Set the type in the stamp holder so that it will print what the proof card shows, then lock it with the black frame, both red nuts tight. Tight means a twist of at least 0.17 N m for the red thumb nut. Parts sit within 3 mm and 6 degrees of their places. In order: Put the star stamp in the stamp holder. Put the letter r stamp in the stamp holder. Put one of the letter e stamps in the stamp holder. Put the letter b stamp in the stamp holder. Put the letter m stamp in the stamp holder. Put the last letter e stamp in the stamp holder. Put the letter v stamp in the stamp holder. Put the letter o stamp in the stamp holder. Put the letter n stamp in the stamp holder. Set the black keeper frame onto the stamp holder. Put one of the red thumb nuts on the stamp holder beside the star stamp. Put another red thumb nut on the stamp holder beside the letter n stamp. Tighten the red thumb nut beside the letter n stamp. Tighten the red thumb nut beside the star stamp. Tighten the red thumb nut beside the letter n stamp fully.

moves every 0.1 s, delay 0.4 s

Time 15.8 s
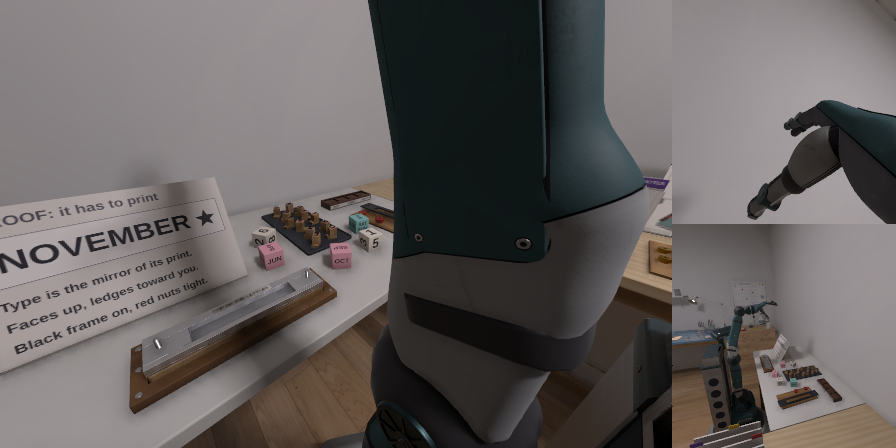C526 R461458328439554558468416545096t515488623i521606624m504606625e518541273

hold
B497500504
B488500516
B475499532
B464499546
B455498557
R500500499 B449497566
B446497569
B446497568
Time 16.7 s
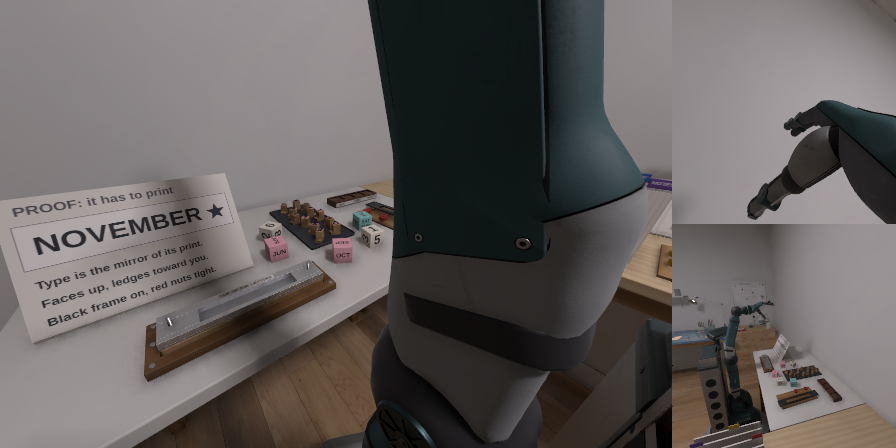C526 R461458328439554558468416545096t515488623i521606624m504606625e517541275

R500500500500500500500 B449497565
B455497558
B463498547
B474499532
R500500501 B486499517
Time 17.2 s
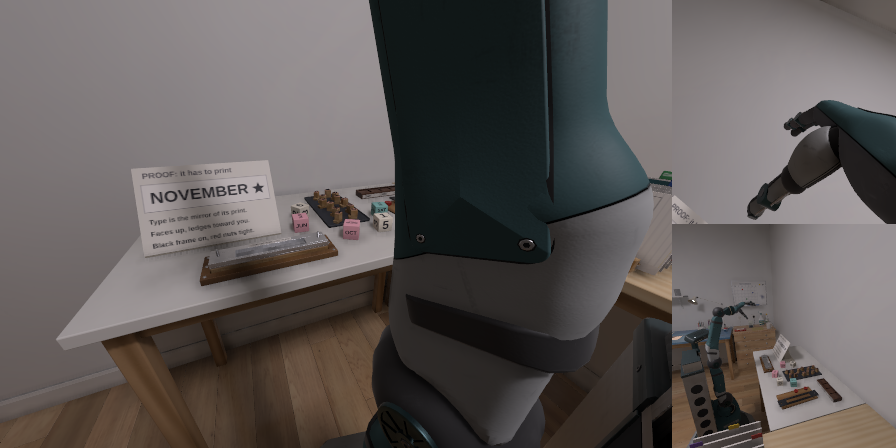C526 R461458327439554558468416545096t515488623i521606624m504606625e516541275

hold
hold
R500500501
hold
hold
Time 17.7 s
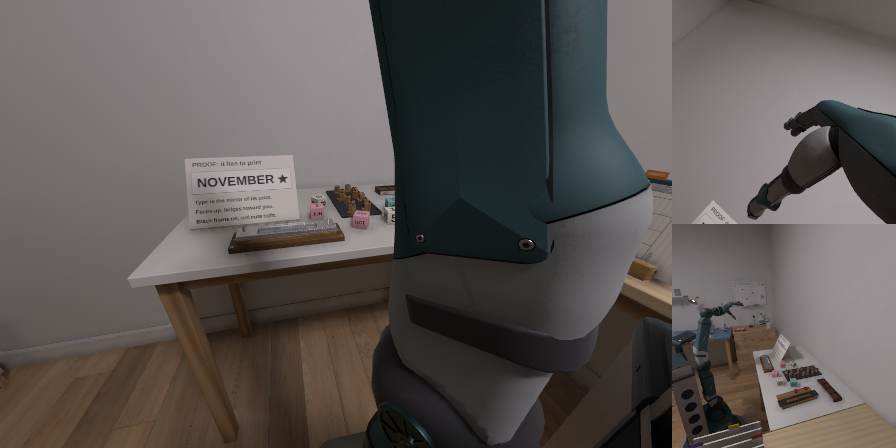C526 R461458327439554558468416545096t515488623i521606624m504606625e518541273

hold
R500498500e500498500
R500495500e500495500
R500492500e500492500
R500489500e501489499
R500486500e501486499
R500482500e501482499
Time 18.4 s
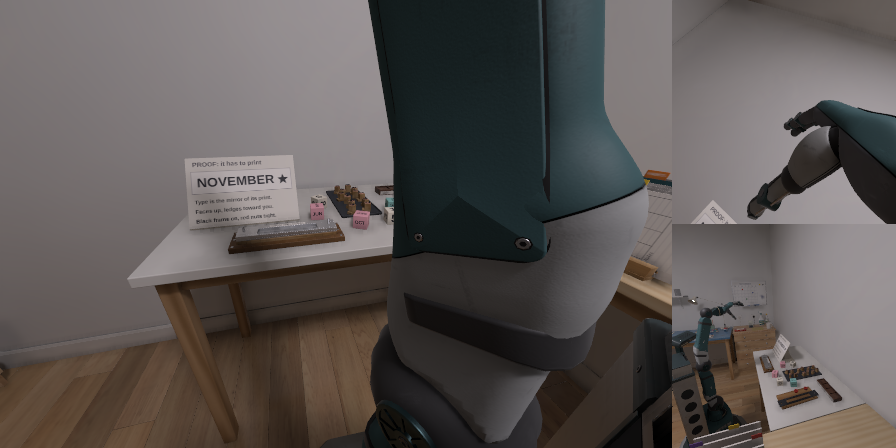C526 R461458328439554558468416545096t515488623i521606624m504606625e518541273

R500480500e500480500
R500477500e494479506
R500474501e485479517
R500475501e485479516
R500477500e492479509
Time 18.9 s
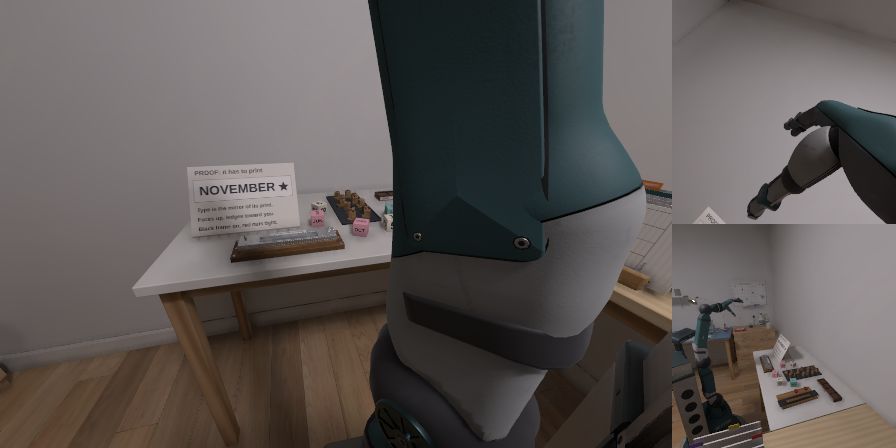C526 R461458327439554558468416545096t515488623i521606624m504606625e518541273

R501479500e502479498
R500478501e500479500
R501478499e500479500
R499479501e500479500
R501478499e499479501
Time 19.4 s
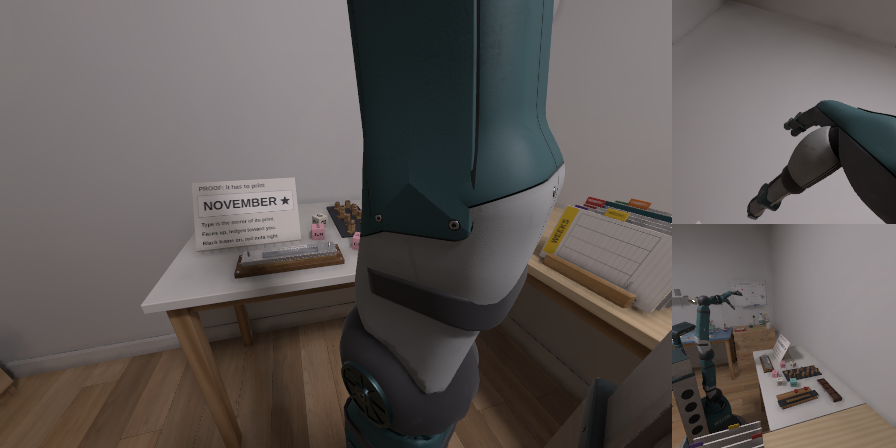C526 R461456327439554558468416545096t515488623i521606624m504606625e512541279

R500478501e498479503
R500479500e503479497
R500479500e501479499
R501479500e501479498
R499478501e498479502
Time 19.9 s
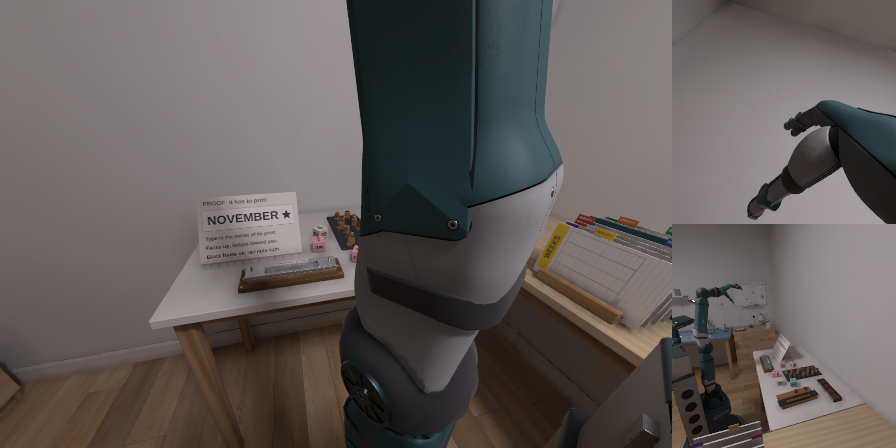C526 R461456327439554558468416545096t515488623i521606624m504606625e512541279

R500478500e503478497
R500478501e501479498
R501477499e496479504
R499479501e500479500
R500480500e505479495
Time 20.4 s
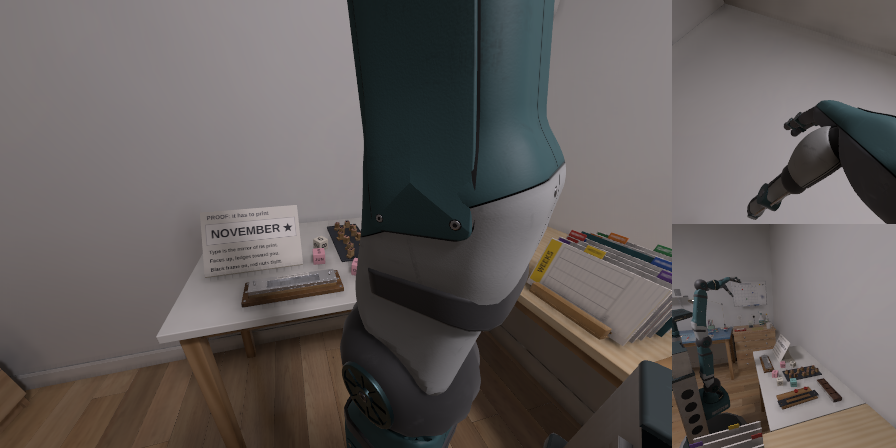C526 R461456328439554558468416545096t515488623i521606624m504606625e512541279

R501478499e500479500
R500477501e495479505
R500479501e503478497
R501479500e503479497
R501478499e497480503
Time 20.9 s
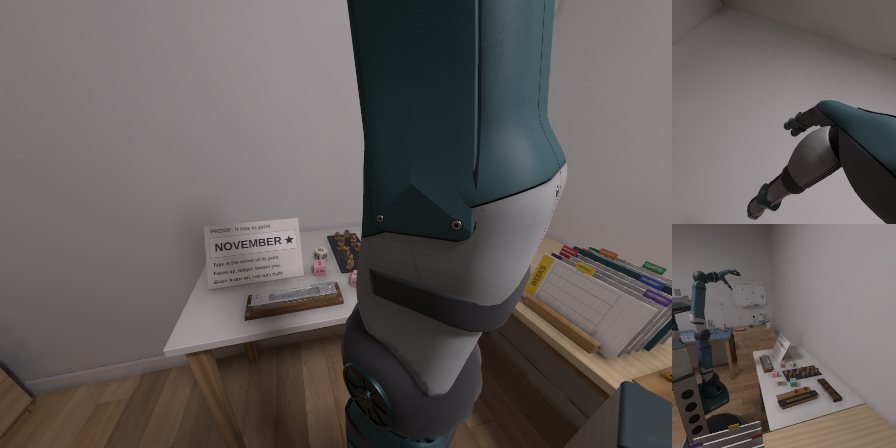C526 R461457328439554558468416545096t515488623i521606624m504606625e513541278

R499480502e501479499
R500479500e503479497
R501477499e497479503
R499478501e499479501
R500479501e501479499
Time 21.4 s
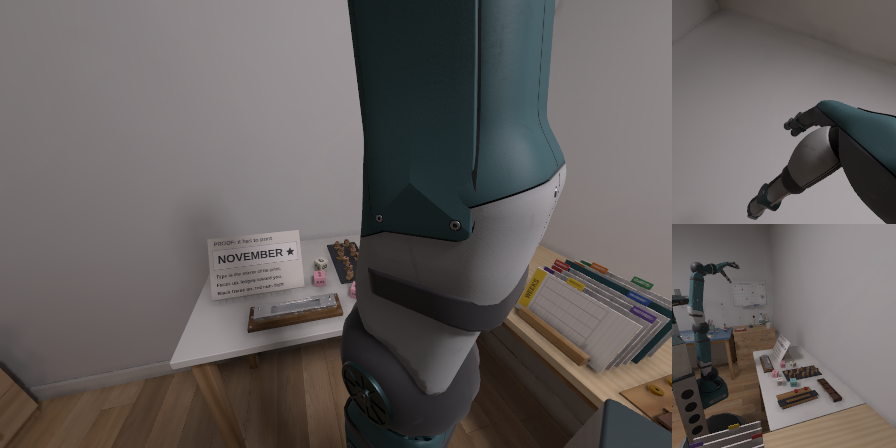C526 R461456328439554558468416545096t515488623i521606624m504606625e512541279

R502478499e499479501
R500479500e500479500
R499480501e504479496
R501478500e500479500
R501478500e500479500
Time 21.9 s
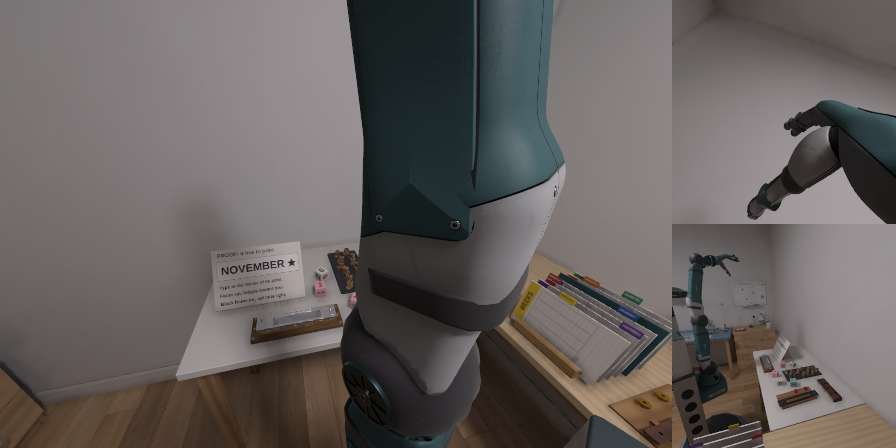C526 R461456328439554558468416545096t515488623i521606624m504606625e513541279

R499480501e503479497
R500481499e507480492
R501483500e513480486
R500486501e515482484
R501490500e508488491
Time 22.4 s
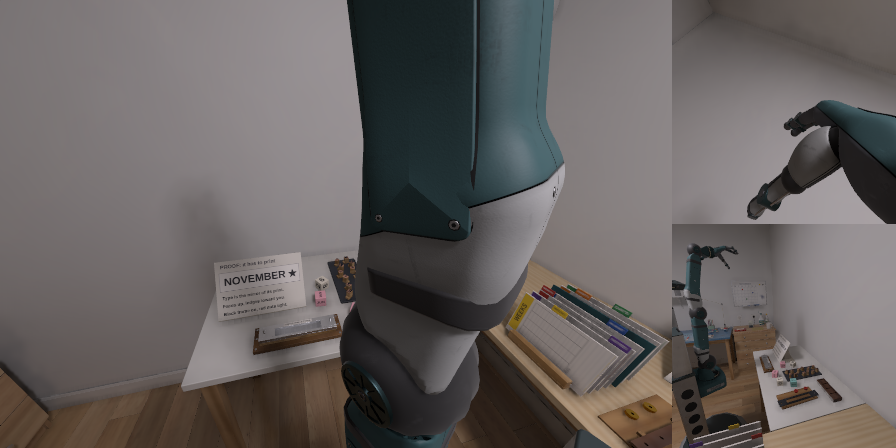C526 R461457328439554558468417545096t515488623i521606624m504606625e513541278

R500494500e501494499
R500497500e499498502
Re499499501
hold
hold
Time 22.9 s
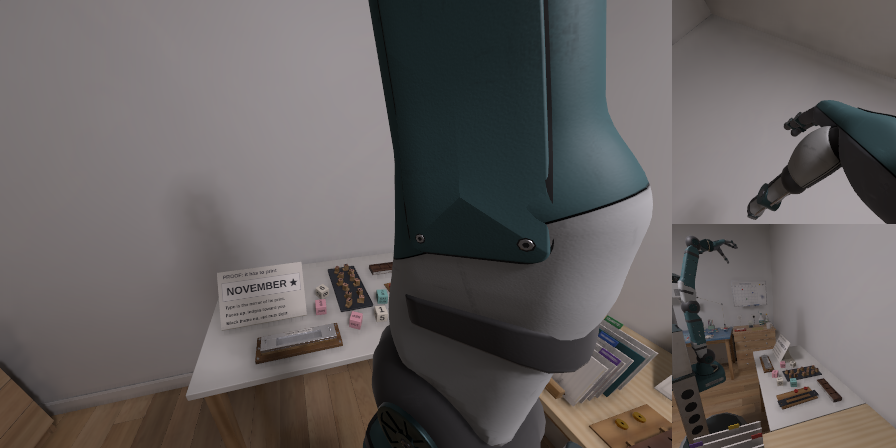C526 R461458328439554558468416545096t515488623i521606624m504606625e518541273

hold
Rm500497500
Ri498500500m500480498
Ri496500500m500453483
Ri495500500m502444459
Rm502459454
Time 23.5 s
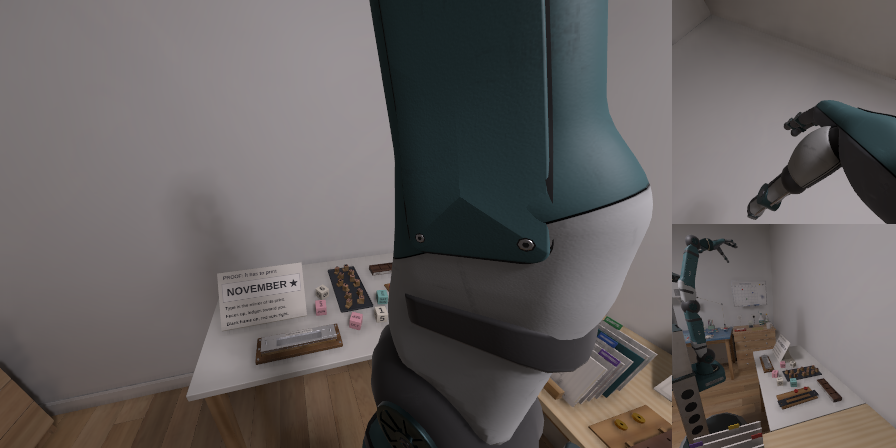C526 R461458327439554558468416545096t515488623i521606624m504606625e518541273

Ri498500500m502483466
hold
hold
R501504509500503499500t500502501i499498501
R503509520499506498500t500512501i499489501
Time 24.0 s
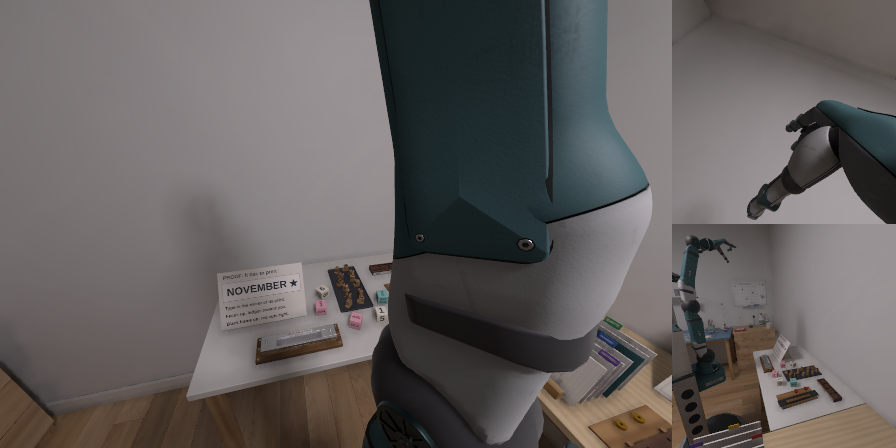C526 R461458327439554558468416545072t515488623i516604624m506545583e518541273

R506515534498510498500i500489501
R508521548497513497500t500512501i500486501
R510526556496514496500t500508499i500488500
R512529559495514495500t500506499i500488500
R514532559495513495500t500509500i500489500
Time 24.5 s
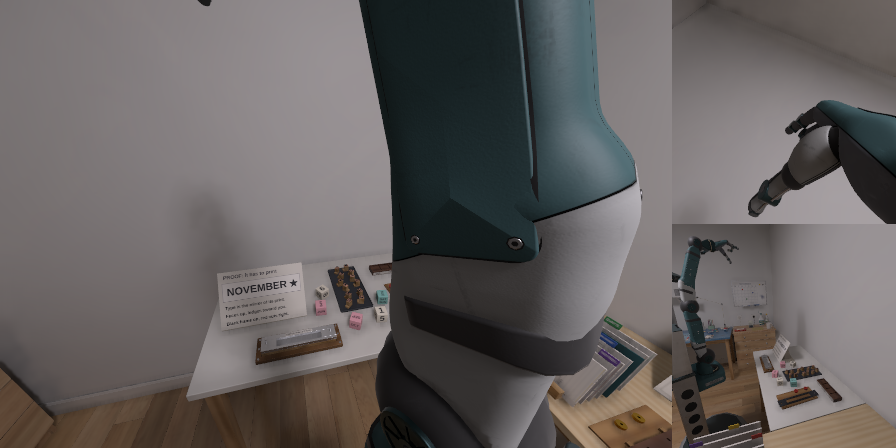C526 R462460332442555560469417547067t515490624i515601625m506543575e518541272

R515535558494512495500t500511500i500488500
R516537556493511495500t500510500i500488500
R516539555493510495500t500509500i500488500
R517541554492509496500t500509500i500494500
R518542552491508496500t500509500i500496500
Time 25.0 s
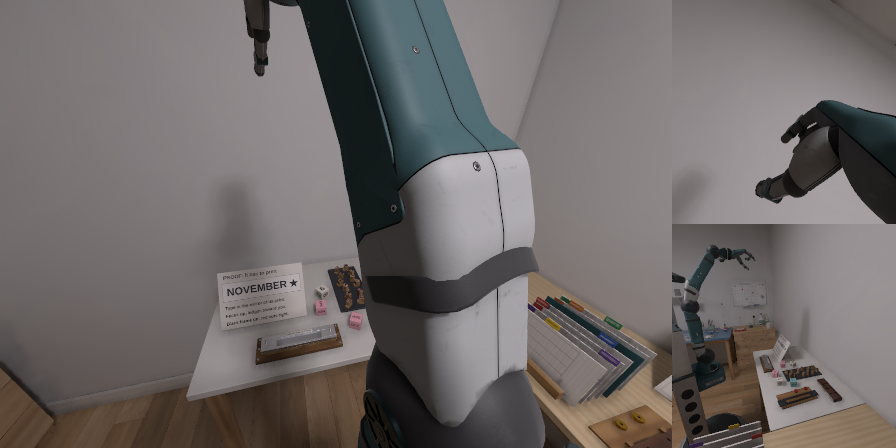C526 R468477364464565567477424561039t515508625i515580626m506543575e517541271

R518545549491507496500t500503500
R519547547490507496500t500506499i501491498m500500499
R519548544490506496500t500505500i500499500m500501500
R519550543489506496500t500507499i500494499m500500499
R520552541489505497500t501513497i501490497m500500497
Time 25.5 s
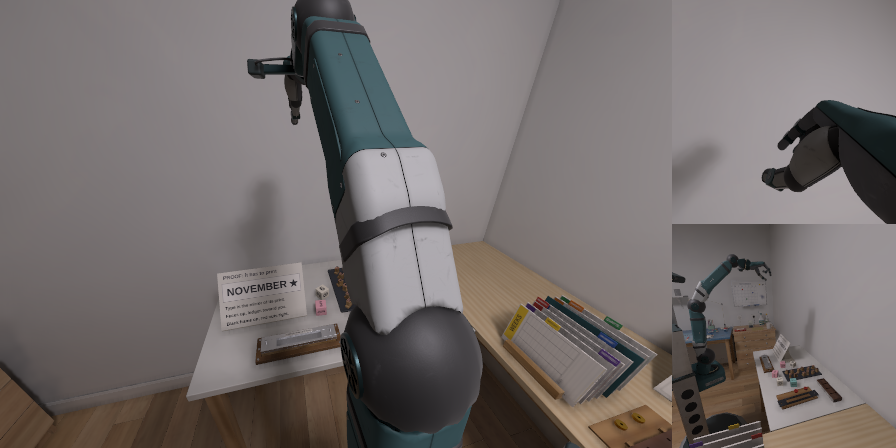C526 R476499392480577560482437575019t515522625i515567626m506543575e513541279

R521553538489505497500t500501500i500502500m500500501
R520554535488505497500i499506501m500500501
R520556533487504498500
R521557531487504498500
R521558529487504498500
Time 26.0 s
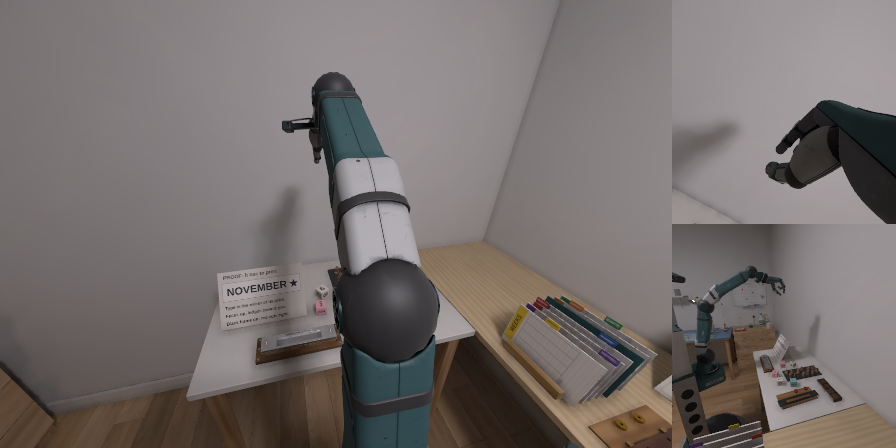C526 R486528415491589545487454588003t516532623i516557623m506543572e511542291

R521559527487504498500
R521560525487504498500
R521561523486504499500
R521561521486503499500
R521562519486503499500
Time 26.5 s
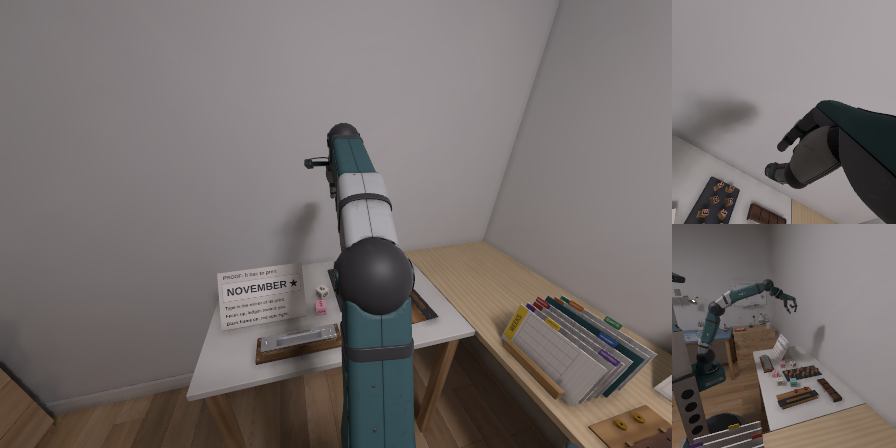C526 R497559431497598522493478597011t515528624i515565625m506543574e511546308

R521561517487503500500
R521561515487503500500
R520559513487503500500
R518556511487503500500
R518554509488503500500
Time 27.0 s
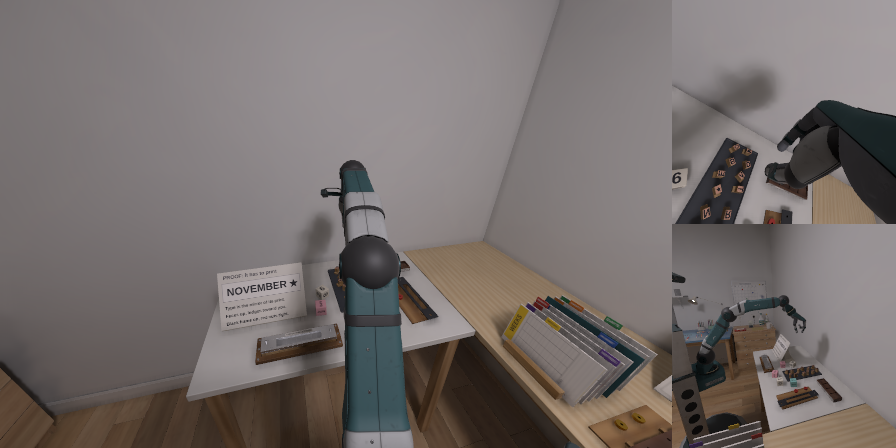C526 R508593441500600496499504600012t515528624i515565625m506543574e513556326

R517552508489503500500
R515547508490502501500
R512536506492502500500
R508523503495501500500
R504510501
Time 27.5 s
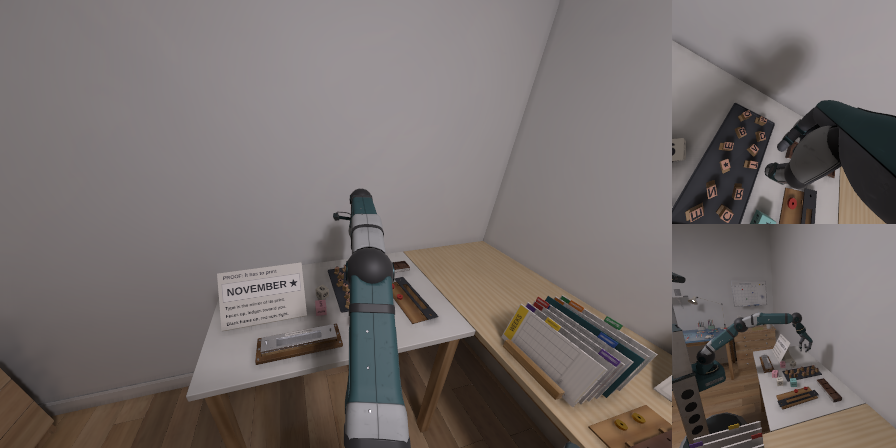C526 R517622446499596474504526596012t515528624i515565625m506543574e516572344

R501503501499500500500
hold
hold
hold
hold
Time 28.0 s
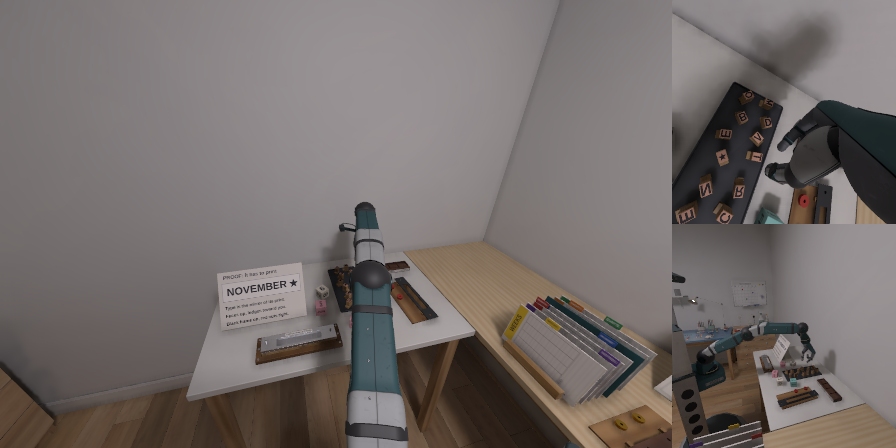C526 R522638449497592462507539592012t515528624i515565625m506543574e519587353

R497502498504494498500
R493505495508487496500
R488507490513480493500
R485512488517474490500
R482515485521469486500
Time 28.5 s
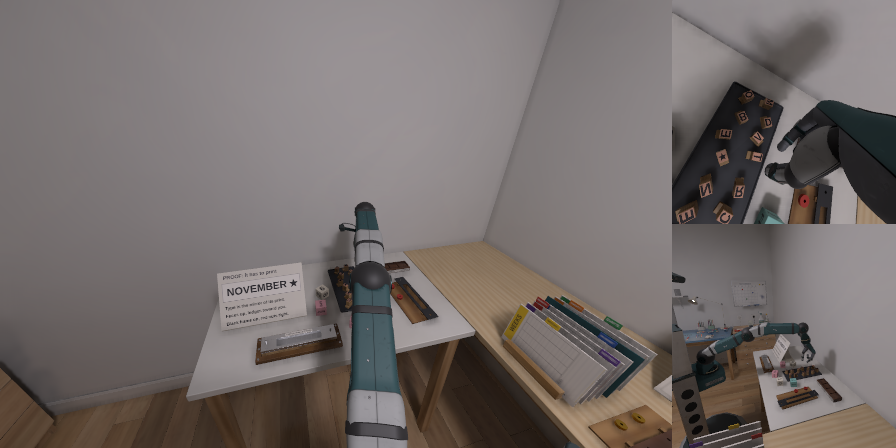C526 R522639449498592462506538592012t515528624i515565625m506543574e519588354

R480518482524465482500
R479521481525466479500
R480522481525469477500
R484518485521476480500
R489512490514485486500
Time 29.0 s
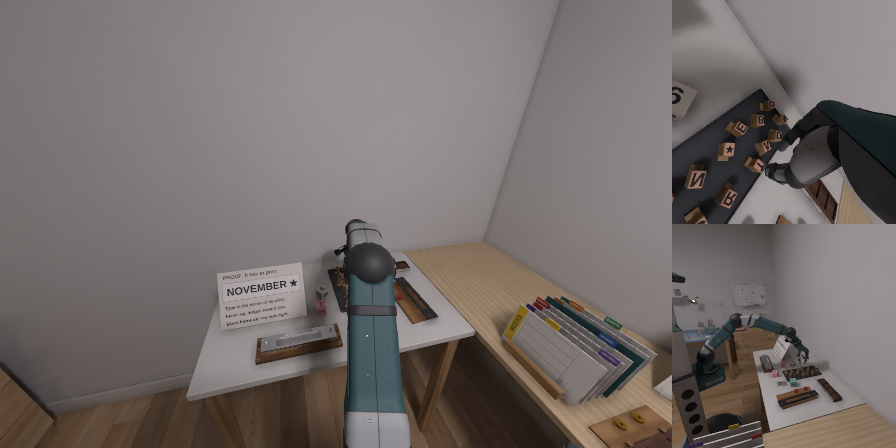C526 R516645444527596497465512593012t515528624i515565625m506543574e515566338

R494507495508492492500
R497503498
hold
hold
R500501500
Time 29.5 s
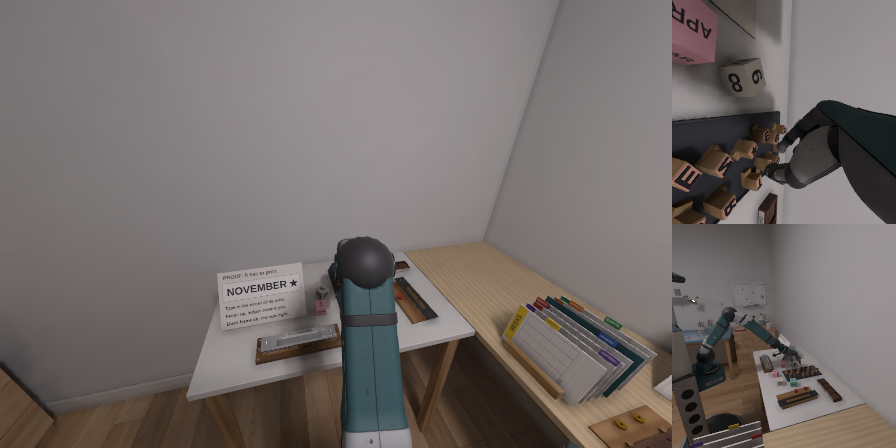C526 R509653438547576545430500572012t515528624i515565625m506543574e511556326

R500506500
R500513500
R500516500
R500516500
R500513500
R499510500
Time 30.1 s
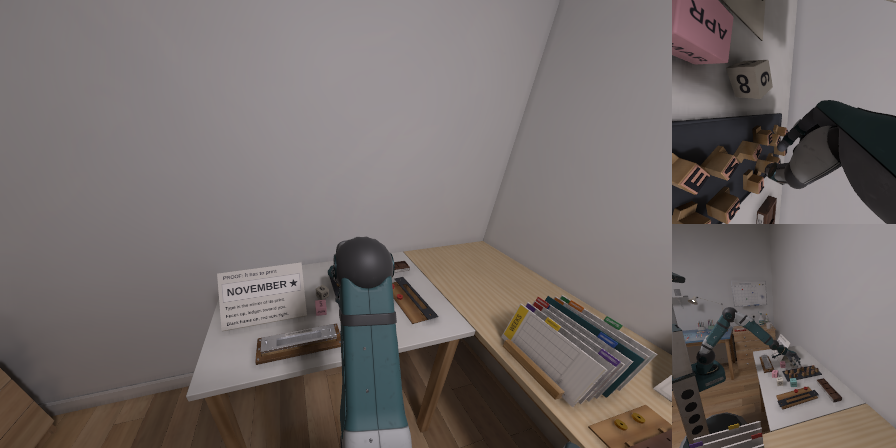C526 R508655438547573548429500570012t515528624i515565625m506543574e510556327

R499505500
R500501500
hold
hold
Rt500506500i500496500
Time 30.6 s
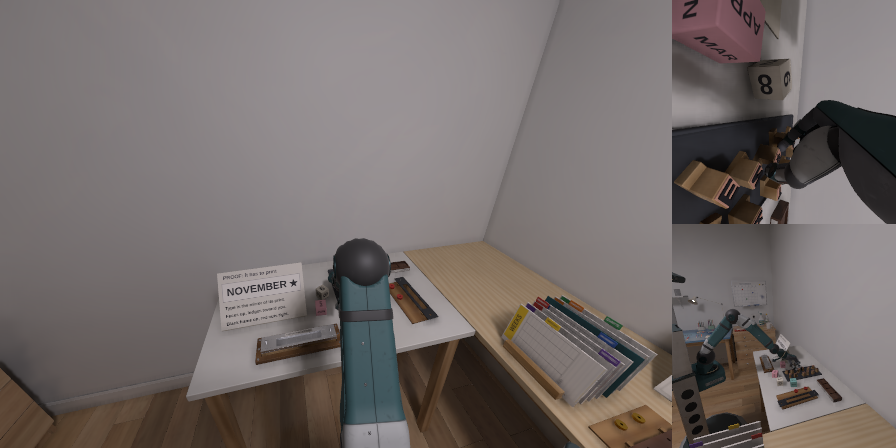C526 R508662438547574548429500570012t515528624i515565625m506543574e510560331

hold
Ri501495500
Rt500502499i500498499
Rt500503499i501496499m500500498
R500501500499500500500m500500497
R500502501498501501500t500505499i500495499m500500497
R500501502494506507500i500495499m500500497
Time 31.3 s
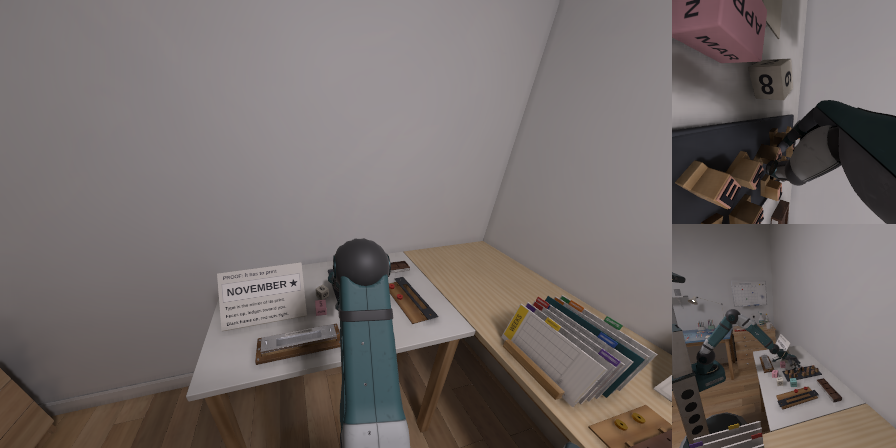C526 R508662438547574548429500570008t515531625i515564626m506543574e510560331

R501500503489511512500
R501500503488514514500
R501500503489516515500t501505499m500500498
R502499503491517515500
R502499503492517514500
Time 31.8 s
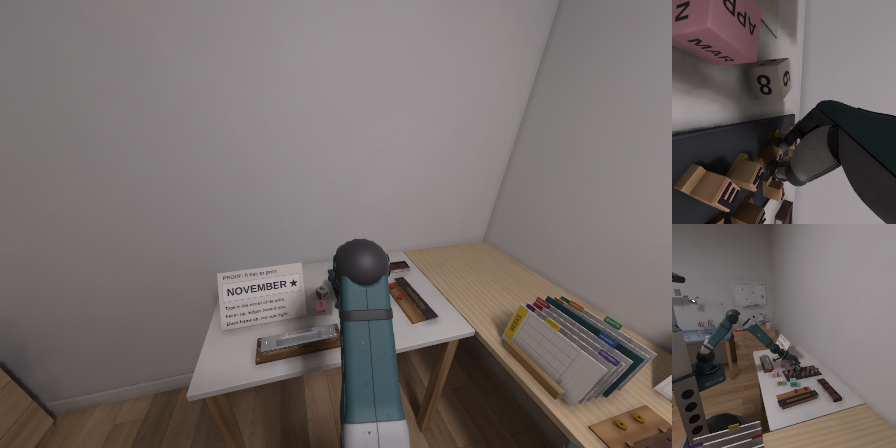C526 R508663438546578543431500573007t515531624i515563625m506544571e510560331

R502500502493518514500
R502500502494518514500
R502500502496519514500
R503500501497519514500
R503500501498519514500
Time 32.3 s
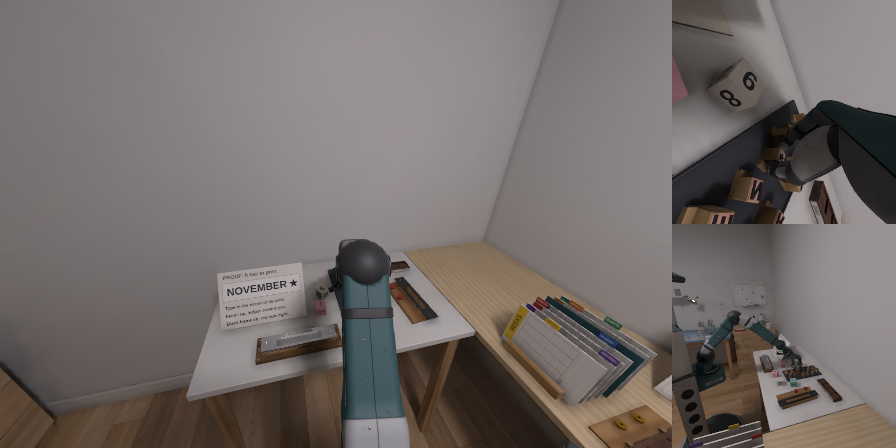C526 R508663439530594515456500590007t515531624i515563625m506544568e511562334

R503501501499519514500
R503501500500520514500
R503502499501520514500
R503501499502519514500
R503500499503516512500
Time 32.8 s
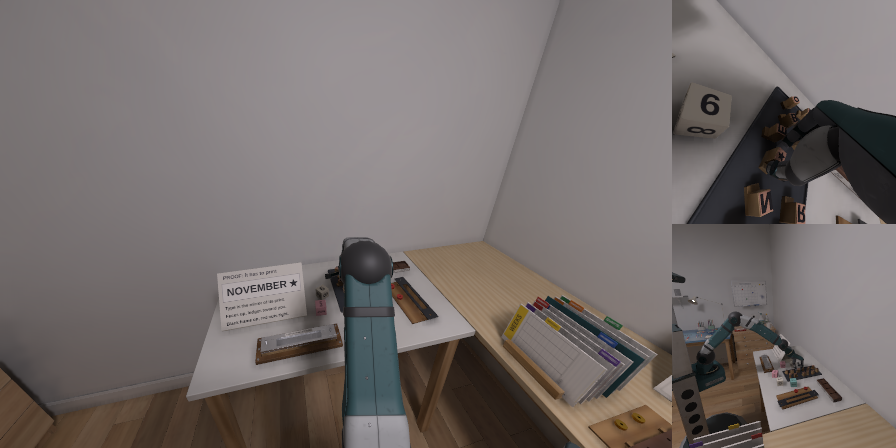C526 R509663439506600500491500600007t515531624i515563626m506544568e513563335

R501497500501503502500
R499492501498490493500
R499486501498490493500
R500481500
R500479500
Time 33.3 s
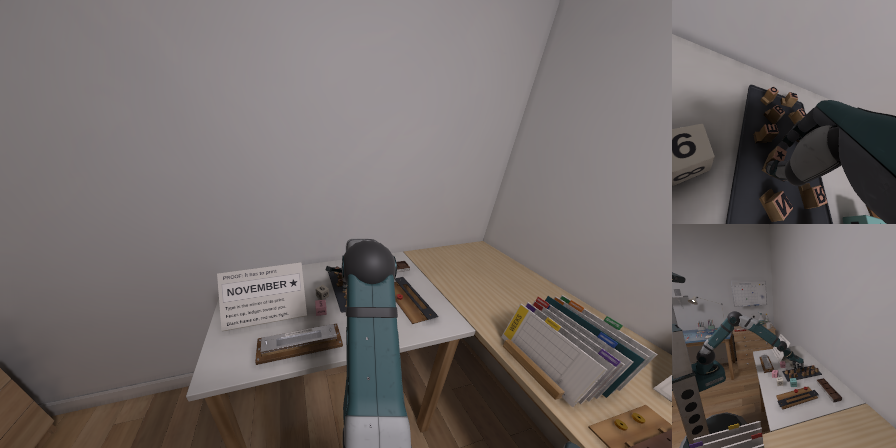C526 R509664439481598505526500596007t515531625i515563626m506544568e514563334

R499480500
R496485495
R491488489499499500500
R480487477498497501500
R470486464498496501500
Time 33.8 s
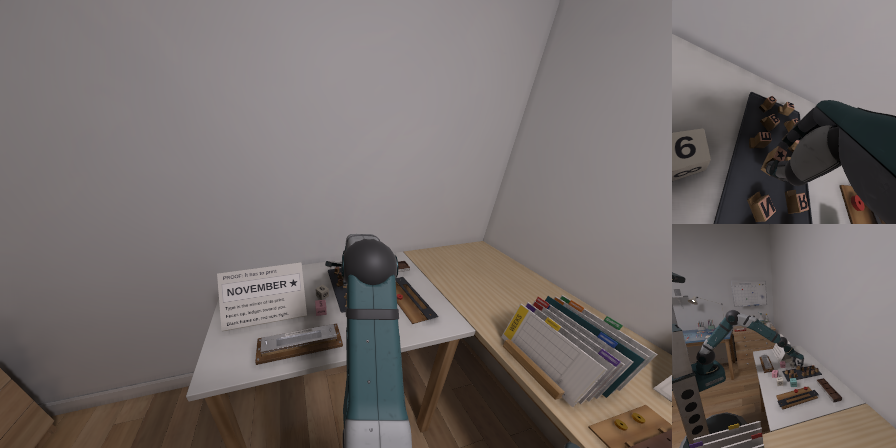C526 R509657439488599502517500599007t515531625i515563626m506544568e514560332

R464487455498495501500
R460491452497493501500
R457496451497492501500
R456499450496492501500
R456500449496491501500
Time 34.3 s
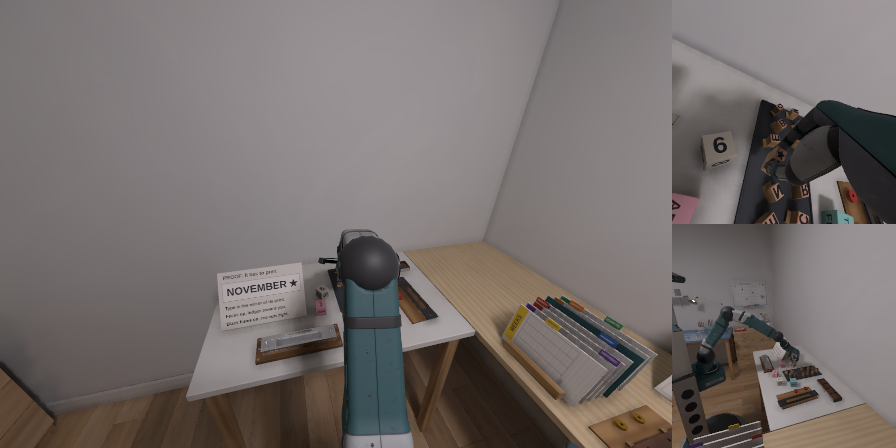C526 R501648429487599500513502599007t515531625i515563626m506544568e512553322

R456501449496491501500
R457502451497490501500
R459504454497490501500
R462506458497491501500
R466507462497491500500t502505499
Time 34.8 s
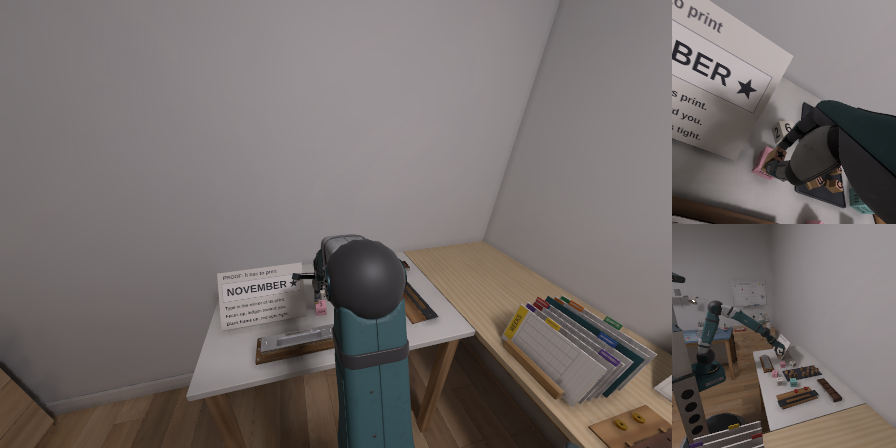C526 R480645402486599493498507600007t515531625i515563626m506544568e508545304

R473506471497493500500
R481505481498495500500
R489510490
R494515495
R497511498500500501500
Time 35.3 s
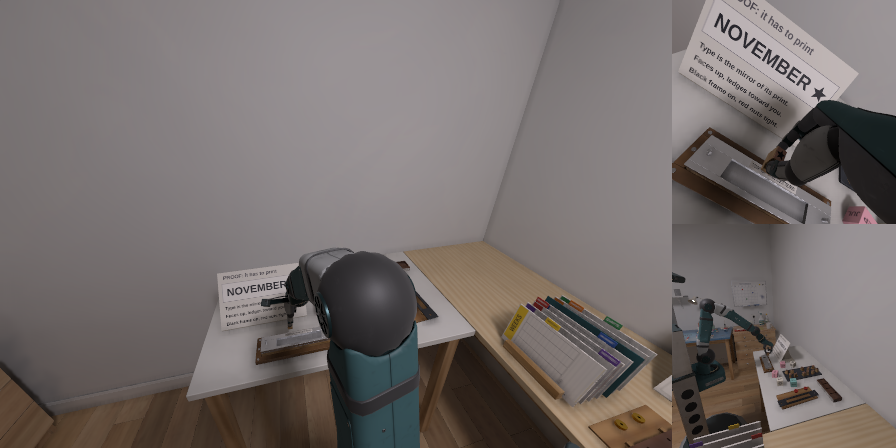C526 R462647380487598487482510598007t515531625i515563626m506544568e507542293

R499503499
R500500499
hold
hold
R499502500500499500500
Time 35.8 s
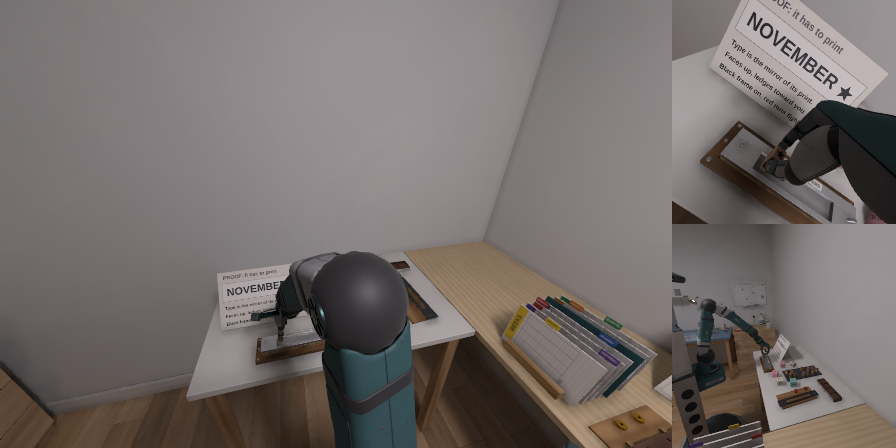C526 R456653373487598484476512596007t516531625i515563626m506544568e505543293

R498504500500498499500t499505499
R498506500
R499506500
R499505499
R499504499
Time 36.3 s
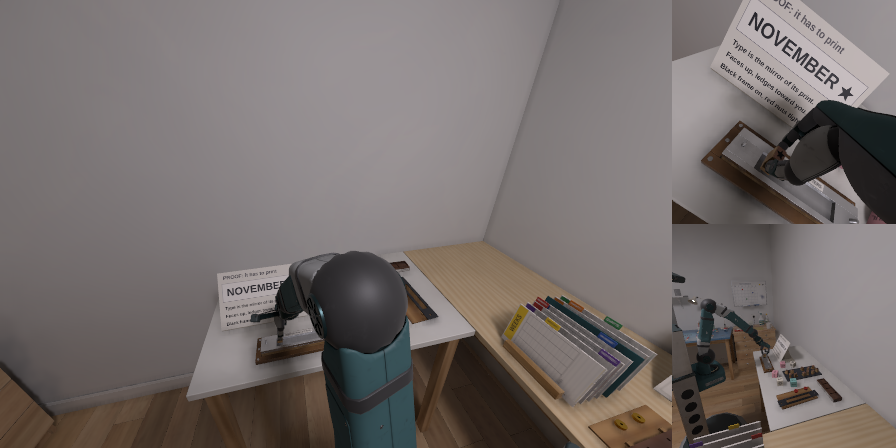C526 R455653373487598485476512596007t516531625i515563626m506544568e505543294

R498503500
R496501500500500501500
R497500501
R499500502
R500501501501500501500
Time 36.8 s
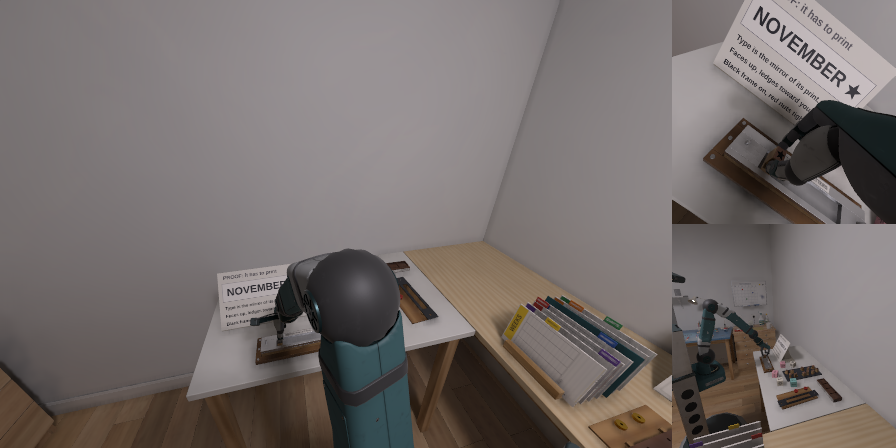C526 R455656373488598484475512596007t515531625i515563626m506544568e504543296

R501502500503500502500
R502503498505500503500
R502503497506500504500
R501503497506500504500
R499503497505500503500
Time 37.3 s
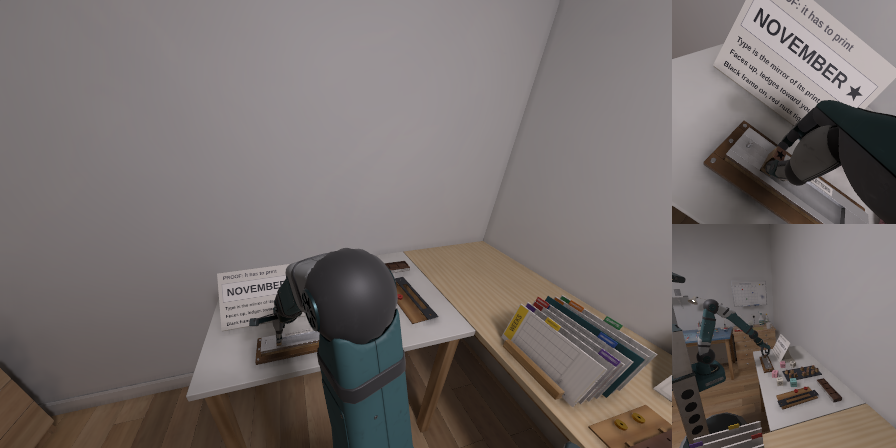C526 R454657373487598486475511596007t515531625i515562626m506544568e503544296

hold
hold
hold
R500500500t500502499i500498499
Rt499500500i500499500
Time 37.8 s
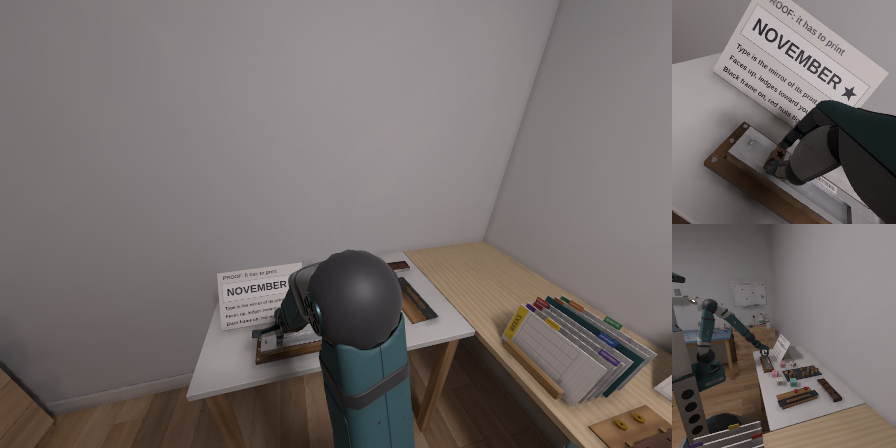C526 R454658372481598495475500597007t515531625i515563626m506544568e504543295

Rt500498500i500502500
Rt500496500i500504500
Rt500492500i500507500m500500502
Rt500494500
Rt500497500i500503500m500500502
Rm500500502
R501498500m500500502
R501493500m500500502
R502489501500501500500m500500502
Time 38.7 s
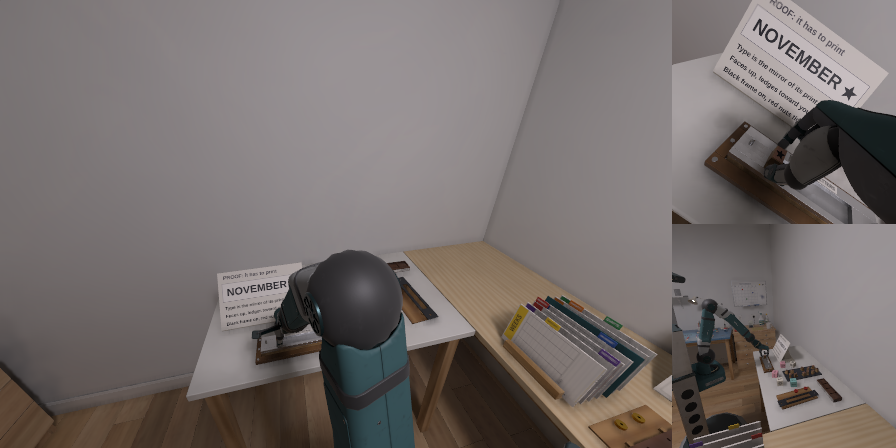C526 R454658372481598495475500597017t515524625i515569626m506544570e504543295

R502486501m500500502
R504486501500501500500
R507490501500502500500
R507495502
R504499501
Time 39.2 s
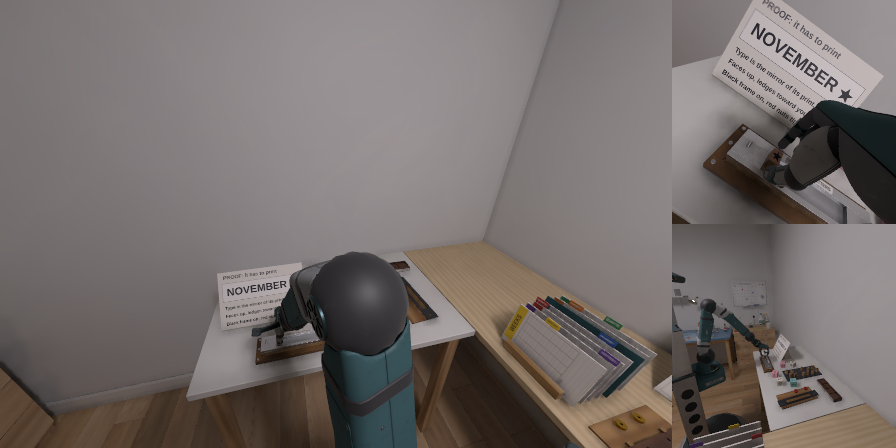C526 R454656372481598495475500597018t515524625i515570626m507543572e505543293

hold
R501500500
hold
hold
R506497505500500499500t500502500i500499500
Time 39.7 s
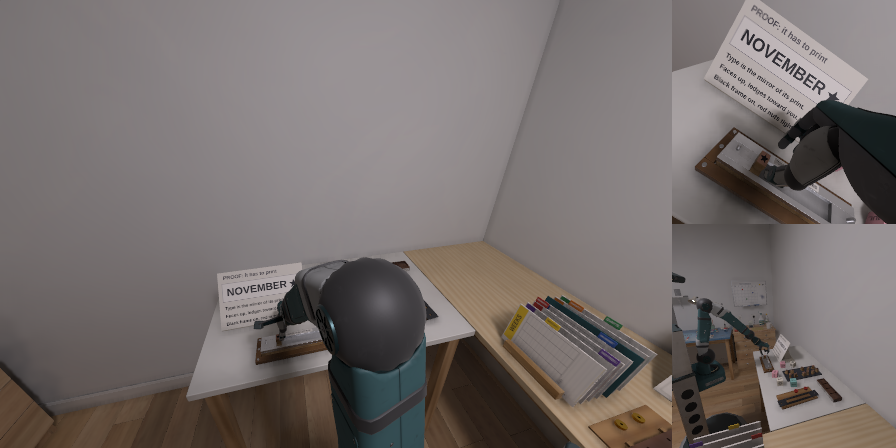C526 R457651373481598496477500597018t515524625i515570626m507543574e508542289

R514493512501500497500t500506499i500495499m500500499
R524488522503500495500t500503500i500496500m500500501
R534484530505499492500t500504499i500496499m499500500
R541485536505499490500t500499500i500501500m500500501
R545489538505499490500t500499500i499500500
R547494540505498489500
R549497541504497488500
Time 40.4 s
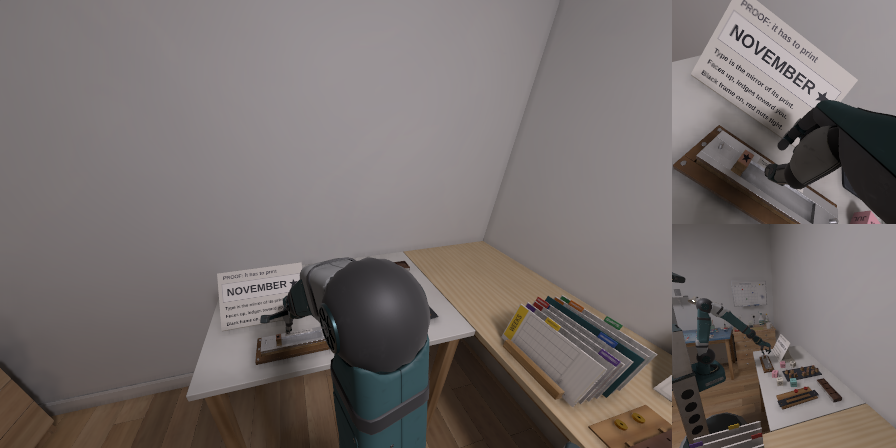C526 R463648378485599498477499597012t515528624i515566625m507543573e508542289

R549500541504497488500
R549501540504496488500
R547504538503496488500
R545508537503496488500
R541515534503495489500
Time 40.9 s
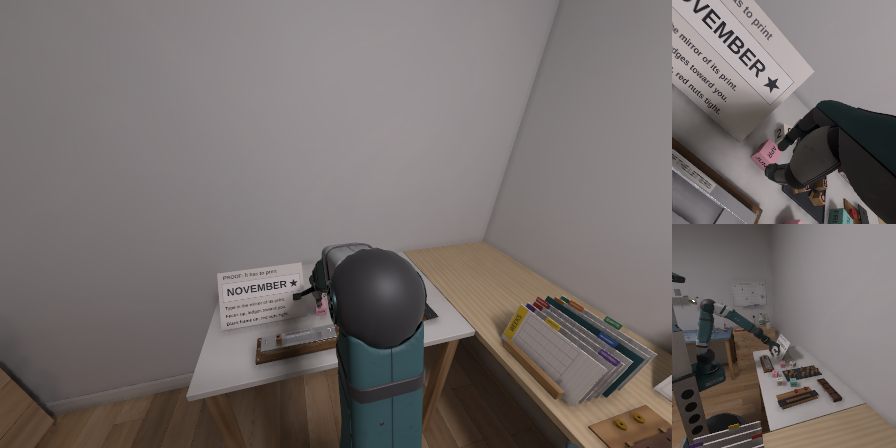C526 R486643399504600506473495596012t515527624i515566625m507543574e510543297

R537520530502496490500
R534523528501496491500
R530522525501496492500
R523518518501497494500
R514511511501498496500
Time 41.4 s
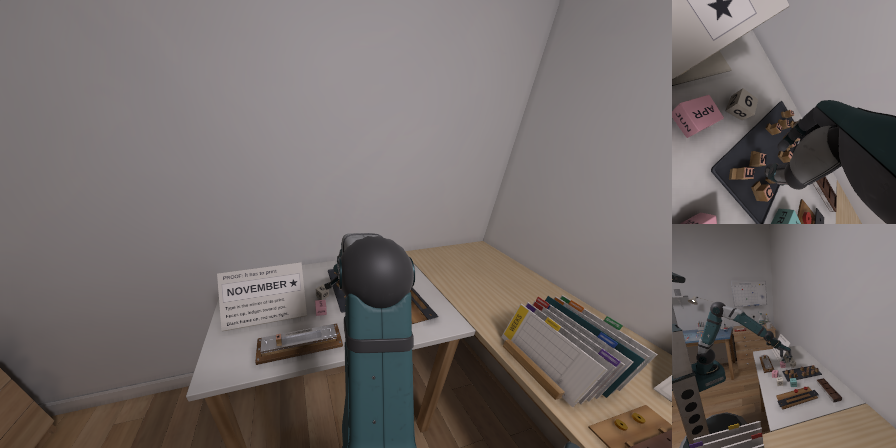C526 R510647419524596512465497594012t515527624i515566625m507543574e513548313

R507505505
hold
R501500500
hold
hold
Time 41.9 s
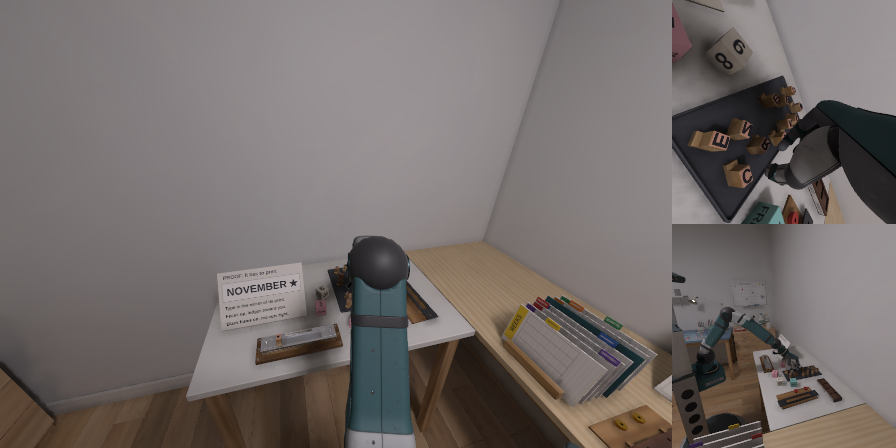C526 R524656431535592515459501591012t515527624i515566625m507543574e516556326

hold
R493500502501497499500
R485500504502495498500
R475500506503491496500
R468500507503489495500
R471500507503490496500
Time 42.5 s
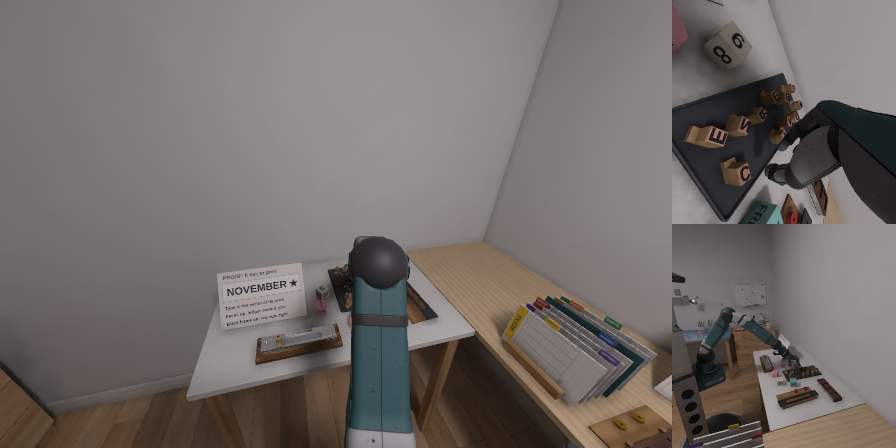C526 R524657431536592515459501591012t515527624i515566625m507543574e516556326

R479500505502493497500
R489500502
hold
hold
hold
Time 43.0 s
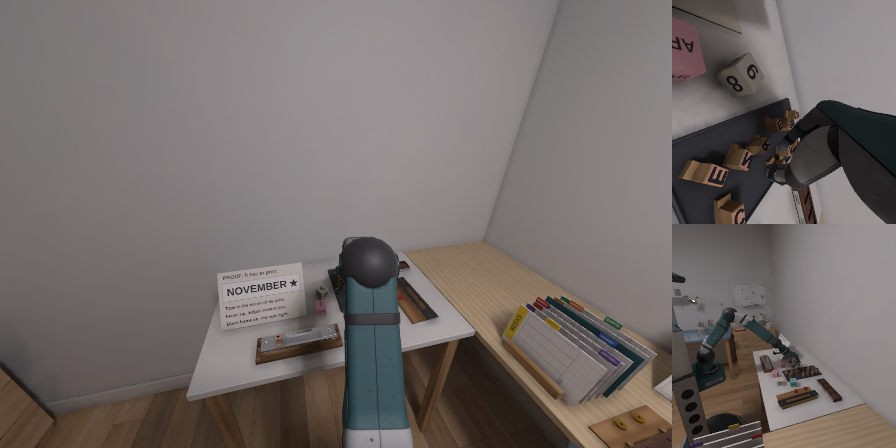C526 R512657435539589525445500584012t515527624i515566625m507543574e512557327

R499505500500501501500
R499511501
R500513501
R500510500
R500506499
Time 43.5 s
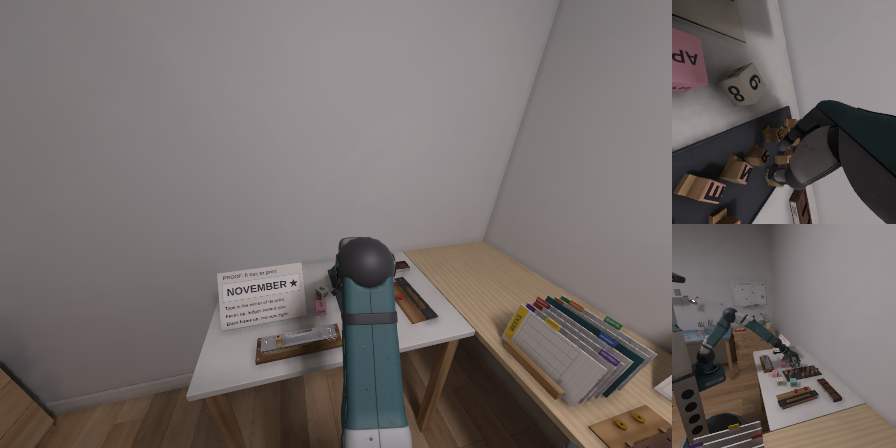C526 R509657435539588527443500582012t515527624i515566625m507543574e511557328

hold
hold
hold
Rt500505500i501495500
hold
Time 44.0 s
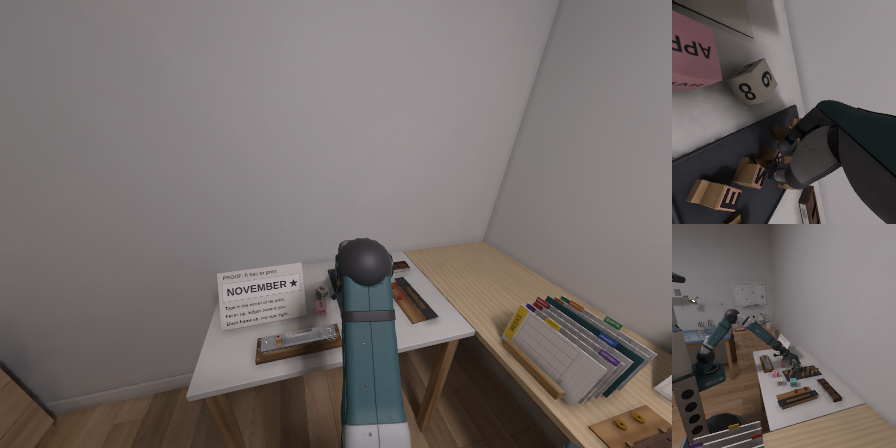C526 R509662435538588527444500583012t515527624i515566625m507543574e511559330

Ri501495500
Rt500500499i500499500
Rt500503499i500496499m500500499
Rm500500497
R500501500t500505500
R500502500t500504499m500500497
R501502500497504504500m500500497
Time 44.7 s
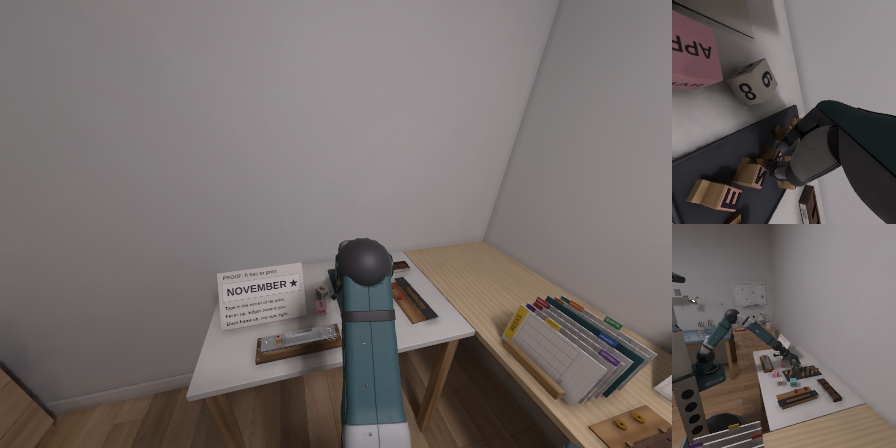C526 R509662435538588527444500583008t515530624i516563626m507543574e511559330

R502501501494512510500t501504499
R502500503493517514500
R502500503493519515500
R502500502494520515500
R503500501495520515500
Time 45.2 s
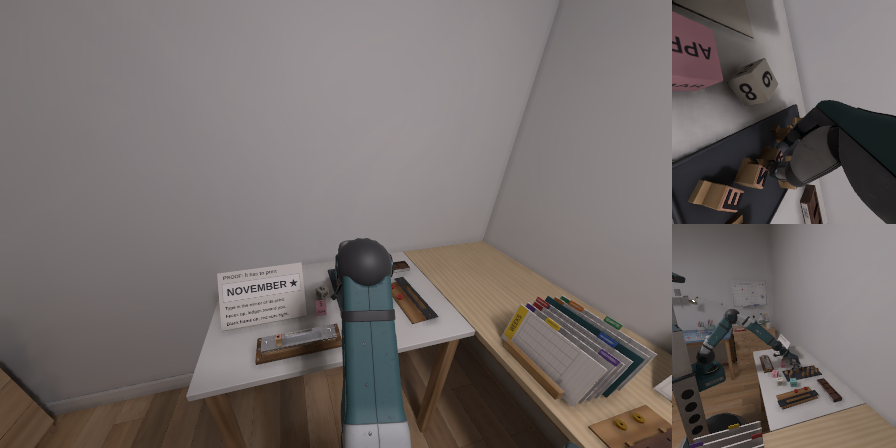C526 R509662435537590524446500584007t515531624i515562625m507544570e511559331

R503500501497521515500
R503500501499521515500
R503501500500520515500
R503501500500520514500
R503501500501520515500
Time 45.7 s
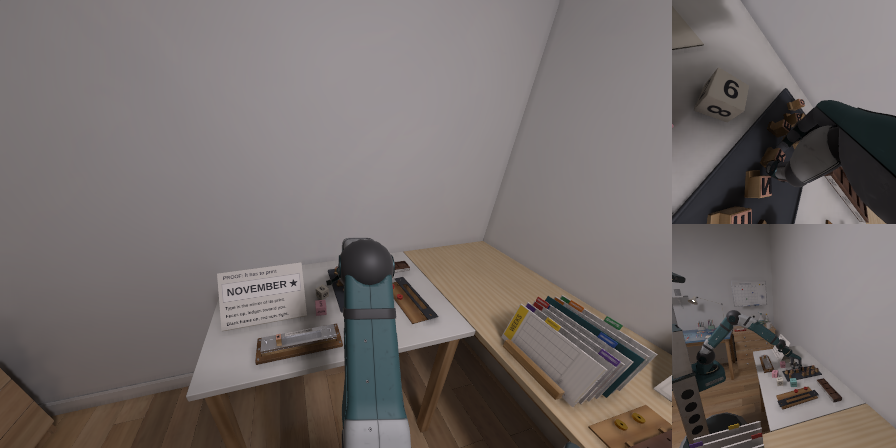C526 R510663435515599503479500598007t515531624i515562625m507544569e513561333

R503501499503520515500
R503501498505520515500
R503502498506520515500
R503502498507519515500
R503503497508518515500
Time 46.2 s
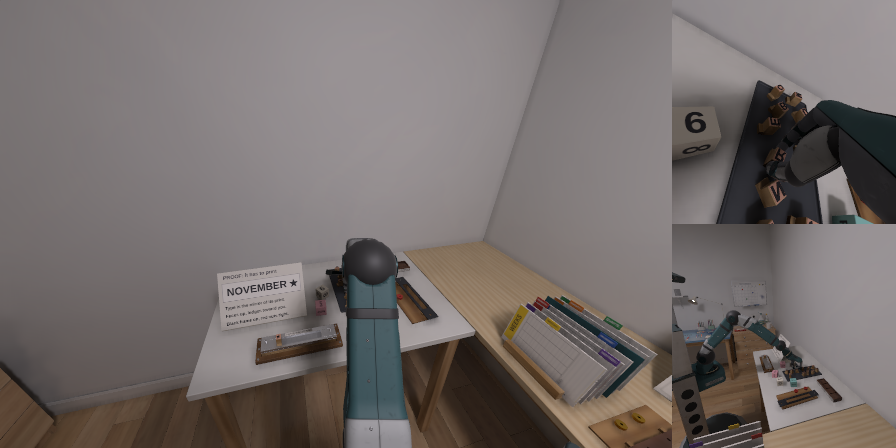C526 R510663436487599502518500598007t515531624i515562625m507544569e514561333

R502500498505511509500
R500494500499498499500
R499488502496493493500
R499483501
R500481500499498499500
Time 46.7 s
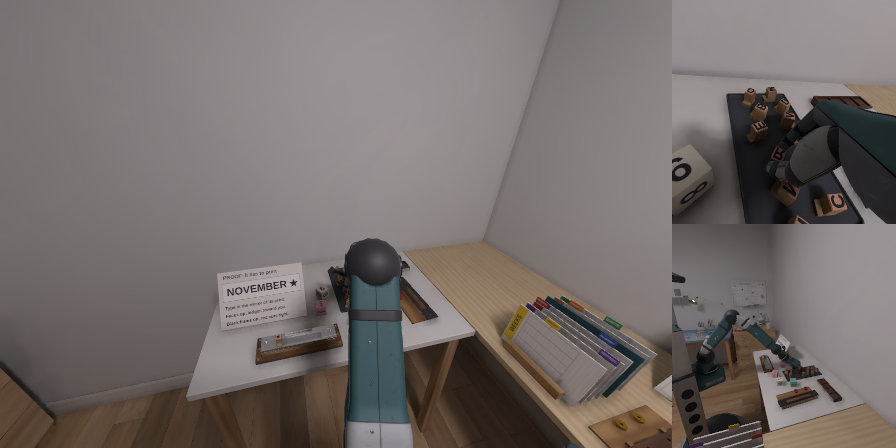C526 R510663435465592520549500587007t515531624i515562625m507544569e515559331

R500479500
R499482498499498499500
R497488496497495497500
R492492490493488491500t500503499i501496499m500500499
R485494481489478485500
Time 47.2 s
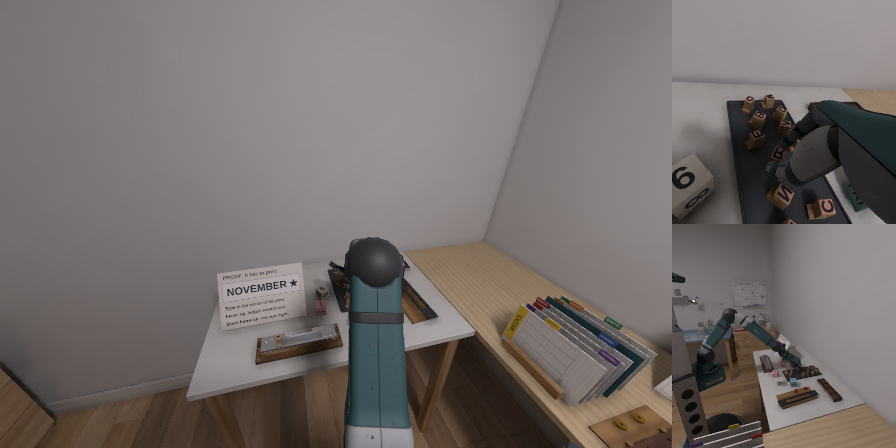C526 R510657435466592519549500587007t515531624i515562625m507544569e515557328

R480494473485469481500
R476497468482461479500
R473499465480456479500
R472499463480453481500
R472499462481451483500
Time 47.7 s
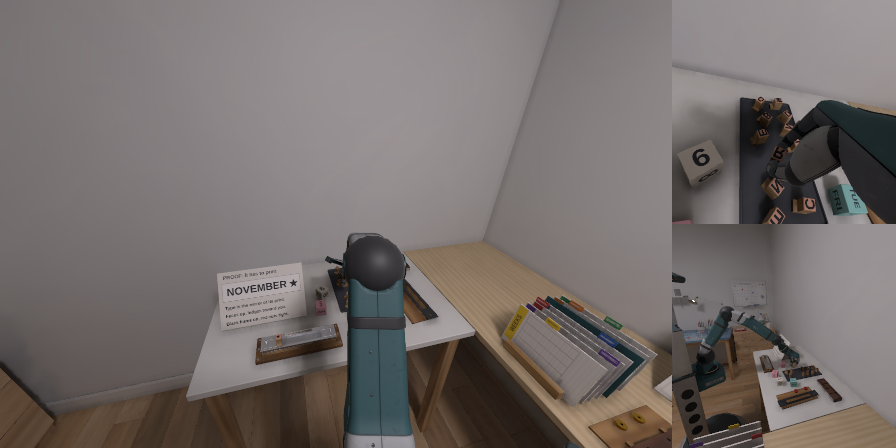C526 R507651430476597504532503595006t515531624i516562625m507544568e514554323

R473500461481449486500
R473501462480449488500
R472501464480448491500
R473501469480447493500
R474502474479447496500
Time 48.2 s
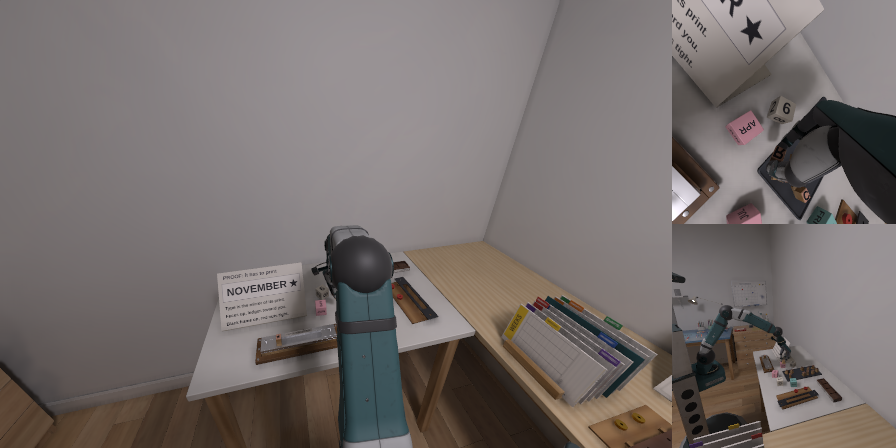C526 R496649409526592472460537584006t515532624i516561625m507544568e508553322

R475502477478448498500
R476501479477449500500
R477500480476450503500
R478500480475451505500
R479500481474453507500
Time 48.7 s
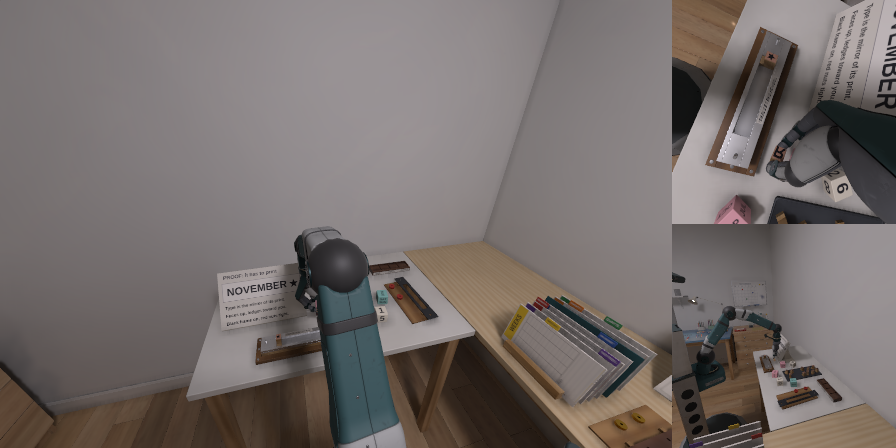C526 R483649392562577489422563499006t515532624i516561625m507544568e498556324

R480500482472455509500
R480500484471459510500
R479499487471463511500
R482500490475471510500
R487501493482481507500
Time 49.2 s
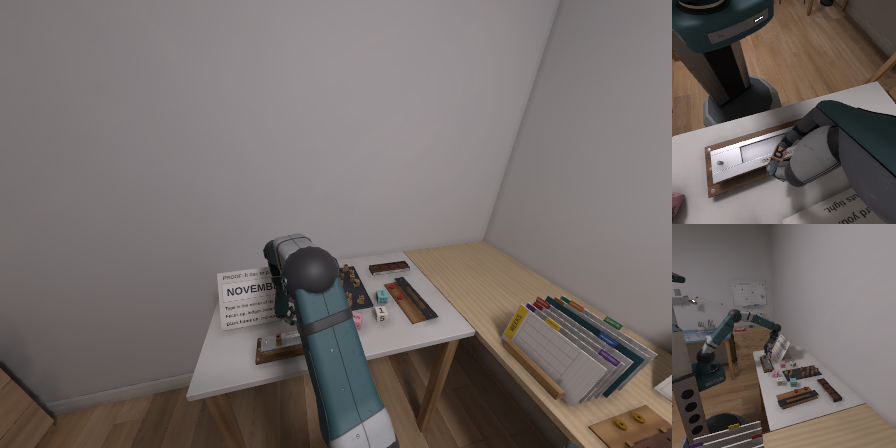C526 R470649382555583512463537415005t515532624i516561625m507544568e487563328

R493505496490489504500
R497512498496496502500
R499513499
R500507500
R500502500
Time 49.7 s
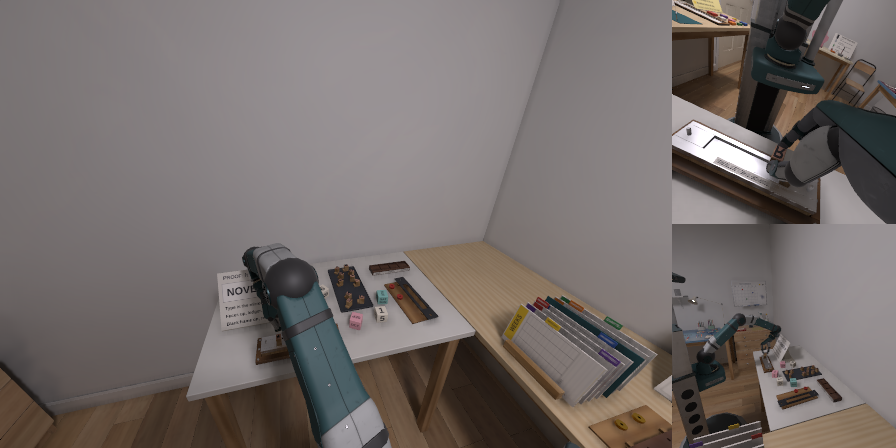C526 R459649374535594498519491402005t515532624i516561625m507544568e478572333

hold
hold
R499502500500501499500
R498504500500501497500
R498506500
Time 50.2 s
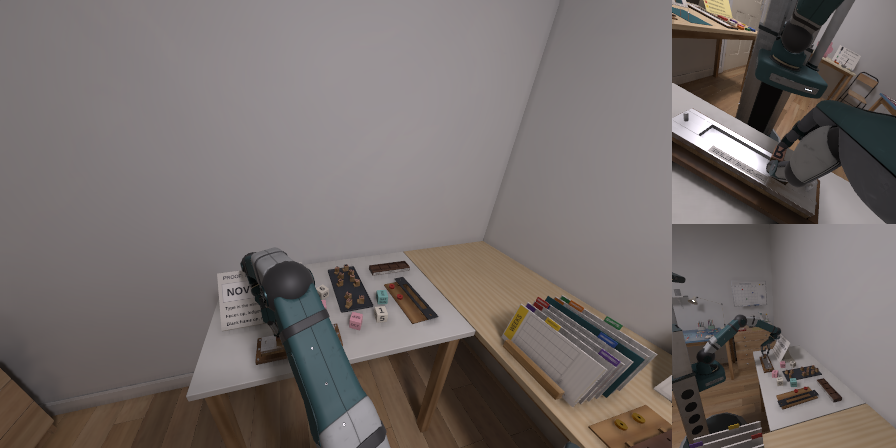C526 R458653374533594496523488403005t515532624i516561625m507544568e476574334

R499506500
R500505499
R499504499
R497502500500500499500
R496501500
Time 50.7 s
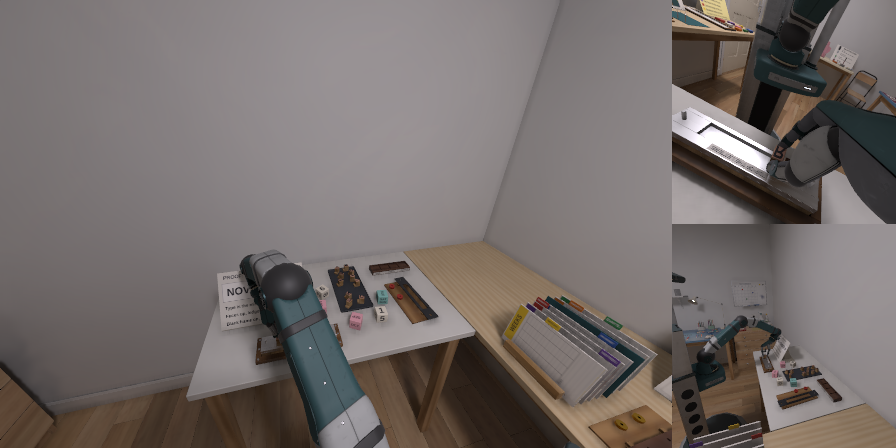C526 R458655374536593496522487403005t515532624i516561625m507544568e475576335

R498501501
R499500502
R500500501501500501500
R501501500503500502500
R502502498505500503500
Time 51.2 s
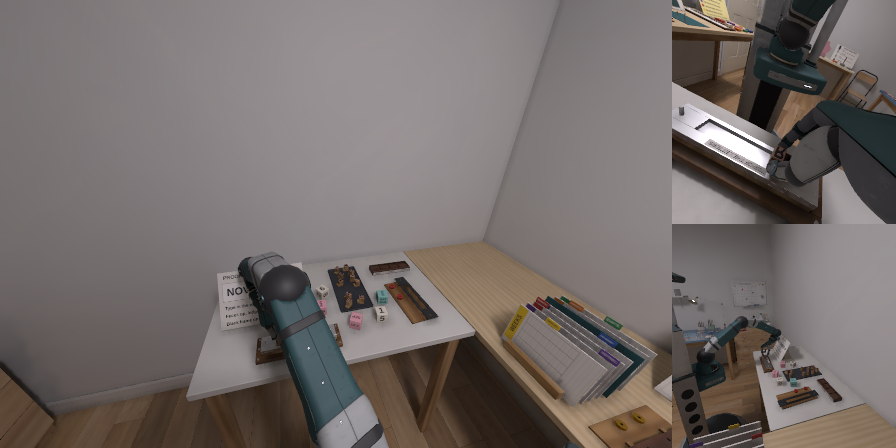C526 R457657373537593496522487403005t515532624i516561625m507544568e474577335

R502503497506501503500
R501503497506501503500
R500502498505500503500
R499501499
hold
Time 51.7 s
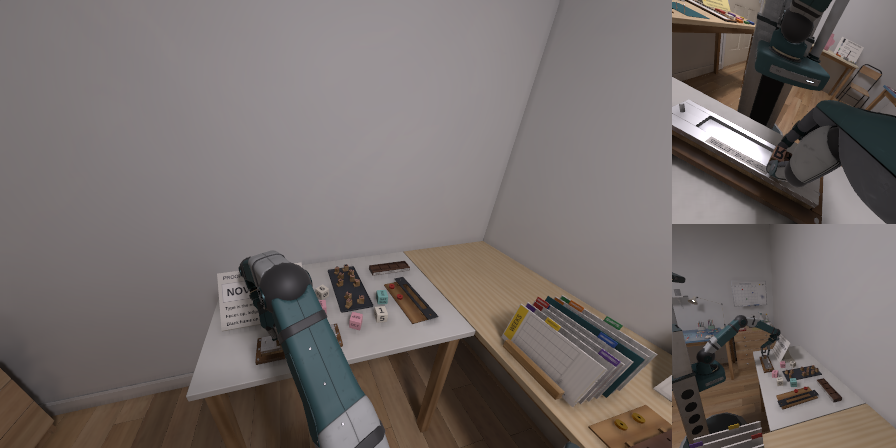C526 R457658373534594500521493403006t515532624i516561625m507544568e475575334

hold
hold
Rt500502500i500498500
Rt500501500i500499500
Rt500498500i500502500
Rt500496500i500504500
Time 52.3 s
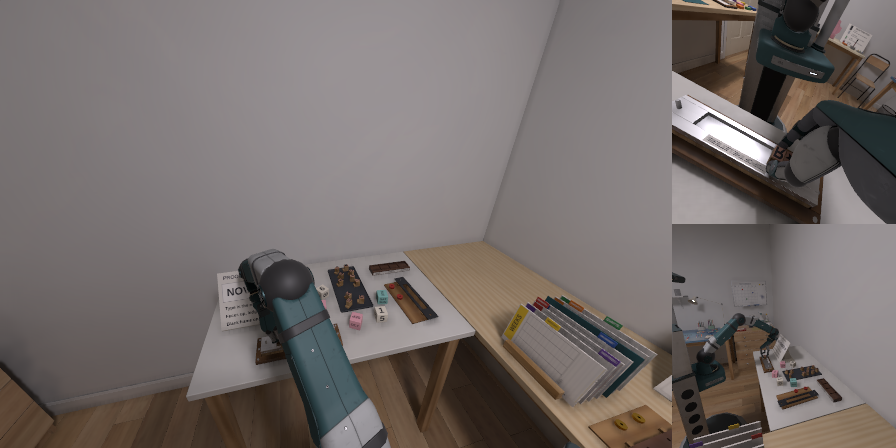C526 R457659373531595506521499402007t516531624i516563626m507544568e476571331

Rt500494500i500506500m500500502
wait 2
Rm499500502
R500497500m499500504
R499493499
R498488499
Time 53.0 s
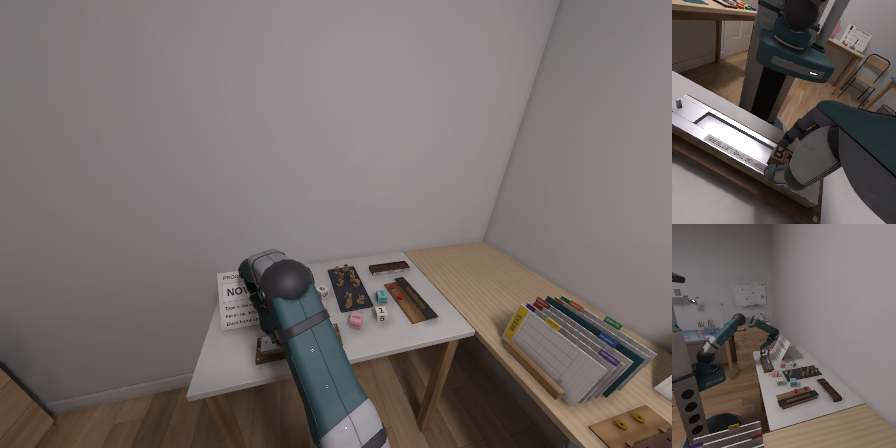C526 R457659373531595506521499402016t516525624i516569626m507544570e477571331

R498485499
R495486501500499500500
R491490502501498501500
R491495502
hold
hold
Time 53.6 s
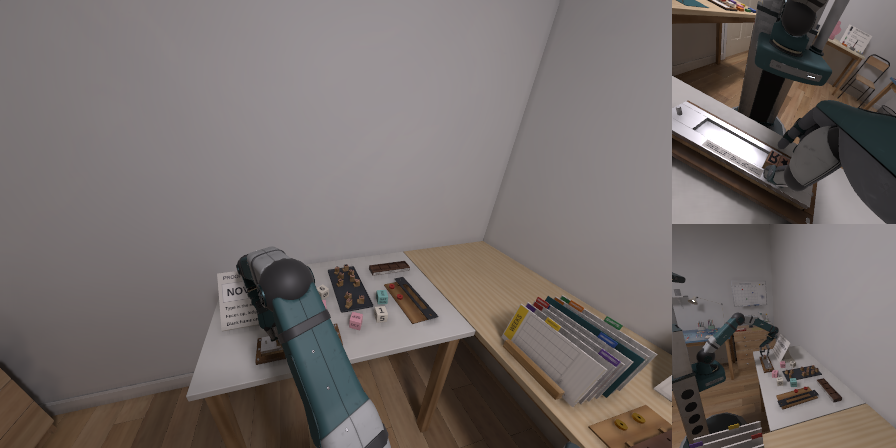C526 R456654373531595506522499402017t516525624i516570626m506543574e477569330

hold
R504499502504505499500t500502500i500496499
R508496505510513497500t500504500i500494499m500500498
R515492509517523494500t500501500i500497499m500500501
R520490512523533492500t500503499i500496499m500500499
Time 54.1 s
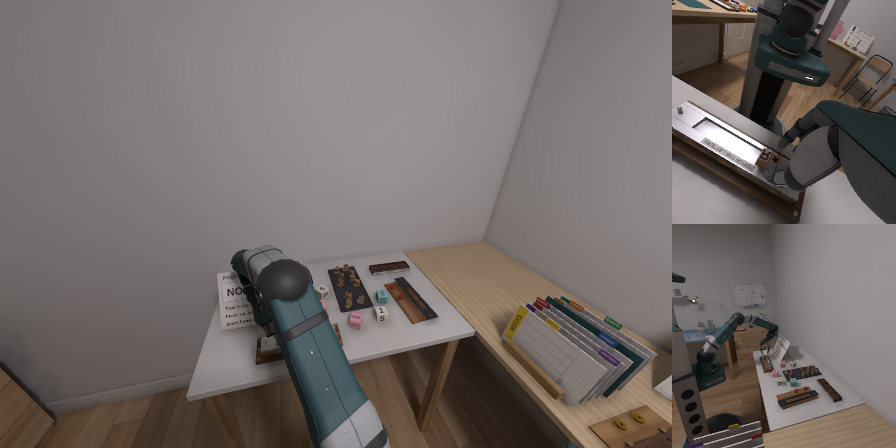C526 R453651373530595508524500403017t516525624i516570626m506543574e476570329

R523489515526541492500t500501500i500499500m500500501
R525489516526546493500t500503500i500498500m500500498
R526491518525548495500m500500497
R526494519524549497500t499499500i499502500m500500501
R526496519522551499500
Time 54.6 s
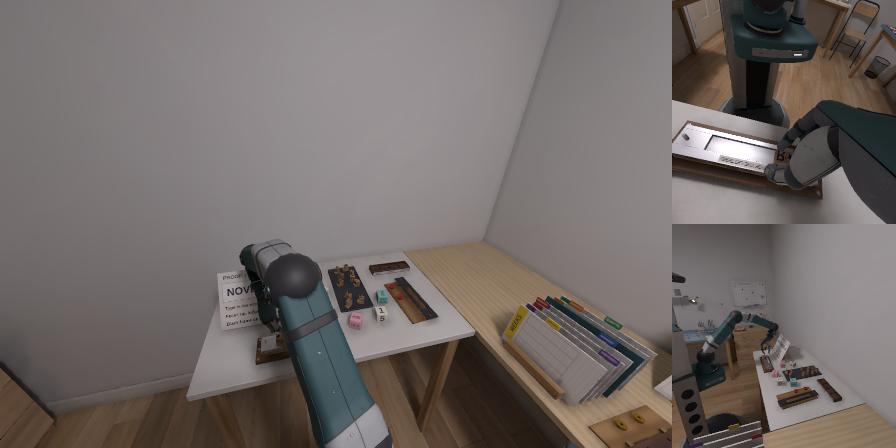C526 R459648377542589518491523403012t516527624i516565625m506543573e482564327

R527498519521553501500
R529499520520554503500
R530499520518554505500
R530499520518553507500
R531498519518553510500
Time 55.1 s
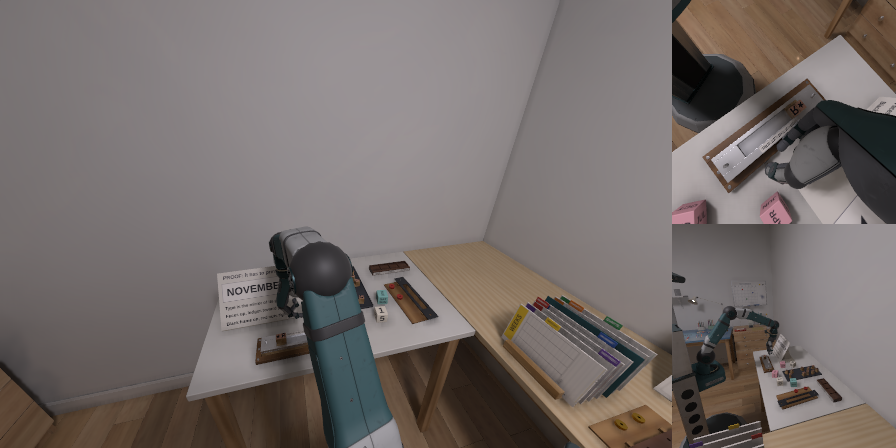C526 R473644386562578509433559455010t515529624i516565625m506543572e494555321

R532498518518553512500
R534499517518553515500
R534503515518552517500
R535508514518549519500
R535515513518547521500
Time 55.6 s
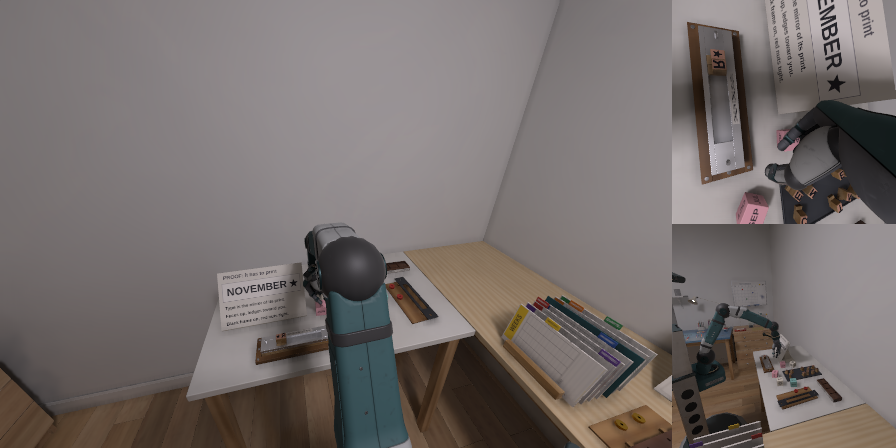C526 R490644397542587475438548562012t515527624i515566625m506543574e506550314

R534521512519545523500
R533523510519541524500
R530523509518536523500
R523518506514526518500
R515512503510516512500
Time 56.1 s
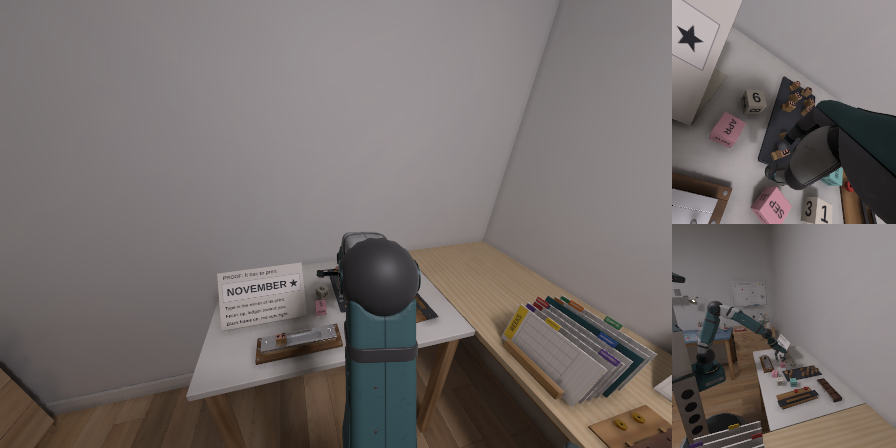C526 R505647406489599491513511599013t515527624i515566625m506543574e513546307

R508506501505508506500
R504503500
hold
hold
hold
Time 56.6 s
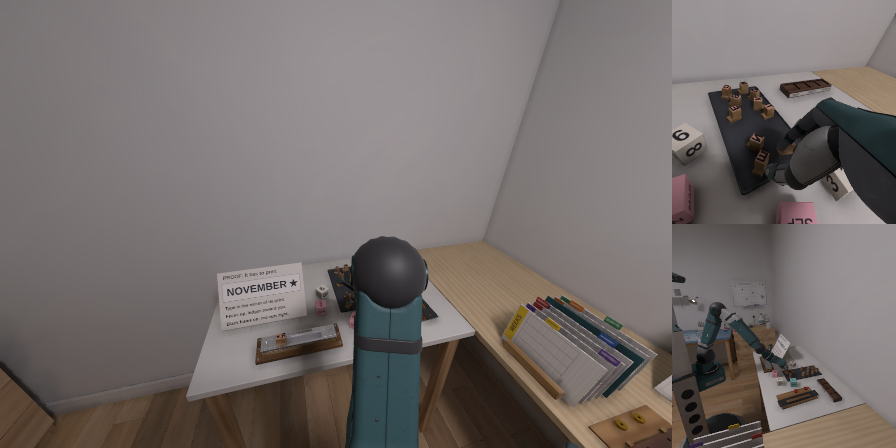C526 R517656412460585533564500577013t515527624i515566625m506543574e517548311

hold
R494502505500498499500
R489505509500497499500
R488507510500497499500
R490508508500497500500
R494509505
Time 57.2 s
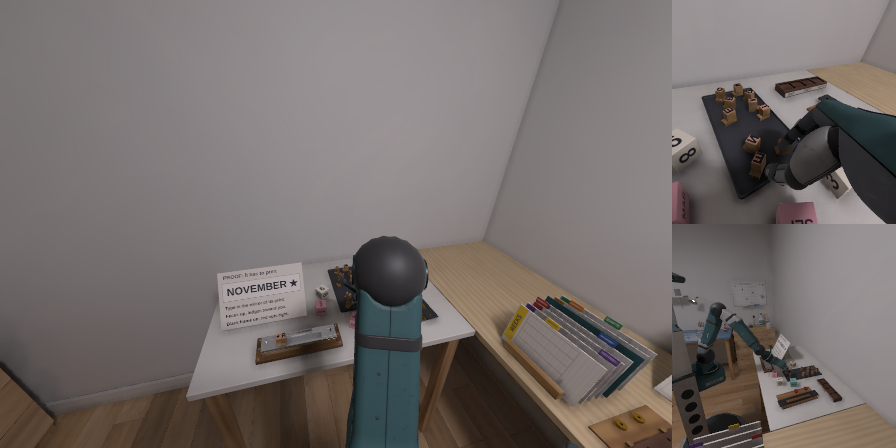C526 R518657412459584535566500575013t515527624i515566625m506543574e517548312

R498510502
R500506500
hold
R500500499500500500500
R500500500
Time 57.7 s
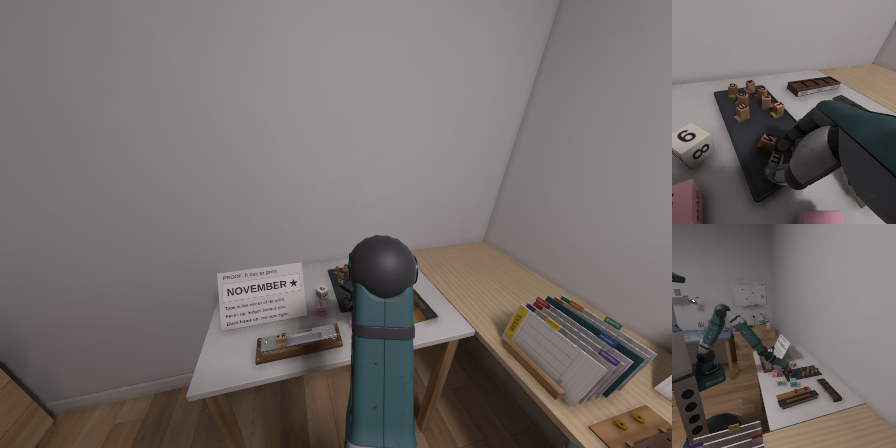C526 R513661416459585533562500578013t515527624i515566625m506543574e516551317

Rt500504500i500497500
hold
Rt500504500i500497500
Rt500503500i500496500
Rt500499500i500499500
Rt500502499i500497499m500500499
R500499500m500500497
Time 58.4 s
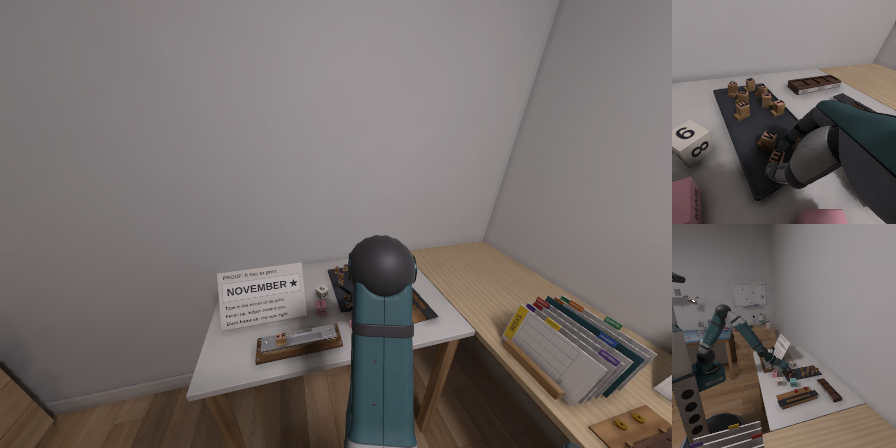C526 R513662416459585533562500578010t515529624i515565625m506543574e516551319

R500493500t500504499
R500486500m500500497
R497479500500499500500m500500497
R494478500
R490492500500498500500
R489508500500497500500
R492518501
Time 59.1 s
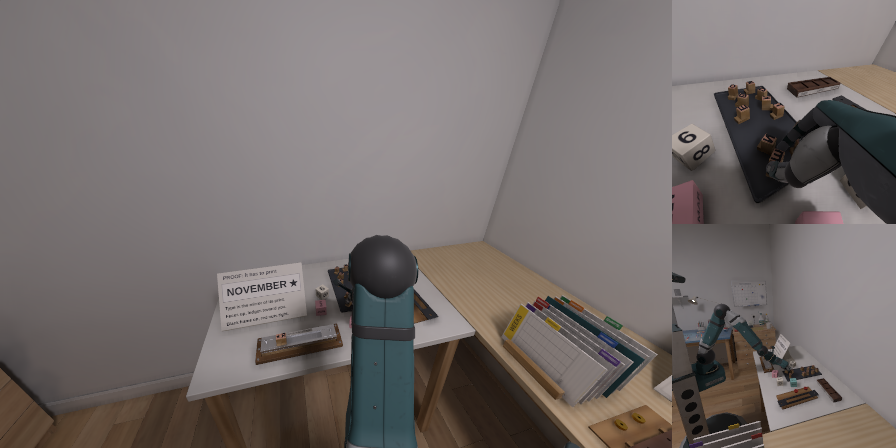C526 R513659416459585533562500578007t515531624i515563625m506543571e516550316

R497519500
R499514500
R500508500
R500505500
R500503500500499499500
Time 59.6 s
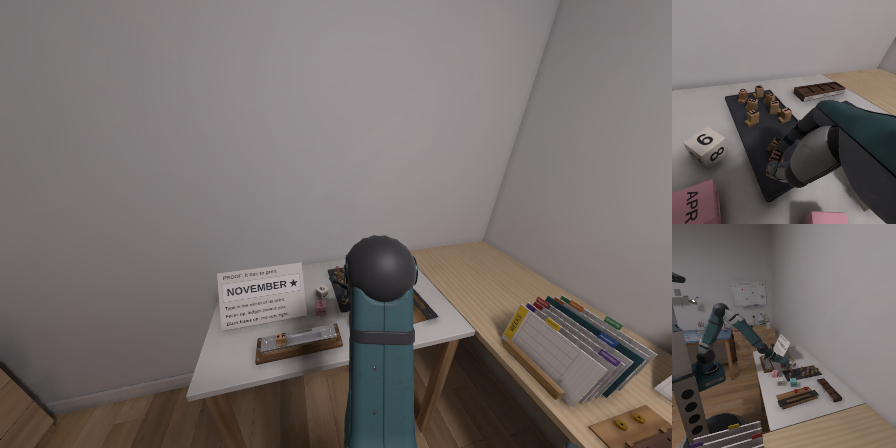C526 R509657416458585532560500580007t515531624i515563625m506543569e515550316

R499501501496494494500
R499500502492488488500
R498500503491484486500
R498500503492483485500
R498499502494482486500
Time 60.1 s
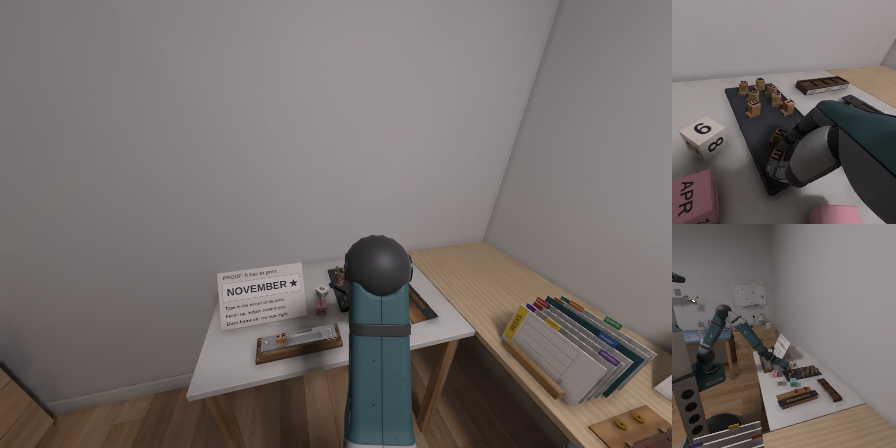C526 R509663416458585531559499581007t515531624i515563625m506543569e515552319

R498499502495482486500
R497500501496482486500
R497500501497481487500
R497500501499481487500
R497500500500484489500
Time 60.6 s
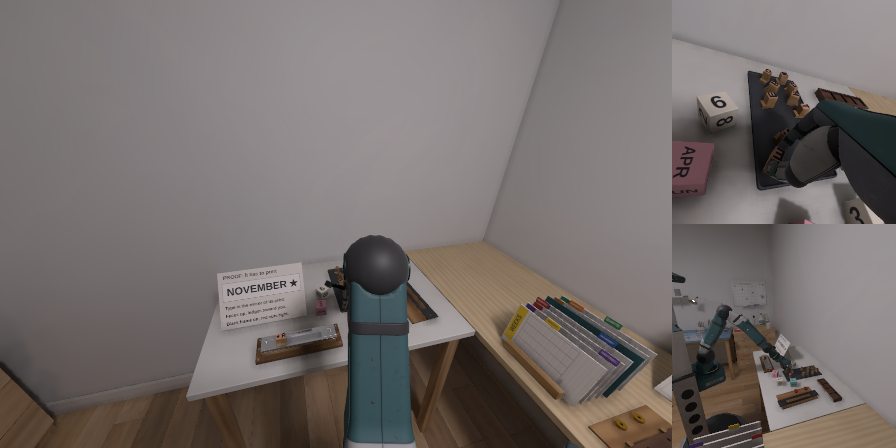C526 R508663417476597509534500594007t515531624i515563625m506543569e514552320

R499497500500497498500
R501492500500510508500
R501486500500510508500
R500481500500504503500
R500479500
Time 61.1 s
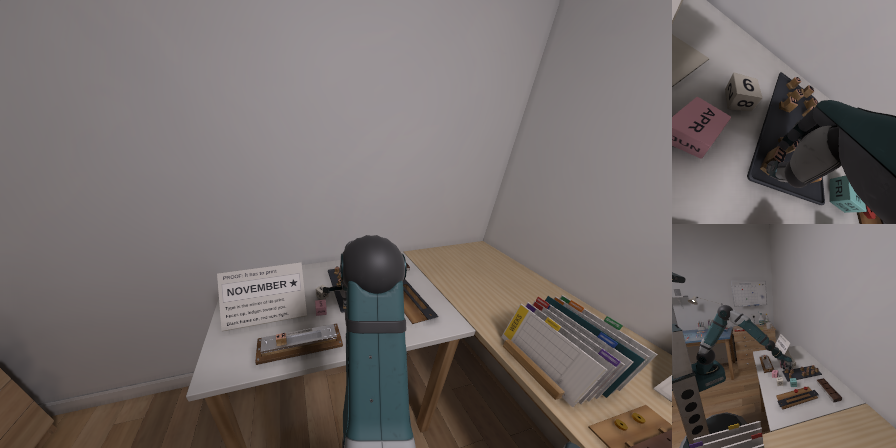C526 R508663417499600501500499600007t515531624i515563625m506543569e513553321

R500480499
R497485497
R492489493499499500500
R482488484498497501500
R473485475498495501500
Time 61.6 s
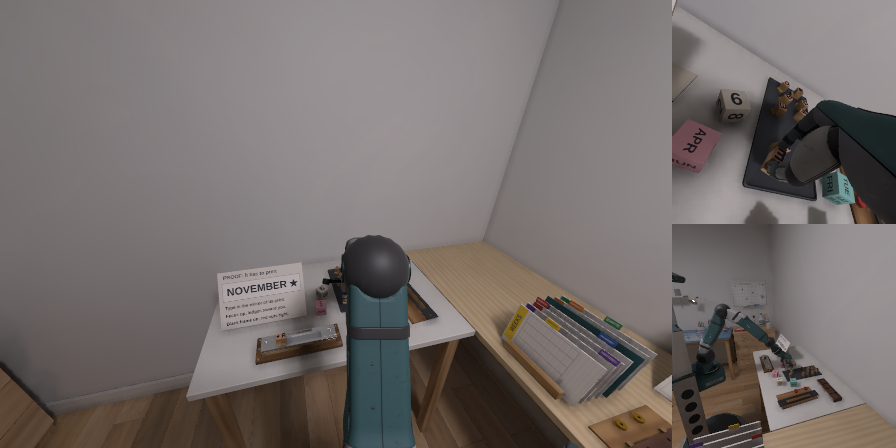C526 R508655417492600501511500599007t515531624i515563625m506543569e513550317

R464488467497494501500
R459492463496493501500
R456496461496491501500
R455499461496491501500
R456503462496491501500
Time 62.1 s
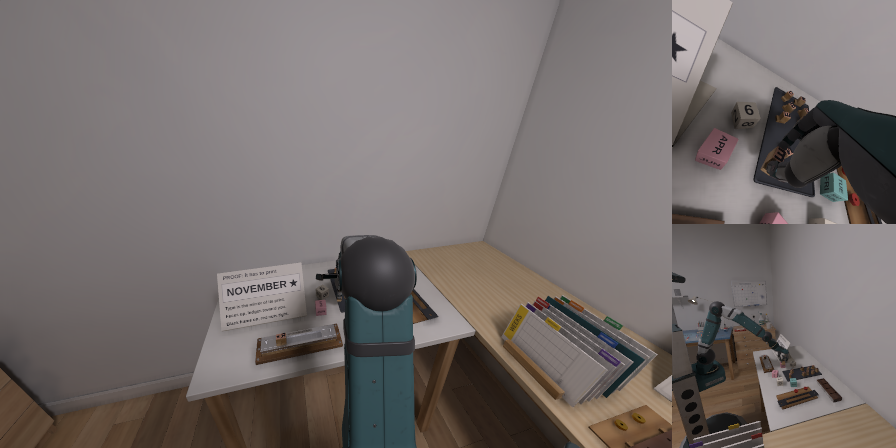C526 R502648411491600499507501600007t515531624i515563625m506543569e512546307

R457505463496491501500
R460506466497491501500
R465507471497492501500
R474506479498494501500
R482506486498496500500
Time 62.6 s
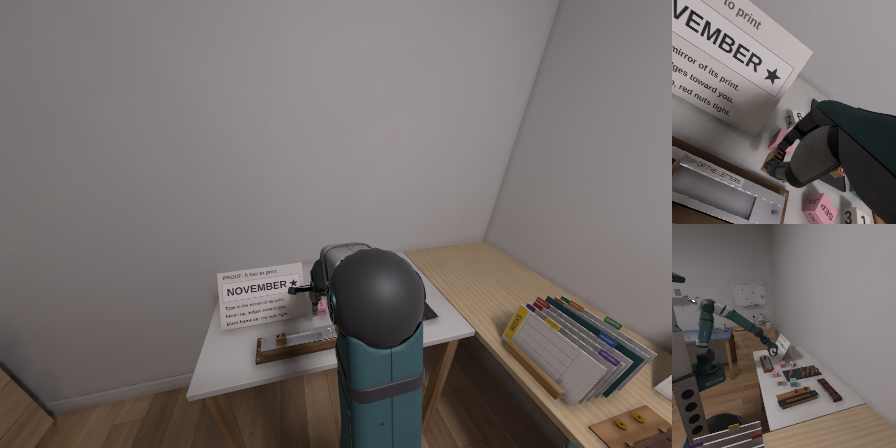C526 R479646389490599491490508599007t515531624i515563625m506543569e509543294

R489511492499498500500
R494515497
R498511499
hold
R500500499500500500500
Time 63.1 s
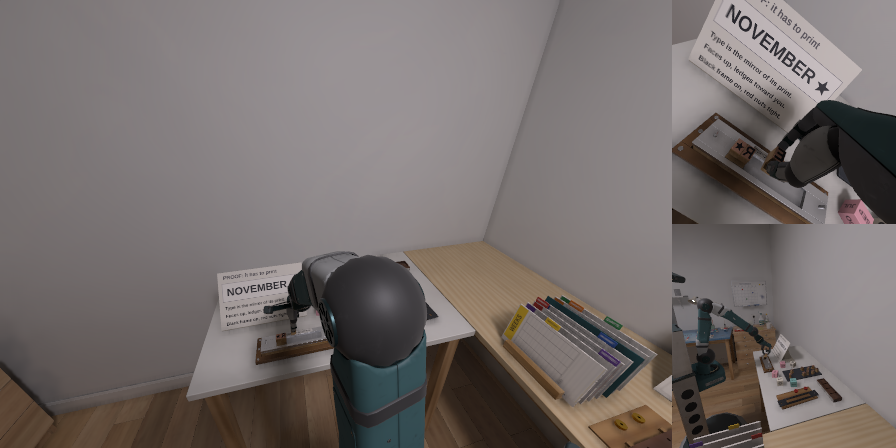C526 R465649376491599486478512597007t515531624i515563625m506543569e508542291

hold
R499500500
R498500500500500501500
R498501499501500501500
R498503499
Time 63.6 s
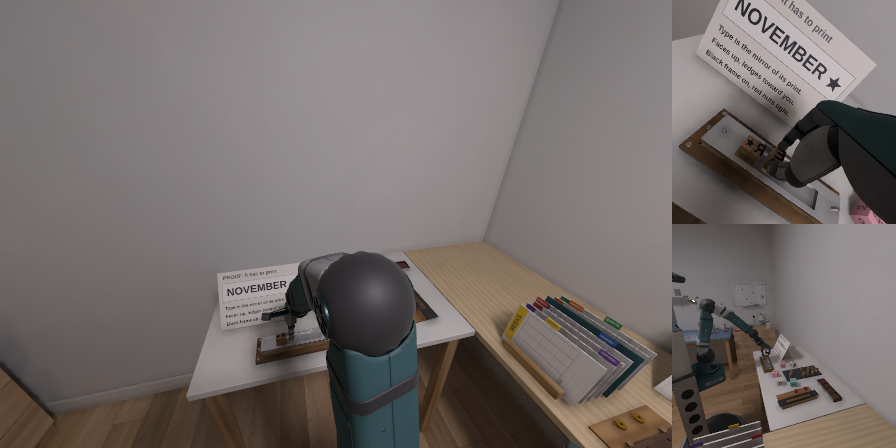C526 R463653375491599485477512597007t515531624i515563625m506543569e507543293

R499505500
R499506500
R499504500
R498502499500500501500
R496501500
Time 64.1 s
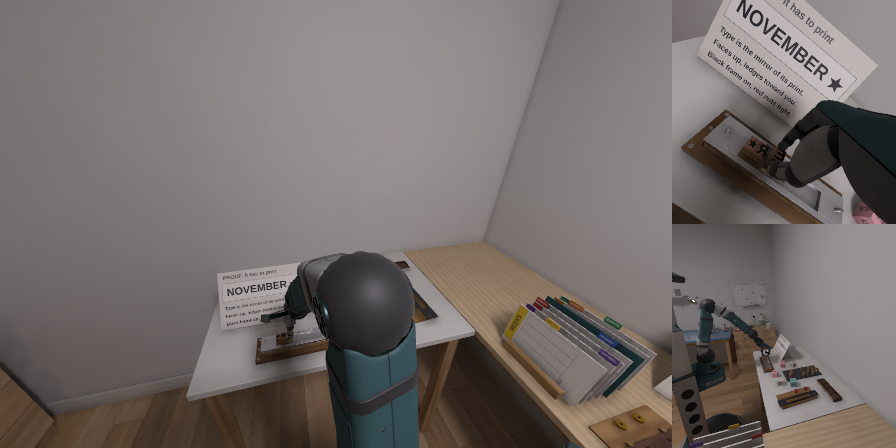C526 R462654374490599486477511597007t515531624i515563625m506543569e506543293

R497501501
R499501502
R500501501501500501500
R501501499503500501500
R501502498505500502500
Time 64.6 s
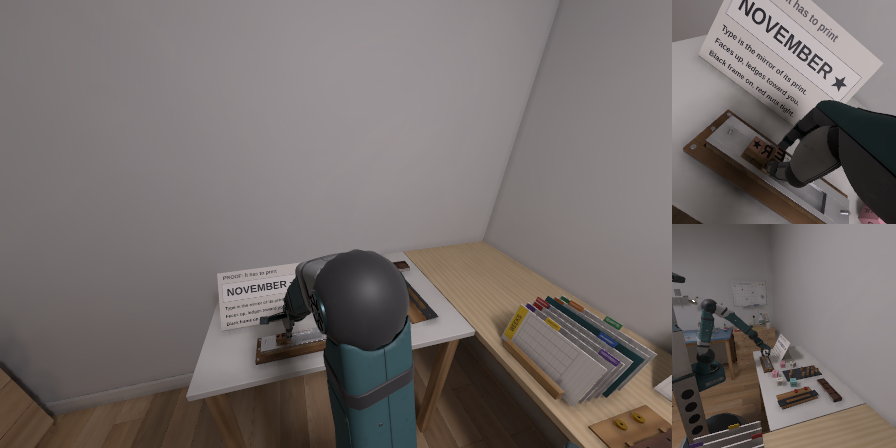C526 R461656374489598486477511597007t515531624i515563625m506543569e505543295

R502504497506501503500
R501504497506501503500
R500502497505500503500
R500501498
hold
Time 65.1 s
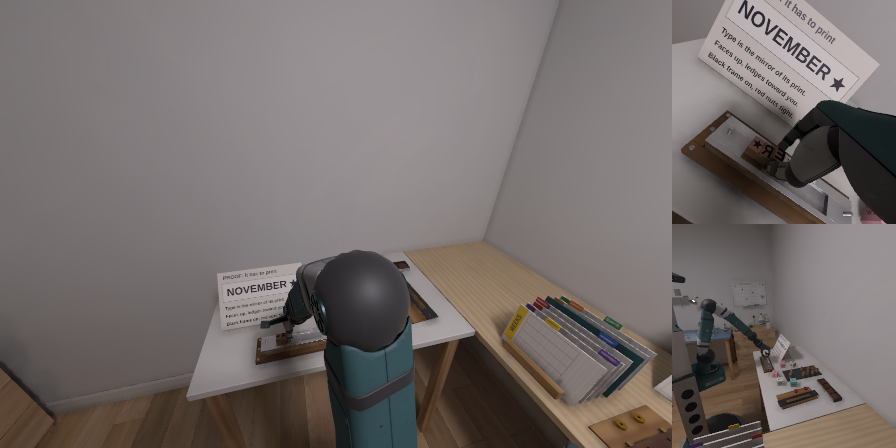C526 R461657374487599491477505597007t515531624i515563625m506543569e506543294

hold
hold
Rt500501500i500498500
Rt500499500i500499500
Rt500498500i500502500
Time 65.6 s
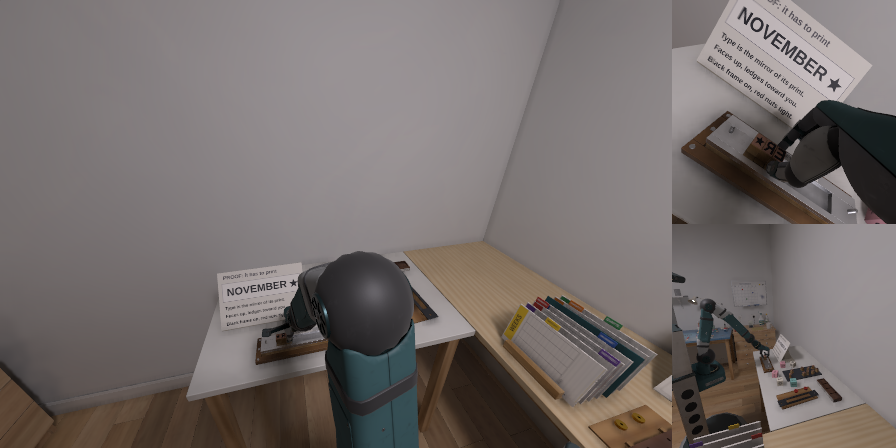C526 R461658374484599497477499597007t515531624i515563625m506543569e506543293

Rt500496500i500504500
hold
Rt500497500m500500501
Rt500497500i500502500m500500502
Rm500499503
R500498500m500499503
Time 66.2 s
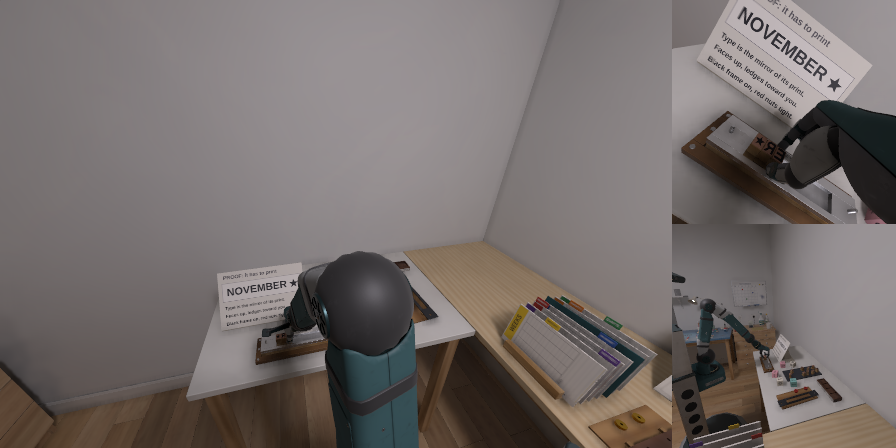C526 R461658374484599497477499597011t515528624i515566625m506543569e506543293

R501494500i500501500m500500502
R502489501500501500500m500501502
R502487501
R503488499m500501502
R507491497499501499500
R507495497
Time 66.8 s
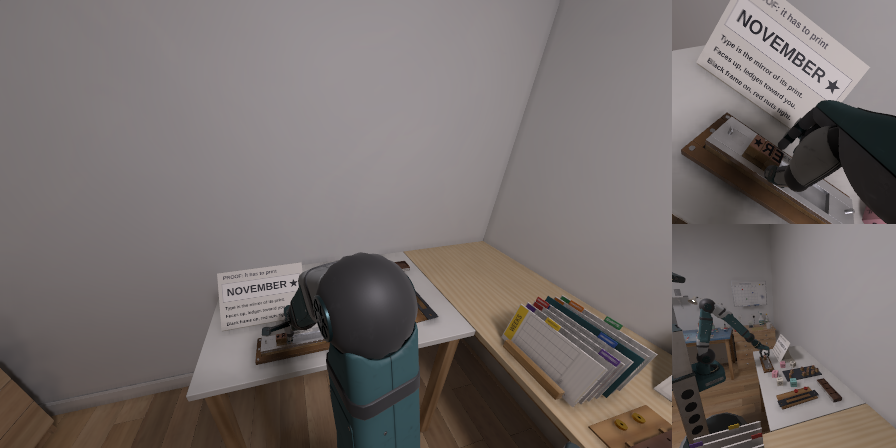C526 R462656374484599497477499597016t514525624i515569625m506543572e507542292

hold
R501500500
hold
hold
R505496508500503501500t501504500i500496500
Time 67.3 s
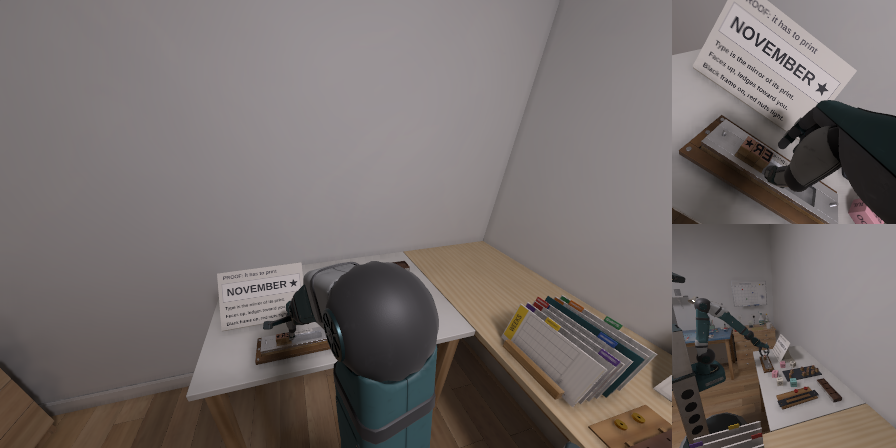C526 R464651373484599496479500598017t514525624i515569625m506544574e509541287

R510493518500506502500
R518488531500510503500i500496500
R526484543500514503500t500501500
R531485550500516504500t500502499i500497499m500500498
R533489554501516504500t500499500i500499500m499500500
R534494555502515504500t500502500i500497500m500500498
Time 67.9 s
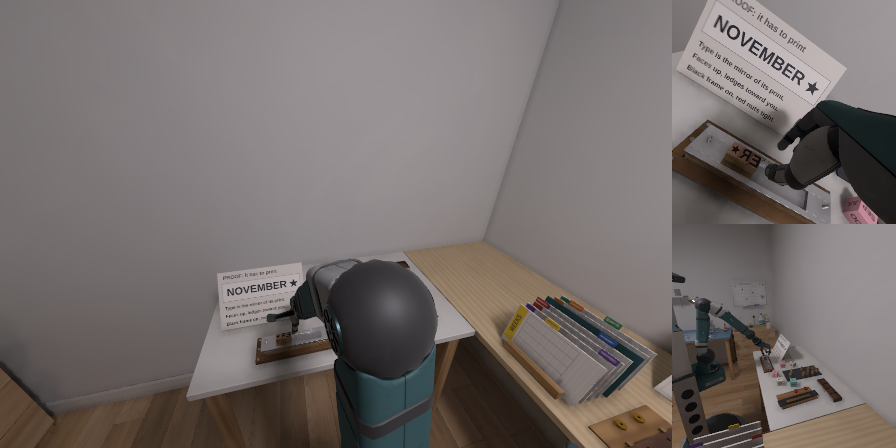C526 R467649378482598497485500599012t515528624i516566625m506544574e509542288

R535497556502515504500i500498500m500500497
R536499557501515504500
R536501556502514504500t500500501m500500502
R535504554503513504500t500499501i500502501m500500502
R533507552502511504500m500500502
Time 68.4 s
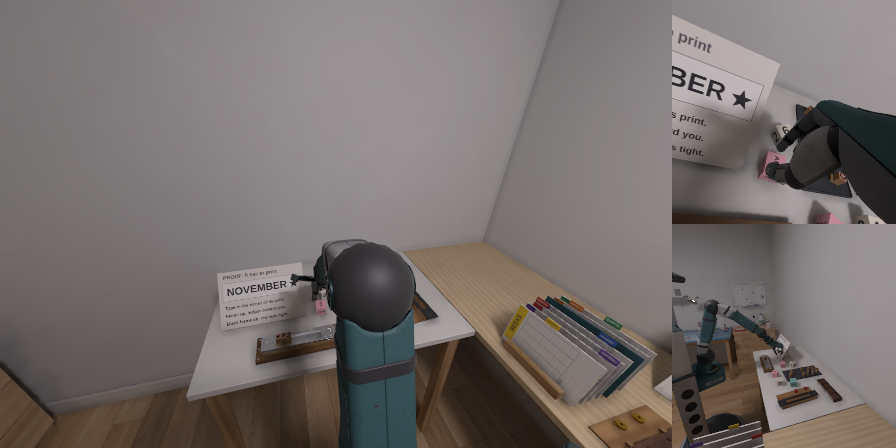C526 R482643406475597504514500599009t515530624i516564625m506544573e509544301

R530513548502510504500m500500502
R527519543502509503500i499500500
R525523538502508503500m500500501
R523523535502507503500
R517517526502505502500
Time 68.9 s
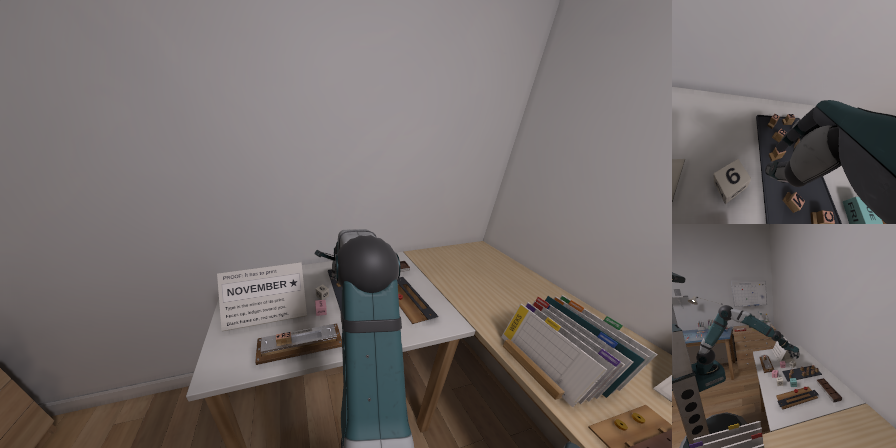C526 R498644433469594511535500594009t515530625i516564626m506544573e511553322

R511511517502503501500
R506506508
R503502502501501500500
hold
hold
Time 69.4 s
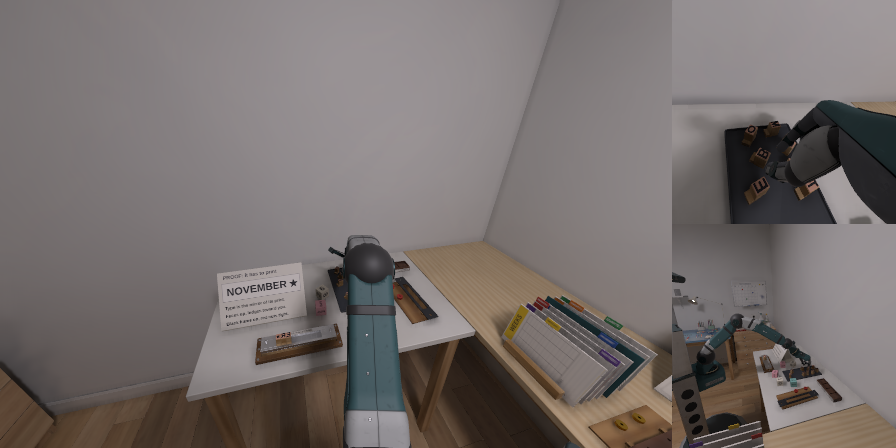C526 R509655454466592518548501588009t515530625i515564626m506543574e515566338

R499499501501495495500t500498500i500502500
R497498502502488490500
R494498502503479481500
R492497502504471473500
R490496502505467469500
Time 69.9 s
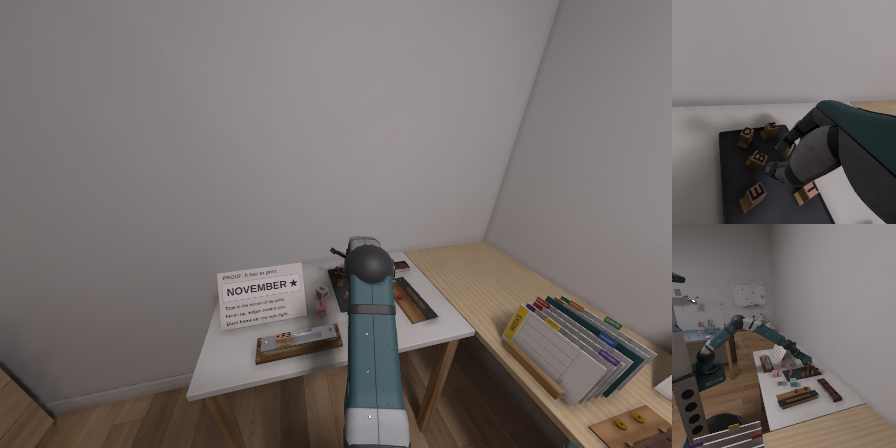C526 R511656455466592519548499588009t515530625i515564626m506543574e515568340

R489496502506465466500
R489498501506465465500
R490499500507466464500
R490500499507468465500
R491500499507472468500
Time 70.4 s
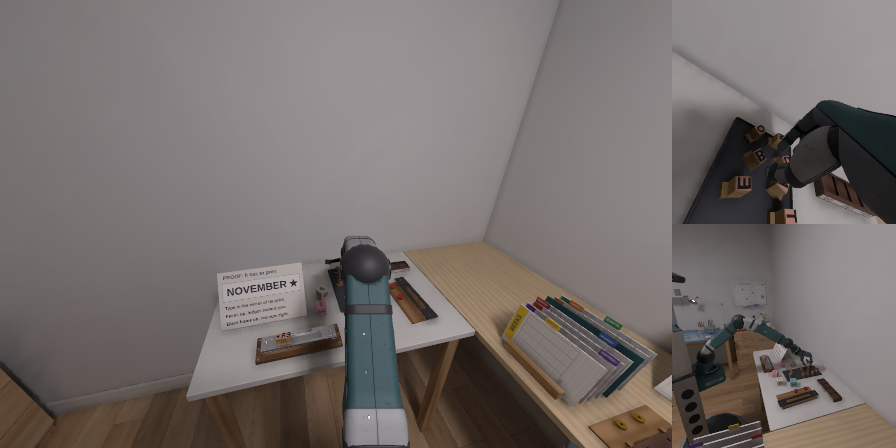C526 R509655456497598517504483598012t515528625i515566626m506544574e513568340

R494500499505479475500
R496500499503487484500
R498500499502494492500
hold
hold
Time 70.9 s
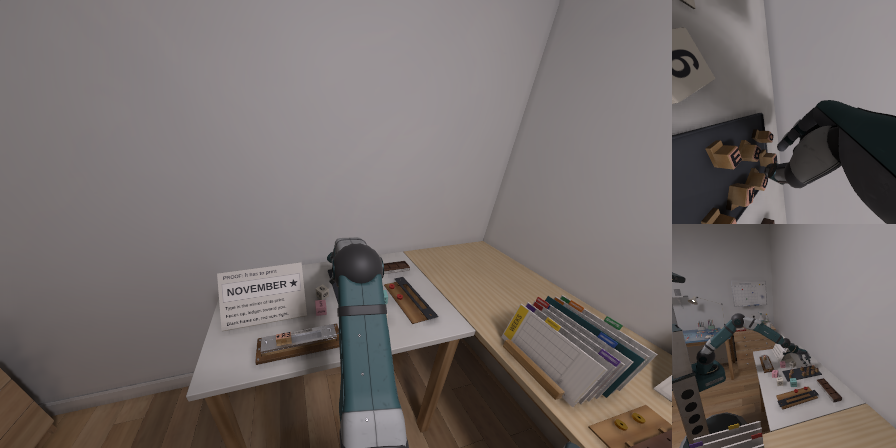C526 R505654457543579544434494575012t515528625i515566626m506544574e510567339

R501500500498505506500t500502500i500498500
R503500501497510512500
R505500501495518521500
R507500501494526530500
R508500501493531535500
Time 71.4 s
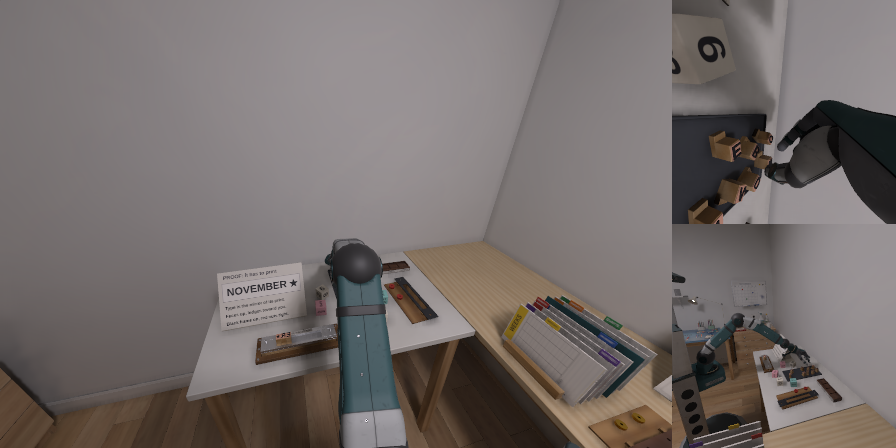C526 R504653457546574549428499569012t515528625i515566626m506544574e509566338

R509501500493533536500
R510502499494535536500
R511503499494536535500
R511504498494535534500
R509504498496532530500
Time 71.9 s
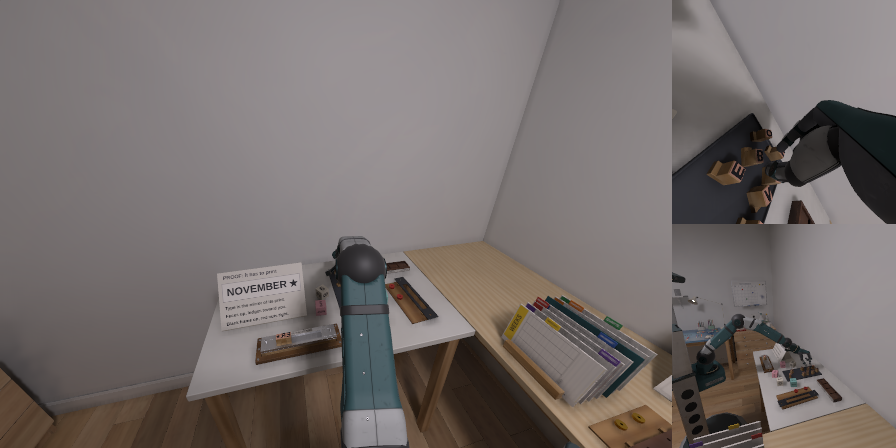C526 R507654457519595525471482594009t515530625i515564626m506544574e511567339

R507502498497525522500
R505502498498516514500
R503501499499508507500
hold
hold
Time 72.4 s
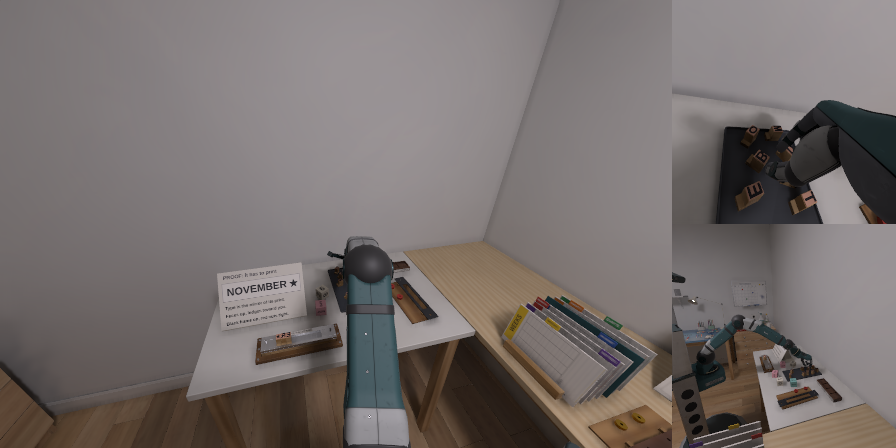C526 R510656456471594518541495591009t515530625i515564626m506544574e515568340

hold
R499499500501495495500t500498500i500502500
R497498501501488489500
R494497502502479481500
R492497503504471473500
R490497502506466468500
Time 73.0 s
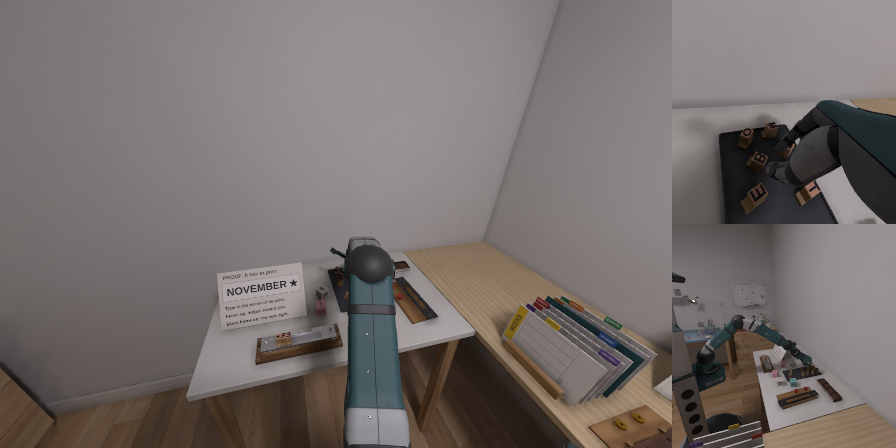C526 R510656455465591520550500586009t515530625i515564626m506544574e515568340

R489497501506465466500
R489497501506464464500
R490498500507465463500
R490499499507467465500
R491500499506471467500
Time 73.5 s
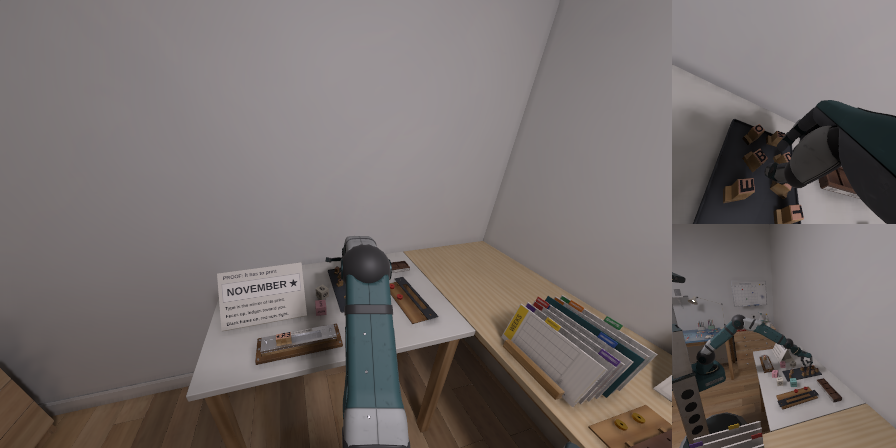C526 R509655456496598517505483598012t515528625i515566626m506544574e513568340

R494500499505478475500
R497500499504487484500
R499500500502494492500
hold
hold
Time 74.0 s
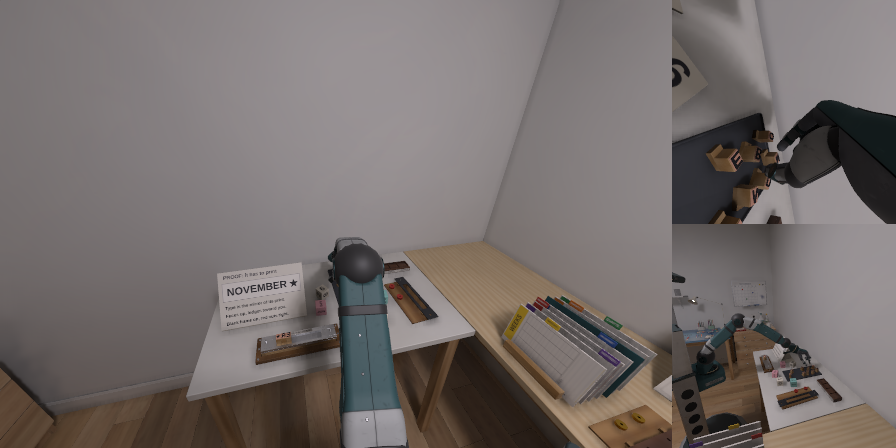C526 R505654457538584538441490580012t515528625i515566626m506544574e509567339

R500500499500500500500
hold
R500501500
R500506500
R500512500
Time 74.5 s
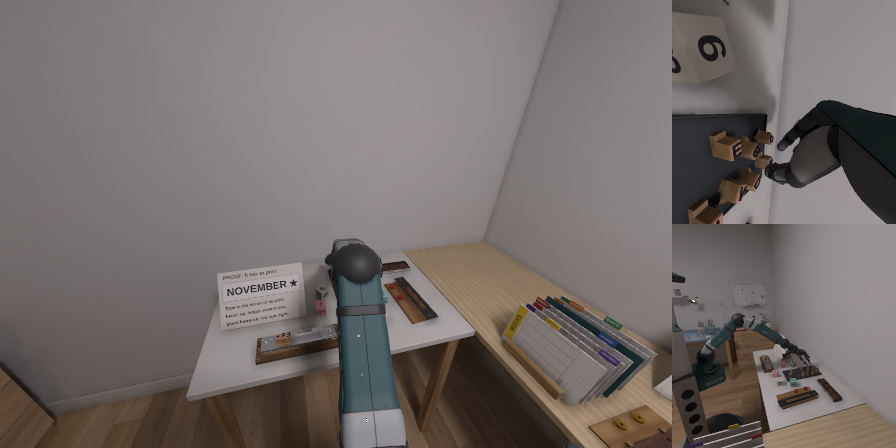C526 R504654457547573550427500568012t515528625i515566626m506544574e509567338

R500515500
R500515500
R499513500
R499509500
R500505500
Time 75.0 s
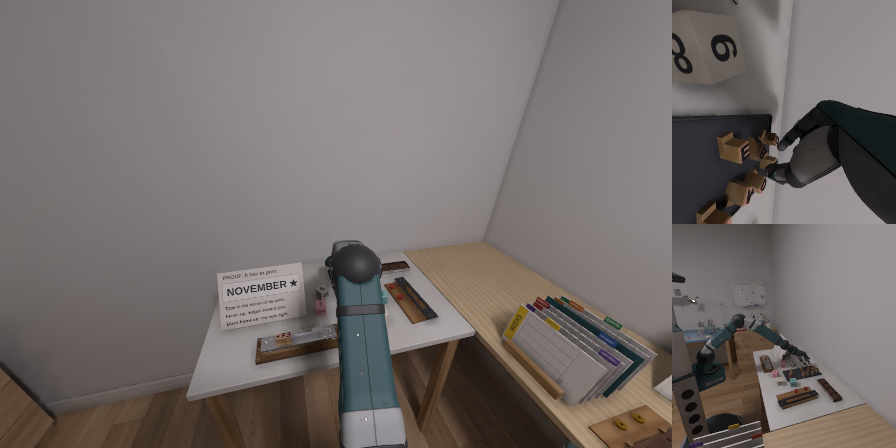C526 R504657457547573550427500568012t515528625i515566626m506544574e509567339

hold
hold
hold
Rt500507500i500494500
hold
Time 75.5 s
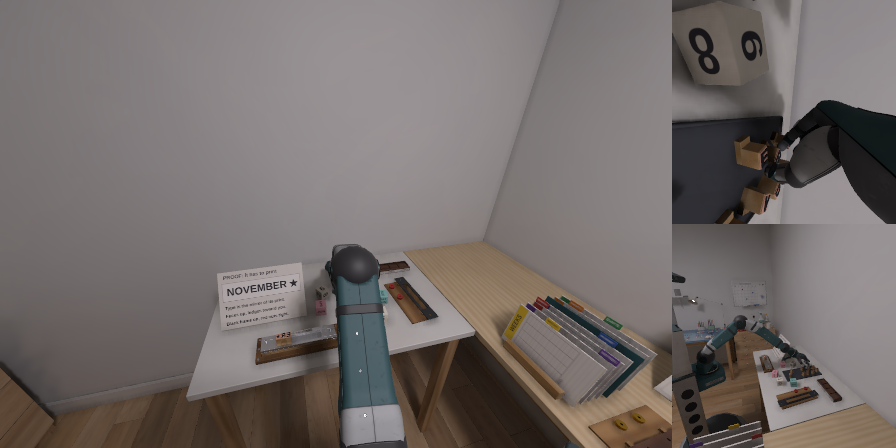C526 R504662457547573550427500568012t515528625i515566626m506544574e508570342

Ri500493500
Rt500503499i501495499
Rt500505498i501493498m500500497
Ri501494498
R500501500m500500497
R500502500m500500497
R500502501496504504500
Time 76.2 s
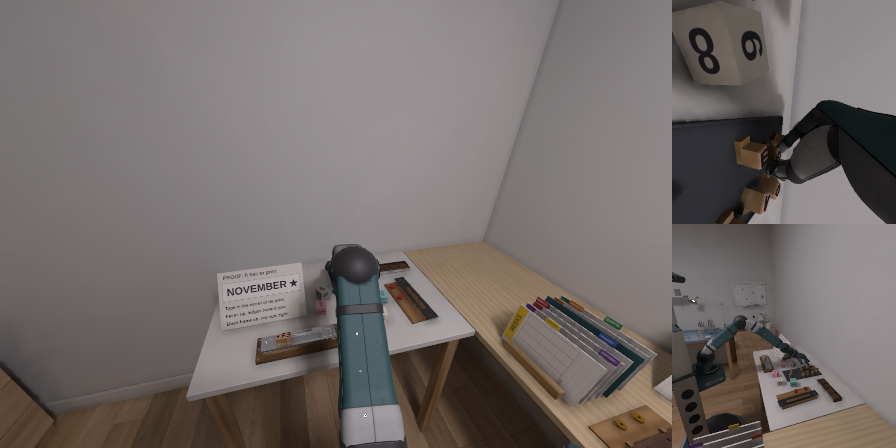C526 R504662457547573550427500568007t515531625i515563627m506544574e508570342

R500501502490509511500
R501500503487514515500
R502499504487516516500
R502500503489517516500
R502500503491518515500
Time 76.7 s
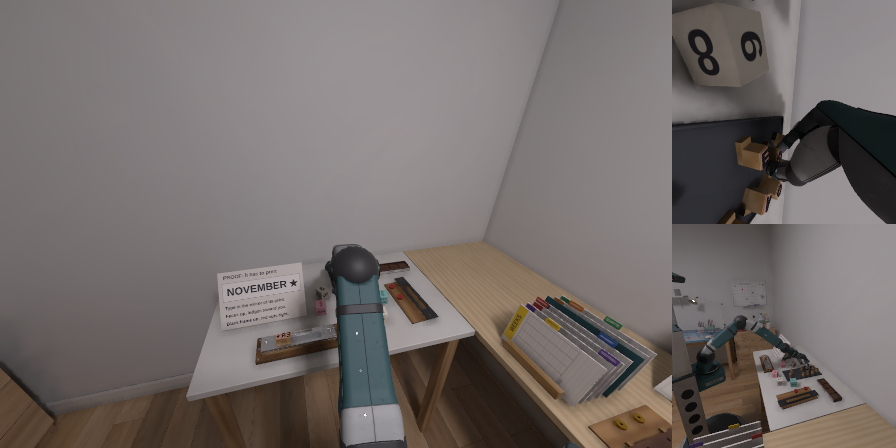C526 R504662457547574549428500569007t514531625i515562626m506544570e508570342

R502499503492519515500
R502500503493520515500
R502500502495520515500t502505499m500500499
R503500501497521515500
R503500501498521515500
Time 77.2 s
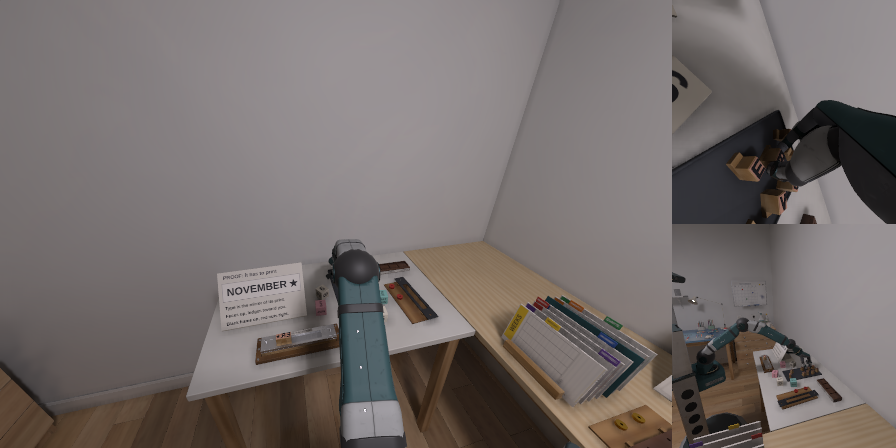C526 R505663458531594517453500588007t514531625i515562626m506544570e510575346

R503501501499521515500
R503501500500521515500
R503501499501521515500
R503501499502520515500
R503501499504520515500
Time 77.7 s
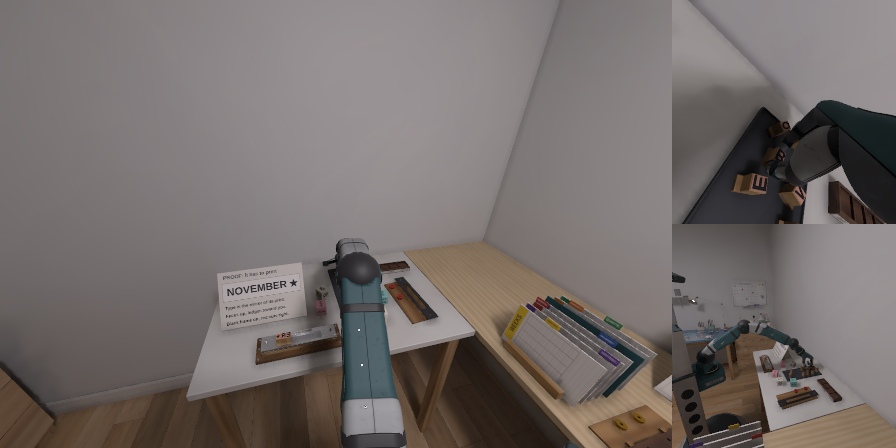C526 R505663458505600501490500600007t515531625i515562626m506544569e511577348

R503502498505520516500
R503503497506519516500
R502500498504511509500
R500495500499498498500
R499488502497492493500
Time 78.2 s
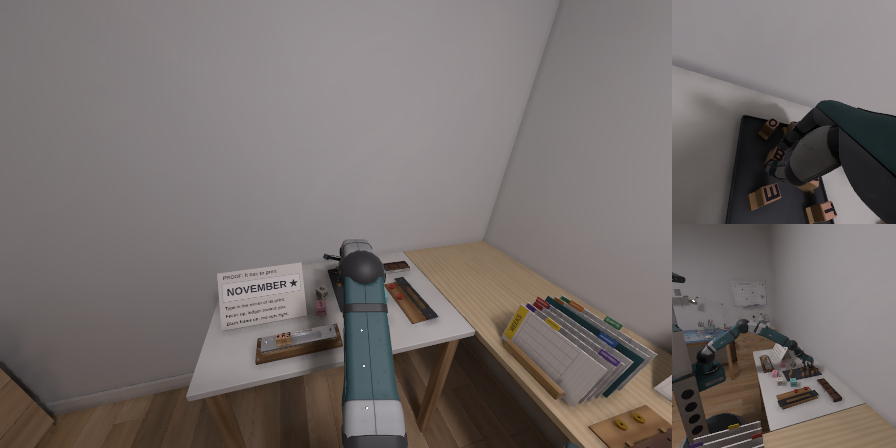C526 R505663458477597507529500596007t516531625i515562626m507544569e513575346

R499483501
R500479500
R500479500
R499483498499498498500
R498487495497495496500
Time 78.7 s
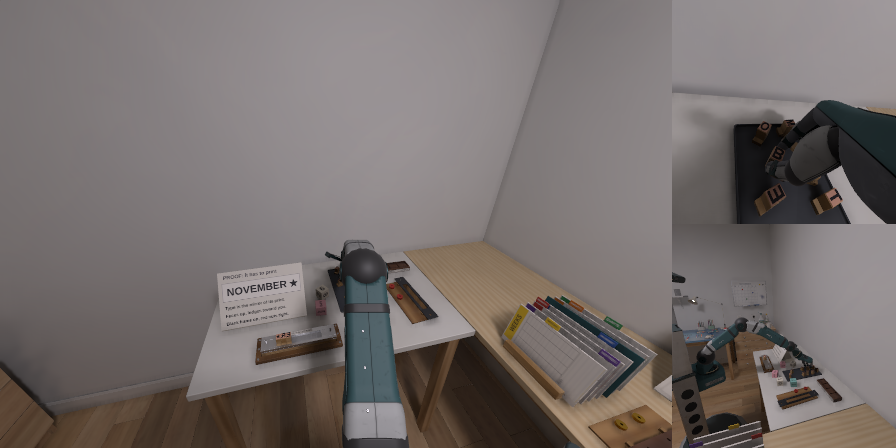C526 R506662458469594513540500592007t516531625i515562626m507544569e513573344

R495490486493488491500
R491492474488477485500
R487492463485468480500
R485493456482461479500
R484494453481456480500
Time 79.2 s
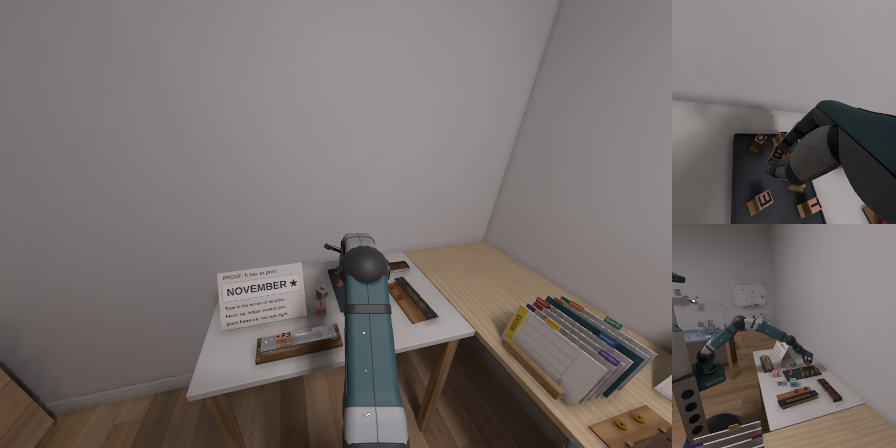C526 R505652457472596510536501593007t516531625i515561626m507544569e513569341

R484495451480453482500
R483496451480452485500
R482497452480451487500
R481498455480449490500
R481500460480449493500
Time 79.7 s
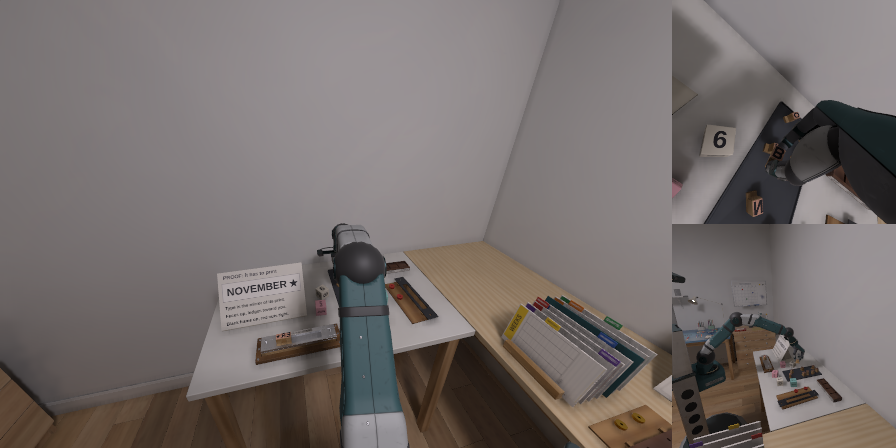C526 R500648435512597478479524595006t516531625i515561626m507544569e510564336

R481500464479448496500
R481500466478448498500
R481500467478449501500
R482501468477450504500
R484500469475451506500
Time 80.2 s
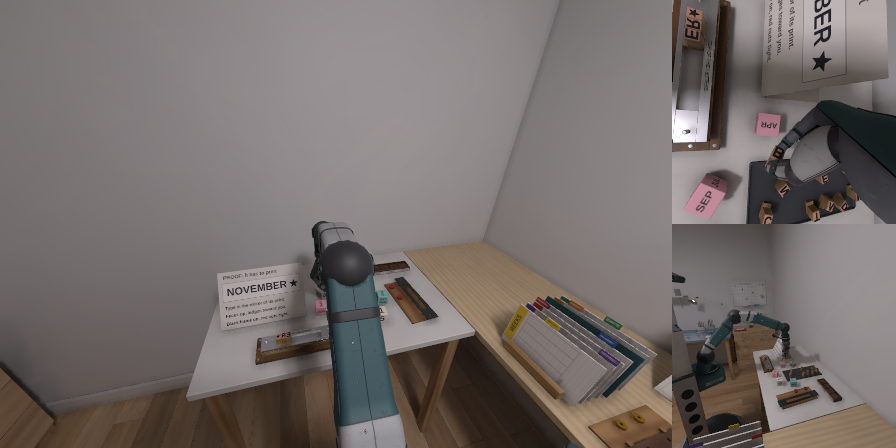C526 R493646411556581481425559529006t516532625i516561626m507544569e503561332

R485500470474453508500
R486499471474454511500
R486500472473456513500
R483502474473461513500t499504499
R478506478475466512500
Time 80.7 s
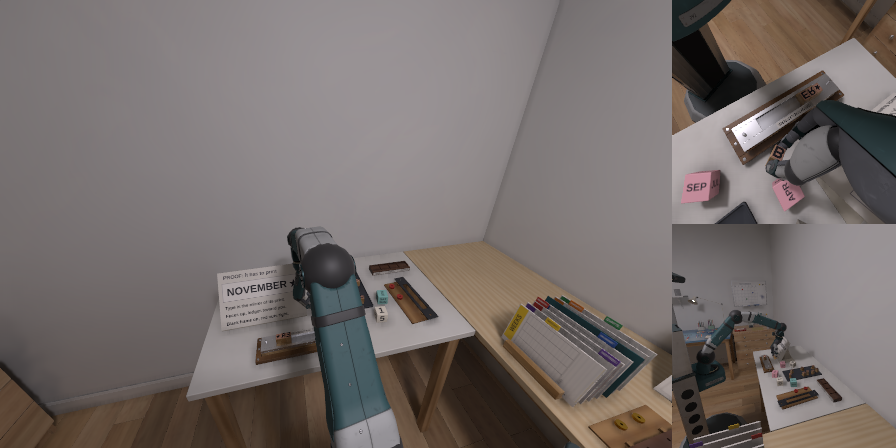C526 R483646394559581507442548434005t516532624i516561626m507544569e495563332

R478508484480473510500
R483508490487483507500
R490510495493491504500
R496514497
R499514499500500500500
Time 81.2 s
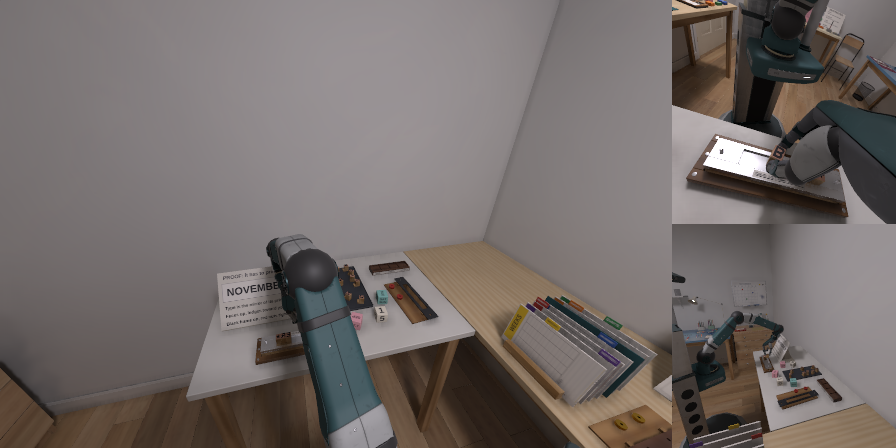C526 R472647379533595501506499400005t515532624i516560626m507544569e487566332

hold
hold
hold
R500500500
hold
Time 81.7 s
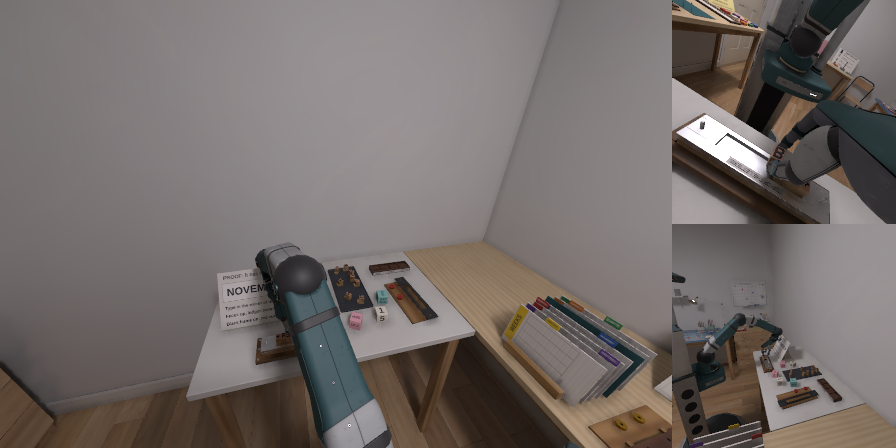C526 R466653375527596494523487404005t515532624i516561626m507544569e482571334

R498502499501502497500
R497505499501504494500
R497506500501503496500
R499506500
R500505500
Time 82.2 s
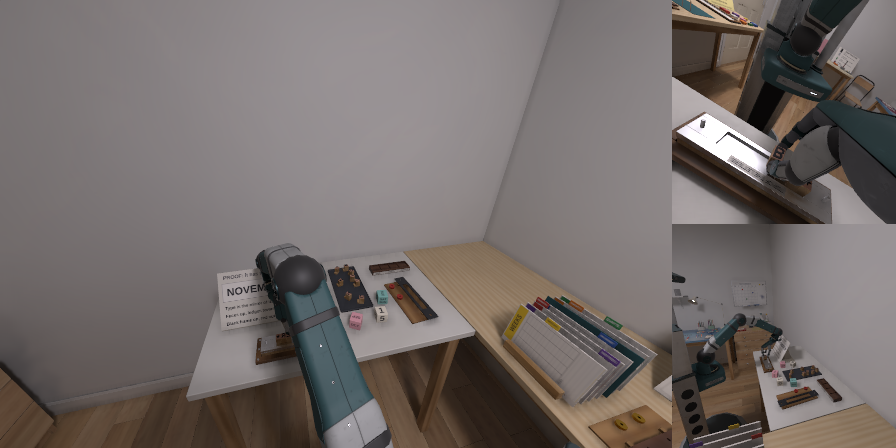C526 R466653375527596494522488403005t515532624i516561626m507544569e482571334

R499504500500500499500
R497502500
R496501500
R497501501
R499501502
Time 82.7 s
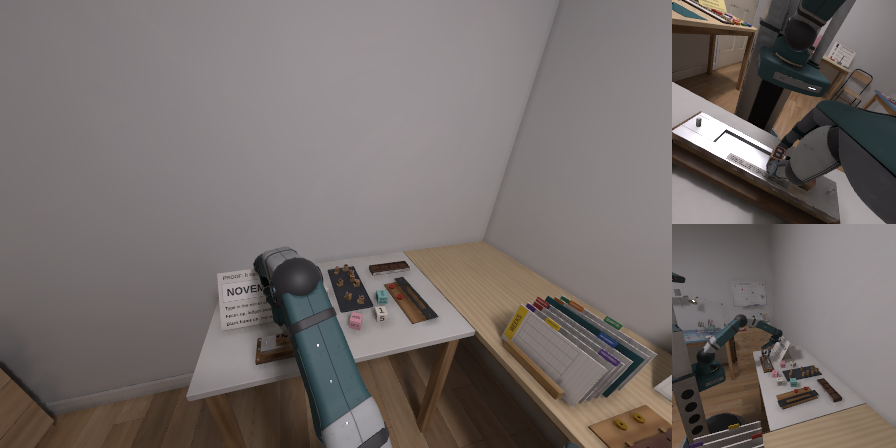C526 R465656375532595494518488402005t515532624i516561626m507544569e480573335

R500501501501500501500
R501501499503500502500
R501502498505500502500t501504499
R502502497506501503500
R501502497506500503500
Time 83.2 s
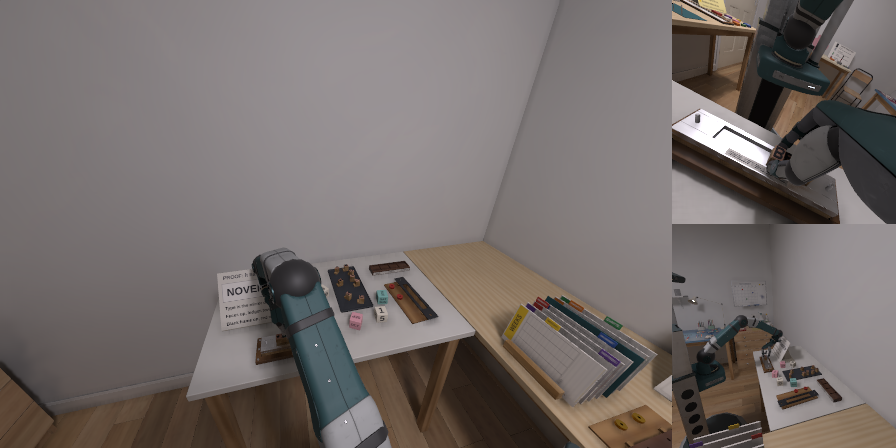C526 R464657376533594494518488402005t515532624i516561626m507544569e479574336

R500502497505500503500
hold
hold
hold
Rt500502499i500498499
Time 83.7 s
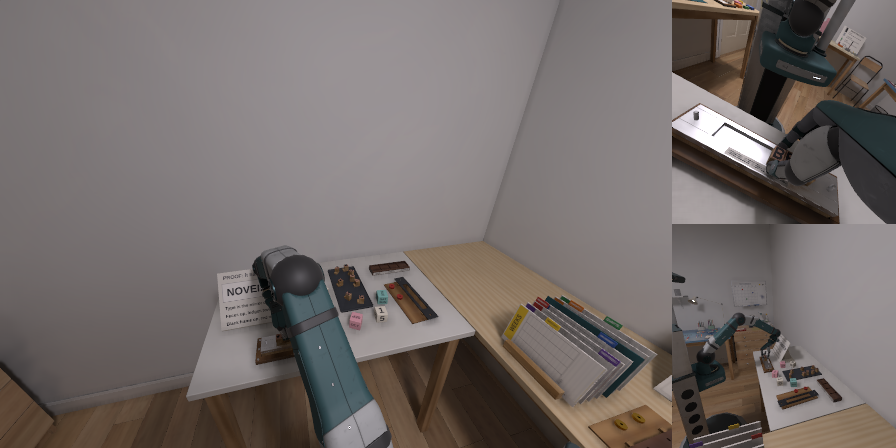C526 R464658375528596503518497402006t515531625i515561626m507544569e481569332

Rt501500500i500499500
Rt500498500i500502500
Rt500496500i500504500
Rt500492500i500509500m500500501
Rt500494500i500507500m500500502
Rt500497500i500504500
Rm500500502
R500497500t500501500i500499500m500500502
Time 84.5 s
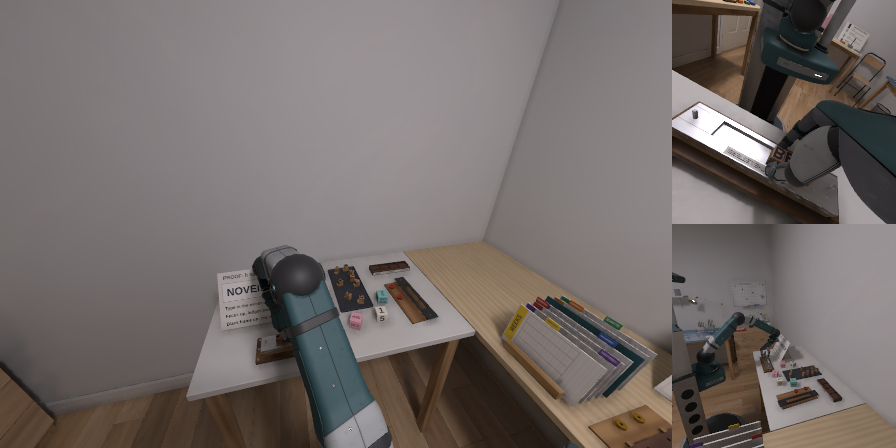C526 R464659374527596505518500402011t515528625i515565626m507544569e482568331

R499493500m500500502
R498488500m500500502
R498485499500500500500m500500502
R496486499500499500500
R492490499500498501500
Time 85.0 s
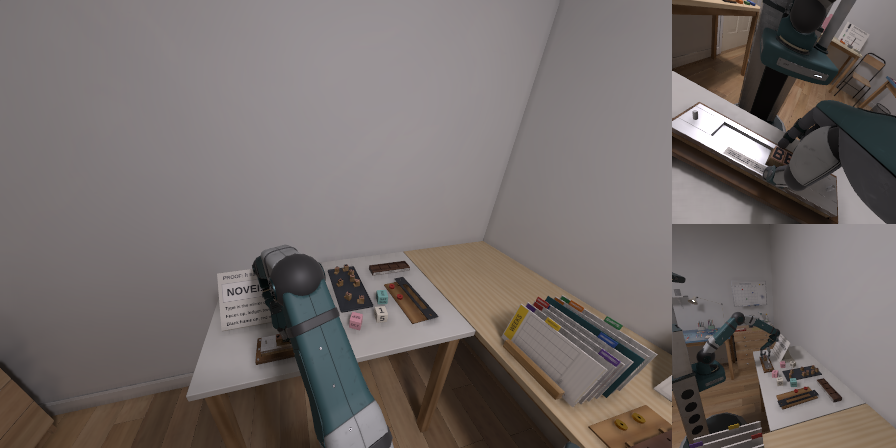C526 R464658374527596505518500402018t515524625i515570626m507544572e482568331

R493495499500498501500
R497498500
R499500500500500500500
hold
R500500500
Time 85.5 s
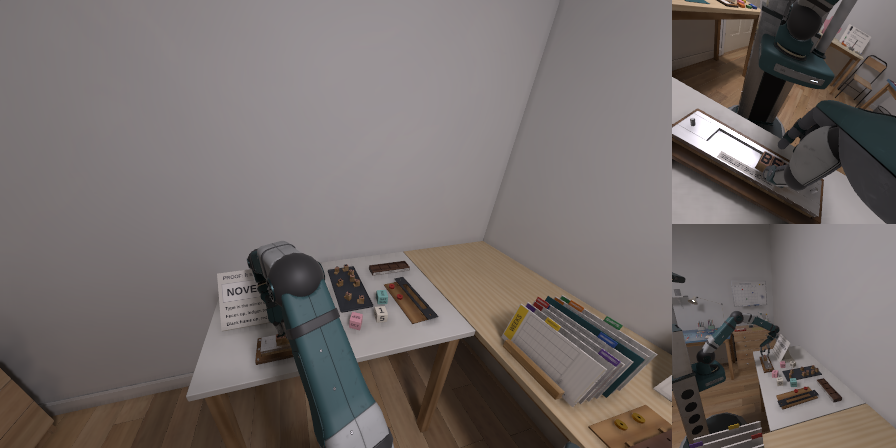C526 R462651374527596506521500402018t515524625i516570626m507544574e482566329

R504500502502503499500t500503499i500496499
R508500505506509498500t500505499i500494499m500500498
R515500511513518496500t500502499i500497499m500500501
R523501518521529494500t500503499i500497499m500500499
R528501524525538493500t500502500i500499500m500500502
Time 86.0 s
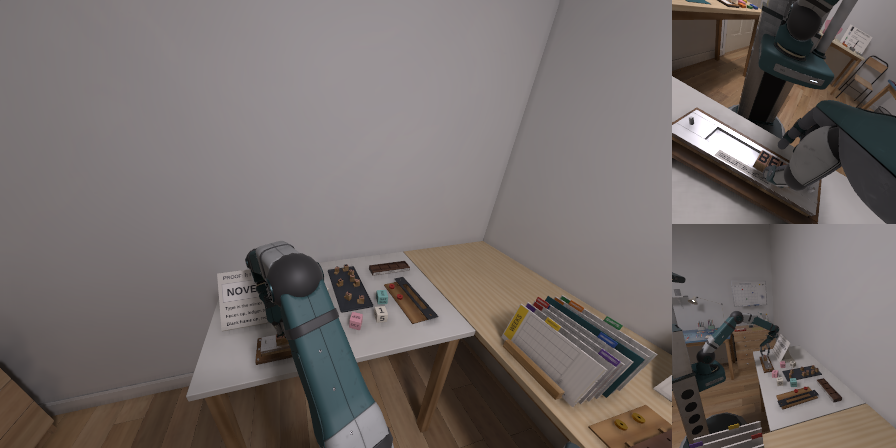C526 R461651374527596506521501402017t515524625i516570626m507544574e481566329

R529501529526544493500t500501500i500498500m499500500
R528501531526548495500i500498500m500500498
R528500532525549497500t500501500i500498500m500500497
R529500533523549499500t500499500i500501500m500500501
R529500535522549501500t500502500i500499500m499500500
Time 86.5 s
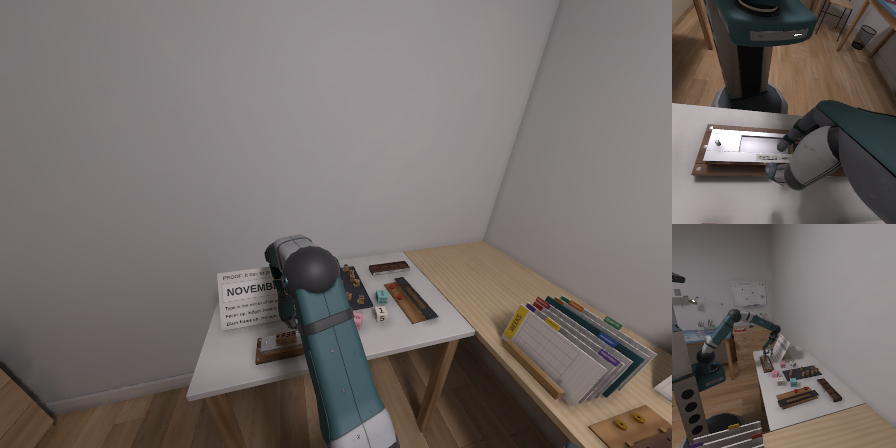C526 R473652384544588519473534410010t516529623i516564625m507543574e489562328

R526500537520546503500t500499500i499500500m500500502
R522500540518541504500t500502500i500497500m500500499
R519502544515535505500m500500498
R516503546513529505500t499500500i500499500m500500501
R514503547512526505500t499499501i499503501
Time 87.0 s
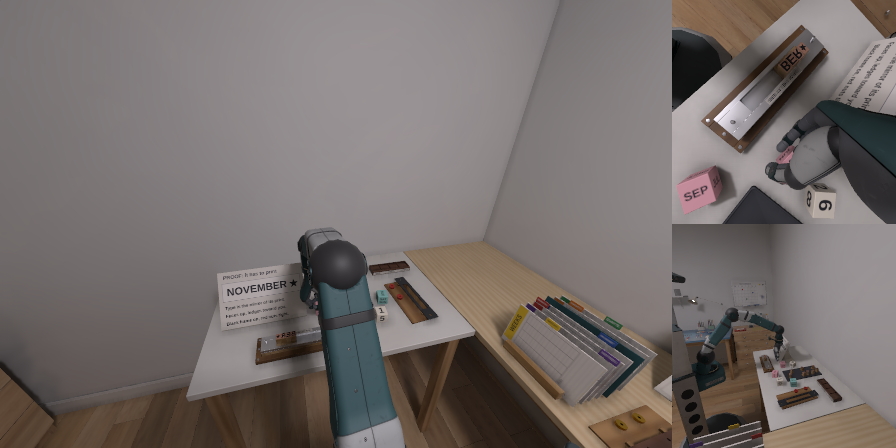C526 R489652402560580505422561486009t516529624i516563625m506543573e500558327

R514502547512526506500
R515503547512525507500i500502500
R515503546511524507500m500500501
R514503546511524508500
R514503546512523509500
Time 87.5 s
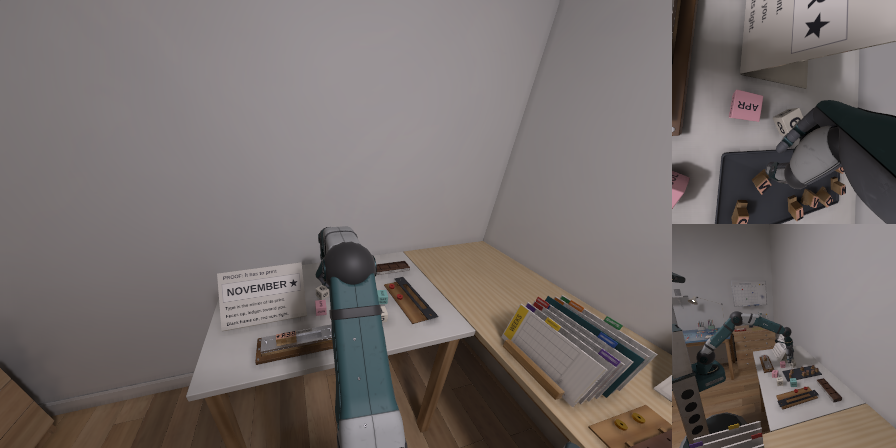C526 R498653426551586490428549549009t515529624i515563626m506543573e505564335

R515503546512523509500
R515503546512522510500
R515503544512521510500
R513503541511519510500
R511503534510516509500
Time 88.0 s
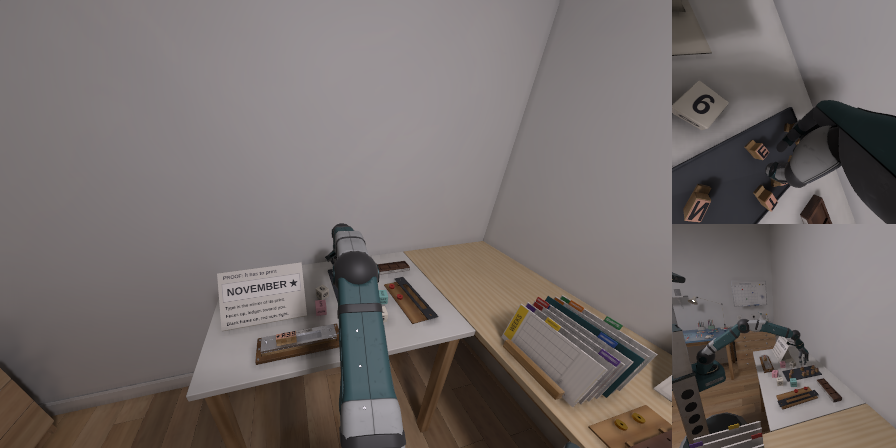C526 R506655451532594489454526585010t515529625i516564625m506543574e510576347

R508503524507511506500
R504501513504505503500
R501501505502502501500
hold
hold
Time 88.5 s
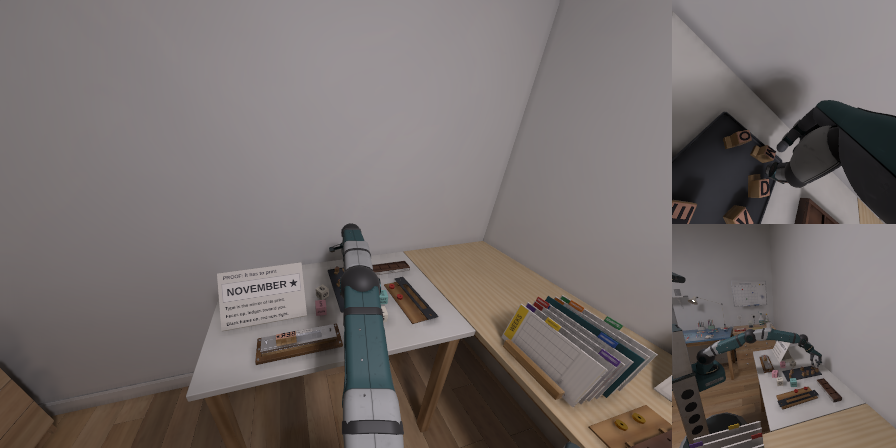C526 R512656471513599498483504599010t515529625i516564625m506543574e514593356

R497502499502493495500
R494505498502487491500
R494507497502488491500
R495510498502491494500
R497510498501495496500
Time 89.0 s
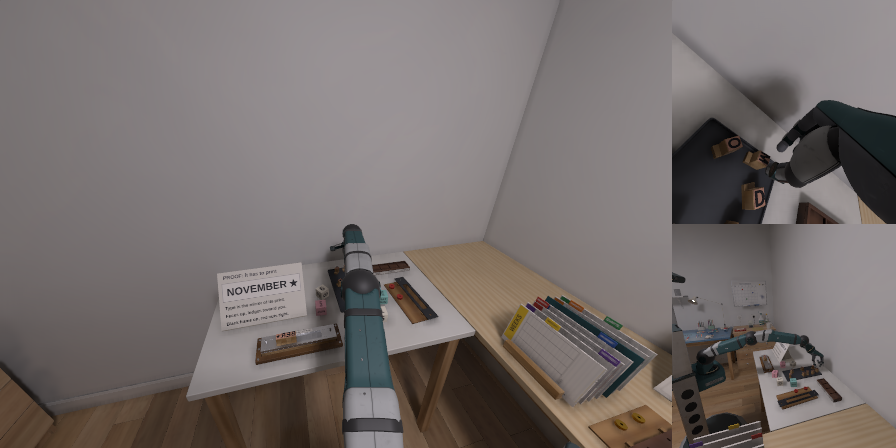C526 R513657475510599501487500599010t515529625i516564625m506543574e514597358

R499508499
R500505500
hold
hold
hold
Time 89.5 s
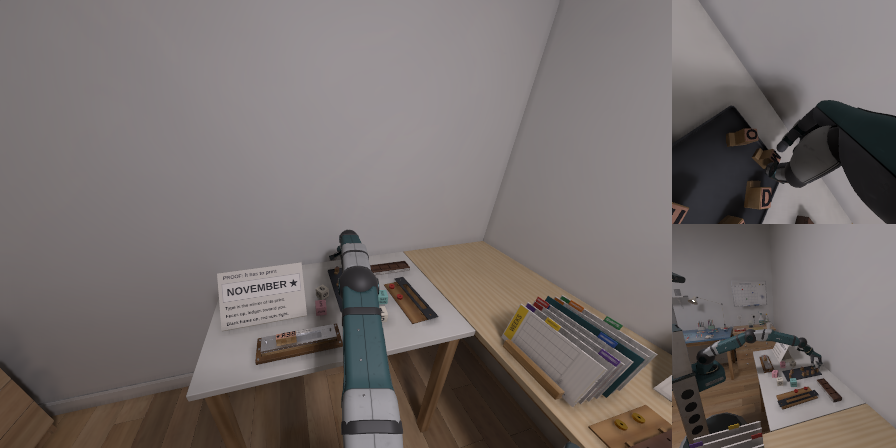C526 R511661474521597507470499596010t515529625i516564625m506543574e513593356

Rt500506500i500496500
hold
Rt500506500i500496500
Rt500501500i500499500
Rt500504499i500496499m500500498
Rm500500497
Rt501506499i501495499m500500497
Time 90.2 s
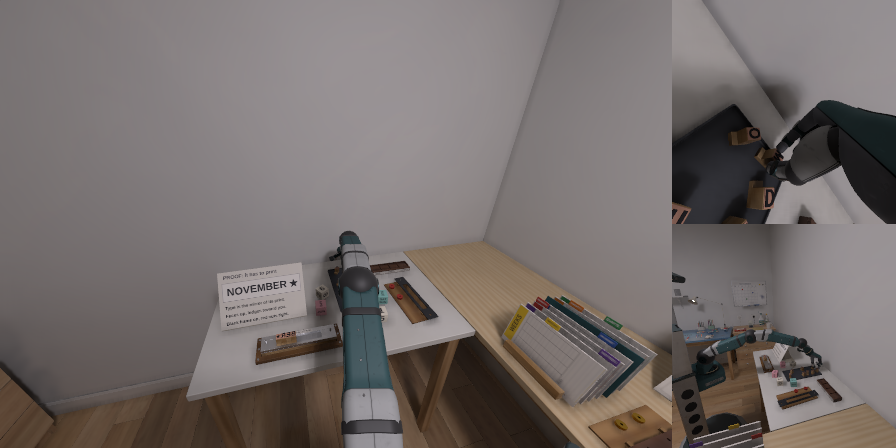C526 R511662474521597507470500596005t515532625i516562625m506543574e513594357

R500502500i501495499m500500497
R499503500501496497500m500500497
R498503499503490492500
R498503499505485488500
R498502498506484487500
R498502497507485487500
R498502497508485487500
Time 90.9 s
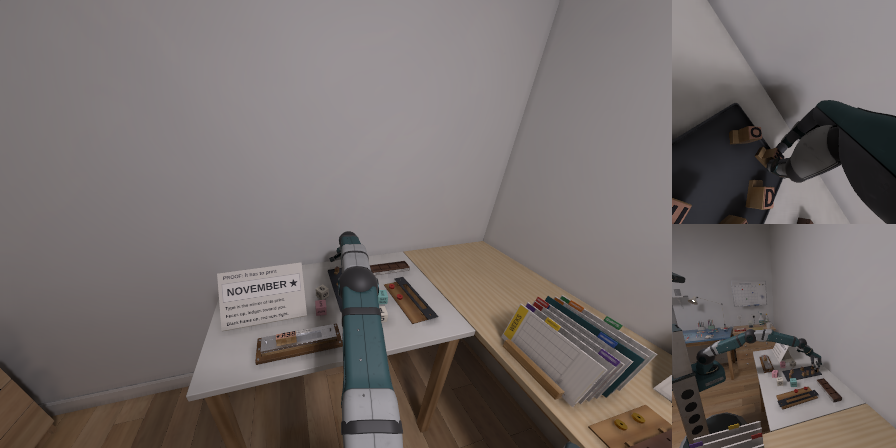C526 R511662474524597509466499594003t515534625i516561626m506544570e512594357

R498502498509486486500
R498503498510487487500
R499502498508491490500
R500501498504496495500
hold
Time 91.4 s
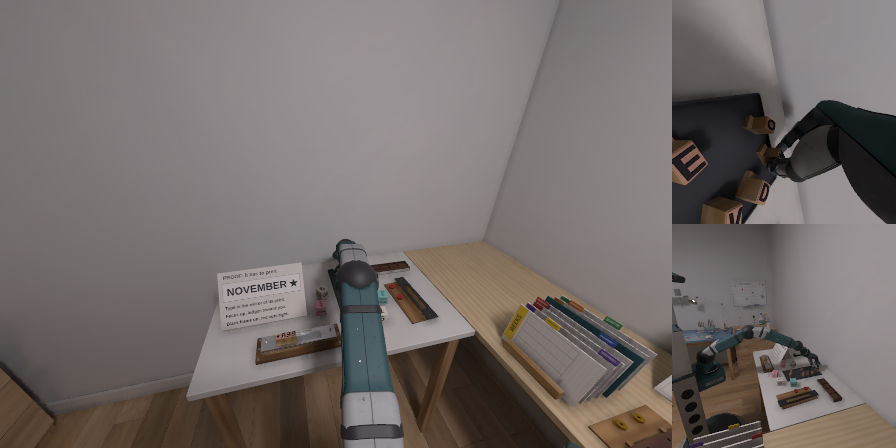C526 R510663474542585531441500581003t515534625i516561626m507544569e511587353

hold
R500500500500500500500t500503499i500496499m500500499
Rt500501500i500499500
Rt500499500i500501500m500500501
Rt500497500i500504500m500500501
Rt500495500i500505500
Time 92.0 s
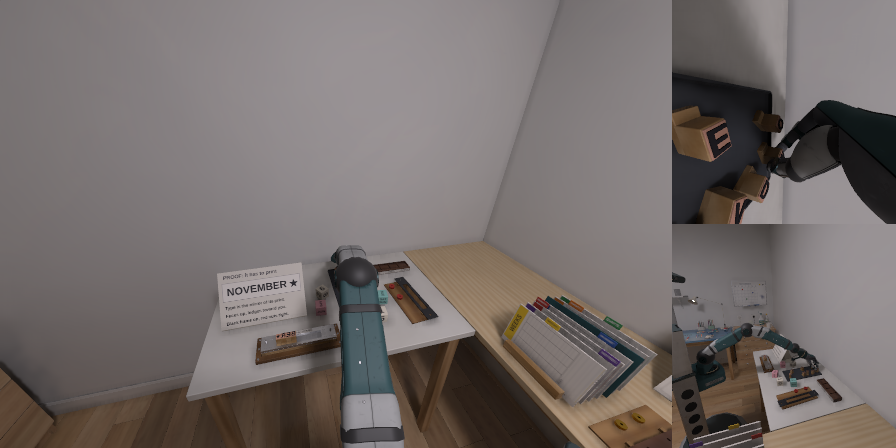C526 R510663473547577544432500573003t515534625i516561626m507544569e511583351

hold
Ri499501500m500500501
Rt500499499m500500502
Rt500500499m500499503
Rm500500502
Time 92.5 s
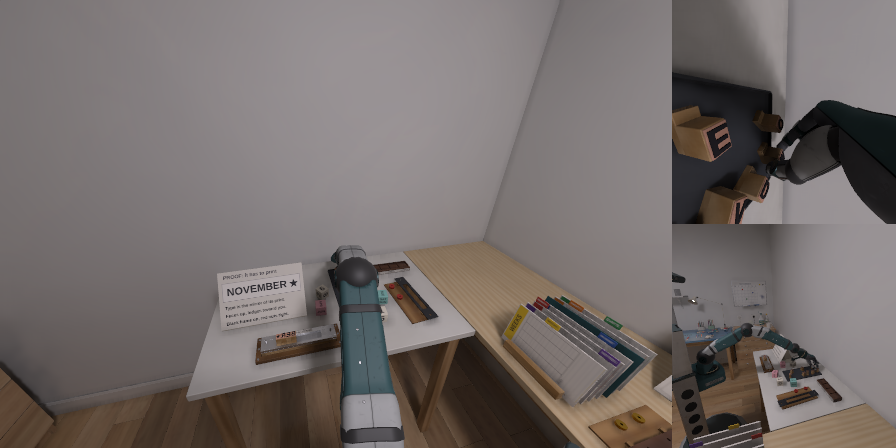C526 R510663473547576544432500573009t515530625i516565626m507544570e511583351

Rt500501500i500499500m500500502
Rm500501502
hold
R500499500t500498500i500501500
R500493500
R500487500
R500484500
R500484500
R501485500500503504500
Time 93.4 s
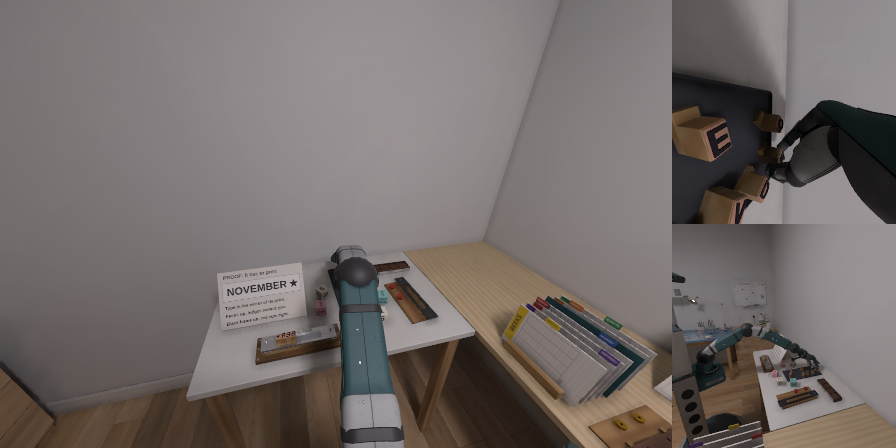C526 R510663473547576544432500573010t515529625i515565626m507544574e511583351

R502484499500507509500
R504477499499515518500
R505471498499522527500
R507475497500528533500
R509482496500531536500
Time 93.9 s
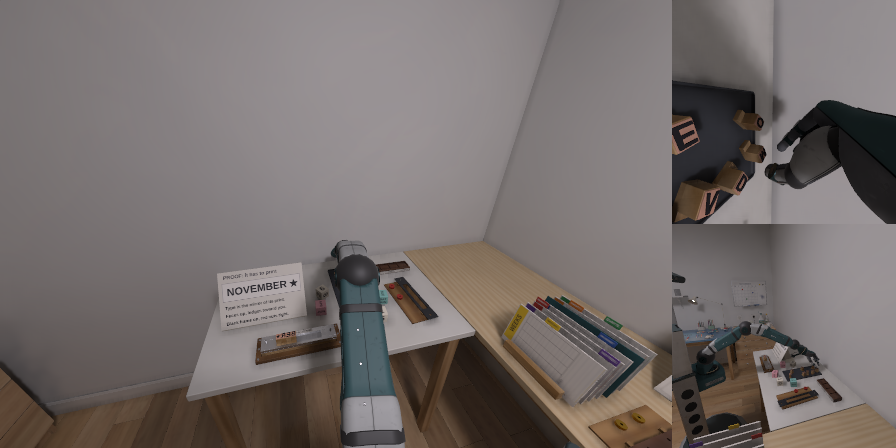C526 R510655473546577543433498575012t515527624i515566626m507544574e511580349

R510491495501532538500
R509498494501532538500
R509505494501531538500
R509512494502531537500
R509523493502530536500
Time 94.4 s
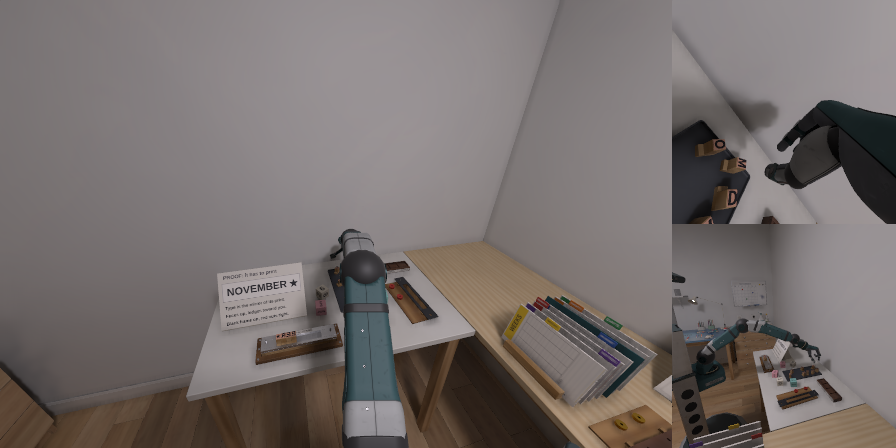C526 R512644471516595528479475595013t515527624i515566626m507544574e514574345

R508530493502527533500
R506528495502520525500
R504519497501513516500
R502509498501506508500
hold
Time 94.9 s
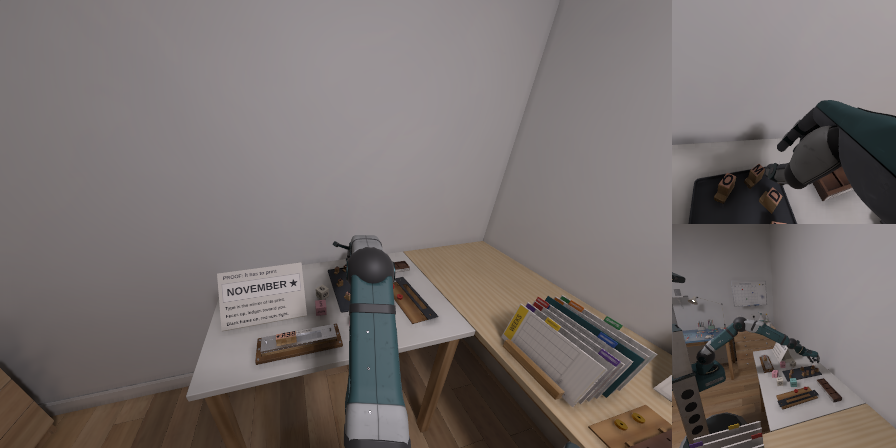C526 R515648468467587536551484585013t515527624i515566626m507544574e517572343

R500501500500500500500
hold
R500500501
R496502507
R492504513499499500500
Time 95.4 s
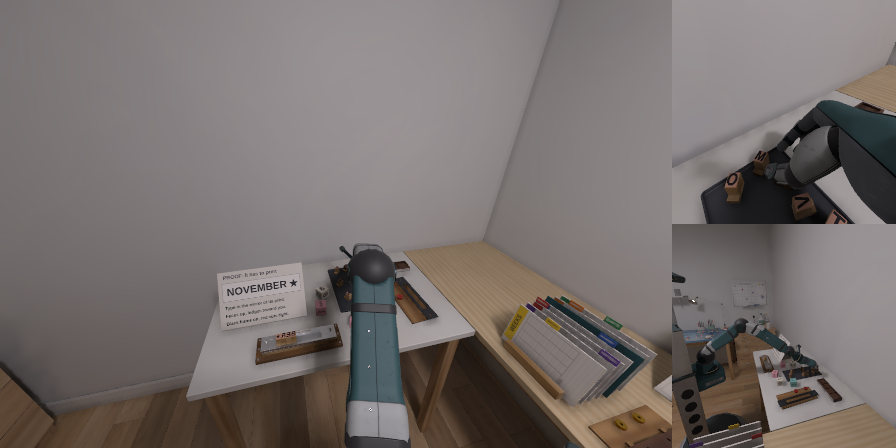C526 R516657467453575547570499571013t515527624i515566626m507544574e518574345

R490507515499499500500
R492508513500499500500
R496509507500499500500
R498509502
R500506500
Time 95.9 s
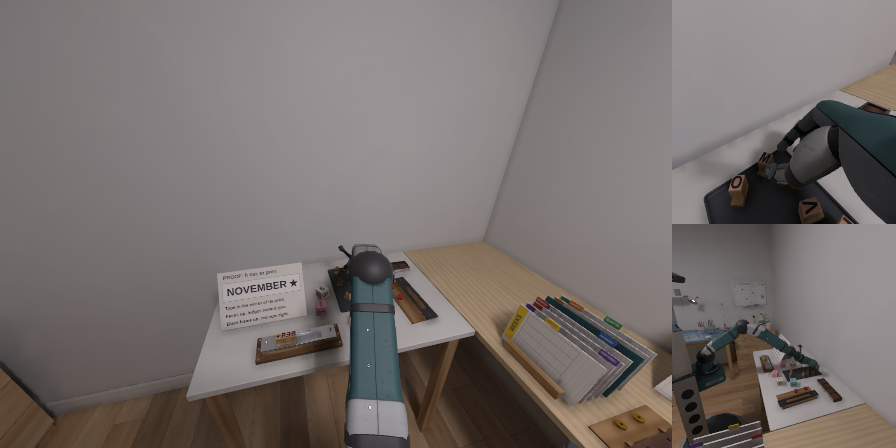C526 R514658470453575546569500572013t515527624i515566626m507544574e517576347

hold
R500500500
hold
Rt500506500i501493500
hold
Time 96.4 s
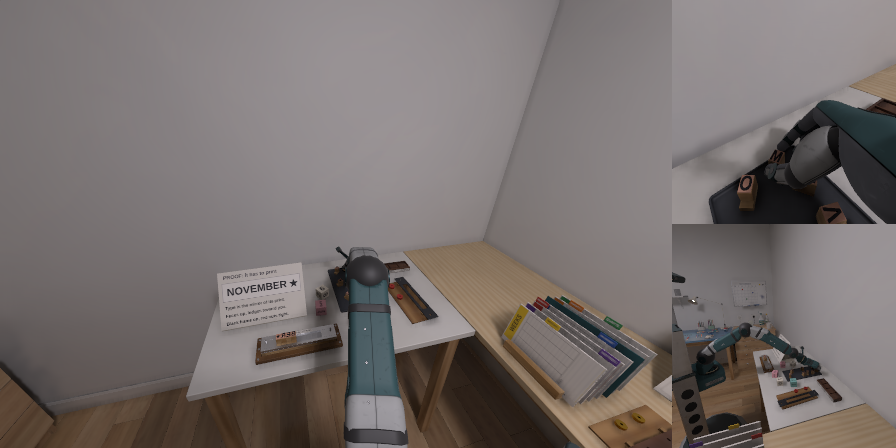C526 R512662473452576545569500573013t515527624i515566626m507544574e516581350

Ri501493500
Rt500503499i500495498
Rt501505499i501494498m500500498
R500501500t501505498m500500497
R500502501499499499500
R500501502494494493500m500500497
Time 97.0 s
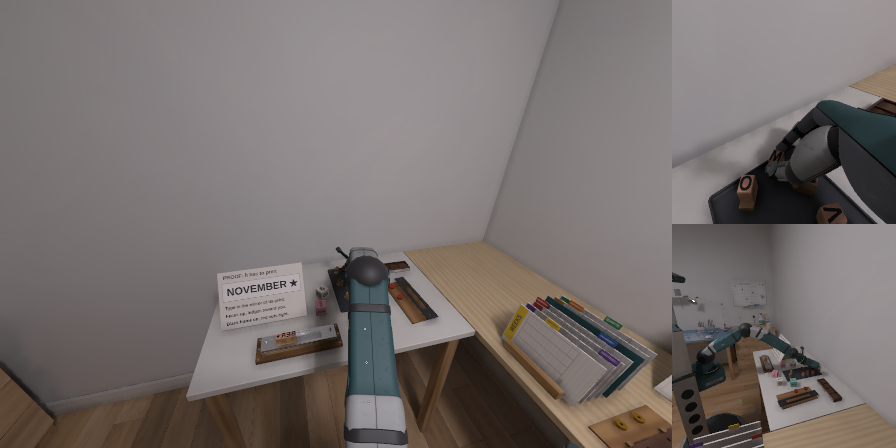C526 R512662473452576545569500573008t515530625i516562627m507544574e516581350

R499500503489489487500
R498500503488485485500
R498500503489484484500t499504499m500500498
R498499503491483484500
R498500502492482485500
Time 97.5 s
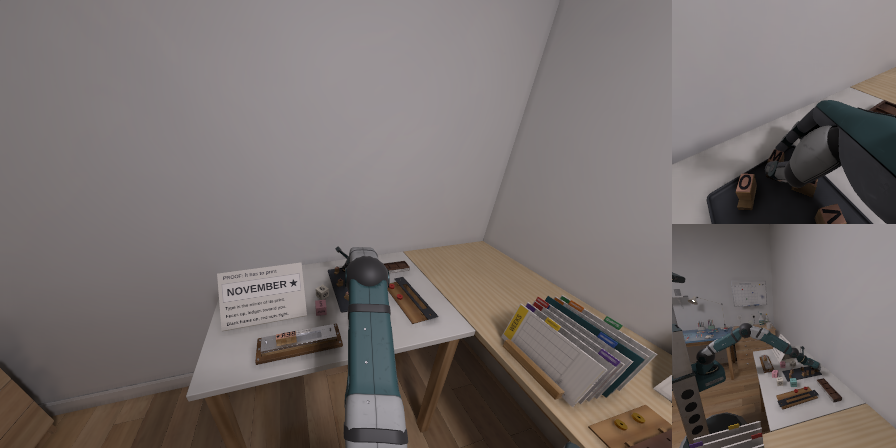C526 R512663474454579540566500575008t516530624i516561626m507544571e516582351

R497500502494481485500
R497500502495480485500
R497500501496480485500
R497501501497480486500
R497501501499480486500
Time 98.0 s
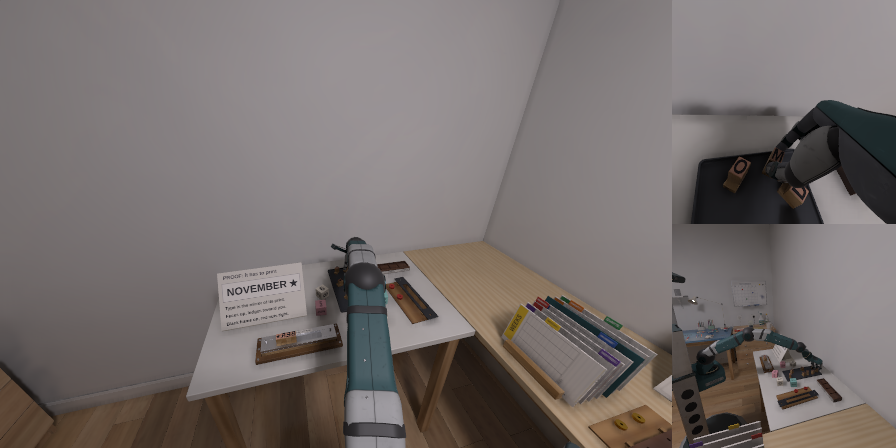C526 R512663474472595511540500592008t515530624i516561626m507544568e516590355

R497500501500483488500
R499497500500497498500
R501492500500510507500t501505499
R502486500500510507500
R501481500
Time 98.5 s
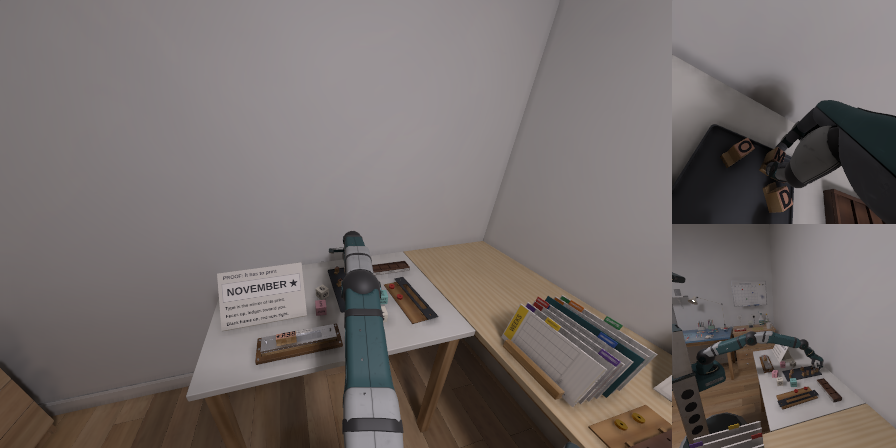C526 R512663474499600500502500600008t515530624i516561626m507544568e514597358

R500479500
R499480499
R498485495
R495489489
R489488475499499501500
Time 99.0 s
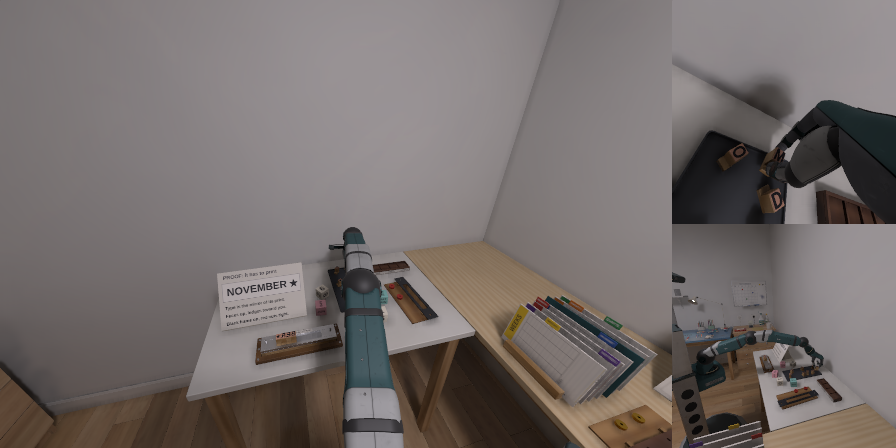C526 R511659474496600500507501600008t515530624i516561626m507544568e514596357

R483487460498498501500
R479488450498498501500
R478490445497497501500
R476494443497497501500
R475496443497497501500
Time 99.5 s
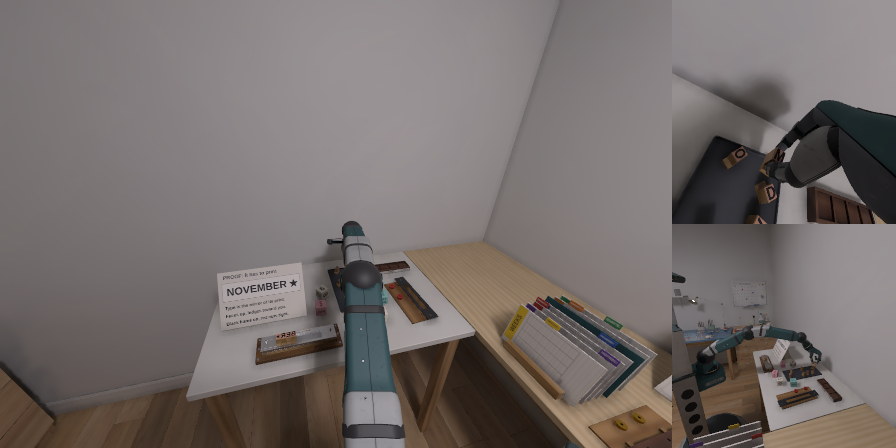C526 R509650468495600499506501600008t515530624i516561626m507544568e513584352

R475498443497496501500
R475499442497495500500
R474500442496495500500
R474500444496495501500
R474501445497495501500t502505499
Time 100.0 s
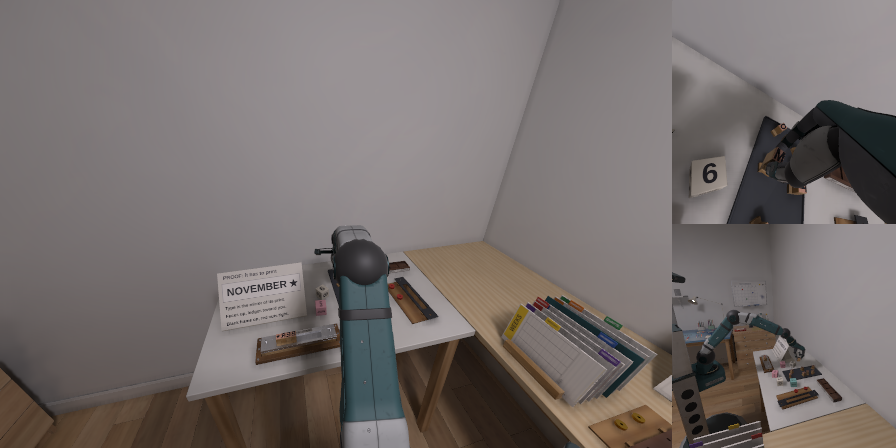C526 R497645439494600496501504600008t515530624i516561626m507544568e510559330

R475501446497494501500
R477503449497494500500
R478505453497494500500
R478506455497494500500
R480505459497494500500
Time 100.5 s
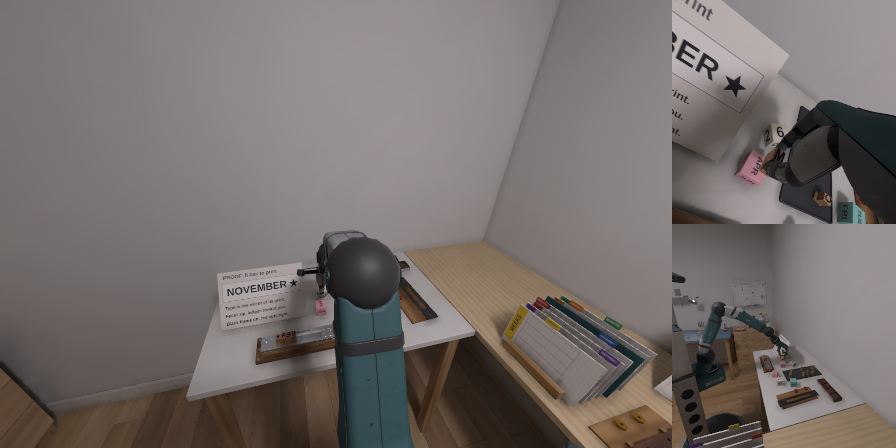C526 R484645408494599492492508599008t515530624i516561626m507544568e508547308

R484504470498495500500
R489504481498497500500
R493510490
R495515496
R497511499
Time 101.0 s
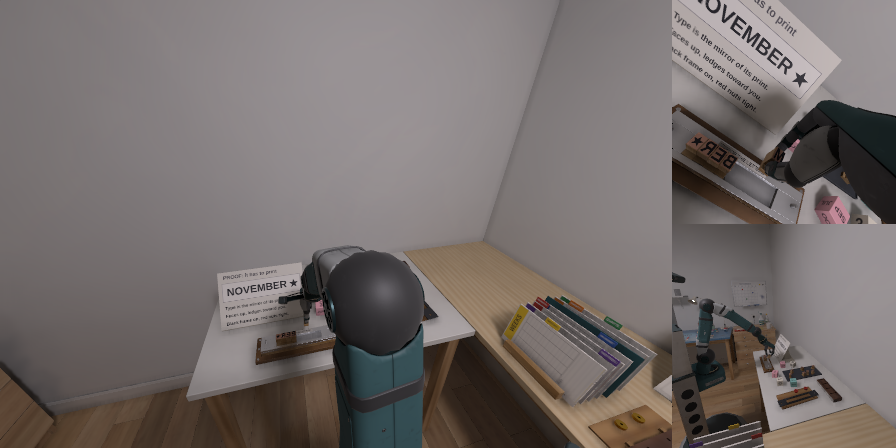C526 R474648382495599488481511597008t516530624i516561626m507544568e509542292

R499503500500500500500
hold
hold
R498502501501498500500t499505499i500496499
R498504501502497499500
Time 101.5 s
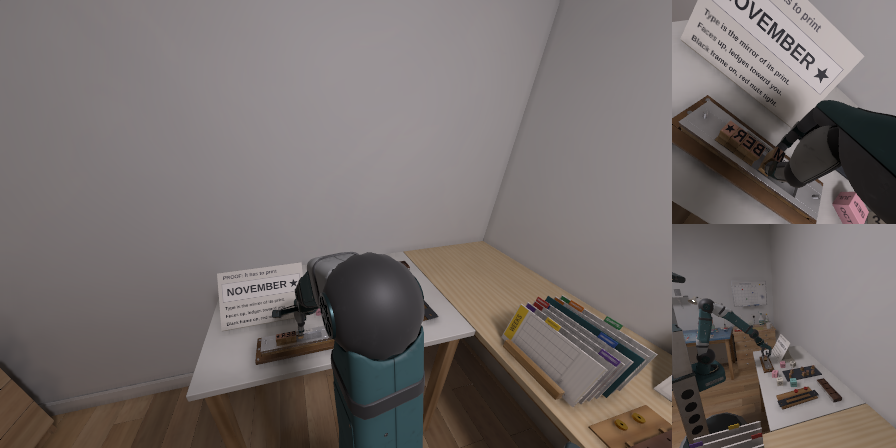C526 R471653376495599485478513597008t516530624i516561626m507544568e508542292

R498506500
R499507500
R499505500500500500500
R499504500
R498502499
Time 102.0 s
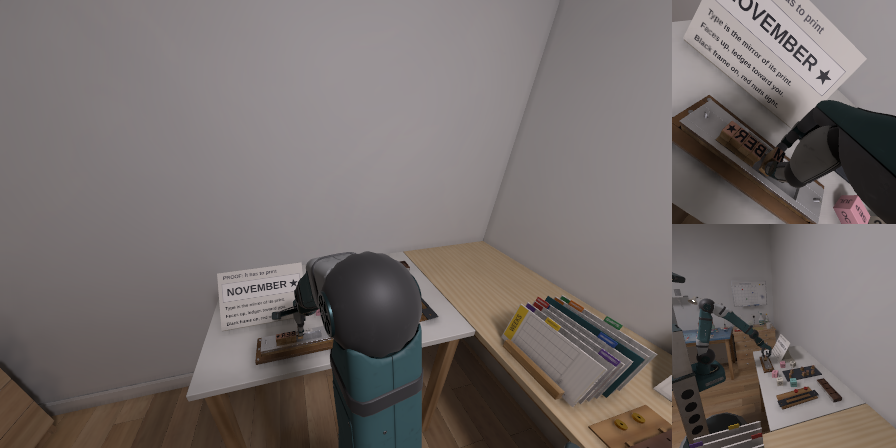C526 R471654377496599487475512596008t516530624i516561626m507544568e508542293

R496501500
R497500501
R499500502500500500500
R500501501501500501500
R500502499503500501500
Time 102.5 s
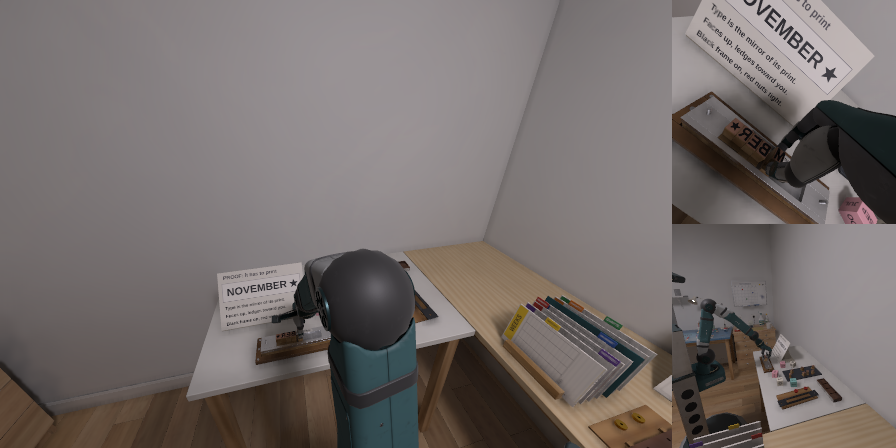C526 R470656377496599487475512596008t515530624i515561626m507544568e507543295

R501502498505500502500
R501503497507500503500
R501503497506500503500
R500503497505500502500
hold
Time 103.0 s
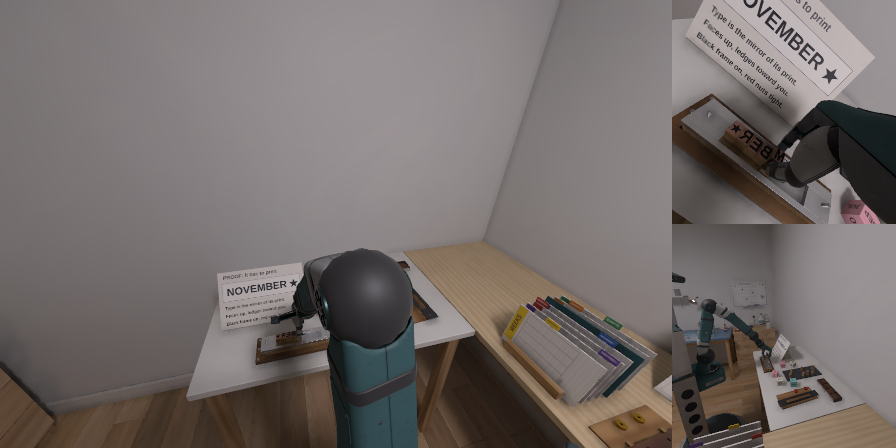C526 R469657377495599488475510596008t515530624i515561626m507544568e507543295

hold
hold
hold
hold
Rt500502499i500498499
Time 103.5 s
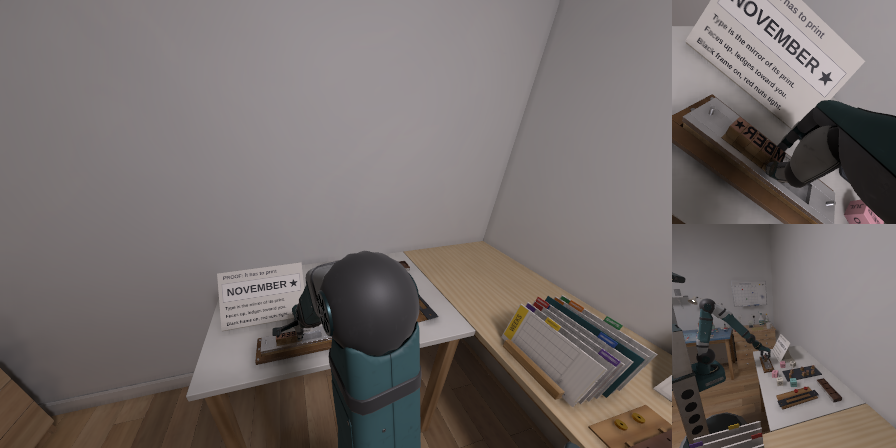C526 R469658376491600498475499597008t515530624i515561626m507544568e507542293

Rt501500500i500499500
Rt500498500i500502500
Rt500496500i500504500
Rt500493500i500510499m500500502
Ri500508500m500499503
Rt500498500i500505500m500499504
Rt500501500
R501498500i500499500m499500502
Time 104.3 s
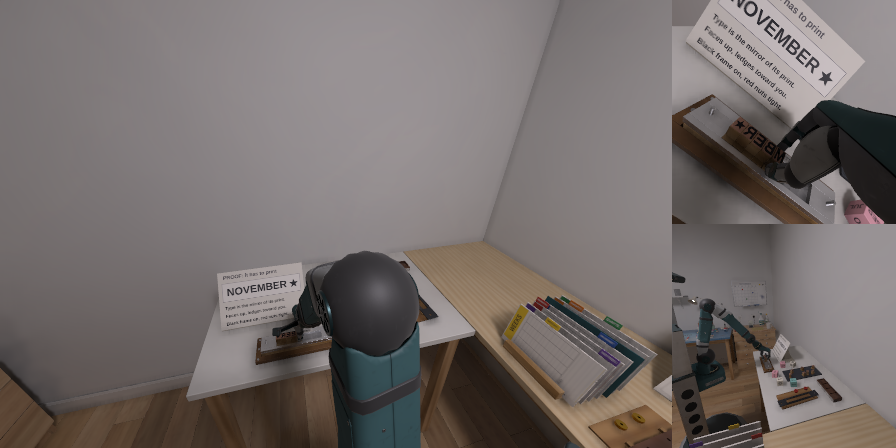C526 R469658376491600498475499597011t515528624i515563626m507544568e507542293

R501493500500501500500m499500502
R501489501
R502486501
R504487500500501500500
R506491500
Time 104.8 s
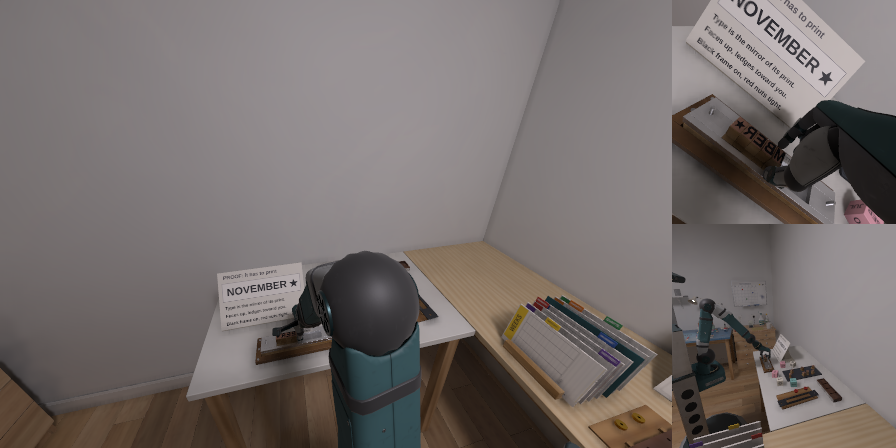C526 R469658376491600498475499597018t515524624i515570626m507543572e508542293

R506495501499501500500
hold
hold
R500500500500500500500
hold
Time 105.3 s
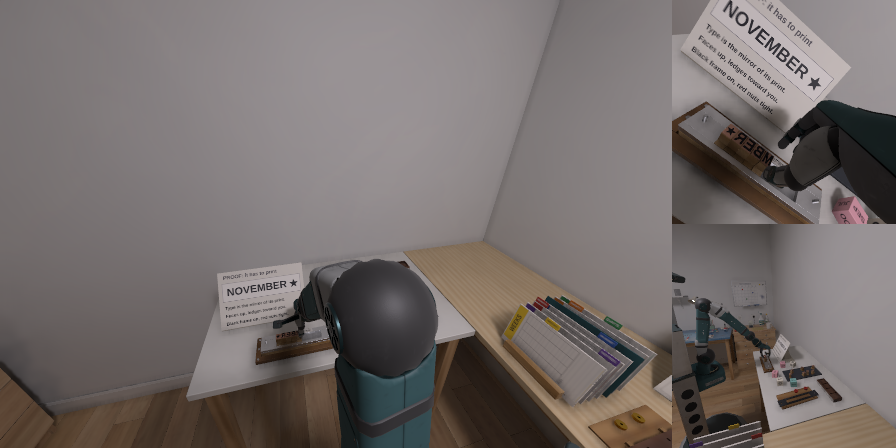C526 R471652376491600498476499597017t515524624i516570626m506543574e510542288

hold
hold
R501500500
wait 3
R503496508501500499500t500505500i500494500
R507492517501499497500
R513487530502498495500
R519484542503498494500t500504499i500495498m500501500
R522485549504497492500t500501500i500499500m500501501
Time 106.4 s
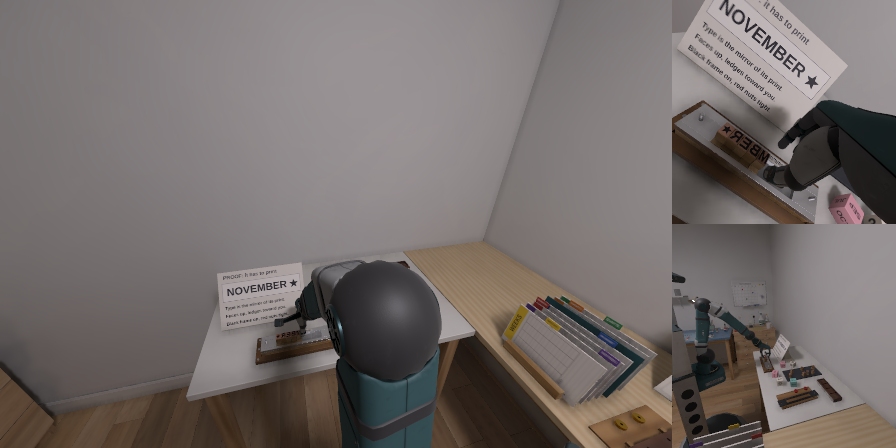C526 R472651377491600498477500597017t515524624i516570626m506543574e510541287

R524489553504496491500
R526495555504495491500
R526499556504494490500
R526502556504494490500
R525505554504494491500
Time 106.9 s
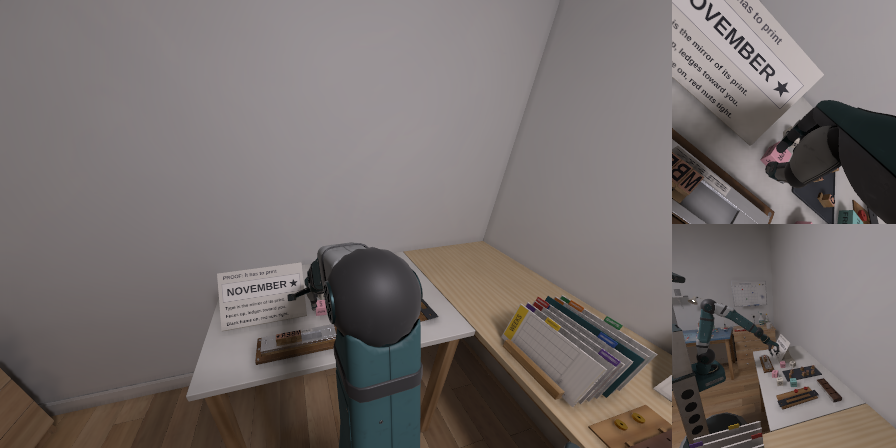C526 R481644397502600503473498596008t516530624i516563625m506544574e509543296

R523511549503494491500
R522516545503494492500
R519520541503495493500
R516522535503495494500
R511518525502496495500
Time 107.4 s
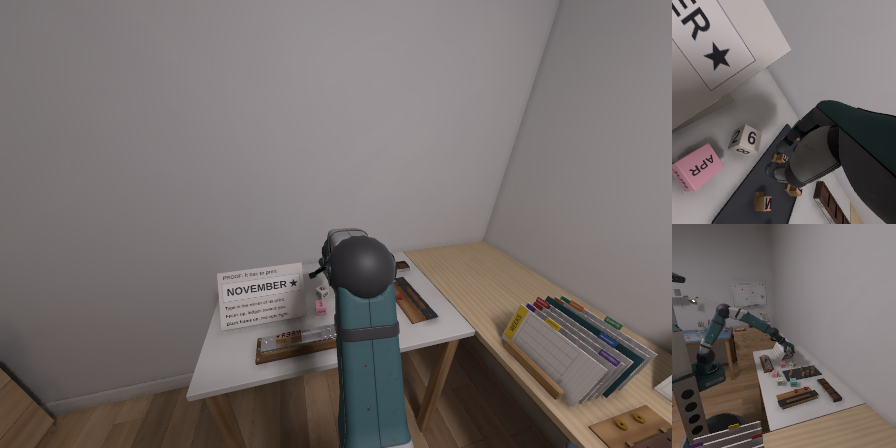C526 R494645427519598509462499592009t515529624i516564626m506544575e508551317

R508512516502498497500
R504505507
R501502502
R500500500
hold
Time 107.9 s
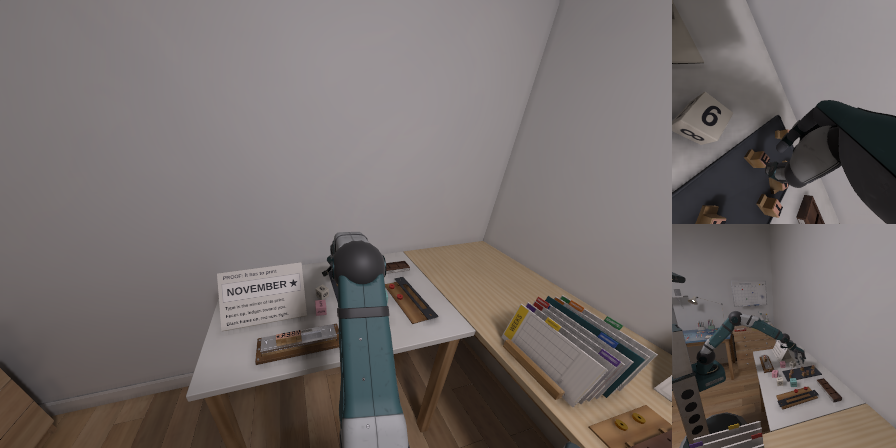C526 R503654446529595514454501589009t515529624i516564626m506544575e509563335

R500500500
R500505500500499499500
R500510499501498499500
R500512499501499499500
R500511499
R500510500
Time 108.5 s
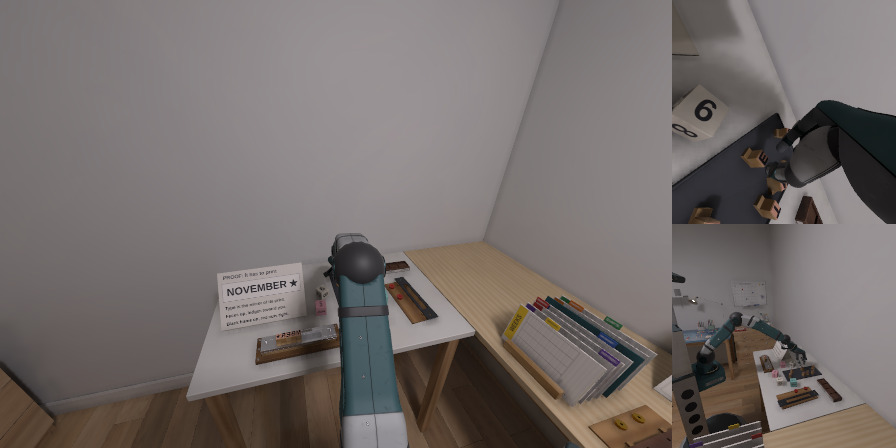C526 R503655447529594515454500589009t515529624i516564626m506544575e510564336

R500507500
R500504500
hold
hold
hold
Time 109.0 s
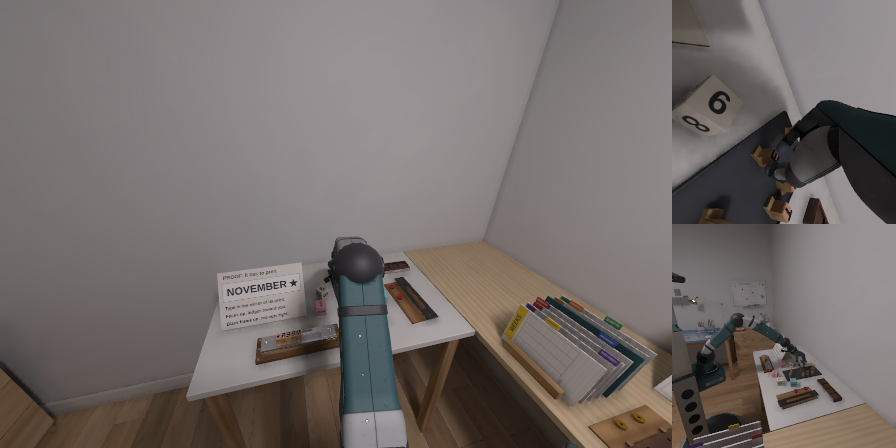C526 R504661447530594516453500588009t515529624i516564626m506544575e510566338

Rt499505500i500494500
hold
Rt500505500i501493500
Rt500501500i500496499
Rt501504499i501494498m500500498
Rm500500497
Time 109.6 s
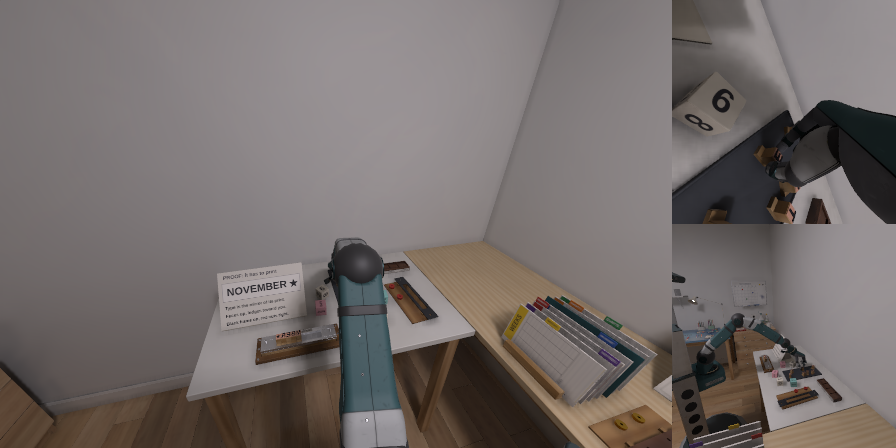C526 R504662447530594516453500588006t515531624i516561626m506544575e510566338

Rt501508498i501494498
R499502500t501507499m500500497
R499503500502496497500
R499503499504491492500m500500497
R499502498506487489500
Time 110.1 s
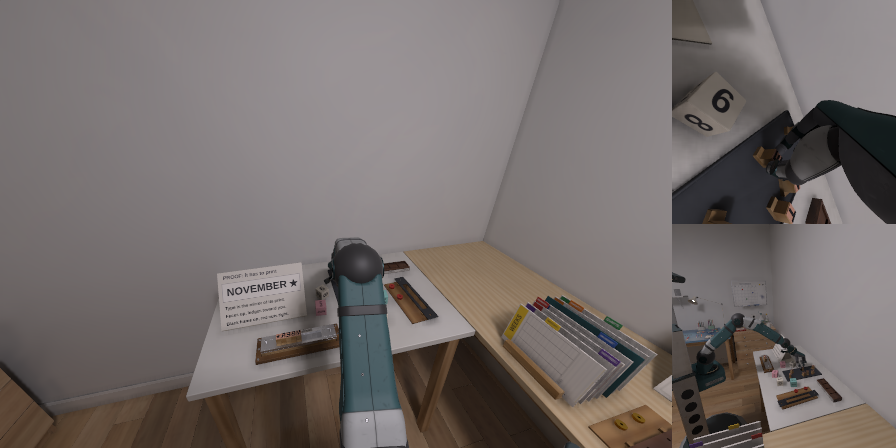C526 R504662447530594516453500588005t515532625i516559626m506544573e510566338

R499502497508487488500
R499503497510488489500
R499503497510488488500
R499503498508491491500
R499501499504496496500
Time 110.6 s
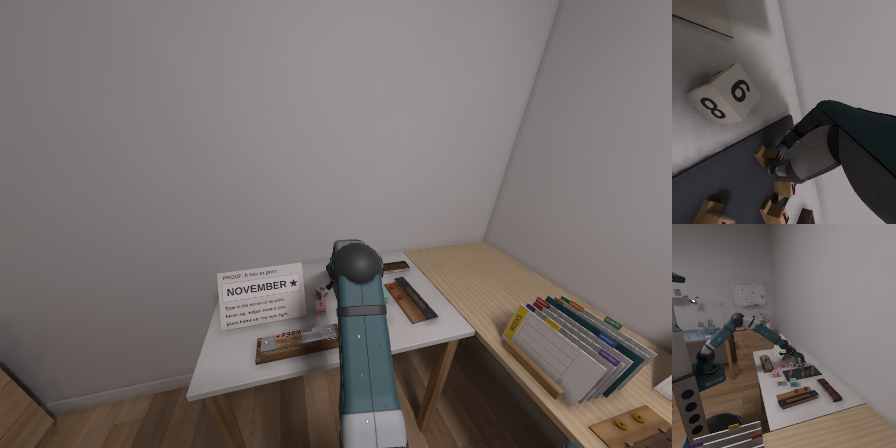C526 R503662447538588528440500580004t515532625i516558626m506544569e509566338

hold
R500501500
hold
hold
Rt501505498i501496499
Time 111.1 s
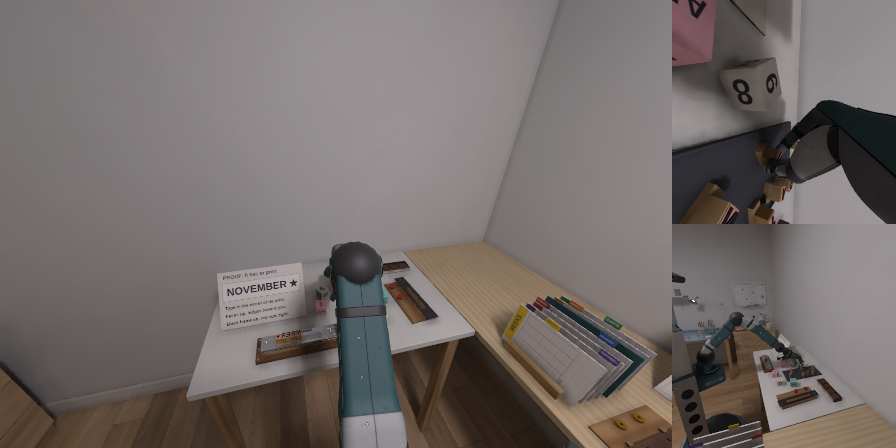C526 R503663446545577545429500570005t515532625i516558626m506544569e508564336

Rt500502500i500499500
Rt500499500i500501500
Rt500497500i499503500
Rt500495500i499505500
Rt500496499i499506499m500500502
Rt501499499i500503499
Rt501501499m500500502
Rt500502500m500500502
Rm500500502
Rt500501500m500500502
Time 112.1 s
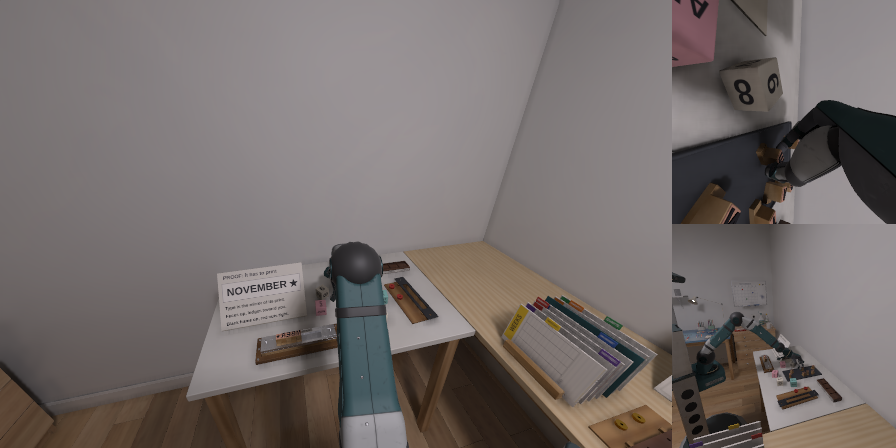C526 R503663446545577545429500570011t515527625i515563626m506544569e508564336

Rm500500502
hold
R500499500t500498500i500502500
R500493500
R500487500
R500485500
R500485500m500499500
R501489500500503503500
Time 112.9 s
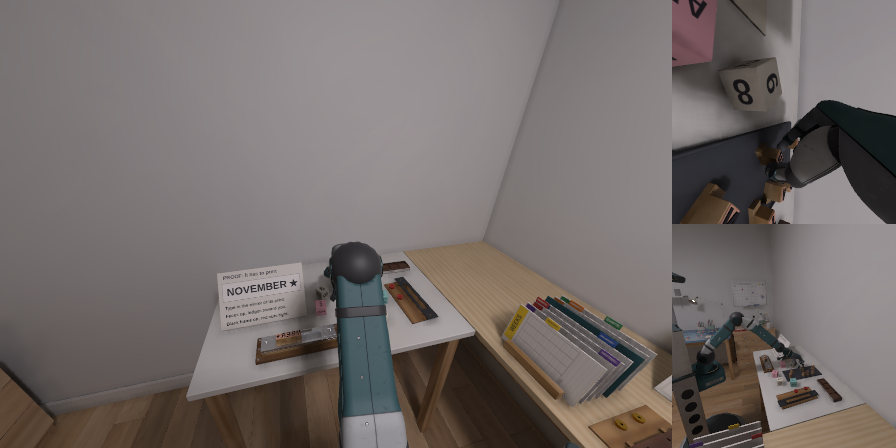C526 R503663446545577545429500570011t515528624i516565625m506544574e508564336

R502493499499507508500
R504495499499515518500
R506496498498523527500
R508498497498528533500
R509499497499531536500
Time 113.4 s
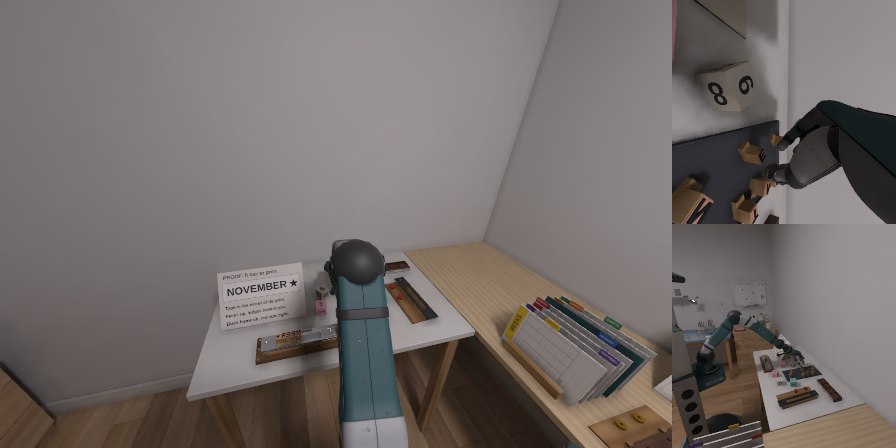C526 R503656446543579544431498573012t515527624i516566625m506543574e509561333

R509500496499532537500
R510501495499532538500
R510503494500532538500
R510503494500532537500
R509503494501530535500
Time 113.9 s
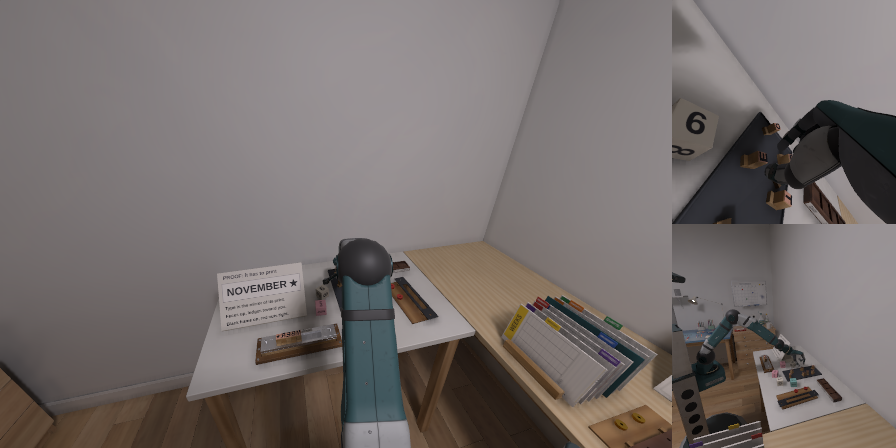C526 R505655444515595528474476594012t515527624i516566625m506543574e511560331

R508504494501527532500
R506503495501520525500
R504502497500513516500
R502501498500506508500
R501501499500502502500
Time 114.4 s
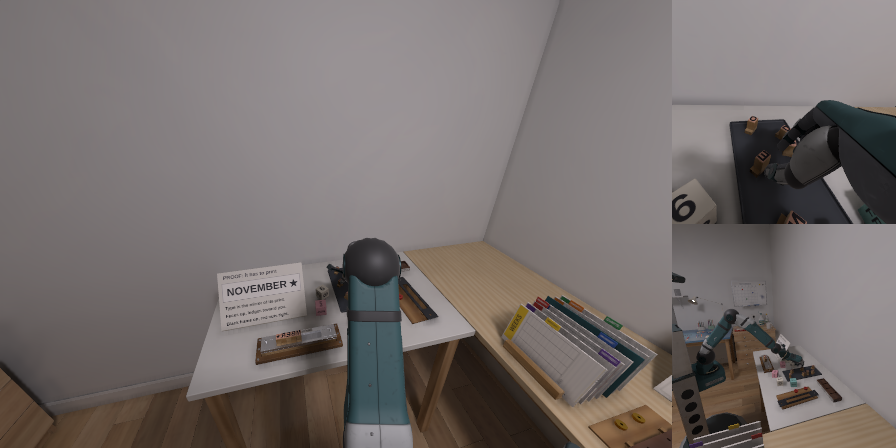C526 R508656441462585536552488584012t515527624i516566625m506543574e514559330

R501500500
hold
R499500501
R495502506500499500500
R492505511500498500500
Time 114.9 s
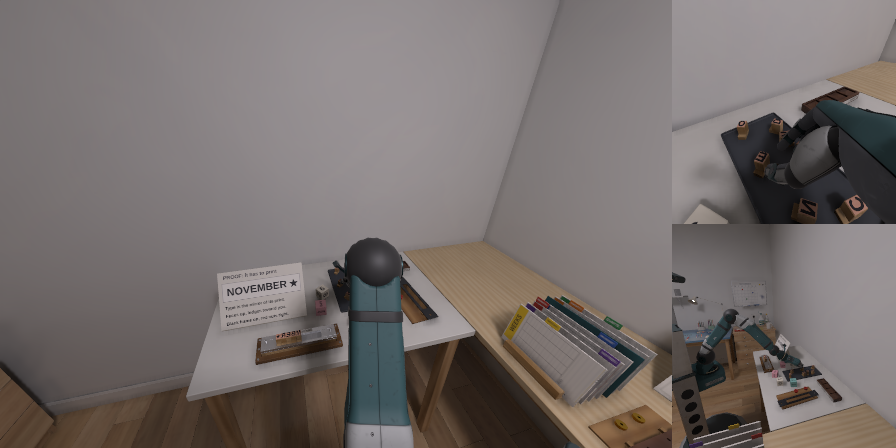C526 R509657440452576544567500574012t515527624i516566625m506543574e515559330

R491508513
R492509511500498500500
R495509506
R499509502
R500506500
hold
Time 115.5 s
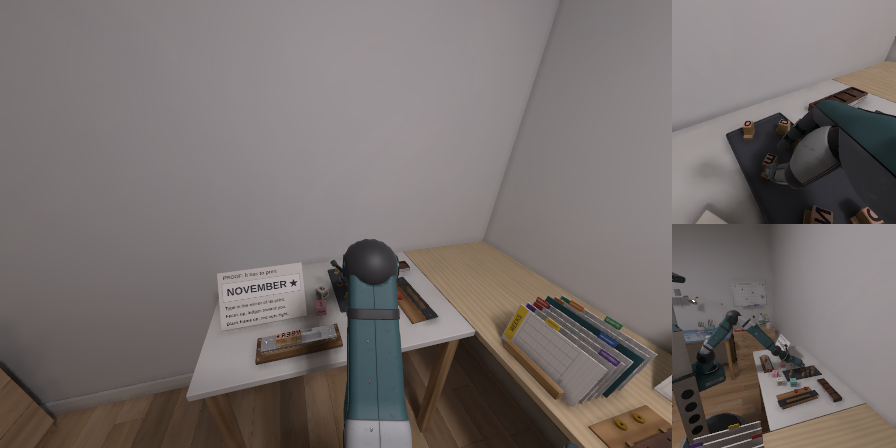C526 R507658443452576543566500575012t515527624i516566625m506543574e514561333

hold
hold
Rt500505500i499497500
hold
Rt500505500i500497500
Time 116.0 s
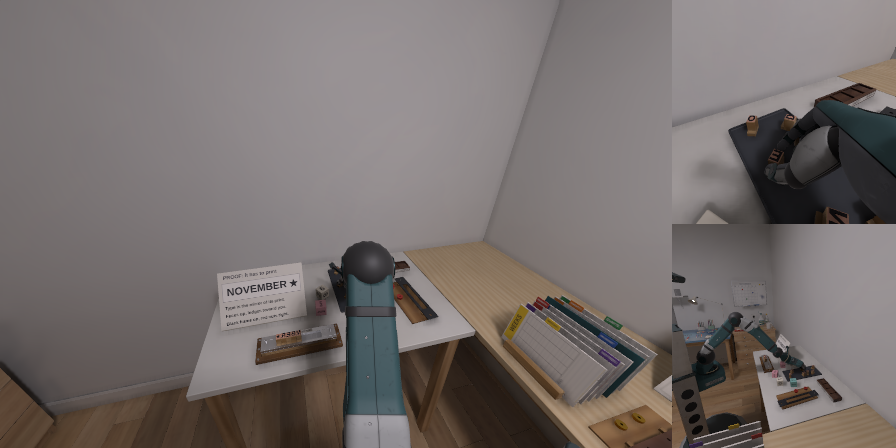C526 R505662446451577542565500576012t515527624i516566625m506543574e514564336

Rt500505500i500496500
Rt500503499i500498499
Ri500497499m500500498
R500501500t501505499i501495499m500500497
R500502501m500500497
R500502502497497496500m500500497
R499501502492491489500
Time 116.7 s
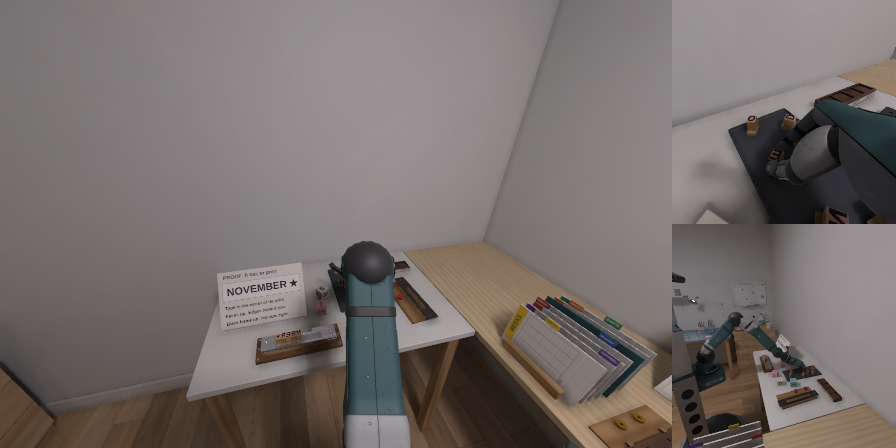C526 R505662446451577542565500576007t515532625i515564625m506543574e514564336

R499499503489486485500
R498498503489484484500
R498499503490482484500
R498499503492481484500
R497499502494481484500
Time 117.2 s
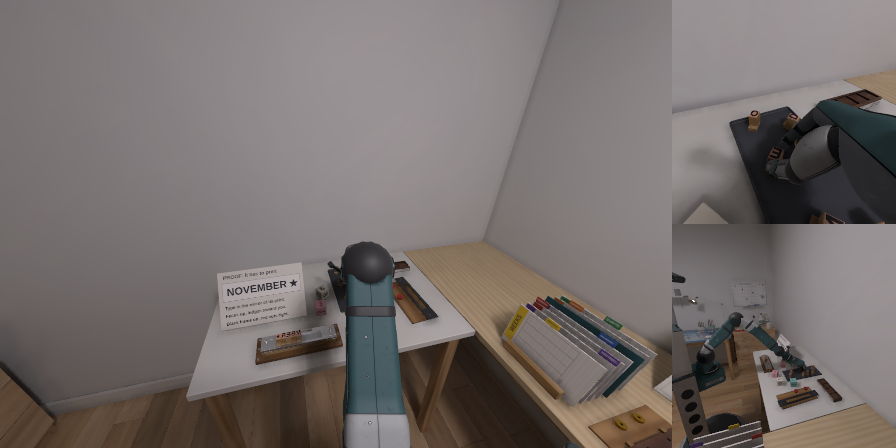C526 R505663446456584532558499581006t516532625i516563625m506543570e514564336

R497500502495480484500
R497500502497480485500
R497501501498480485500
R497501500499479485500t499505499m500500499
R497501500500479485500
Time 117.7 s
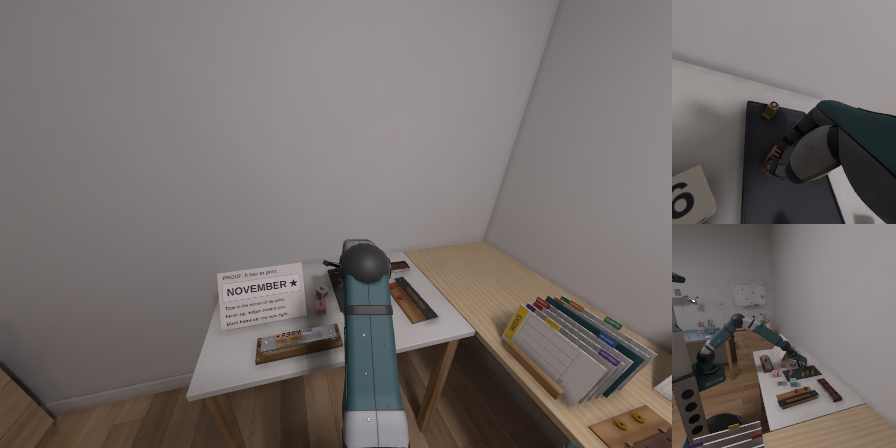C526 R505663446479598506527500596006t516532625i516563625m506543569e513567339

R498498500
R500494500500505504500
R501489500499512508500
R501484500499507505500
R500480500
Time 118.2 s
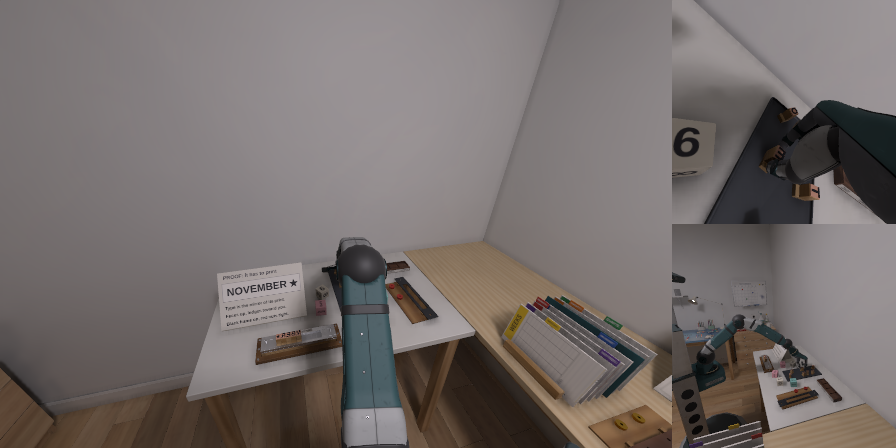C526 R505663447506600501489500599006t515532625i516563625m506543569e511568340

R500479500
R499482497
R497487494
R493489484499499500500
R487488470498498500500
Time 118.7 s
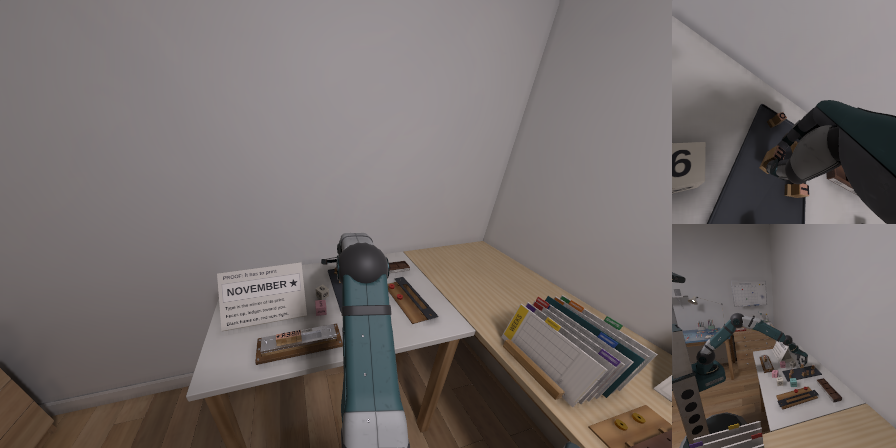C526 R505657447498600500500500600006t515532625i516564626m506543569e512566338

R482486458498498501500
R479489451497497501500
R476493447497496501500
R476497446497496501500t501505498
R475499445496495501500
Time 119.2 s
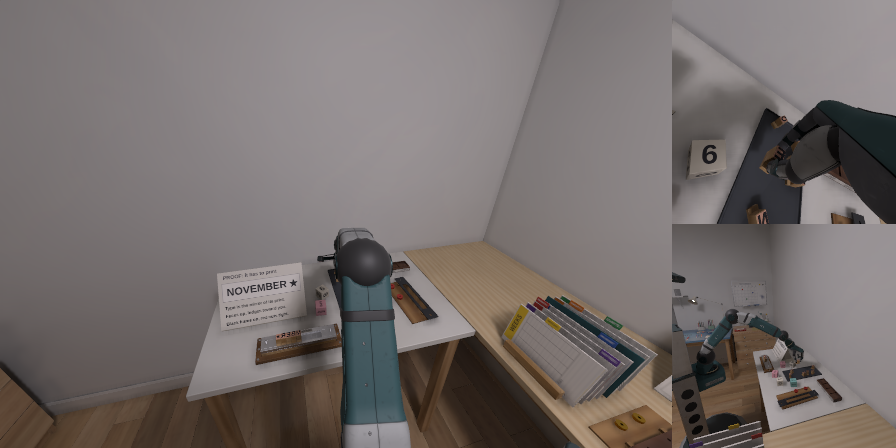C526 R501648437498600498498502600006t515532625i516564626m506543569e511559331

R475500446496495501500
R475502447496495501500
R476504449496494500500
R478505454496494500500
R479506458497494500500
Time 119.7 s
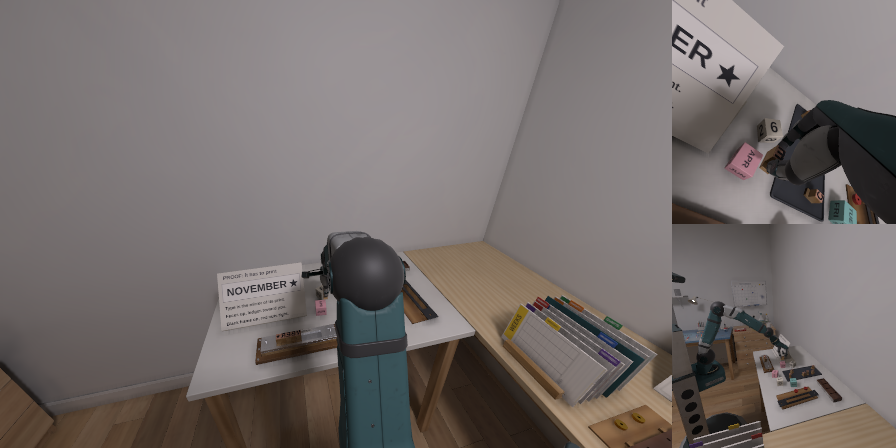C526 R488645408497600494490506599006t515532624i516564626m506543569e509547310

R483506466497495500500
R488505477498497500500
R492508487
R495514494499499500500
R497514497
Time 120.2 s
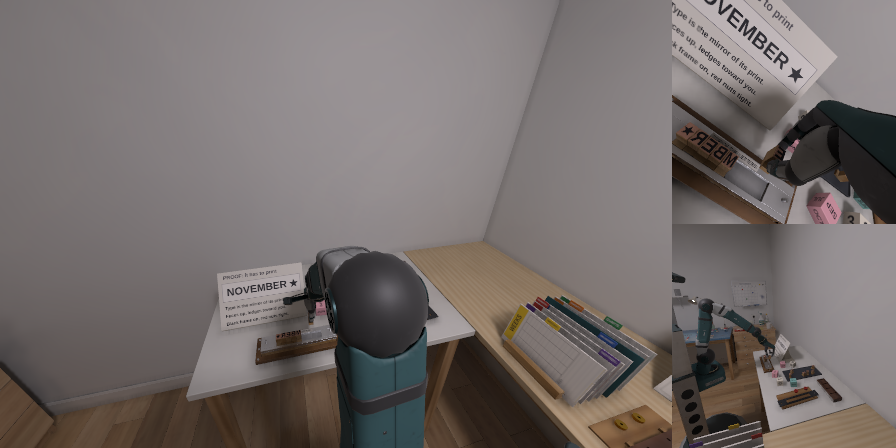C526 R478648382497599489479511597006t515532624i516564626m506543569e509542293

hold
hold
hold
Rt501504499
R499501500500501501500
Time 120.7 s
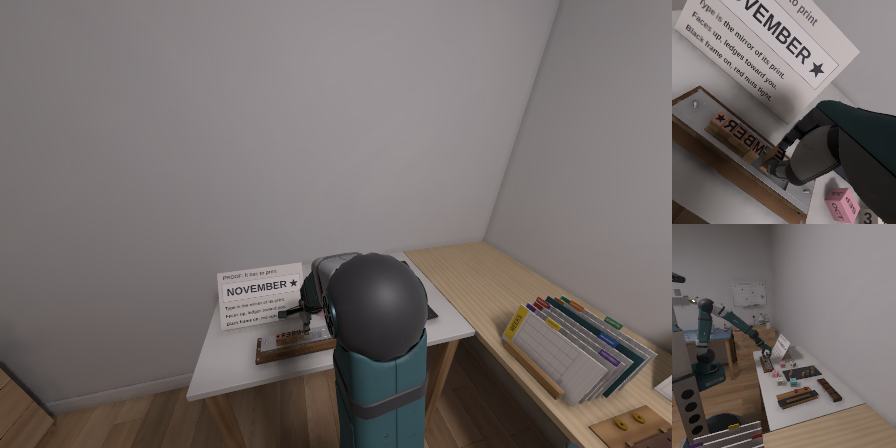C526 R475653377498599487477513596006t515532624i516564626m506543569e509542292

R498502500501503502500
R498504500501503502500
R499506499
R499506500
R499505500500500500500
R498503500
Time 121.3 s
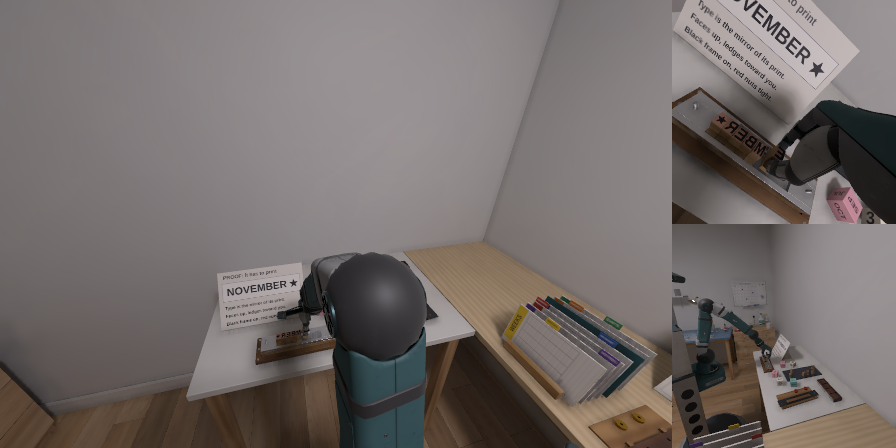C526 R475653377496599487479512597006t515532624i516564626m506543569e509542292

R497501499
R497500500
R498500502
R499501502501500500500
R500502500502500501500
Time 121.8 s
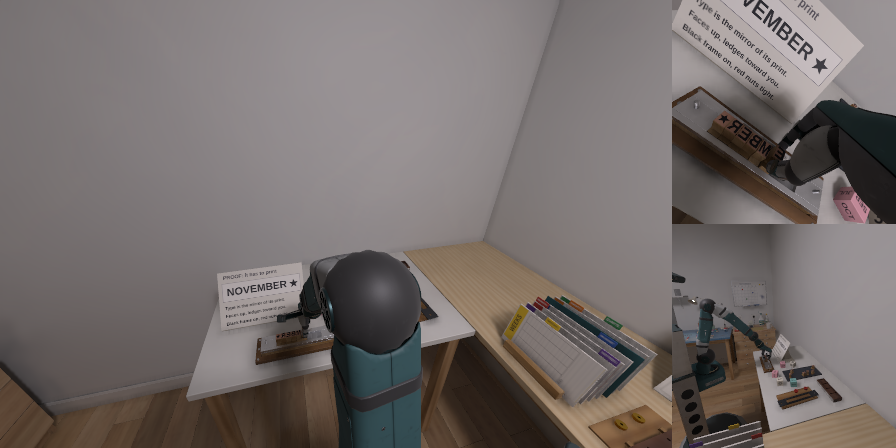C526 R474656377495599488479511597006t515532624i516564626m506543569e508543294

R501502498504501502500
R501503497506501502500
R501504497507500502500
R500503497506500502500
R500502498504501502500
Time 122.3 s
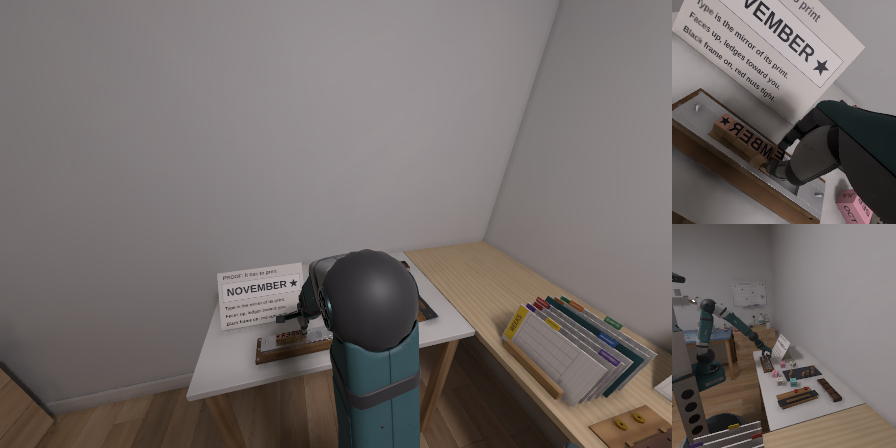C526 R473657377494599489479510597006t515532624i516563625m506543569e508543294

hold
R500501500500500500500
hold
hold
Rt501502500i500498500
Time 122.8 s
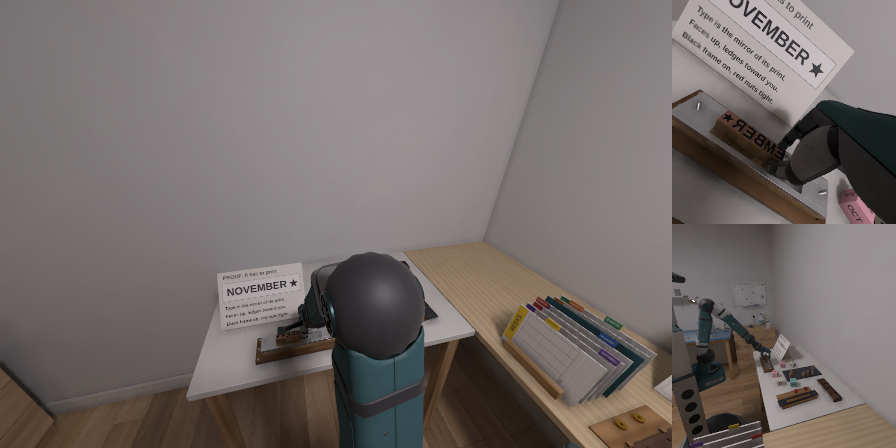C526 R473658376490599499480499598006t515532624i516563625m506543569e508542292

Rt500499500i500499500
Rt500498500i500502500
Rt500496500i500504500
Rt500493500i500507500m500500501
Rt500494500i500505500m500500502
Ri500502500m500499503
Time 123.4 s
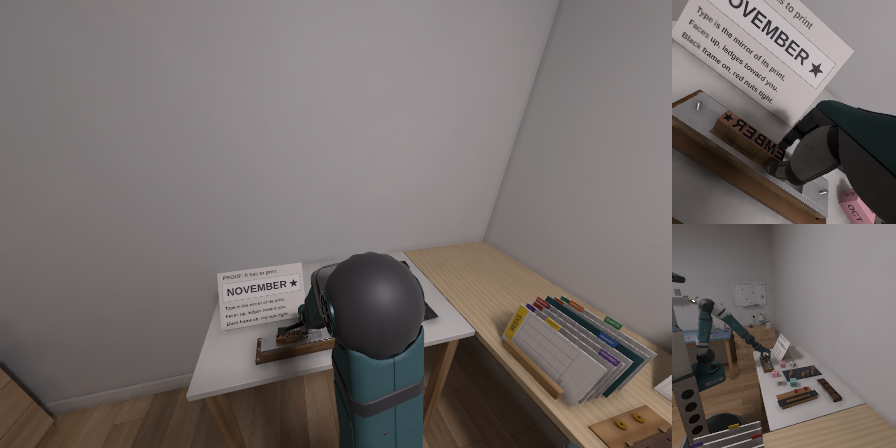C526 R473658376489599499480499598008t515531625i515564626m506543569e508542292

Rt500499500m500499503
R500497500m500500502
R501493500m500500502
R501489500m500501502
R501486500
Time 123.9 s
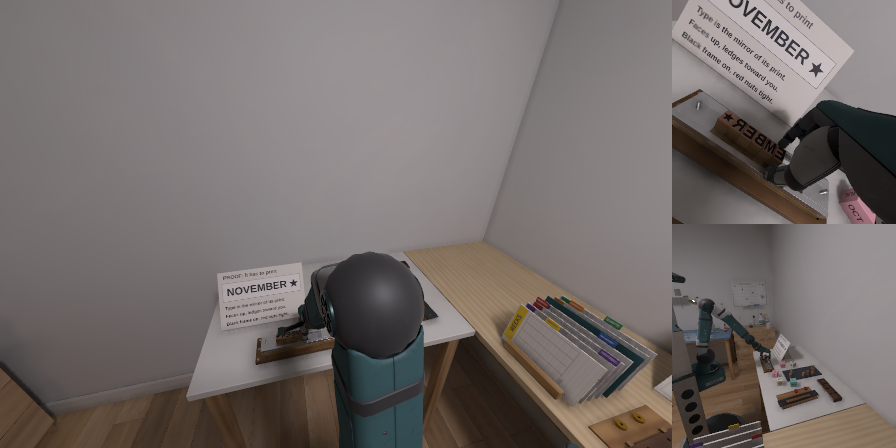C526 R473658376489599499480499598017t515524625i516570626m506543571e508542293

R503487500499501500500
R507490498
R507494497499501499500
R503498498499501500500
hold
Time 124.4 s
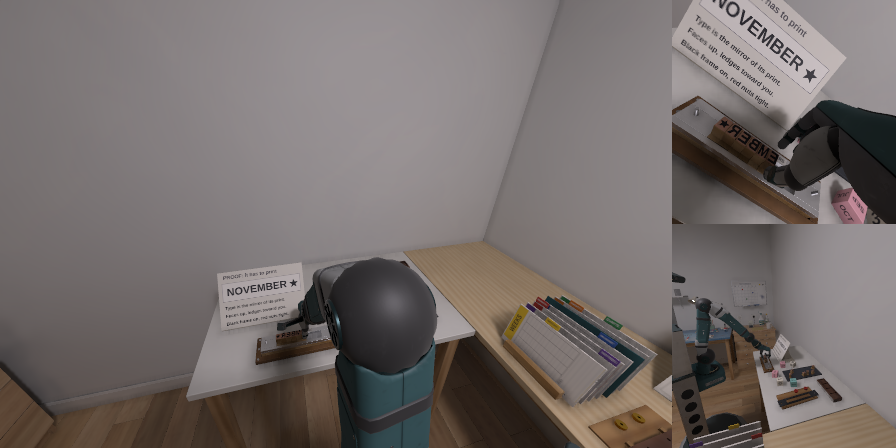C526 R474653376489599499480499598017t515524625i516569626m507543574e510542289

hold
hold
R505497507500501500500t501503499i500497499
R510493517500503500500t501505499i500495499m500500498
R517488530500506500500t500502500i499498500m499500500
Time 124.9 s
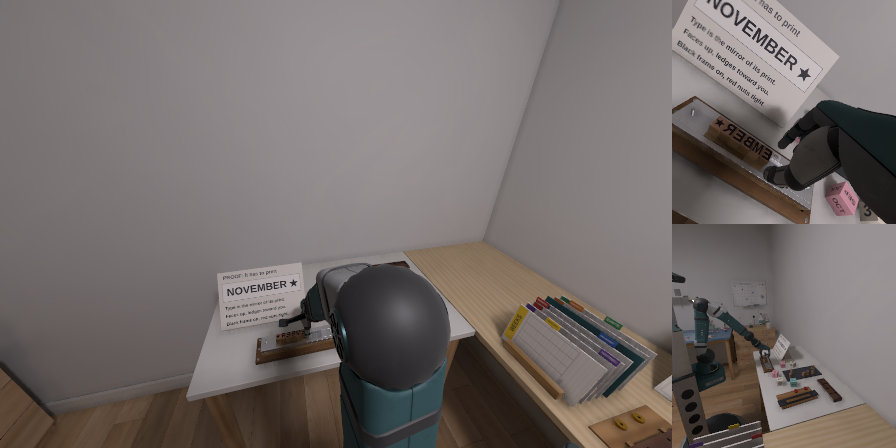C526 R476651375490599498482500598017t515524625i516569626m507543574e511541286

R524484541500509500500t500503500i500497500m500500499
R529485548500509500500m500500498
R532488551500509500500t500501500i500498500m500500501
R534493553500509500500t500502499i500496499m500501500
R535498554501508500500t500501500i500499500m500500502
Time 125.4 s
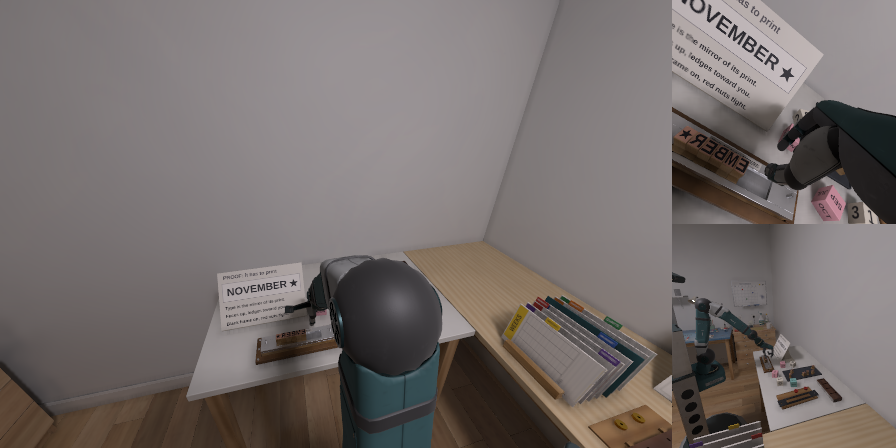C526 R481647385490599498489500599013t515527624i515566625m506543573e511542289

R535500554501508500500t500503499i500497499m500500499
R535500554501507500500t500502500m500500498
R534503553501506500500t500498501i500502501m500500501
R531508549501506500500t500501500i500499500m500500501
R529514545501505500500i500498500m500500499
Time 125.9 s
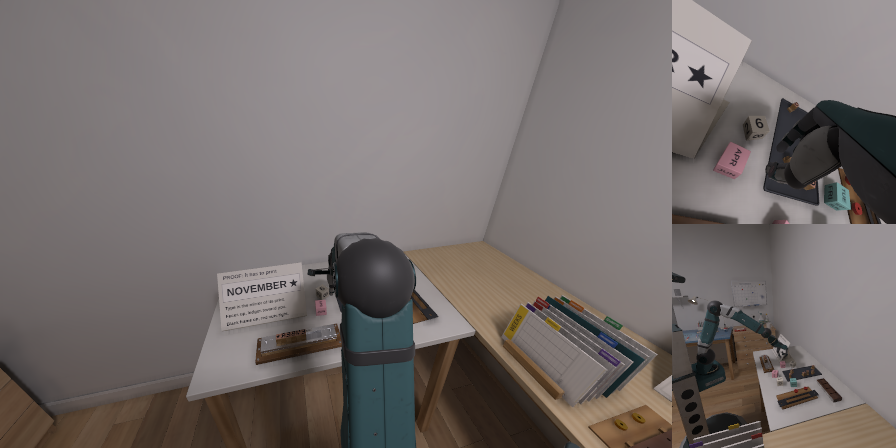C526 R497643413490599499506501600009t516530624i516563625m506543573e511546306

R526520541501504499500t499500500i500501500m500500501
R524522537501503499500t499499501
R521522533502503500500
R516517524502502500500
R510511516501501500500
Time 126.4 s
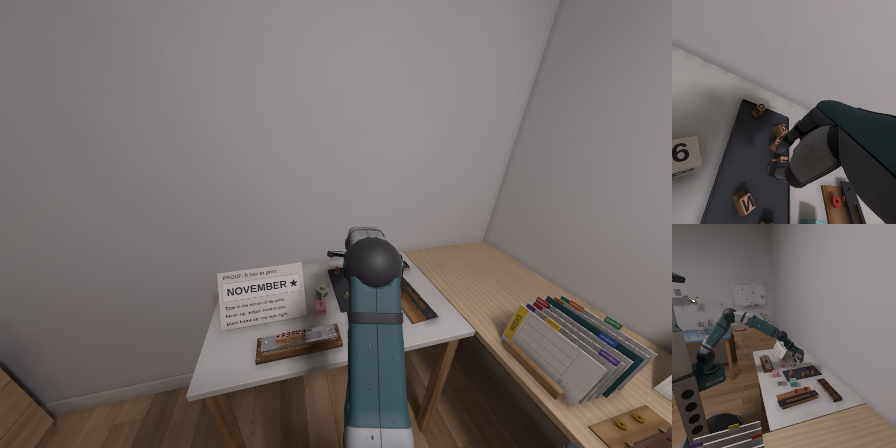C526 R513647440490599500516502599007t516531624i516561625m506543572e515557328

R505505508
R502502502
hold
hold
R495503501
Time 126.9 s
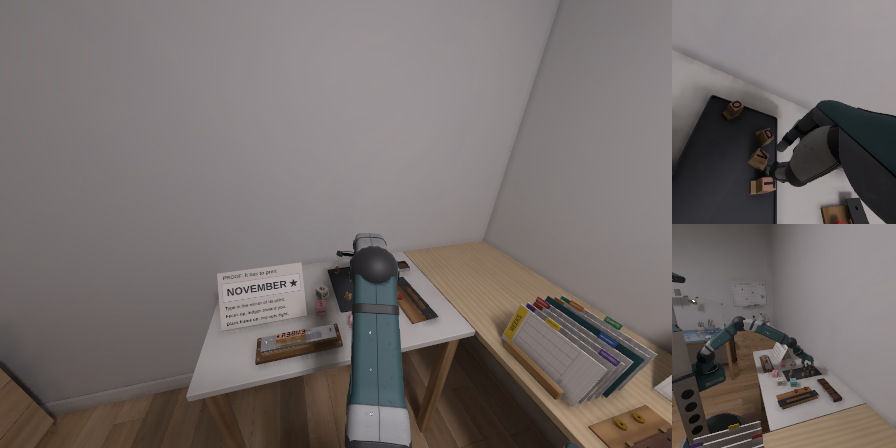C526 R521656454490599501520501598009t515530625i516564625m506543574e518570342

R491506501501498500500
R491508501
R493510501500499500500
R496510501
R499508500
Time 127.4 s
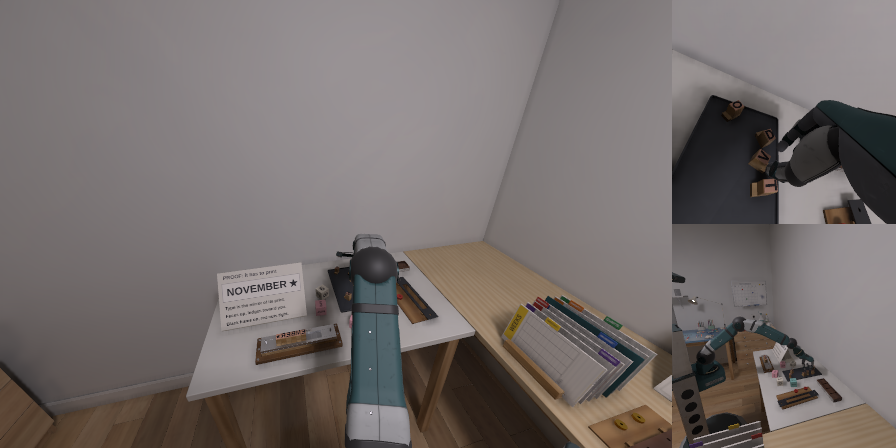C526 R520657454490599502520500598009t515530625i516564625m506543574e518571343

R500504499
hold
hold
hold
Rt500507500i500496500
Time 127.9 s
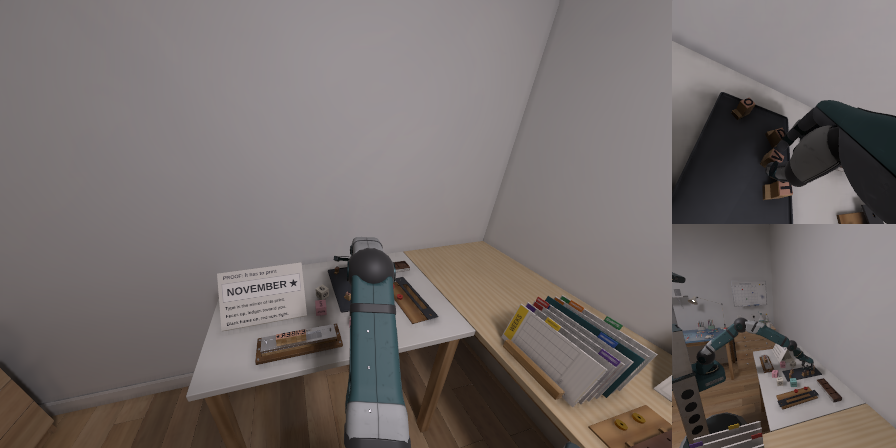C526 R518662454490599502518500598009t515530625i516564625m506543574e517573344

hold
Ri500496500
Rt501502499i500499499
Rt501505498i501496498m500500499
Rm500500497
R500497500i500495499
R500490501t500504499m500500497
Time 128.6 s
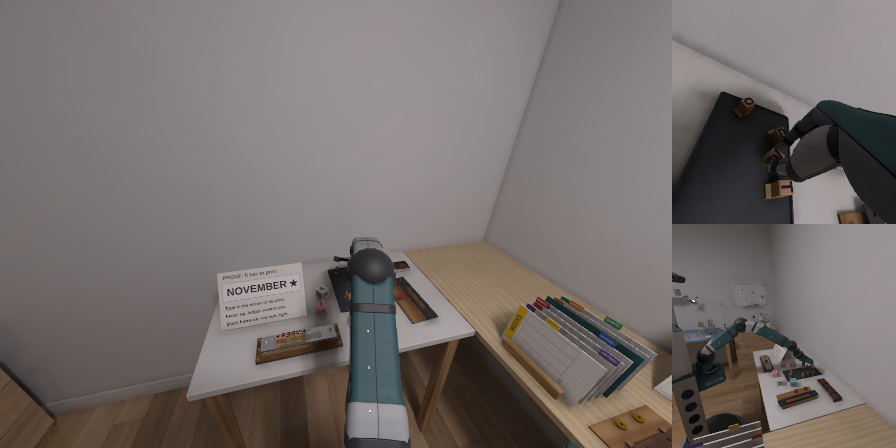C526 R518662454490599502518500598004t515534625i516562626m506543574e517573344

R499482500
R496477498500499500500m500500497
R493484497
R490501497500498500500
R491515498
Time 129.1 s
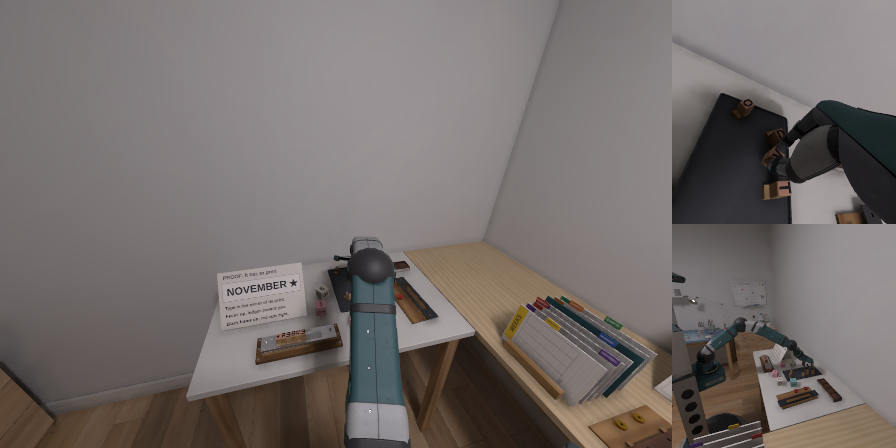C526 R518661454490599502518500598003t515535624i516562625m507543571e517572343

R496520499
R499517499
R500510500
R499506500
R500504500
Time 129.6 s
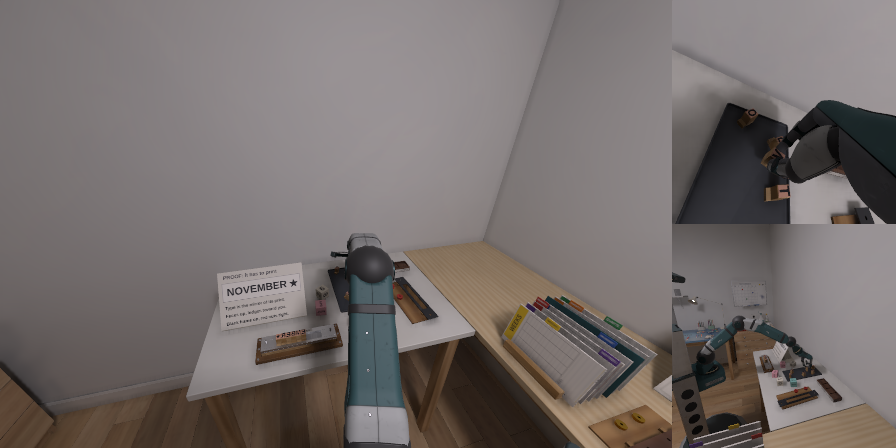C526 R514657453490600502516500599003t515535624i515562625m507544568e516570342

R501503500501505503500
R502502499502513510500
R502502498504519514500
R502502498506520516500
R503502498507520516500
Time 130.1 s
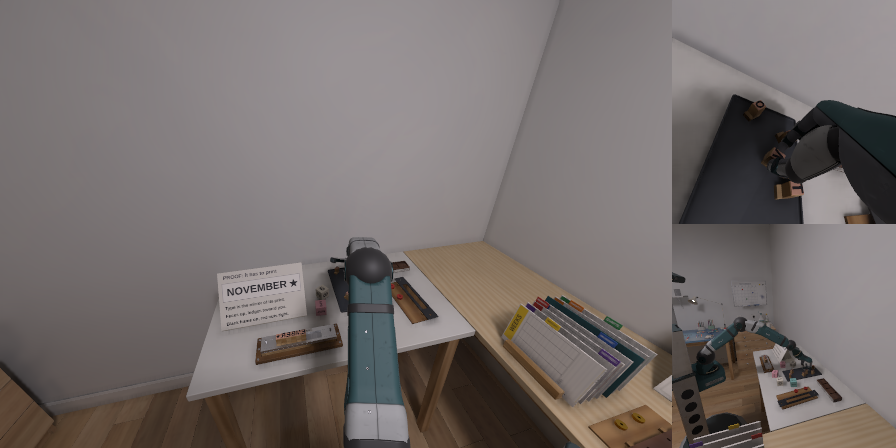C526 R514662453490599502516500599003t515535624i515561625m507544568e516572343

R503502497508519516500
R503503497510517516500
R502503497512516516500
R502502497510512512500
R501502498505506506500
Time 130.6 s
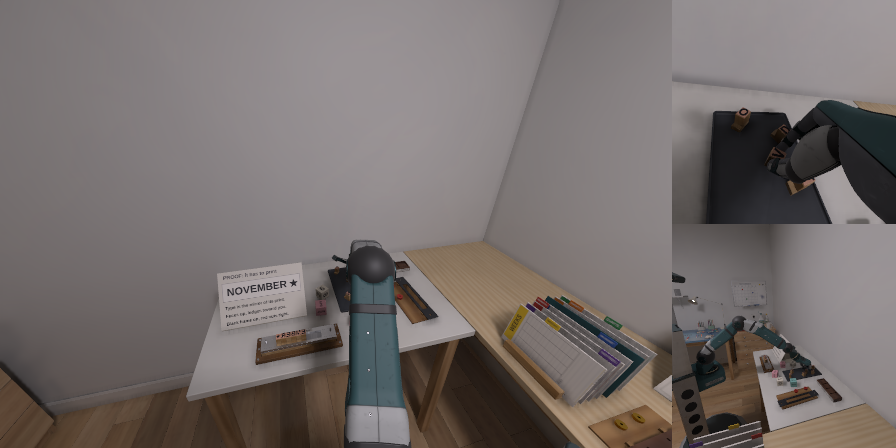C526 R514663453469593517547500588003t515535624i515561625m507543568e517569341

R500501500
hold
hold
hold
hold
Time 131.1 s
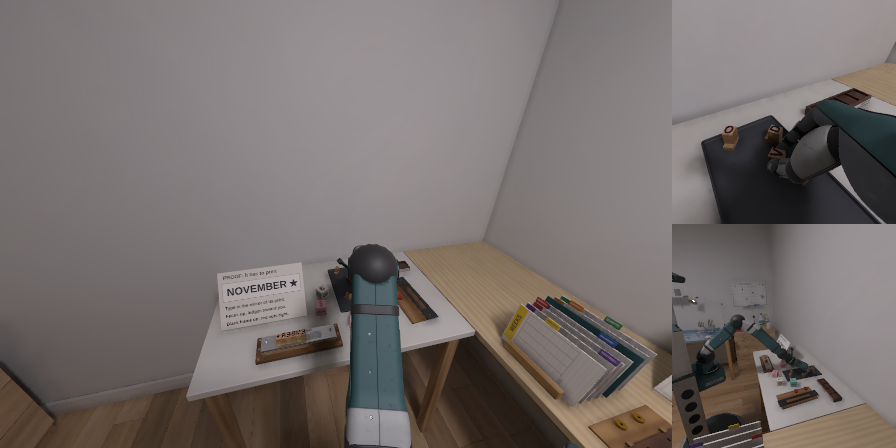C526 R515663452455579541567500574003t515535624i515561625m507543568e517568340

R499501500
hold
hold
R500501500
hold
Rt499503499i500497499
Rt500501500i500499500
Rt500499500i500501500
Rt500497500i500503500
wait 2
Rt500497500i500499500m500500502
Ri499499500
Rm500501503
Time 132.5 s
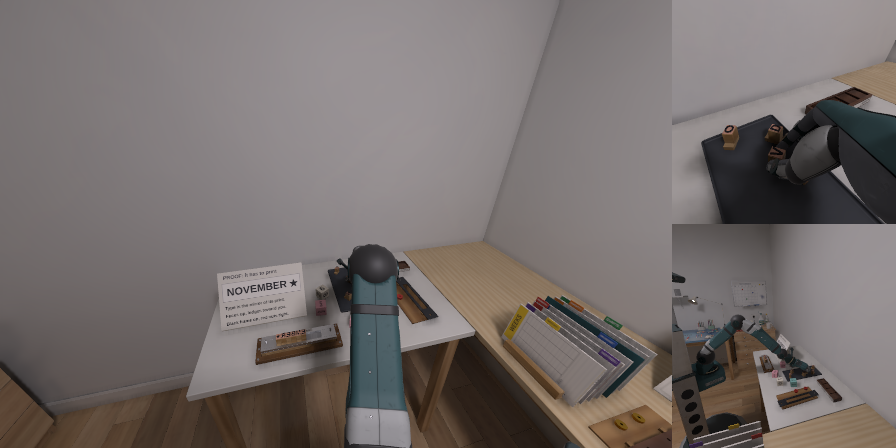C526 R514664452455579541567500574006t515533625i515563625m507543568e517568340

Rm500500502
Rm500500502
Rm499500502
Rm499500502
Rm500500502
Rm500500502
R500499500
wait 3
R500494500t500498500i500502500
R500488500
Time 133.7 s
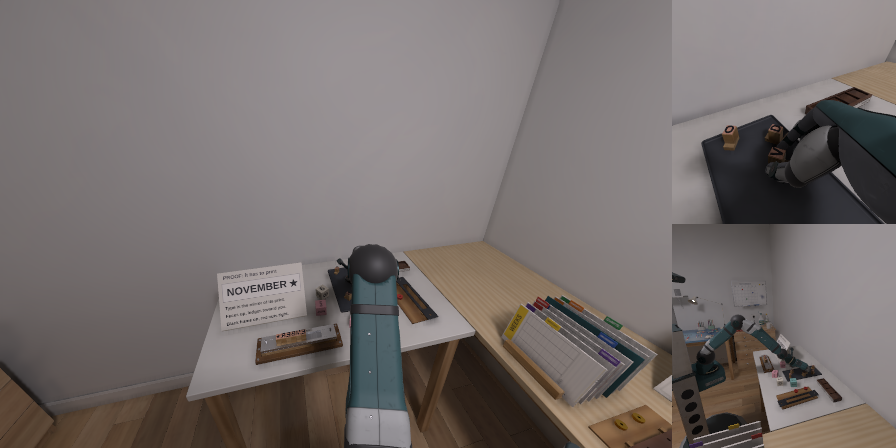C526 R514664452455579541567500574009t515529624i515564625m506543574e517568340

R500485500
R500486500500499499500
R499490500500497496500
R499493501500493492500
R498493501500485483500
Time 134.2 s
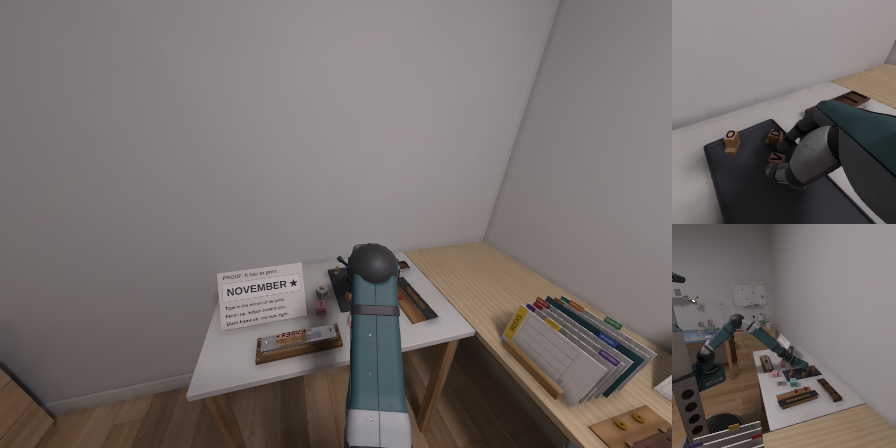C526 R514660452455579541567500574012t515528625i515565625m506544574e517567339

R497493501500478474500
R495495501500473467500
R495497501500470464500
R494497501500469463500
R493498500500468462500
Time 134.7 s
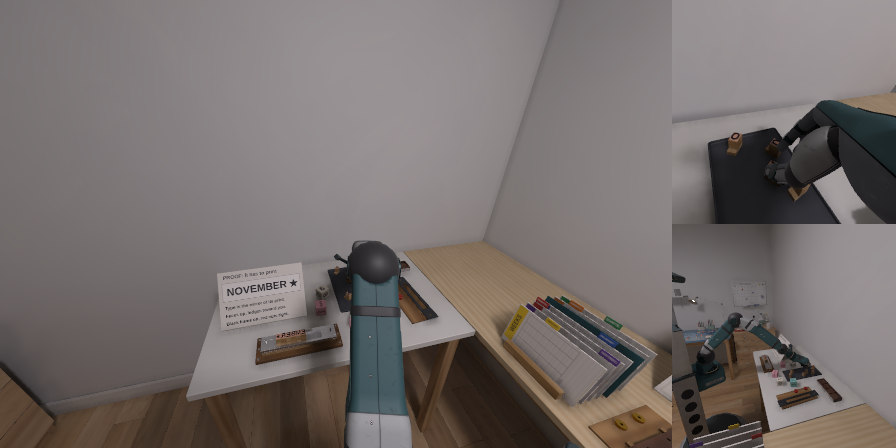C526 R514655452465587534553488584012t515527625i515565625m506544574e517564336

R494499499501469462500
R495500498501469462500
R495500498501471464500
R495501498502474467500
R497501498502480475500
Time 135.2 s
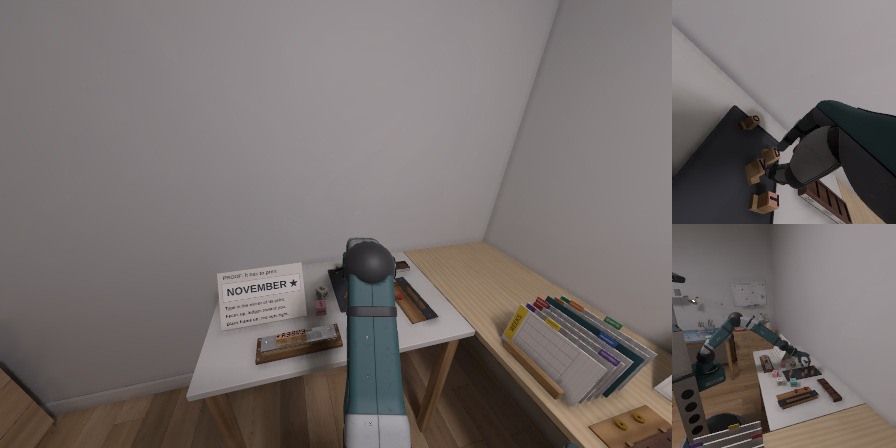C526 R513654452514595528483474595012t515527625i515565625m506544574e514564336

R499500499501487484500
R499500499500494492500
hold
R500500500
hold
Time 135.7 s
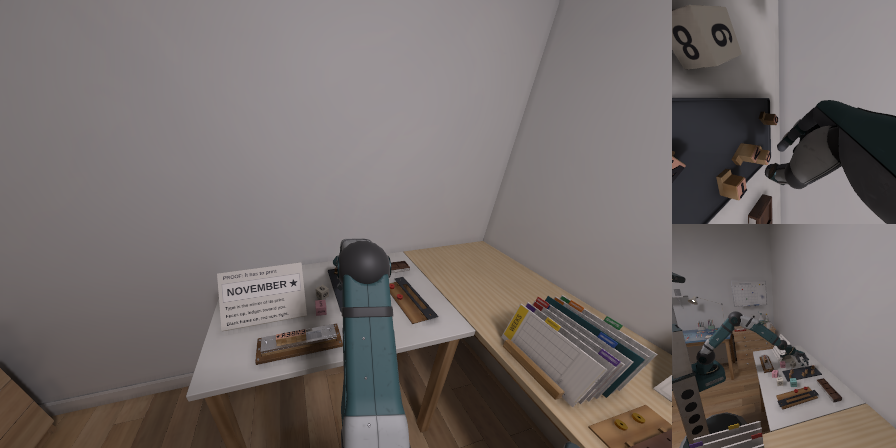C526 R513654452547575546433497574012t515527625i515565625m506544574e512563335

R500501500
R500506500
R501512500
R501516501
R500516500
R500512500
R500509500
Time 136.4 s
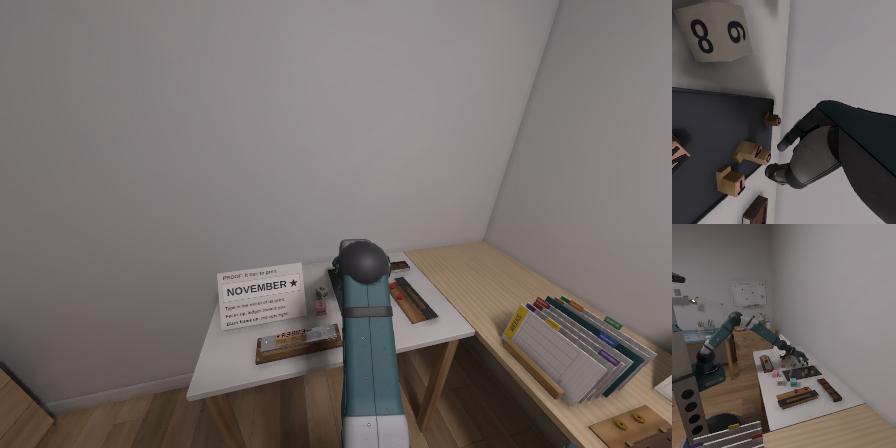C526 R513655452549573547431500572012t515527625i515565625m506544574e512564336

R500505500
hold
hold
hold
Rt500506500i500496500
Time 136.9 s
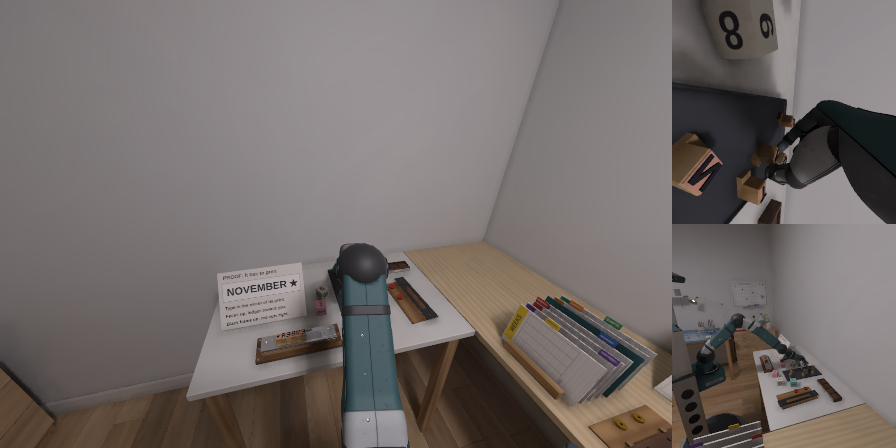C526 R513662452549573547431500572012t515527625i515565625m506544574e512567339

R500500500
Rt500506500i500495500
Rt500502499i500498499
Rt501504499i501496499m500500498
R500501500m500500497
R500502501499501501500t501505499i501495499
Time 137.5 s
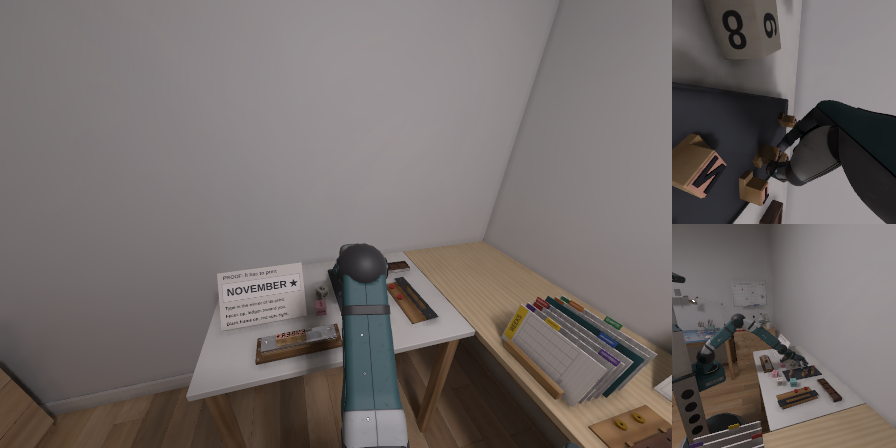C526 R513662452549573547431500572008t515531625i515564626m506544574e512567339

R500502502494505506500m500500497
R501501502490510512500
R501499503489514515500t501505499m500500497
R501499503489515515500
R502499503490516515500
R502499503492517515500
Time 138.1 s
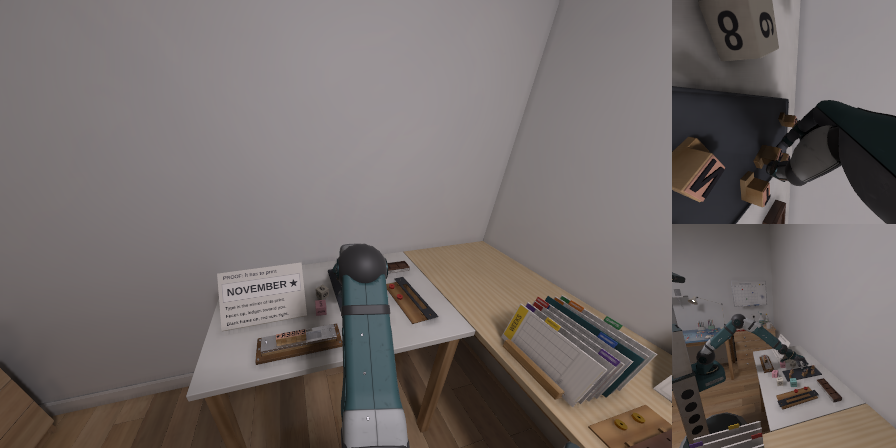C526 R513663453548577543433500574007t515531625i516562625m506544571e512568340

R502500502493517514500
R503500502495518514500
R503500502496519514500
R502501501497519514500
R502501501498519514500
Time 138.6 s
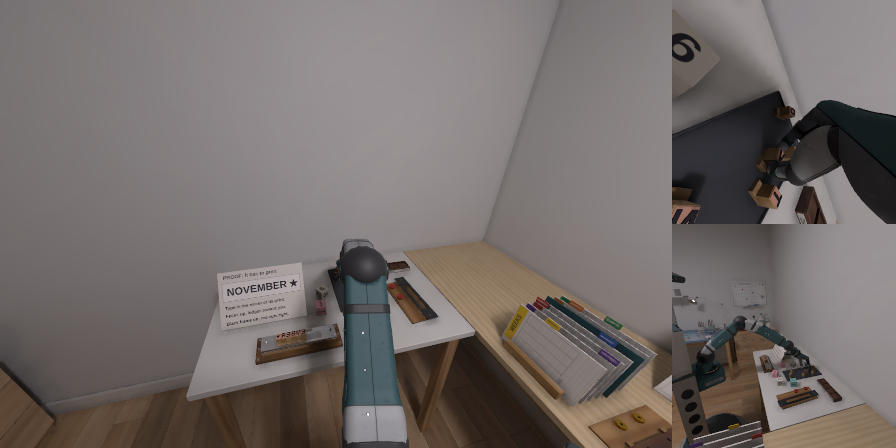C526 R513663453531594515457500590007t515531625i516562625m506544569e513571343

R503500501499519514500
R503500500500519513500
R503500499501517512500
R501497500501505503500
R499493501500491493500
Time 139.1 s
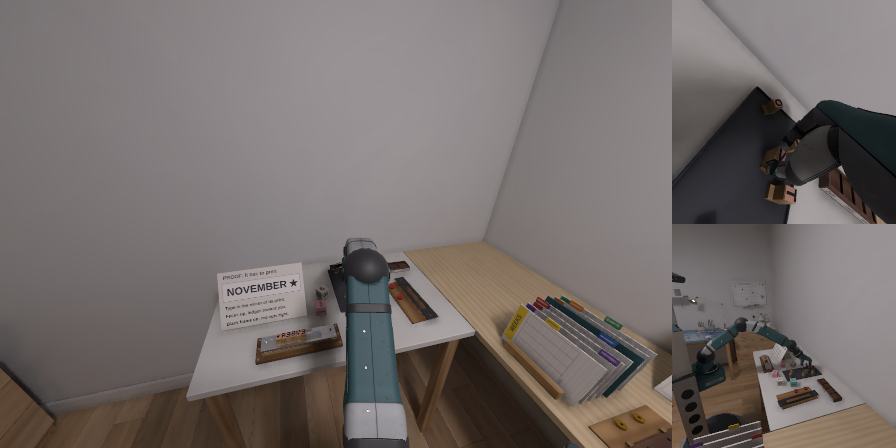C526 R513663453507600501492500600007t515531625i516562625m506544568e514573344

R498487500499489492500
R499481500
R500479500
R500480499
R498484495
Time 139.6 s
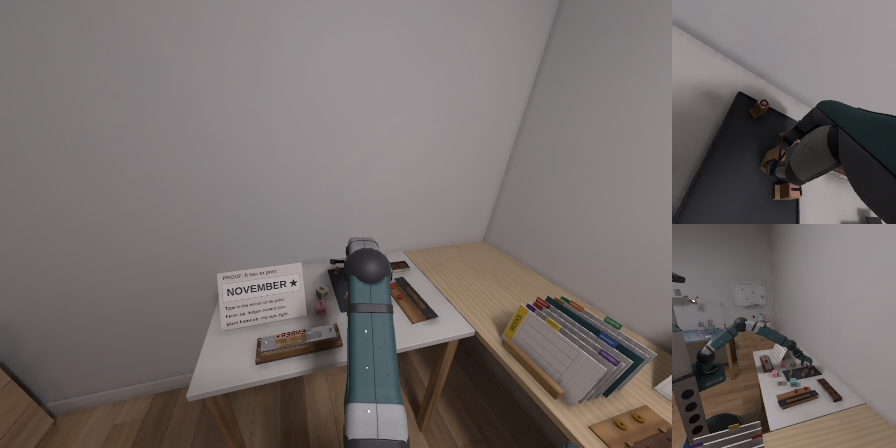C526 R514662453497600501507500600007t515532625i516562625m506544568e515572344

R495488489
R488488476499499500500
R481486462498498501500
R476487450497497501500
R473491445496496501500
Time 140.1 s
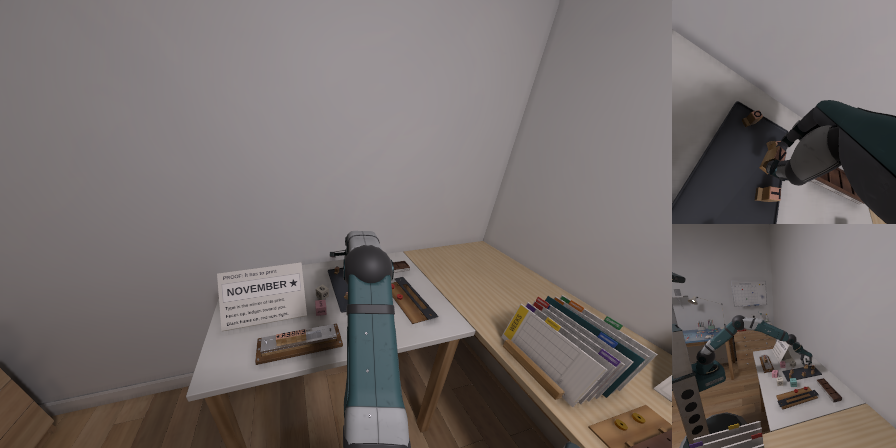C526 R513652452500600500502500600006t515532625i516562625m506544568e515568341

R472495443496496501500
R471498443496495501500
R471500442496495501500
R471501443496494501500
R472502445496494501500
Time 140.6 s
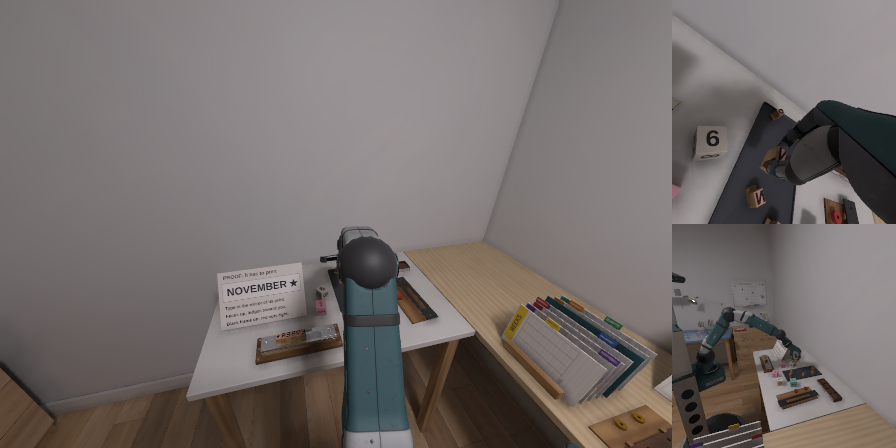C526 R503646431499600497498503600006t515532625i516562625m506544568e512554324

R473504448496494501500
R474506452497493500500
R477507457497493500500
R482506467497495500500
R487505479498497500500
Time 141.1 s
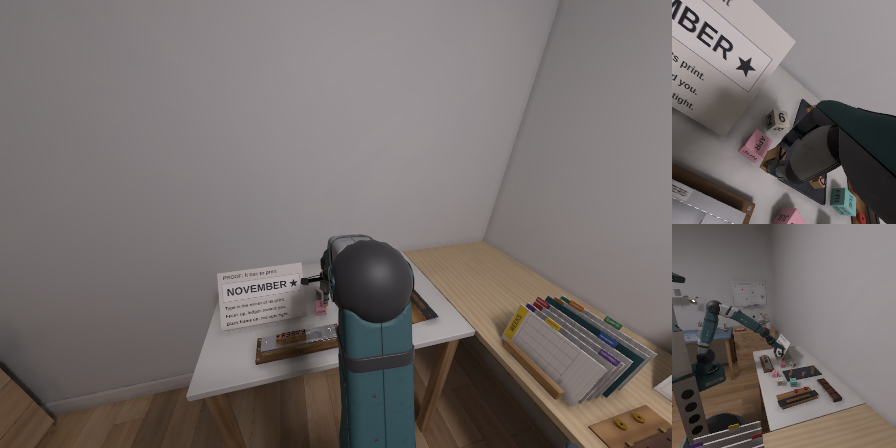C526 R489646400498600492488508599006t515532625i516562625m506544568e510544302

R491510489
R495515495
R497512498499500500500
hold
hold
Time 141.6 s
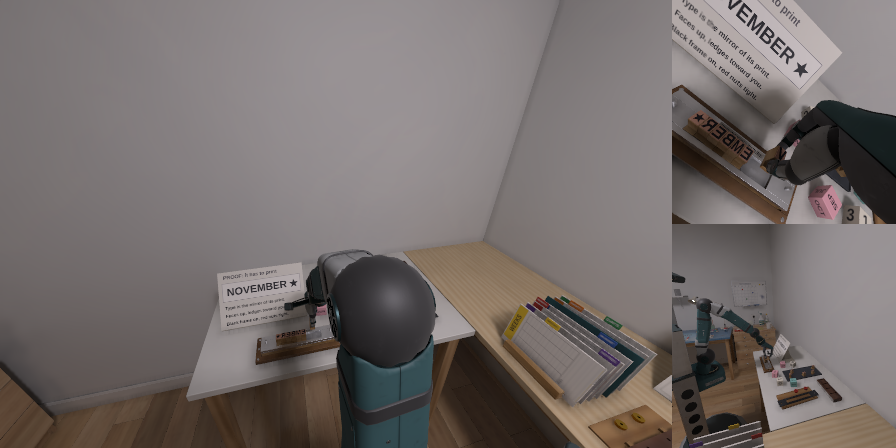C526 R480649380499599488478512597005t515533624i516562625m506544568e510542290

R500500500
hold
R501502499500501501500
R501503499
R500505499501501501500
R500506499
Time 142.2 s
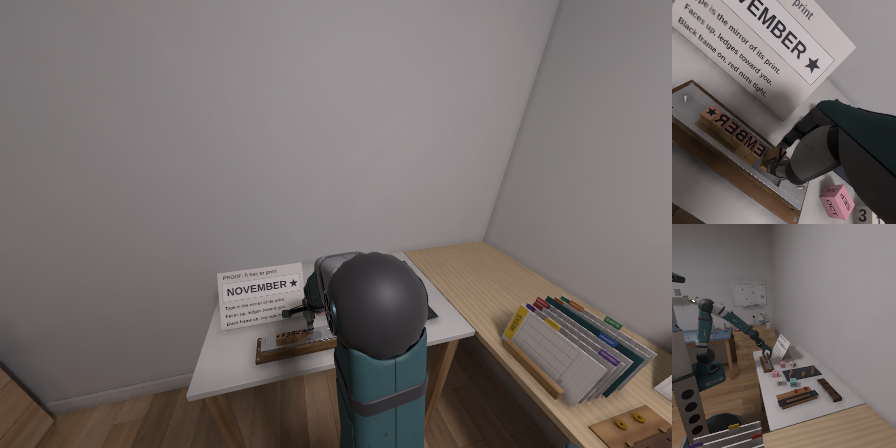C526 R478653378499599487477513597005t515533624i516561625m506544568e509542292

R500506499500500500500
R499504500
R497502500
R496501500
R498500501
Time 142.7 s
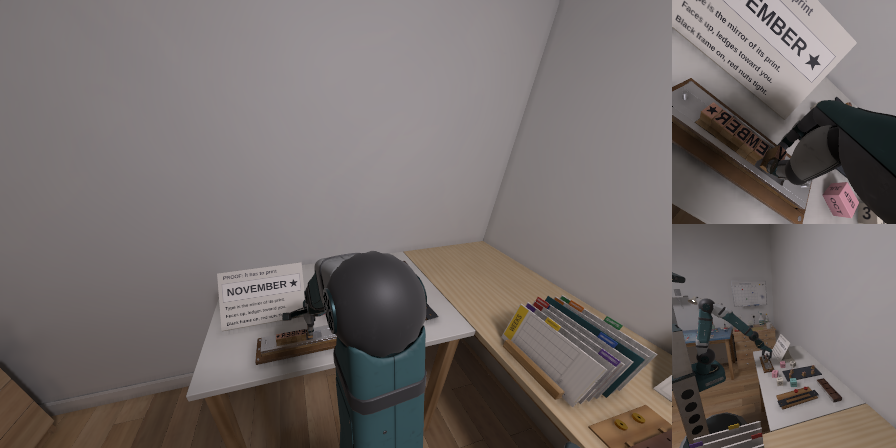C526 R478655378497599488479511597005t515533624i516561625m506544568e509542293

R499500502
R500501501501500501500
R500502500503501501500
R501502498505501502500
R501503497506501502500
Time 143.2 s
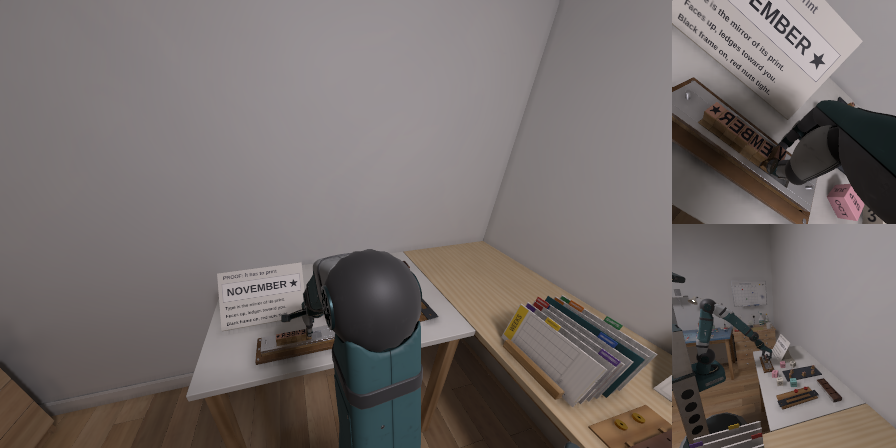C526 R477656378497599487479512597005t515533624i516561625m506544568e508543294

R500504497506501502500
R499503497505500502500
R499502498503500501500
hold
hold
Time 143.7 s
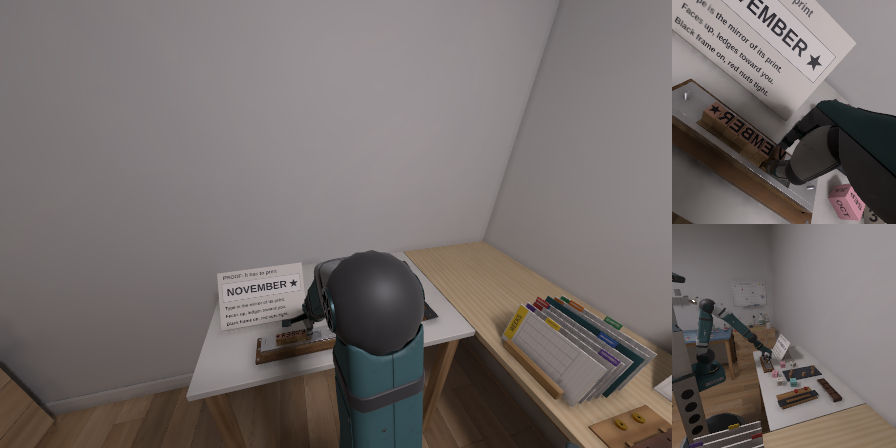C526 R477657378494600494479505598006t515532625i516562625m506544568e509542293

Ri500497499
Rt500502500i500498500
Rt500499500i500501500
Rt500497500i500502500
Rt500495500i500504500
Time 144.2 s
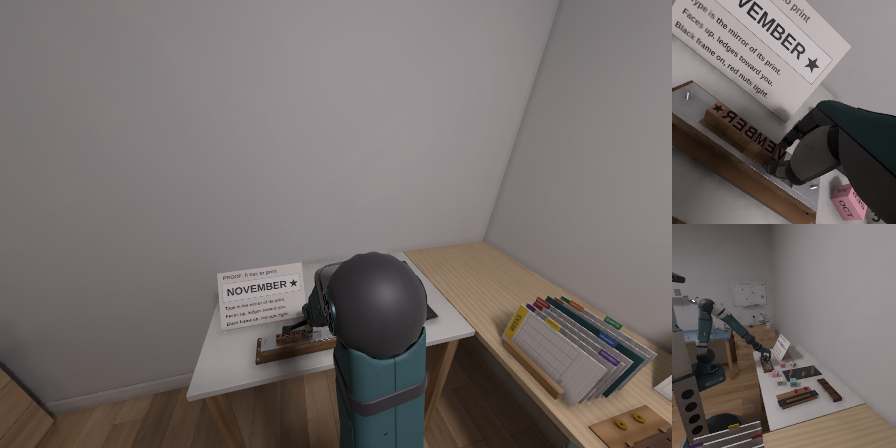C526 R477658377492600499480500598007t515532625i516563625m506544568e509542292

Rt500493500i500507500m500500502
Rt500495500i500505500
Rm500500502
Ri499500500m500500502
Rm500500502
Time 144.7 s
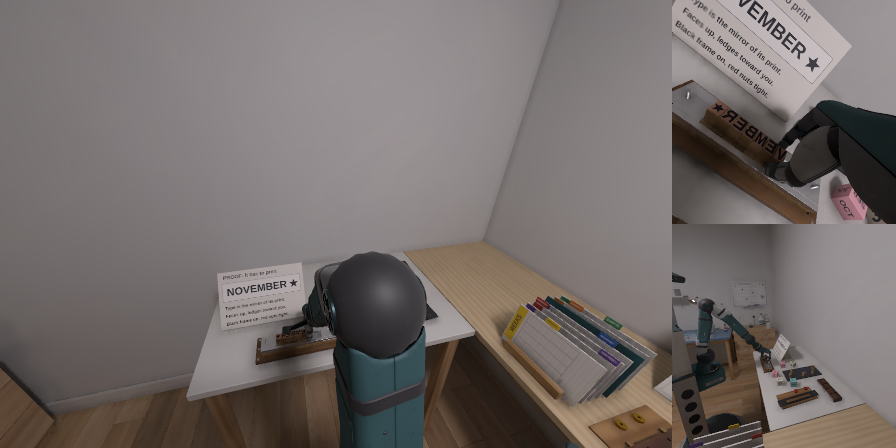C526 R477658377493600499479500598012t515528625i516566626m506544568e509542293

R500499500m500500502
R500496500m500500502
R501492500m500500502
R501487500
R502485500500501500500
R504488499
R505493497500501500500
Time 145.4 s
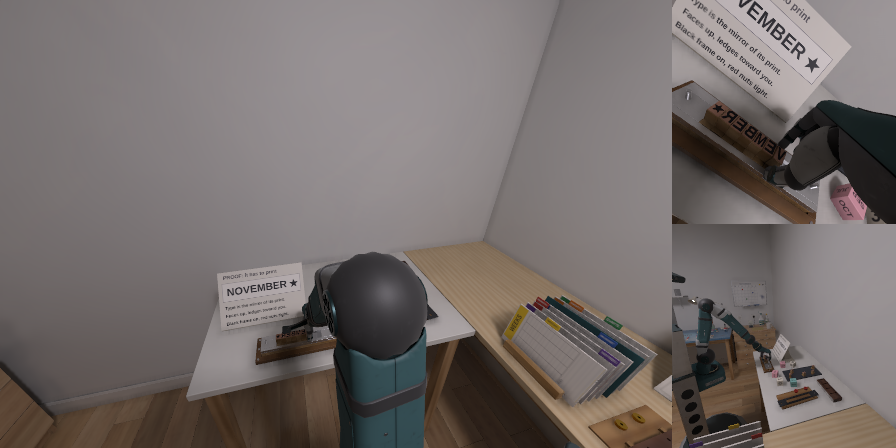C526 R477658377493600498480500598018t515524625i515570626m506543572e509542292

R504497497
hold
hold
R500500500
R500499501t500502500i500498500
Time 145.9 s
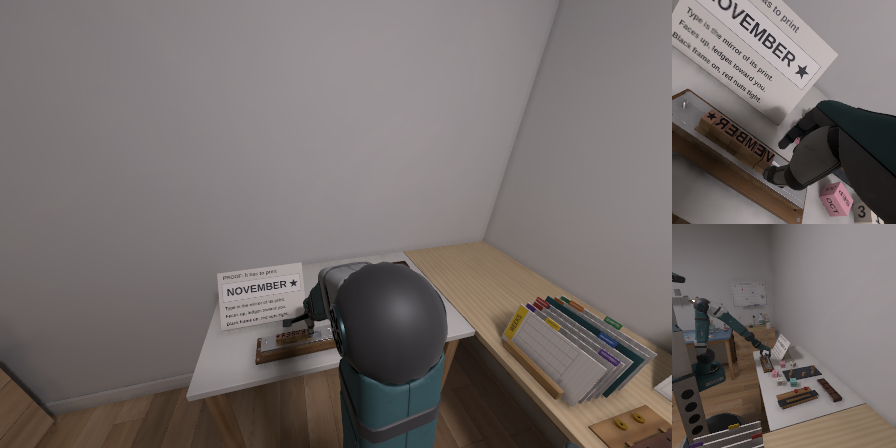C526 R478652376492600499481500598018t515524625i515570626m506543574e511541286

R502497508500502501500t501506499i501494499m500500499
R505494517500505502500t500503500i500497500m500500501
R510489532500509503500t500505499i500495499m500500499
R515484547500512504500t499500500i499500500m500500501
R518485555500513505500t500499500
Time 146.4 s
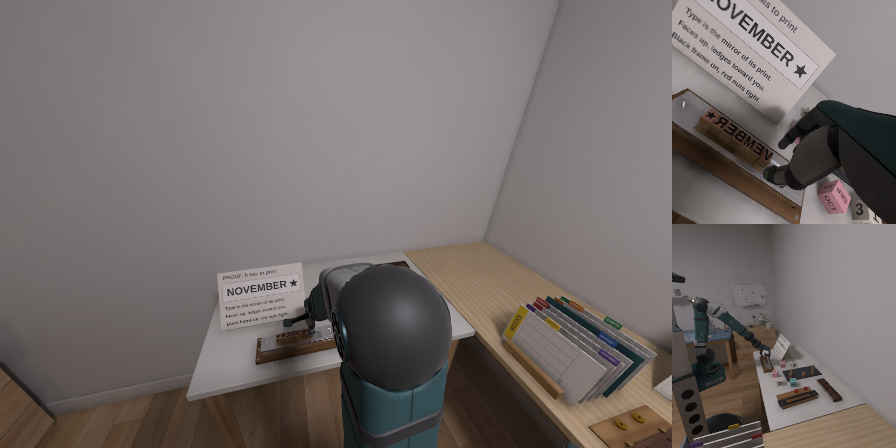C526 R479651377492600499481500598016t515525625i515569626m506543574e511541286

R519488559501513505500i500501500
R520493561501513505500t500499500
R521498562501513506500
R521501562502513506500
R521501561502512506500
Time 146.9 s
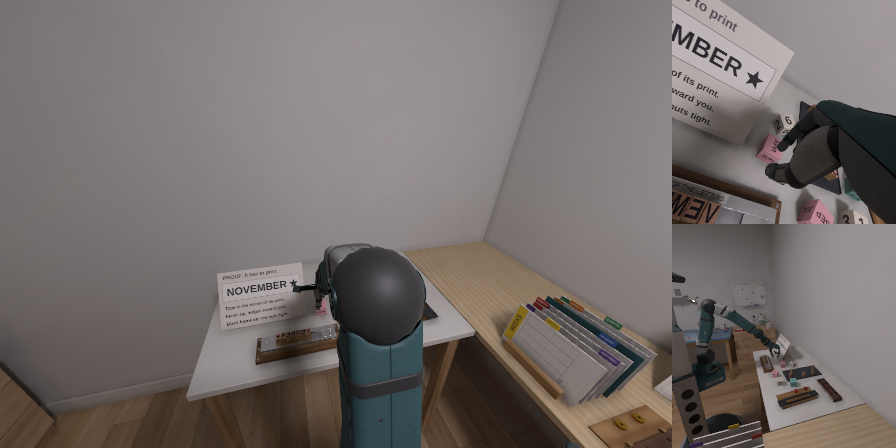C526 R484645396486599500499500600011t515528624i515565625m507543574e510543296

R521503560502511505500
R520507558503510505500
R518514553503509505500
R516519548502508505500
R515522543502508504500
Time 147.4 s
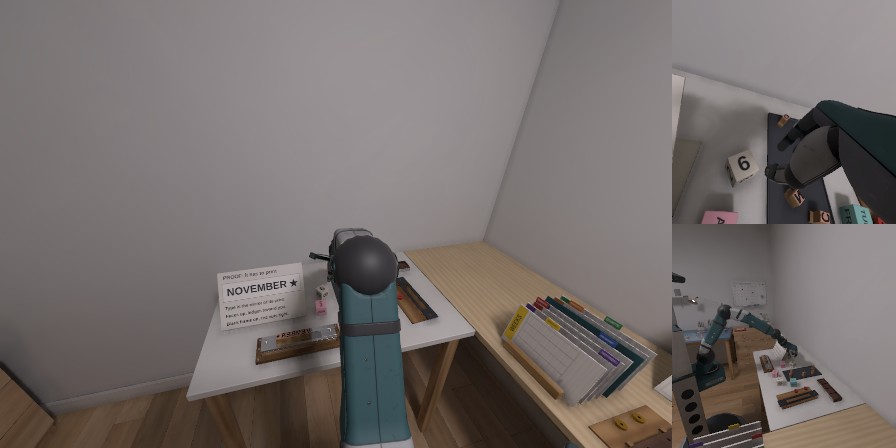C526 R495643433475597506524500597012t515527624i515566625m507543574e510552320

R513523539503507504500
R510519530502505503500
R507513520502503502500
R504506510
hold
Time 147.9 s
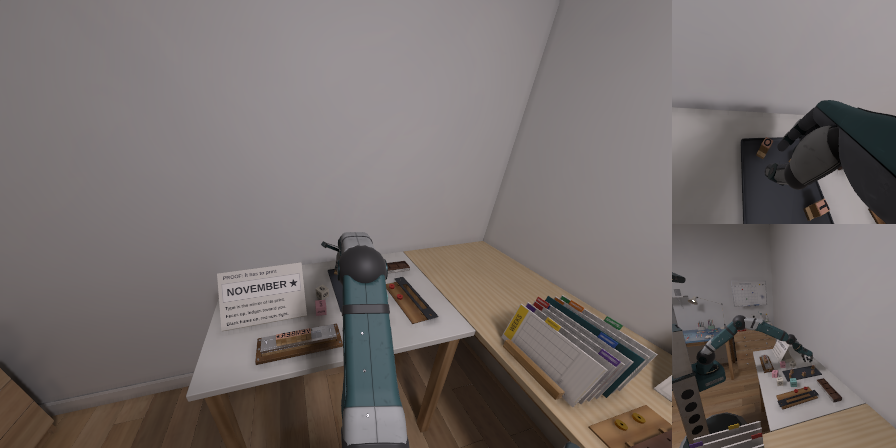C526 R503652460469594512540501592012t515527624i515566625m507543574e512569341

hold
R500499500500500500500
hold
R500500500
hold
R496502502
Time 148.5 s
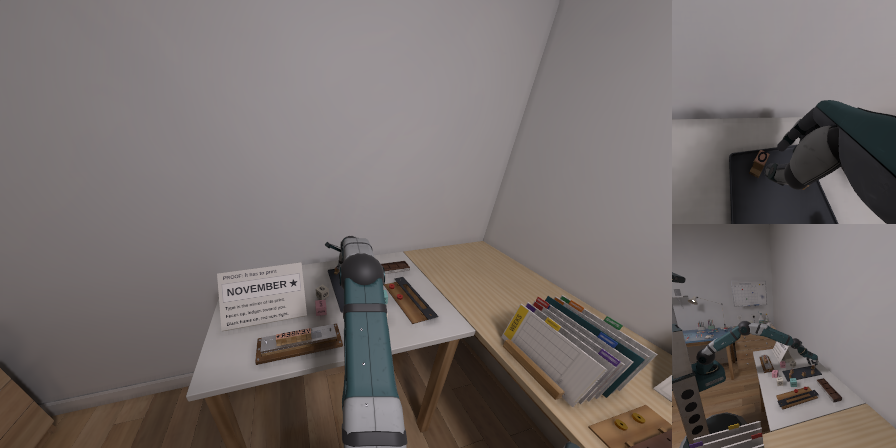C526 R505657467467593516543500590012t515527624i515566625m507543574e513579349

R491504504501499501500
R490507504
R492509503
R496509502
R499508501
R500505500
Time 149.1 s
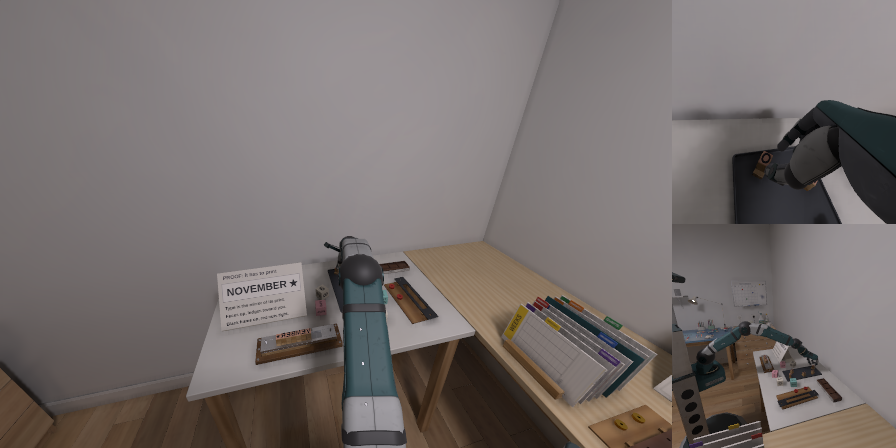C526 R503658468467593516543500590012t515527624i515566625m507543574e512580349

hold
hold
hold
Rt500505500i500496500
hold
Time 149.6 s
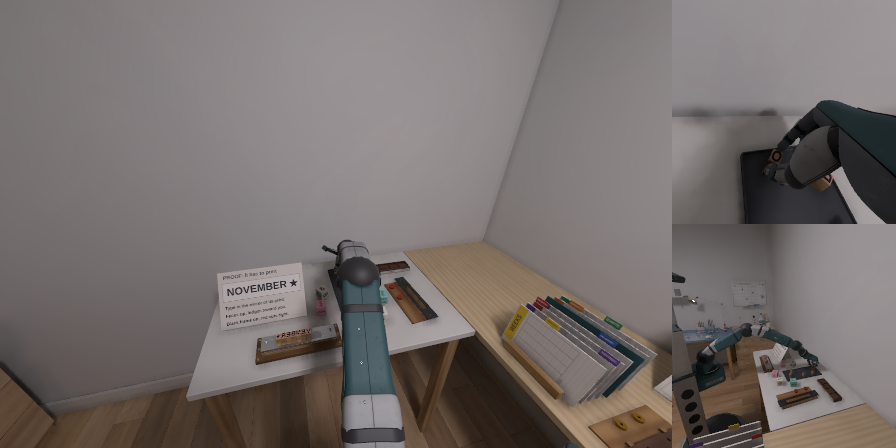C526 R501662469466593516542500591012t515527624i515566625m507543574e512583351

Rt500505500i500496500
Rt500501500i500499500
Rt500503499i500496499m500500499
Rm500500497
Rt501505499i501495499
R500502500t500504499m500500497
R499502500499497497500m500500497
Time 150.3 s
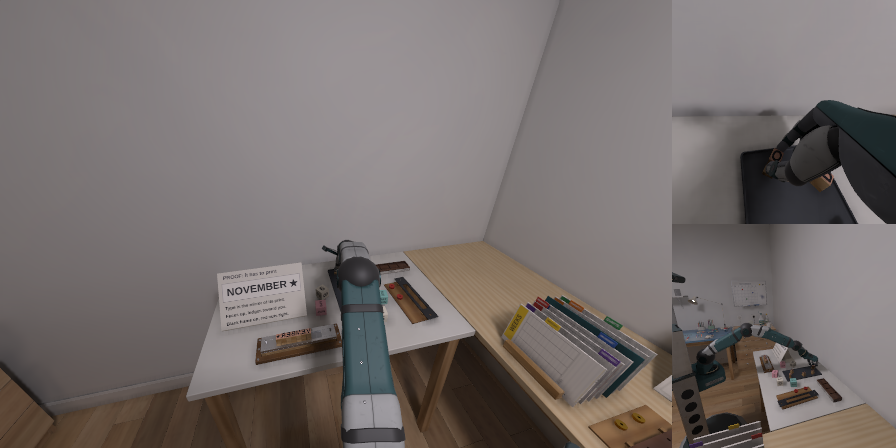C526 R501662469466593516542500591008t515531625i515563626m507543574e512583351

R499501501497491492500
R498501502495486488500
R497501502496484487500
R497501501497483487500
R497500501498483487500
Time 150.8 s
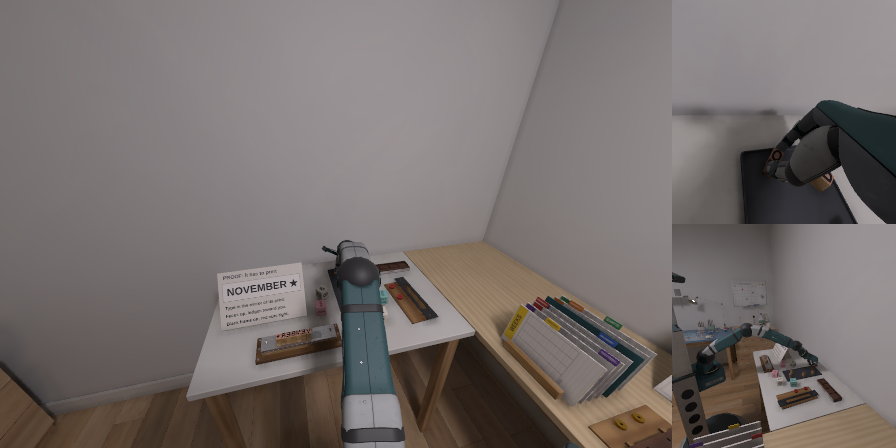C526 R501662469467593515541500591007t515531624i516562625m507543570e512583351

R497500501498483488500
R497501500499483488500
R498501500500483488500
R498501500501483488500
R498499500501489492500
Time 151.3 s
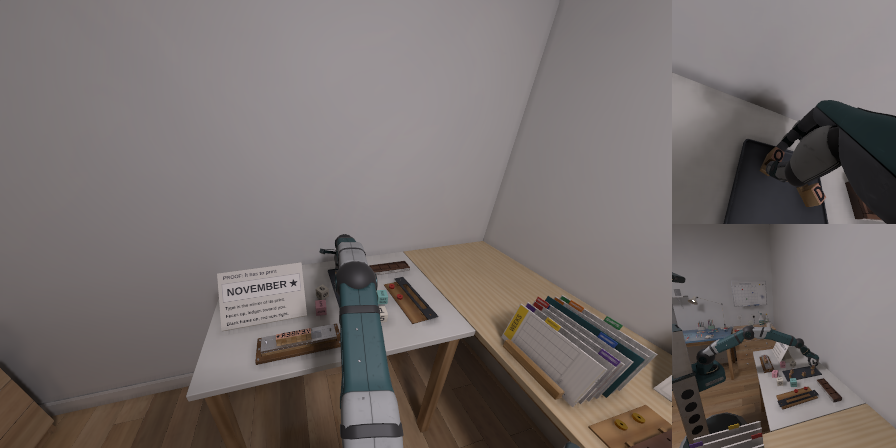C526 R501663469488599502512500599007t515531624i516562625m507543569e510588354

R500495500500503502500
R501489500499510507500
R501484500499507505500
R500480500
R500479500
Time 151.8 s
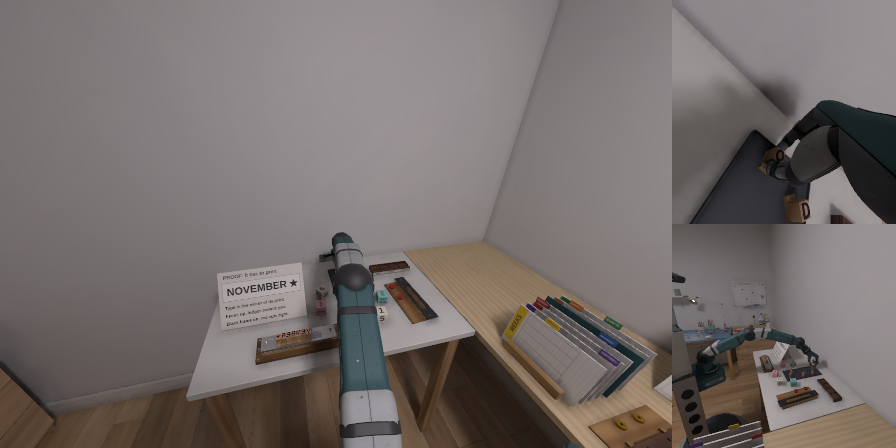C526 R500663469509600501483500599007t515531624i516562625m507543569e509590355

R500481498
R499487493
R496489482
R493487467499499500500
R491486454498499500500
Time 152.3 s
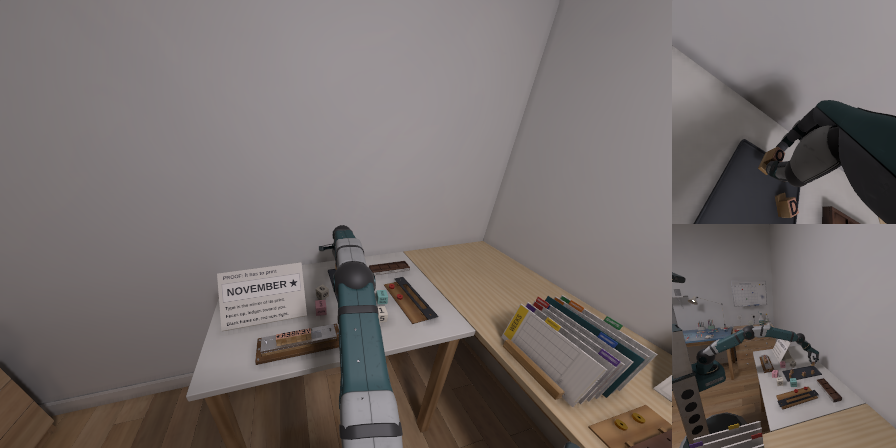C526 R500654470502600500492500600007t515531624i516562625m507543569e510588354

R489489445497499500500t501504499m500500499
R487493441497498501500
R487496440496498500500
R487498440496498500500
R487500439496498501500
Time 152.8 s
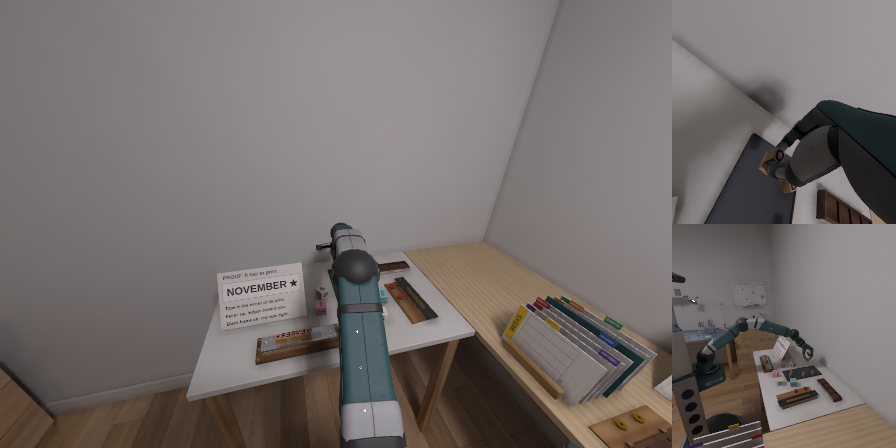C526 R498647456502600499491501600007t515531624i516562625m507543569e509571343

R487500439496498501500
R486500440496497500500
R487502443496496500500
R487504446497496500500
R488506450497496500500
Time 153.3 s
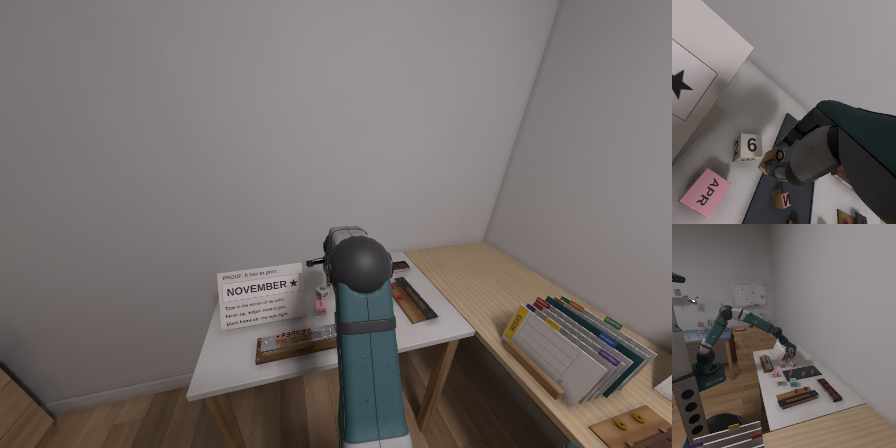C526 R491645423501600495488505599007t515531624i516562625m507544568e508552319

R489506453497497500500
R490506461497497500500
R492504473
R495506485498499500500
R496513493
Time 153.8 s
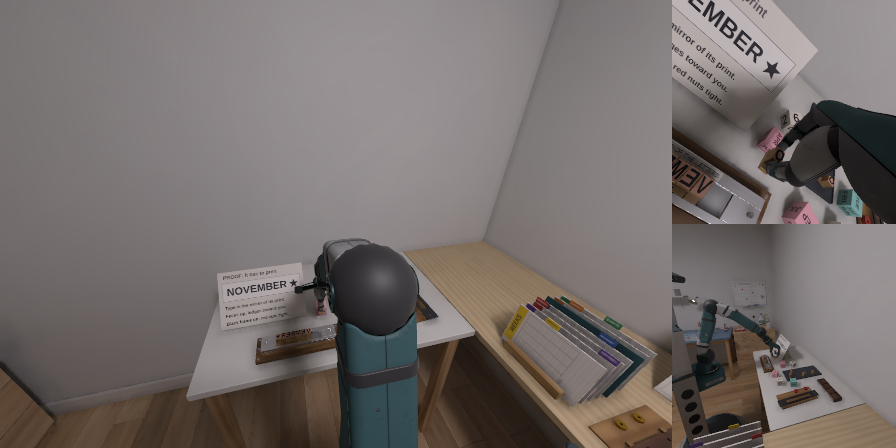C526 R485646393501600491481509598007t515531624i516562625m507544568e509543298

R498514497
R499508500
hold
hold
R499501500501499500500
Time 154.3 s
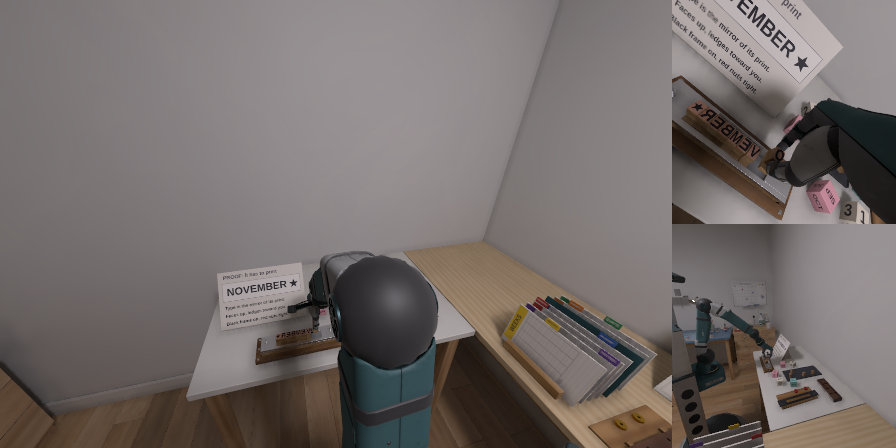C526 R482651379501599488478512597007t515531624i516562625m507544568e510542291

R499502499
R500504499
R500506500
R499506500
R499504500
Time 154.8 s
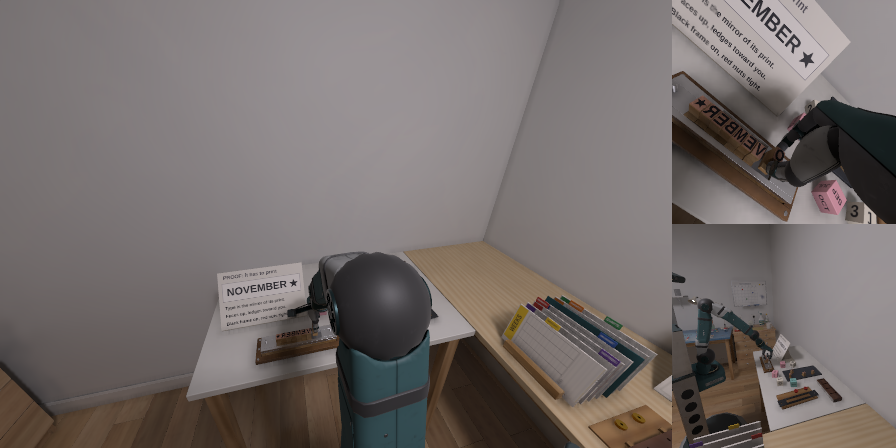C526 R482653379501599488477512597007t515531624i516562625m507544568e510542292

R498502500
R497501500
R497500501
R498500502
R500501501502500501500
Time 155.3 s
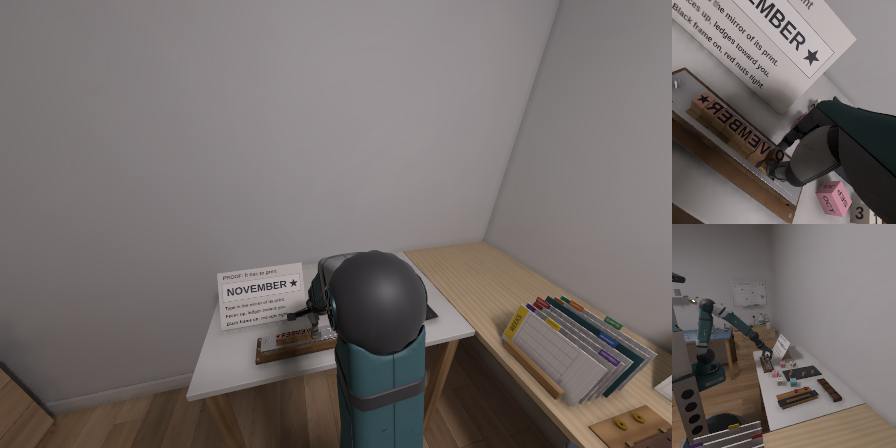C526 R482655379501599488477512597007t515531624i516562625m507544568e509542294

R501502499503500501500
R501502497505500502500
R501503497507501502500
R500503497506501502500
R500503497505500502500
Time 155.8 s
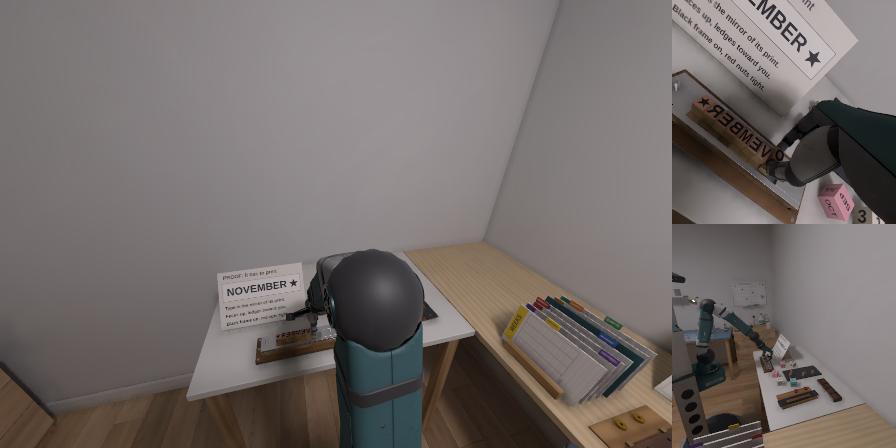C526 R481656379500599489477511597007t515531624i516562625m507544568e509543294

hold
hold
hold
Rt501503499i500497499
Rt500501500i500499500
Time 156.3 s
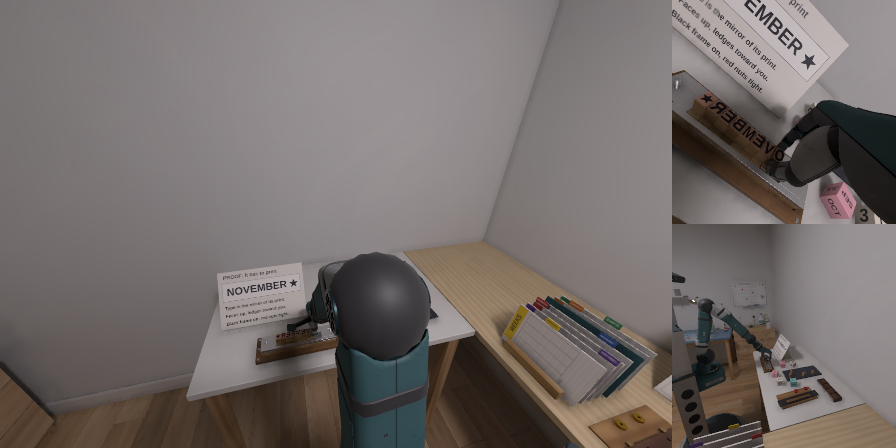C526 R481657378497600499477500597007t515531624i516562625m507544568e510542292

Rt500499500i500501500
Rt500497500i500503500
Rt500495500i500505500
Rt500494500i500506500m500500502
Rt500496500
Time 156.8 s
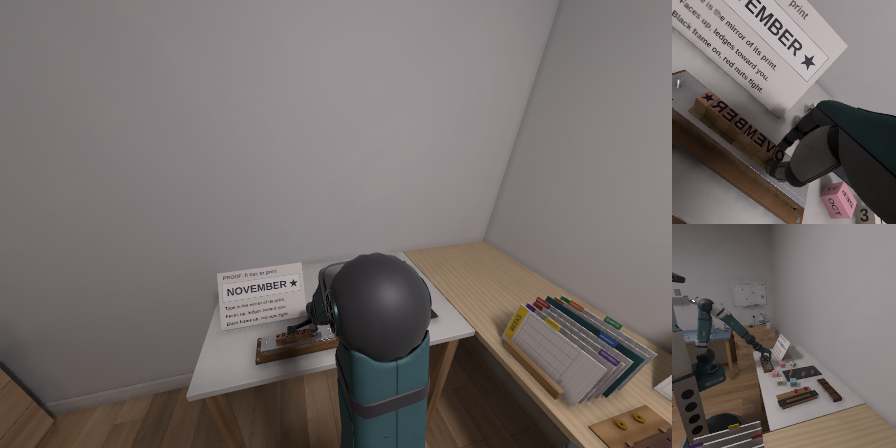C526 R481657378497600500477499597008t515530624i515563626m507544568e510542292

Rm499501503
R500499500m500500502
R500496500m500500502
R500492500m500500502
R501489500m500500502
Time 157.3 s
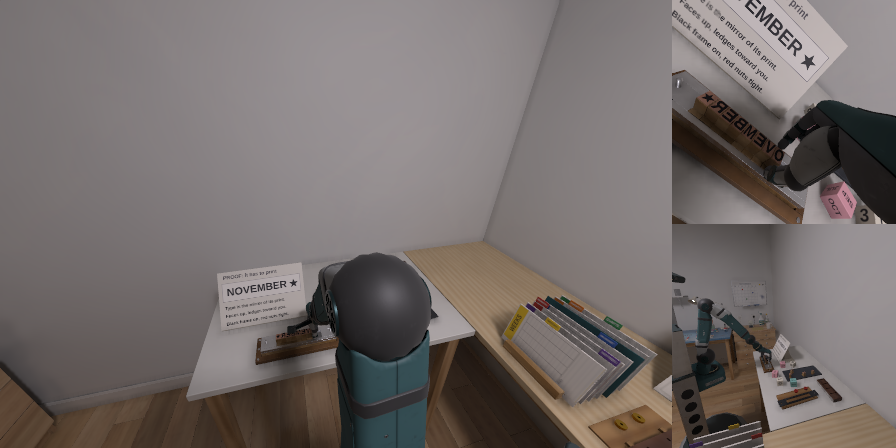C526 R481657378497600500477499597017t515524624i516569626m507543570e510542292

R502488500500501500500m500500502
R504489498499501500500
R505493496
R504497497
hold
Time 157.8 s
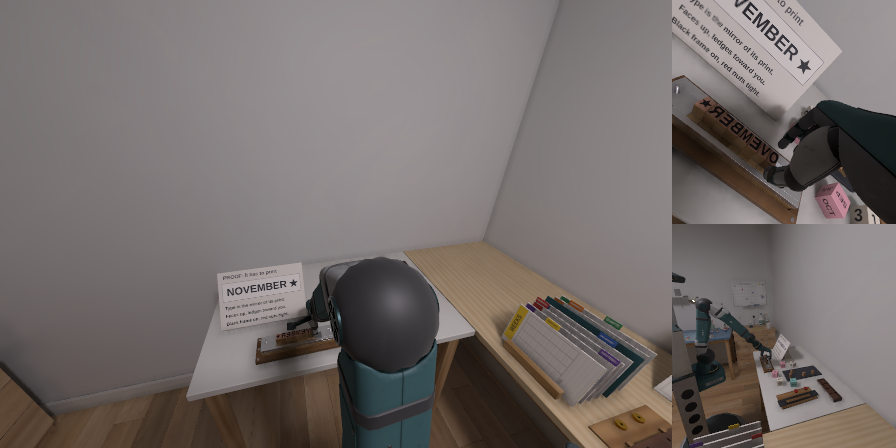C526 R481654378497600500477499597018t515524624i516570626m506544573e510542289

hold
hold
R504496506500504502500t500505500i500495500
R510491512500508504500
R518487521500514506500i500495500
R526484531501520509500t500503499i500496499
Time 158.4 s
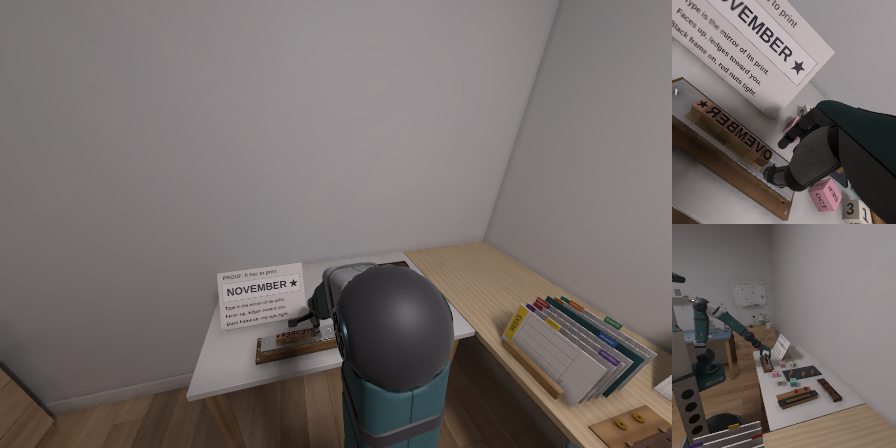C526 R483651377497600499478500598018t515524624i516570626m507543574e511541285

R533486538502523511500t500499500i500499500
R537491541503525512500t500503499i500496499m500500499
R539498542504525512500m500500497
R539503542504524512500
R536511538504521512500t500499501i500503501m500500502
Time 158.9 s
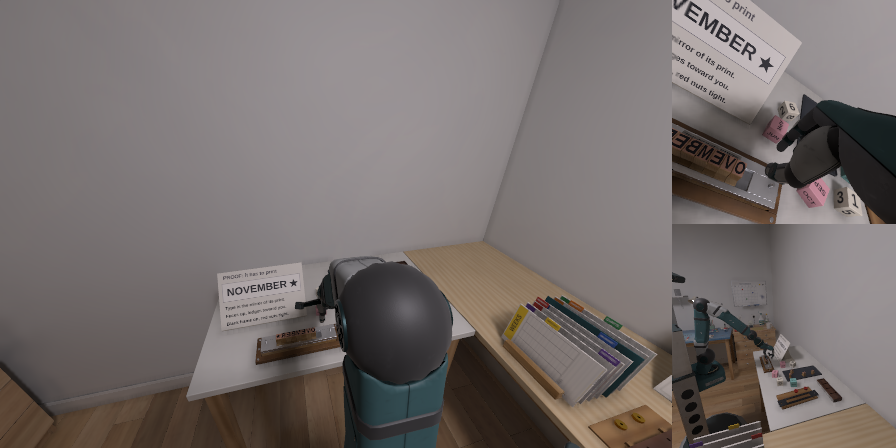C526 R489646386487599501499499600010t515529624i516564625m507543574e512541287

R532518533505518510500i499503501m500500502
R527524528504515509500
R522526523503512507500m500500501
R516521515503509505500
R511513509502505503500
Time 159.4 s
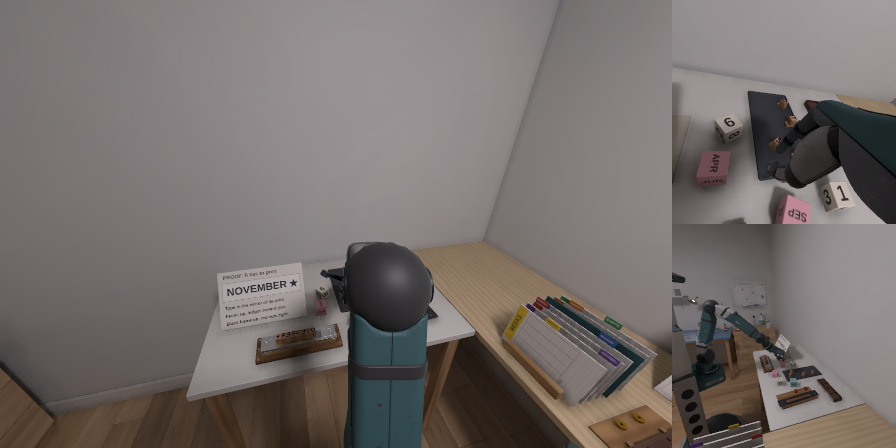C526 R507645409468593516543499590006t515531623i516561625m507543572e514545302

R506506504
R503503501501501500500
hold
hold
R496502505500499500500
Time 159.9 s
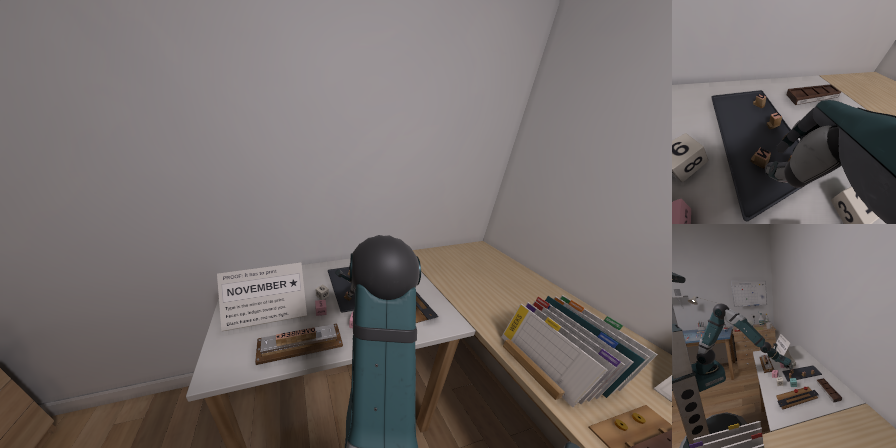C526 R516656420462588528560501580009t515529624i515564626m507543574e517550317

R492504511500498500500
R491507512500497499500
R492509509
R495509505500499500500
R498509501
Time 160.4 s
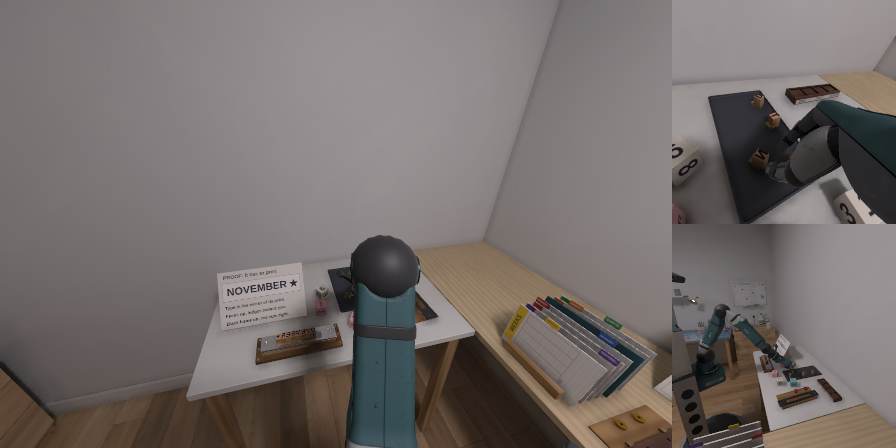C526 R517657421462588529560500580009t515529625i515564626m507543574e517551318

R499506500
R500502500
hold
hold
Rt500506500i501494500
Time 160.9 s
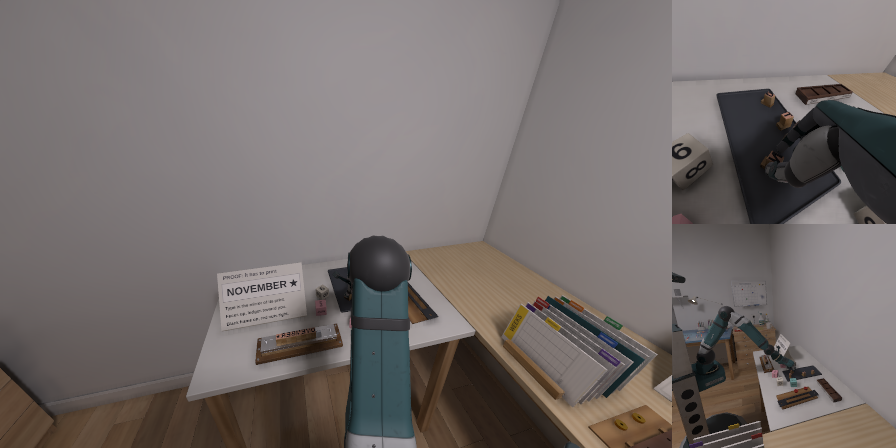C526 R513661425461588527558500582009t515529625i515564626m507543574e516554323

hold
Ri501494500
Rt500502499i500497499
Rt500504498i500495498m500500498
R500502500m500500497
R500502500499499499500t500507499i501494499
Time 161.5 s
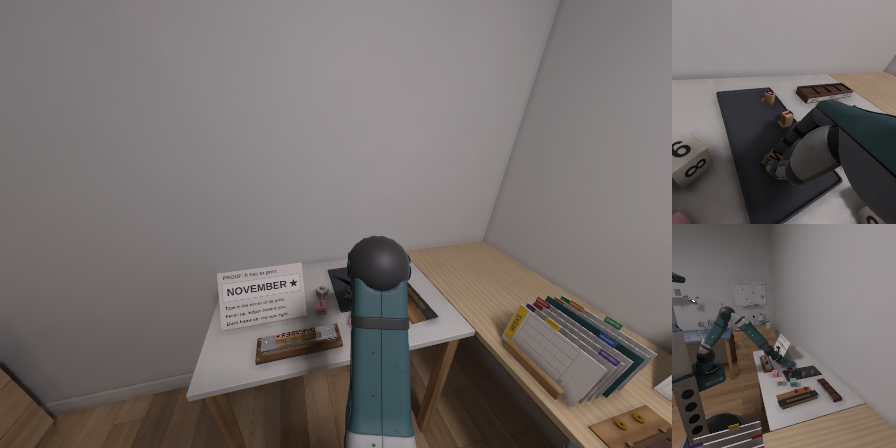C526 R513662425461588527558500582005t515532625i516561626m507543574e516554324

R499501501496493494500m500500497
R498501503493487488500
R498501503492483486500i501494498m500500497
R498500502493482486500
R498500502495482486500
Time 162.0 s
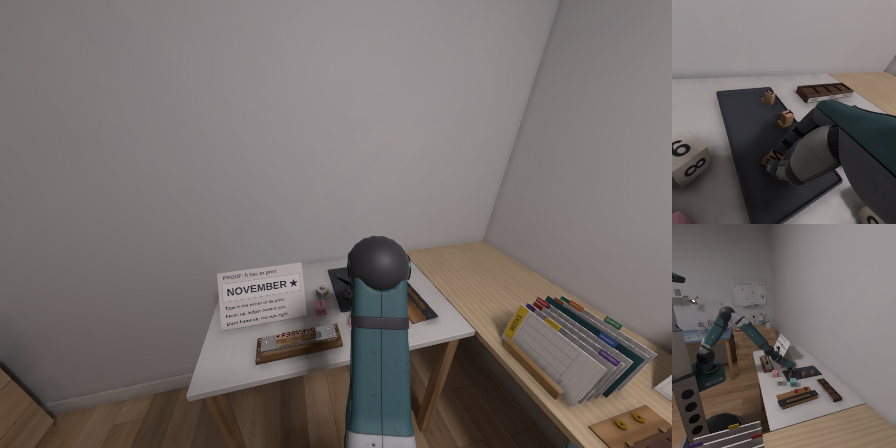C526 R513662425462588526557500582004t515533624i516559626m507544572e516555324

R497500502496481486500
R497501501497481486500
R497500501498481487500
R497500501499481487500
R497501500500481487500
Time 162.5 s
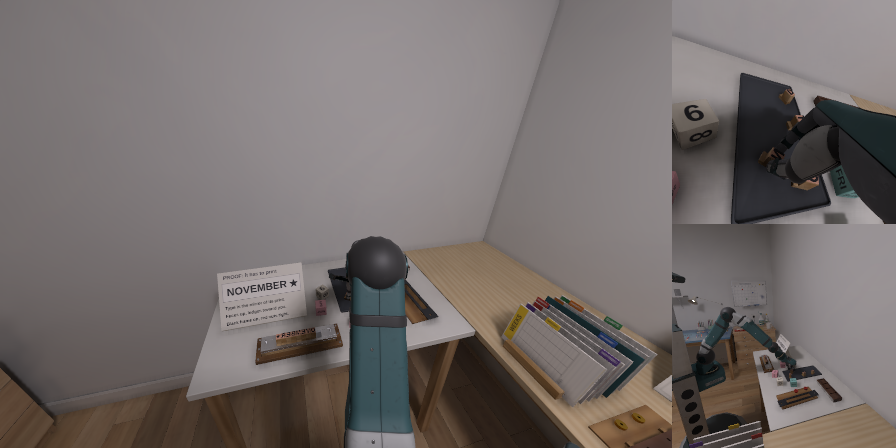C526 R513663426480598506530500595004t515533625i516559626m507544568e515556326

R497501499501481487500
R497501499501481487500
R497502499503481486500
R497502498504481486500
R497501498505482486500t502506498
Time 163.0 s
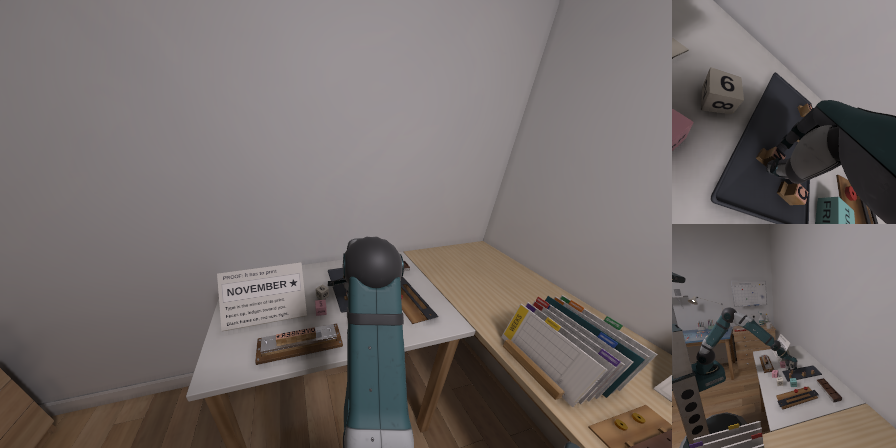C526 R512663426506600501494500600004t515533625i516559626m507544568e514557327

R498502498506483486500
R498502498508483486500
R498503497509484486500
R498503496510485486500
R498503497510487486500
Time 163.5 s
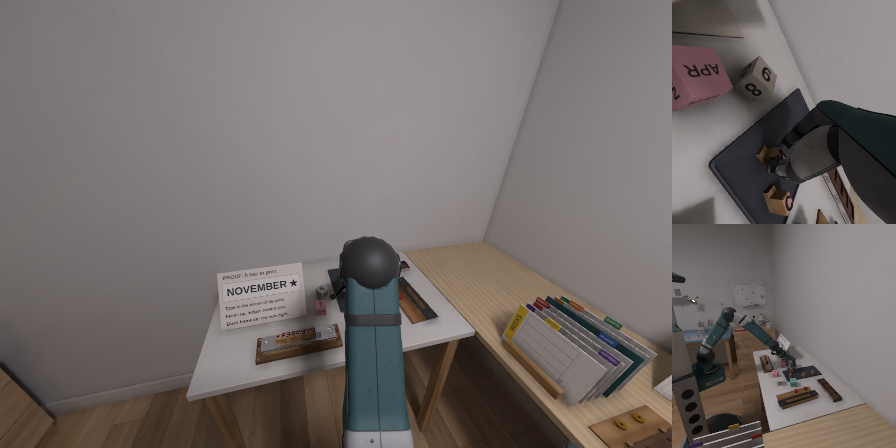C526 R512663426530595513459500591004t515533625i516559626m507544568e513556326

R499502498507492491500
hold
hold
Rt500504499i500496499
Rt500501500i500499500
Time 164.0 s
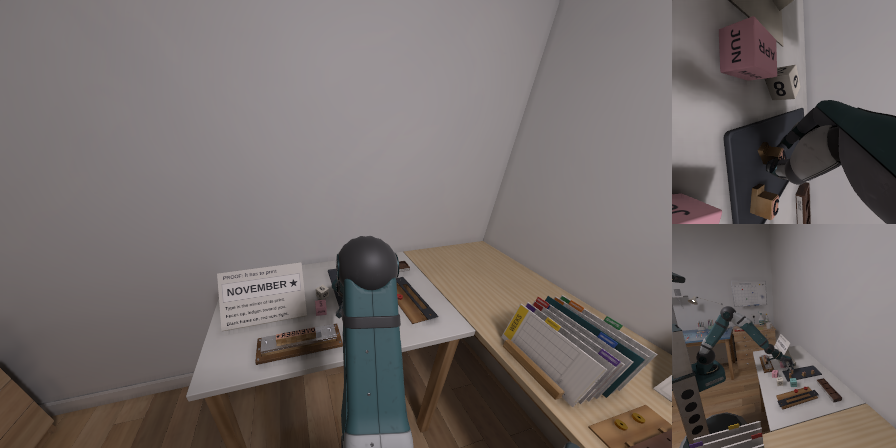C526 R511664425546580540434500575004t516533625i516559626m507544568e512555325

Rt500499500i500501500
Rt500497500i500503500
Rt500496500i500504500
hold
Rt500499500m500500502
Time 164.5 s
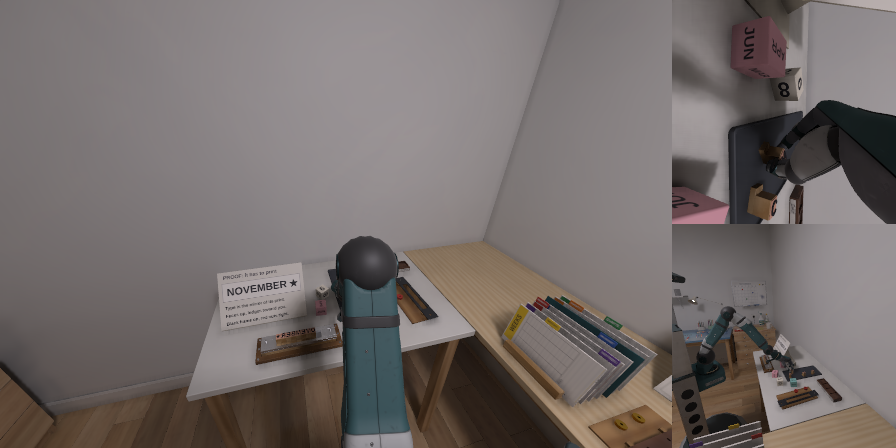C526 R511664425547577543432500574004t516533625i515560626m507544568e511555325

hold
Ri500500499m499501503
Rm499500502
Rm500500502
Rt499500500m500500502
Rm500500502
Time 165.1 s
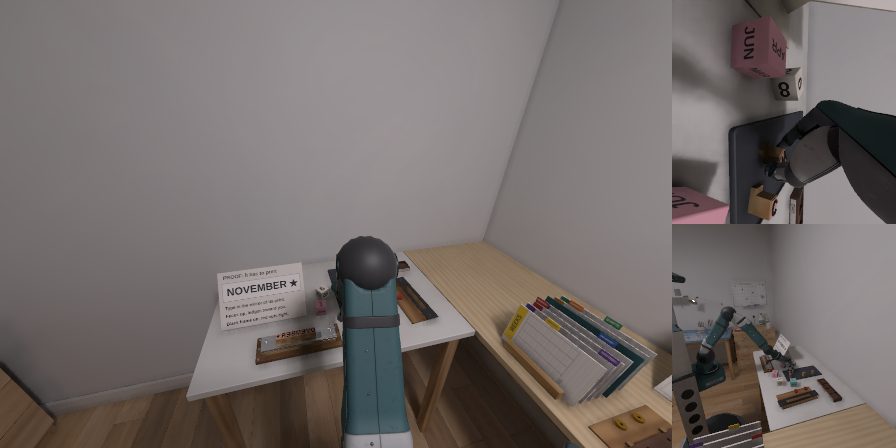C526 R512664425547578543432500574010t516529625i516564626m507543569e511555325

Rm500500502
hold
R500499500t500499499i499502500
R500493500
R500486500t500499500
R500482500i500501500
R500483500
R500487500500503503500
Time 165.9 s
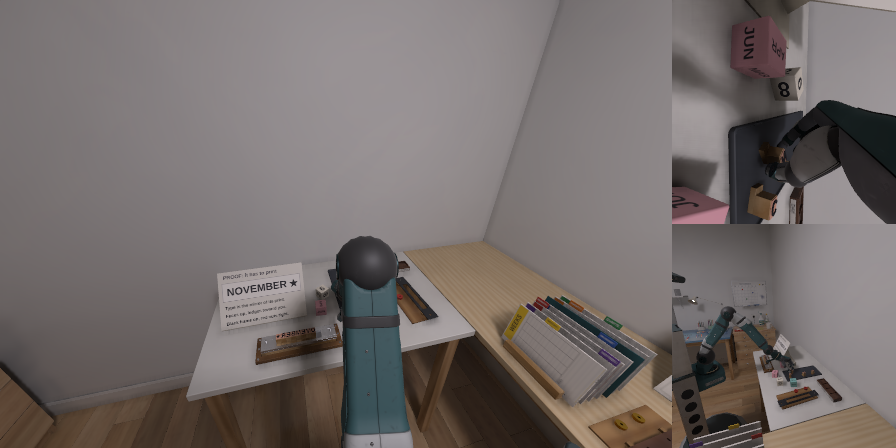C526 R512664425547578543432500574010t515529625i516564625m506544574e511555325

R501492500500507508500
R504494499499515517500
R506496498499523526500
R507498497500529532500
R508500496500532535500
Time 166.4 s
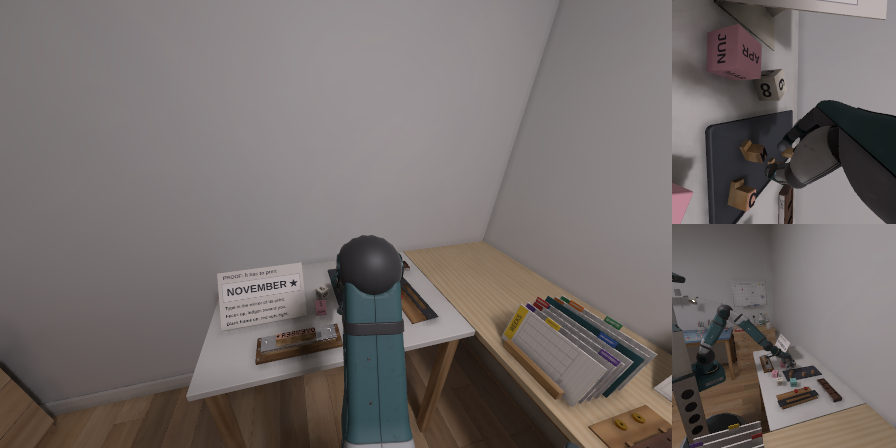C526 R511656425546578542433499575012t515528625i515566625m506544574e512552320

R509500495501533537500
R510501495501533537500
R510502494502533537500
R509503493502532536500
R509504493502530535500
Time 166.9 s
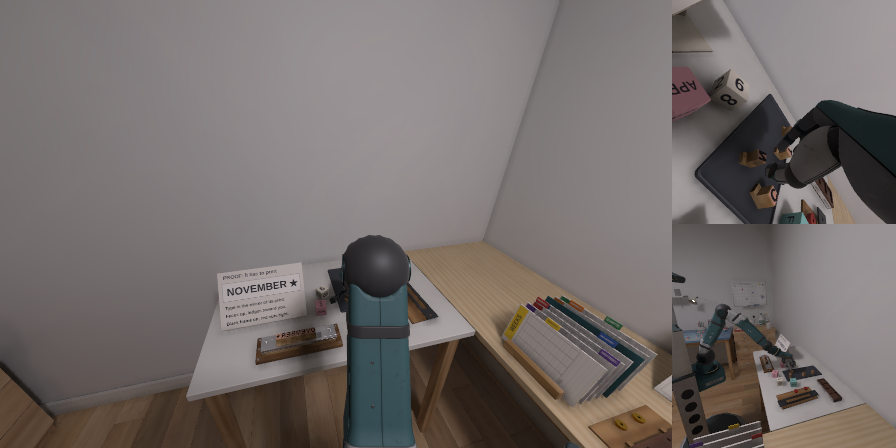C526 R513655423517595526479477595012t515528625i515566625m506544574e514551318

R508504493503528532500
R506504495502521524500
R504502497501513515500
R502501498501506507500
hold
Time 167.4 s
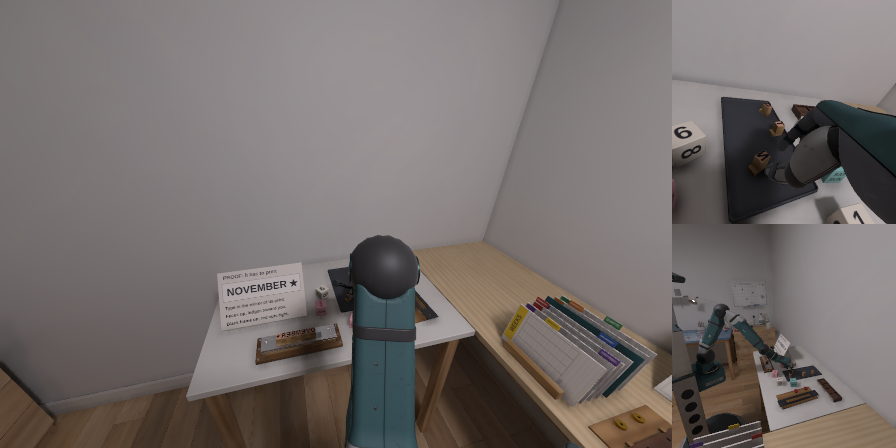C526 R516656420468588534552486584012t515528625i515566625m506544574e516550317

R501500500500500500500
hold
R500501501
R496502506500499500500
R491504511500498500500
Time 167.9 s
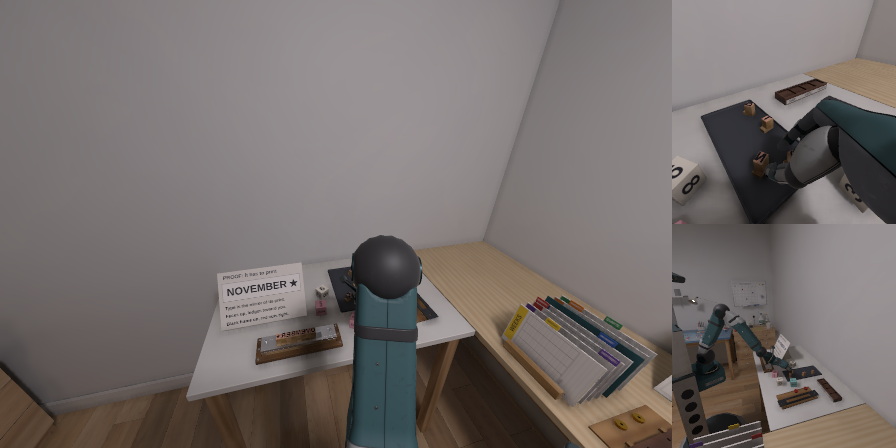C526 R517657419455577545571500570012t515528625i515566625m506544574e517550317

R490507513500498500500
R492509512500498500500
R495510507
R498510502
R500506500
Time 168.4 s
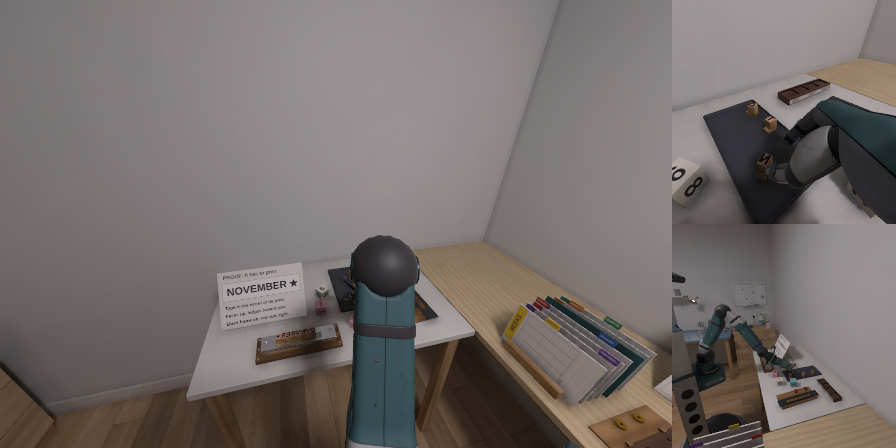C526 R516657421455577545570500571012t515528625i515566625m506544574e517552319

R500502500
hold
hold
Rt500506500i500496500
hold
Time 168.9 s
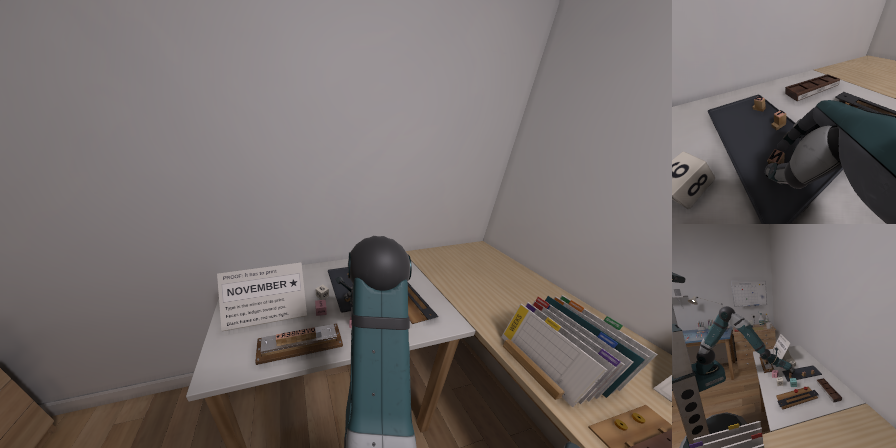C526 R513662424454577544569500573012t515528625i515566625m506544574e516555324

Ri500496500
Rt500502499i500499499
Rt501504499i501496499m500500498
Rm500500497
R500501500
R500502500t500504499i500496499m500500497
R500501501497497496500
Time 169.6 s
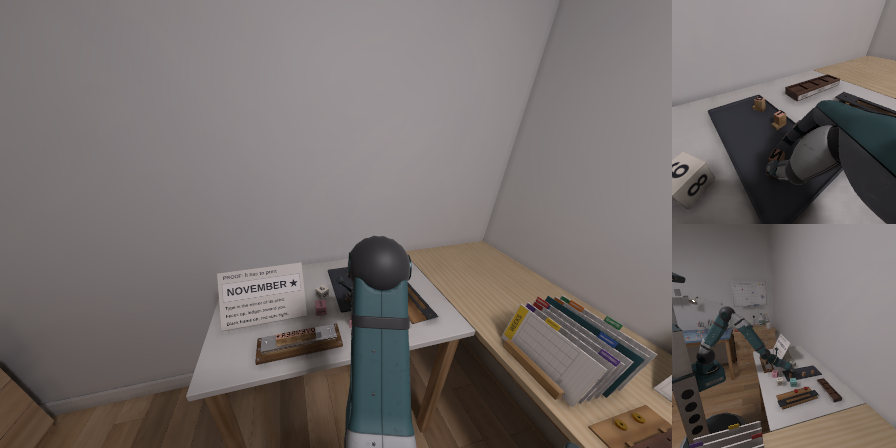C526 R513662424454577544569500573007t515532625i515564625m506544574e516555324

R499501502491491490500
R499500503489487487500m500500498
R499499503489485486500
R498499503490484485500
R498499503492483486500
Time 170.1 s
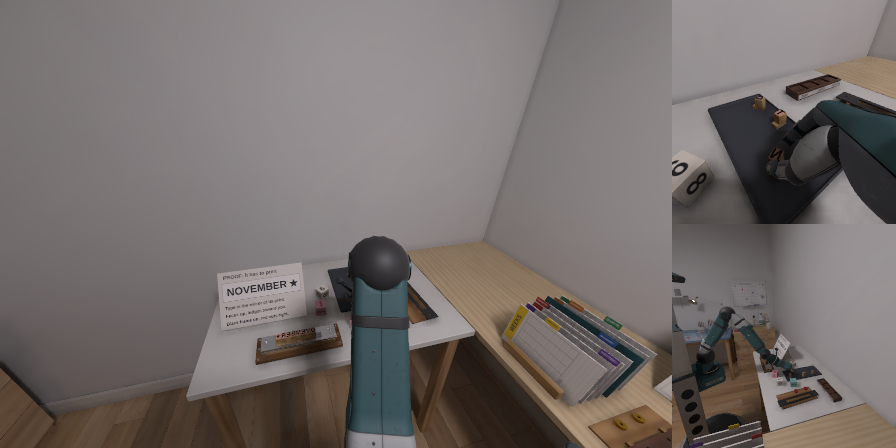C526 R513663425455579542567500574007t515532625i515563625m507544570e516555324

R498499503493482486500
R497500502494482486500
R497500501496481486500
R497500501497481486500
R497500501498481486500
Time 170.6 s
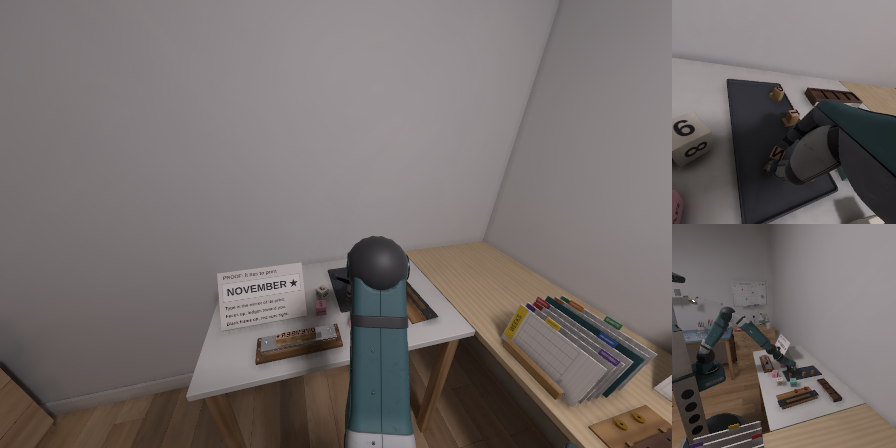C526 R513663425469594517547500588007t515532625i515563625m507544568e516555325

R497501500498481487500
R497501500500481487500
R497501500501480486500
R498499500
R500494500499505504500
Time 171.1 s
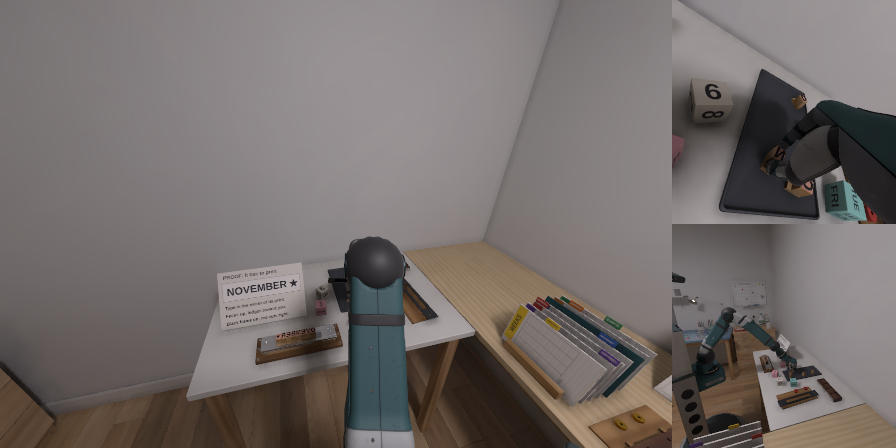C526 R513663425495600501509500600007t515532625i515563625m507544568e515556327

R501489500499512509500
R501483500500508505500
R501480500
R500480500
R499482498499500500500
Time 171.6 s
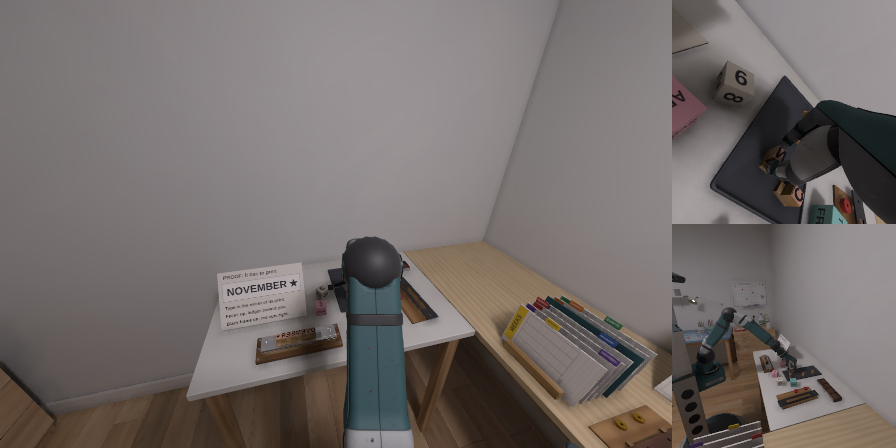C526 R512663425511599501486500599007t515532625i515563625m507544568e514556326

R496486494
R490487485499499500500
R483485472498497501500
R476486460496496501500
R472490453496495501500
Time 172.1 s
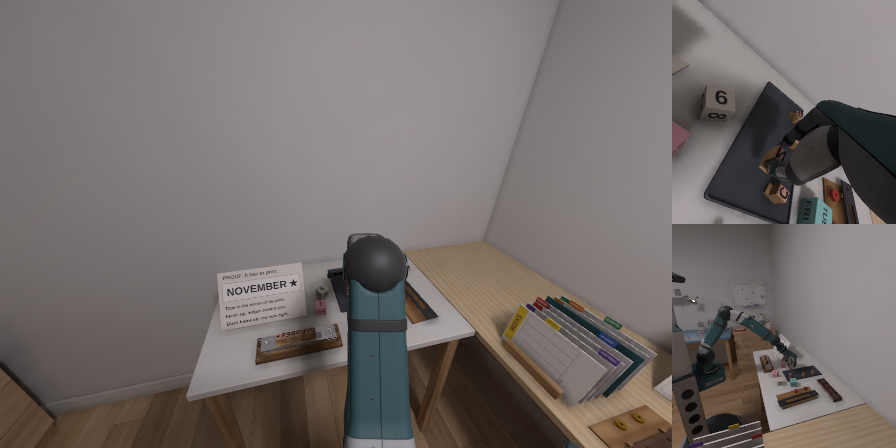C526 R512653425504600499496501600007t515532625i515563625m507544568e514553321

R469496450495495501500
R469500449495494501500
R470504452495494501500
R472507457496494501500
R477508466496495500500
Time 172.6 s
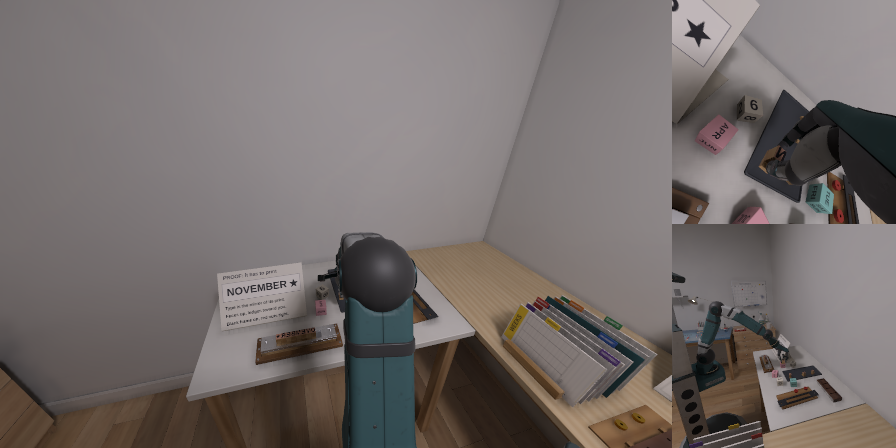C526 R503646408503600496490504599007t515532625i515563625m507544568e512546307

R484506477497496500500
R490508486
R494514493499499500500
R497514498
R498508500
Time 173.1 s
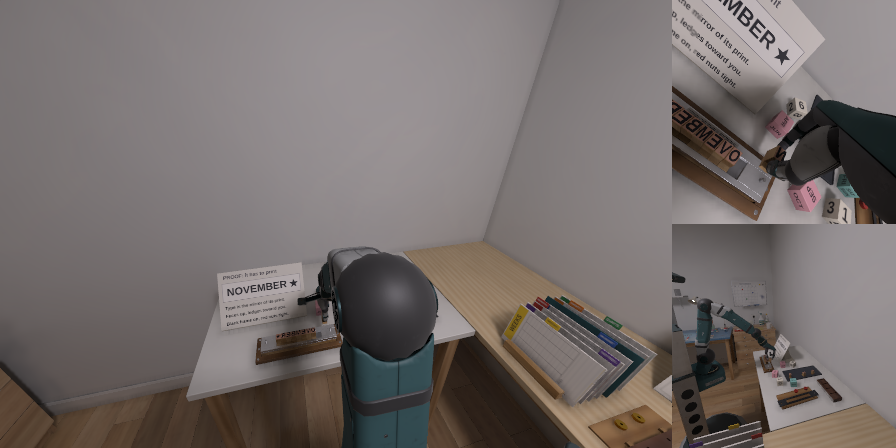C526 R489648384503599489480511597007t515532625i515563625m507544568e511542291

hold
hold
hold
R500500499
R499501499500501501500
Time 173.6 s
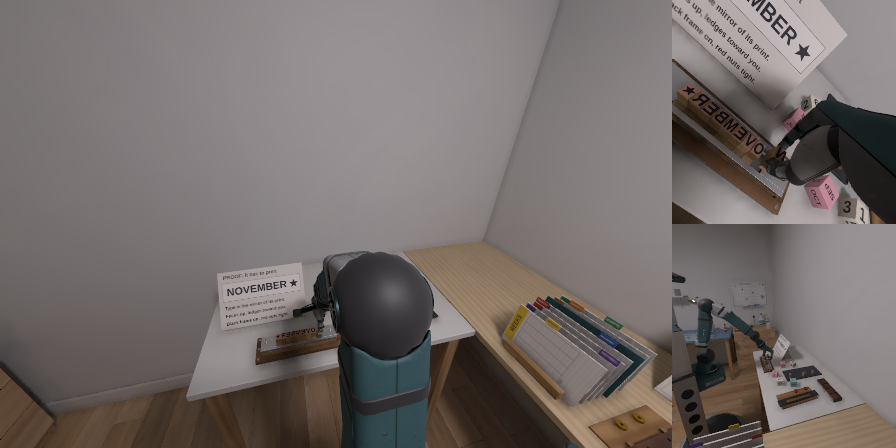C526 R486653380503599488477513597007t515532625i515563625m507544568e510542292

R498502499
R497503499
R497502499
R498501499
R499502499
R499503500
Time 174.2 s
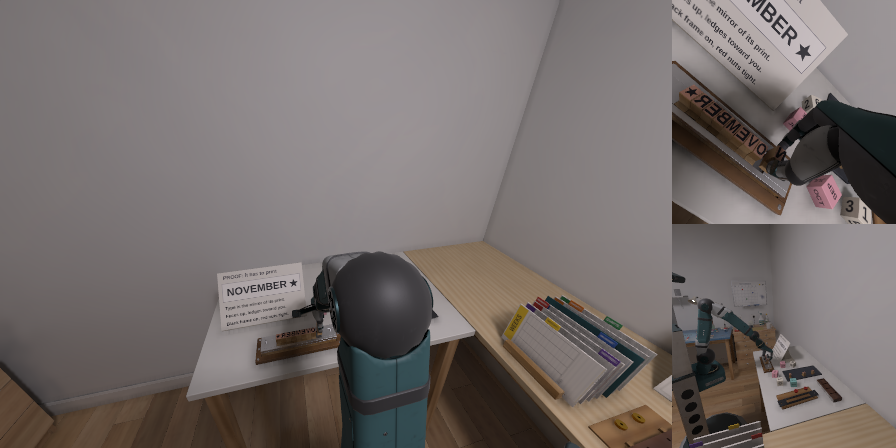C526 R486654380502599488478513597007t515532625i515563625m507544568e510542292

R500504500
R500503501
R500502502501500500500
R499501503
R500501501501500500500
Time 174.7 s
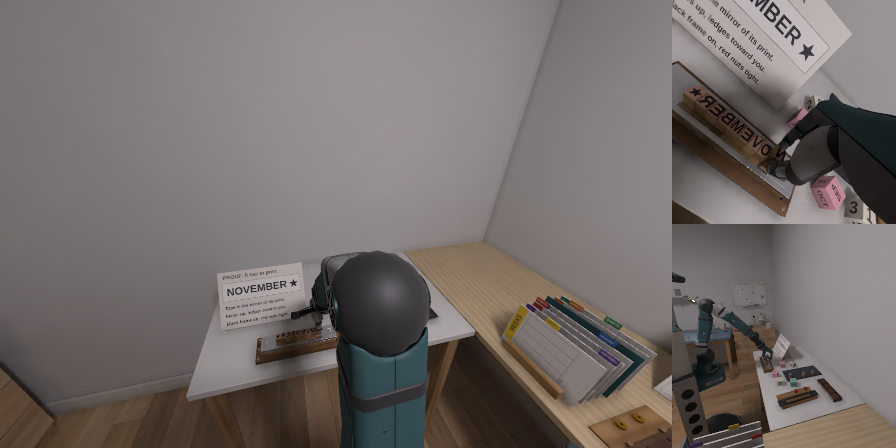C526 R485655379502599488478513597007t515532625i515563625m507544568e510542293

R500501499503500501500
R501503498505500501500
R501503497507500502500
R501503497506501502500
R500503497505501502500
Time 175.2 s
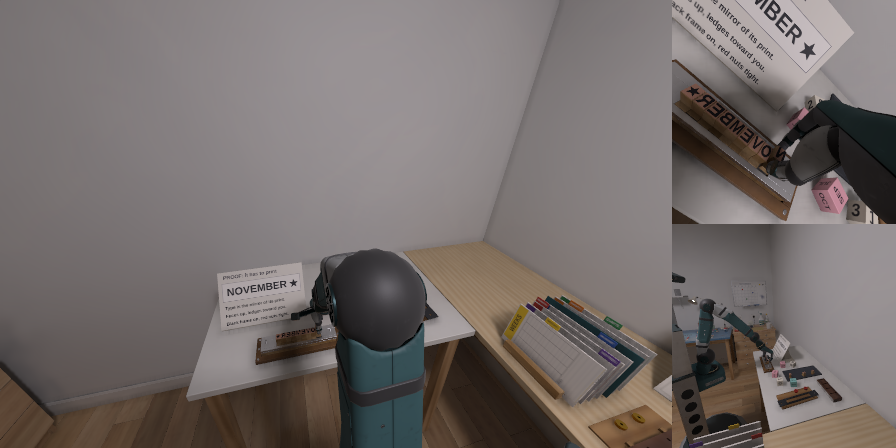C526 R484656380502599488478512597007t515532625i515563625m507544568e509543294

R500502499503500501500
hold
hold
Rt500503499i501497499
Rt500501500i500499500
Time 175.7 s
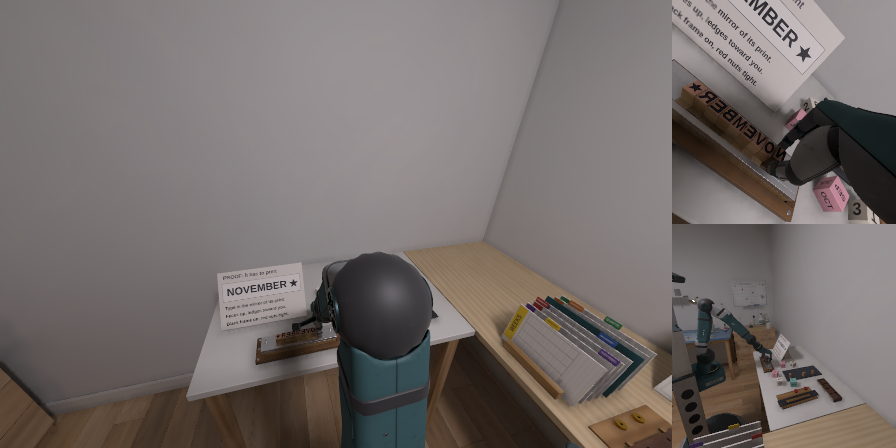C526 R485658379499600499478501598007t515532625i515563625m507544568e510542292

Rt500499500i500501500
Rt500497500i500503500
Rt500495500i500505500
Rt501493500i500506500m500500502
Rt500495500i499503500
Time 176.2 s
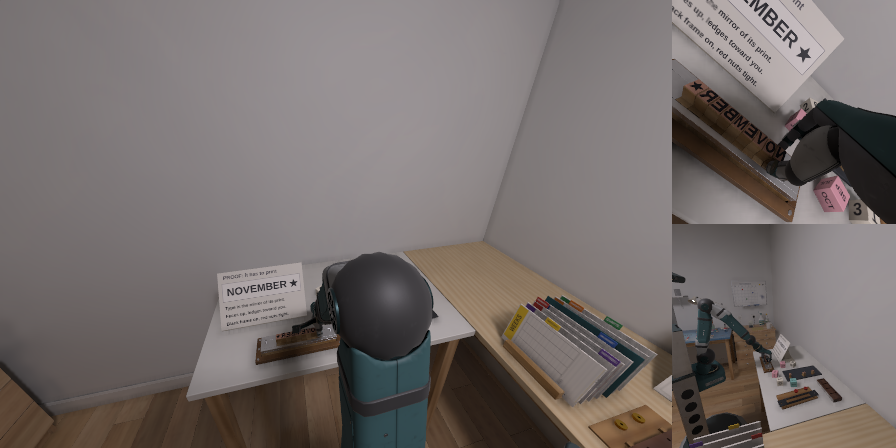C526 R485658379499600500478500598007t515532625i516563625m507544568e510542292

hold
R500499500m500500502
R500496500
R500491500m500500502
R501488500m499500502
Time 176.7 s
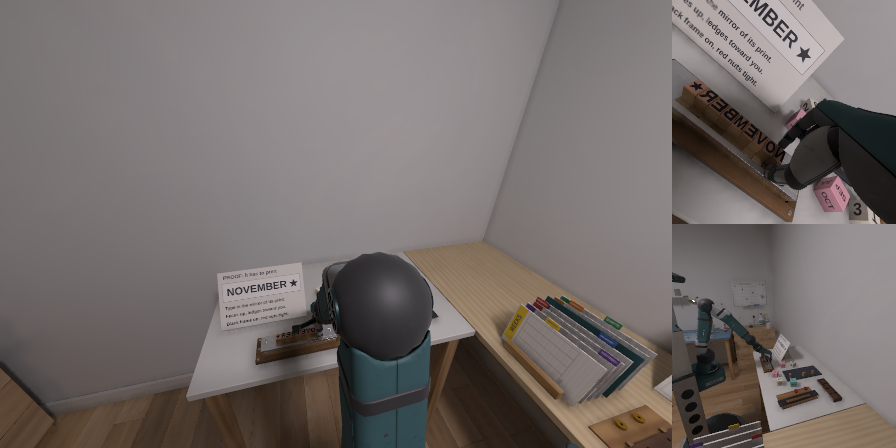C526 R485658379499600500478500598017t515525625i515570625m507544570e510542292

R502486500m499500502
R504489498500501500500m500500502
R505493496
R503497497499501500500m500500501
R501499499
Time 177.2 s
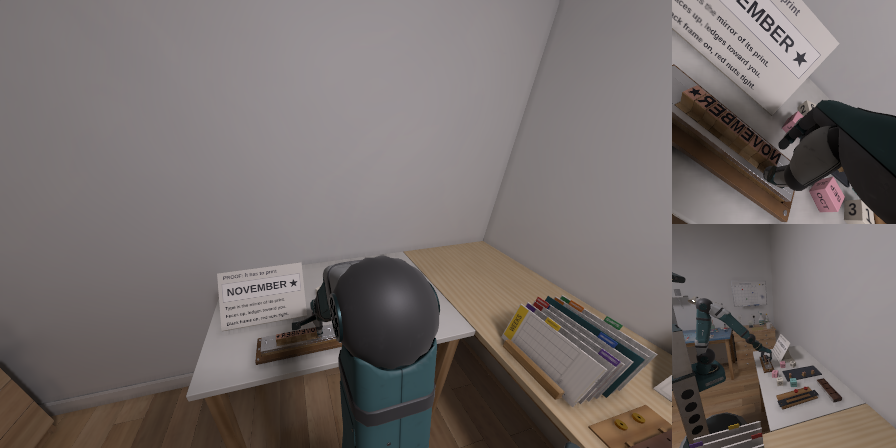C526 R485654379499600500478500598018t515524625i515569625m507544572e511542289

hold
hold
R500494500t500494500i500506500
R500488500t500488500i500512500
R500485500
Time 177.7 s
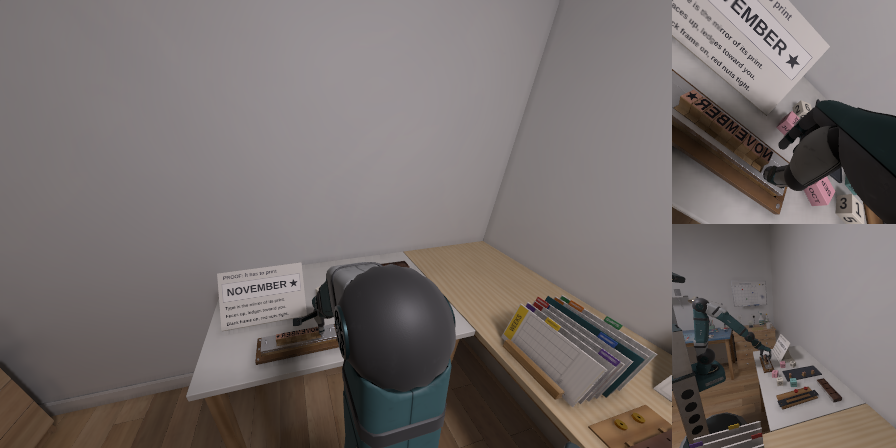C526 R486651378499600499479500598018t515524625i515569625m506543574e512541285

R500486500
R500492500
hold
hold
hold
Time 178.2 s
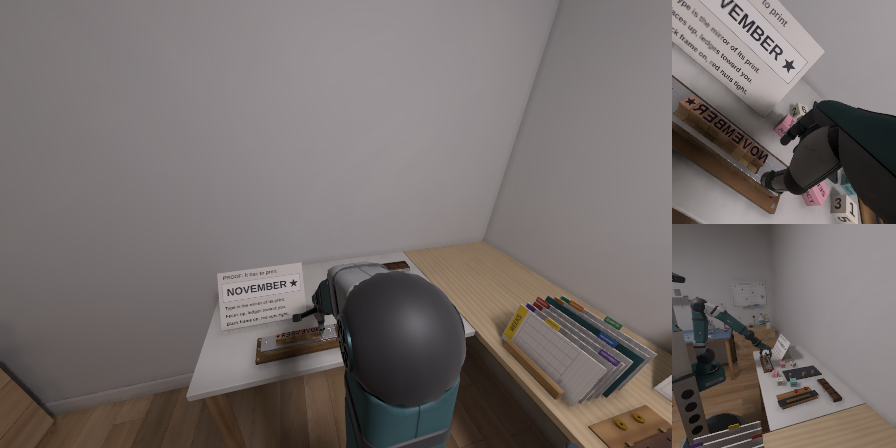C526 R486647378499600499479500598032t515515625i515579625m506543574e512541282

B498500504
B491500516
B483500531
B475499543
B470499551
R500500499 B467499556
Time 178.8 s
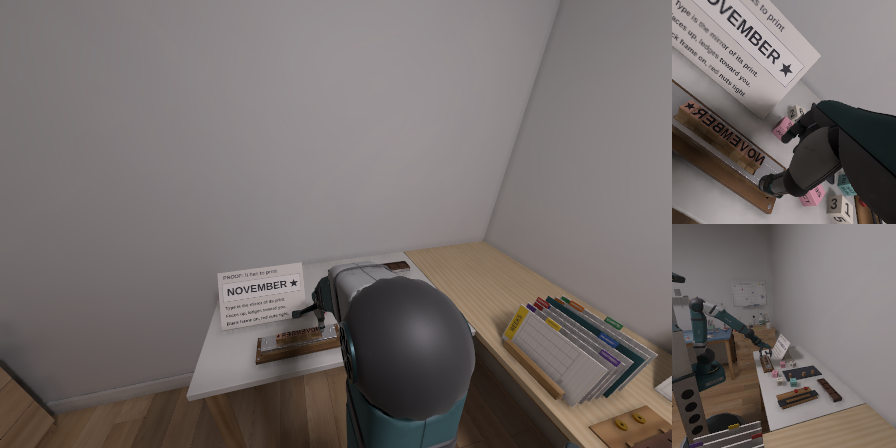C526 R486645378499600499479501598035t515512625i515581625m506543574e513541281

B467499558
R499500500 B469499556
B474500548
R500500501 B481500535
B489500521
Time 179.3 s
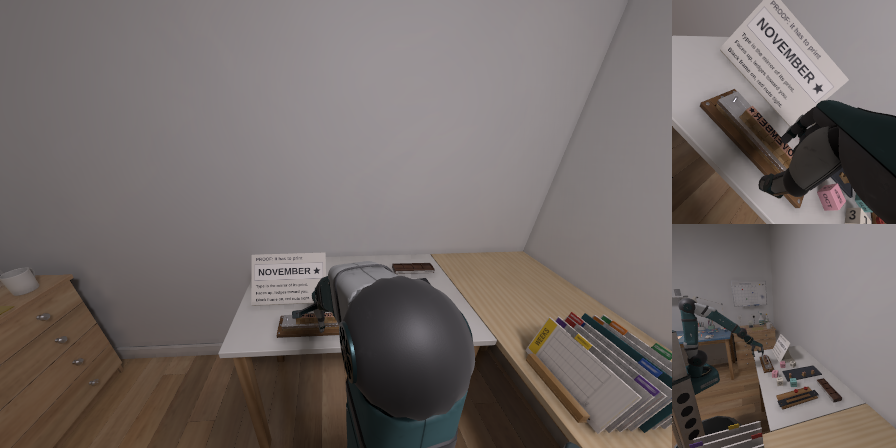C526 R486645378499600499479501598035t515512625i515581625m506543574e513541281

B499501509
R500500501 B512501508
B528501518
R499501501 B541502529
B551503535
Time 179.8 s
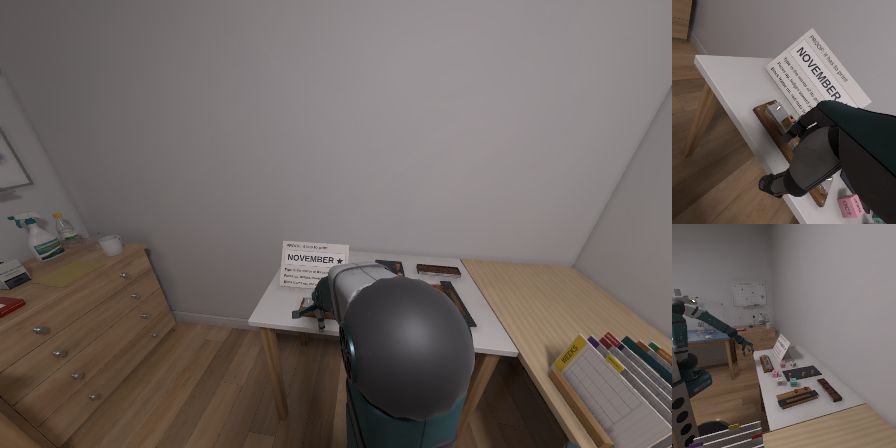C526 R486645378499600499479500598035t515512625i515581625m506543574e513541281

B555503535
B554503531
B548502526
B537502519
B522501511
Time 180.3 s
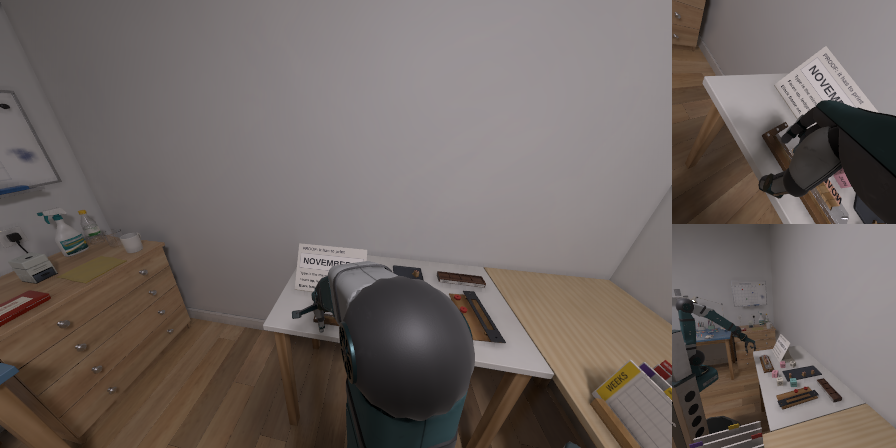C526 R486645378499600499479500598035t515512625i515581625m506543574e513541281

hold
hold
hold
hold
R510500500500503500500
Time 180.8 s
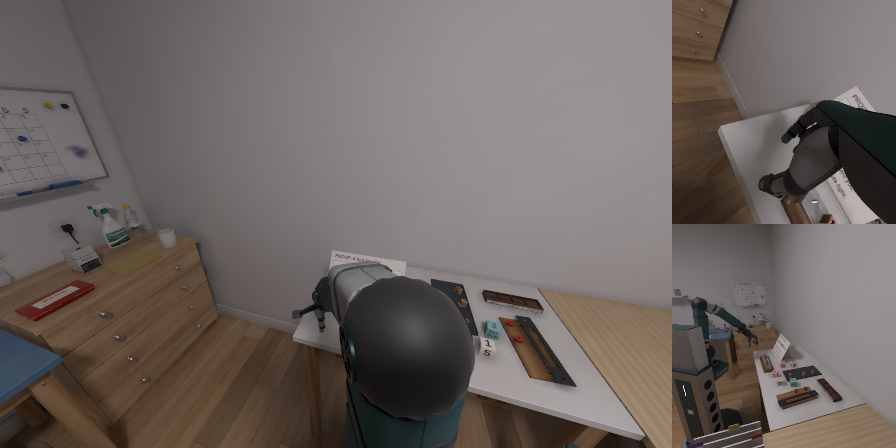C526 R487645378499600499479501598035t515512625i515581625m506543574e513541280

R523499499500506500500
R540498498500511500500
R556497498500515500500
R567497498500518500500
R572497498500520499500
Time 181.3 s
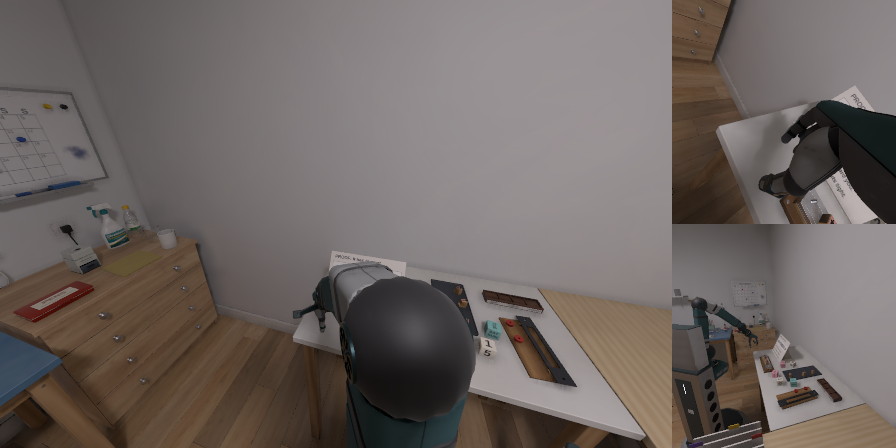C526 R488645378499600499481501598035t515512625i515581625m506543574e513541280

R573497497500520499500
R575497497500521500500
R576498496501523501500
R576499495503525502500
R576499494505527503500
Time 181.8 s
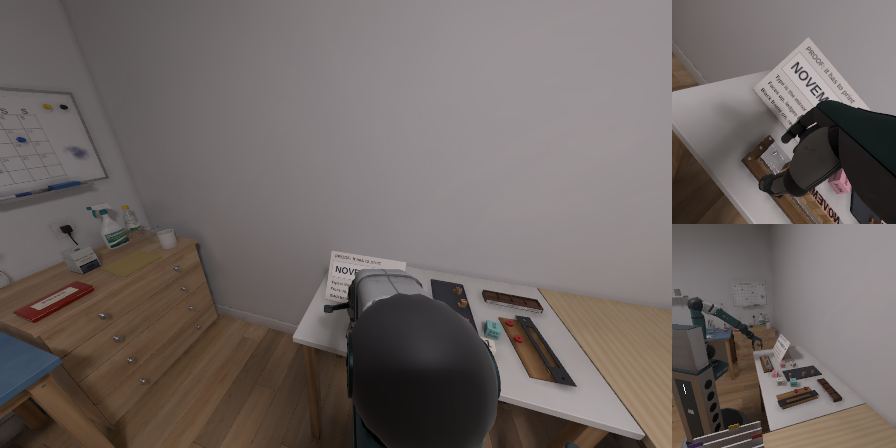C526 R516643377498600500510500600035t515512625i515581625m506543574e513541275

R576500494506528504500
R576501493507527504500
R576501492508527504500
R575501492508526504500
R574503492509525504500
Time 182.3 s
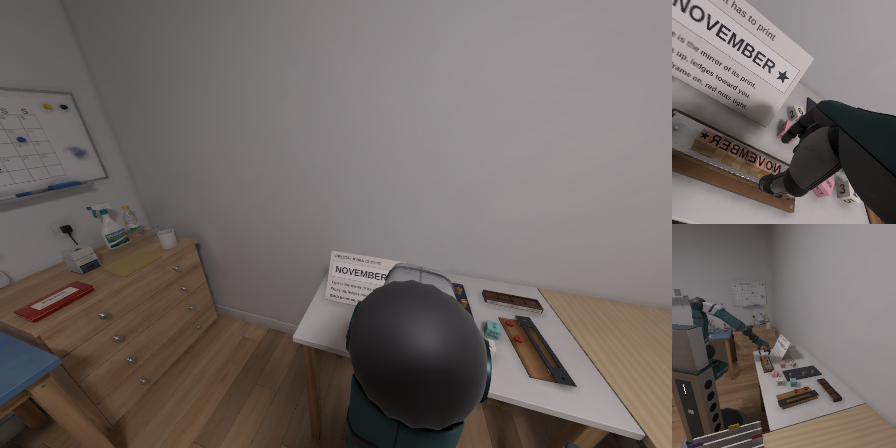C526 R554642376493600506552499585035t515512625i515581625m506543574e515541280

R574504492510525504500
R573505491511524504500
R572506491512523503500
R572507492512522503500
R571510492511520503500
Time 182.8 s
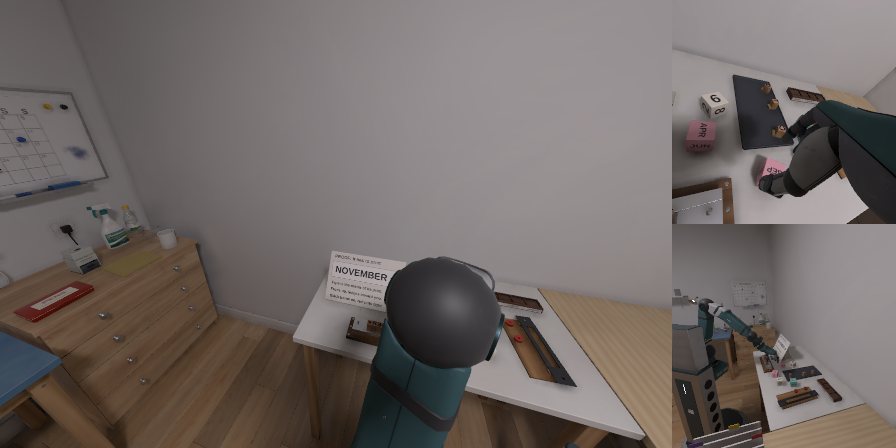C526 R592643375490597524586496550035t515512625i515581625m506543574e526543291

R570514492510518502500
R566517493509516501500
R562519493508513501500
R554521494505510500500
R545521495503507499500
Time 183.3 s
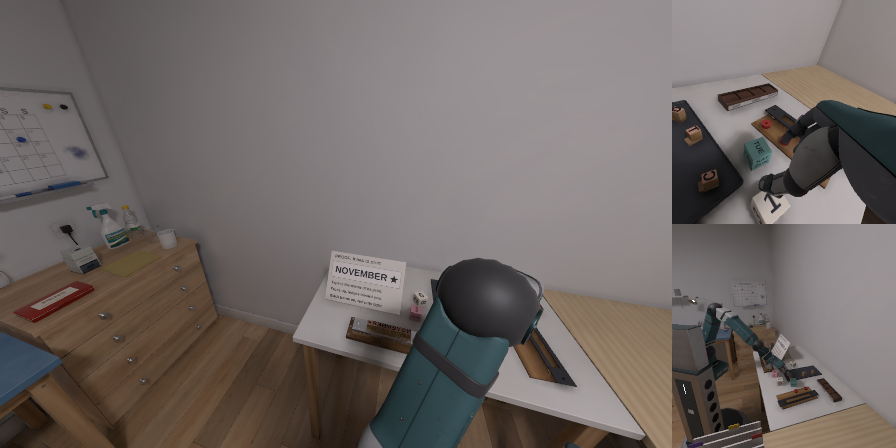C526 R629646373497589546600498510035t515512625i515581625m506543574e545550301

R532516496502504499500
R520510497
R509505498500501499500
hold
hold
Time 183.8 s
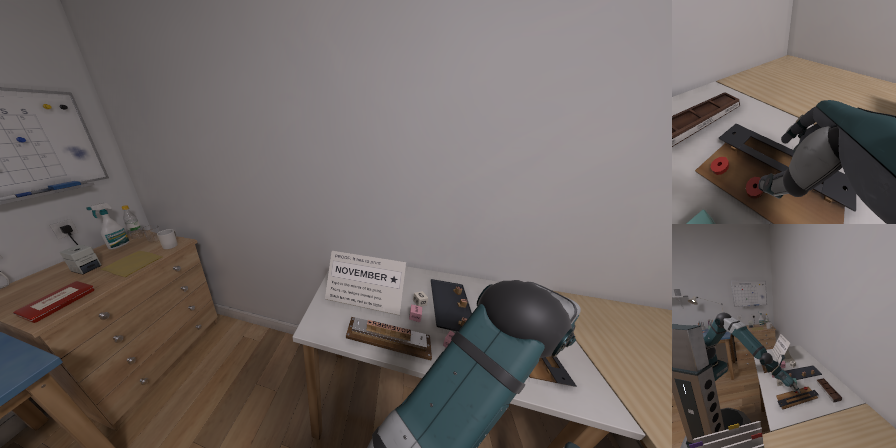C526 R660656372506583555599500488035t515512625i515581625m506543574e564564307

hold
hold
hold
hold
R500500501
hold
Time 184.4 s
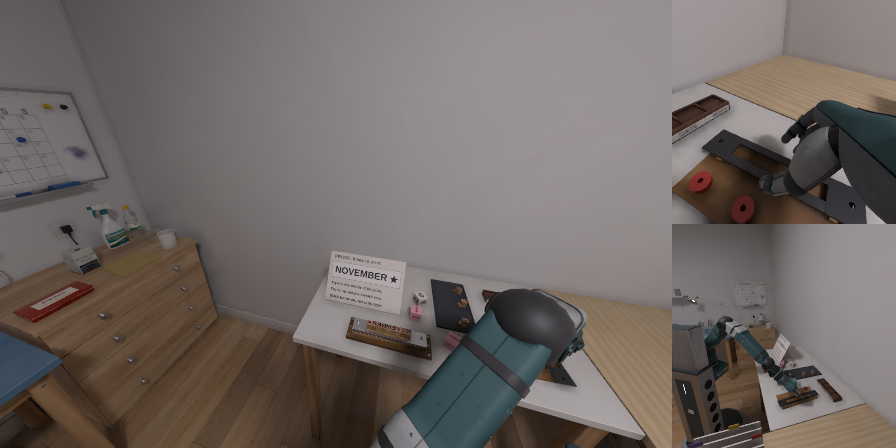C526 R665659371508583556599500486035t515512625i515581625m506543574e568568308

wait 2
R499505499
R498510498500501500500
R499513498
R499512499
R500510500500500500500
R500508500
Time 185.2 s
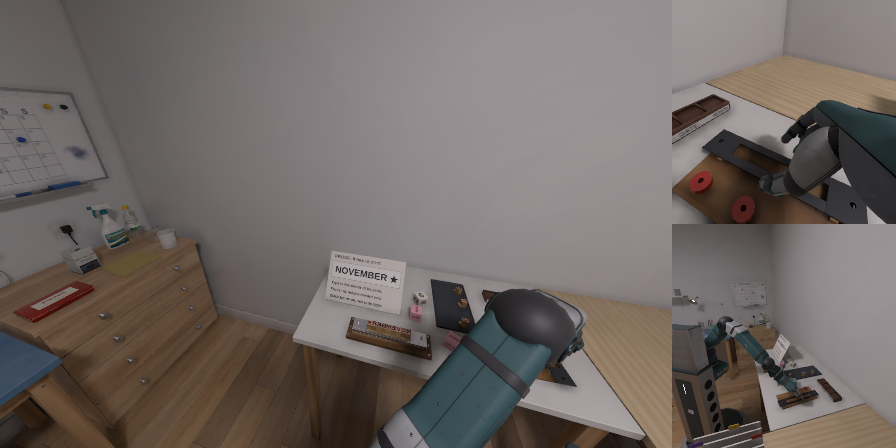C526 R665660371508583556599500486035t515512625i515581625m506543574e568568308

R500504500
hold
hold
hold
Rt500507500i500495500
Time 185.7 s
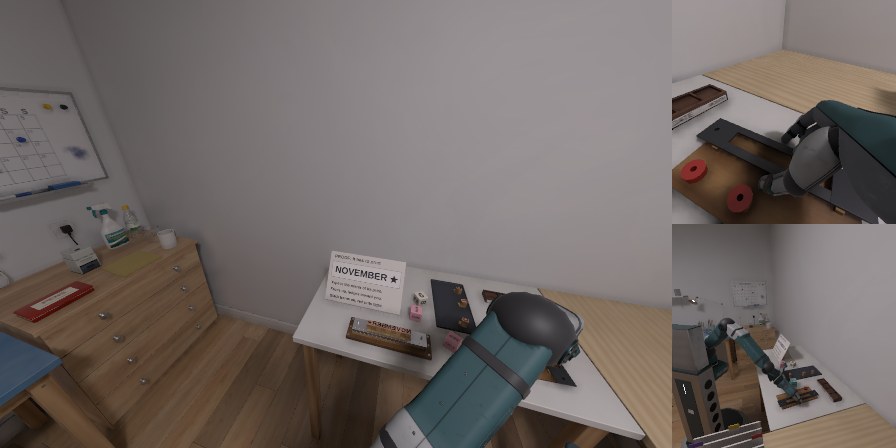C526 R665666370508583556599500486035t515512625i515581625m506543574e570571309

hold
Ri500495500
Rt500505500i501495500
Rt500500499i501499500
Rt500503499i501496500m500500499
R501500500498499500500m500500497
R504499500495496501500t500504500
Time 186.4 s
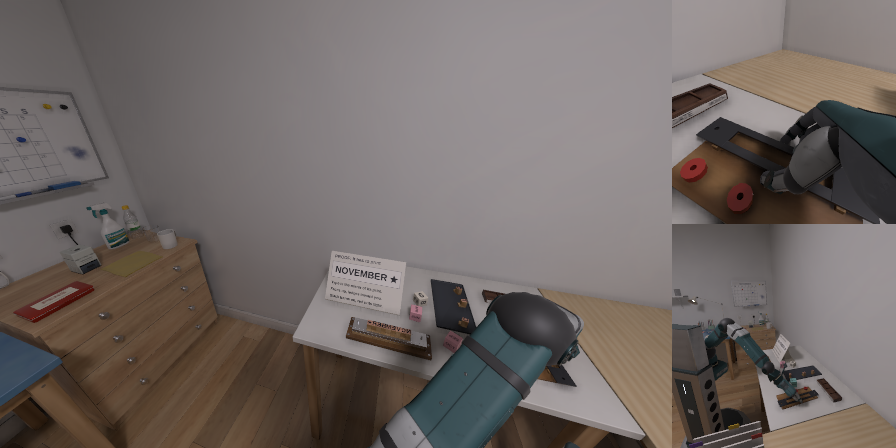C526 R665666371508582556599500486028t515517625i515578625m506543574e570571309

R506499501492494501500t500504500m500500497
R507499502490492501500m500500497
R508499502489491501500
R510499502489490500500
R511499502488489499500
R511499503488487499500
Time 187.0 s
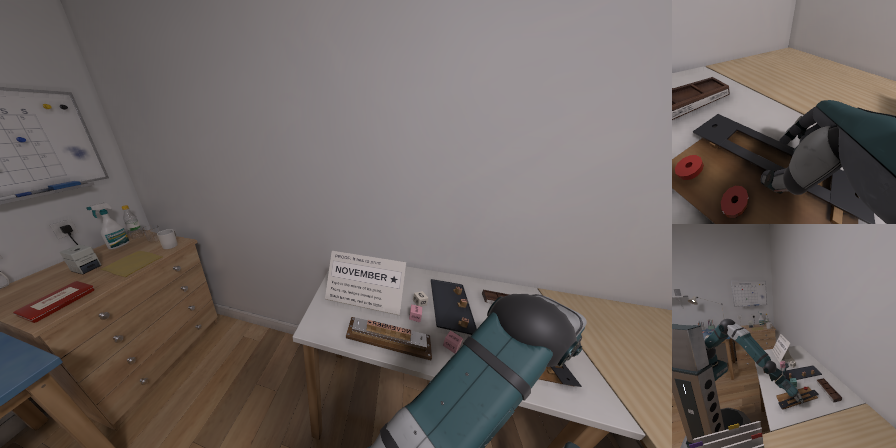C526 R666666370505586550600500491027t515518624i516576626m506543571e571572309

R511499504488487499500
R511499505488486498500
R511499506489486497500
R510499506490486497500
R510499506490486496500
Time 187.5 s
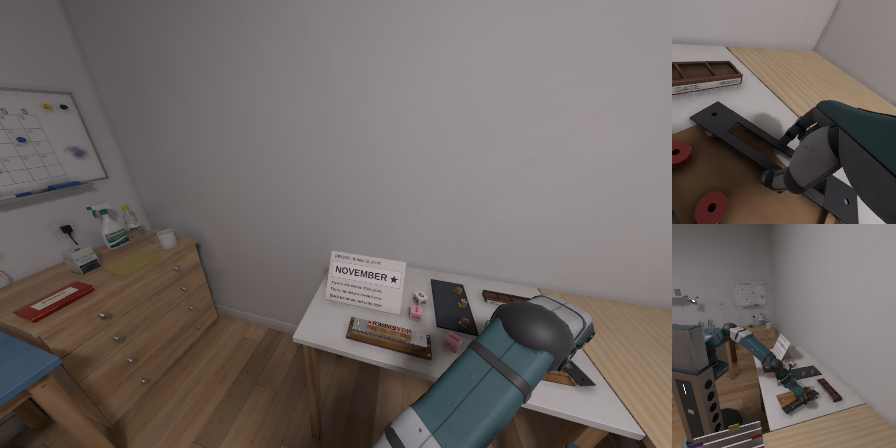C526 R672666371496596528599500514027t515518624i516576626m506543569e575577311

R509499507491486496500
R508500507492487496500
R507500506493488496500
R506499506494489496500
R505499506495490496500
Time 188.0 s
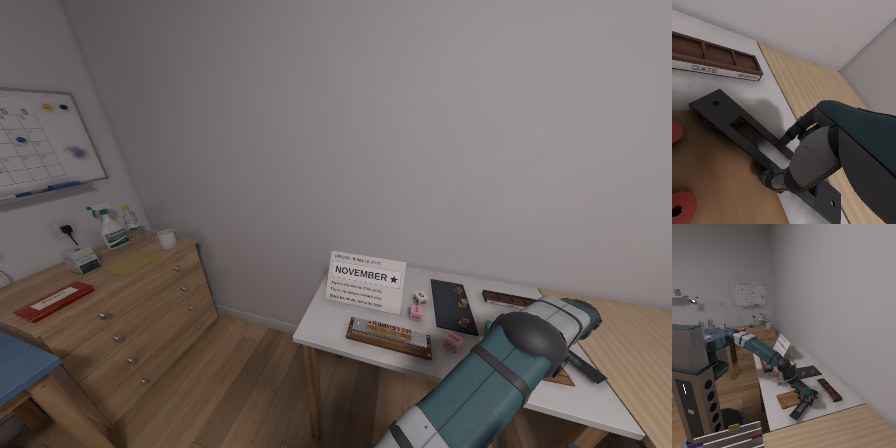C526 R677666373497600506592500540027t515518624i516576626m506543569e580587314

R501499502498496498500t502504499i500496499m500500499
R494496495504506502500
R491492493505509503500
R494489495503505502500
R497491498
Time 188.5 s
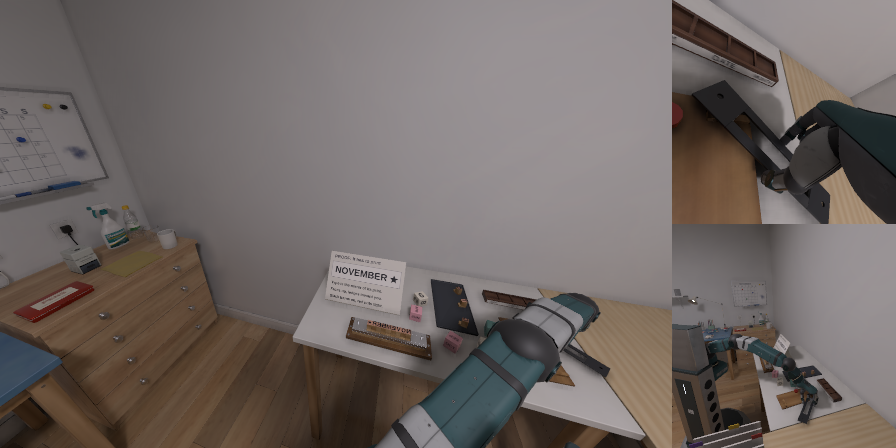C526 R681666376504600494582500557027t515518624i516576626m506543569e582594317

R499495499t499504500
hold
hold
R507501499500501500500
R512502497
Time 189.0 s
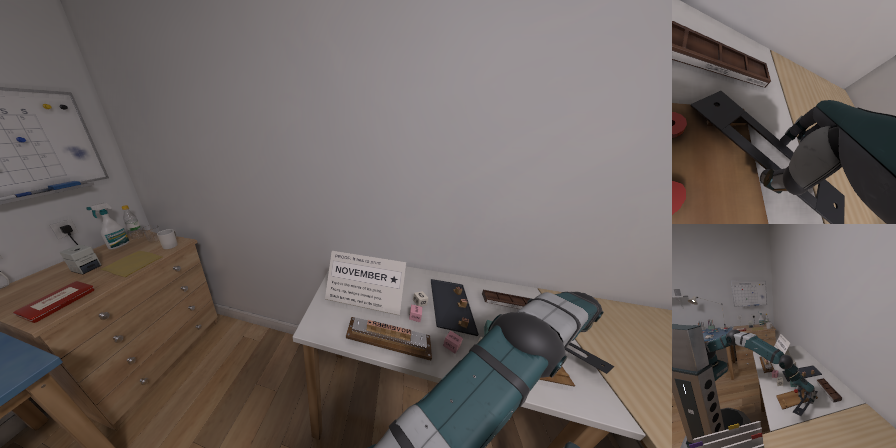C526 R678662374500600499586500550026t517518624i515576625m506543568e580588315

R509505498500501500500
R503506500
R500506500
R500507500
R500506500
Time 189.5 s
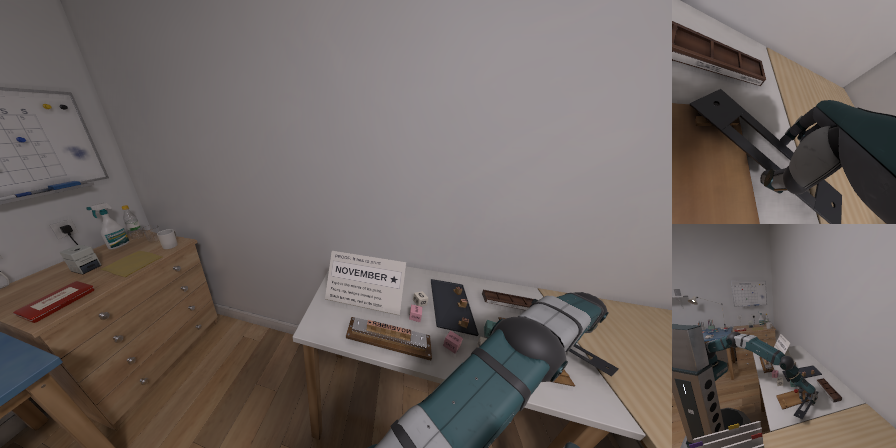C526 R681663373500600499587500549027t516518624i515576625m506543568e581591315

R500504500
R500502500
R500501500
hold
hold
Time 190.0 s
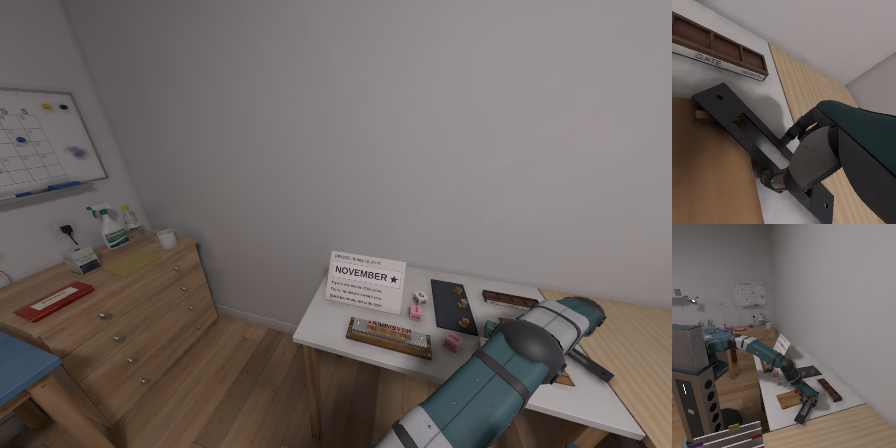C526 R682666374500600499587500549027t516518624i515576625m506543568e583593315

Rt500503500i500497500
Rt500501500i500499500
Rt500499500i500501500
Rt500497500i500503500
Rt500496500i500504500
Rt500497500i500503500
Rt500498500i500501500m500500503
Rm500500504
Rm500500505
Rt499499500
Rm500500502
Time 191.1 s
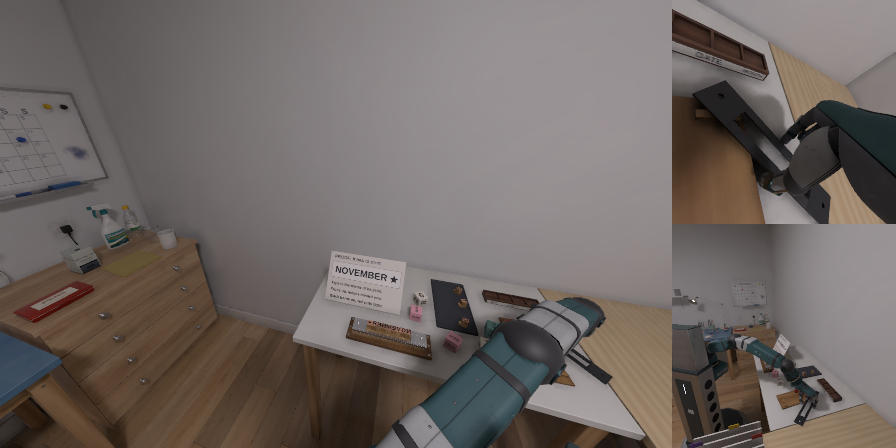C526 R682667374500600499587500549032t516515625i515580625m506543568e583593315

hold
Rm500500501
R500501500501501500500
R500501500503504501500
R500501499504507503500
R500501499503505502500
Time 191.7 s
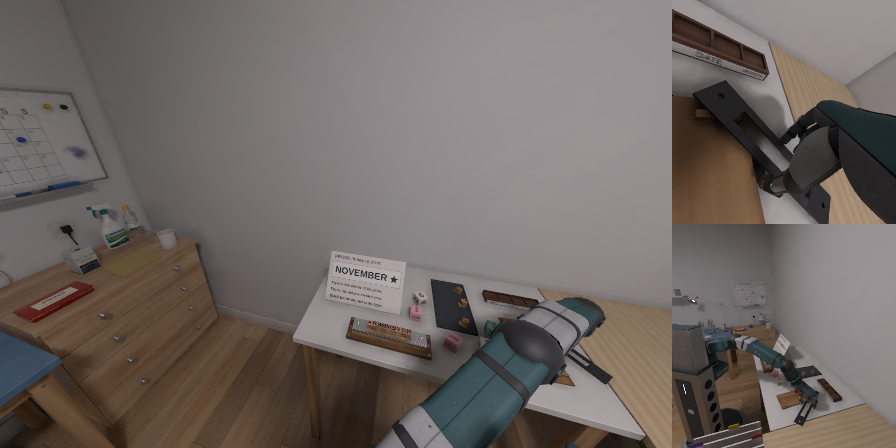C526 R682667374500600499587500549033t515513625i515580625m506543574e583593315

R500501500501502501500t501500500
R500500500
hold
Rt501505500i500495500
hold
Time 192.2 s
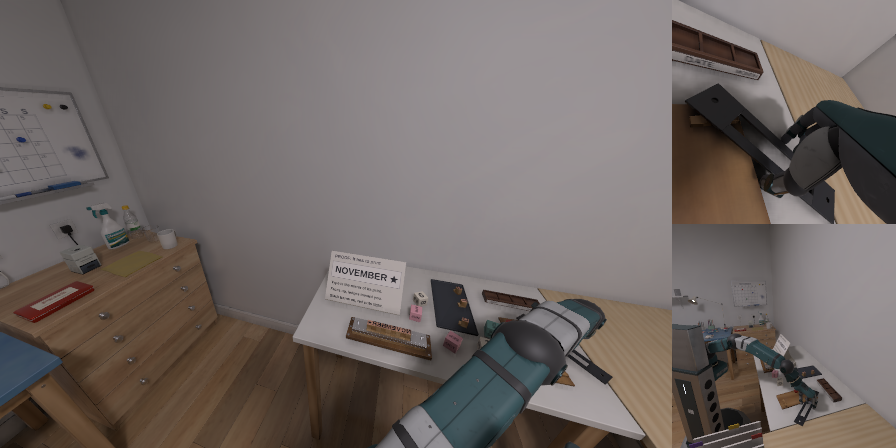C526 R682667374498600504590500543033t514514624i515580625m506543574e583593315

Rt500505500i500495500
Rt500504500i500499500
Rt500502500i500497500
Rt501507499i501492499m500500498
Rt501512498i502487498m500500497
Rt501513498m500500497
Rt500514498i501486498m500500497
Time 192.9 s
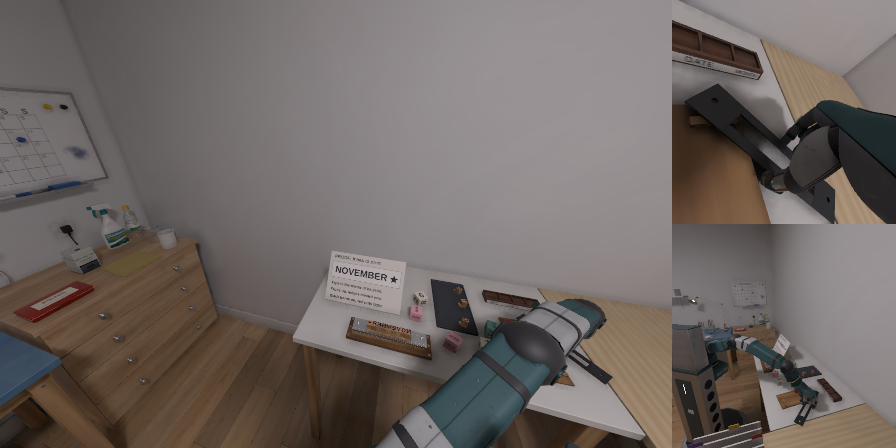C526 R682667374497600504591501542027t515518625i515576625m506543574e583594315

R500498500m500500497
R500495500m500500497
R500488500500499499500t501513497m500500497
R498481501499498499500
R491474501498496499500m500500497
R483470501498495499500
R470469502498494499500m500500497
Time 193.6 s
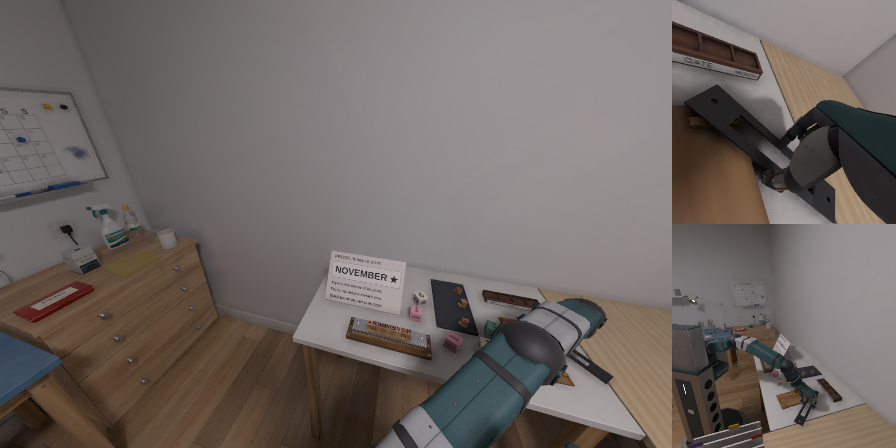C526 R682667374497600504591501542025t515519625i515575626m506543569e583593315

R459473503498493499500
R450480503498493499500
R445488504499494500500m500501499
R443494504499494501500
R442497505499494501500
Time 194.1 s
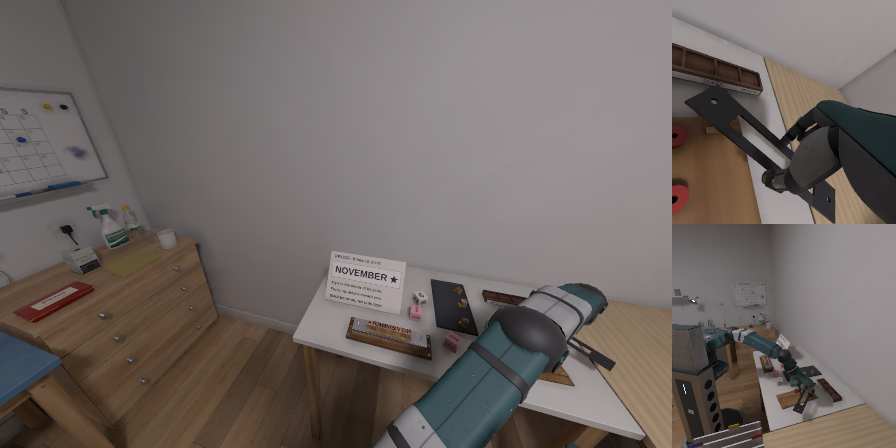C526 R674653374500600501587500549025t515519624i515575626m506544565e576581314

R442497505500493501500
R441498505500493501500
R441498505499493501500
R441498505499492501500
R441499505500492501500
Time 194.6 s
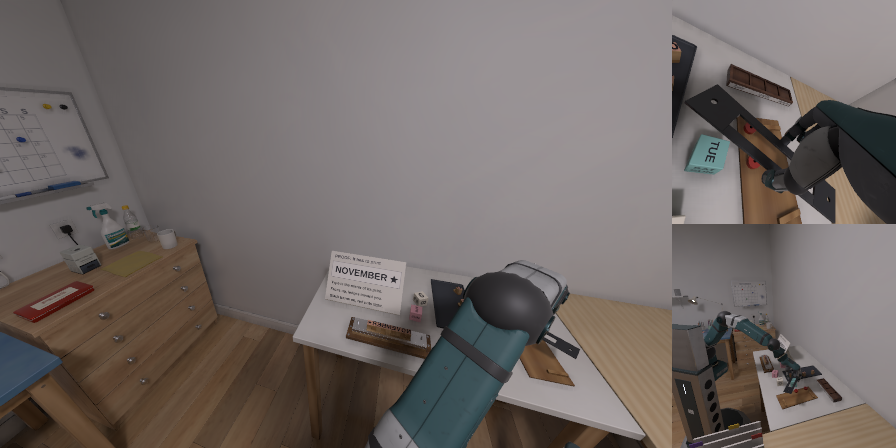C526 R648647375501600499581499559026t515519624i515575626m506544563e557560309

R440500505500492501500
R440501506500491501500
R440501506499490501500
R441501506499489501500
R440501506500489501500
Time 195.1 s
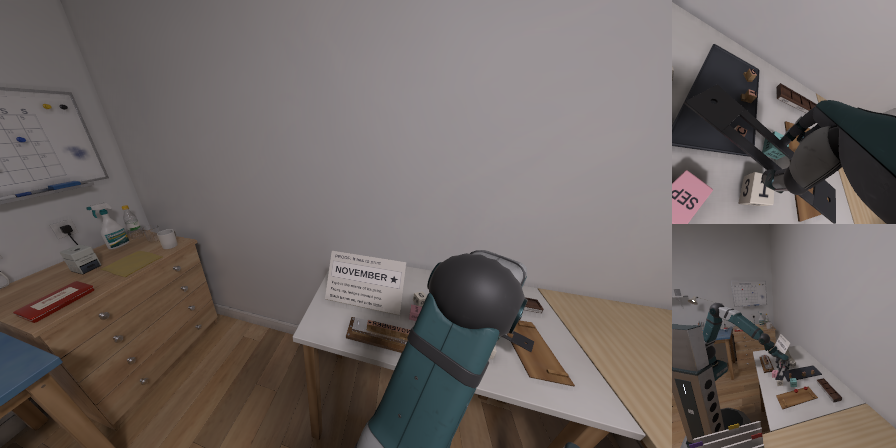C526 R614646377502600499571499570026t515519624i515575626m506544563e540549302

R439502506500489501500
R440502506500488501500
R444503506500488501500
R448504506500489501500
R456507505500490501500
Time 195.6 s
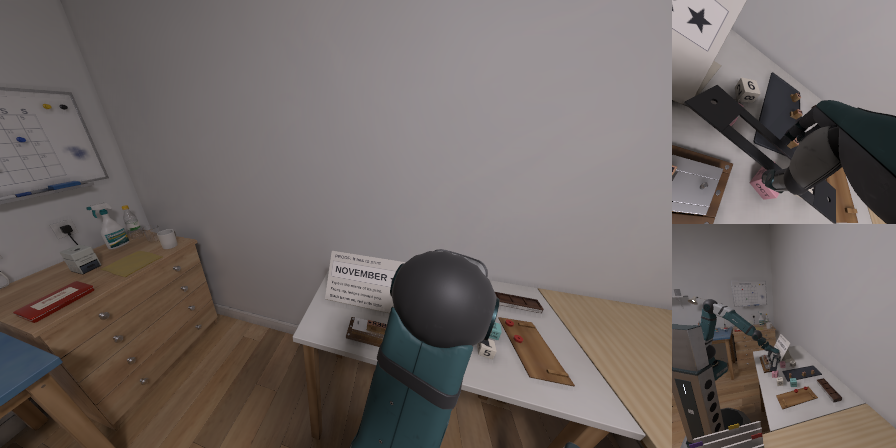C526 R583646379502600499557500582026t515519624i515575626m506544563e526543295

R465509504500492501500
R470510504500493501500
R473509504500494501500
R480507502500496501500
R487504501500497501500
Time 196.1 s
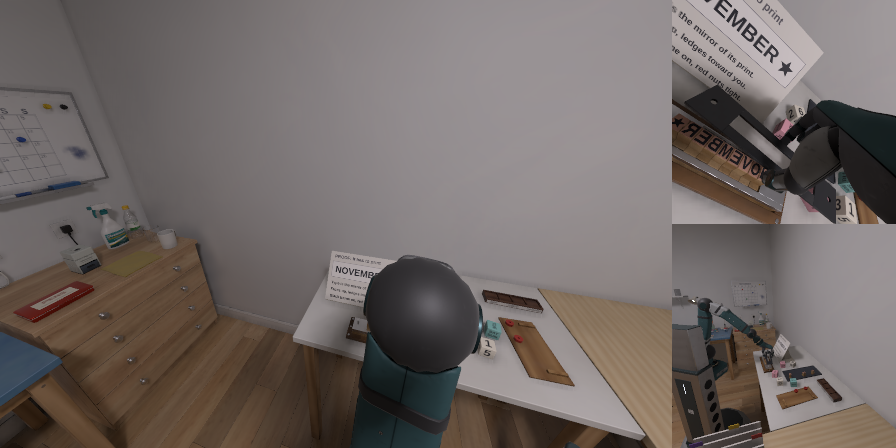C526 R557648380502600500540500592026t515519624i515575626m506544563e519542289

R493502501
hold
hold
hold
R499502501496500502500
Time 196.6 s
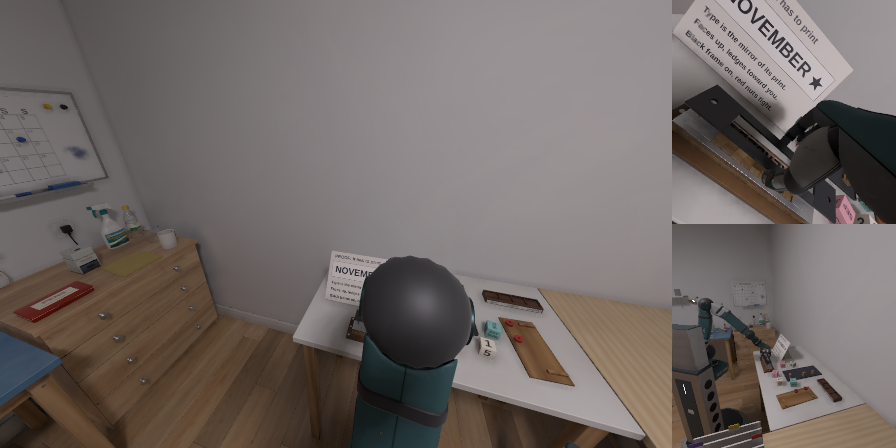C526 R544653381501600500529500596026t515519624i515575626m506544563e518542290

R500505502491500503500
R501505503488499504500
R501503502488500504500
R500503501493500502500
R500504501
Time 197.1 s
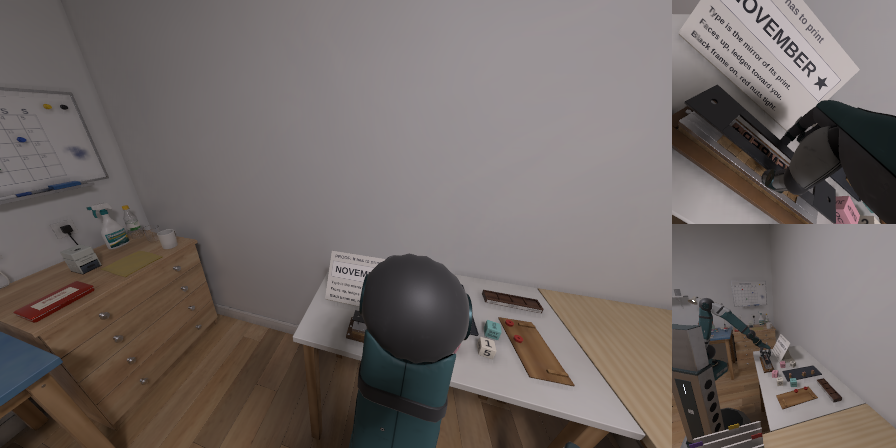C526 R543654382500600495529505596026t515519624i515575626m506544563e518542291

R500502499t502513498i501486497
R500500497
hold
R499500499501500500500
R499500498505500498500
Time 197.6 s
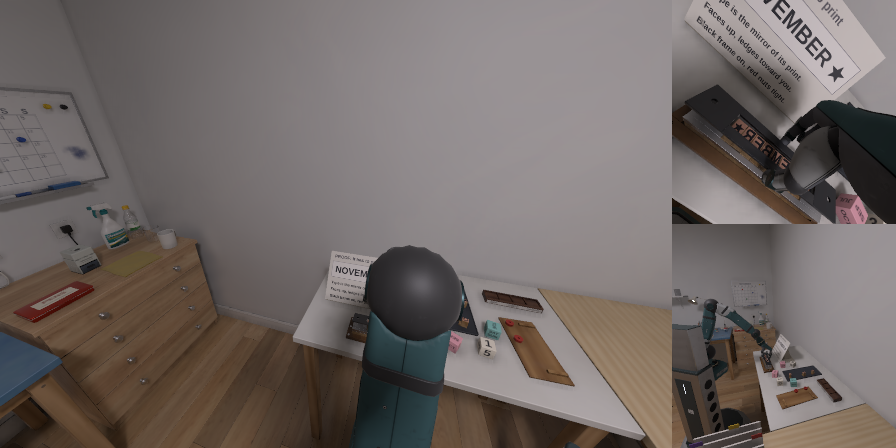C526 R543656382496598482528519594026t515519624i515575626m506544563e520543298

R499500497510500497500
R499500497513500496500
R499501498512500496500
R500501499508500497500
R501502500
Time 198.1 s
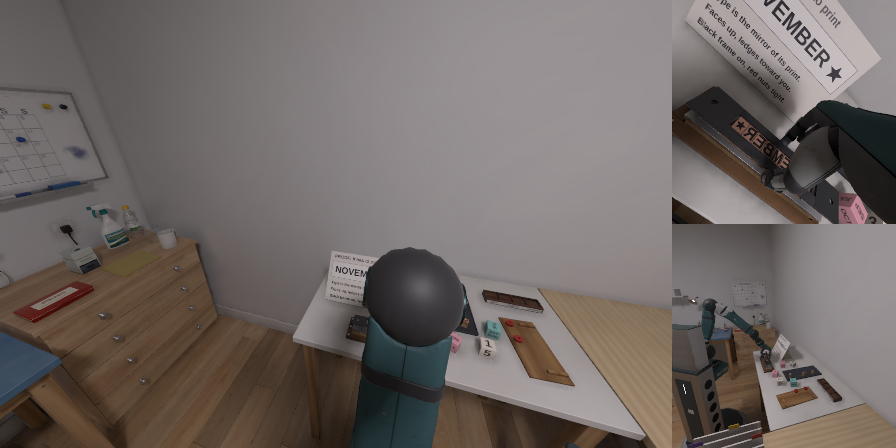C526 R543656381497599487528513595026t516519624i514574625m506544563e519543296

hold
hold
R500500500
Rt499511498i501491498
Rt499511498i501493499m500501500
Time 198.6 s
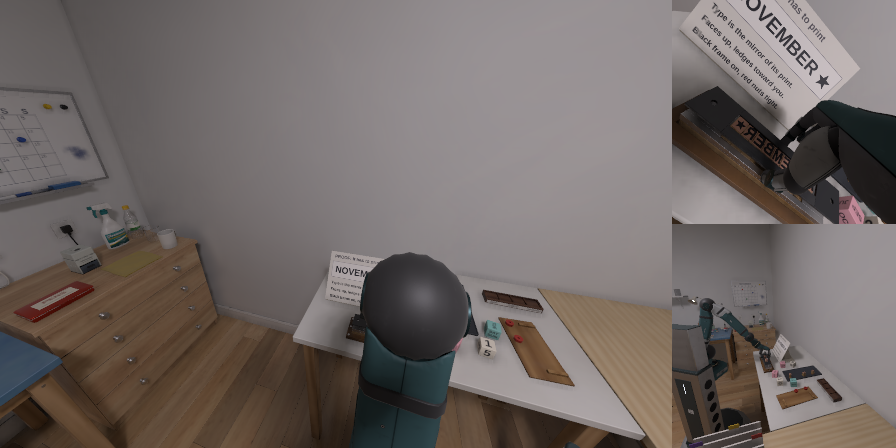C526 R543657381502600502529497596026t516518624i514574625m506544563e518542292

hold
Rt500512498i501493499
hold
Rt501511498
Rt500505499i500497500
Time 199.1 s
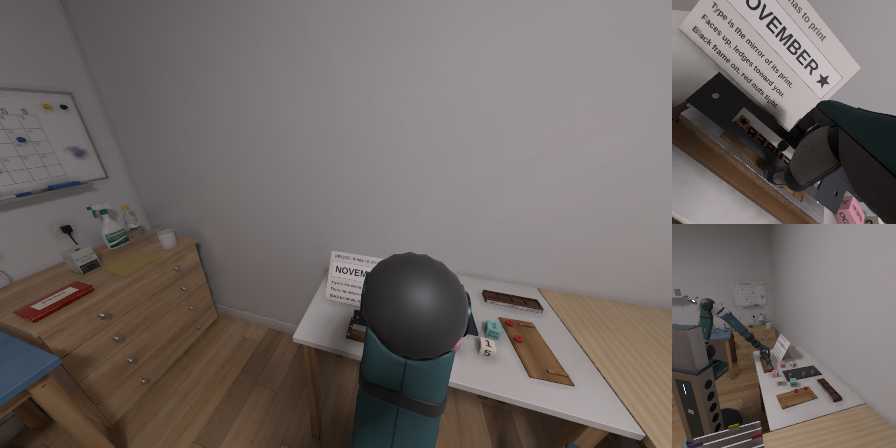C526 R543657381502600502529498596015t516525624i516564623m506545563e518542292

Rt500499500i500501500
Rt500497500i500503500
Rt500496500i500504500
Rt500491500i500510501m500500502
Rt500490500i500512501m500499506
Rt500493500
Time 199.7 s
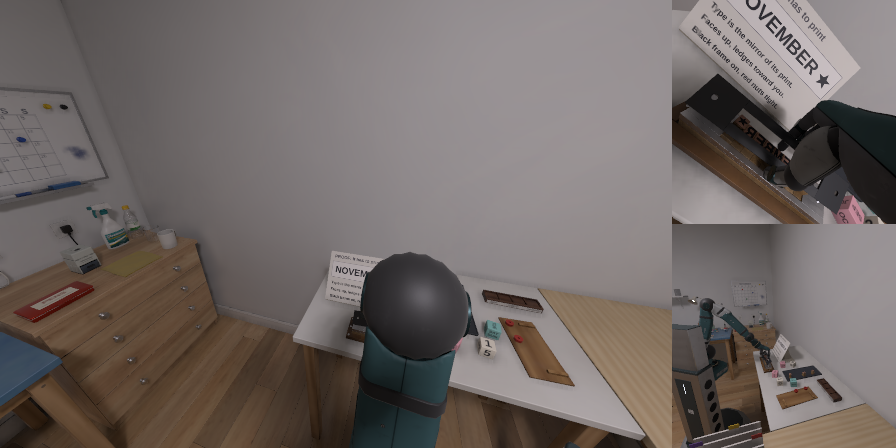C526 R543657381502600502529498596016t515524624i515565624m506545563e518542292

Rt500498500i500504501m500500506
Rt500501500m500500505
Ri500499500m500499505
hold
hold
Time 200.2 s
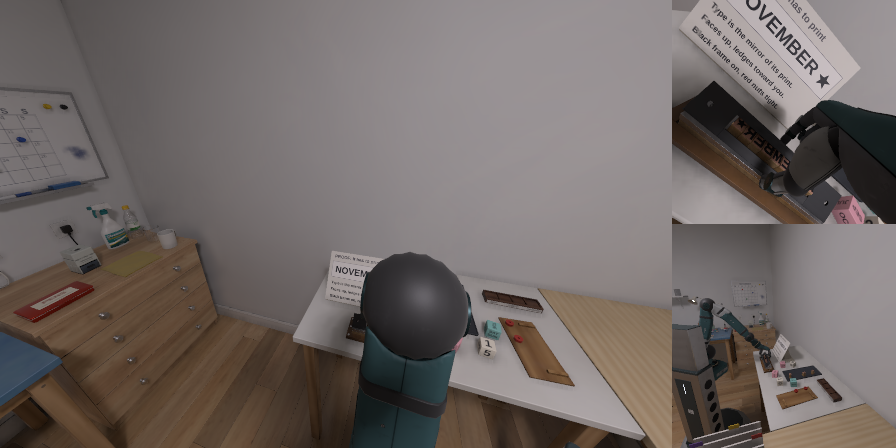C526 R543657381502600502529498596033t515513625i515579625m506544568e518542292

hold
R499498499502500500500t500502500i500499500
R499496498504500499500t500506499i500494499m500500499
R498495497506500498500t500502500i500498500m500500501
R498494497507500498500i500501500
R498494495508500498500t500498500m500500501
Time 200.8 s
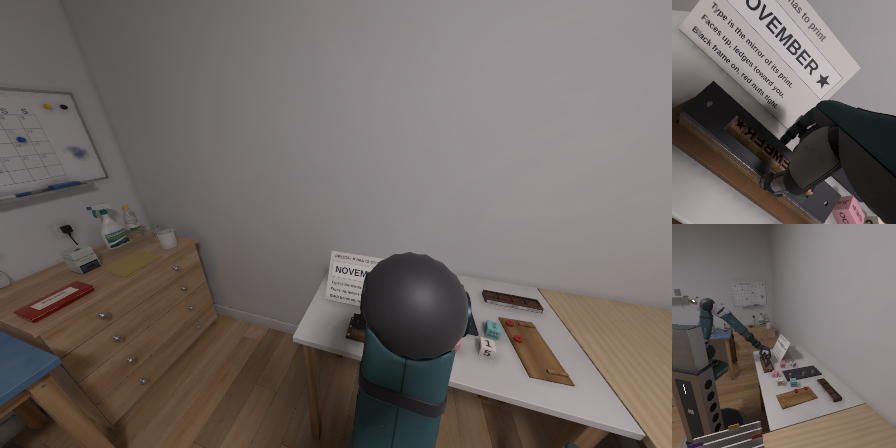C526 R543657381502600502529498596031t515515625i515578625m506543574e518542292

R497495494508501498500
R498498495
R499501497
R499502499500500500500
R499501499
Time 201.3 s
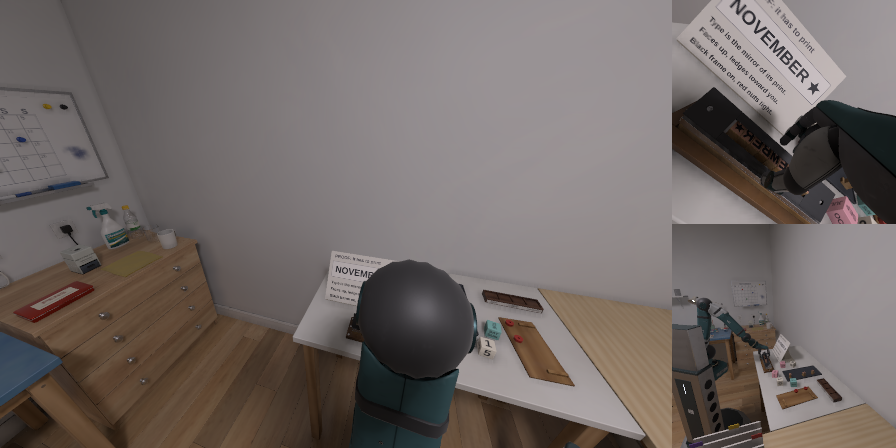C526 R542654380506599513529486595028t515517624i515577625m506543575e517541287

R500501500
hold
hold
R500501501
hold
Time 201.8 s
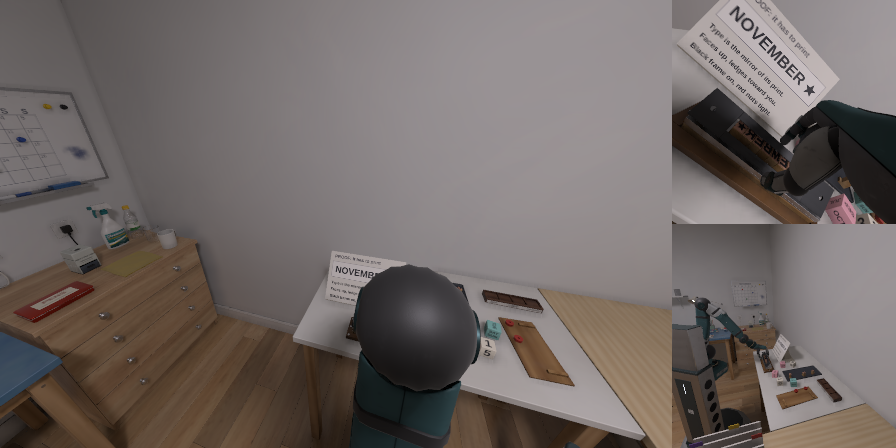C526 R542654378506598517529482594029t515516624i515578625m506543575e516541285

R501501501
hold
hold
R500501501
hold
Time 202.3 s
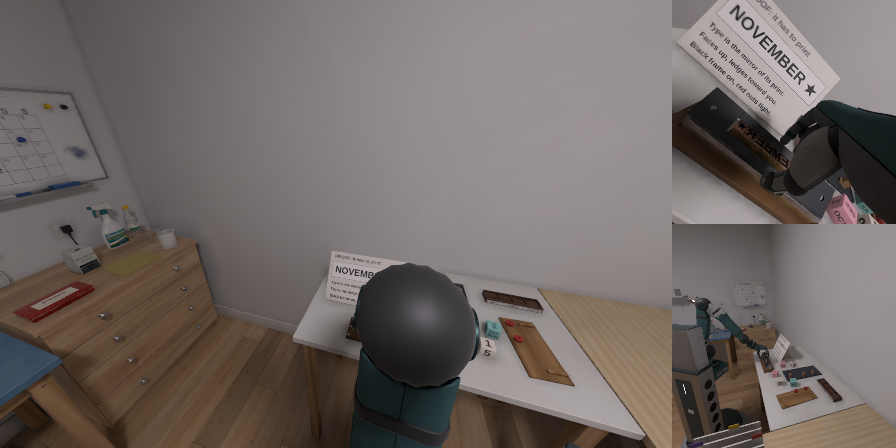C526 R542654379506598517529482594029t515516624i515578625m506543575e516541286

R500501501
hold
R500501500
R500501500
hold
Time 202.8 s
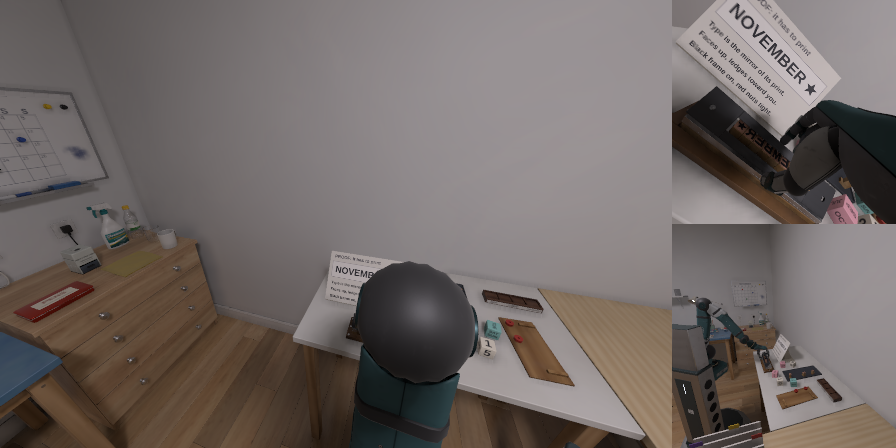C526 R542655379506598517529482594029t515516624i515578625m506543575e516541287

hold
R500498500
R500496499
R500496498501500499500
R499497498
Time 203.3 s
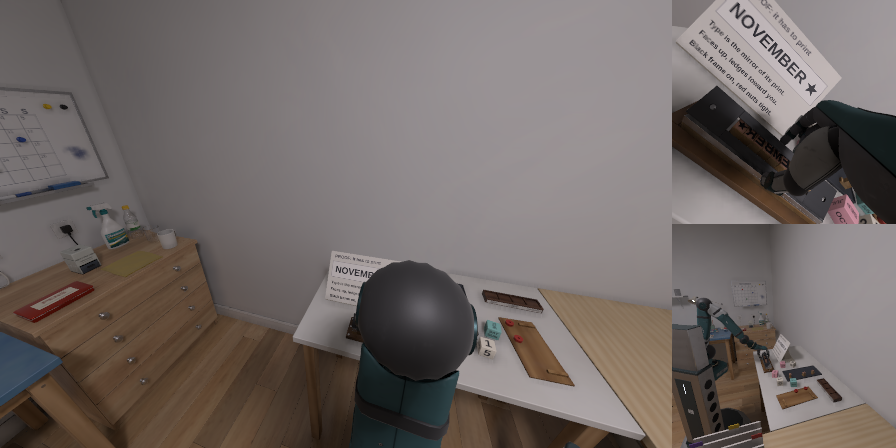C526 R542655379506598517529482594029t515516624i515578625m506543575e517541287

R499499498500500500500
hold
R500501499
R500502499
hold
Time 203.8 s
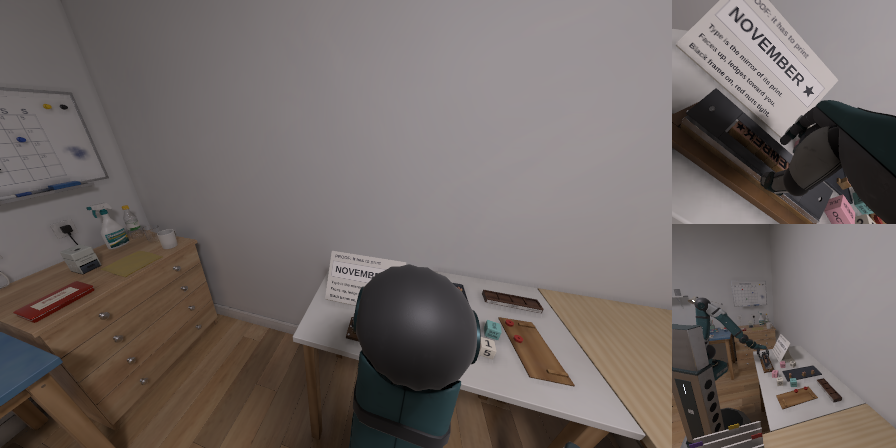C526 R542653379507598518529481594029t515516624i515578625m506543575e516541285

R500501500
hold
R500501501
Ri499499500
R500501501
hold
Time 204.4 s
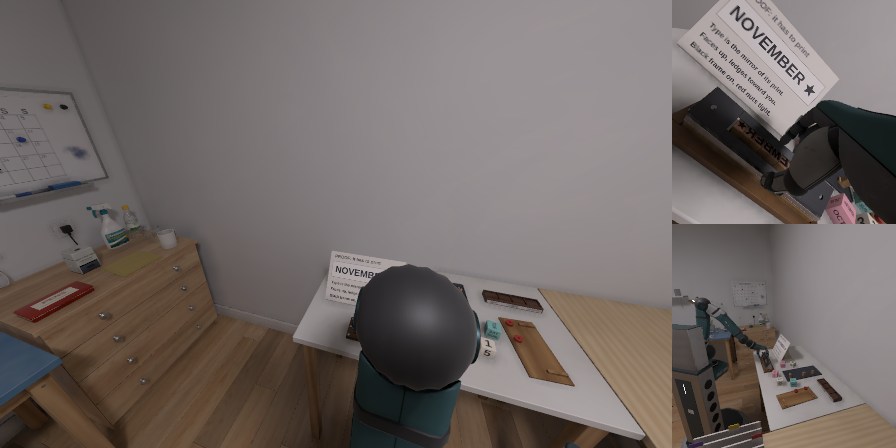C526 R542654378507598518529481594030t515516624i515578625m506543575e516541285

hold
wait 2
R500496501i501499500
R501490501499500500500
R501484501496500501500
R501481501494500502500
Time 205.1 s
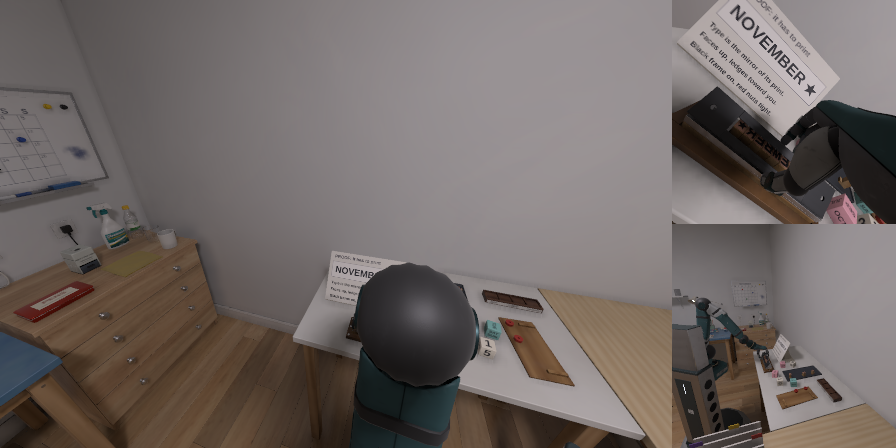C526 R542654378507598518529481594029t515516624i514578625m506543575e516541286

R500487501495500502500
R500495500
hold
hold
hold
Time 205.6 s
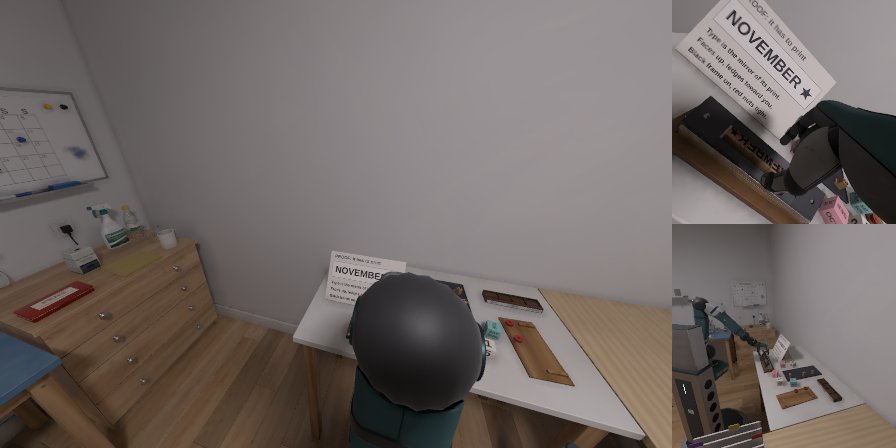C526 R542649379506599514529485595029t515516624i515577625m506543575e515541281

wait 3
R500501499
hold
Re501496503
Re502493506
Re503489510
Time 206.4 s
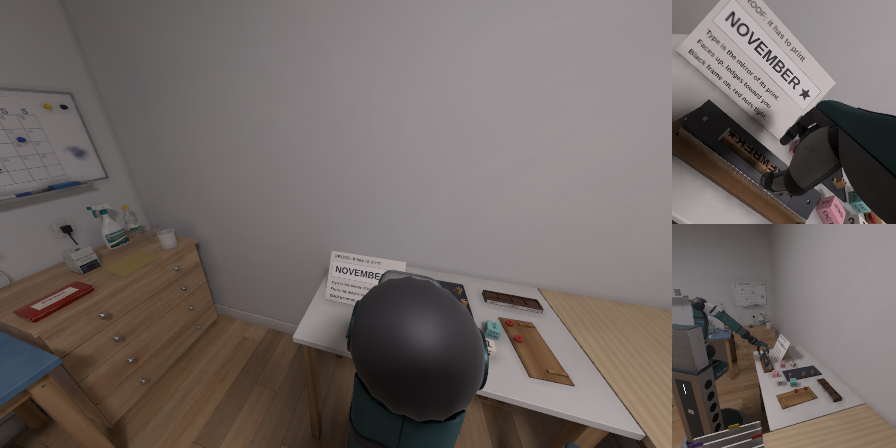C526 R542647379504599511529488595029t515516624i515577625m506543575e514541281

Re504486513
Re504486513
Re504486513
Re504486513
Re504486513
Re504486513
Re504486513
Re504486513
Re504486513
Re504486513
Re504486513
Re504486513
Re504486513
Re504486513
Re504486513
Re504486513
Re504486513
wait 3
R500499500
R500495500e500495500
R500489500e500489500
R500484500e500483501
R500481500e500480500
R500477500e499479498
R500474500e499479496
R500476500e499479498
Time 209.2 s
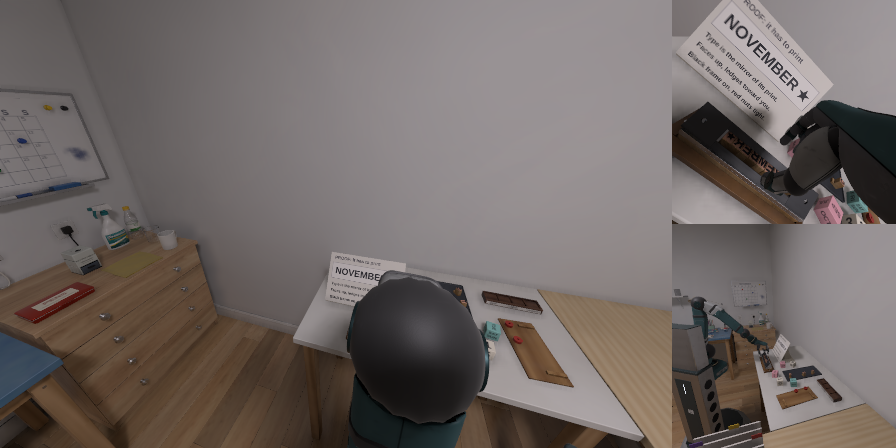C526 R542647378505599511529488595029t515516624i515577625m506543575e514541280

R500480500e500480500
R500480500e500480500
R500479500e500479500
R500478500e500479500
R500480500e500479501
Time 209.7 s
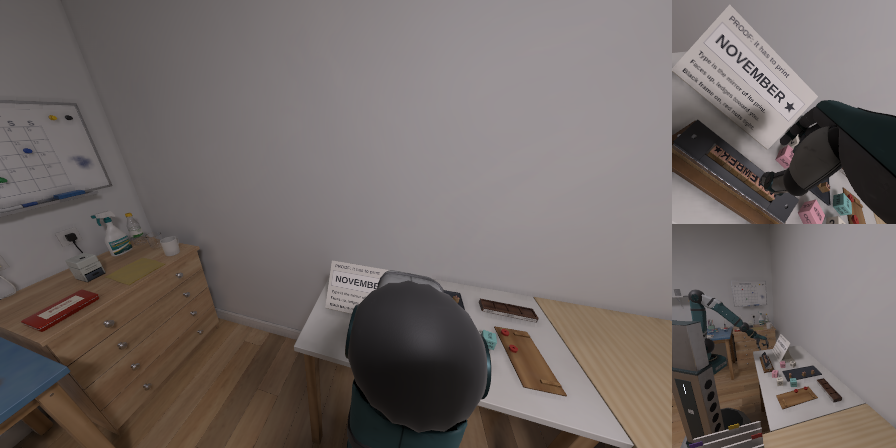C526 R542646378504599511529488595029t515516624i515577625m506543575e514541279

R500480500e500479501
R500479500e500479500
R501479500e500480500
R501480500e500480500
R500481500e500480500
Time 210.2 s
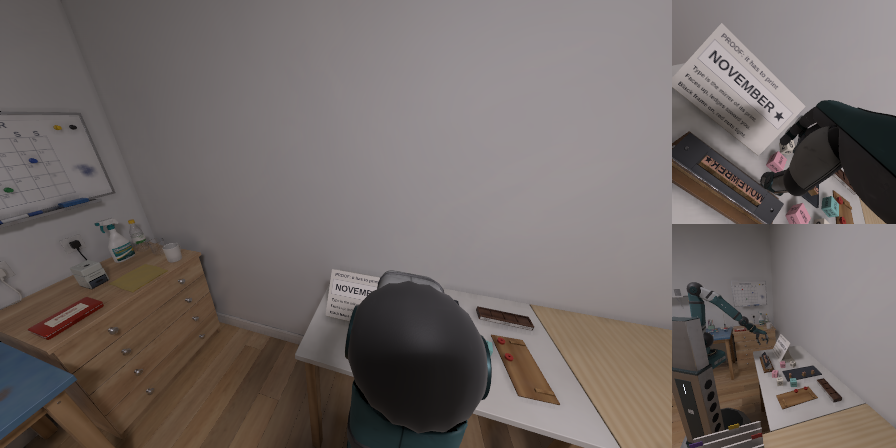C526 R542646378504599511529488595029t515516624i515577625m506543575e514541279

R500480500e500480500
R500481500e500480501
R500480500e500480500
R500480500e500480500
R500479500e500480500
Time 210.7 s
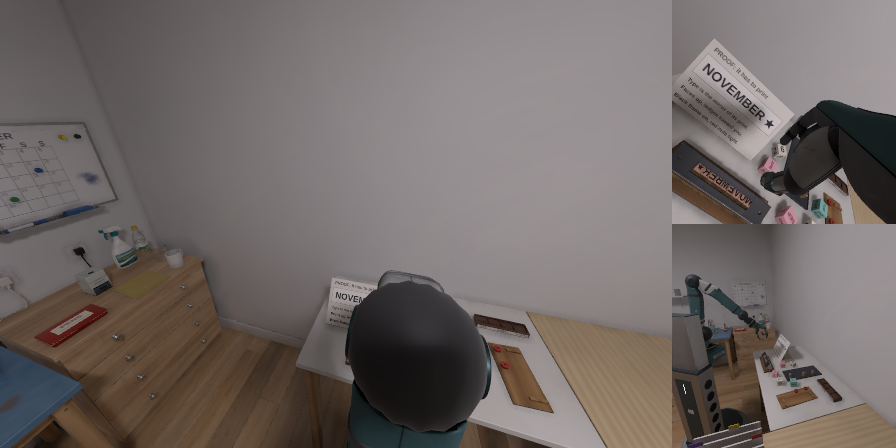C526 R542646378505599511529488595029t515516624i515577625m506543575e514541279

R500480500e500480500
R500482500e501480502
R500487500e502480506
R500492500e501486505
hold
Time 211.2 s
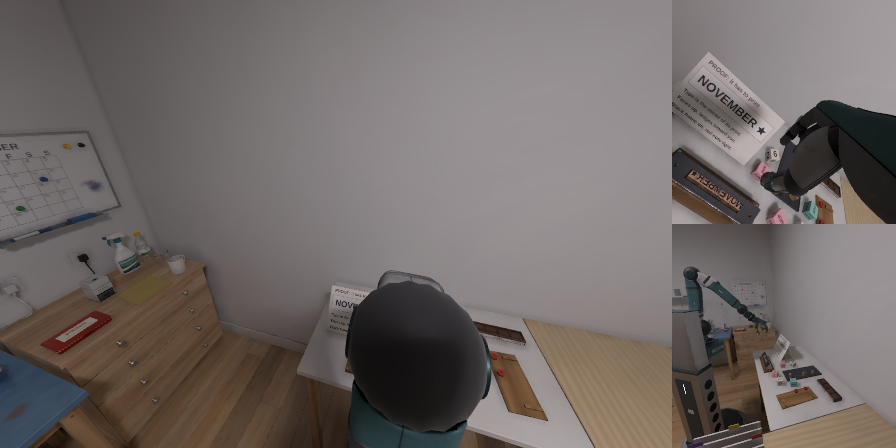C526 R542646378504599511529488595029t515516624i515577625m506543575e514541279

hold
hold
hold
hold
R500508500
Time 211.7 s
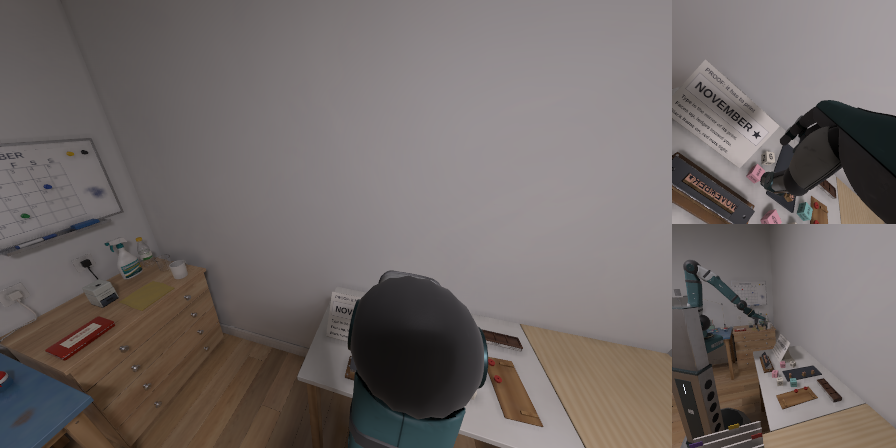C526 R542648378504599511529488595029t515516624i515577625m506543575e515541281

R500519500499500500500
R500534500498500501500
R500545500498500501500
R500551499498500501500
R500552499
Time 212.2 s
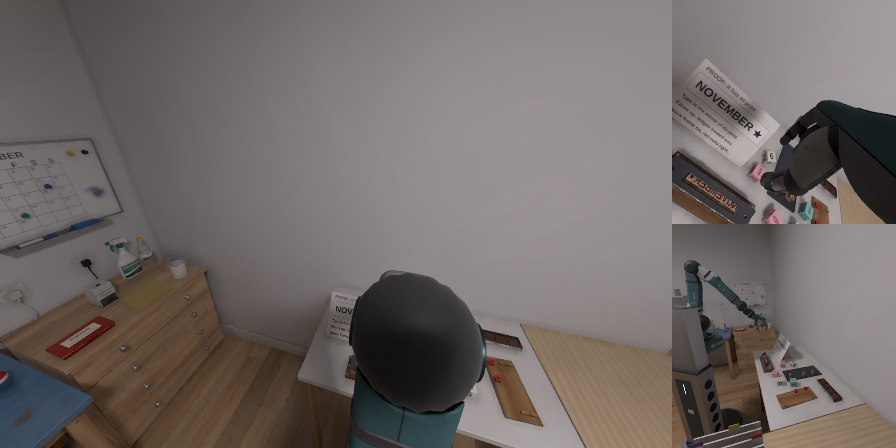C526 R542650378504599511529488595029t515516624i515577625m506543575e515541282

R500550499501500500500
R499549498503500499500
R499547497506500498500
R499543498509500497500
R499536497513500496500
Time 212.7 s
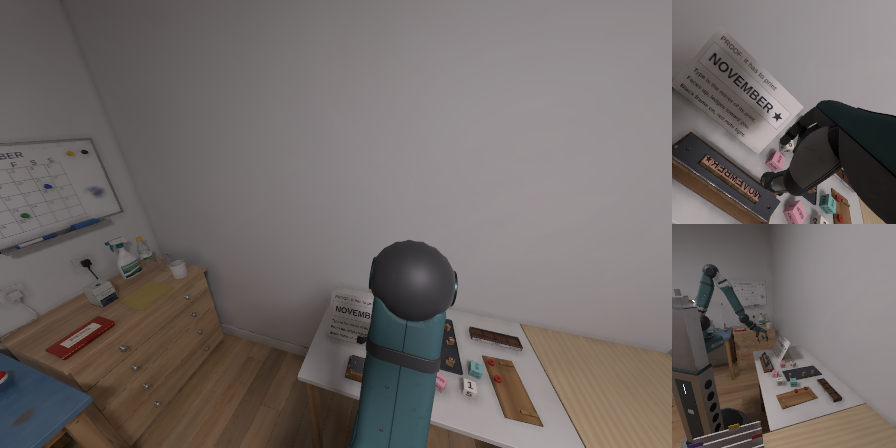C526 R542676378503600508529492595029t515516624i515577625m506543575e522546305

R499529497517500494500
R500525498520500493500
R500522499521500493500
R500516499516500495500
R499511499511500497500
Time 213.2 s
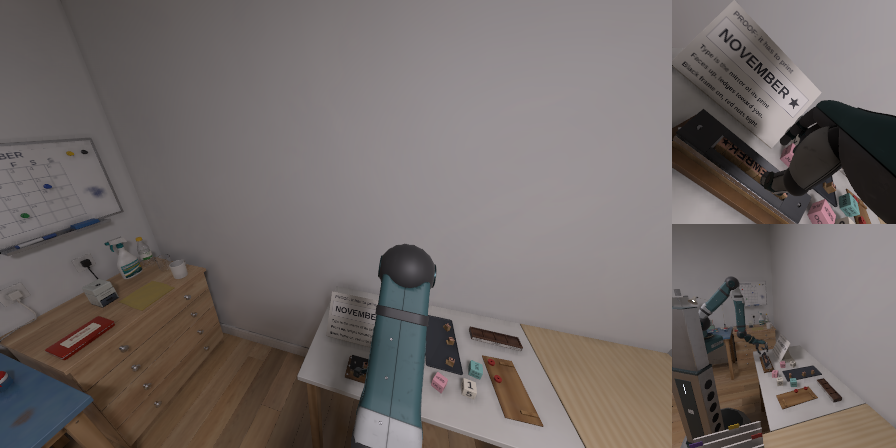C526 R542698377508597524528475592029t515516624i515577625m506543575e531564333

R500505500506500498500
R500502500
hold
hold
hold
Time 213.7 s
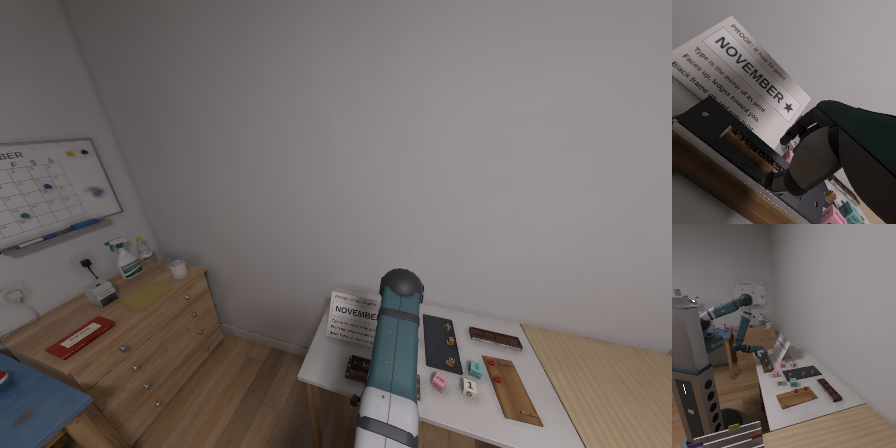C526 R542707378517585549525448582029t515516624i515577625m506543575e537592352

hold
R500499500
hold
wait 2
R500503501
R500506501501500501500
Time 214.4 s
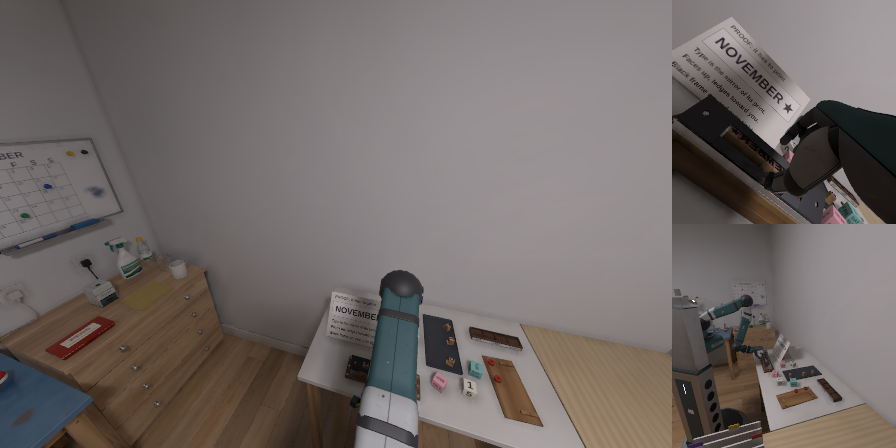C526 R542707378517585550525447581029t515516624i515577625m506543575e538593353

R500506501
R500506501
R500504500
R500503500
R500502500
R500502500
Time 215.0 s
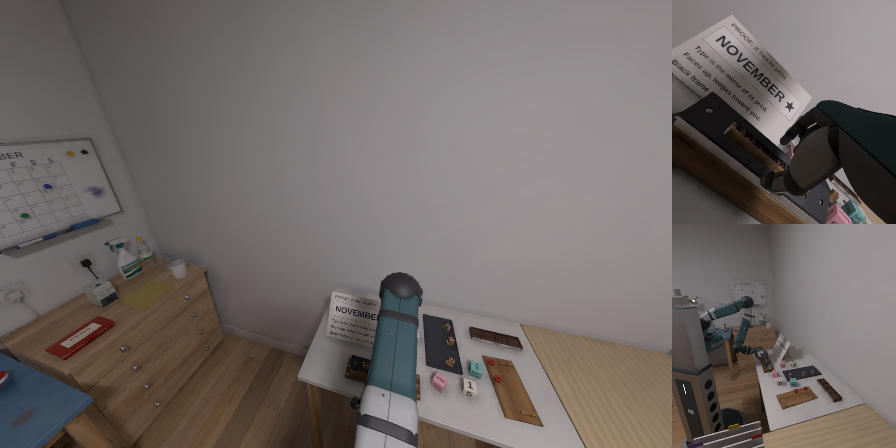C526 R542709378517585551525447581029t515516624i515577625m506543575e538596353

hold
R500501500
hold
Ri500501500
R500501501
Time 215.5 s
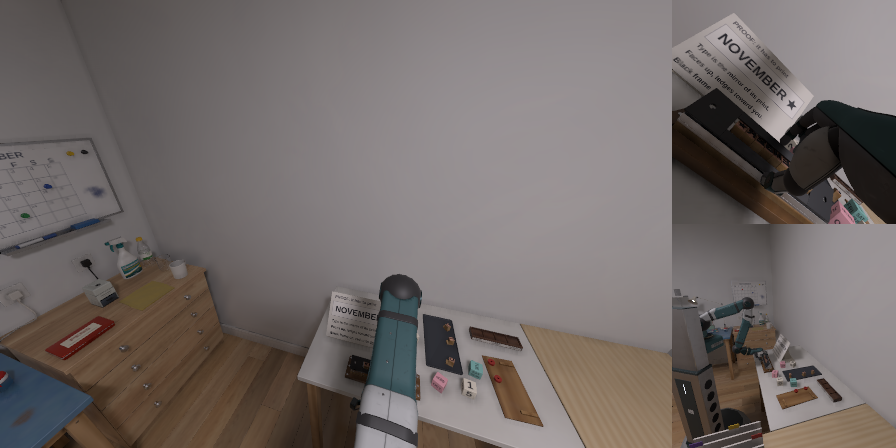C526 R542711378517585551525447581029t515516624i515577625m506543575e538598354

hold
hold
Ri500499500
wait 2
R501500500501500499500
R501501499503500499500
R500501499504500499500
R500501499504500498500
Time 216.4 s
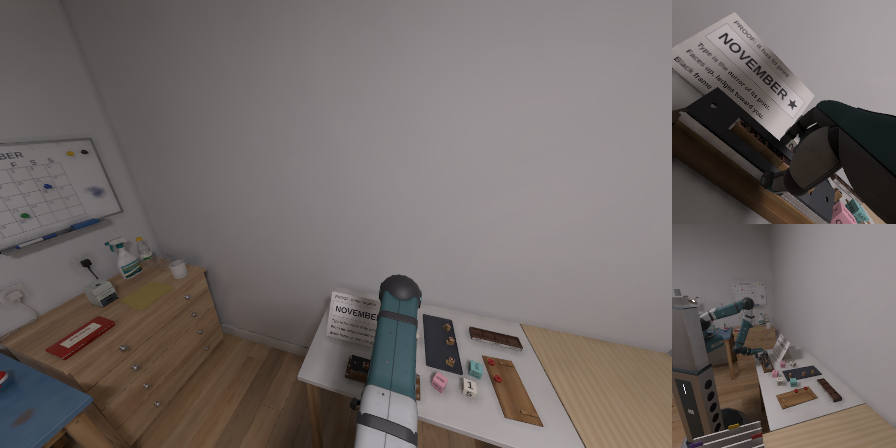C526 R542711378516585551525447581029t515516624i515577625m506543575e538598354

R500501499503500498500
R500501499503500499500
R500501500504500499500
R500501500504500499500
R500501500502500499500
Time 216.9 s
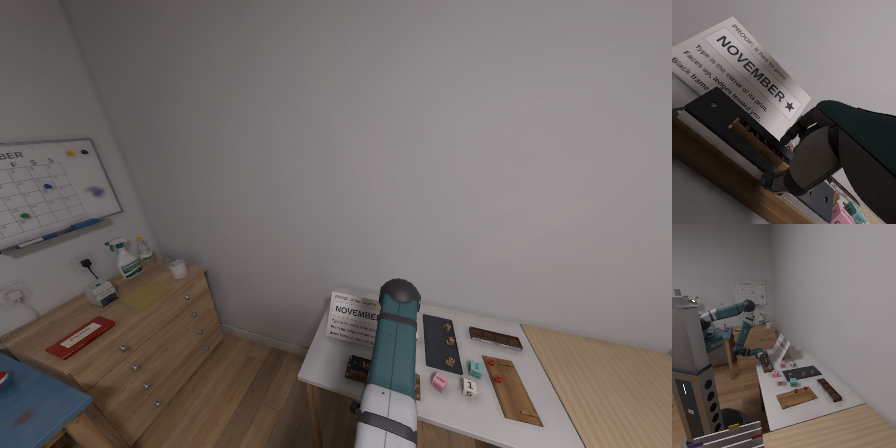C526 R542712378519581555524442578029t515516624i515577625m506543575e538602356

hold
hold
R499501499501500500500
R499501499502500500500
hold
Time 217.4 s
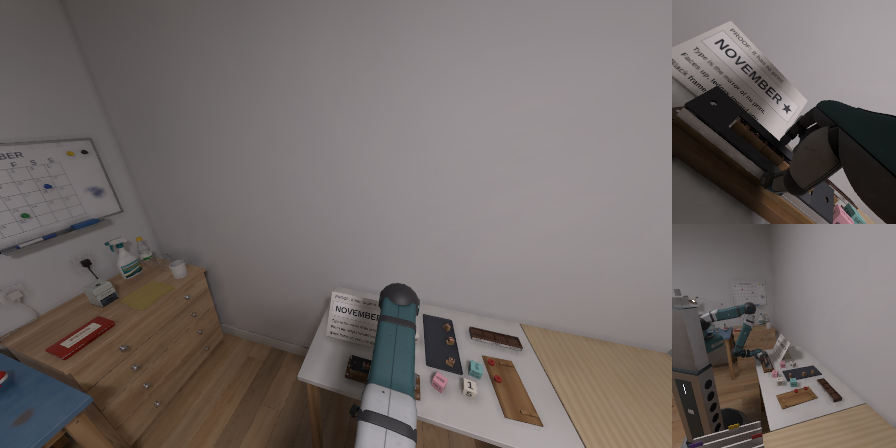C526 R542712378520578559523437575029t515516624i515577625m506543575e539607357

hold
hold
hold
Rt500505500i500501500
hold
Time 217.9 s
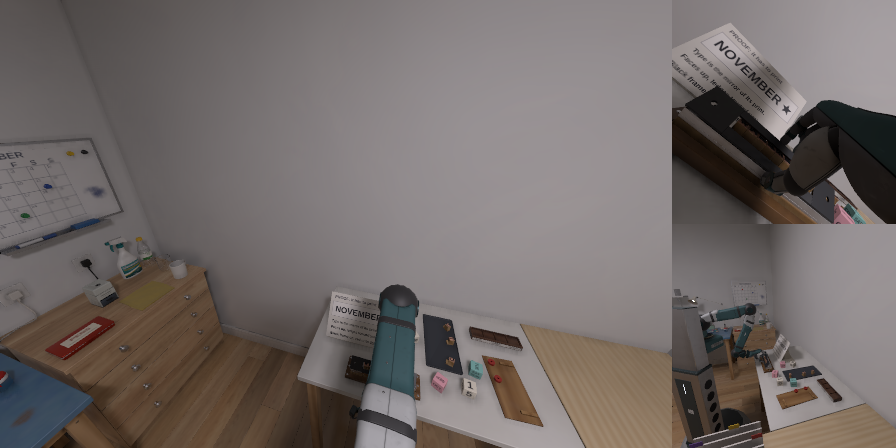C526 R542712378520577561523436573028t515518624i515578625m506543575e539608357

hold
Rt500501500i500497500
Rt500505499i500493499m500500497
hold
Rt501507499i501494499m500500497
Rm500500497
Rm500500497
Rm500500497
hold
Rt500506499m500500497
R500499500
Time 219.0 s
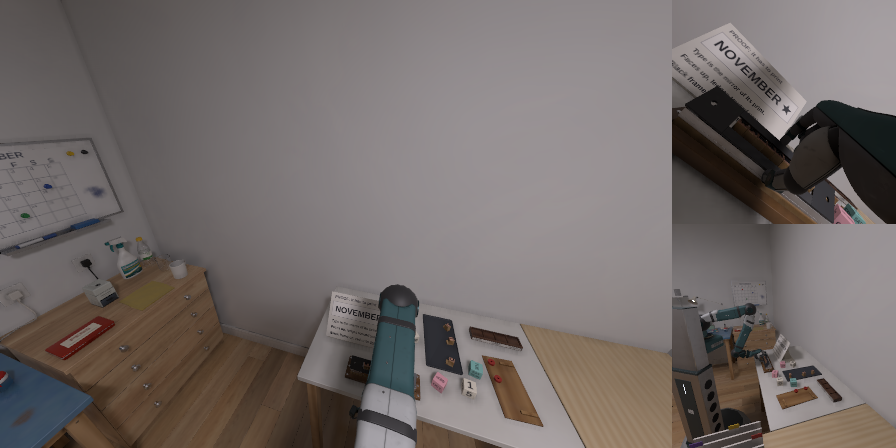C526 R542712378520577561523436573026t515519624i515576625m506543571e539608357

R500497500
R500496500i500495500m500501498
hold
Rt500504500i500495500
Ri500494499
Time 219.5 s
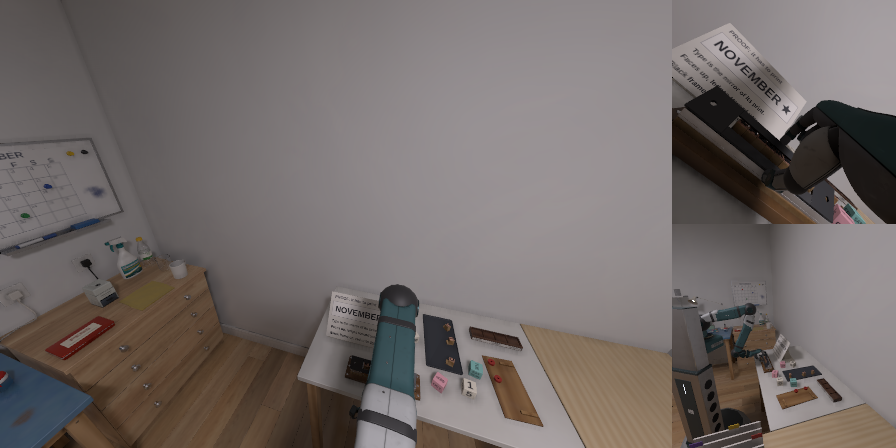C526 R542712378520577561523436573025t515519624i516576625m506543566e539608357

R500500500t500504500
Ri500493499
R500501500501500500500t500502500i500497500
Rt500499500i500501500
R500502501501500499500t500497500i500503500
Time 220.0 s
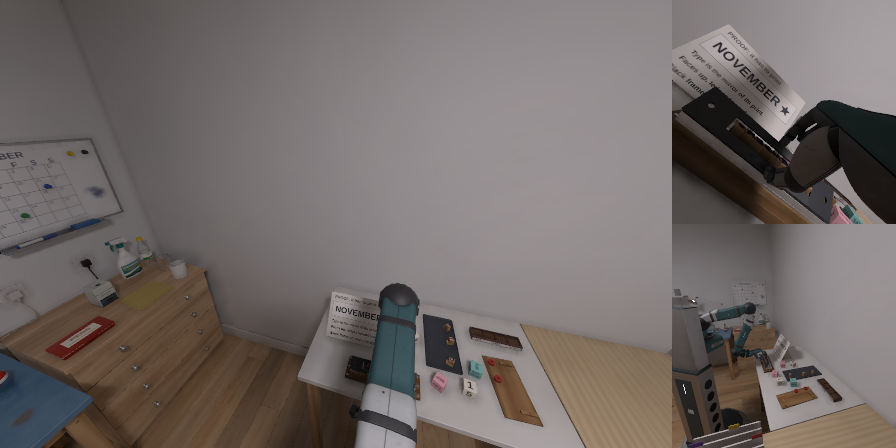C526 R542711378520577561523436573020t515524624i515573625m506544565e539607357

R500502501501500499500t500495500i500505500
R500503500502500499500t500494500
R500504500502500499500i500501500
R500504501502500499500t500492501
R500504501503500499500t500491501
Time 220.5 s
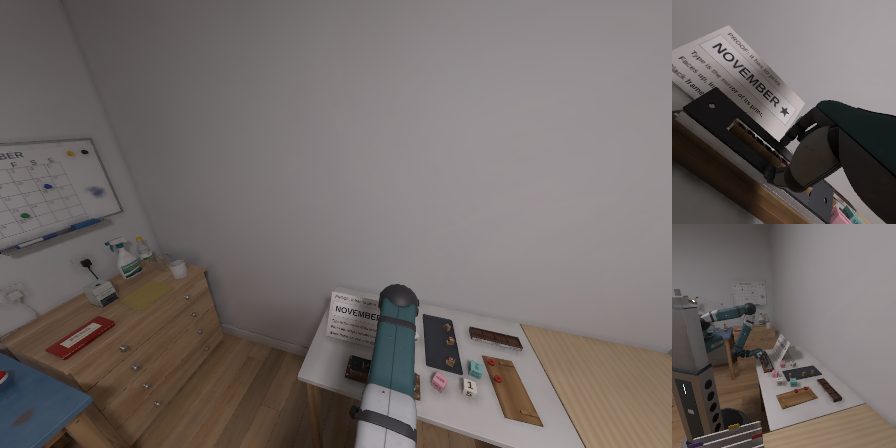C526 R542711378521576562522435573021t515524623i515576625m506544565e539608357

Rt500489502
R501504502t500488502
Rt500486502
Rt500485502
Rt500483502
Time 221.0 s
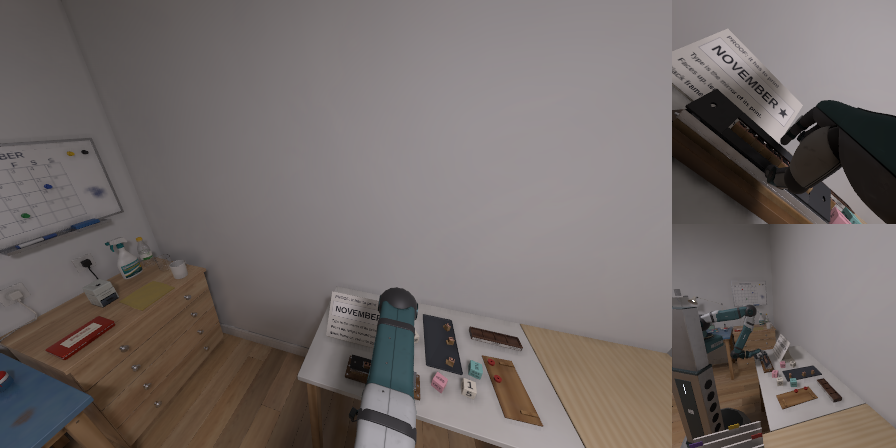C526 R542711378522573565521432570020t515526622i515578625m506544565e539611358

R501503501
R500502500t500482502
R500502499t500481502
R499501498t500481502
Rt500480501
Rt500491500m500500502
Rt500506499m500499505
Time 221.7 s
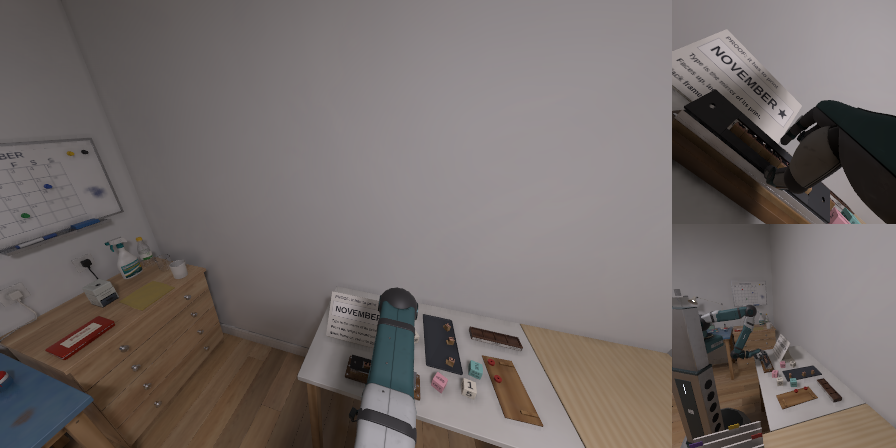C526 R542711378522573565521432570022t515524623i515578625m506544565e539611358

R500499500t500509500m500500506
Rt500508500m500500506
Rt500504500m500500505
hold
R500499500499500501500
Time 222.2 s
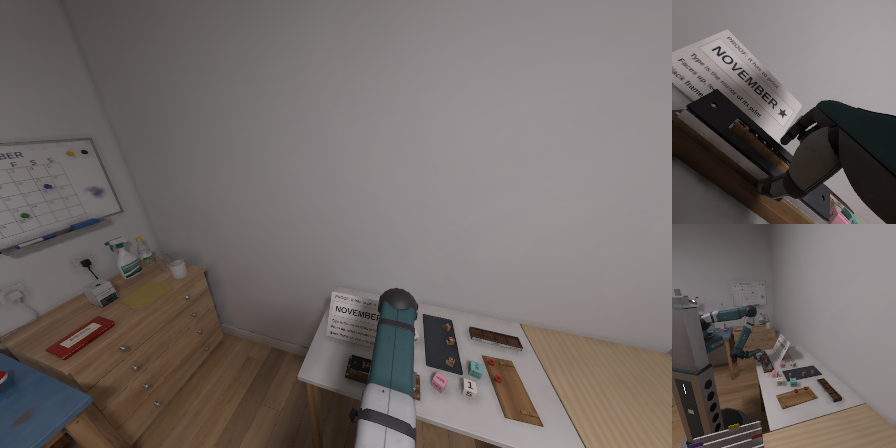C526 R541711377522573565521432570035t515510624i515578625m506544568e539612358

R501498501497500502500
R501498503495500502500
R501497504493500502500
R501498504491500503500
R502499504491500503500
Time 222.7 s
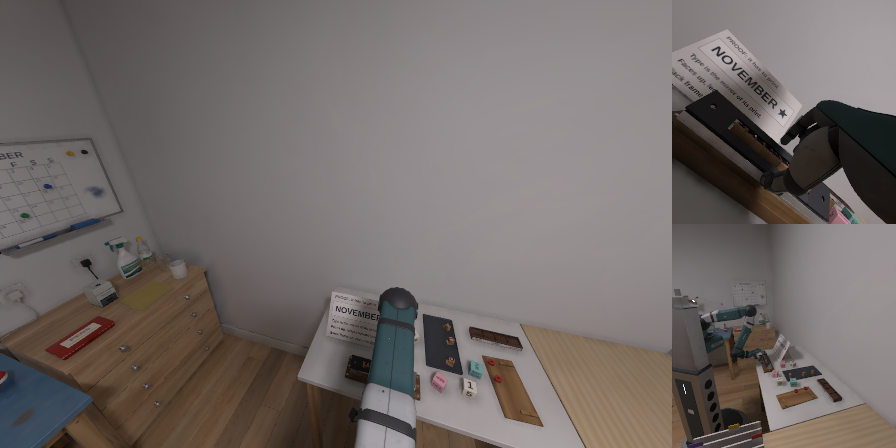C526 R541711377521574564522433571030t515516624i515578625m506544574e539611358

R501500503493500502500
R501502502495500501500
R500502501499500500500
R500502499504500499500
R499503498506500498500
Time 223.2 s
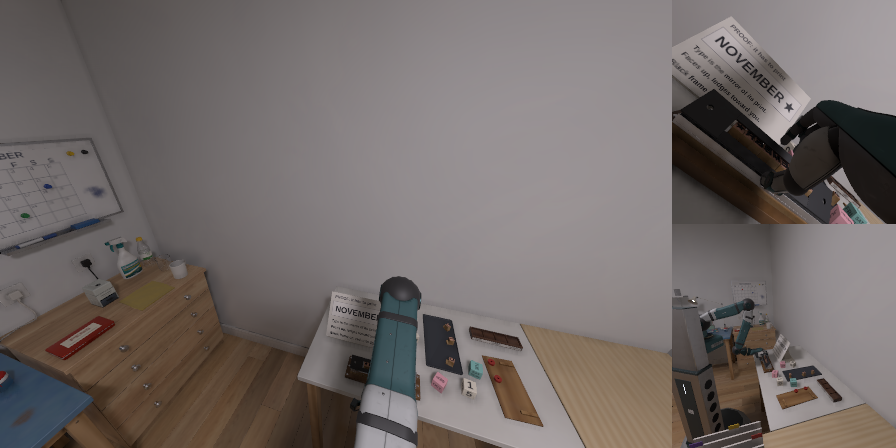C526 R542710379518583553525444579030t515516624i515578625m506544574e538600355

R499503497507500498500
R499503497507500498500
R499503497507500498500
R499502498506500498500
hold
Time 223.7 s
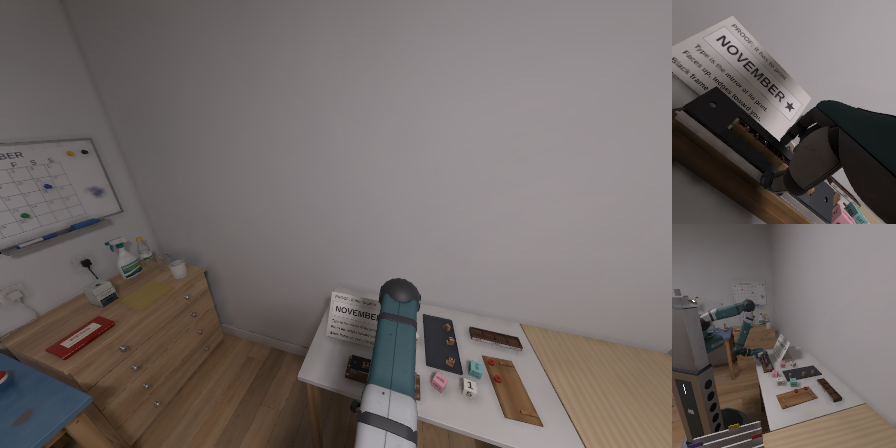C526 R542712379519581556524441577030t515516624i515578625m506544574e538602356

hold
hold
R501500501498500501500
R501499501496500501500
R501499501495500501500
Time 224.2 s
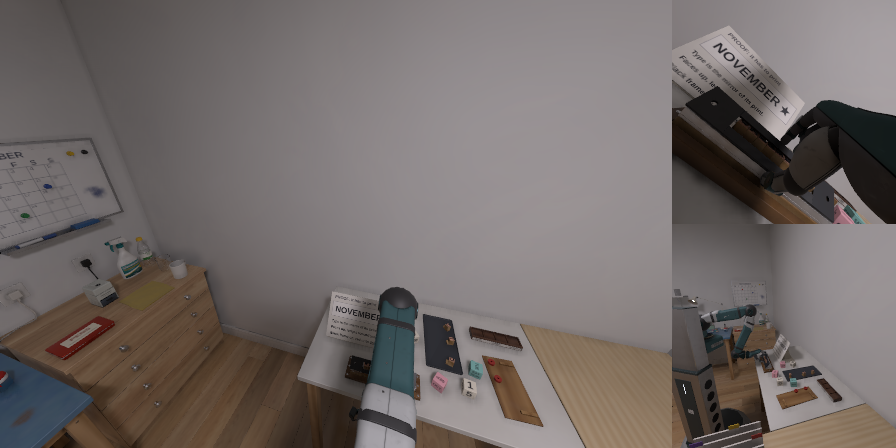C526 R542712378521575563522433571030t515516624i515578625m506544574e539611358

R500500501496500501500
R500501500499500500500
R499501499503500499500
R499501498505500499500
R499502497505500499500
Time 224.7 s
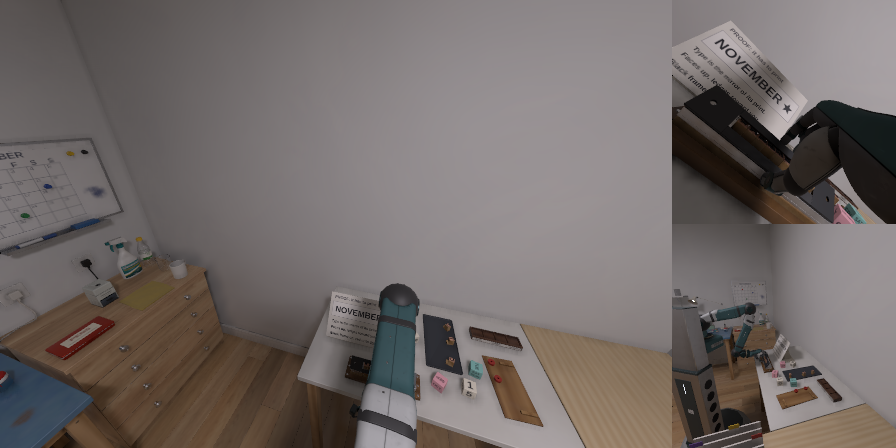C526 R542712378520578559523438575030t515516624i515578625m506544574e539607357

R500502498505500498500
R500501498505500498500
R499501498504500499500
R499501498503500499500
hold
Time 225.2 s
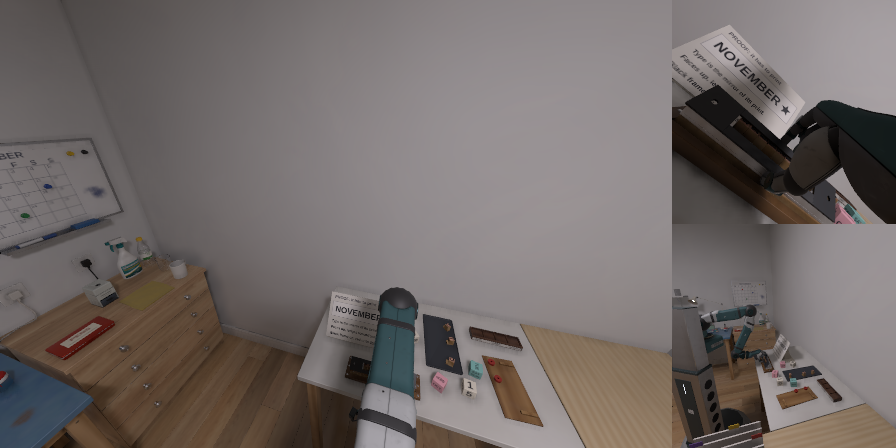C526 R542713378521574563522433571030t515516624i515578625m506544574e539611358

R500500500501500500500
R500500500
hold
Rt500504500i500496500
hold
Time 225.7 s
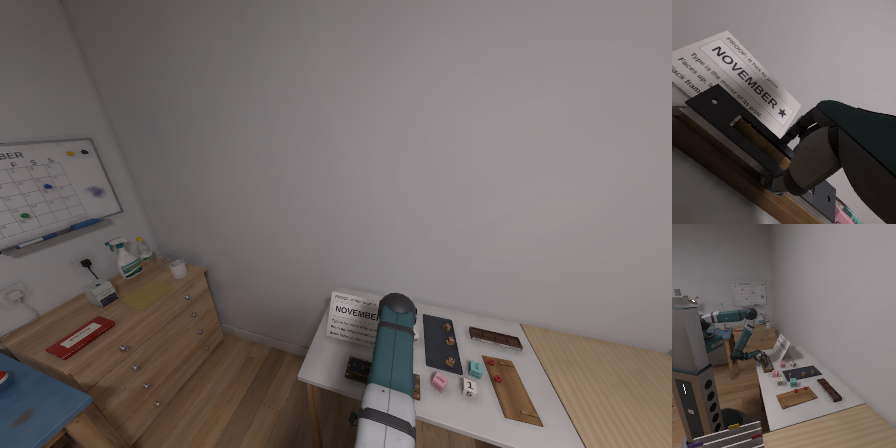C526 R541713377522570568520429567030t515516624i515578625m506544574e539616358

R500499501t500504500i500501500
Rt500501500i501498500
Rt500505499i501494499m500500499
Rt500509499i501489499m500500497
hold
Rt501510499i501490499m500500497
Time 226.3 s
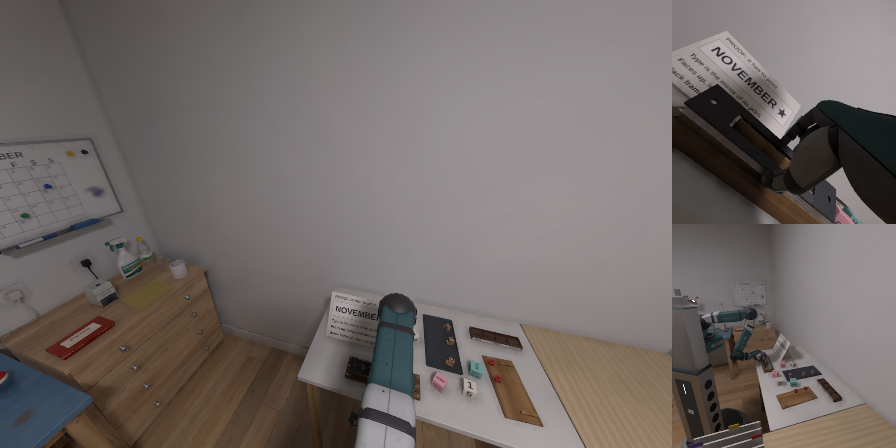C526 R541713377522570568521429567027t515518624i515576625m506544574e539616358

Rt501511498i501489498m500500497
Rm500500497
Rm500500497
hold
Rm500500497
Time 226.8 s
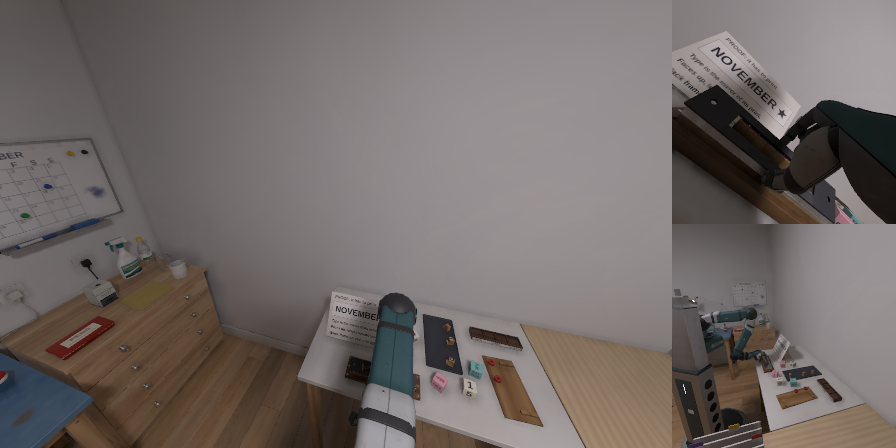C526 R541713377522570568521429567026t515519624i515575625m506544571e539616358

hold
hold
R500499499499500500500m500501497
R500498499498500500500
R500497499497500501500
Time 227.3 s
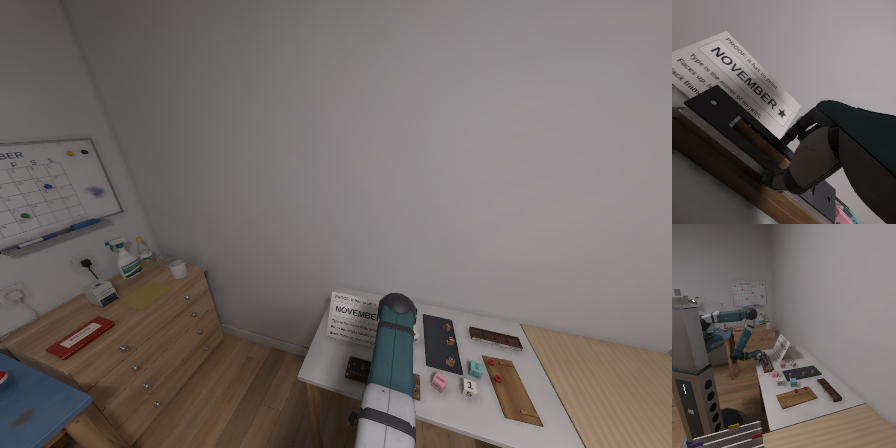C526 R541713377522570568521429567026t515519624i515575625m506544567e539616358

R500497499497500501500
R501497500497500501500
R501497500497500501500
hold
R500498500499500500500
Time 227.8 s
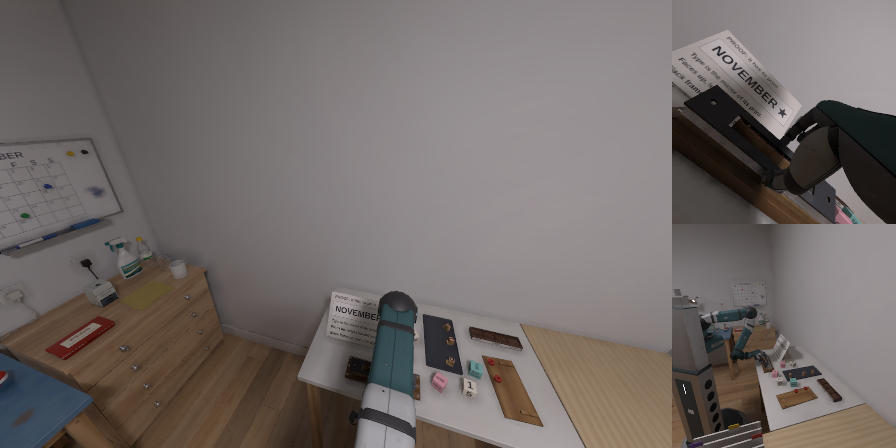C526 R541712377522572566521431569026t515519624i515575625m506545563e539614358

hold
hold
R500498500496500501500
R500497501492500502500
R501494503487500504500
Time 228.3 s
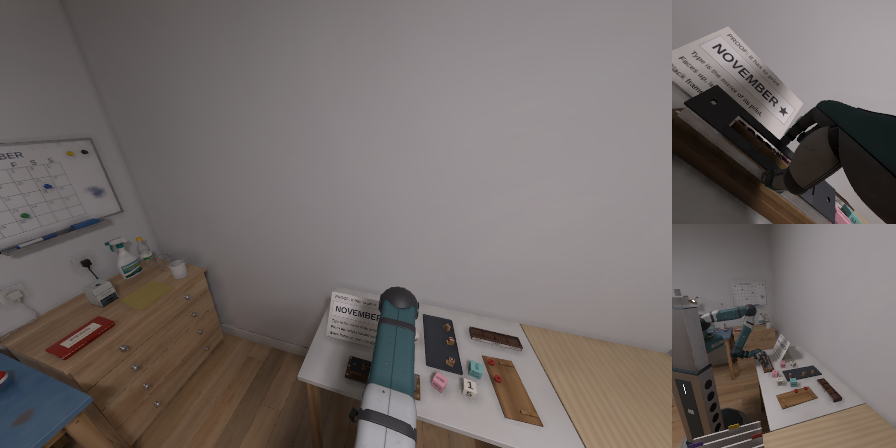C526 R542711377521575563522434572026t515519624i515575625m506545563e539610357

R501493504483500505500
R501493504482500505500
R501494504482500506500
R502495505482500506500
R502496506482500506500
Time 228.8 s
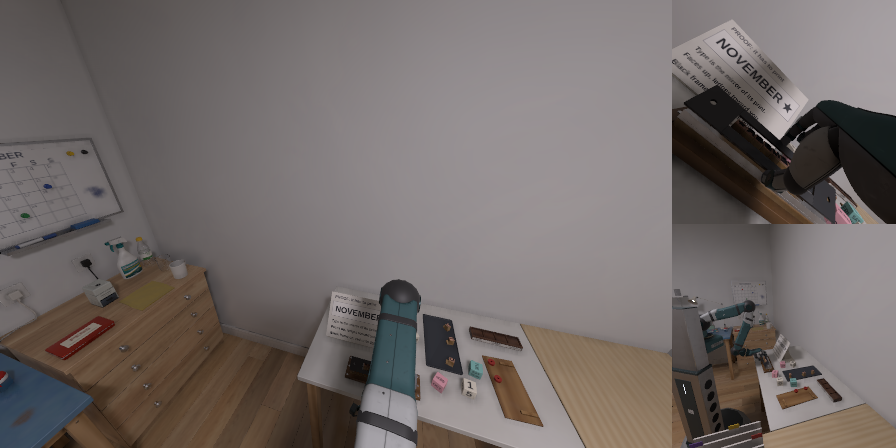C526 R542710377518582554524443579026t515519624i515574625m506545563e538600355

R503498508481500506500
R503499509482500506500
R503498508485500505500
R502499506489500503500
R501499503494500502500
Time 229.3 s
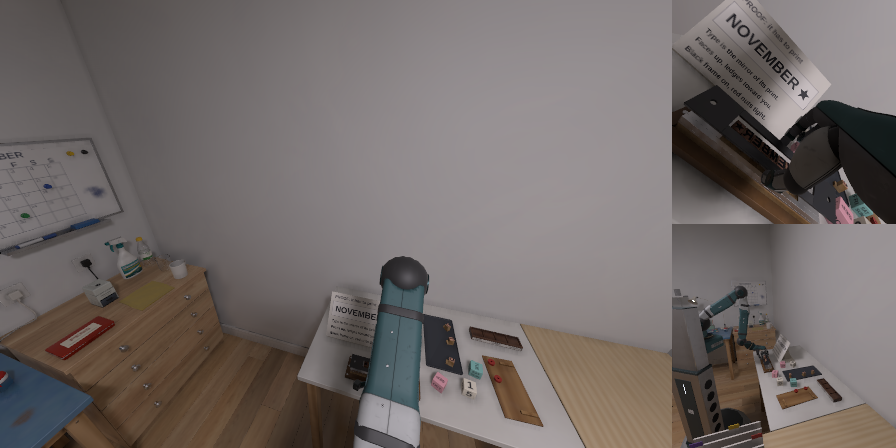C526 R542709379509597523528475593026t515519624i515575625m506545563e535577344

hold
R500500500500500500500
hold
R500500500499500500500
R501501502494500502500
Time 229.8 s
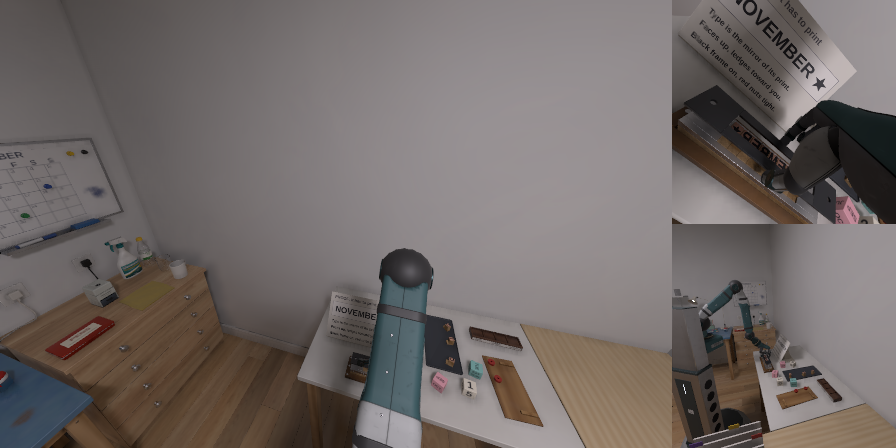C526 R543709381501600500529500596026t515519624i515575625m506545563e533569338

R502503503490500503500
R502503504487500504500
R501503503488500504500
R500502502493500502500
R500501500
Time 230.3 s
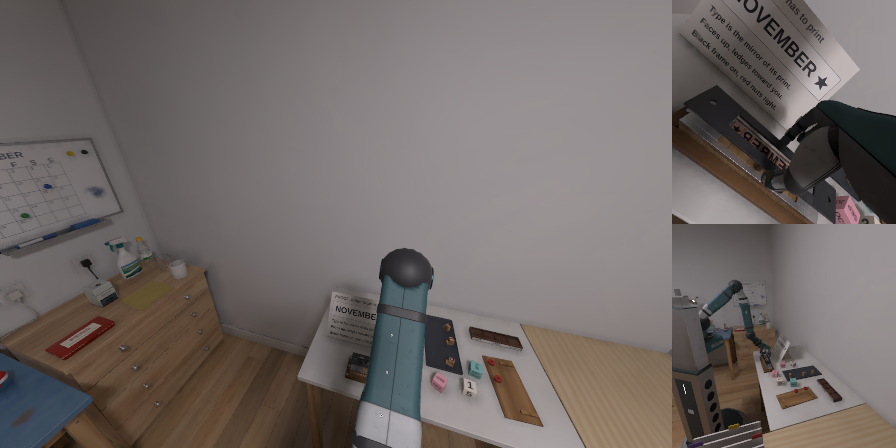C526 R543709382500600496529504596026t515519624i515575625m506545563e533569338

R500501499499500500500
hold
hold
hold
R500500499
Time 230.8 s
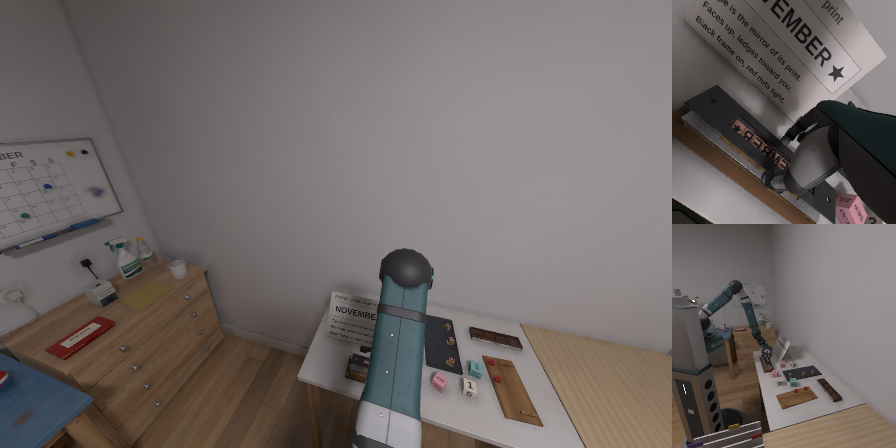C526 R543710382495598480528521594026t515519624i515575625m506545563e533569338

R499500499
R499500499
R499500499
R500500498504500499500
R500500498508500497500t502511499
R499500497509500497500
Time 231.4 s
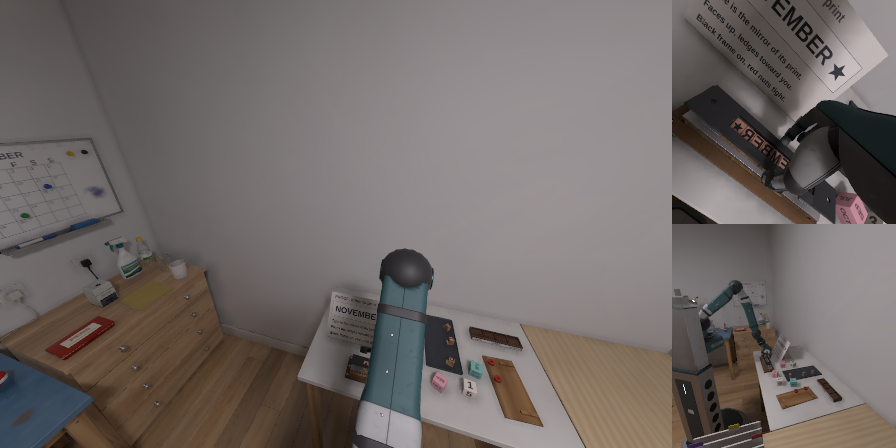C526 R544711382495598479528521594026t515519624i515575625m506545563e533569338

R499501497509500497500
R500502499508500497500
R500502499507500498500
R500501499504500499500
hold
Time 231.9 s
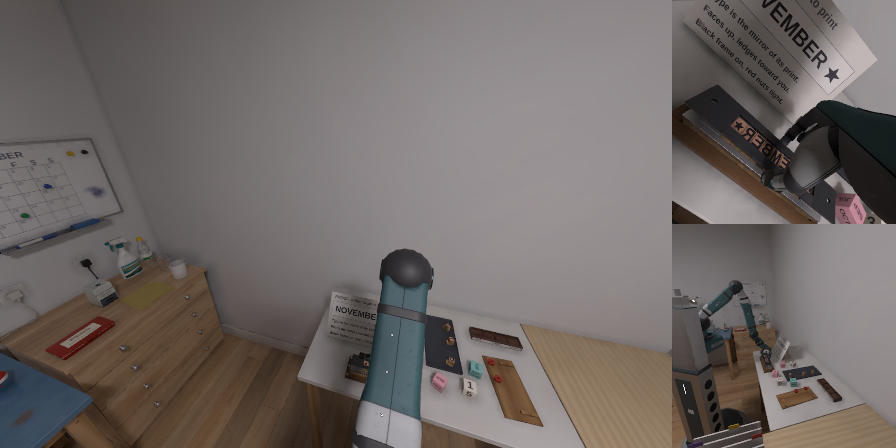C526 R543711381498599489529512595026t516519624i515575625m506545563e533570338

hold
R500499500500499499500
hold
R500500500501499499500
hold
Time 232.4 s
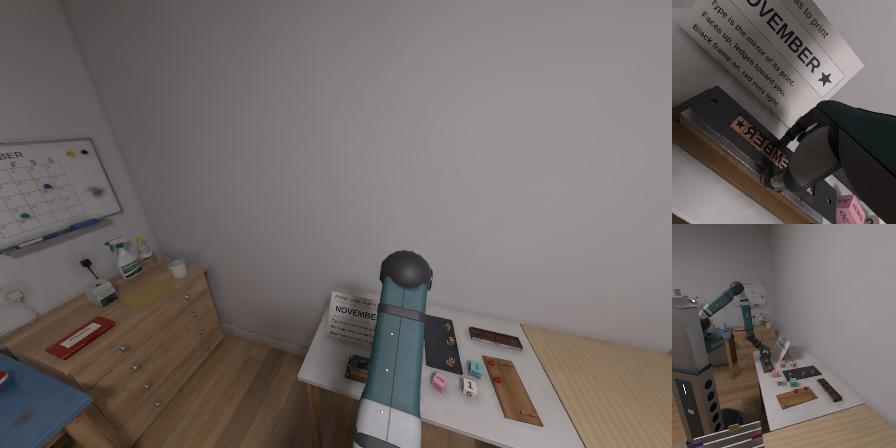C526 R543712381501600498529501596026t516519625i515575625m506545563e534572340

R500501500500500500500
R500501500
R500501500
R500501500
R500501500
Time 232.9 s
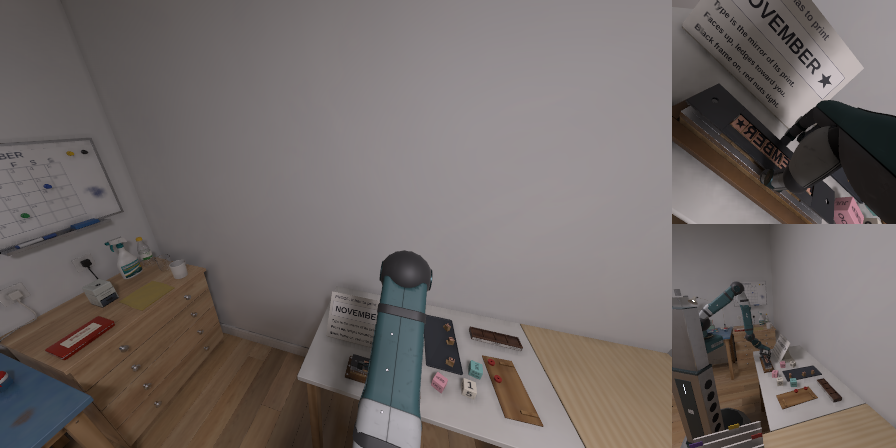C526 R543712381503600499527500596026t517519625i515575625m506545563e534572340

hold
Rt500511498i501490499
hold
hold
hold
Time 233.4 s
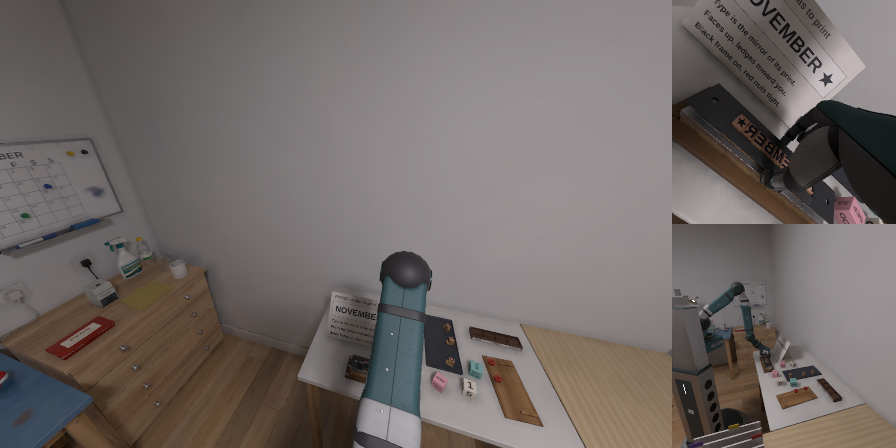C526 R543712381502600499528500596026t517519625i515575625m506545563e534572341

hold
R500500500500499500500
hold
R500501500500500500500
hold
R500501500
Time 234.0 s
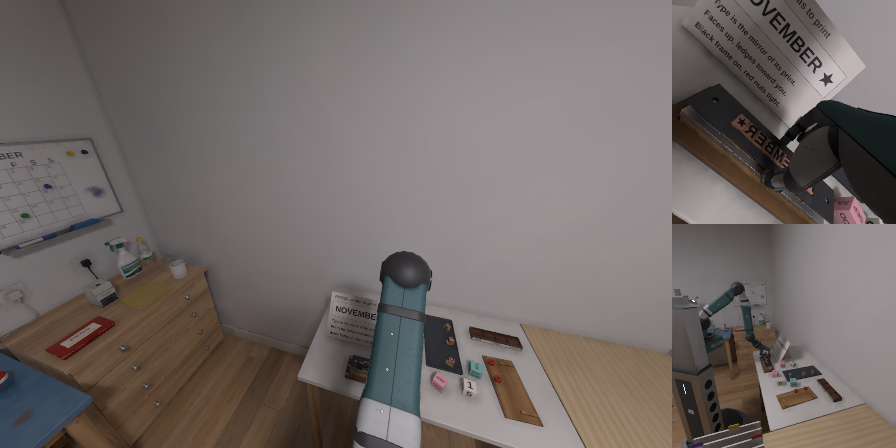C526 R543712381502600499527500596026t516519624i515575626m506545563e534572341

hold
hold
R500500500
hold
hold
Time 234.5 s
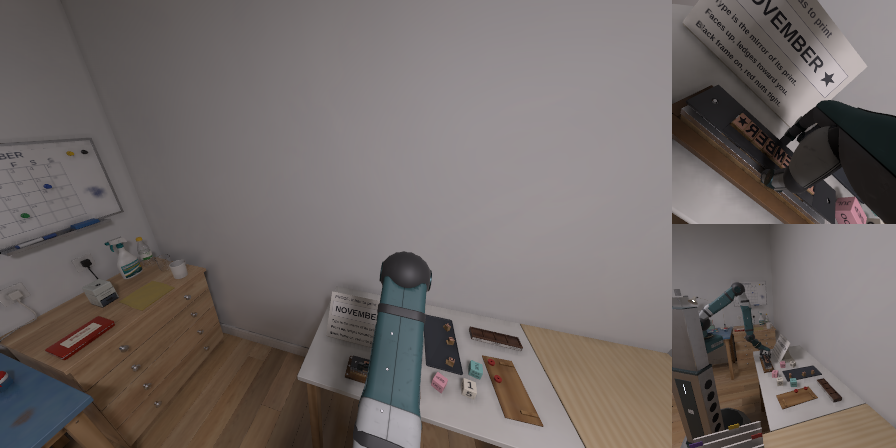C526 R543713381503600499527500596026t516519624i515575626m506545563e534573341

R500501499
R500503499t499510498i501489498
R500504500
R500504500
R500503500
R500502500
R499502500
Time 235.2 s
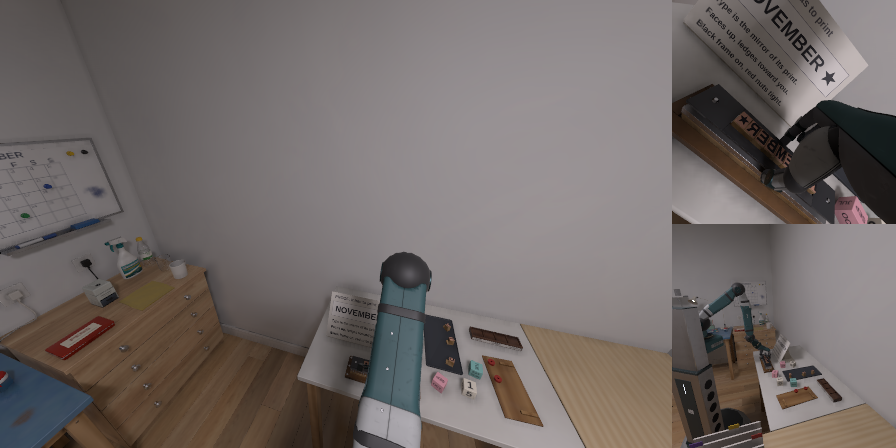C526 R543714381503600499527500596026t516519624i515575626m506545563e534574342

hold
hold
Rt500508499i501493499
Rt500503500i500497500
Rt500499500i500501500
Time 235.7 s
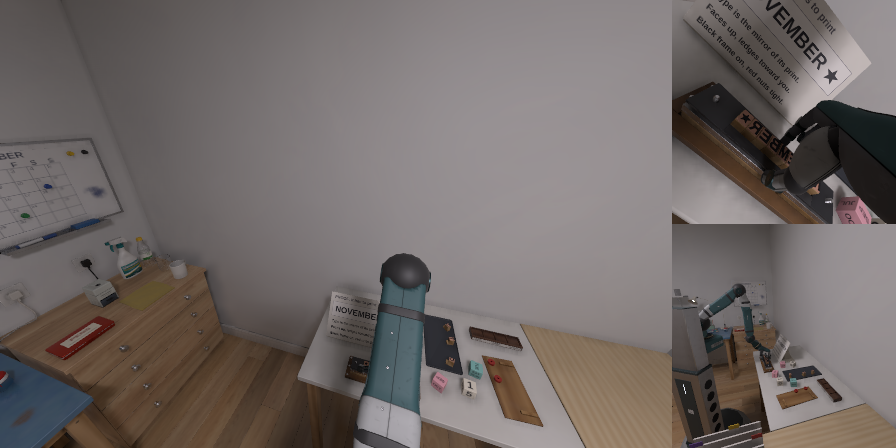C526 R543715381503600499527500596026t515518624i515574625m506545563e535575343

Rt500497500i500503500
Rt500495500i500505500
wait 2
Rt500499500m500499504
Rm500498507
Rm500498508
Rm500500506
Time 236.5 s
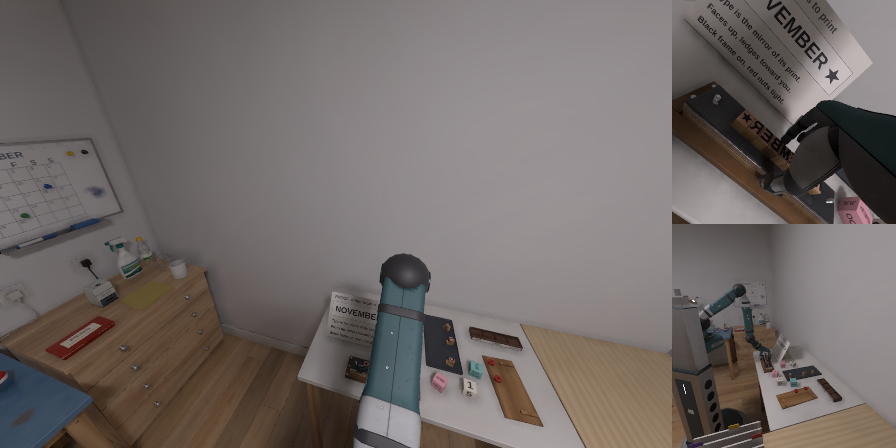C526 R543716381503600499527500596033t515514624i515579625m506545563e535575343

Rm500501505
hold
R500498500t500505500i500495500
R500491500m500500501
R500482500t500505500i500495500
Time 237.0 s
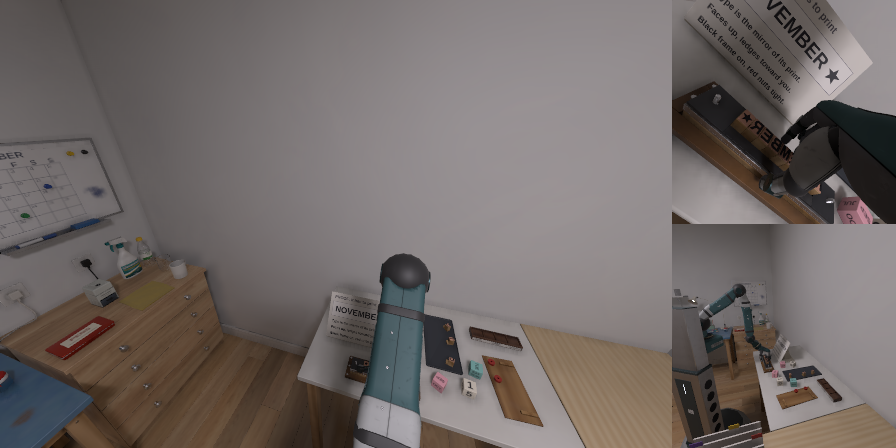C526 R543716381503600499527500596034t515513624i515580625m506543571e534575343

R500478500t500504500i500495500
R501479500t500504500
R505484499500501500500t500504500i500497500
R511488500500503500500t500502500i500497500
R525489500500506500500t500506499i501492499m500500498
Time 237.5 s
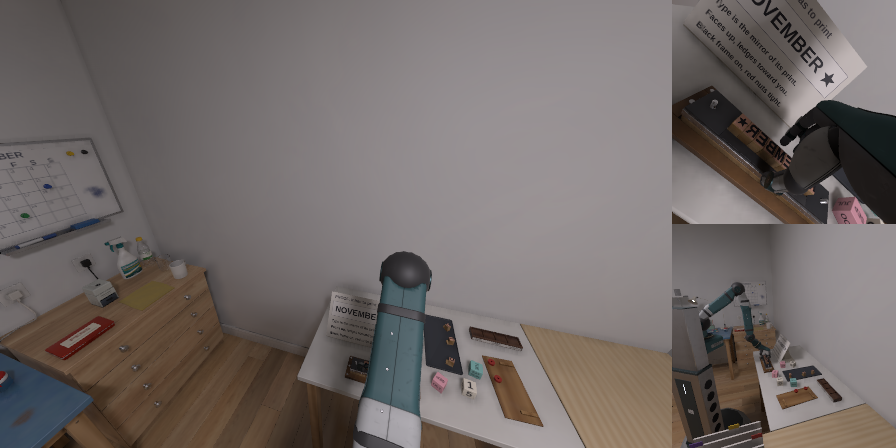C526 R543713381503600499527500596029t515517624i515576625m506544574e534572340

R540488499500510500500t500502500i500497500m499500500
R552488498500512500500t500501500i500501500m500500501
R558490497500513500500t500498500
R561492498500513500500t500499500
R562495497500513500500
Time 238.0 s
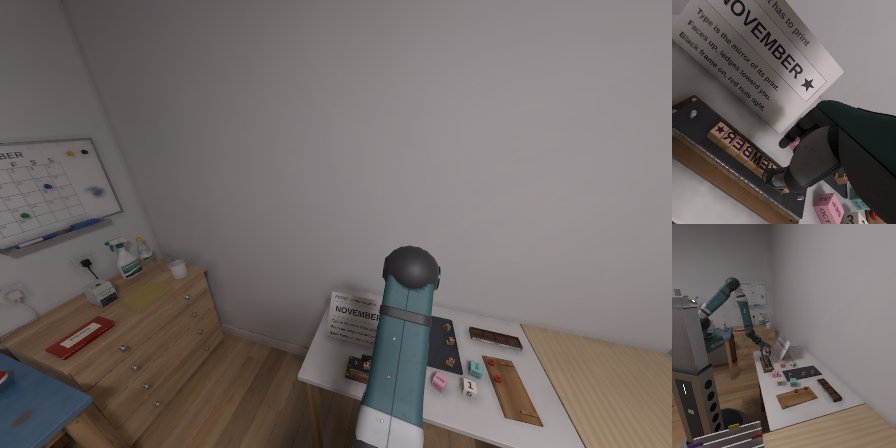C526 R547704381503600499530500595021t515521624i515571626m506544574e535565333

R563498496500512500500
R563500496500512500500
R563500496500511499500
R563500496500510499500
R562501496500509499500
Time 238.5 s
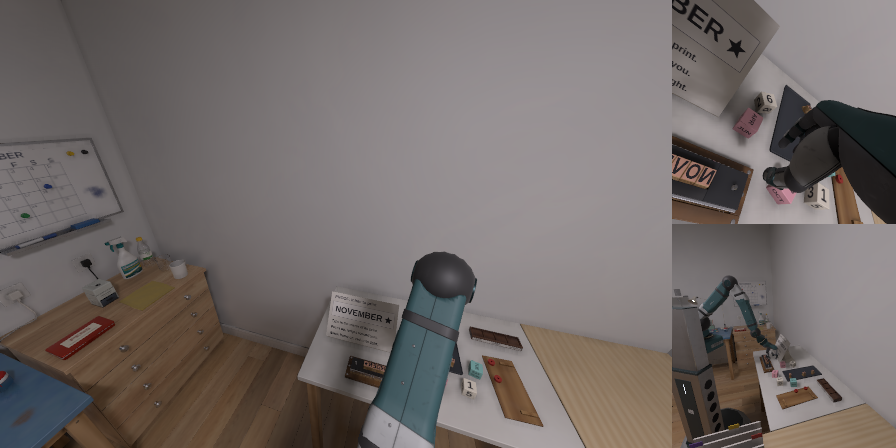C526 R579698381502600499554500584020t515522624i515571625m506544575e546564326

R560503496500509499500
R556508497500508499500
R551514497500507499500
R547519497500506499500
R544522497500505499500
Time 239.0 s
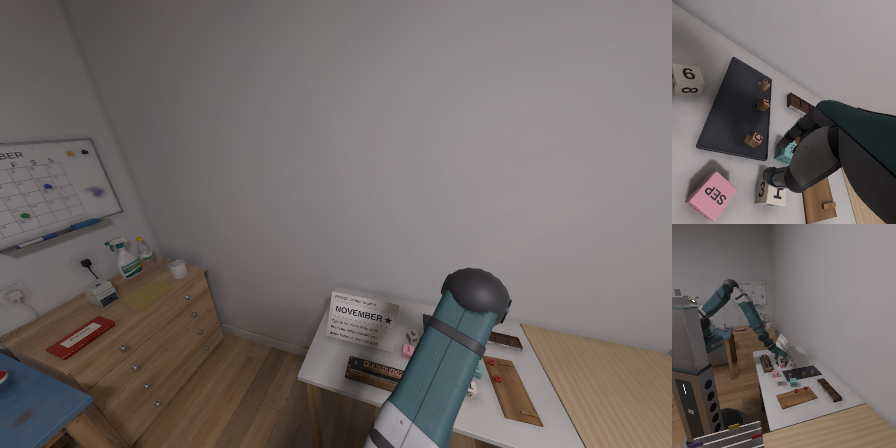C526 R612698379501600498569501572020t515522624i515571625m506544575e560571324

R540523498501505499500
R536522498501504499500
R527516498500503499500
R516510499
R508505499
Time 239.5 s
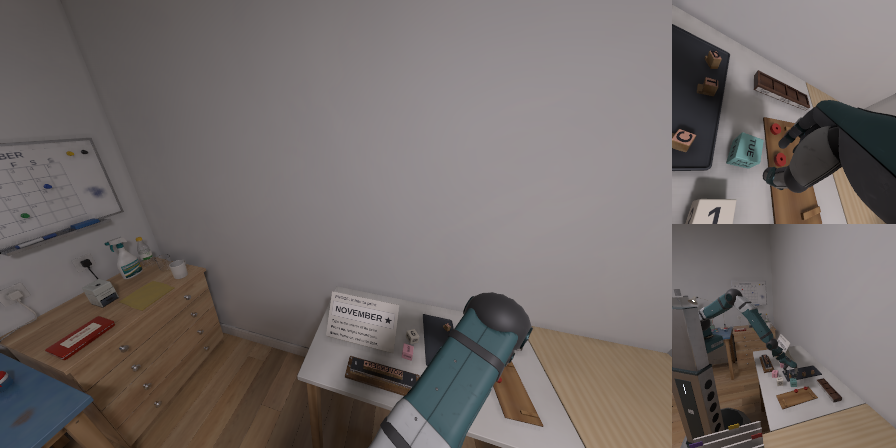C526 R639706378500600498578501563020t515522624i515571625m506544575e573586323

hold
hold
hold
R499505500
R498510500
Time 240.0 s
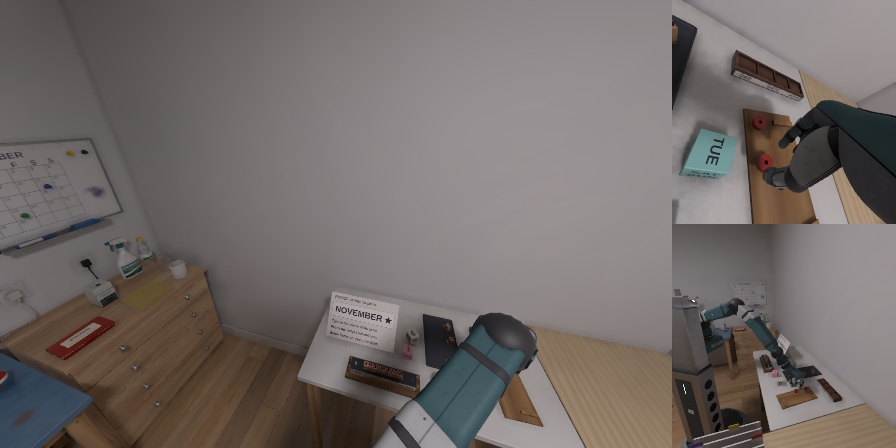C526 R652713378501600498581501559020t515522624i515571625m506544575e579598324

R499513500
R499512500501501500500
R499510500
R500507500500500500500
R500504500
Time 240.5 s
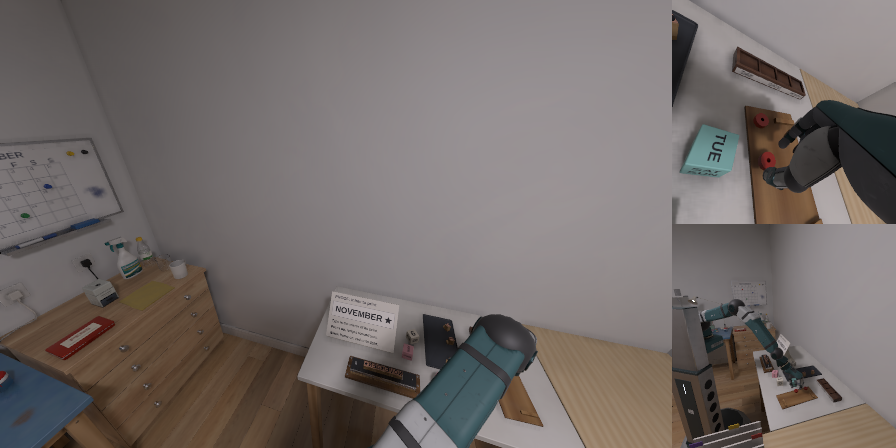C526 R651716378501600498581500559020t515522624i515571625m506544575e580599324

R500502500
hold
hold
Rt500505500i500495500
hold
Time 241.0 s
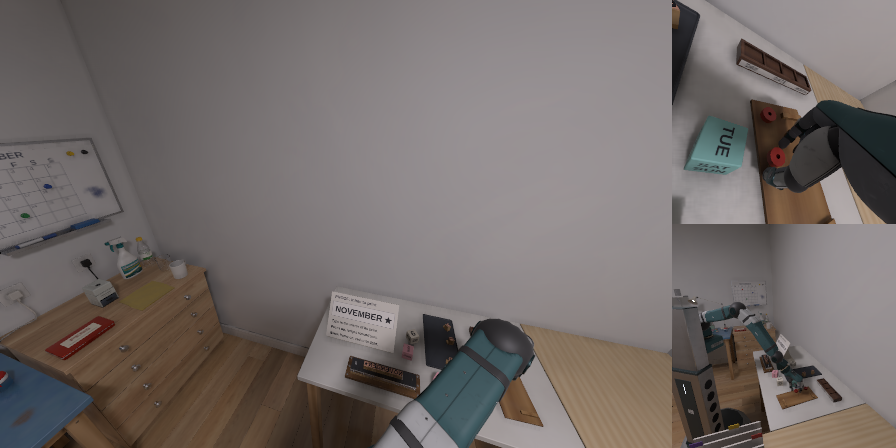C526 R651720378501600499581500559020t515522624i515571625m506544575e581603325

Ri500495500
Rt500504500i500495500
Rt500503500i500495500
Rt500504500i500495500
Rt500501500i500497499
Rt500504499i501494498m500500497
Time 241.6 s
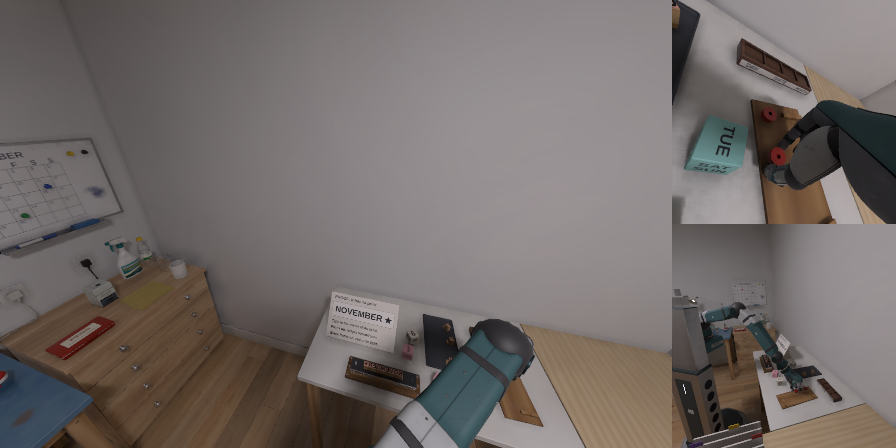C526 R651721378501600499581500559014t515526624i515567626m506544575e581603325

R500499500i501495498
R500492500t501507499i501494499m500500497
R500485500m500500497
R500482500m500500497
R499482500t500506498m500500497
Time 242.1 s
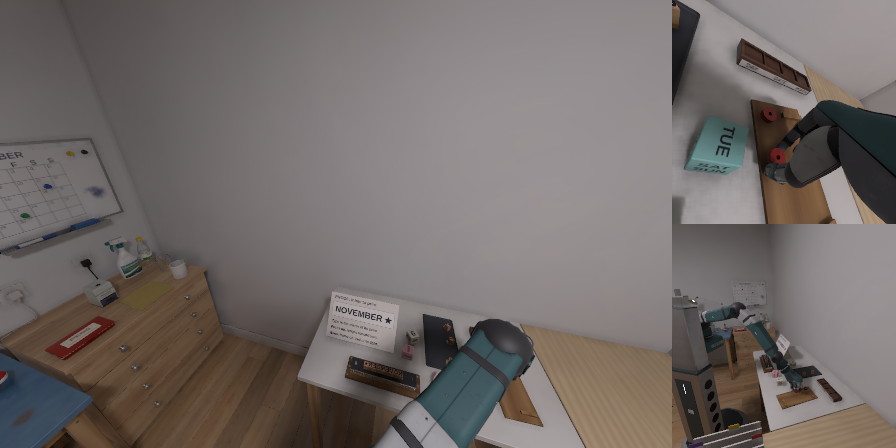C526 R651721378501600499581500559010t515528625i515563626m506544575e581603325

R494486500500499500500
R486489501500498500500m500500497
R470489503500497500500
R456488504500495500500
R445487505499493500500
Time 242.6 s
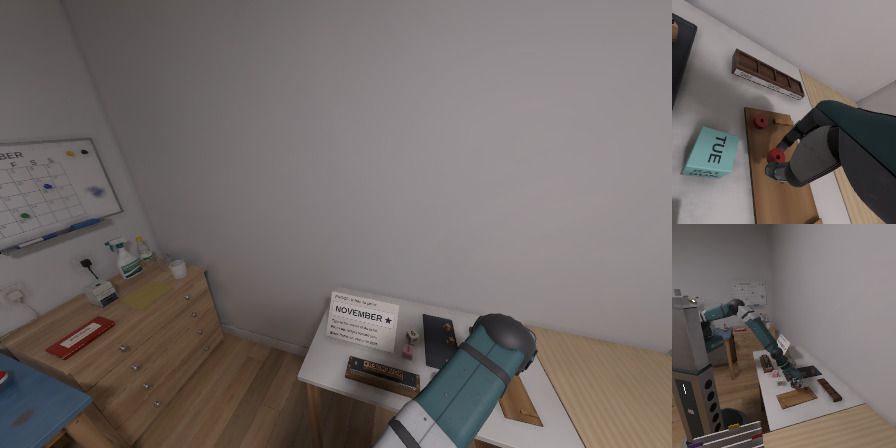C526 R651715378501600499581500559010t515529625i515563626m506544570e579597324

R440488505499492501500
R438491506499491501500
R436494507500491500500
R436497507500490500500
R435499507499489501500
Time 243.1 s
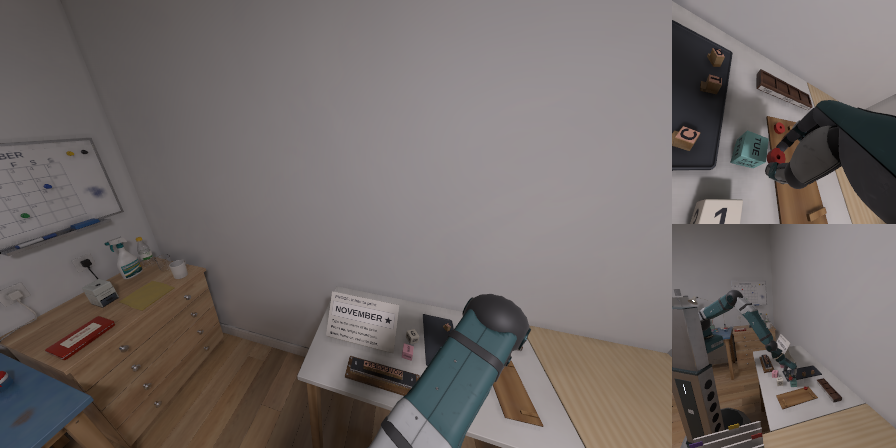C526 R636708379502600499577499564010t515529624i515563626m507544566e571584325

R435500507499489501500
R435500507500489501500
R435500507500488501500
R434501508500487501500
R434501507500486500500
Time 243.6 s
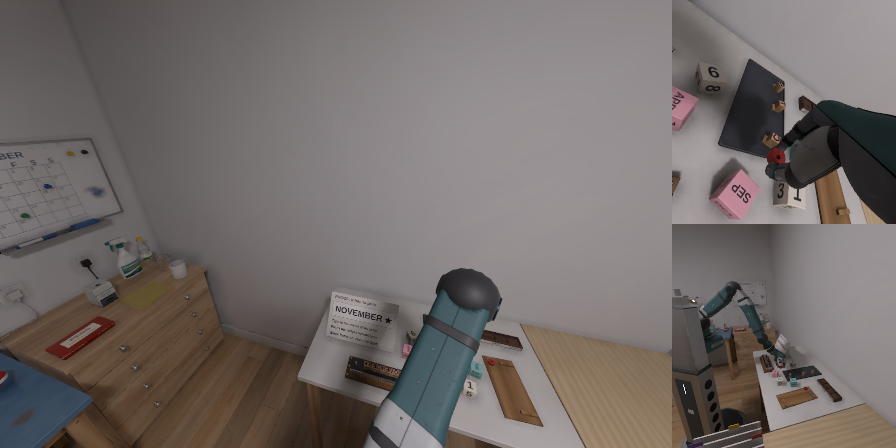C526 R599704382502600499563500578010t515529624i515563626m507544566e557572328

R435501507500485500500
R438502507500486501500
R441503507500487501500
R443504506500487501500
R445505506500487501500
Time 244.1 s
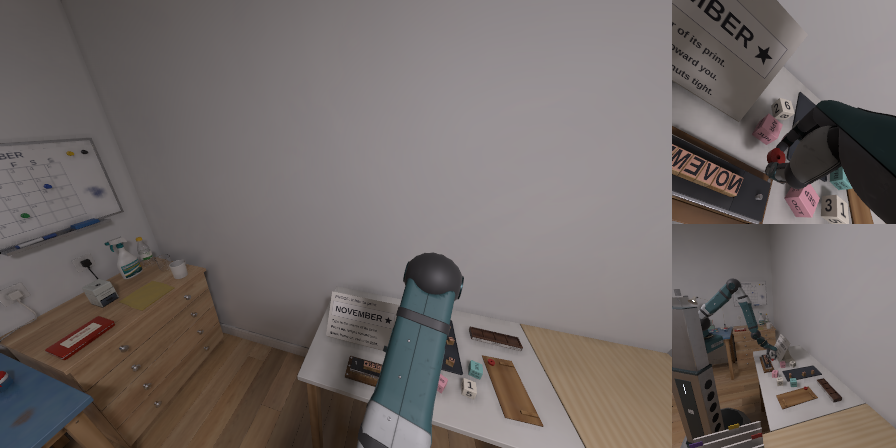C526 R568704384502600499545500589010t515529624i515563626m507544566e542567333

R448505506500487500500
R452504505500488500500
R463503504500491501500
R475503503500494501500
R486505502
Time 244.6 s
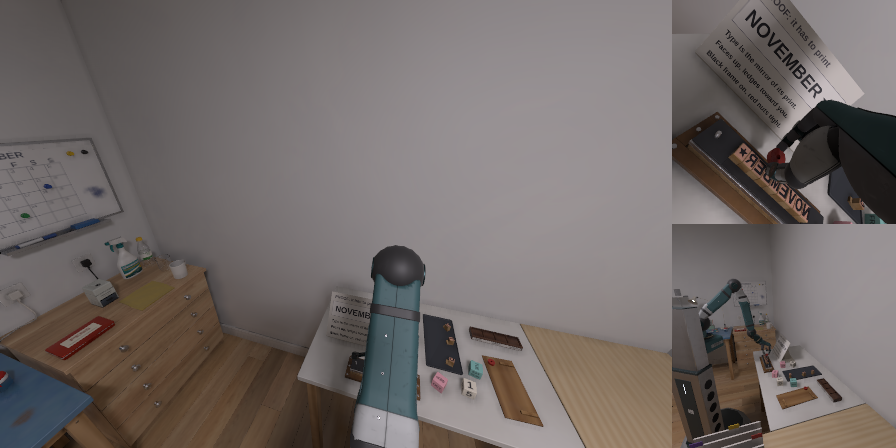C526 R535706387503600500519500598010t515529624i515563626m507544566e527567338

R494507501
R498505500
hold
hold
hold
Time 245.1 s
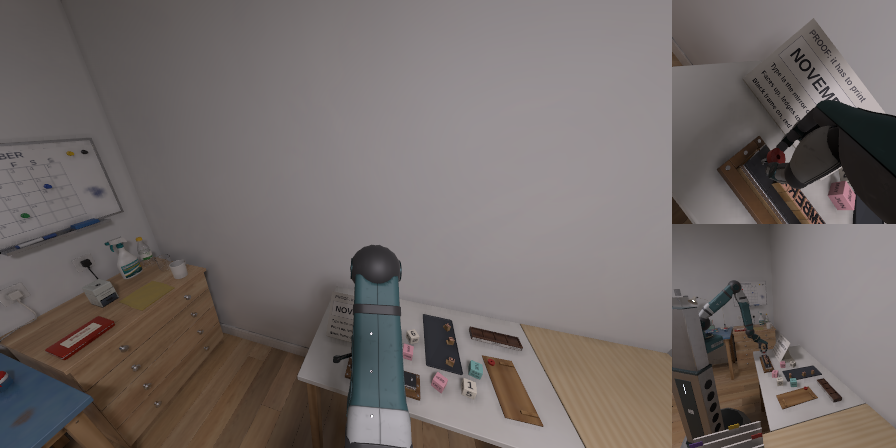C526 R519707388503600500504500600010t515529624i515563626m507544566e518569341

R500502500
R500503500t501505499
R500503500
R500503500
R500504500
R500504500
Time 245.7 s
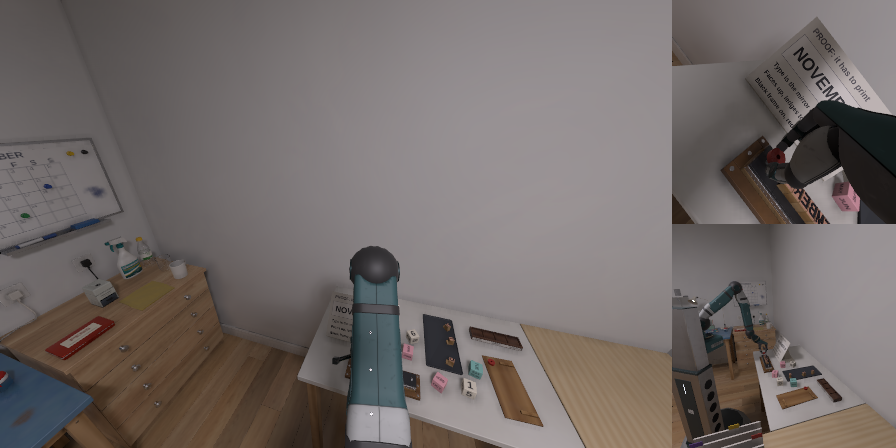C526 R518709388502600500504500600010t515529624i515563626m507544566e518570342

R501505500
R501506500
hold
R500501500
hold
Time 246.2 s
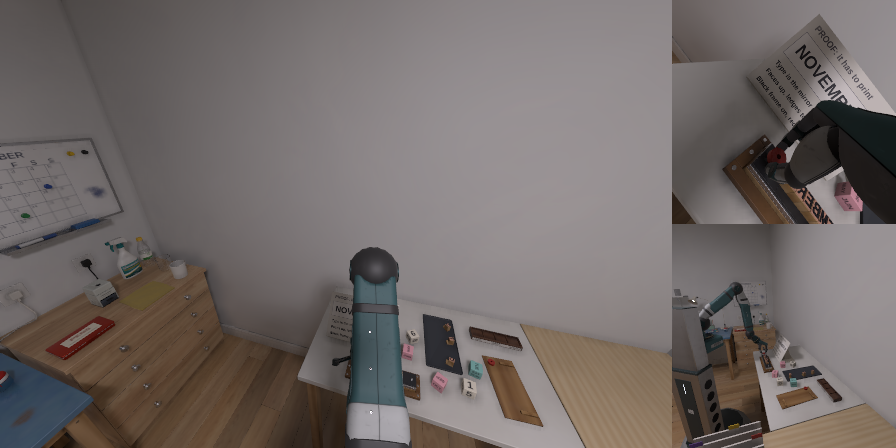C526 R518711389502600500504500600010t516529624i516562626m507544566e518571343

hold
Rt500503499i500497499
Rt501500500i500501500
Rt500498500i500502500
Rt500496500i500504500
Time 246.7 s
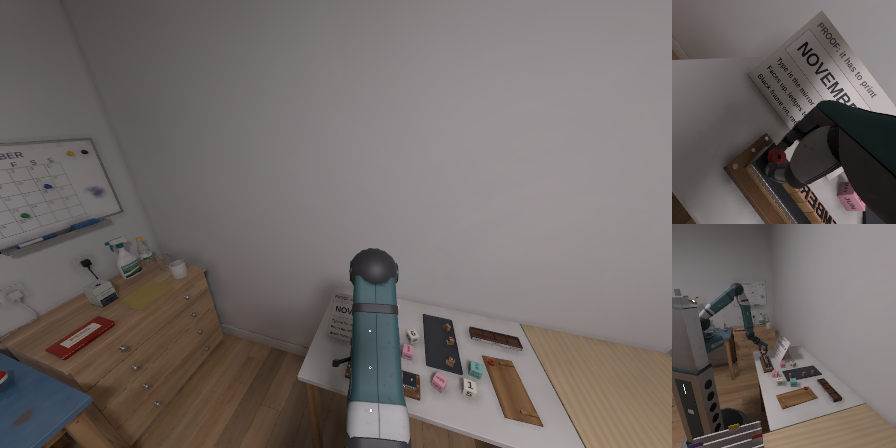C526 R518712388502600500504500600010t516529624i516563626m507544566e518573344

Rt500492500i500509500m500500502
Rt500494500i500507499m500499503
Rt500498500m500498504
Rm500500505
Rm500501505
Ri500499500
hold
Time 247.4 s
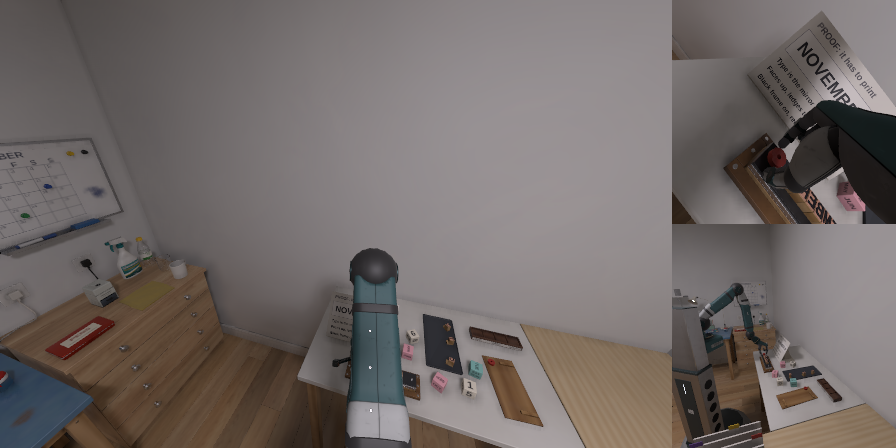C526 R518712388502600500504500600021t515521624i515571625m507543569e518573344

hold
R500495500
R500489500
R500487500
R501488500
R506490500499501500500
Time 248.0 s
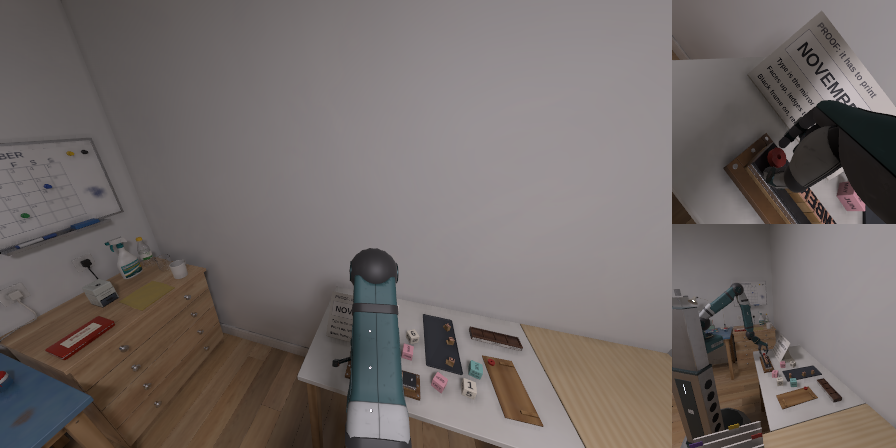C526 R518712388502600500504500600020t515522624i516571625m507544574e518573344

R514491501500503500500
R529491501500507500500
R543489502500511500500
R554487502500513500500
R559488502500514500500
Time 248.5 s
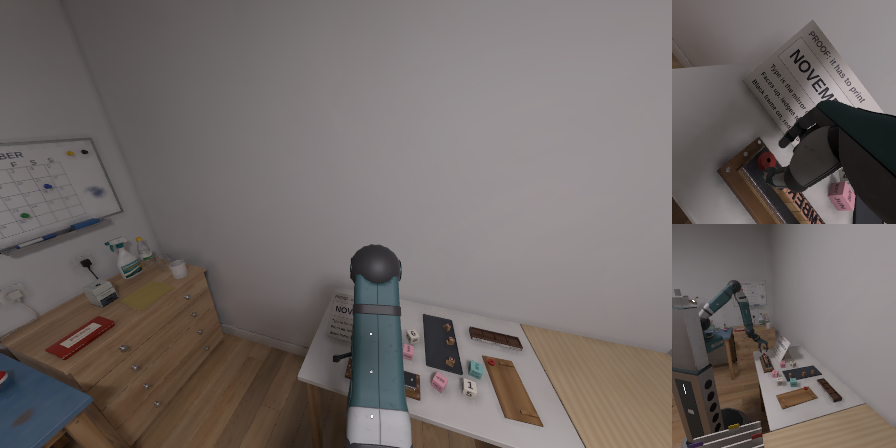C526 R519706388502600499505500600020t516522624i516571625m507544574e519568339

R562490502500514500500
R563492502500514500500
R564495502500513499500
R565498501500512499500
R565500501500512499500
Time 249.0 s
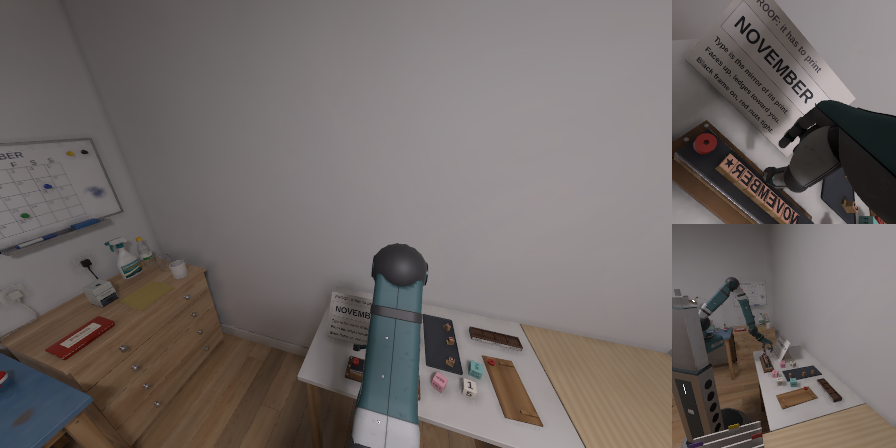C526 R542700390502600499525500597020t515522624i516571625m507544574e530564334

R564500501500512500500
R564500501500511499500
R564500501500510499500
R564500501500509499500
R562500501500509499500
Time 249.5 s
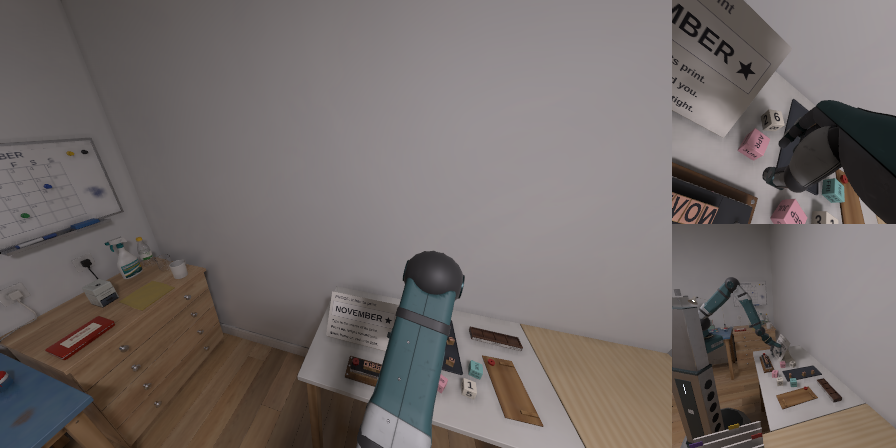C526 R575698391501600499548500588020t515522624i516571625m507544574e544567330

R559503501501508499500
R557507500501508499500
R553513500500507500500
R549517501500505499500
R546519501500505499500
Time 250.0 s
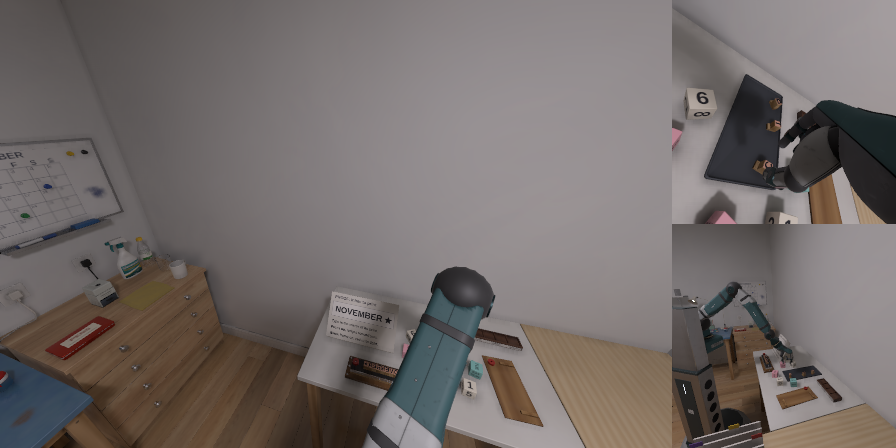C526 R609698393501600498564501577020t515522624i516571625m507544574e558575329

R545520501501505499500
R543519501501504499500
R539518501500503499500
R529514500500503499500
R518509501
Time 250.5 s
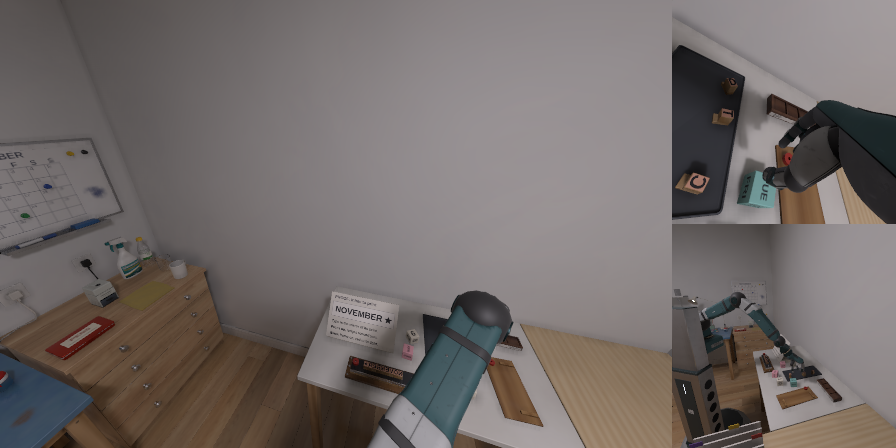C526 R636705394500600498573501569020t515522624i516571625m507544574e571591330

R509504500
hold
hold
hold
R500505500501501500500
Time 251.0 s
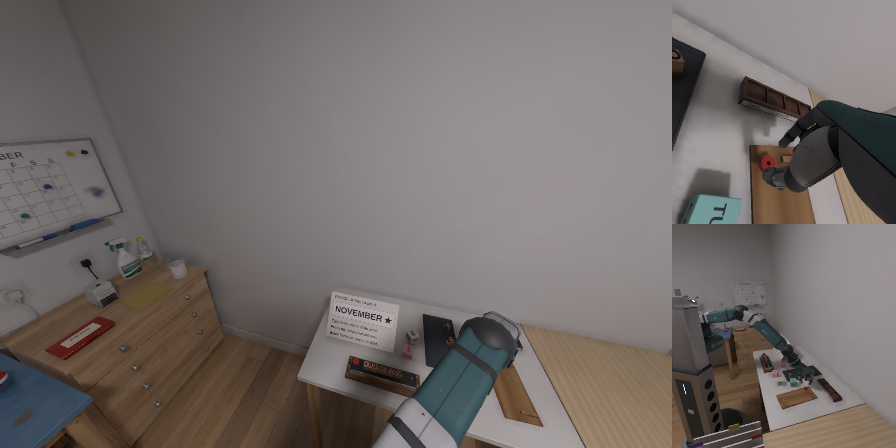C526 R653713394500600498577501564020t515522624i516571625m507544574e578608330

R499510499
R499513498
R500513499
R500511499
R500508500
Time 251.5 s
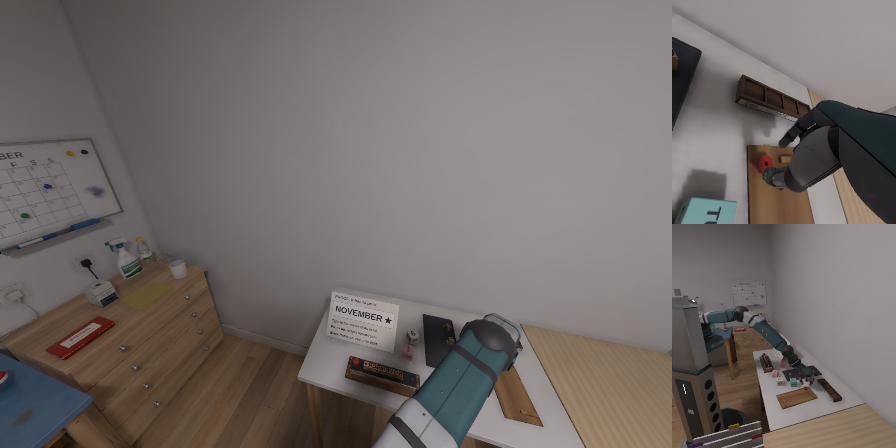C526 R655714394501600499577500564020t515522624i516571625m507544574e579609330

R500504500
hold
hold
Rt500504500i500497500
hold
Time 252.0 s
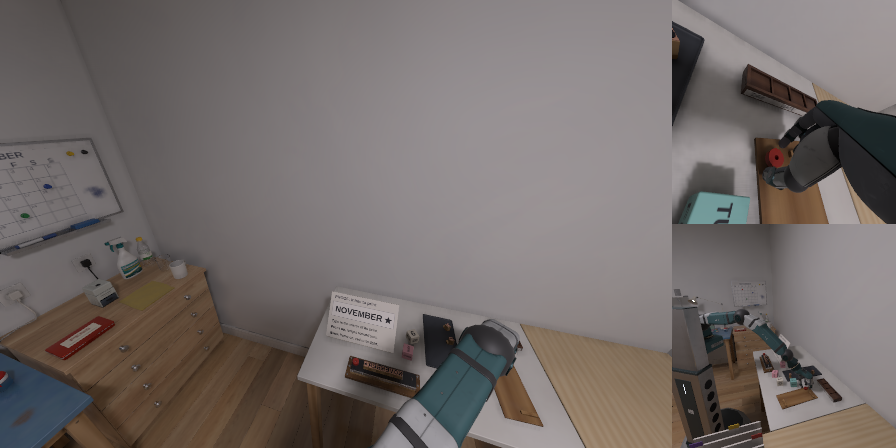C526 R655720394501600499577500563020t515522624i516571625m507544574e580614330

Rt500504500i500497500
Rt500504500i500497500
Ri499497500
Rt499504500i499497500
Rt500504500i500496500
Ri500496500
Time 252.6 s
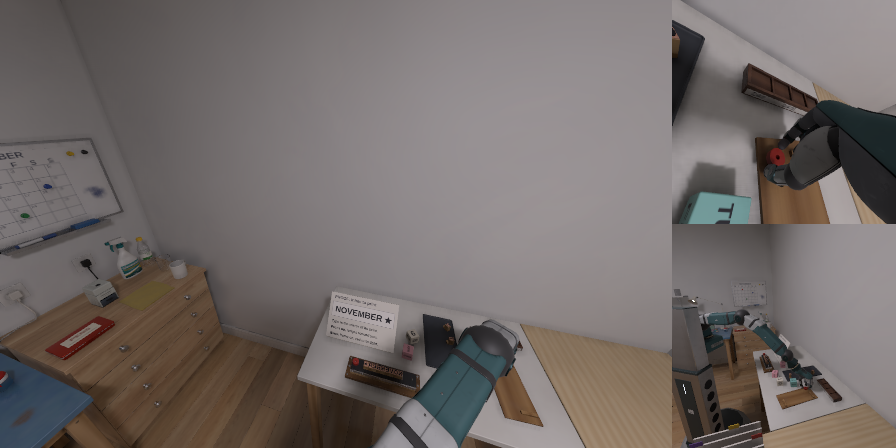C526 R655721394501600499577500563015t516526624i516568625m507544574e580614330

Rt500501500i500498500
Rt500504499i501496499m500500497
R499497500
R499489500t500506499i501494499m500500497
R500483500m500500497
R500483499m500500497
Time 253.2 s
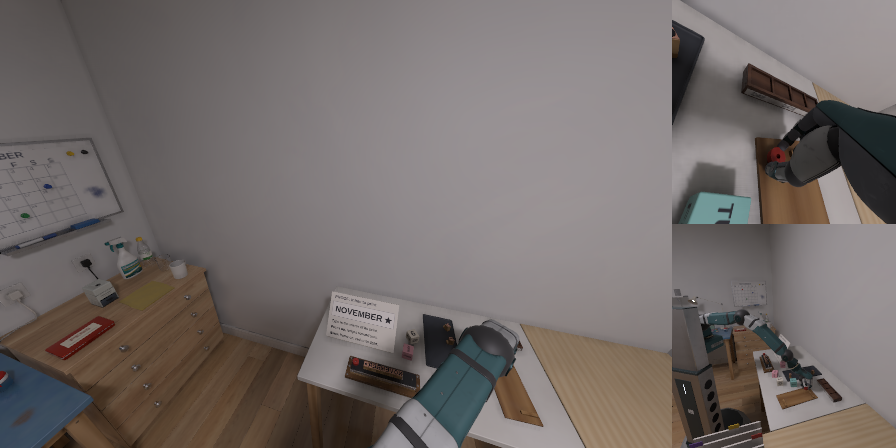C526 R655720394501600499577500563010t515530625i515565626m507544574e580614330

R498485499m500500497
R492488499
R481488496500499500500t501506498m500500498
R467485492500498500500
R455483490499496501500
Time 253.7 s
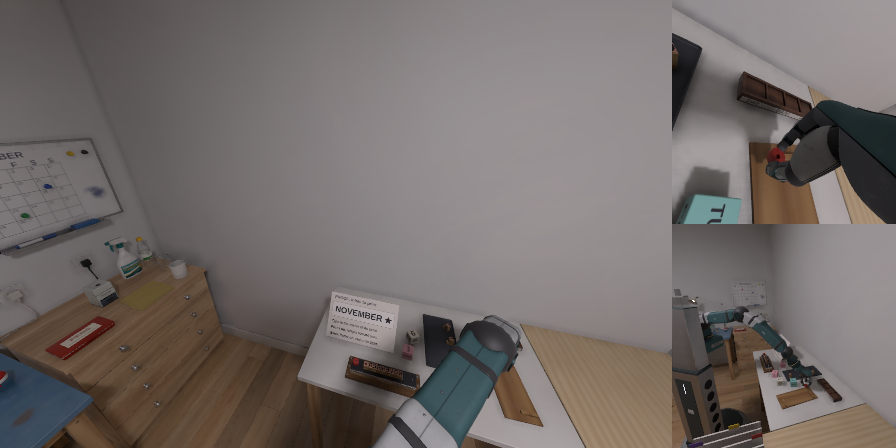C526 R655715394501600499577500563009t515530625i515565626m507544569e579609329

R446485488499495501500
R442490488499495500500
R441495487499494501500
R441498487499494501500
R439500488500494501500
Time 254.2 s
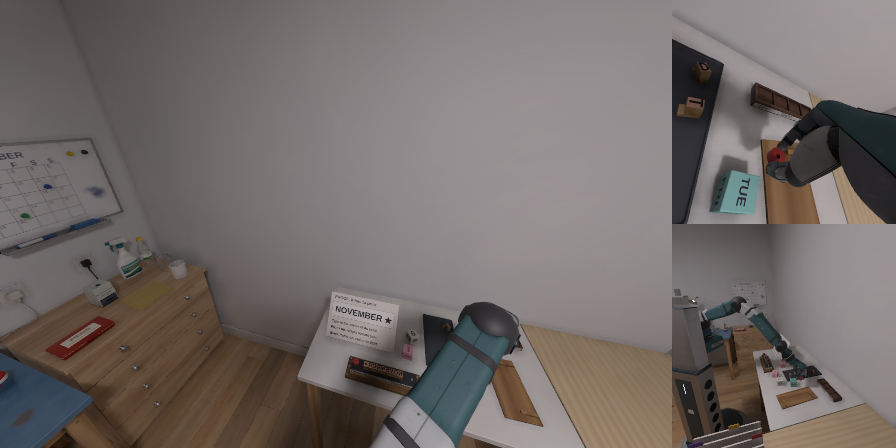C526 R641707391501600499575500566009t515531624i515565626m507544567e573593328

R439501488500493501500
R441501488499492501500
R443503489499492501500
R446504490500492501500
R449505491500492501500
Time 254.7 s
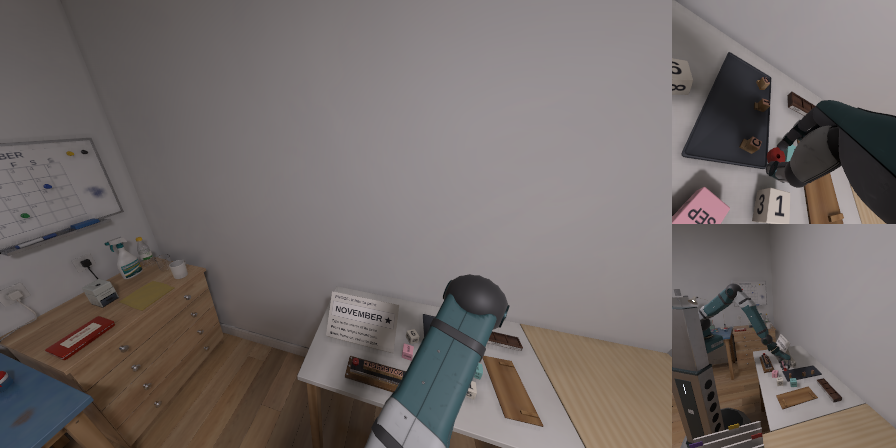C526 R610704383502600499568499574009t515531624i515565626m507544567e561575327

R453506491500492501500
R462505493500494501500
R474504496500495501500t502505499
R485504498
R493507499
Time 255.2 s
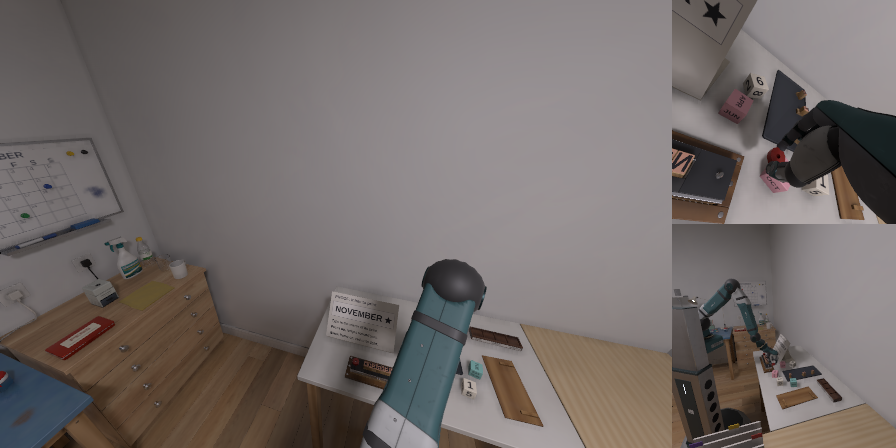C526 R580705376502600499556500583009t515531624i515565626m507544567e550569329

R497506500
R499503501
hold
hold
R501502499500499499500
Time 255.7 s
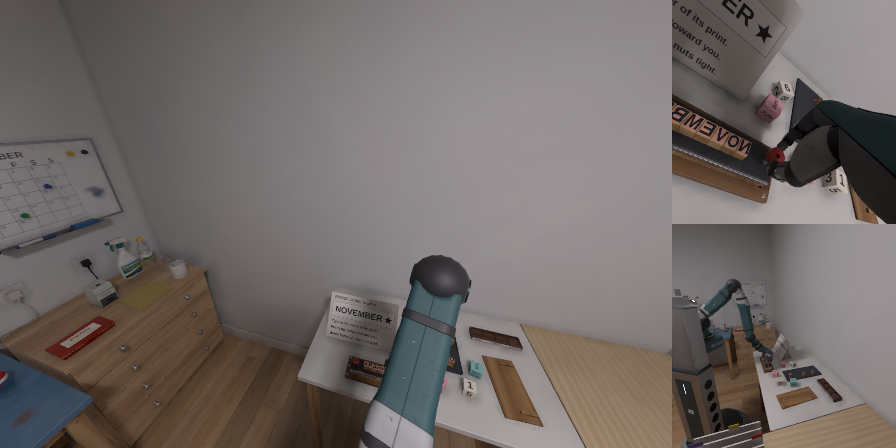C526 R568708374502600499550500587009t516530624i515565626m507544567e547569332

R502503498499499499500
R501504499
R500504500
R500504500
R500503500
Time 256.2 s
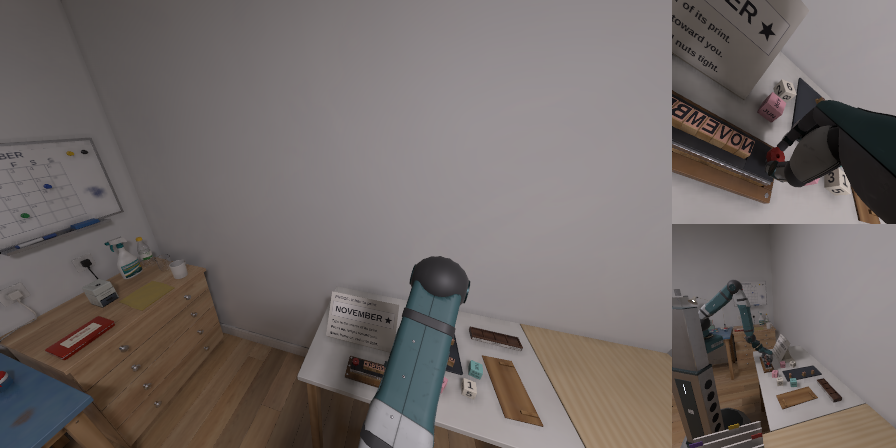C526 R568709373502600499549500587009t516530624i515565626m507544567e547570333

R500503500
R500503500
hold
hold
Rt499503499i500497499
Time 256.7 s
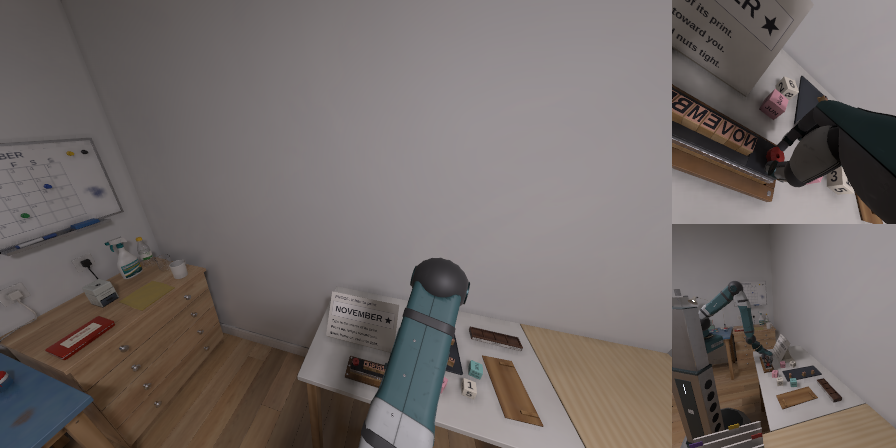C526 R568711373502600498549501587009t517530624i515565626m507544567e548572334

Rt499500500i500500501
Rt500498500i500502500
Rt500496500i500504500
R500501500t500493500i500507499m500500502
Rt499494500m500500505
Ri500503500
Rm499500505
hold
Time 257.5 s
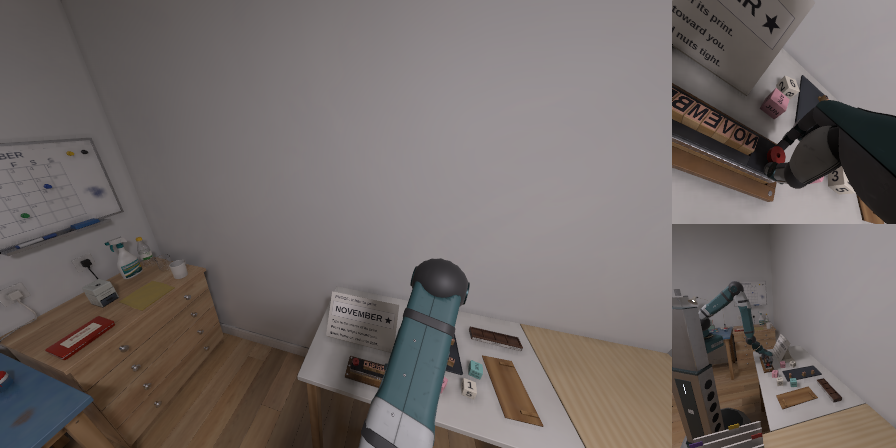C526 R568712373502600498549501587013t517527624i515567626m507544567e548572334

hold
R500493500m500500501
R500486500
R500484499m500500501
R500485499
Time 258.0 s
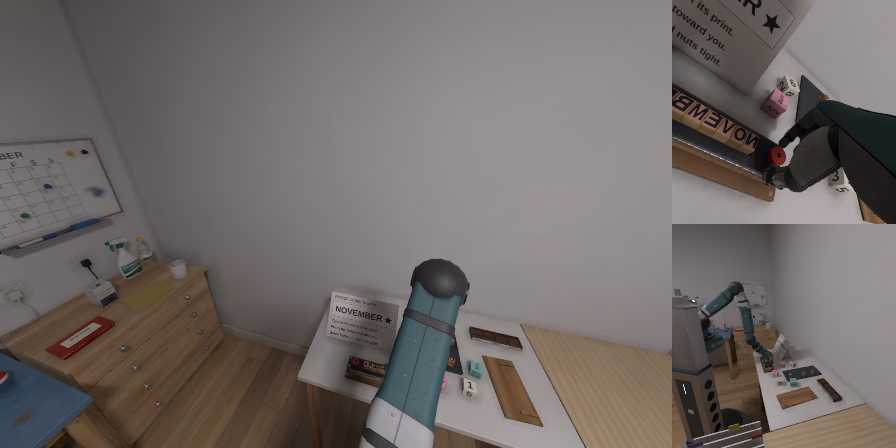C526 R568712373502600498549501587021t516522624i515572626m506544573e548572334

R500491500
R500497501
hold
R500500500
hold
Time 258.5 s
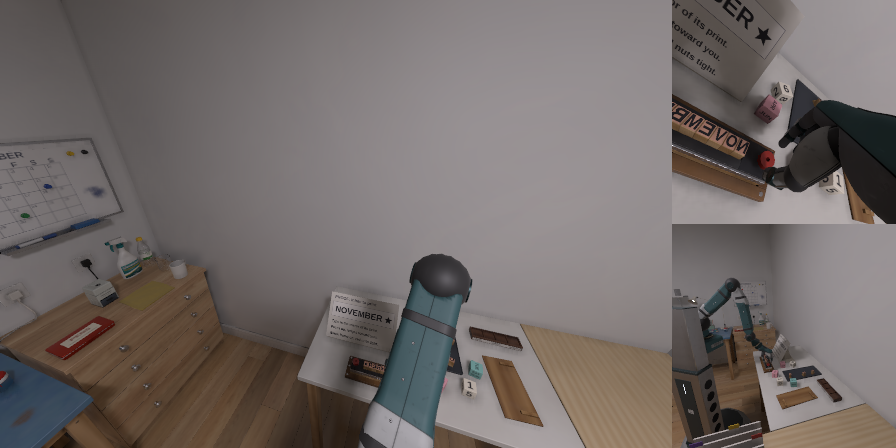C526 R568705373502600498549500587021t516522624i515572626m506543574e546567330

hold
Rt499498500i500503500m500500501
Rt499485502i500518499m499503511
Rt499464497i500535494m498527534
Rt500451487i504548485m498565538
Rt499459484i505540483m499579522
Rt500474484i503524487
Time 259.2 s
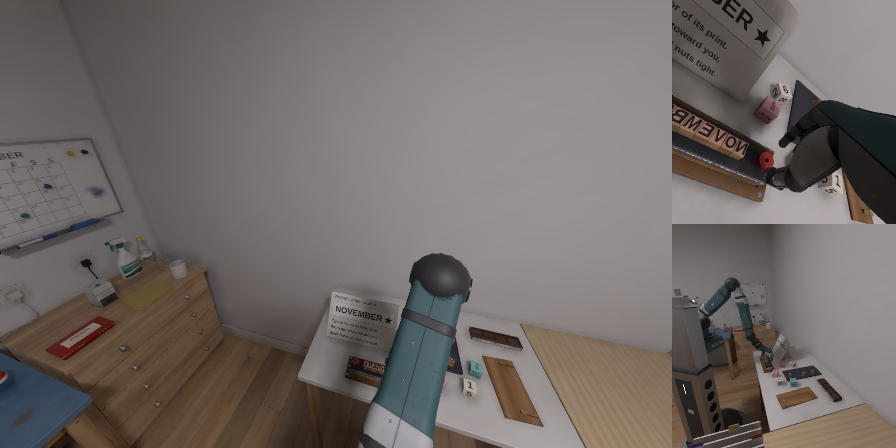C526 R568705373502600498549501587022t515521624i515574626m506543575e546567330

Rt500488490i503510493
Rm500512494
Rm500506497
R501499498498496498500t500504504i500496504m500498504
R503497495493490495500m500496504
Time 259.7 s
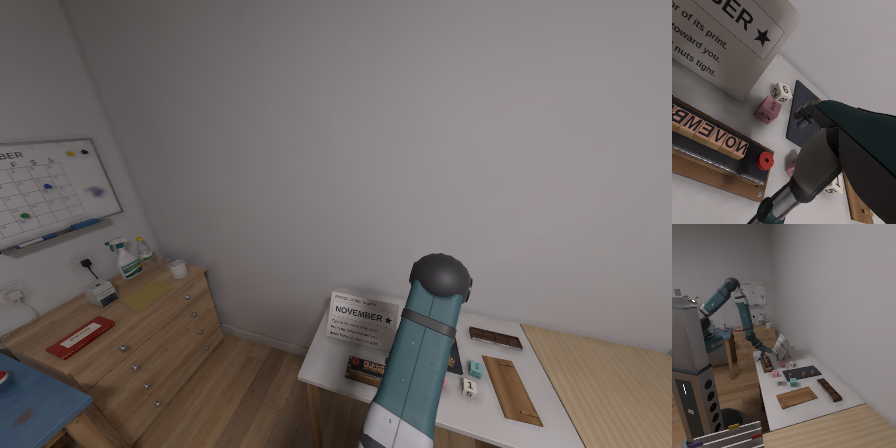C526 R568705373502600498549501587096t515467610i520628609m504623612e546567330

R507495492488481491500i500495504m500495504
R511492490482470487500t500504503i500496503m500496502
R514490490479463485500t500501500i500498501m500499501
R515488491479461486500i500498502m500498502
R515487496479459488500t500500499i500499500m500501500
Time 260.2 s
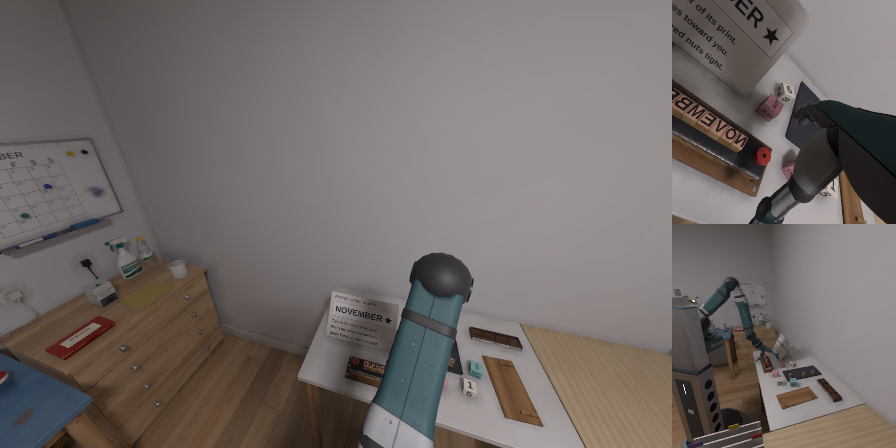C526 R570704371508599492539505592096t515467610i521626611m504626612e545566329

R515488499479458489500t500502501i500498501m500499500
R515490503481456491500t500501502i501500500m500499500
R513492507482455492500t500501501i500498501m500498501
R510494510483454494500t500501500i500498501
R507497513484453495500t500501500m500498501
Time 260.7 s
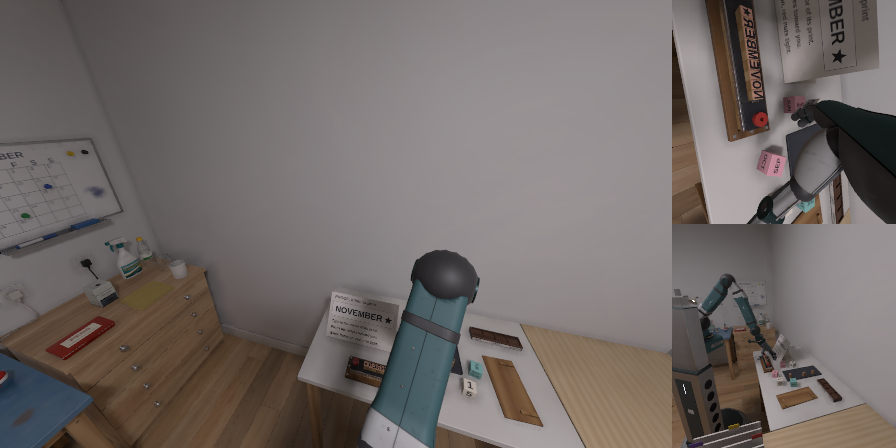C526 R578698367546585476475539589096t515469611i521622613m504624614e544561324

R504500516485451496500t500500501i500503499m500501500
R500502517487451498500t500501501i500501500m500499500
R496503517488451499500t500501501
R491505516488450501500t501500500i500500501m500501500
R490506513490456502500t500501500i500499501m500501500
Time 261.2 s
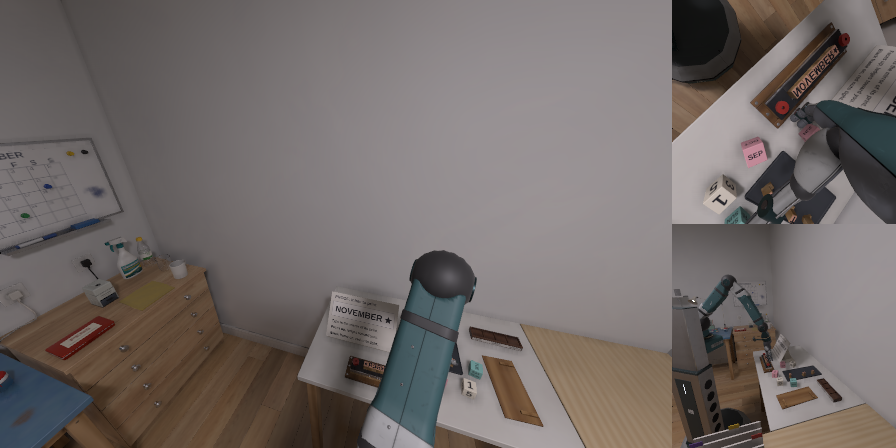C526 R584694372567574499431564534096t515471612i521620614m504622615e544562326

R491505509494467502500t500499500i500501500
R493503505497480501500t500499499
R497502502499492501500t500498499i500501499
hold
Rm500501500
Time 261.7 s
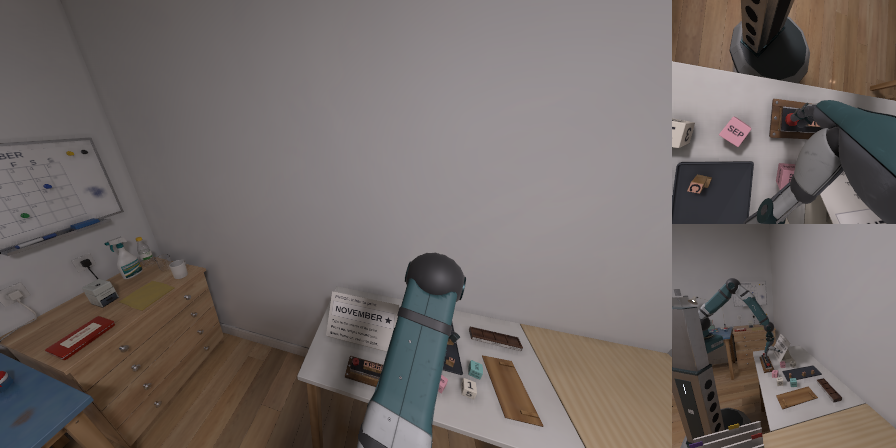C526 R580697383547579541440562449096t515473614i521622614m504622615e544567331

R500499500
R500503501
R500510502
R500512502
R500510501
R503508495500514500500
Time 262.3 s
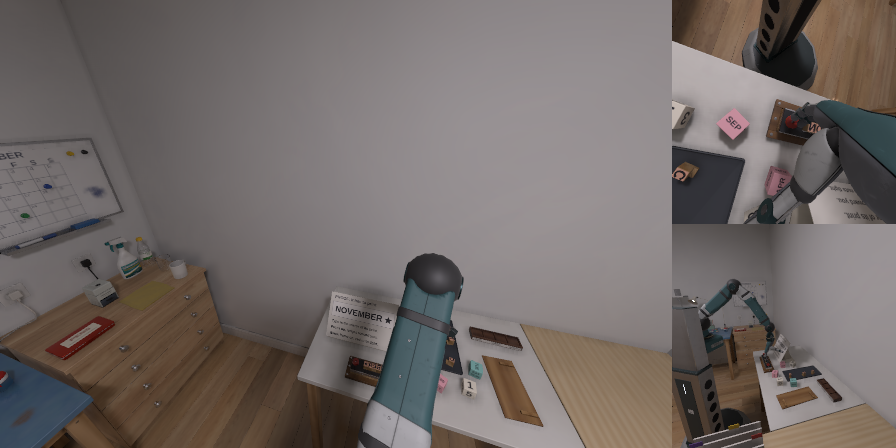C526 R579697384541580544446560441096t515471613i521622613m504623615e544568333

R510507487501538499500
R512506480502554499500
R508506476502559498500m500504500
R503506474502560498500m500505500
R497507474502559499500i500503498m500506499
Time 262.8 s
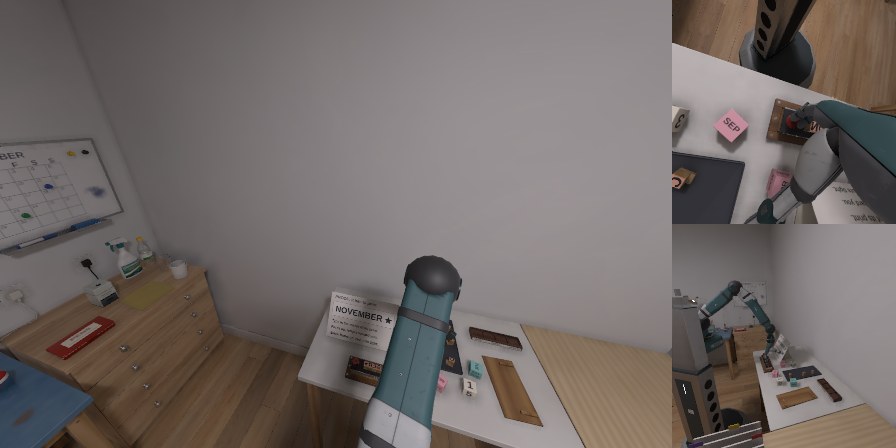C526 R579701384544581540441559445096t515471613i521621614m504620615e545571335

R492507475501560499500m499507499
R487507477501560499500i499504498
R482507481501560500500i499504498m499508499
R478507486500560500500i499505498m499509498
R476507491499560501500m499510498
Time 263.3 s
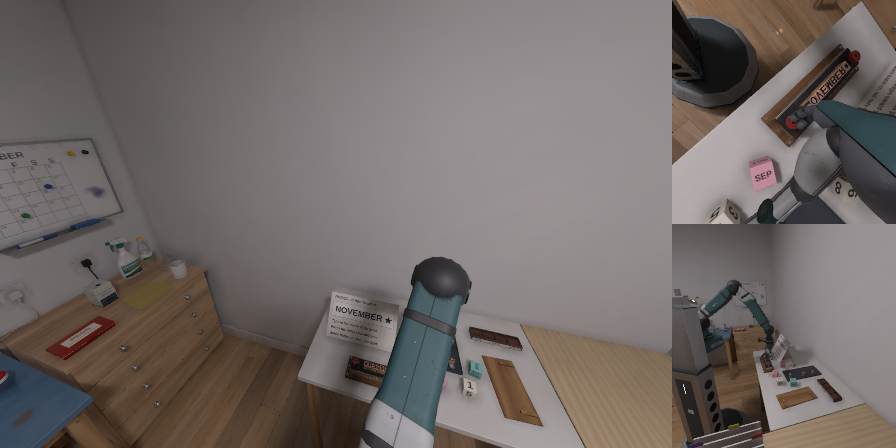C526 R582701369557580481424560525096t515471613i521620615m504619615e548570332

R474507497499560501500i499506497m499511497
R474507503499560502500i499506496m499511497
R475507509498560502500i500507496m500512497
R478506514498560503500m500512497
R481506517497560503500i501499501m501513496
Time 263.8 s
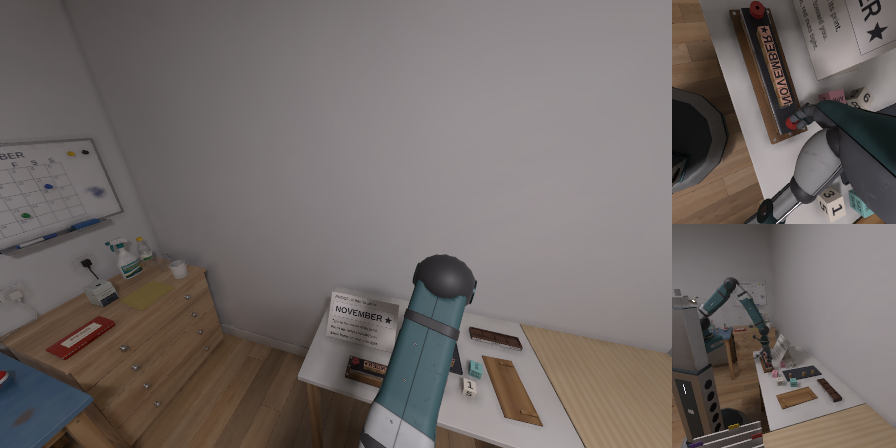C526 R570701360508581442491559580096t515471613i521620615m504619616e547566329

R486507521497559503500i500496502
R491507523497559503500i500496502m501511497
R496508524497560503500
R501508524497560503500
R506509523497559503500m501508499
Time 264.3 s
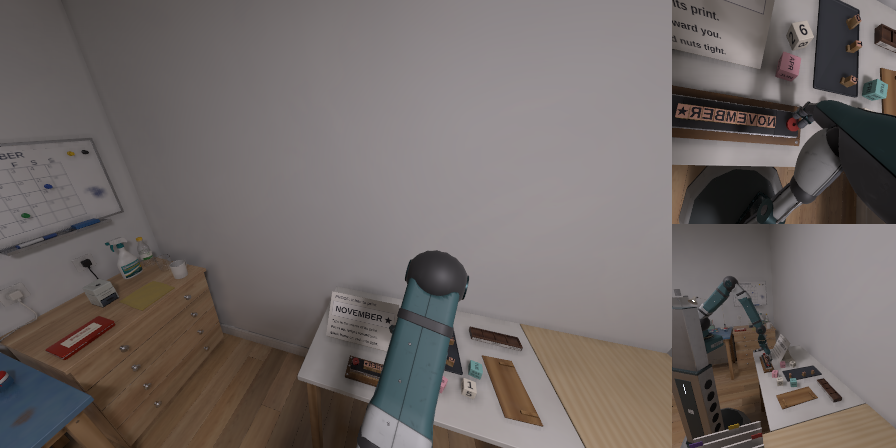C526 R556701367451582470568557545096t515471613i521627611m503622614e543564329

R511509522498560502500m501507500
R516509518499560501500
R520510513500560500500m499506501
R523510508501560500500m498504502
R524509504501560499500m497504502
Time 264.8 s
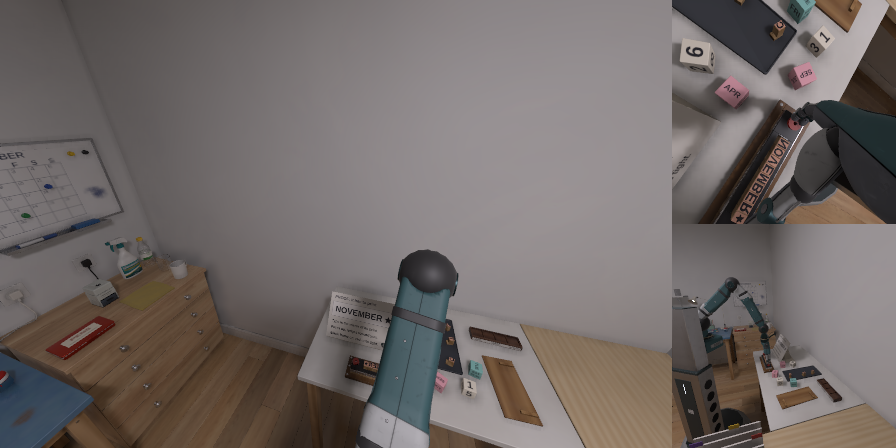C526 R556700382449580532569560460096t515471613i521623613m505626612e541566333

R519509501502547498500m496504501
R509509501503523498500m496504501
R502505502m495503501
R500498503
R494496503504488498500m494503500
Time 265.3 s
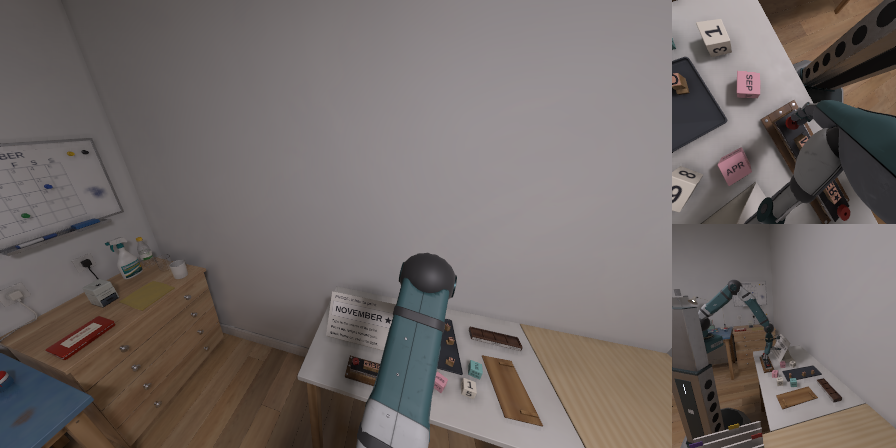C526 R570701389504582558492558419096t515471613i521623613m507625614e543570336

R483497503504464499500m495500500
R476499500503447499500m499498500
R475500495502442499500m502496500
R477500490501441500500m503497500
R479500485500440500500m502497500
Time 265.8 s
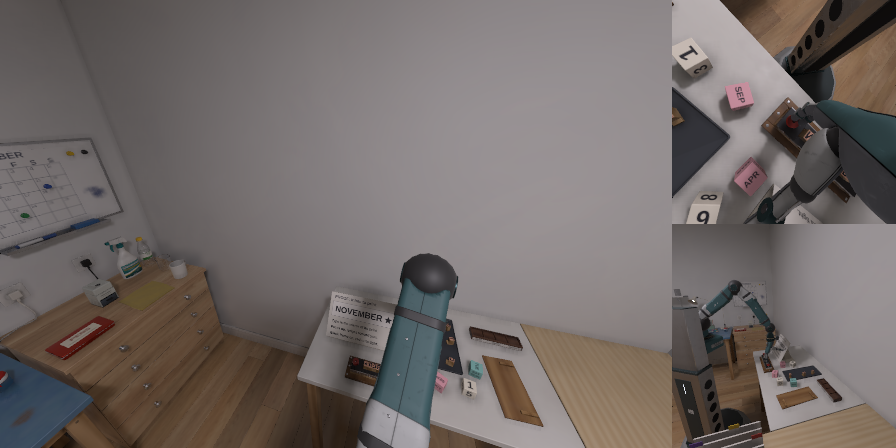C526 R572700388512581557483558421096t515471613i521623613m503628615e542570334

R483500481500441500500
R488500477500441500500
R494500475500441500500
R499500474500441500500
R504500475499441500500
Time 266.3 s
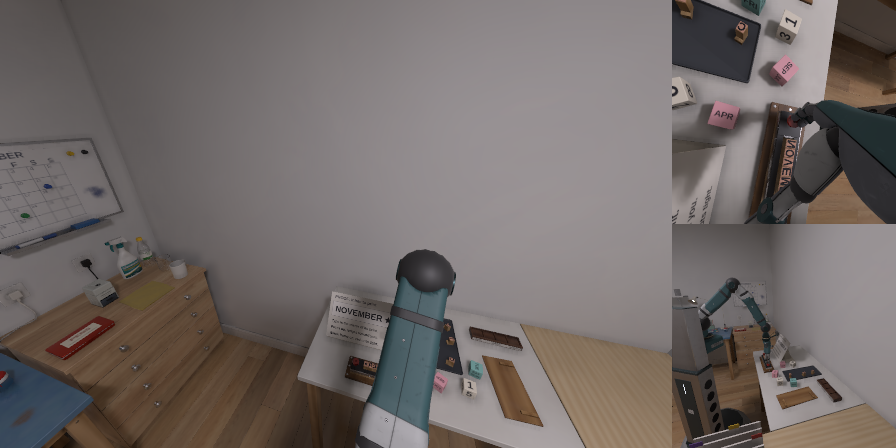C526 R558699385459580544554560442096t515471613i521623613m503624615e540566332

R510500476499441500500
R515501479500441500500
R520501483500441500500
R523500488500441500500
R525500493500441500500
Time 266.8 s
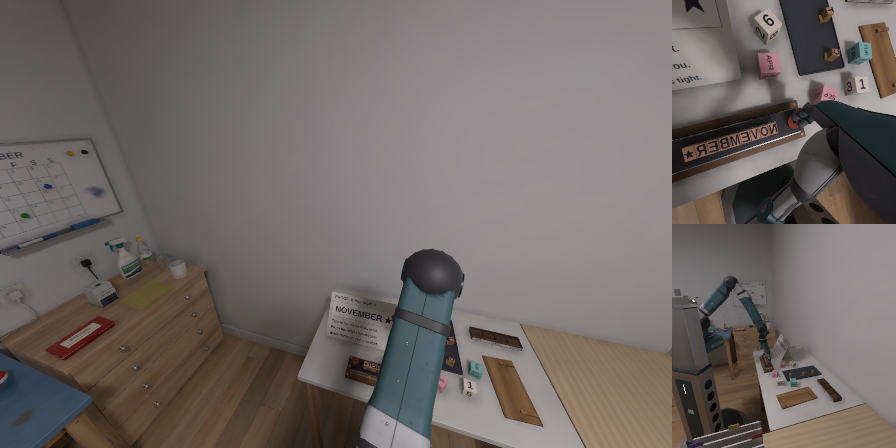C526 R554699368445580477573560532096t515471613i521623613m504623615e542564329

R525500499500441500500
R525500504500440500500
R524500510500441500500
R521500515500441500500
R517500520500441500500
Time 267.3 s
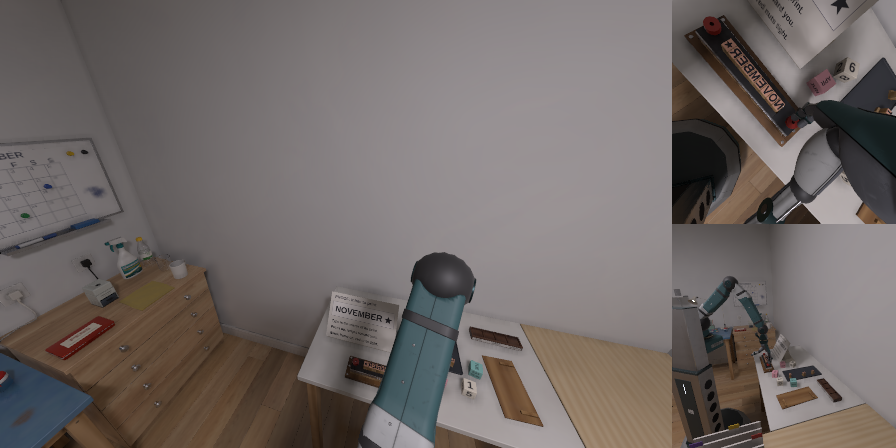C526 R567699359497580440504560580096t515471613i521623613m504623615e546565328

R512500523500441500500
R506500524500441500500
R501499526500441500500
R495500525500441500500
R490500524500441500500
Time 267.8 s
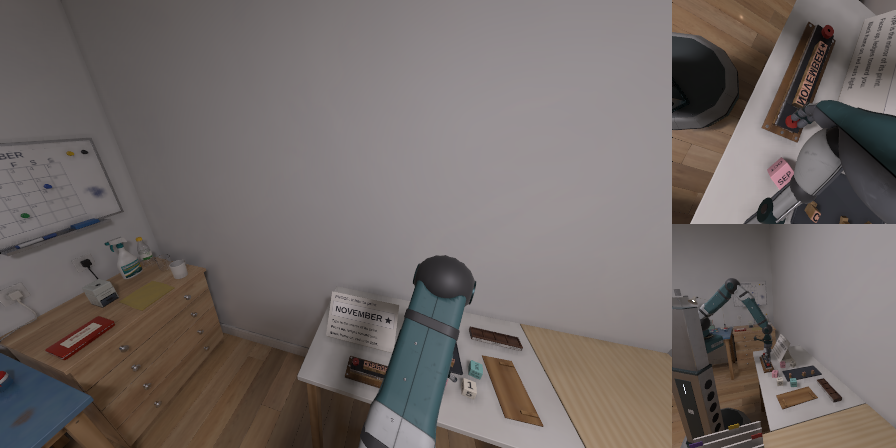C526 R581699366553580472430560538096t515471613i521623613m504623615e547568330

R490500517501455500500
R495500508501479500500
R499500502500495500500
hold
hold
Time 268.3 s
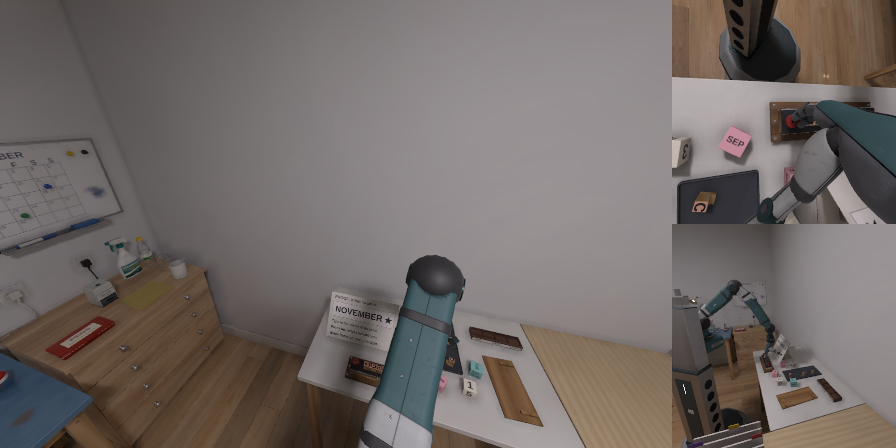C526 R580699382548580535435560453096t515471613i521623613m504623615e545570334

R500507500
R501512498500504500500
R506509491501524500500m501500500
R511507483501547499500m501503500
R510507477501558499500
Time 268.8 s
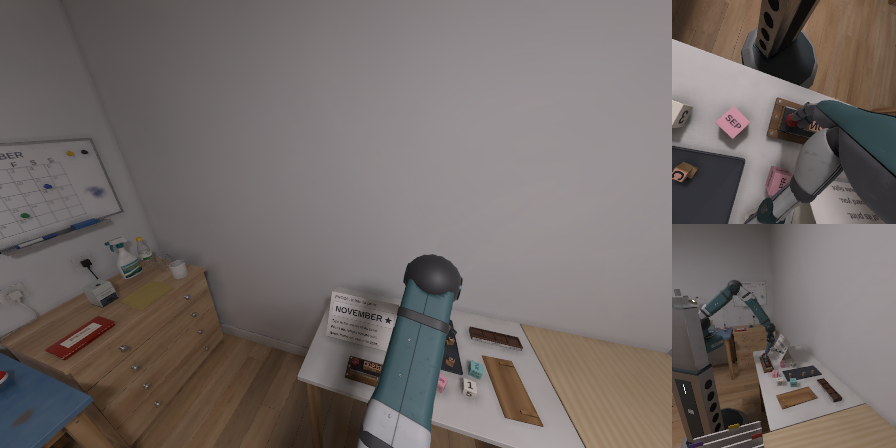C526 R579699385541580544446560441096t515471613i521623613m504623615e544570334

R506507475502560499500m501505499
R500507474502560498500m501506499
R495507474502560499500i500503499
R489507476501560499500m501507499
R484507479501559499500i499504499m501507499
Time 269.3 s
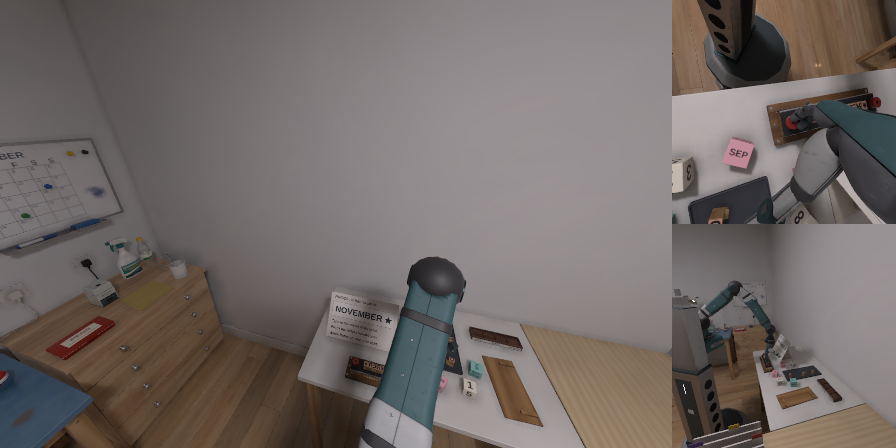C526 R582701377558581513422559480096t515471613i521621614m503619615e547571334

R480508483500560500500i499505498m501508499
R477508488500560501500i499506497m501509498
R475508494499559501500i498506496m501510497
R473508500499560502500i498507496
R474507506498560502500m501511497
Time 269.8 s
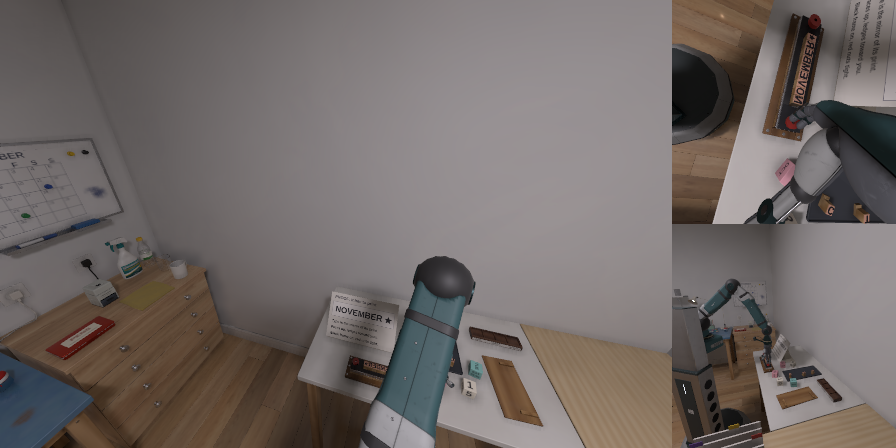C526 R577701363538580454449560562096t515471613i522619615m504619615e548568331

R476507511498559503500i499507496m502512497
R480507517497560503500i499506496m503512497
R483507520497560503500i500500499m503512497
R488507522497559503500i501497502m503512497
R492507524497559503500i501496503
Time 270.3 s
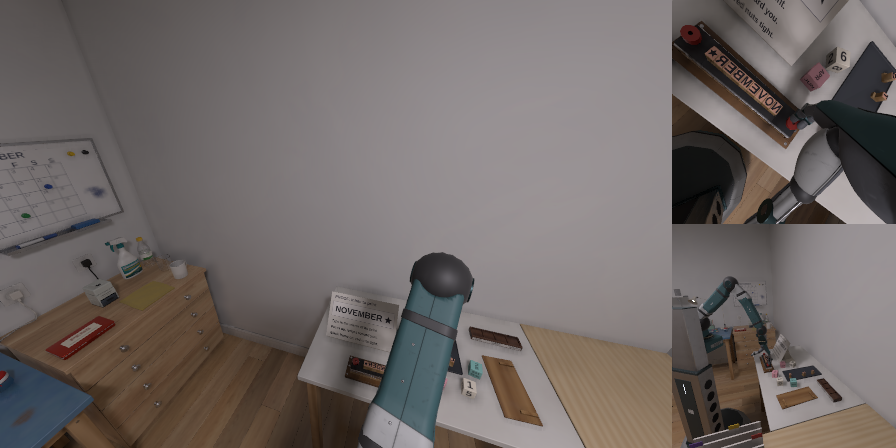C526 R562701361476582448535557574096t515471613i521621614m503620615e545565329

R498508525497559503500i501497502m502510498
R503509524497559503500
R509510523497560503500m501507500
R514510521498560502500
R518510516500560501500
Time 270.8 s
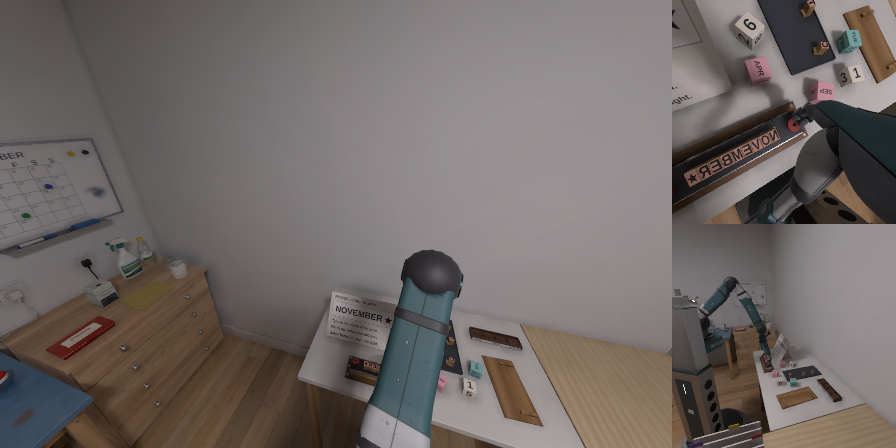C526 R554701375441581502581559503096t515471613i521624613m504625612e541565331

R521510512501560500500m499505502
R523510506501560499500m498504502
R523509502502556499500m497503503
R515509501503536498500m497503502
R505508502m496503502
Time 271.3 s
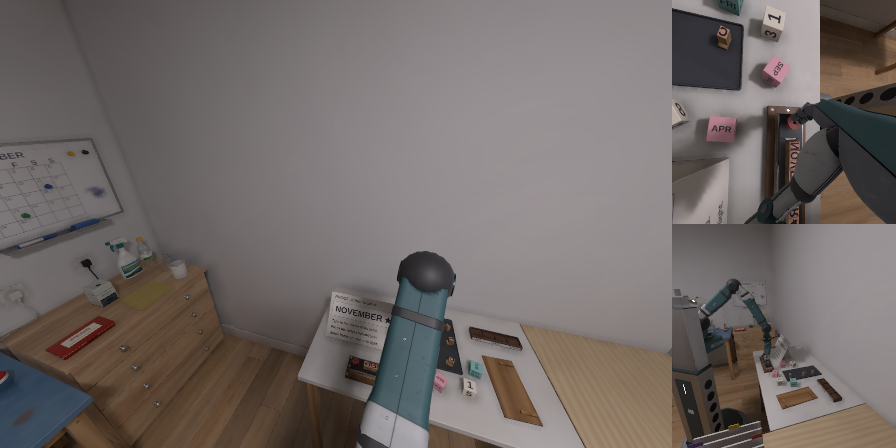C526 R562701387472580553536560428096t515471613i521622614m507627612e541568335

R501502503
R498497504505497498500m495503501
R489497504505476498500m494503500
R479499502504454499500
R475500497502444499500m497500499
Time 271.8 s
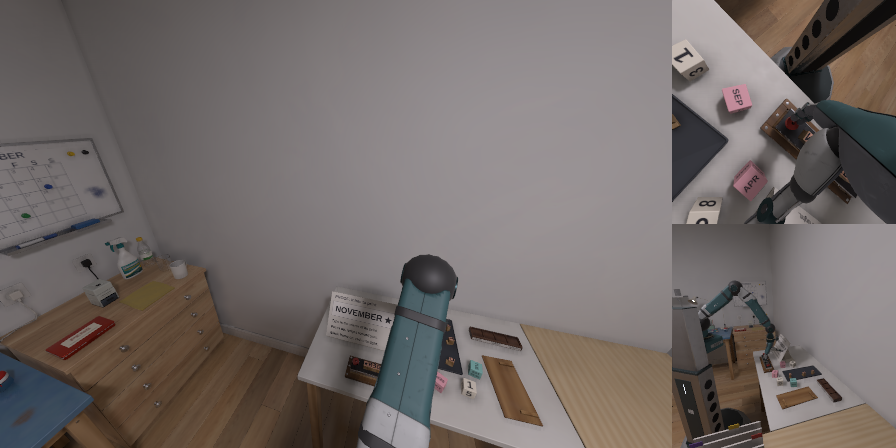C526 R573701388515582555476557421096t515471613i521622614m507626615e544571336

R475501493501442500500m499500499
R478501487500441500500m500500498
R481500482500441500500
R486500479501441500500m502500499
R490500476500440500500m502496500
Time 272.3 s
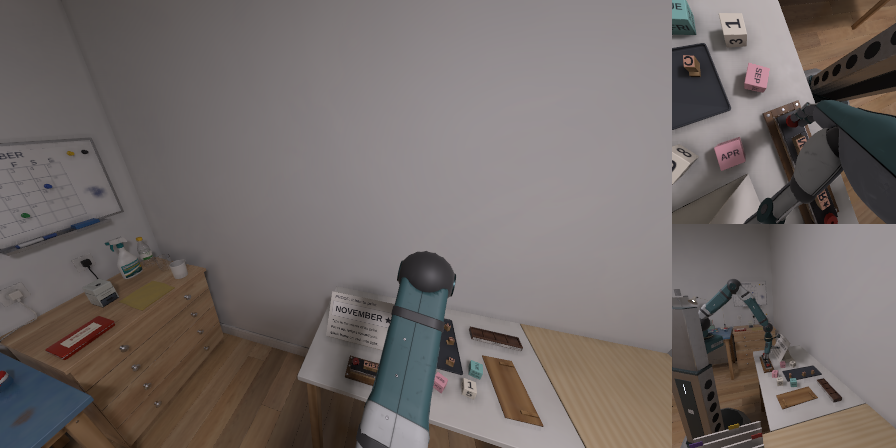C526 R564699388482580557523560423096t515471613i521622614m501628616e541568334

R496500475500441500500
R502500475500441500500m501497501
R508500476500441500500m501499500
R513500477500441500500
R517501481500441500500
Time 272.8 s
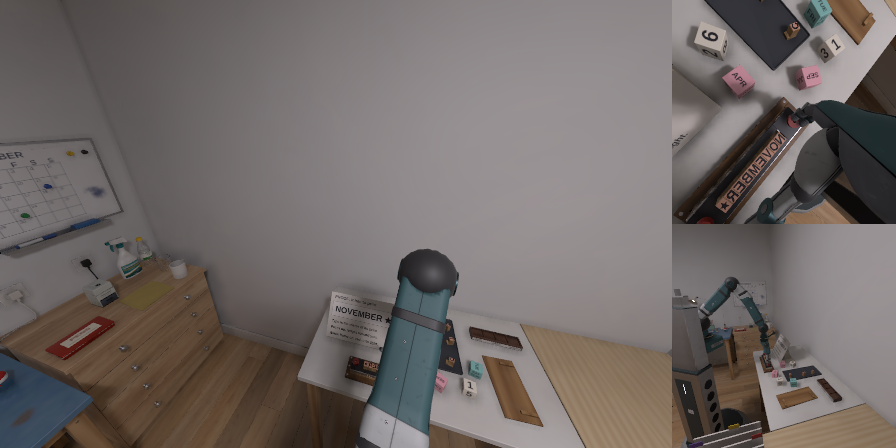C526 R553700377441580509579560488096t515471613i521622614m503626614e540565331

R521501485500441500500
R524500490499440500500
R526499496500441500500
R525500502500441500500
R524500507500441500500
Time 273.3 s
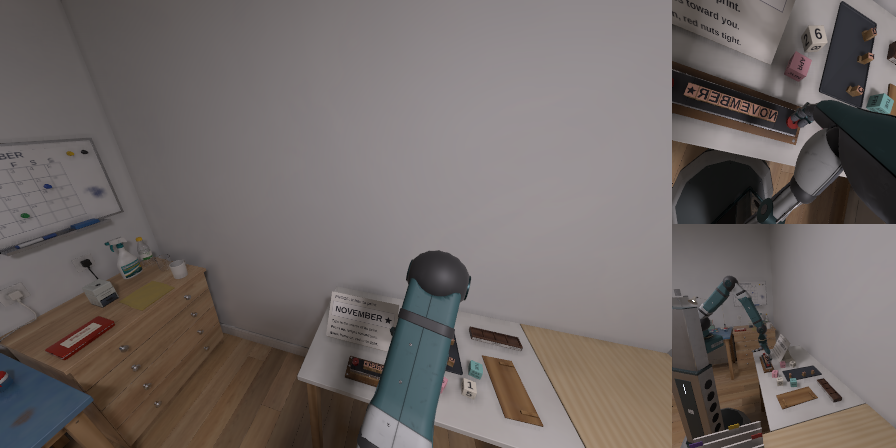C526 R559700362466580451546560566096t515471613i521622614m504623615e544564328

R522500513500441500500
R519500517500441500500
R515500521500441500500
R510500524500441500500
R504500526500440500500
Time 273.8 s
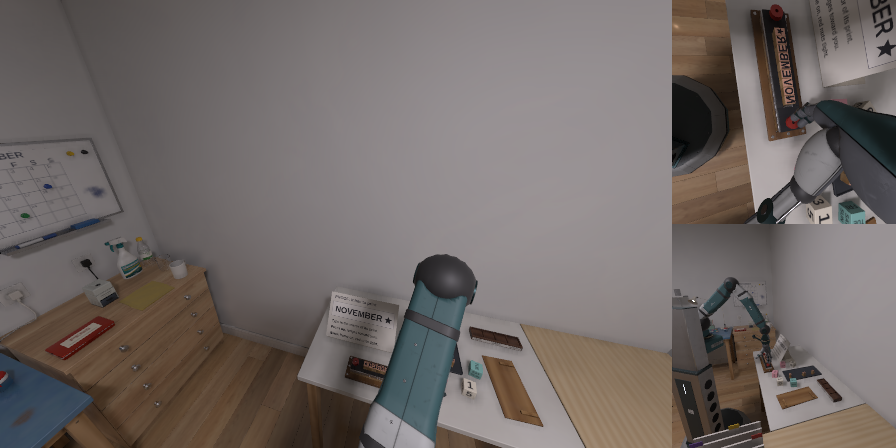C526 R575700361530580448460560569096t515471613i521622614m504623614e547567329

R498500526500441500500
R492500524500441500500
R489500521501445500500
R492500513501466500500
hold
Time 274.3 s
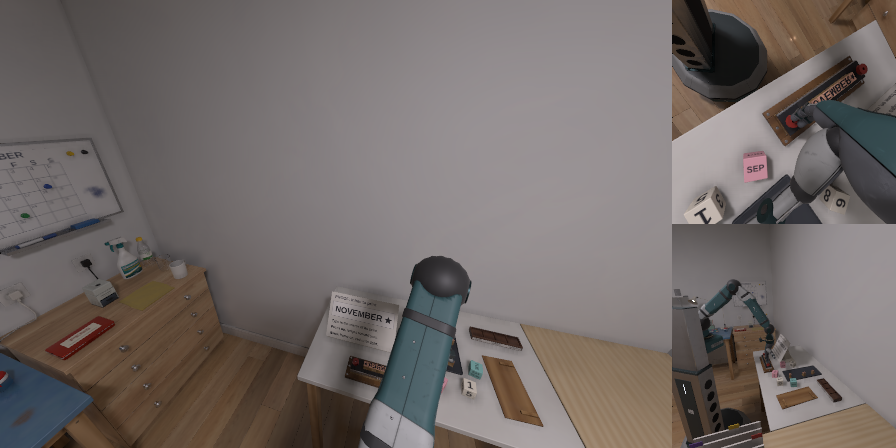C526 R583700374560580504420560494096t515471613i521622614m504623614e547570332

R499500501500498500500
R500500500
hold
hold
hold
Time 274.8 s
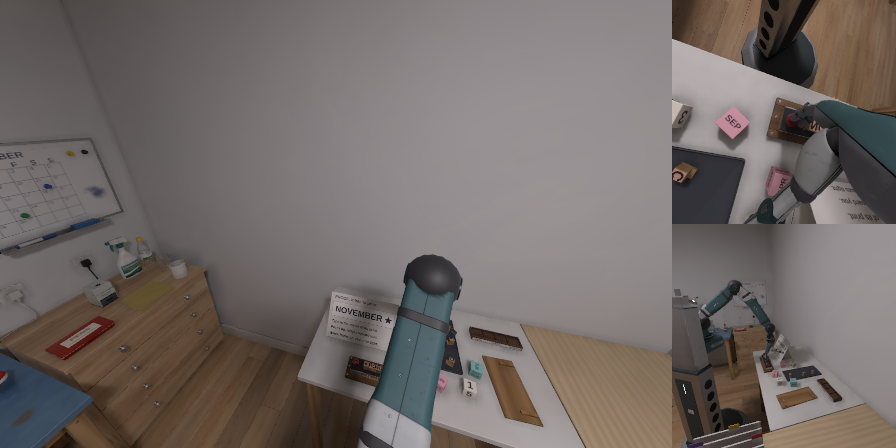C526 R579700385541580544446560441096t515471613i521622614m504623614e544570334

R500507500
R501512498500505500500
R506509491500525500500
R511508483501547499500
R510507477502557499500i500503498
R506507474502560498500i499504498
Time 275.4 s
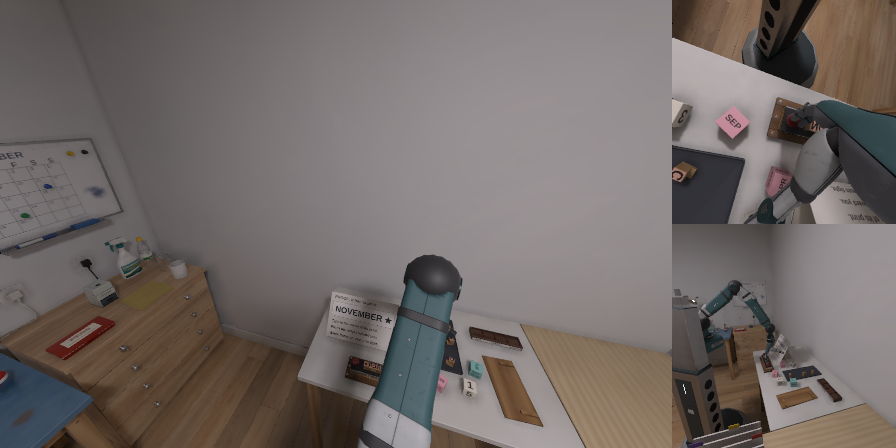C526 R579701385541580544446560441096t515471613i521622614m504623614e545571335

R500507474502560499500i500505498m500504500
R495507474502560499500i500506498
R489508477501559499500i500506497m500505500
R484508479501560499500i499507497m500506500
R480508484501560500500i499508495m500507499
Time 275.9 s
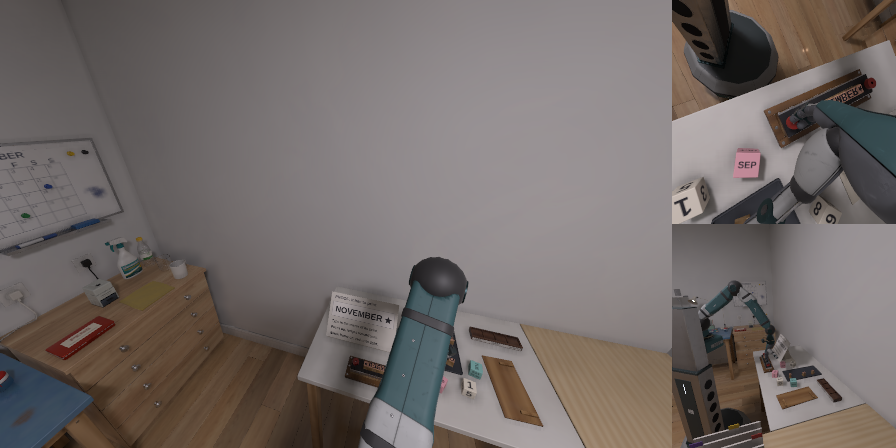C526 R583701374560580500420560498096t515471613i521619615m504619615e548571334

R477508488500560500500m500508499
R475508494499560501500i499509495m500509498
R474508500499560502500i499509495m500510498
R475508506498560502500i499509495m500511497
R476508512498560503500i500509494m500512497
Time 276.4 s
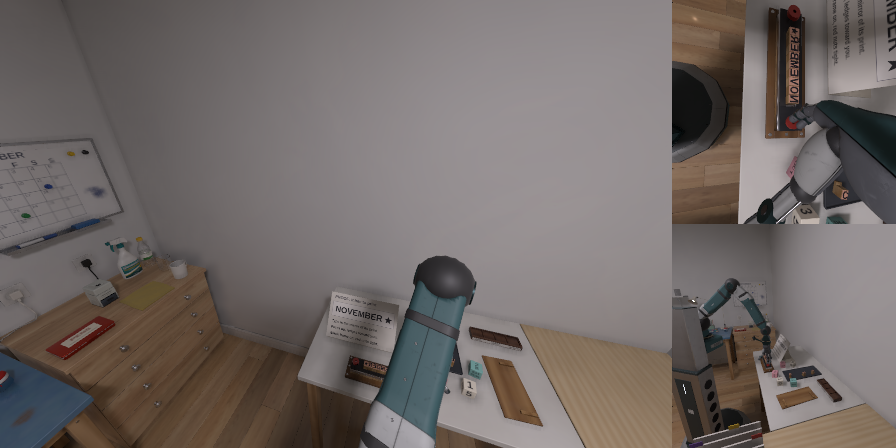C526 R576701362533580450457560567096t515471613i522619616m504619616e548568330

R480507517497560503500
R483507520497560503500i500501499m501513496
R488507523497559503500i500495503m502514496
R493508525497559503500i500494504m503514496
R499508526497559503500m503514496
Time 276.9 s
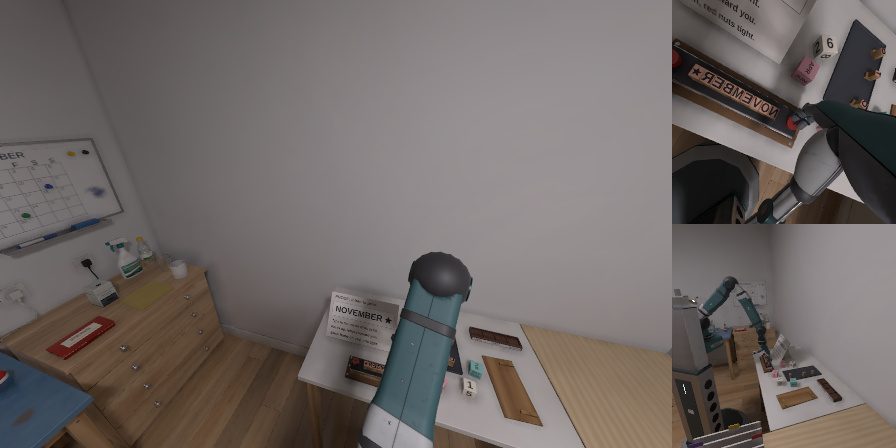C526 R559702363465582455550557565096t515471613i520626612m503619616e544565329

R504509526497560503500m504514496
R510509524498559502500m504514496
R515509521499559501500m504514496
R519510516500559500500
R522509512501559500500m503513497
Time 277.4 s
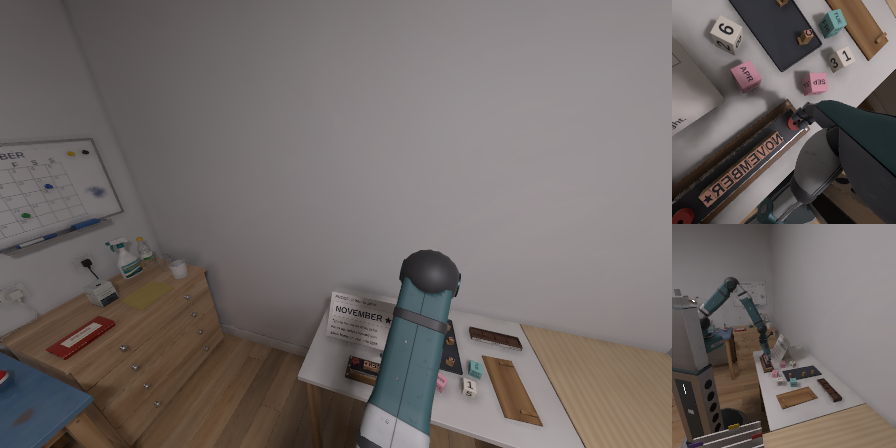C526 R554701378442580514579560484096t515471613i521623613m502621614e541566332

R525509506501559499500
R524509502502555498500
R515509500503535498500m499510498
R505508501
R501503502m498508499
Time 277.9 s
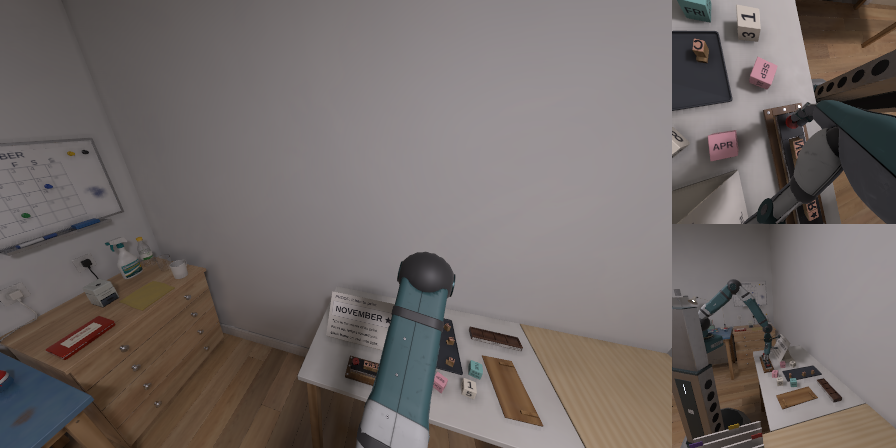C526 R565701389485581557518559421096t515471613i521623613m506624613e542569335

R498497502504496498500m498507499
R489497502504476498500m497507499
R479499501504453499500m496505499
R475500497502443499500m497502499
R475501493501441500500m499501499
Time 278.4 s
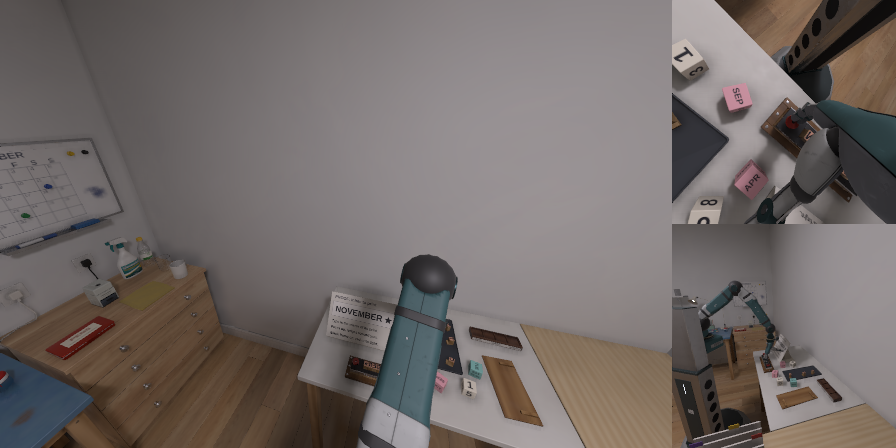C526 R573701388516582555476557421096t515471613i521623613m508627613e543571336

R478501487501441500500m500496501
R481500482501441500500m501493502
R486500479501441500500
R491500477500441500500m502494501
R497500476500441500500m503495501
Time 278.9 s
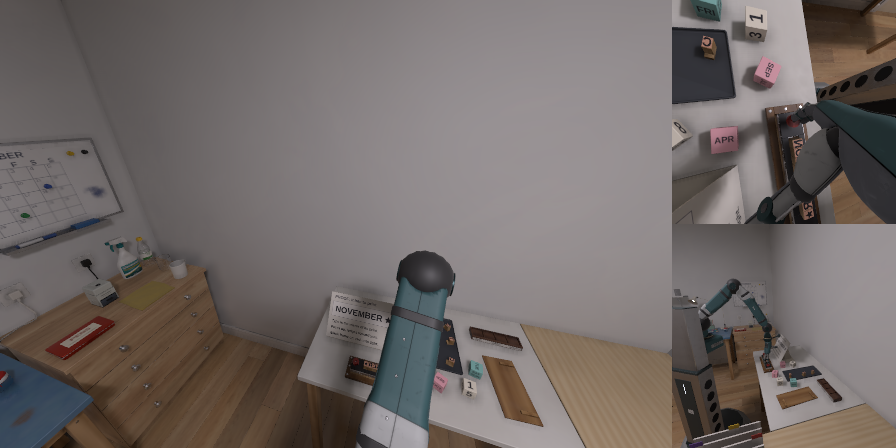C526 R561700387470580552540560430096t515471613i521623613m503633613e540567333

R502500476500440500500m504494501
R507500476500440500500m501497500
R513500477500441500500m500499500
R517500481500441500500
R521500485500441500500
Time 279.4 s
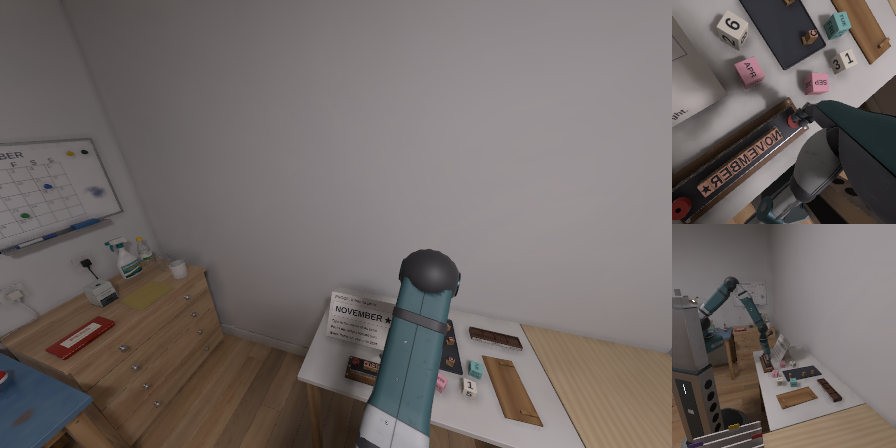C526 R553700373440580496580560505096t515471613i521623613m504625614e541565330

R524500490500441500500
R526500496500441500500
R525500502499440500500
R525500507500441500500
R522500513500441500500
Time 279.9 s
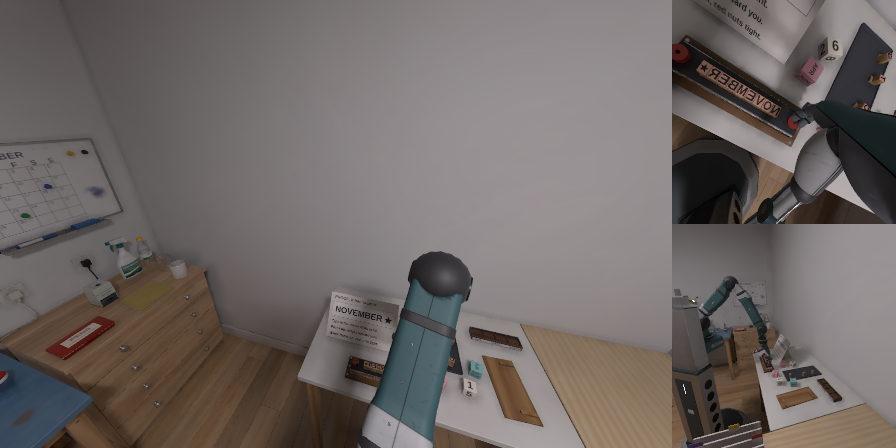C526 R562700360478580444530560574096t515471613i521623613m504622615e545565328

R519500517500441500500
R514501521500441500500
R510500524500441500500
R504500526500441500500
R498500525500441500500
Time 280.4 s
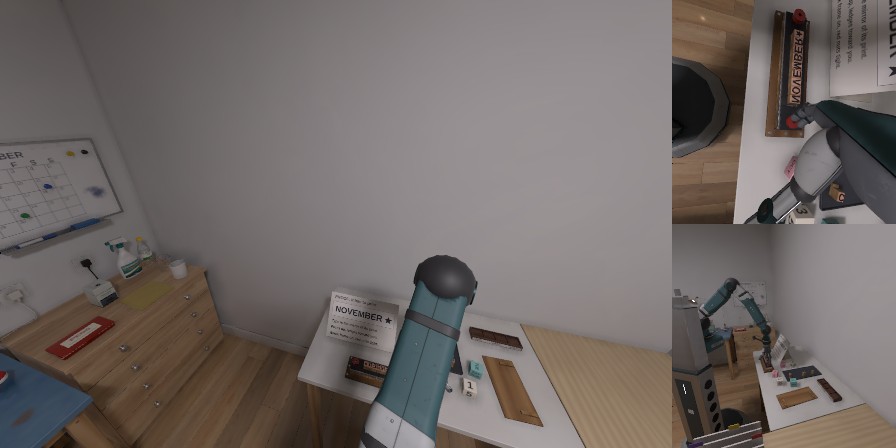C526 R578700363541580456446560559096t515471613i521623613m504622615e547567330

R492500524501441500500
R489500522501445500500
R492500513500466500500
R497500504500488500500
hold
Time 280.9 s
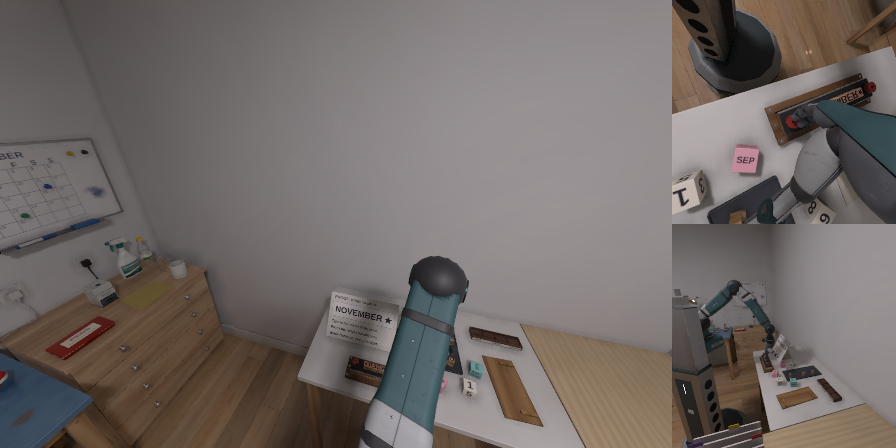C526 R583700378557580517423560477096t515471613i521623613m504622615e546570333

hold
R500507500
R501512498500505500500
R506509491500525500500
R511508483501547499500m500503500
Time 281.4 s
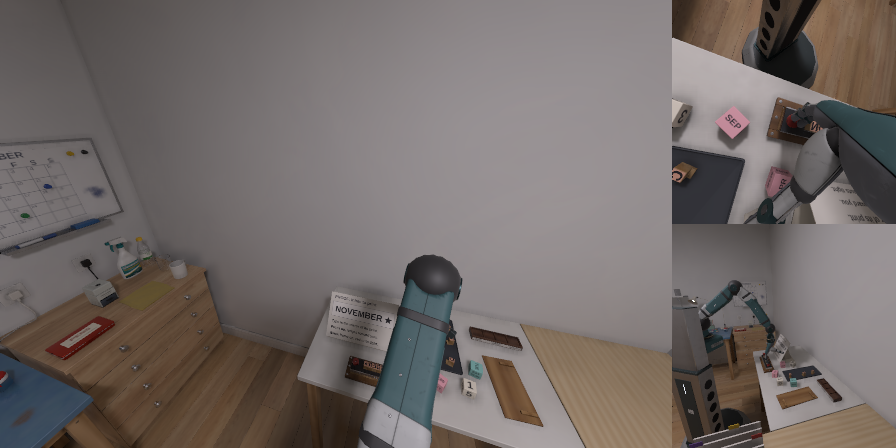C526 R579700385541580544446560441096t515471613i521623613m504622615e544570334

R510508477502558499500
R506508474502560498500i500504498m500505499
R500508474502560498500
R495508474502560499500i501505498m500506499
R489508476501560499500i500505497m500507499
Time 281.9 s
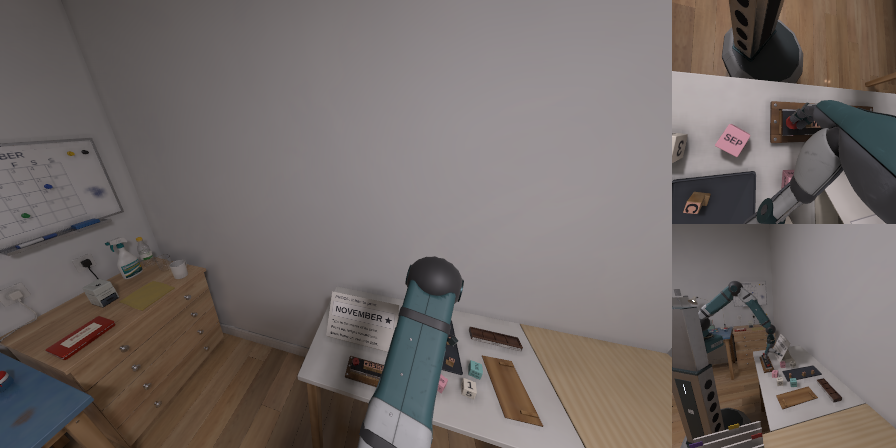C526 R581702381553581526428559463096t515471613i521620615m504619615e546572335

R484509479501560499500i500506497
R479509483501560499500m499508499
R477509487500560500500i500507497
R475509494499560501500i500508496m499510498
R474508500499560502500m499510498
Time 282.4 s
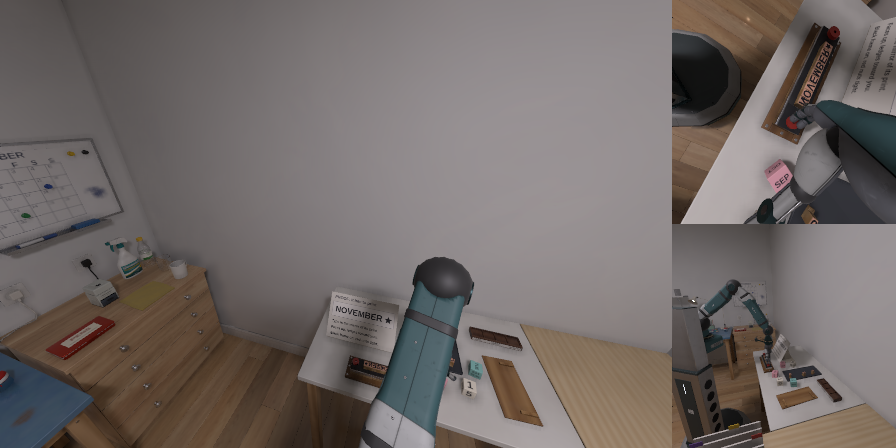C526 R580701365547580463437560549096t515471613i521620615m504619615e548569332

R475508506498560503500i500509495m499511497
R476508511497560503500m499512497
R480508516497560503500i501507496m500513496
R483508519497560503500i500499500m501514496
R488508522497560504500i500495503
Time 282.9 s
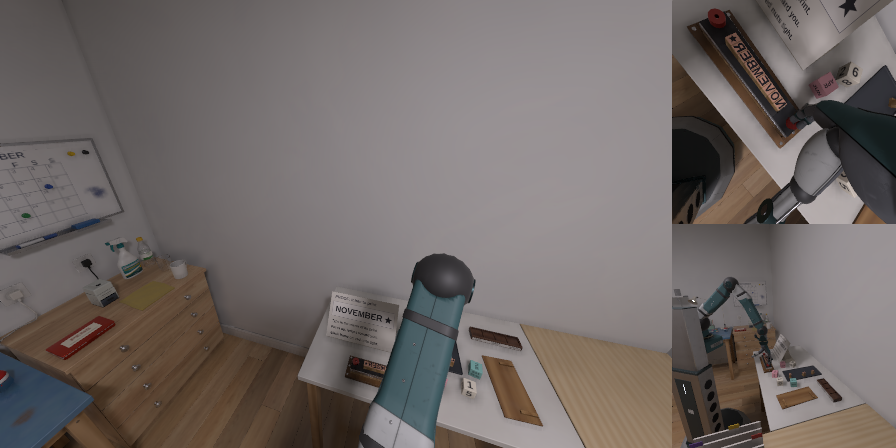C526 R565702360489582444518557580096t515471613i521620615m504619616e546566329

R493508524496560504500m502514496
R499508526497559504500i500497502m502515496
R504509525497559503500m503514496
R510510523498559502500i500499500m503514496
R514510520499560501500m503514497
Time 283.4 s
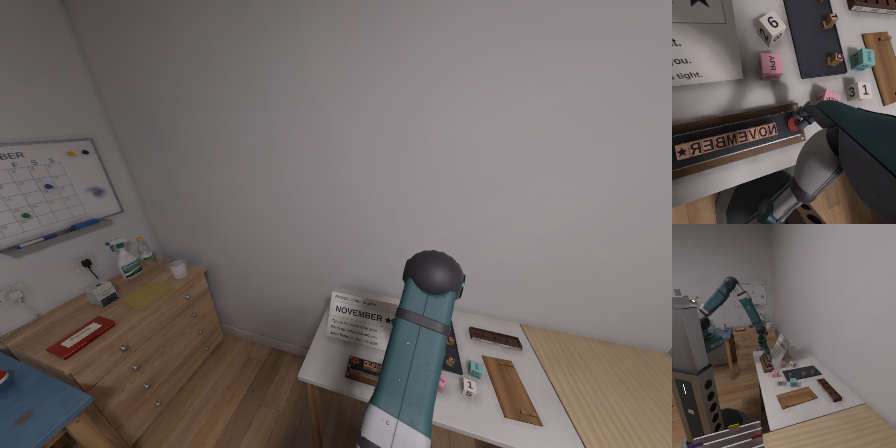C526 R555702370445582483576557530096t515471613i521627611m502620615e542565331

R519510516499559501500
R522510512500559500500m502514497
R525510506501560499500
R524510501502556498500m500514496
R515509500503535498500
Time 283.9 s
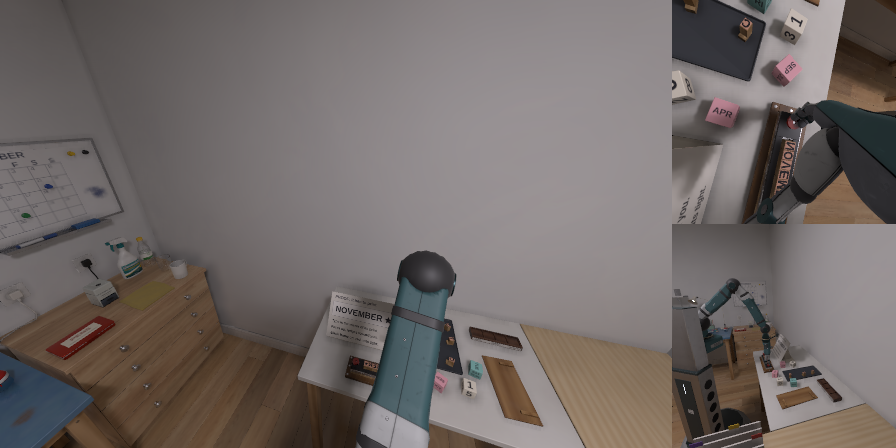C526 R558701385457580542558560445096t515471613i522623613m504622614e541568334

R506508500m499514496
R501503501
R498497501504497498500m499513496
R489498501504476499500
R479500500503453499500m499507496
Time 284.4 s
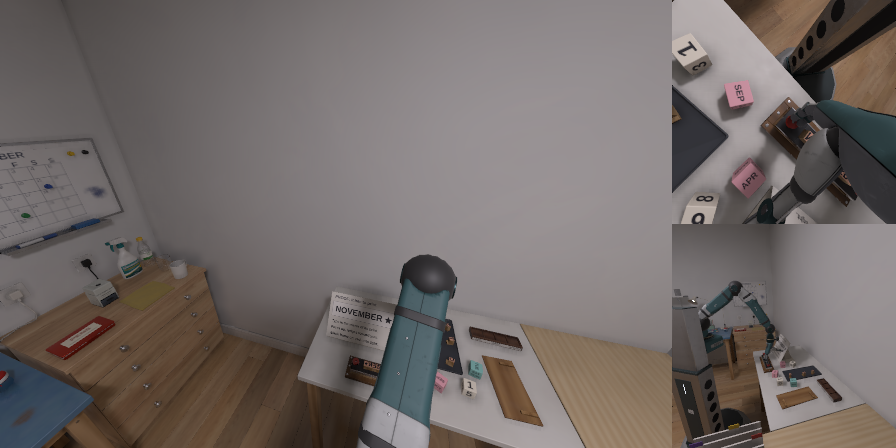C526 R573701389515582555478557421096t515471613i521622613m506623614e543571336

R475501497502443499500m499502499
R475500493501441500500m500490503
R478500487500441500500m500488504
R481500482500441500500
R486500480501441500500m501492502
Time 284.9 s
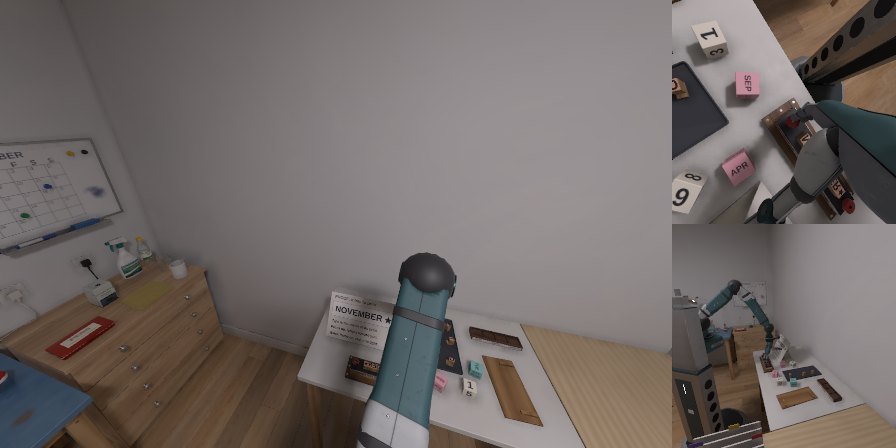C526 R567700389495580559506560420096t515471613i521622613m504635611e542569335

R490500478501441500500m502493503
R496500474500441500500m501498501
R502500474500440500500
R508500476500440500500
R512500477499441500500
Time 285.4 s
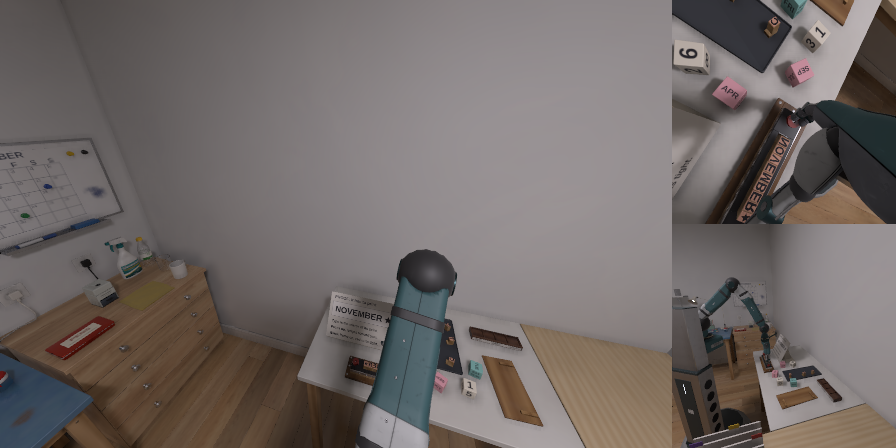C526 R554700380444580522574560471096t515471613i521622613m504624614e540566332

R517500481499441500500
R521500485500441500500
R524500491500441500500
R526500496500441500500
R525501501500441500500
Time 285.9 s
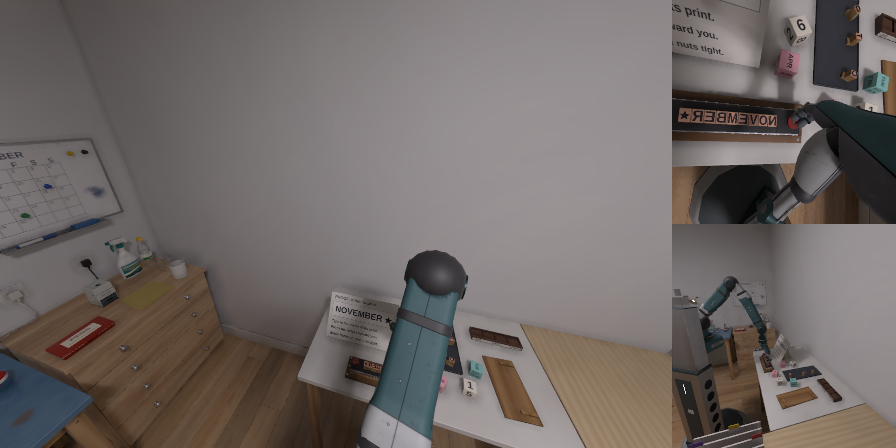C526 R556700364456580460559560554096t515471613i521622613m505622615e543564328

R525501507500441500500
R523500513500441500500
R519499517500441500500
R514500521500441500500
R510500524500440500500
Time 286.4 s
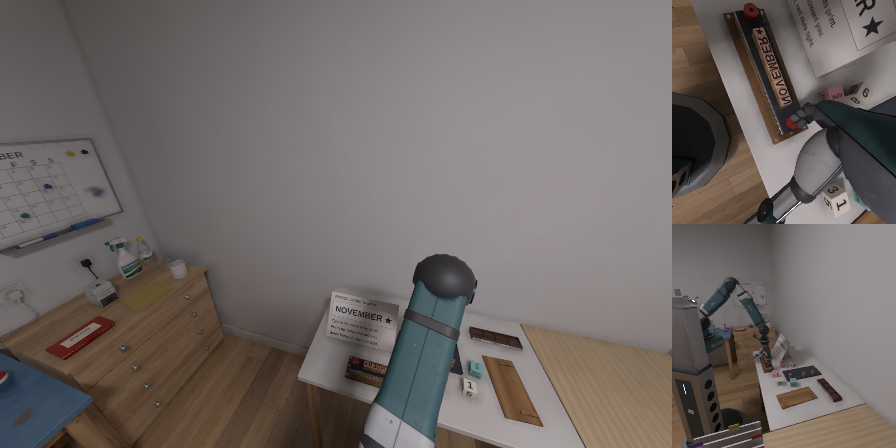C526 R572700359518580443477560577096t515471613i521622613m505622615e547566329

R504500526500441500500
R498500526500441500500
R492500524500441500500
R488500521501445500500
R492500513501466500500
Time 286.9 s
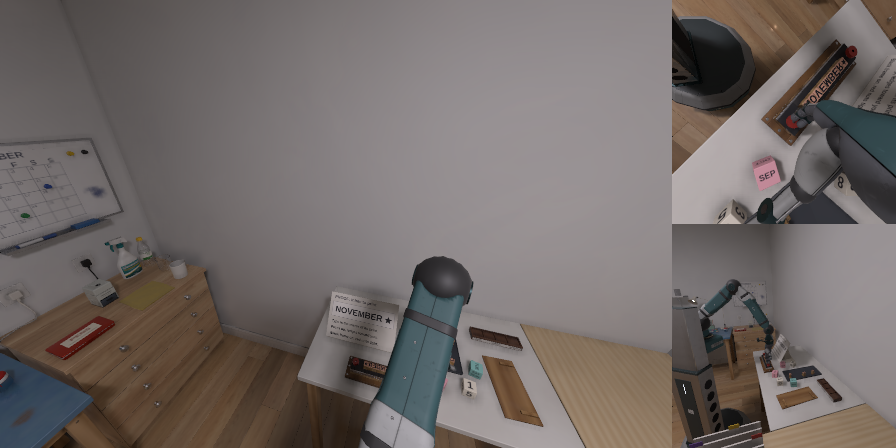C526 R583700371559580491421560512096t515471613i521622613m505622615e547570332

R497500505500488500500
hold
hold
R500506500
R501512498501504500500
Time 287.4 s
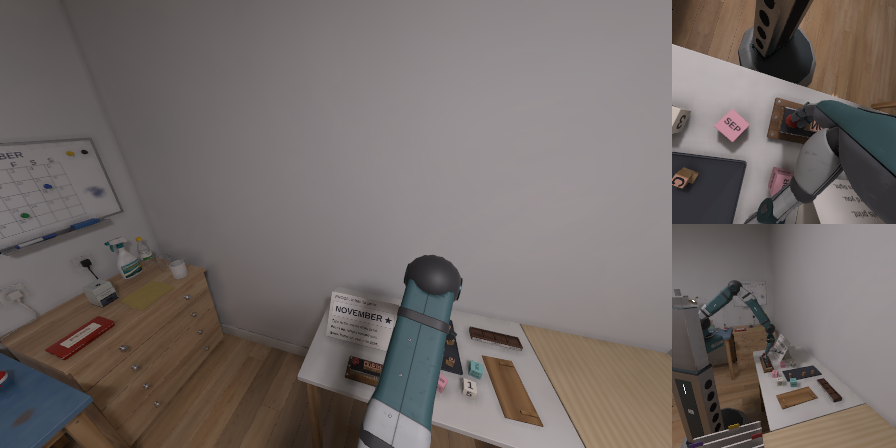C526 R579700385542580543445560442096t515471613i521622613m505622615e545570334

R507510490501525500500
R512509483501547499500m499503500
R511508478501557499500
R507508474502560498500i500503499m500505499
R500508473502560498500i501504499m500506499
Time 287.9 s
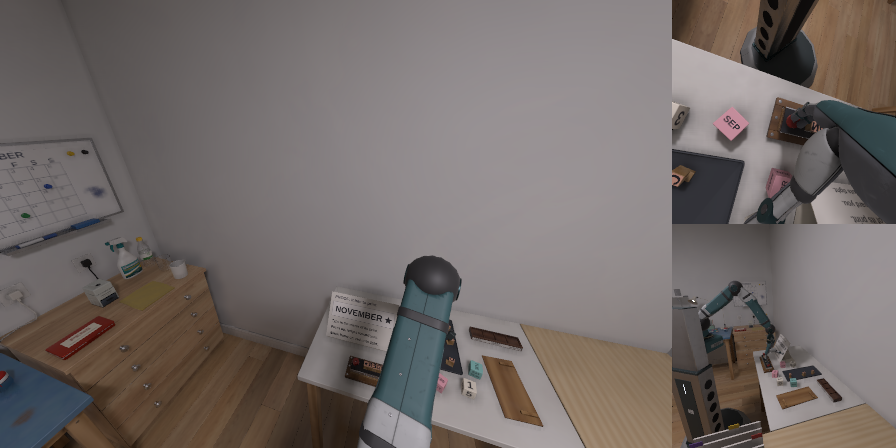C526 R579702385542580543444560442096t515471613i521622614m505620615e545571336

R495508474502560498500
R489509476501560499500i501505498m500507499
R484509478501560499500m500507499
R479510483501560499500i500506497m500508499
R476510488500560500500i500507496m500508498
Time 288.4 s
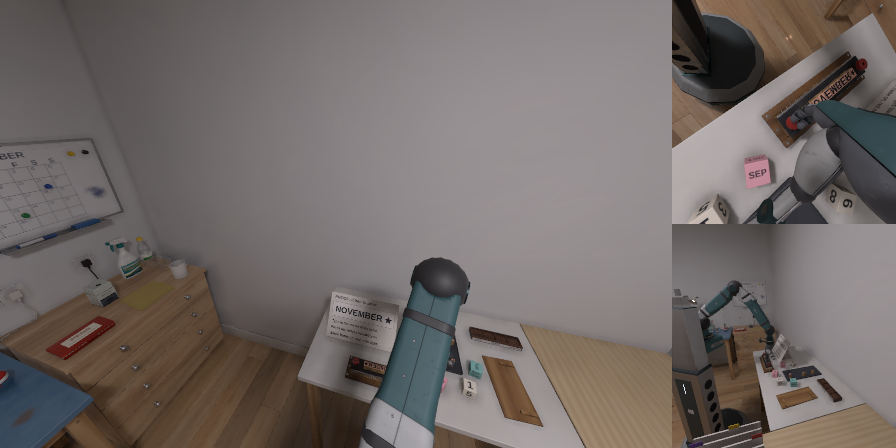C526 R582702371558580487421560516096t515471613i521619615m504619615e548571334

R475509494499560501500m500510498
R474509499498560502500i500509495m500511497
R475509506498560503500
R476508511497560503500i500510494m500512497
R480508516497559503500m501513496
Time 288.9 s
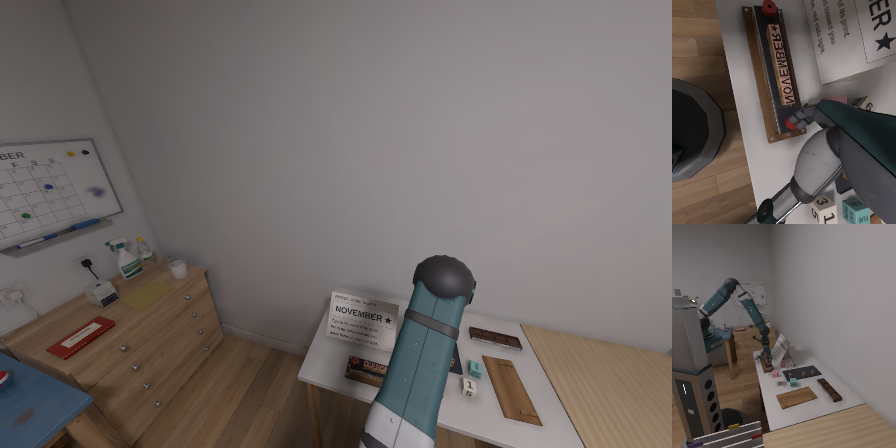C526 R571702361515581443482559579096t515471613i521619616m504619616e547567330

R483508520497559504500i500504497m501514496
R488508522497559504500i500496502m502514496
R493509524496559504500i500494504m502513497
R498509525496560504500i500495503m503513497
R503510525497560503500m503513497
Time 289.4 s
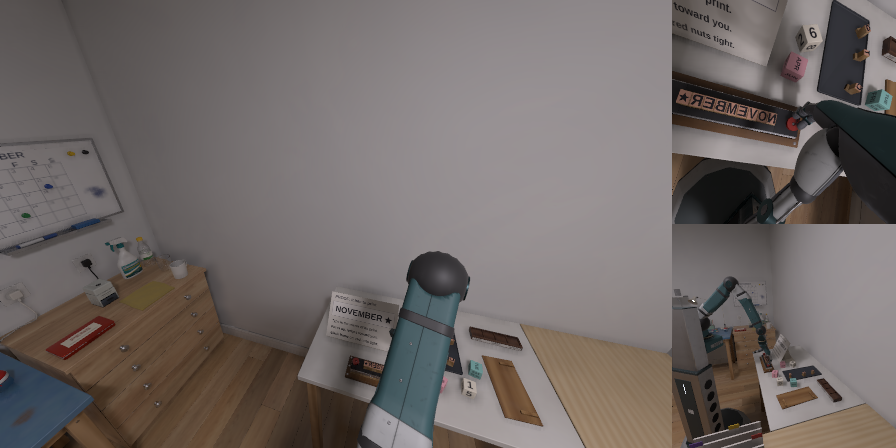C526 R557702366455582465563557553096t515471613i521628610m503619615e544565330

R509510522498559502500
R514511520499559501500m503512498
R519511516499559501500m502511499
R522511512500560500500
R524510507501560499500
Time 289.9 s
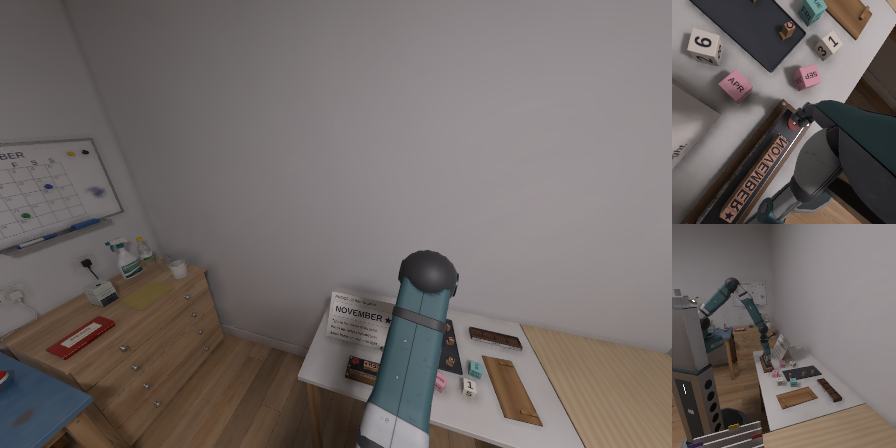C526 R555701380444580521576560475096t515471613i521623613m503623613e541567333

R523510502502555498500m499511498
R515510500503535498500
R506509500m498511498
R501503501m497511498
R499498502505496498500m497510498
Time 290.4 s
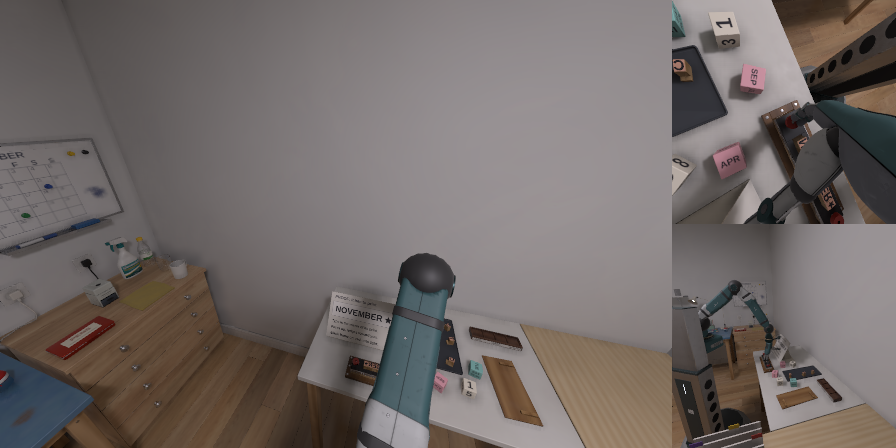C526 R568702389498582558500558418096t515471613i521622613m507623614e543571336

R489498502504476498500
R478500501503454499500
R474501497502443499500m498504497
R475502491501441500500m499503497
R478502486501440500500m500502498
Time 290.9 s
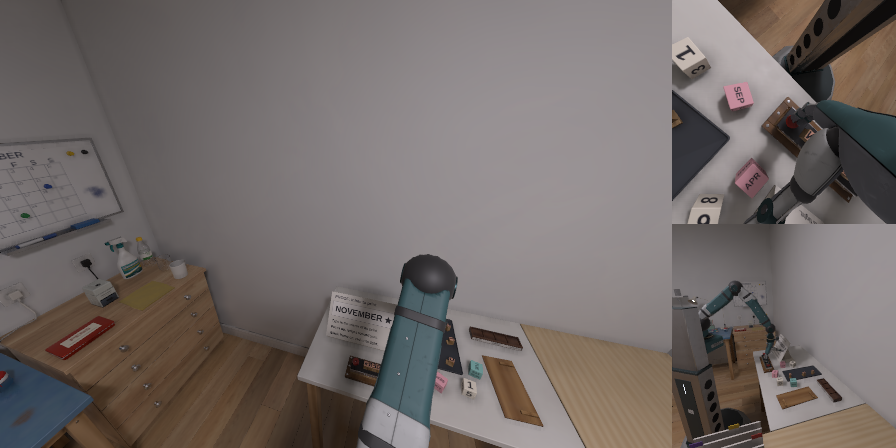C526 R573701389515581556478558422096t515471613i521622613m505627615e543571335

R481502482501440500500m501501498
R486501478501441500500m502501499
R490501476501440500500m503500499
R496501474500440500500
R502501474500440500500m502499500
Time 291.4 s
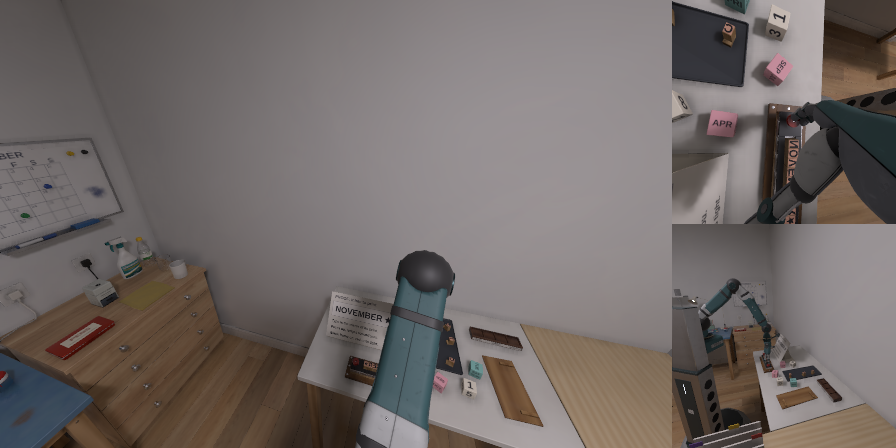C526 R559700386464580548547560435096t515471613i521622613m502629614e540567333

R508500476500441500500m501498501
R513500477500441500500m501497501
R517500481500441500500m500496502
R521500485500440500500
R524500491500440500500m499498501
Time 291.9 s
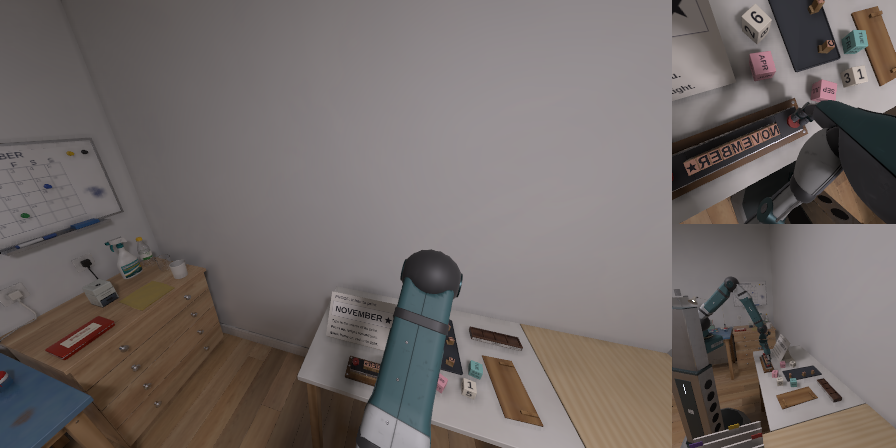C526 R553701372441580489579560514096t515471613i521622613m504628613e542565330

R526500496500441500500
R525500501499441500500
R524500507499441500500
R522500513500441500500
R519500517500441500500
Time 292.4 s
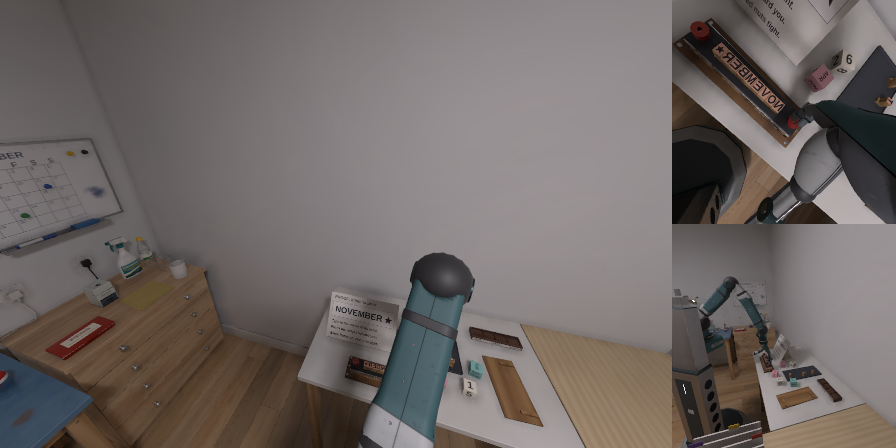C526 R565700359491580441512560579096t515471613i521622613m504624615e546565328

R514501521500442500500
R510500524500441500500
R504500526501441500500
R498500525501441500500
R492500524500441500500
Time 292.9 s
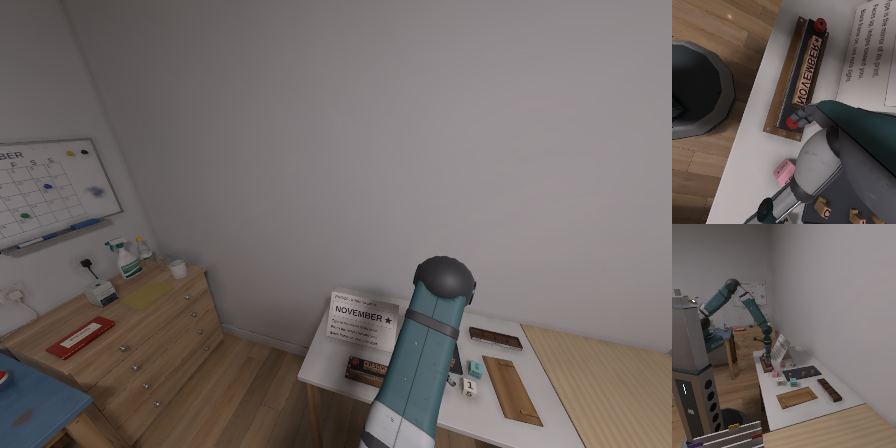C526 R580700365550580466434560545096t515471613i521622613m504623615e548569331

R489500522500445500500
R492500513500466500500
R497500504501488500500
hold
hold
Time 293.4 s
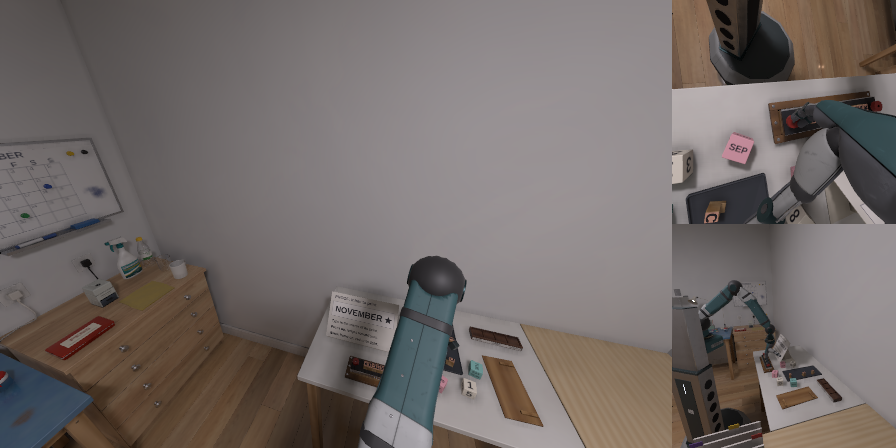C526 R581701381552580529430560460096t515471613i521622613m504623615e546571334

R500507500
R501512498500504500500
R506511491500525500500
R512510483501548499500
R511509478502558499500
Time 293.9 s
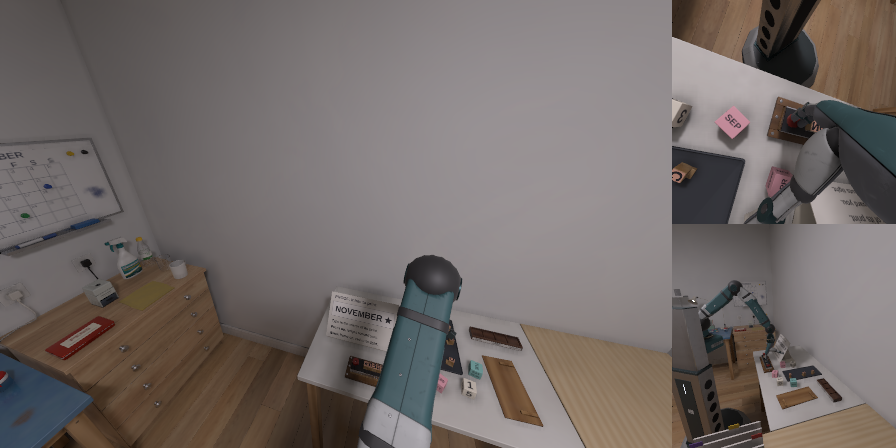C526 R579701385541580545446560441096t515471613i521622613m504623615e545571335

R506508475502560498500i500503499
R500509474502560498500i500504499m501505500
R495509474502560498500i500505498m501506499
R489509476502560498500m501507499
R485510478501559499500i500506496m501507499
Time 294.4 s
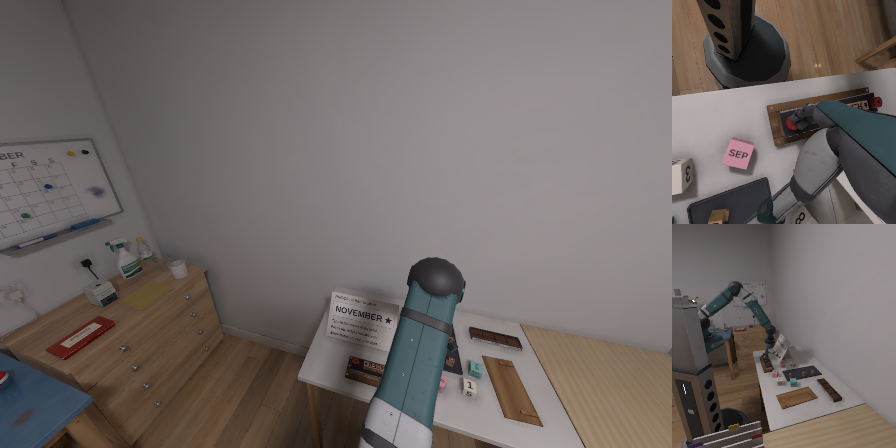C526 R582702377558581512422559480096t515471613i521620614m504619615e547572335

R480510483500560500500i499508496m501507499
R477510487500560500500i499509495m501507500
R475510493499560501500i499510495m500507500
R474509499498560502500i498511494m499507500
R475509505498561503500i499510494
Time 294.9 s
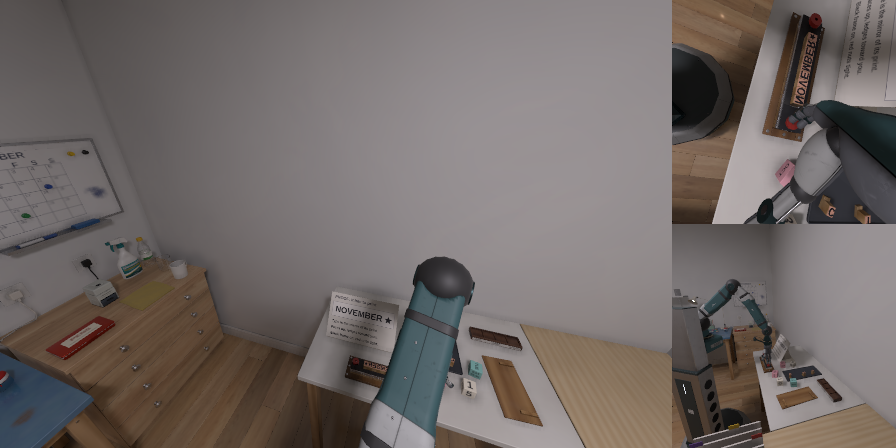C526 R577702363538580454449560562096t515471613i522618616m504620614e548569331

R476509509497560504500i499503498m498508500
R479508513496560504500i500496502
R482508516496561505500i501494503m497508500
R488509520496561505500m496506500
R492510521495561505500
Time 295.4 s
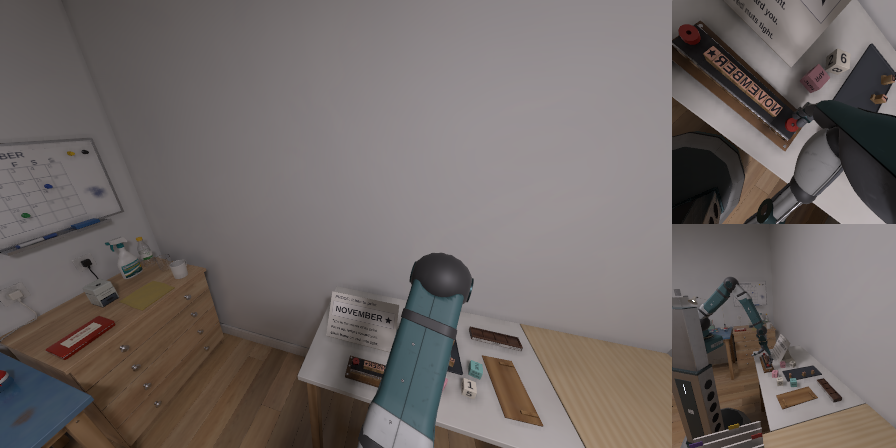C526 R562702362477583449535556575096t515471613i521627611m506621614e545565329

R497511521495561505500
R502511521495561504500m494502502
R507511519496561504500m494500503
R512511516497561503500m489499503
R516508513498561502500m488495504
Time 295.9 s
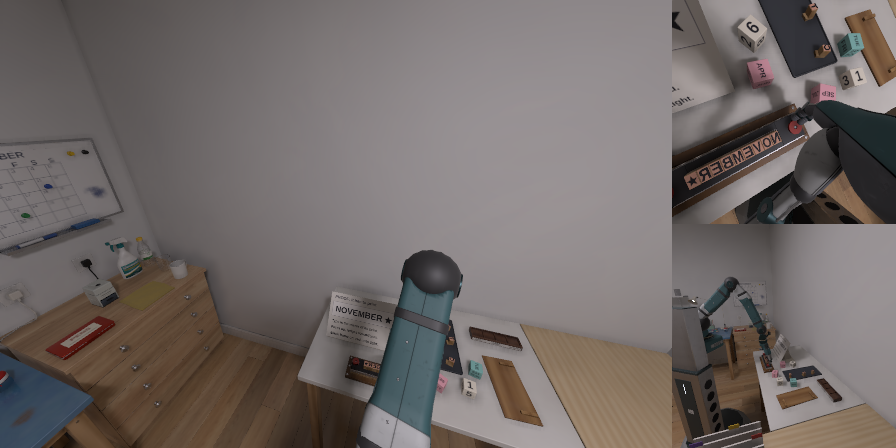C526 R554702376442581502581558505096t515471613i521622613m507627613e541565331

R519504509498562502500i498500500m491491505
R521504503499562501500m490489506
R520504500500559500500m489488507
R510504499500539500500i497502499m487488508
R501502501i496504498m488484508
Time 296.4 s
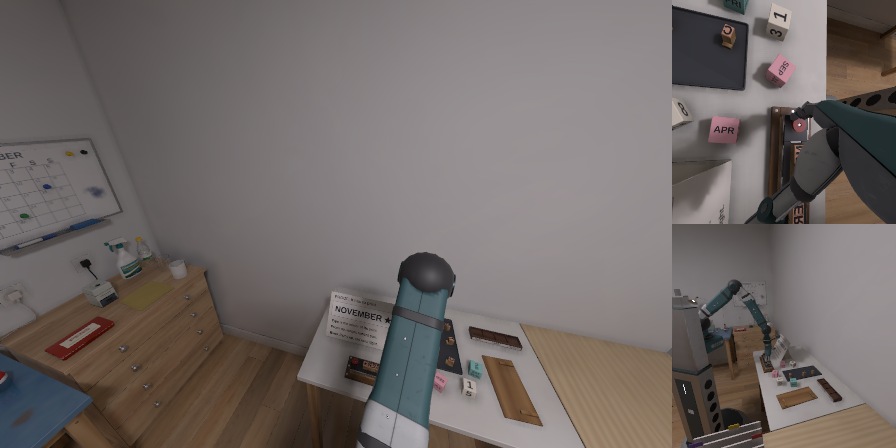C526 R562703388472579554538561430096t515471613i523622613m509635610e541570335

R497497503i496506497m487482508
R495490504501502499500i495507496m487480508
R489483504501488499500i495508495m486478508
R484482505501475499500t500499499i494508495m489478507
R490489503500481500500i499501500m499493502
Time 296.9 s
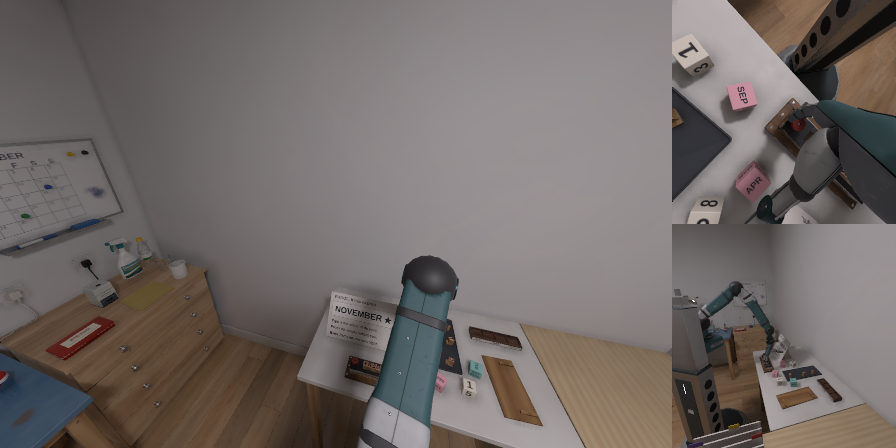C526 R573704388515580558479559422096t515471613i524618616m510635610e544572336

Ri502498502m504506498
Ri502496502m509510497
Rm506509497
R498500500500498500500m505504498
R492500500500489500500
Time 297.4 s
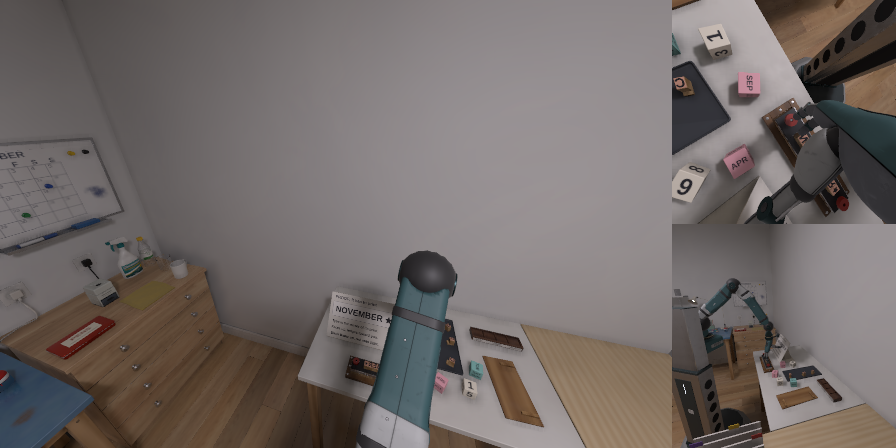C526 R568697389500580560500560420096t515470613i519626611m495612618e541567333

R484500501500478500500
R474500499500464500500
R467501496500452500500
R466500492500448500500
R467500489500447500500
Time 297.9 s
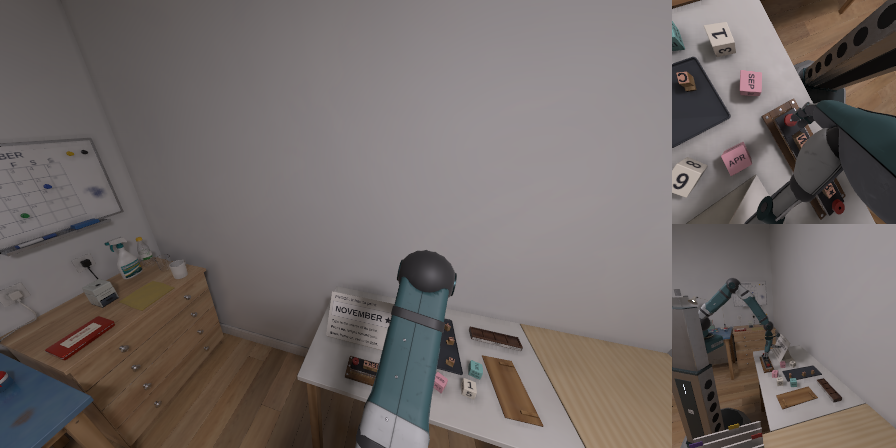C526 R567697389495580560506560420096t516470612i521622613m504622615e540567333

R471500486500447500500
R475500484500448500500
R479500483500449500500
R484500483500449500500
R488500483500449500500
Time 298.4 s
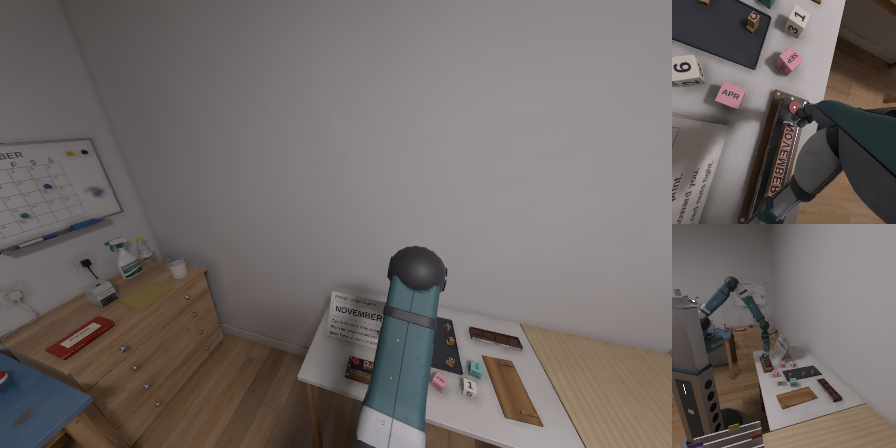C526 R549697386452580536564560453096t515470612i521622613m504622614e535564332

R492500484500450500500
R496500485499450500500
R499500488499450500500
R502500492500450500500
R504500494500449500500
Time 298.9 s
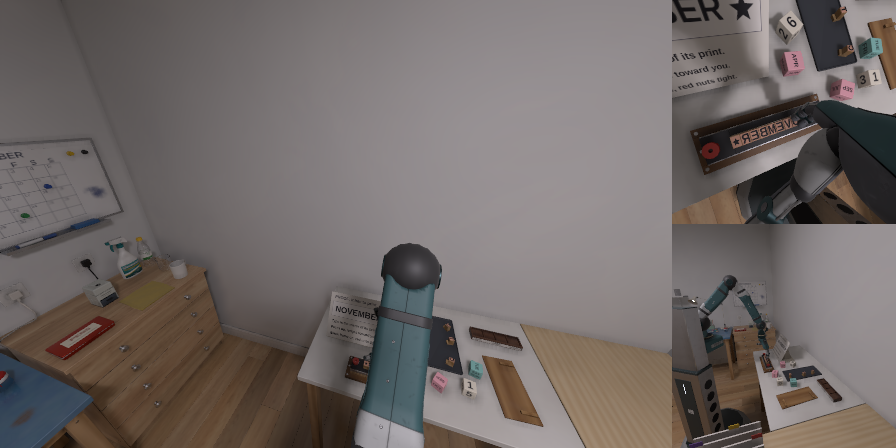C526 R538697374443580480575560527096t515470612i521622613m504622614e532562330

R506500498500450500500
R507501502500450500500
R507501507500449500500
R507501511500448500500
R505501516500448500500
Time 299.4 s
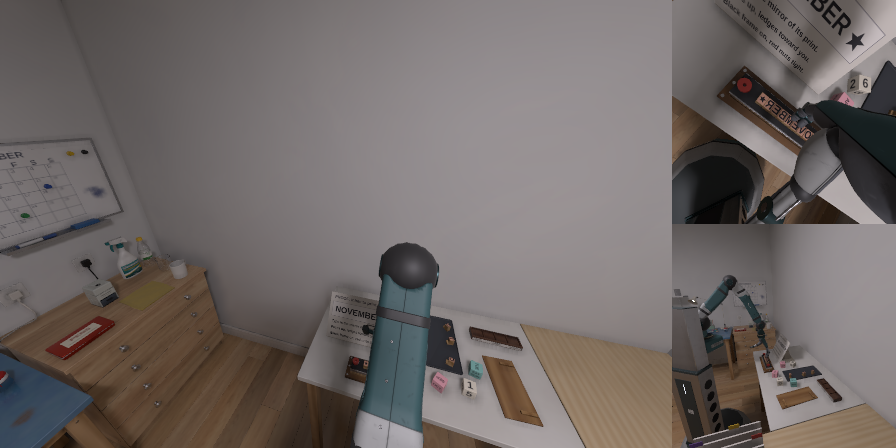C526 R539697367479580444529560575096t515470612i521622613m504622614e531562331

R502501520500447500500
R499501523500446500500
R496501525500446500500
R491501527500445500500
R486501528500445500500
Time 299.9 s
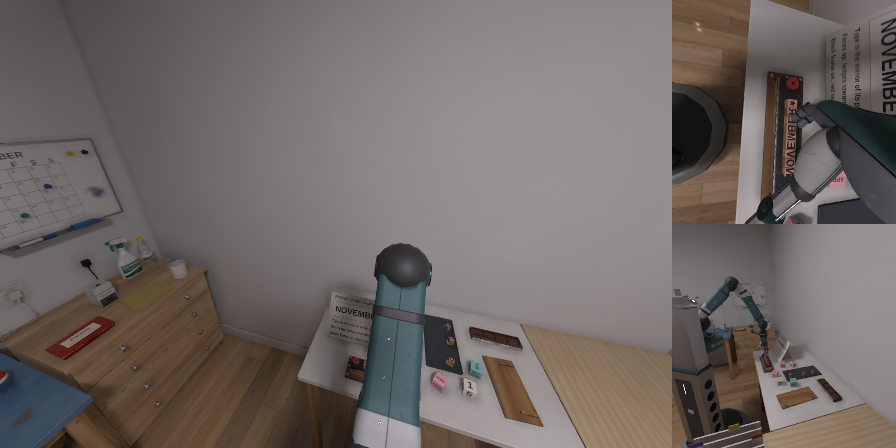C526 R545697372539580455448560561096t515470612i521622613m504622614e529564334

R480501529500444500500
R476501527500444500500
R471501524500444500500
R469501521501446500500
R473501515501456500500
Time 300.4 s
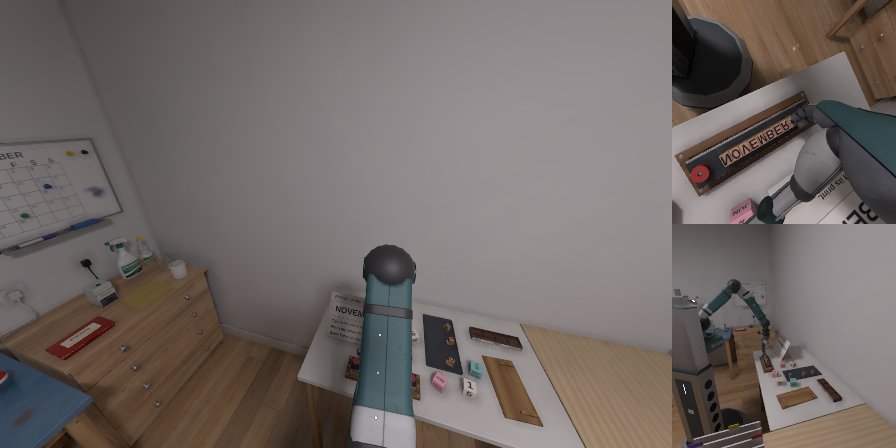C526 R542698388559580510421560486096t515470612i521622613m504622614e524567339

R481500509500470500500
R490500504500485500500
R497500501500495500500
hold
R500500500
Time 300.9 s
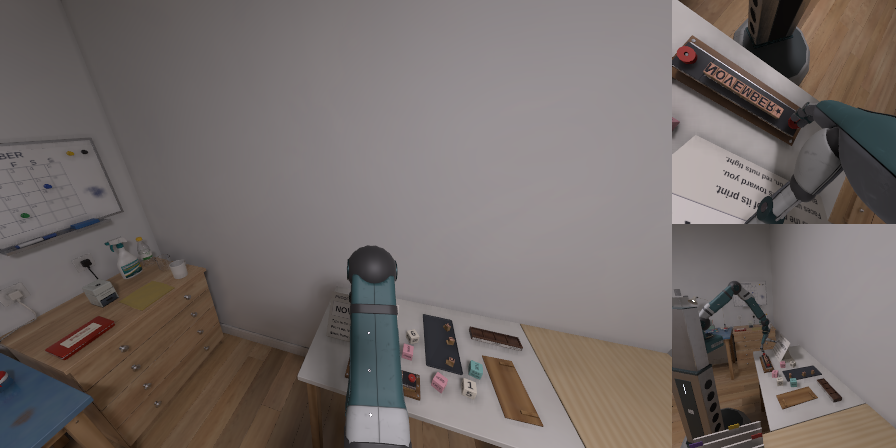C526 R526698402524580555468560427096t515470612i521622613m504622614e516569341

R500501500
R501506500
R501510499
R501510499501501500500
R502508499501505500500
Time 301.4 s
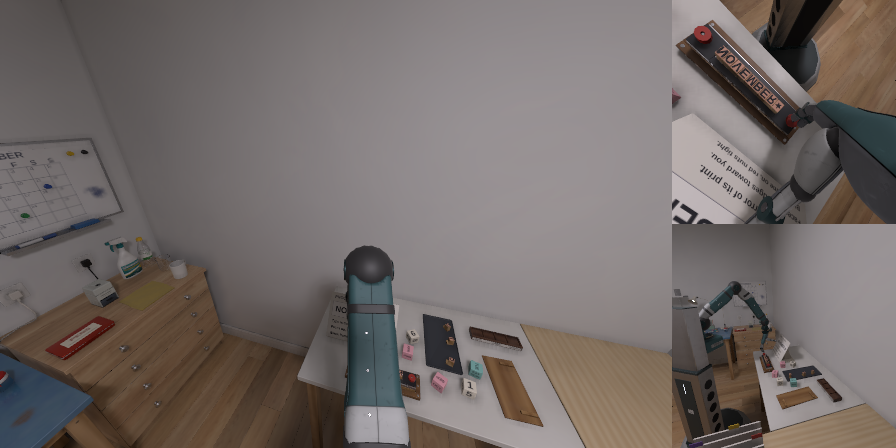C526 R523698403516580558479560423096t515470612i521622613m504622614e515570342

R510508496501525500500
R518507491502547500500i500502499
R519507484502557500500i500503499
R517507480502559500500m500505500
R512507477502560499500i501504498
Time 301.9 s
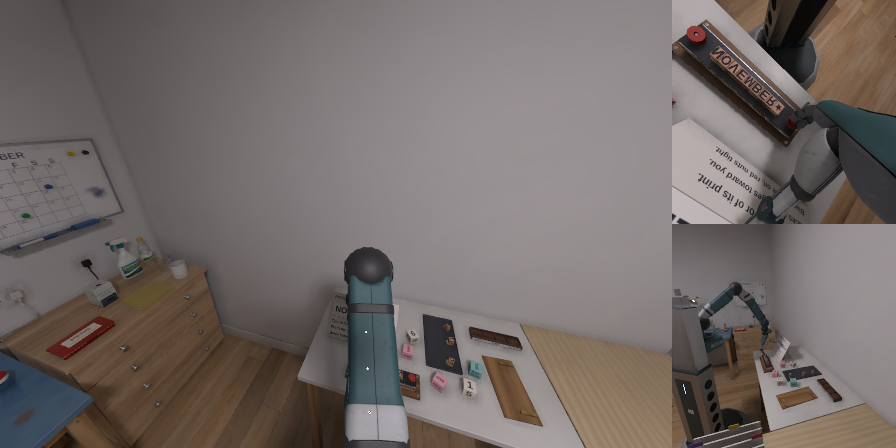C526 R524701403521581555473559424096t515470612i521620614m504620614e516571344

R507507475503560499500i501505498m500506500
R501508474502560499500
R495508474501560500500i500505498
R489508476501560500500m499507500
R485508479500560500500i500506497m499508499
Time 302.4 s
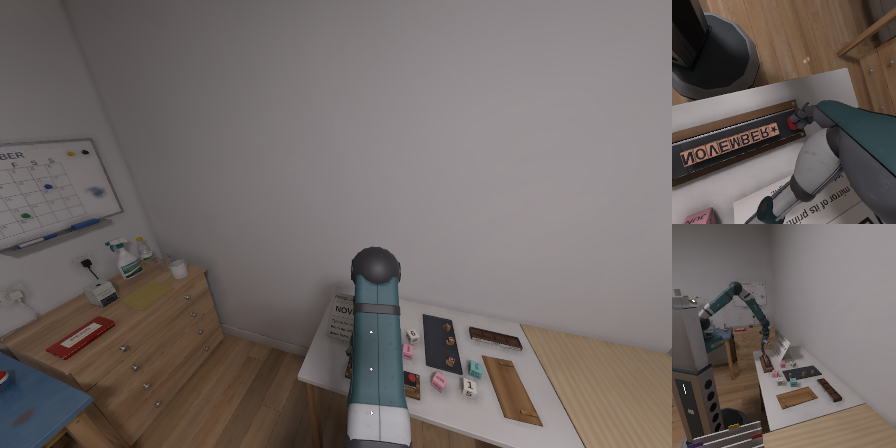C526 R533701391559580508421560487096t515470612i521620614m504620614e519571343

R481508484499560501500i500507496
R478508488498559501500m499510498
R475508494497560501500i500508496
R474507500497560502500m499511497
R475507505496560502500i499500500m499513497
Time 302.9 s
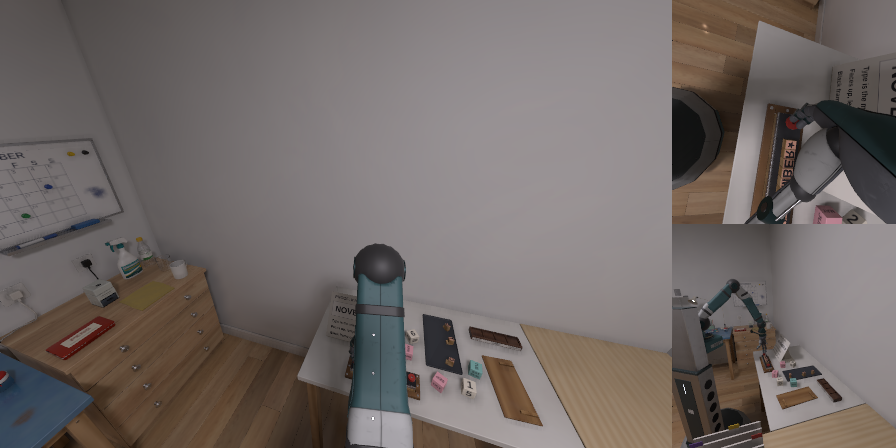C526 R527701378539581456448559562096t515470612i521620615m505619616e520567339

R477507509496560502500i500496502m500513496
R480507514495560502500i500495502m500513496
R483508518495560502500m501513496
R488508521496559502500m501513497
R493509523497559501500
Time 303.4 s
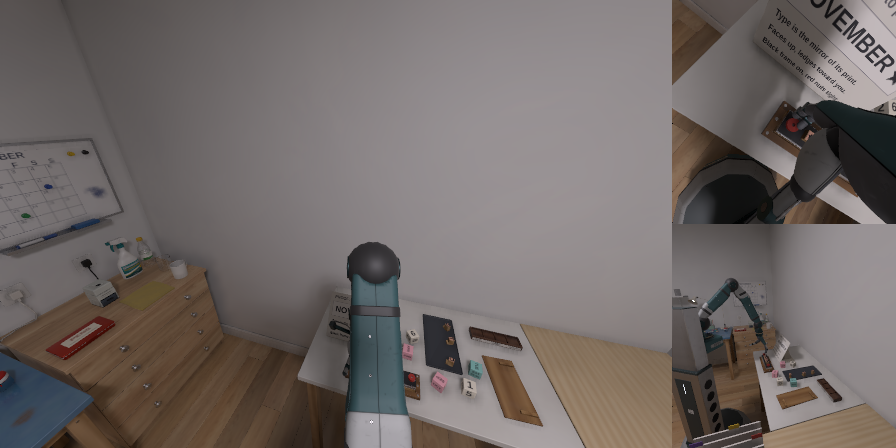C526 R511701377470582451540557572096t515470612i521626612m503620615e517565337

R498509524497560501500
R503510524498560501500m501512498
R509510523499560501500m501512498
R514510520500559500500
R518510516501560500500
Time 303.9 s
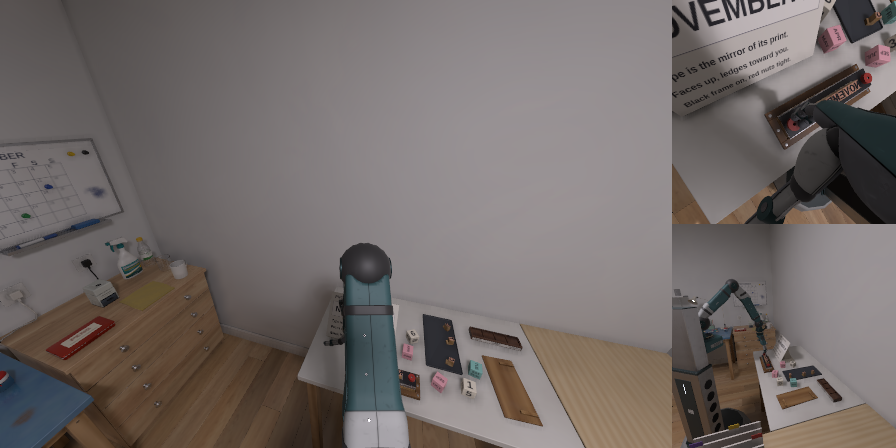C526 R504700391440580506580560496096t515470612i521622613m504622614e513566339

R520509512503556500500m499512497
R513509507504535500500m498511497
R504508503504513500500
R500503502
R498497501504496500500m497510497
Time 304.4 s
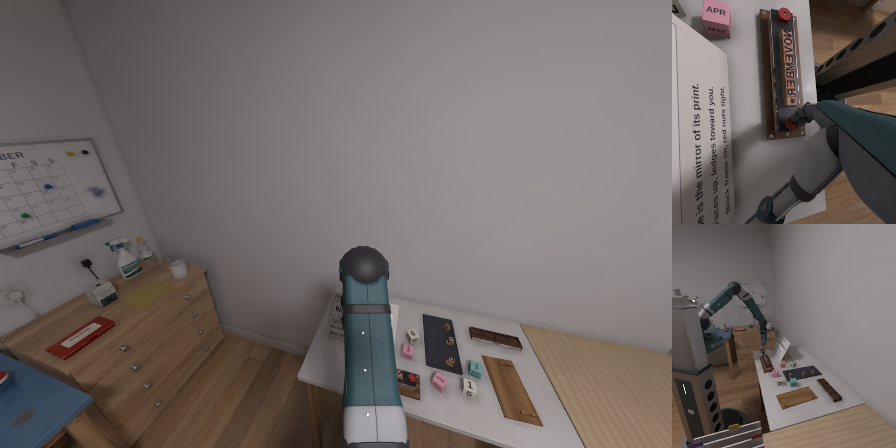C526 R513701403477581553530558424096t515470612i521622613m506623615e513570342

R489497496504475500500
R480499491503453500500m498505498
R479500486502443500500m499500500
R482500483501442500500m501492502
R486500479501441500500m501490502
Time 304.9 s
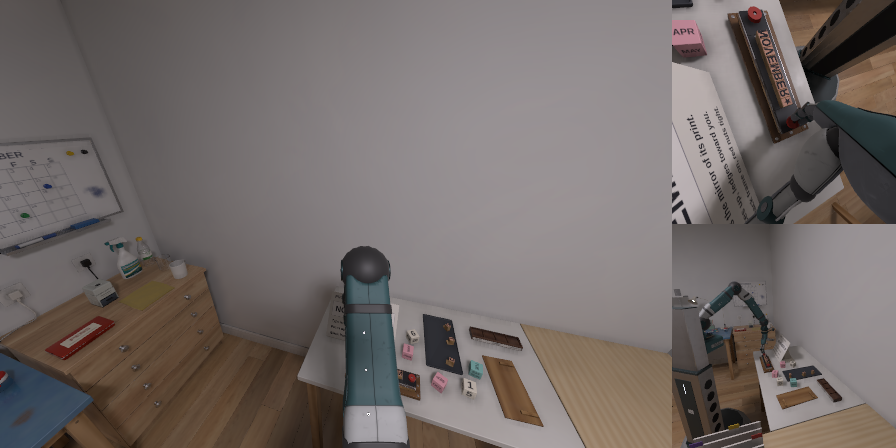C526 R515700403485581557520559422096t515470612i521622613m504631613e514570342

R491500476500441500500
R497500476500441500500m502494502
R502501475500441500500m501498501
R508500476500441500500
R513500478500441500500
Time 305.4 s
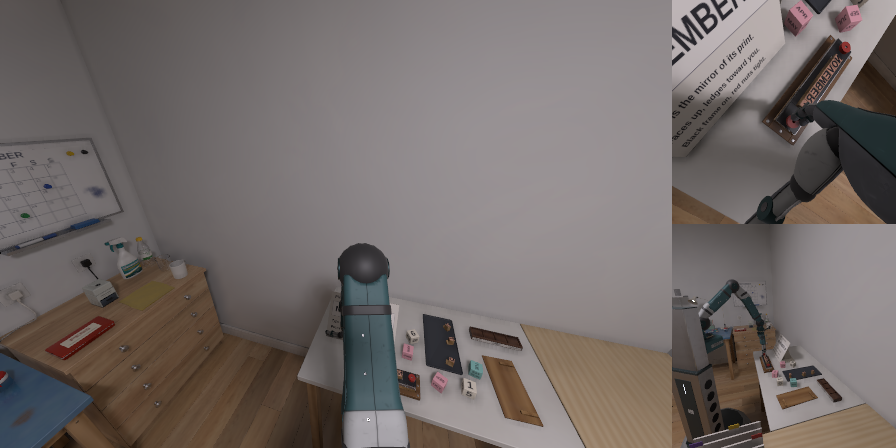C526 R504699393442580515578560481096t515470612i521622613m503626614e512567339

R518500481500441500500
R521500486500441500500
R524500491500441500500
R525500496500441500500
R525500502500440500500
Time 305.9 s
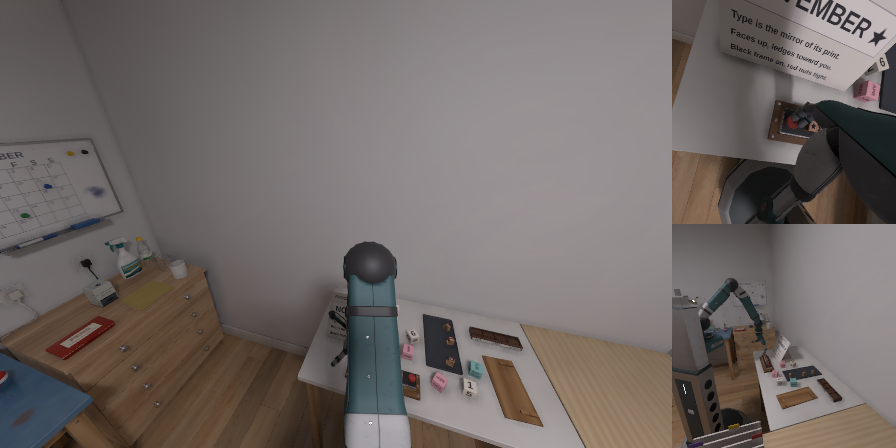C526 R508700377462580454551560562096t515470612i521622613m504622615e515564336

R525500508499441500500
R522500513499441500500
R519500518500441500500
R514500521500441500500
R509500524500441500500
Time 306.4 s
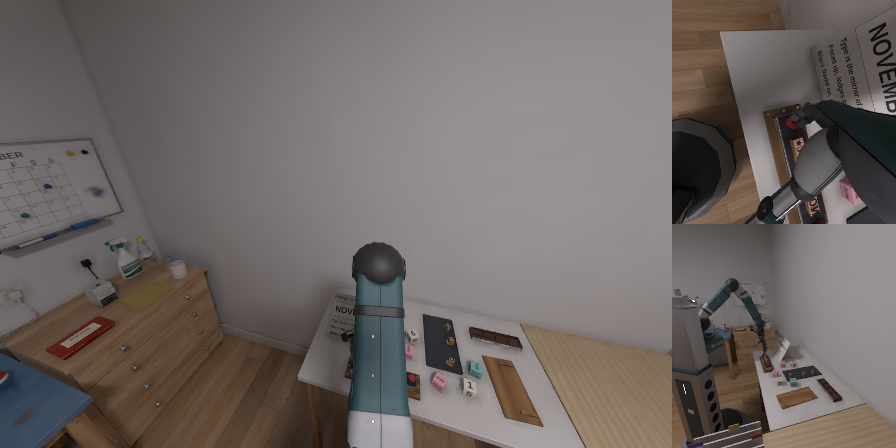C526 R524699375525580446467560573096t515470612i521622613m504622615e519565337

R503501525500441500500
R498500525501441500500
R492500524501441500500
R487500522500441500500
R482500519500441500500
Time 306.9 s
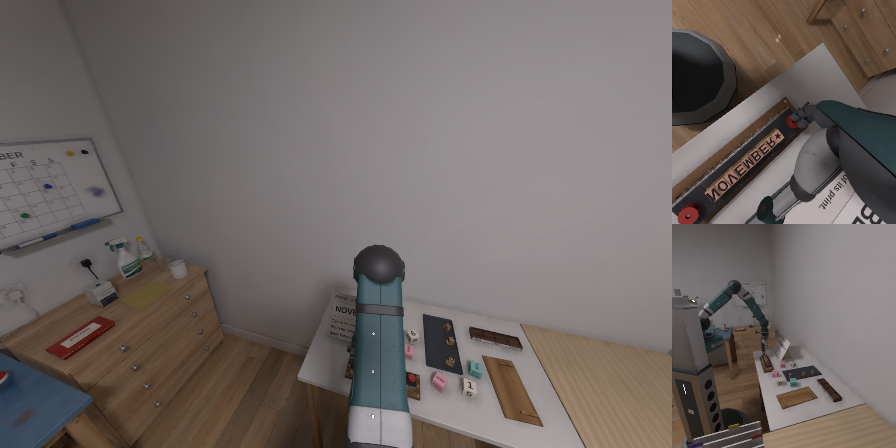C526 R533699386560580492421560511096t515470612i521622613m504622615e520568340

R480500514500445500500
R487500508501465500500
hold
hold
R500500500500500500500
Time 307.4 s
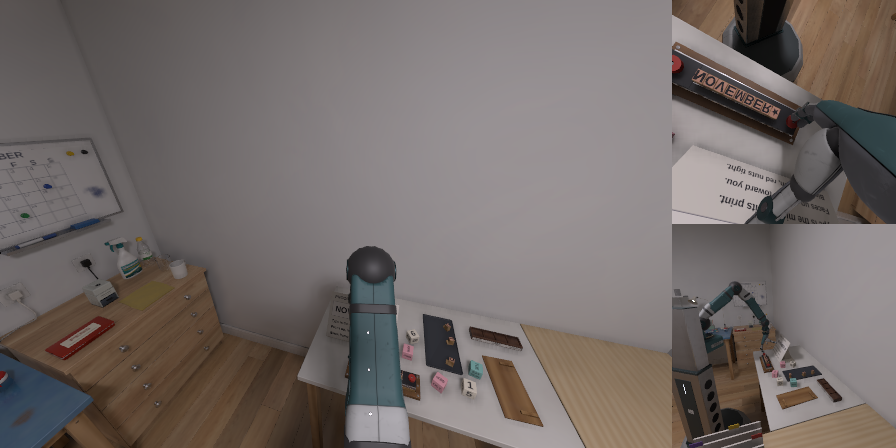C526 R525700402528580553463560429096t515470612i521622613m504622615e517570342

hold
R500501500
R500507500
R502511499500504500500
R510509494500525500500
R518508490501547500500m500503500
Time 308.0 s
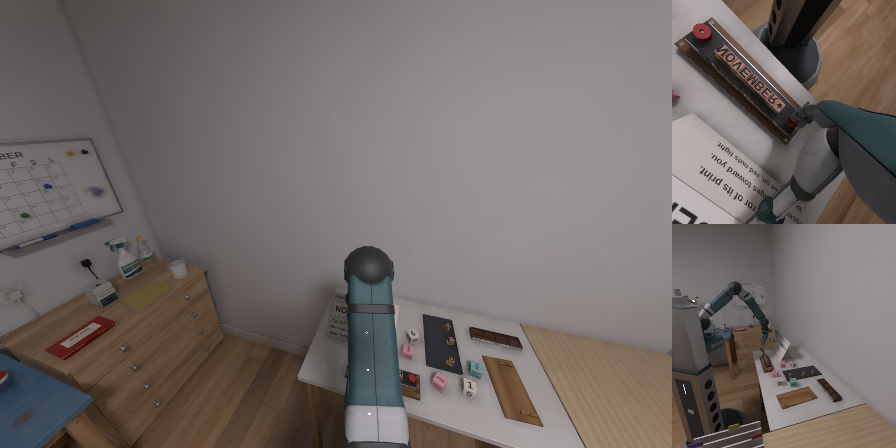C526 R523700403516580558479561423096t515470612i521622613m504622615e515570342

R519508484502558500500i500503499
R517508480502560500500
R512508477502560500500i500504498m500506499
R507508475502560500500i500505498
R501508474502559500500i500506497m500507499
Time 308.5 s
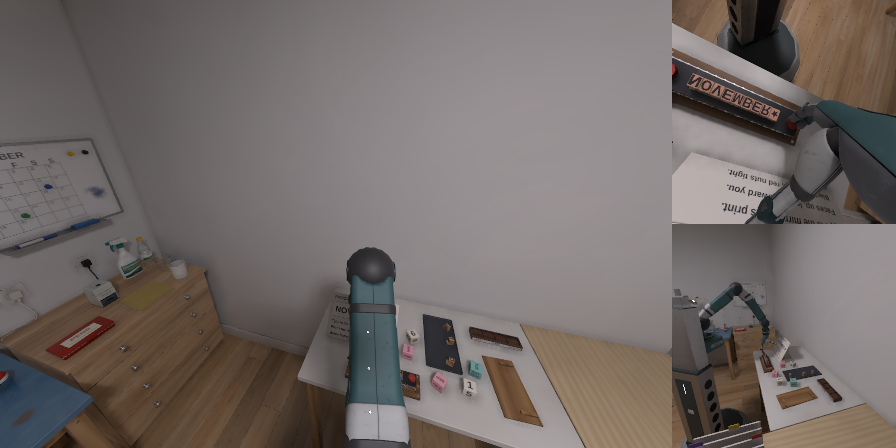C526 R528701400541581543446559440096t515470612i521620614m504619615e517572344

R495508474502559500500m500507499
R489509477501560500500i499507497m500508499
R485509479500560500500i499507496m500509498
R481509484499560501500i499508495m500510497
R477508489498560501500i499509495m500511497
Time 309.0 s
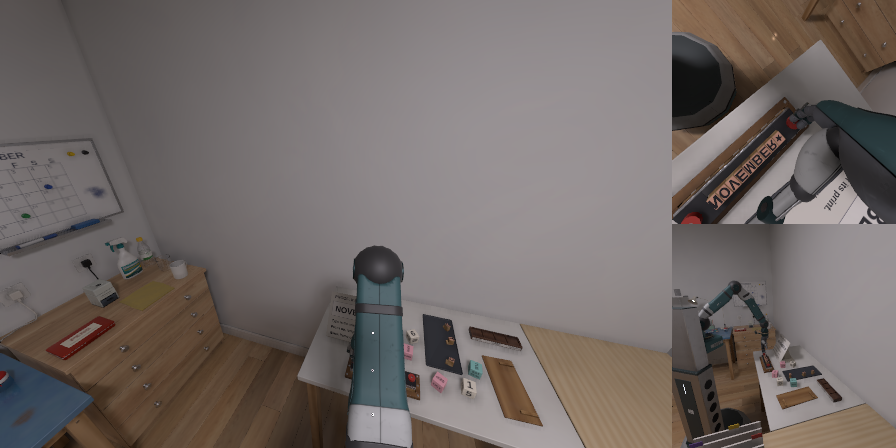C526 R532701385558580483423560523096t515470612i522619615m504619615e520569342

R475508495497560501500m499512497
R474508500497560501500i499509495m500513496
R475508507497560502500m500514496
R477507512496560502500i500508495m501515495
R480507516495560502500i500499500
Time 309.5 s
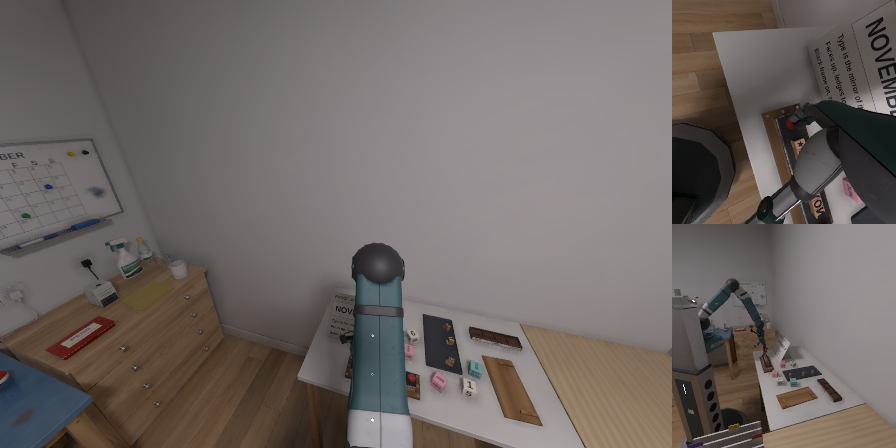C526 R520701375509582443488557581096t515470612i521620614m504619616e519566338

R483508519496559502500i501495503m502516495
R488508522496559501500i501494504
R493509524496560501500m503515496
R498509525497560501500
R504510524499559501500
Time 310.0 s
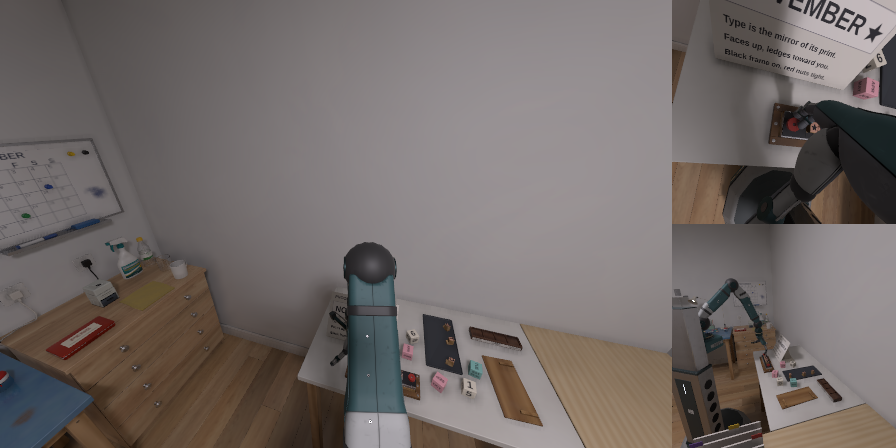C526 R506701382450581469566558547096t515470612i520627610m503621614e515565338

R510510522500559500500i499498500
R515510520500560500500m502514497
R519509516501560500500m501514497
R520509512503555500500
R514509507503535500500i500501500m499514496
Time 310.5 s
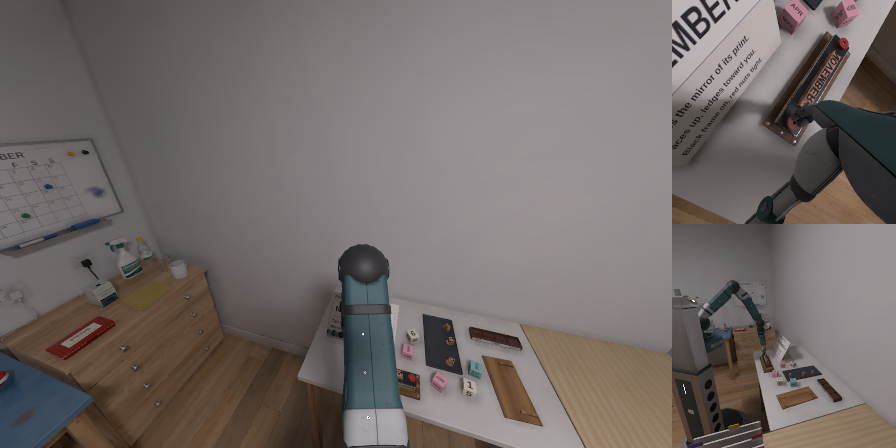C526 R506701397448580530569560460096t515470612i522623614m505623614e513568341

Rm499513496
R500503501504502500500
R498498500505496500500m499511496
R490498496504475500500m498511495
R481499491503453500500m498510496
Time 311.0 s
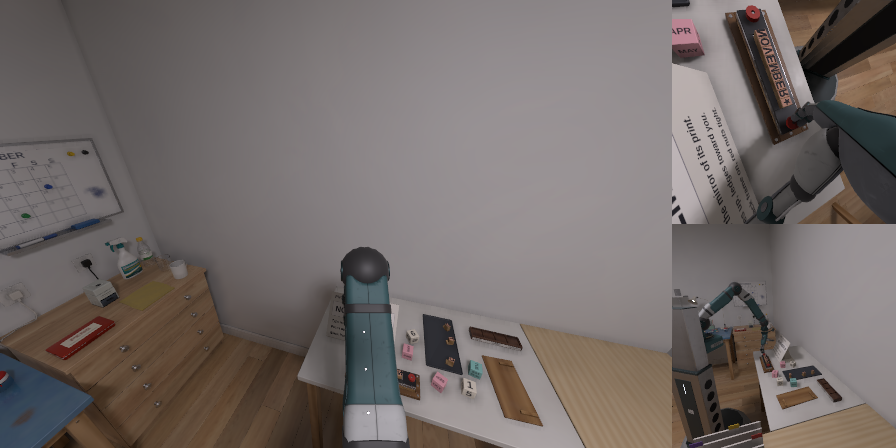C526 R516701404489582556515557419096t515470612i521622613m506625614e514571343

R479501486502443500500m499503499
R481500482501441500500m500492503
R486500479501441500500m501489504
R491500476501441500500
R497500475500441500500m501495502
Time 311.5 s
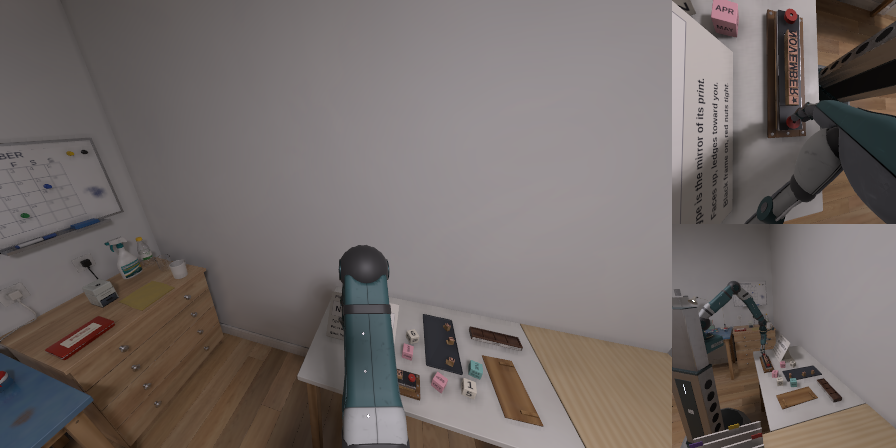C526 R510700401463580547549560437096t515470612i521623613m504637610e513569341

R502500475500441500500m502494502
R508501476500441500500m501494501
R513500478500441500500m500497500
R517500482500441500500
R521500486500441500500
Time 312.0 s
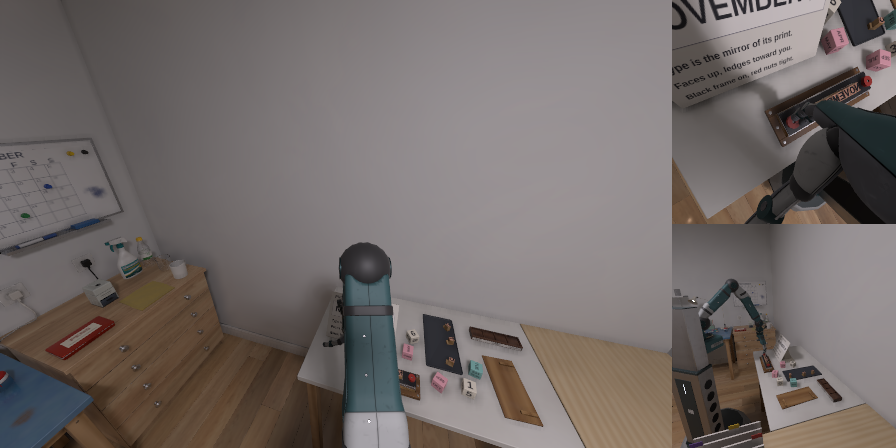C526 R503700388440580495580560508096t515470612i521623613m503628614e513566338

R524501491500441500500
R526500496500441500500
R526500502499440500500
R525500508500440500500
R521500513500441500500
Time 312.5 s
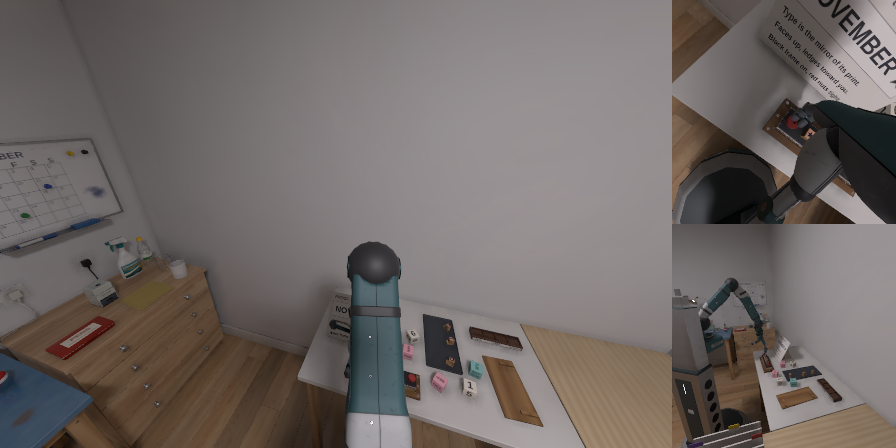C526 R514700374485580442520560578096t515470612i521623613m504623615e517564336

R518500517500441500500
R514500522500441500500
R510500524500441500500
R503500525500441500500
R498500525500441500500
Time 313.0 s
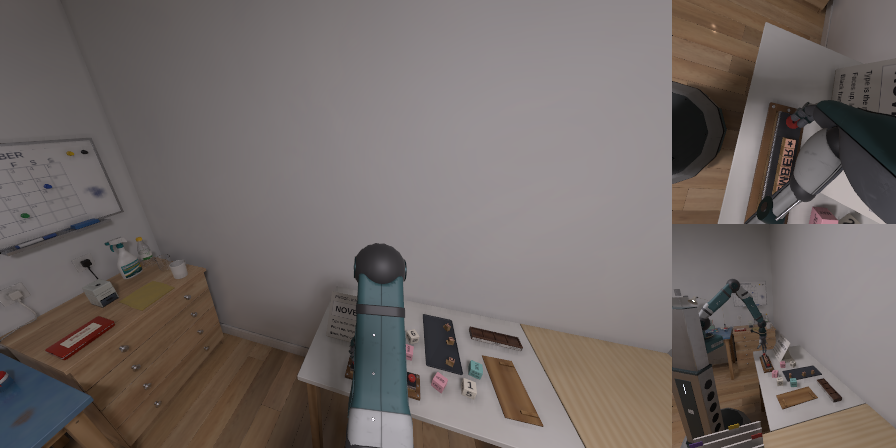C526 R529700379546580462439560551096t515470612i521623613m504623615e520566338

R492500525500441500500
R487500522500441500500
R482500518501441500500
R480500514501445500500
R487500508500465500500
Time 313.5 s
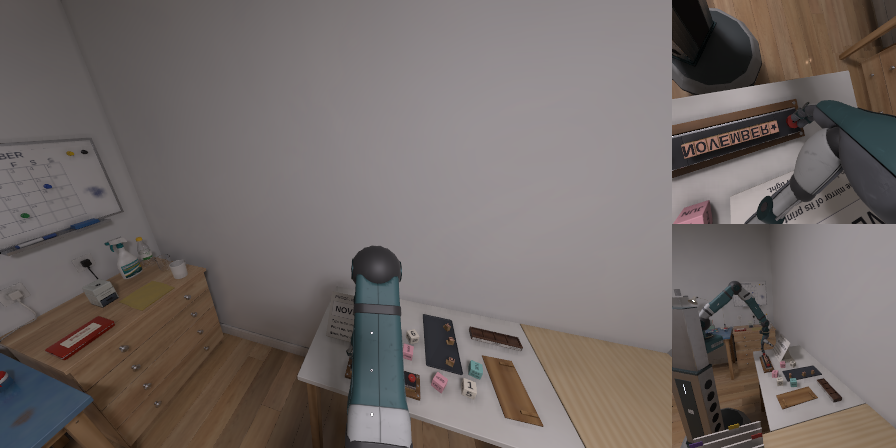C526 R532700394555580525427560467096t515470612i521623613m504623615e519569341

R496500503500488500500
hold
R500500500
R500501500
R500507500
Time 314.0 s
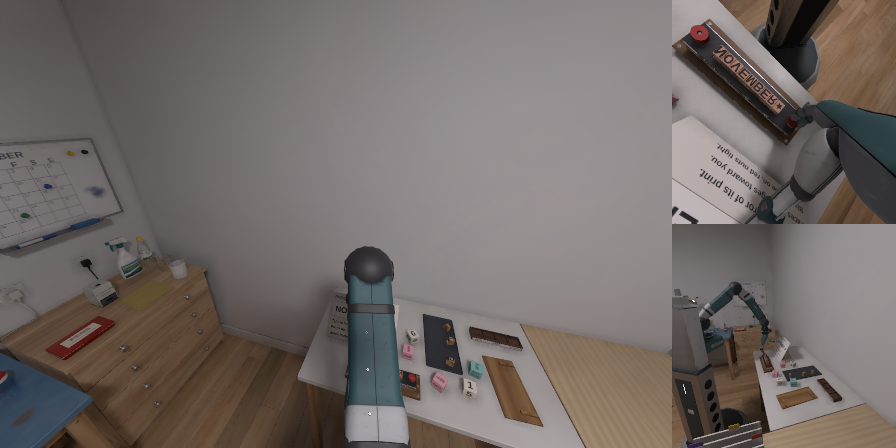C526 R523700403516580558478560423096t515470612i521623613m504623615e516570342

R502512499500504500500
R509510494500525500500
R518509490501547500500
R519508484502557500500
R517508480503560499500i500503499m500504500
R512508476503560499500i500504498m500505500
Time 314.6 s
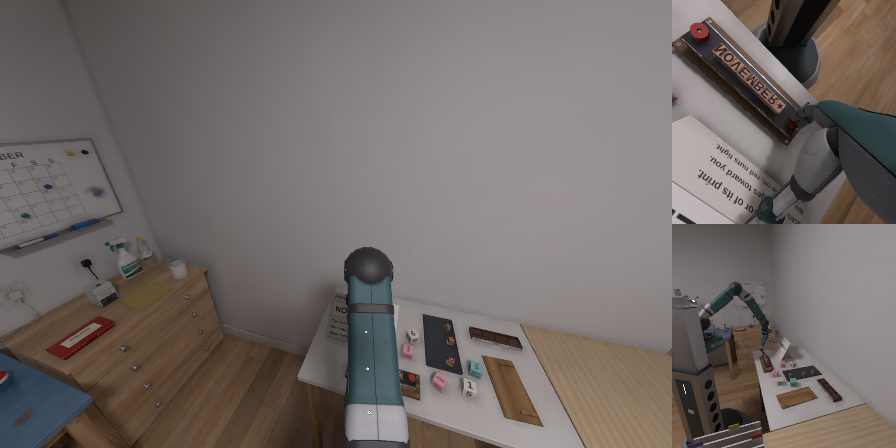C526 R523701403517580558478560423096t515470612i521622613m504621614e516571344

R507508475502560499500i500505498
R501509474502560500500m500506499
R495509474502560500500i500506497m500507499
R490509477501560500500m499508499
R485509479500560500500i499508496m499509498
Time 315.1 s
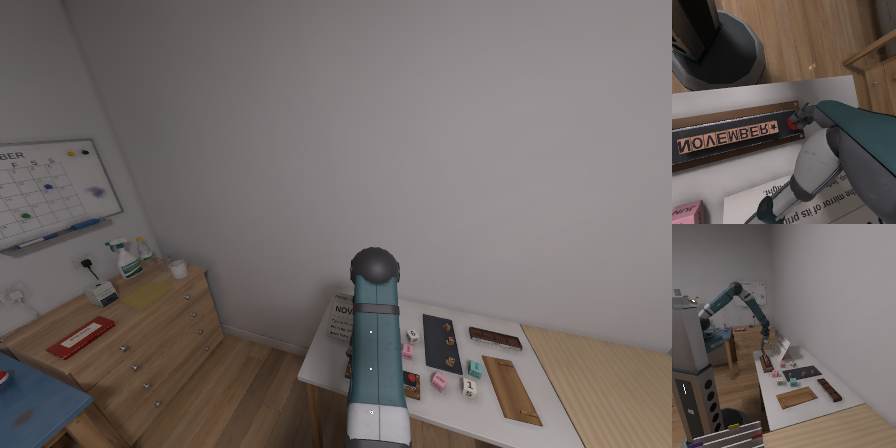C526 R532701393558580515423560479096t515470612i521619615m504619615e519571343

R481509484499560501500m499510498
R478509488498560501500i499509495m499511497
R476509495497560501500m499512497
R474508500497561502500i499510494m499513496
R475508506496560502500
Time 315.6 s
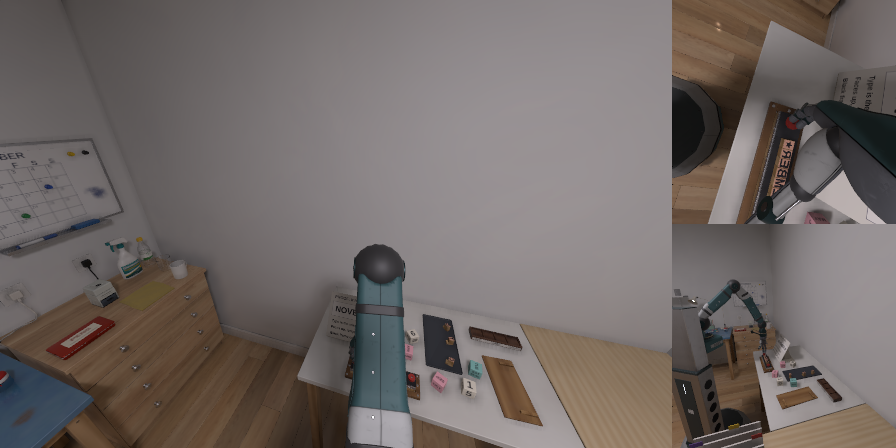C526 R527701378540581457448559562096t515470612i522619615m505619616e520567340

R477508511495560502500i500504497m500515495
R480508515495560502500i501496502
R483508518496559502500i501494503m501516495
R488509521496559501500i500495503
R493509524496560501500m502515496
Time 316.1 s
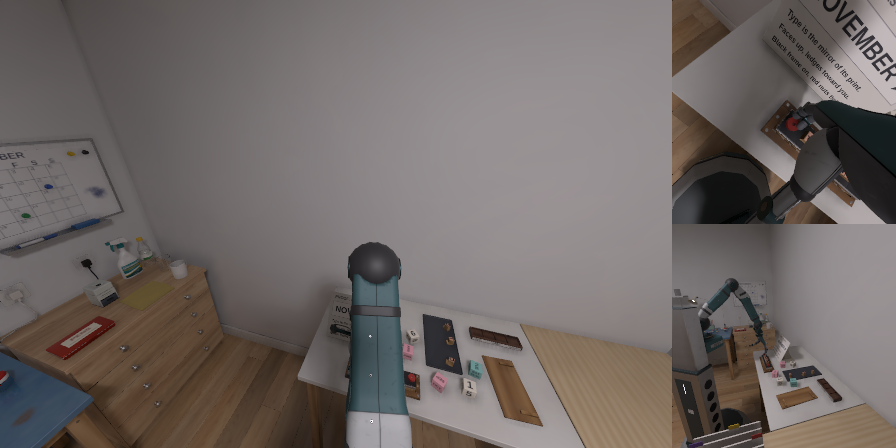C526 R512702376476582448532557576096t515470612i520628610m503618616e517565338

R498510525497560501500i500499501m503515496
R504510524498559501500m502515496
R510510522499560500500m502515496
R515510520501560500500m502515496
R519510516502559500500
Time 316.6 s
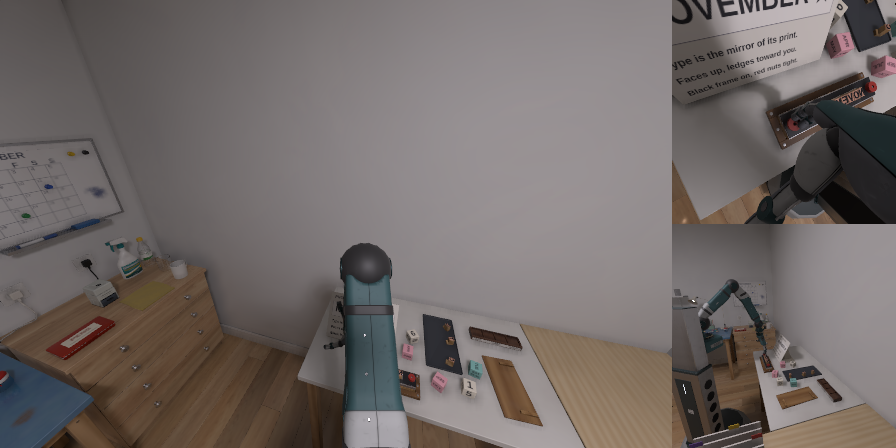C526 R504701388441580493579560513096t515470612i521623613m503621614e513567340

R520510512502555500500
R513510507503535500500m500514496
R505508503504513500500m499513497
R501503501
R498498499504496500500
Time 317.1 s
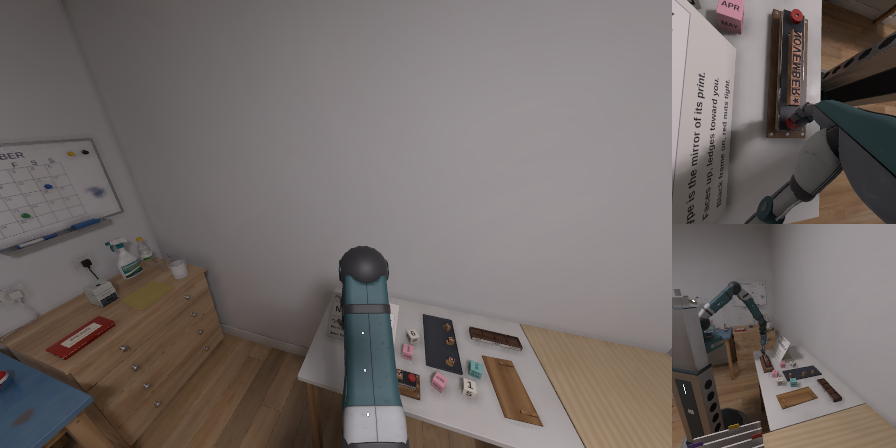C526 R512701402472581551538559428096t515470612i521622613m505623614e513570343

R490498495504475500500m498511496
R481500491503453500500m498509496
R479502486502443500500m499504498
R481501483501441500500m500492503
R486500479501441500500m501489504
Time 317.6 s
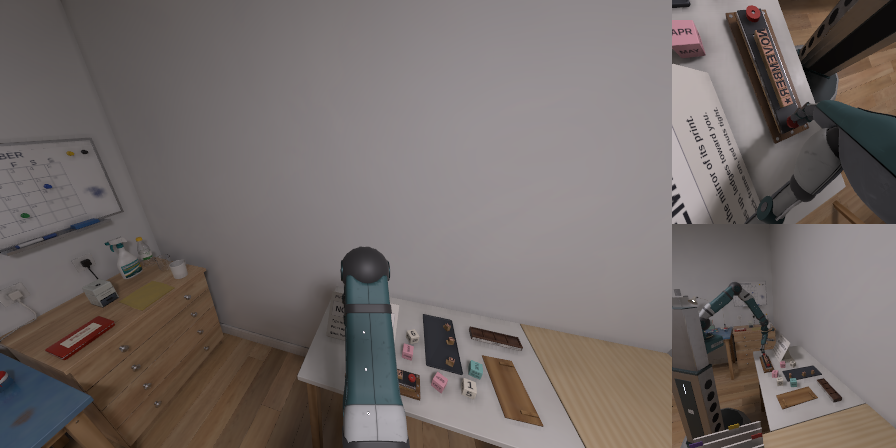C526 R516700404488581557516558420096t515470612i521622613m505629614e514571342

R491500475501441500500
R497500475500441500500m501493502
R502500476500440500500m502494502
R508500477500441500500m503493502
R513500479501441500500m504493501
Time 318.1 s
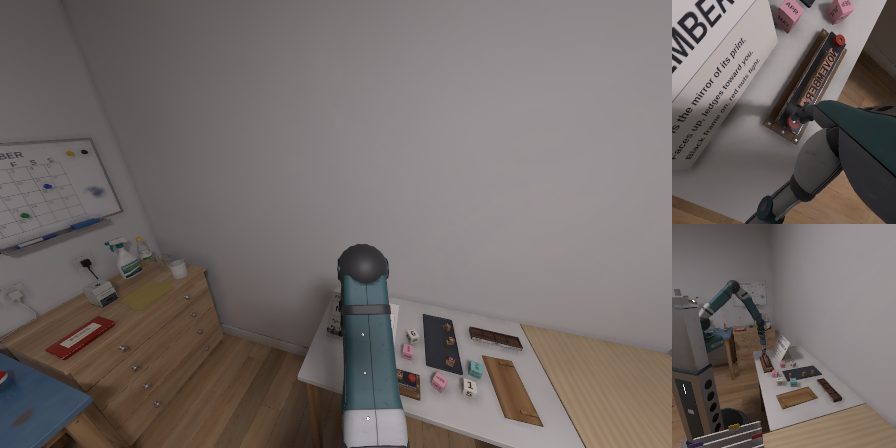C526 R504700394443580520575560473096t515470612i521622613m503631613e512567339

R517500483501440500500m504494501
R521499487500440500500m504497500
R524500492500441500500m500502500
R526500497500440500500
R525500502500441500500
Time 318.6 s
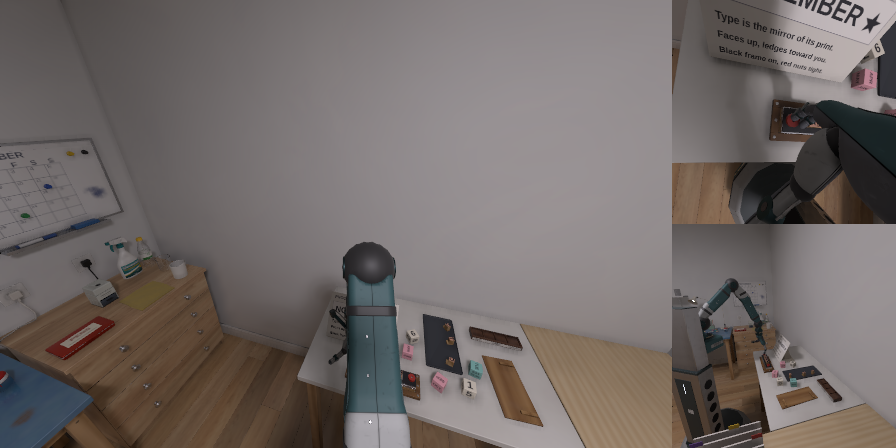C526 R506700379452580463564560548096t515470612i521622613m501624615e515565337

R525500507500441500500m500501499
R522500513500441500500
R518500517500441500500
R514500522500441500500
R510500524500441500500
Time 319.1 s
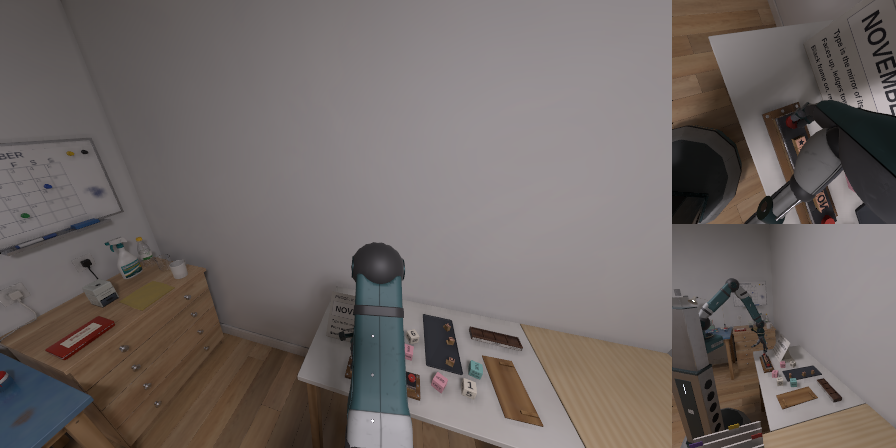C526 R521700374513580442483560579096t515470612i521622613m504622615e519565337

R503501525500440500500
R498500525500441500500
R492500524500441500500
R487500522500441500500
R482500519500441500500
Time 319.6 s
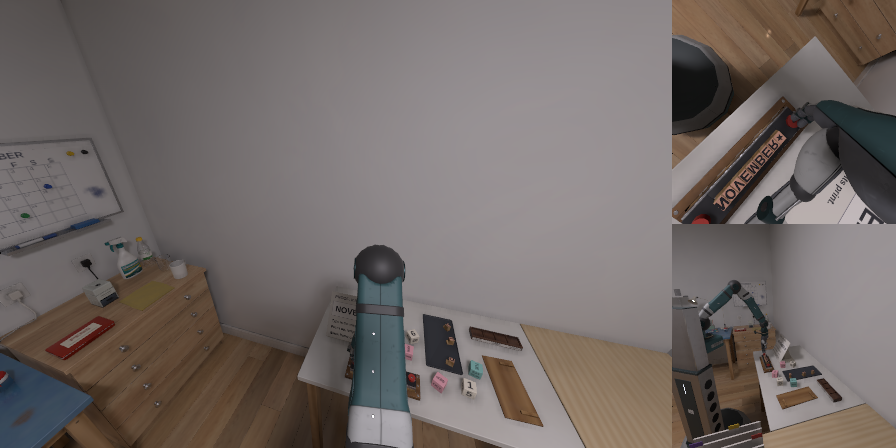C526 R533700385558580486423560520096t515470612i521622613m504622614e520569340

R480500514501445500500
R487500508501466500500
R495500503500488500500
R499500500500498500500
R500500500
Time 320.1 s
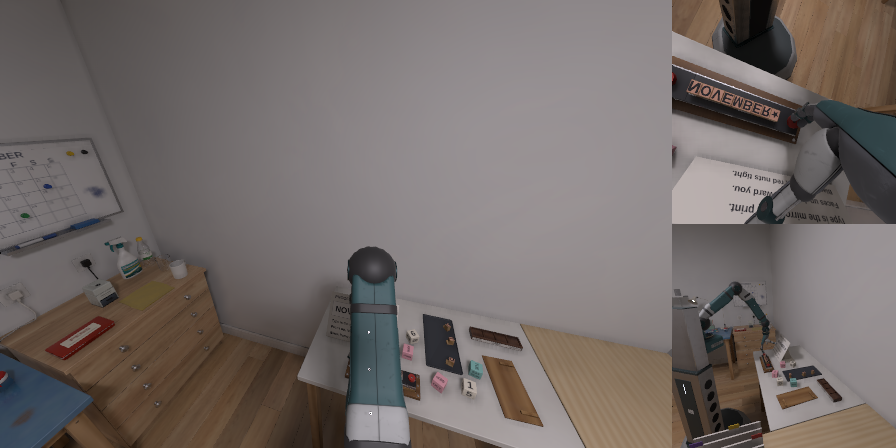C526 R527700401533580550456560433096t515470612i521622613m504622614e517571342

hold
R501506500
R502512499500504500500
R510510495500525500500m500501501
R518509490501547500500
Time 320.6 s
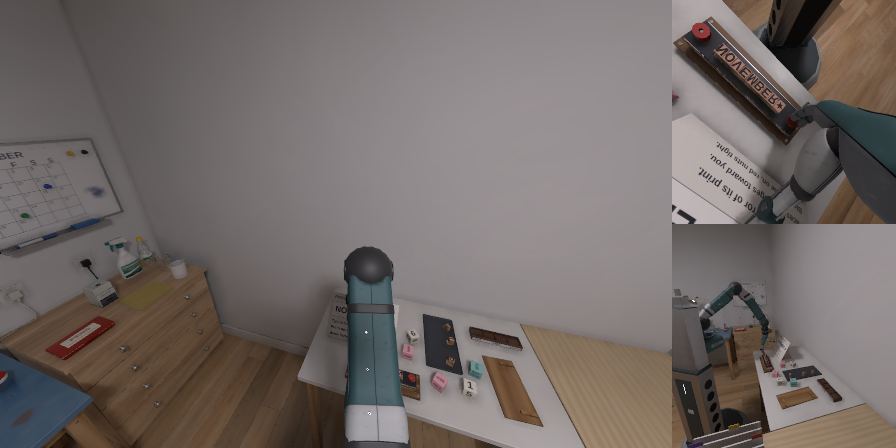C526 R523700403516580558479560423096t515470612i521622613m504622614e515571342

R519509484502557500500
R517509480503560499500i500504498m500504500
R512509477503560499500
R507509475503560499500i500505497m500505500
R501509474502560500500i499506497m499506500
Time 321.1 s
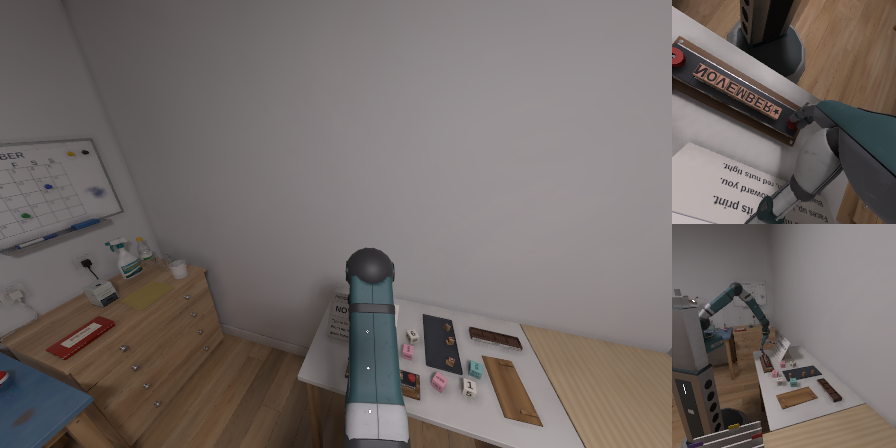C526 R527702401536581547452559435096t515470612i521619615m504619615e517572344

R496509475501560500500i499507497
R490509477501560500500m499507499
R485510479500560500500i499508496m499508499
R481510484499560501500i498509495m498510498
R478510488498561501500
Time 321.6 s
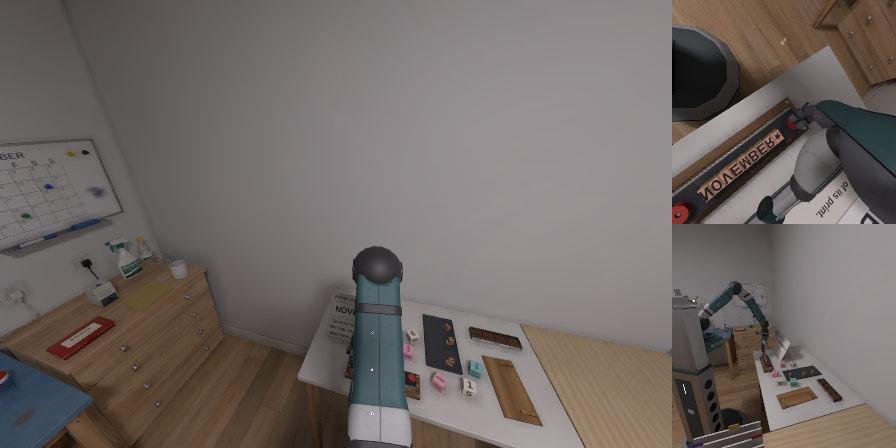C526 R532701386559580489421560514096t515470612i522619615m505619615e520570342

R476509495497560501500i498510494m498512497
R475509500497560502500i498510494
R476509506496560502500i499510494m498514496
R477508511495560502500i500505497m499515495
R480508515495560502500i501496502m500516495
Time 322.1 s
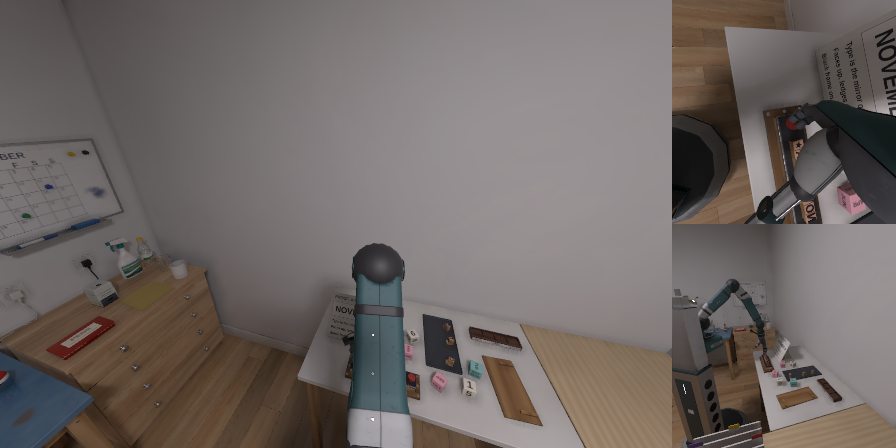C526 R522702375516582445479558579096t515470612i522619615m505619616e519566339

R483508518496560502500i501494504m501517495
R488509521496560501500i501494503m501517494
R493509524496560501500m502517495
R499510525497560501500m502518495
R504510524498559501500i500498501m502517495
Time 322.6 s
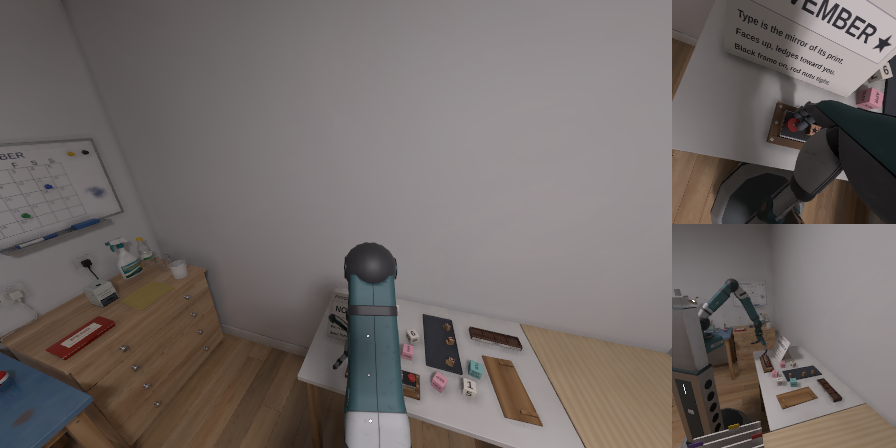C526 R507702381455581464560558555096t515470612i520628610m502618616e515566338

R509510522499559500500m502518495
R514510520501559500500i499498502
R519510516502560500500i498497502m501518494
R521510511502556500500i499499501m501518494
R514510506503535500500
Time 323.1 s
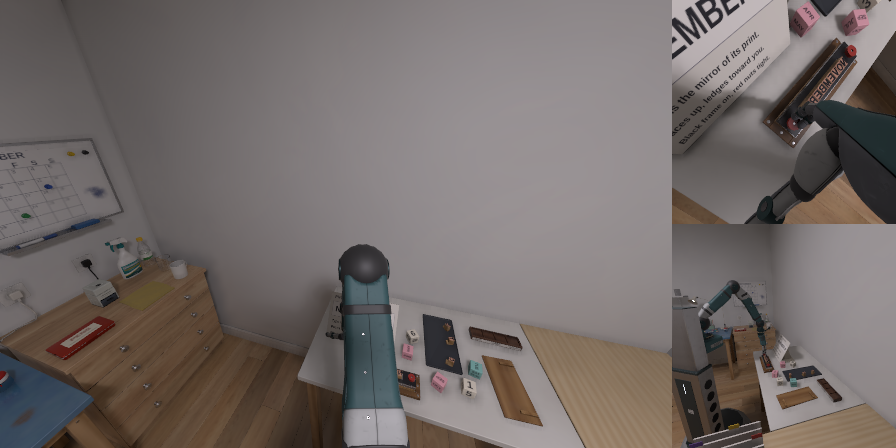C526 R505701396445580524573560468096t515470612i522624612m504620614e512568341

R505509502
R501503501504502500500
R498498499504496500500m500516495
R490498495504475500500
R481500490503453500500m499512494
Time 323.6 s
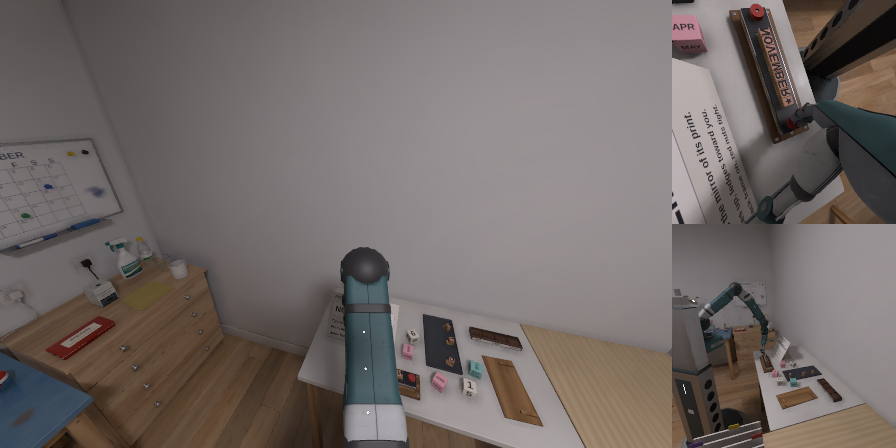C526 R516702404486582556518558420096t515470612i521622614m505623614e514572344

R479502485502443500500i500501499m500503498
R481501482501441500500m500490504
R486500479501441500500m500487505
R491500476500441500500m500489504
R497501475500441500500m500493502
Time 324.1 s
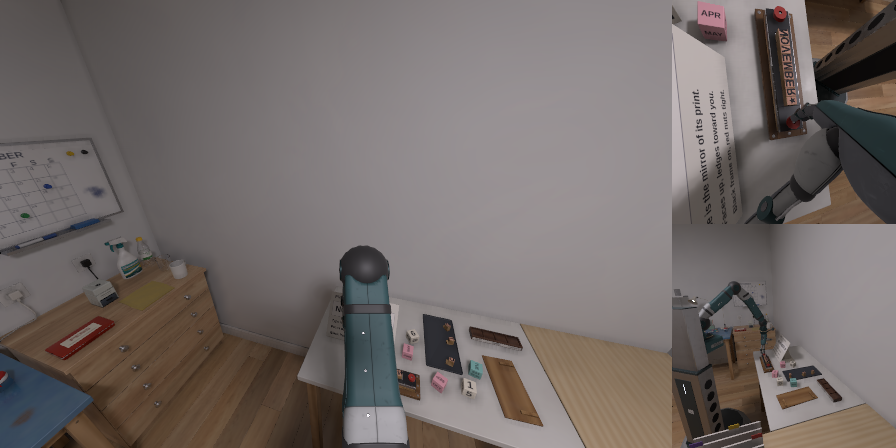C526 R511700402469580551542560431096t515470612i521622614m505639610e513569341

R502501476500441500500m500493502
R508500477500440500500m502492502
R512500479501440500500m503492502
R517500483501440500500m504493502
R521500486500441500500m501500500
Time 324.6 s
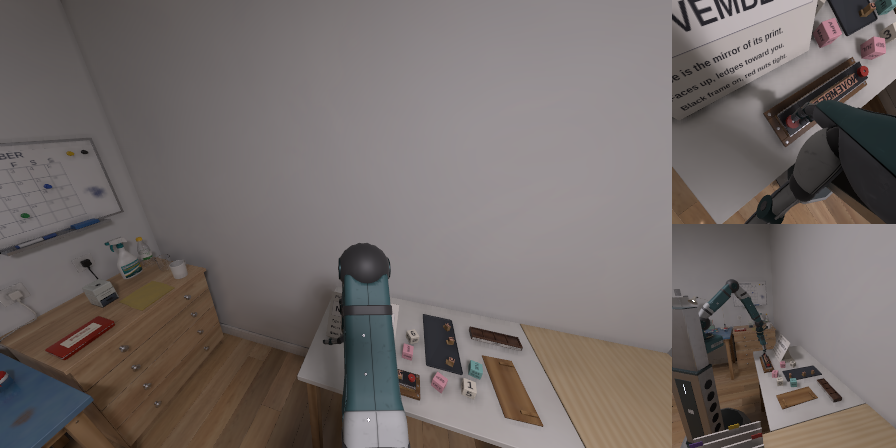C526 R503701388440580495580560507096t515470612i521623613m502628613e513566338

R524500491499441500500m500503500
R526500496500441500500
R526500503500441500500
R525500508500441500500
R521500513500441500500
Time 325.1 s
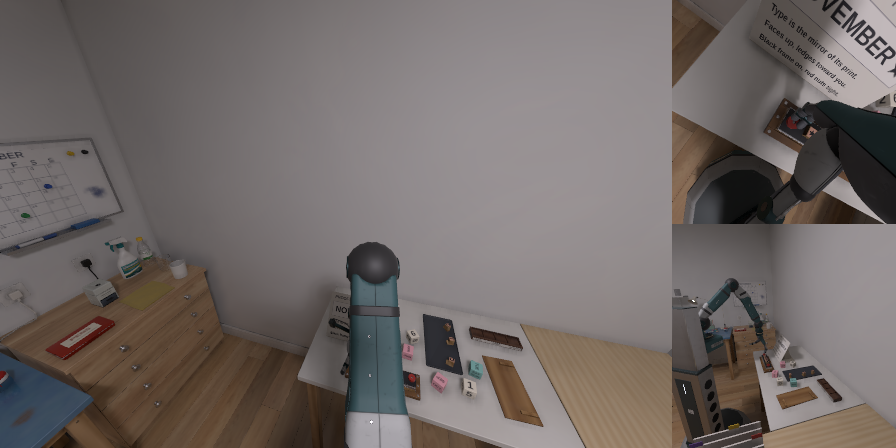C526 R513701375479580444528560575096t515471612i521623613m504619615e517565337

R518500517500441500500
R514500521500441500500
R510500524500441500500
R503500525500441500500
R498500525500440500500
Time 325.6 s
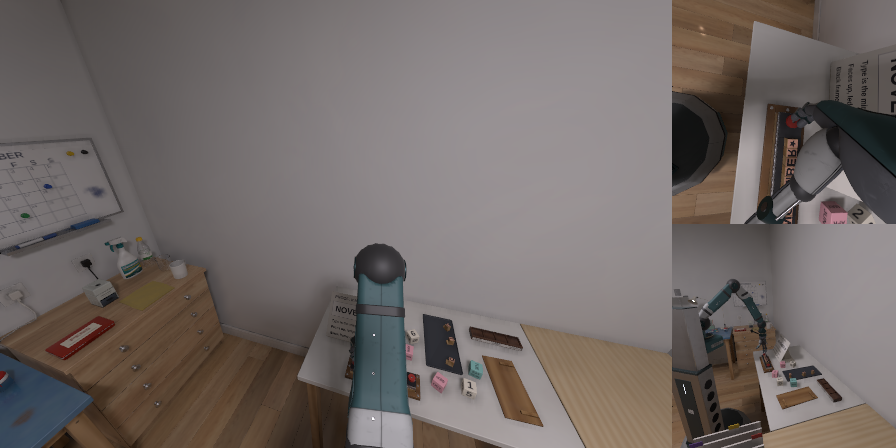C526 R528701378542580457445560558096t515470612i521623613m504622615e520567339

R492500524500440500500
R487500522500441500500
R482500518501442500500
R480500514501445500500
R487500508500466500500
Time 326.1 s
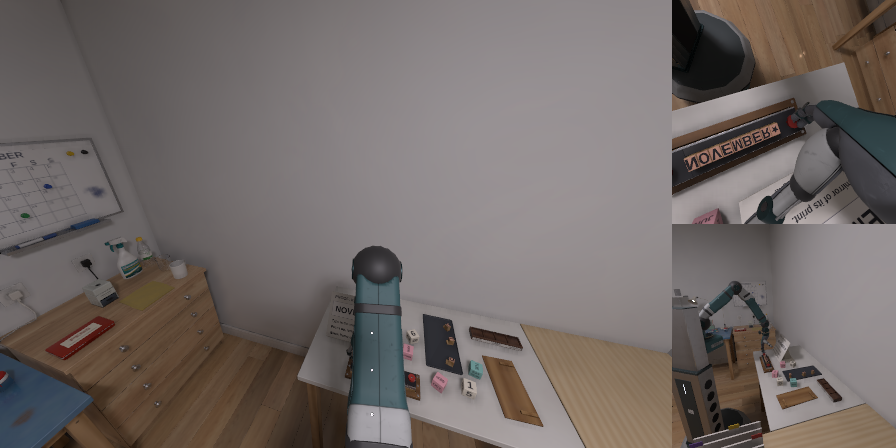C526 R533700391559580512422560484096t515470612i521623613m504622615e519570342

R496500503500488500500
hold
R500500500
R500501500
R500507500
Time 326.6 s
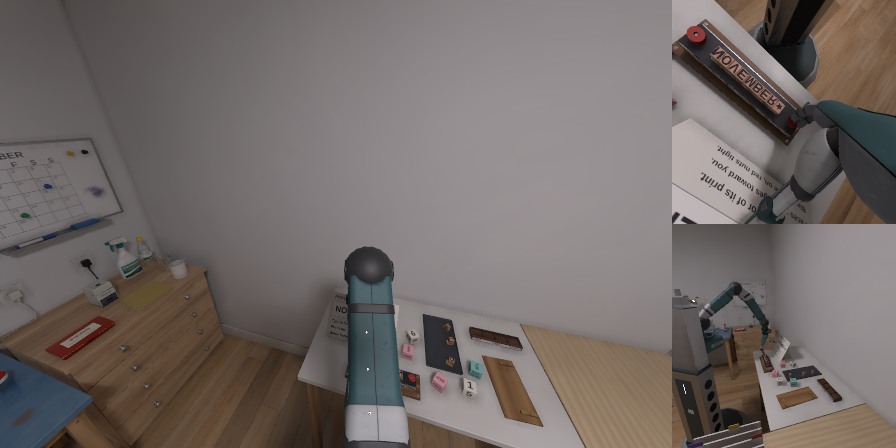C526 R523701403517580558477560423096t515470612i521623613m504622615e516571343

R502512499500504500500
R510511495500525500500m500502500
R518510490501547500500
R519509485503558500500m500505499
R517509480503560499500
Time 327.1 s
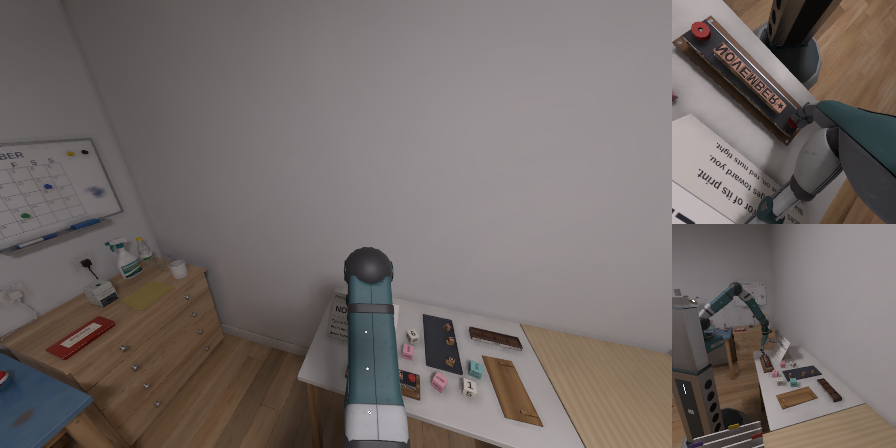C526 R523701403517580558478560423096t515470612i521622613m504620615e515571343

R512509477503560499500i500503499m500506499
R507509475503560499500m500507499
R501510474503560499500i500504499
R496510475502560500500m500508499
R490510477501560500500i499505498m499509498
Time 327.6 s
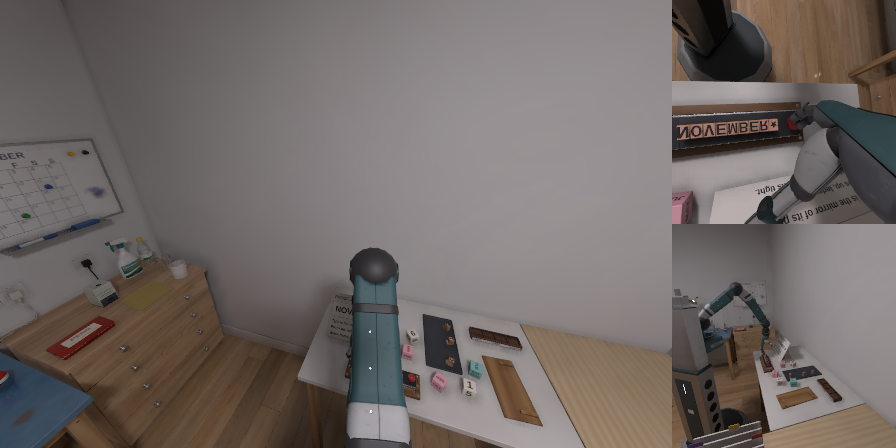C526 R532702394556580521426559469096t515470612i521620614m504619615e518572344

R486511479500560500500i499506497m499510498
R482510484499560501500i498507496m499511497
R478510488498561501500i498508496m498512497
R476510495497561501500i498508495m498513496
R475509500496560502500i498509495
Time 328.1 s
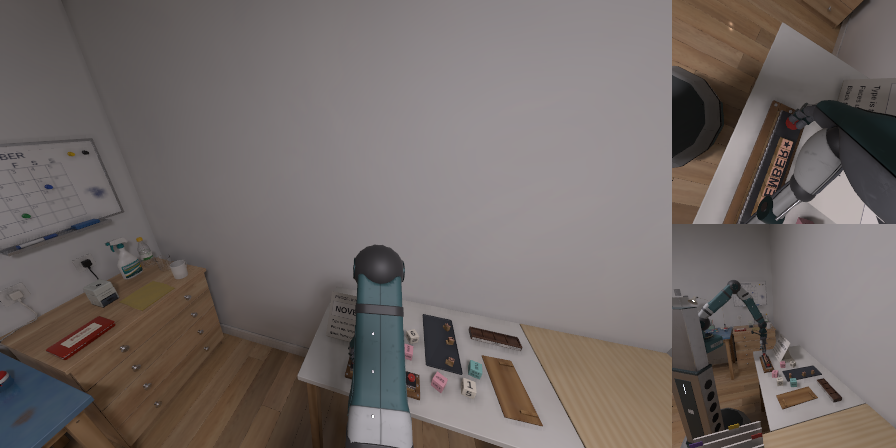C526 R529702381549580466435560548096t515470612i522619616m505619616e520568341

R476509506496560502500i498509494m499515495
R477509511496560502500i499507495
R480508515495560502500i500499500m500517494
R483509519495560502500i501496503
R488509522496560502500i501495503m501518494
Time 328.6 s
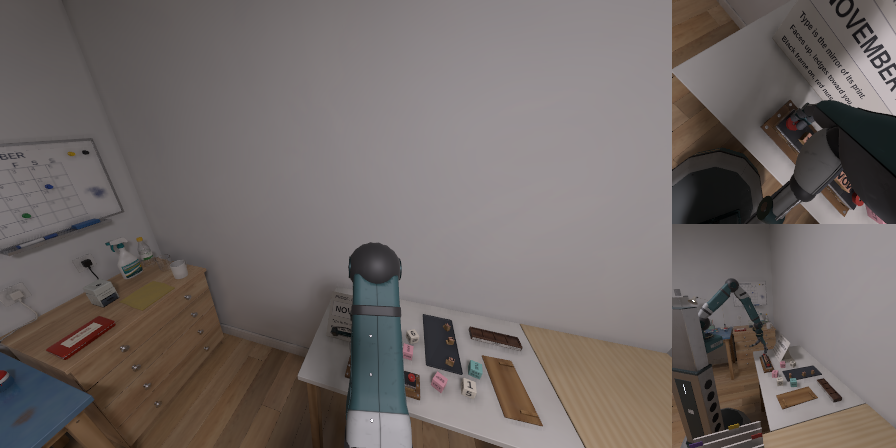C526 R514702376483583446523556579096t515470612i520624613m504618616e517565338

R493509524496560501500m502518494
R499510525497560501500m502519494
R504510524498559501500i500498501m502519494
R510510522499560501500m503519495
R514510520500560500500m502517495
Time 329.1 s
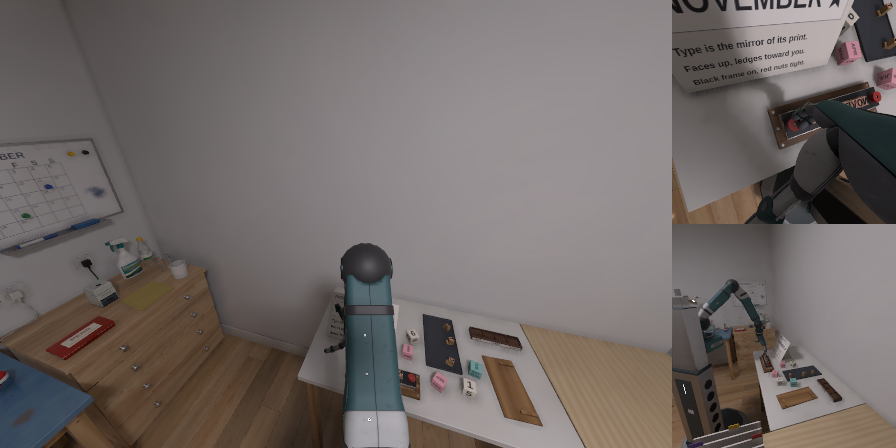C526 R504702388441580493579560514096t515470612i521624613m503619614e514566339

R519510515501559500500i498497502m502518495
R521511511503555500500i499499501
R514510506503535500500
R505510502504513500500i500501500
R501504501m499515495
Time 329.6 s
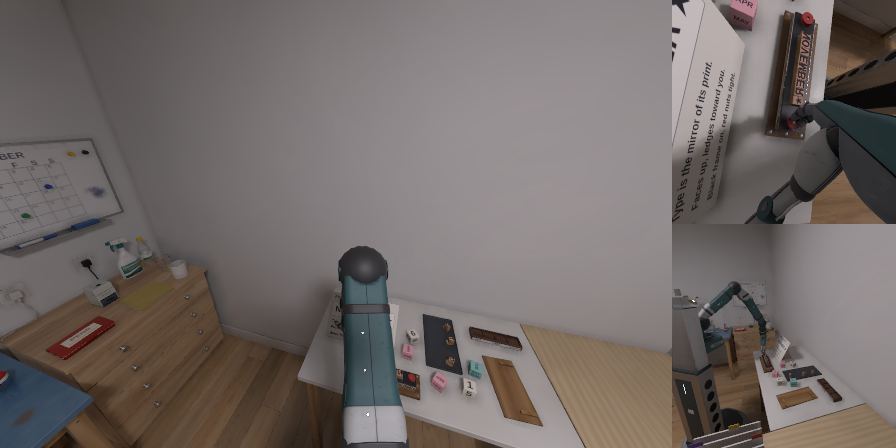C526 R510702402466581548545559433096t515470612i521622613m505623614e513570343

R498499500504496500500m499514495
R489499495504475500500m499513495
R481501490504453501500m499508496
R479502485502443500500m499504497
R481501483501441500500m500490503
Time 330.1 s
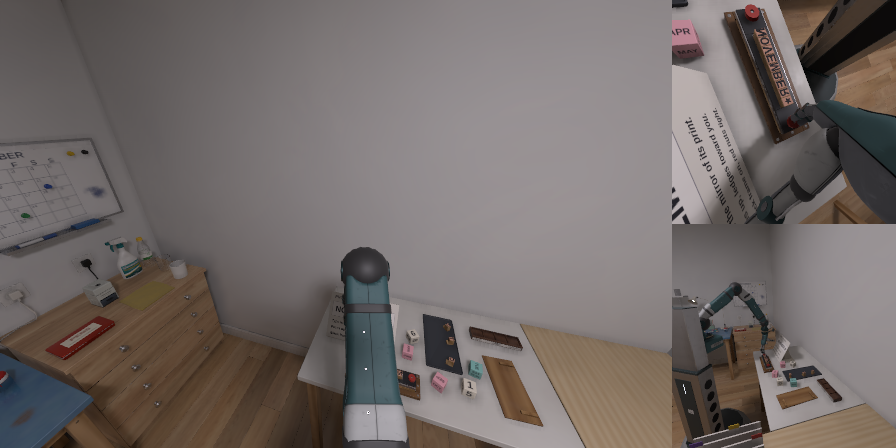C526 R516701404489581557515558420096t515470612i521623614m505628614e514571343

R486500479501441500500m500487505
R491500476501441500500m500489504
R497500475500441500500m500491503
R502500476500440500500m502492502
R508500477501441500500m503492502
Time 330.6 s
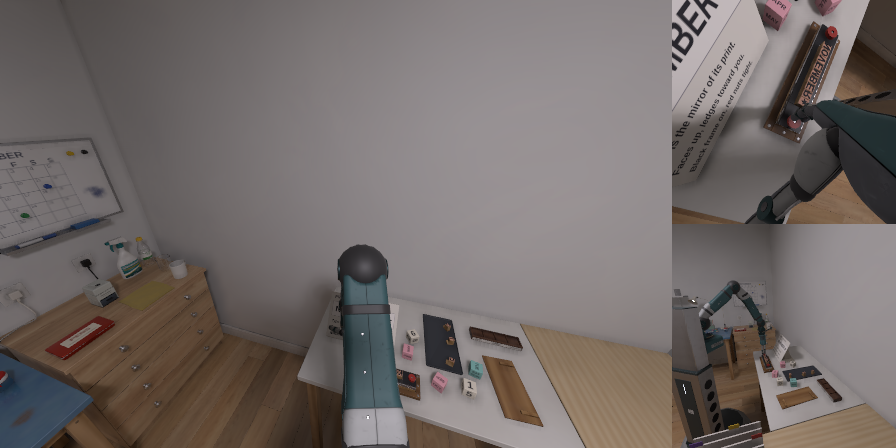C526 R505701396446580527571560464096t515470612i521623614m504632611e512568340

R512500479501441500500m504493502
R517500482500440500500m502498501
R522500486500440500500m500502500
R524500492500441500500m500503500
R525500496500441500500
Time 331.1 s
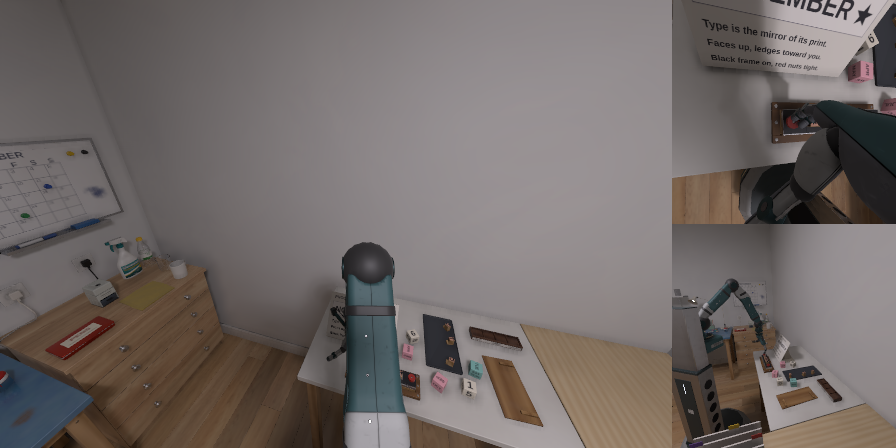C526 R506701380452580464564560549096t515470612i521623614m504621615e514565338

R525500502499441500500
R525501508499441500500
R522501513500441500500
R519500517500441500500
R514499521500441500500
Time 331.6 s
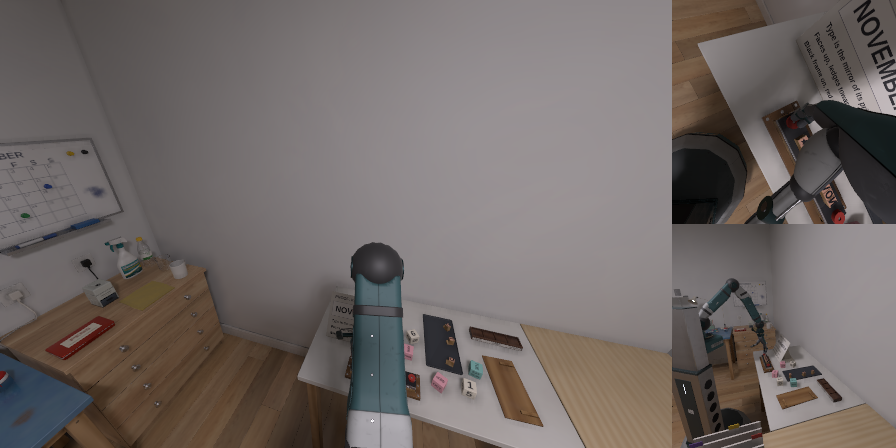C526 R521701374513580442483560579096t515470612i521623614m504622615e518565337

R509500524500441500500
R503500526500441500500
R498500525500441500500
R492500524501441500500
R487500522501441500500
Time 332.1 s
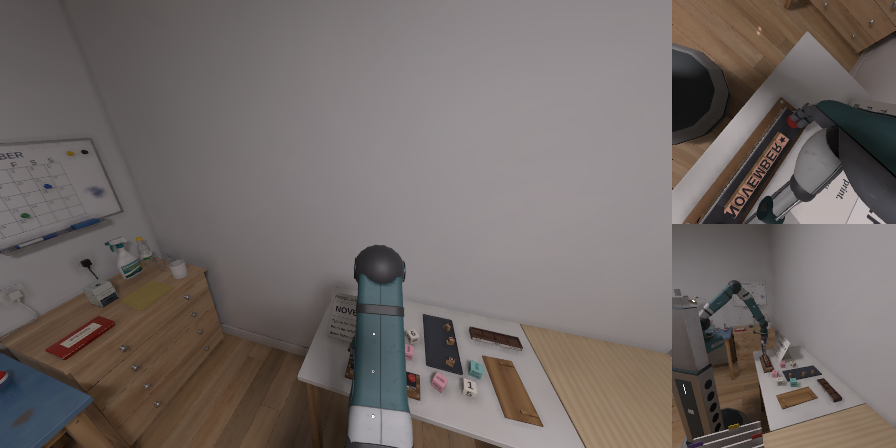C526 R532701383556580479425560528096t515470612i521623614m504622615e520568340

R482500518500441500500
R480500514500445500500
R487500508500466500500
R496500503501488500500
hold
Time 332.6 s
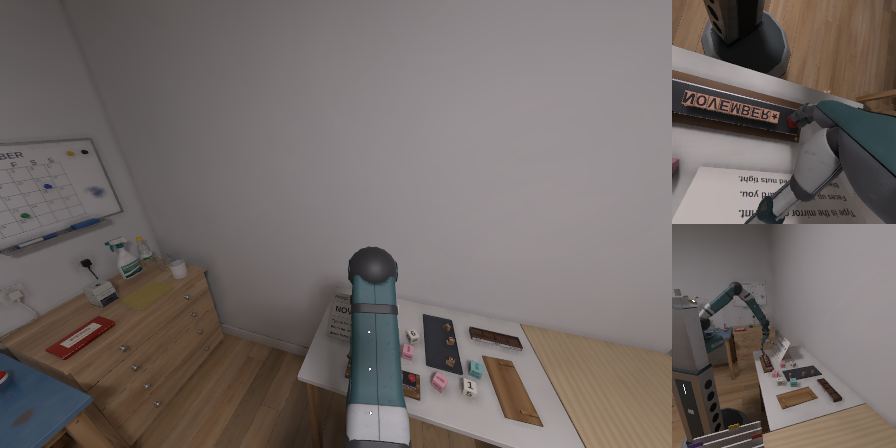C526 R528701400538580546449560439096t515470612i521623614m504622615e518571342

R500500500500500500500
hold
hold
R500507500
R502512499500504500500
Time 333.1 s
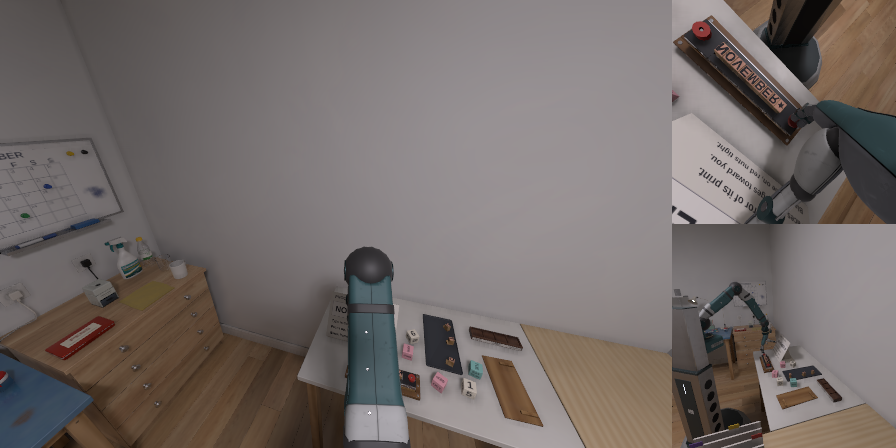C526 R523701403516579558478561423096t515470612i521623614m504622615e515571343

R510511495500525500500m500502500
R518511490501547500500i500502498
R520510484503558500500m500505499
R517509480504560499500i500505497
R512509477503560499500m500506499
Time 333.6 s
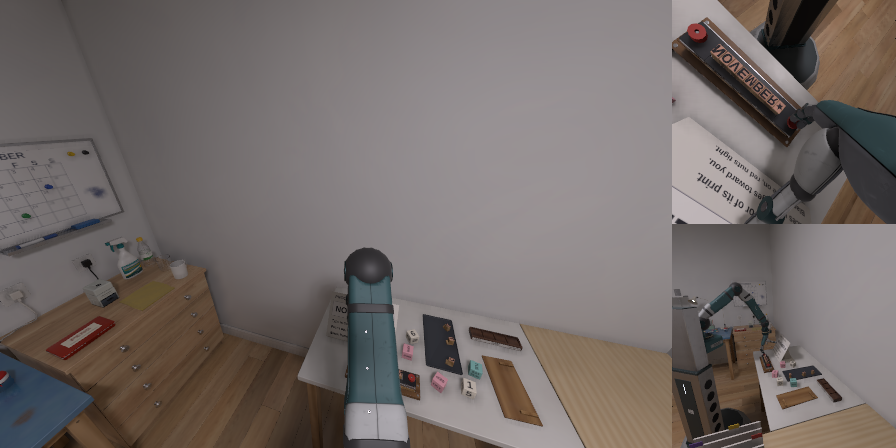C526 R524702403520581555473559424096t515470612i521620615m504619615e516572344

R507510475502560499500i500506497
R501510474502560500500i500508496m500506500
R496510474502560500500
R490510476501560500500i499510495
R486510479499561501500i499511494
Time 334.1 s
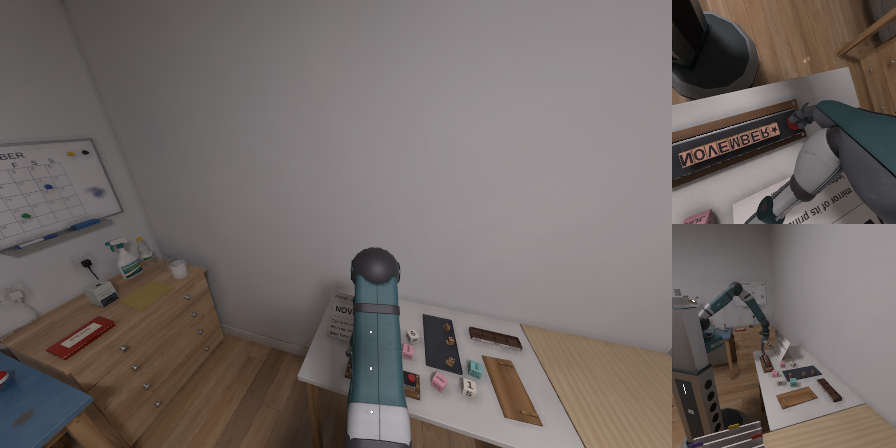C526 R533702391559580508421560487096t515470612i522617616m504620614e519571344

R482510484498561501500i499512494m497505502
R479510488498560501500i499513493
R477510493497560502500i499512493m496505502
R476509497495561502500i500501499m495507501
R477509502494561503500i500495503
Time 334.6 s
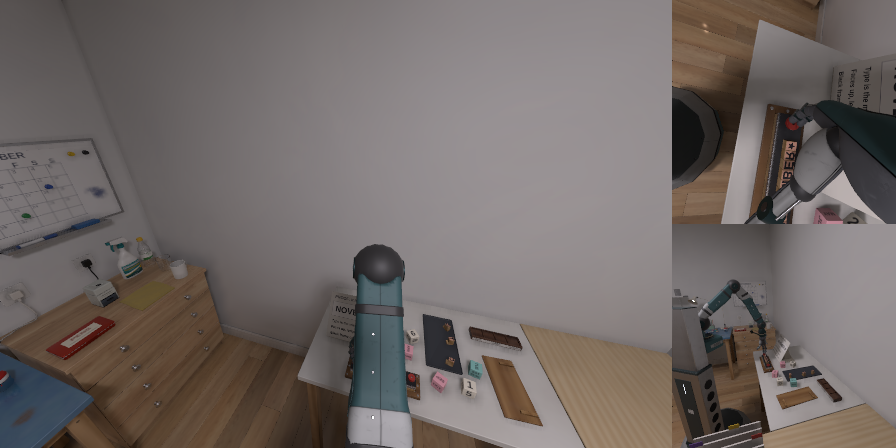C526 R527702378540581457448559562096t515470612i521617616m507622613e520567340

R478509506494561503500i500494504m494507501
R482510510493562503500i500495503
R485511513493562503500m493506501
R489512516493561503500
R493512517493562502500m490505501
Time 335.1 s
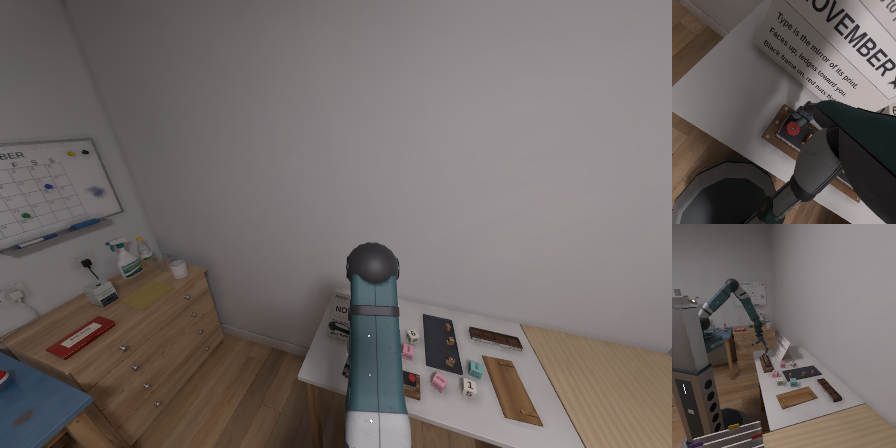C526 R511702379471583453539555574096t515470612i521626611m508623614e516565338

R498513517493562502500m489506501
R502514517494562502500m487506501
R507514515495562502500m485506500
R511514513496562501500m484507500
R514514510498563501500m483508499
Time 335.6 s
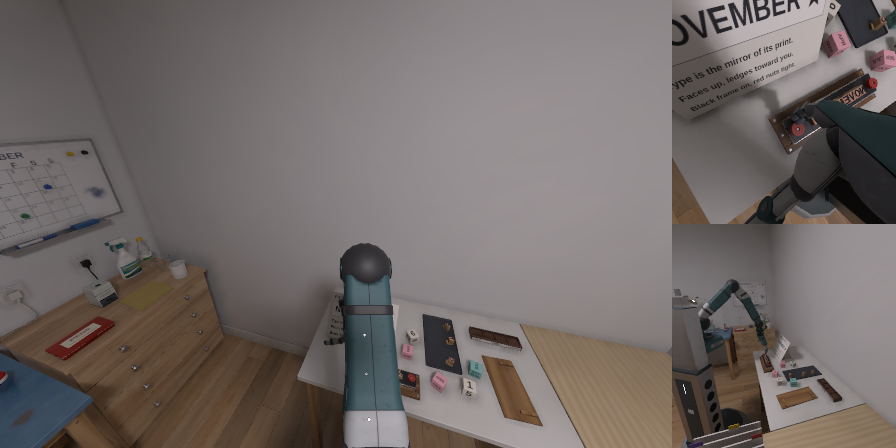C526 R504701393440580507580560499096t515470612i523622613m512623614e513567339

R515513506499559500500m482509499
R508513502501538500500m481510498
R499511500502516500500m480511497
R495505499m479511497
R493498499503502500500m478512496
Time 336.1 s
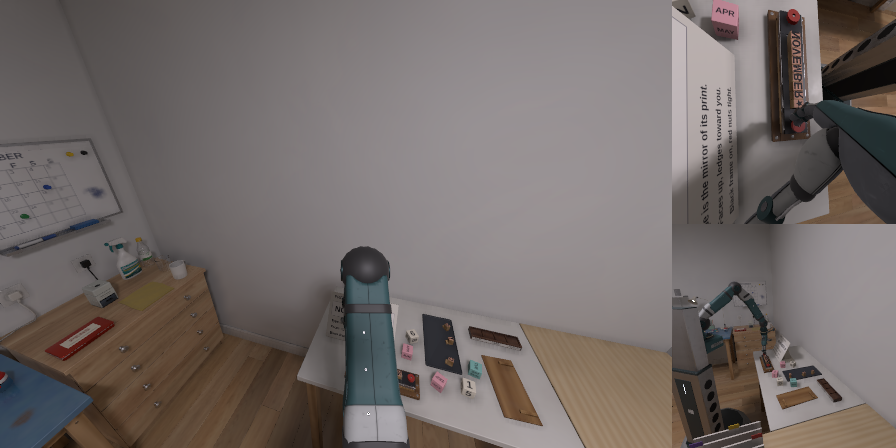C526 R514702404475580554532560427096t515470612i523621614m512619616e513571343

R489491498504487500500m484510495
R487486495503474500500m490509495
R492489497502480500500m507497501
R497496500m513494503
Rm513494503
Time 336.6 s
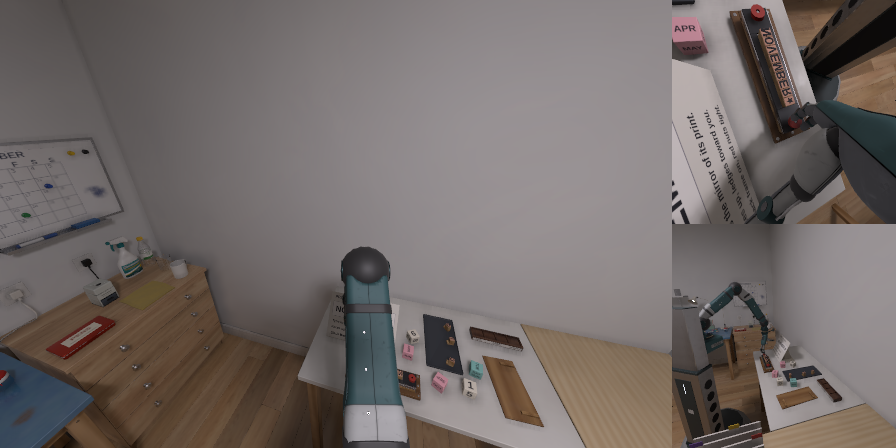C526 R516700404485581557519559421096t515470612i521622614m492628614e514571342

Rm508495501
R500500499500500500500m505497500
hold
Ri500500501m501498500
Rt500503503i498496504m500485503
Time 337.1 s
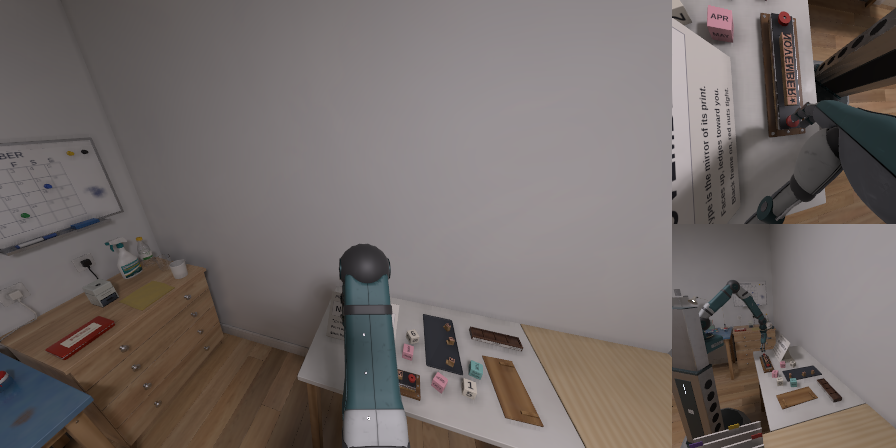C526 R512697403472580554537560429096t515470612i521622613m499626614e513567339

Rt501509507i496492506m500445495
Rt498514508i495486508m501430475
Rt499512507i496489506m502442461
Rt501509505
Ri499496502
Rt501503501i500497501m501498493
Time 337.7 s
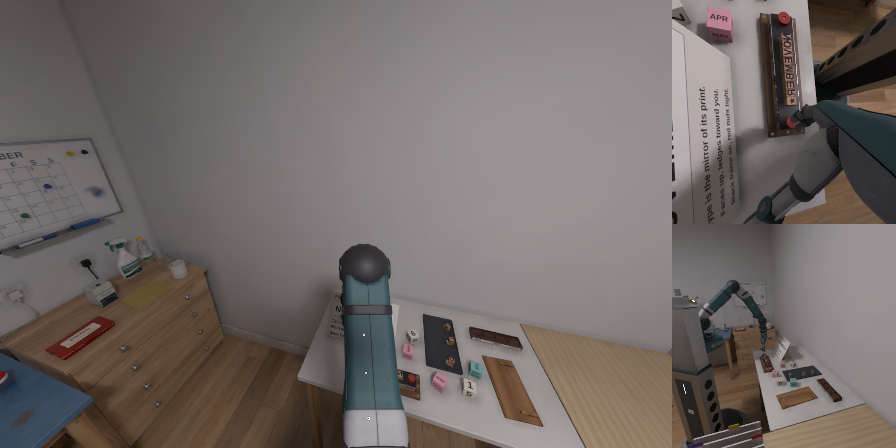C526 R512697403472580554537560429096t515472614i520621616m504614617e513567339

Rm501499495
R500500499501497500500t499512502i500487502
R501499499502491500500t499514502i500482502m500499498
R504498497504482499500t499514501i499483501
R506496496507471498500i500487500
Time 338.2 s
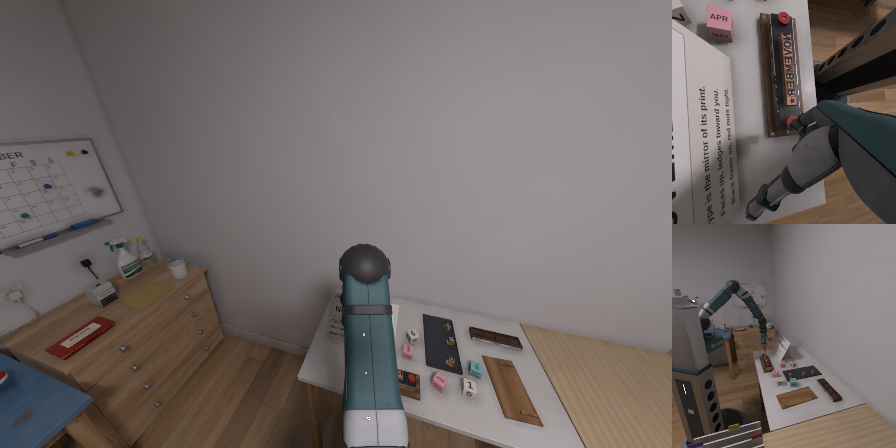C526 R512697403472580554537560429074t516487623i515607623m506545578e513567339

R506495495509463497500i500488500
R506495494510459494500i500488500
R506496494510457492500t500501498i500488500
R506497495510457490500t500508499i500495500
R505498496510457488500t500511500i500495500
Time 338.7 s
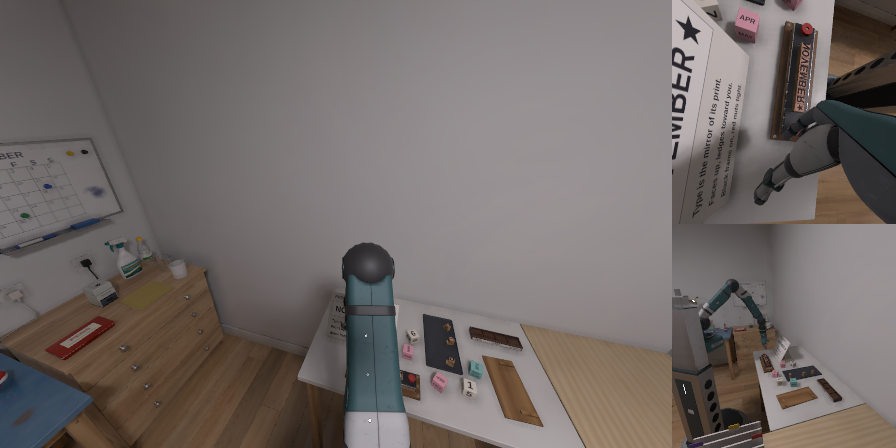C526 R513696401459577549555564446048t515502626i515586625m506544574e515565337

R504499495509456486500t500511500
R502499495509456484500t500511500i500498500
R501498495509457483500t500501500i500498500
R500500494509457481500t500503499i500494499m500500498
R500502494508456479500t500504500i500499500m500500501
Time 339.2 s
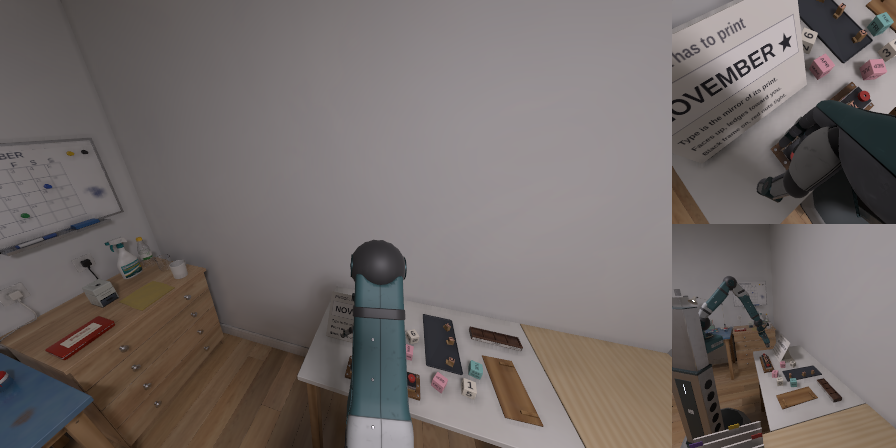C526 R515694398442578521581556516033t515510624i515573625m506544574e518562333

R499508493508456477500i500501500m500500501
R498516492508457476500t500500501i500502500m500500501
R497523492508459475500t500503499i500497499m500500499
R497527492508461475500t500502500i500501500m500501500
R498525492507468478500m500501500
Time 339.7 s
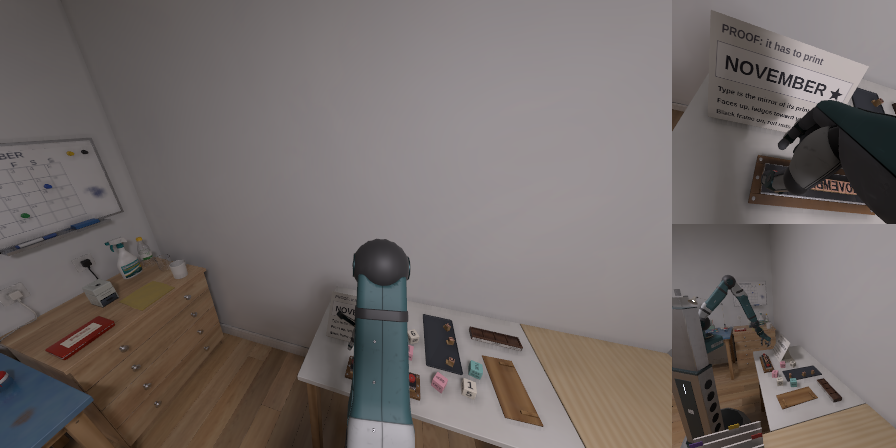C526 R517694394467594494552523582022t515519624i515568625m506543573e519560331

R499518494505478484500m500500501
R499510496503488491500
R499503499501495497500
R500501500500499499500
R500500500
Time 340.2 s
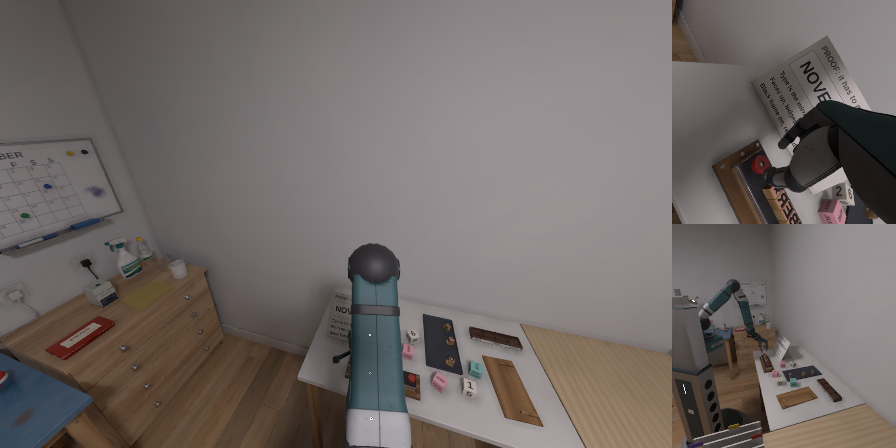C526 R518706389515599502486501599019t515523624i516570625m506544574e517568340

hold
hold
hold
R499500500
hold
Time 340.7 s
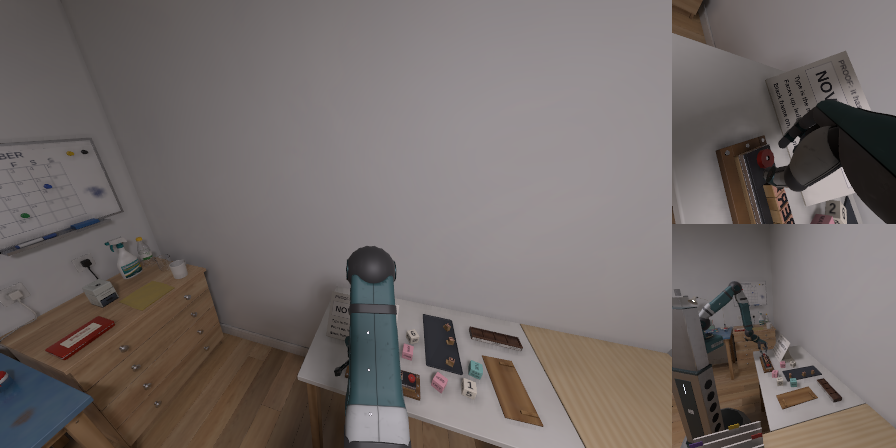C526 R518709389523597506475500597019t515523625i516571625m506544575e517570342

R500500500500500500500
R500500500
hold
R500501500
R500505499
R499509498
R499510498
R500509499
R500505500
hold
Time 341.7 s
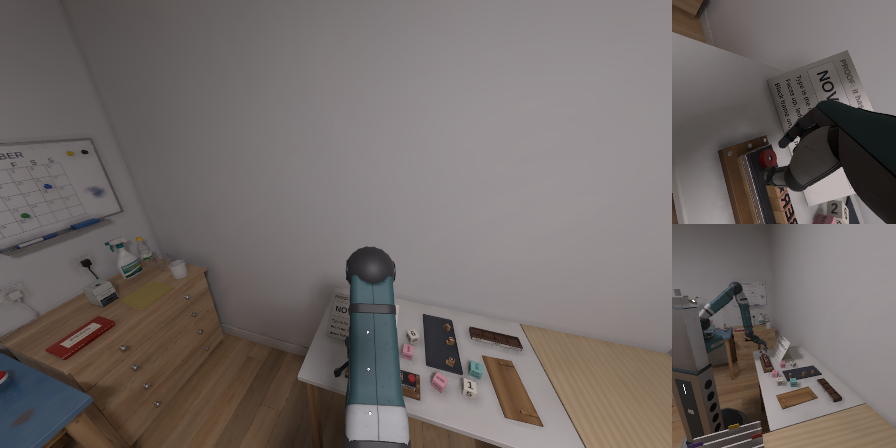C526 R518710389522597506475500597019t515523625i516571625m506544575e516571343

hold
Rt500506500i500496500
hold
Ri500496500
Rt500506500i500496500
Rt500505500i500496500
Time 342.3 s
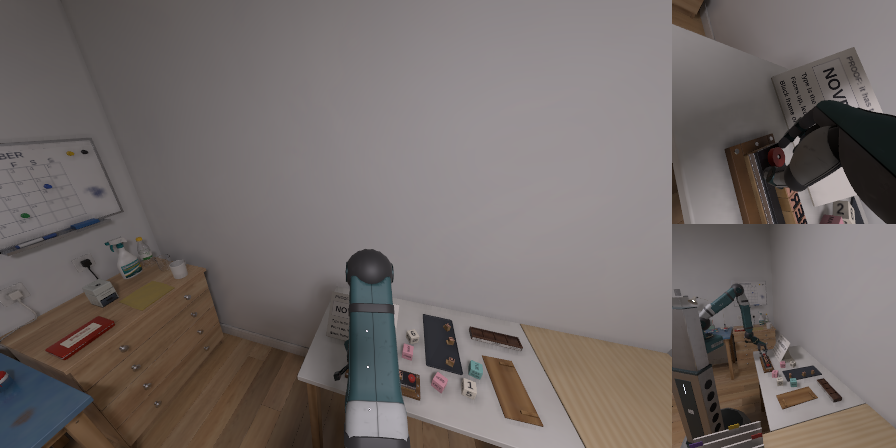C526 R518713388522597506475500597019t515523625i516571625m506544575e516574345

Rt500500499i500496500
Rt500506498i500496499m500500499
Rt502517494i502485495m500500497
Rt502523493i503480493
Rt502515496i502488496m500500497
Rt502515496i501488496m500500497
Rt502514496i501489496m500500497
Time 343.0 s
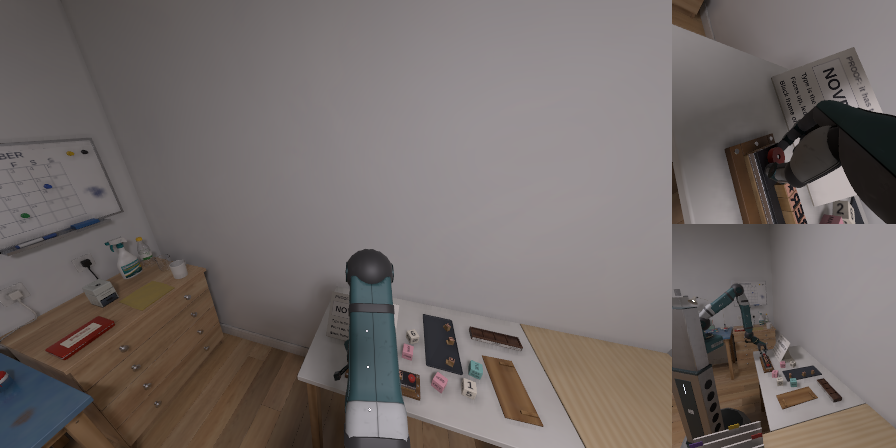C526 R518713388522597506475500597010t515529624i516565625m506544574e516574345

Rm500500497
Rt503515495i502487496m500500497
Rt503514496i502489497m500500497
R501500500499501501500m500500497
R501500501499504503500t503517495i502486496m500500497
R501500501499506505500t503518495i502484495m500500497
R501499501499508505500t504521493i502481494m500501498
R502499501499508506500t505524491i503479492
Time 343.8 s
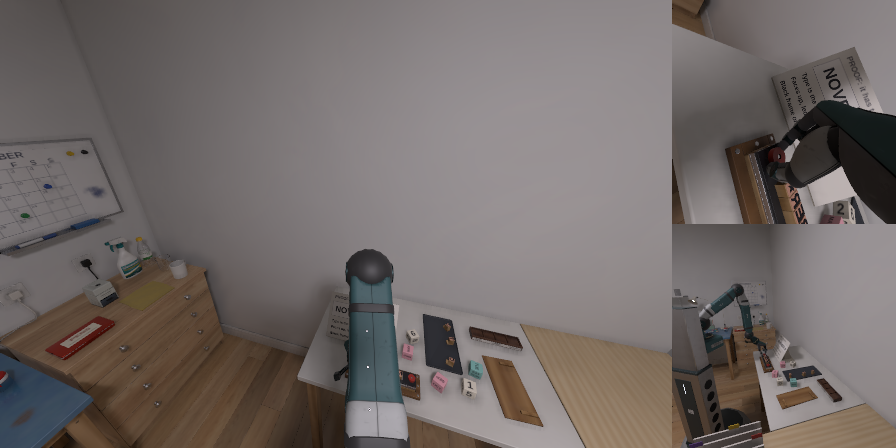C526 R518713388522597506475500597009t514530624i516564625m506544567e516574345

R502500500499508506500t505527490i503477491m500501499
R502500500500508506500t506530488i504474489
R502500500500508505500
R502499500499508505500t508529488
R502499500
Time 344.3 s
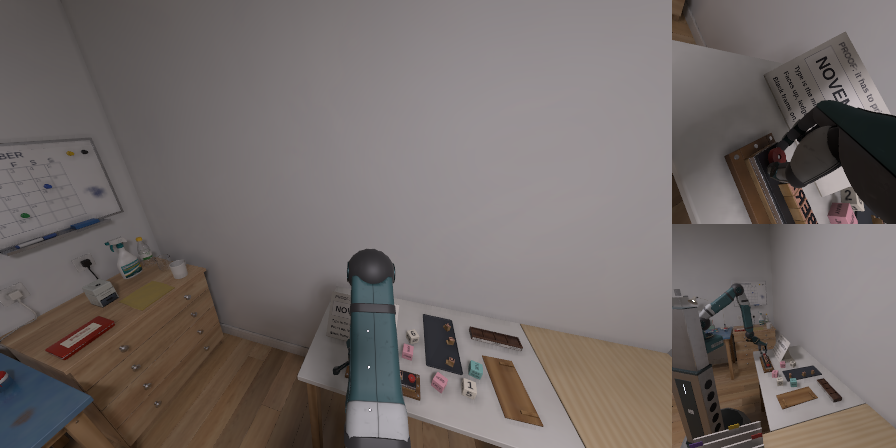C526 R518713388514599502487500599009t513531624i517564625m507545563e517573345

R502500500500502501500
hold
hold
R502500500500507504500
R503500500501512508500
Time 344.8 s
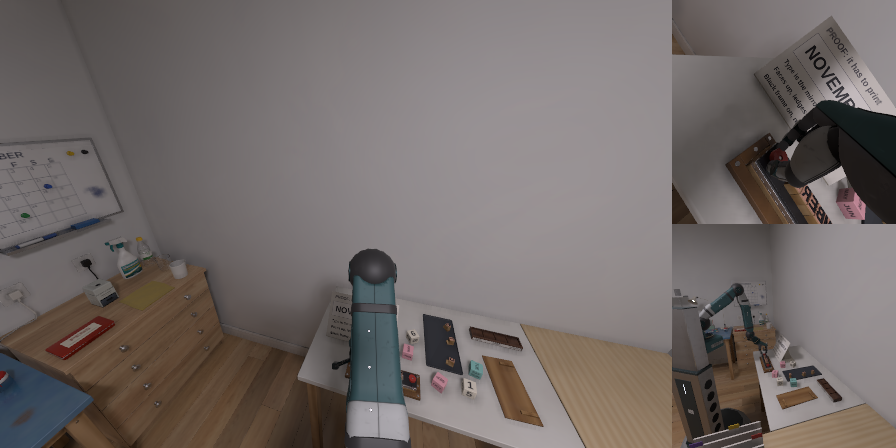C526 R518713388506600500499500600007t515532624i516563625m507545563e518573344

R503500500501509506500
hold
hold
Rt504521493i502480493
Rt502507498i501493498
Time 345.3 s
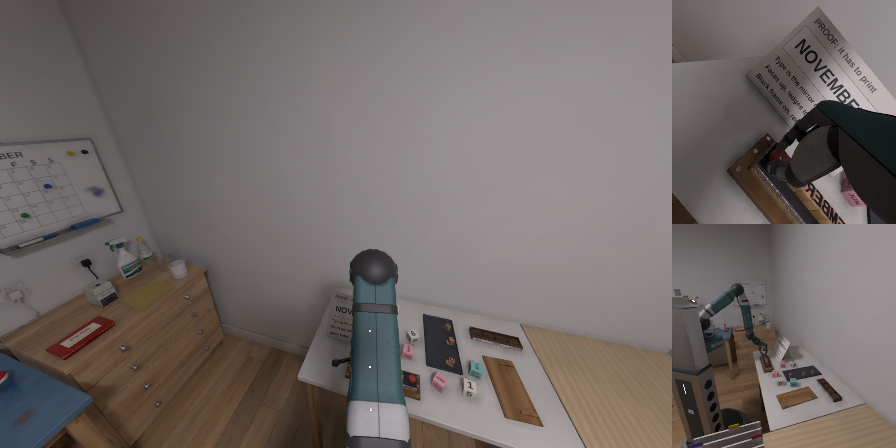C526 R518713388499600500508500600007t515532624i516563625m507545563e519574345

Rt500499500i500501500
Rt500497500i500503500
Rt500496500i500505500
Rt501492500i500506500m500499505
Ri500506500m500499506
Rt500496500i499502500m500500506
R500500500500499499500t500499500m500500506
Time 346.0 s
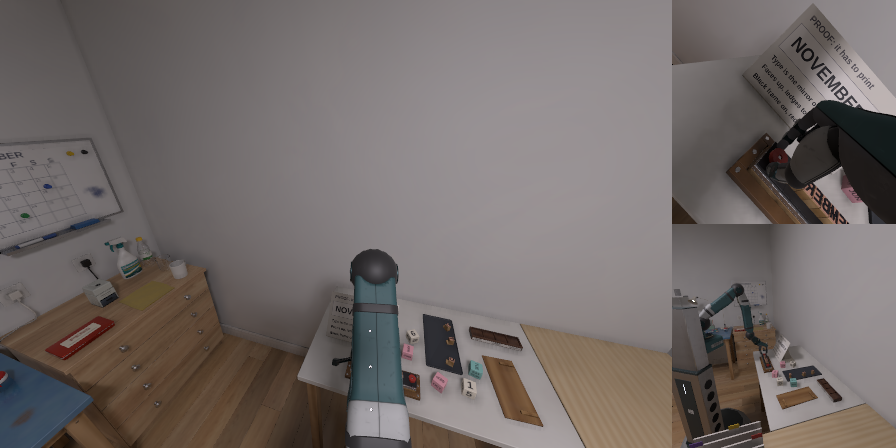C526 R518713388498600501511500599011t514530624i516566625m507545563e519574345

R499500500500490493500m500500505
R497500499500481486500m500499504
R496500499501477484500m500500502
R496500499501478484500
R498500499501486490500m500500501
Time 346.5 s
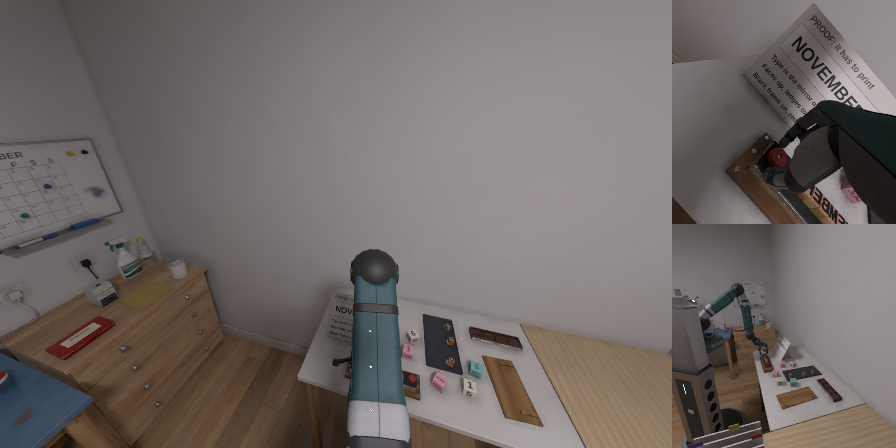C526 R518713388500600501508500600020t515523624i515571625m507544571e519574345

hold
hold
R501500501500500500500
hold
R501500501499500500500
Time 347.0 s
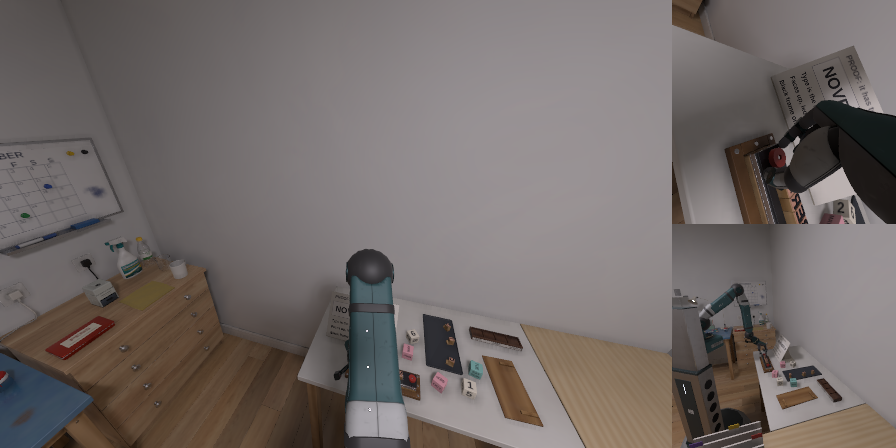C526 R518713388522597506475500597020t515523624i515571625m507544574e517574345

hold
hold
hold
Rt500504500i500496500
hold
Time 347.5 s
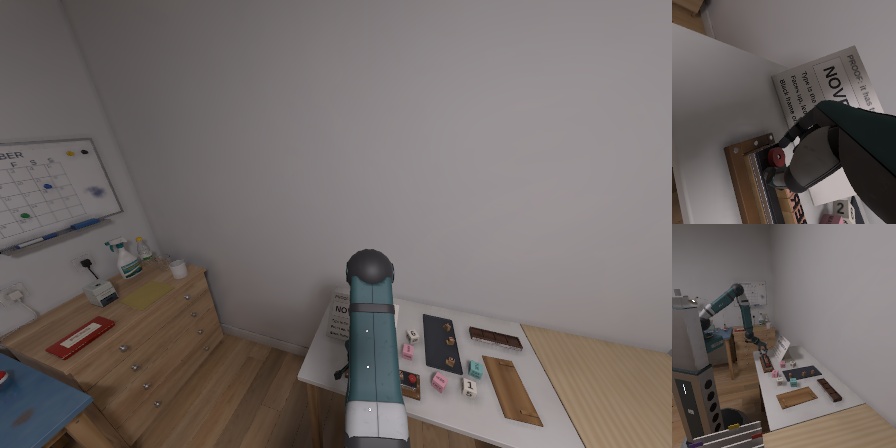C526 R518713388523597505475501597020t515523624i515571625m507543574e517574345

Ri500496500
Rt500503500i500496500
Rt500503500i500496500
Ri500496500
Rt500503500i500496500
Rt501504499i501495499
Rt501516496i502484495m500500497
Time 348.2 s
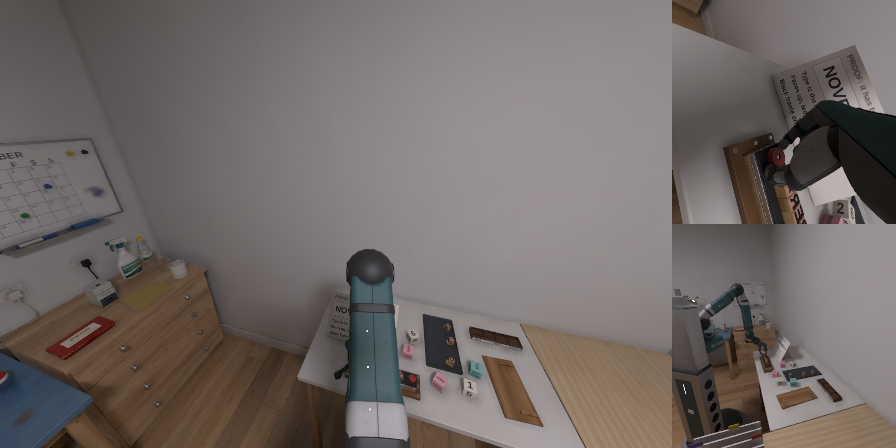C526 R518713388522597505475501597014t515527624i515567625m507543574e517574345

Rt502526490i504475489
Rt503527489i504473488m500500497
Rt504528489i505472488m500500497
Rm500500497
Ri501473488m500500497
Rm500500497
R501500500500502501500
R502500500499505503500t504528489m500500497
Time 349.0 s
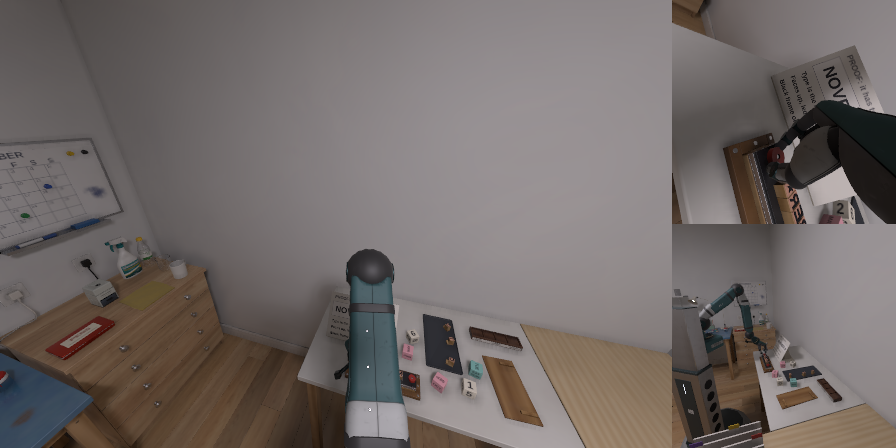C526 R518713389523597505475501597008t515530624i518562625m507543571e517574345

R502500500499507505500
R502500500499508506500t505528489m500500497
R502499500499508506500
R502499500499508506500
R503500500499508506500t508528489m500501499
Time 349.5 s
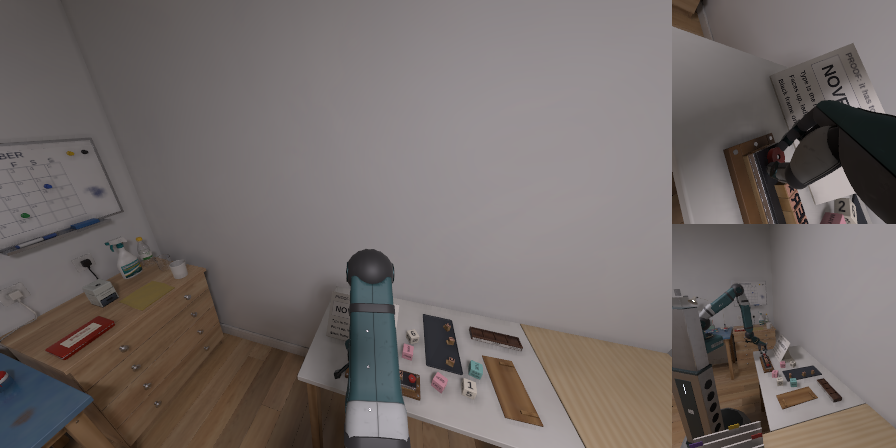C526 R518713389520598504478500598008t514530624i517562625m507544566e517574345

R503500500500508506500
R502499500500507504500
hold
R502500500
Rt510529489i503474489
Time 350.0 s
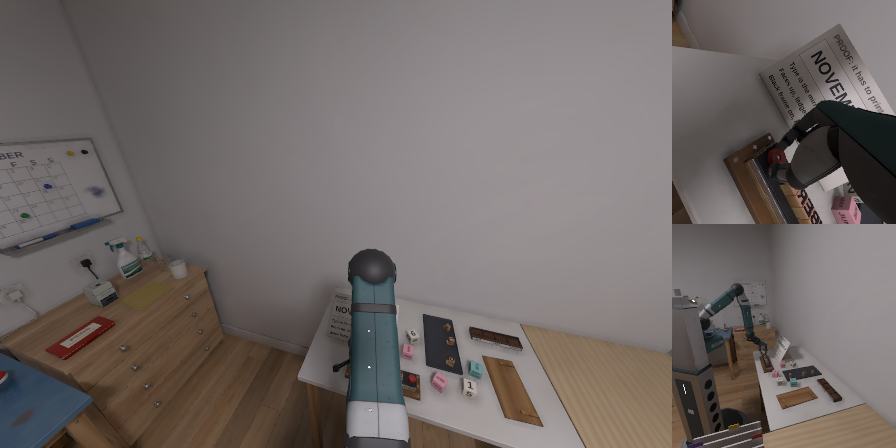C526 R518713389510599500493500600008t512530624i517562625m507544563e518573345

hold
R502500500500504503500
R502500500500511507500t509528489i500473488
R502500500500511507500
R502500500500506504500t511528489
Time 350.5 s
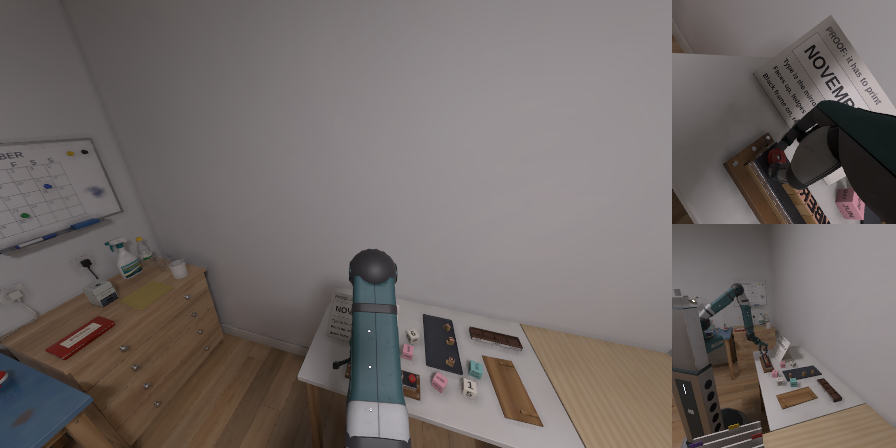C526 R518713389506600500499500600008t512530624i518562625m507545563e518573345

hold
hold
hold
hold
hold
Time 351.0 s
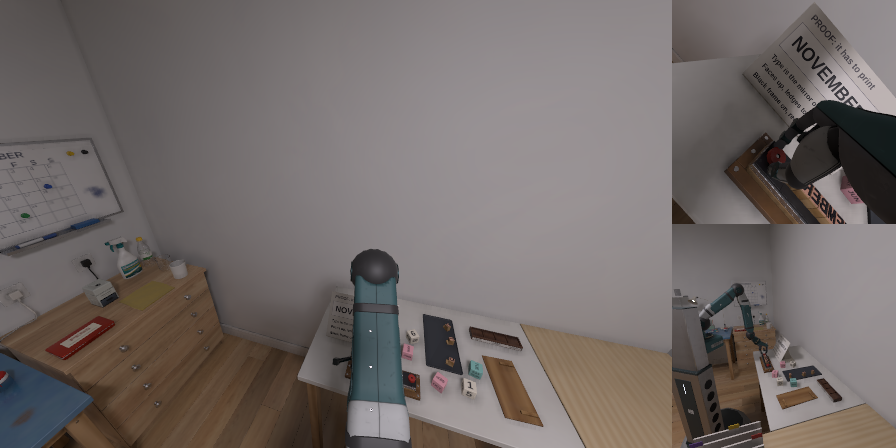C526 R519713389498600500511500599008t513530624i520562625m507545563e519573345

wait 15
R502500499501507504500
R503500499502513508500
R503500499501510506500
hold
hold
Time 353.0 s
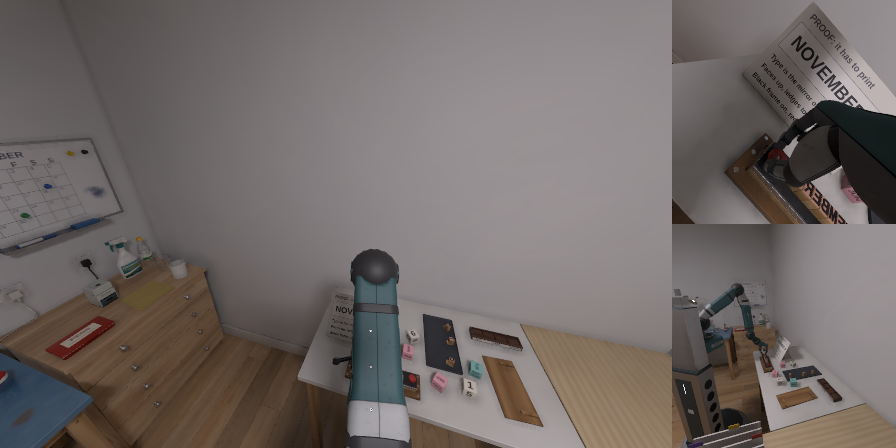C526 R519713389498600500511500599007t519531624i520561625m507545563e519574345

Rt504521493i500478491
Rt501507498i499493498
Rt500499500i500501500
Rt501497500i501503500
Rt501496500i501504500
Rt499493500i499507500m500499505
R501500500500500500500t497494500i496508500m500498507
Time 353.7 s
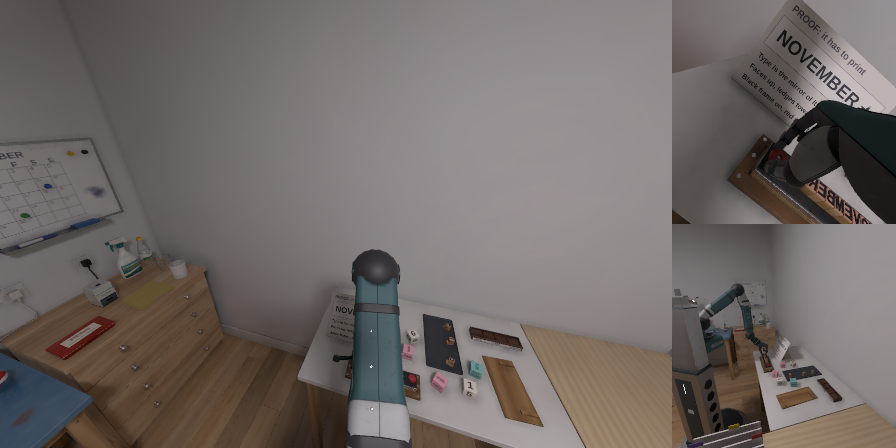C526 R519713389490599502523500597008t518530624i519562625m507545563e520574345

Rt497496500i496504500m500498508
Rt498499500i497501500m499500506
Rm499501504
Ri499499500m500501503
hold
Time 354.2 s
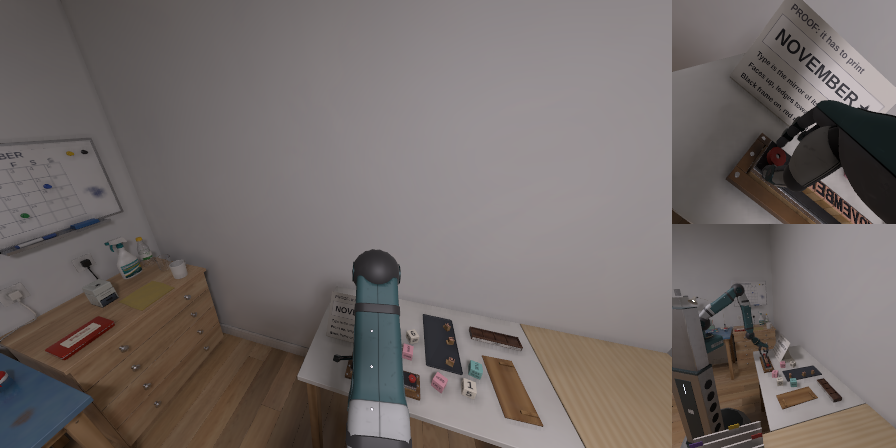C526 R519713389490599502523500597019t517523624i518571626m507543568e520574345

hold
Rt508498501i505502500
hold
Rt506498500
Ri502500500
Ri501500500
hold
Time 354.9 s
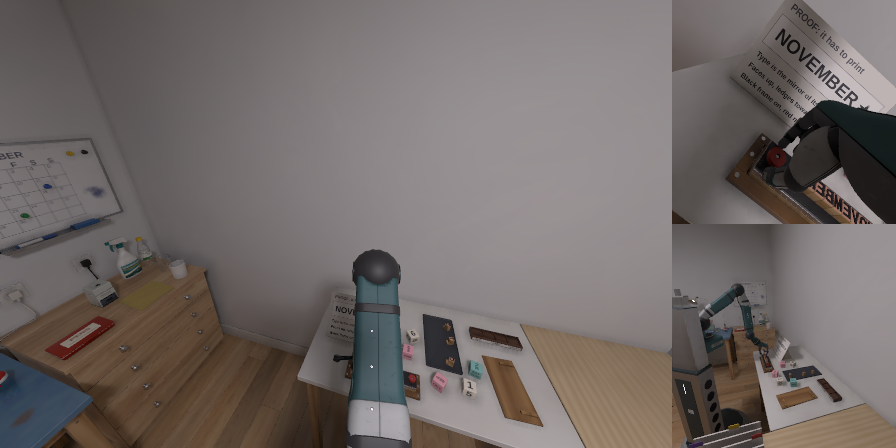C526 R519713389490599502523500597020t517522624i516571626m507543574e520574345

hold
hold
hold
Rt507499500
hold
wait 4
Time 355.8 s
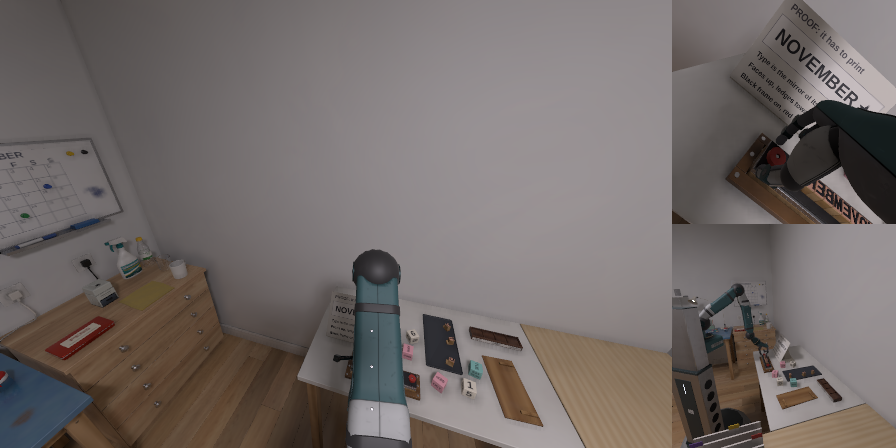C526 R519713389490599502523500597024t526520624i521572626m507543574e520574345

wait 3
R501499500499493495500
R503499500499487490500
R503499500499485488500
R503500500499485489500
R502500500499491493500
hold
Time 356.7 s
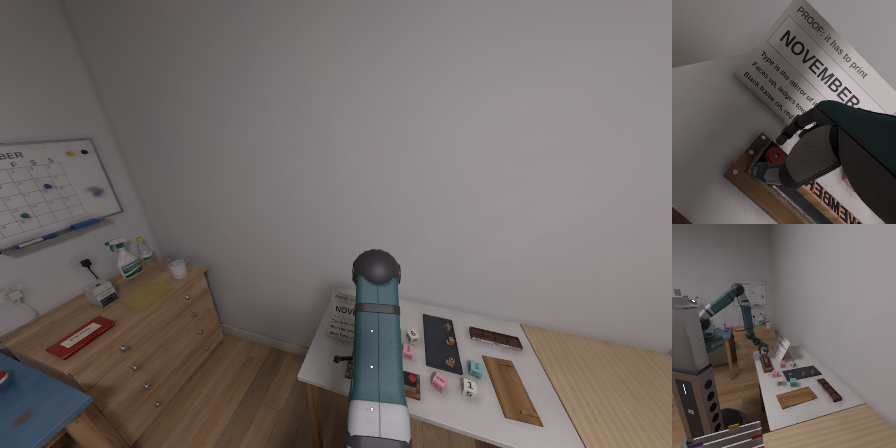C526 R520713388495600501516500599024t530519624i521572626m507543574e520574345

hold
R499500500500500500500
Rt500508500i500493500
Rt499513501i501493501
Rt499513501i501493501
Rt499513500i500493500
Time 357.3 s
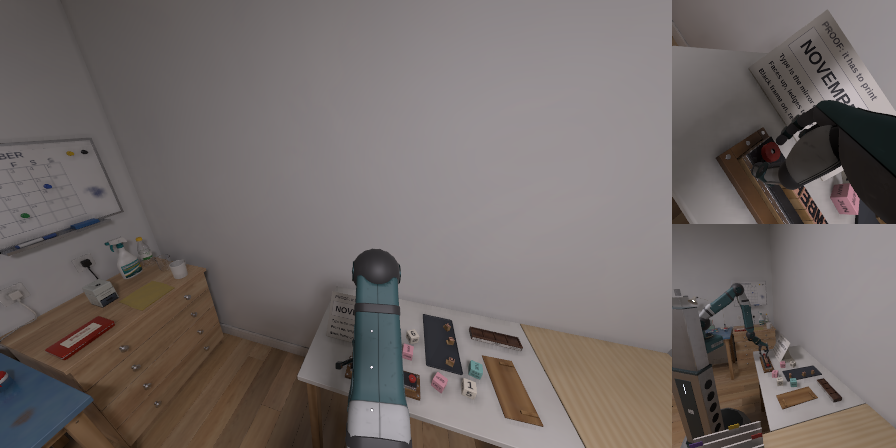C526 R521713388508600500499500600024t530519624i521572626m507543574e520573344

Rt499517497i500493500
Rt498521495i500493500
Rt501523493
R501501501t501523493i500492499
Rt501523493i500489498
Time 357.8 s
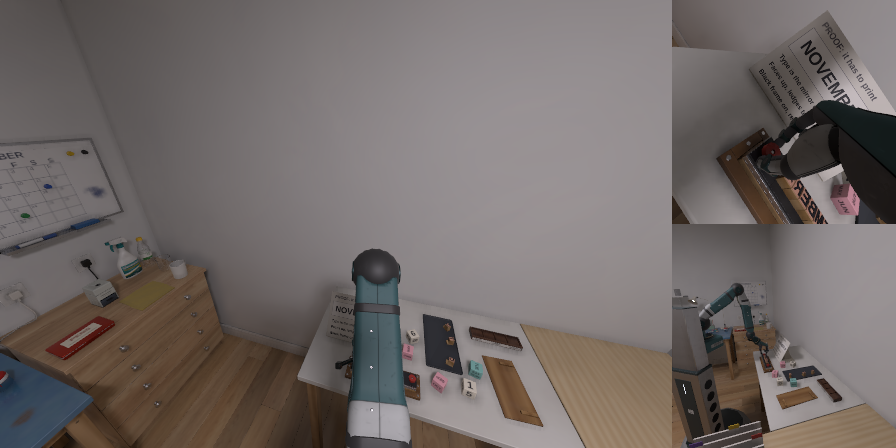C526 R521713388507600500499500600009t529530626i522565627m507543574e520573344

Rt501522493i500489498
Rt501520494
Rt501517495
Rt501514496
hold
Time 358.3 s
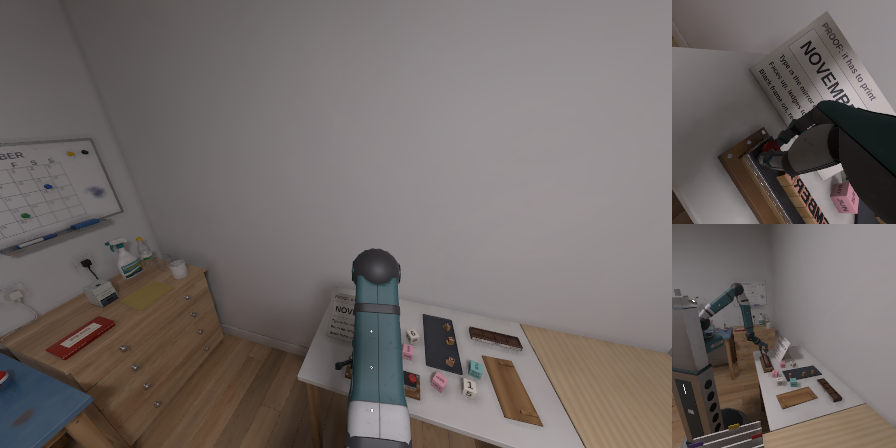C526 R521712388507600500499500600005t530535626i522566628m507543574e520573344

R500502501
R501501500
R501501499
R501502499
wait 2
Rt502516493
Rt503517493
hold
Rt502516494
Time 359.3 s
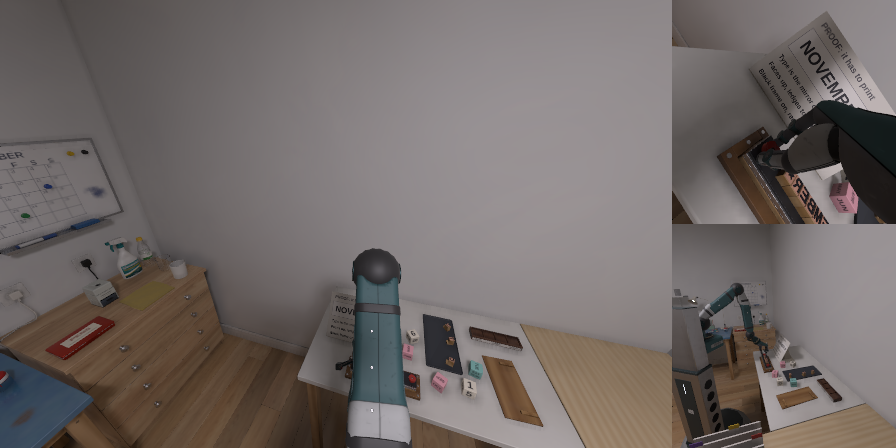C526 R521712388508600500499500600006t531534626i523566629m507543574e520573344

hold
Rt502515495
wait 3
R501501499499501501500
R502502499499502501500
R502502500500503502500
R502502500500503502500
R502501500499502501500
R502501500
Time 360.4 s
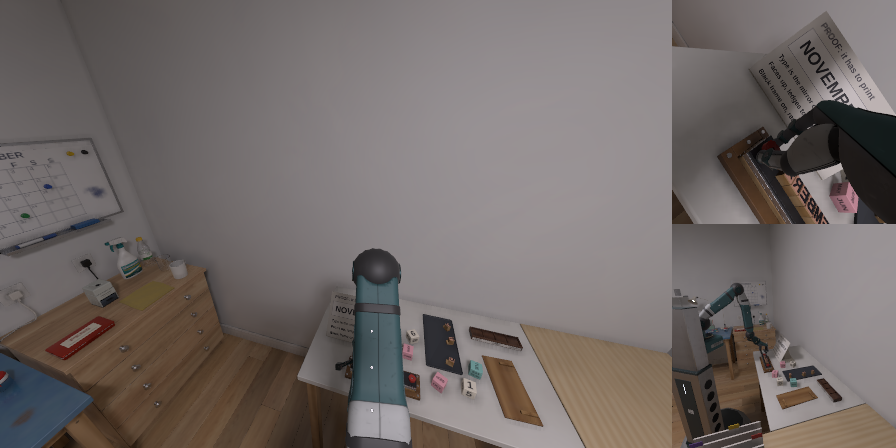C526 R521712388507600500500500600005t533535625i523567629m507543574e520573344

hold
hold
Rt510515494
hold
Rt509514494
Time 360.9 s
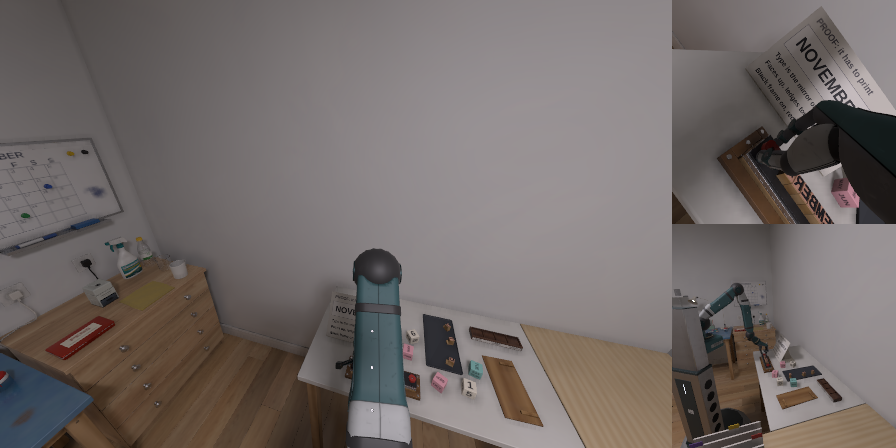C526 R521712388505600500503500600005t533535625i524567629m507543574e520573344

Rt505509495i499491498
Rt500502499i500494499
Rt495500500i500495499
hold
hold
Rt493504500i499494499
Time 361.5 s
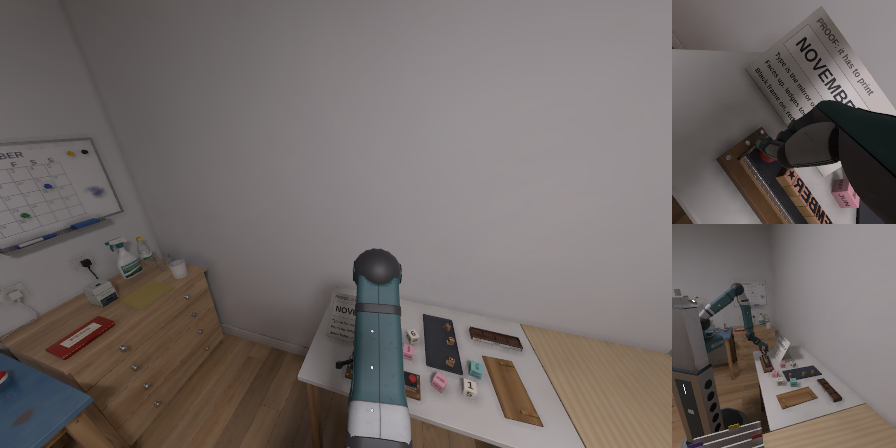C526 R522713388505600500503500600000t546546619i524564628m507543574e520573344

Rt490507498i499493499
Rt488509497i499492498
Ri499491498
Rt495499502i500506501
Rt497499502i497507500
Rt499498501i496507500
Rt502498501i496507500
Rt504498500i499507499
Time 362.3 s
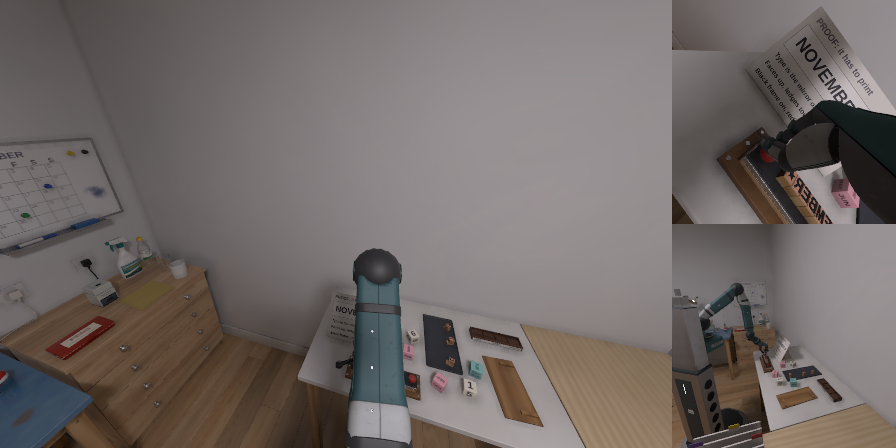C526 R522712388505600500503500600000t541549617i524564629m507543574e520573344

Rt505498500i502503499
Rt504498500i503499499
Rt501498501i502497500
Rt497499501
Rt496499501
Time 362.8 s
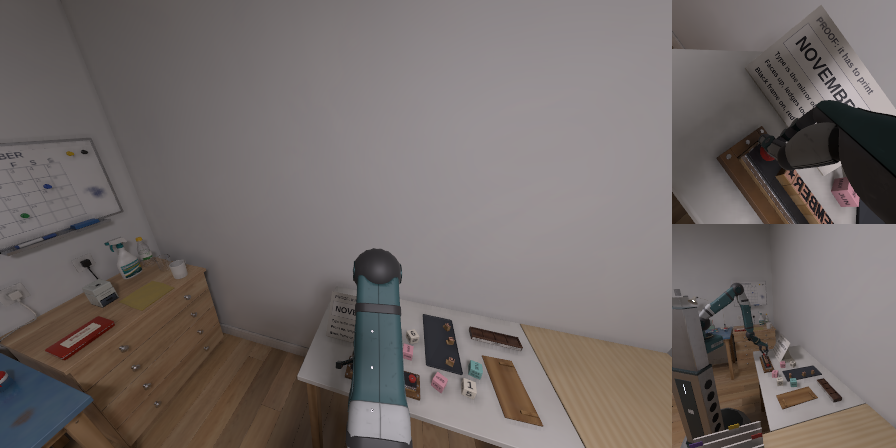C526 R522713388505600499504500600000t545550617i520574628m507543574e520573344

Rt492500502
Rt492500502
Rt492500502
Rt492500502
R500499500t491500502
R499497500
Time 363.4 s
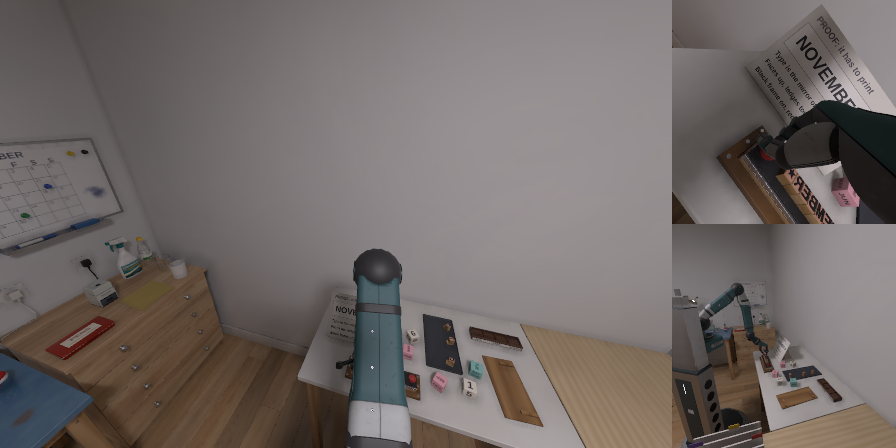C526 R522713387505600499504500600000t545548617i523572628m507543574e520573344

R500492500
R501489500t496499501
R502486500t501500499
R502487500t506500499i500502499
R502492500t506500499i499505499
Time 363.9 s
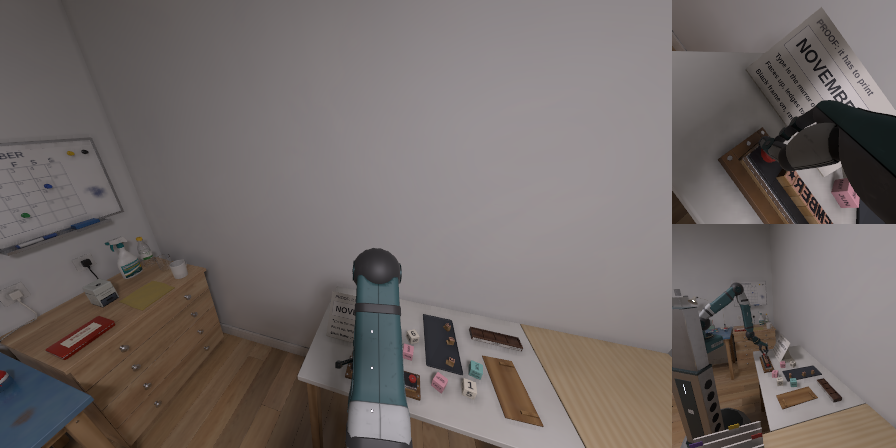C526 R521712388505600500503500600000t540549618i523572628m507543574e520572343

Ri499506499
Ri499502499
Ri499500499
R501500499t483483506i494495499
R509498497500501499500t474475506i494495499
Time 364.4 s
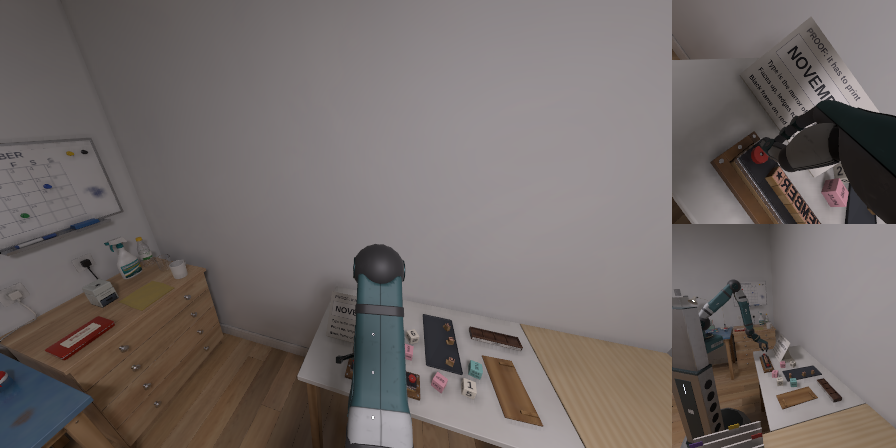C526 R522706388505600500503500600000t541548618i523573627m507543574e520567339

R521495494500502498500i496496499
R537493488501504496500t486487501i498498499
R552493484500506494500i499499500
R560496482500507493500
R562500481499507493500
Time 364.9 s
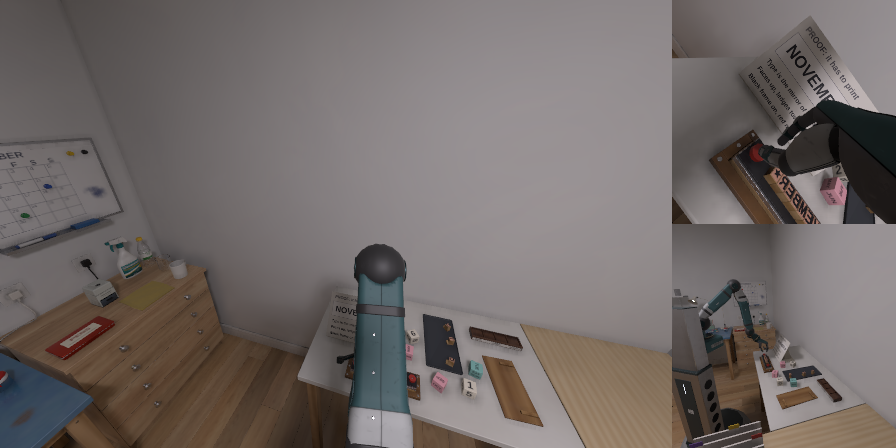C526 R524706387506600499504500600008t529536623i517573626m507543574e521567338

R559506482498507493500
R553510484499506494500
R539511487499504495500
R525508491499503497500
R513504495
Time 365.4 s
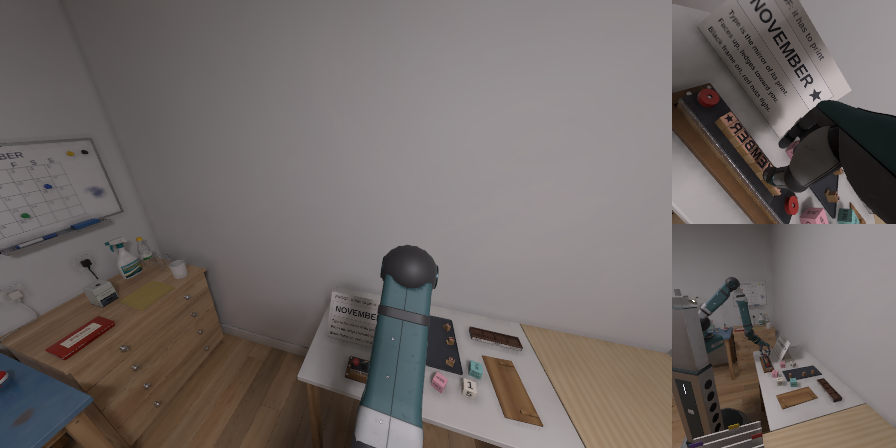C526 R550703379516599498515499599019t515523624i515571626m507543574e534565333

R505501498
hold
hold
hold
hold
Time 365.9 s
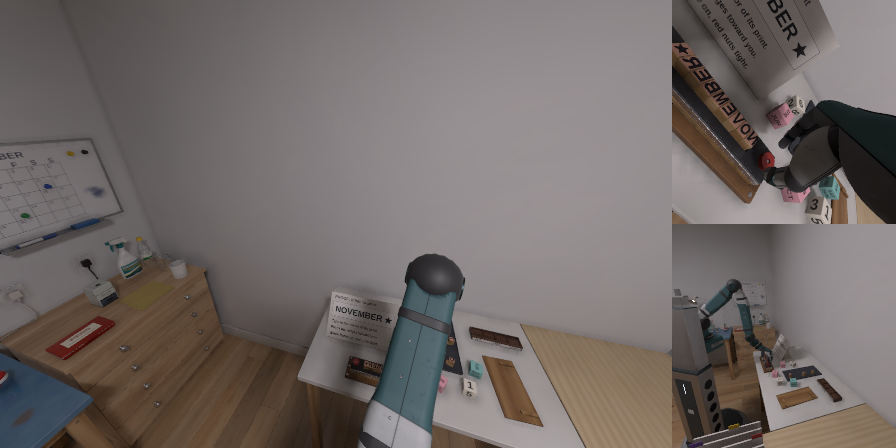C526 R567707374522597495522500598019t515523624i515571626m507543574e545569333

R501507499
R502513499
R501514500499499500500
R501510500
R500505500
R500502500501500500500
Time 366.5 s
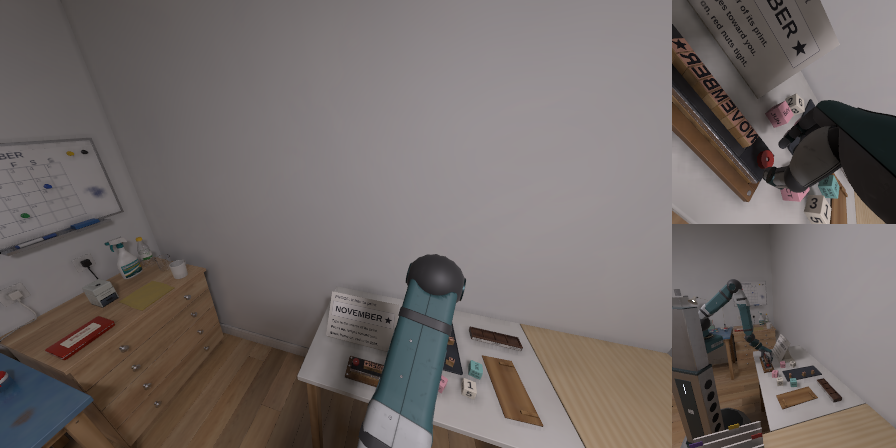C526 R568708373523597495522500597019t515523624i515571626m507543574e545570333

hold
hold
Rt500505500i500494500
hold
Rt500505500i500494500
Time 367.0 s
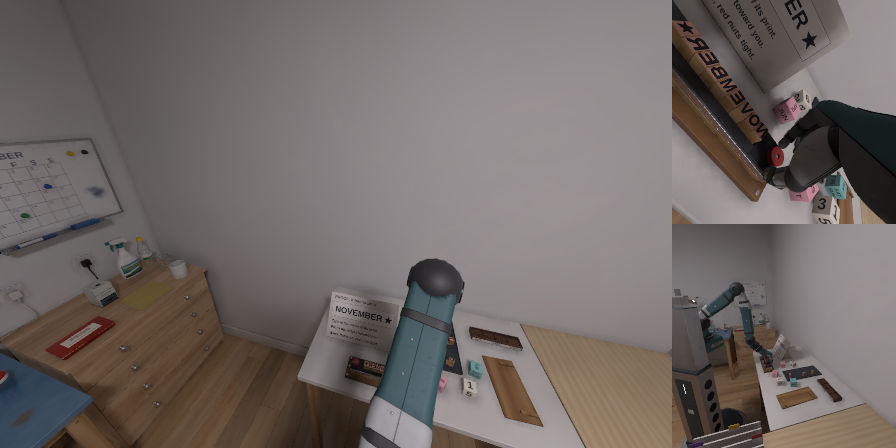C526 R568713373523597495522500598019t515523624i515571626m507543574e547574336

Rt500504500i500499499
Rt500499500i501496499
Rt501510497i502486496m500500499
Rm500500497
hold
Rt500509498i501489497m500500497
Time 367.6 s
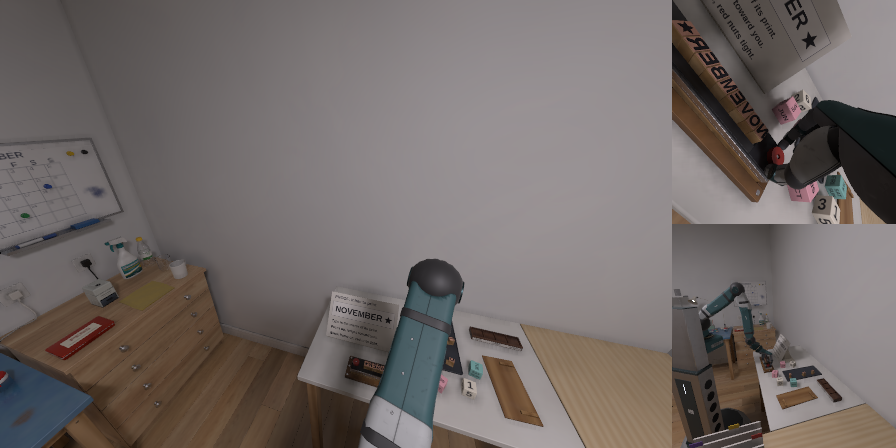C526 R568713373523597495522500598014t515527624i515568626m507543574e547574336

Rt501510498m500500497
Rt501511497i502487496
Rt501513497i502486496m500500497
R500499499501503502500t501514496i502485495m500500497
R501499499501507505500t501511497i502488497m500500497
R502500499501508506500m500500497
R501499499502508506500t502514496i502484495m500500497
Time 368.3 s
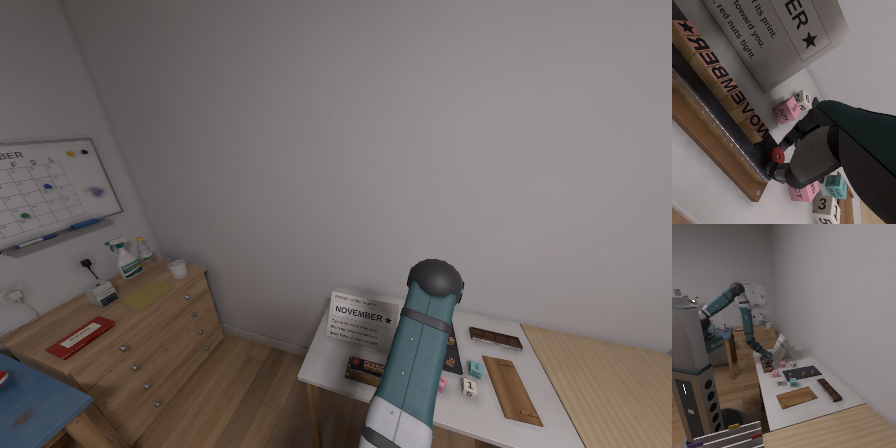C526 R568713373523597495522500598009t515530624i515563625m507544569e547574336

R501499499502508505500t503517495i503481494m500501498
R502500499502508505500t504519494i503479492m500501498
R502500499502508505500t505520493i504479492
R502500499502508505500t505521493i503478492
R502499499501505503500t506522492i504477491m500500501
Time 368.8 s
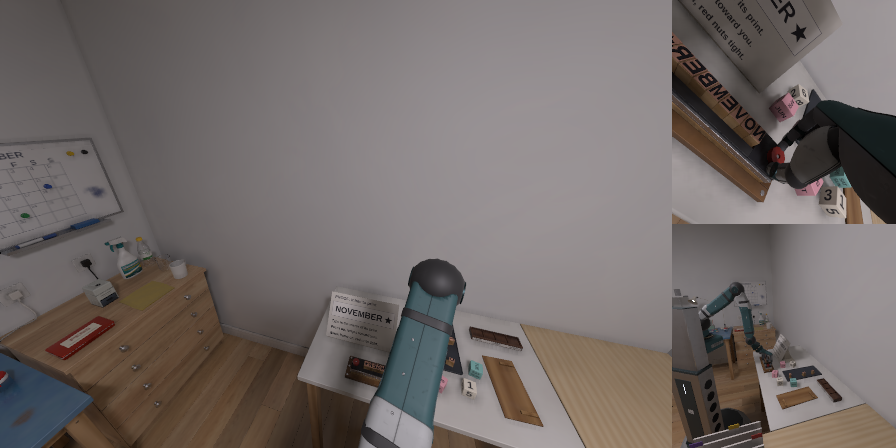C526 R568713373515599495532500595009t514530624i516563625m507544565e548573335

Rt506523492
R501500499500501500500t507524491i504476490
Rt507525491i502475489
Rt506526490i498474488m500500499
Rt507527489i495474487
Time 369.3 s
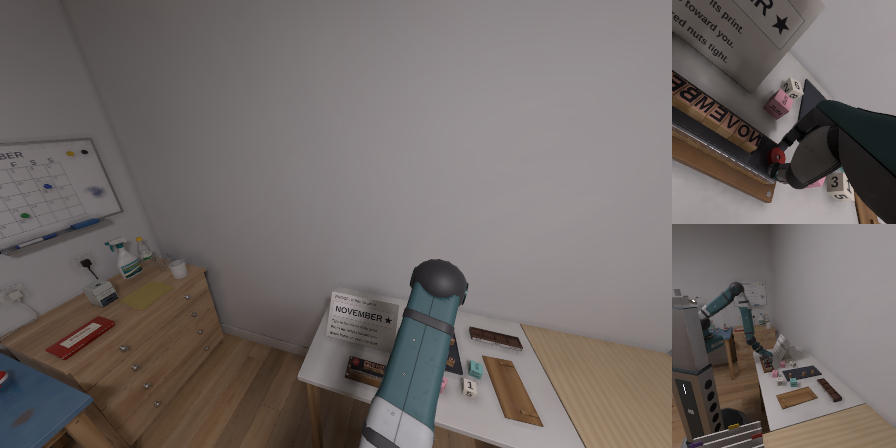C526 R568713373506600497544500590009t512530624i516562625m507545563e548573335

Ri502474488
hold
hold
hold
hold
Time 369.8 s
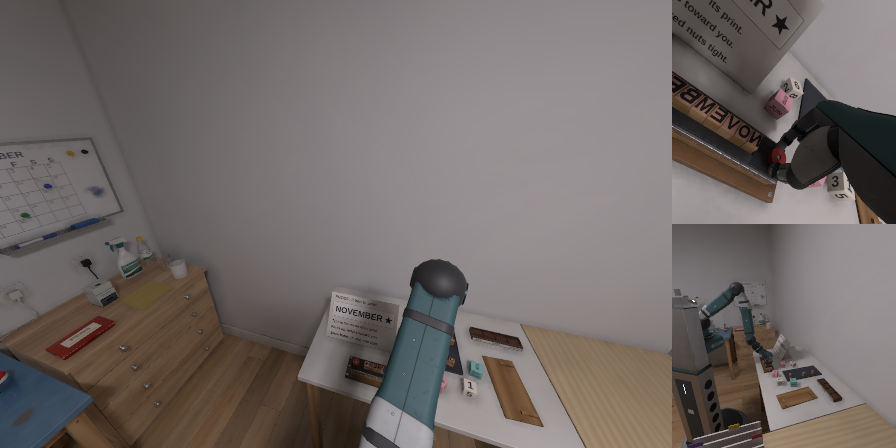C526 R568713373506600497544500590008t511530624i518561625m507545563e549573335

Rt509528489
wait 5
Rt510528489i504475489
hold
hold
Ri501474488
hold
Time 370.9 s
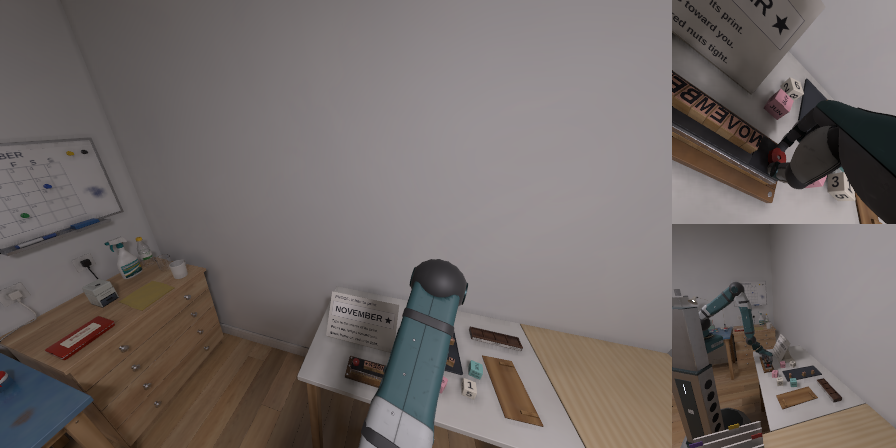C526 R568713373506600497544500590008t513530624i516562625m507545563e548573335

hold
Rt507522492i501477490
Rt503509498i500491498
Rt500499500i501501500
Rt501497500i502503500
Rt501495500i501505500
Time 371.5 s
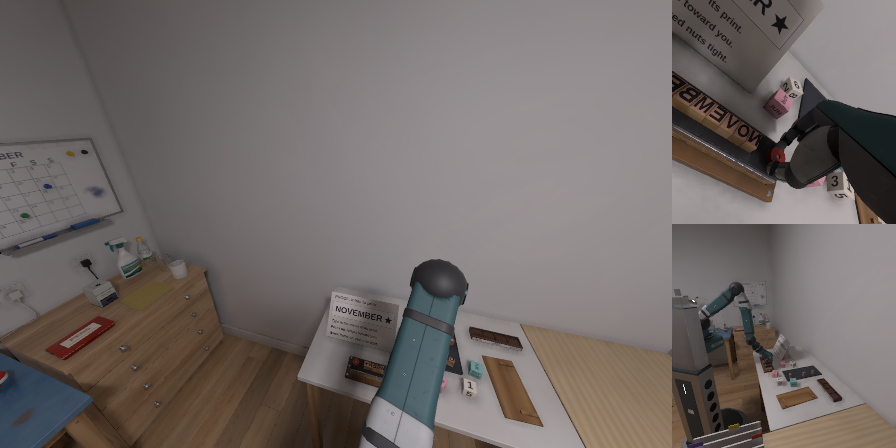C526 R568713373506600497544500590008t515530624i518562625m507545563e548573335

Rt501493500i499507500m500499505
Rt500495500i498507500m500498507
Rt500498500i498506500m499499508
R500500500500499500500i498501500m499500506
R499500500499494496500m500501504
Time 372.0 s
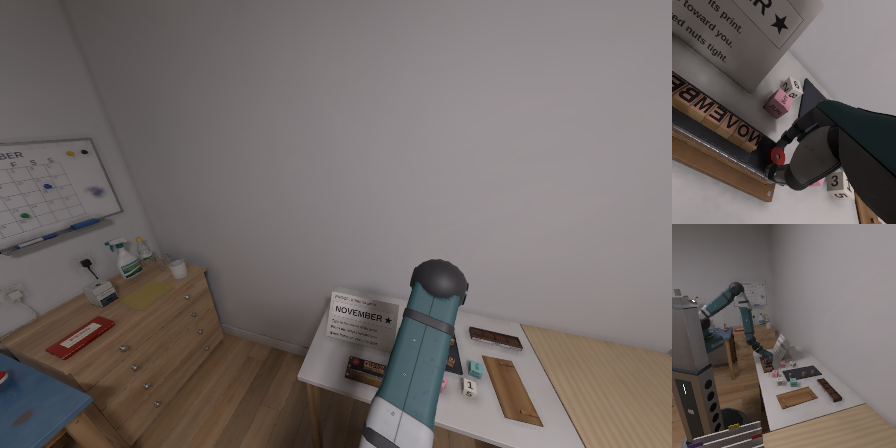C526 R568713373506600497544500590013t515527624i518565625m507545563e548573335

R498500500497488492500
R498500500496485490500m500500502
R498500500496484489500
R498500500498490493500
R499500500499497498500
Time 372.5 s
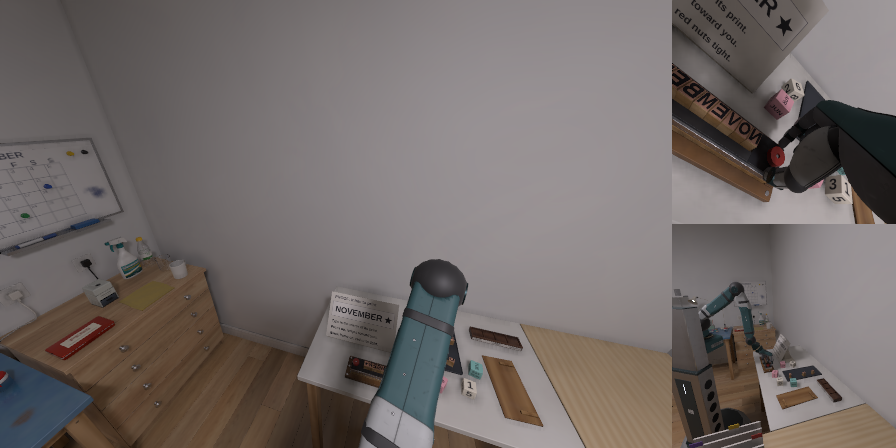C526 R569713373510599496539499592020t515523624i516571625m506543573e548573335

hold
R500500500500500500500
hold
R499500500
R499500501
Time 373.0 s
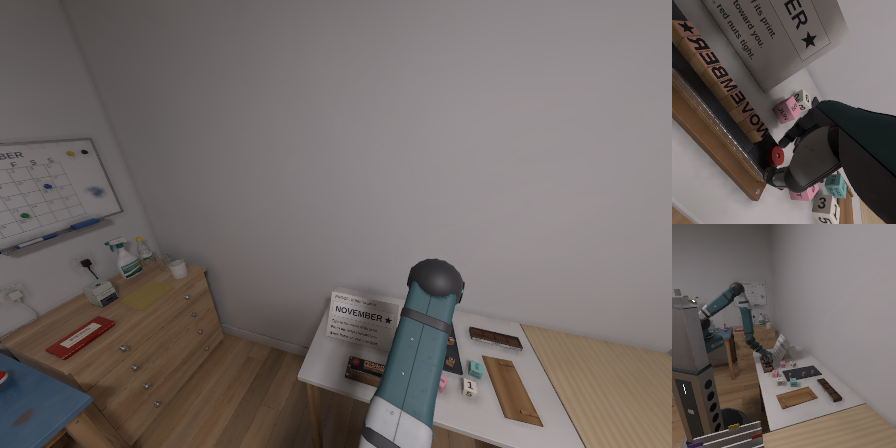C526 R568713373523597495522500598020t515523624i516571625m506543574e547574336

R499500501
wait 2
Rt500504500i500495500
hold
Rt500504500i500495500
Rt500503500i500495500
Rt500503500i500495500
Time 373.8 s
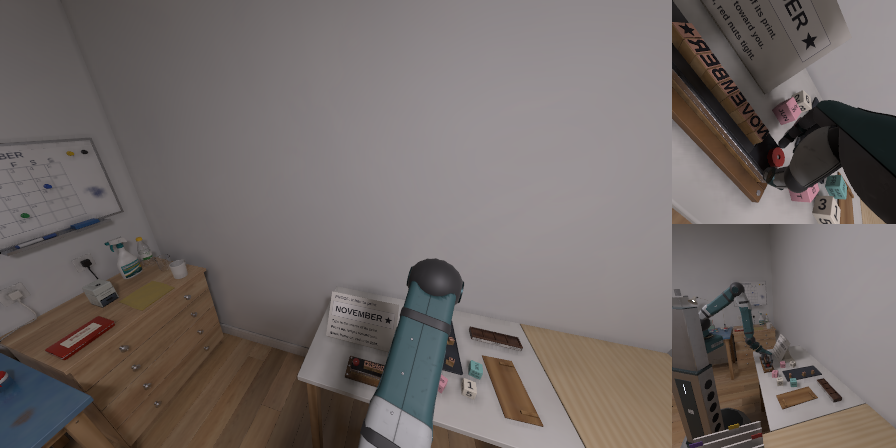C526 R568713373523597495522500598019t515523624i516571625m506543574e547574336

Rt500503500i500495500
Rt500504500i500499499
Rt500508498i501490497m500500499
Rt501519494i503479492m500500497
Rt503528489i505470487
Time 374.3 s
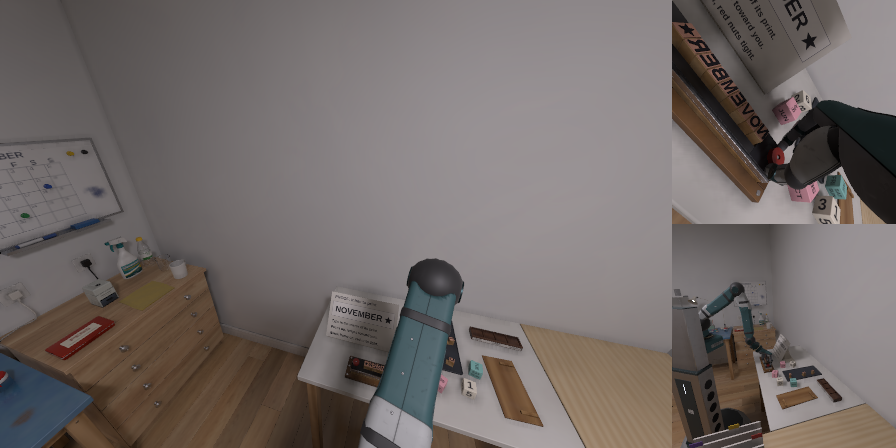C526 R568713374523597495522500598011t515528624i516564626m506543574e547574336

Rm500500497
Rt503528489m500500497
Rm500500497
Rm500500497
hold
Rm500500497
R500500500500503502500
R500500500501506505500m500500497
R500500500502508506500
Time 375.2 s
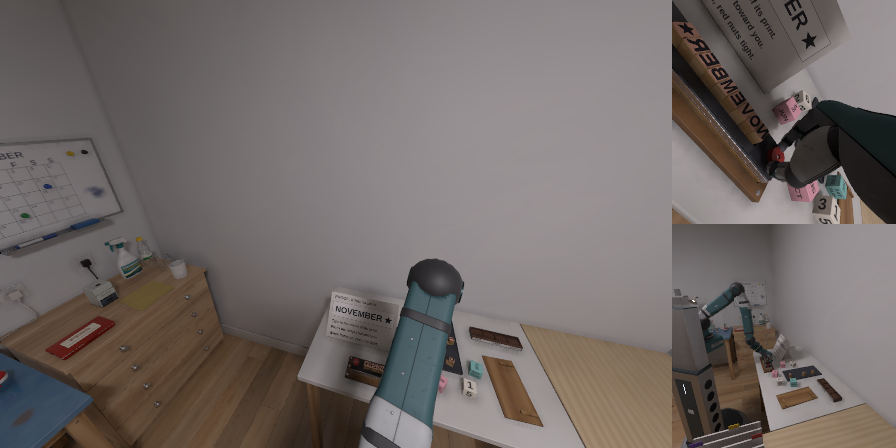C526 R568713373523597495522500598007t516530624i516562625m506544568e547574336

R501500500502508505500m500501498
R501500499502508505500
R501500499502508505500
R501500499502508505500
R501500499502508505500
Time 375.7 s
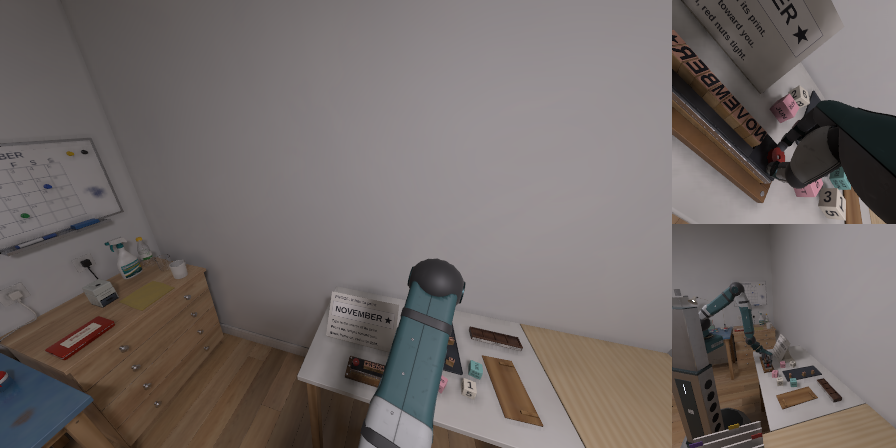C526 R568713373517598495529500596007t514530624i516562625m506544565e547574336

R501500499501505503500t507527489m500501499
hold
hold
hold
Rt509527489
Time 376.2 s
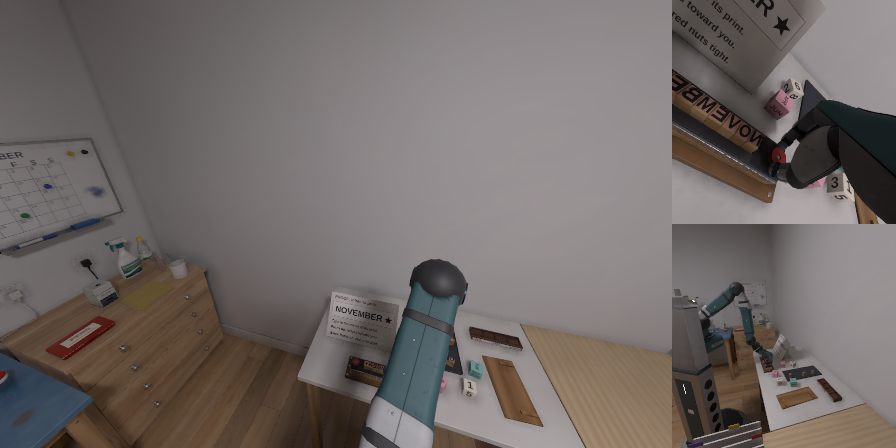C526 R568713373507600497543500590008t512531624i517562625m506545564e548573335

hold
hold
hold
hold
hold
Rt510527489i504472488
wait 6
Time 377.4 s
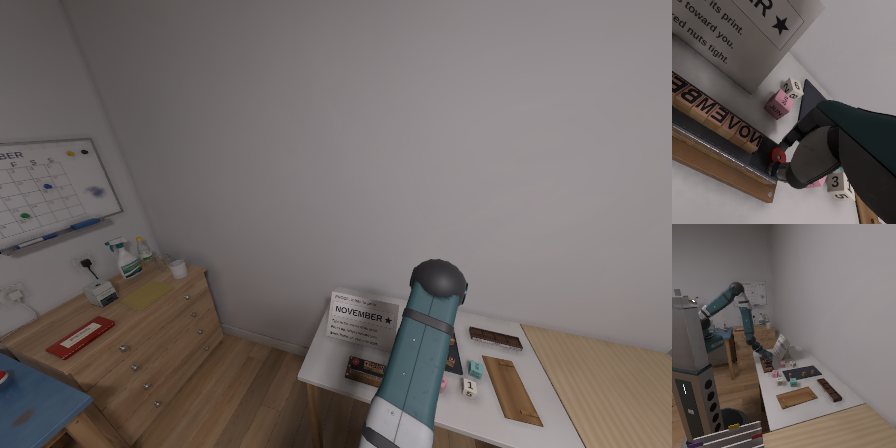C526 R568713373506600497544500590008t513531624i515562625m506545563e548573335

hold
Rt511528488i505473488
hold
hold
R502500499502508504500
R502500499504513508500
R502500499503510506500
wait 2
Rt510521493i502479492
Rt503507498i500492498
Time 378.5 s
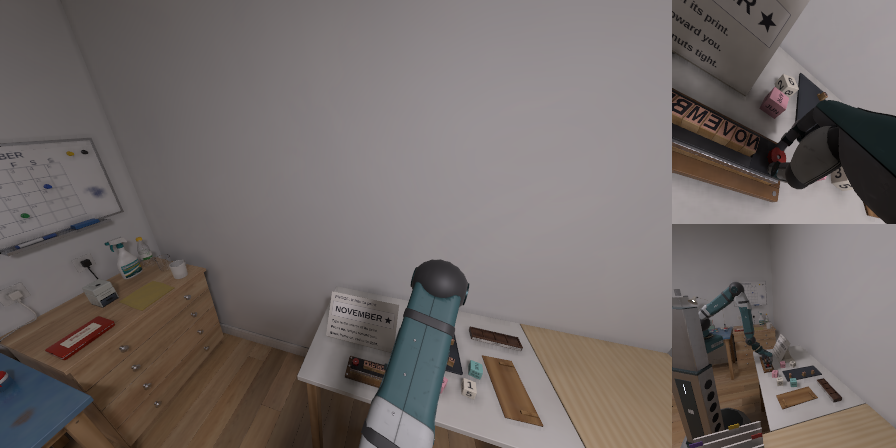C526 R568713374499600501554500584008t513531624i517562625m506545563e549573335

Rt500499500i500501500
Rt500497500i500503500
Rt501495500i500505500
Rt503493500i499508500m500499505
Rm500498507
Rt502497501i498504500m500498507
Rt501500501m500500506
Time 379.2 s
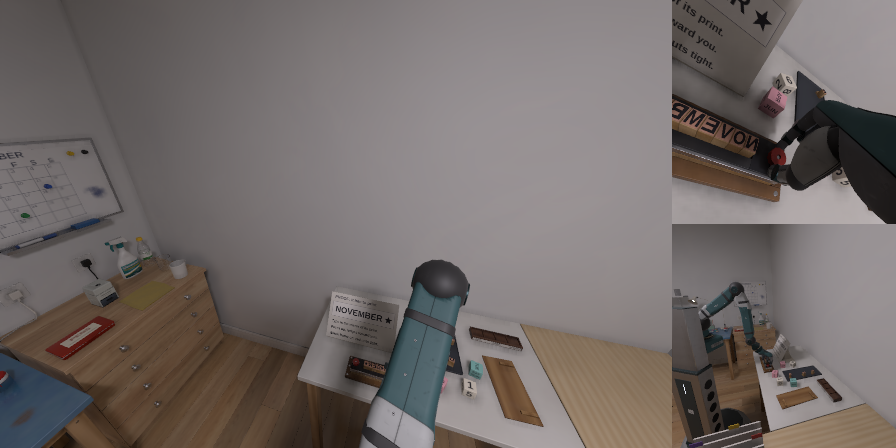C526 R568713373498600501555500583012t512528624i517565626m506545563e549573335

Ri499499500m500500505
Rm500500502
Rm500500502
hold
Rt509497500i505502500
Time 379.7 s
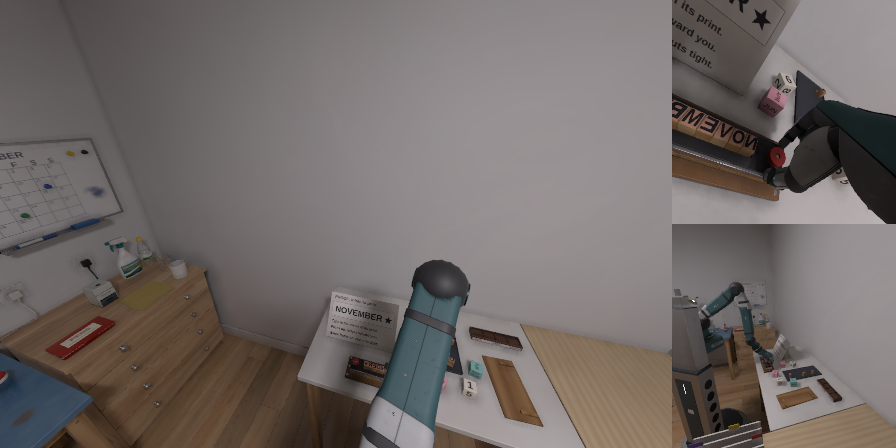C526 R568713373498600501555500583020t514522625i515572626m506543571e549573335

Rt512497500
Rt512497500
Rt508499500i502500500
hold
hold
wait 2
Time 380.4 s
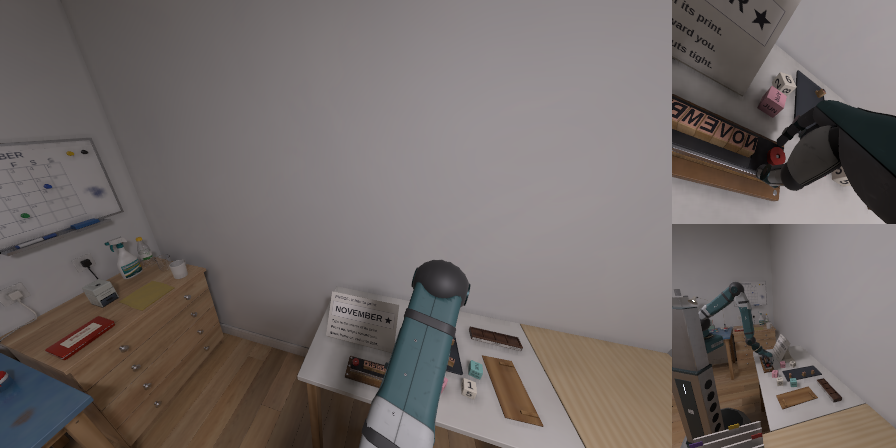C526 R568713373498600501555500583023t525520625i520573626m506544574e549573335

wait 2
R502499499499497498500
R503499498497493495500
R503500498497492494500
R503500498497493495500
R502500499498495497500
R501499500
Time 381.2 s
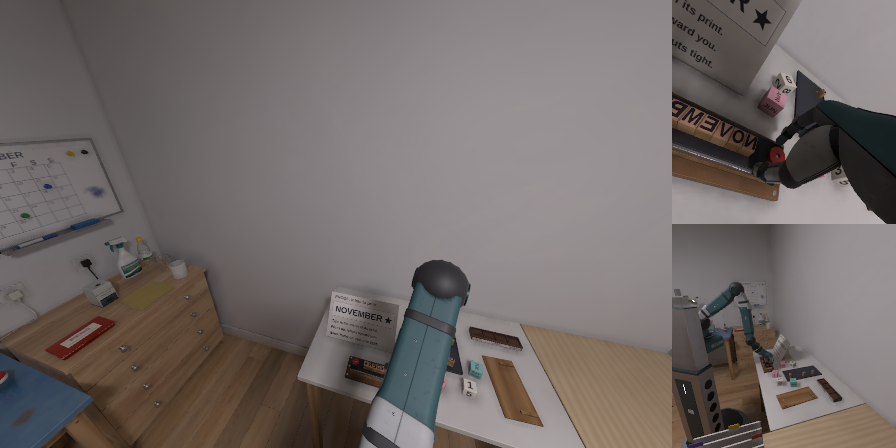C526 R569713373499600500554500584023t529520625i521572626m506544574e549573334

hold
hold
Rt500510500i500494500
Rt499514501i501493501
Rt499514500i501493501
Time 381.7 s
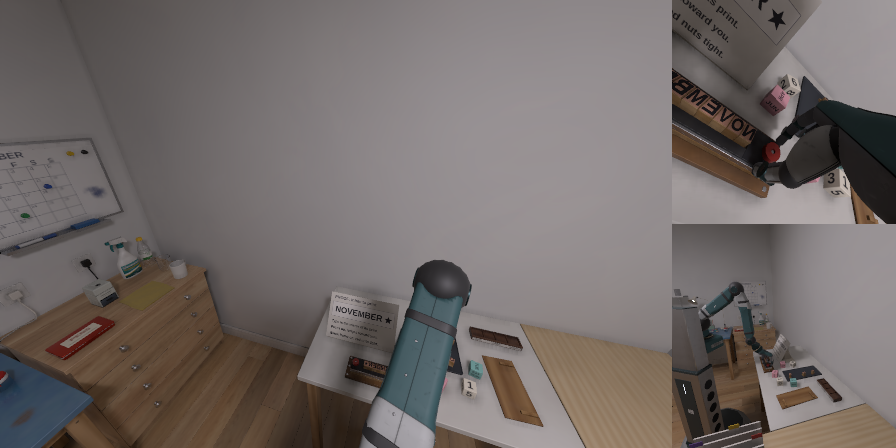C526 R570713372507600497545500589023t529520625i521572626m506544574e549573334

Rt500511499i501493500
Rt499517497i500493500
Rt499523494
Rt502523493i500493500
Rt501523493
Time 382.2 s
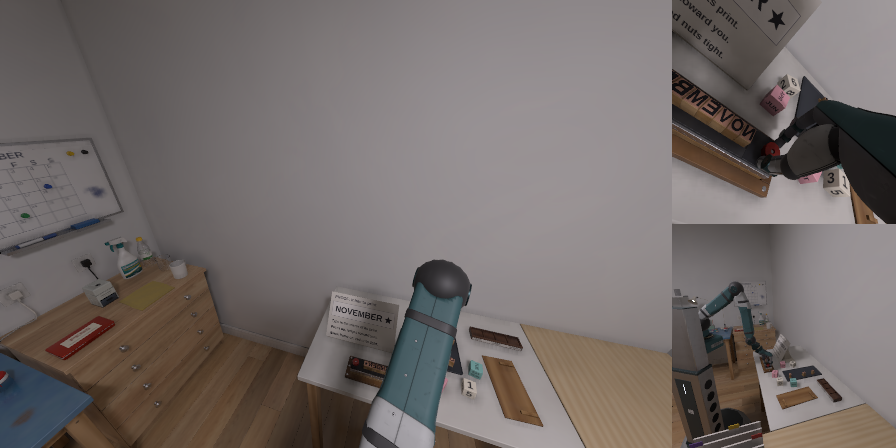C526 R570713372507600496545500589010t529530626i522566627m506544574e549573334

Ri500490499
Rt501521493
Rt501519494
Rt501517495
Rt501516495
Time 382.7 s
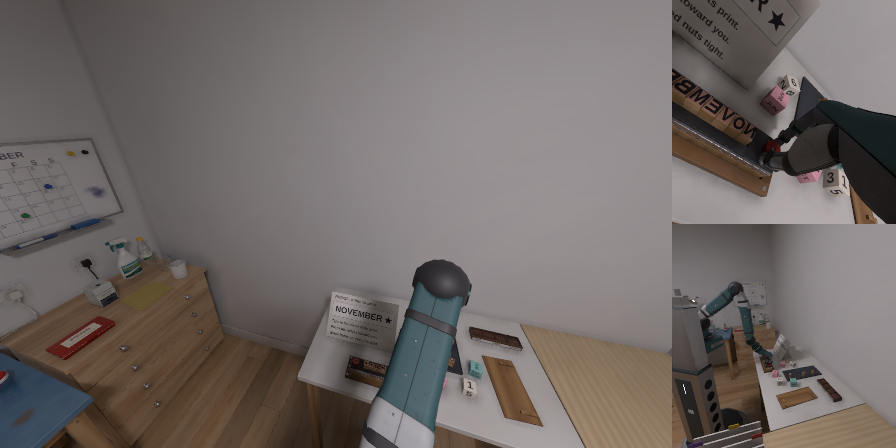C526 R570712372507600497545500589007t529535626i522568629m506544574e549573334

R501502500
R501502499
R501502499
R501502498
hold
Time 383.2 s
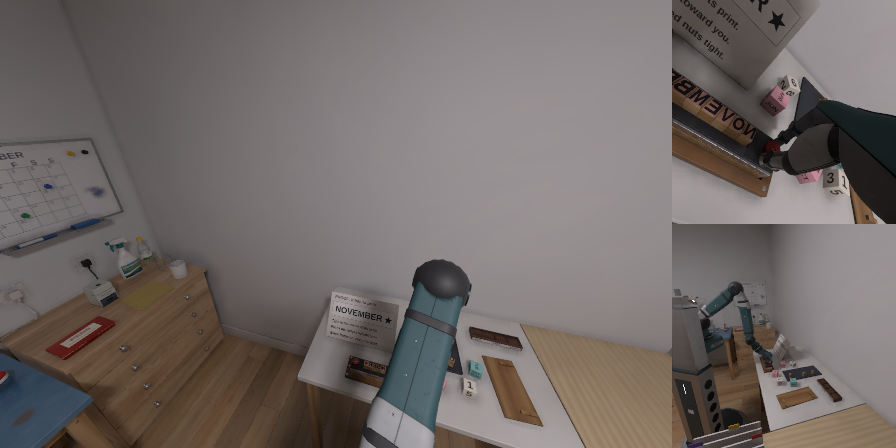C526 R570712372507600497545500590007t529534626i523568629m506544574e549573334

hold
Rt501515494
Rt503518492
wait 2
Rt502516494
hold
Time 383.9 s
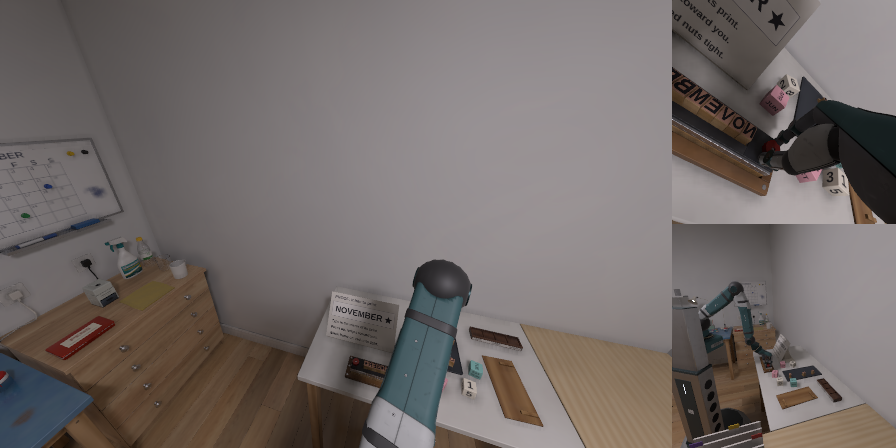C526 R570712372507600497545499589007t530535626i523568629m506544574e549573334

Rt500514495
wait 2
R501502499500501501500
R502502498500503502500
R502502498500503502500
R502502499500503502500
hold
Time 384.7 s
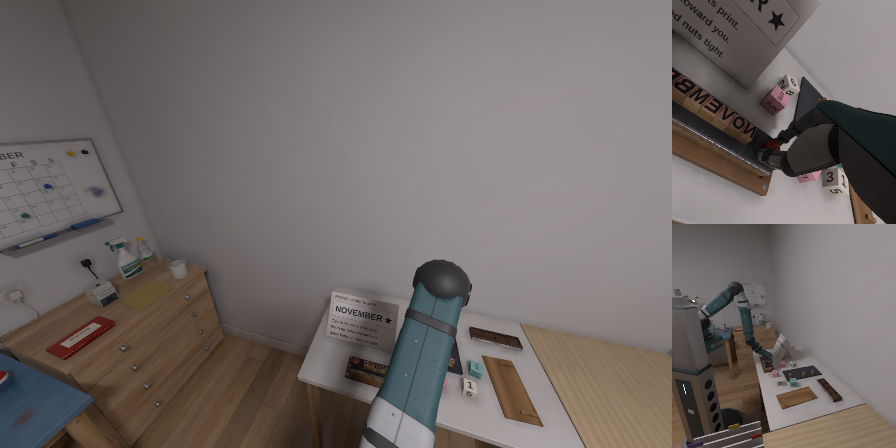C526 R570712372507600497545499589005t533536624i523569629m506544574e549573334

hold
R502501499
hold
R502501498
R502500498500501501500
R502500499
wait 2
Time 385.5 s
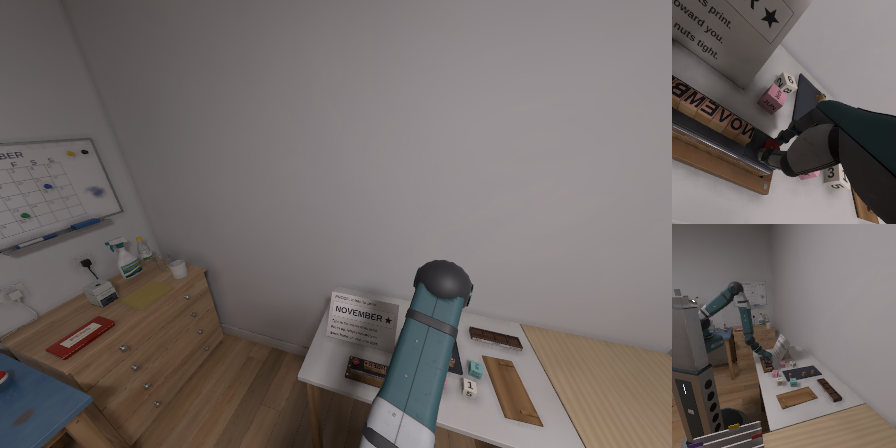C526 R570712371505600498548499587005t534536624i523569629m506544574e550573334

Rt499518494
Rt500519493i499490498
hold
Rt500517494i499490499
hold
hold
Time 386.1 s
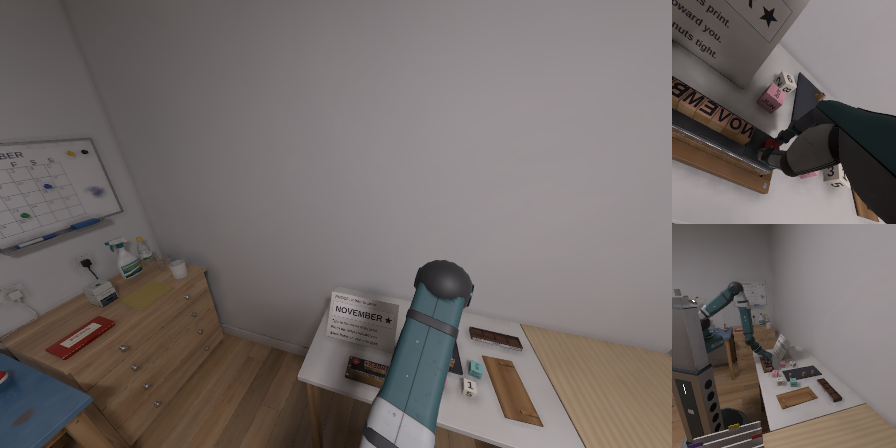C526 R571712371504600498549500587004t534537624i523569629m506544574e550573333

hold
hold
hold
Rt511488498i500505500
Rt509488498i499507500
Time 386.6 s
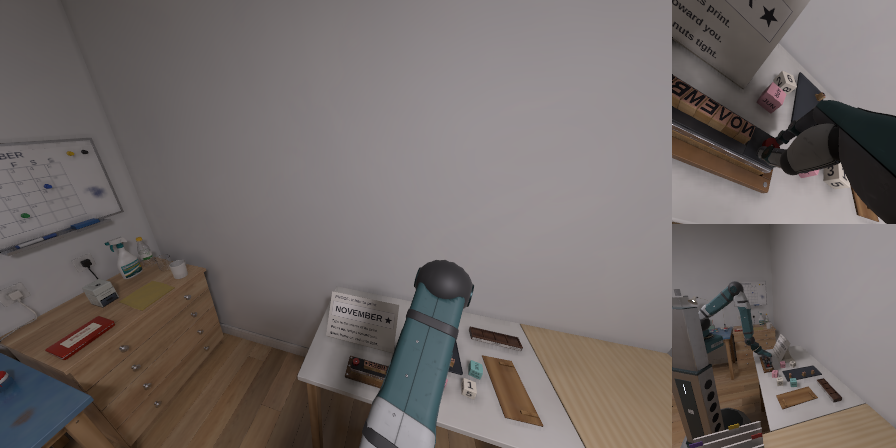C526 R571712371504600498549500587003t535538623i523570629m506544574e550573334

Rt505489499i497507500
Rt499486500i496507500
Rt495488501i498507499
R501500500500500500500t494491501i500507499
Rt495496501i502507499
Ri502507499
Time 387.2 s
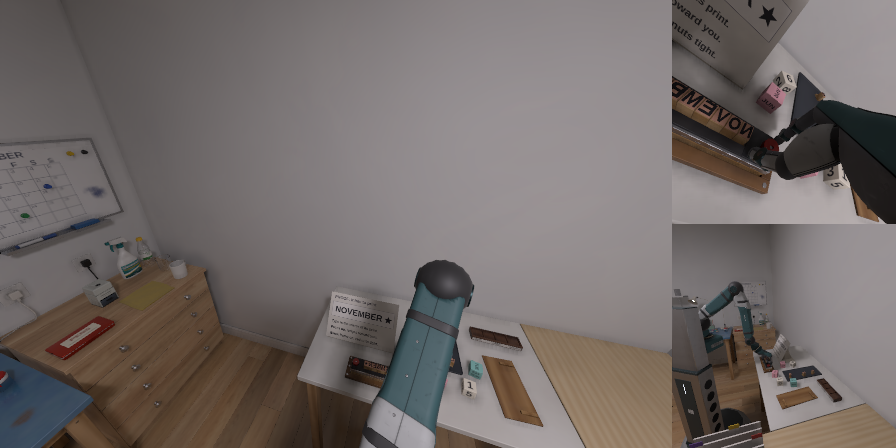C526 R571712371504600498549500587016t544528622i522575629m506544574e550573333

Rt498500501i501506499
Ri500504499
Ri500501499
Ri500499499
Rt484494501i494502498
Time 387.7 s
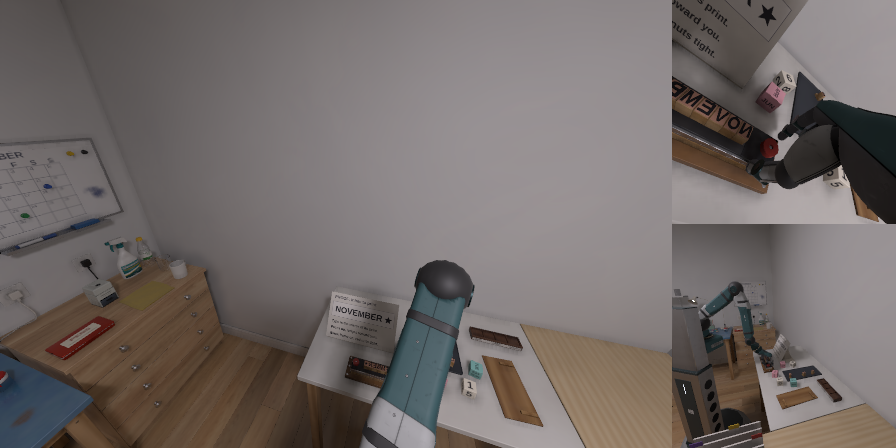C526 R571712371504600498549500587032t537517623i521585628m506544574e550573333

R499495500t480493501i494505499
R499490500t483498500i495500500m500500499
R500487499t492496499i498497499m499500500
R500487500i499498499
R497488500i500499499m500500501
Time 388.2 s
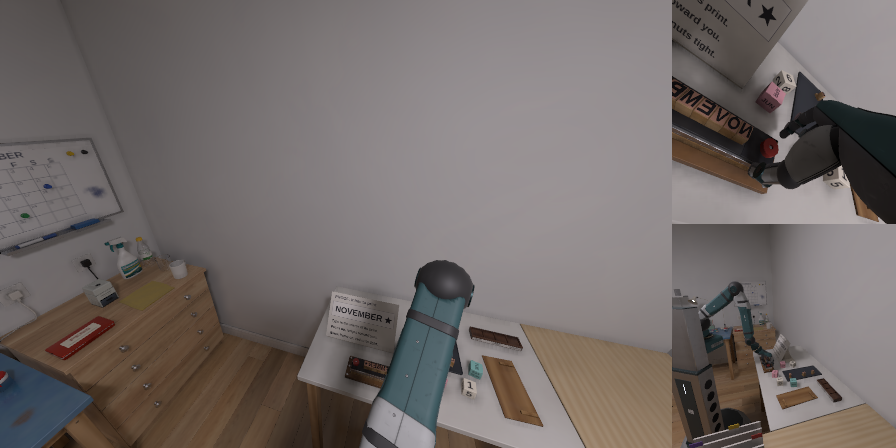C526 R571712371504600498549500587036t528515625i519589626m506544574e550573333

R492487499500499500500t499500500i500499500
R484481497500498501500t499499500i500496500
R477473497500497501500
R473470497500496501500
R473472497500495501500
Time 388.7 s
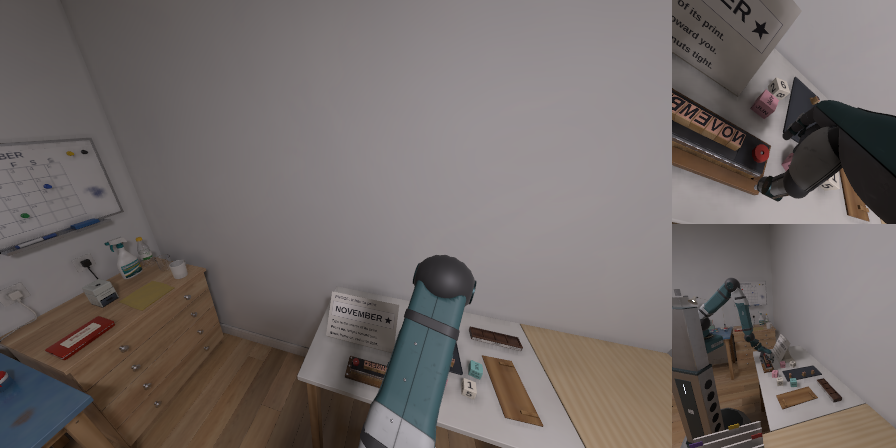C526 R570705371504600498549500587041t516510624i515588625m506544574e547567329

R479479497500496501500
R486486499
R493493500
hold
hold
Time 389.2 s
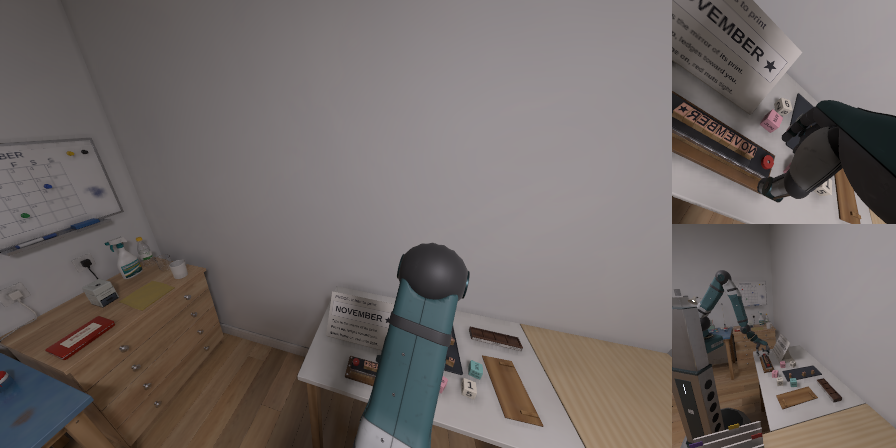C526 R558691369503600499543500590040t515509624i515584625m506544575e536555320

hold
hold
hold
hold
hold
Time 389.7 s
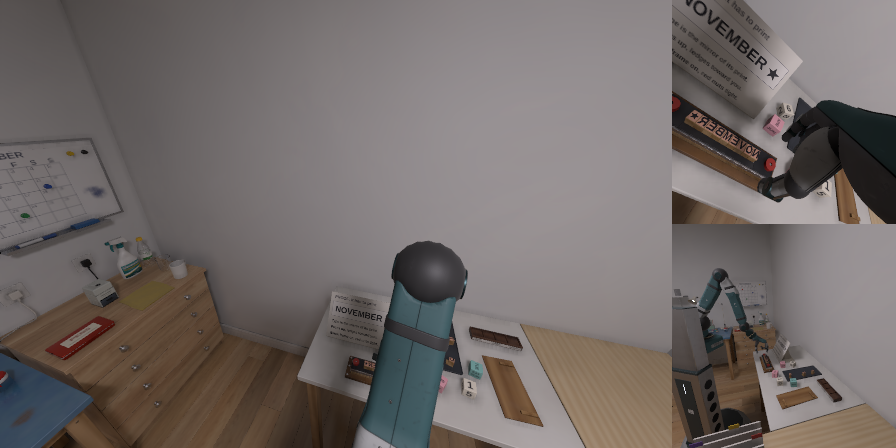C526 R555689369502600499542500591040t515509624i515584625m506544575e533552316

hold
hold
hold
hold
hold
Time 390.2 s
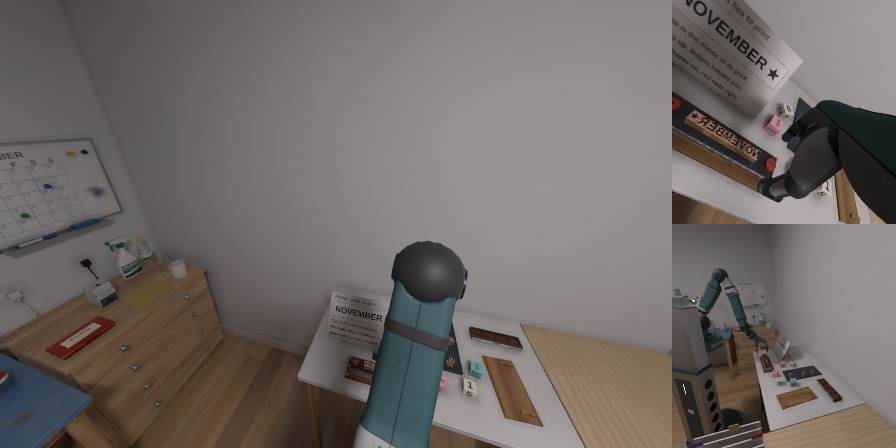C526 R555689369502600499542500591040t515509624i515584625m506544575e533552316

done
